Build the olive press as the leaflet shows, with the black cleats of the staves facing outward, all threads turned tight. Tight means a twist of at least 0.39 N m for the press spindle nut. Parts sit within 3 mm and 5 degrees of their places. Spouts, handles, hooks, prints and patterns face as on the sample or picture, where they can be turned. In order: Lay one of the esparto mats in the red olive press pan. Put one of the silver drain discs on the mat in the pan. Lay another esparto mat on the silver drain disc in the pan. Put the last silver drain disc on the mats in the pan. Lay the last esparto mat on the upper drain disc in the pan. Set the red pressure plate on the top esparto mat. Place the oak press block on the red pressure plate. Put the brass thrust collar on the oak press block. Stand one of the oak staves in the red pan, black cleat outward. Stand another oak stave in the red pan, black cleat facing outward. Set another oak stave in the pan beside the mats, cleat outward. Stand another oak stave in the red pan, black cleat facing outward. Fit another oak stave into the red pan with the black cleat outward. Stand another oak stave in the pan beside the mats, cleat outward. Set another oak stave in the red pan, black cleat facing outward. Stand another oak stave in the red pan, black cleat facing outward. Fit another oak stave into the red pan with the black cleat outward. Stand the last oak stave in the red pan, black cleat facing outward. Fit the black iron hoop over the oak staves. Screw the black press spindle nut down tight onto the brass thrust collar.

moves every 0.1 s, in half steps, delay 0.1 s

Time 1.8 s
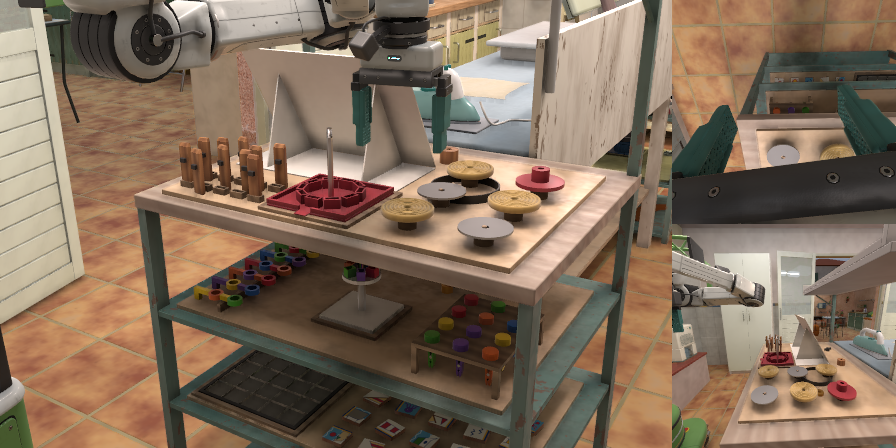C521 R519570495500600500409500541094e498536575

hold
Re498480504
Re491454507
Re485438513
Re483434511
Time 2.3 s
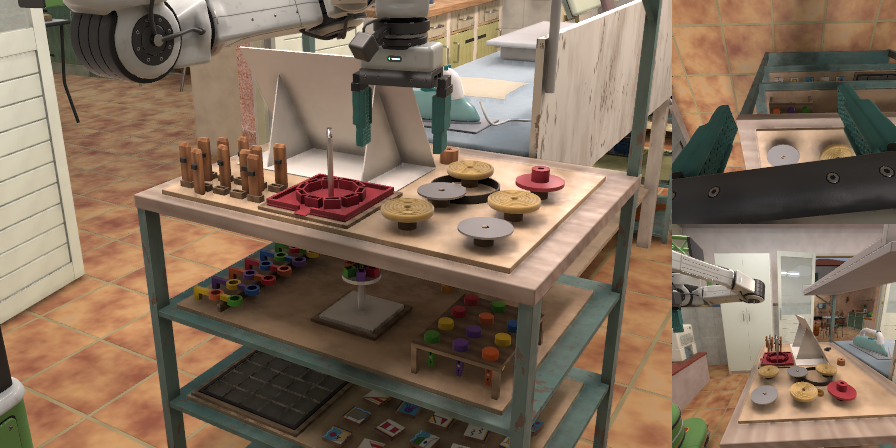C521 R519570495500600500409500541094e498532576

Re484432505
Re486440501
hold
hold
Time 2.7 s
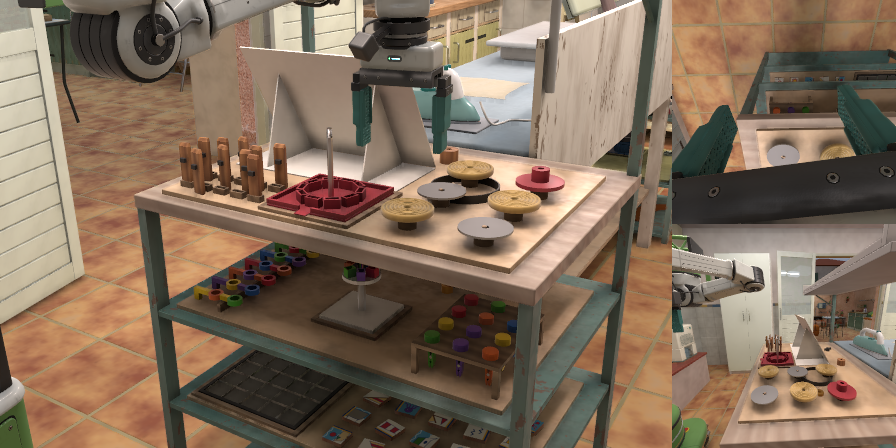C521 R519570495500600501409500541094e494518577

hold
B501496500
B504485500
B507471499
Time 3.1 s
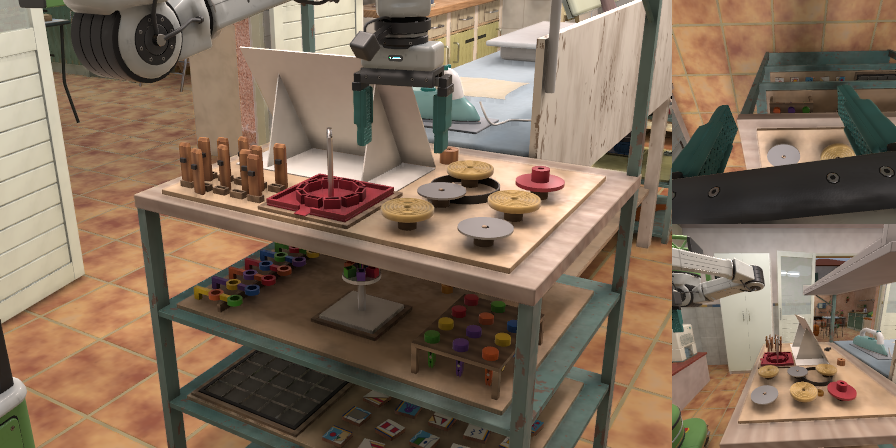C521 R521570495500600500409500541094e495517577

B510461499
B510460499
B508468499
B504482499
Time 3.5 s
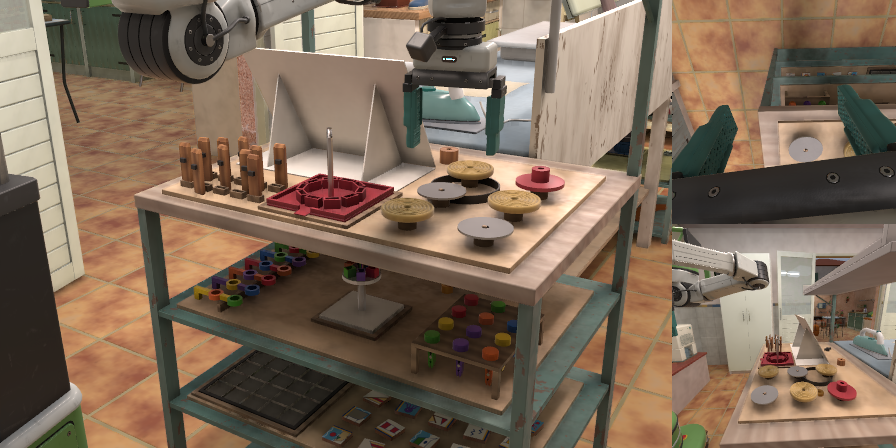C521 R538570492500600500409500541094e510517574

hold
hold
hold
hold
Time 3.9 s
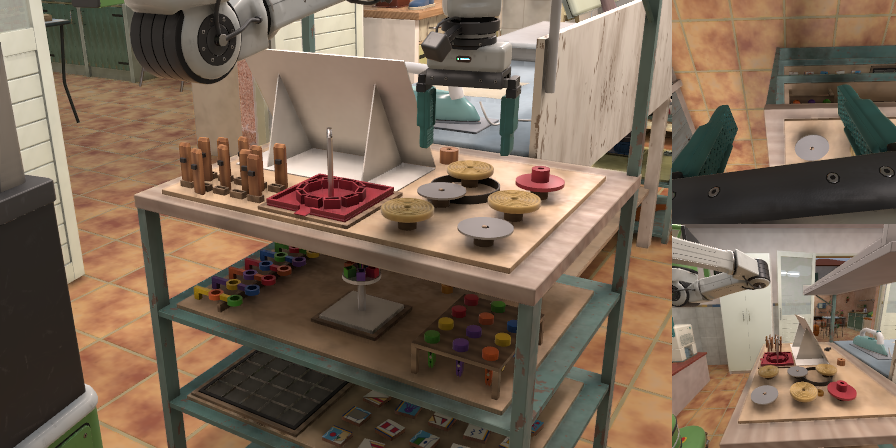C521 R540570491500600500409500541094e515517573

hold
R497500512500496500500
R494504530500490500500
R488510555498478500500
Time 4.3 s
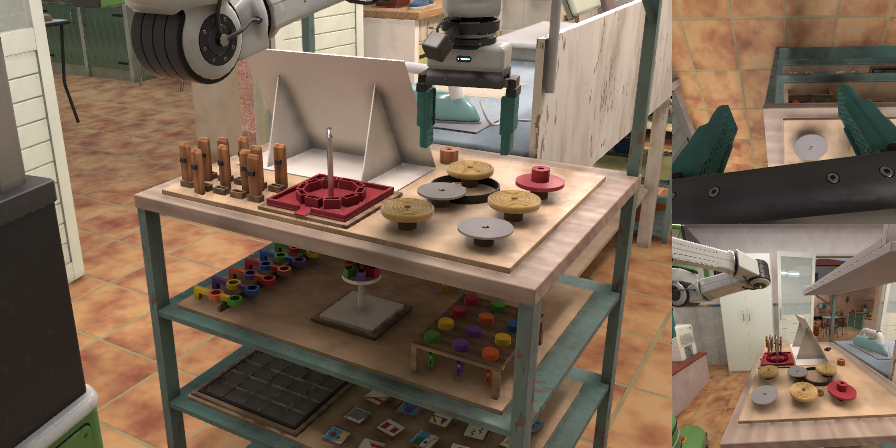C521 R540570493500600500408500539094e514517573

R484516579496466502500
R478524599496456502500
R477530609496452502500
R477538611496450500500
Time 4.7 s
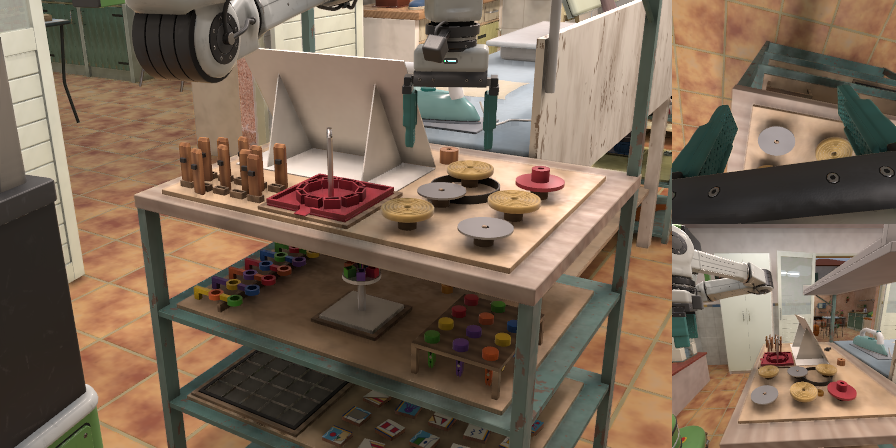C521 R536574510500600497401500514094e500521586

R475544608496450500500
R476546606498452500500
R477546609498452500500
R477546609496452500500
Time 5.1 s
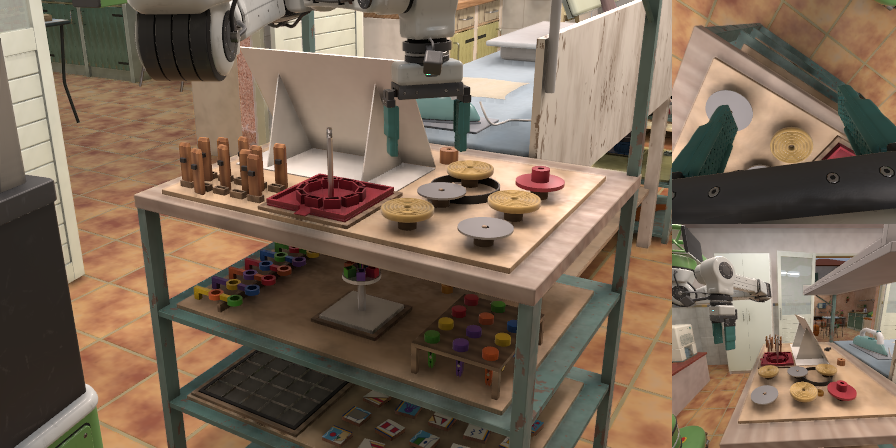C521 R531583533501600494402500479094e474529597

R477546609496452498500
R479546609498452498500
R480550607498450498500
R482556605498448498500e418548492
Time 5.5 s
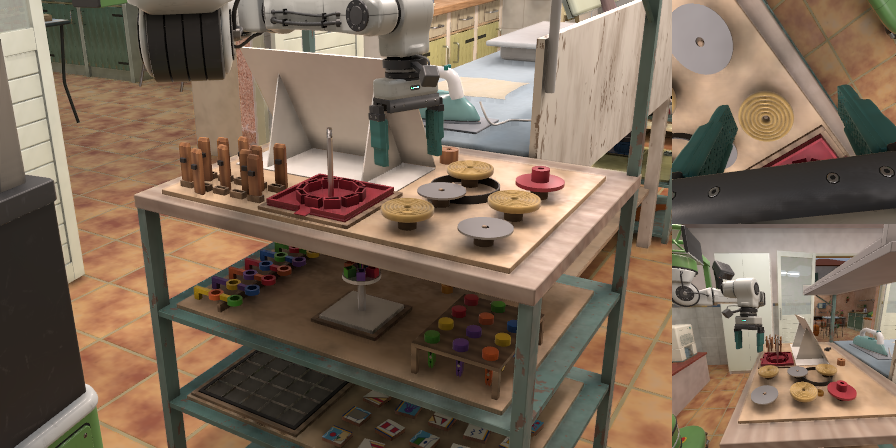C521 R527593556505600492416500446094e450537600

R482560599498450498500e427552488
R485566585498456496500
R489566567498466496500
R497554538500480498500
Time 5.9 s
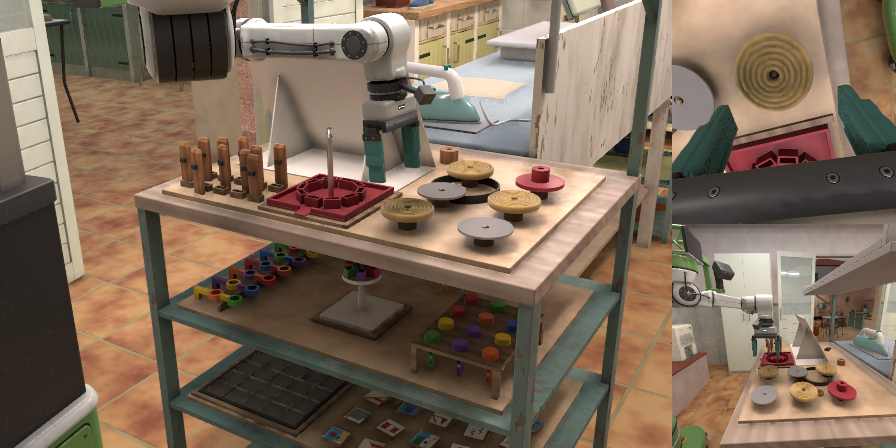C521 R523608577510599492441500419094e433550597

R501538514502490500500
R502520500
R500506500500500500500
hold
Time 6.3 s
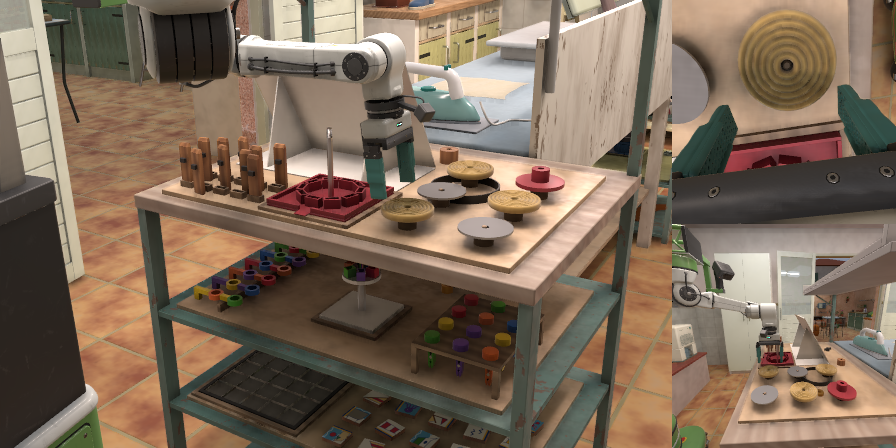C521 R523614579510599494445500417094e432553597

hold
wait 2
R501510490
R499520482
R499526486
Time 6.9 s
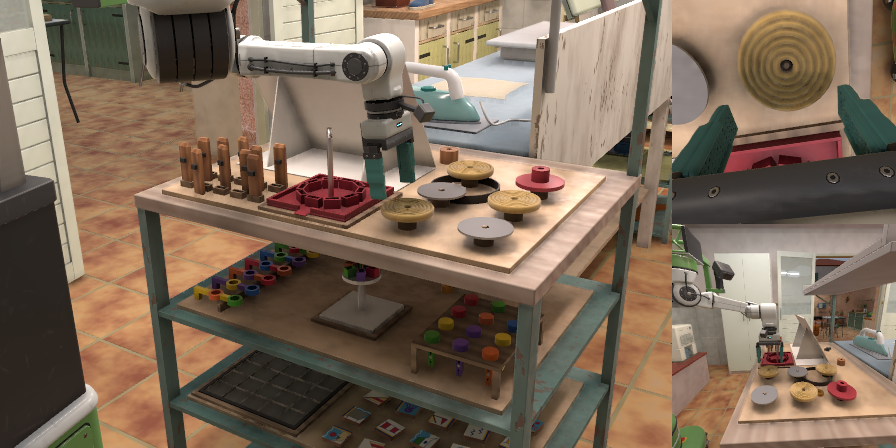C521 R523614578510599493445500417094e432553597

R500526494
R502526498
R502522496
R506514494
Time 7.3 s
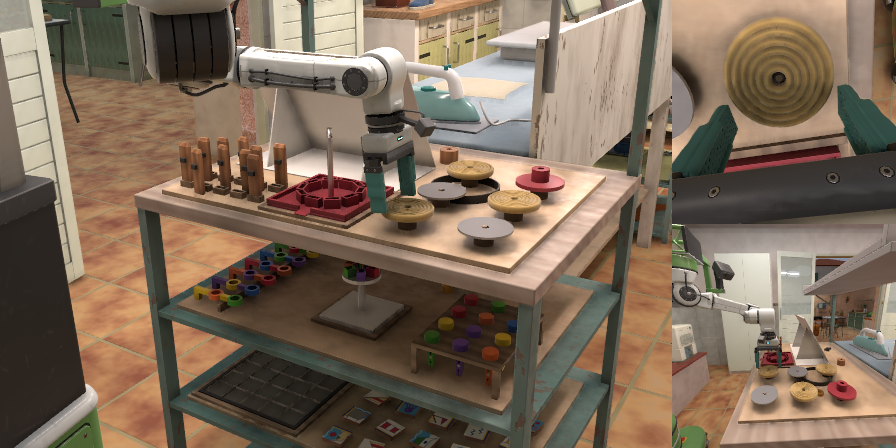C521 R523620576510599493445500417094e433557596

R513504493
R511500493
R506498494
R504498496
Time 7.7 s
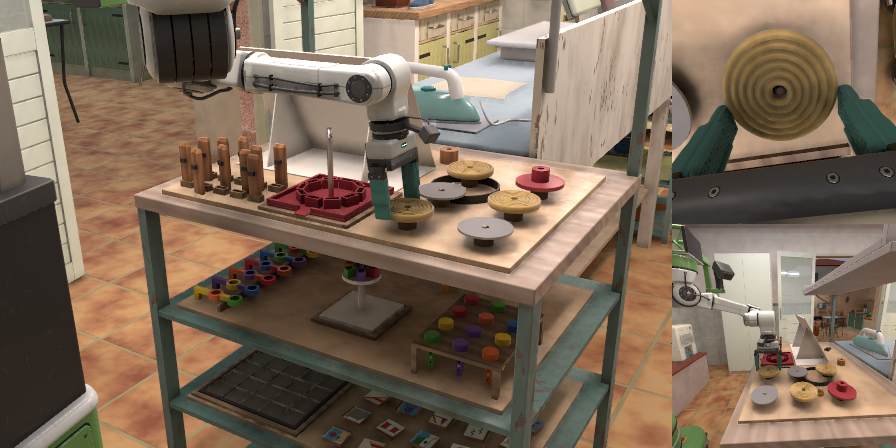C521 R525622575510599493444500417094e435558596

hold
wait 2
R500500500500500500497
hold
hold
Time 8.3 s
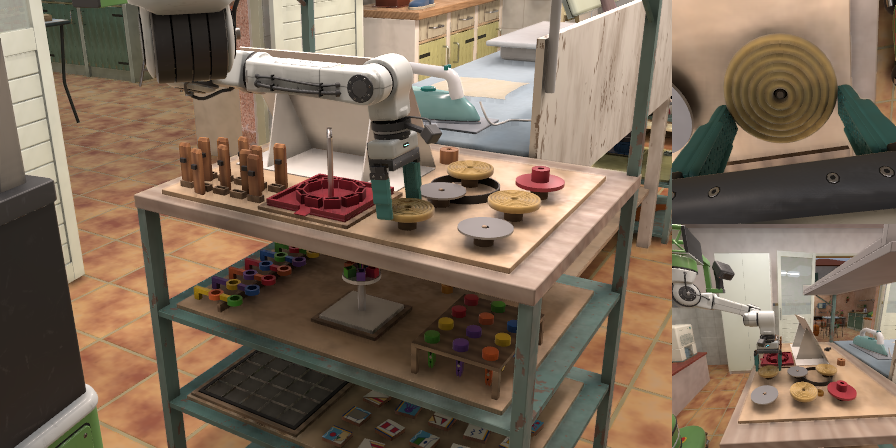C521 R526622575510599493445500417094e436558596

hold
hold
R500498500500500500497
R500492500
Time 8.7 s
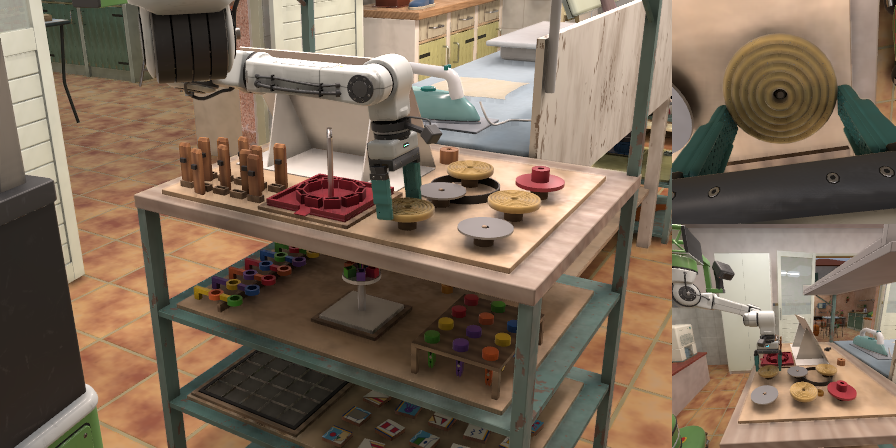C521 R526622575510599493445500417093e436558596

R500480500
R494462506
R483440517500498500500
R465424531500496500500
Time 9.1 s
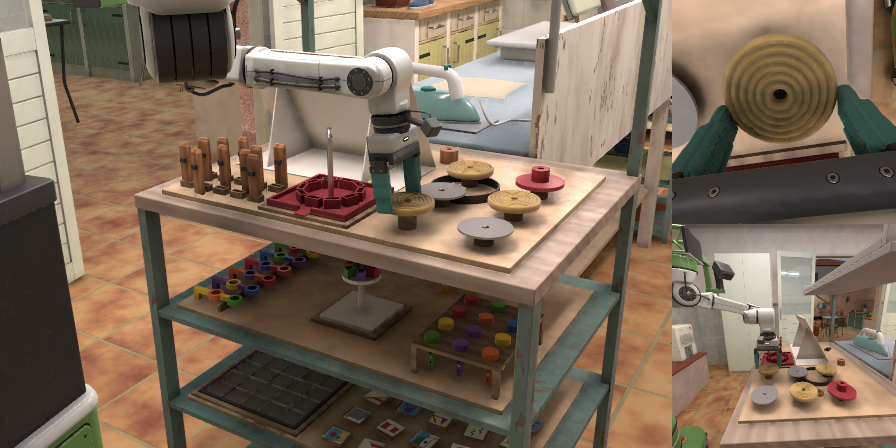C521 R525618575510599493445500417093e435556597

R452416546500494500500e442450495
R443416556500492500500
R441420560500492500500e435464485
R437424561500492500500e439490479
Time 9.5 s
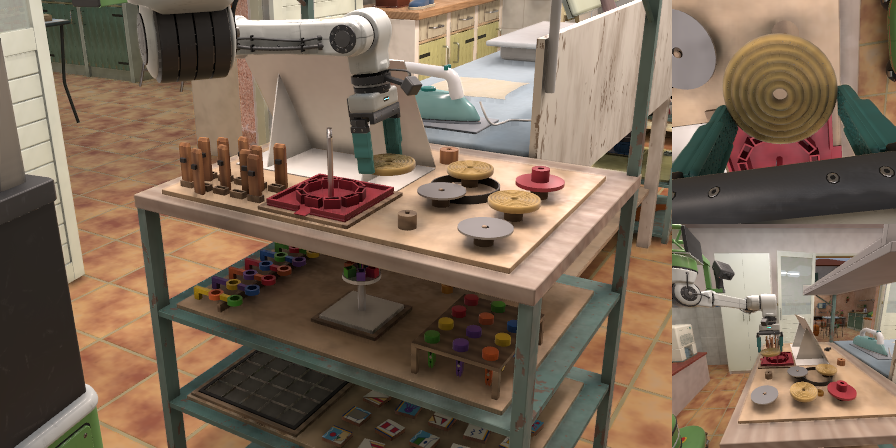C521 R516601584511599494448500414093e424545596

R433430565500490500500e446504478
R433444567500490500500e448514476
R433458567500492502500e456510478
R439480559500492502500
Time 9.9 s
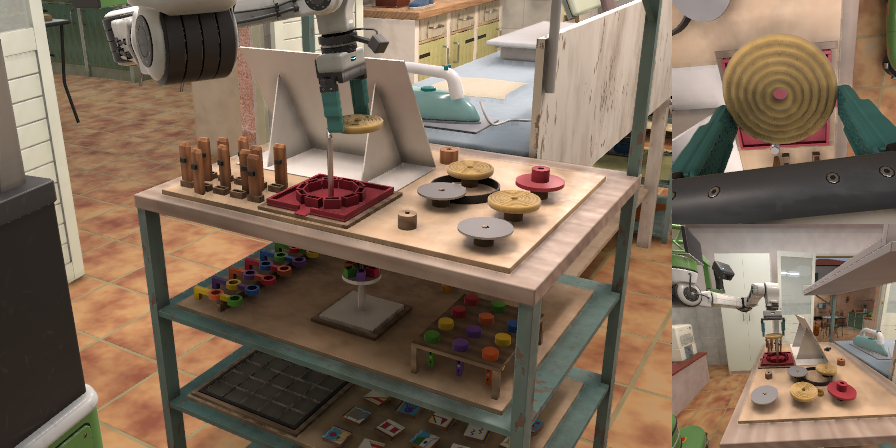C521 R502587597511599495454500411093e412545591

R452510546500492500500e465500481
R469526532500494500500e475498486
R485526515e489498493
R498518504e496504498
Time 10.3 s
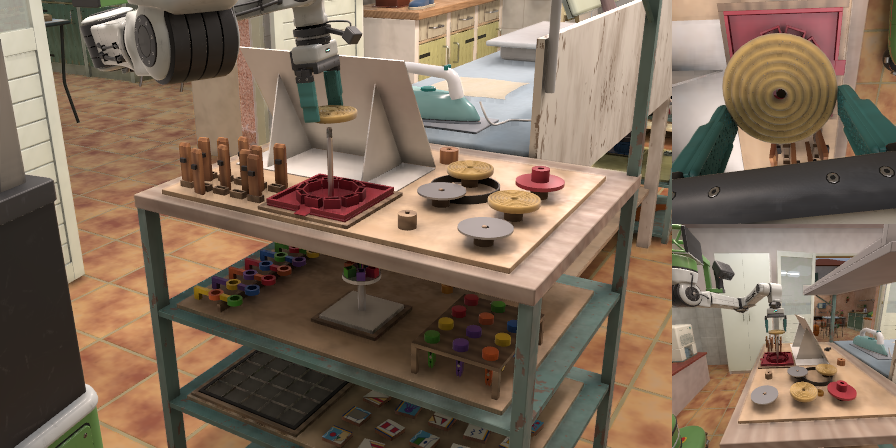C521 R492587608511599495459500409093e404546587

R500508500
hold
hold
R498504500
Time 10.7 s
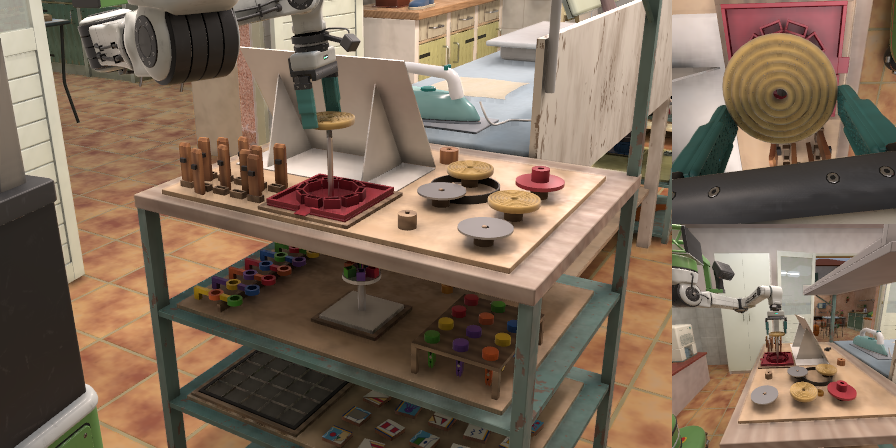C521 R492589608511599495459500409093e404546587

R496508500
R498514500
R500516500
R500512498
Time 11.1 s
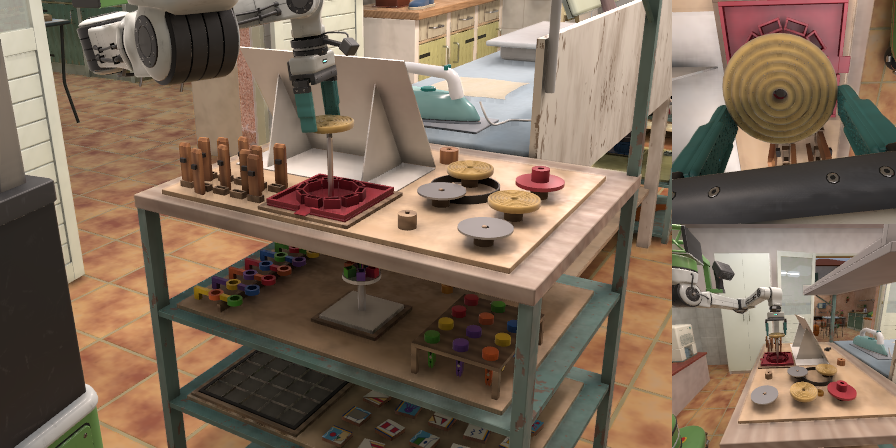C521 R491591608511599495459500409093e403547586

hold
hold
hold
R500512500500500498495
R500526500498500496500
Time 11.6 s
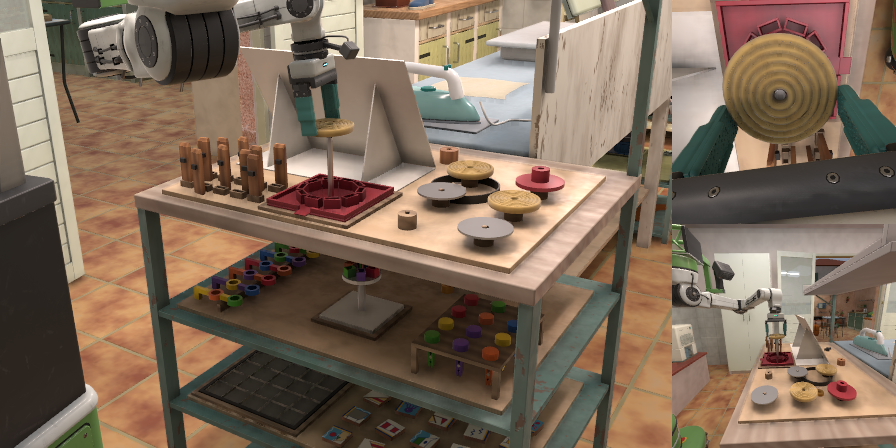C521 R491593608511599495459500409093e403548586

R500540500496500494500
R500546500496500494500
R500552498497500492500
R500552500499500492500
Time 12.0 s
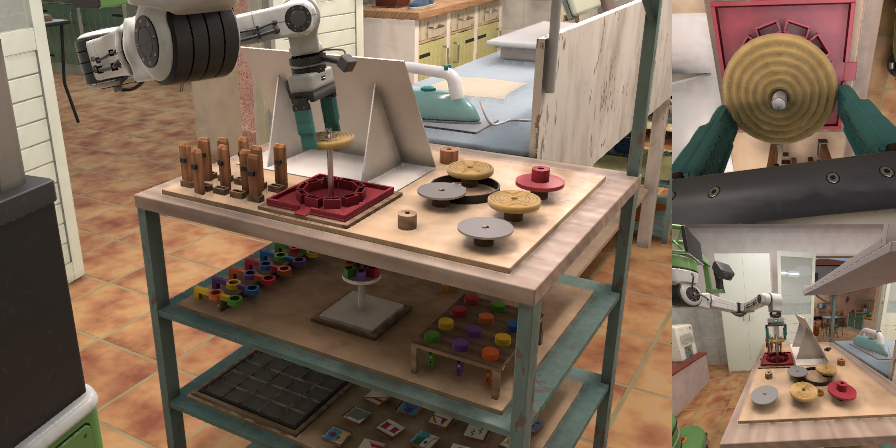C521 R491600608515599493459500409093e402554584

R500552500
R500552500
R500550500
R500548500
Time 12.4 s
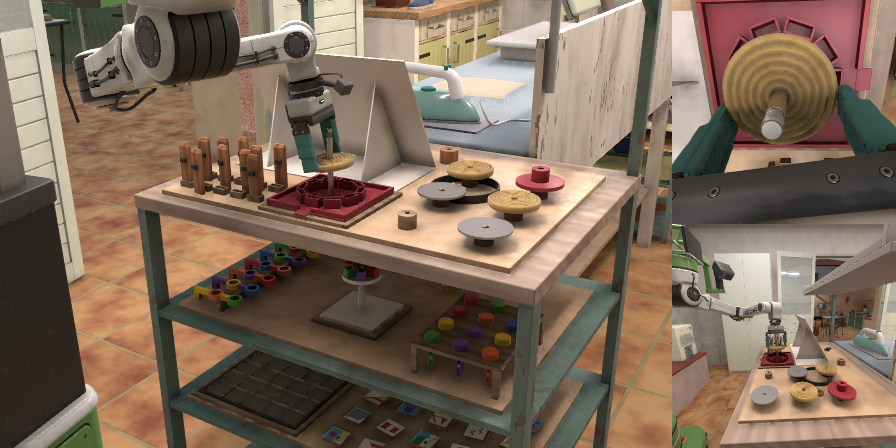C521 R491611608519598492459500409093e401561581

R500540500e503528490
R500530498
R500514500
R500504500
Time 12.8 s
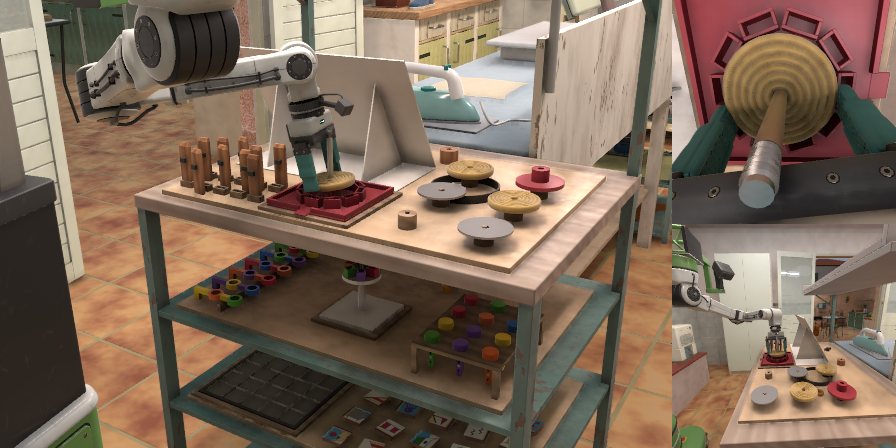C521 R491620608519598492459500409093e401567579

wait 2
R500498498500500500510
hold
R496496502
R488490505
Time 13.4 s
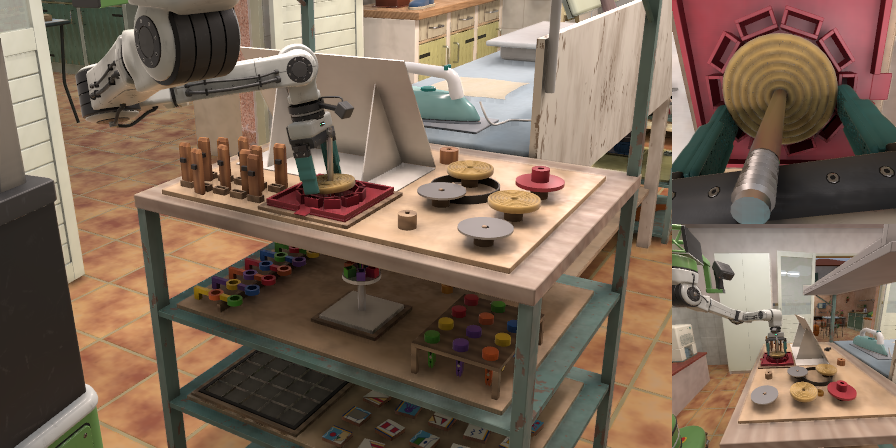C521 R491621608518598492459500409094e401567579

R483482509500496500500
R481470513500492502500
R495458512500484502500
R522450506500476502500
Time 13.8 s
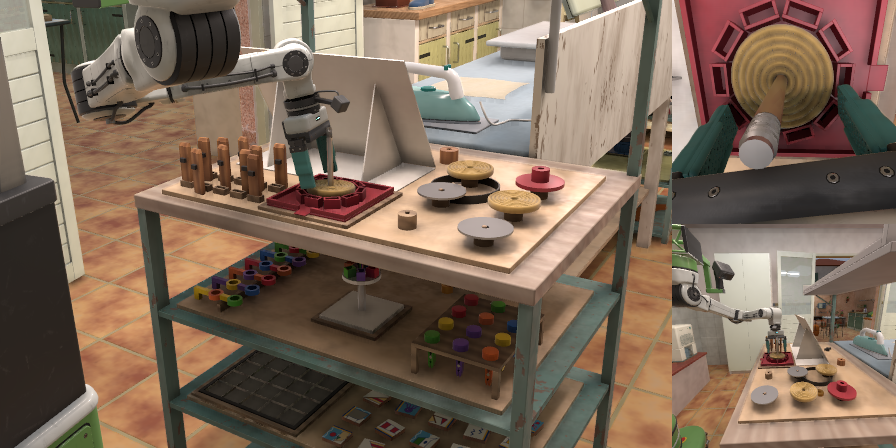C521 R489617610519598492461500408094e399565579

R553452494500468502500
R581462484500462504500
R600476478502460504500e581500545
R607486472502462502500e591508541
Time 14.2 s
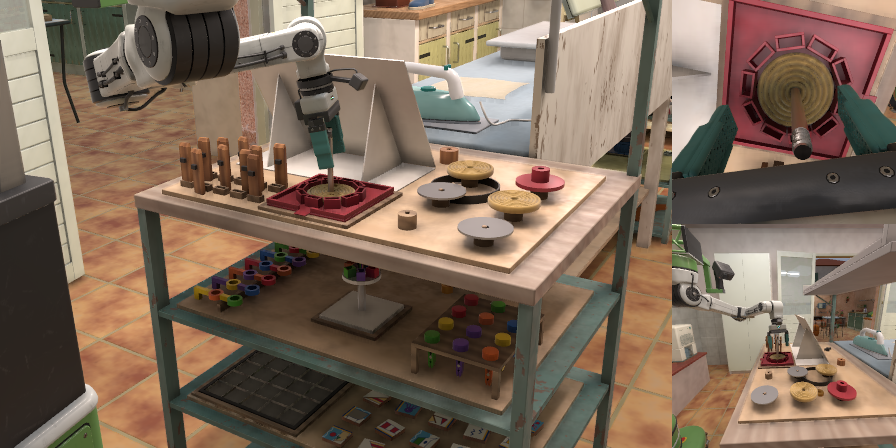C521 R501607608518598497486500401094e411561587

R609494468500462502500
R609502468500460502500
R607512468500460502500
R601522470500458502500
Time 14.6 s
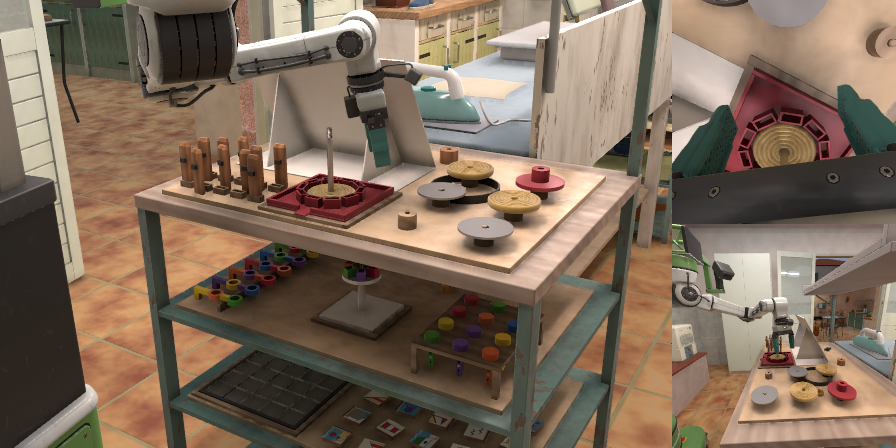C521 R521606603516599502511500401094e427562593

R588532475500458502500
R568540481500464502500
R541540489500474502500
R520532498500486500500
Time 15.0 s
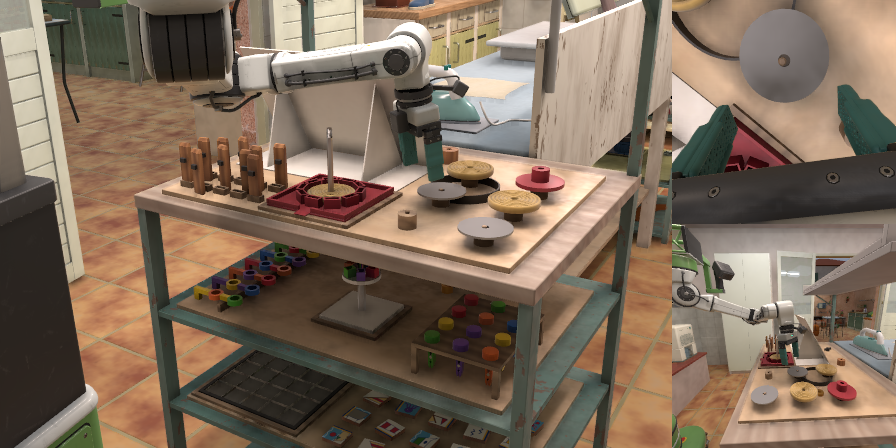C521 R540613598513599506538500408094e447566595

R506520500
hold
hold
hold
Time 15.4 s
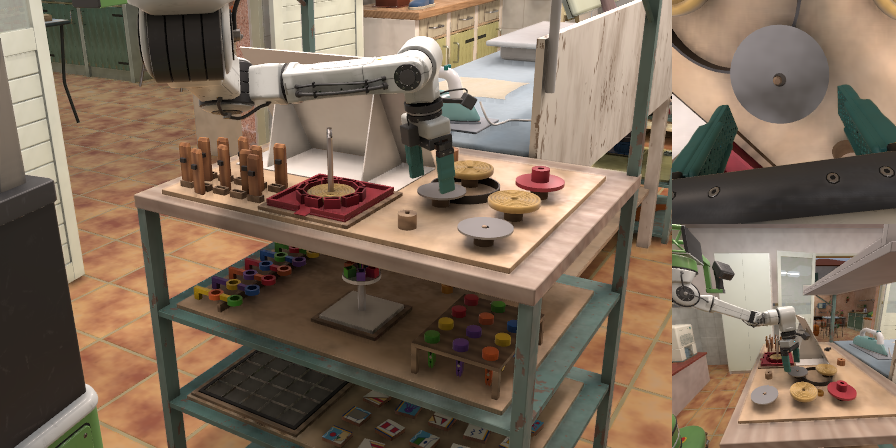C521 R542617597512599506544500410094e449568594

hold
R500514500
R500530500
R500534500
R504524502
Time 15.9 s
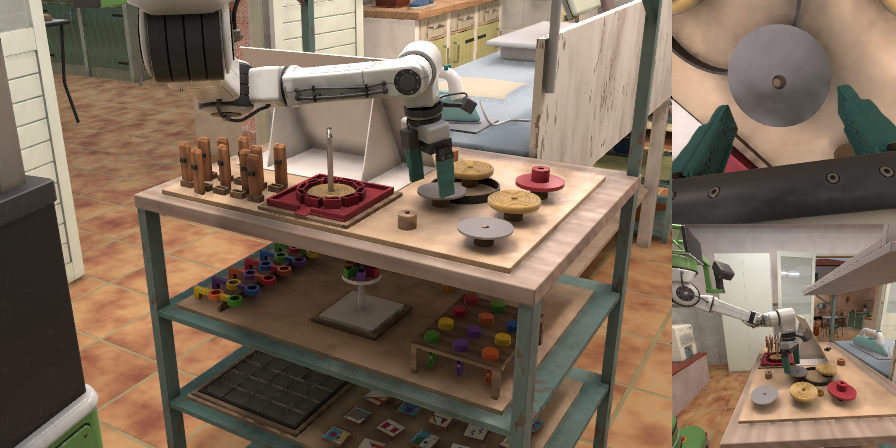C521 R542620597512599506544500410094e449570594

R508512505
R512504505
R512500505e512506497
R510500505
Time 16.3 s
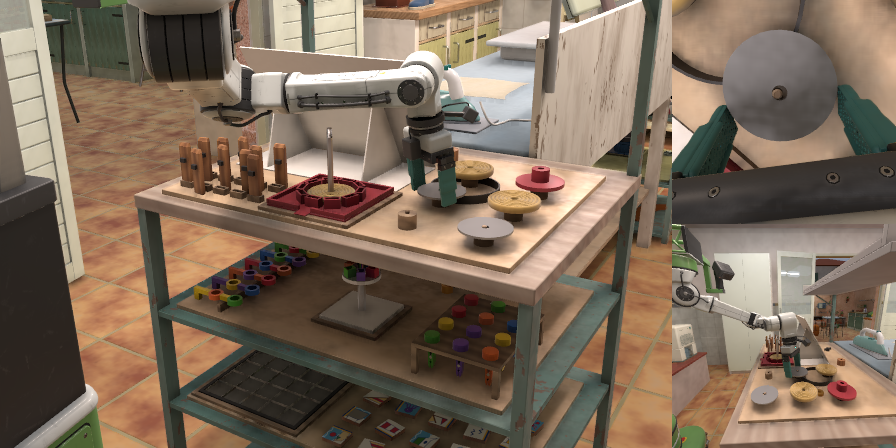C521 R544624598513599506544500410094e451571593

hold
hold
R500498500
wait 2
R500498500500500500497
hold
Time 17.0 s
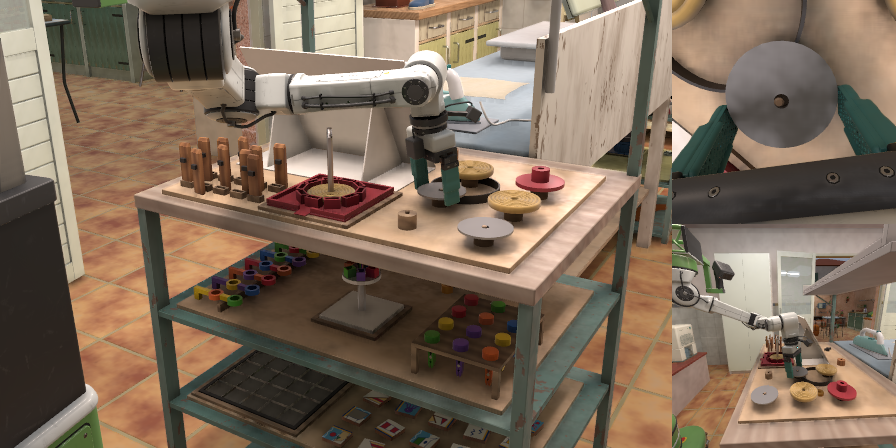C521 R545624599513599506544500410094e452572593

hold
R500500498500500500497
hold
hold
R498492500
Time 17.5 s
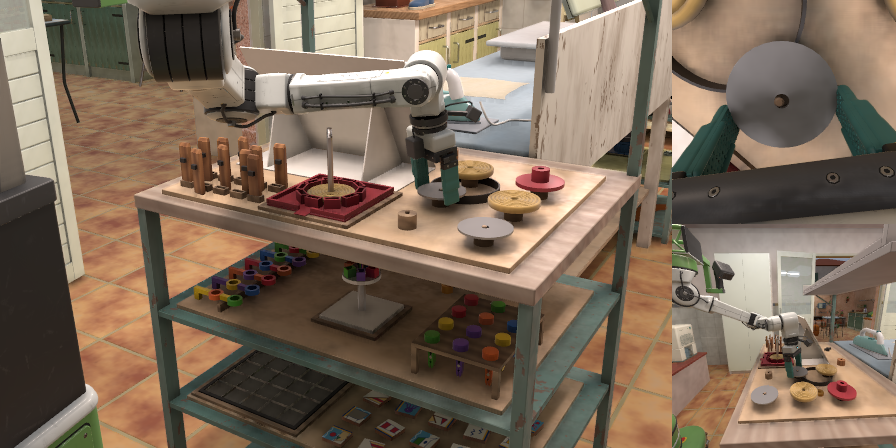C521 R545624599513599506544500410090e452572593

R498480500
R488458501
R470436504
R445420508500502500500
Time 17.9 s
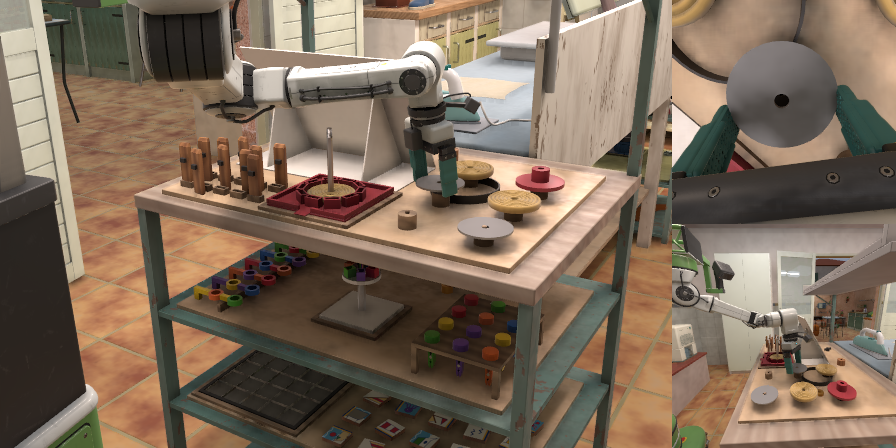C521 R542616599513599506544500410090e449568594

R427416510500504500500
R415418511500504500500
R409422513500504500500
R403426512498506502500e406432499
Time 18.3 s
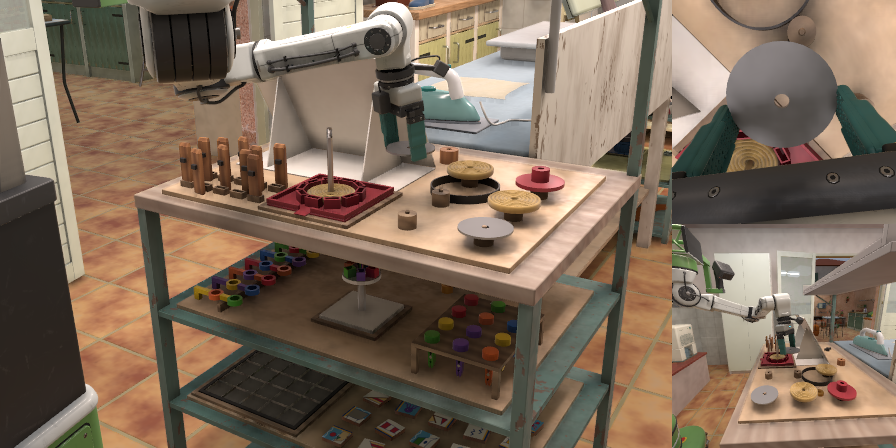C521 R528601601513599506542500409090e438562595

R399432514498506502500e402432490
R397440514
R397454514500504500500
R405478513500506500500
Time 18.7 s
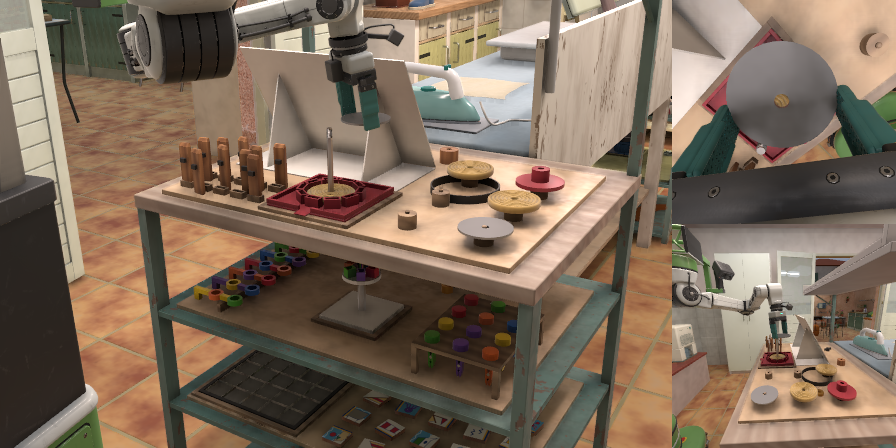C521 R507588604513599506539500408090e418550593

R425508512
R451524508500504502500
R478526502
R492520499
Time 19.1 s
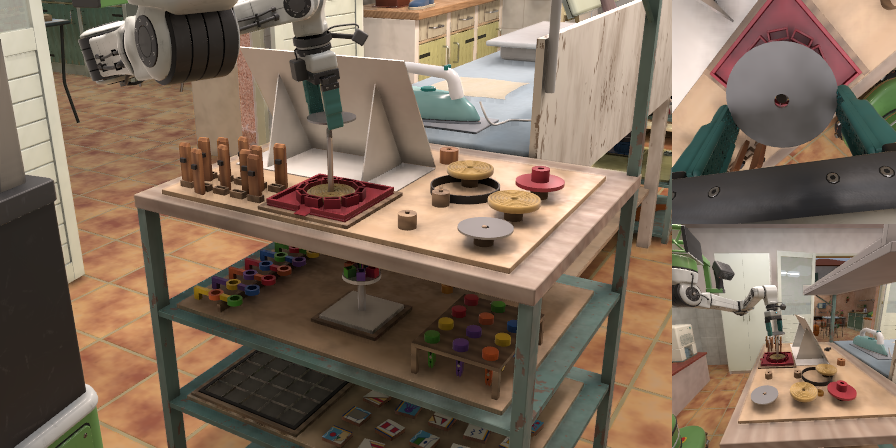C521 R493589606513599505536500407090e404551586

hold
hold
hold
R500502500
R500506500
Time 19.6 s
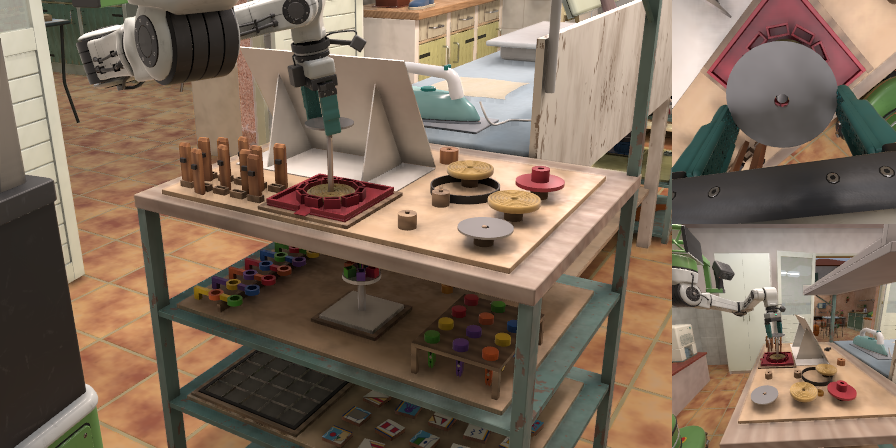C521 R492591606513599505535500407090e403552585

R500512500
R500518500500500498500
R500526500500500496500
R500534498503500492500
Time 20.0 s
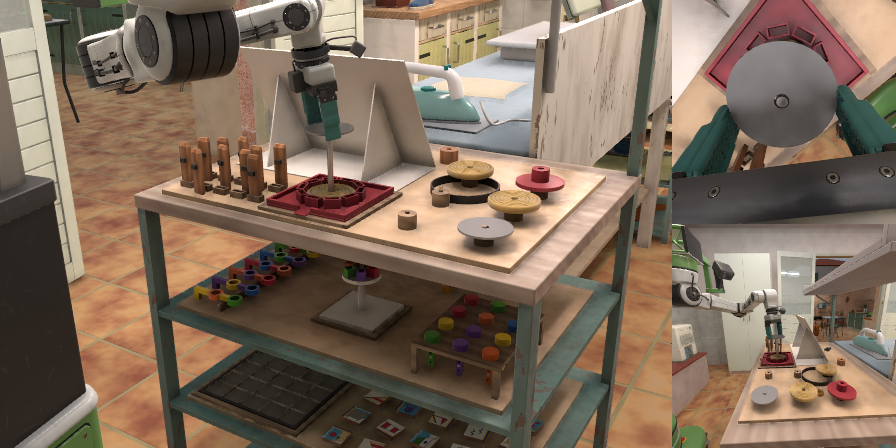C521 R492595606513599505535500406090e403554584

R500546498505500488500
R500554500505500486500
R500558500505500488500
R500560500503500492500
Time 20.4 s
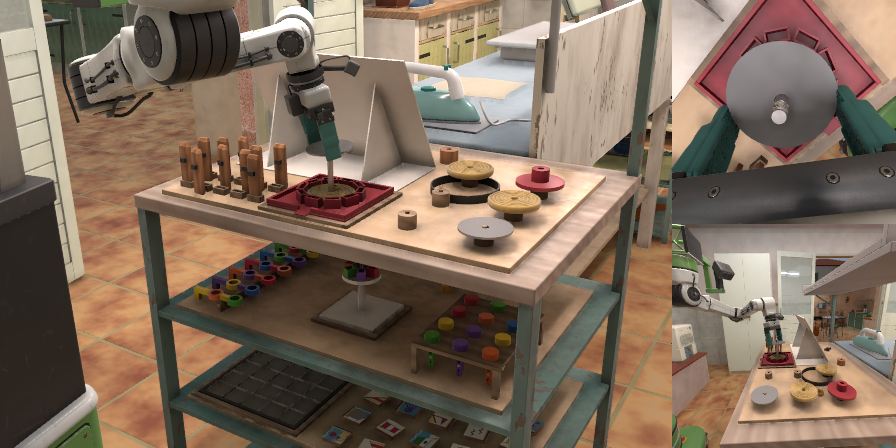C521 R492605606521597508536500407090e399563579

R500560500502500496500
R500556500e500542478
R500546498e503534482
R500534500e503520490
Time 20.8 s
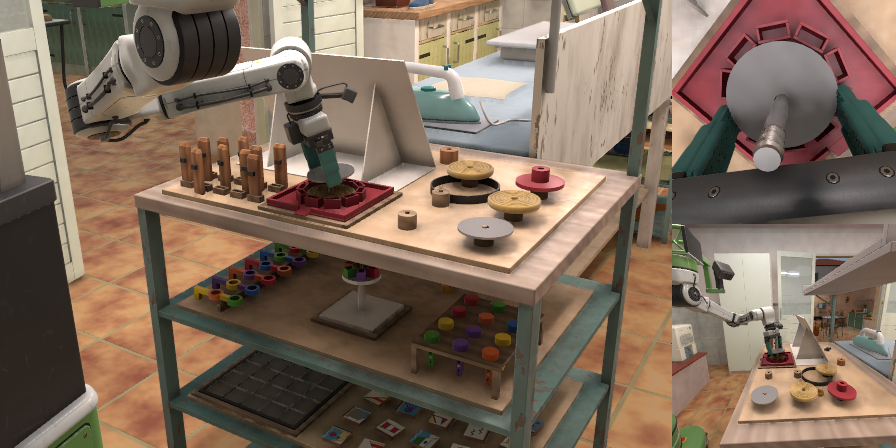C521 R492617606524597509535500406090e398572574

R500516500
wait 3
R500500500500500500504
hold
hold
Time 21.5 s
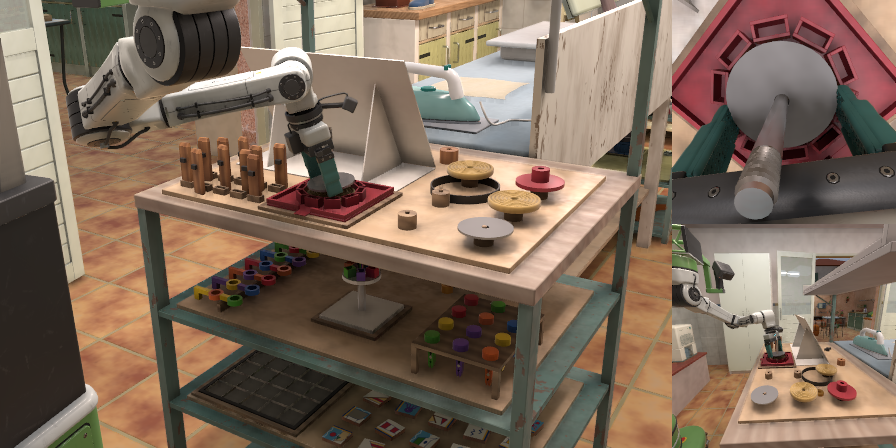C521 R492621606524597509535500406090e398575572

hold
R498498500
R490492495
R481484492
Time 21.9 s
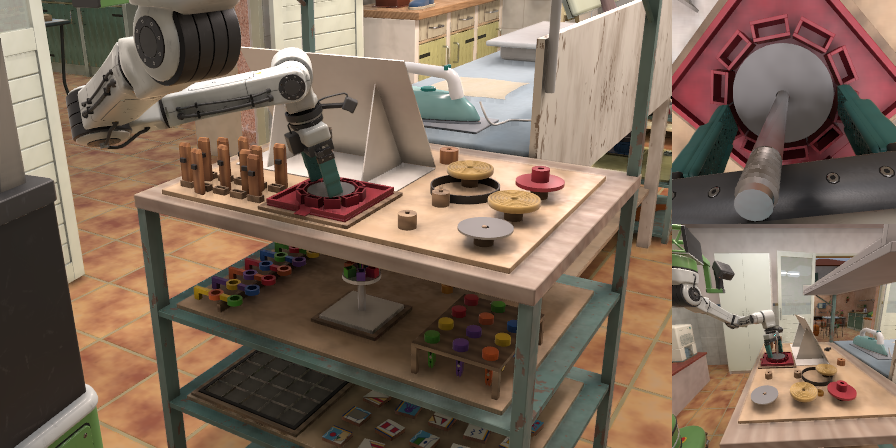C521 R492621606524597509535500406094e398575572

R481468488
R493456489500498502500
R525442494
R558436501498498504500
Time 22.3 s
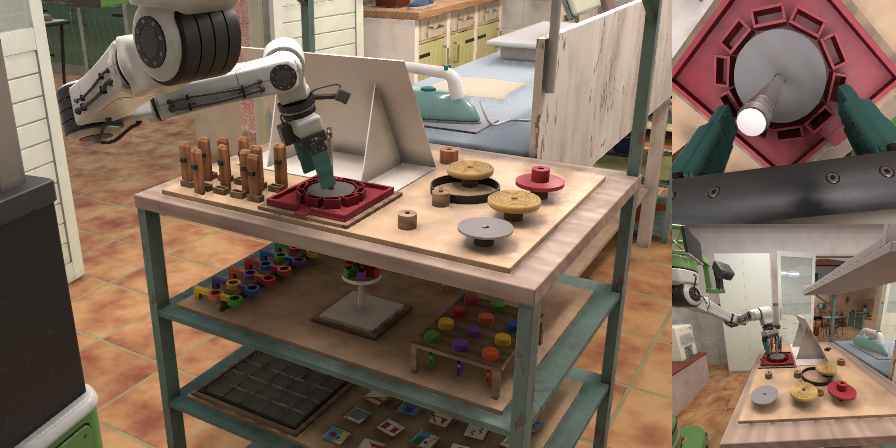C521 R489615604523597509536500407094e395572572

R584442507498496506500
R599454514498496506500
R609474517498496506500
R611490517498496506500
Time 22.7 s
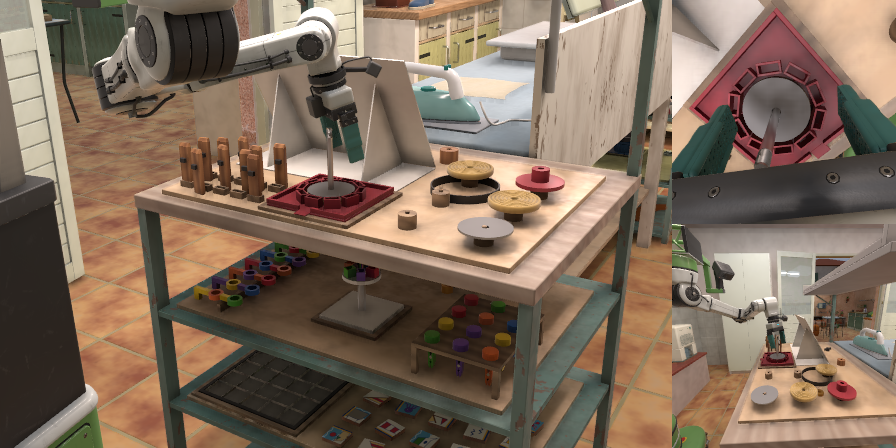C521 R505603605520598508538500408094e411563586

R613498515498496504500
R613500519498496504500
R612504527498496504500
R608510535500496504500
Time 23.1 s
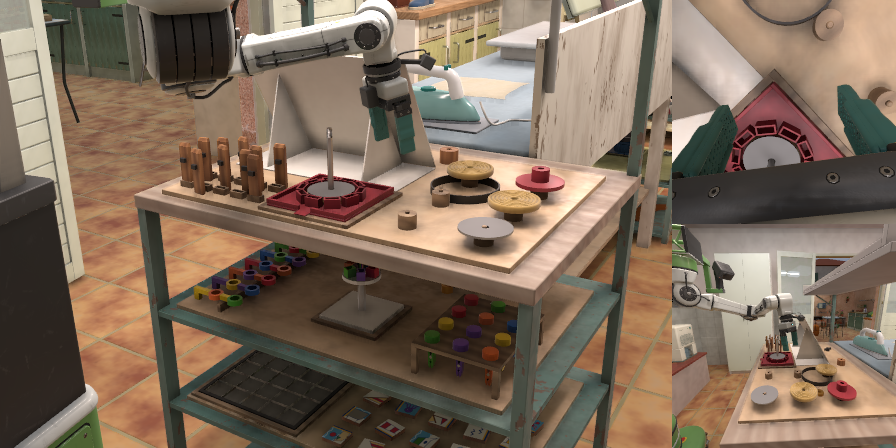C521 R529602609515599507541500409094e435559596

R601520546500496504500
R594530554
R578542554500498502500
R560550547500498502500
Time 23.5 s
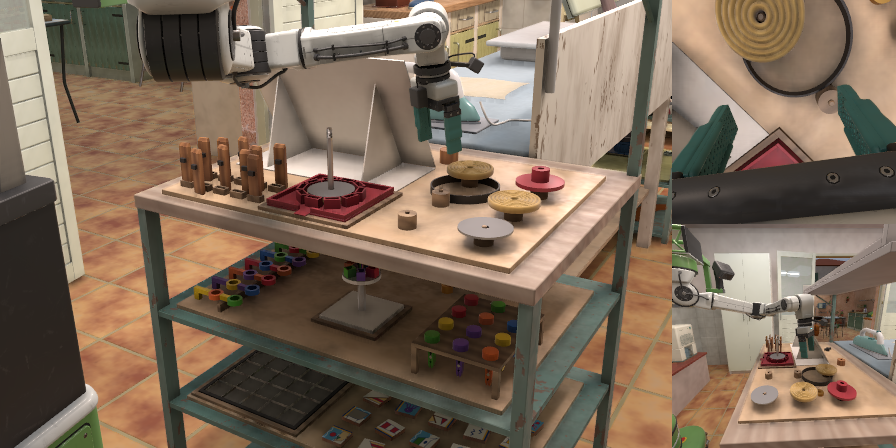C521 R551606618512599505543500410094e459555598

R536546531
R515536515
R502520506
hold
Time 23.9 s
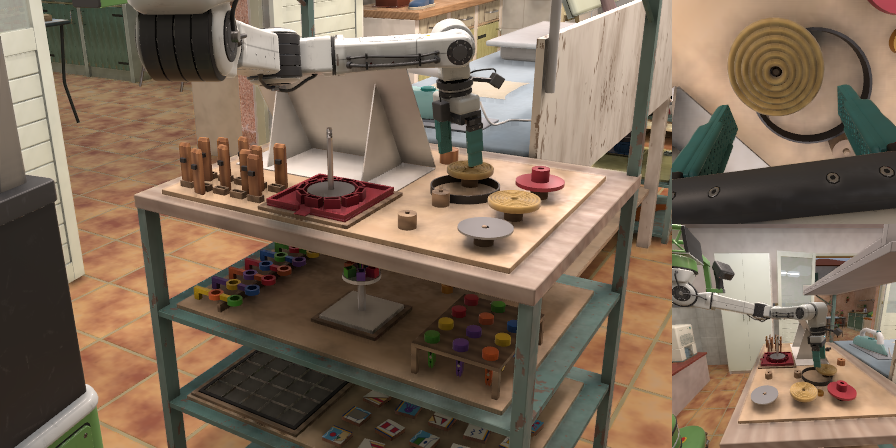C521 R559614624511599505544500410094e471557595

hold
hold
R498516502
R498530502
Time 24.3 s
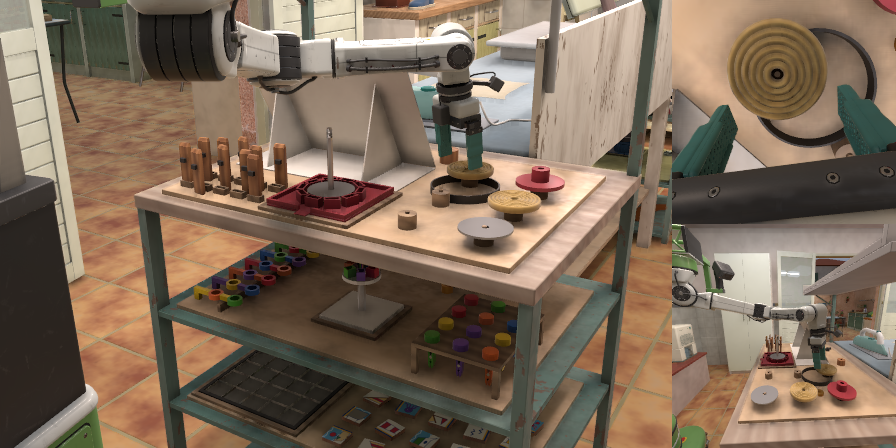C521 R560616625511599505544500410094e471557595

R498532502e502520494
R502524502e506516494
R508514505e512510495
R514504505
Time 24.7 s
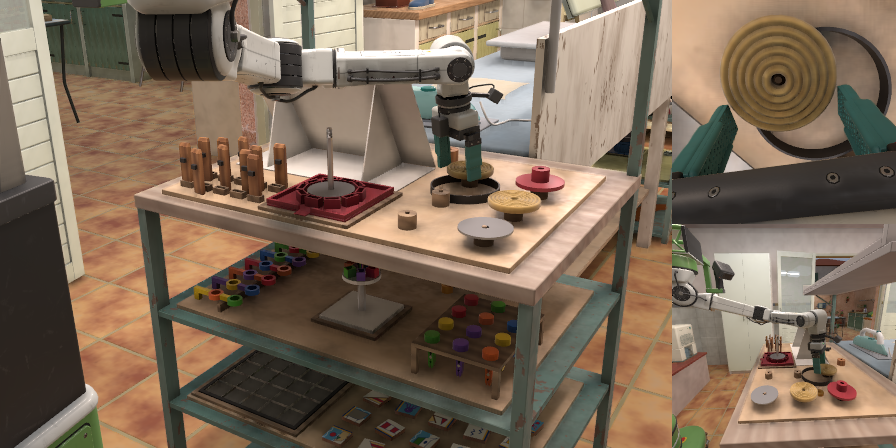C521 R560622625511599505544500410094e471561594

R512498505
R508498505
hold
hold
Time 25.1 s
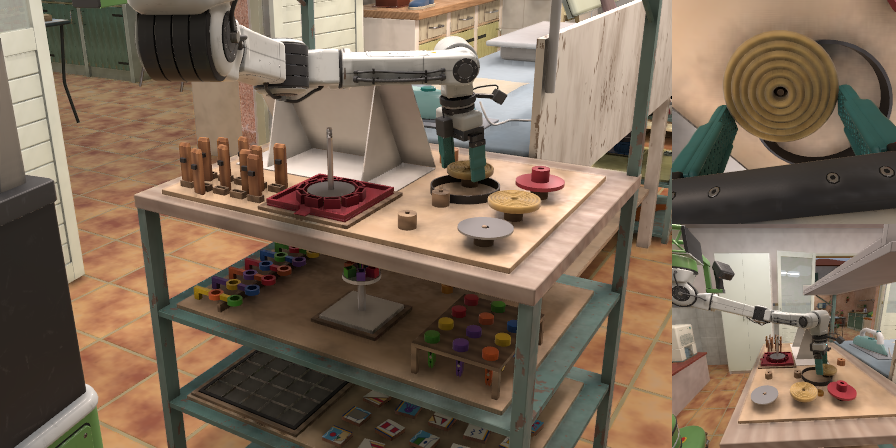C521 R562622626511599505544500410094e474561594

hold
R500500500500500500497
hold
hold
R500498498
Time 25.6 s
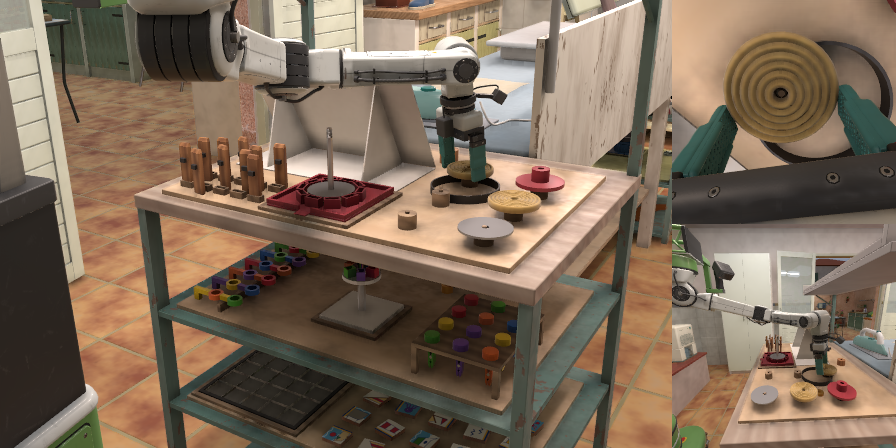C521 R562622626511599505544500410093e475561593

R500498498500500500497
hold
R500492500
R500480500
R491464493
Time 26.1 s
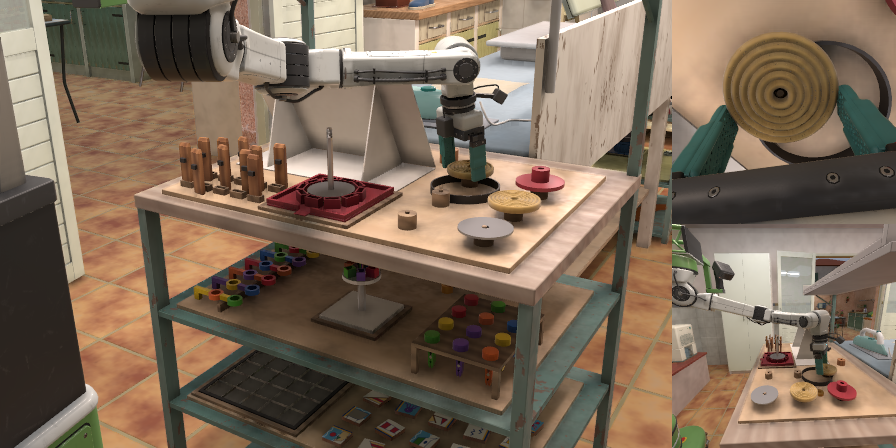C521 R562622626511599505544500410093e474560594

R473446482
R452436468
R435434457500502500500
R422438450
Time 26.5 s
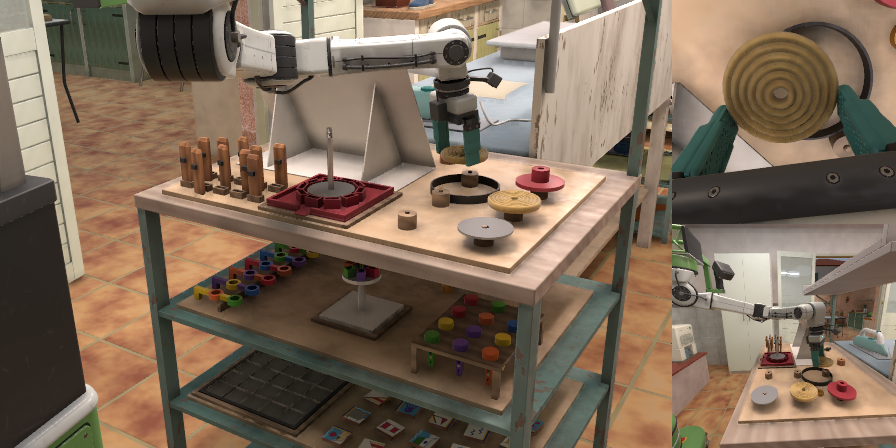C521 R557611623511599506544500410093e467557596

R414442447
R407446453498504500500
R403448462
R402446472498504502500e410490493
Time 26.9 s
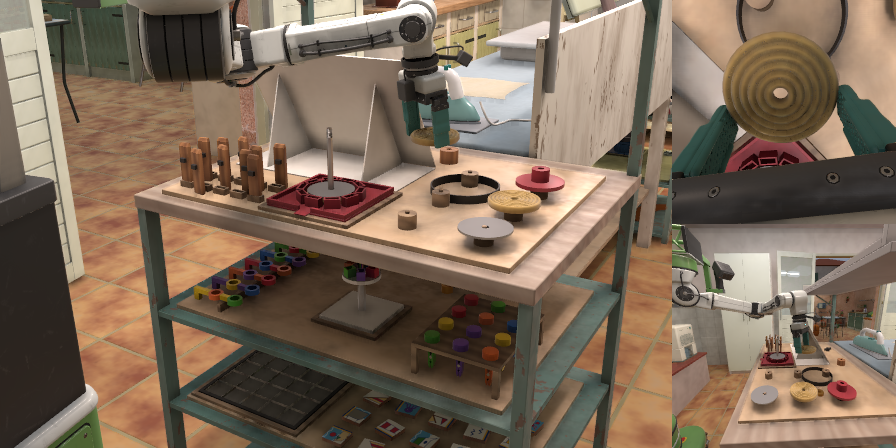C521 R539599612512599506542500409093e448554598

R403442480500506502500e408464493
R401444486500506502500e404442490
R394450490498506502500
R392464489
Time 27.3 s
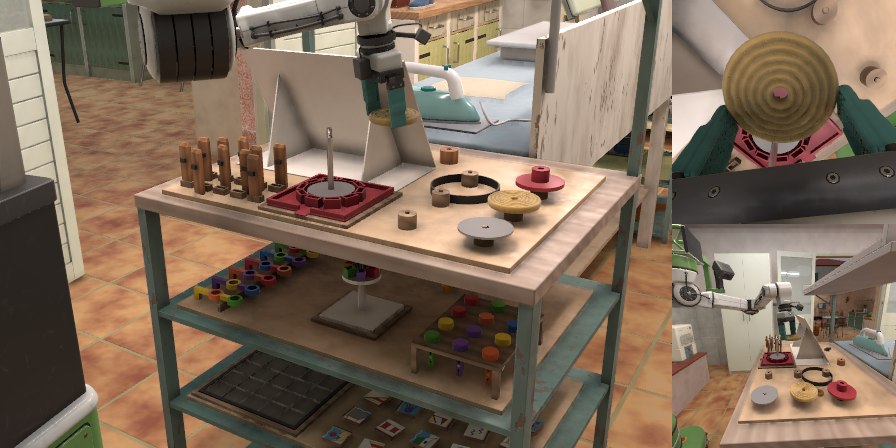C521 R519588608512599506539501408093e428548597

R390480491498504500500
R402500492
R424518494
R454530496500502502500
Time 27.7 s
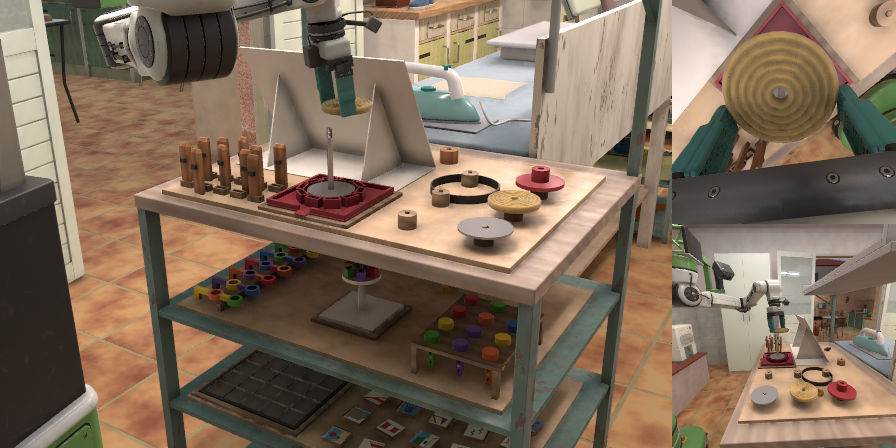C521 R497583606512599505537500407093e408546589

R480530498
R496520500
R500508500
hold
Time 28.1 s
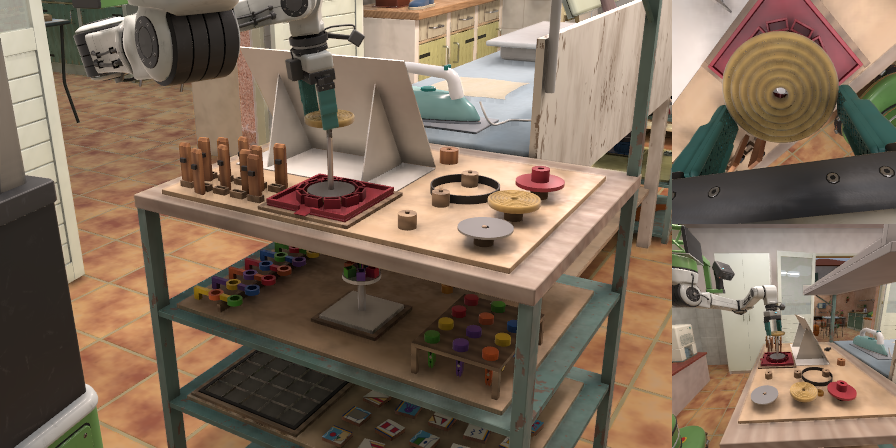C521 R491589606511599504536500407093e402549585

hold
R500504498
R498510498
R498516500
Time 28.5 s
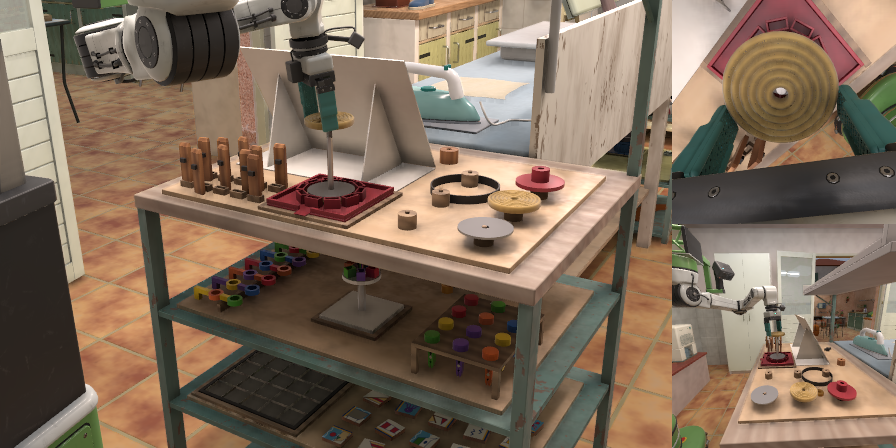C521 R491590605511599504536500407093e402550585

R500516500
R500512500
hold
hold
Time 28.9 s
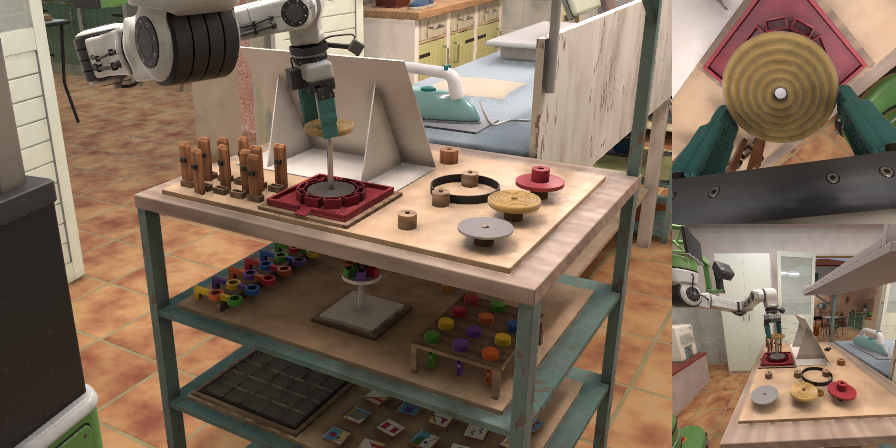C521 R491593605511599504536500407093e402552585

hold
R500512500500500498495
R500526498502500496500
R500540498502500494500
R500546498502500494500
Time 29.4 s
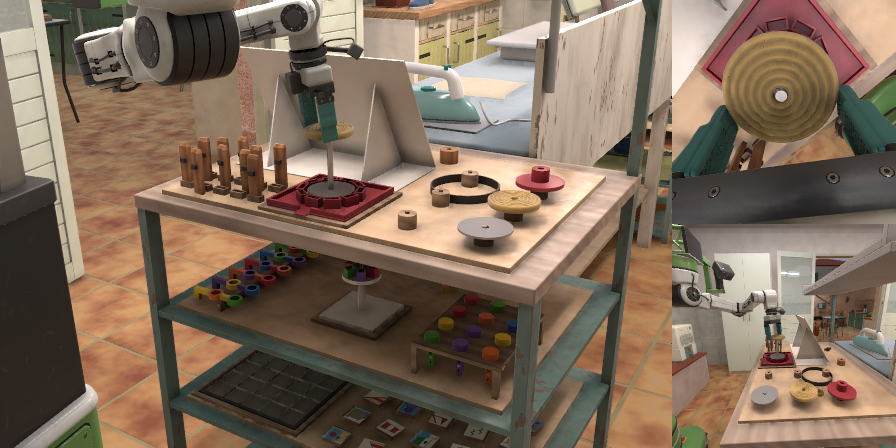C521 R491595606512599505536500407093e401554584

R500552500502500494500
R500552500502500494500e490550475
R500552500e498544480
R500550500500500498500
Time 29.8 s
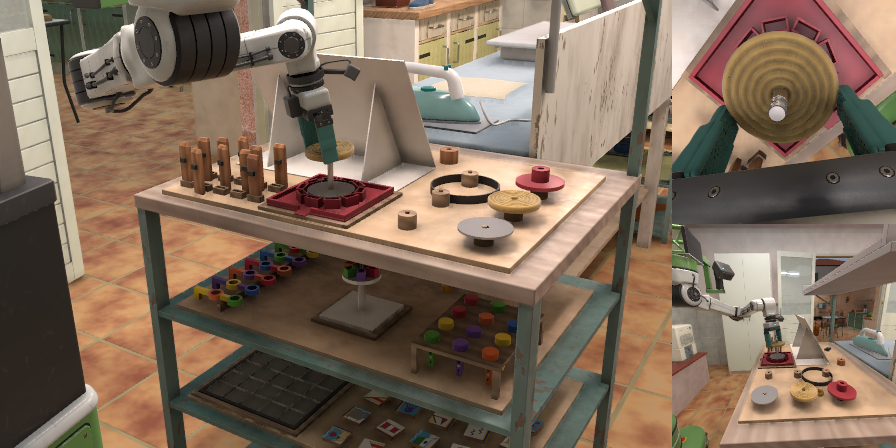C521 R491606605517598506536500407092e399563579

R500550500
R500548498
R500542498
R500530500
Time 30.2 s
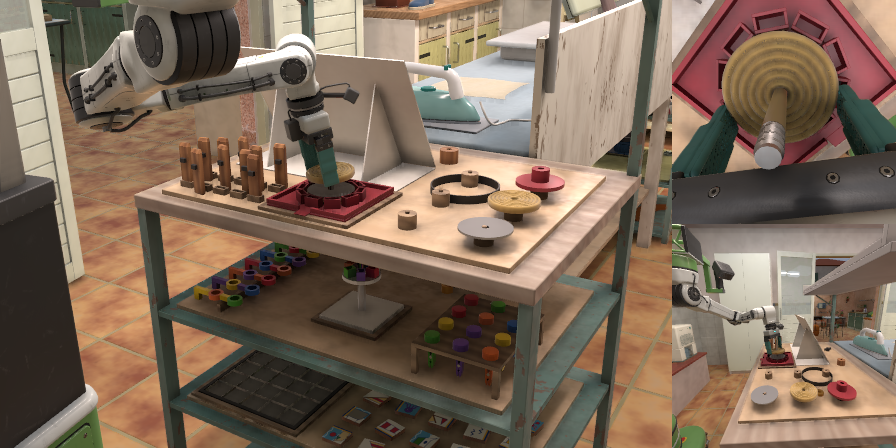C521 R491617605518598506536500407092e399569576

R500516500
R500504500
hold
hold
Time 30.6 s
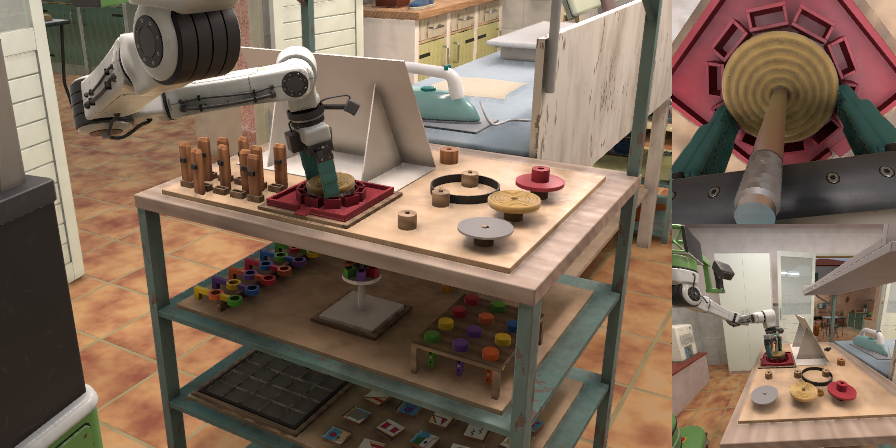C521 R491621605518598506536500407092e399571575

hold
R500498500500500500510
hold
R498498500
R490492495
R481484492
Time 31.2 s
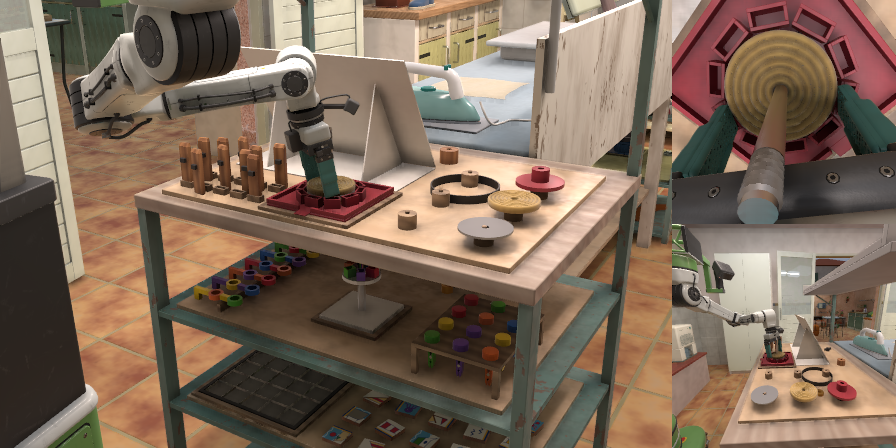C521 R490621605518598506536500407094e399571575

R483468491500502500500
R495454492500504500500
R526440496500508502500
R560432499500510502500
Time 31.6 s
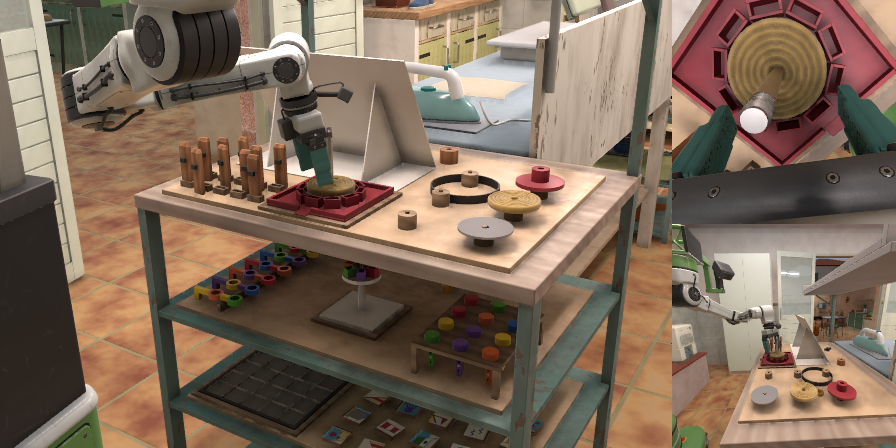C521 R488613604518598506534500406094e396568575

R587438489500510502500
R598450476500506502500
R602470458500500502500
R599486440498496502500e599500542
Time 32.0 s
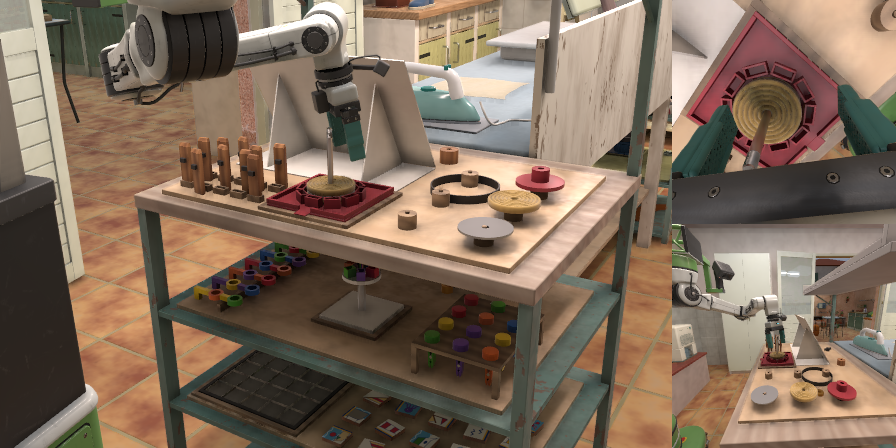C521 R507601600516599505529500404094e410559587

R590498425498490502500e596510532
R583504416500486502500e596514524
R577510410500484500500
R574514408500486500500
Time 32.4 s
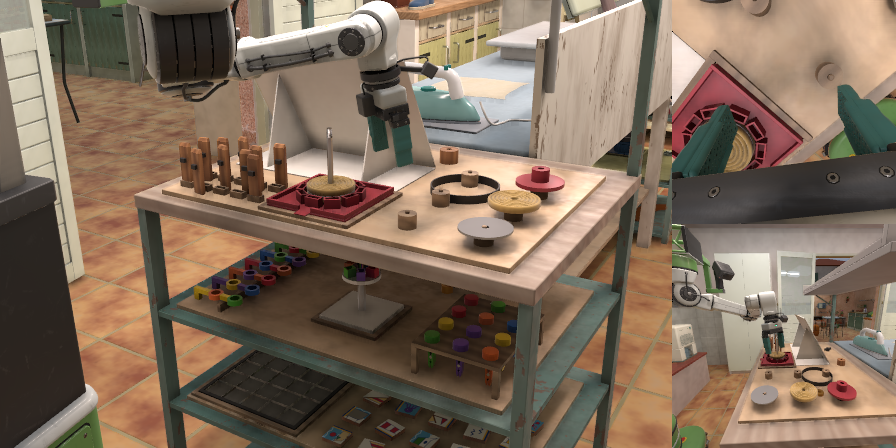C521 R525601585514599506536500407094e431560595

R572516407500490502500
R571520409500494502500
R571528409498496500500
R571534413498496500500
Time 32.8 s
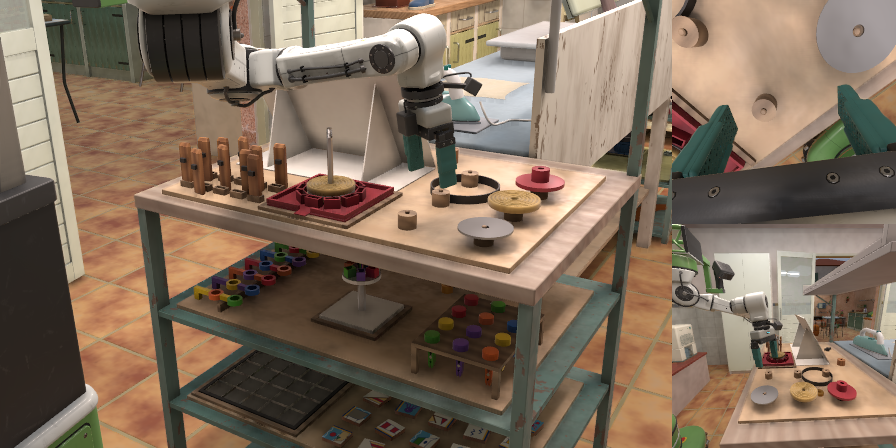C521 R540605565513599507542501409094e453563596

R564542423
R555546438500498500500
R535542463
R517532485
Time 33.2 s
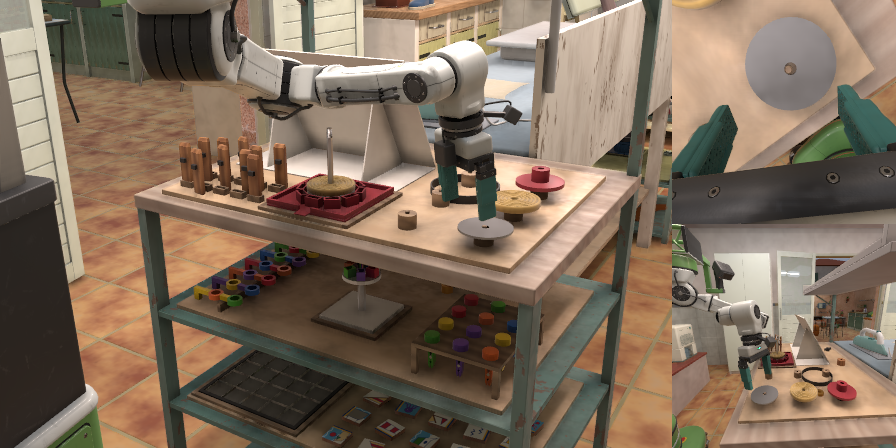C521 R553614550512599506544500410094e472568592

R504518498
hold
hold
hold
hold
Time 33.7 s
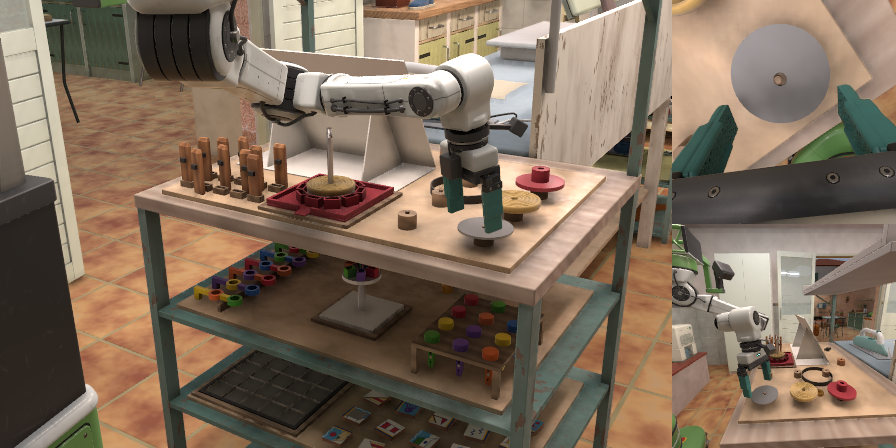C521 R554617550512599506544500410094e474570590

R500514500
R502530500
R502532500
R504524500
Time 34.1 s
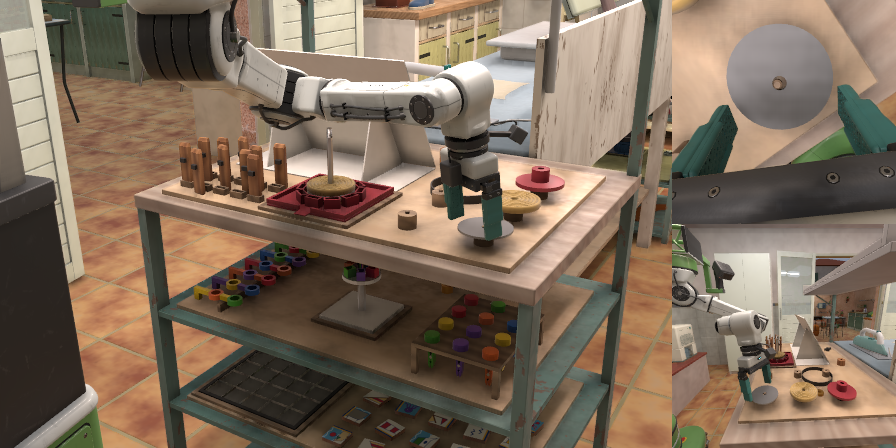C521 R555621550512599506544500410094e474572589

R508514503
R512506505
R512500505
R508498505
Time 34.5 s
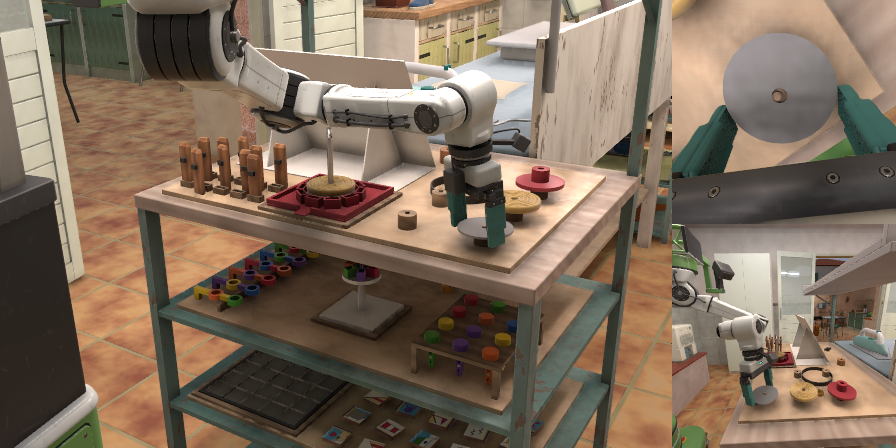C521 R556624550513599506544500410094e474573589

hold
hold
R500500500
hold
hold
R500498500500500500497
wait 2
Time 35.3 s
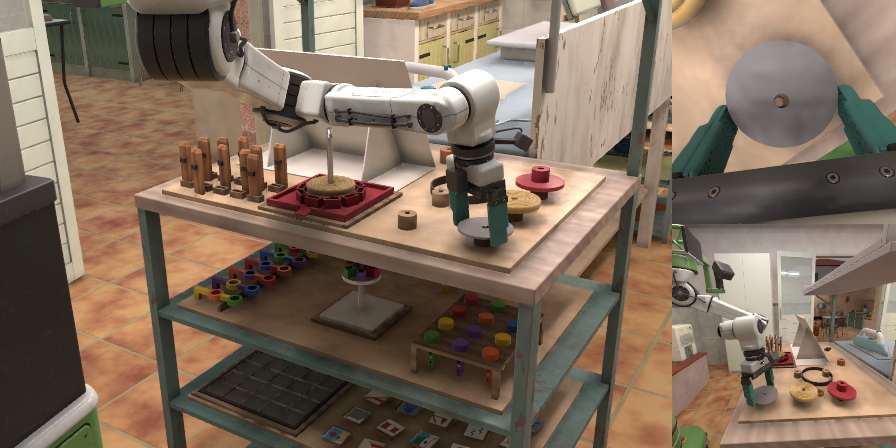C521 R557624551513599506544500410094e475573589

hold
R500500500500500500497
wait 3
R500492500
R500480500
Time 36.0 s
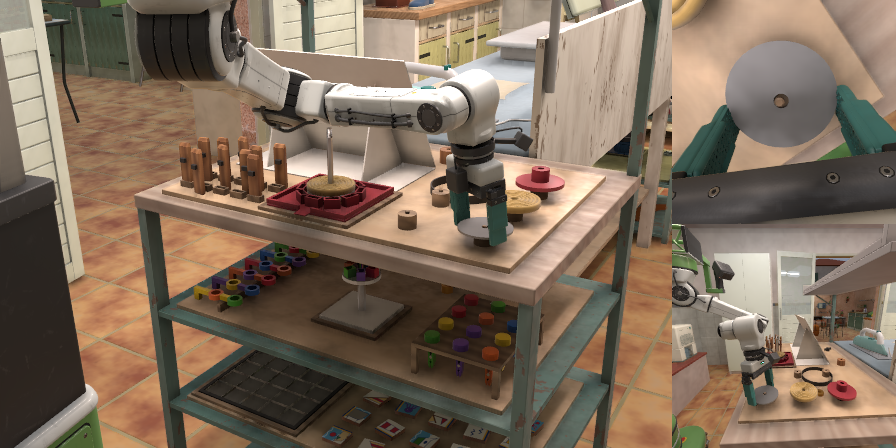C521 R557624551513599506544500410089e475573589

R489458507500500500497e493488508
R472438522
R453426540500502500500
R435424555
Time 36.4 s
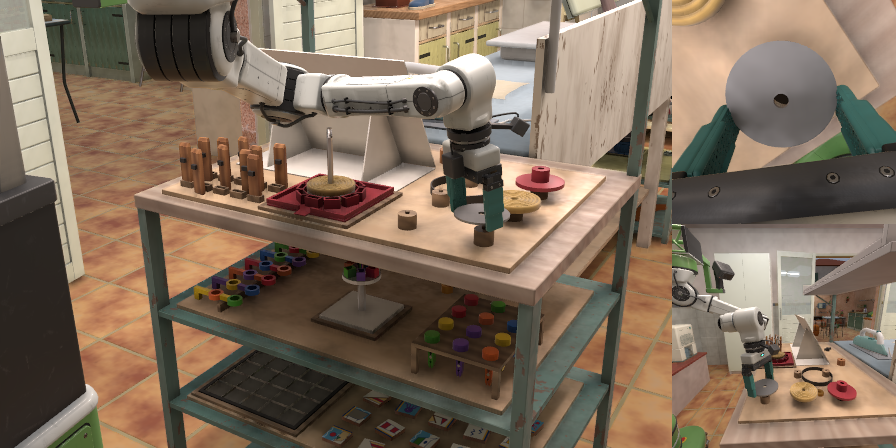C521 R555616553513599506544500410089e473570591

R425428564500504500500e411426537
R418436568500504500500e399422532
R416440570500504500500
R416444570500504502500
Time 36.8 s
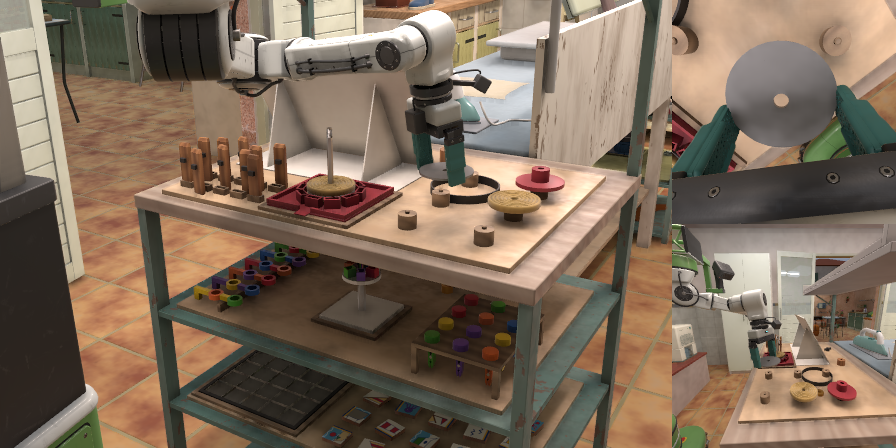C521 R540601566513599506542500409089e455557598

R418444570500506502500
R416446570
R414458573500504500500
R410476577500504500500e396494472
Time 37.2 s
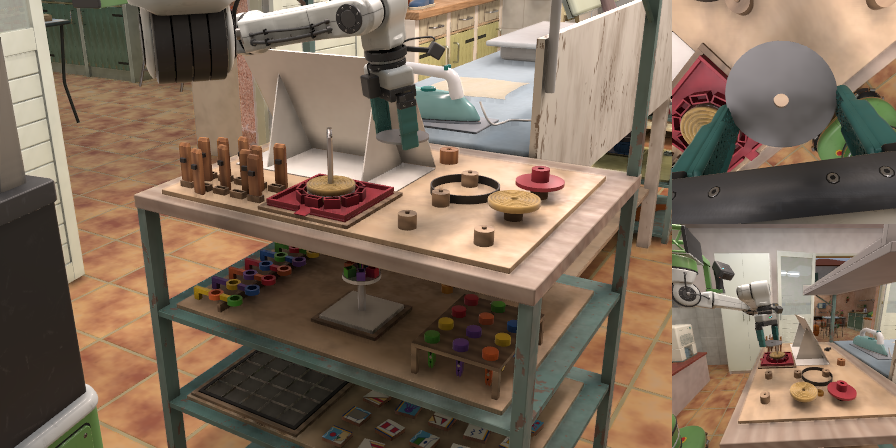C521 R522590580513599505539500408089e433549597

R407492579e401508464
R408504577500502500500
R416510570
R431512559
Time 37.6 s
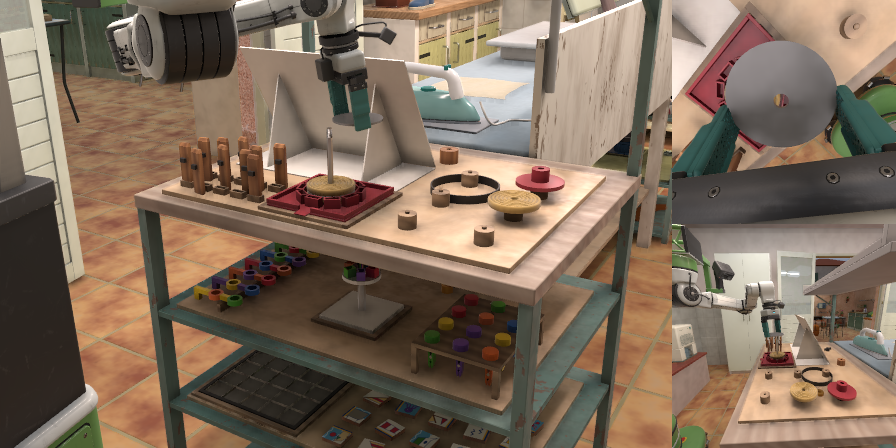C521 R503587597513599505537500407089e411549590

R453512540
R476516520500502502500
R494514506
R500508500
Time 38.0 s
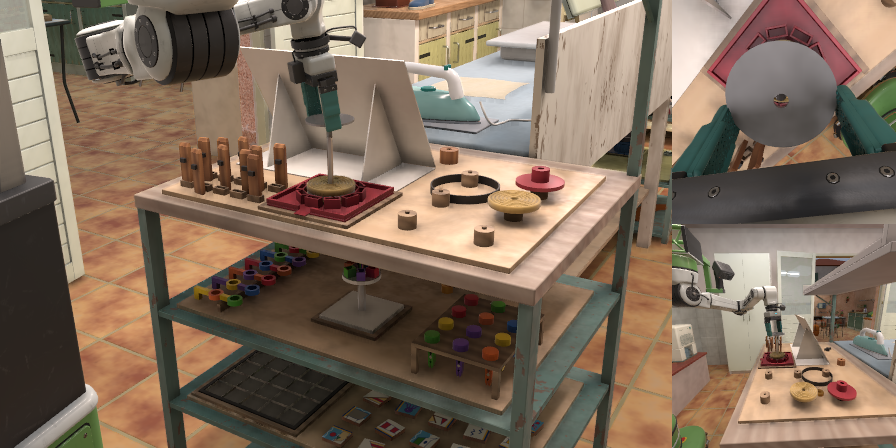C521 R492590606513599505536500407089e402551585

hold
R500498500
R500498500
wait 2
R500502498
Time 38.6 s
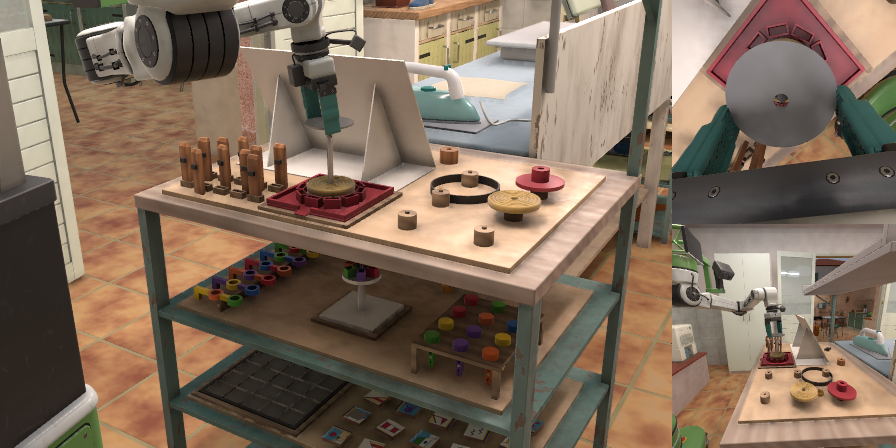C521 R492591606513599505536500407089e402551585

R500508498
R500514498
R500518500502500498500
R500524500502500496500
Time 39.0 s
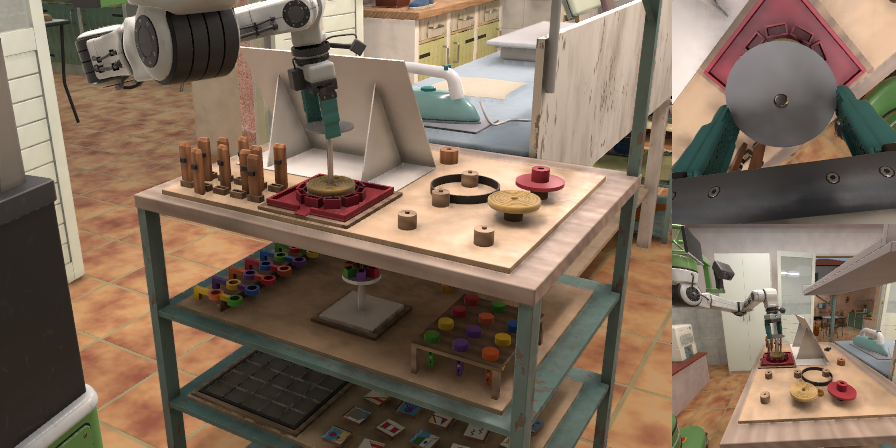C521 R492593606513599505535500407089e402552585

R500530500503500492500
R500540498503500490500
R500550498505500490500
R500554500505500488500
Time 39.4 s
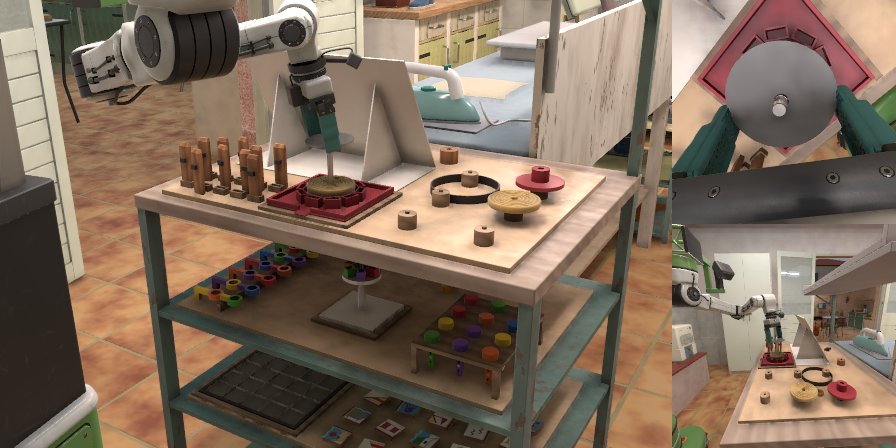C521 R492601606518598507535500406089e400558582

R500554500505500490500
R500554500502500494500
R500552500e500540480
R500544500
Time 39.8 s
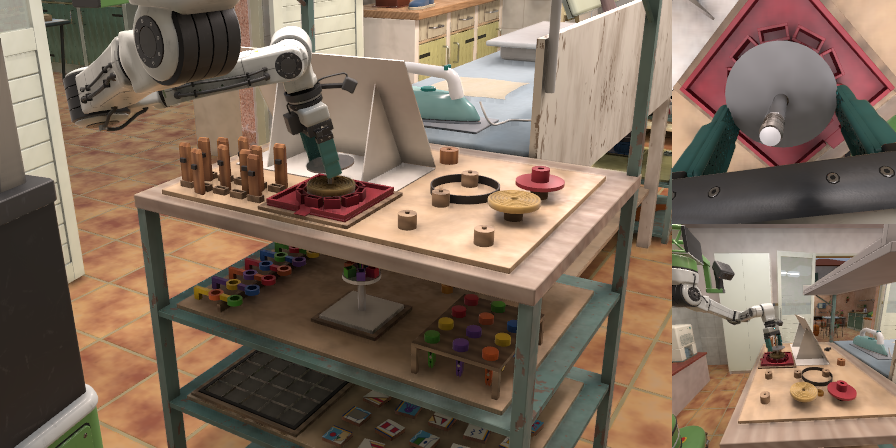C521 R492613606524597509535500407089e397568576

R500532500
R500516500
hold
hold
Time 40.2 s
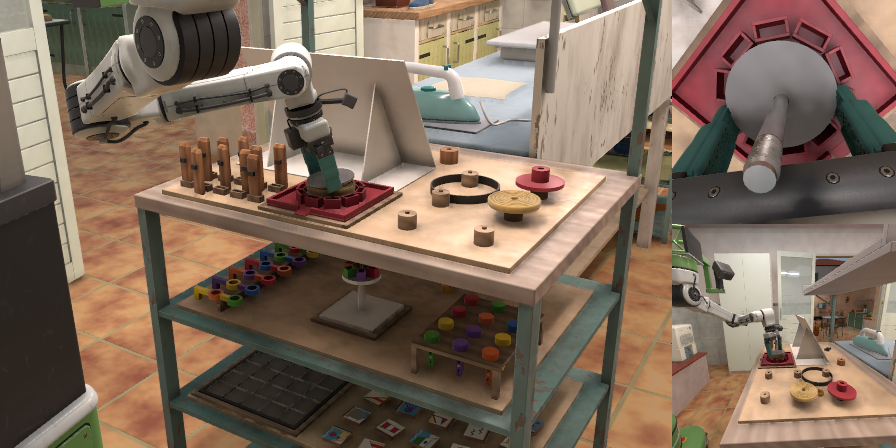C521 R492619606523597509535500407089e398573573

hold
hold
R500500500500500500505
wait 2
R500498498
R494494498
R484488495
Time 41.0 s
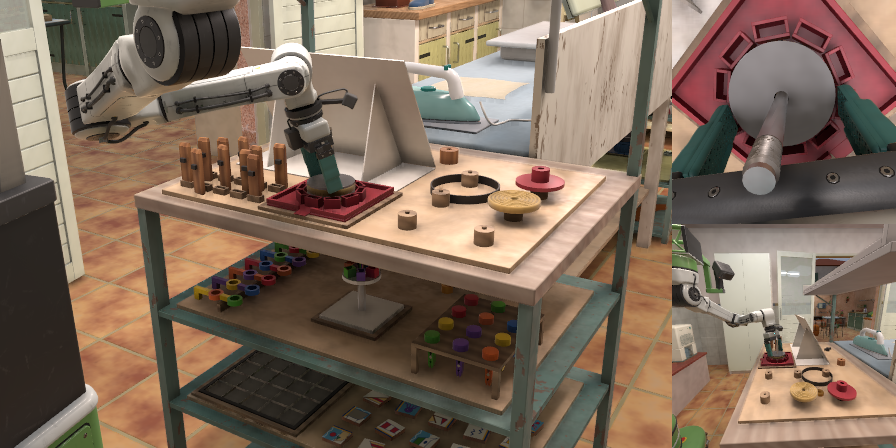C521 R492619606523597509535500407094e398573573

R481476490500502500500
R487460487500506502500
R509446489500510504500
R541438491498512506500
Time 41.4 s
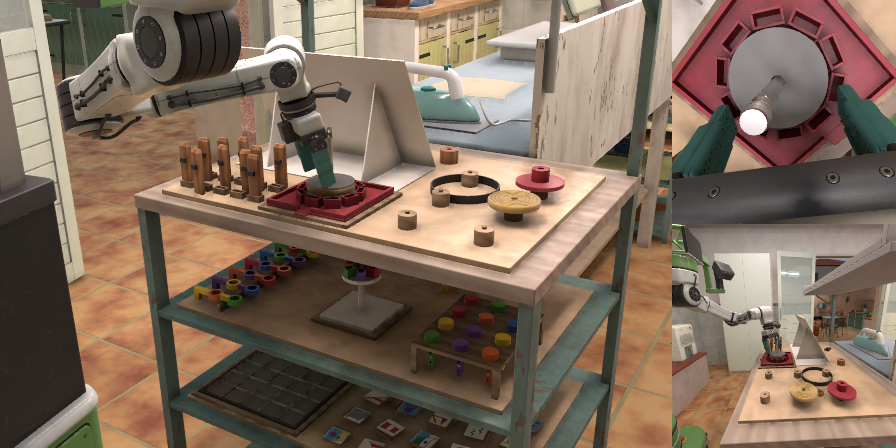C521 R489614604523597509534500406094e395570573

R573444494498510506500
R595462493498504506500
R607482486498498506500
R610492475498492504500
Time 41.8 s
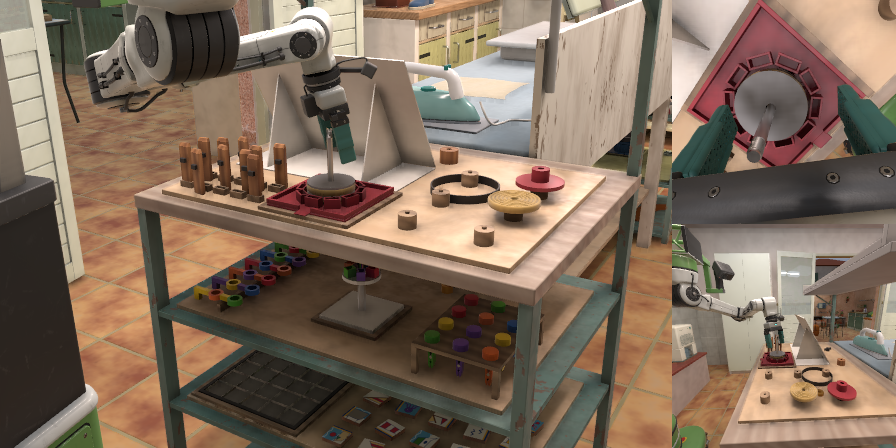C521 R502603602520598506528500404094e407561585

R607496462500488504500
R604496454500488504500e614504531
R602496448500490502500e613504523
R601500446498490502500
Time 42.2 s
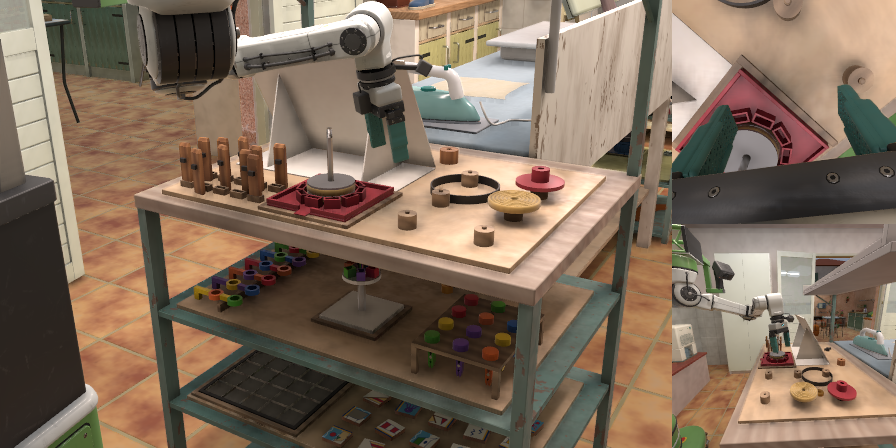C521 R525602595516599506534500406094e431559595

R602504450498490502500
R604510454500492502500
R604518458500494502500
R603526460500496502500
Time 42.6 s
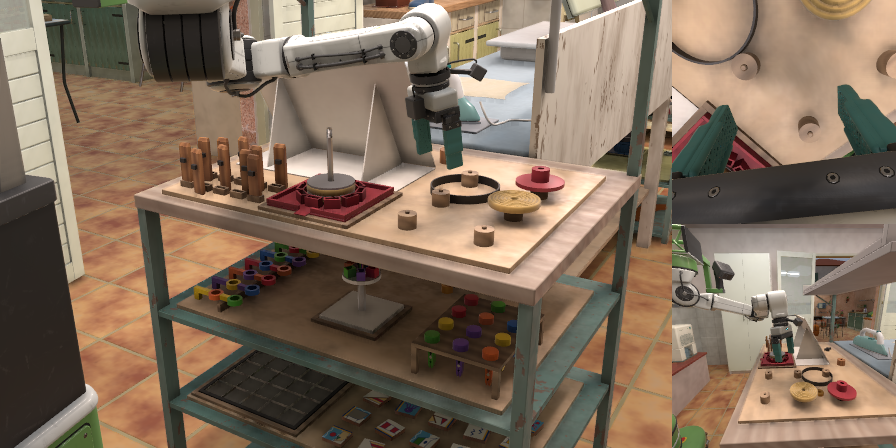C521 R547603585513599506541500409094e456559597

R597534468498496502500
R586544475498496502500
R561544487
R533538495
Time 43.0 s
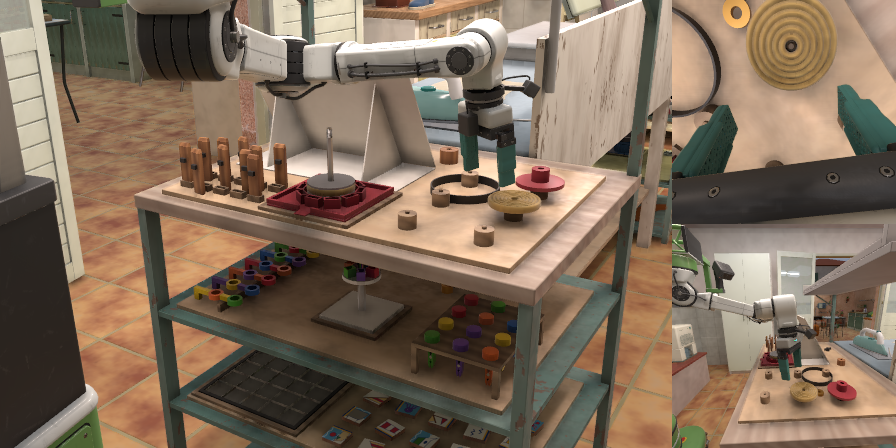C521 R567610578511599505544500410094e477560593

R510526501
hold
hold
hold
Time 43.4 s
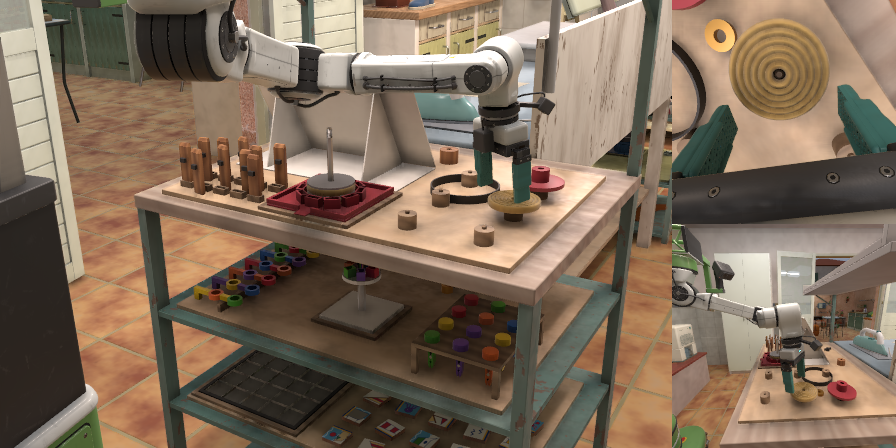C521 R572616577511599505544500410094e481562591

hold
R498514500
R498528498
R500532500
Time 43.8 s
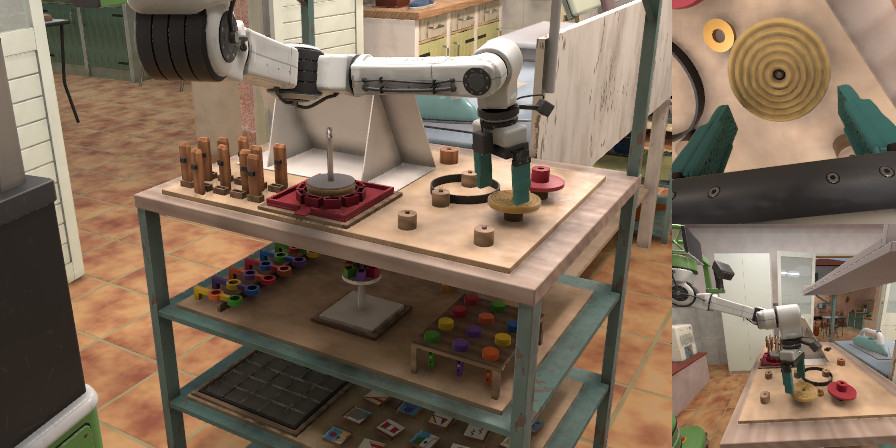C521 R571617577511599505544500410094e481563591

R502524500
R508514503
R511506507
R511500507
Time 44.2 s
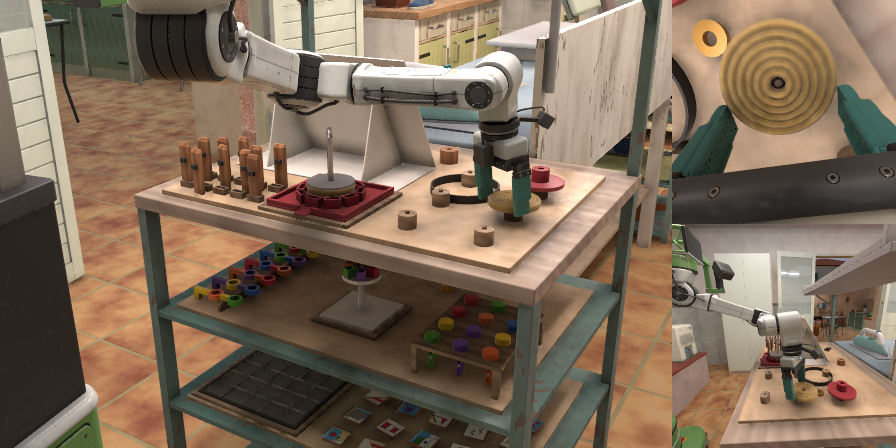C521 R573622577511599505544500410094e481565590

R510498503
hold
R502498500
hold
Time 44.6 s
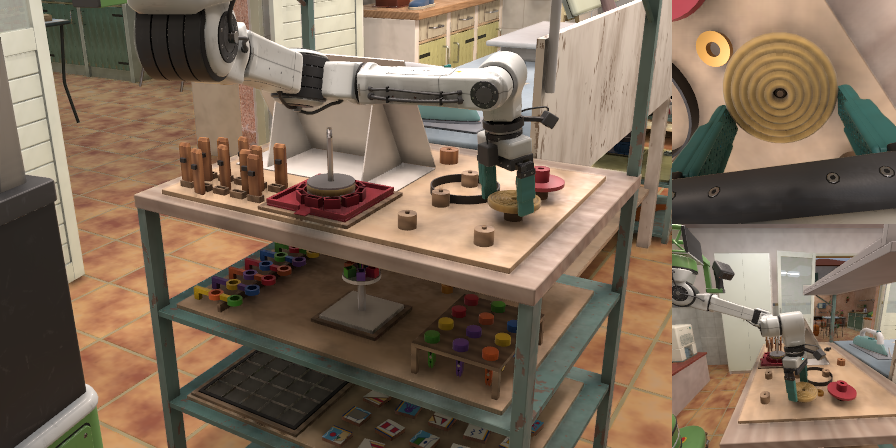C521 R574622578511599505544500410094e483565589

hold
hold
R500500500500500500497
hold
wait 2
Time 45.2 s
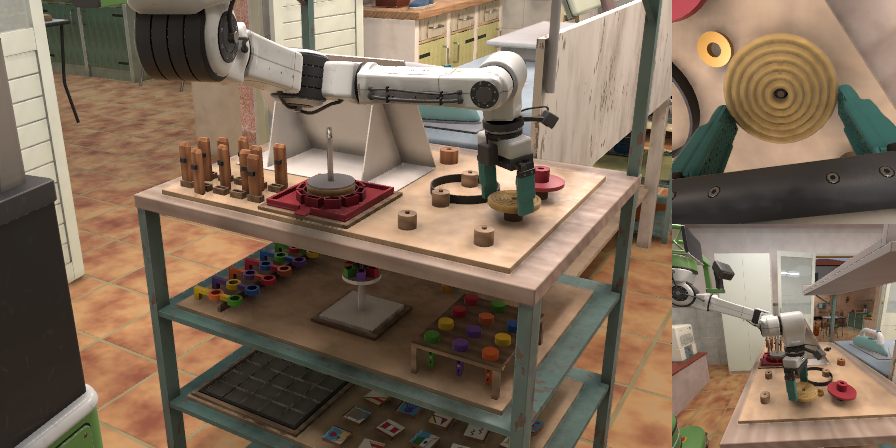C521 R574622578511599505544500410094e483565589

hold
R498498500500500500497
R498492500
R498478500
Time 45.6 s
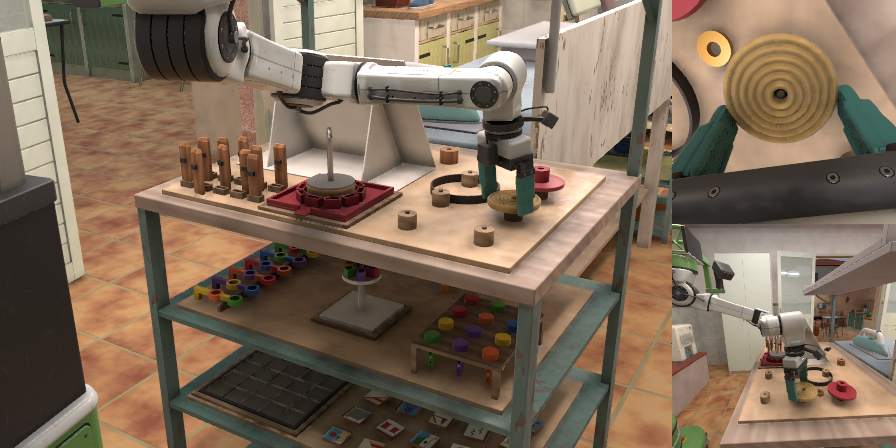C521 R574622578511599505544500410093e483565589

R486458505e489486509
R463438513e469482518
R436430521500502500500
R414432527
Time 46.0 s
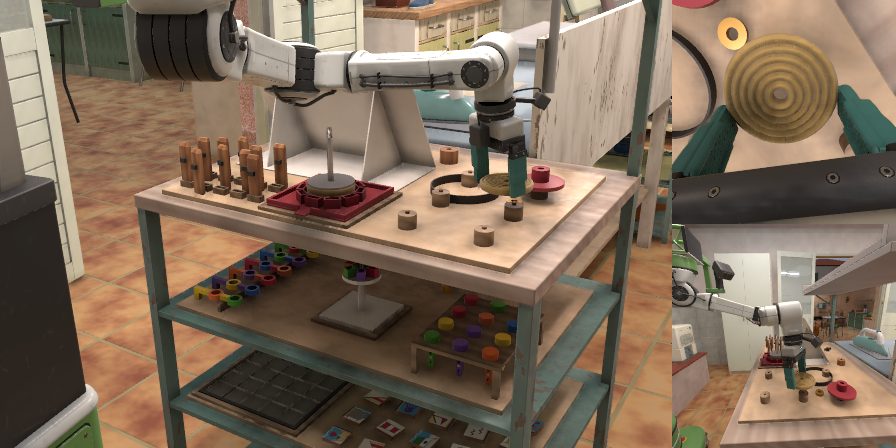C521 R569612580511599505544500410093e479562592

R399438534500504500500
R393444536
R391448535500504502500
R389452535
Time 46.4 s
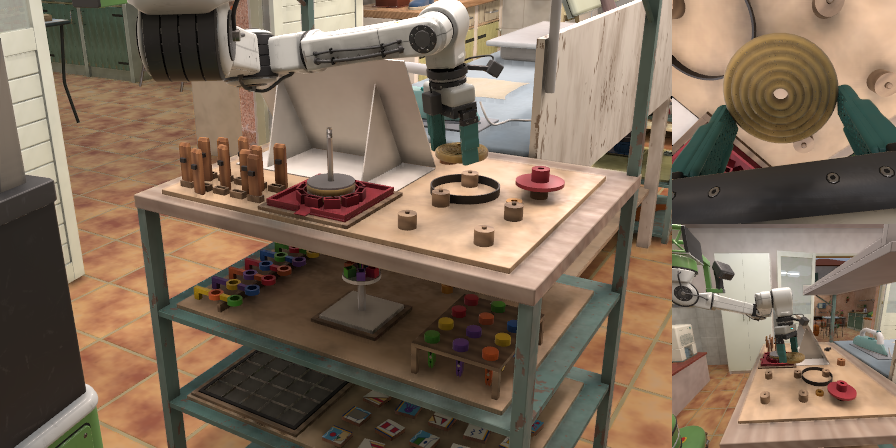C521 R548599587512599505542500409093e460557597

R389452537500502502500e387456505
R387454537500504502500e382444499
R387456537e385460487
R387458535498502500500e389474477
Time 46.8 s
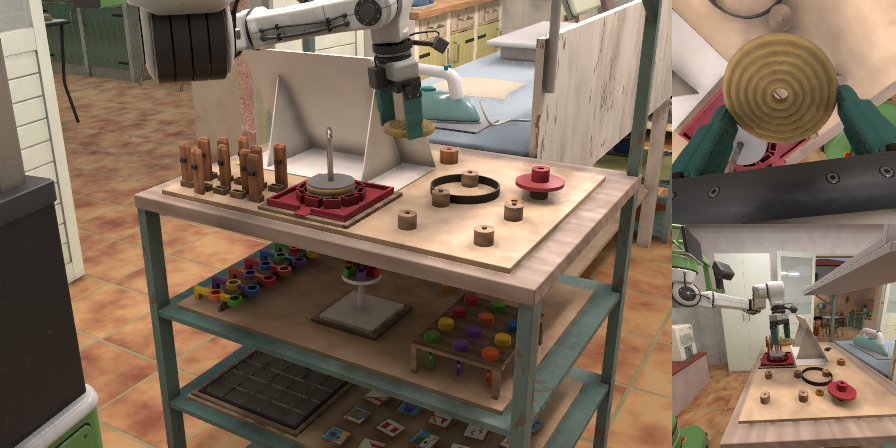C521 R525590595511599505539501408093e437549598

R387464535498502500500e394482470
R385472537500504500500e397488462
R397488534e411500459
R416516525500504502500e429518460
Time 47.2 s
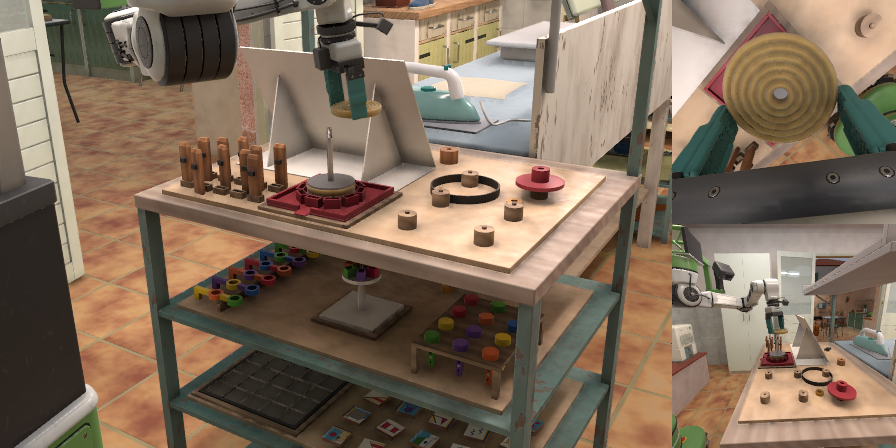C521 R501583602512599505537500407093e413545592

R447530516
R473530508
R492522503
R500510500500500500500
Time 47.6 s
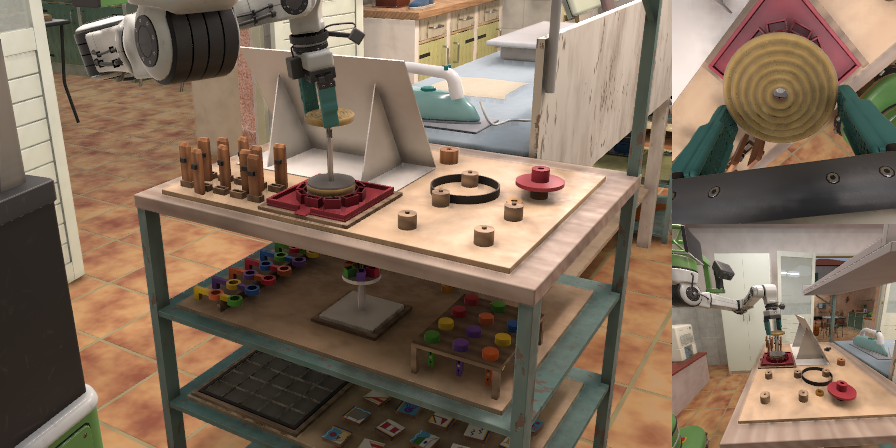C521 R491588605511599505536500407093e402549585

hold
hold
hold
R500504500
R498510500
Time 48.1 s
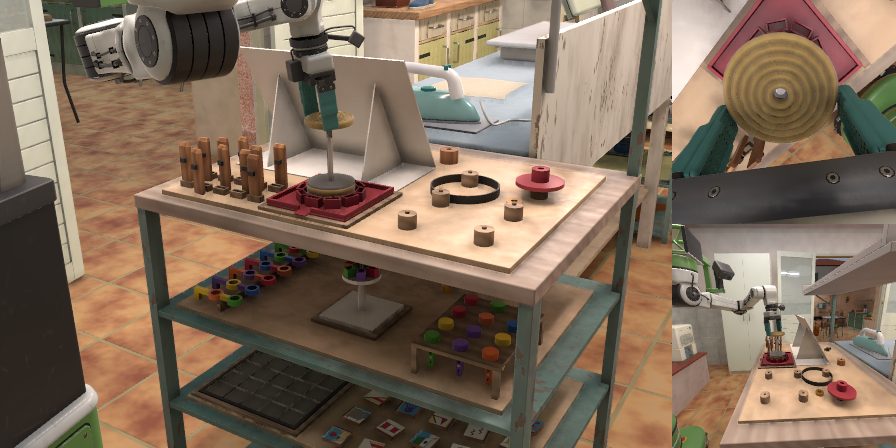C521 R491589605511599504536500407093e402550585

R498516500
R500516500
R500510500
hold
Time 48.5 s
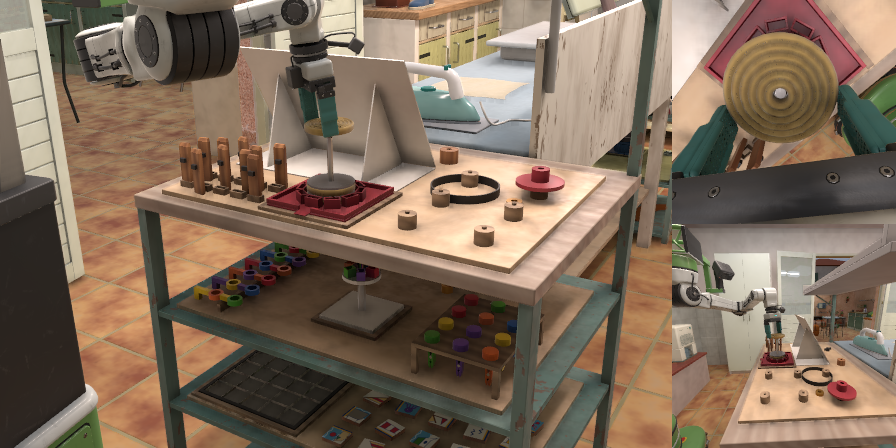C521 R491592605511599504536500407093e402551585

R500500500
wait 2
R500512500500500498495
R500528500502500496500
R500544498503500492500
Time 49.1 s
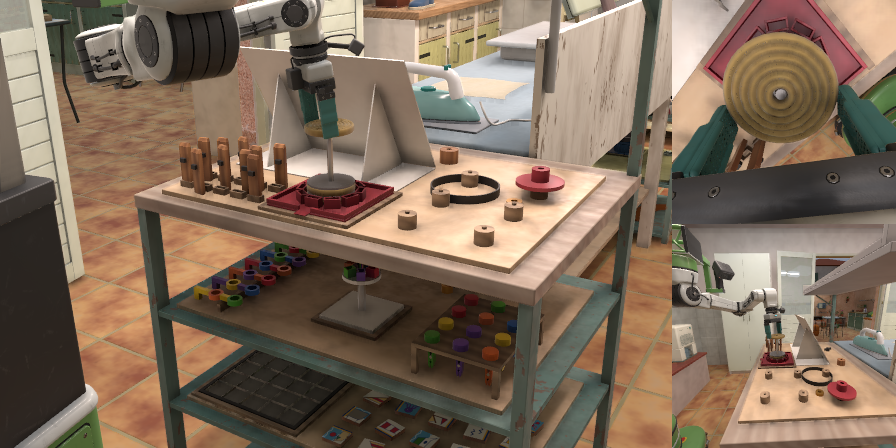C521 R491593606512599505536500407093e402552584

R500554498503500492500
R500558500503500492500
R500558500502500494500
R500556498502500496500
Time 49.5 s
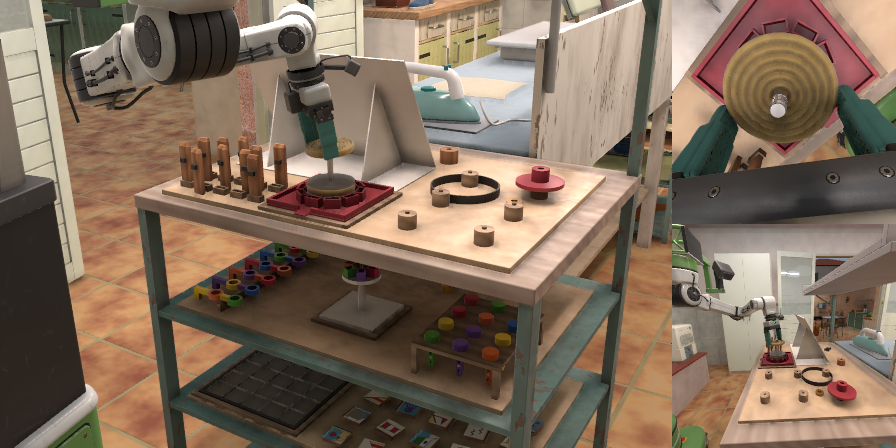C521 R491604606517598506536500407093e399561580

R500554498
R500546500
R500534500
R500518500
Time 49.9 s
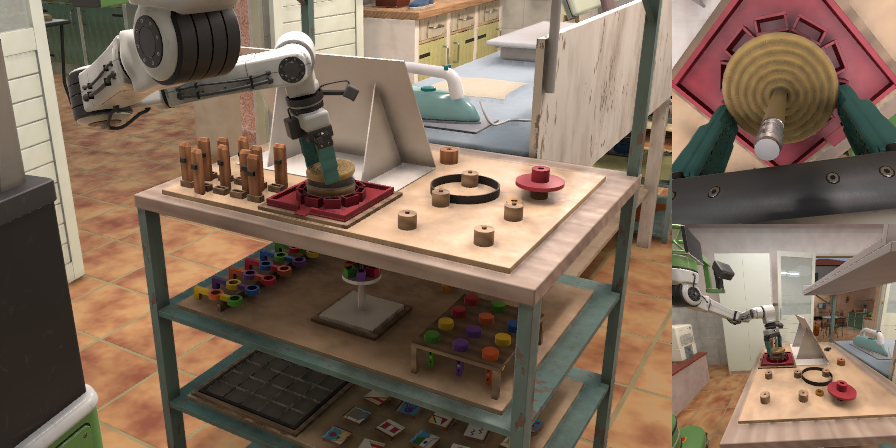C521 R491615606519598507536500407093e398568576

hold
R498502500
hold
hold
R500502500500500502510
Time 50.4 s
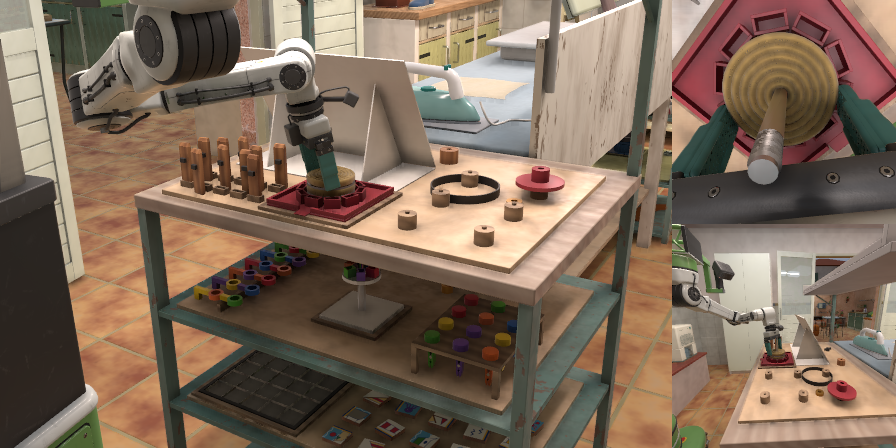C521 R491617605519598507536500407093e398569576

hold
R494498498
R484492495e487504489
R483478491500502500500
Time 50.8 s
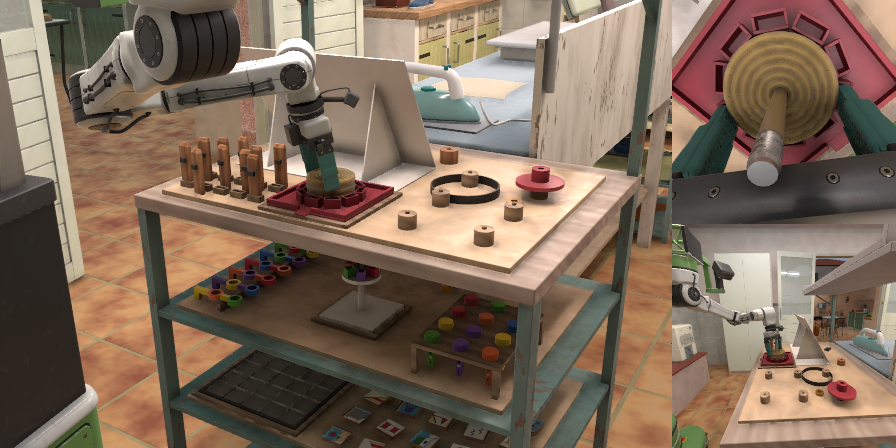C521 R491618605518598507536500407094e398569576

R489464489500504500500
R509454489500506500500
R541448491500508500500
R575454496500508502500
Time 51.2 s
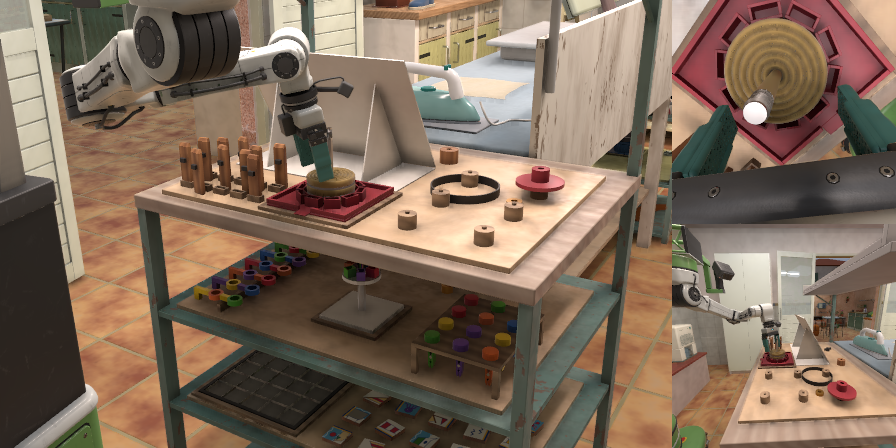C521 R489611603519598507534500406094e396566576

R600466504500506502500
R616480507500506500500
R620486509500504500500
R620490507
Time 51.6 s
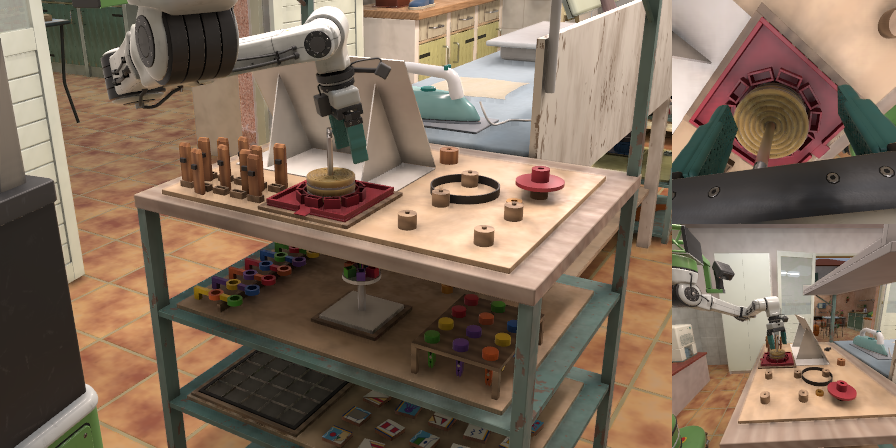C521 R508604604518598506529500404094e414561589

R620492509500502500500
R622494508500504500500
R622492506500504500500
R620494503500504500500e618488509
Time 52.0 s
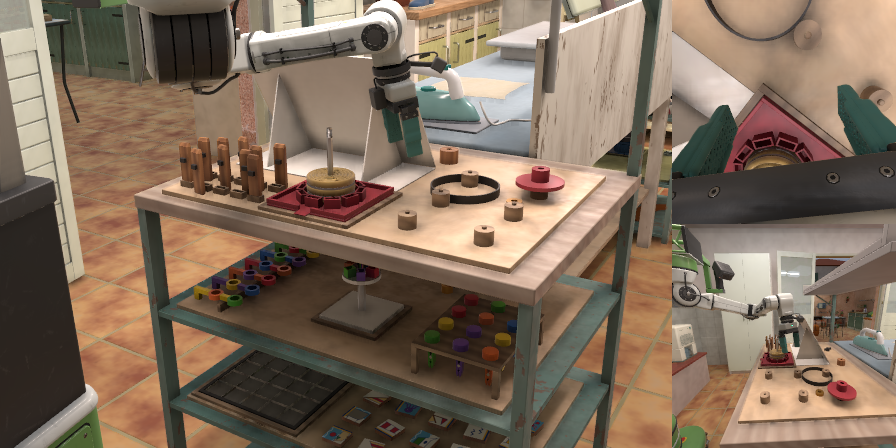C521 R534602605517598505527500404094e439557597

R620494503502504498500e614488501
R620498502502504498500e617486493
R620502502500506500500e618482485
R620508503e620486475
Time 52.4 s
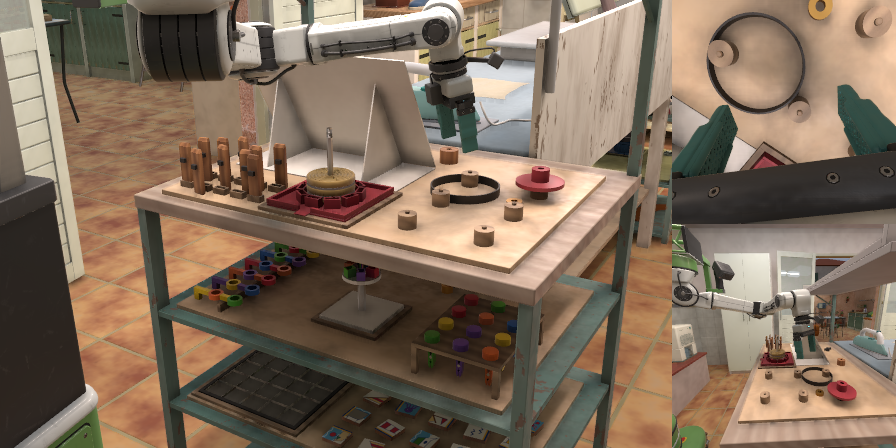C521 R559601606517598504524500403094e464553598

R620512505502504500500e621490463
R614520505502504498500e616492457
R602532506502504498500
R574538508
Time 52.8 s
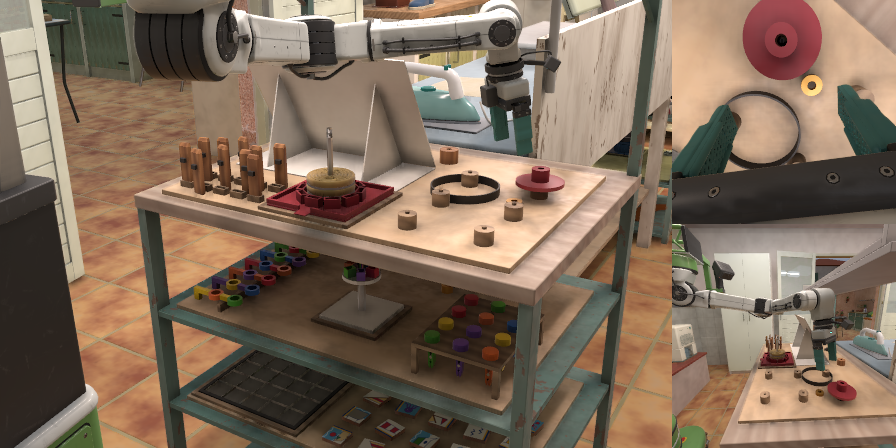C521 R584603606517599503521499402094e490551590

R542534505
R514526505502500500500
hold
R500504502
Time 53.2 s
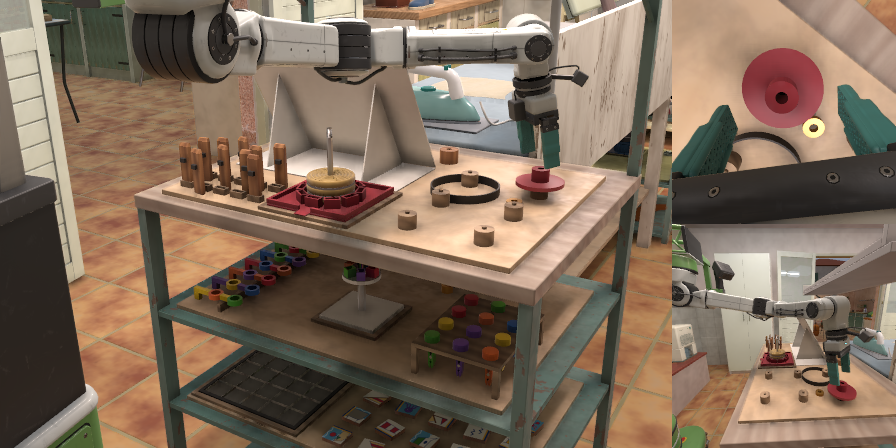C521 R595610607517599503520500402094e502551583

hold
hold
R500510502500500500460
R502524502500500500460
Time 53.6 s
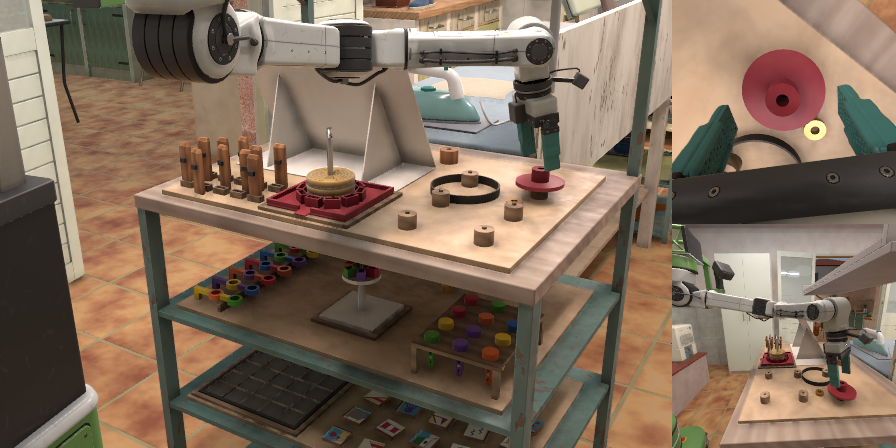C521 R595611607517599504520500402094e502552583

R504532502500500500460
R504530502
R504524500
R504518500500500500465
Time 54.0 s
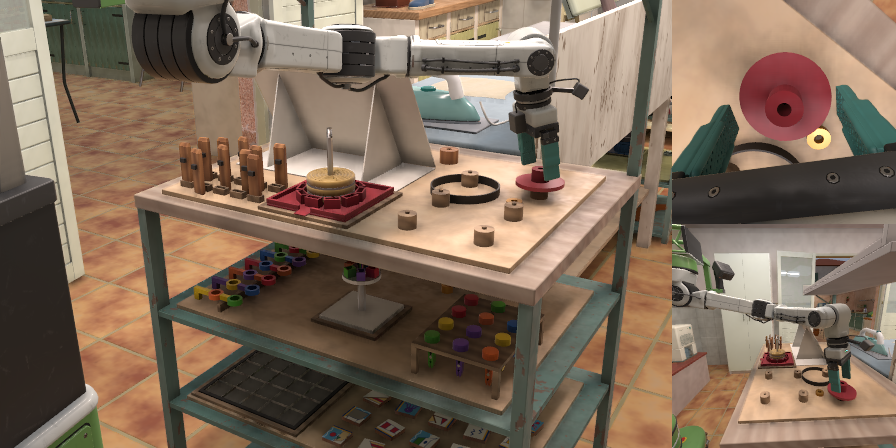C521 R596617608517599504520500402087e503554582

R502508500
hold
hold
hold
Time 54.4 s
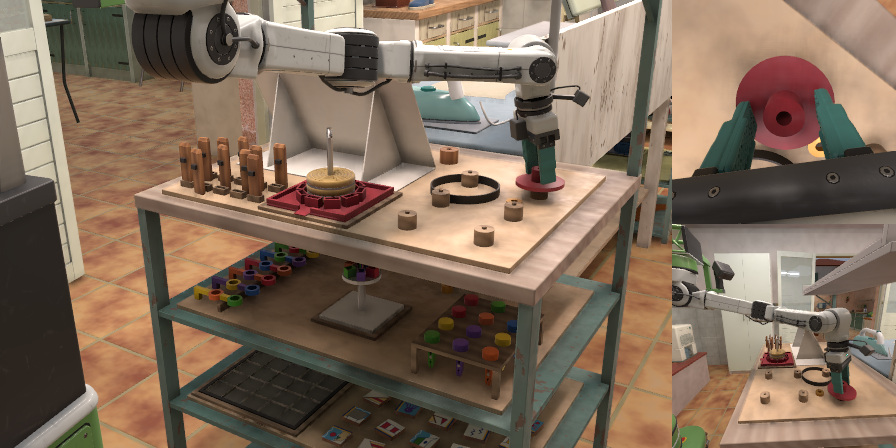C521 R596619608517599503520500402052e504555581

R500498500500500500460
R500498500500500500460
R500498500500500500460
R500500500500500500466
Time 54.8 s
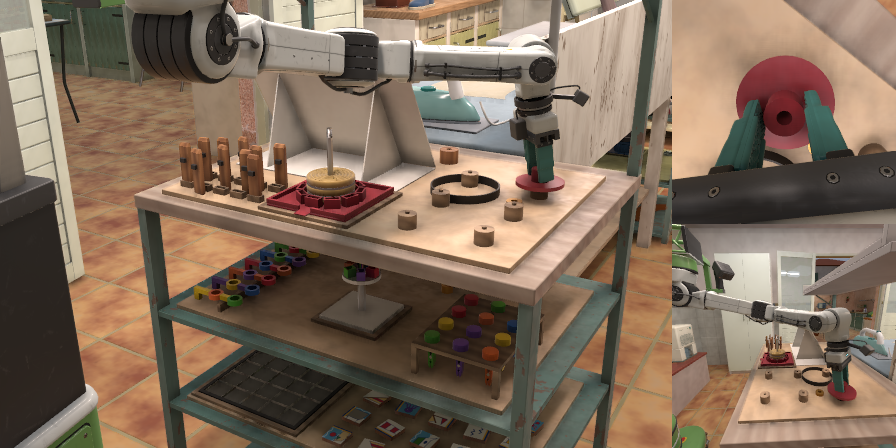C521 R596619608517599503520500402034e504555581

R498498500
R498490500
R496478500
R486462501
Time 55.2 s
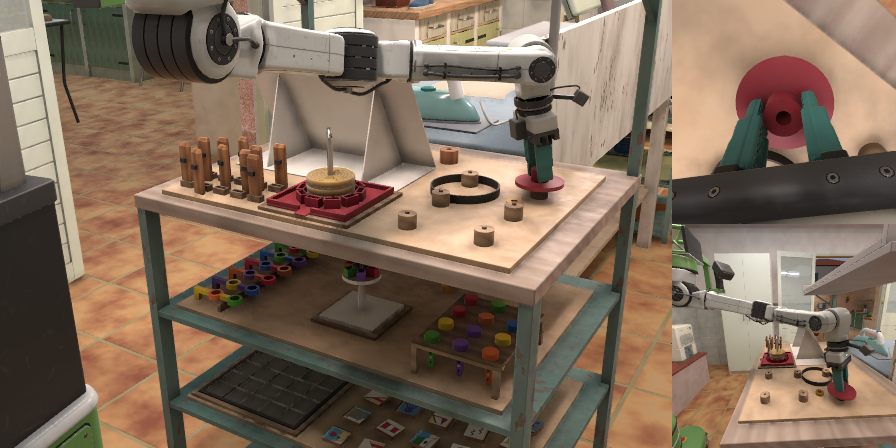C521 R596619608516599503520500402033e504555581

R468452499500502498500
R444436500
R428424502500502500500
R415418503
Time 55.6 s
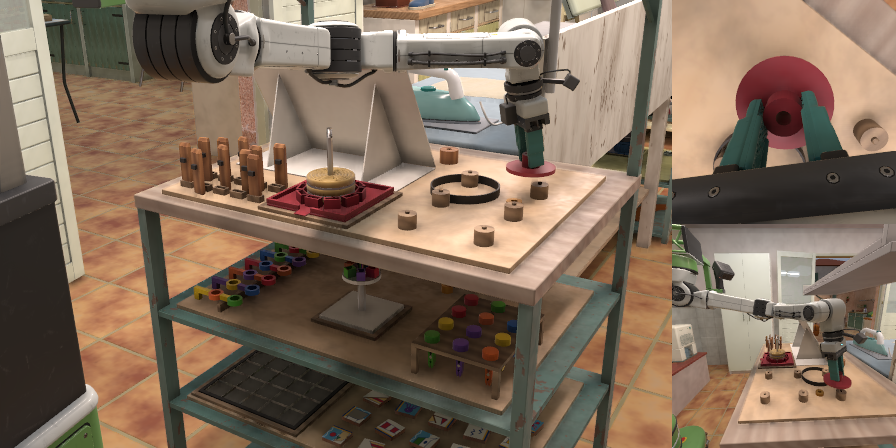C521 R588608608517598504519500402033e491551590

R408424501498504500500
R402430500e403486534
R396440498500504502500
R394450496500506502500
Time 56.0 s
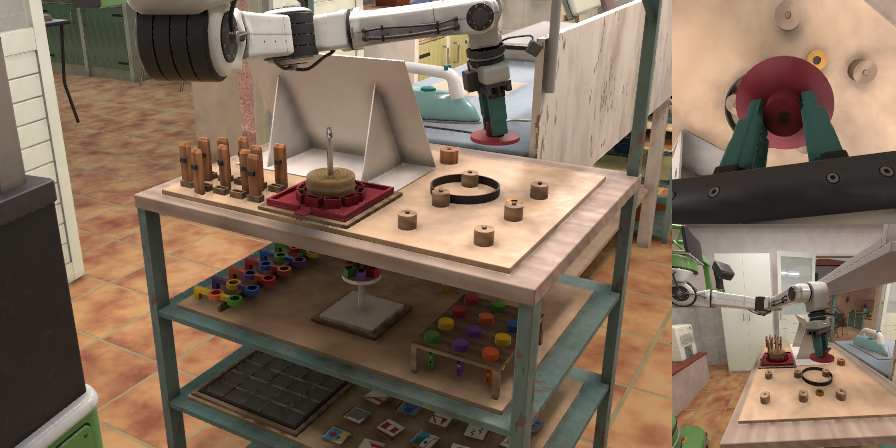C521 R571594608518598503517500401033e476548596

R390456493500506500500
R388466495498504500500
R384476495498504500500
R382486497
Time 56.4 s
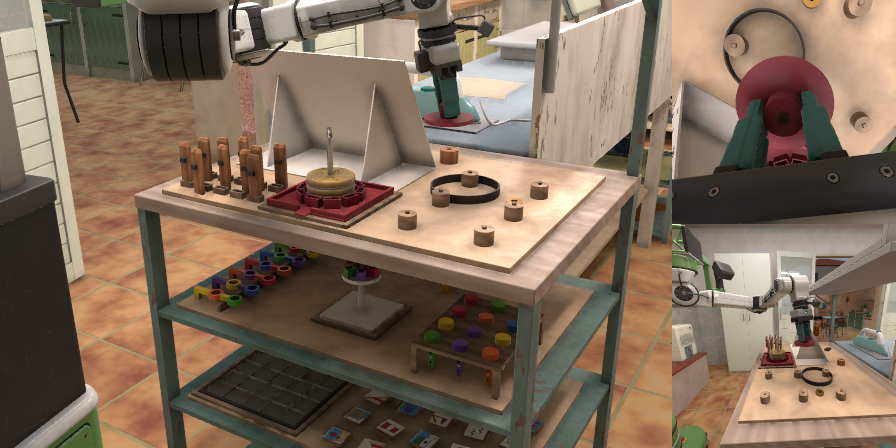C521 R548586607518598503514500401033e454546600

R380490497500502502500e389516485
R382492499500502502500e391514479
R382494499500502500500e390516471
R382496501500502500500e392510465
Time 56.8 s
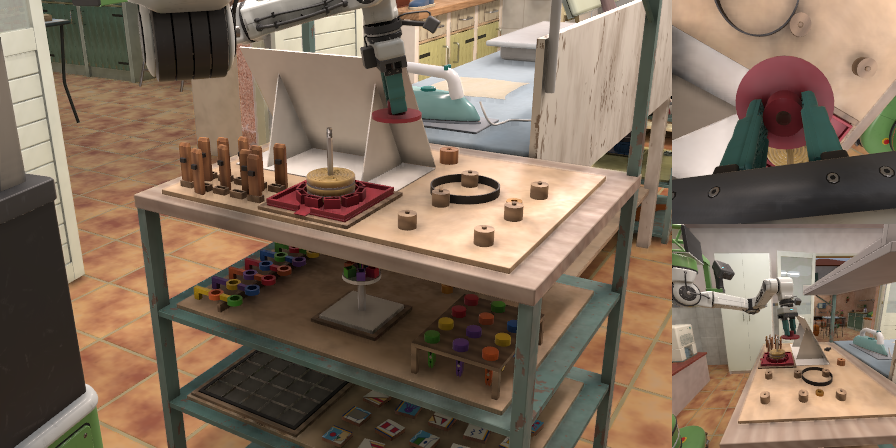C521 R524584607517598502512500401033e431548597

R386496499
R404500498498502500500
R428502500
R458506501
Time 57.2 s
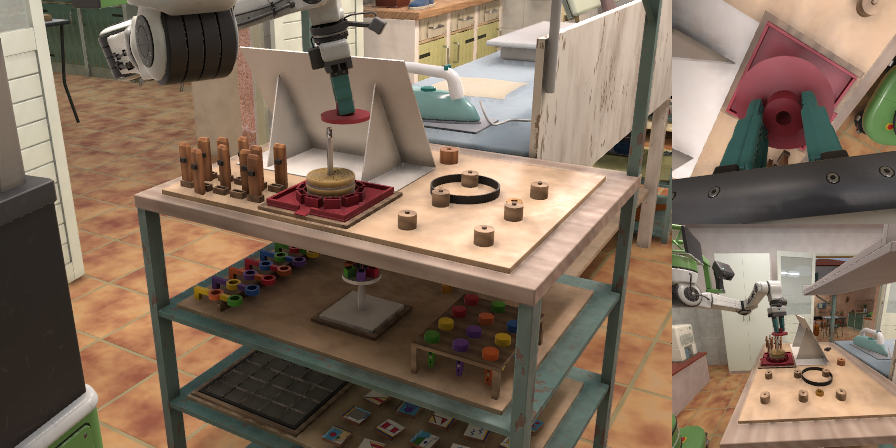C521 R501584607518598502511500401033e409551589

R482510499
R496508500
hold
hold
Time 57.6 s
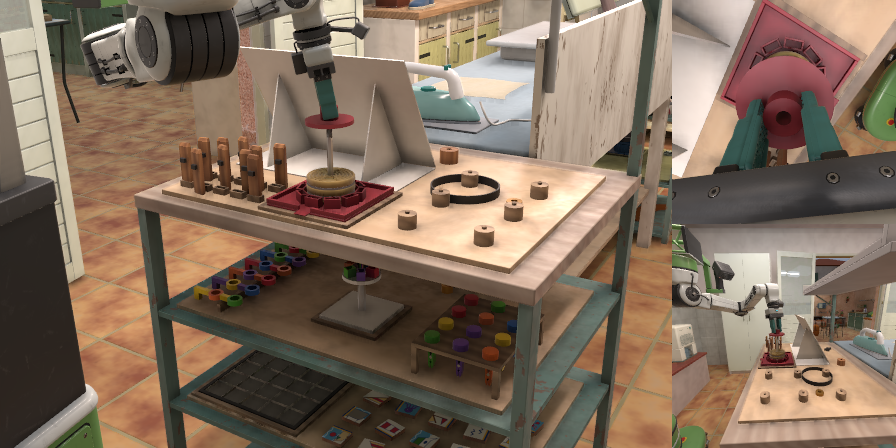C521 R495586607517598502510500401033e405552586

hold
R500502498
R500506500
R498508500
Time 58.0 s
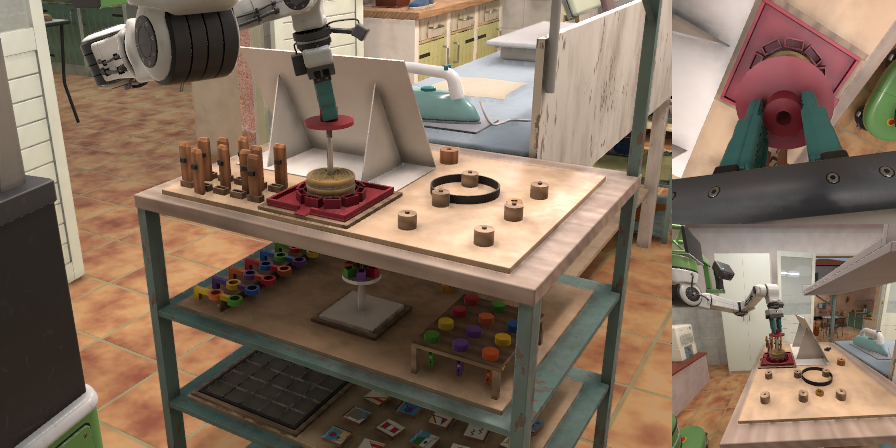C521 R495587607517598501510500401033e404553586

R498510500
R500516498
R500526498
R500536500
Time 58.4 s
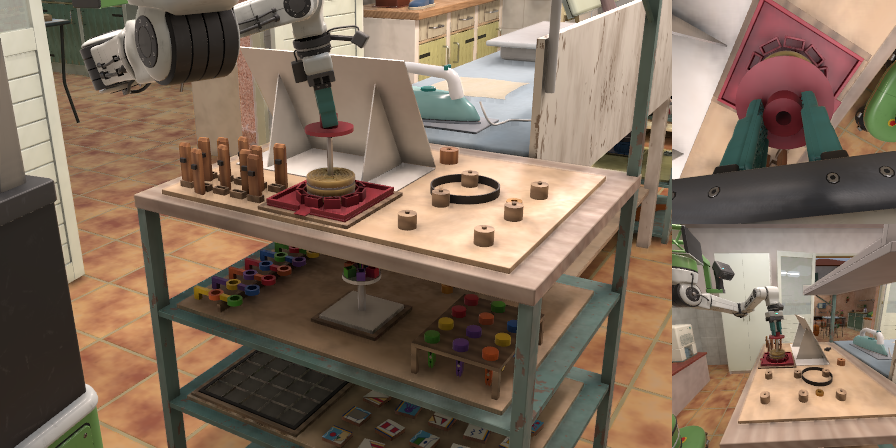C521 R495590607517598501510500401033e404555585

R500544500
R500548500
R500548498
R500546498e501536486
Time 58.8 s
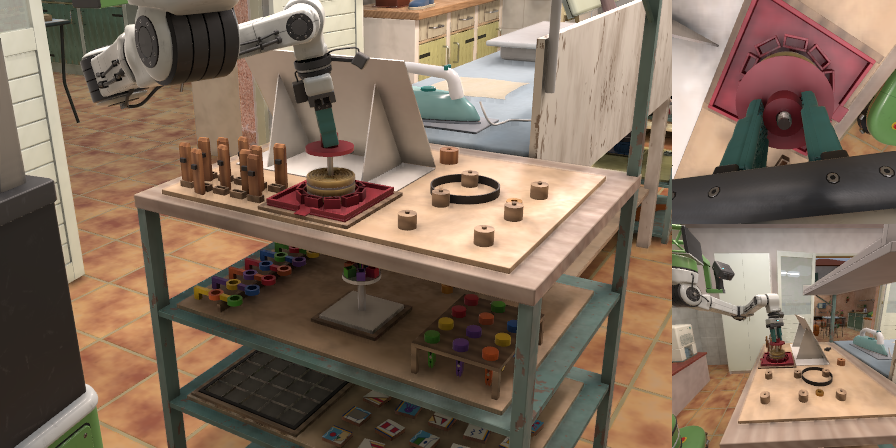C521 R495600607517598502510500401033e404560583

R498544500e501534486
R498538500e501524490
R500528500
R500512500
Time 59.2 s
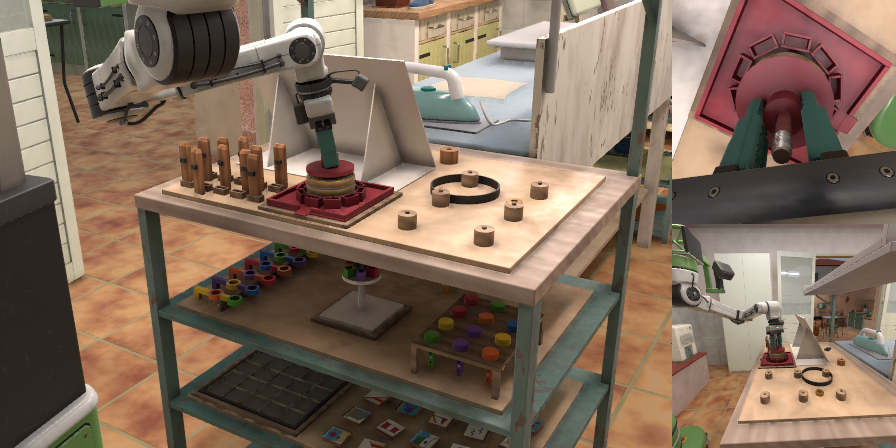C521 R495610607517598501510500401033e404567581

hold
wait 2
R500500498500500500525
hold
hold
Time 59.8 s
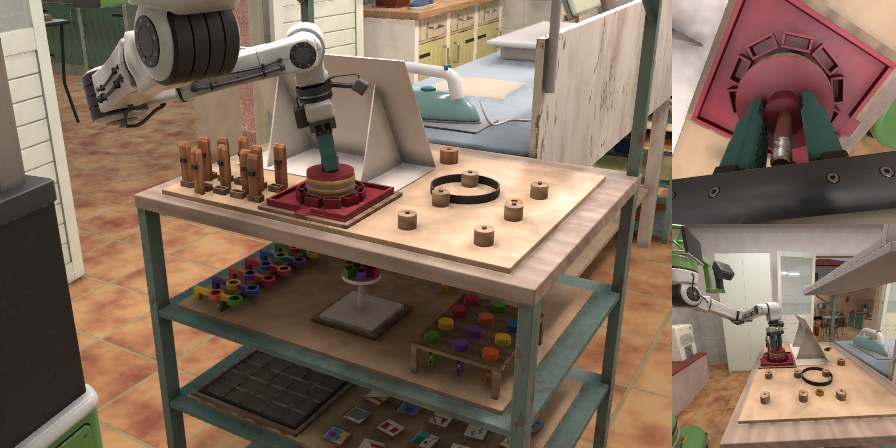C521 R495611607517598502510500401033e404568580

hold
hold
hold
hold
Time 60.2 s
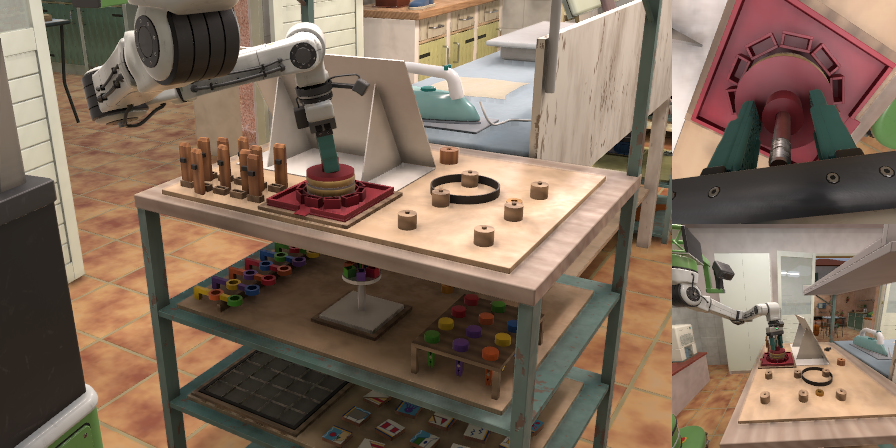C521 R495611607517598502510500401051e404568580

hold
R500492500
R500480500
R510466503500496500500
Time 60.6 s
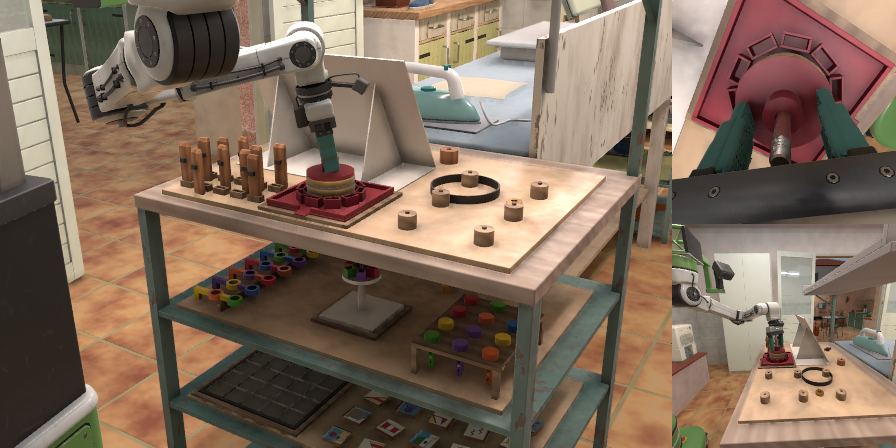C521 R495610607517598501510500401058e404568580

R526454506500490498500
R551454510502478494500
R581460516503464490500
R605472522503454488500
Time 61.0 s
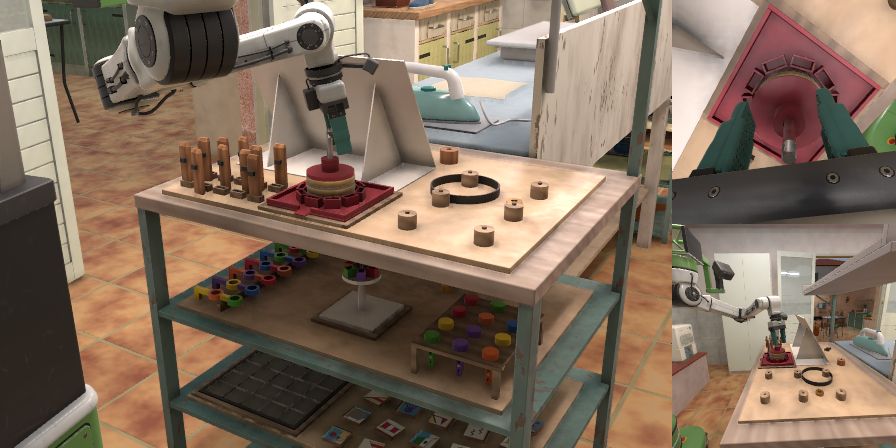C521 R502601609520598505522500402058e408564585

R614484525505450486500
R616498525507452487500
R616508529507452489500
R614516535509454491500e609520515
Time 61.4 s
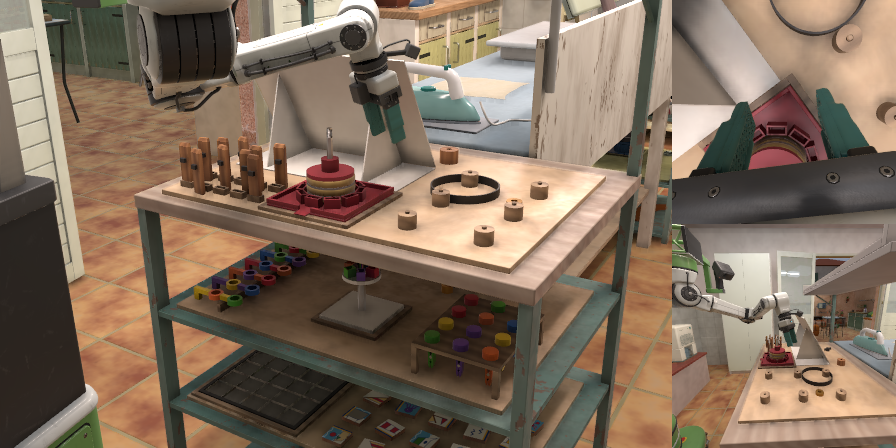C521 R526599614525596516554500416058e426564592

R611520541511454491500
R602520554511454491500
R593518570511454491500
R577518586513454491500
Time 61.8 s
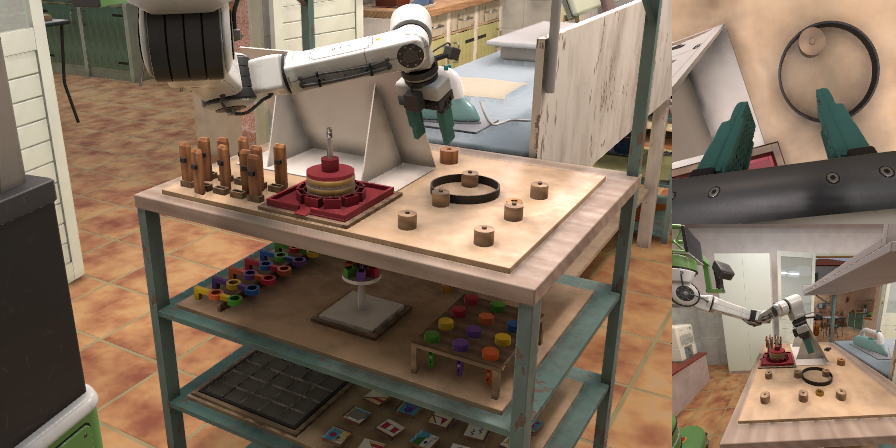C521 R549603624523593529579500438058e450567594

R558520599515454493500
R537522611515454493500
R521528616514452495500
R507534611514454497500
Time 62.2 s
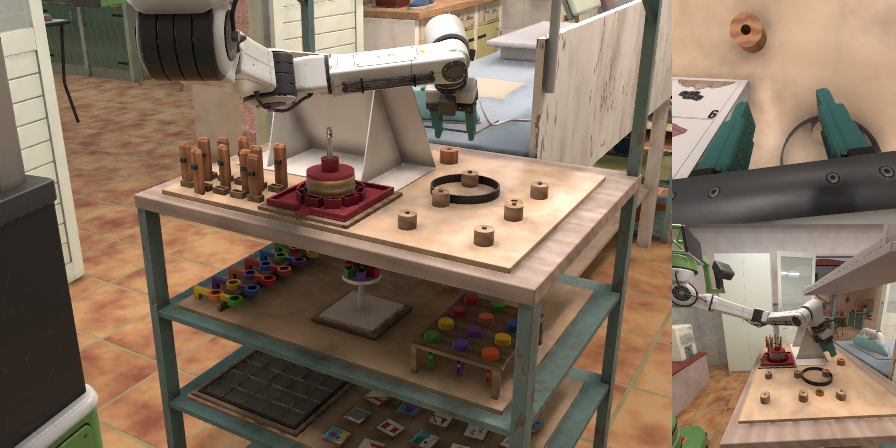C521 R560607645515589544595500468058e468565593

R500538598512462497500
R496536576510472499500
R494530548
R496520524504496500500
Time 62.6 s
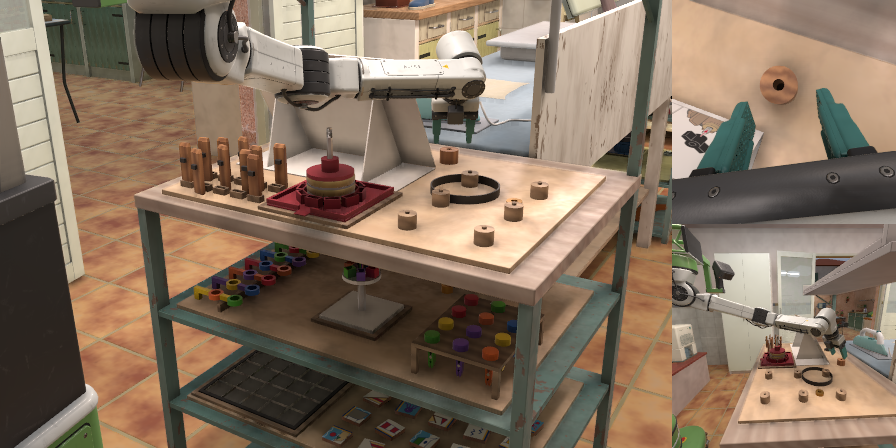C521 R561615662504585552600500492058e483564589

hold
hold
R498500502
hold
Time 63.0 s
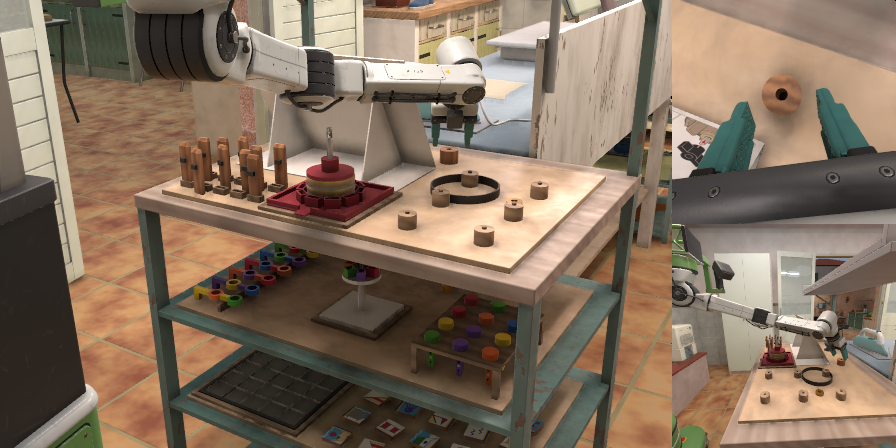C521 R561616664504585553600500493058e486564588

R500502502
R499512508
R499526516
R498536522
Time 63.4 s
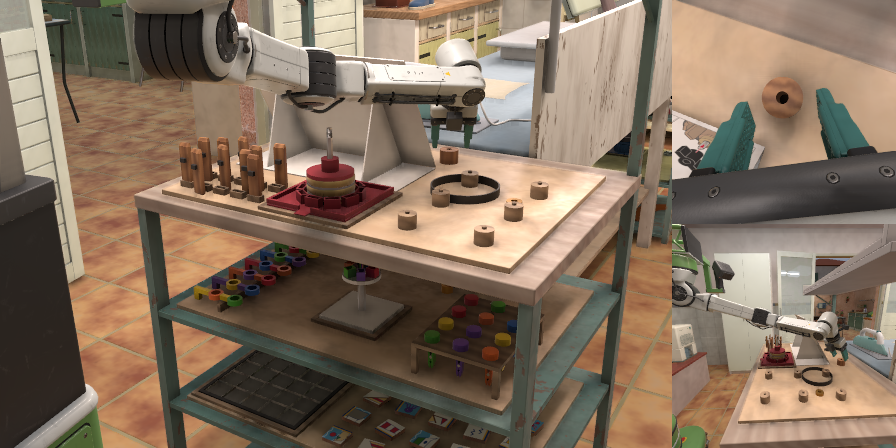C521 R560618666504585553600500493058e486564588

R500536522
R501528518
R501520512
R502510506
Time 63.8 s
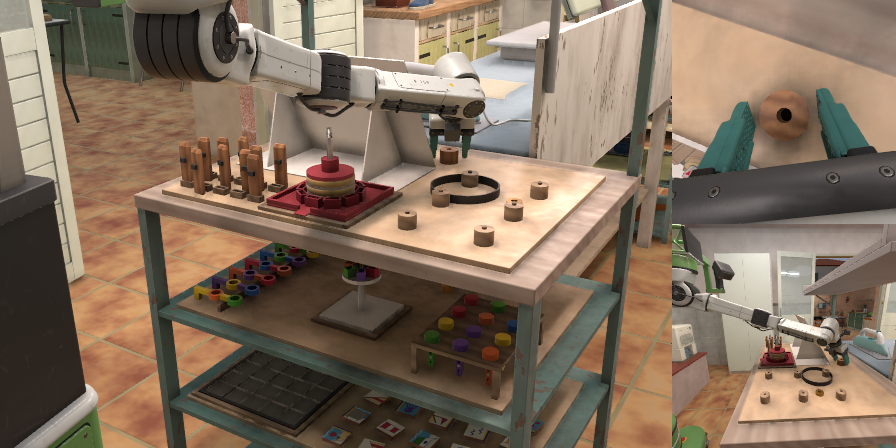C521 R560625670504585553600500493058e493565585

R500502502
hold
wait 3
R500500500500500500494
hold
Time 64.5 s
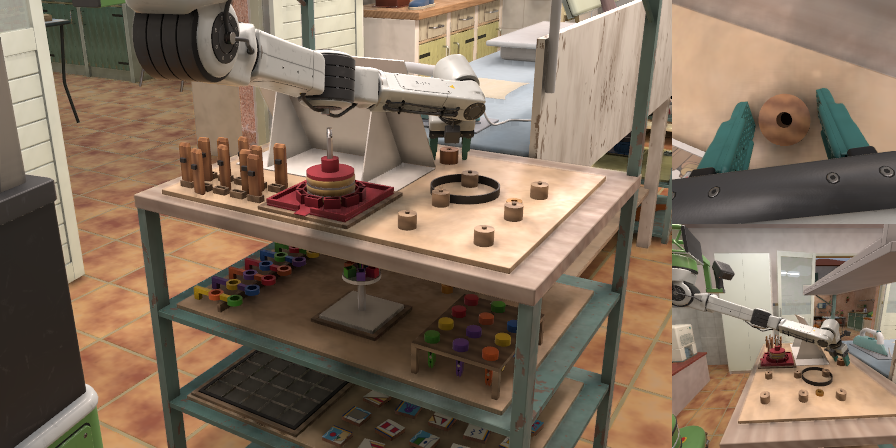C521 R560626671504585553600500493058e494565584

hold
hold
R500498500500500500494
hold
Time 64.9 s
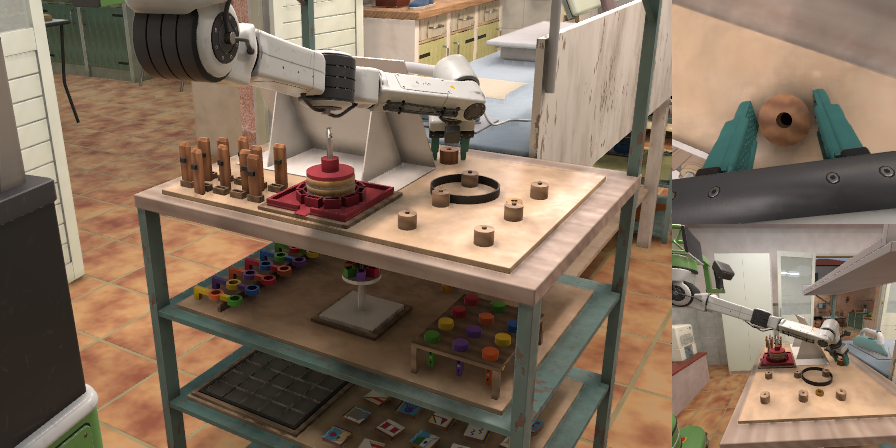C521 R560626671504585553600500493052e494565584

R500498498500500500494
hold
R500500500500500500494
hold
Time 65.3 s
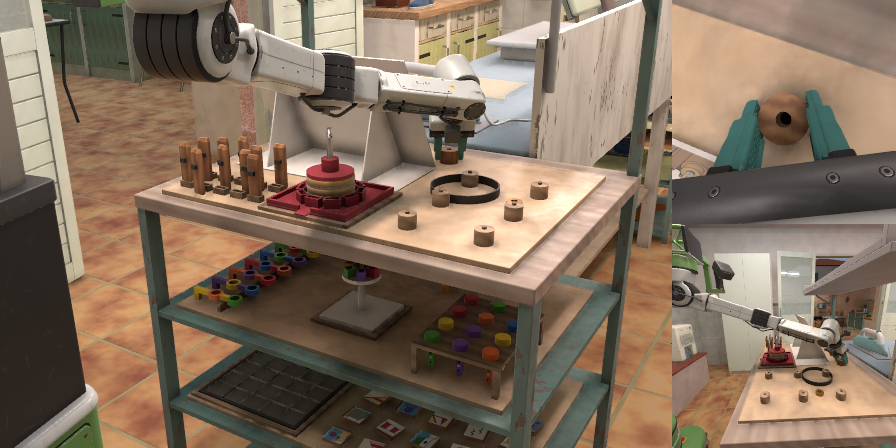C521 R560626671504585553600500493040e494565584

hold
R498492498
R499482492500502500494
R502468476500506500500
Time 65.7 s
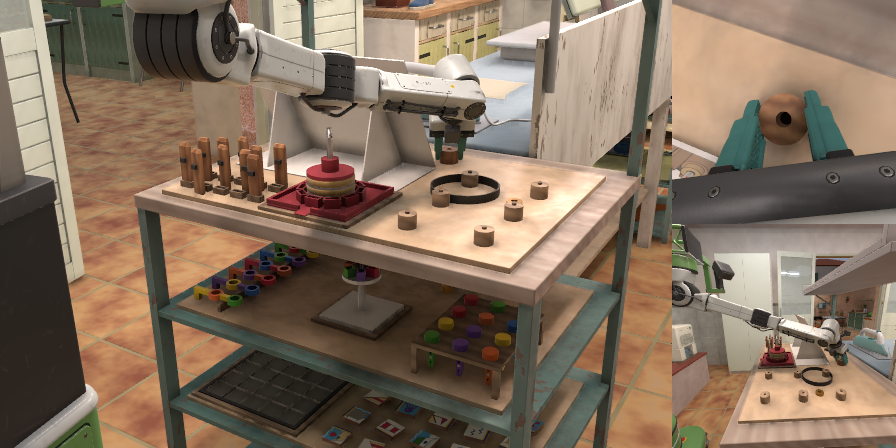C521 R560626670504585553600500493038e494565584

R503456456500512500500
R503442434500518500500
R500430420500522500500
R499426412500524500500
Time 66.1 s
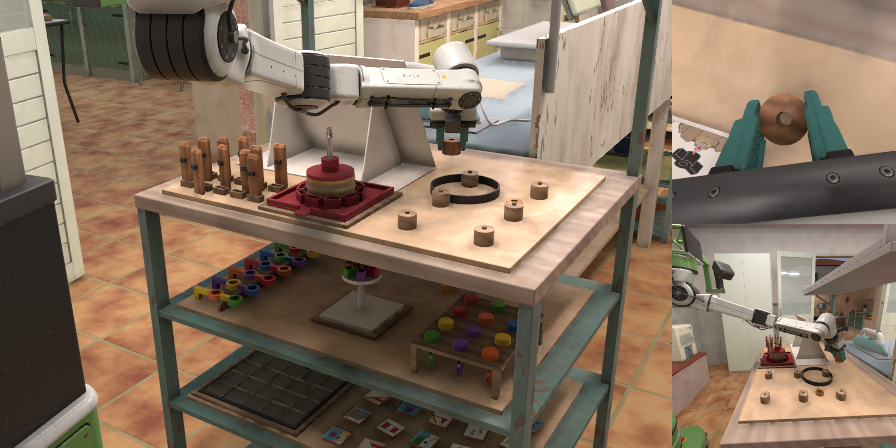C521 R561617662508585553599500485038e481566589

R495424411498526500500
R491426409498528500500
R487426411500530500500
R479430410500532502500
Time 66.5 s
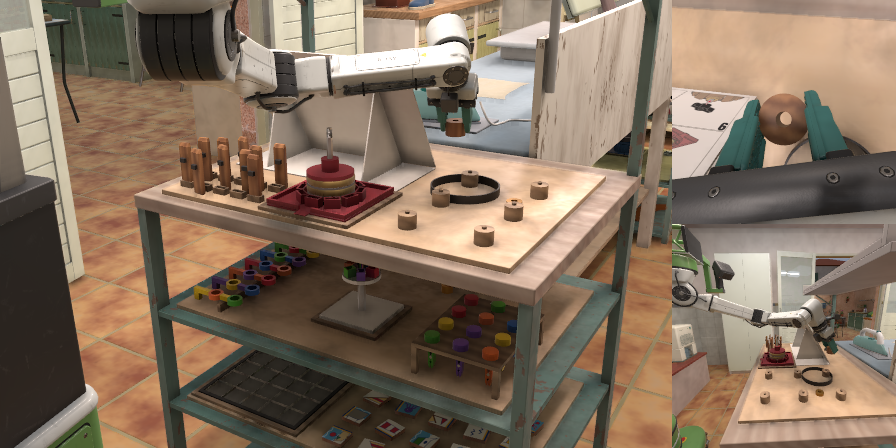C521 R560601643518584550594500467038e467565593

R467432411498536502500
R448442418498540500500
R429450428498542500500
R412462441498544500500
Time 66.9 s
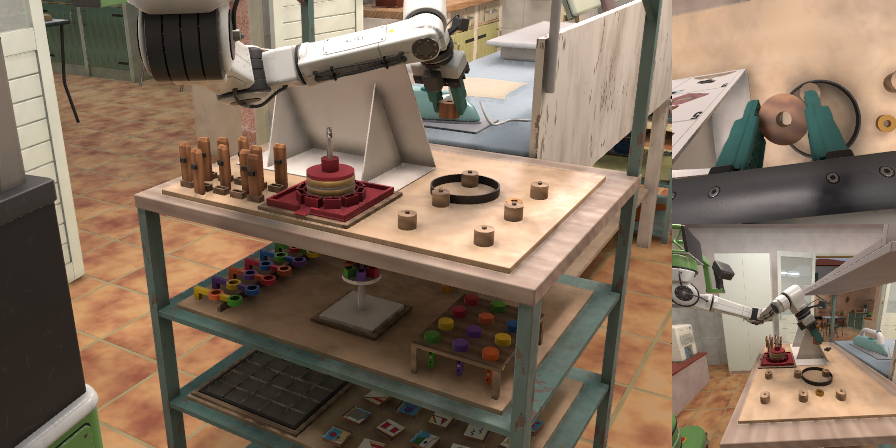C521 R553588625530584545583500444038e454564596

R403468452500546502500
R397472462500546502500
R394472470498546500500
R390478473498548500500
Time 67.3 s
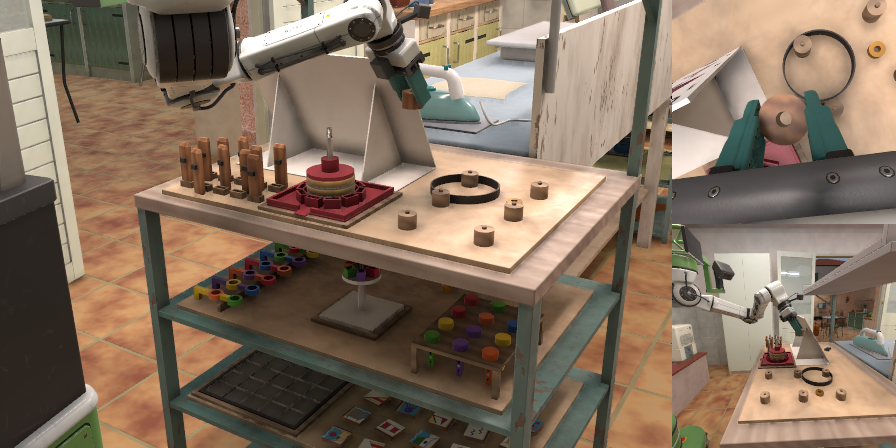C521 R534581615542584533561501421038e430564593

R390486475498550502500
R389500477498550502500
R393514482498546500500
R415528485500538500500
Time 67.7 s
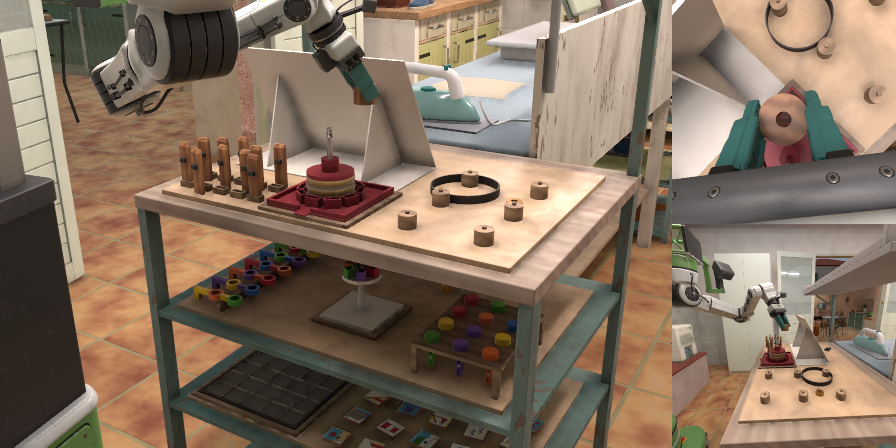C521 R511578609550585516530500405038e405565582

R441538489500526500500
R468536493500514500500
R488528499
R498514500
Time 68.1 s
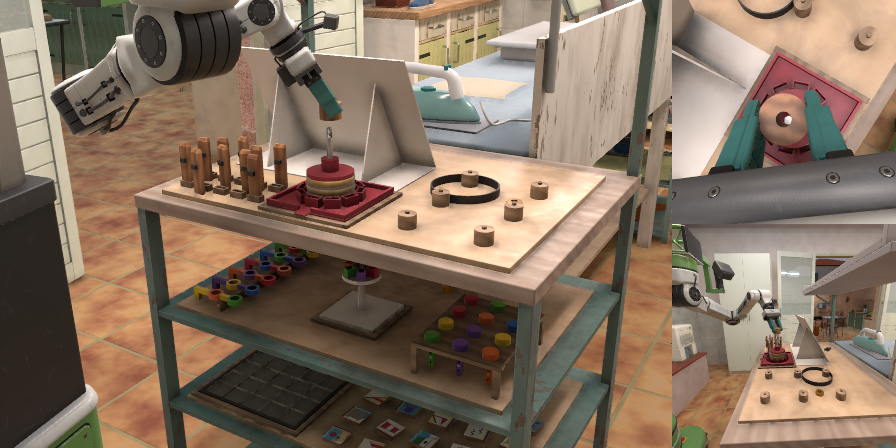C521 R497585607553584506511500401038e394570572

hold
hold
hold
R500504500
R500510500
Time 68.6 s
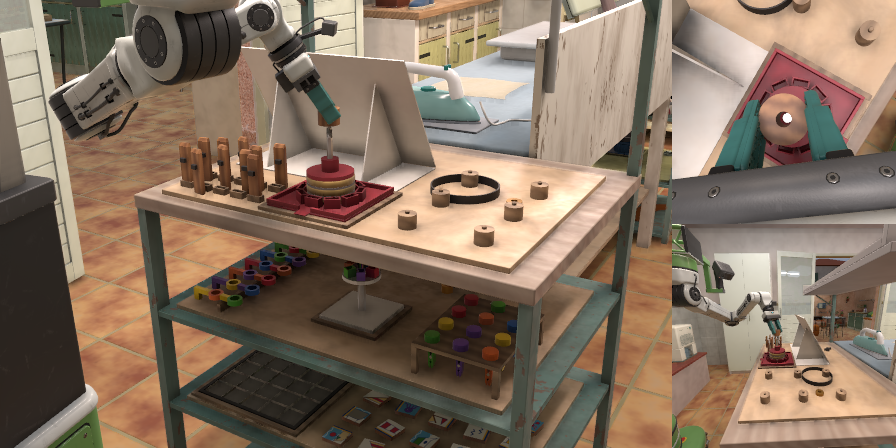C521 R497587607553585506510500401038e394571571

R500512502
R500512500
R498516500
R498524500
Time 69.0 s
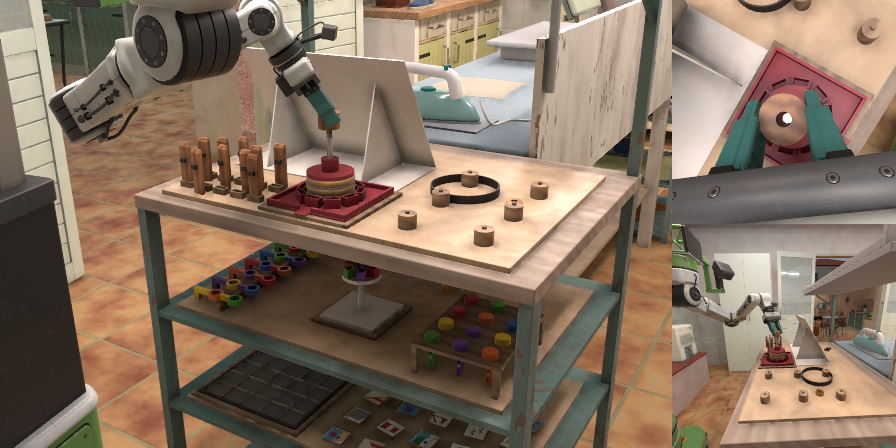C521 R497589607553585506510500401038e394572570

R500532500
R500540500
R500542498
R500560498498500504500
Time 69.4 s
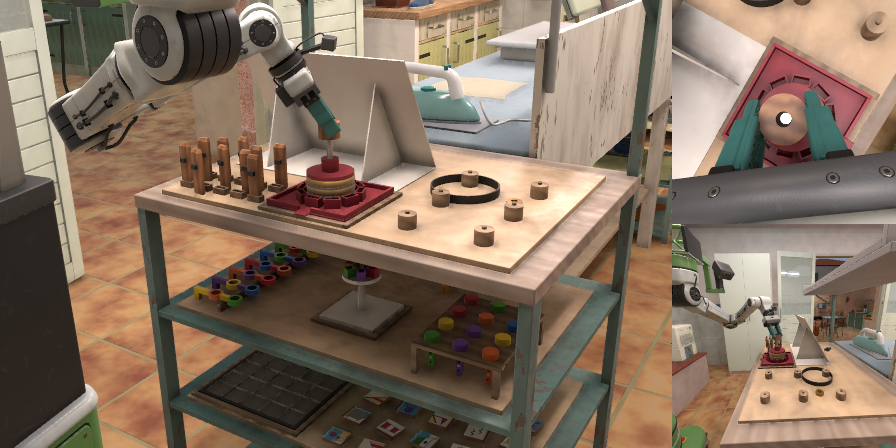C521 R497593607554584506510501401038e393576568

R502558500
R500526500
hold
R500502500
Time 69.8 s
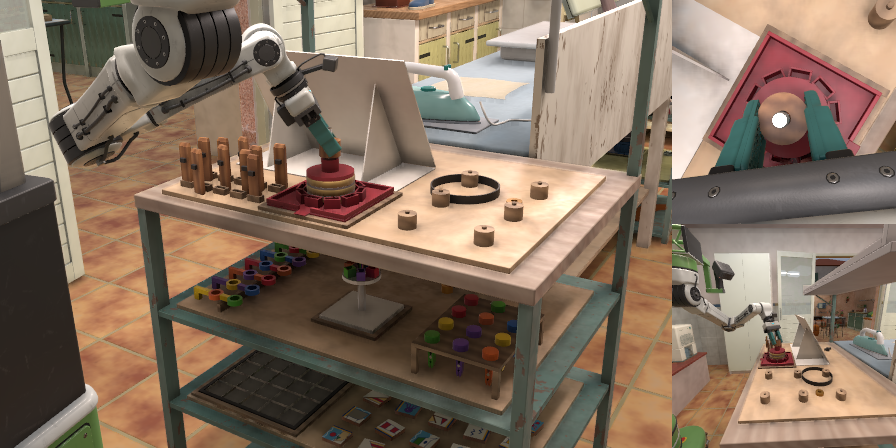C521 R497603607553585505510500401038e394581565

hold
hold
hold
R500500500500500500516
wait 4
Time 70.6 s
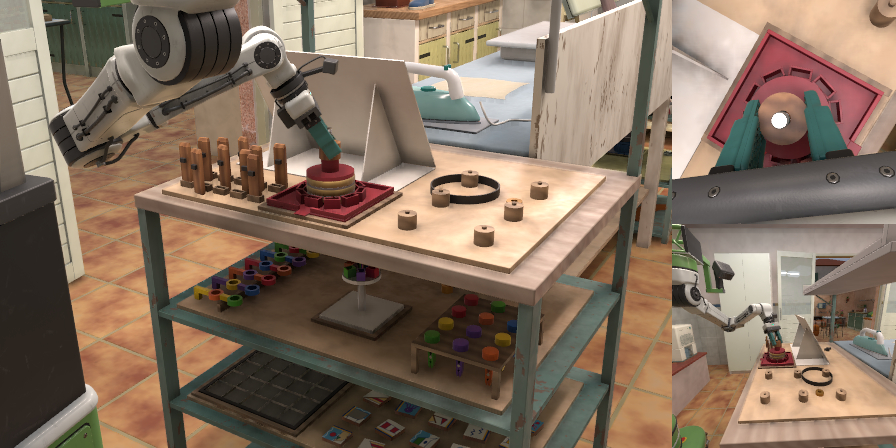C521 R497604607553585506510500401038e394581564

hold
hold
hold
R500496500
R500484500
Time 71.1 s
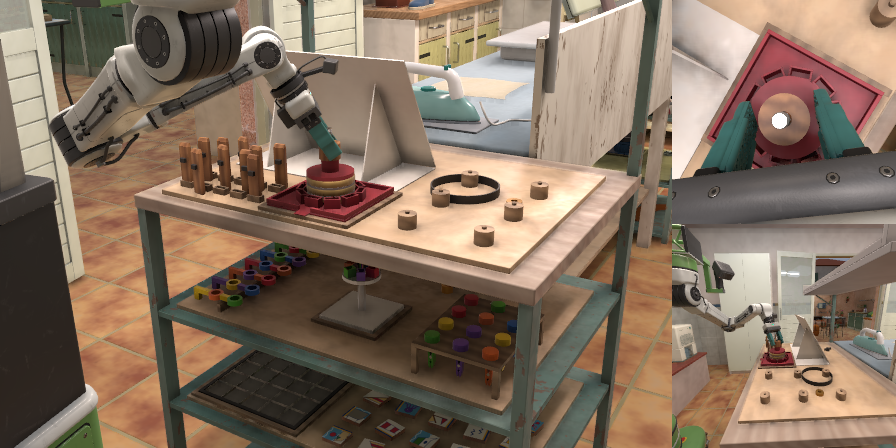C521 R497604607553585506510500401054e394581564

R502470500
R516456499500500502500
R536450497500500504500
R571462494499498508500
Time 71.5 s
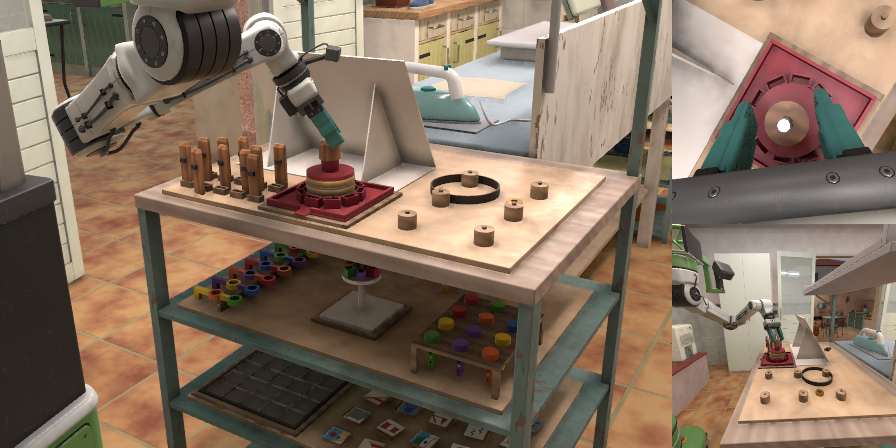C521 R499597607552585505510500401054e395577568

R597482490499496510500
R615504489499496512500
R617516489499496512500
R617524487499498514500
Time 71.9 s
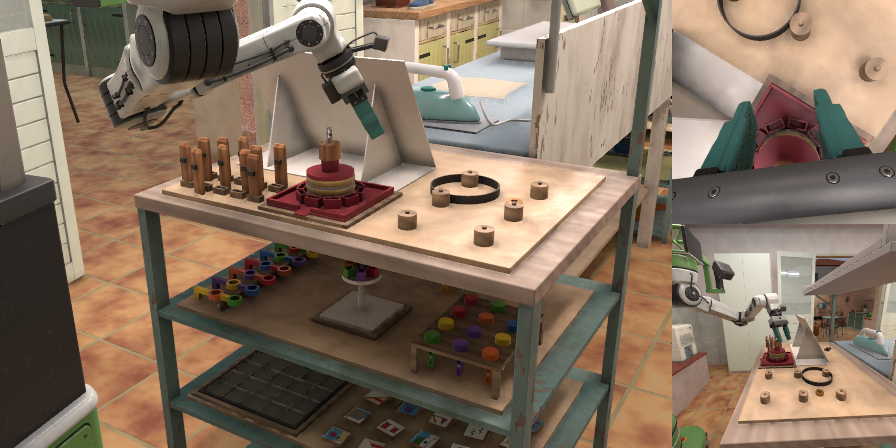C521 R519594605545589506513500401054e410570583

R616528485499498516500
R614532485497496518500
R614536483497496518500e634488525
R612538483499496518500
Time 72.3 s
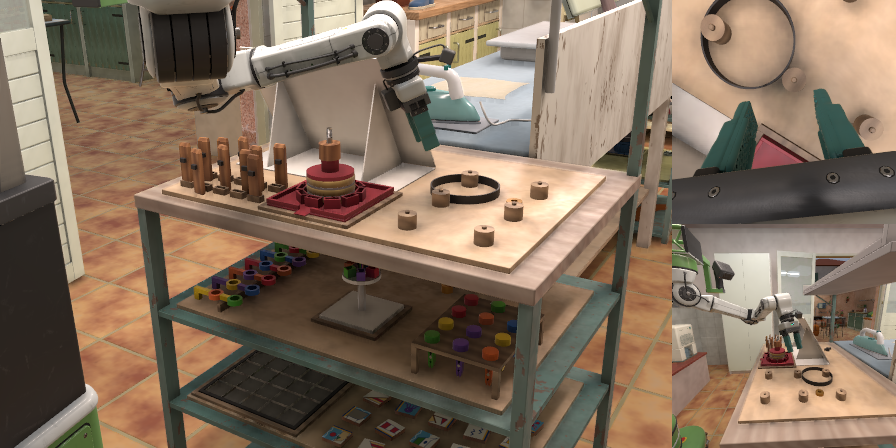C521 R544600602534594505515499401054e437566594

R612540483499496516500
R610542485499496516500
R606548484497496516500
R593556485497496516500
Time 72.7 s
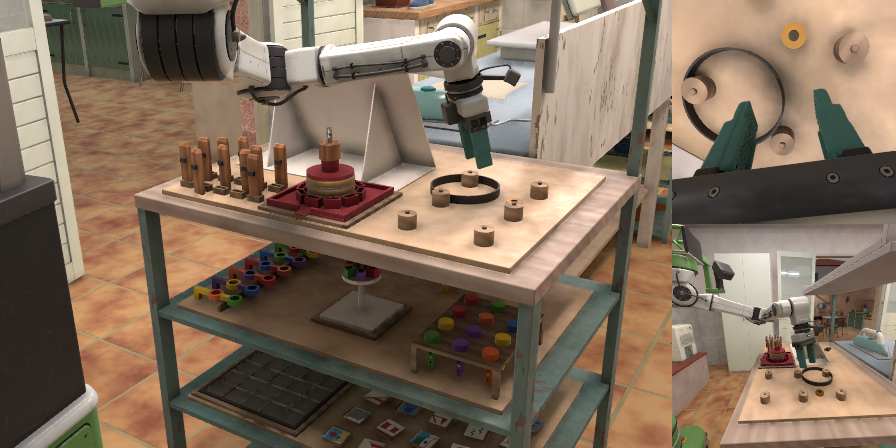C521 R567609599521598504518500402054e466563595

R577562490499498512500
R548554496500498506500
R522540500
R506522502500500500500
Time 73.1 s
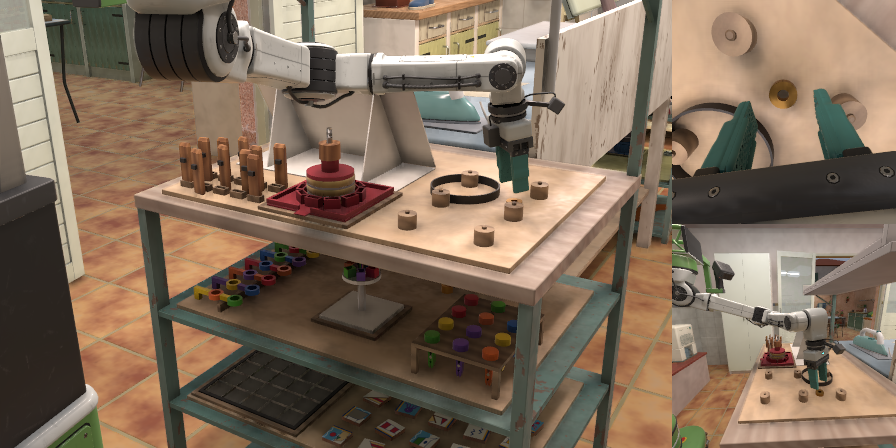C521 R581620597514599502520500402054e487562589

hold
hold
hold
hold
R500514500500500500492
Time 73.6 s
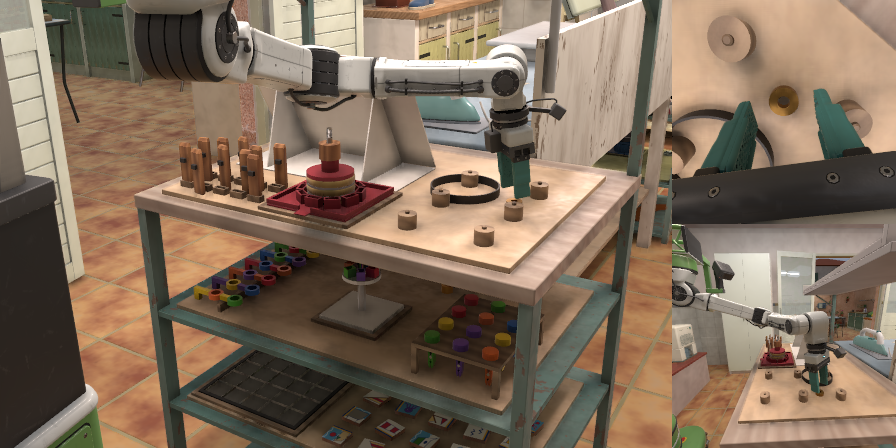C521 R582622597514599502519500402054e488563588

R500528502
R502532502
R502524500
R502514500
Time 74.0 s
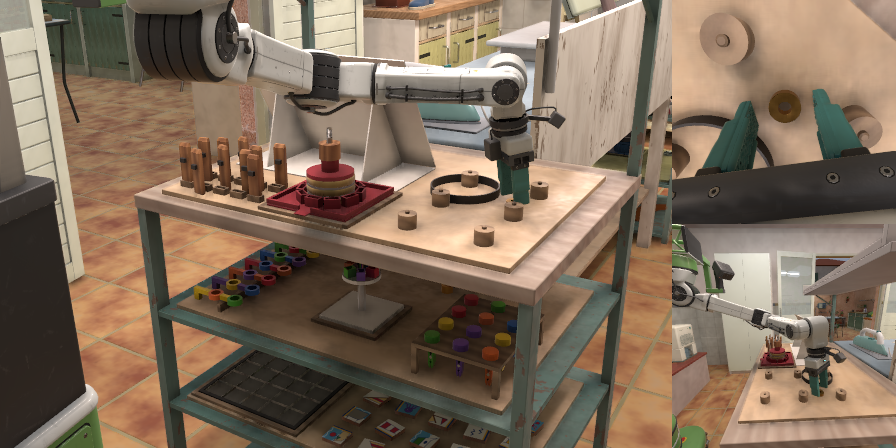C521 R582627597514599502519500402048e488565587

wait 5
R500498498500500500494
hold
R500500500
hold
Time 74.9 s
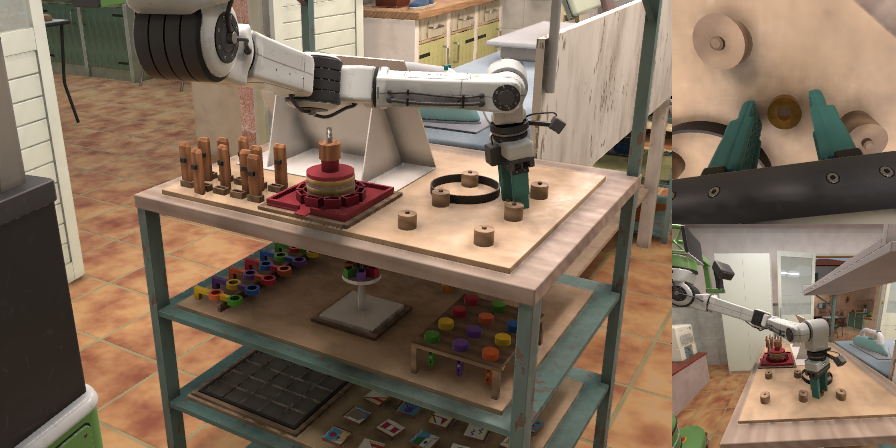C521 R582628597514599502519500402046e489566586

hold
R500498498500500500494
hold
R500498500500500500494
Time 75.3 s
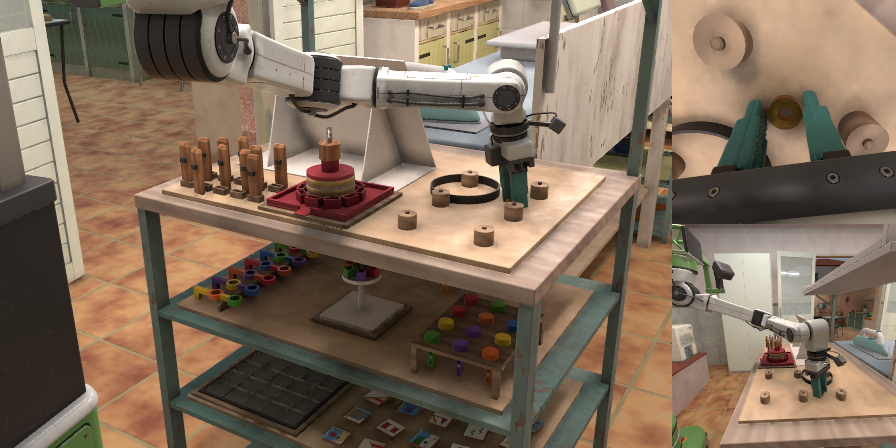C521 R582629597514599502519500402034e489566586

hold
R498500500500500500494
hold
R500500500500500500494
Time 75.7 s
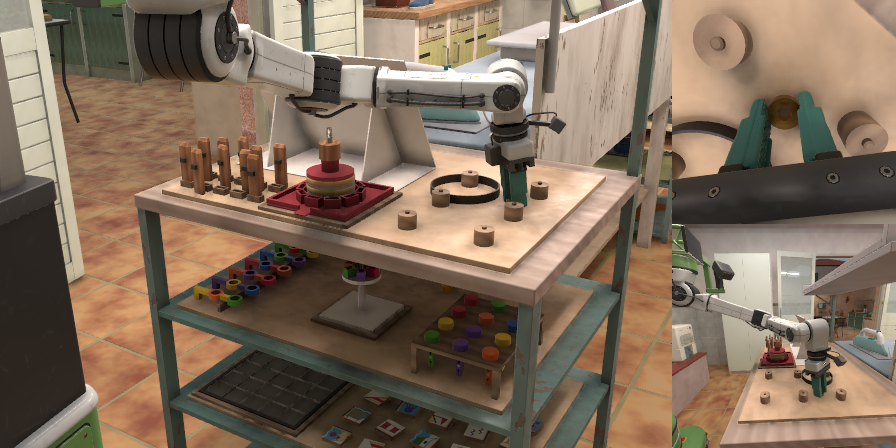C521 R582628597514599502519500402028e489566586

R500494500
R498482500
R486462501
R464442503
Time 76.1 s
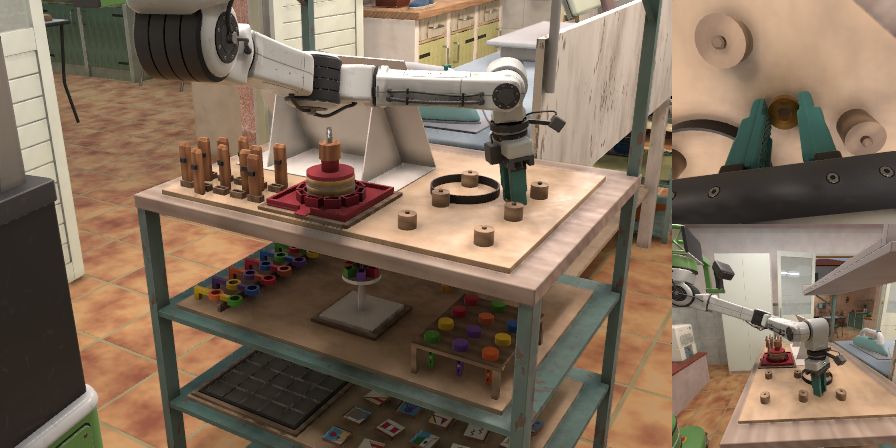C521 R582627597514599502519500402027e488565587

R439432507500502500500e439486529
R421430510
R409436511
R401438510500502502500
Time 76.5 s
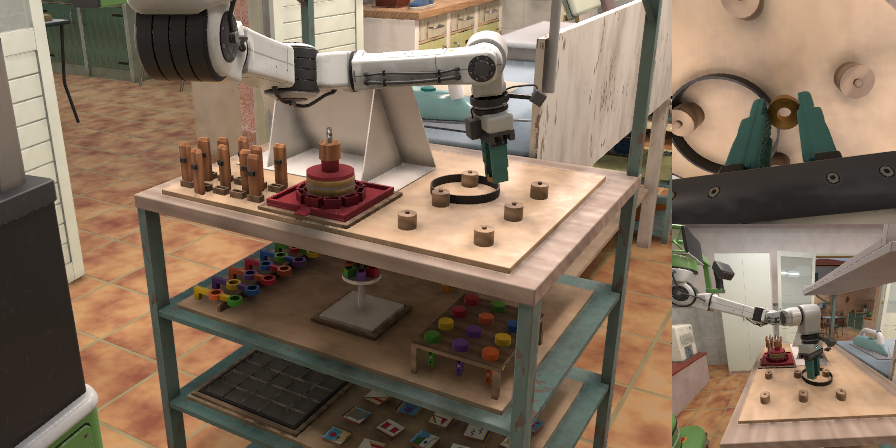C521 R571614598514599503518500402027e477562592

R399442510500504502500
R399444512
R399446512498504500500
R397448512
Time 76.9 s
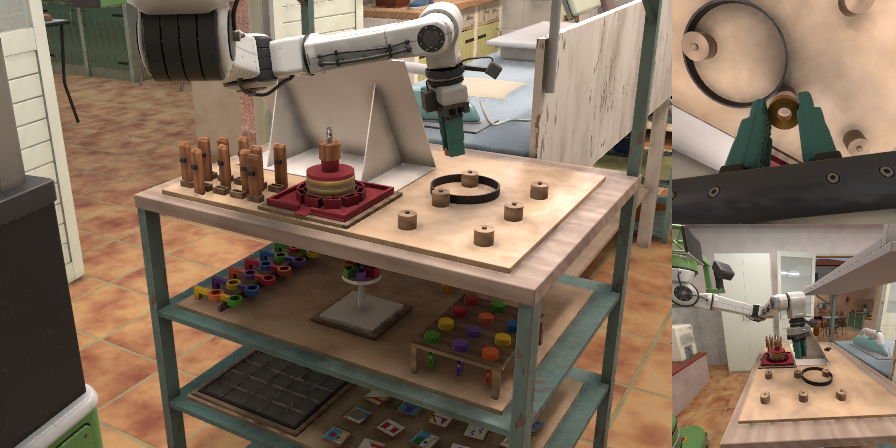C521 R550602601514599503517501401027e457558597

R395450512500502502500e408486499
R395450512500504502500e404468496
R395452512e396452492
R393454512e395456484
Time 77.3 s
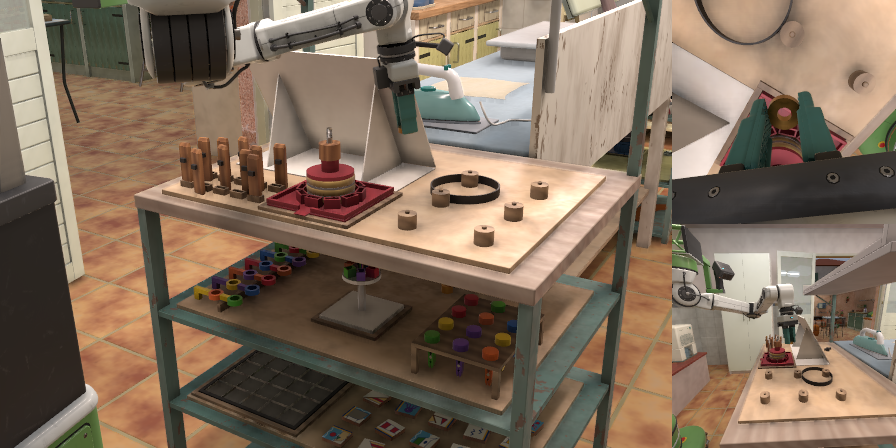C521 R529592603514599503514500401027e437554597

R393462512498502502500
R393474512498504502500
R405492511500504500500
R427516508500504500500
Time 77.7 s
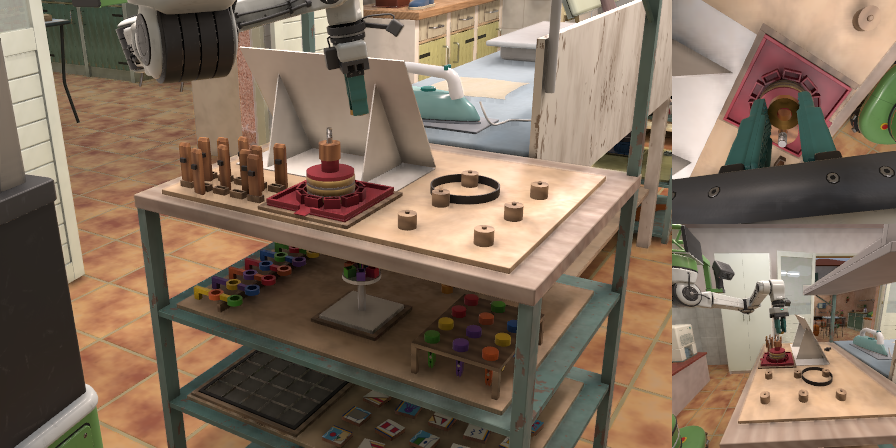C521 R506584606514599502512500401027e416548592

R456528504
R480528502
R494518500
R500508500
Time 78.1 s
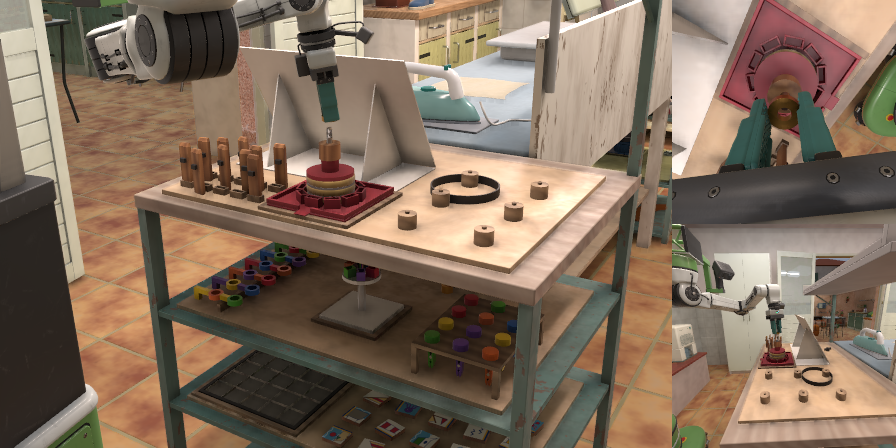C521 R495588607514599501511500401027e406551587

hold
R500500500
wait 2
R500502500
R500506500
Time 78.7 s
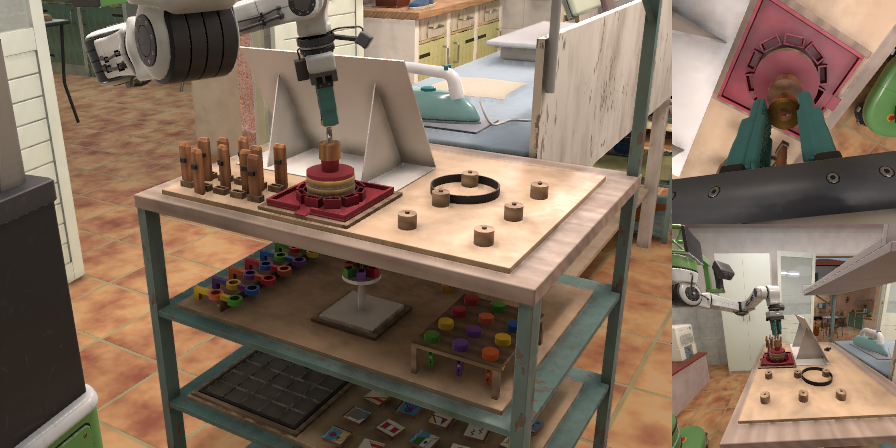C521 R495589607514599502511500401027e406552587

R500510500
R500512500
R500520500
R500530500
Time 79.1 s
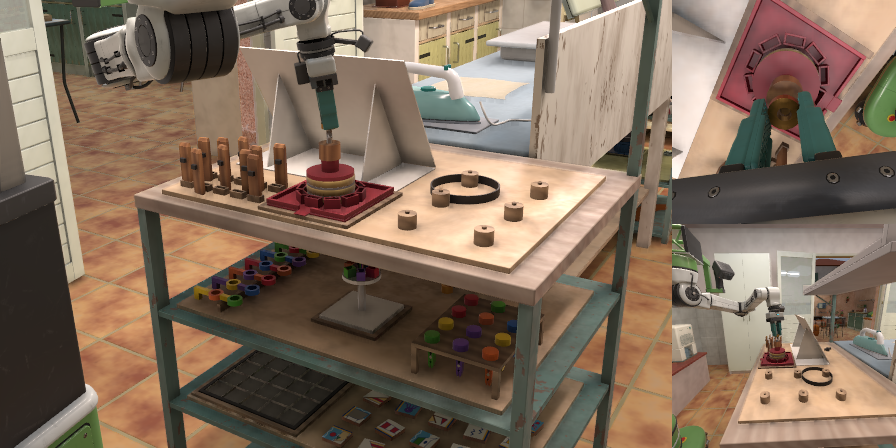C521 R495591607514599501511500401027e406553586

R500532500
R500528500
R500520498
hold
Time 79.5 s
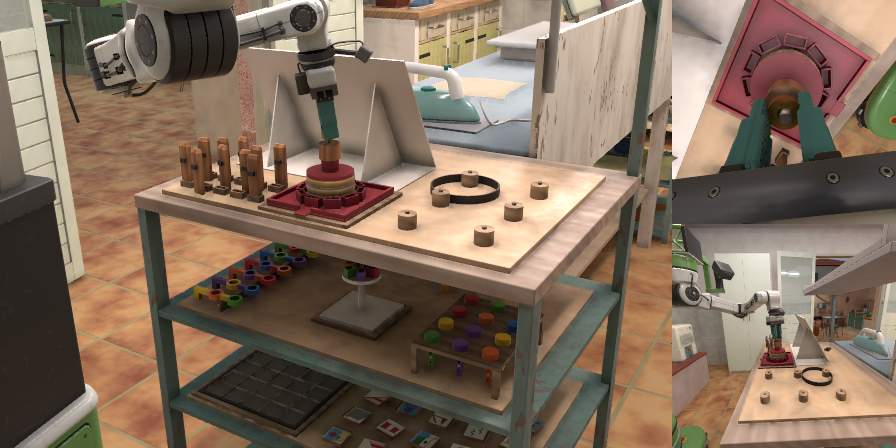C521 R495596607514599502511500401027e405556586

hold
R500512498
R500502500e502508500
R500484500
R500468500
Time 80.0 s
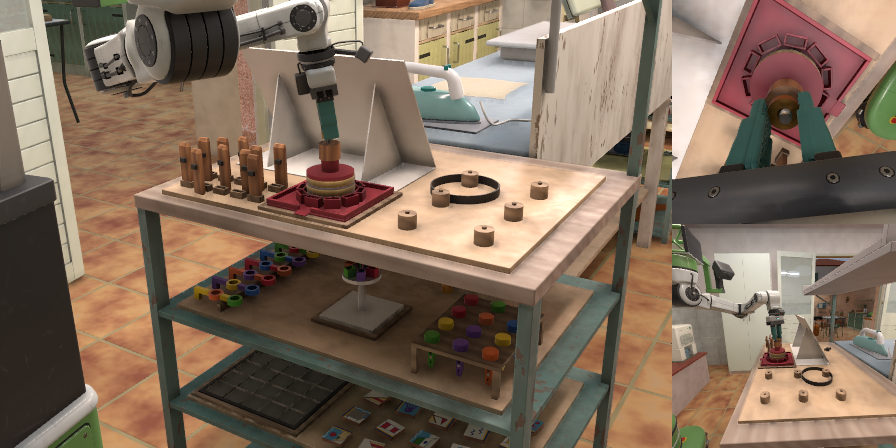C521 R495596607514599501511500401027e405556586

R500462500
R500472500
R500486498
hold
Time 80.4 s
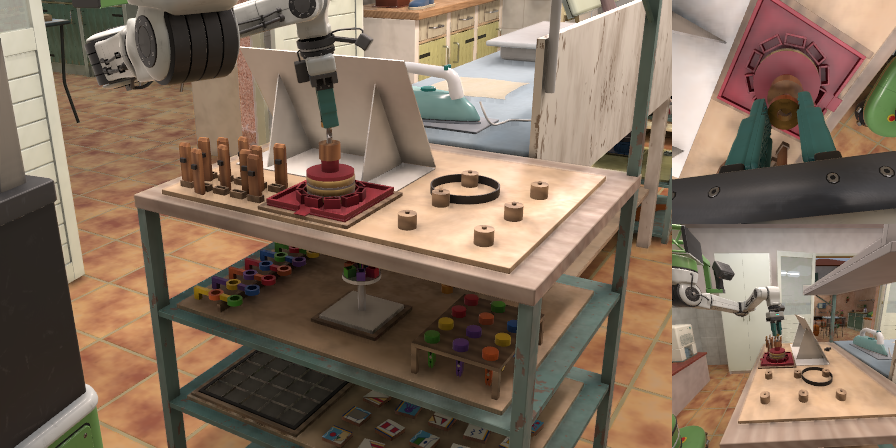C521 R495590607514599502511500401027e406553587

hold
hold
R500502500500500502500
R500506500502500504500
R500510500
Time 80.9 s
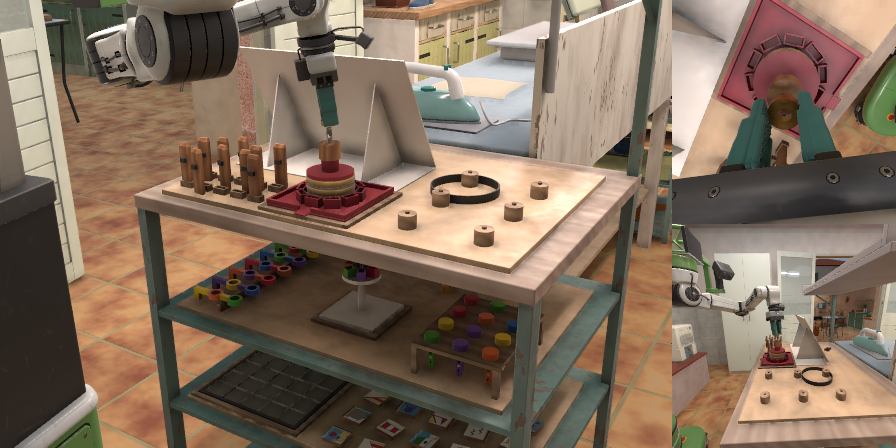C521 R495590607513599502511500401027e406552587

R500512500
R500522500
R500530500
R500532500
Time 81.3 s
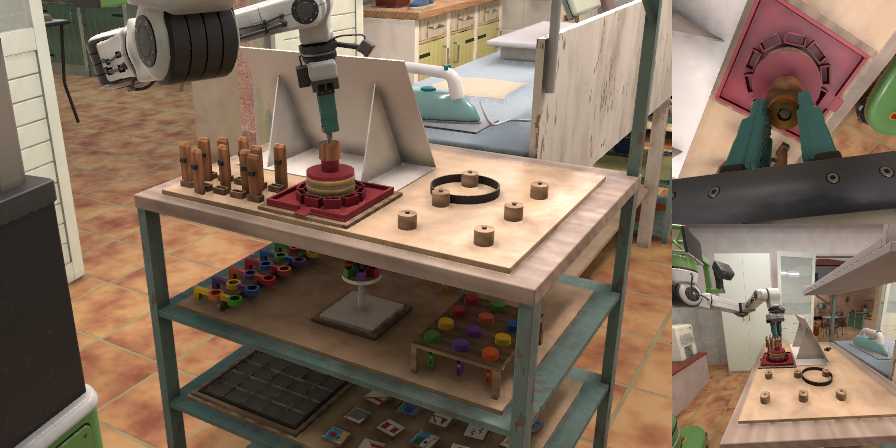C521 R495594607512599502511501401027e406554587

R500528500
R500516500
hold
hold
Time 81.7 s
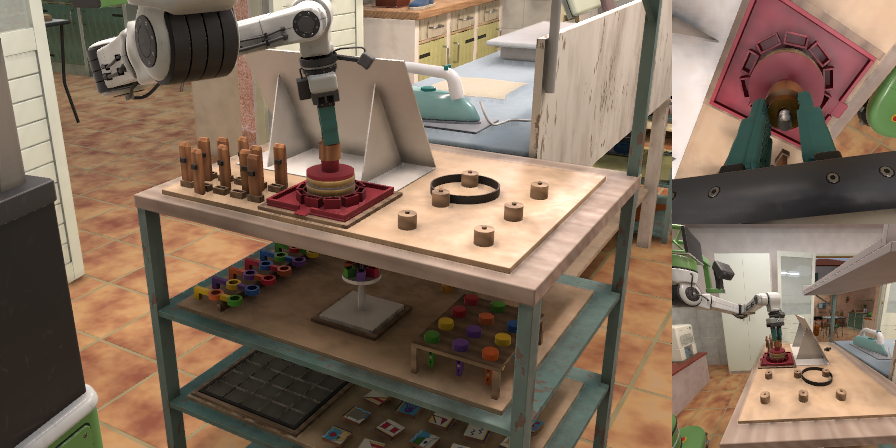C521 R495598607512599502511501401027e406557586

R500500500500500500515
hold
hold
hold
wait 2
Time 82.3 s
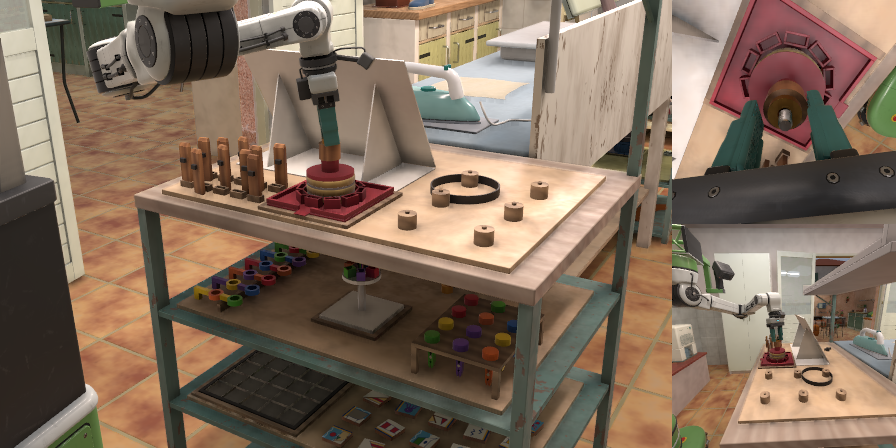C521 R495598607512599502511501401042e406557586

R500498498
R500488498
R500478500
R496470502500504502500
R488468505500510504500
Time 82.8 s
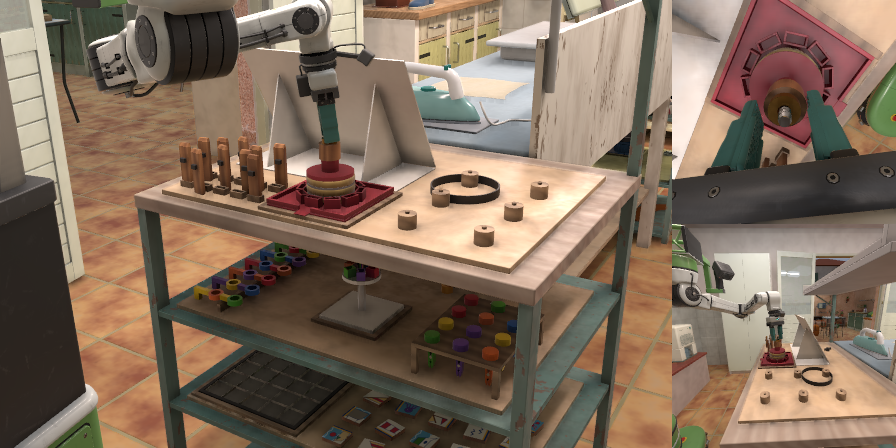C521 R495596607512599502511501401042e406556586

R471466516499522508500e488454503
R454470528499530512500e484446501
R438482549501538516500e484464497
R429504565501542518500e487496493
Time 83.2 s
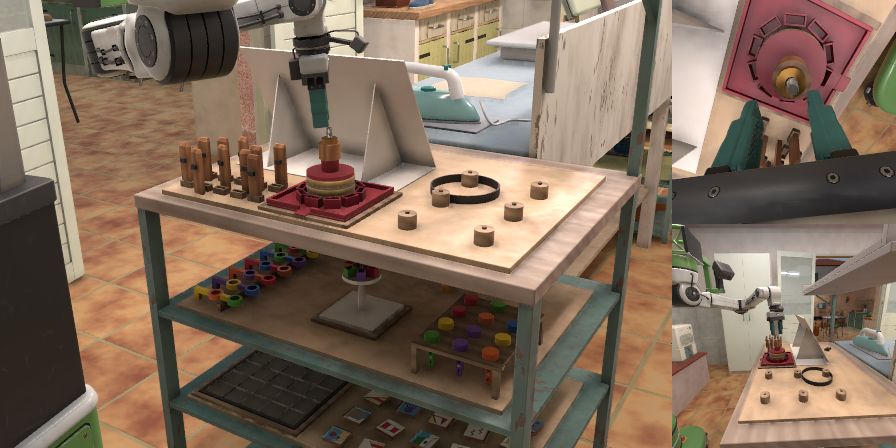C521 R490590610507600501497501400042e404547587

R428528571503544518500
R437544565505542518500
R450548554507536517500
R465544539505528512500e496498498
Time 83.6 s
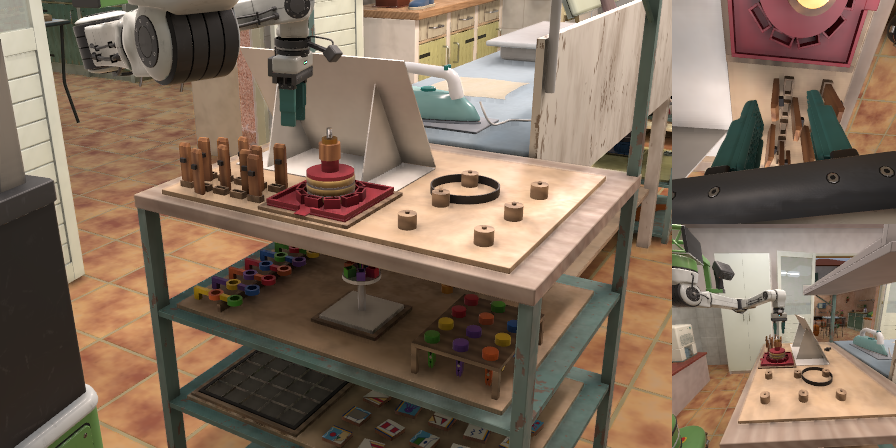C521 R475594624494600502466500406042e402546586

R480534523504516506500e494492498
R491522509502508502500e496498498
R496512502
R500504500
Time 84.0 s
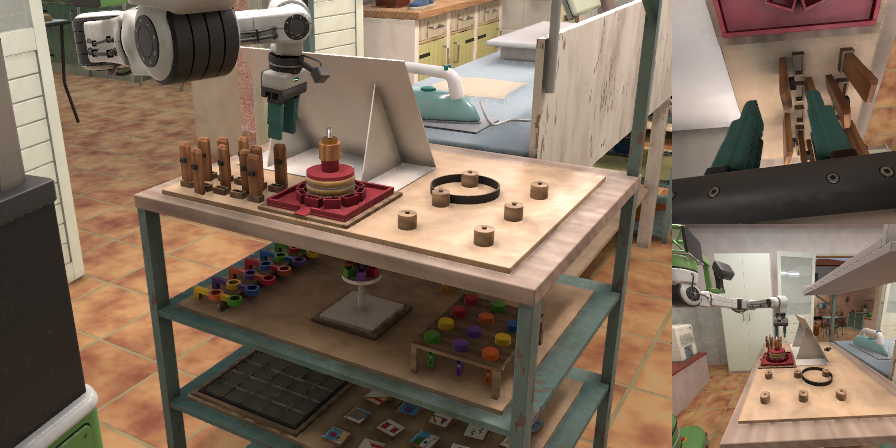C521 R470601630489599505454500411042e401546585

hold
hold
hold
R496512500500500500480
R494528500
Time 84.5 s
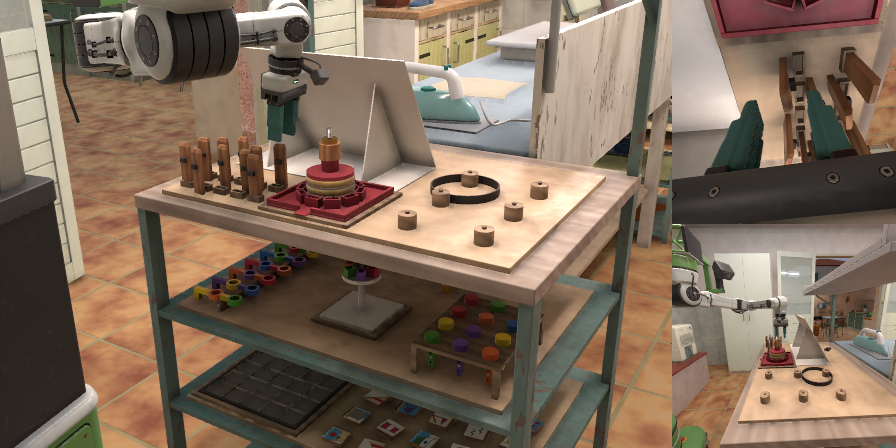C521 R470602630489599506453500412042e401546585

R492536499
R494536502
R498530502
R498522500
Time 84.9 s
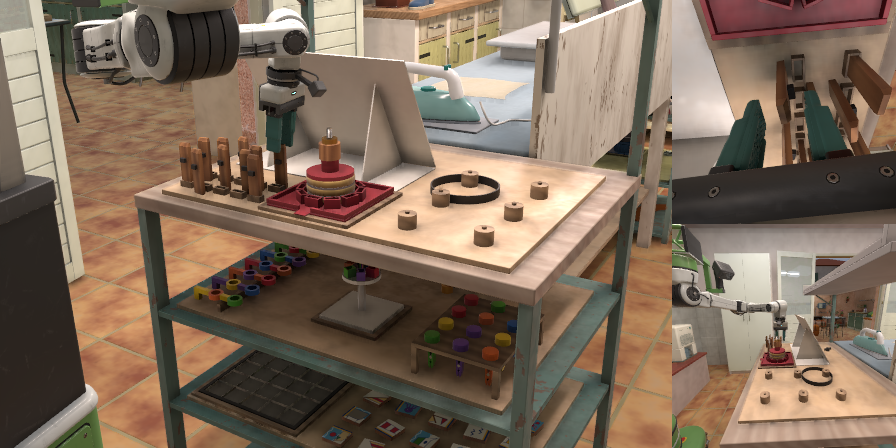C521 R469609630489599505453500412033e400550584

hold
R500502500
hold
hold
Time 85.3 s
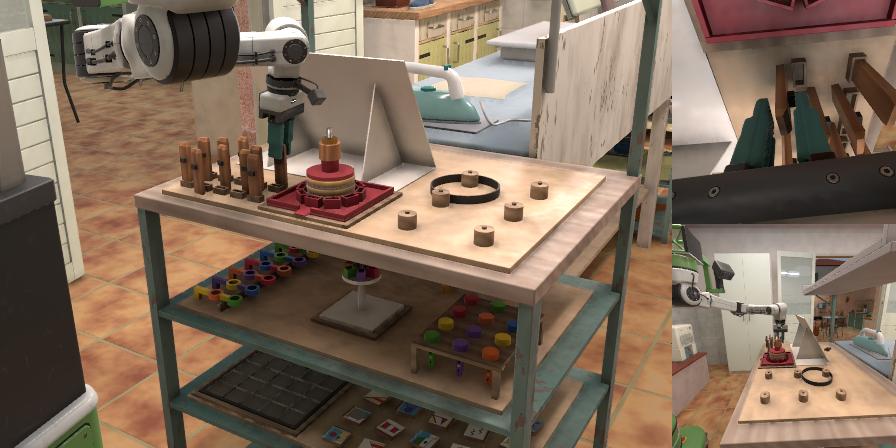C521 R469612630489599505453500412022e400551584

hold
R500498500500500500493
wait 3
R500500500500500500493
R500500500500500500494
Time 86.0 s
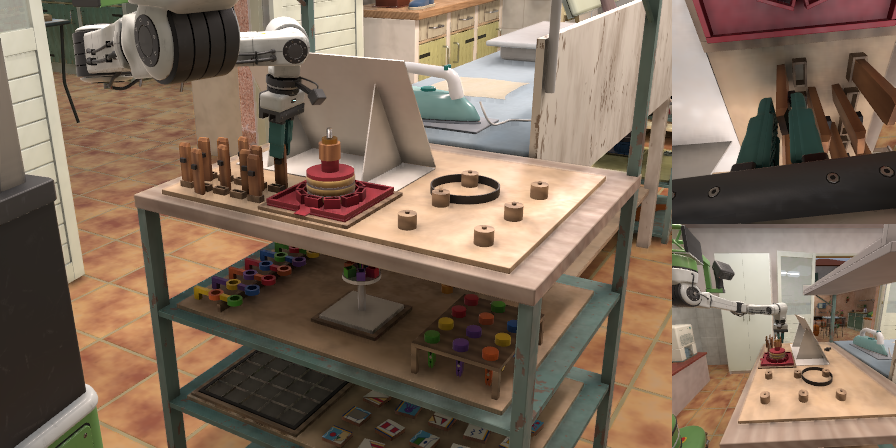C521 R469612630489599505453500412012e401551584

R500500498500500500496
R500500498500500500497
hold
R500500500500500500497
R500492500
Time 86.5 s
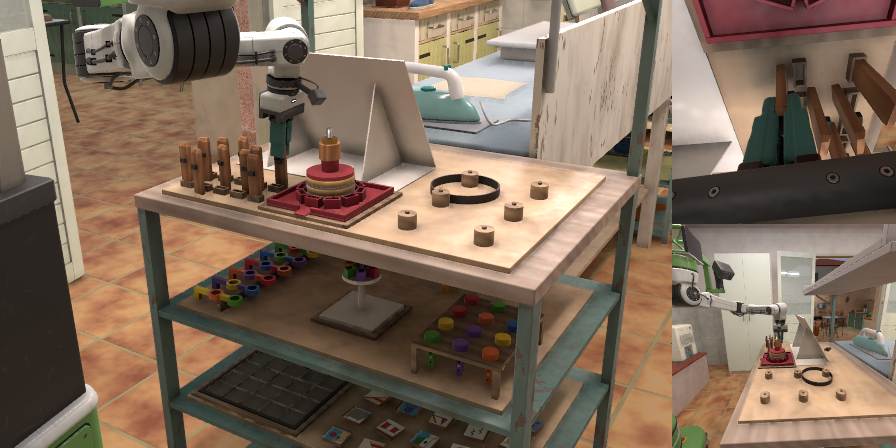C521 R469612630489599505453500412008e400551584

R500480498500502500500
R505464488500512500500
R512450471500530500500
R520444447500546500500e485486493
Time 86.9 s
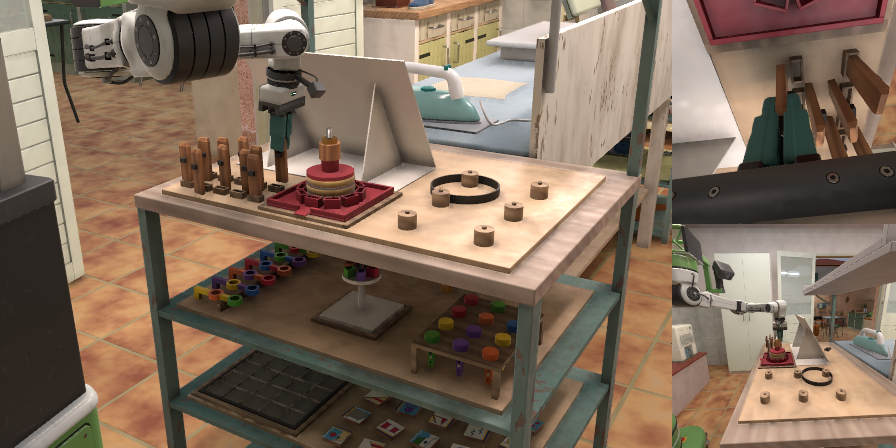C521 R469606628490599506448500415008e400549584

R524446422500556500500e481494488
R529460408500560500500e487496491
R534478406498558500500e490492495
R534500420498550500500
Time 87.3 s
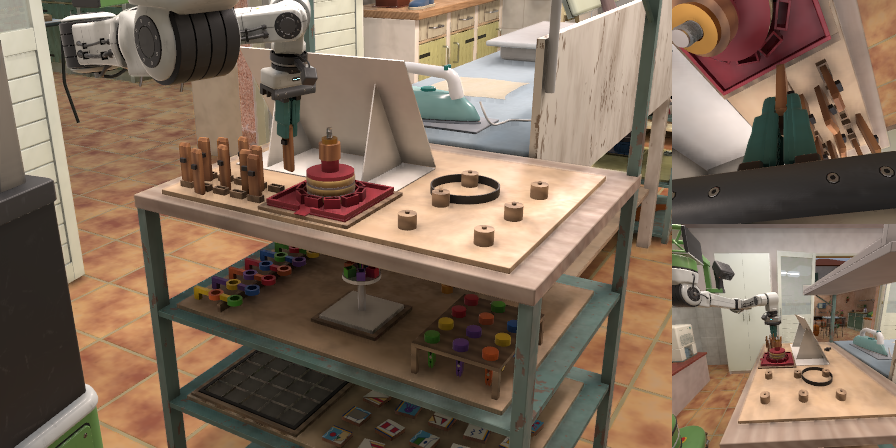C521 R475597612493599511418500442008e397546582

R530520446500540500500
R524528470500528500500
R513528487
R504518496498504500500
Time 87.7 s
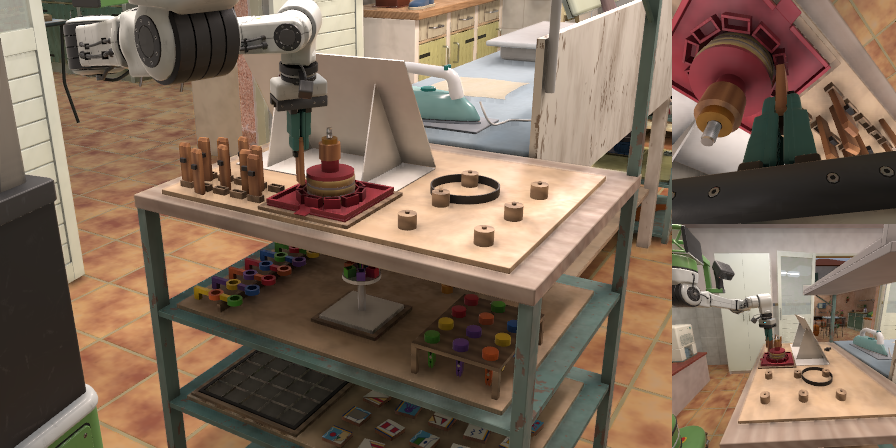C521 R481601602496599512406500465008e398547583

R500508500
hold
hold
R500504500
R500508500502500500500
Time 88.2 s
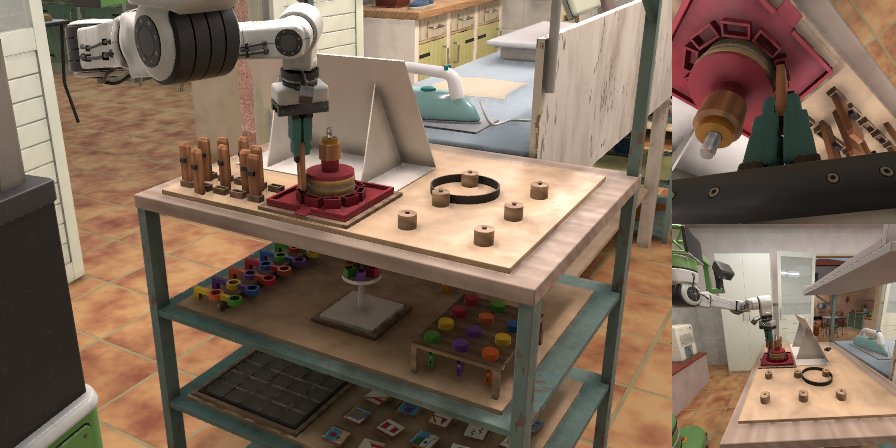C521 R481602602496599511406500466008e398549583

R500510500
R500512500
R500518500
R500520500
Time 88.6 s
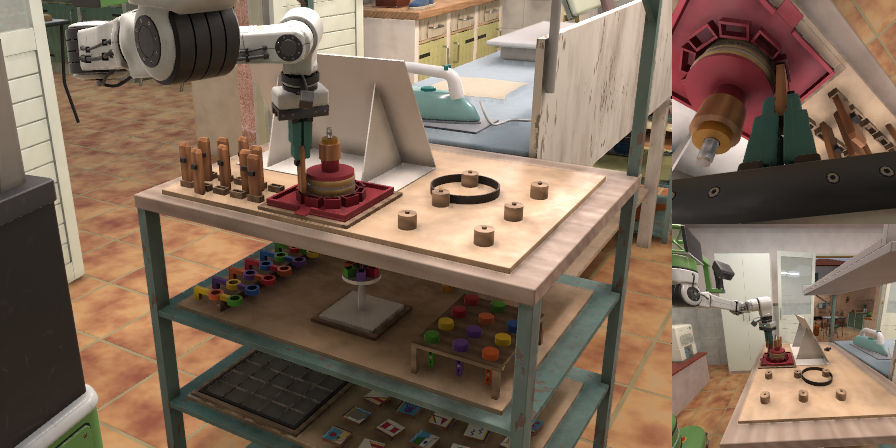C521 R481605602496599512406500466008e398550582

R500518500
R500514500
R500508500
hold
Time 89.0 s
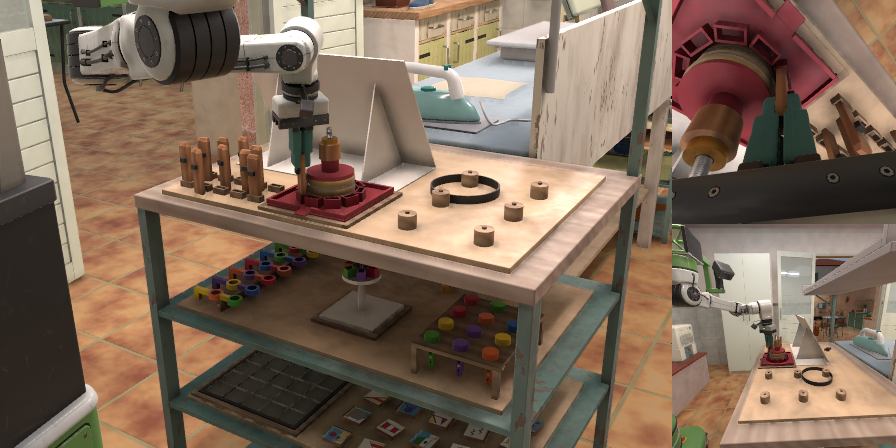C521 R481608602496599512406500466008e398552582

hold
R500500500500500500514
hold
hold
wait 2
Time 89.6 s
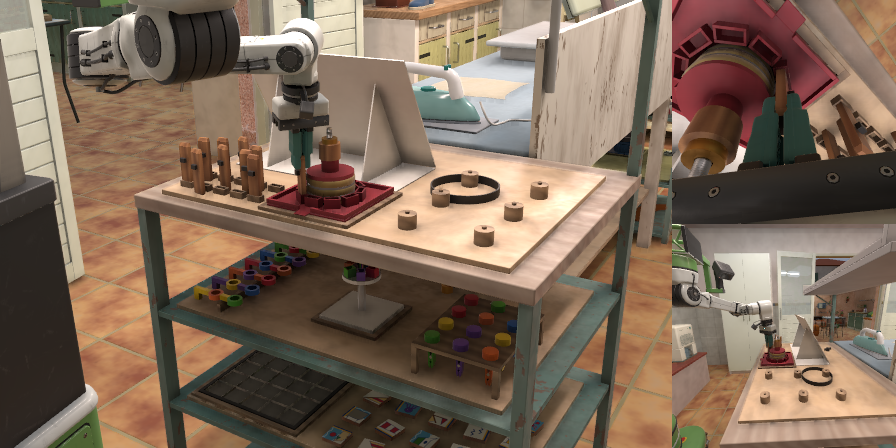C521 R481609602496599512406500466011e398552582

hold
hold
hold
R500492498
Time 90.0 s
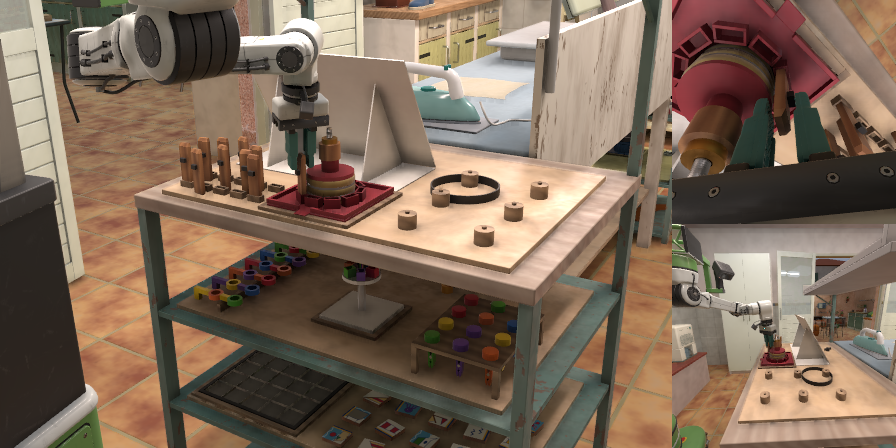C521 R481609602496599512406500466022e398552582

R500480496
R500468498500498500500
R498462498500496500500e502482504
R486460503500484500500e492484497
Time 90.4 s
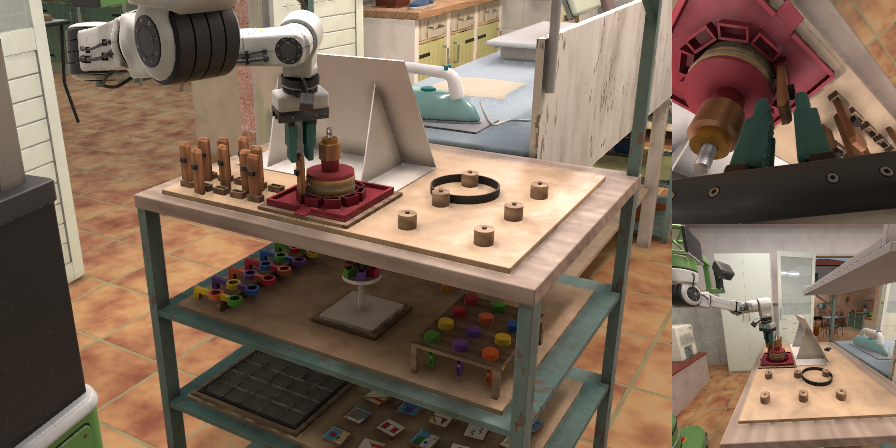C521 R481604602496599512406500465022e398550582

R465458511500468500500e481482488
R440464525500450500500e468480477
R421478536500440500500e455496464
R417498538500440500500
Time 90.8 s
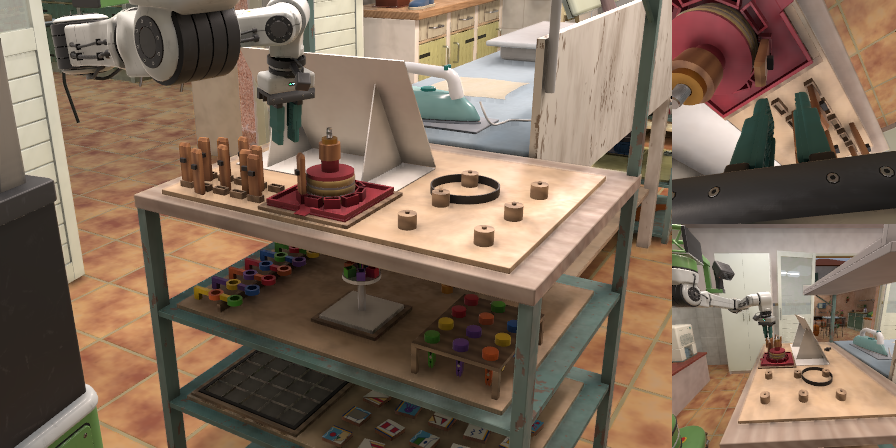C521 R472597605493599510419500441022e394546580

R431520531500446500500
R452528522500460500500e476508476
R475526512500478500500e489498489
R490518505e494494496
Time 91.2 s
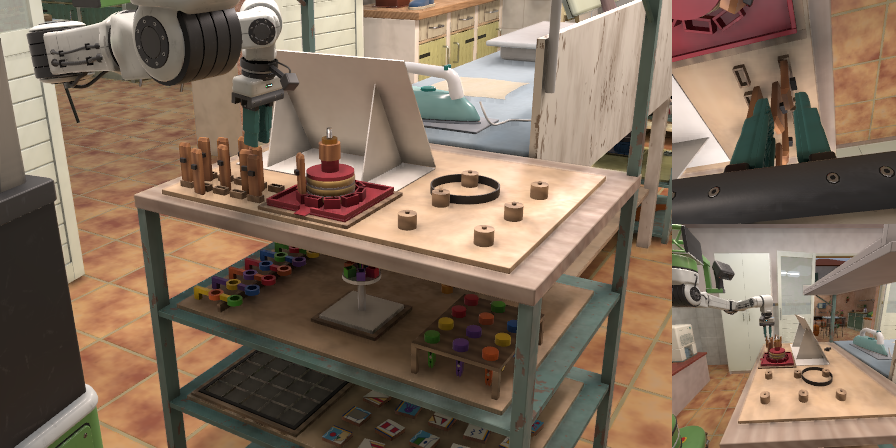C521 R459600611490599507444500417022e386548573

Re500496500
R500500500500500500500
hold
hold
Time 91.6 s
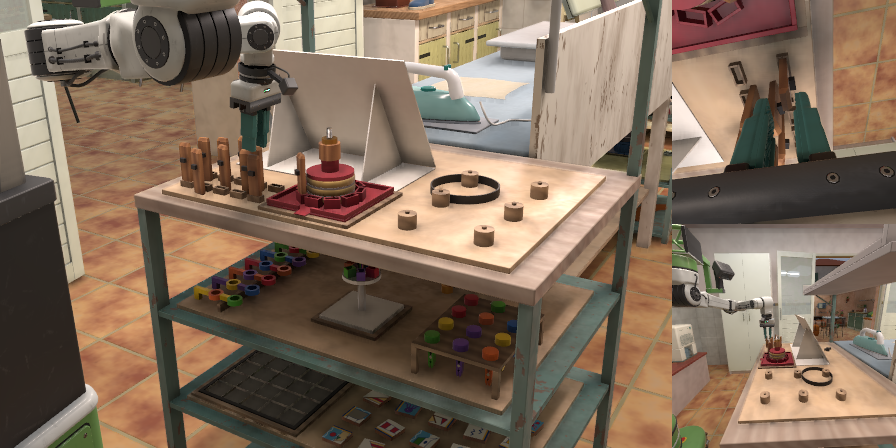C521 R458602612490599507445500416022e386547572

R498514500500502500500
R496528500500504500500
R494536500500504500500
R496534500
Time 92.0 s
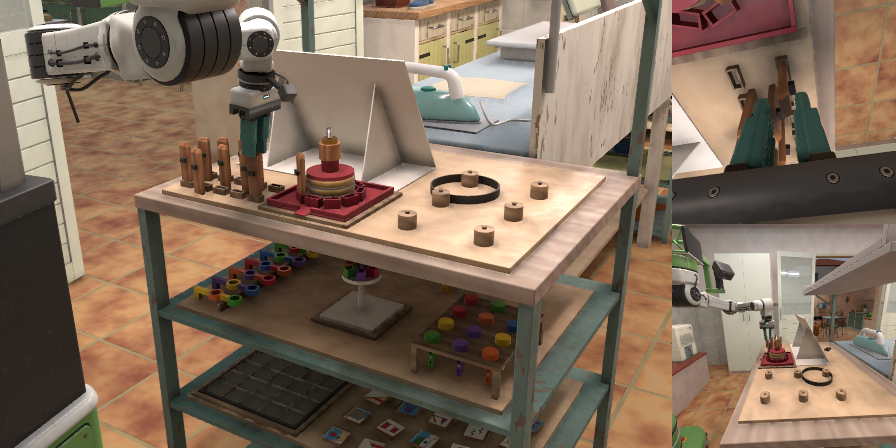C521 R458606612490599507444500417022e385549572

R498530500
R498522502
R498510502
hold
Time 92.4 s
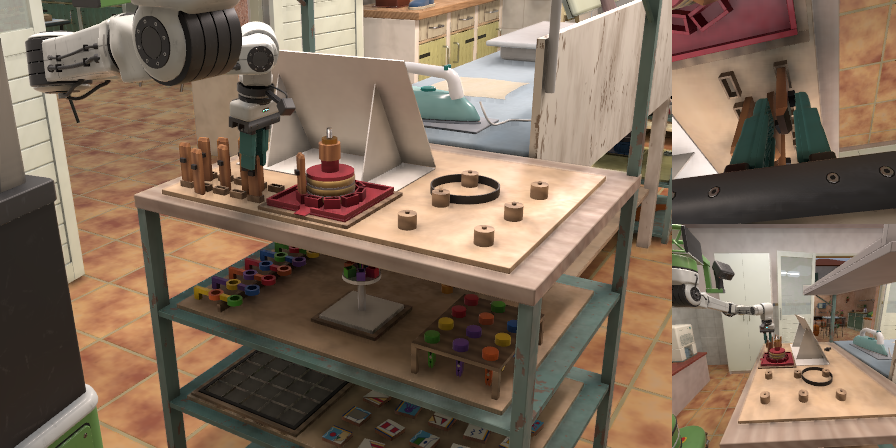C521 R457611612490599507443500418022e385552571

hold
R500500500500500500493
hold
hold
hold
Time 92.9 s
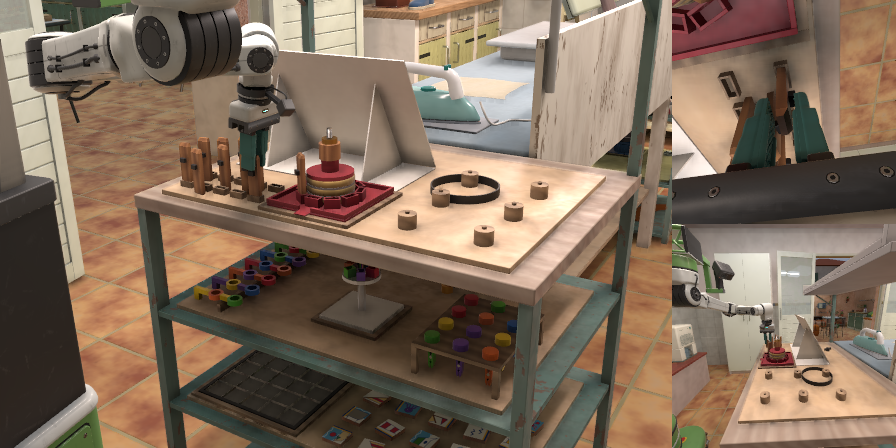C521 R457612612490599507443500418016e385552571

R500498498500500500494
hold
R500500500500500500497
R500500500
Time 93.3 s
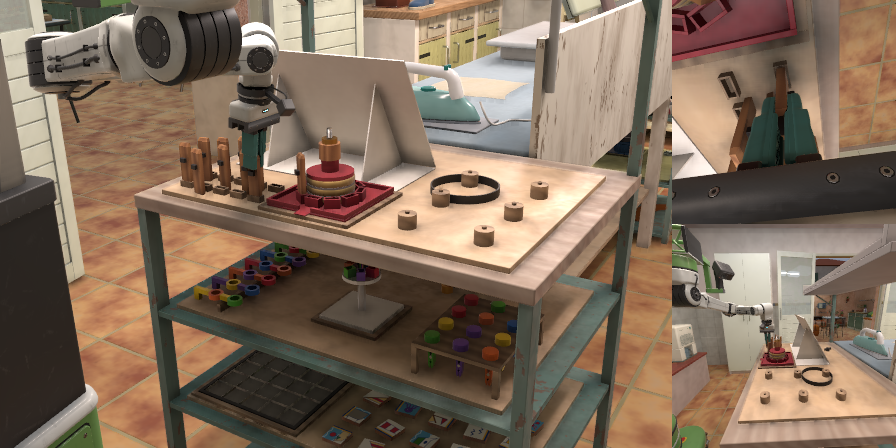C521 R457612612490599507443500418009e385552571

R500498500500500500497
R500486500
R502474500500502500500
R504468500500508500500
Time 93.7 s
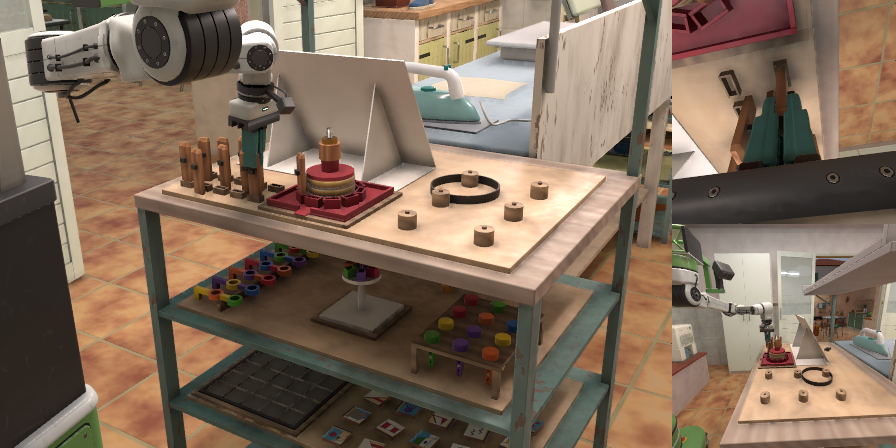C521 R457610612490599507443500418008e385552571

R508468501500520500500
R516464499500538500500e502484506
R526458498500556500500e509492511
R538460499500564500500e517506515
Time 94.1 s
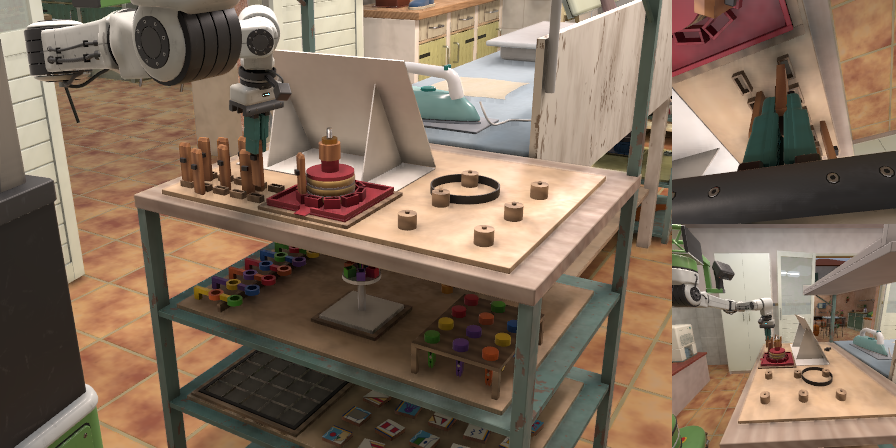C521 R459603612492599509428500431008e385548572

R548466500500566500500e522500522
R558476499500566500500e528490528
R560484497500566500500e532486531
R556496496500566500500
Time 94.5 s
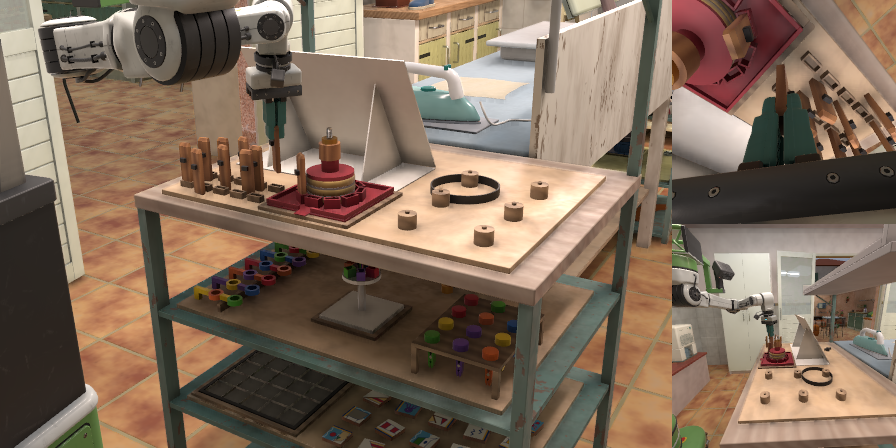C521 R470596612497599512404500472008e390547577

R548508498500566500500
R538518499500560500500
R526524500500552500500
R514524499500532498500
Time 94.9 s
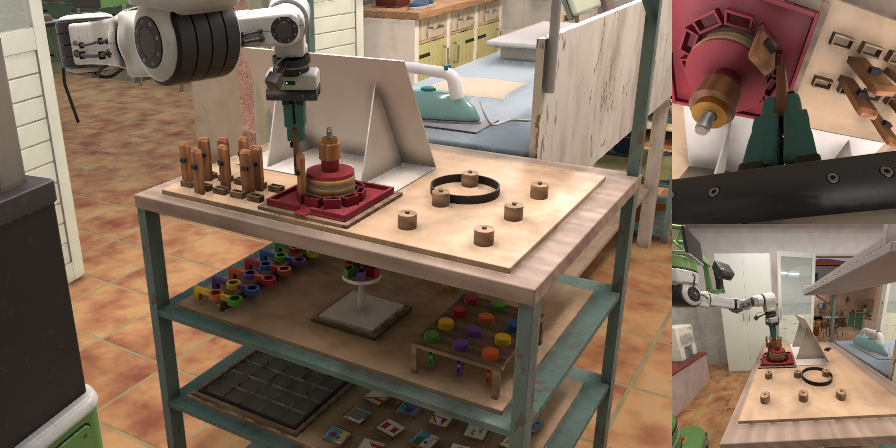C521 R479599611502599512401500517008e395546581

R504522498500514498500e498500498
R500512498e500492500
hold
R500500500
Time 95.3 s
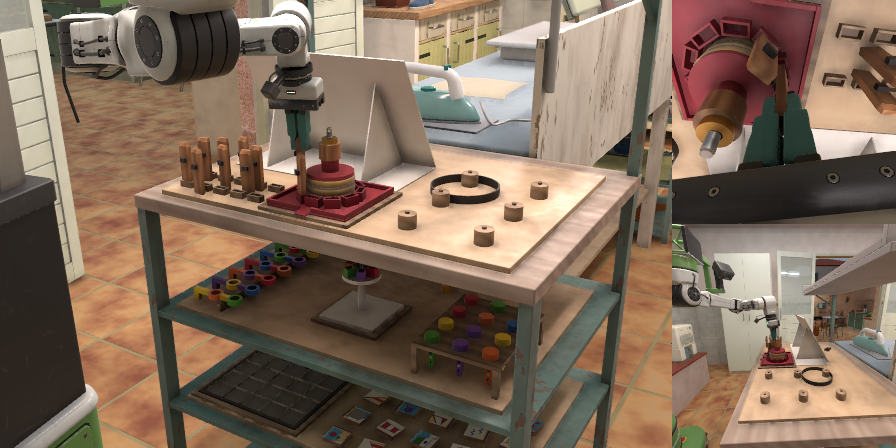C521 R481602611503599512404500528008e396546581

hold
hold
R500504498
R500508498
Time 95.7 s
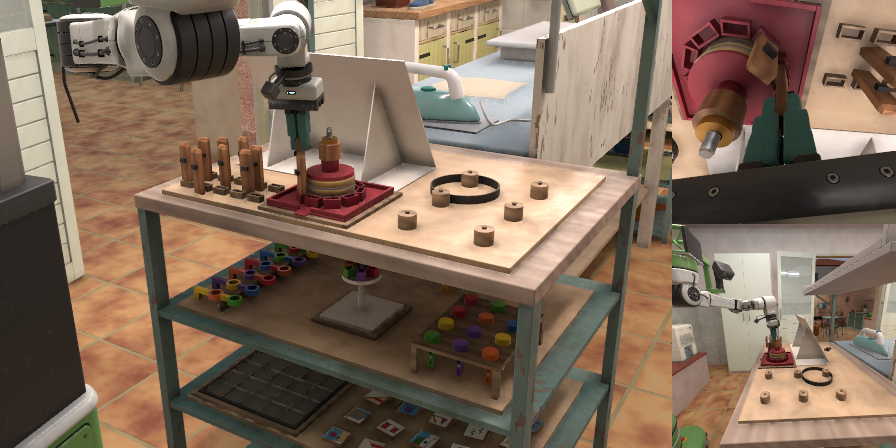C521 R481602611504599512404500527008e395546581

R500510500
R500510500
R500516500
R500520500
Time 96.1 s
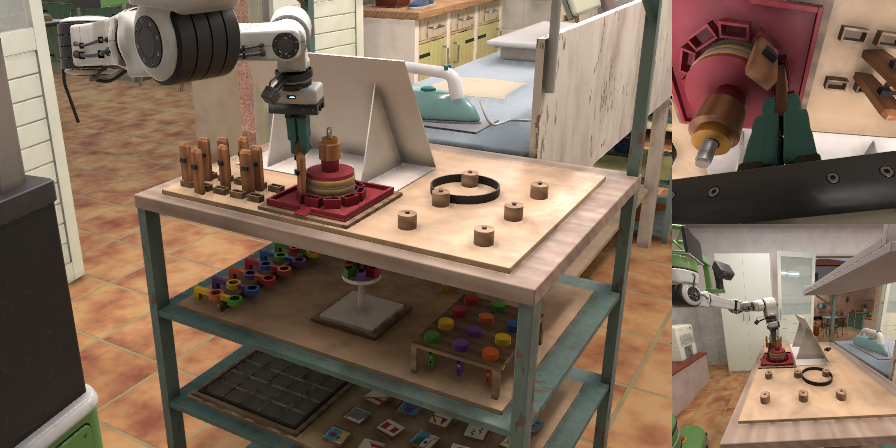C521 R481605611504599512404500527008e395547581

R500520500
R500516500
hold
R500502500
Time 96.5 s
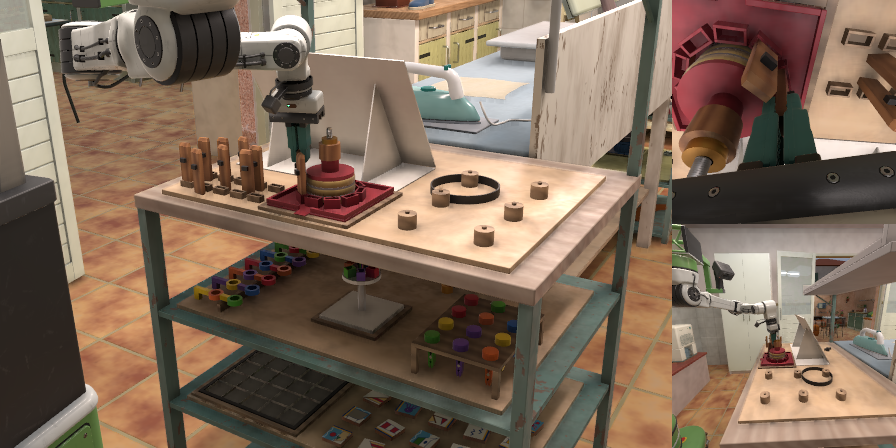C521 R480609611504599512404500527008e396550581

hold
hold
R500500500500500500514
hold
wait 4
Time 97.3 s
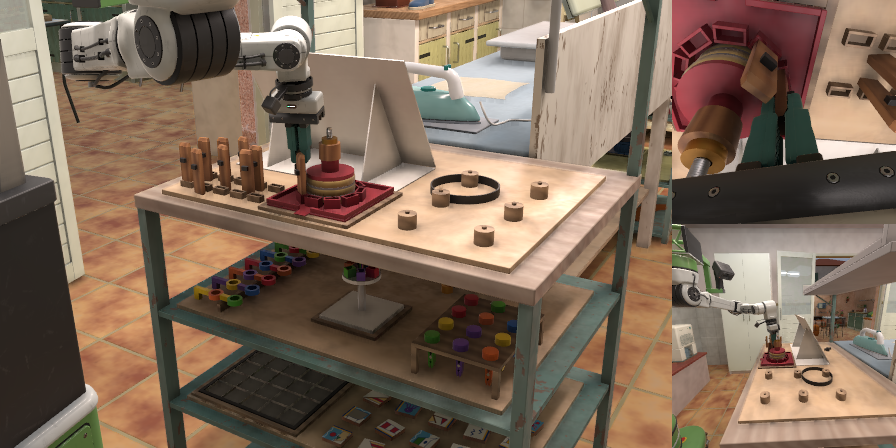C521 R480609611504599512404500527015e396550581

hold
hold
R500492498
R500480496
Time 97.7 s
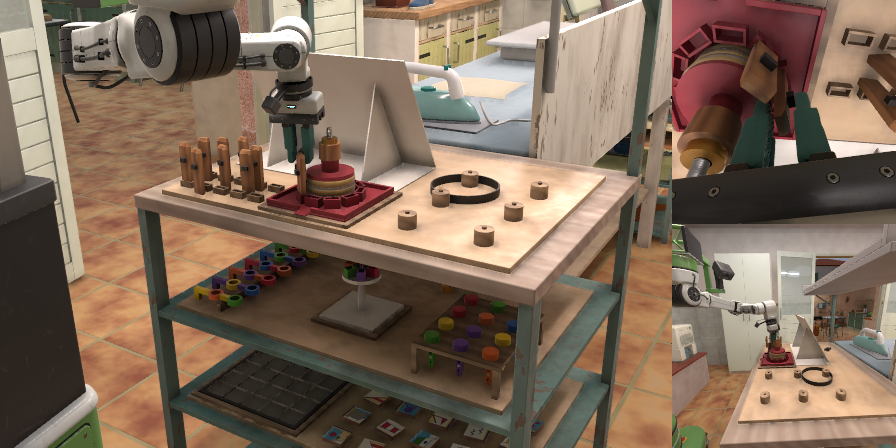C521 R480609611504599512404500527022e396550581

R498470496
R496464498500498500500e500494500
R488460501500488500500e494500496
R475454506500472500500e489500491
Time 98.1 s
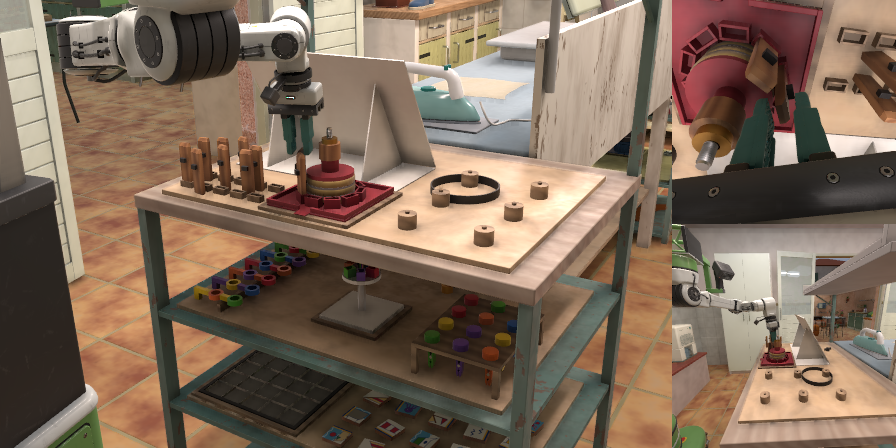C521 R480603611503599512404500527022e395547581

R453452516500458500500e477498482
R427456530500446500500e468494473
R408468543500438500500e461488467
R400482550500436500500e459496463
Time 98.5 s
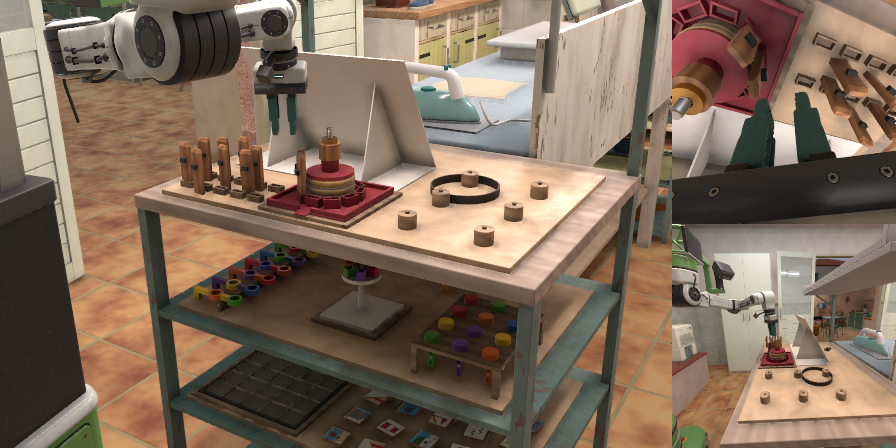C521 R471594614500599512400500499022e390547577

R398500550500438502500
R404516549500438502500
R418530542500442500500
R441540531500452500500e487504485
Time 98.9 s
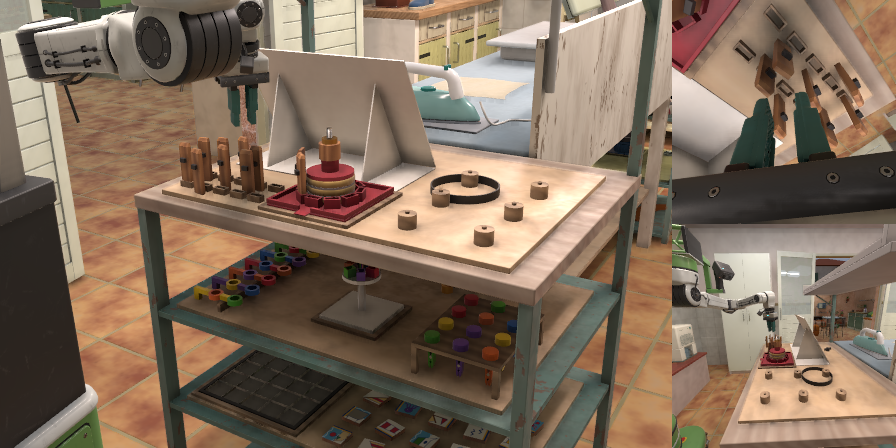C521 R450593625494599511411500455022e383547570

R464540519500468500500
R483530509502482502500
R494518504
R500506500500500500500
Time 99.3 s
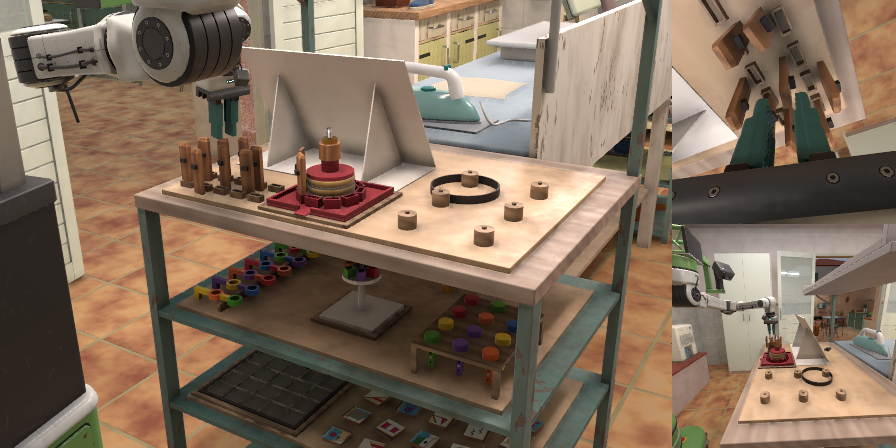C521 R441601629492599509426500433022e381549567

R502500500
hold
hold
hold
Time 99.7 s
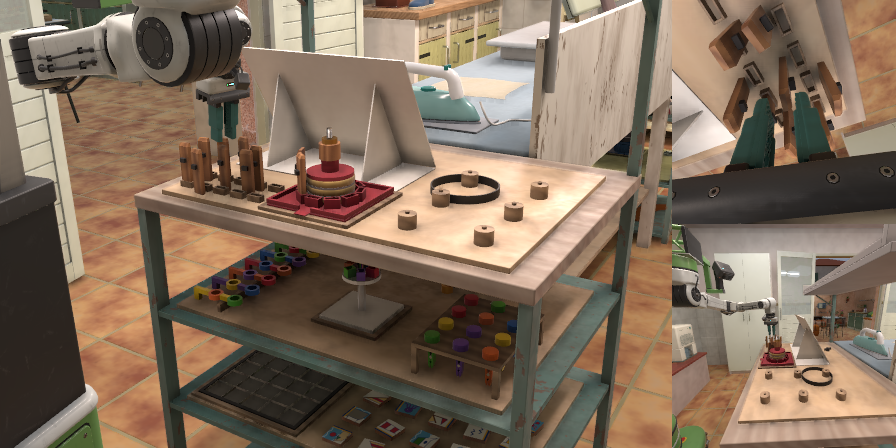C521 R441602630492599509426500433022e381549568

hold
R498514500
R494528502
R494536502
R496536504
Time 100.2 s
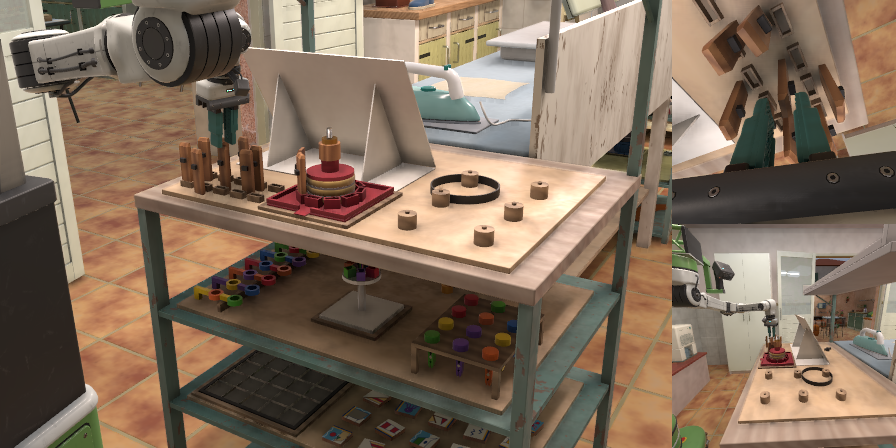C521 R440606630492599509426500433022e381551567

R498530502
R498522502
hold
R500502500
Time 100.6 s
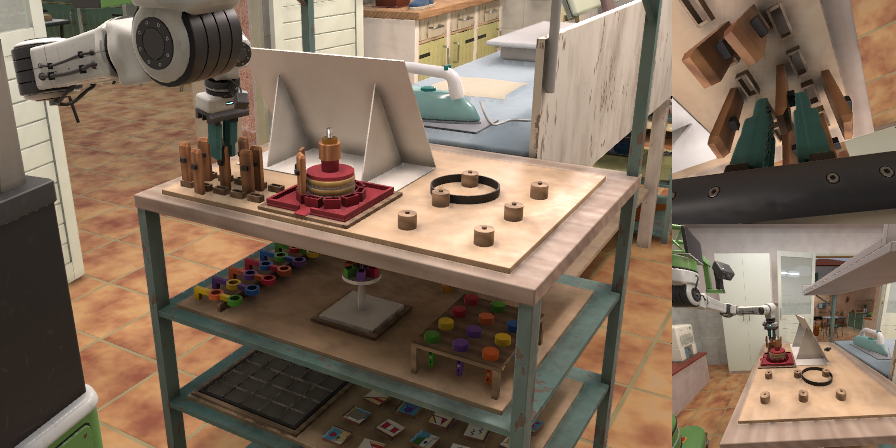C521 R440612630492599509426500433022e382554566

hold
hold
R500500500500500500493
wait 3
R500498500500500500494
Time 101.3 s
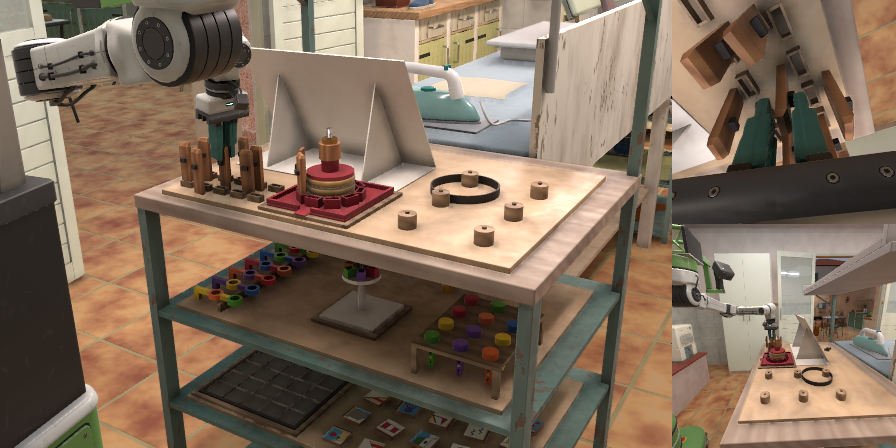C521 R440612630492599509426500433016e382554566

hold
R500498500500500500497
hold
R500500500500500500497
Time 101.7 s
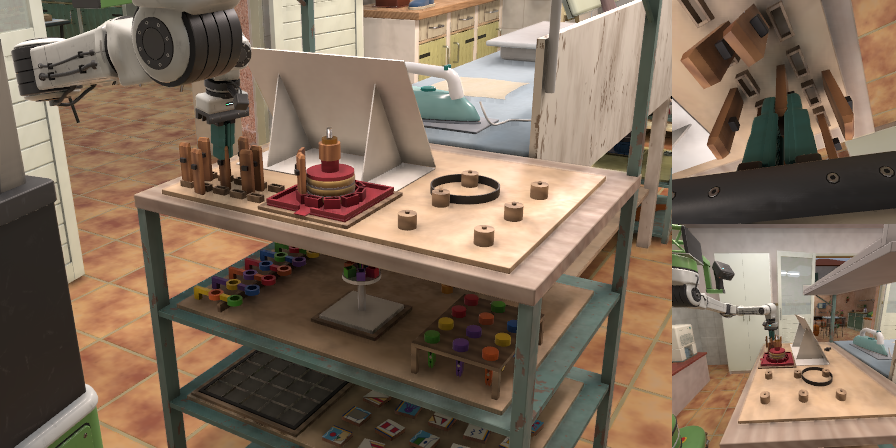C521 R440612630492599509426500433009e382554566

hold
R500494498
R502484498500502500500
R504466500502514500500
R510448503502530500500
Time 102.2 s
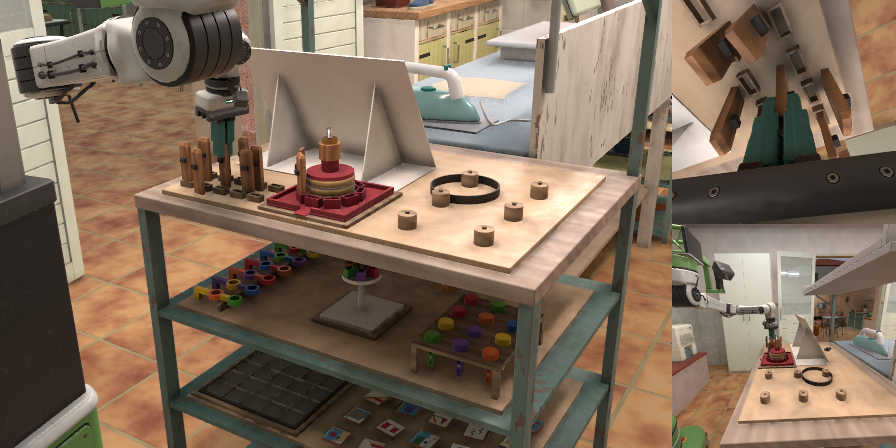C521 R440610630492599509425500434008e381553567

R518428503500546500500e501464510
R528412504500560500500e509478515
R542410503500570500500e518492522
R558418503500572500500e528498530
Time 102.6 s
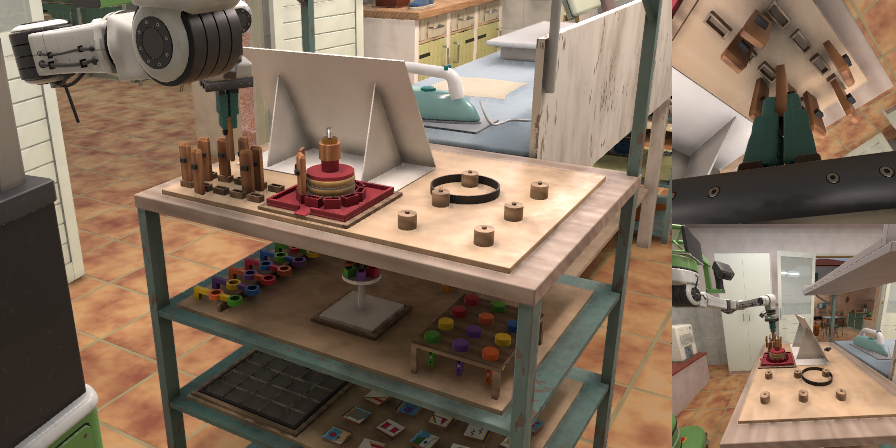C521 R444594631496599512406500466008e382547568

R578438498500572500500e539492541
R597464492500572500500e547494546
R606494482500572500500
R605522472500572500500
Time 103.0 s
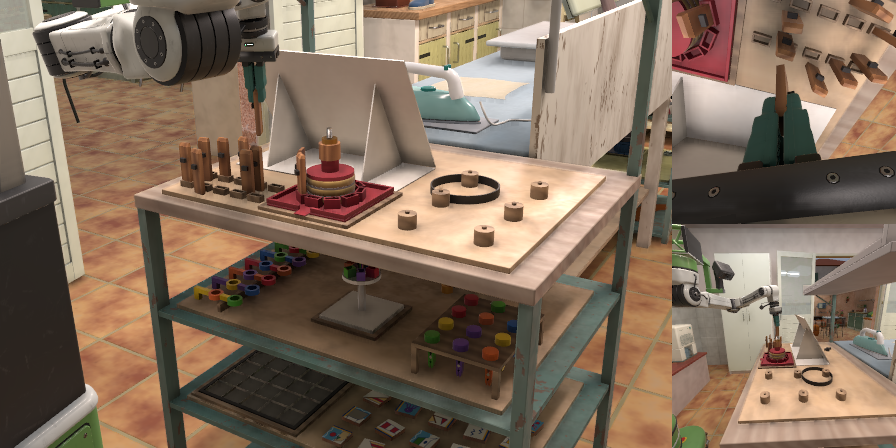C521 R462583630503599513402500518008e389546576

R591544465500570500500e534500527
R577562460500570500500e529514518
R561564461500562500500
R547558466500550500500
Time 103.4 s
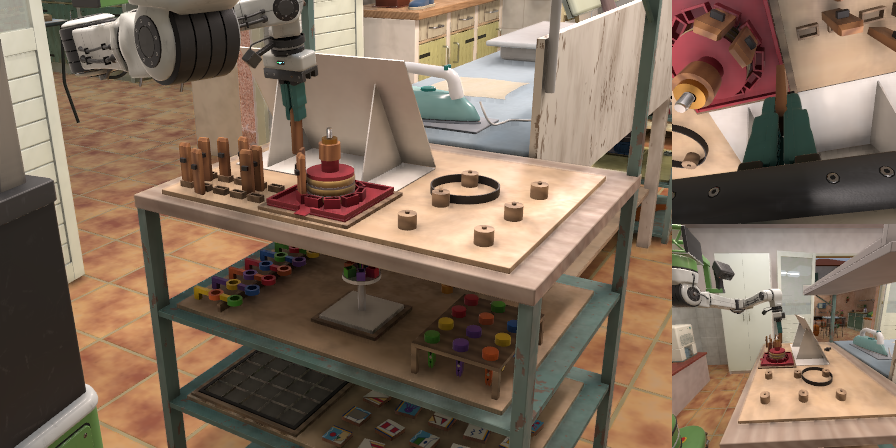C521 R480593623508599510423500564008e397547582

R530544476500534500500
R513532487500518500500
R504520494
hold
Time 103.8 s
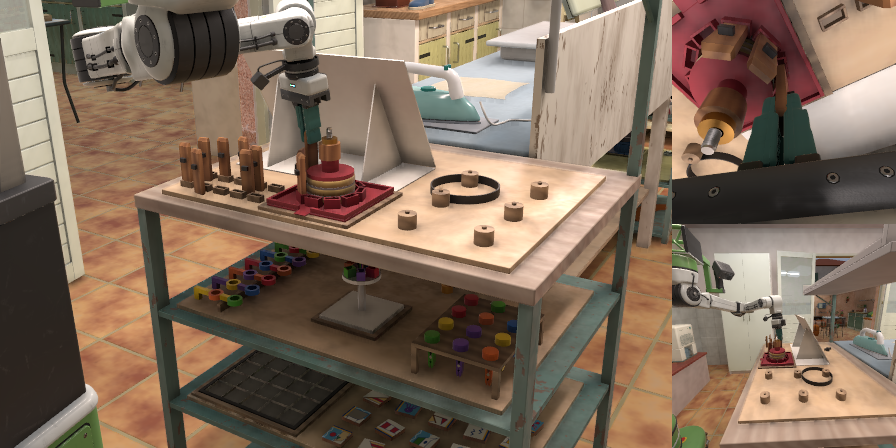C521 R486602619509599508438500579008e400552583

hold
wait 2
R498504500
R498508500500502500500
R500510500
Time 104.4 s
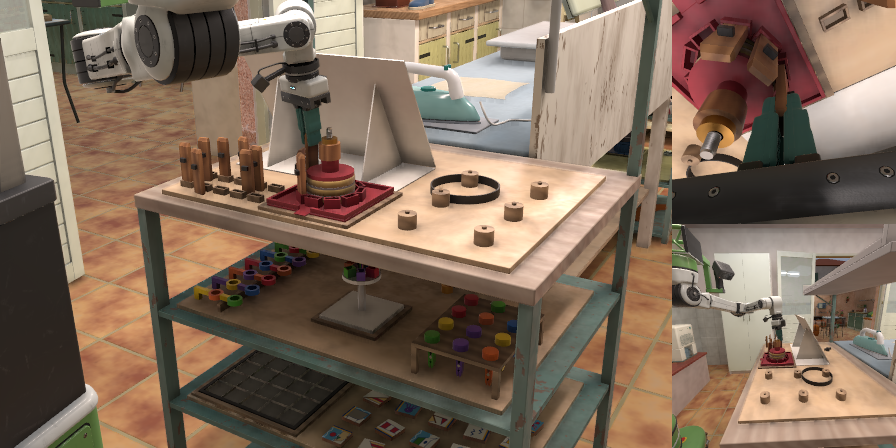C521 R486603619509599508438500579008e400553583

R500510500
R500516500
R500520500
R500520500
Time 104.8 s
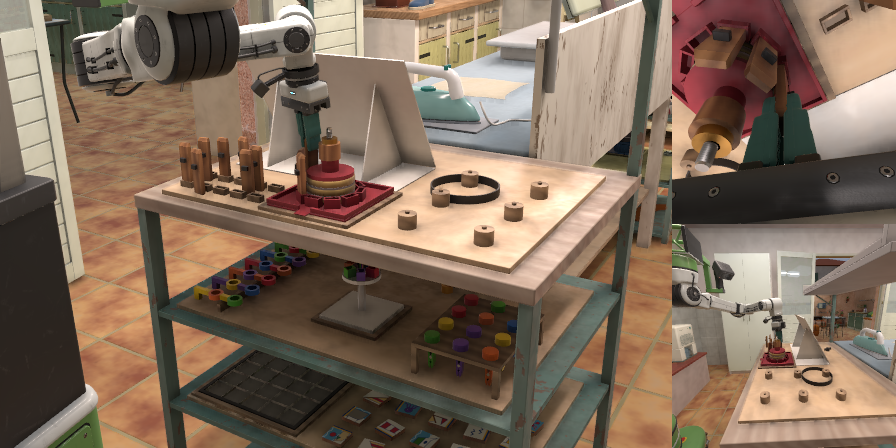C521 R486605619510599508439500579008e400554583

R500516500
R500508500
hold
hold
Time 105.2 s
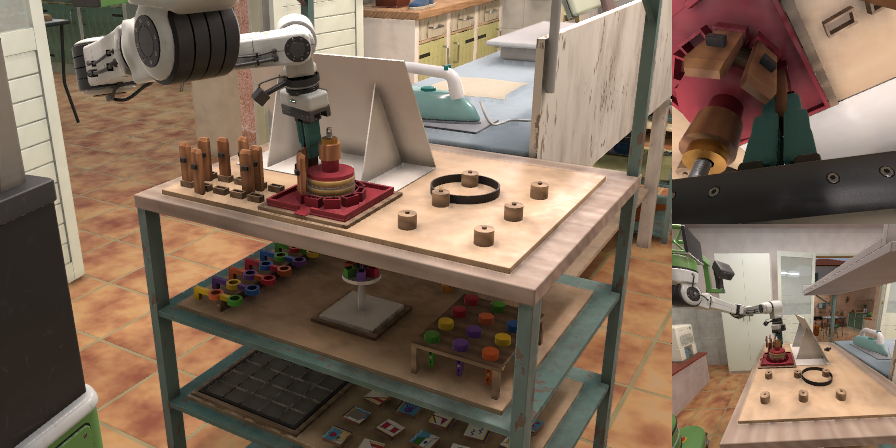C521 R486609619509599508439500579008e400556582

R500500500500500500514
hold
hold
hold
hold
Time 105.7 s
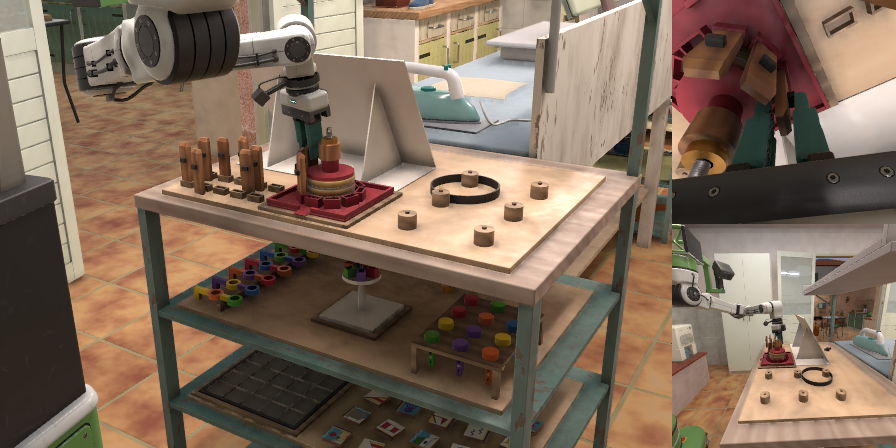C521 R486609619509599508439500579022e400556582

hold
R498496498
R498486498
R498474498500498500500
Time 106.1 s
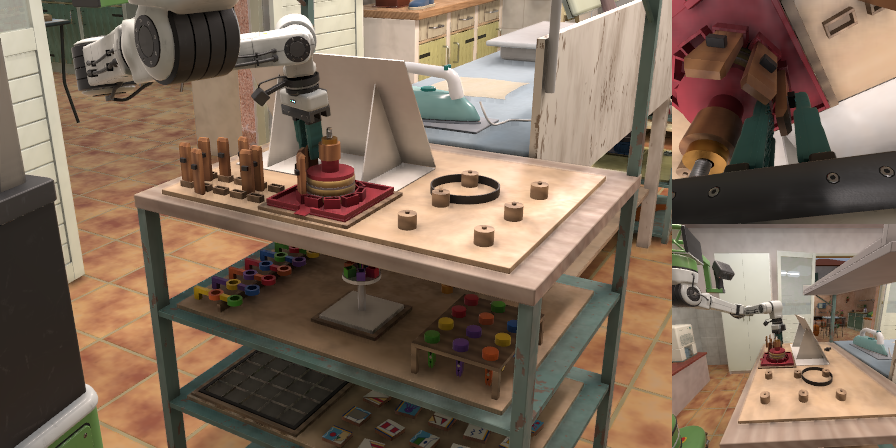C521 R485608618509599508439500579022e400556582

R496466498500492500500e498490502
R494464500500482500500
R492468501498456500500
R490472503498430502500
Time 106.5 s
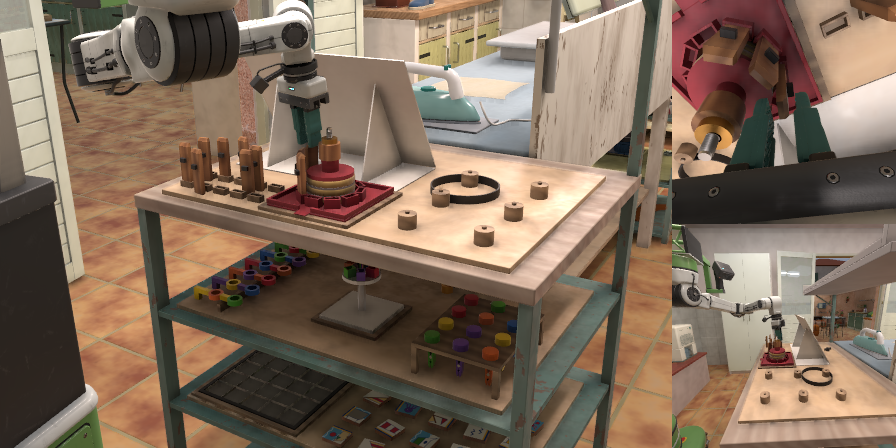C521 R485602618509599509431500573022e400554583

R488474505498414502500
R485474507498410502500
R483476511496408502500e507468511
R483476511496406500500e501460508
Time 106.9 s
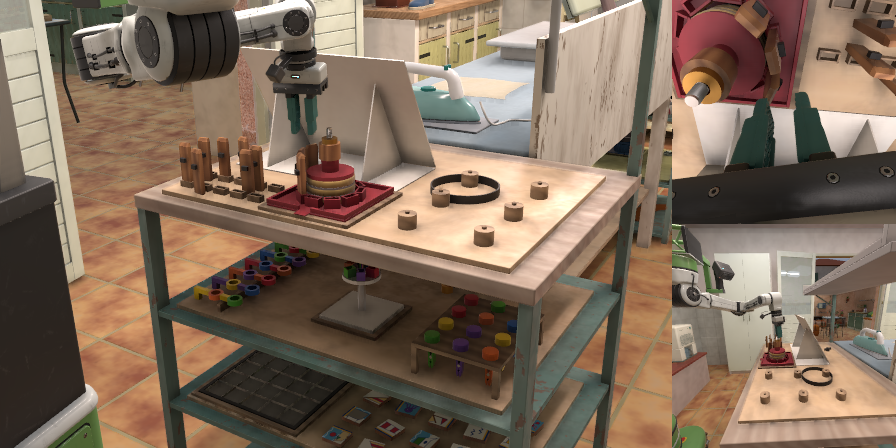C521 R482596620502599510402500520022e401551584

R479478512496406500500e500476504
R475480514496406500500
R473480518498406500500
R470480520498408498500
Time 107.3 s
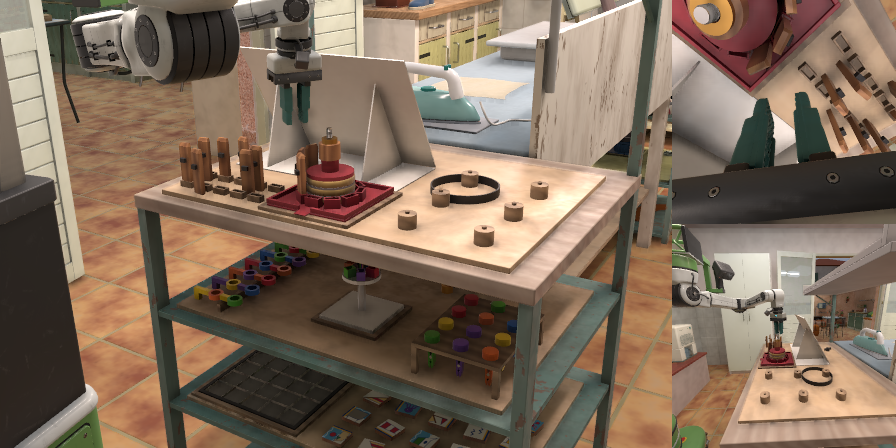C521 R477592623496600506412500453022e401546585

R466484523498408498500
R464488525498406498500e491506493
R464492527498406498500
R464494527500408496500
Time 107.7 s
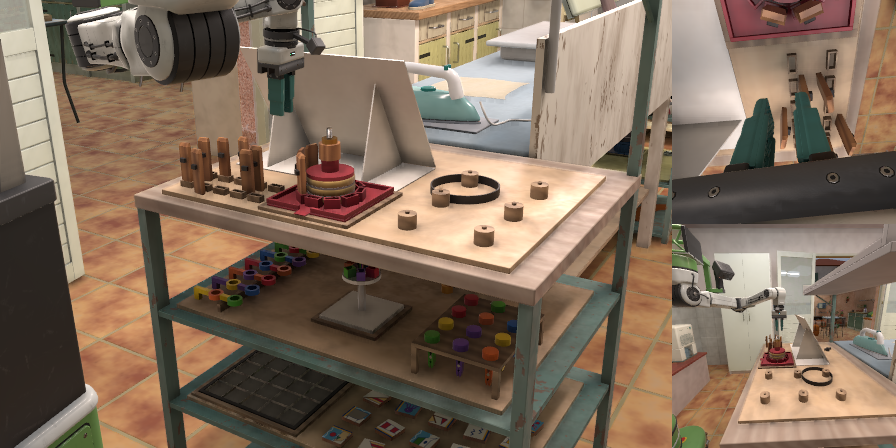C521 R470589628495600502461500408022e400545584

R462496529500408498500
R462500529500406498500
R464504527500406498500
R466506525502408496500
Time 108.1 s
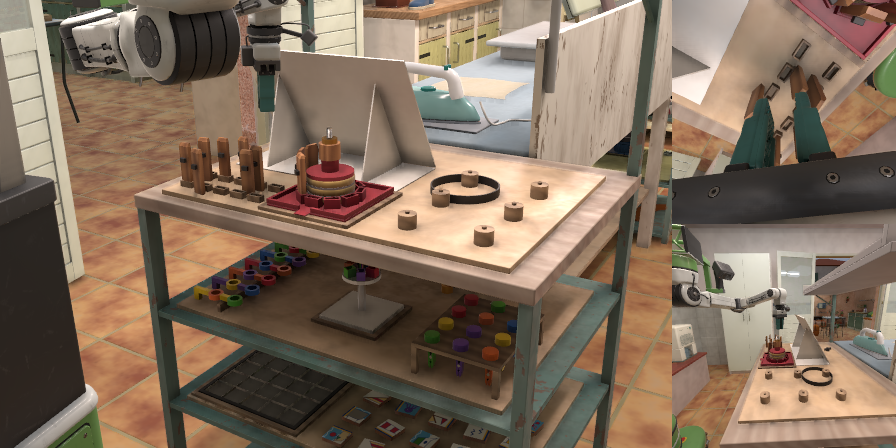C521 R462589634497600499527500404022e397546583

R468510526502408496500
R470512524502406498500e491498493
R476514520502406500500e487490491
R478516518504408500500
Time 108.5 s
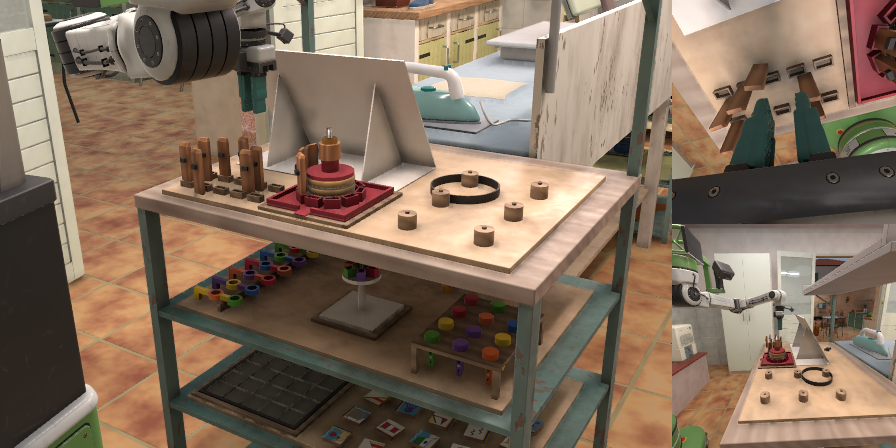C521 R455591639500600499582500442022e395547581

R481518517504408500500e492504493
R483518515504406500500e492502493
R485520513504406500500e494498496
R487524511504408500500e496500498
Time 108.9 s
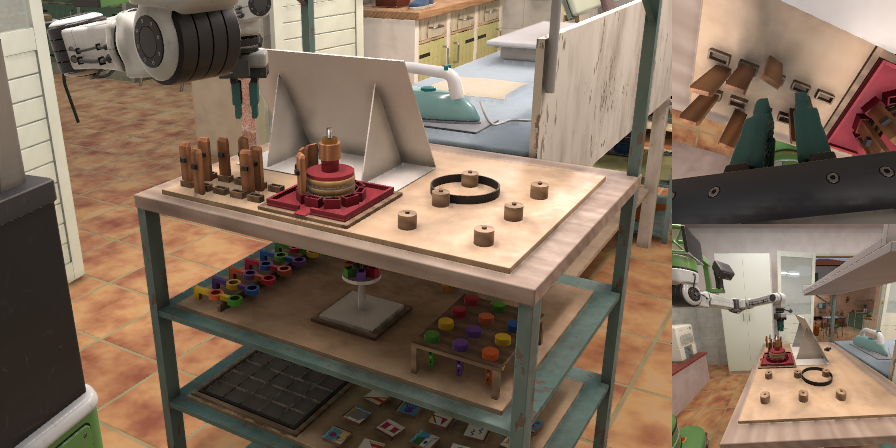C521 R452595642500600501600500506022e393546580

R489524509504412500500e500512498
R491526507502420500500e504518500
R496524506502446500500e504516500
R500520502502474502500e504514500
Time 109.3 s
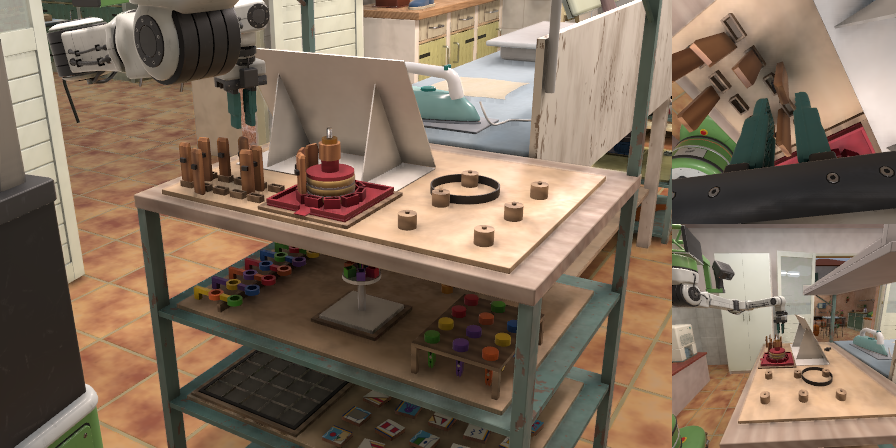C521 R449600644498600502579500562022e393548579

R500510500
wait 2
R500500498
hold
R500506498
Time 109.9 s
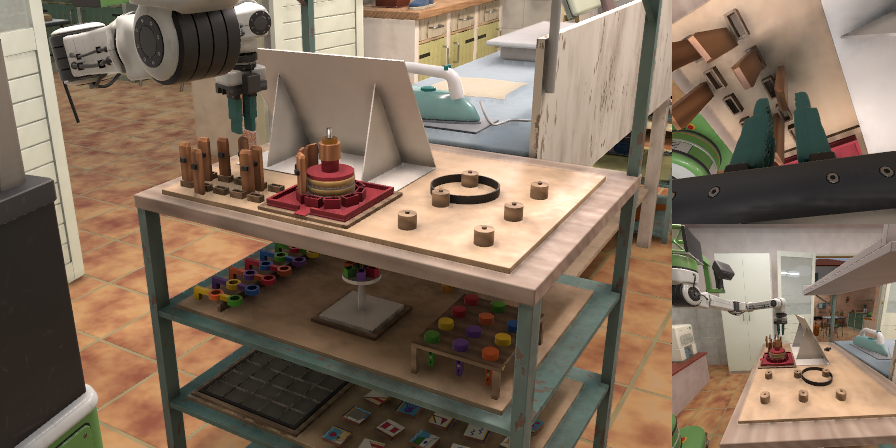C521 R449602645497600503575500566022e393550579

R498518498500498498500
R496530498
R496536500500498500500
R498534500
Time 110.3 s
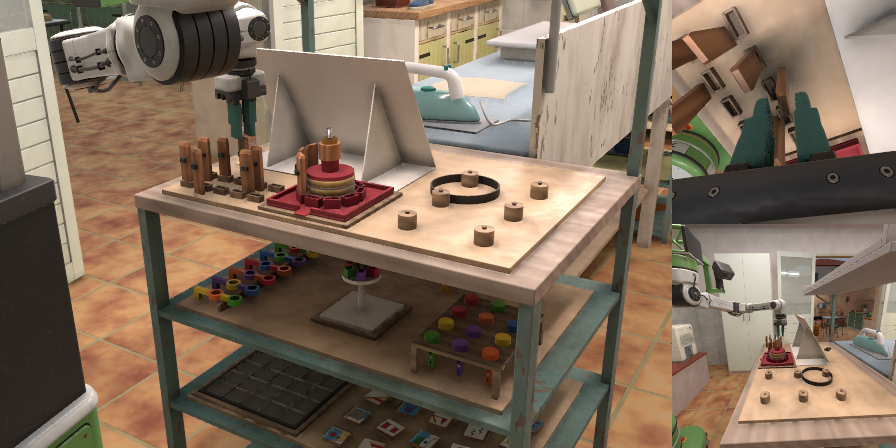C521 R449606644498600503574499567022e393552578

R500526500
R500514500
R500506500
hold
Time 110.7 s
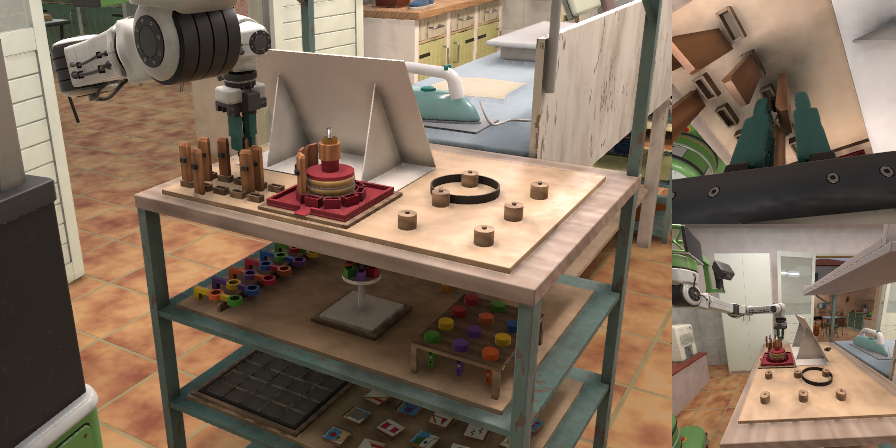C521 R449612644498600503574500567022e394555578

hold
hold
R500498500500500500493
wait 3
R500500500500500500493
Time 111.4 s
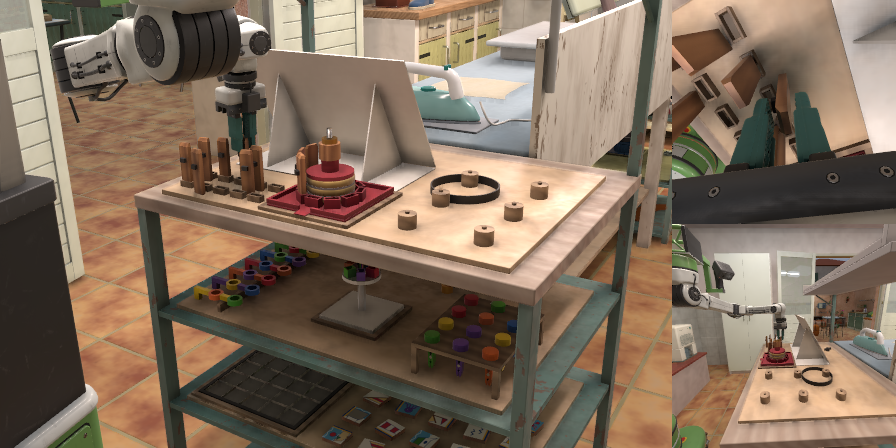C521 R449612644498600503574500567019e394555578

R500500500500500500494
R500500498500500500496
R500500498500500500497
hold
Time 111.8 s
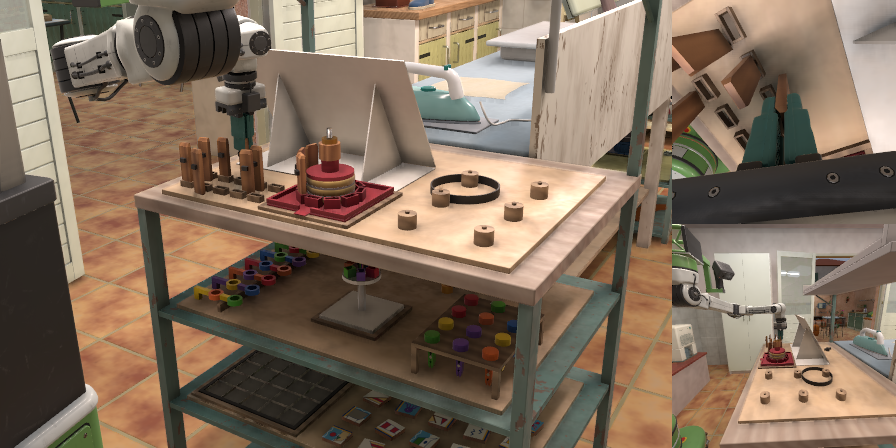C521 R449612644498600503574500567009e394555578

R500500500500500500497
R500494500
R502484500500504500500
R508470497500516500500
R517456493500534500500
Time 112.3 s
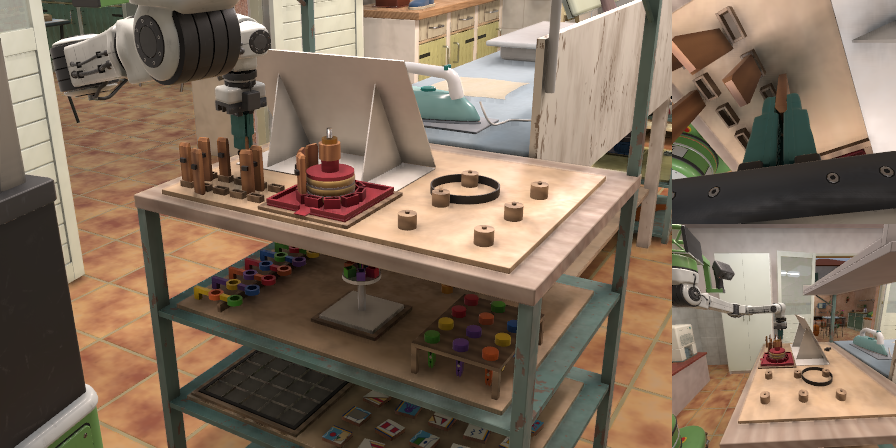C521 R449610644498600503575500567008e393554578

R527446492500552500500
R535440491502564502500
R543442487502572500500e513476515
R547444486502574500500e515490513
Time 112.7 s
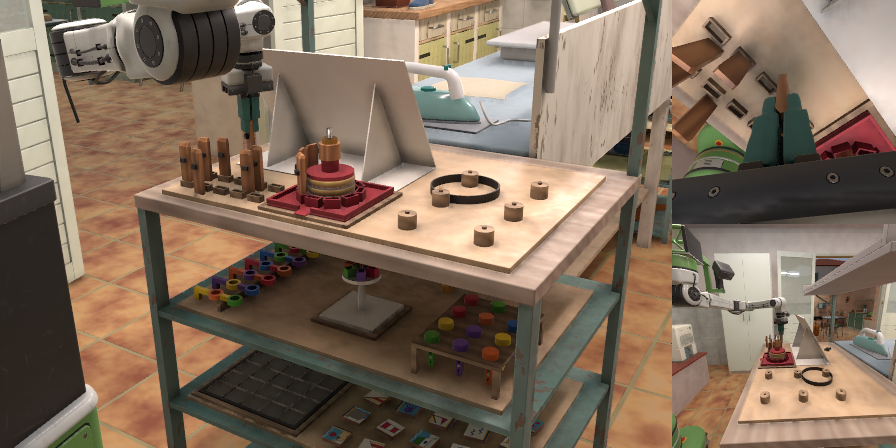C521 R454600643498600504593500538008e394547580

R551452486500574500500e521498516
R559460485502574500500e526494520
R570470479502574500500e530502520
R578478474502574498500e536504523
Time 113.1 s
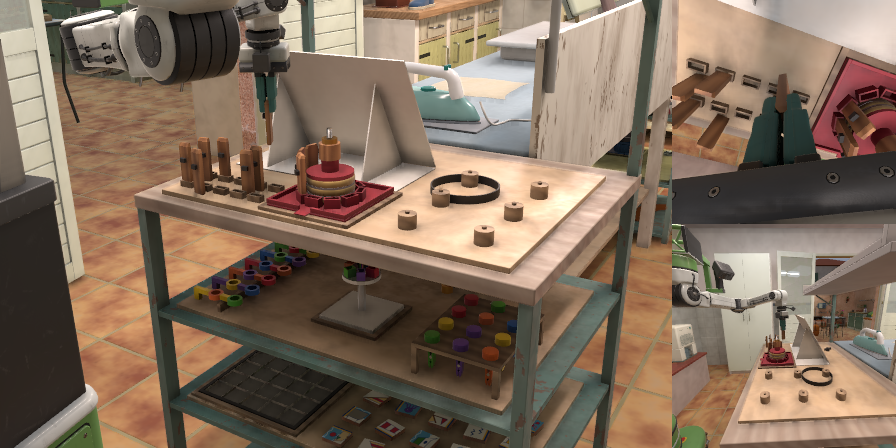C521 R465590640501600506599500485008e398546583

R580488472502574498500
R581494468504572496500
R575504466502572498500
R565518463500574500500
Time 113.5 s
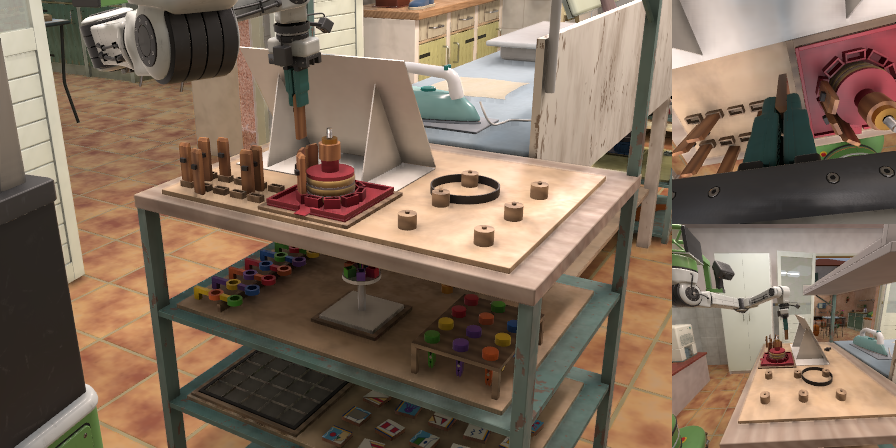C521 R482587634505600506577500436008e405546588

R549532462500574500500
R535544461498572502500
R523548464498566506500
R512546471498556506500
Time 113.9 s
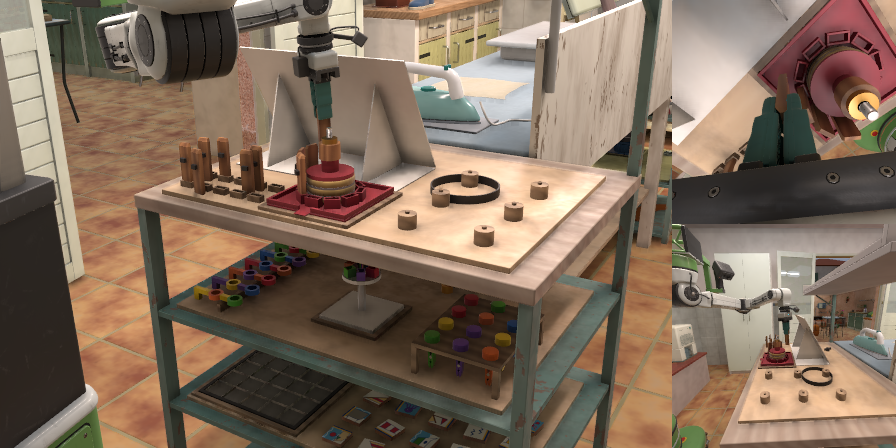C521 R492593626507600503534500406008e410548590

R504538480500540504500
R499530490500520502500e504518498
R498518496500506502500e502516498
R500508500
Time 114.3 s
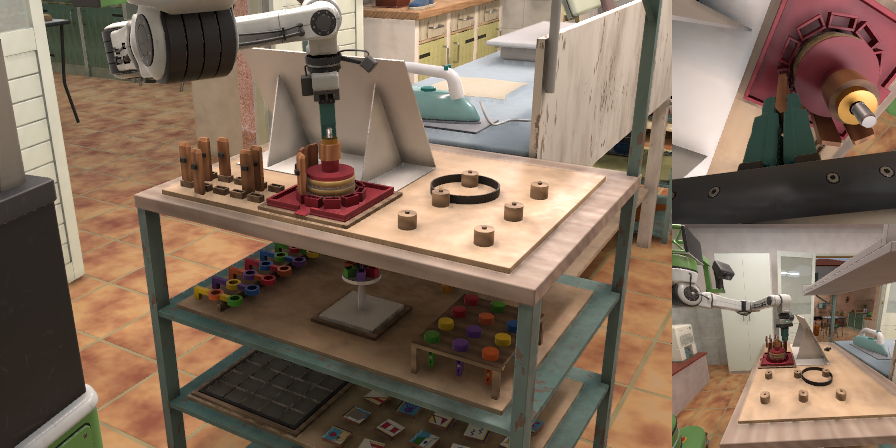C521 R494602622504600500504500400008e412551590

hold
hold
hold
R498502500
R498506500500502500500
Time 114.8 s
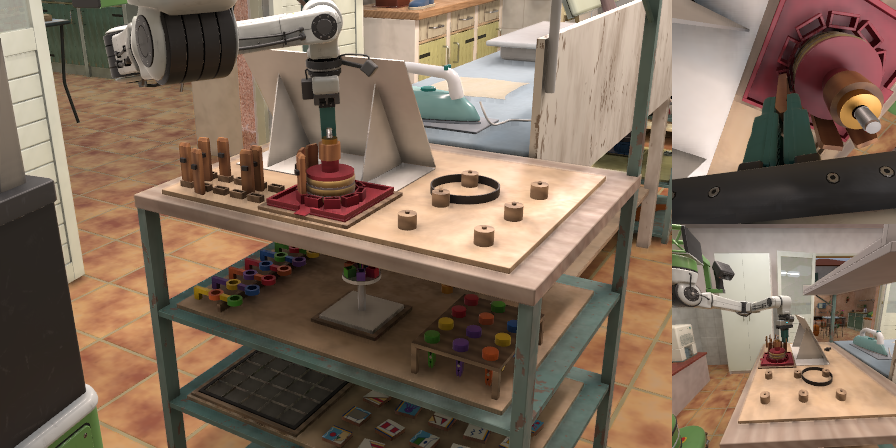C521 R494603622503600500504500400008e412552590

R498510500
R500512500
R500516498
R500520498
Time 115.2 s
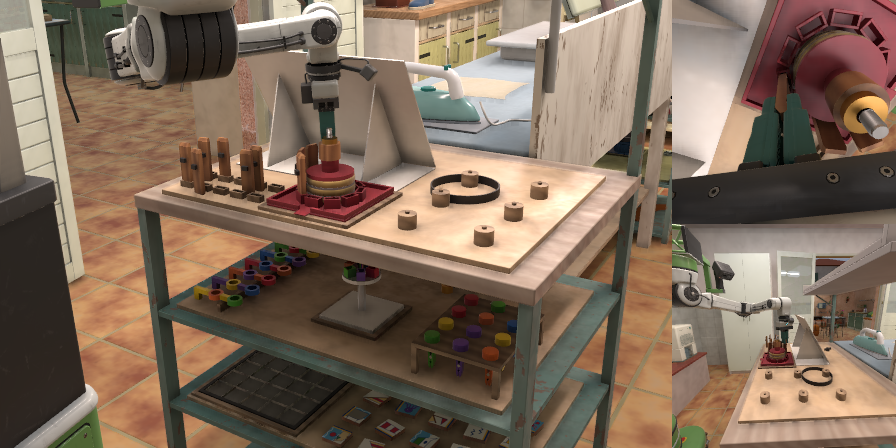C521 R494605622503600500503500400008e412553590

R500520500
R500516500
hold
R500502500
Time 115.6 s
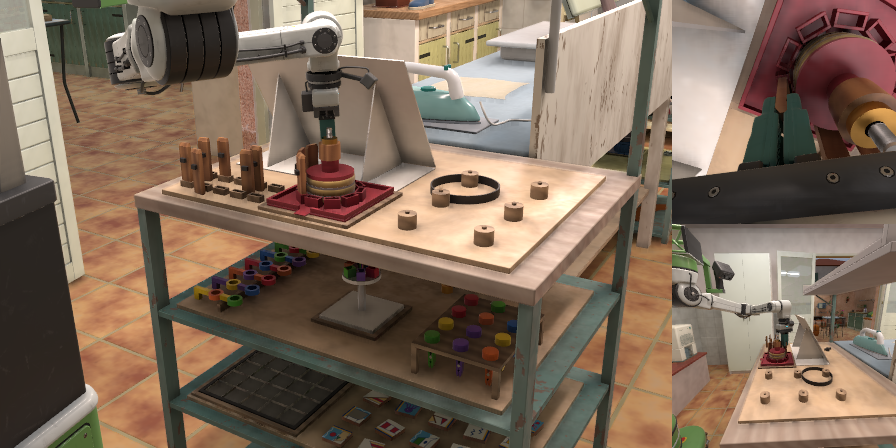C521 R494609622503600500503500400008e412555589

hold
hold
R500500500502500500514
hold
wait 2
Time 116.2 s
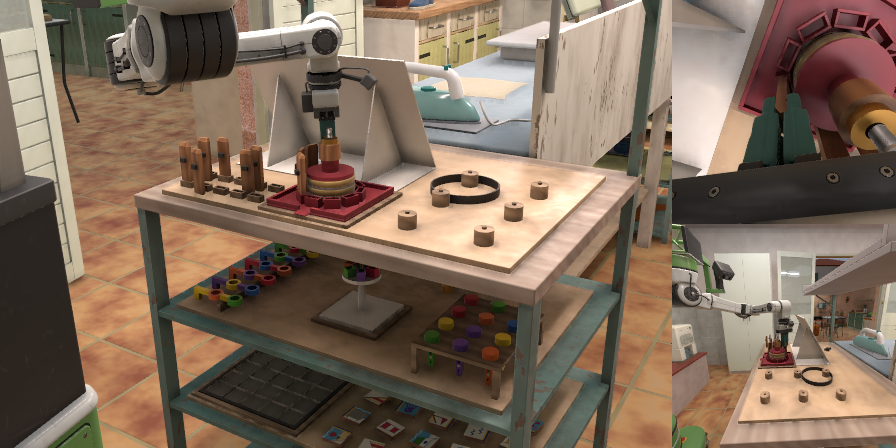C521 R494609622503600501503501400008e412555589

hold
hold
R500492498
R500480498
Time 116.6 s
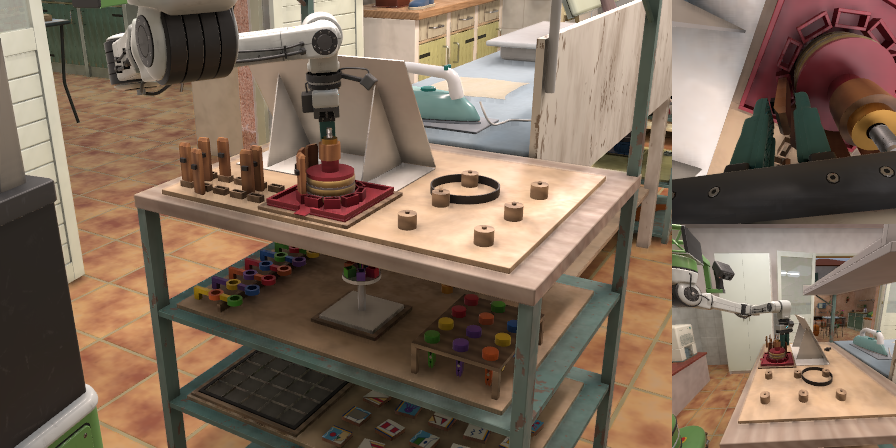C521 R494609622503600501503501400022e412555589

R498470500500498500500
R496466500498494500500
R490460501500482500500
R482456501500462500500
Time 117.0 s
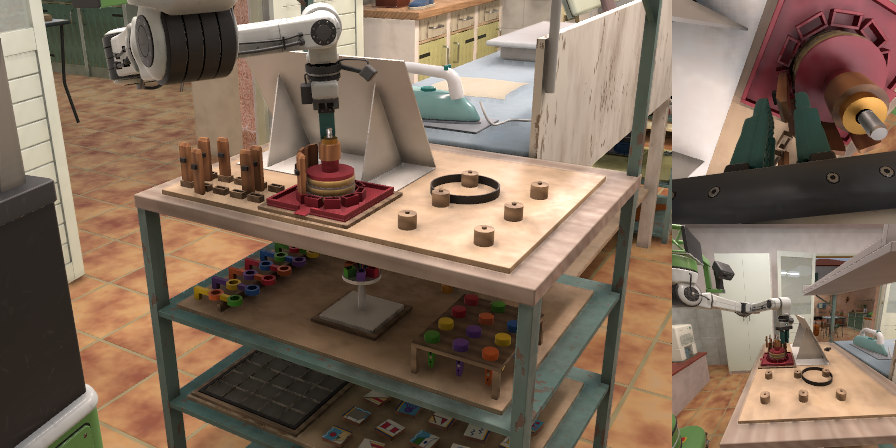C521 R494604622503600501505500400022e412553590

R468454501500444500500
R456454501498434500500
R442458501500428500500e457470481
R430468502500426500500
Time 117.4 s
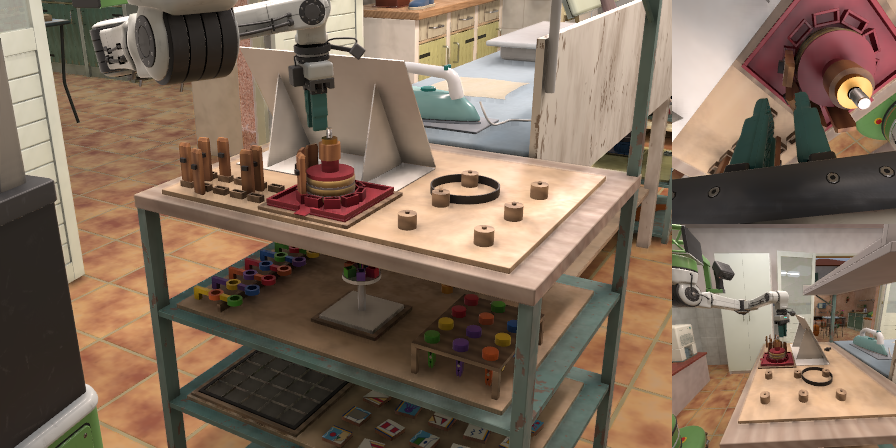C521 R487594622503600502540500408022e407548588

R419476504500426500500e445502464
R411484503498426500500e447516460
R407490503498426500500e445512456
R403492504500426500500e444504451
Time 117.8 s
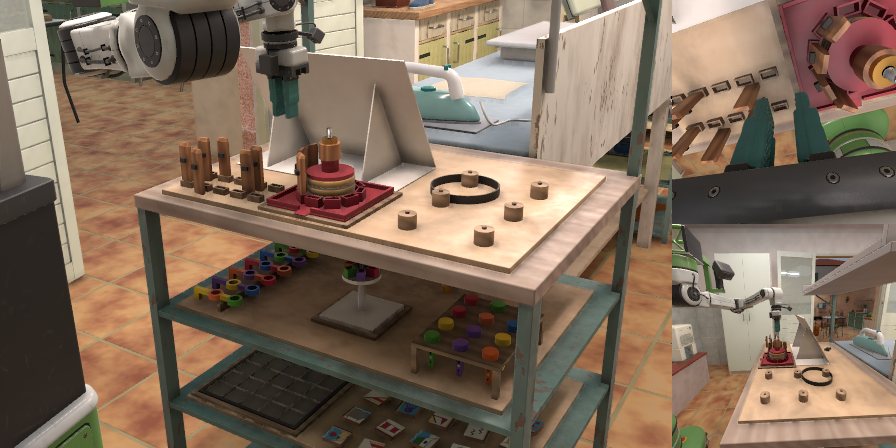C521 R471589623502600503581500442022e395547581

R403498504500426502500e442488449
R403502504500426502500
R407508505500426500500
R413514503500426500500
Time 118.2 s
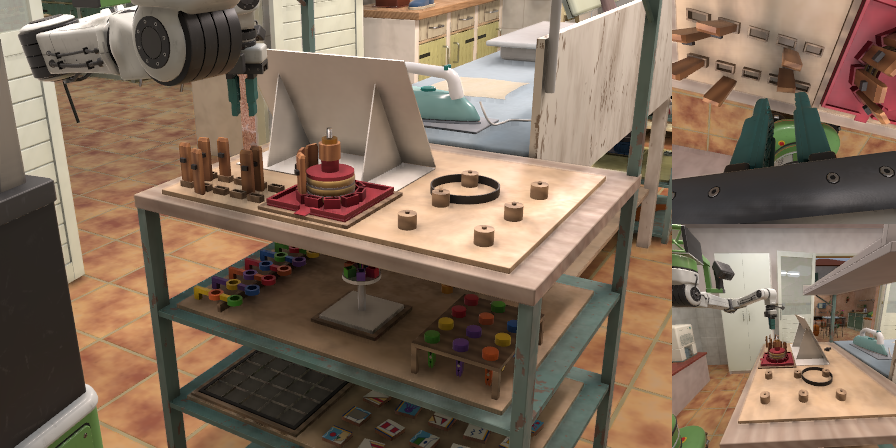C521 R451589623500600503600500492022e383546570

R423524504500426500500e467504457
R434534503500426500500e471488464
R448540502500430500500e478496470
R460542503500438502500e486502479
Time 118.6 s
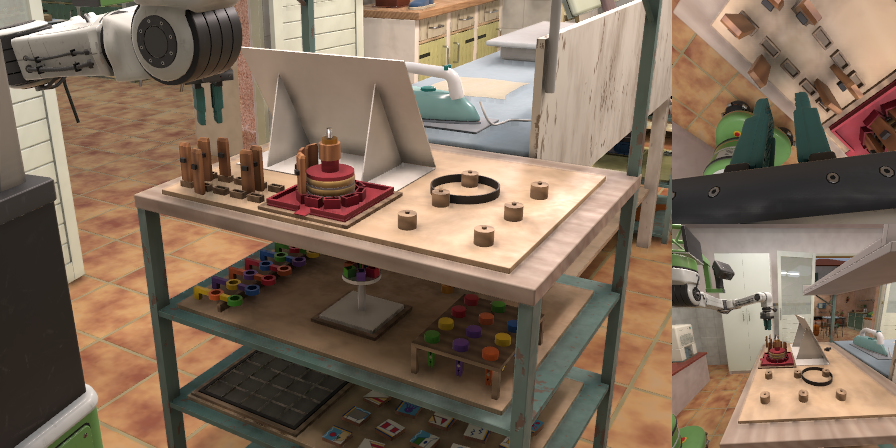C521 R434593624499600503589500545022e376547561

R476538502500454502500e493502489
R488530501500476500500e496508494
R496518500500492500500
hold
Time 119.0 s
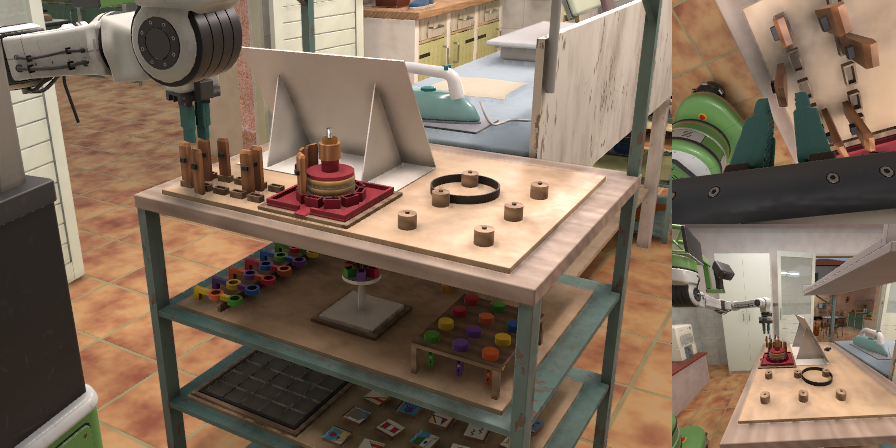C521 R428601625498600502569500572022e374548558

hold
hold
hold
R498512498
R496526498
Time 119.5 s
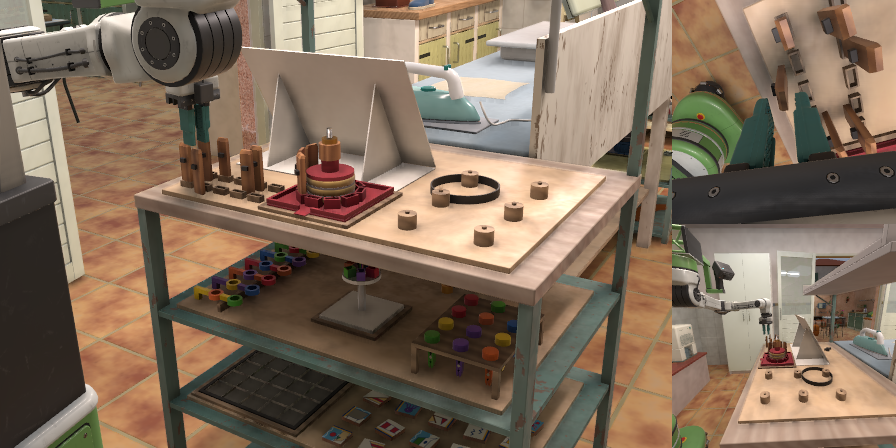C521 R428602625497600502569500573022e374548558

R496536498
R498536500
R500530500
R500520500
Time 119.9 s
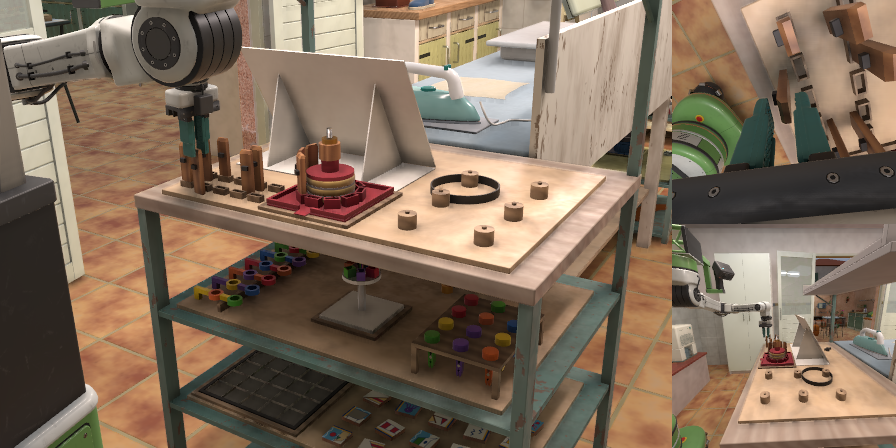C521 R427609624497600502569500573022e374552557

R500510500
hold
hold
hold
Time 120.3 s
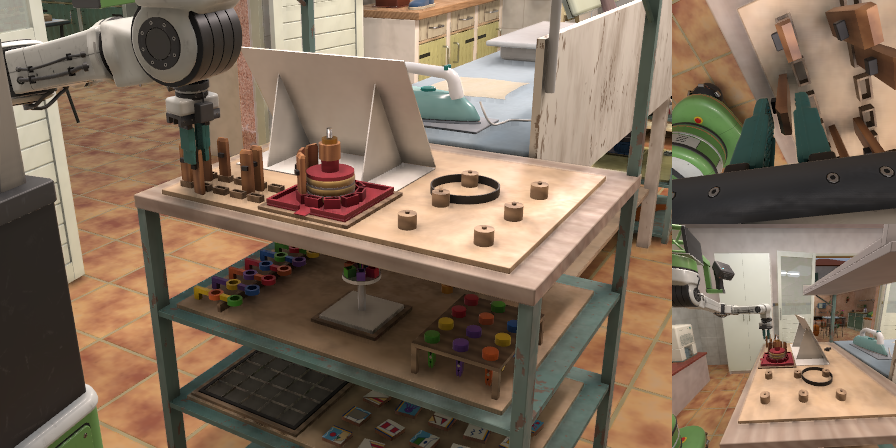C521 R427612625497600502569500573022e374553557

hold
R500500498500500500493
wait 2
R500498500
hold
R500498500500500500494
hold
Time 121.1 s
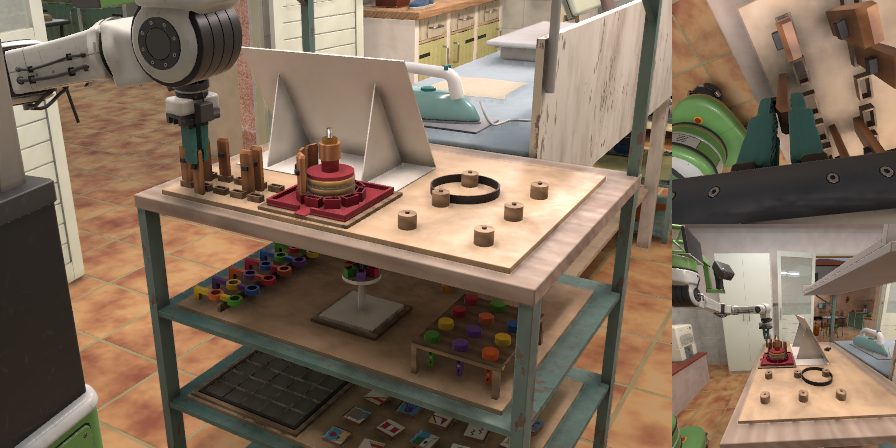C521 R427612624497600502569500573015e374553557

R500500500500500500497
hold
R500500500500500500497
R502498500
R502486500500502500500
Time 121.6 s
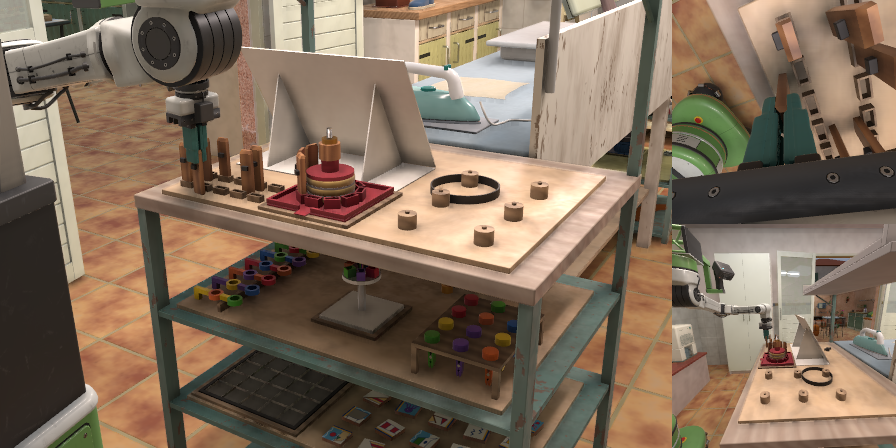C521 R427612624497600502569500573008e374553557

R508468497500508500500
R527450486500524500500
R552438476500542498500
R575434462498560498500e512480523
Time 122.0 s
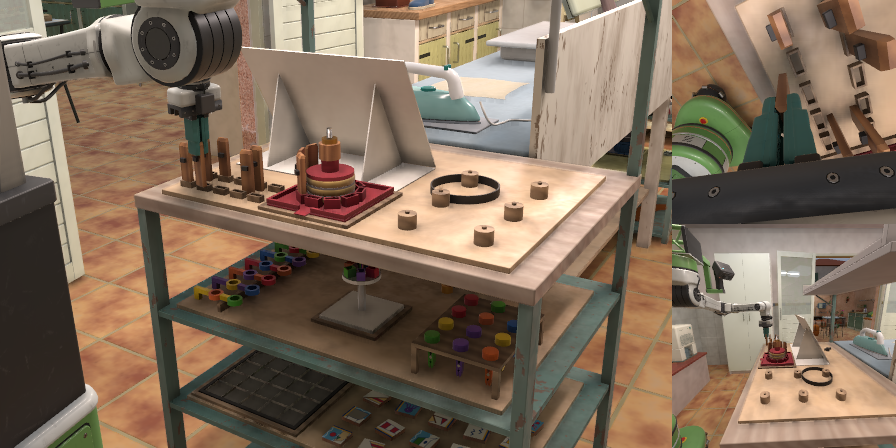C521 R430606623498600502574500567008e374550558

R588438451496572498500e525498534
R597444445496576500500e533500543
R599450442498574500500e538502547
R599456438498572500500e540494549
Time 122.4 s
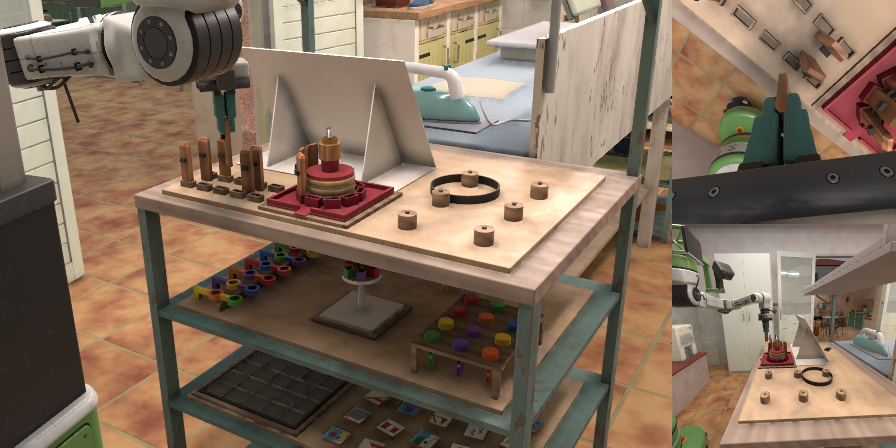C521 R447593614499600501597500524008e378547564

R599462436498570500500e548496554
R601464438498568500500e561496561
R605466444498570500500e571494566
R610468457500574498500e589498569
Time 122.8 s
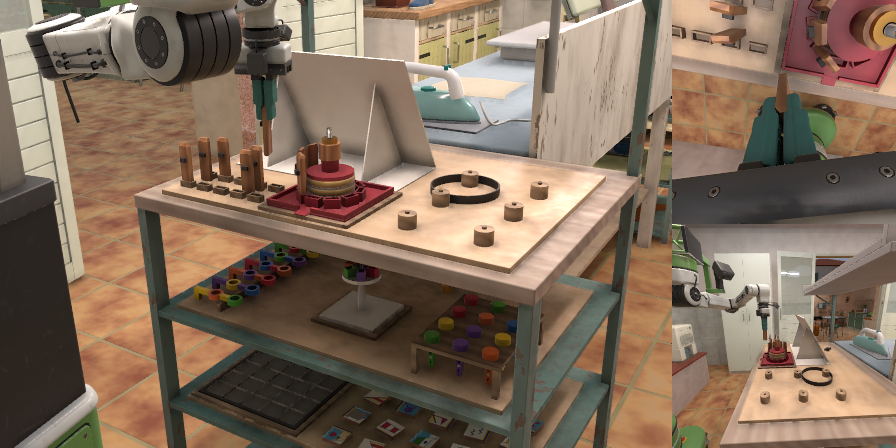C521 R468584601500600501596501473008e389546576

R613472473500578498500e599496568
R610480501500582498500
R604486532502584498500
R589498561502584496500e579484536
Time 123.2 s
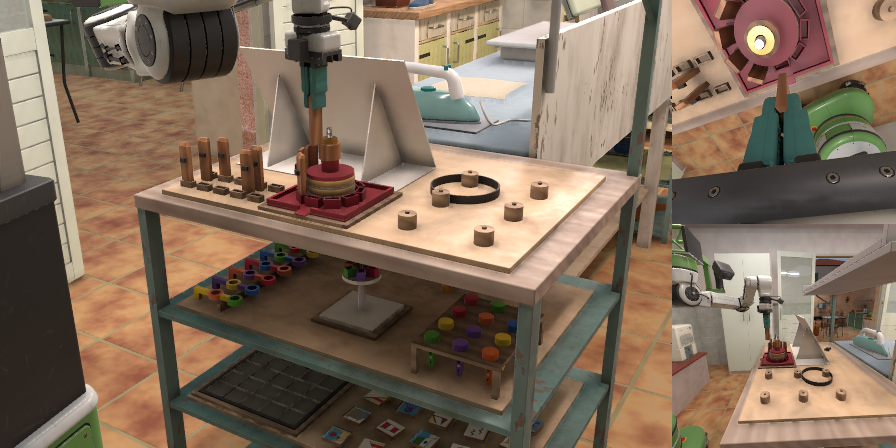C521 R492579595501600501567500425008e409545590

R574508578500584496500e564480527
R550526582500584496500e539482515
R528544576500584496500e521486508
R499564560502584498500e500498500
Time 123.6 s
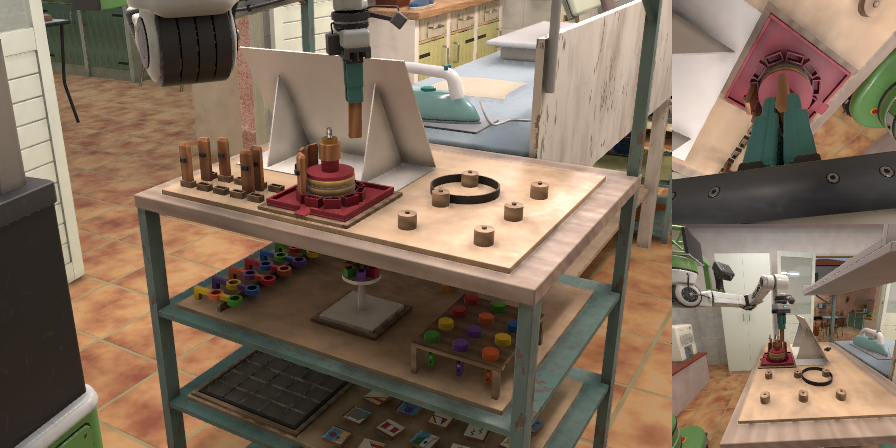C521 R508581610503600500511499401008e423541596

R479580540502582498500
R468576522502568498500
R469564508500550500500
R480548502500528500500
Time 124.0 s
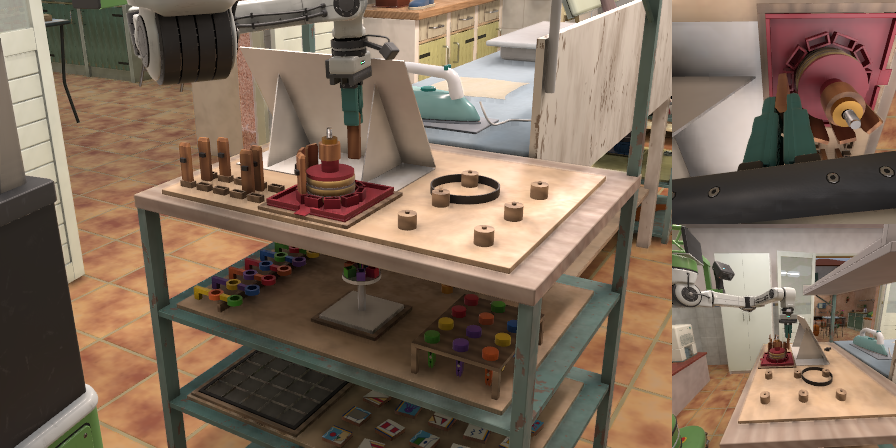C521 R506595619503600498456500410008e421544595

R490530499500512500500
R496514500
R498504500502500500500
R500500500
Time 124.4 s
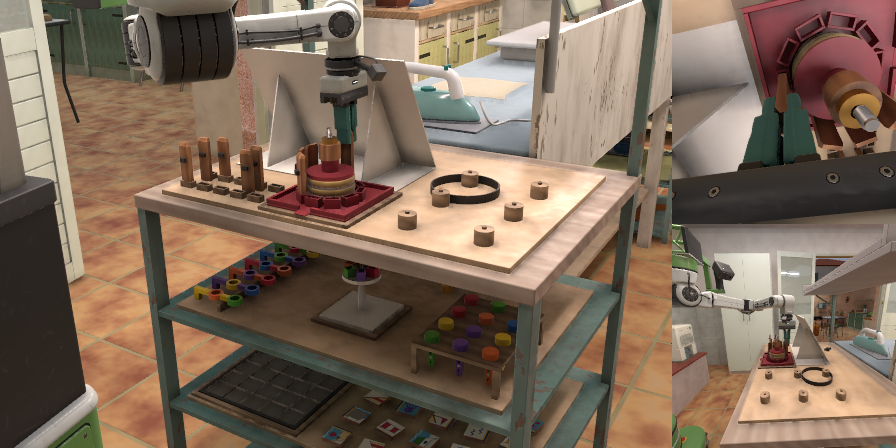C521 R503602619503600498444500417008e419548594

hold
hold
hold
R500502500
R498508500
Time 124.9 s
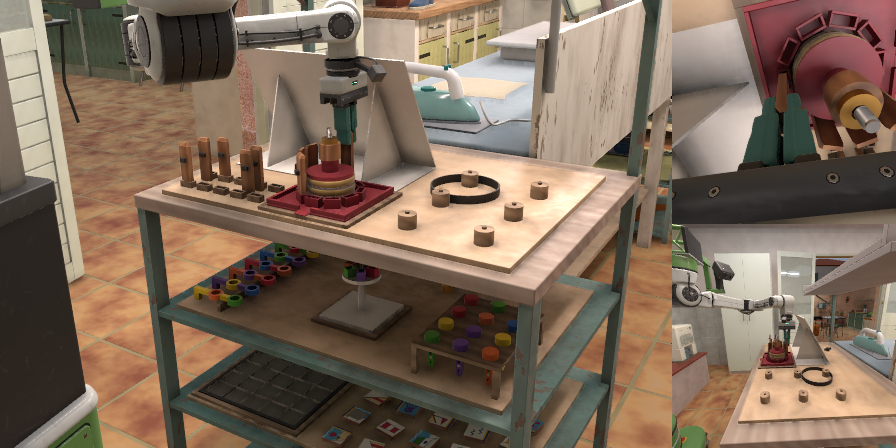C521 R503603619503600498444500417008e419548594

R498510500
R498512500
R500516500
R500522500
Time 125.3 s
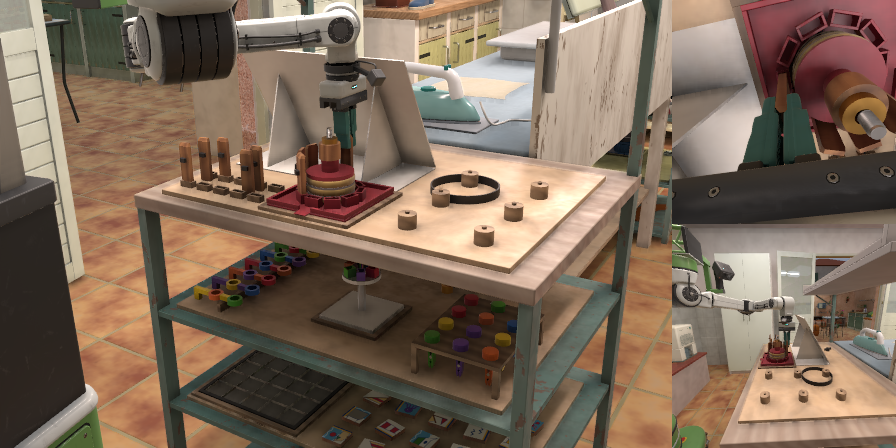C521 R503605619503600498444500417008e419549594

R500520500
R500514500502500500500
R500508500
hold
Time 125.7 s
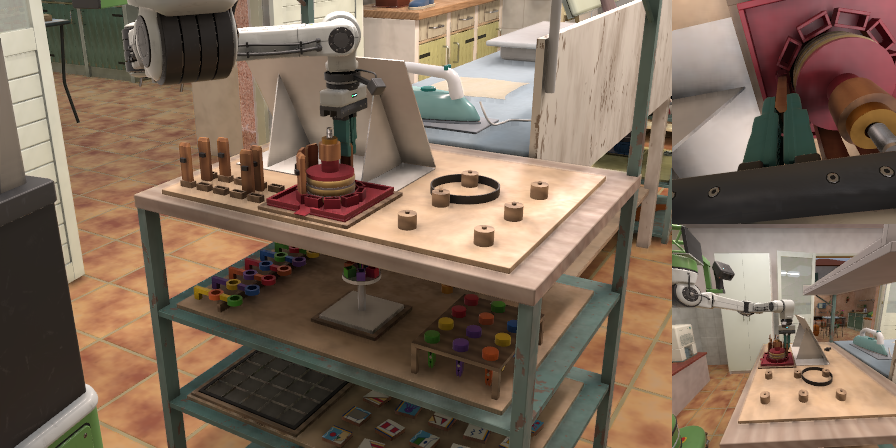C521 R503609619503600499444501417008e419551593

hold
R500500500500500500514
hold
hold
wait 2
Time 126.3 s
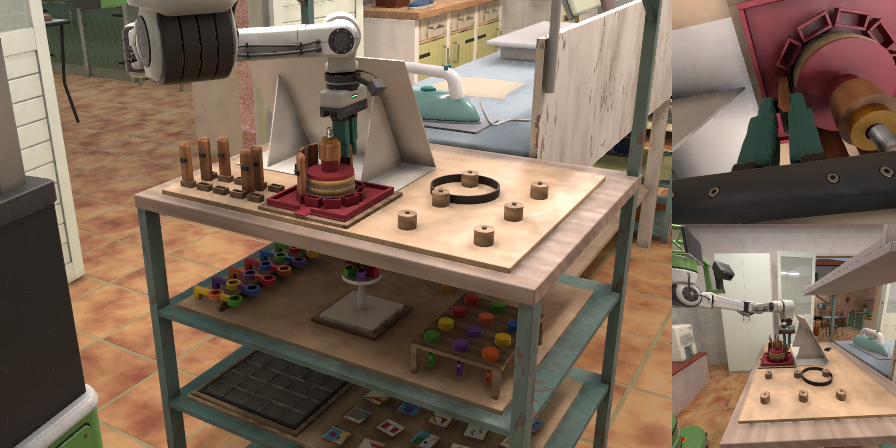C521 R503609619503600499444501417019e419551593

hold
R500492500
R500478500
R494460502
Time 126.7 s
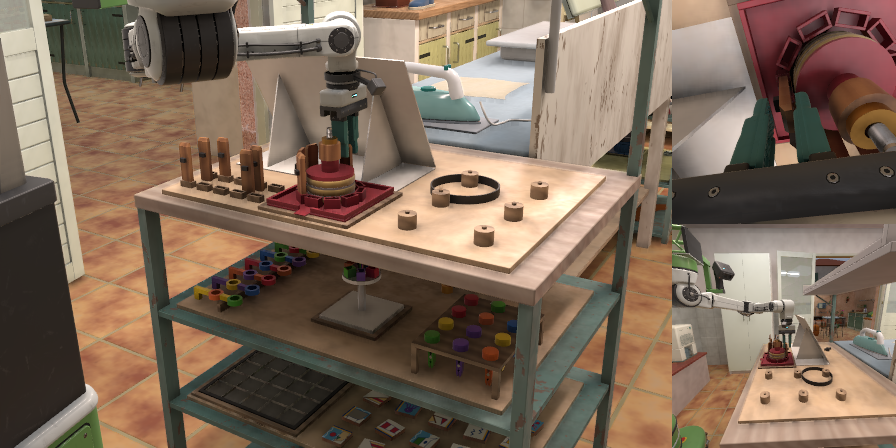C521 R503608619503600499444501417022e419551593

R486444503500498500500
R461438505498496500500e471472492
R427440510498492500500e446488478
R397454510500488500500e421498462
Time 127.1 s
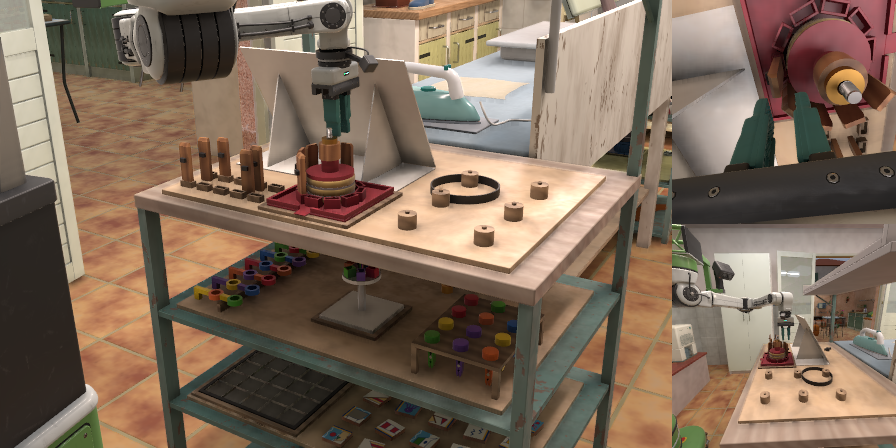C521 R497597620503600499446500416022e416545593

R381472503500488500500e412502451
R378488498500490500500
R376502498498490500500
R386520499498490502500
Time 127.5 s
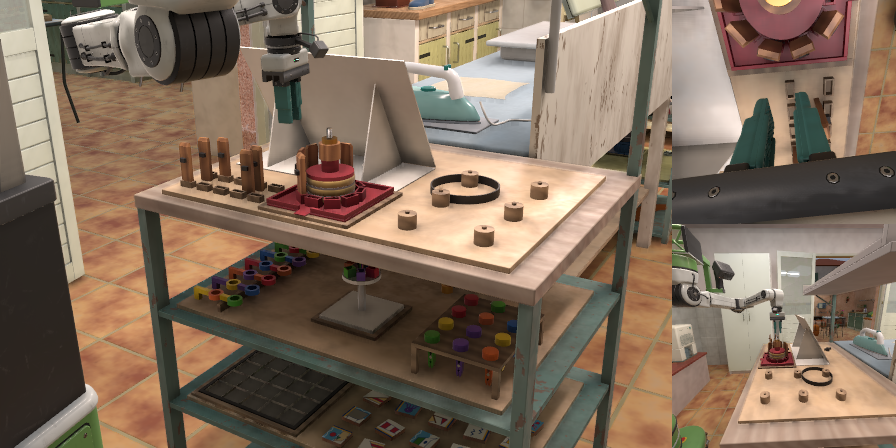C521 R469592621504600499454501411022e393546579

R400540500500490502500
R428548500500492500500
R460544499
R488528499
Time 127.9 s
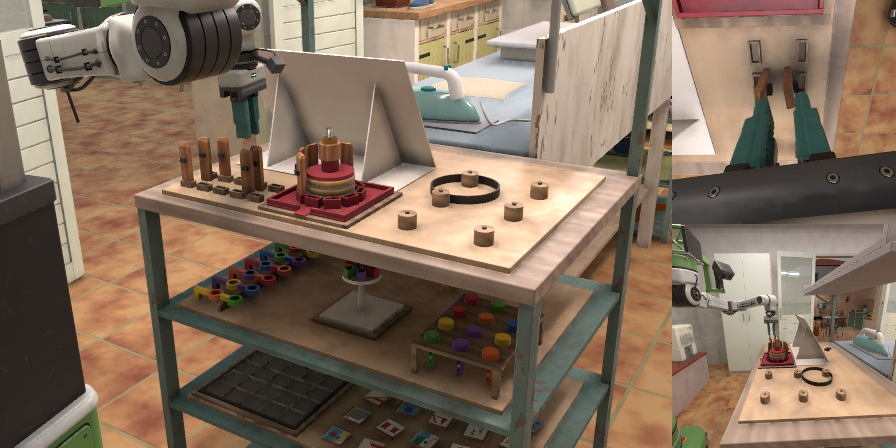C521 R454600621504600499459500409022e384550570

R498512500
hold
hold
hold
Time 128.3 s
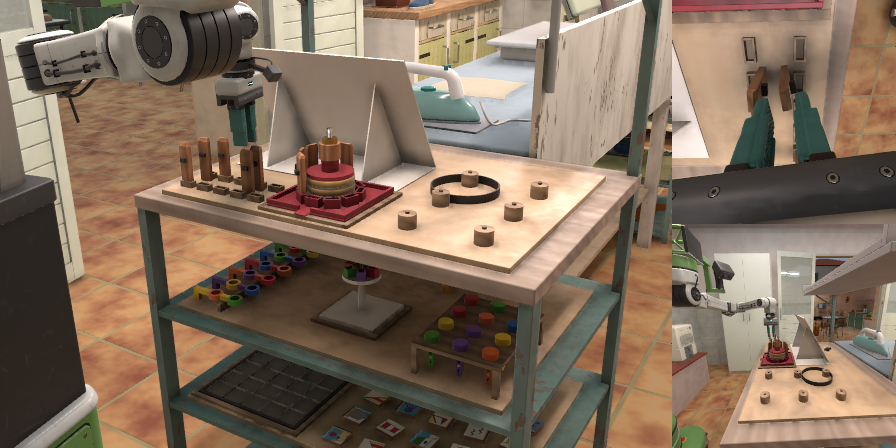C521 R453602621504600499459500409022e383552569

hold
R500512498
R498526496
R498536498
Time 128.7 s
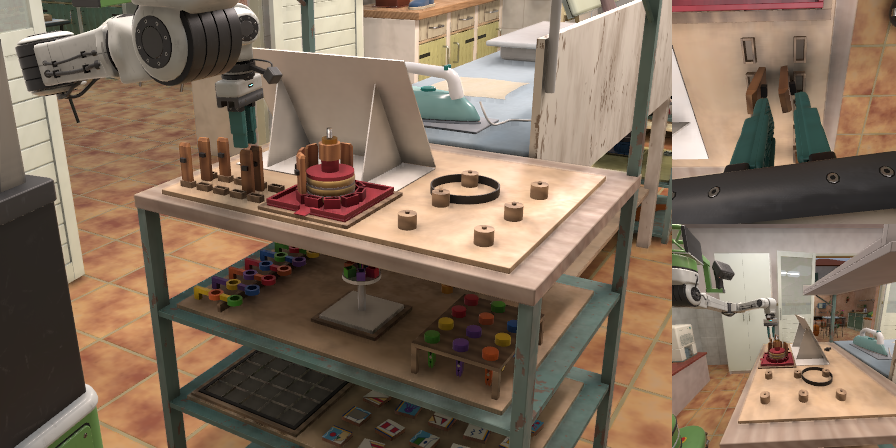C521 R453604621503600499459500409022e383552569

R500536498
R502530500
R500520498
R500510500
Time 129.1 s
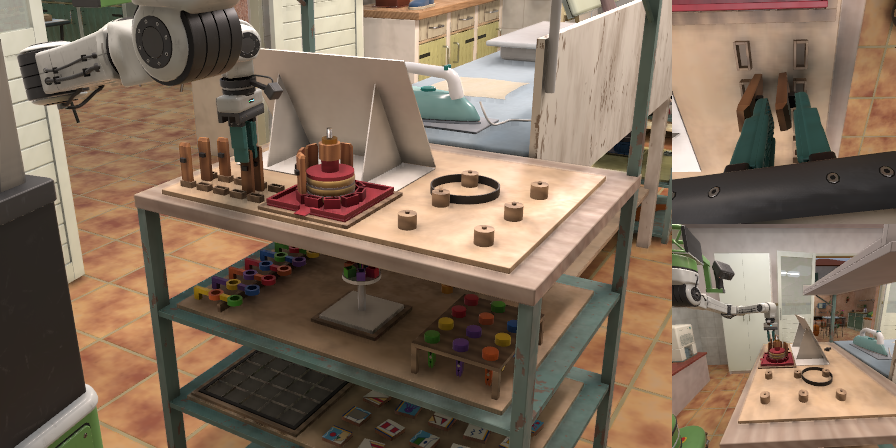C521 R453611621503600499459500409022e383556568

hold
hold
hold
R500498498500500500493
hold
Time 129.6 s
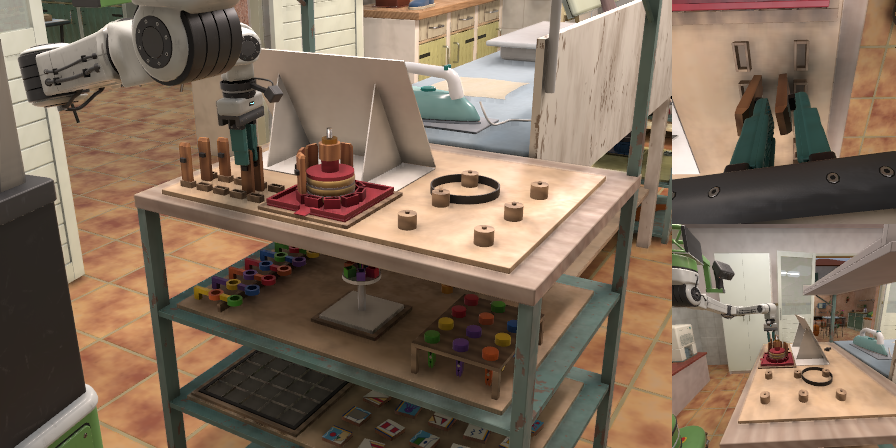C521 R453612620503600499459500409022e384557568

hold
hold
hold
R500500500500500500494
hold
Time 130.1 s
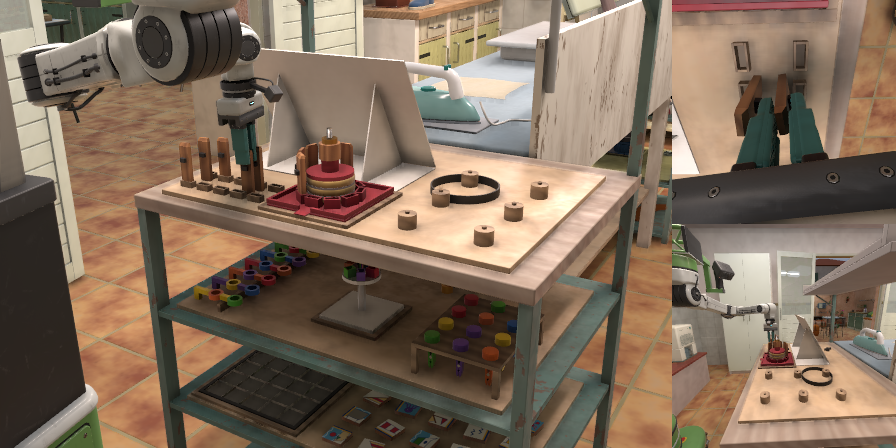C521 R453612620503600499459500409015e383557568

R500500500500500500497
hold
R500500500500500500497
R500494500
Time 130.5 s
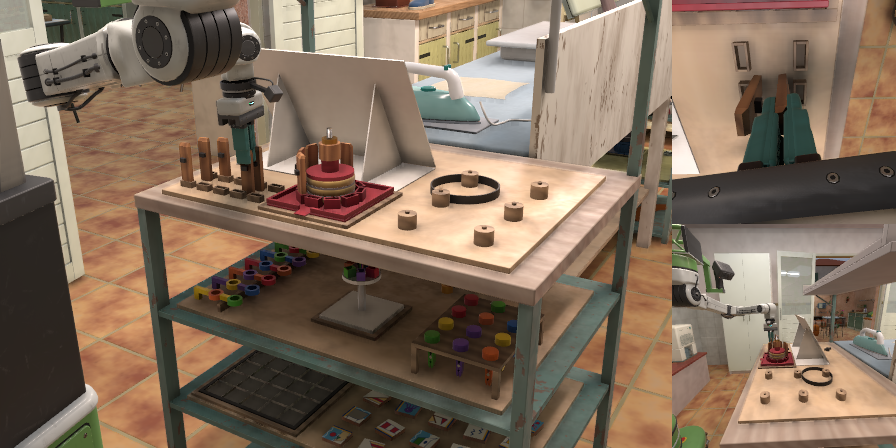C521 R453612620503600499459500409008e383557568

R500484500e502498502
R502470496e502492504
R509456489500502500500
R520448474500504500500
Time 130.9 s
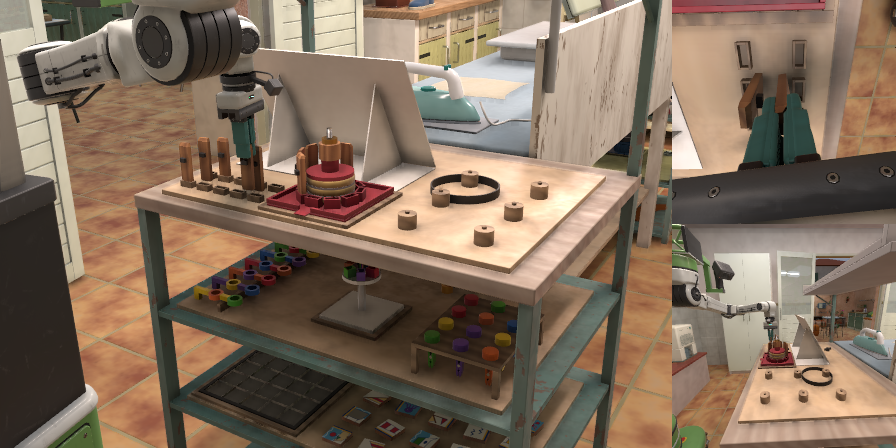C521 R453608620503600499459500409008e383556568

R538446451498508498500
R554450430498512498500
R563456419498514496500
R569468417496514494500
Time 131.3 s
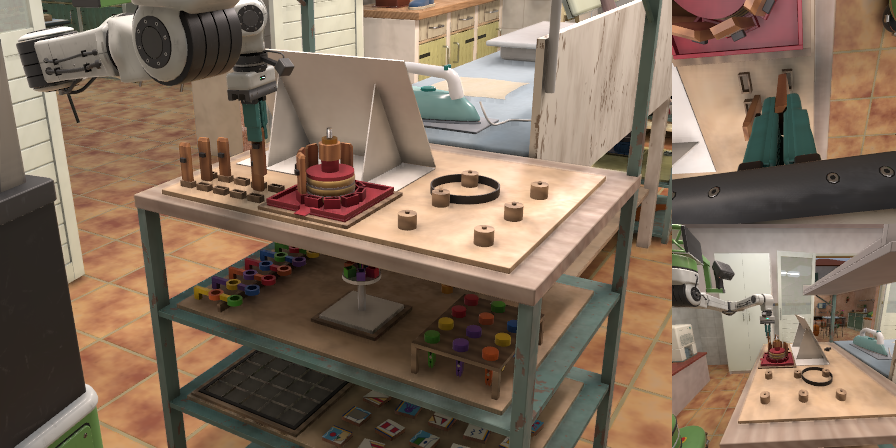C521 R462597609504600498453500412008e384551570

R576480422493514491500
R581494436494514494500e541512537
R575510462498510498500e553518542
R563526487502504504500
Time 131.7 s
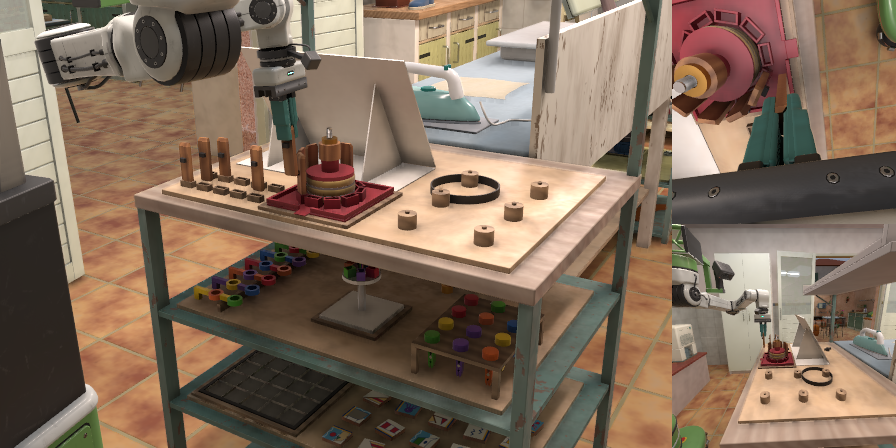C521 R478594594508600495444500417008e389550575

R546538504505500508500
R527538510507498509500
R511528509
R504518504
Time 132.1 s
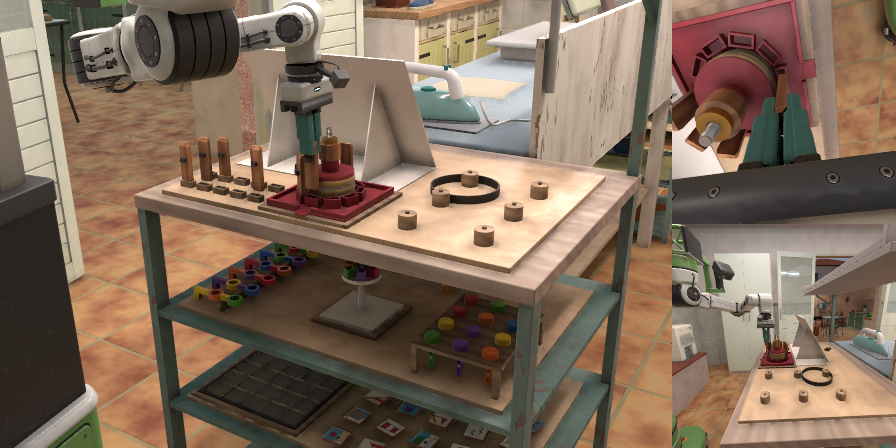C521 R486601595503600498444500417008e399553583

R500508500500500500500
hold
hold
hold
R500504500
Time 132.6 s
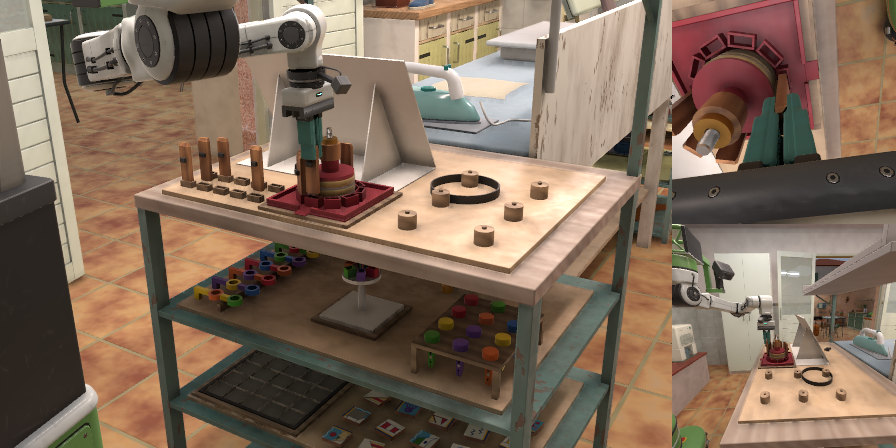C521 R486603595503600498444500417008e400554583

R500508500
R500510500
R500512500
R500518498
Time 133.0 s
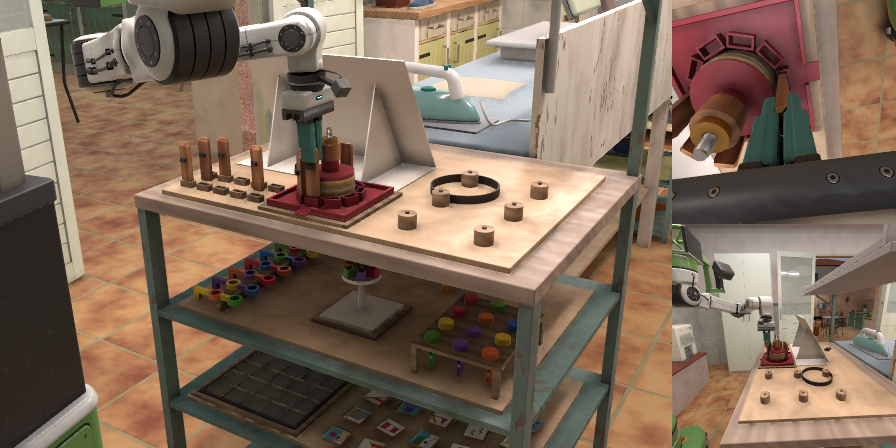C521 R486604595503600498444500417008e400555583

R500520498
R500520500
R500516500
R500508500
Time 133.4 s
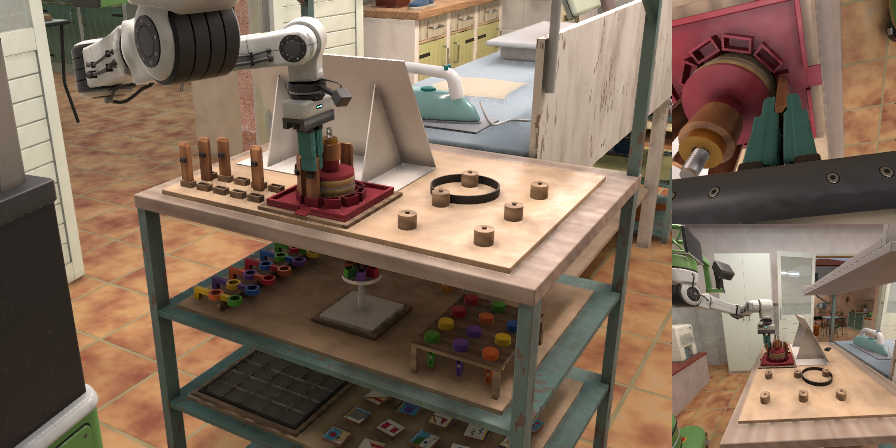C521 R486609595503600498444500417008e400557582

hold
hold
R500502500500500500514
hold
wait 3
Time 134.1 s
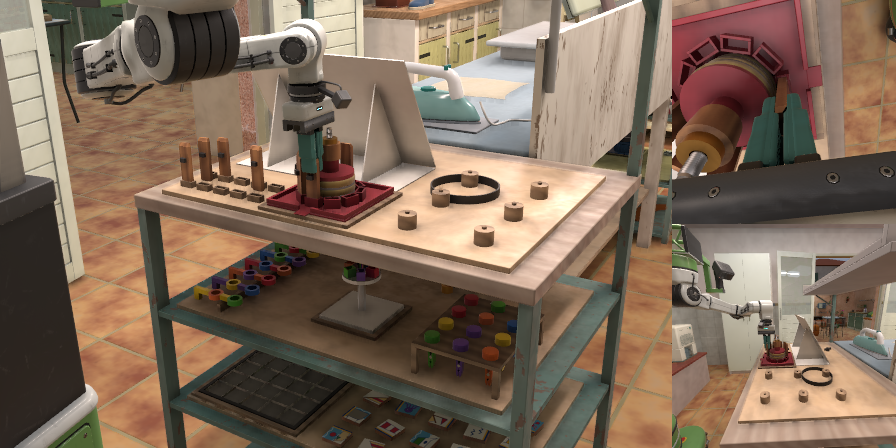C521 R486609595503600498444500417011e400557582

hold
R500496500
R498484500
R498472502
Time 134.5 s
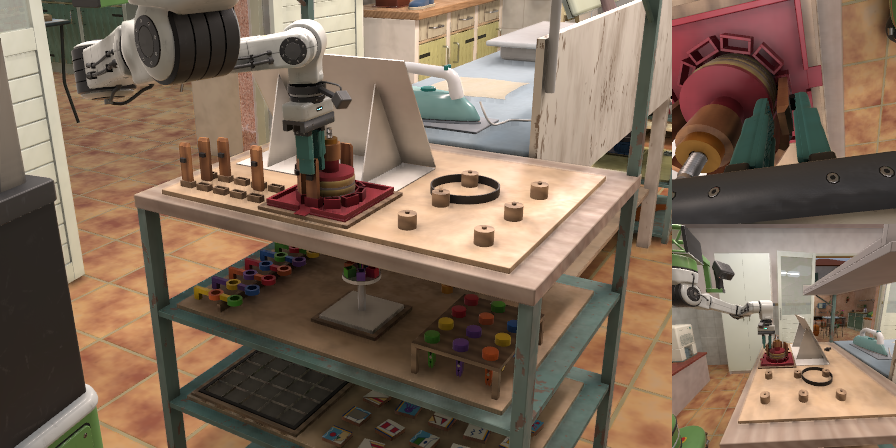C521 R486609595503600498444500417022e400558582

R496458506
R489450513
R471448538
R451452562500502500500e471470486
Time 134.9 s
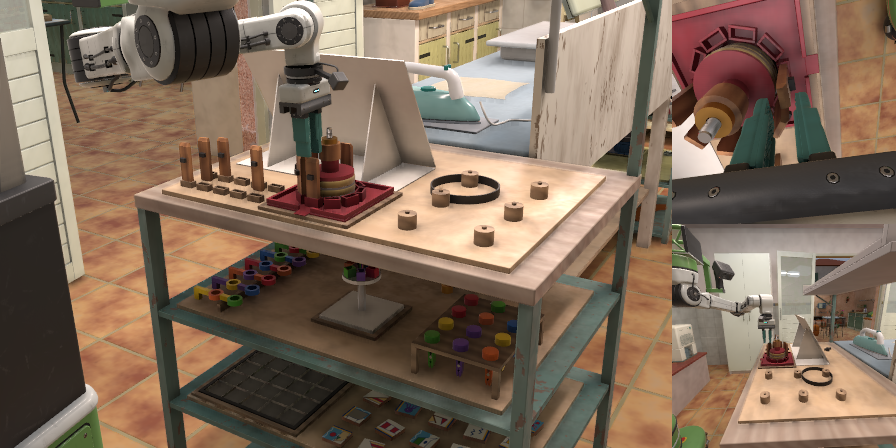C521 R484600597503600498444500417022e399552583

R434466579e468480479
R425482586500502500500
R421494588500504500500
R423506584
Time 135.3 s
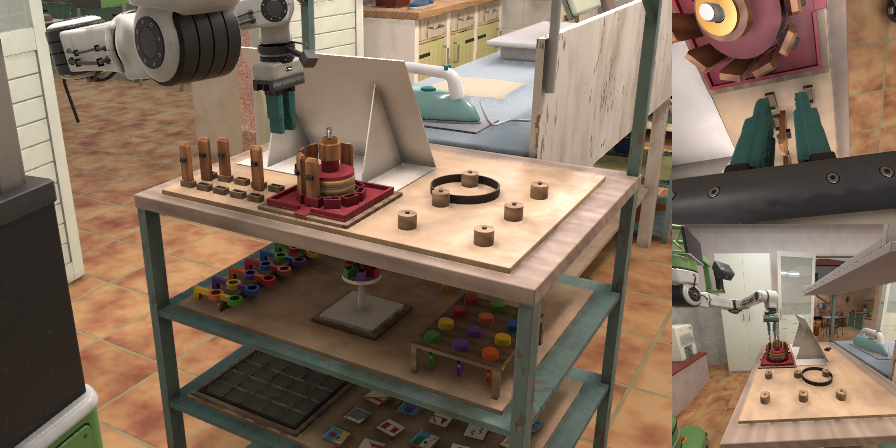C521 R470594614503600498443500418022e392547579

R434524569
R452540550
R472540528502502500500
R489530513
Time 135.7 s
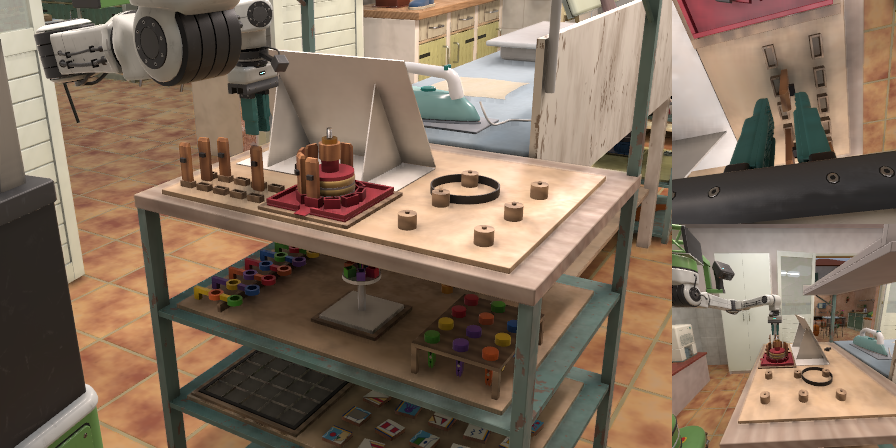C521 R458599627503600497442500419022e389548576

hold
R502504500
hold
hold
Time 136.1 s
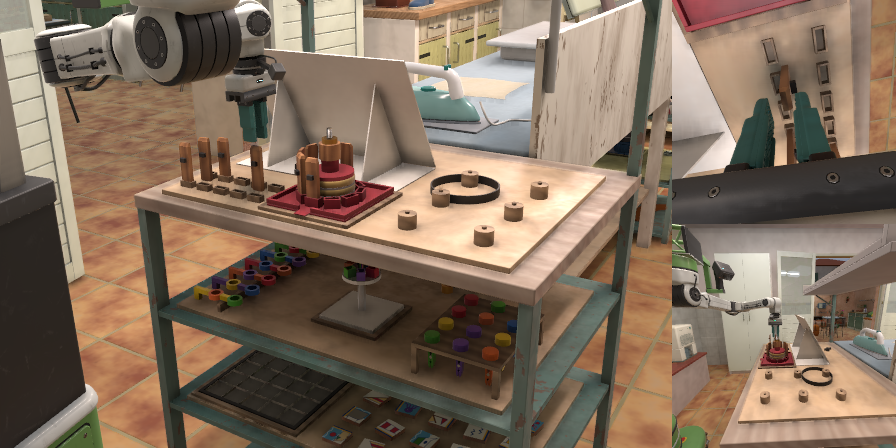C521 R457602628503600498441500419022e389550575

hold
hold
R498512498
R496526498
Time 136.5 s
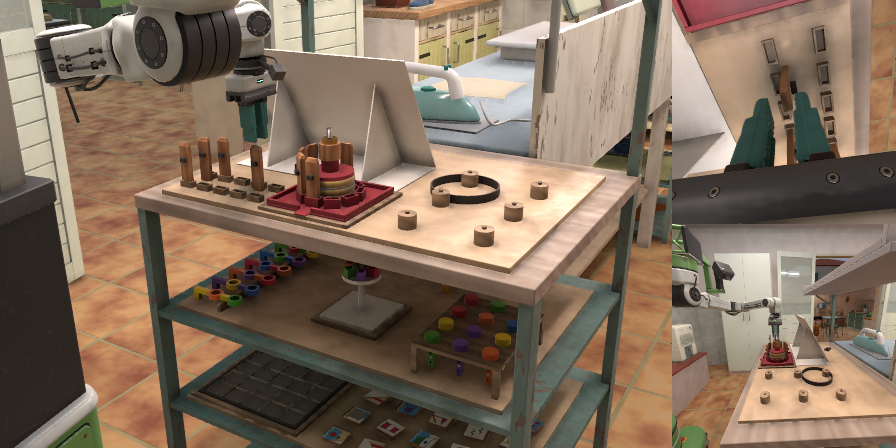C521 R457603628503600498441500419022e389550575

R496536498
R500536498
R500530498e504522496
R500520500e504516498
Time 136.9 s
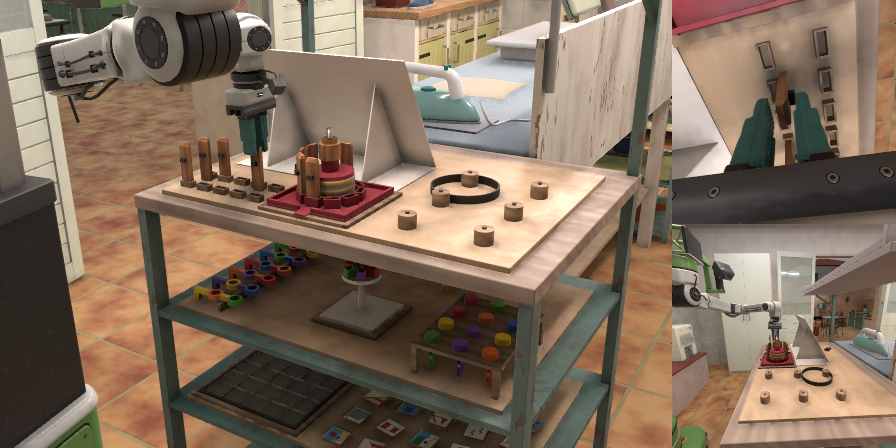C521 R457610627503600498441500419022e389554574

R500510500e504510500
hold
hold
hold
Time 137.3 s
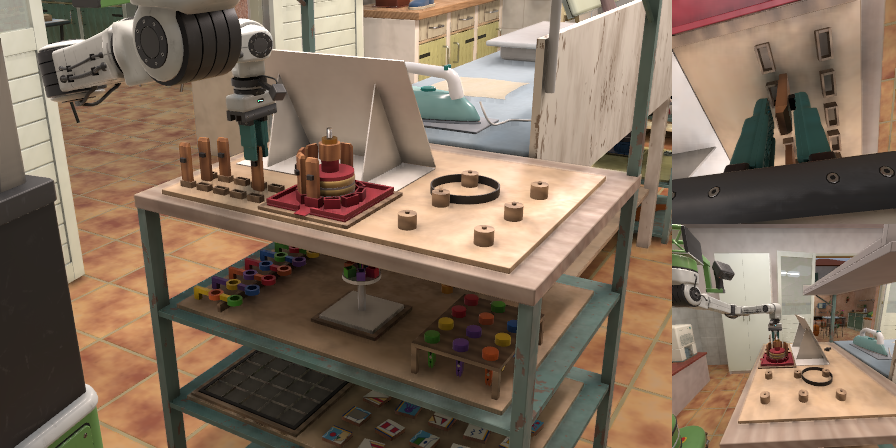C521 R457612627503600498441500419022e389556573

R500500500500500500493
hold
hold
hold
hold
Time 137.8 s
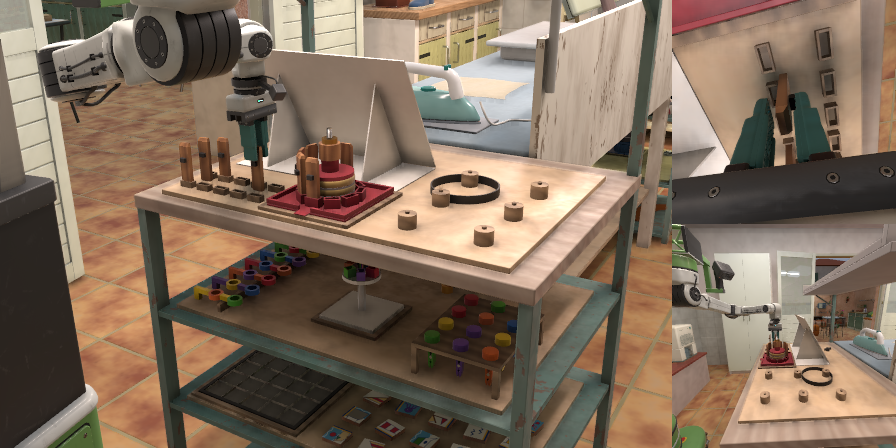C521 R457612628503600498441500419021e389556574

R500498498500500500494
hold
R500498500500500500497
hold
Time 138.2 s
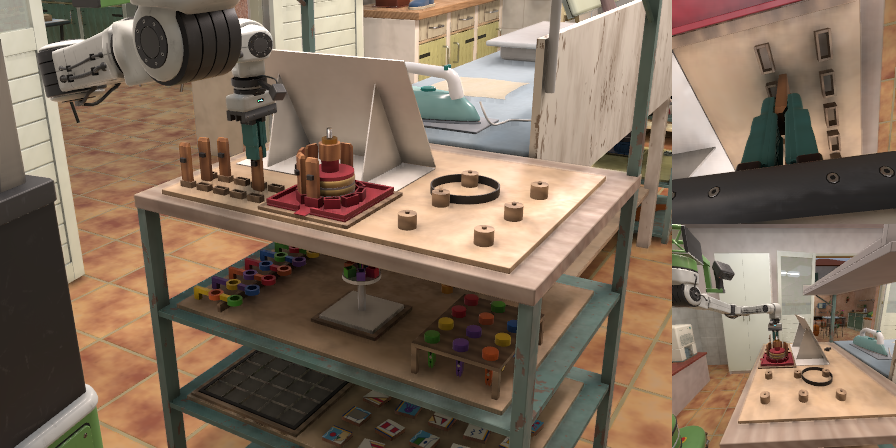C521 R457612627503600498441500419009e389556573

R500500500
R500494500
R500482500500500500497
R502462496
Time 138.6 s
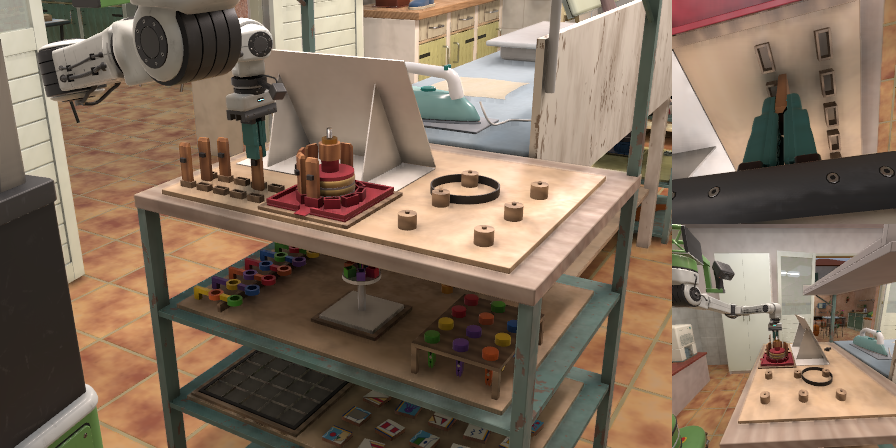C521 R457611627503600498441500419008e389556574

R507446491500498500500
R518432475500494500500
R534424455500488500500
R549422438498484500500e507472513
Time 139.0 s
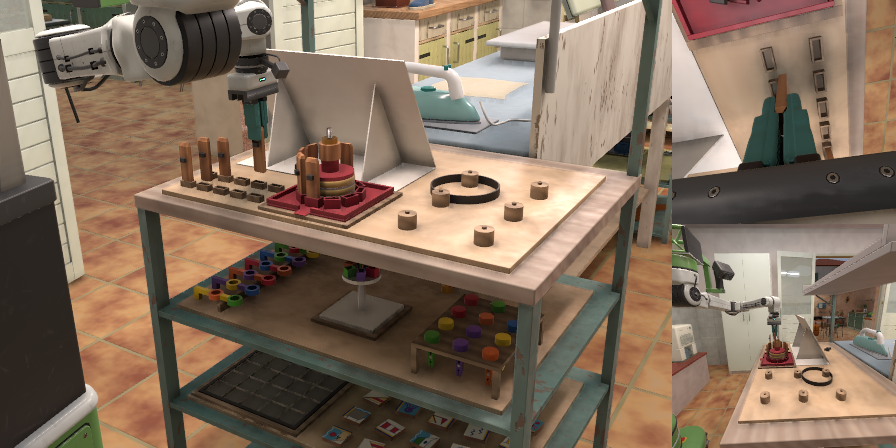C521 R460599624503600498444501417008e388550574

R558428428498482500500e517488517
R562434425498478498500e526498522
R566440423498476498500e530494526
R574454424496474496500
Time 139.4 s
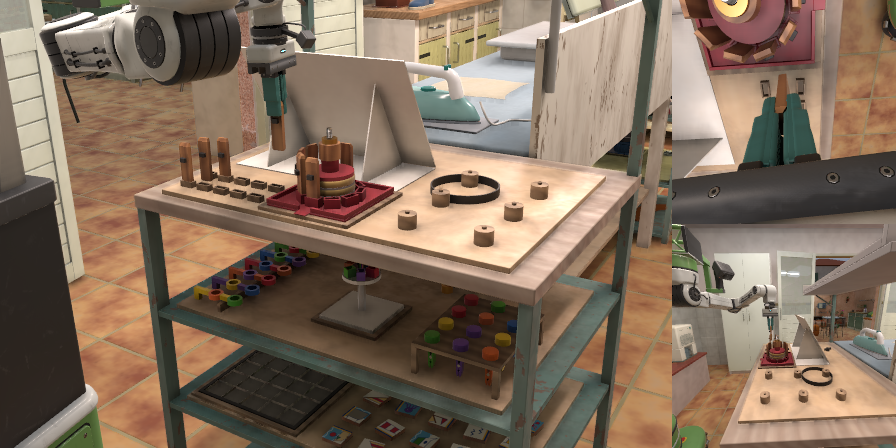C521 R472584609504600499456501410008e391546578

R584472428496472494500e547492536
R585496435496470494500e553500536
R579522442498470498500e553502534
R562546457500468504500e550506530
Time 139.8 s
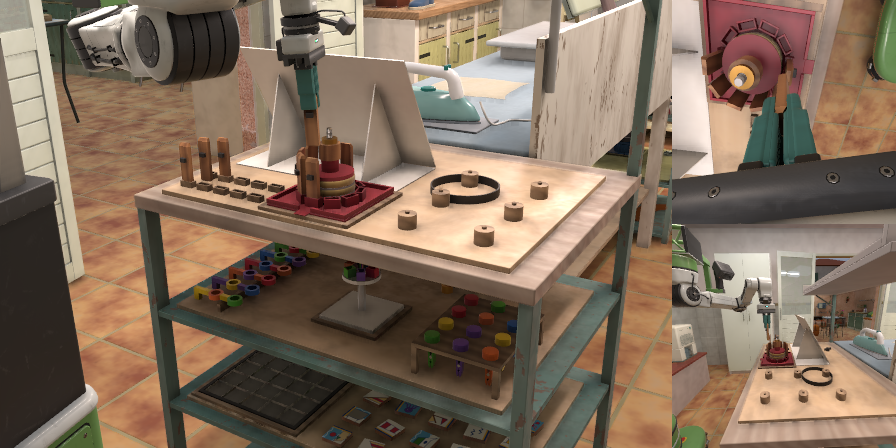C521 R489580595508600498476500403008e400545585

R538568479500466506500e531514516
R516580497500470504500e516528503
R501576510502476502500
R497560510502484502500
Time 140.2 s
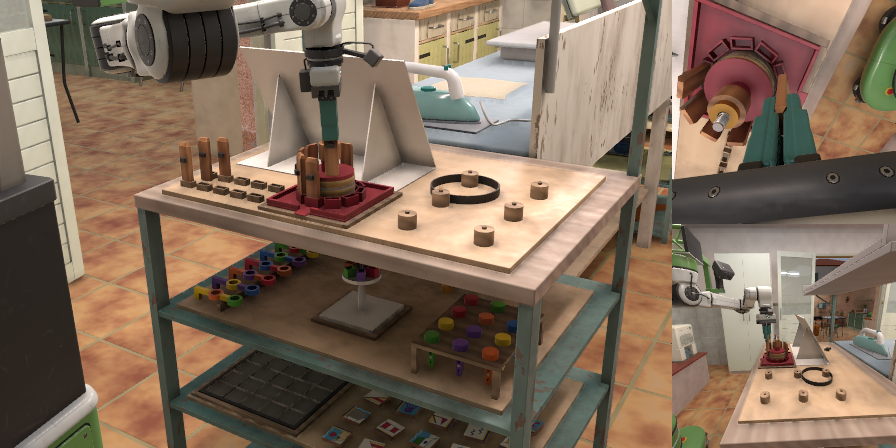C521 R495595591504600500498500400008e408547589

R497540508500490502500
R500522502
R500508500
hold
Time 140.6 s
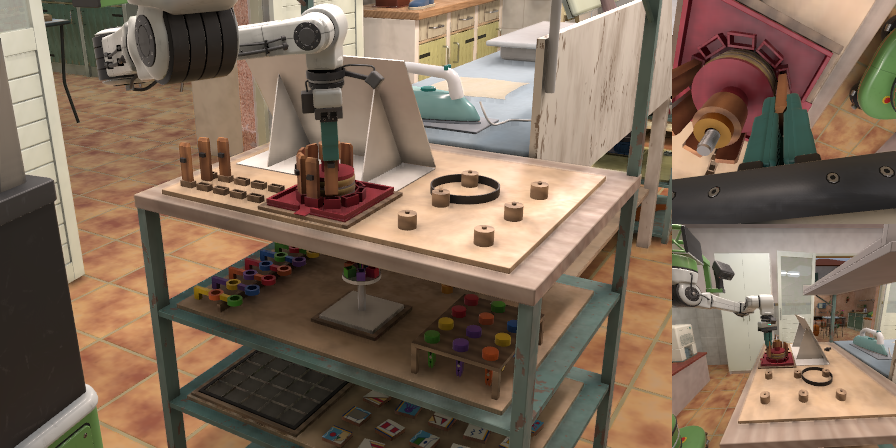C521 R495603592503600500504500400008e408553588

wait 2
R500504500500502500500
R500508500
R500510498
R500512498
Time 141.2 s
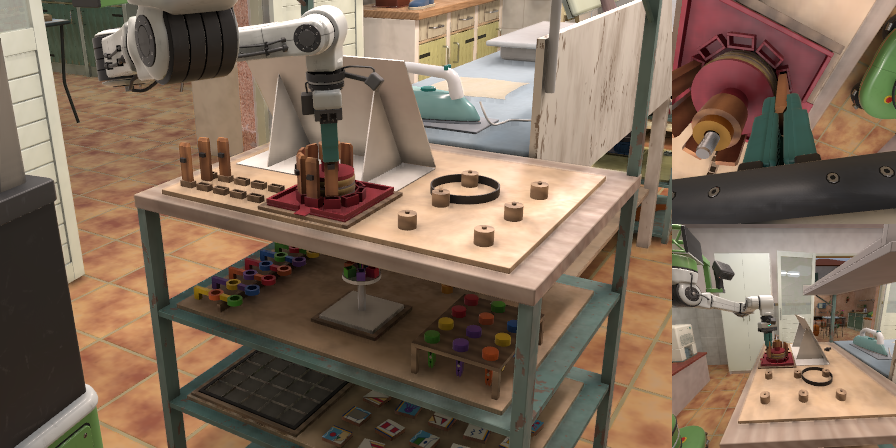C521 R495603592503600500503500400008e408554588

R500516500
R500520500
R500520500
R500516500
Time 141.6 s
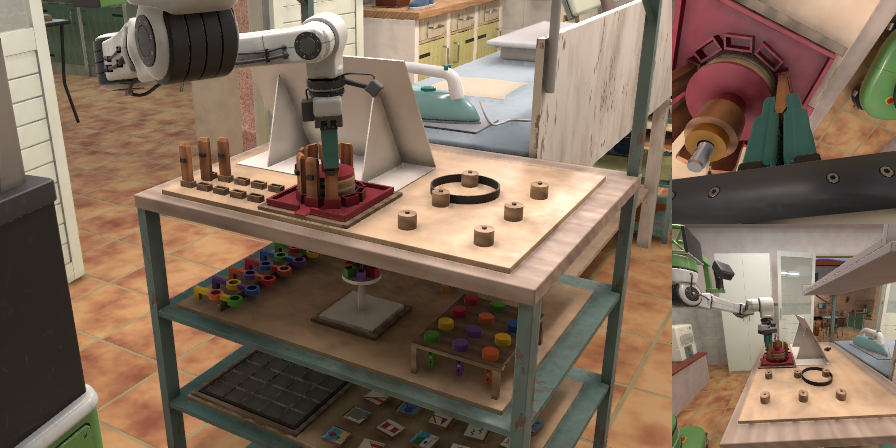C521 R495607592503600500503500400008e408555587

R500508500
hold
hold
R500500500500500500514
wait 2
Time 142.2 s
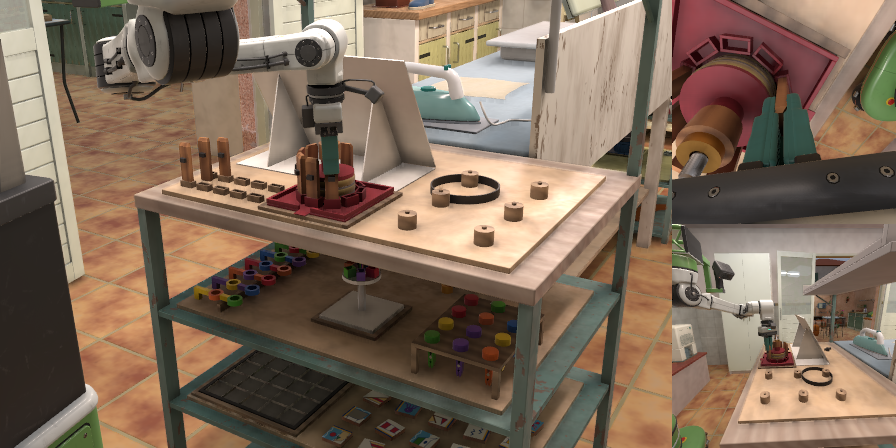C521 R495609592503600500503500400008e408557587

hold
hold
hold
R500492500
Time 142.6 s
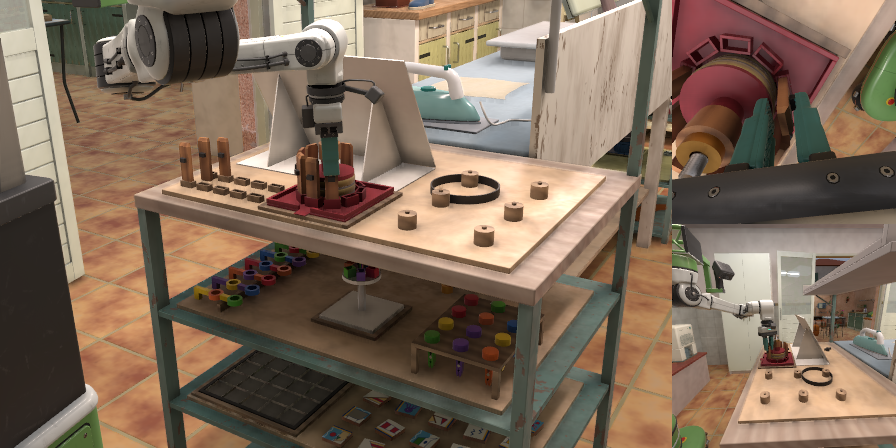C521 R495609592503600500503500400022e408557587

R498480500
R496464500
R494450504500502500500
R477440512500508500500
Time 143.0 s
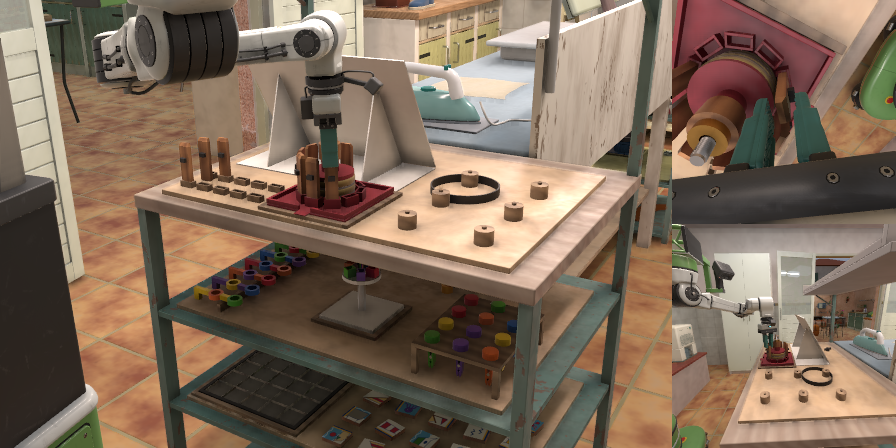C521 R495604592503600500503500400022e407554587

R452438528500514500500e457466483
R430446547500520500500
R419462560500524500500e441482463
R414476569500526500500e449502462
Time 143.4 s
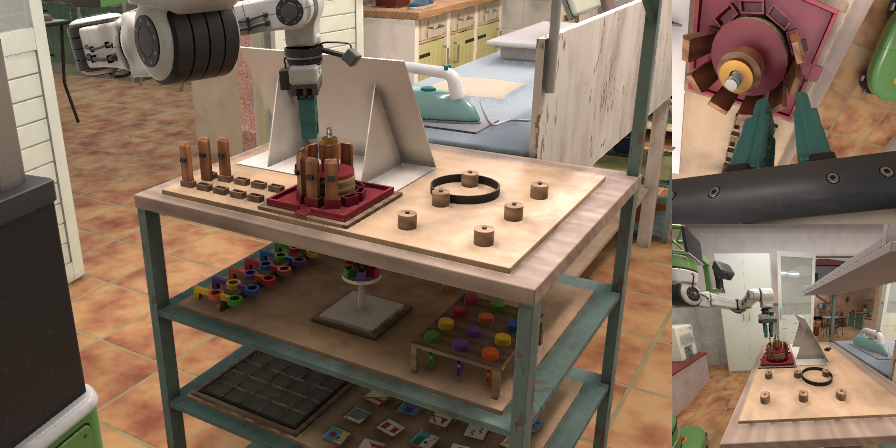C521 R484592600503600500491500400022e400547584

R416488576500526500500e461508467
R419496580500526500500
R421498582500526500500
R421500584500524500500
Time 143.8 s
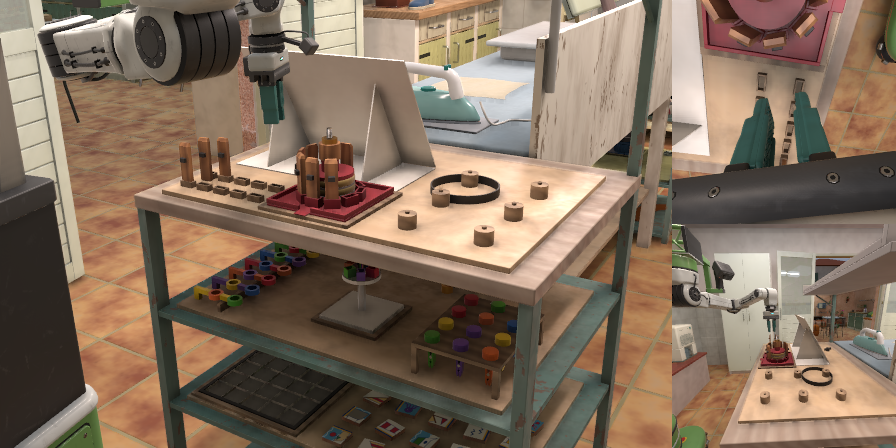C521 R466590616504600499473500404022e390547577

R419502582502524502500
R419510580502526502500
R419518580502526500500
R428532575502526500500
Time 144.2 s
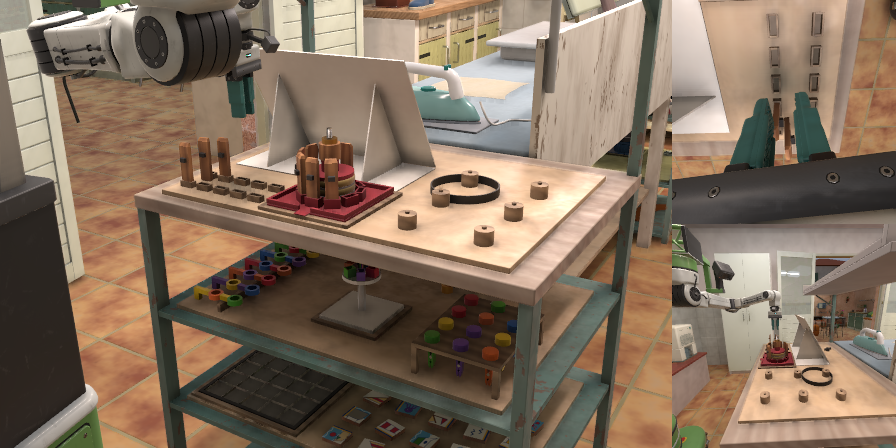C521 R449591633503600498456500410022e387545574

R441544562502522500500
R460548543500516500500
R480540521
R496526506502504502500e504518500
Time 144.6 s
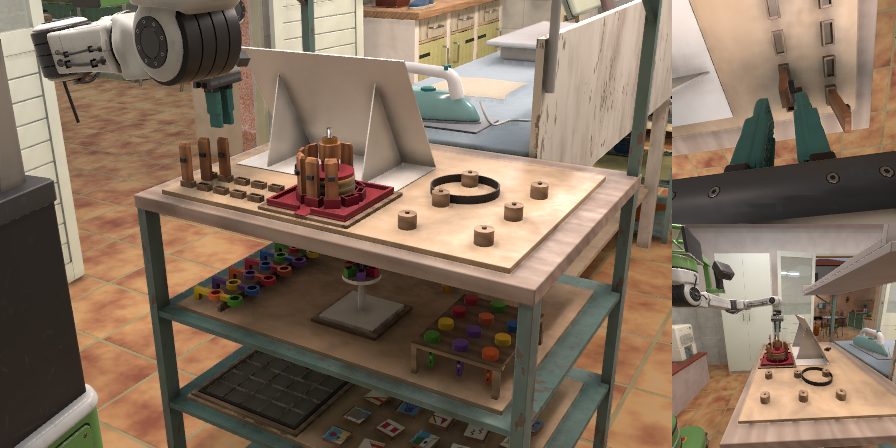C521 R438600645504600497444500417022e388547575

R502512500e502514498
hold
hold
hold
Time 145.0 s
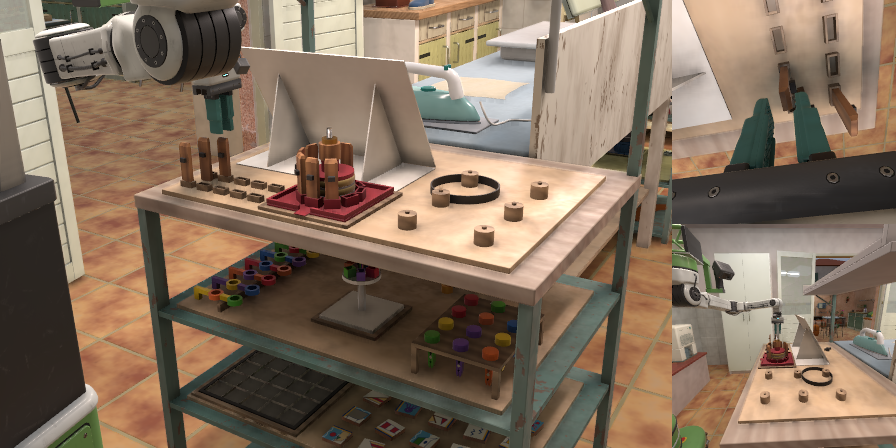C521 R438602645503600498443500418022e389550575

R498512498500498500500
R496526498500496500500
R498536498
R500536498
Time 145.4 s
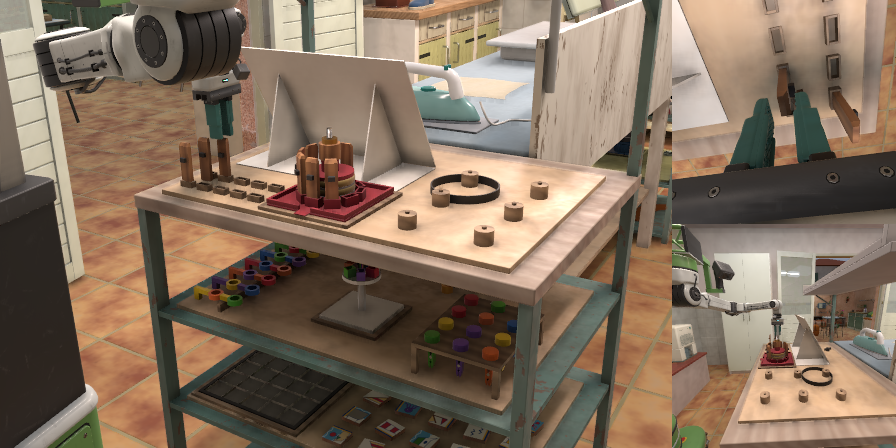C521 R438606645503600498445500417022e388551574

R500530498
R500520498
R500510500
hold
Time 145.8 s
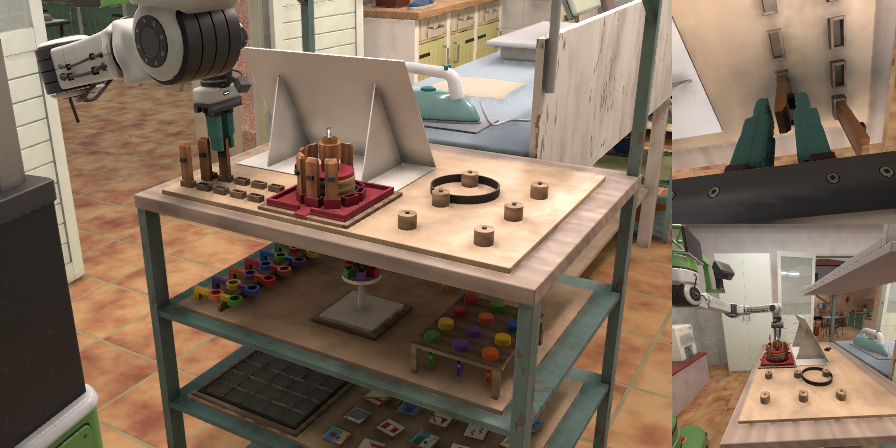C521 R438612644503600498445500417022e389555574

hold
hold
R502500500500500500493
hold
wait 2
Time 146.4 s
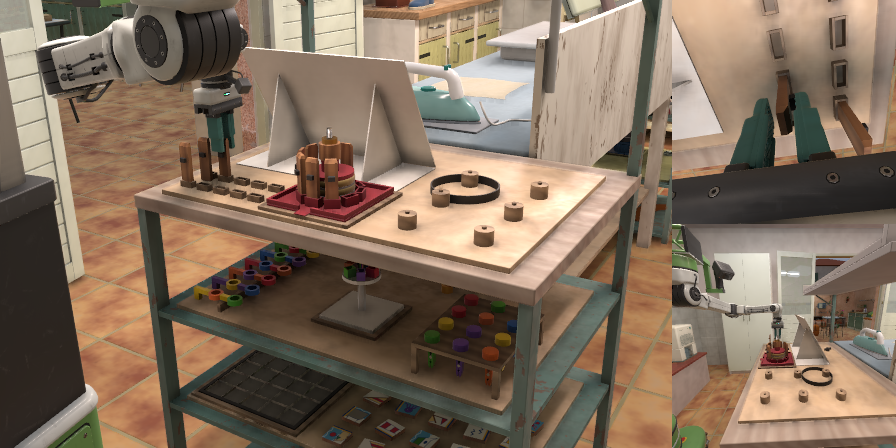C521 R438612645503600498445500417022e389555574

hold
R500498498500500500494
hold
R500498500500500500497
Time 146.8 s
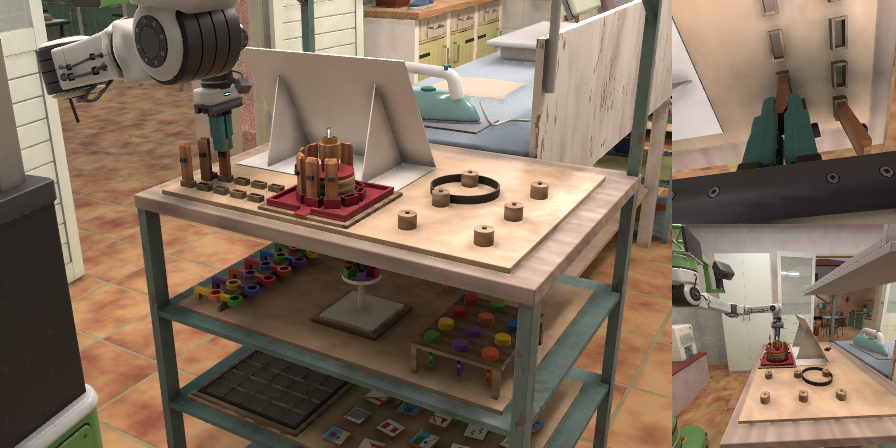C521 R438612644503600498445500417009e389555574

hold
R500500500500500500497
R500492500
R500480500
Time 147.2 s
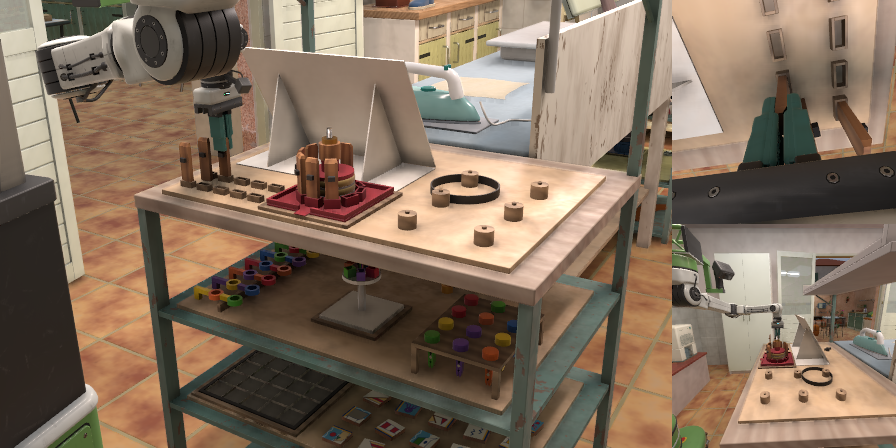C521 R438612644503600498445500417008e389555574

R504462494500498500500
R513450485500494500500
R531440466500486500500
R552438446500478500500
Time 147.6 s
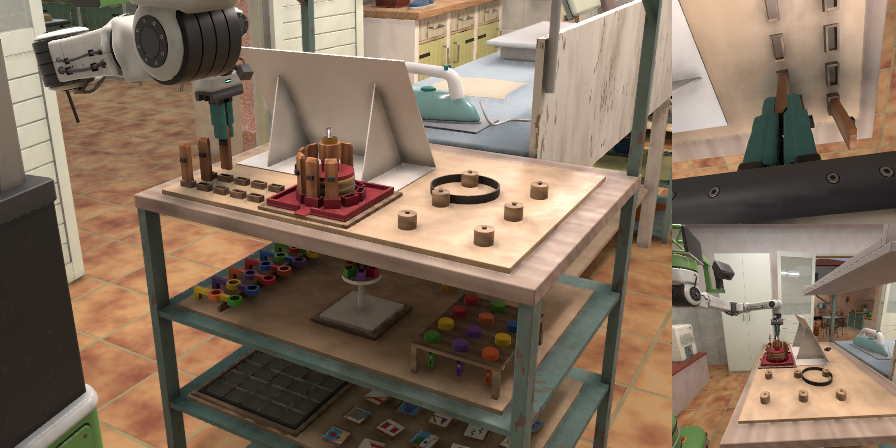C521 R440603642503600498447500415008e388551574

R568442429500472500500
R574448422500470500500e500492502
R577456418500468500500
R581460416498466500500
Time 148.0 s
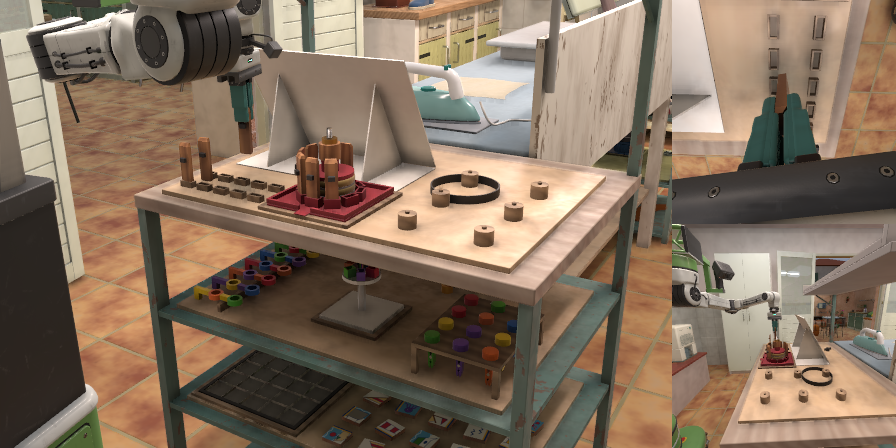C521 R454592628503600500465500406008e387547574

R581460416498464498500e521494520
R581462416498464498500e528502524
R583464416498462498500e536494531
R587466421498460498500e553498540
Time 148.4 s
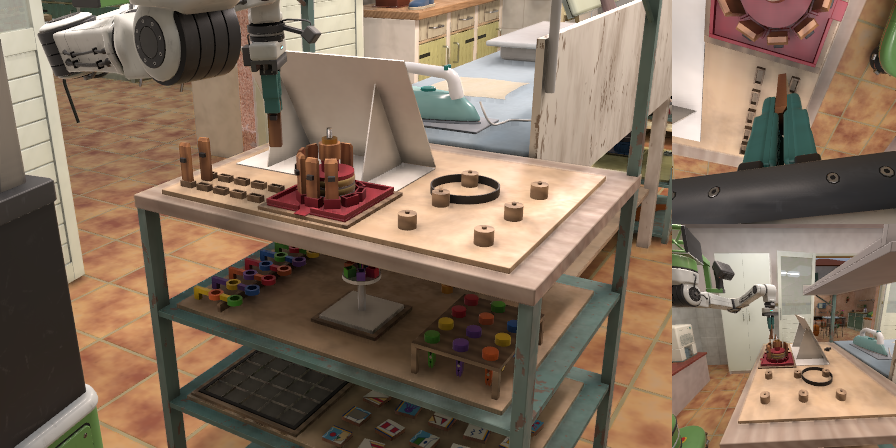C521 R471584610503600500491500400008e391546577

R594474431500458498500e564500547
R607484446500458496500
R608502458500458496500
R601522468498458496500
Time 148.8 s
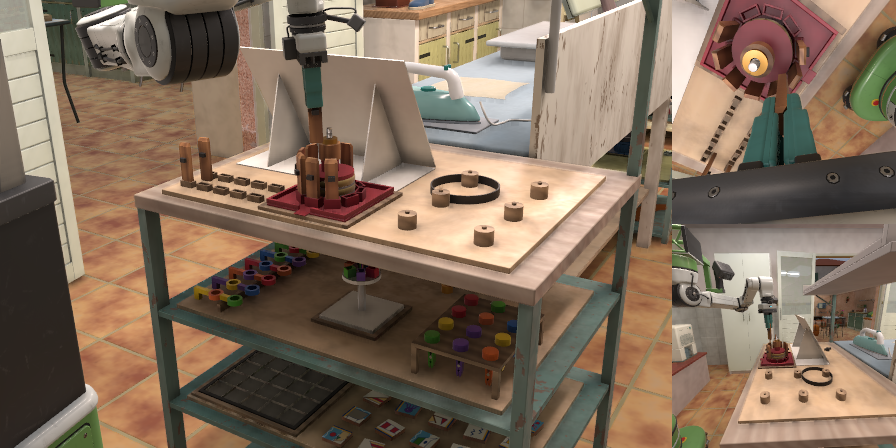C521 R491579597505600502521501402008e404545587

R578544480498456498500e562498529
R545568494498456500500e535498515
R516578505500458502500e512518503
R495578510498466502500e497542492
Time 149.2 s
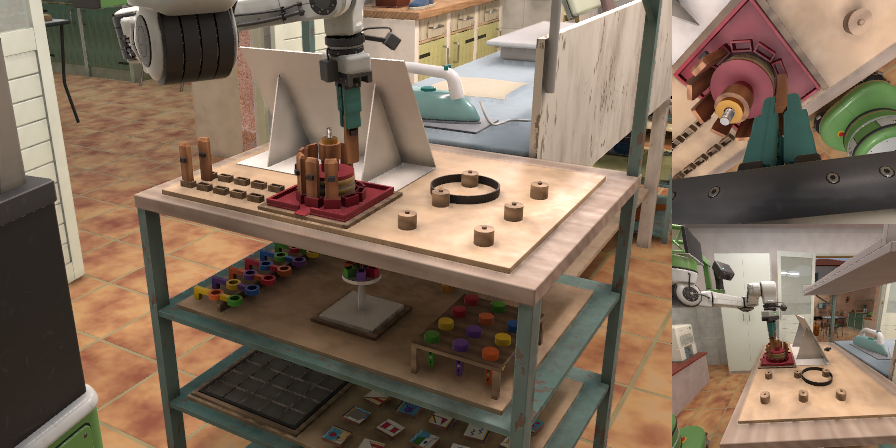C521 R505590594504600502550500413008e417544594

R489562507498478502500
R492544503500488502500
R496524502
hold
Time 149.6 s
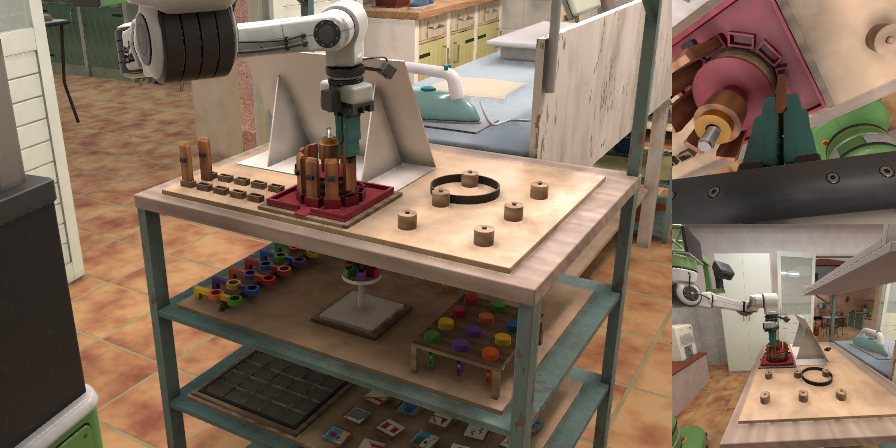C521 R504602595502600502562500421008e416551592

hold
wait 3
R502504500
R502508500498498500500
R502510500
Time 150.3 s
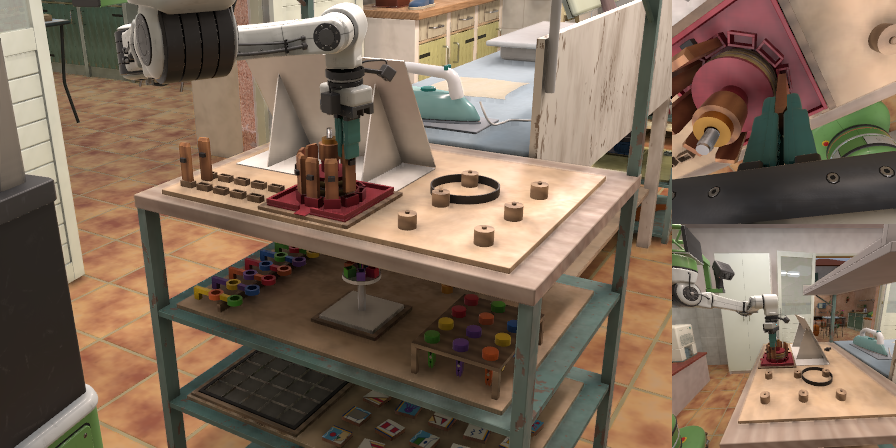C521 R503603595503600502562500421008e416552592

R500512500
R500516500
R500520500
R500520500
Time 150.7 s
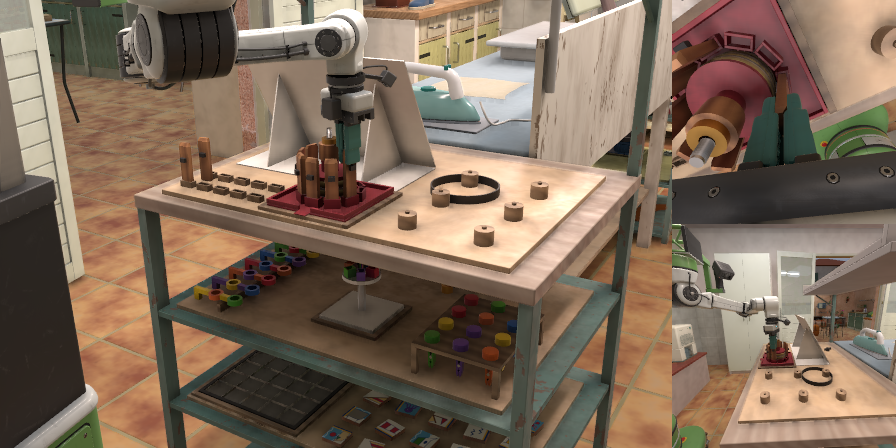C521 R504606595502600501562499422008e416554592

R500516500
hold
R500502498
hold
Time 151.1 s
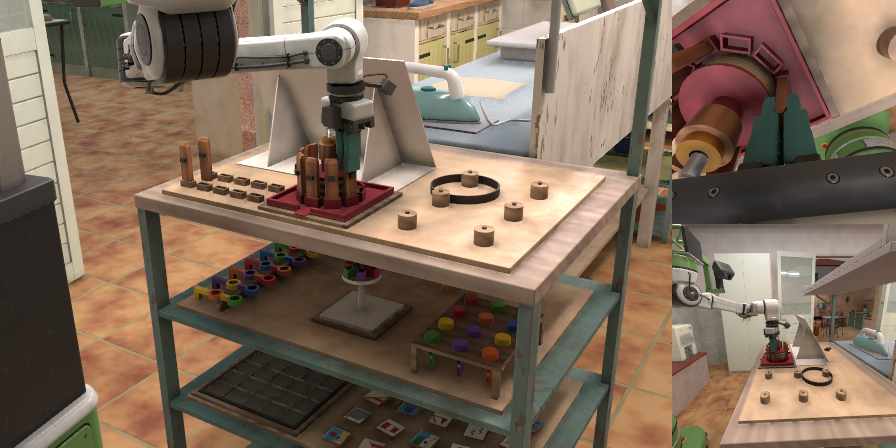C521 R504609595503600501562499422008e416555591

hold
hold
R500500500500500500514
hold
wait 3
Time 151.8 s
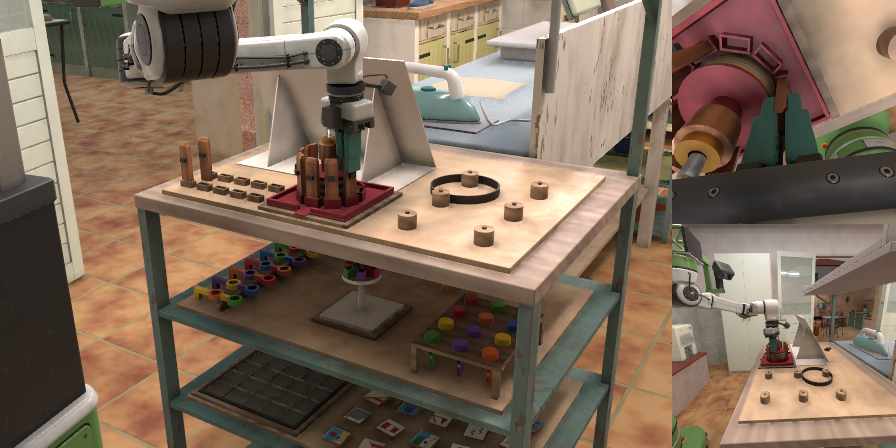C521 R504609595503600501562499422015e416556591

hold
R500490500
R498478500
R496462500500502500500
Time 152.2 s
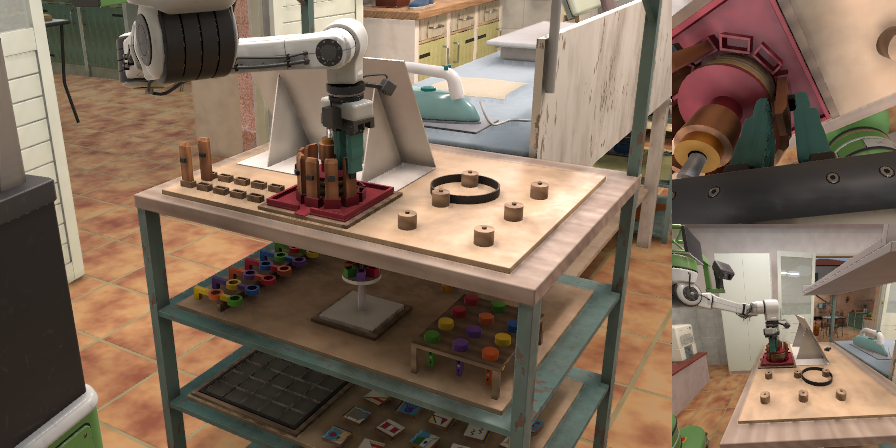C521 R504609595503600501562499422022e416555591

R492450497500506500500
R476438500500514500500
R452428504500528500500
R430430521500538500500e436478473
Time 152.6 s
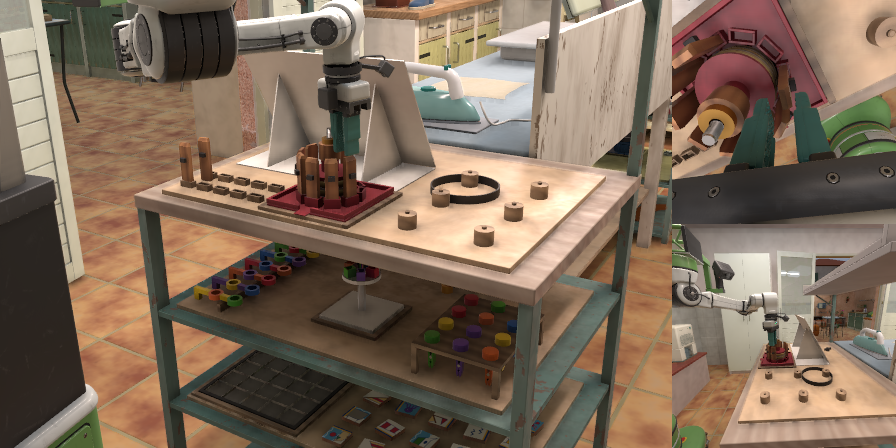C521 R501599595503600501558500419022e414549592

R415444539500542500500e429494462
R407464557500542500500e433508459
R404480569500540500500e437512457
R404492573500538500500e447508460
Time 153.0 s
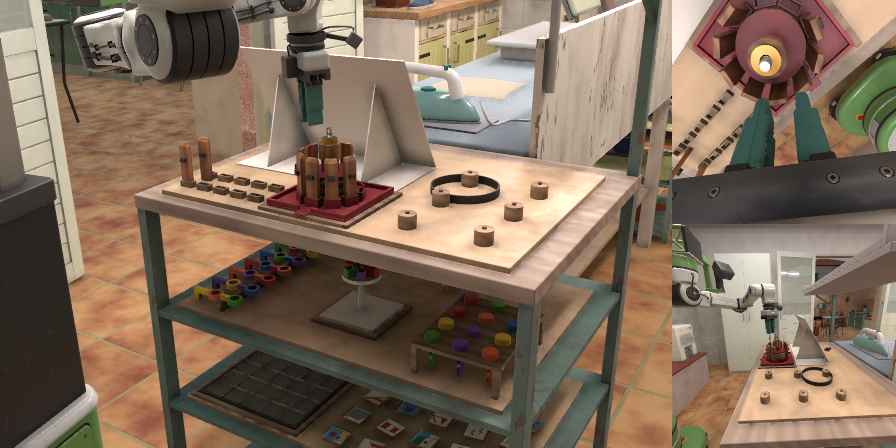C521 R485587603504600501533500406022e400546584

R404498575500538502500e451500462
R404502573502540502500e461500467
R402506572502540500500
R402512570500540500500
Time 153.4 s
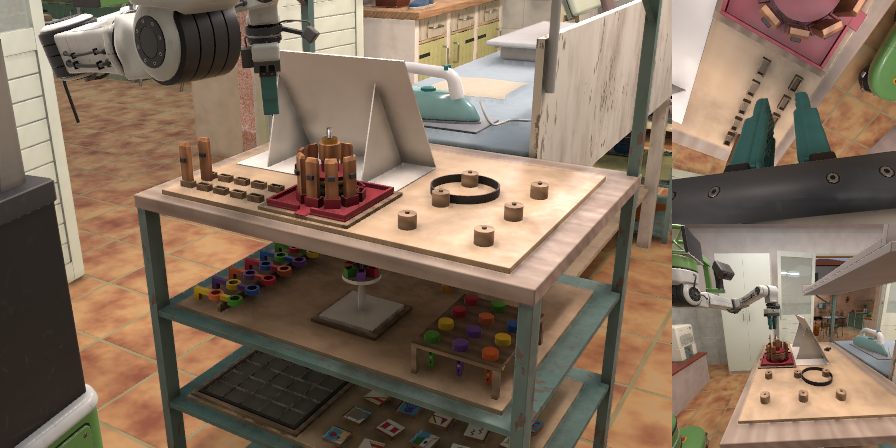C521 R464586618503600500505500400022e390547576

R404516571500540500500
R406522571502538500500
R408528571502538500500
R417538566502534502500
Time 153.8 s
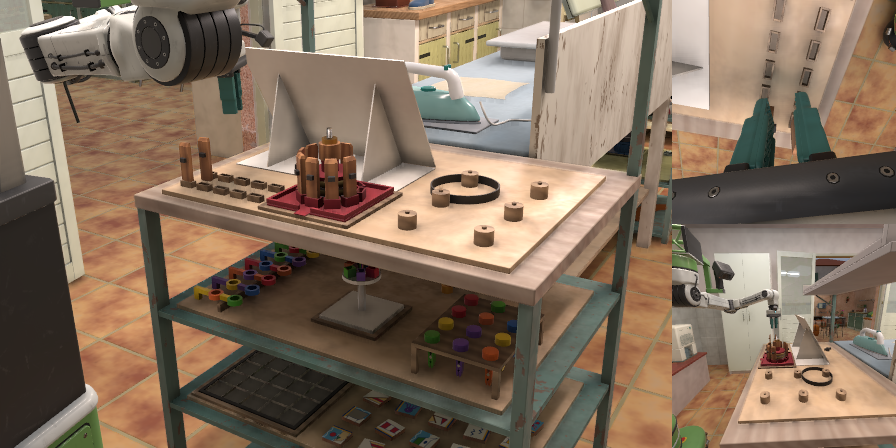C521 R444589633504600499478500403022e385547572

R429548559502528502500e502498502
R451550540500520500500e504506502
R476540522502512500500
R495528508
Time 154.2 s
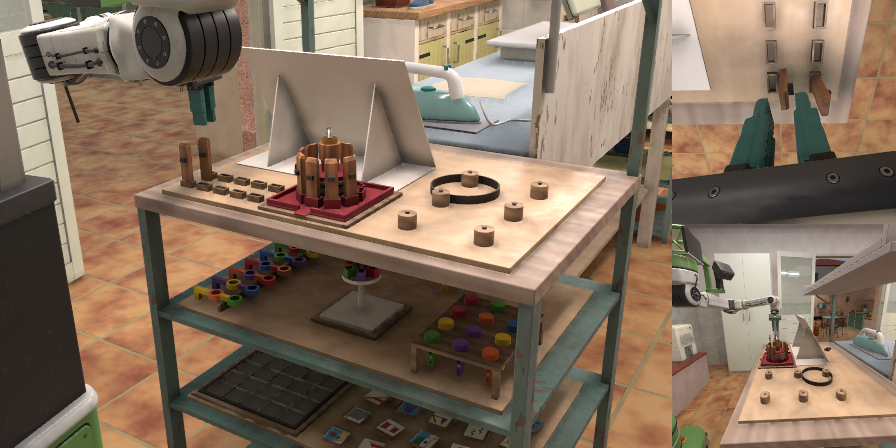C521 R429599645503600498458499409022e385548571

hold
hold
hold
hold
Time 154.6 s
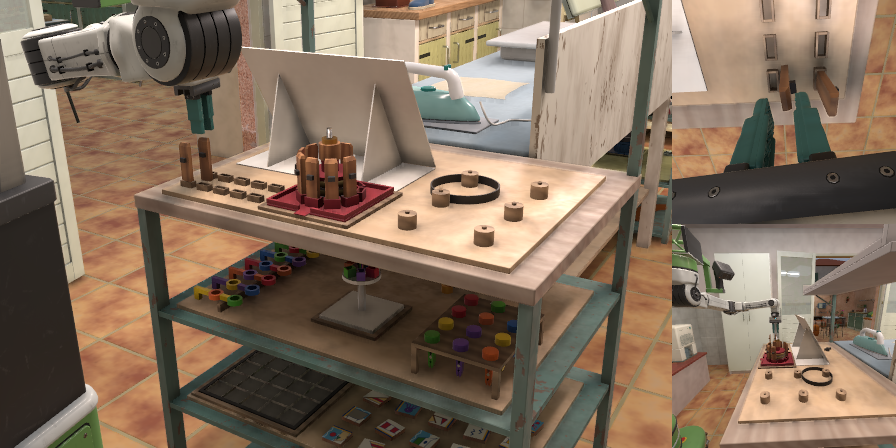C521 R428602646503600499456500410022e385550571

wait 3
R500512498500504500500
R498526496500508500500
R500536498
R500536498
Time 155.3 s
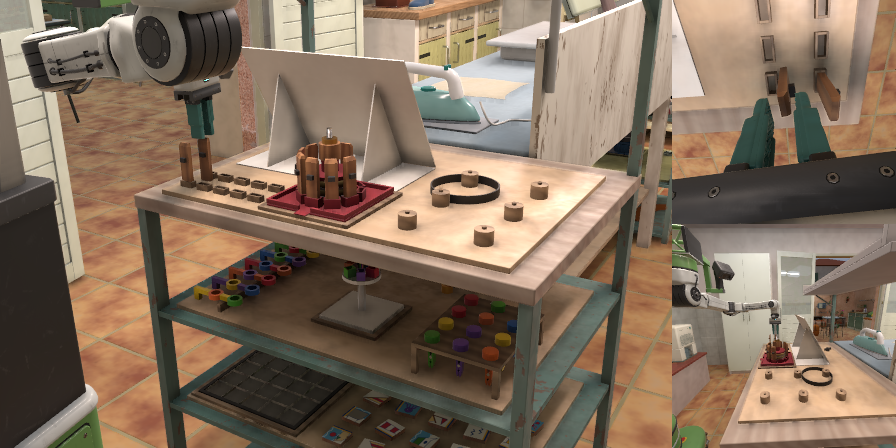C521 R428606646503600499453500412022e385551571

R502530498
R500520500
R502510500
hold
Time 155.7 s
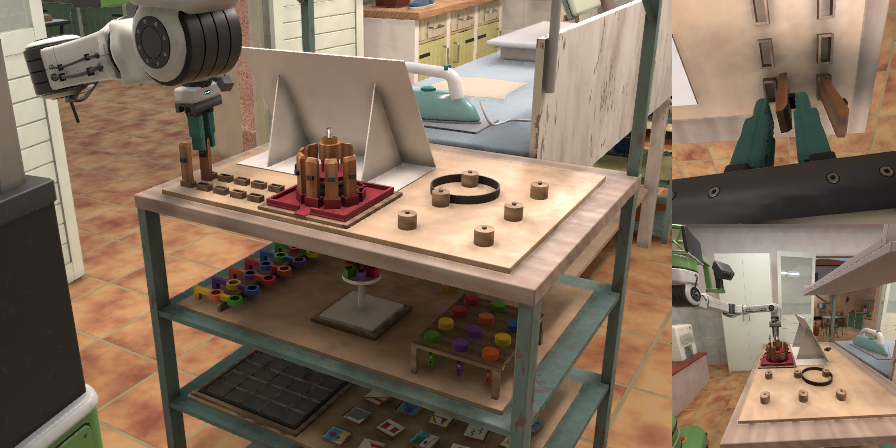C521 R428611646503600499453500412022e385554571

hold
hold
R500500500500500500493
hold
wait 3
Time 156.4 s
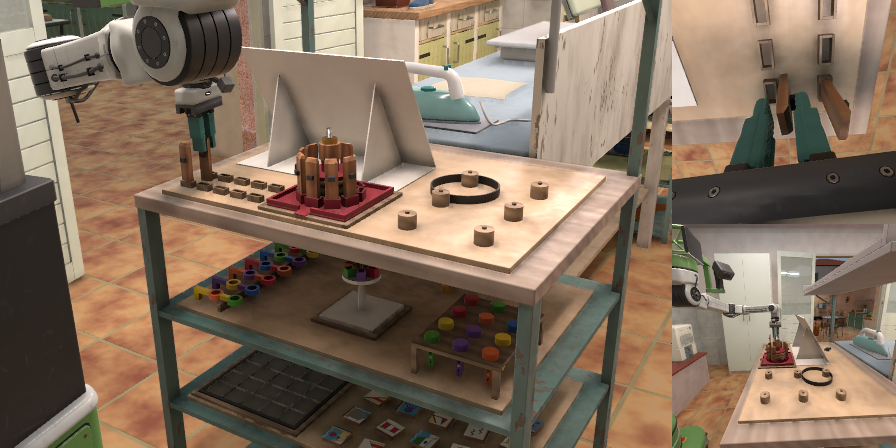C521 R428612646503600499453500412021e386554571

R500498498500500500494
hold
R498500500500500500497
hold
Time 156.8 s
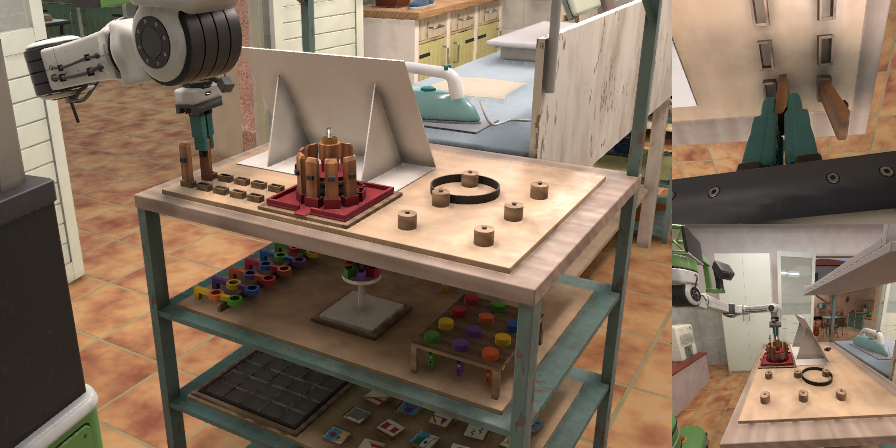C521 R428612646503600499453500412009e385554571

R500500500500500500497
R502496500
R502486498
R506472494500498500500
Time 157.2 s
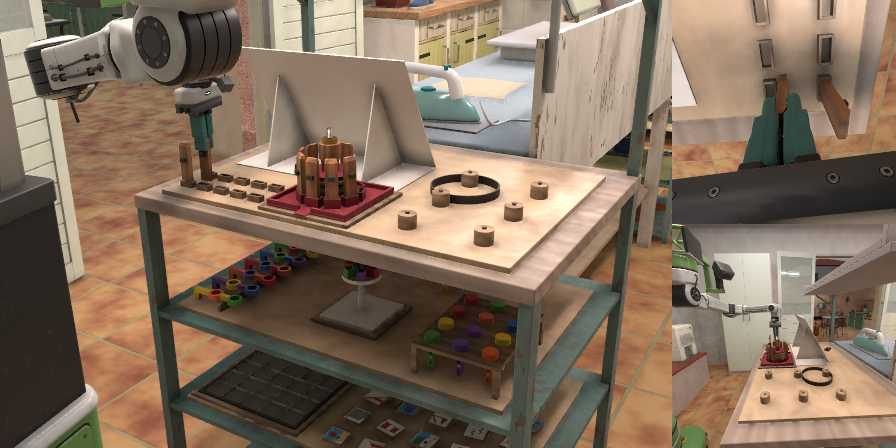C521 R428611646503600499453500412008e385554571

R524456482500488500500
R545442467500478500500
R564438451498470500500e496484500
R577444442498464500500e500492502
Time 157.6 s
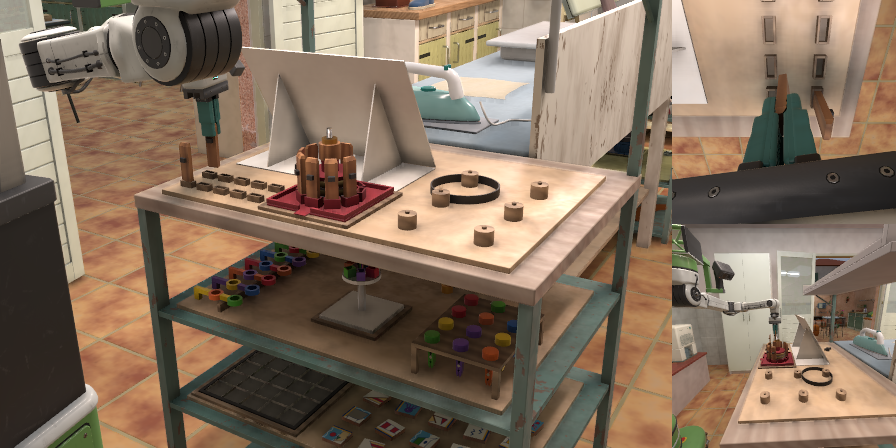C521 R435601641503600499463500407008e384551570

R583448436500460500500e502480506
R584452432500458500500e507484511
R584454430498458500500e513492515
R586458431498458500500
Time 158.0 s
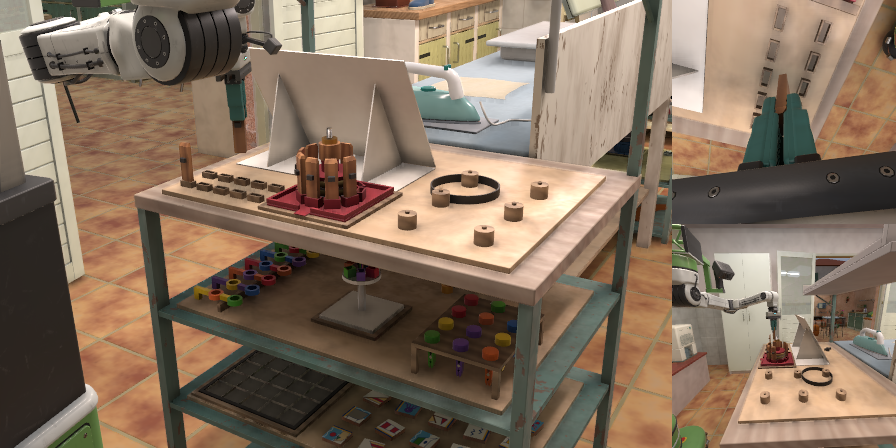C521 R452591627503600500491500400008e385547572

R584458428500456500500e526496526
R582458426500456500500e530498528
R580460424498456500500e543502536
R582460426498454500500e549498540
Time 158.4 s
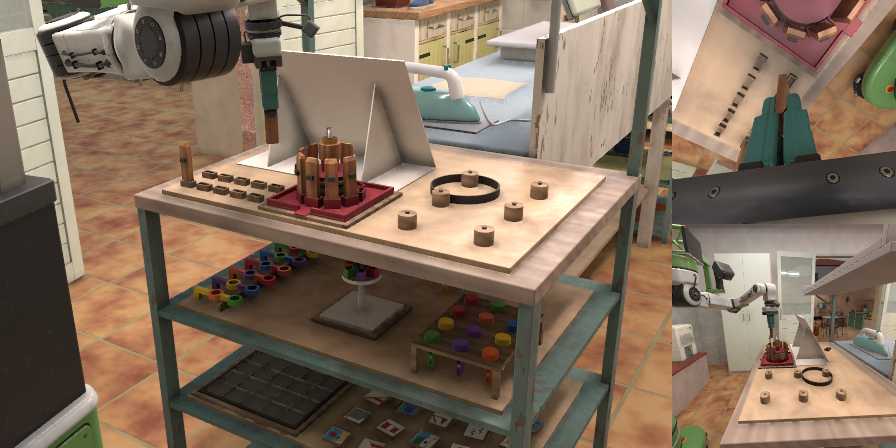C521 R469582612503600501522501403008e390546577

R588466433498450498500e561496545
R595474443500448498500e570486550
R607490468502448496500e584486553
R611508493504448494500
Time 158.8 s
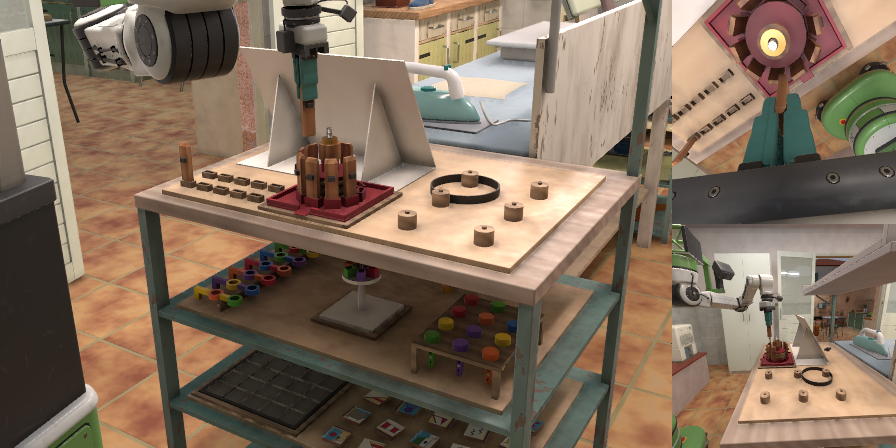C521 R488576599503600503555500416008e403545586

R603530512504446494500e583490539
R589550521504444494500e568488527
R558572523500444498500e547506516
R527586516496446500500
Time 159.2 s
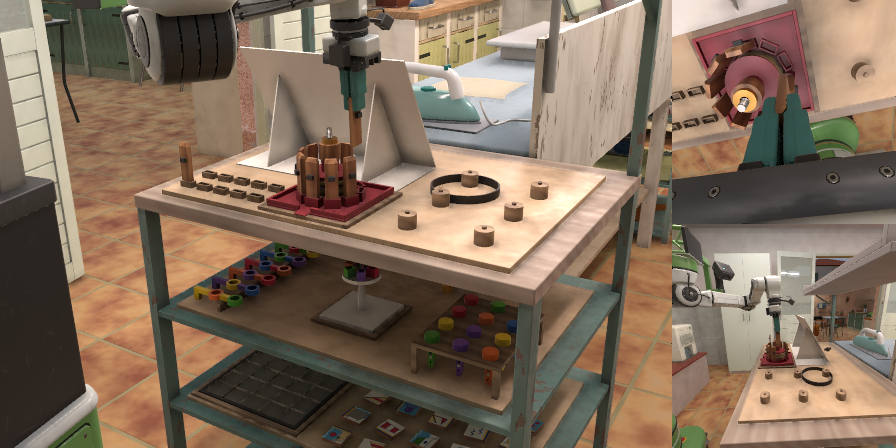C521 R508583601504600507583500444008e420542595

R501584510494454502500
R490568505494466502500
R490548501496480502500
R494530500
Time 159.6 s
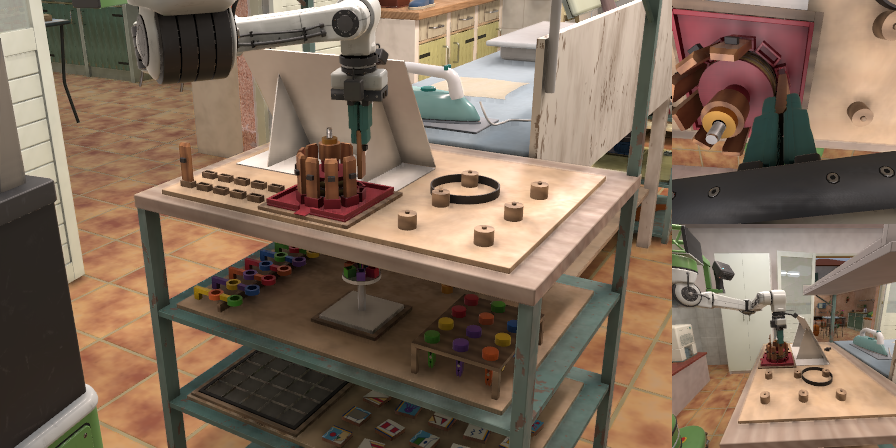C521 R509599603501600503596500471008e423549595

R498514500
hold
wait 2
R500502500
R502508500
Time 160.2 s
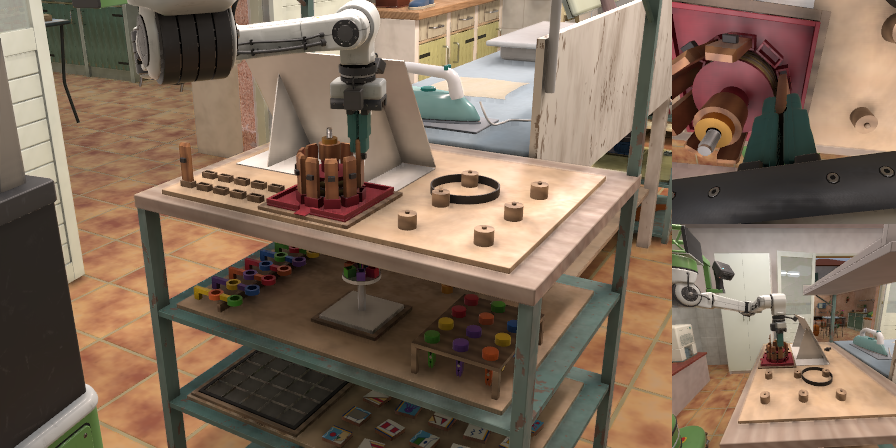C521 R509602603501600503596500472008e423552594

R502512500
R500512500
R500516498
R500520498
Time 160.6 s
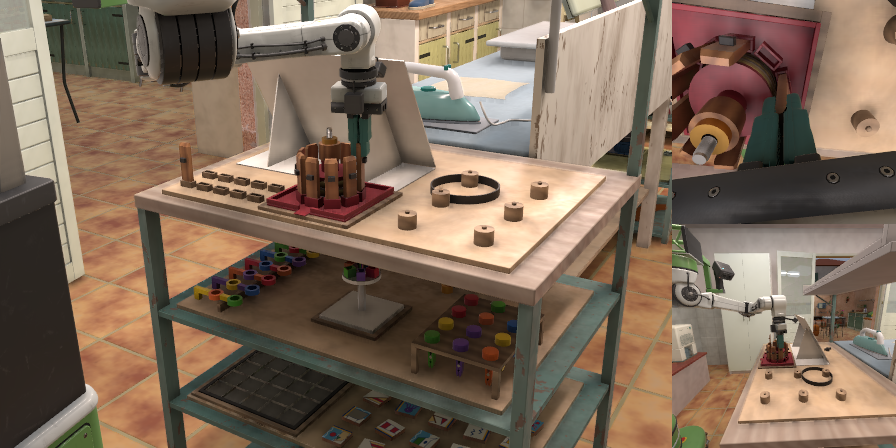C521 R509604603501600503596500472008e423553594

R500520500
R500514500
R500508500
hold
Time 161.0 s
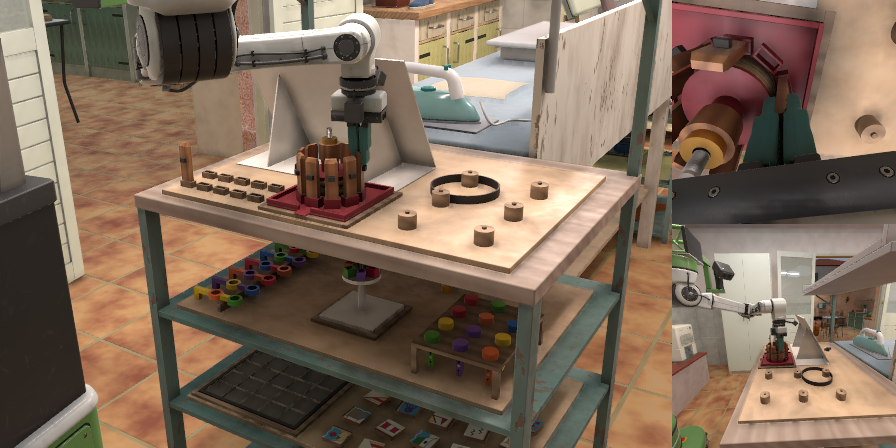C521 R509608603501600503596500472008e423555594

hold
hold
R500500498500500500514
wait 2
R500498500
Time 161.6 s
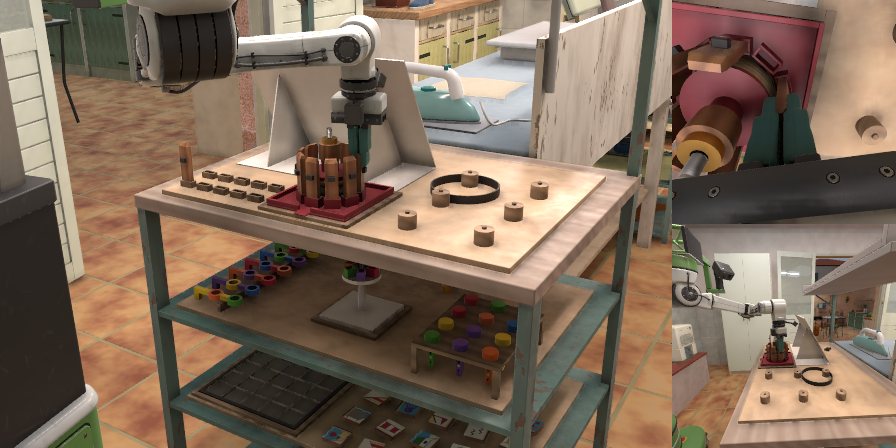C521 R509609603501600503596500472008e423555594

hold
hold
R500492500
R500478500
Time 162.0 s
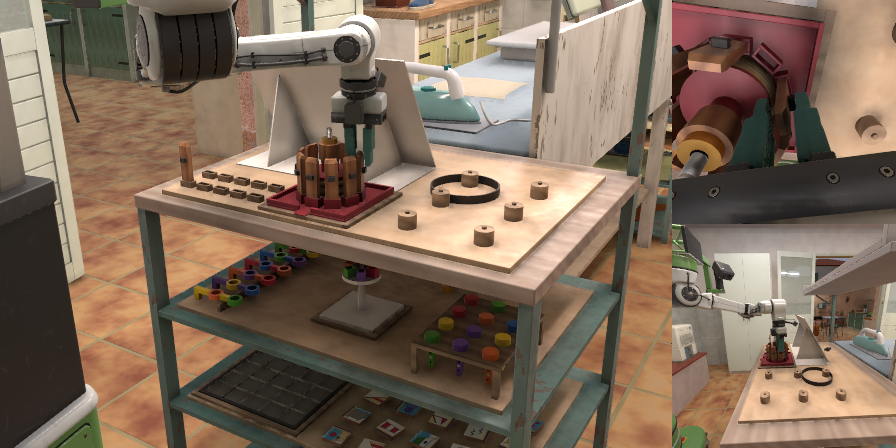C521 R509609603501600503596500472022e423555594

R498464498500498500500
R496452494500494502500
R489438493498482502500e494458506
R475426490494468502500e480446502
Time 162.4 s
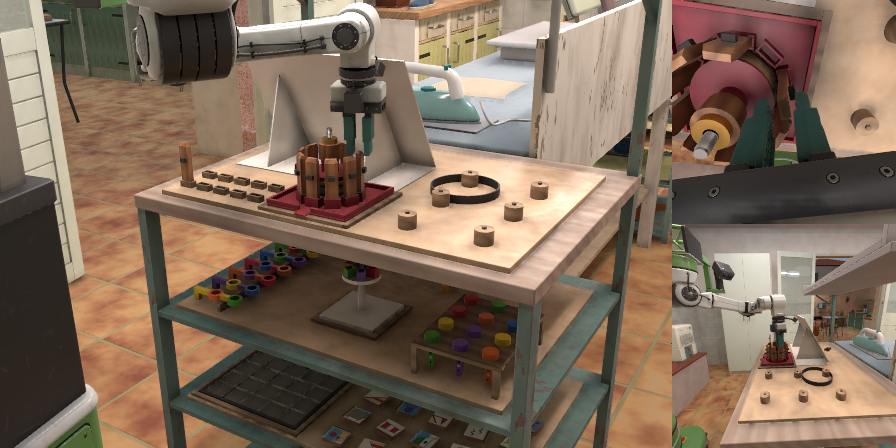C521 R508602603500600503597500474022e423551594

R448426496494460500500e459456491
R423438506494456500500e434486475
R404454522494456500500e425514464
R395474536494456500500e423518458
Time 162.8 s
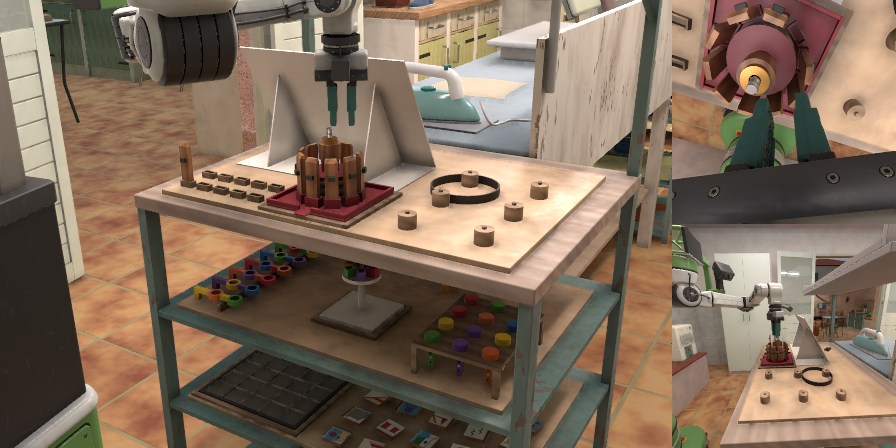C521 R498587602500600500600500500022e414544592

R392488546494458500500e421512454
R392494550494458500500e428506452
R392502552494458500500
R393506554496458500500e438488453
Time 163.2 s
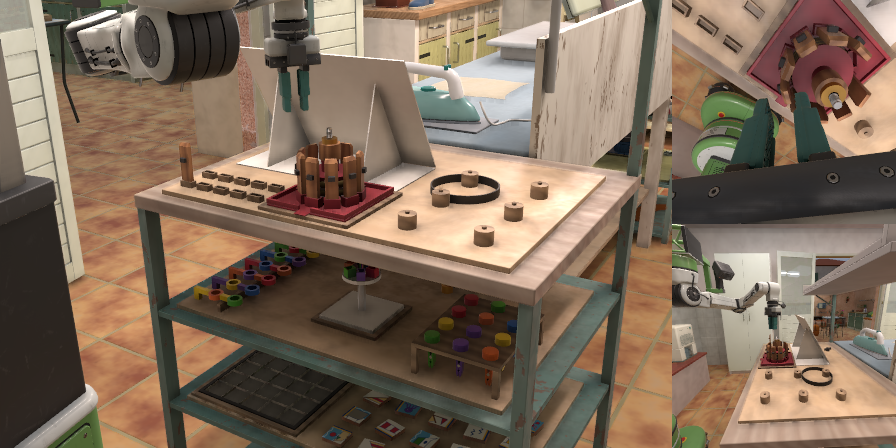C521 R476584611502600495595500531022e398547583

R393508554496460500500
R394512552498462498500
R394516550498464498500
R394518550498466498500
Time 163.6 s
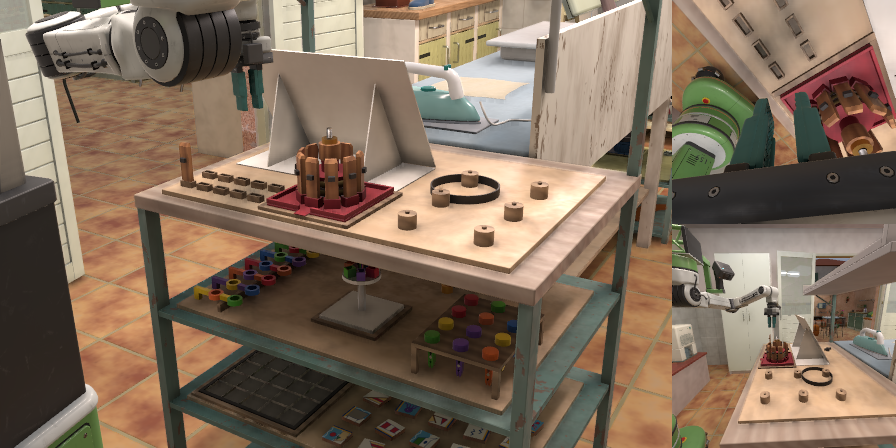C521 R454586622505600493582500558022e386546573

R394524550498468498500e472502468
R394530548498468498500e476498472
R404538543498470500500e482502476
R421548534498476500500e489506485
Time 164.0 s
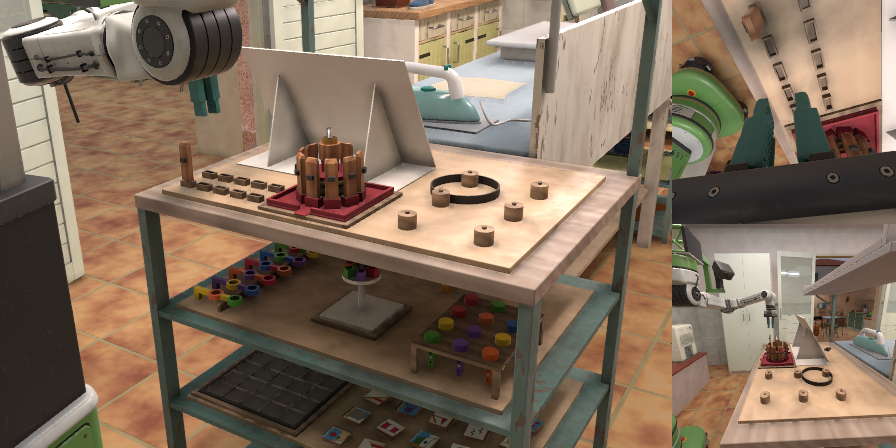C521 R431591633509599493565500576022e379547566

R446548524500482500500e493512487
R473542510
R494528502
hold
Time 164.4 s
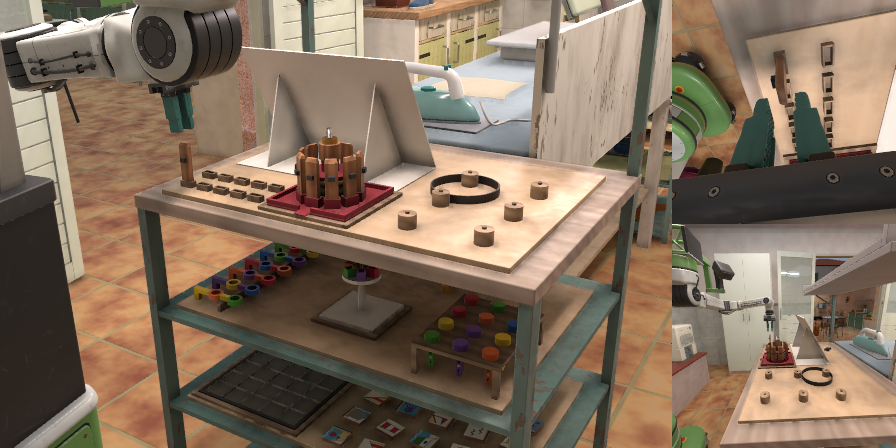C521 R419600638510599493554500584022e378549563

hold
hold
R502514496
R502528494500502500500
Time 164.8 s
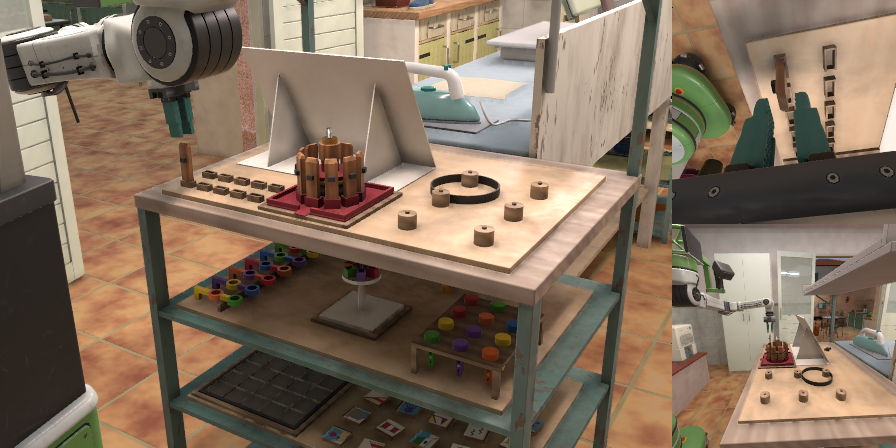C521 R419602638510599493555500584022e378550563

R504536494
R504536496
R504530496
R502520498
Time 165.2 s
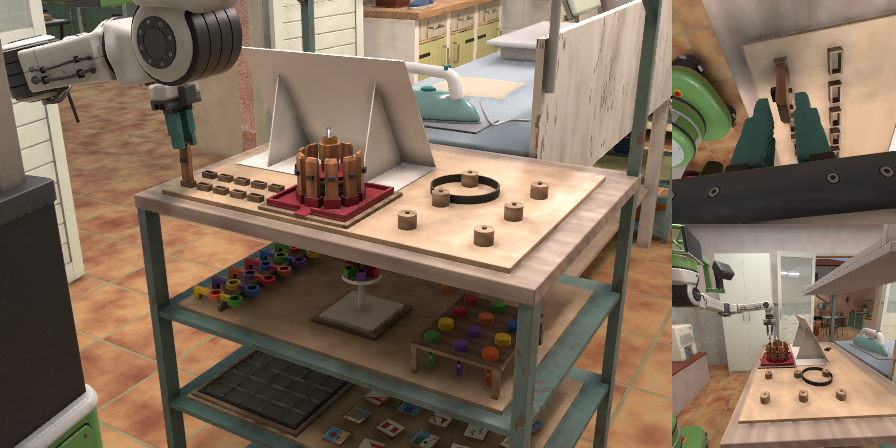C521 R420609637510599493555500583022e378553562

R500510498
hold
hold
hold
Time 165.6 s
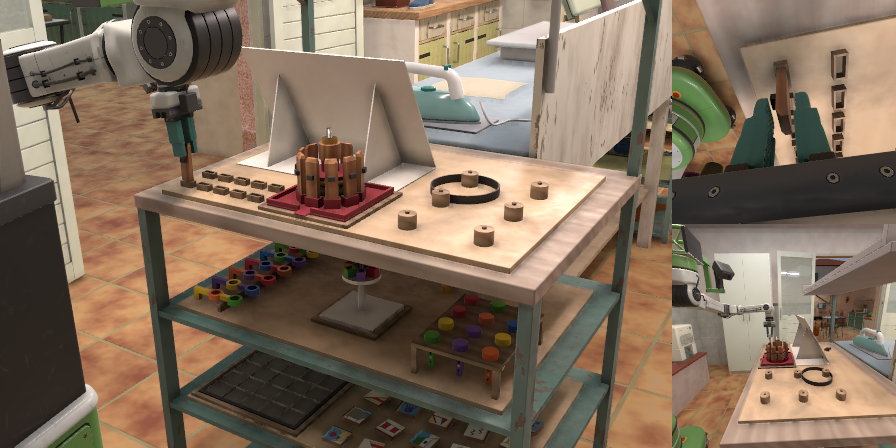C521 R420612637510599493555500583022e378555562

R500498500500500500493
hold
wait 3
R500500500500500500494
hold
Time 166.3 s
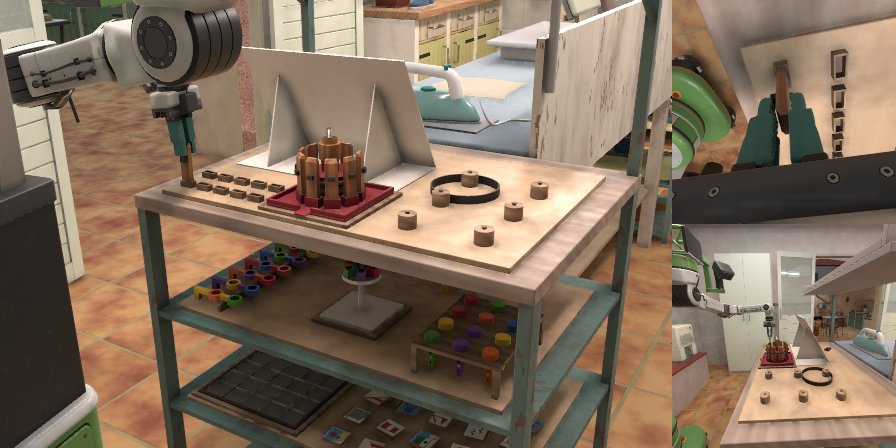C521 R420612637510599493555500583015e378555562

R502500500500500500497
hold
hold
R500492500
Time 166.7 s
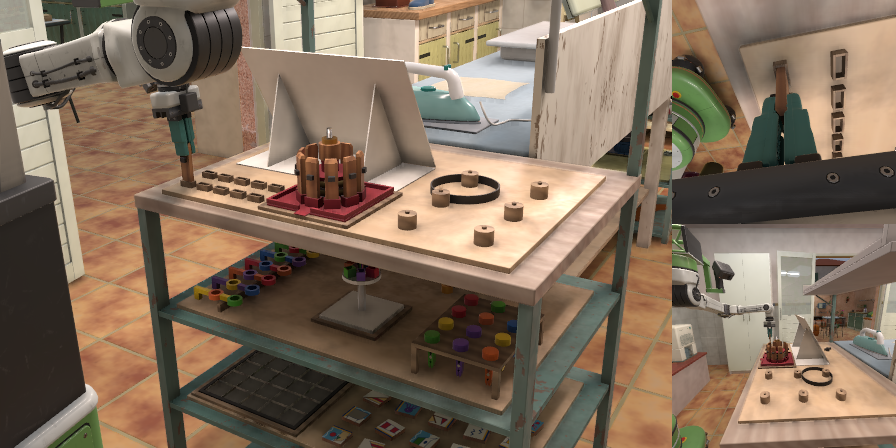C521 R420612637510599493555500583009e379555562

R500480500500500500497
R504464498500504500500
R514452497500514500500
R537444493502532500500
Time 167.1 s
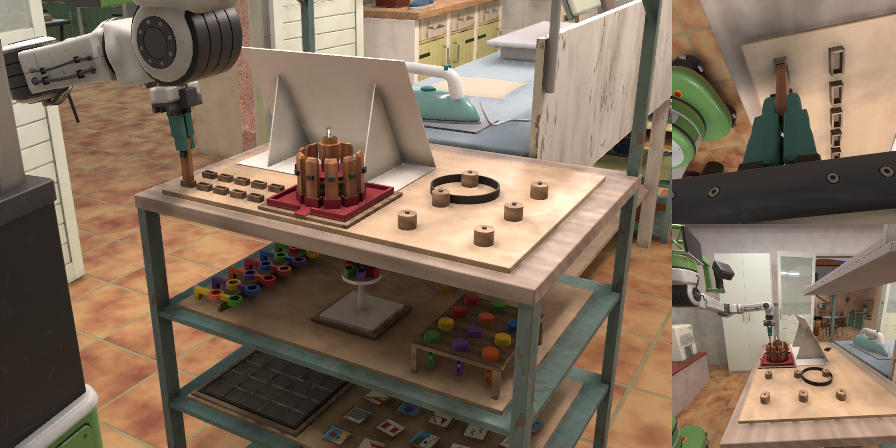C521 R420608637510599493556500583008e378553563

R563440489502556502500e516470527
R583440485504574502500e527484536
R594448483504584502500e537494543
R594456483504586502500e539490543
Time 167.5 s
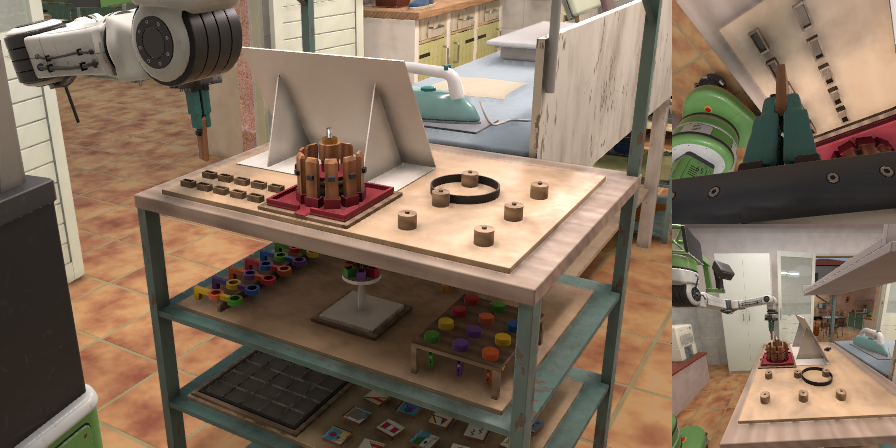C521 R432596635506600492582500557008e381547568

R593460485504588500500e545492546
R591464485504588500500e547496544
R591470487504588498500e549498542
R591474487504588498500e551502540
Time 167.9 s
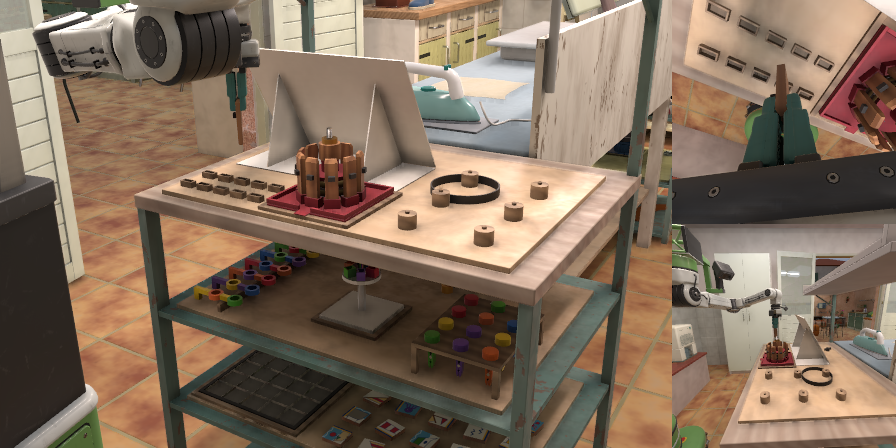C521 R452587631500600494600500497008e390546577

R593478485504588498500e551498538
R598482484504588496500e555492538
R602482482504588496500e557492537
R606486480502588496500
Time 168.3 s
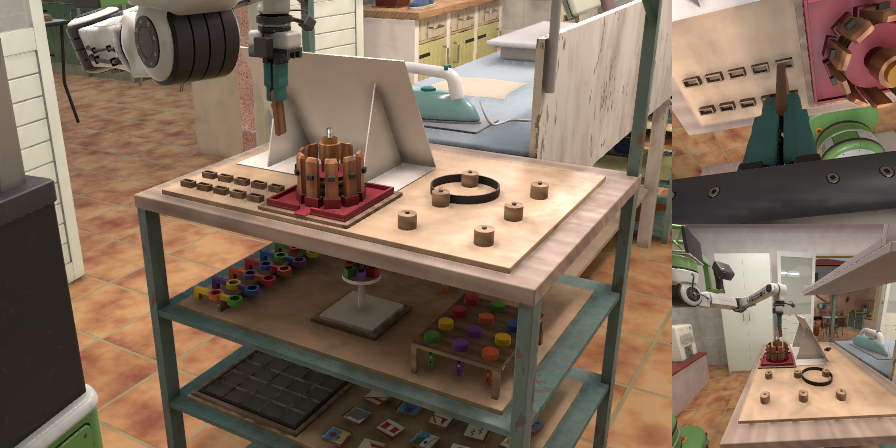C521 R471582628498600498578500437008e402545586

R610488477502588496500
R609492472500588496500
R603498470500588498500
R591506471500588500500e560476523
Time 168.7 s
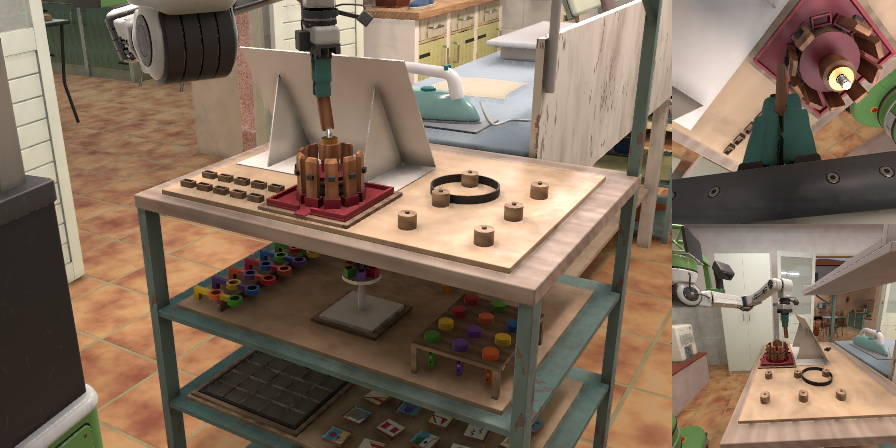C521 R494580623500600500524500403008e416543593

R574514472502588500500e551460518
R552526474502588502500e535456513
R532540474502588506500
R512548477505586508500
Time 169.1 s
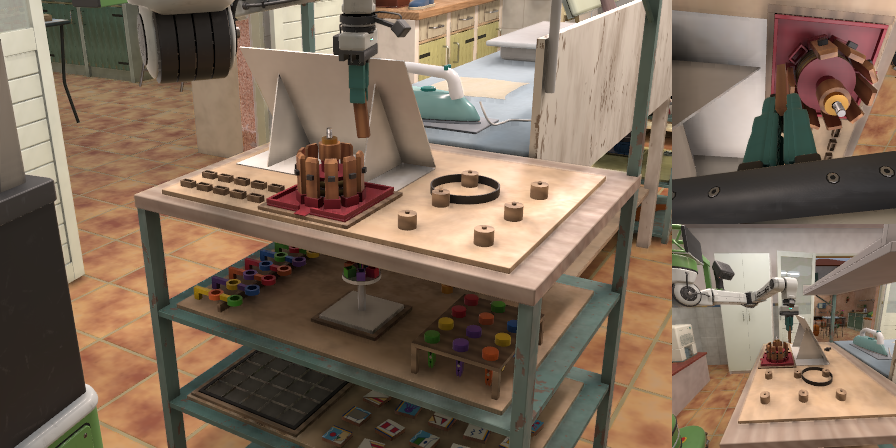C521 R510583618499600501461500408008e428536598

R498556478508586507500
R485560483508578507500
R481556486508564505500
R485544491506544502500
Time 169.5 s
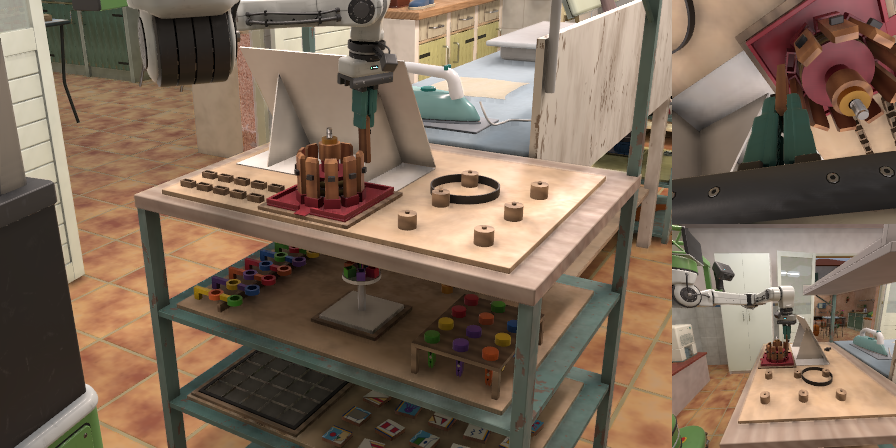C521 R510596613495600508412500452008e427540597

R490530495504522500500
R496518498502508500500
hold
hold
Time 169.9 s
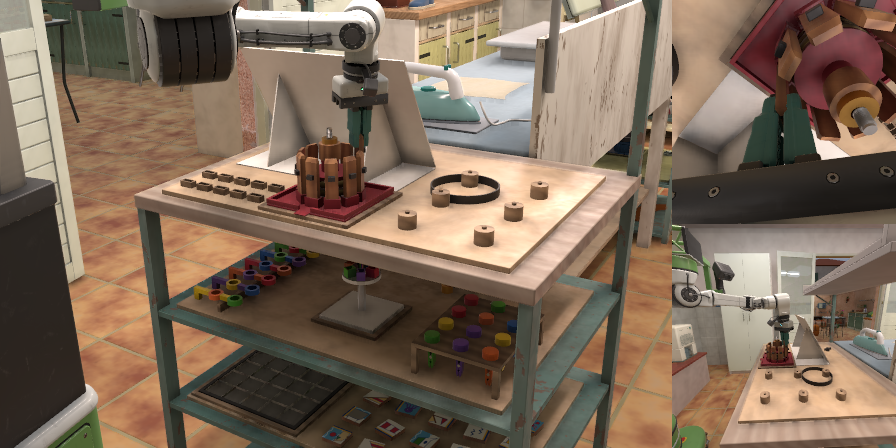C521 R508602612496599512406500466008e425542596

hold
R500504502
R500508502500500498500
R500510500
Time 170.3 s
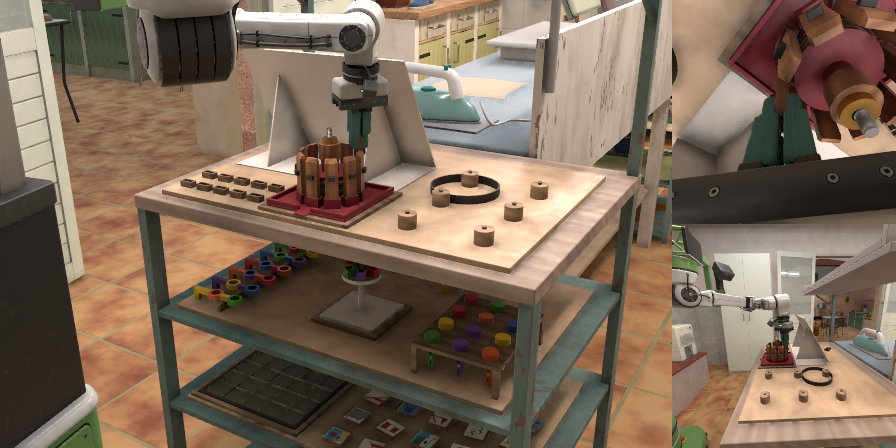C521 R508603612496599512406500466008e425543596

R500510500
R502516500
R500520500
R500520500
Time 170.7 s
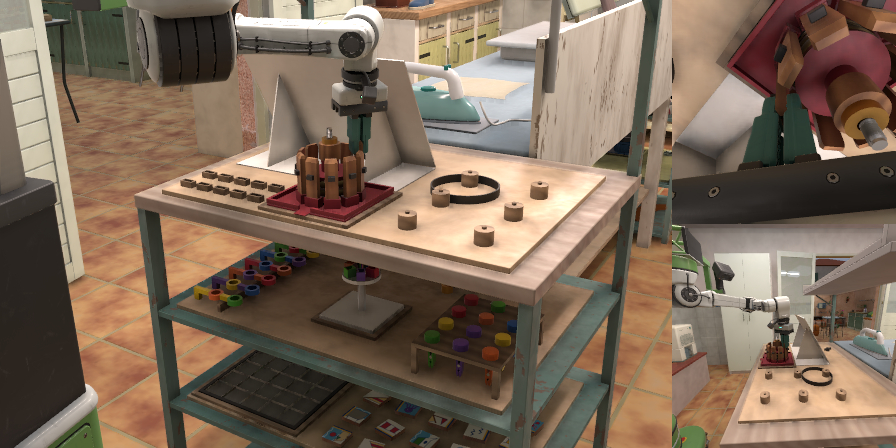C521 R508606612497599512406501466008e425544596

R500516500
hold
hold
hold
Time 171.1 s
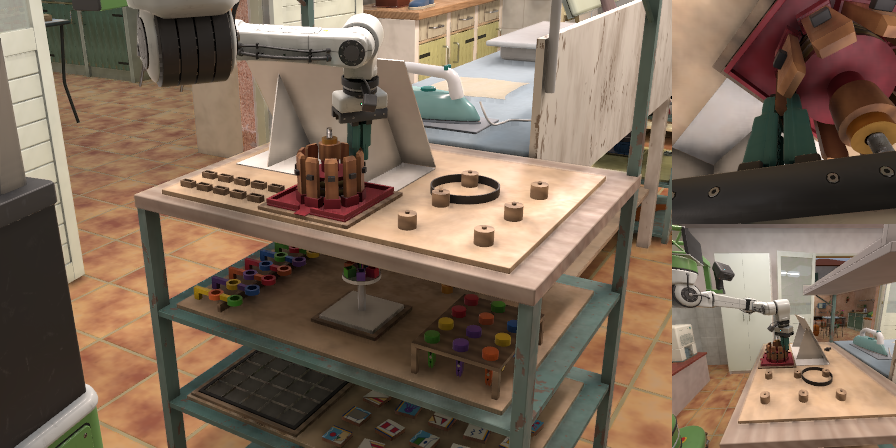C521 R508609612497599512406501466008e425546596

R500500500500500498514
hold
hold
R502498498500500500500
hold
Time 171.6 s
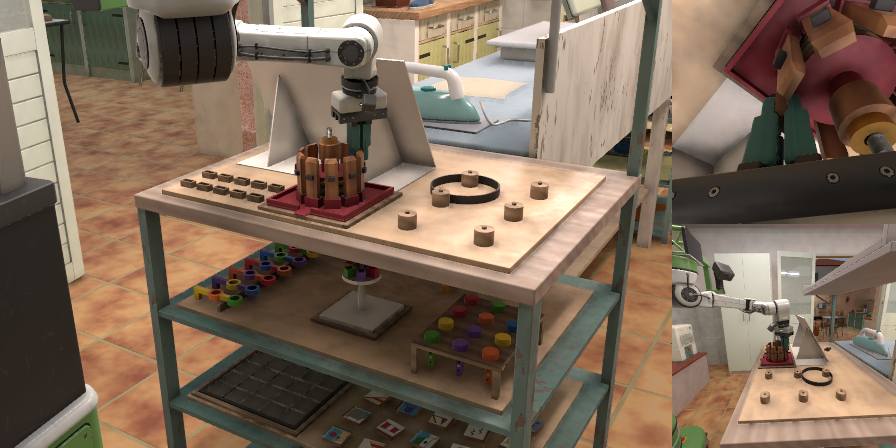C521 R508609612497599512406501466014e424546596

R500500500
R500494500
R500480498
R502466496
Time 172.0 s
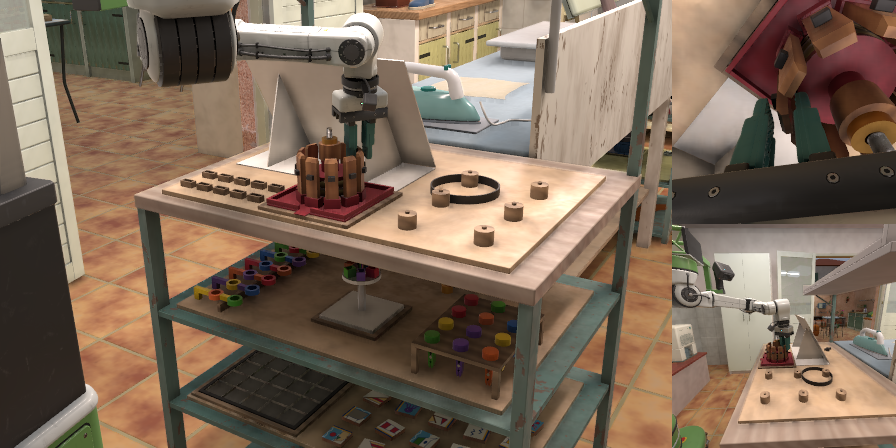C521 R509608612497599511406501466022e425546596

R504460494
R521464494498504500500
R544468496494508500500
R572486498494510500500
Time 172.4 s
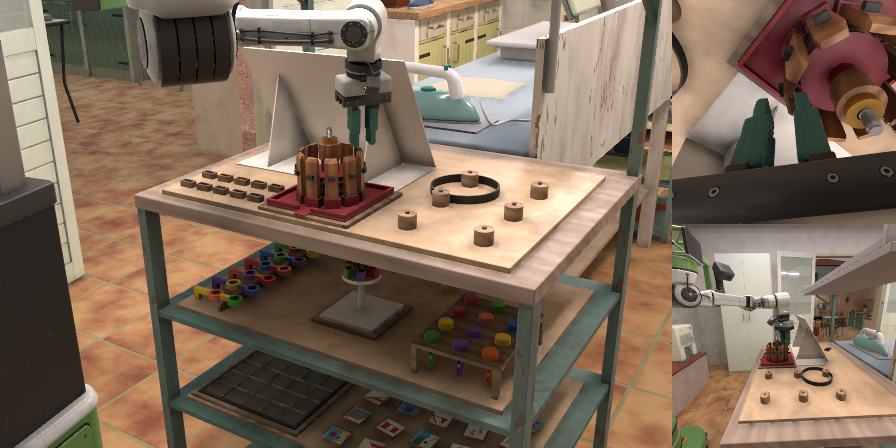C521 R511600611498599511405501467022e426542597

R594508501494510500500
R604534504494510500500e603524512
R602554506494512500500e600538504
R590568507494512498500
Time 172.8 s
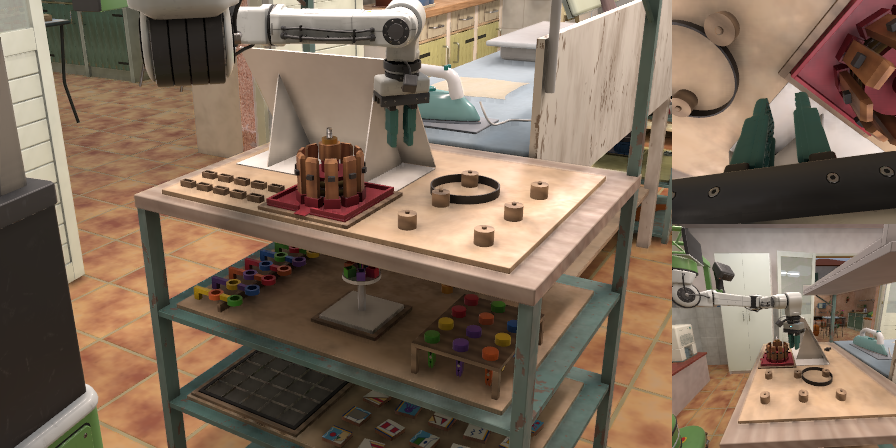C521 R531604612498600506403500475022e443542600

R573572510492510497500
R552566508492506497500
R526550504
R508530501498500498500
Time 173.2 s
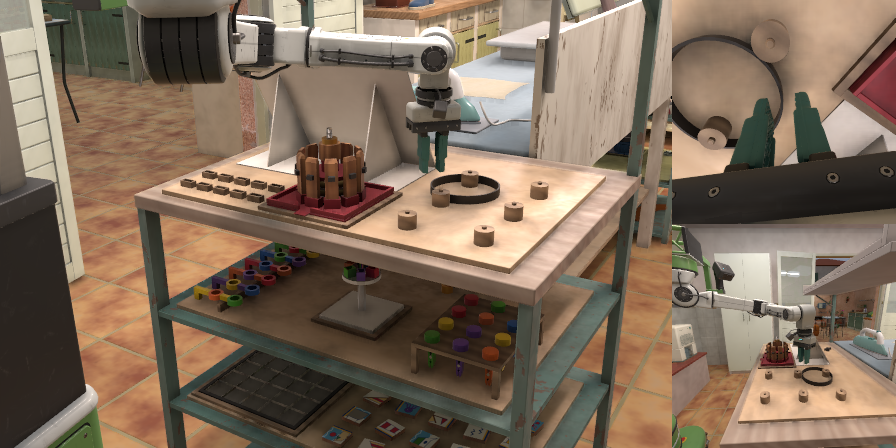C521 R545617613500600500402500480022e460551599

hold
hold
hold
R498514502500500500497
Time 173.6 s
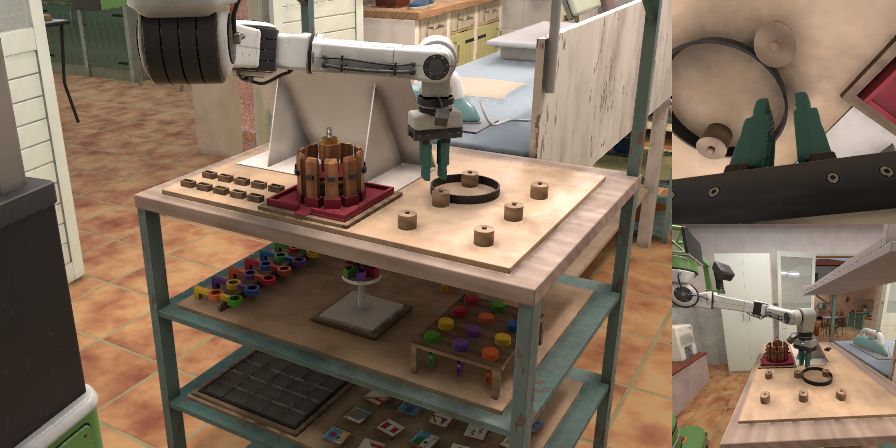C521 R545620613500600500402500480022e461553598

R498528502
R500532502
R500524500
R500514500
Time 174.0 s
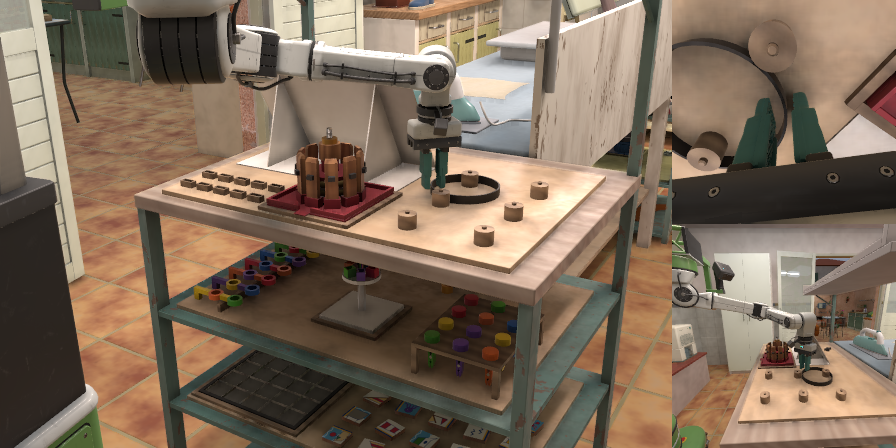C521 R545626614500600499402500480019e461556598

hold
hold
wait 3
R500498500502500500481
hold
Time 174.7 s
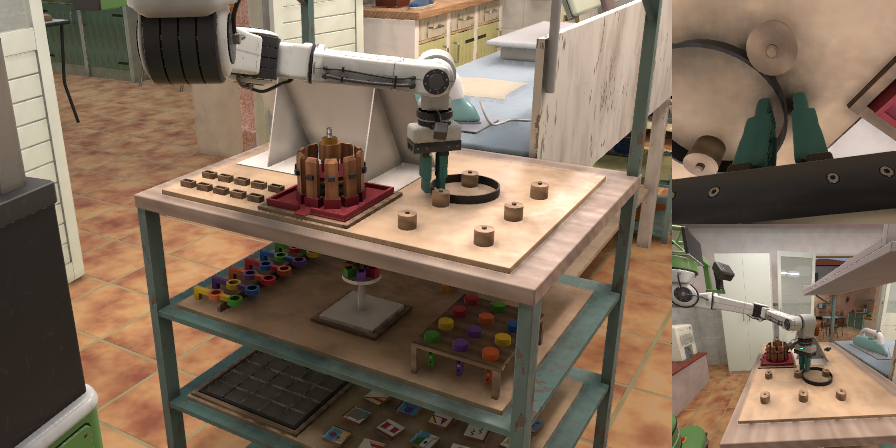C521 R545627614500600500402500480019e461556598

R500500498500500500500
hold
hold
hold
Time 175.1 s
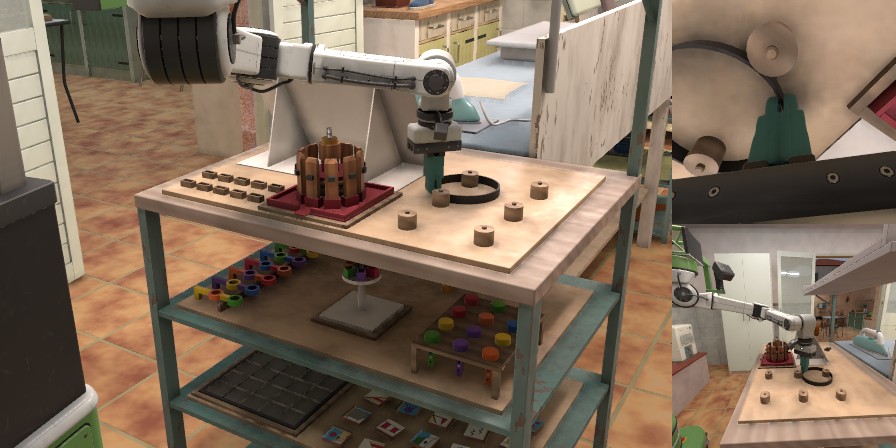C521 R545627613500600500402500480003e461556598

R498492500
R500478500
R502452504502496500500
R503426510504490500500
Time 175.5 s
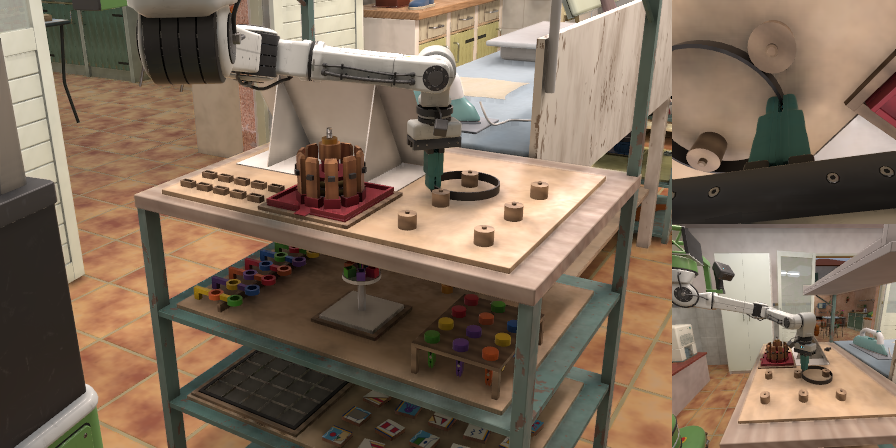C521 R545624614500600500402500480002e461555598

R493414513508486503500
R479418510512482503500e485456509
R456428499510484503500e455468506
R429436482506492502500
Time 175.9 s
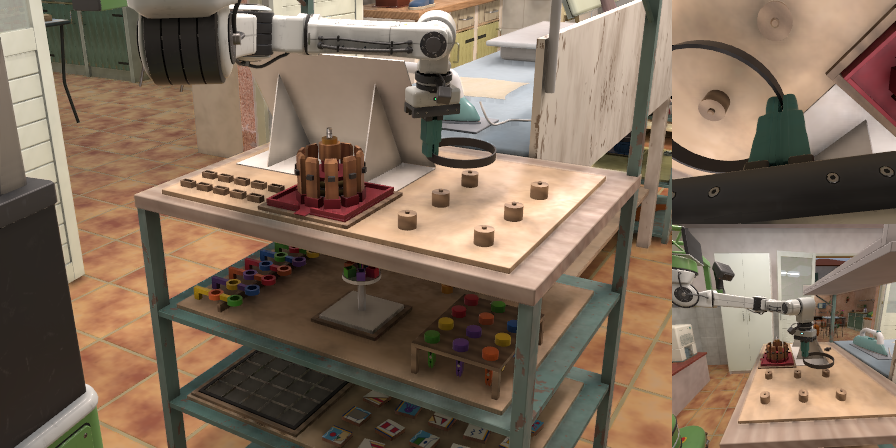C521 R542607616498600507405500470002e459546599

R408442469502502500500
R401448460498508500500
R397450458496510500500
R395454458494510500500e395484482
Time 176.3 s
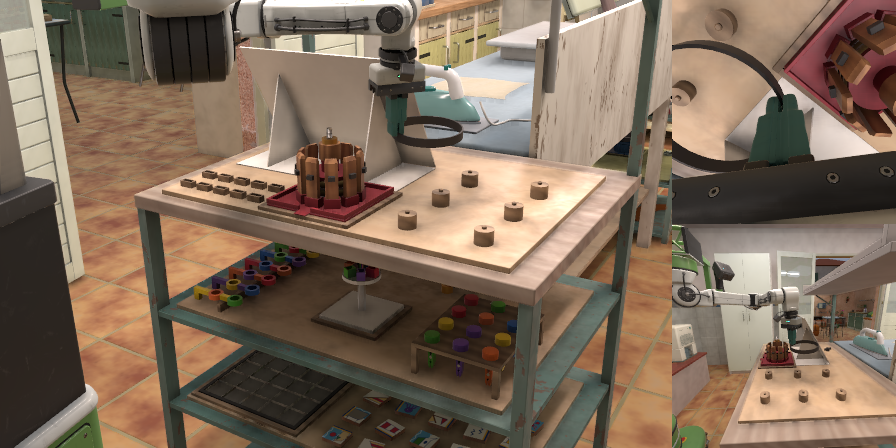C521 R523595609498600508404501471002e441540600

R393456463494506500500e396528474
R390460473492502499500e400556466
R385472485492494499500e401548458
R382490493492486499500e398530450
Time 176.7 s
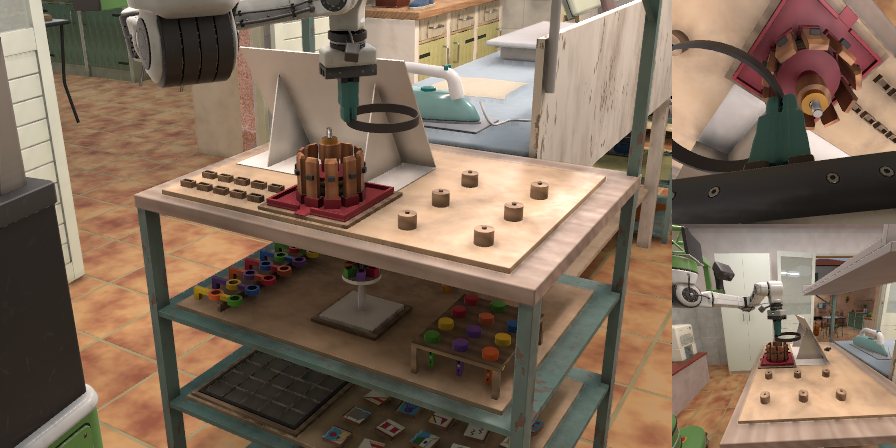C521 R501586603500600504403501474002e419544595

R394512494494486500500e400514446
R416534493496488500500e416506449
R446542494496492500500e445498464
R476536496
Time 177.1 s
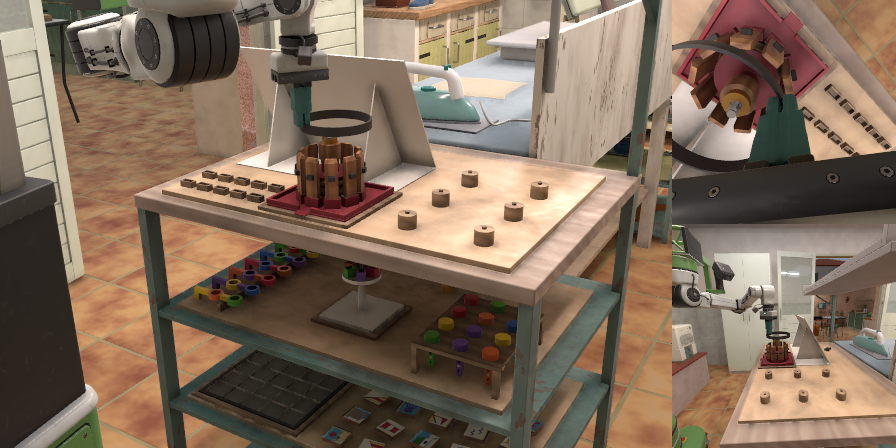C521 R481590601500600501406500465002e399547584

R494524498
hold
hold
hold
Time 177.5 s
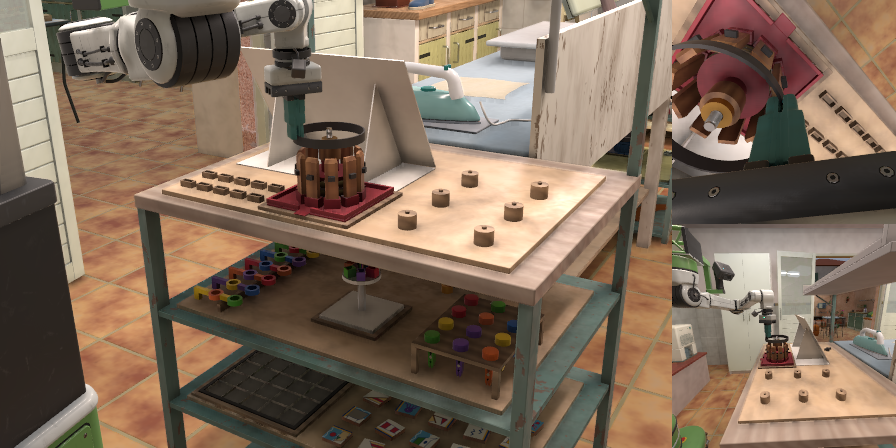C521 R479595601500600500407500464002e396548581

R500506500e498494500
R502512498e496492500
R500520500e496500498
R500524500e500506498
R500526500e496514496
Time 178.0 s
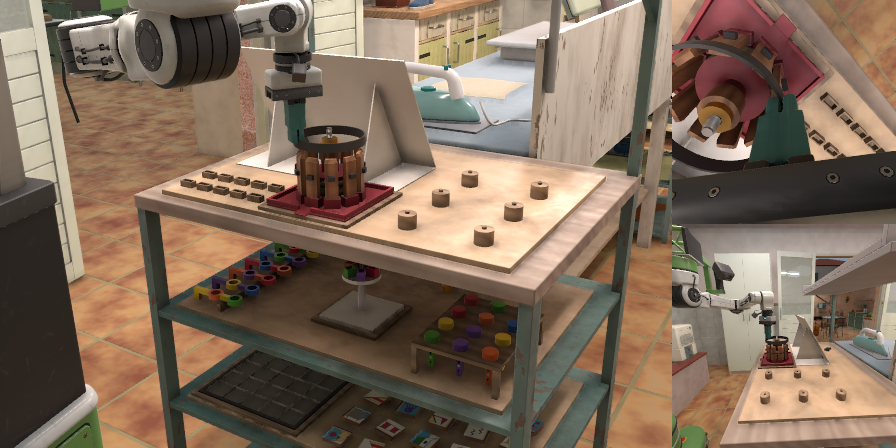C521 R479598601500600500407500464002e396548581

R500524498500500502500
R502516500497500512500
R504506500492500521500
R504498502493500517500
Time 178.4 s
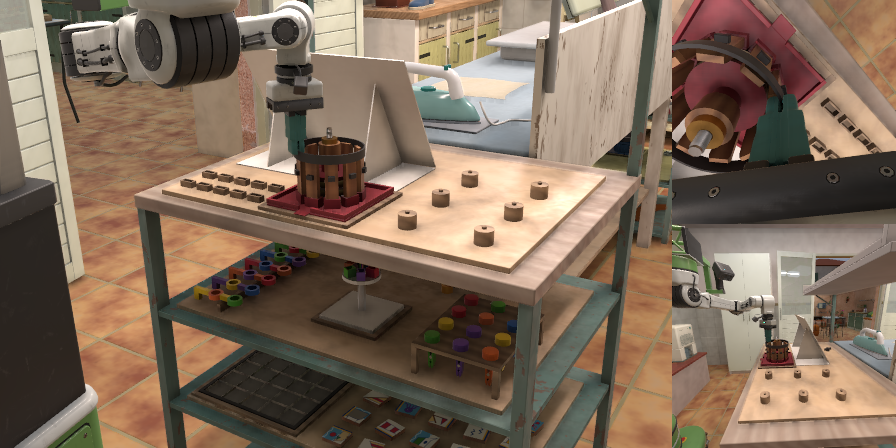C521 R479602601497600499407496464002e397549582

hold
hold
hold
R500500498500500500518
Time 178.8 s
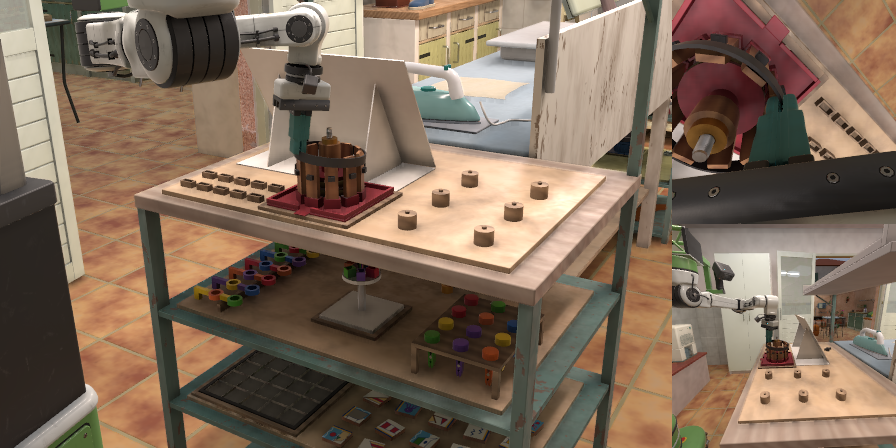C521 R479602601489599495407488464002e402546586

hold
hold
hold
hold
hold
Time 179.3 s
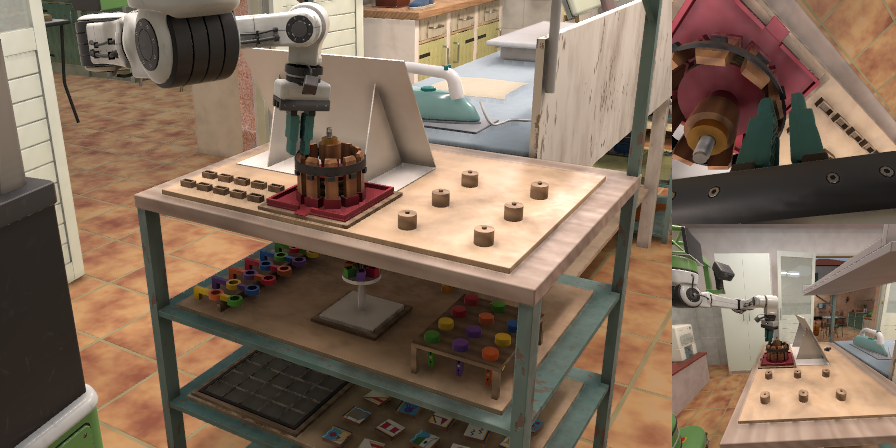C521 R479602601489599495407488464020e402546586

R500498500
R500488500e502506500
R498478500e498508498
R490472497e494502496
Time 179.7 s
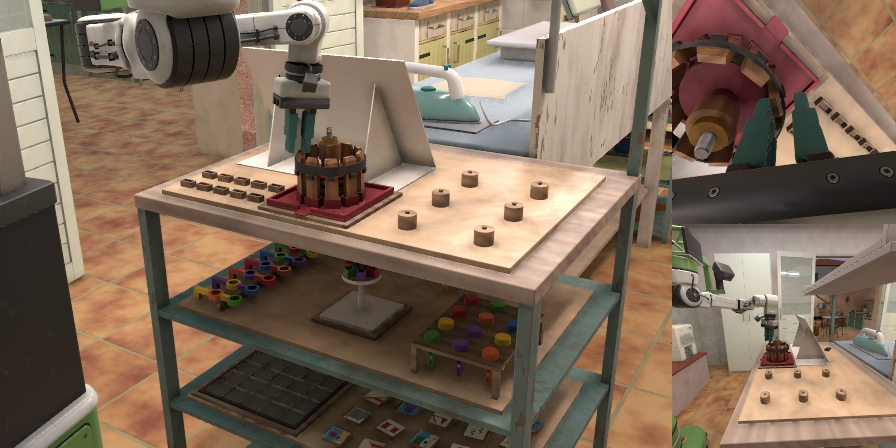C521 R480600601489599495407488464020e402547586

R480470496e483508489
R472476494e477508484
R468484493
R470488496
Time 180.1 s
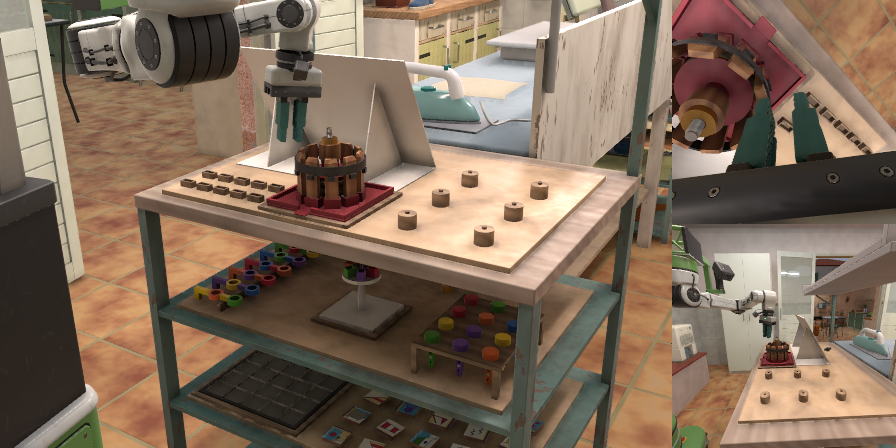C521 R475595600489599495407488464020e399548584

R474488496
R484492497
hold
hold
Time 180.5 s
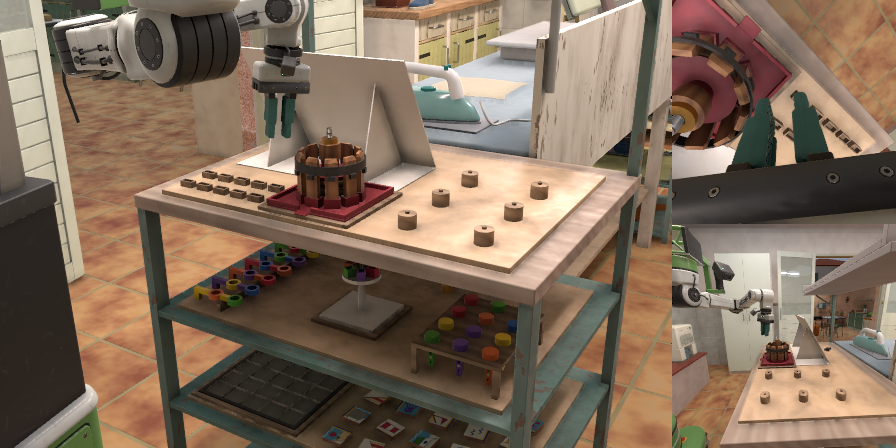C521 R471593599489599495407488464020e395547581

R500500500
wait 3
R500492500
R500480500e500482500
R500468500e500468500
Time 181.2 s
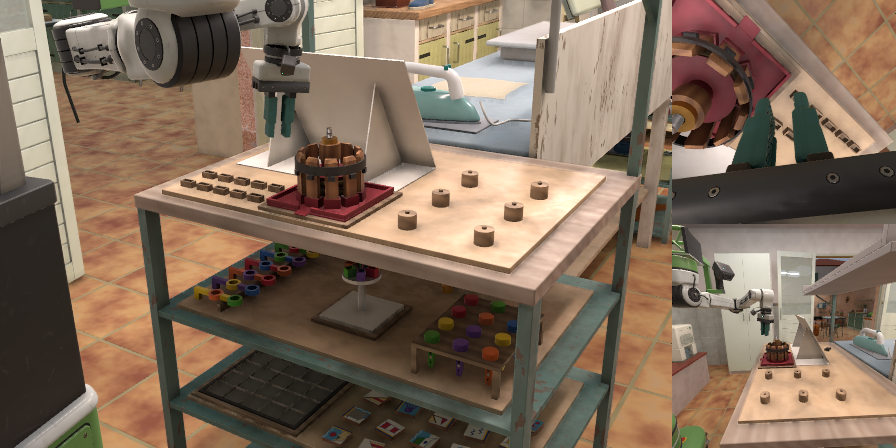C521 R471593599489599495407488464020e395547581

R500458500e500458500
R500448500e502450502
R500446500e500450502
R500460500e500462500
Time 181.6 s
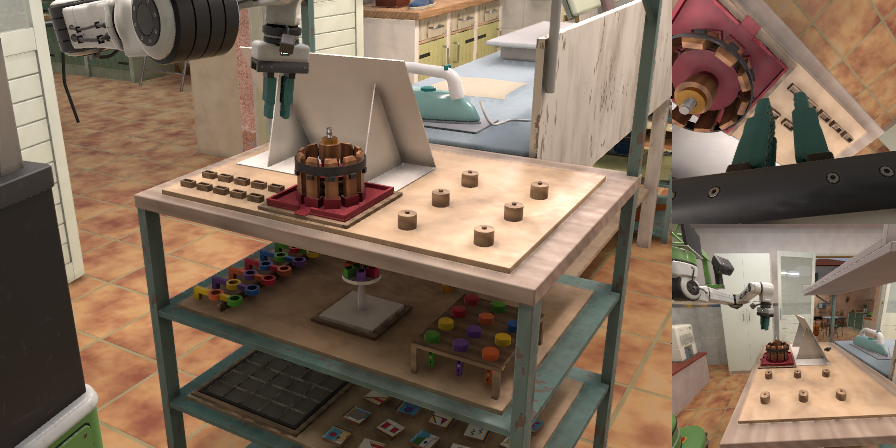C521 R471583600489599495407488464020e395538581

R500464498e500466500
R500466498e500466500
R500466500e500466500
R500466500e500466500
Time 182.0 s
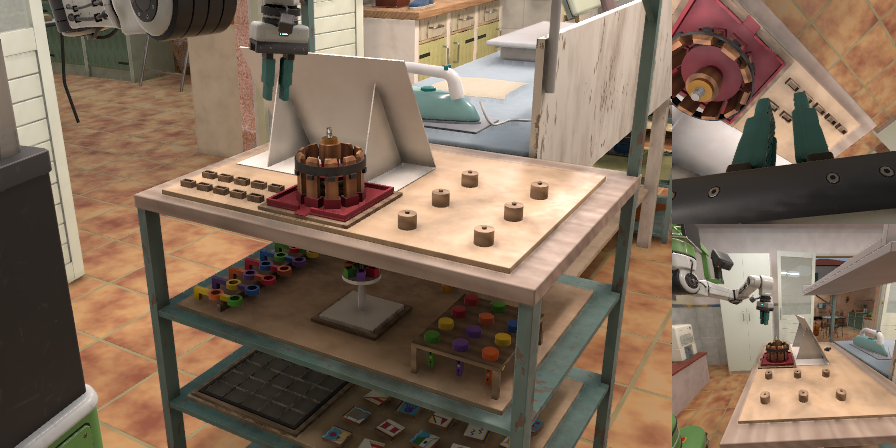C521 R471575599489599495407488464020e395530581

R500464500e500466500
R500468500e500468500
R500468500e500468500
R500468500e500468500
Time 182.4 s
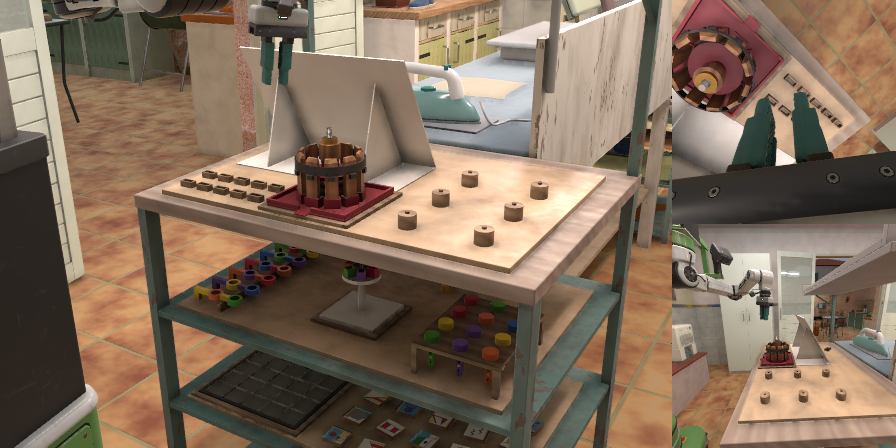C521 R471568600489599495407488464020e395523581

R500466498e500468500
R500468498e502468500
R500466500e500466500
R500466500e500466500
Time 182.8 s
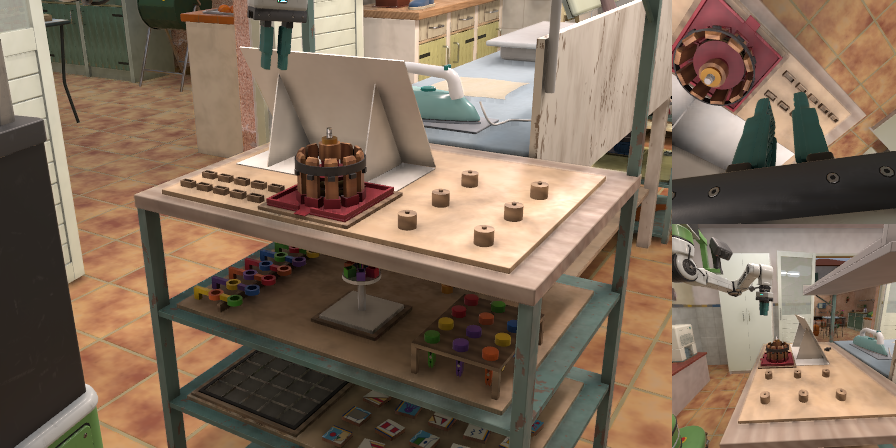C521 R471561599489599495407488464020e395516581

R500466500e500468500
R500472500e500470498
R500482500e500478498
hold
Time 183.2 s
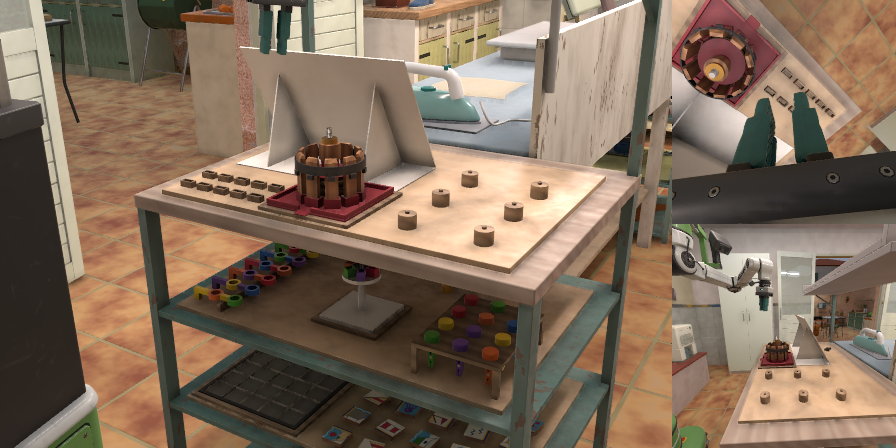C521 R471555600489599495407488464020e395509581

hold
hold
hold
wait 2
Re506516500
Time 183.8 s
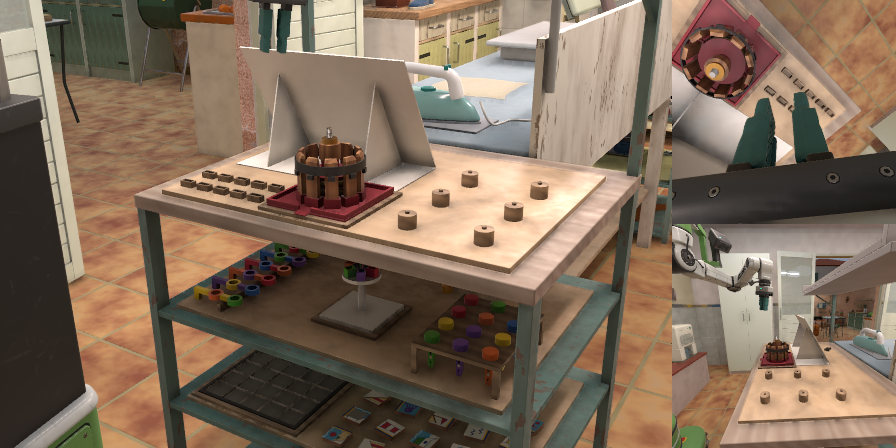C521 R471555600489599495407488464020e395508581

Re506534498
hold
hold
hold
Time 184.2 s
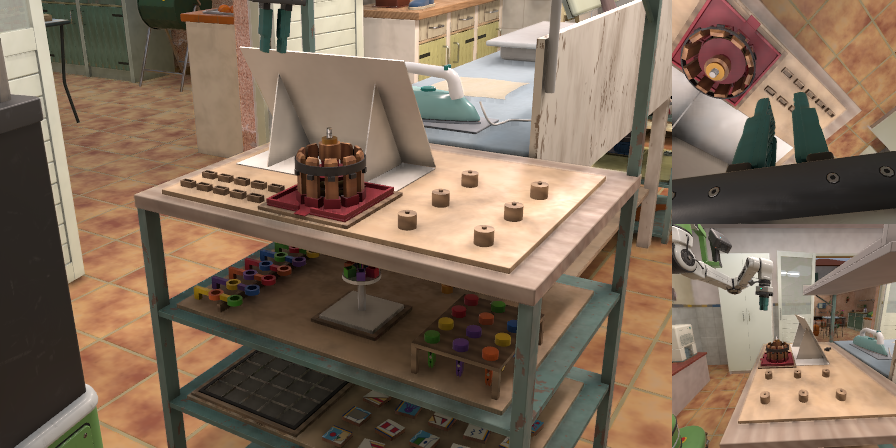C521 R471555600489599495407488464020e395513580

hold
B501502500
B505507500
B510514500
B514521500
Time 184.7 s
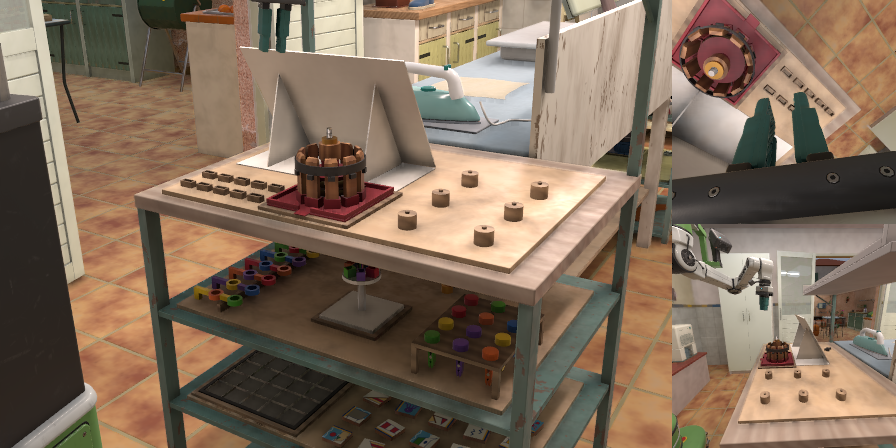C521 R470555601489599495407488464020e395513582

B519529500
B523535500
B527541500
B531546500
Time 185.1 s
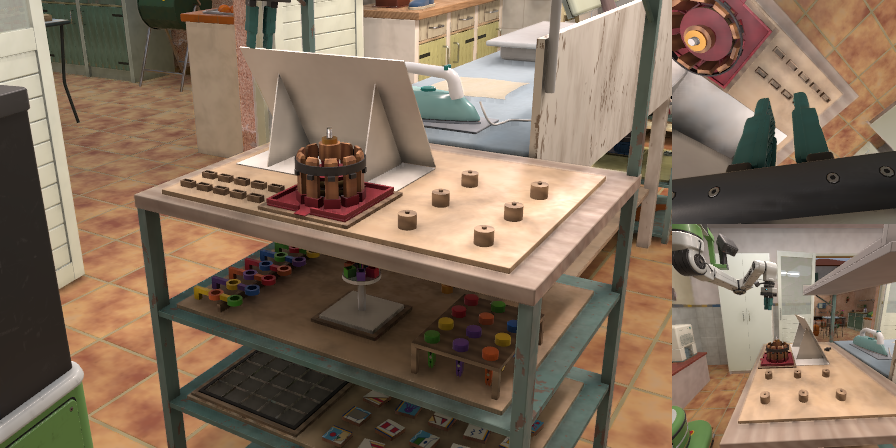C521 R462555613489599495407488464020e387512594

B533550500
B535553500
B537555500
B538557500
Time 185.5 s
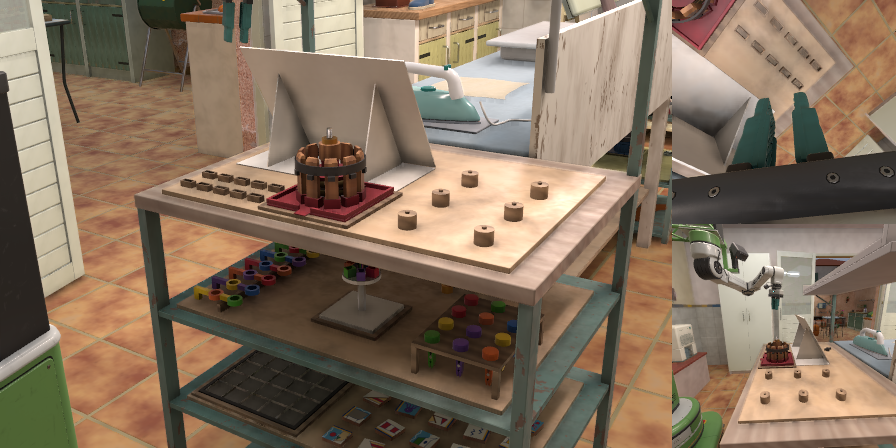C521 R448555635489599495407488464020e373512616

B538557500
B538556500
B537555501
B534552501
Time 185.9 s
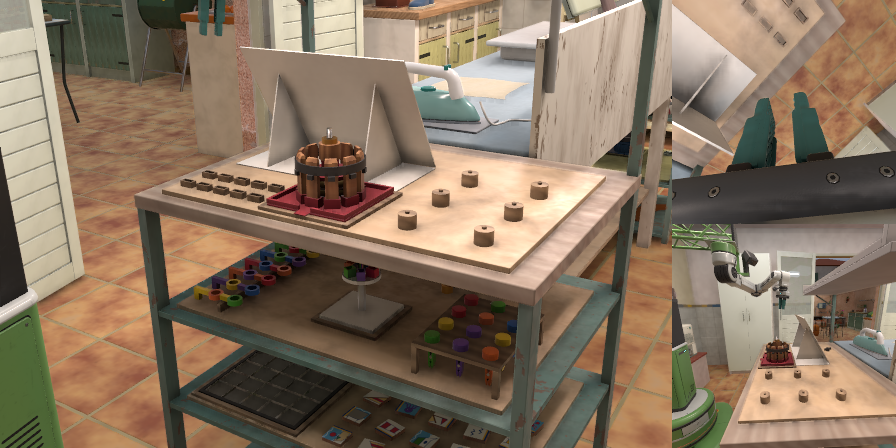C521 R432555661489599495407488464020e357512642

B532548500
B529543500
B525538500
B521532500
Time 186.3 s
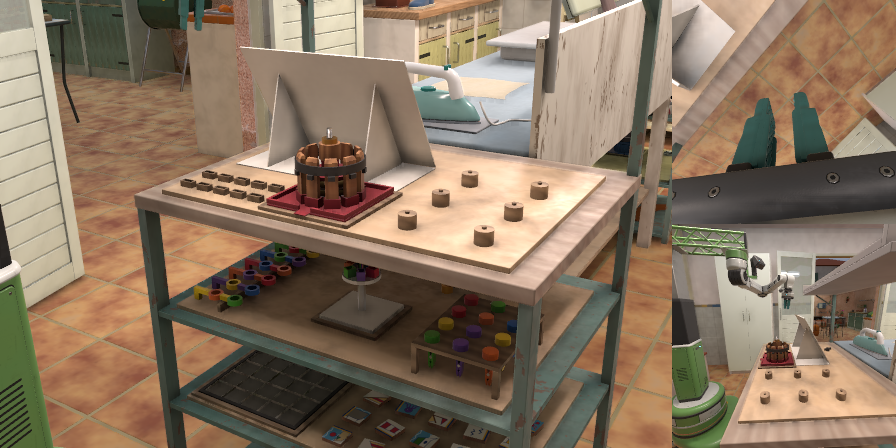C521 R419555683489599495407488464020e343512664

B517525500
B512518500
B507511500
hold
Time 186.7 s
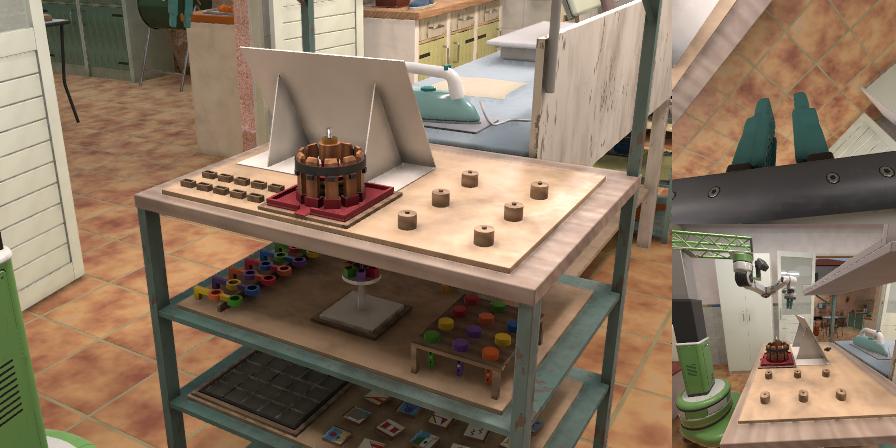C521 R411555695489599495407488464020e336513675

hold
hold
hold
hold
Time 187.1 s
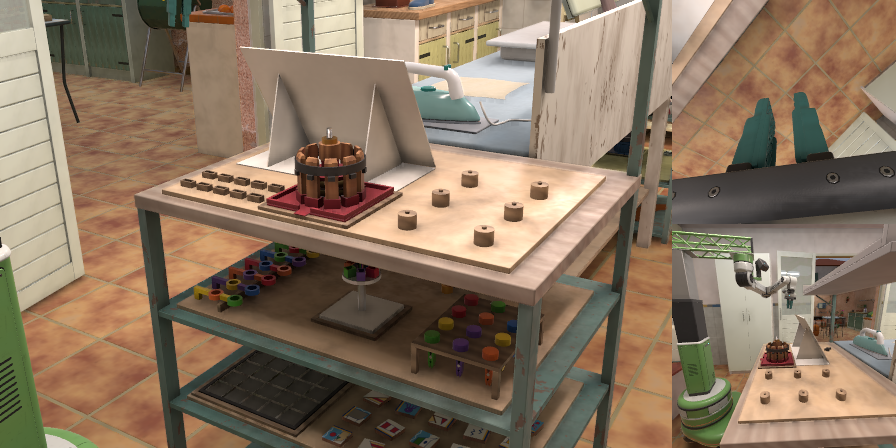C521 R410555695489599495407488464020e335513676

hold
R512504503500500500524e505480508
R526514506498500498500e513472515
R535540519494500496500e521486518
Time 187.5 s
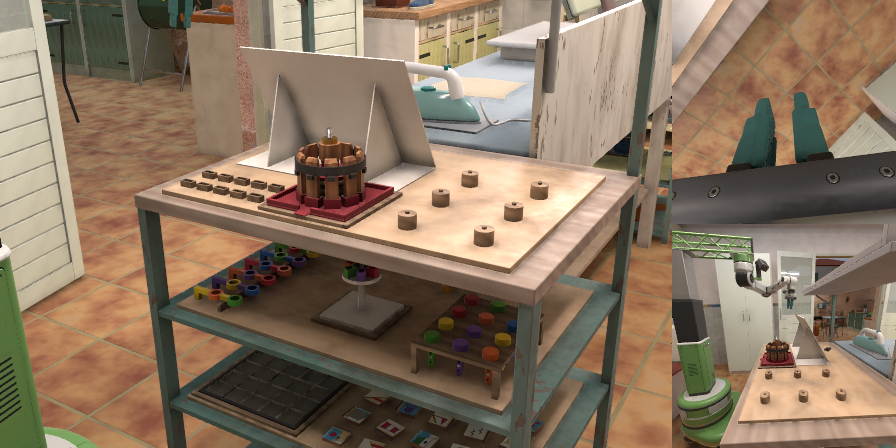C521 R412555696489599495407488464020e336511677

R536568529491502491500e519504514
R529586538493506485500e514530503
R521594540499510484500
R521600542503510482500
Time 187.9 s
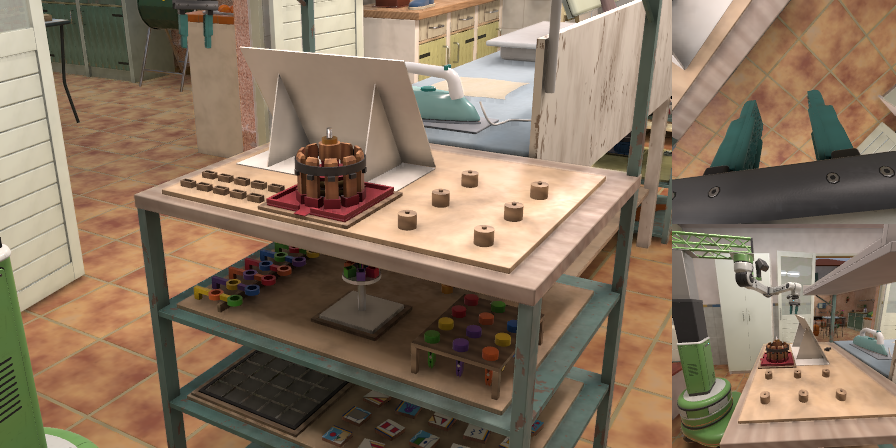C521 R419570702496599490406493467044e340511680

R527604544505510484500
R541600545503506488500
R555592544503502492500
R567582541
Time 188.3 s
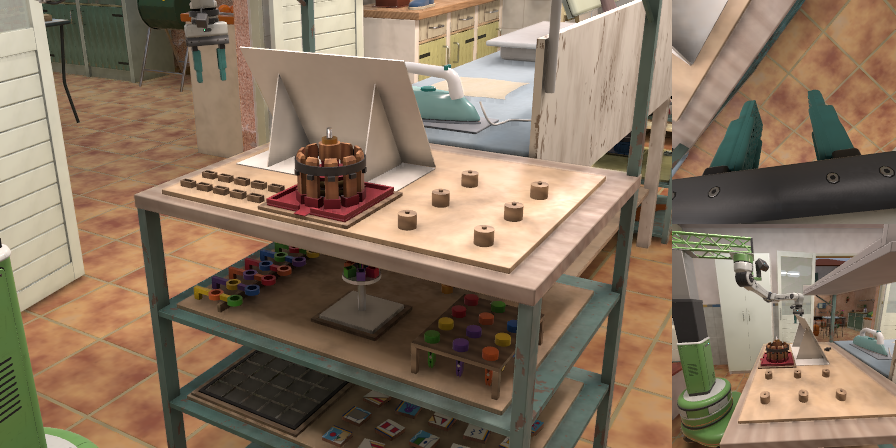C521 R426591712505600491404502472044e344524679

R579574538e584544523
R592564529502502500500
R603554520502506502500
R610542509504510504500
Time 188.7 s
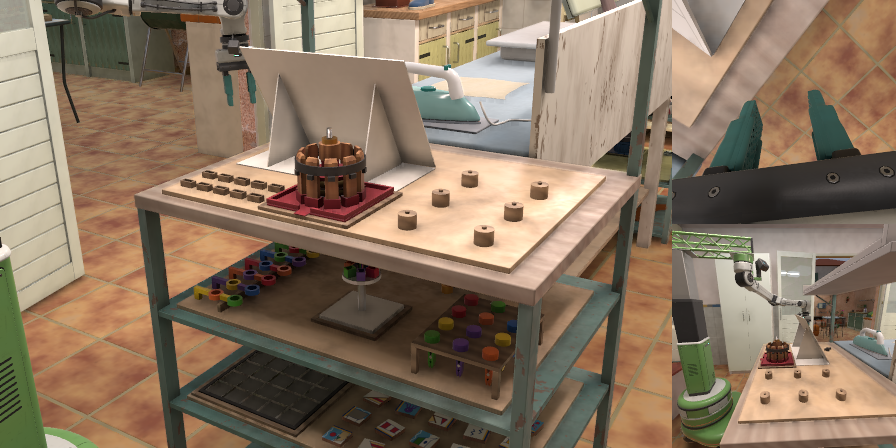C521 R443606719505600492404503473044e361533684

R616534499506514504500
R621524488506518502500
R624516478506520500500e616506503
R623510468506522500500e613506495
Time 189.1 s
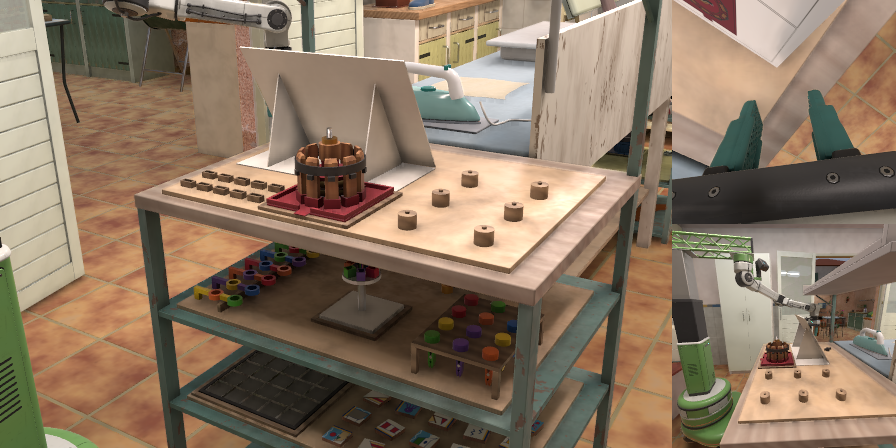C521 R467613718501600494401501484044e386534688

R623508462506524500500
R620506459506524500500
R616502459506524500500
R607500460504526498500
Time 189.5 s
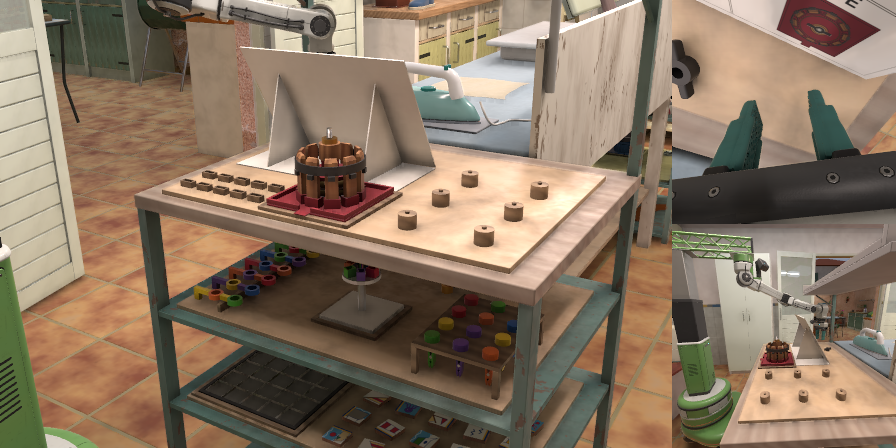C521 R493615710500600498400500501044e411534686

R601500462502526498500
R585508467502522500500
R566518471502518500500
R540526481502512500500
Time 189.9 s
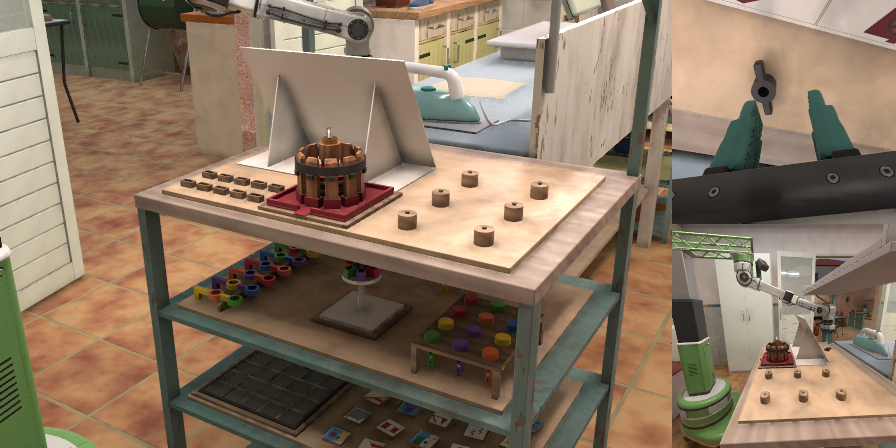C521 R512616703499600500402500519044e432532679

R517526491
R504518498
R500506500500500498500
hold
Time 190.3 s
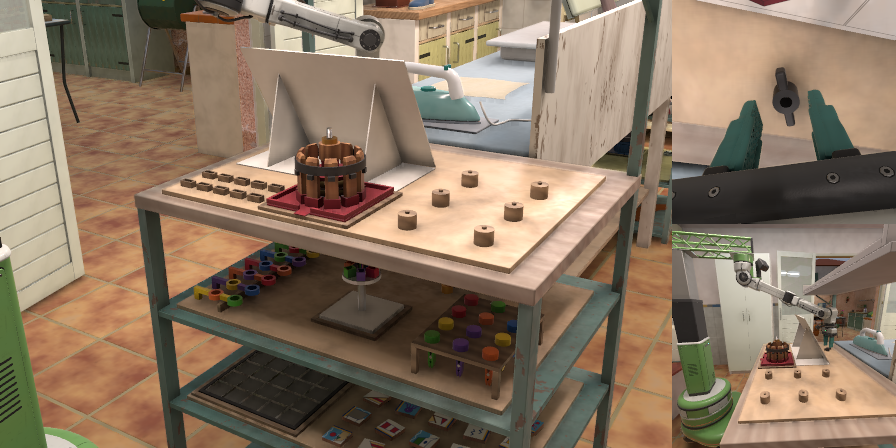C521 R516621701500600500403499522044e440533673

hold
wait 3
R498500502
hold
hold
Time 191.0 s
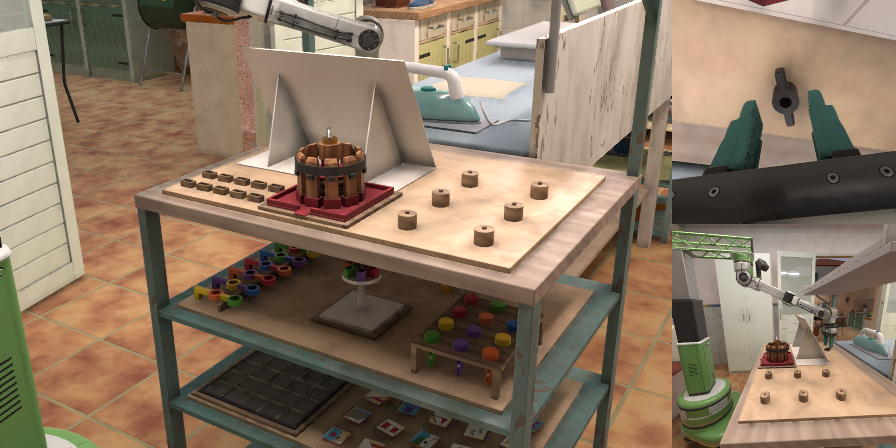C521 R516621701500600500403500522044e439534674

hold
R500516500
R498532500
R498538500
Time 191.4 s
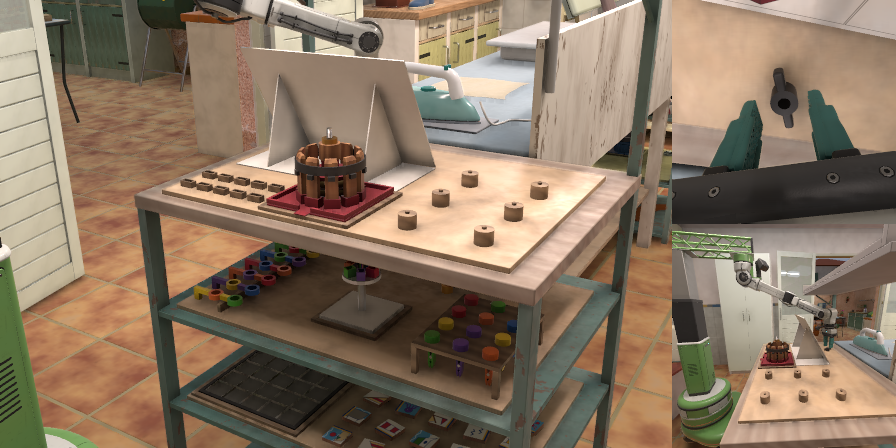C521 R516623701500600500403500522044e439534673

R500530500
R500516500500498500500
hold
hold
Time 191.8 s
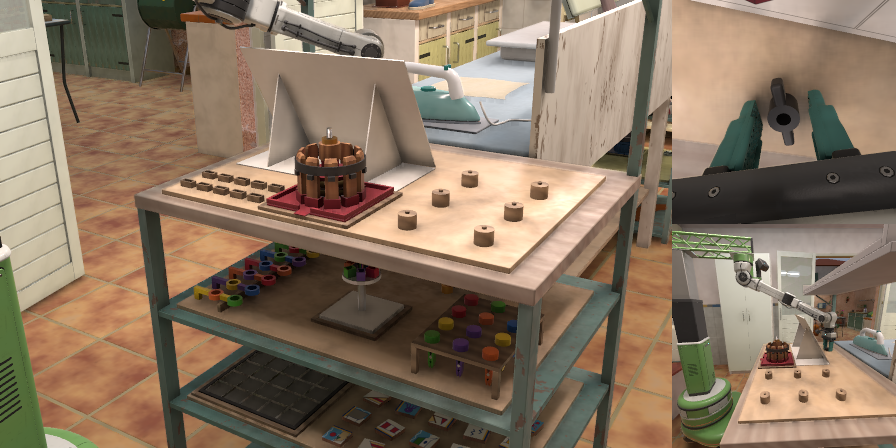C521 R516628701500600500402500522044e442537670

hold
R500500498500500500460
R500500500500500500460
R500500500500500500460
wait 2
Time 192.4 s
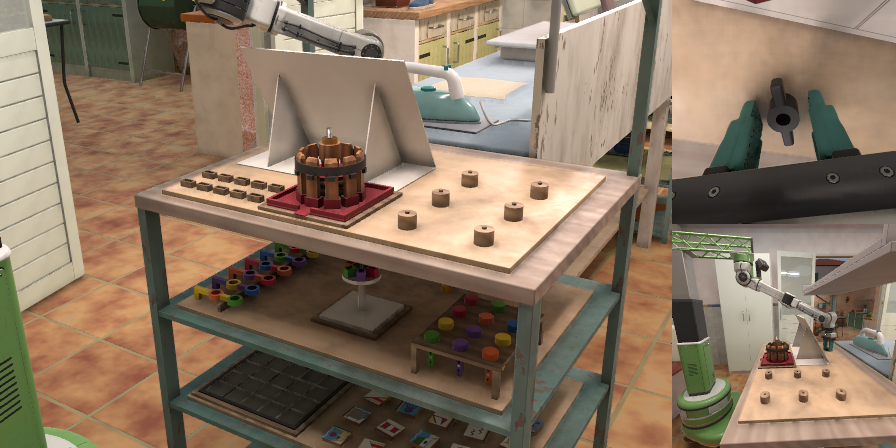C521 R516628701500600500402500521041e442537670

R500498498500500500464
hold
hold
R500492500
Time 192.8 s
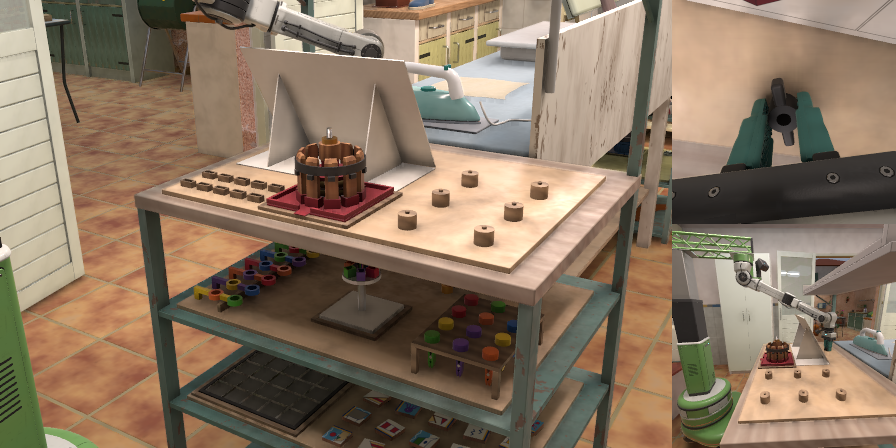C521 R516628701500600500402500522025e442537670

R502480498
R515468487502498500500
R537458469504494498500
R556454450504488498500
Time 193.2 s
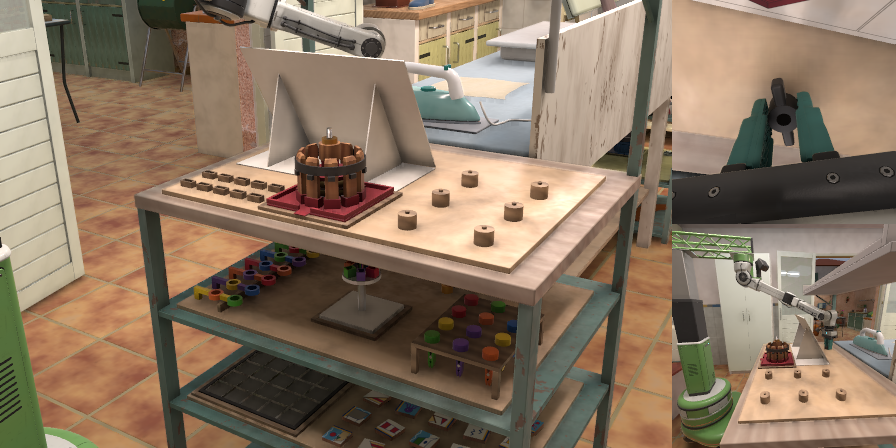C521 R518624699500600501402500520025e441535671

R569456439506484498500
R576460430506482500500e558488454
R578464422508482501500
R579468414508482499500
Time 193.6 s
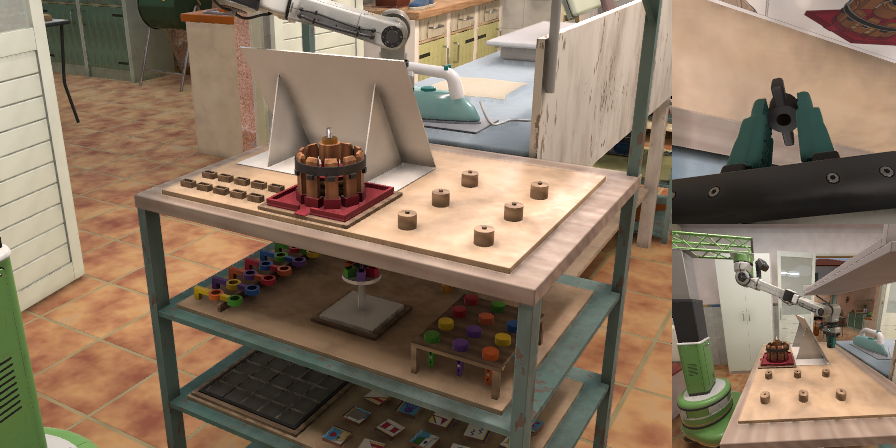C521 R532615686500600505400500509025e450532666

R579466410508484499500
R574466406506484498500
R568466401508484499500
R556468398508484501500
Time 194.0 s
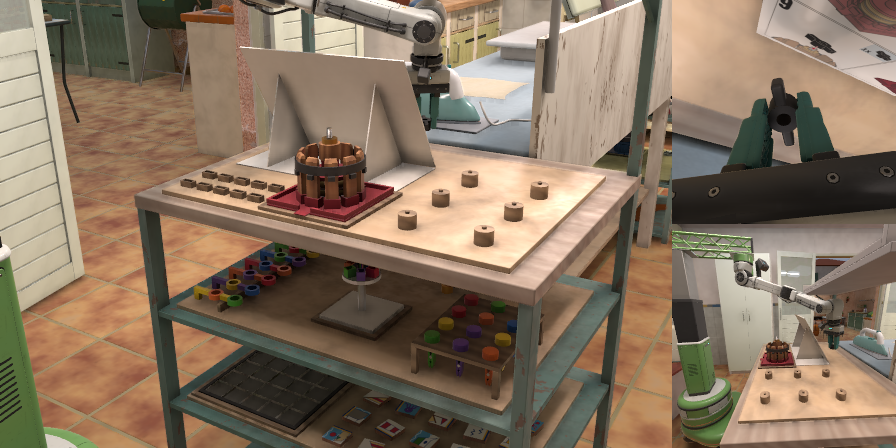C521 R548608667500599511400500496025e464528651

R545468393506484500500
R527470390504488500500
R507470390504492500500
R489468391504496502500
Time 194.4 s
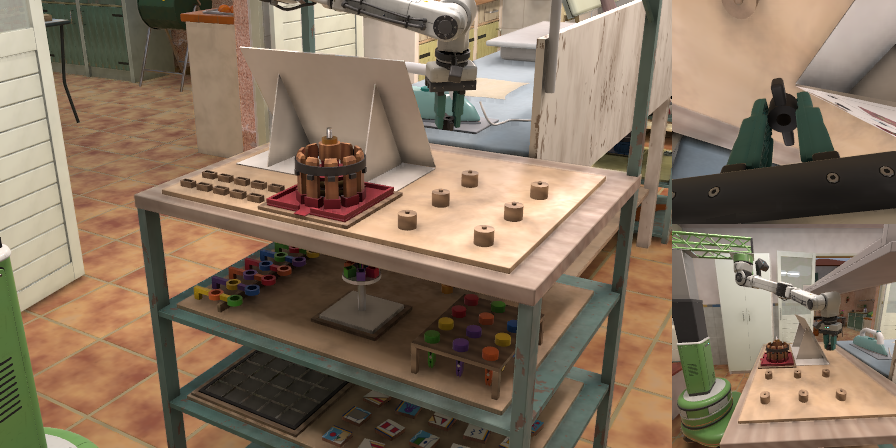C521 R556602644498599515401500487025e473524637

R472468395502500502500
R456466400500508502500
R441462409498516504500e481502541
R428458420496522504500e474504548
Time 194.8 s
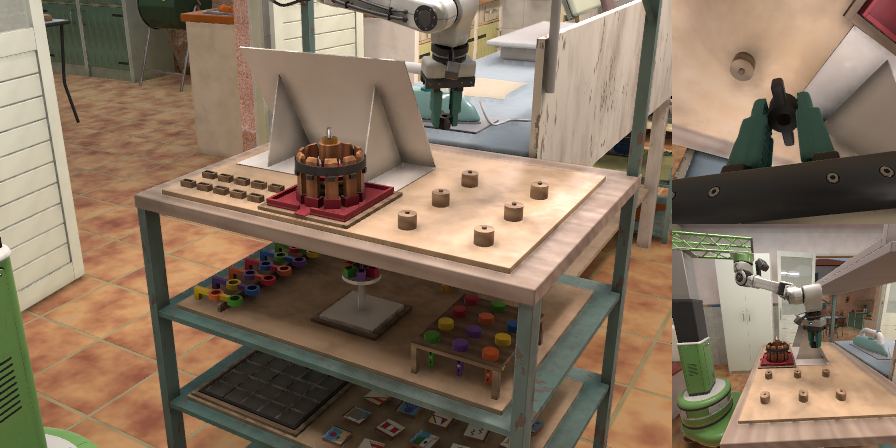C521 R549595622498599517401500489025e472523641

R415460435496524504500
R401462452494522502500
R392470465492518501500
R387476477490512501500
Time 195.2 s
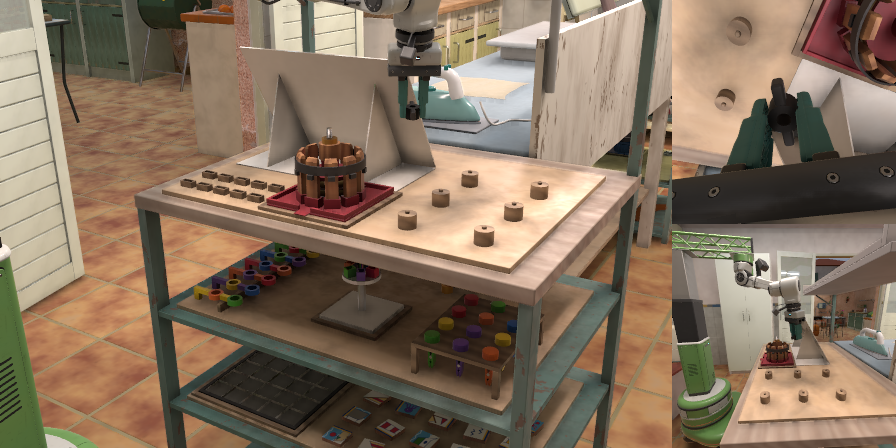C521 R531587609500599514400499505025e465524653

R387480485488506501500
R388484491486502501500e431528559
R390488497486498501500e428534552
R404500500488496501500
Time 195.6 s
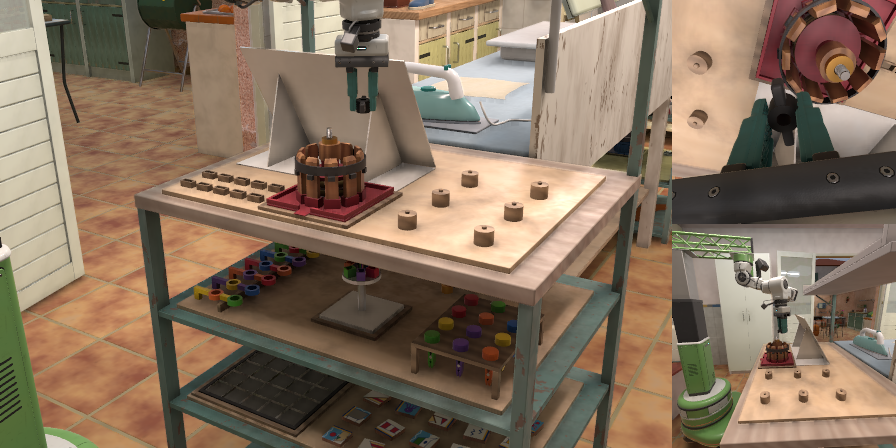C521 R508583606501600505400500509025e452527666

R428516502492498501500
R456528503494498502500
R480530500
R494520500
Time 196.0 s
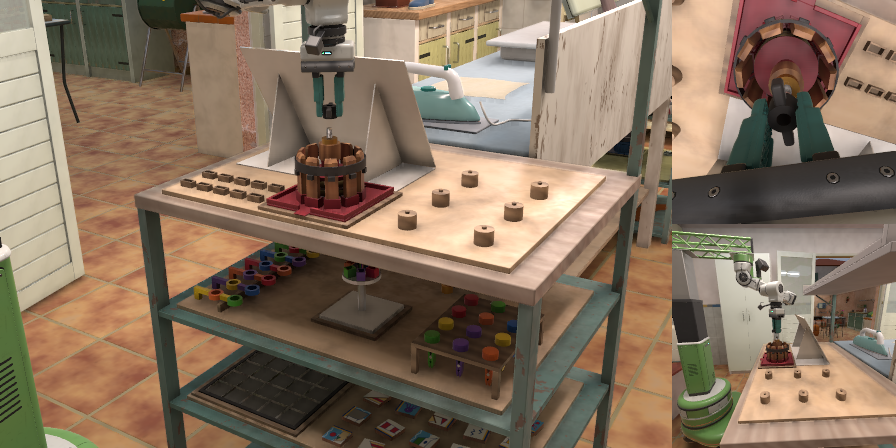C521 R495587607500600500400501507025e440534673

R500510500
R500502500
hold
hold
R500498500
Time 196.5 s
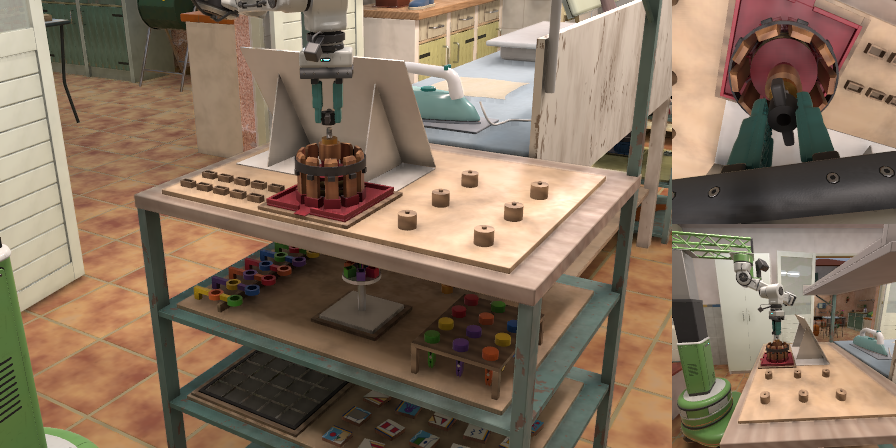C521 R494589607500600500400500507025e439535673

hold
R502498500
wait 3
R500502498
R500508498
R500510500
R500512500
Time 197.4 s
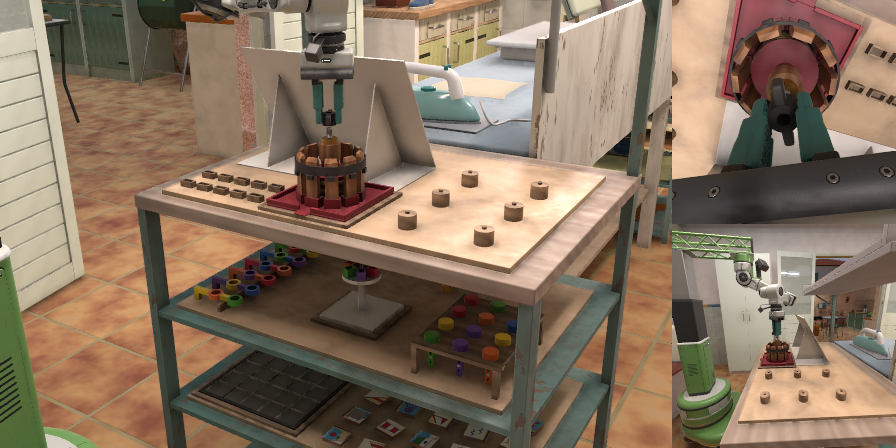C521 R495589607500600500400500507025e439535673

R498514500
R498516500
R500514500
R500510500500504500500
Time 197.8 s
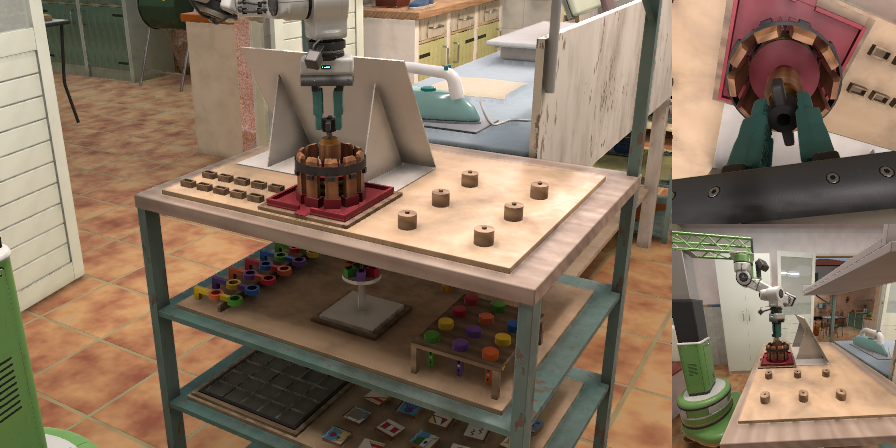C521 R495593607500600500400500507025e439537672

R500506500500524500500
R500502500500548500500e506484504
R500500498500570500500
R500500498500586500500
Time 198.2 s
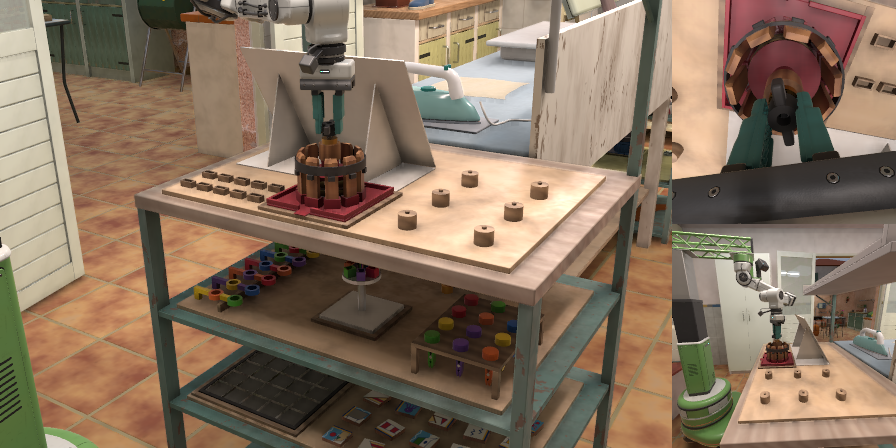C521 R495594607500600500403500524025e439535673

R500500498500590500500
R500500500500584500500e511468507
R500500500500552500500
R498500500500520500500
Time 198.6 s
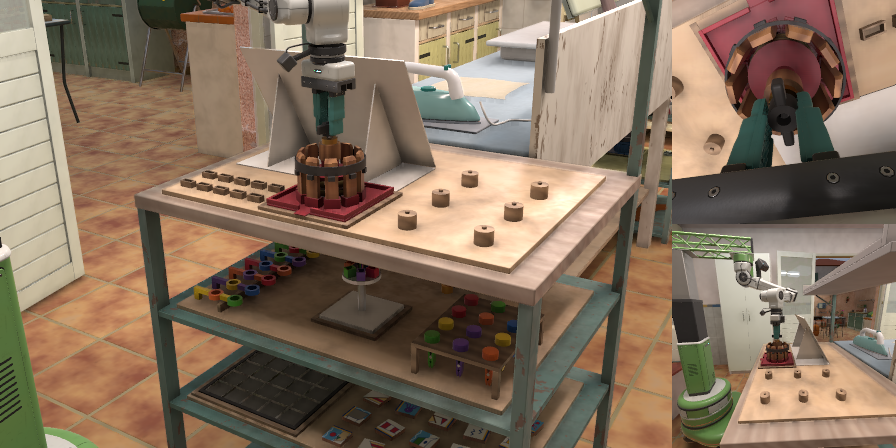C521 R495594607500600500434500575025e442527675

hold
hold
R500500500500500500540
R500500500500500500540
R500500500500500500540
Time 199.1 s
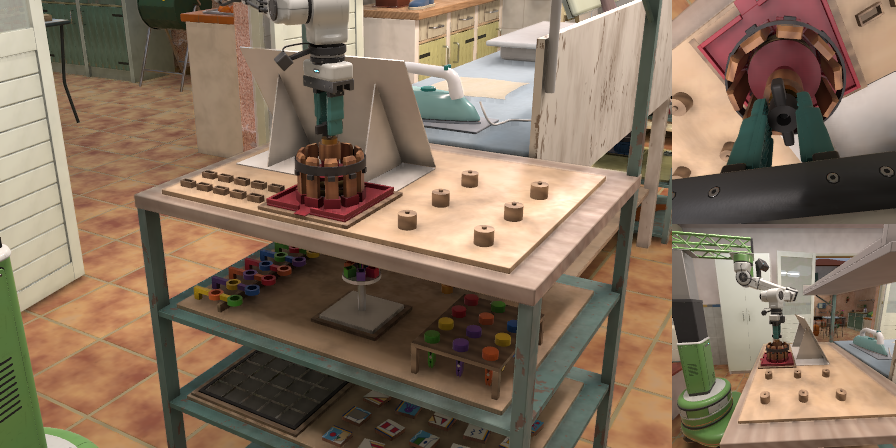C521 R495594607500600500441500581025e443527675

R500500500500498500540
R500500500500498500540
R500498500500500500533
hold
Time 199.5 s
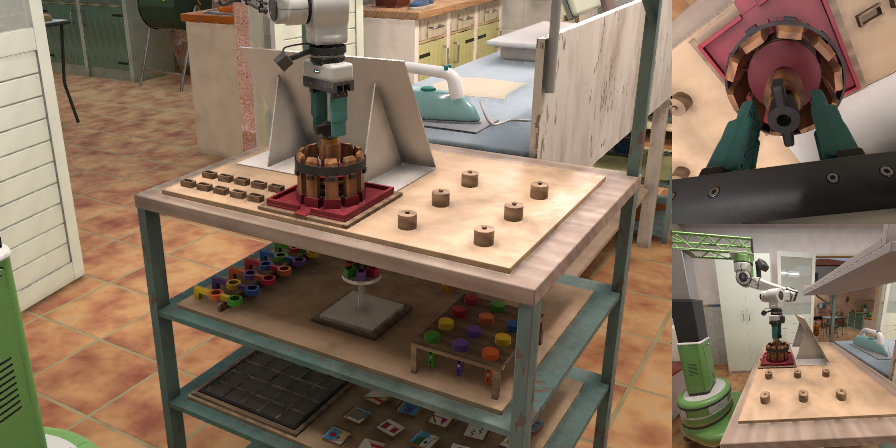C521 R495594607500600500441500581052e443527675

hold
hold
hold
R504500498
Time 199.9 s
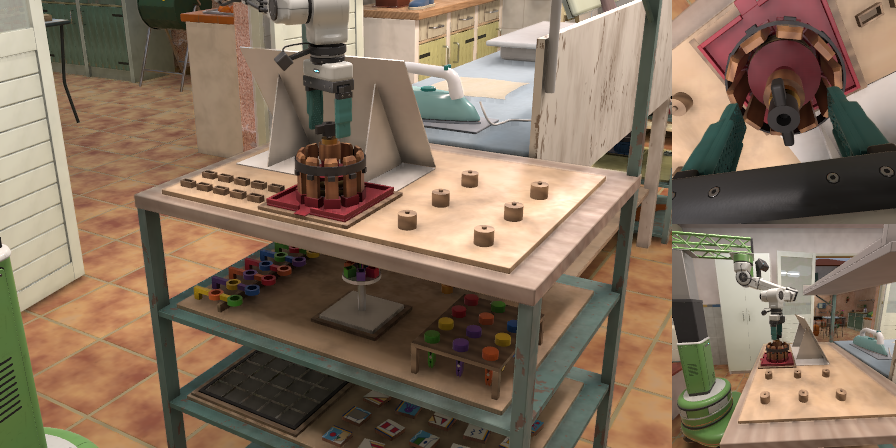C521 R495594607500600500441500581076e443527675

R526500498
R551502494
R563502485
R561500471
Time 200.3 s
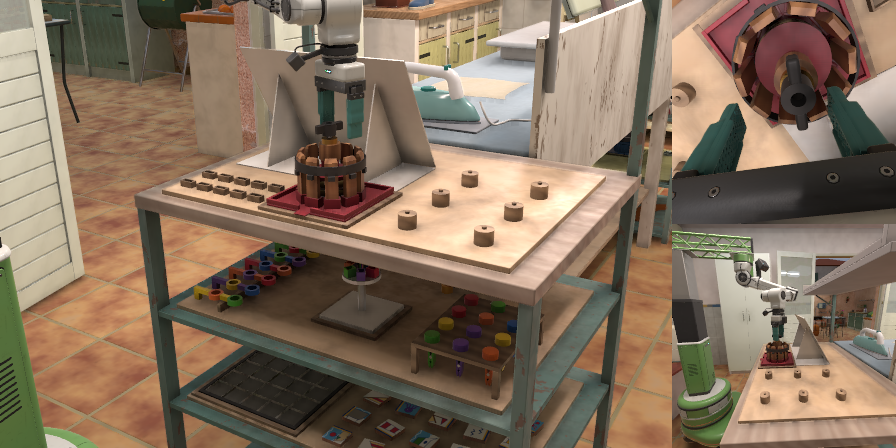C521 R502594606500600500441500581076e446526672

R540498451
R515498437
R483500440
R457500454e501518490
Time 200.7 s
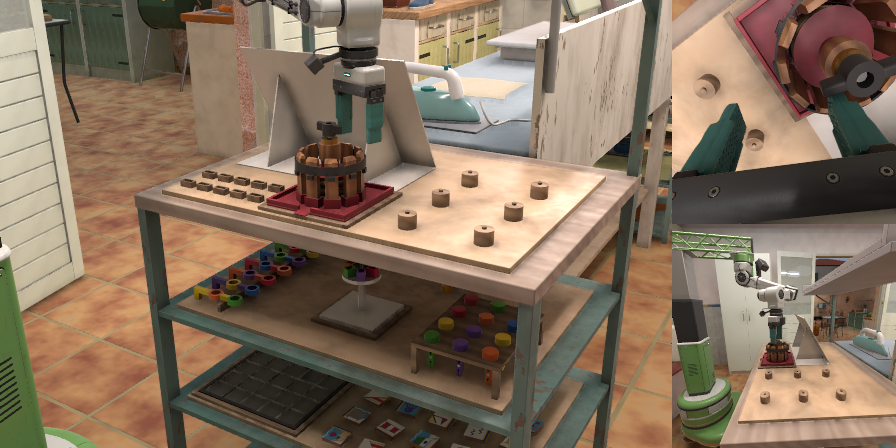C521 R508594596500600500441500581077e455526664

R440500471
R435500487
R442502521
R460502551
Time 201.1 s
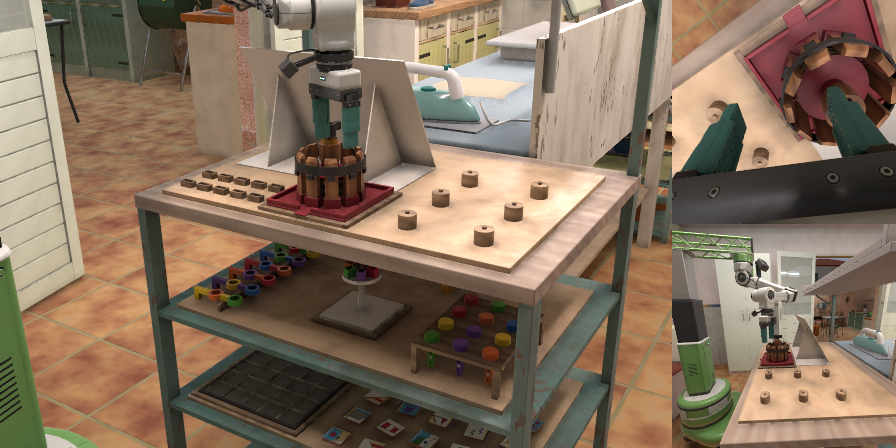C521 R496594591500600500441500581076e454529664

R493500562
R526500556
R548500548
R559500537e508492497
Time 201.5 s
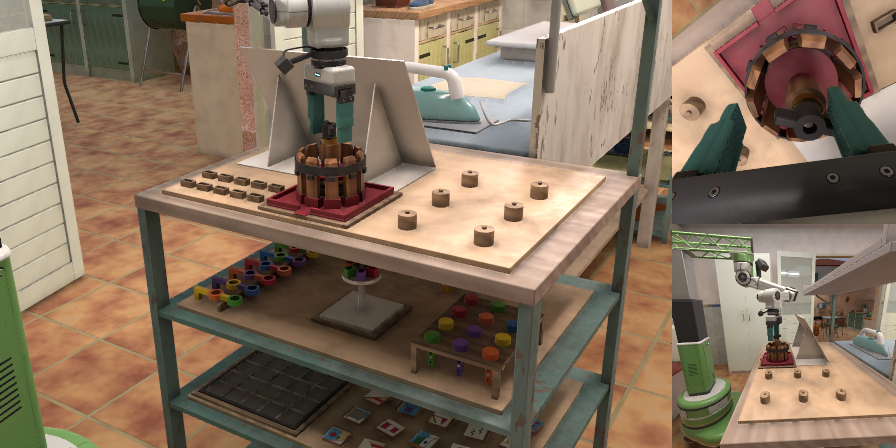C521 R497595603500600500441500581076e446527672

R562498503e530498474
R557500468
R532500444
R501500436
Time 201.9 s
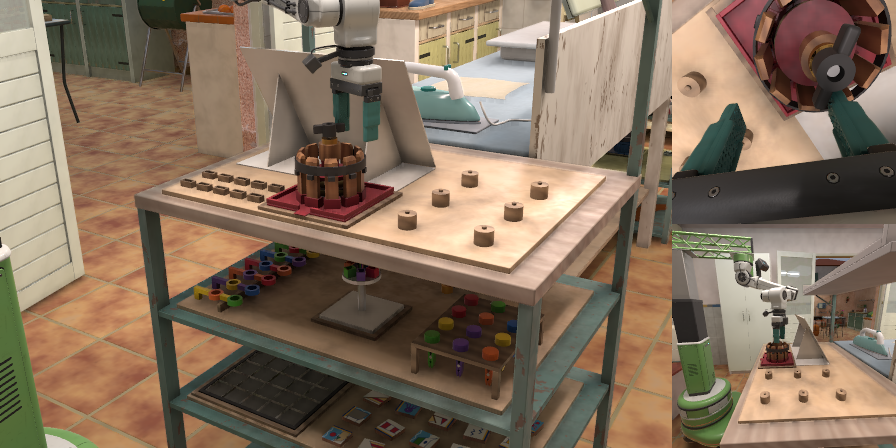C521 R508595602499600500441500581077e452526668

R473498442
R453500456
R439500479
R434500501e468516526
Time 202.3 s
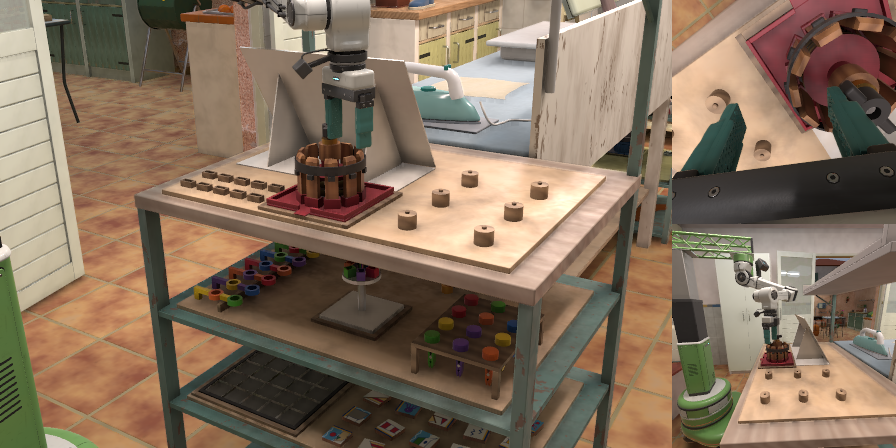C521 R502595591500600500441500581076e456527663

R447500534
R468502556
R503502562
R534500553
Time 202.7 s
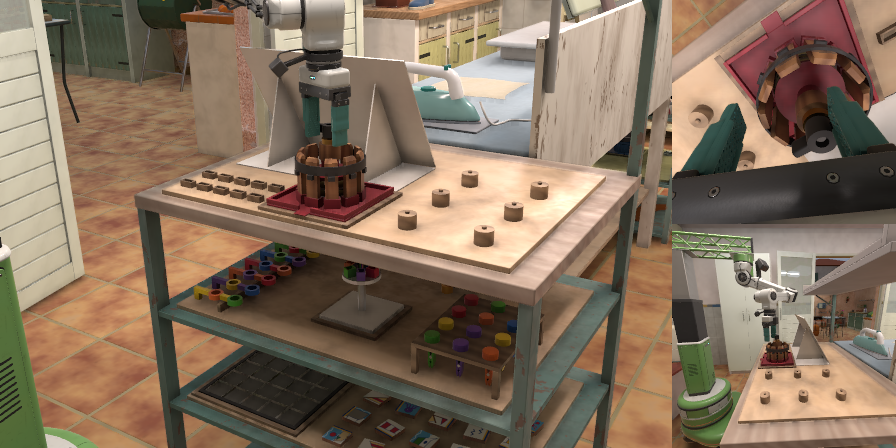C521 R493595599500600500441500581076e448528670

R555500540
R562498527
R563498493
R551500460
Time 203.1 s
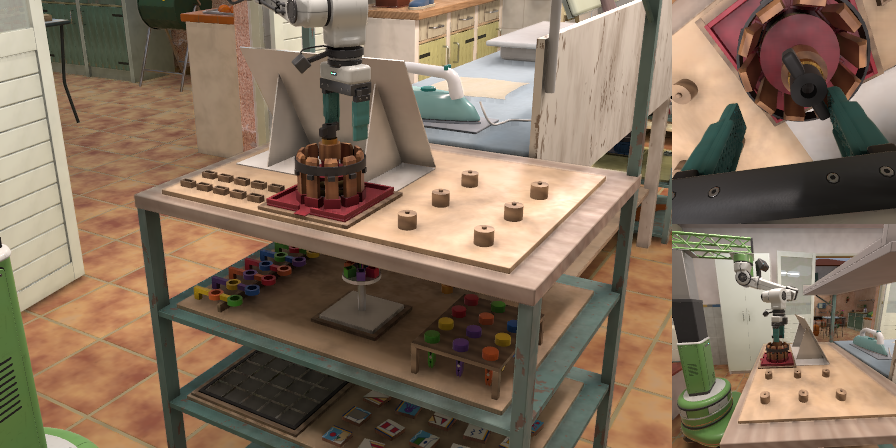C521 R504595606499600500441500581076e448525671

R521500441e537512459
R487500437
R462500445
R449500460
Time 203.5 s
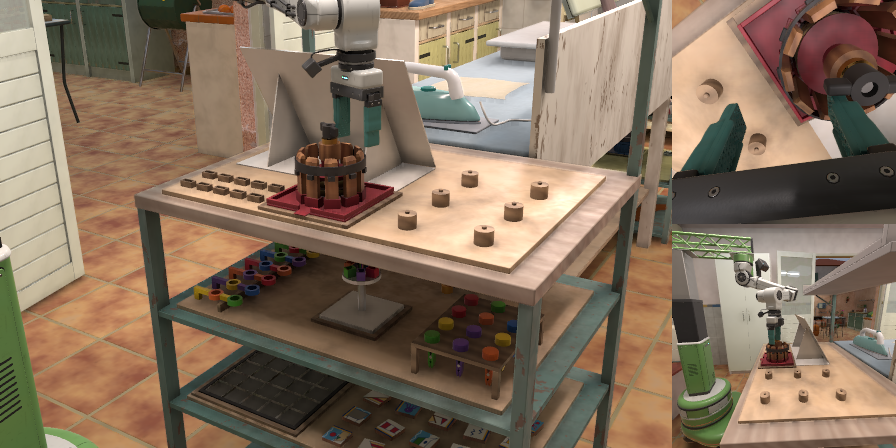C521 R506595594500600500441500581076e455527663

R439500485
R437500513
R454500543
R479502561
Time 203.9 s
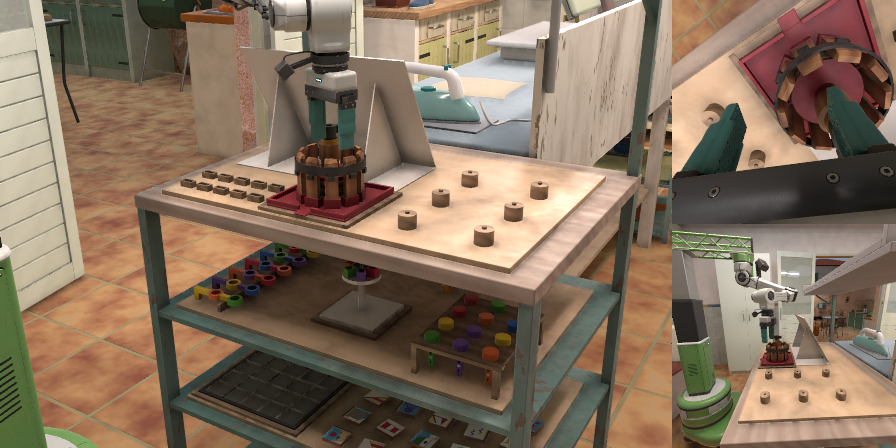C521 R495595593500600500441500581076e452528666

R513500561e470492530
R536500549e489490513
R545500536e502492502
R540500523
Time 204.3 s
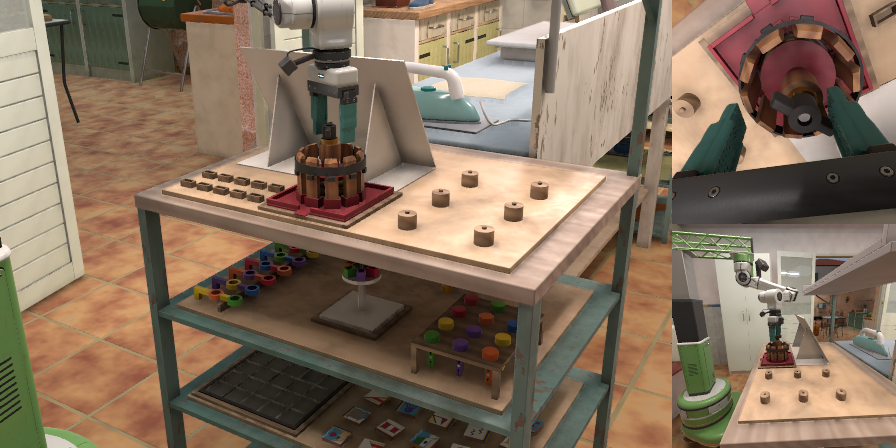C521 R499596605500600500441500581076e446526672

R525498512
hold
hold
hold
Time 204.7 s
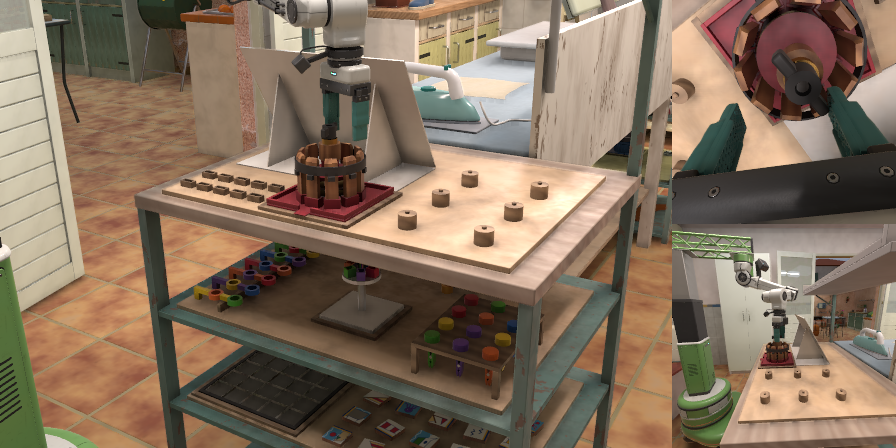C521 R502596607500600500441500581076e447525672

hold
hold
R498502498
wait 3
R516500495
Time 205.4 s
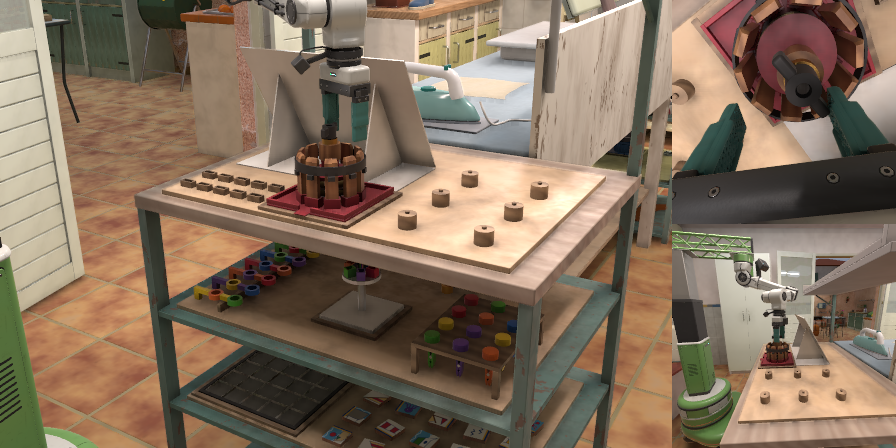C521 R502596607500600500441500581076e447526672

R533500487
R540500471
R532498456
R510498449
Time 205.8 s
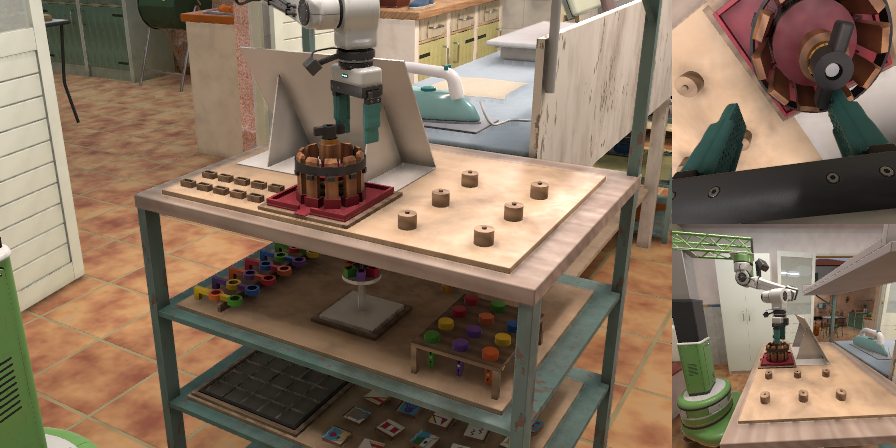C521 R508596603500600500441500581077e452525668

R490500451
R477500462
R478498476500498500500
R485492487500488500500
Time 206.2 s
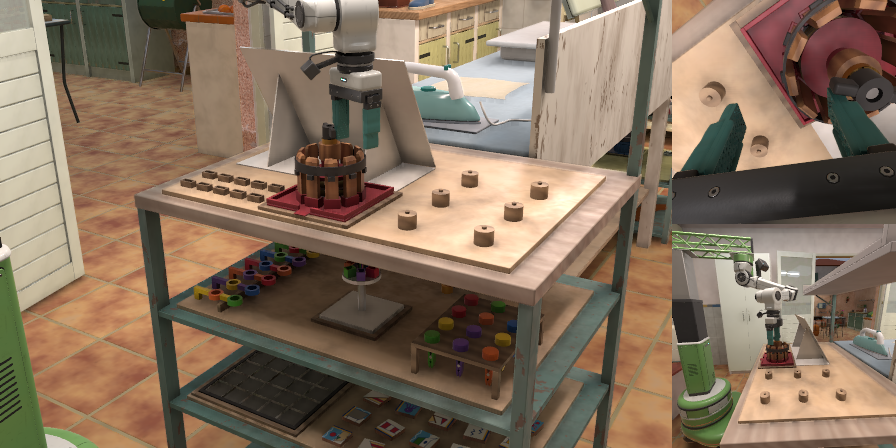C521 R506596594500600500441500581076e456526663

R494484496500472500500
R498472502500448500500e492510503
R496464506500430500500e488516505
R489474513500418500500
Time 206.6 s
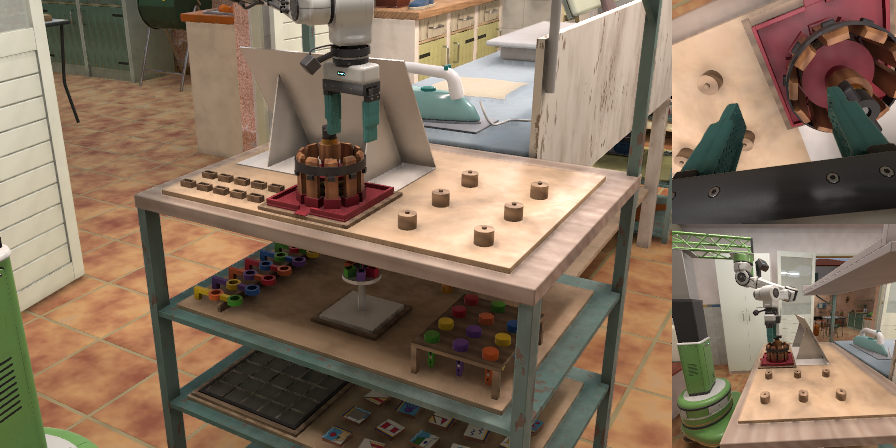C521 R505592593500600500422500562076e456527663

R484488521500412500500
R482496525500410500500
R480500526500412500500e463536513
R480500526500412500500e461540511
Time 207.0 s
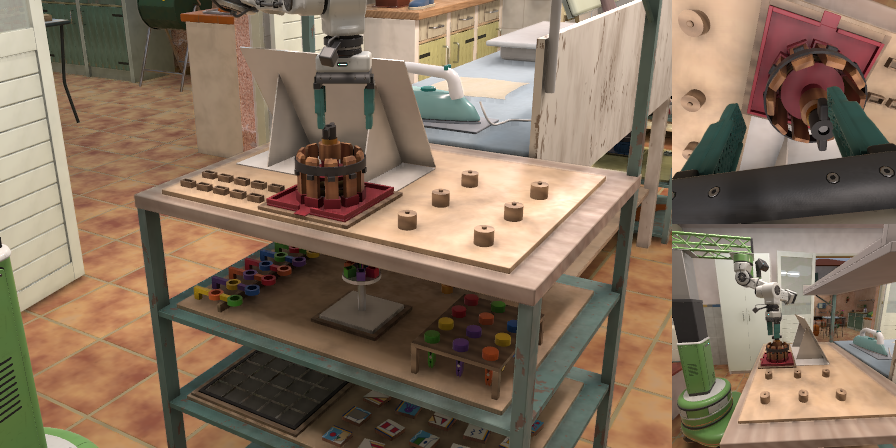C521 R502589597500600500400500504076e450532665

R480500526500410500500e463532511
R480500526500410500500e472506520
R480500526500412500500e474498522
R482502525500412500500e480488523
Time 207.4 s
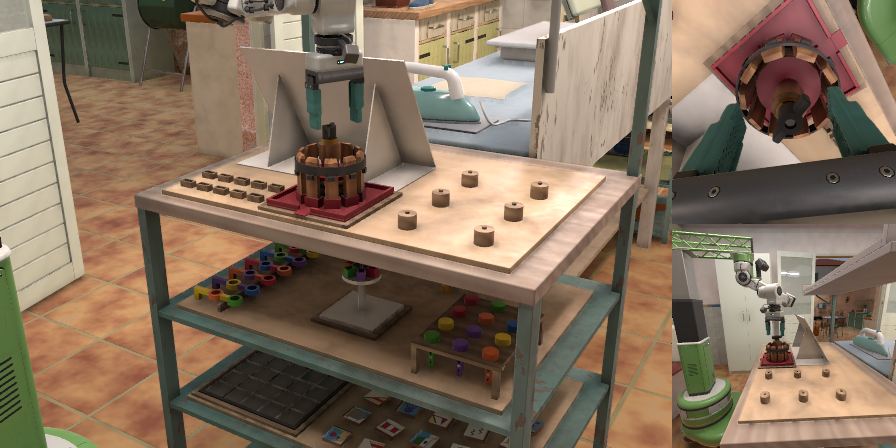C521 R497589603500600500418500443076e443538668

R484508521500412502500
R489520513500412502500
R496530504500418500500
R498528500500436500500e489524491
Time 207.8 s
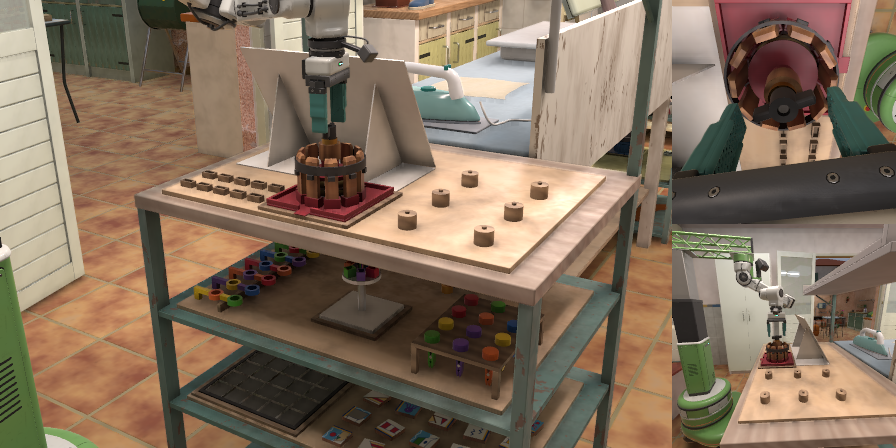C521 R495592607500600500468500405076e438540671

R500520500500456500500e500498502
R500510502502478500500e504488506
hold
R500498500500500500500
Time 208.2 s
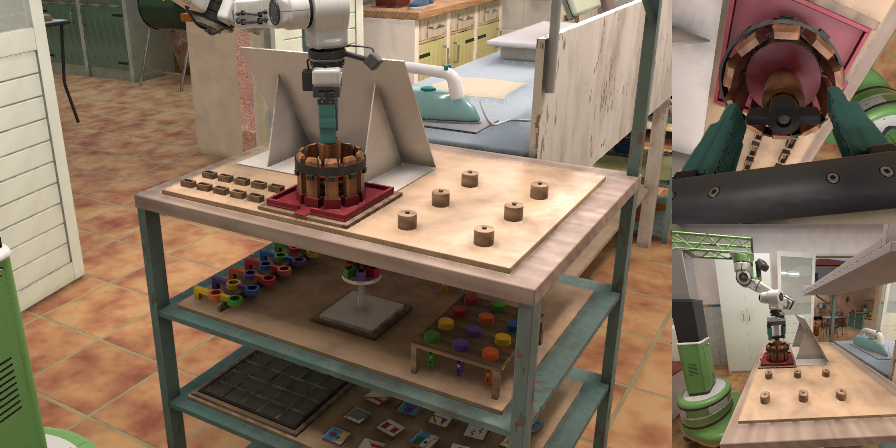C521 R495596607500600500495500400076e437542670

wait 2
R500500498
R500500498500500500460
R500500500500500500460
R500500500500500500460
hold
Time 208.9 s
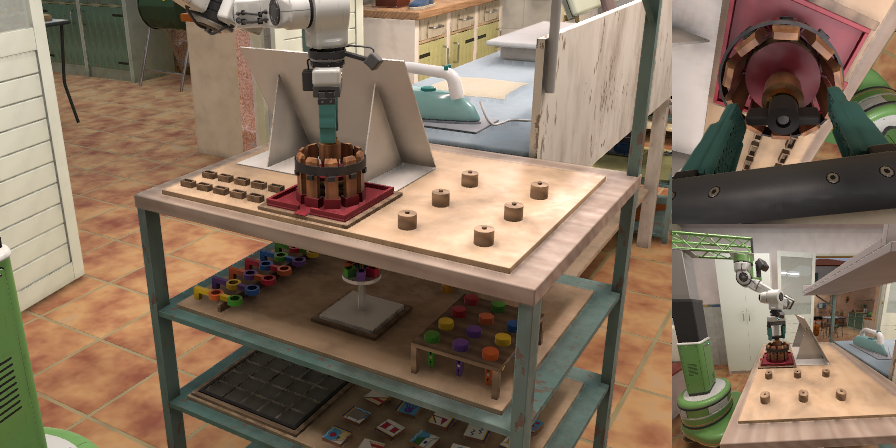C521 R495596607500600500495500400076e437542670

R500498500500500500460
R500498500500500500460
R500498498500500500490
R500498498500500500490
R500498498500504500490
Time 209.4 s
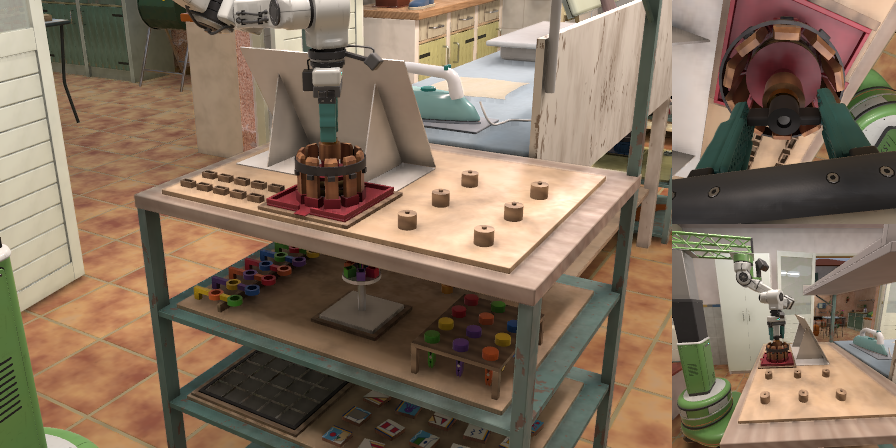C521 R495596607500600500495500400060e437542670

R500498500500528500500
R500498500500558500500
R500498500500582500500
R500498500500596500500
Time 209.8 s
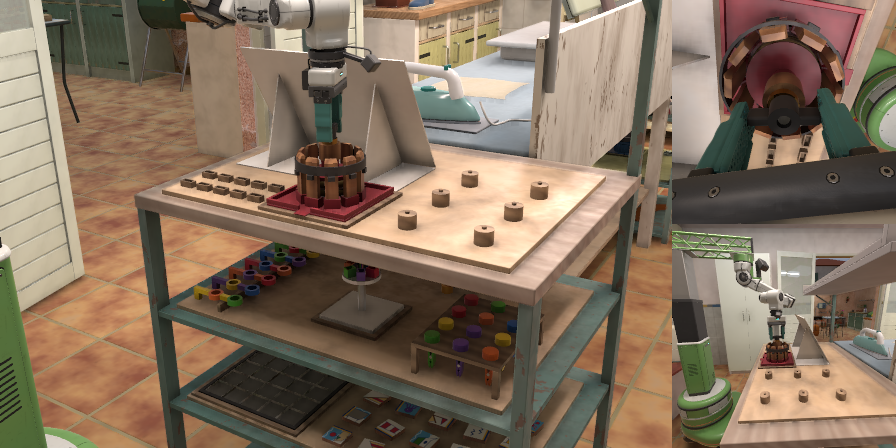C521 R495596607500600500467500405060e438539671

R500498498500600500500
R500498500500602500500e515458509
R500498500500600500500
R500498500500596500500
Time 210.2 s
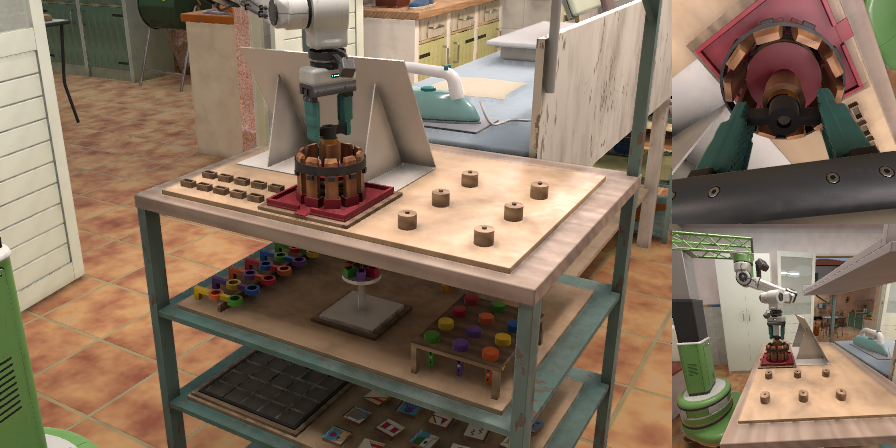C521 R495596607500600500413500451060e442529674

R500498500500582500500
R500498500500562500500
R500498500500536500500
R500498500500516500500
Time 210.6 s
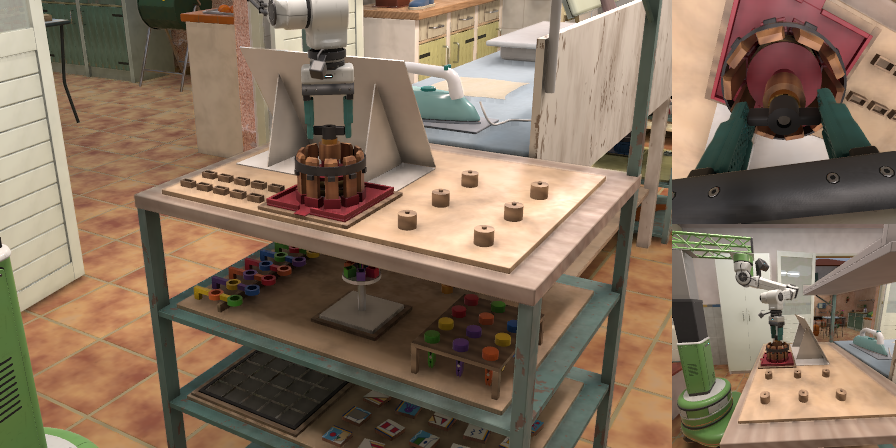C521 R495596607500600500400500502060e445522675

hold
R500498500500502500500
hold
hold
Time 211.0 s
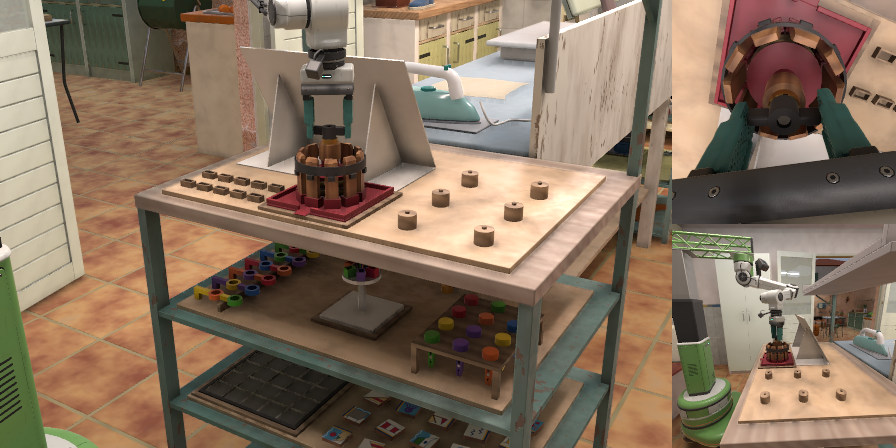C521 R495596607500600500400500506060e445521675

hold
hold
R500496500
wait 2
R500496500500528500500
R500496500500556500500
R500496500500562500500
R500496500500552500500
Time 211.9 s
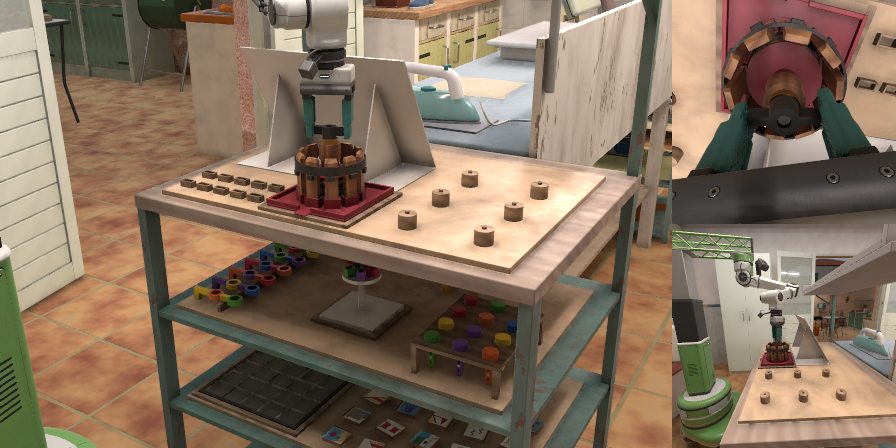C521 R495596607500600500403500526060e446518675

R500496500500534500500
R500496500500518500500e500496502
hold
hold
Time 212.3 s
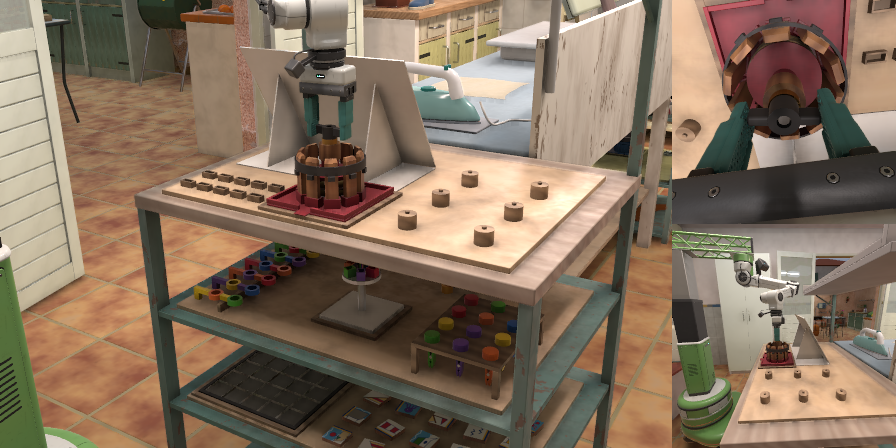C521 R495596607500600500414500550060e447515675

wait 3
R502494500
hold
hold
R500494500500528500500
R500494500500556500500
R500494500500562500500
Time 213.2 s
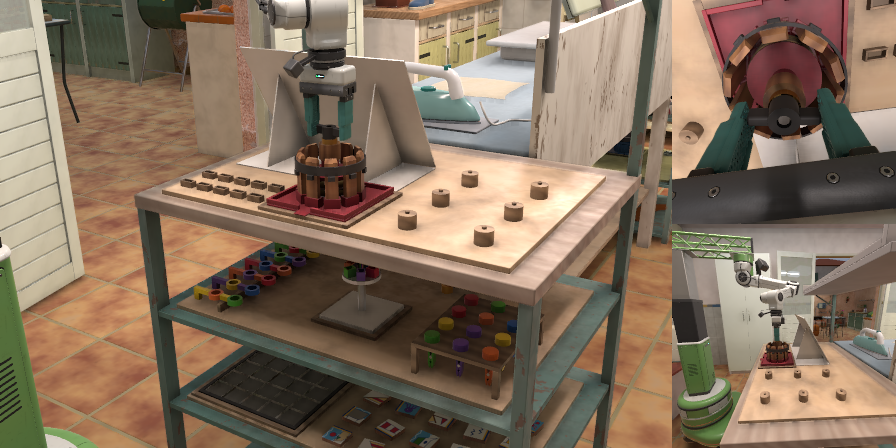C521 R495596607500600500418500557060e447515675

R502494500500554500500
R502494500500536500500
R502494500500518500500
hold
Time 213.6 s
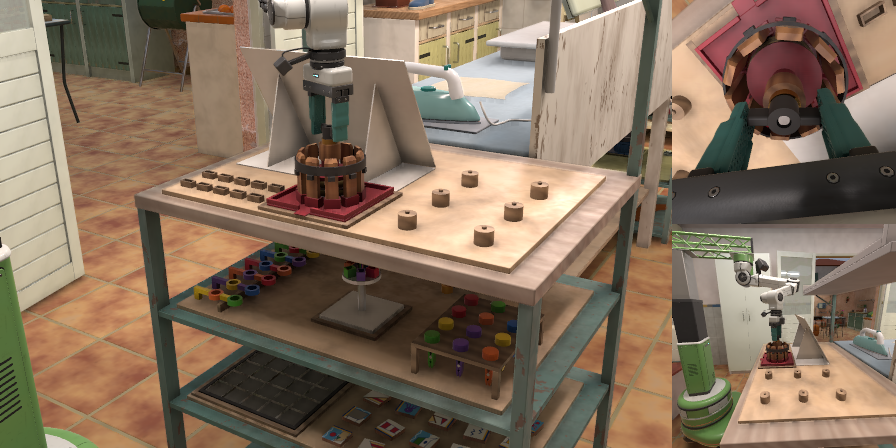C521 R495596607500600500444500583060e449511675

hold
R502494500500518500500
R502494500500532500500
R502494500500536500500
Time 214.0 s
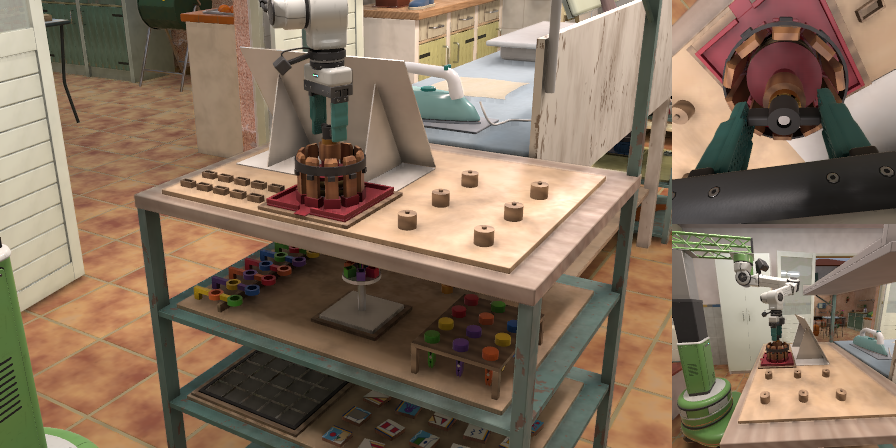C521 R495596607500600500449500586060e449510675

R502494500500532500500
R502494500500522500500
R502494500500514500500
hold
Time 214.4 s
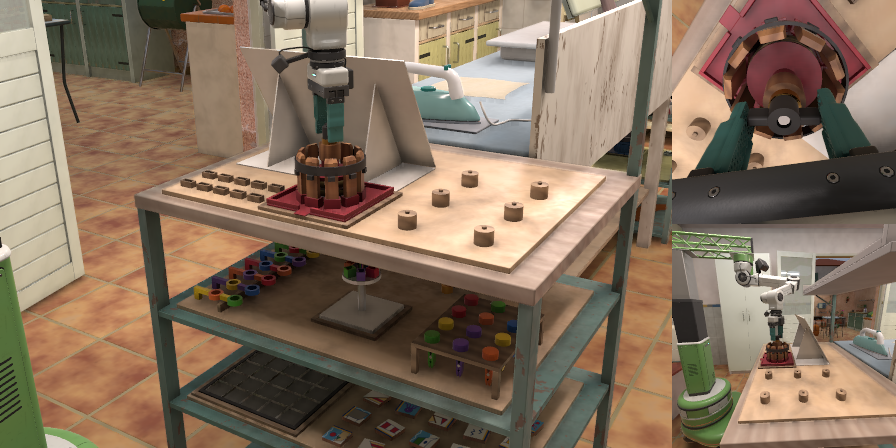C521 R495596607500600500466500594060e450508674

hold
R502494500500524500500
R502494500500540500500
R502494500500534500500
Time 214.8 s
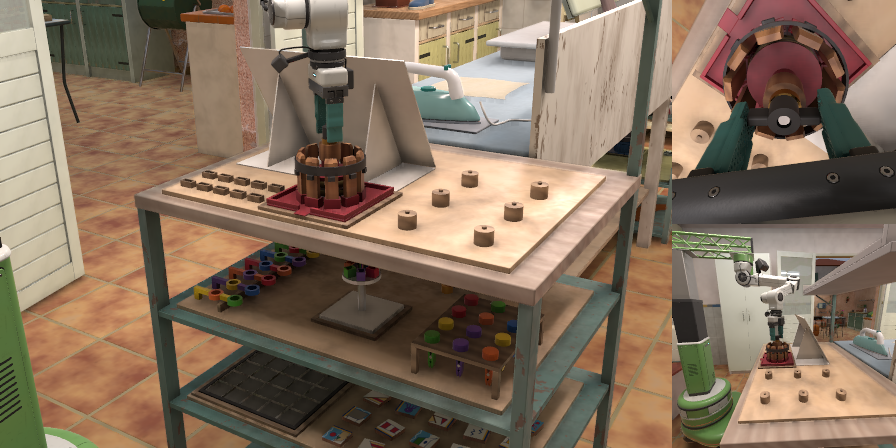C521 R495596607500600500473500596060e450507674

R502494500500520500500
R502492500500512500500
hold
hold
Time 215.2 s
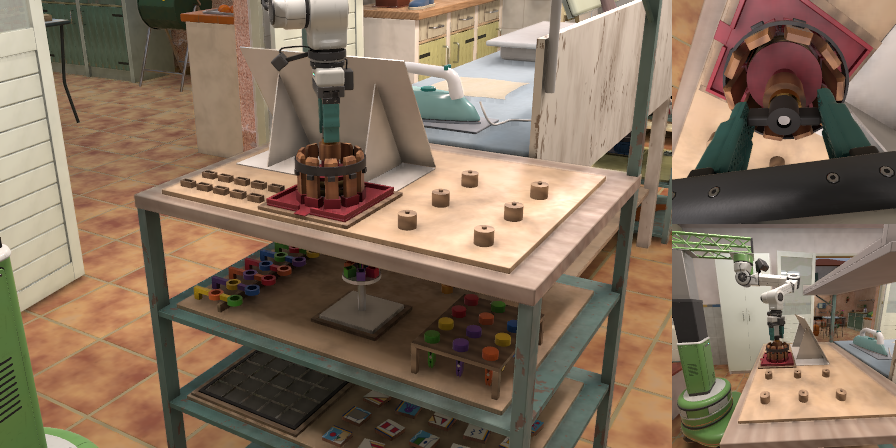C521 R495596607500600500487500599060e451505674

R502494500500526498500
R502494500500546498500e500488502
R502492500500552500500
R502492500500546500500
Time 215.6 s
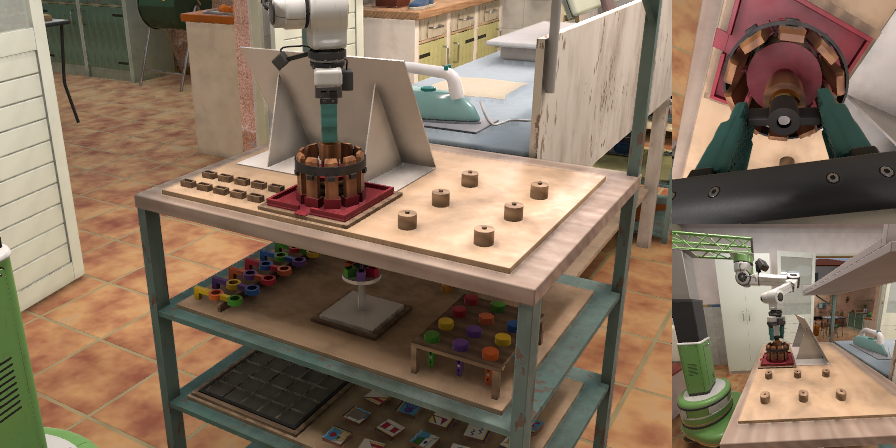C521 R495596607500600500501500600060e452505673

R502492500500534500500
R502492500500522498500
hold
hold
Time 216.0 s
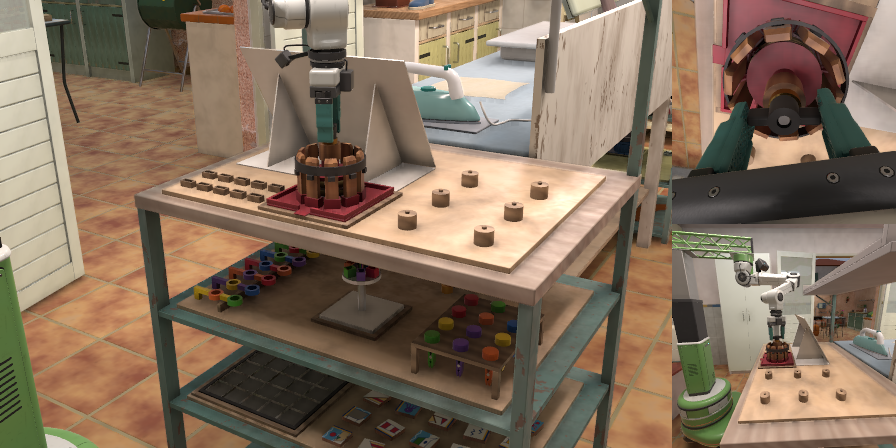C521 R495596607500600500519500598060e452503673

R502492500500512500516
hold
hold
hold
hold
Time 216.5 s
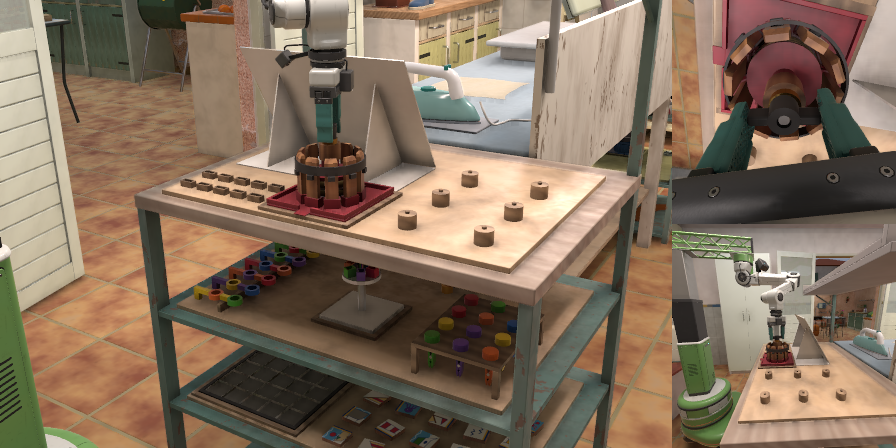C521 R495596607500600500521500598064e452503673

R498500500
R498500500
R498490500
R498476500
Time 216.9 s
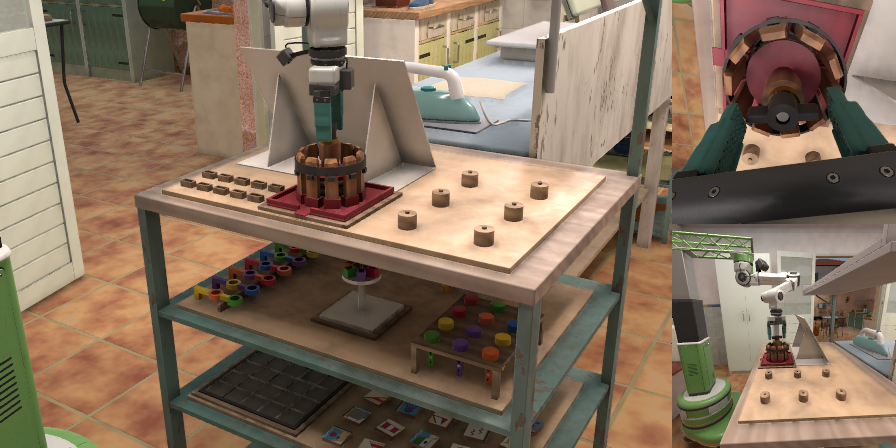C521 R495595607500600500525500597076e452502673

R500458498
R500446498
R500440500500498500500
R498440500
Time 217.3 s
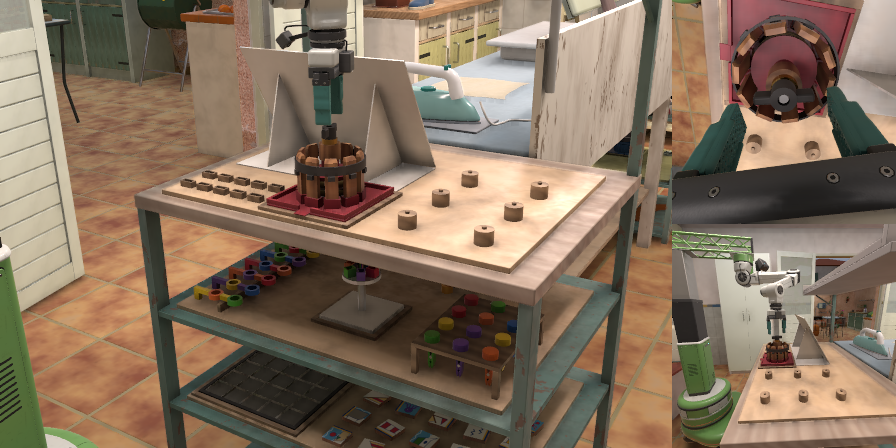C521 R495584607500600500524500597076e451494674

R500450500
R500466500
R498484500
R500494500500502500500
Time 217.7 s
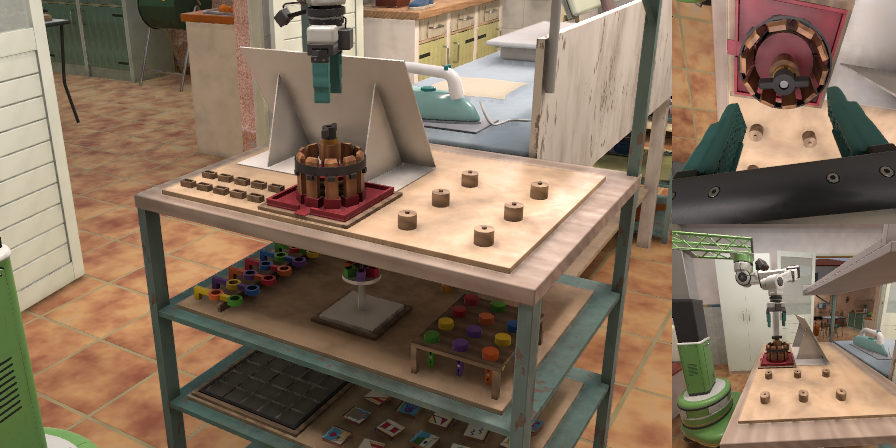C521 R495577607500600500524500597076e450489675

hold
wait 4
R500502500
hold
hold
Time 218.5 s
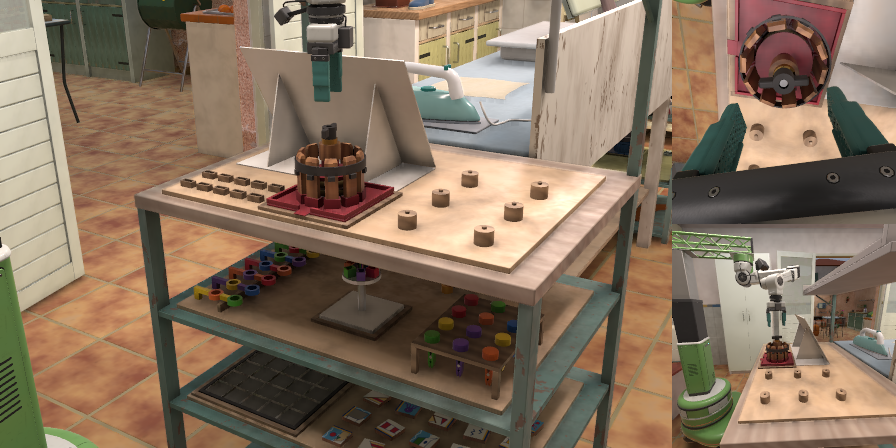C521 R495577607500600500525500597076e450489675

hold
hold
hold
hold
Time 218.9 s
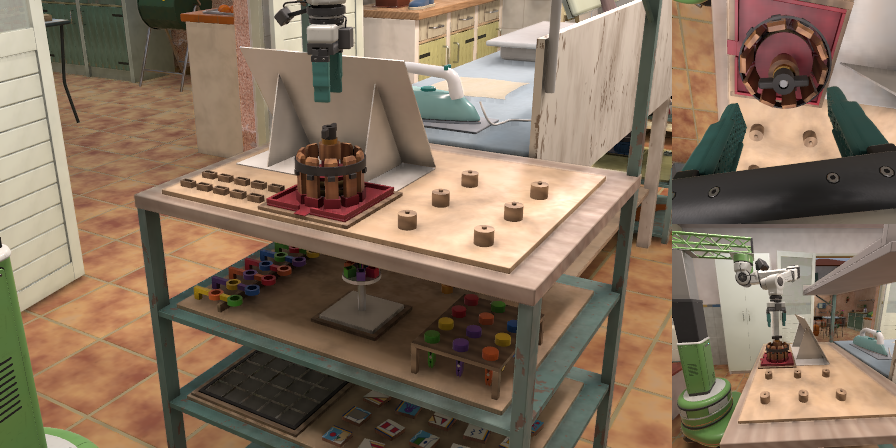C521 R495577607500600500525500597076e450489675

hold
hold
hold
hold
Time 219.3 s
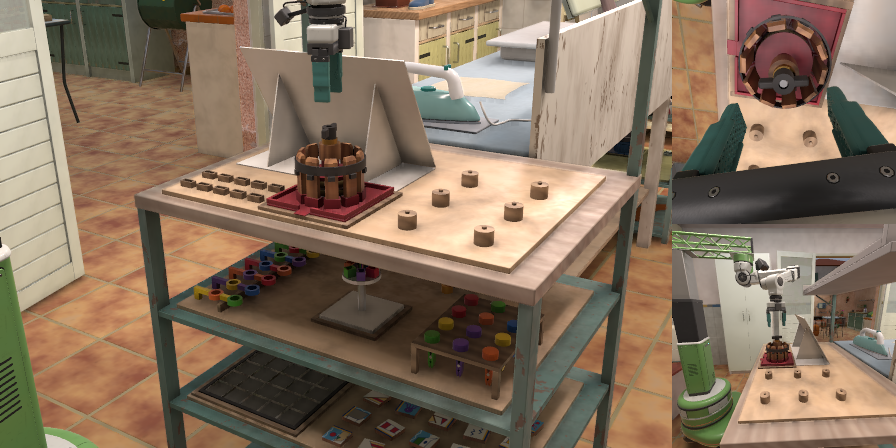C521 R495577607500600500525500597076e450489675

done
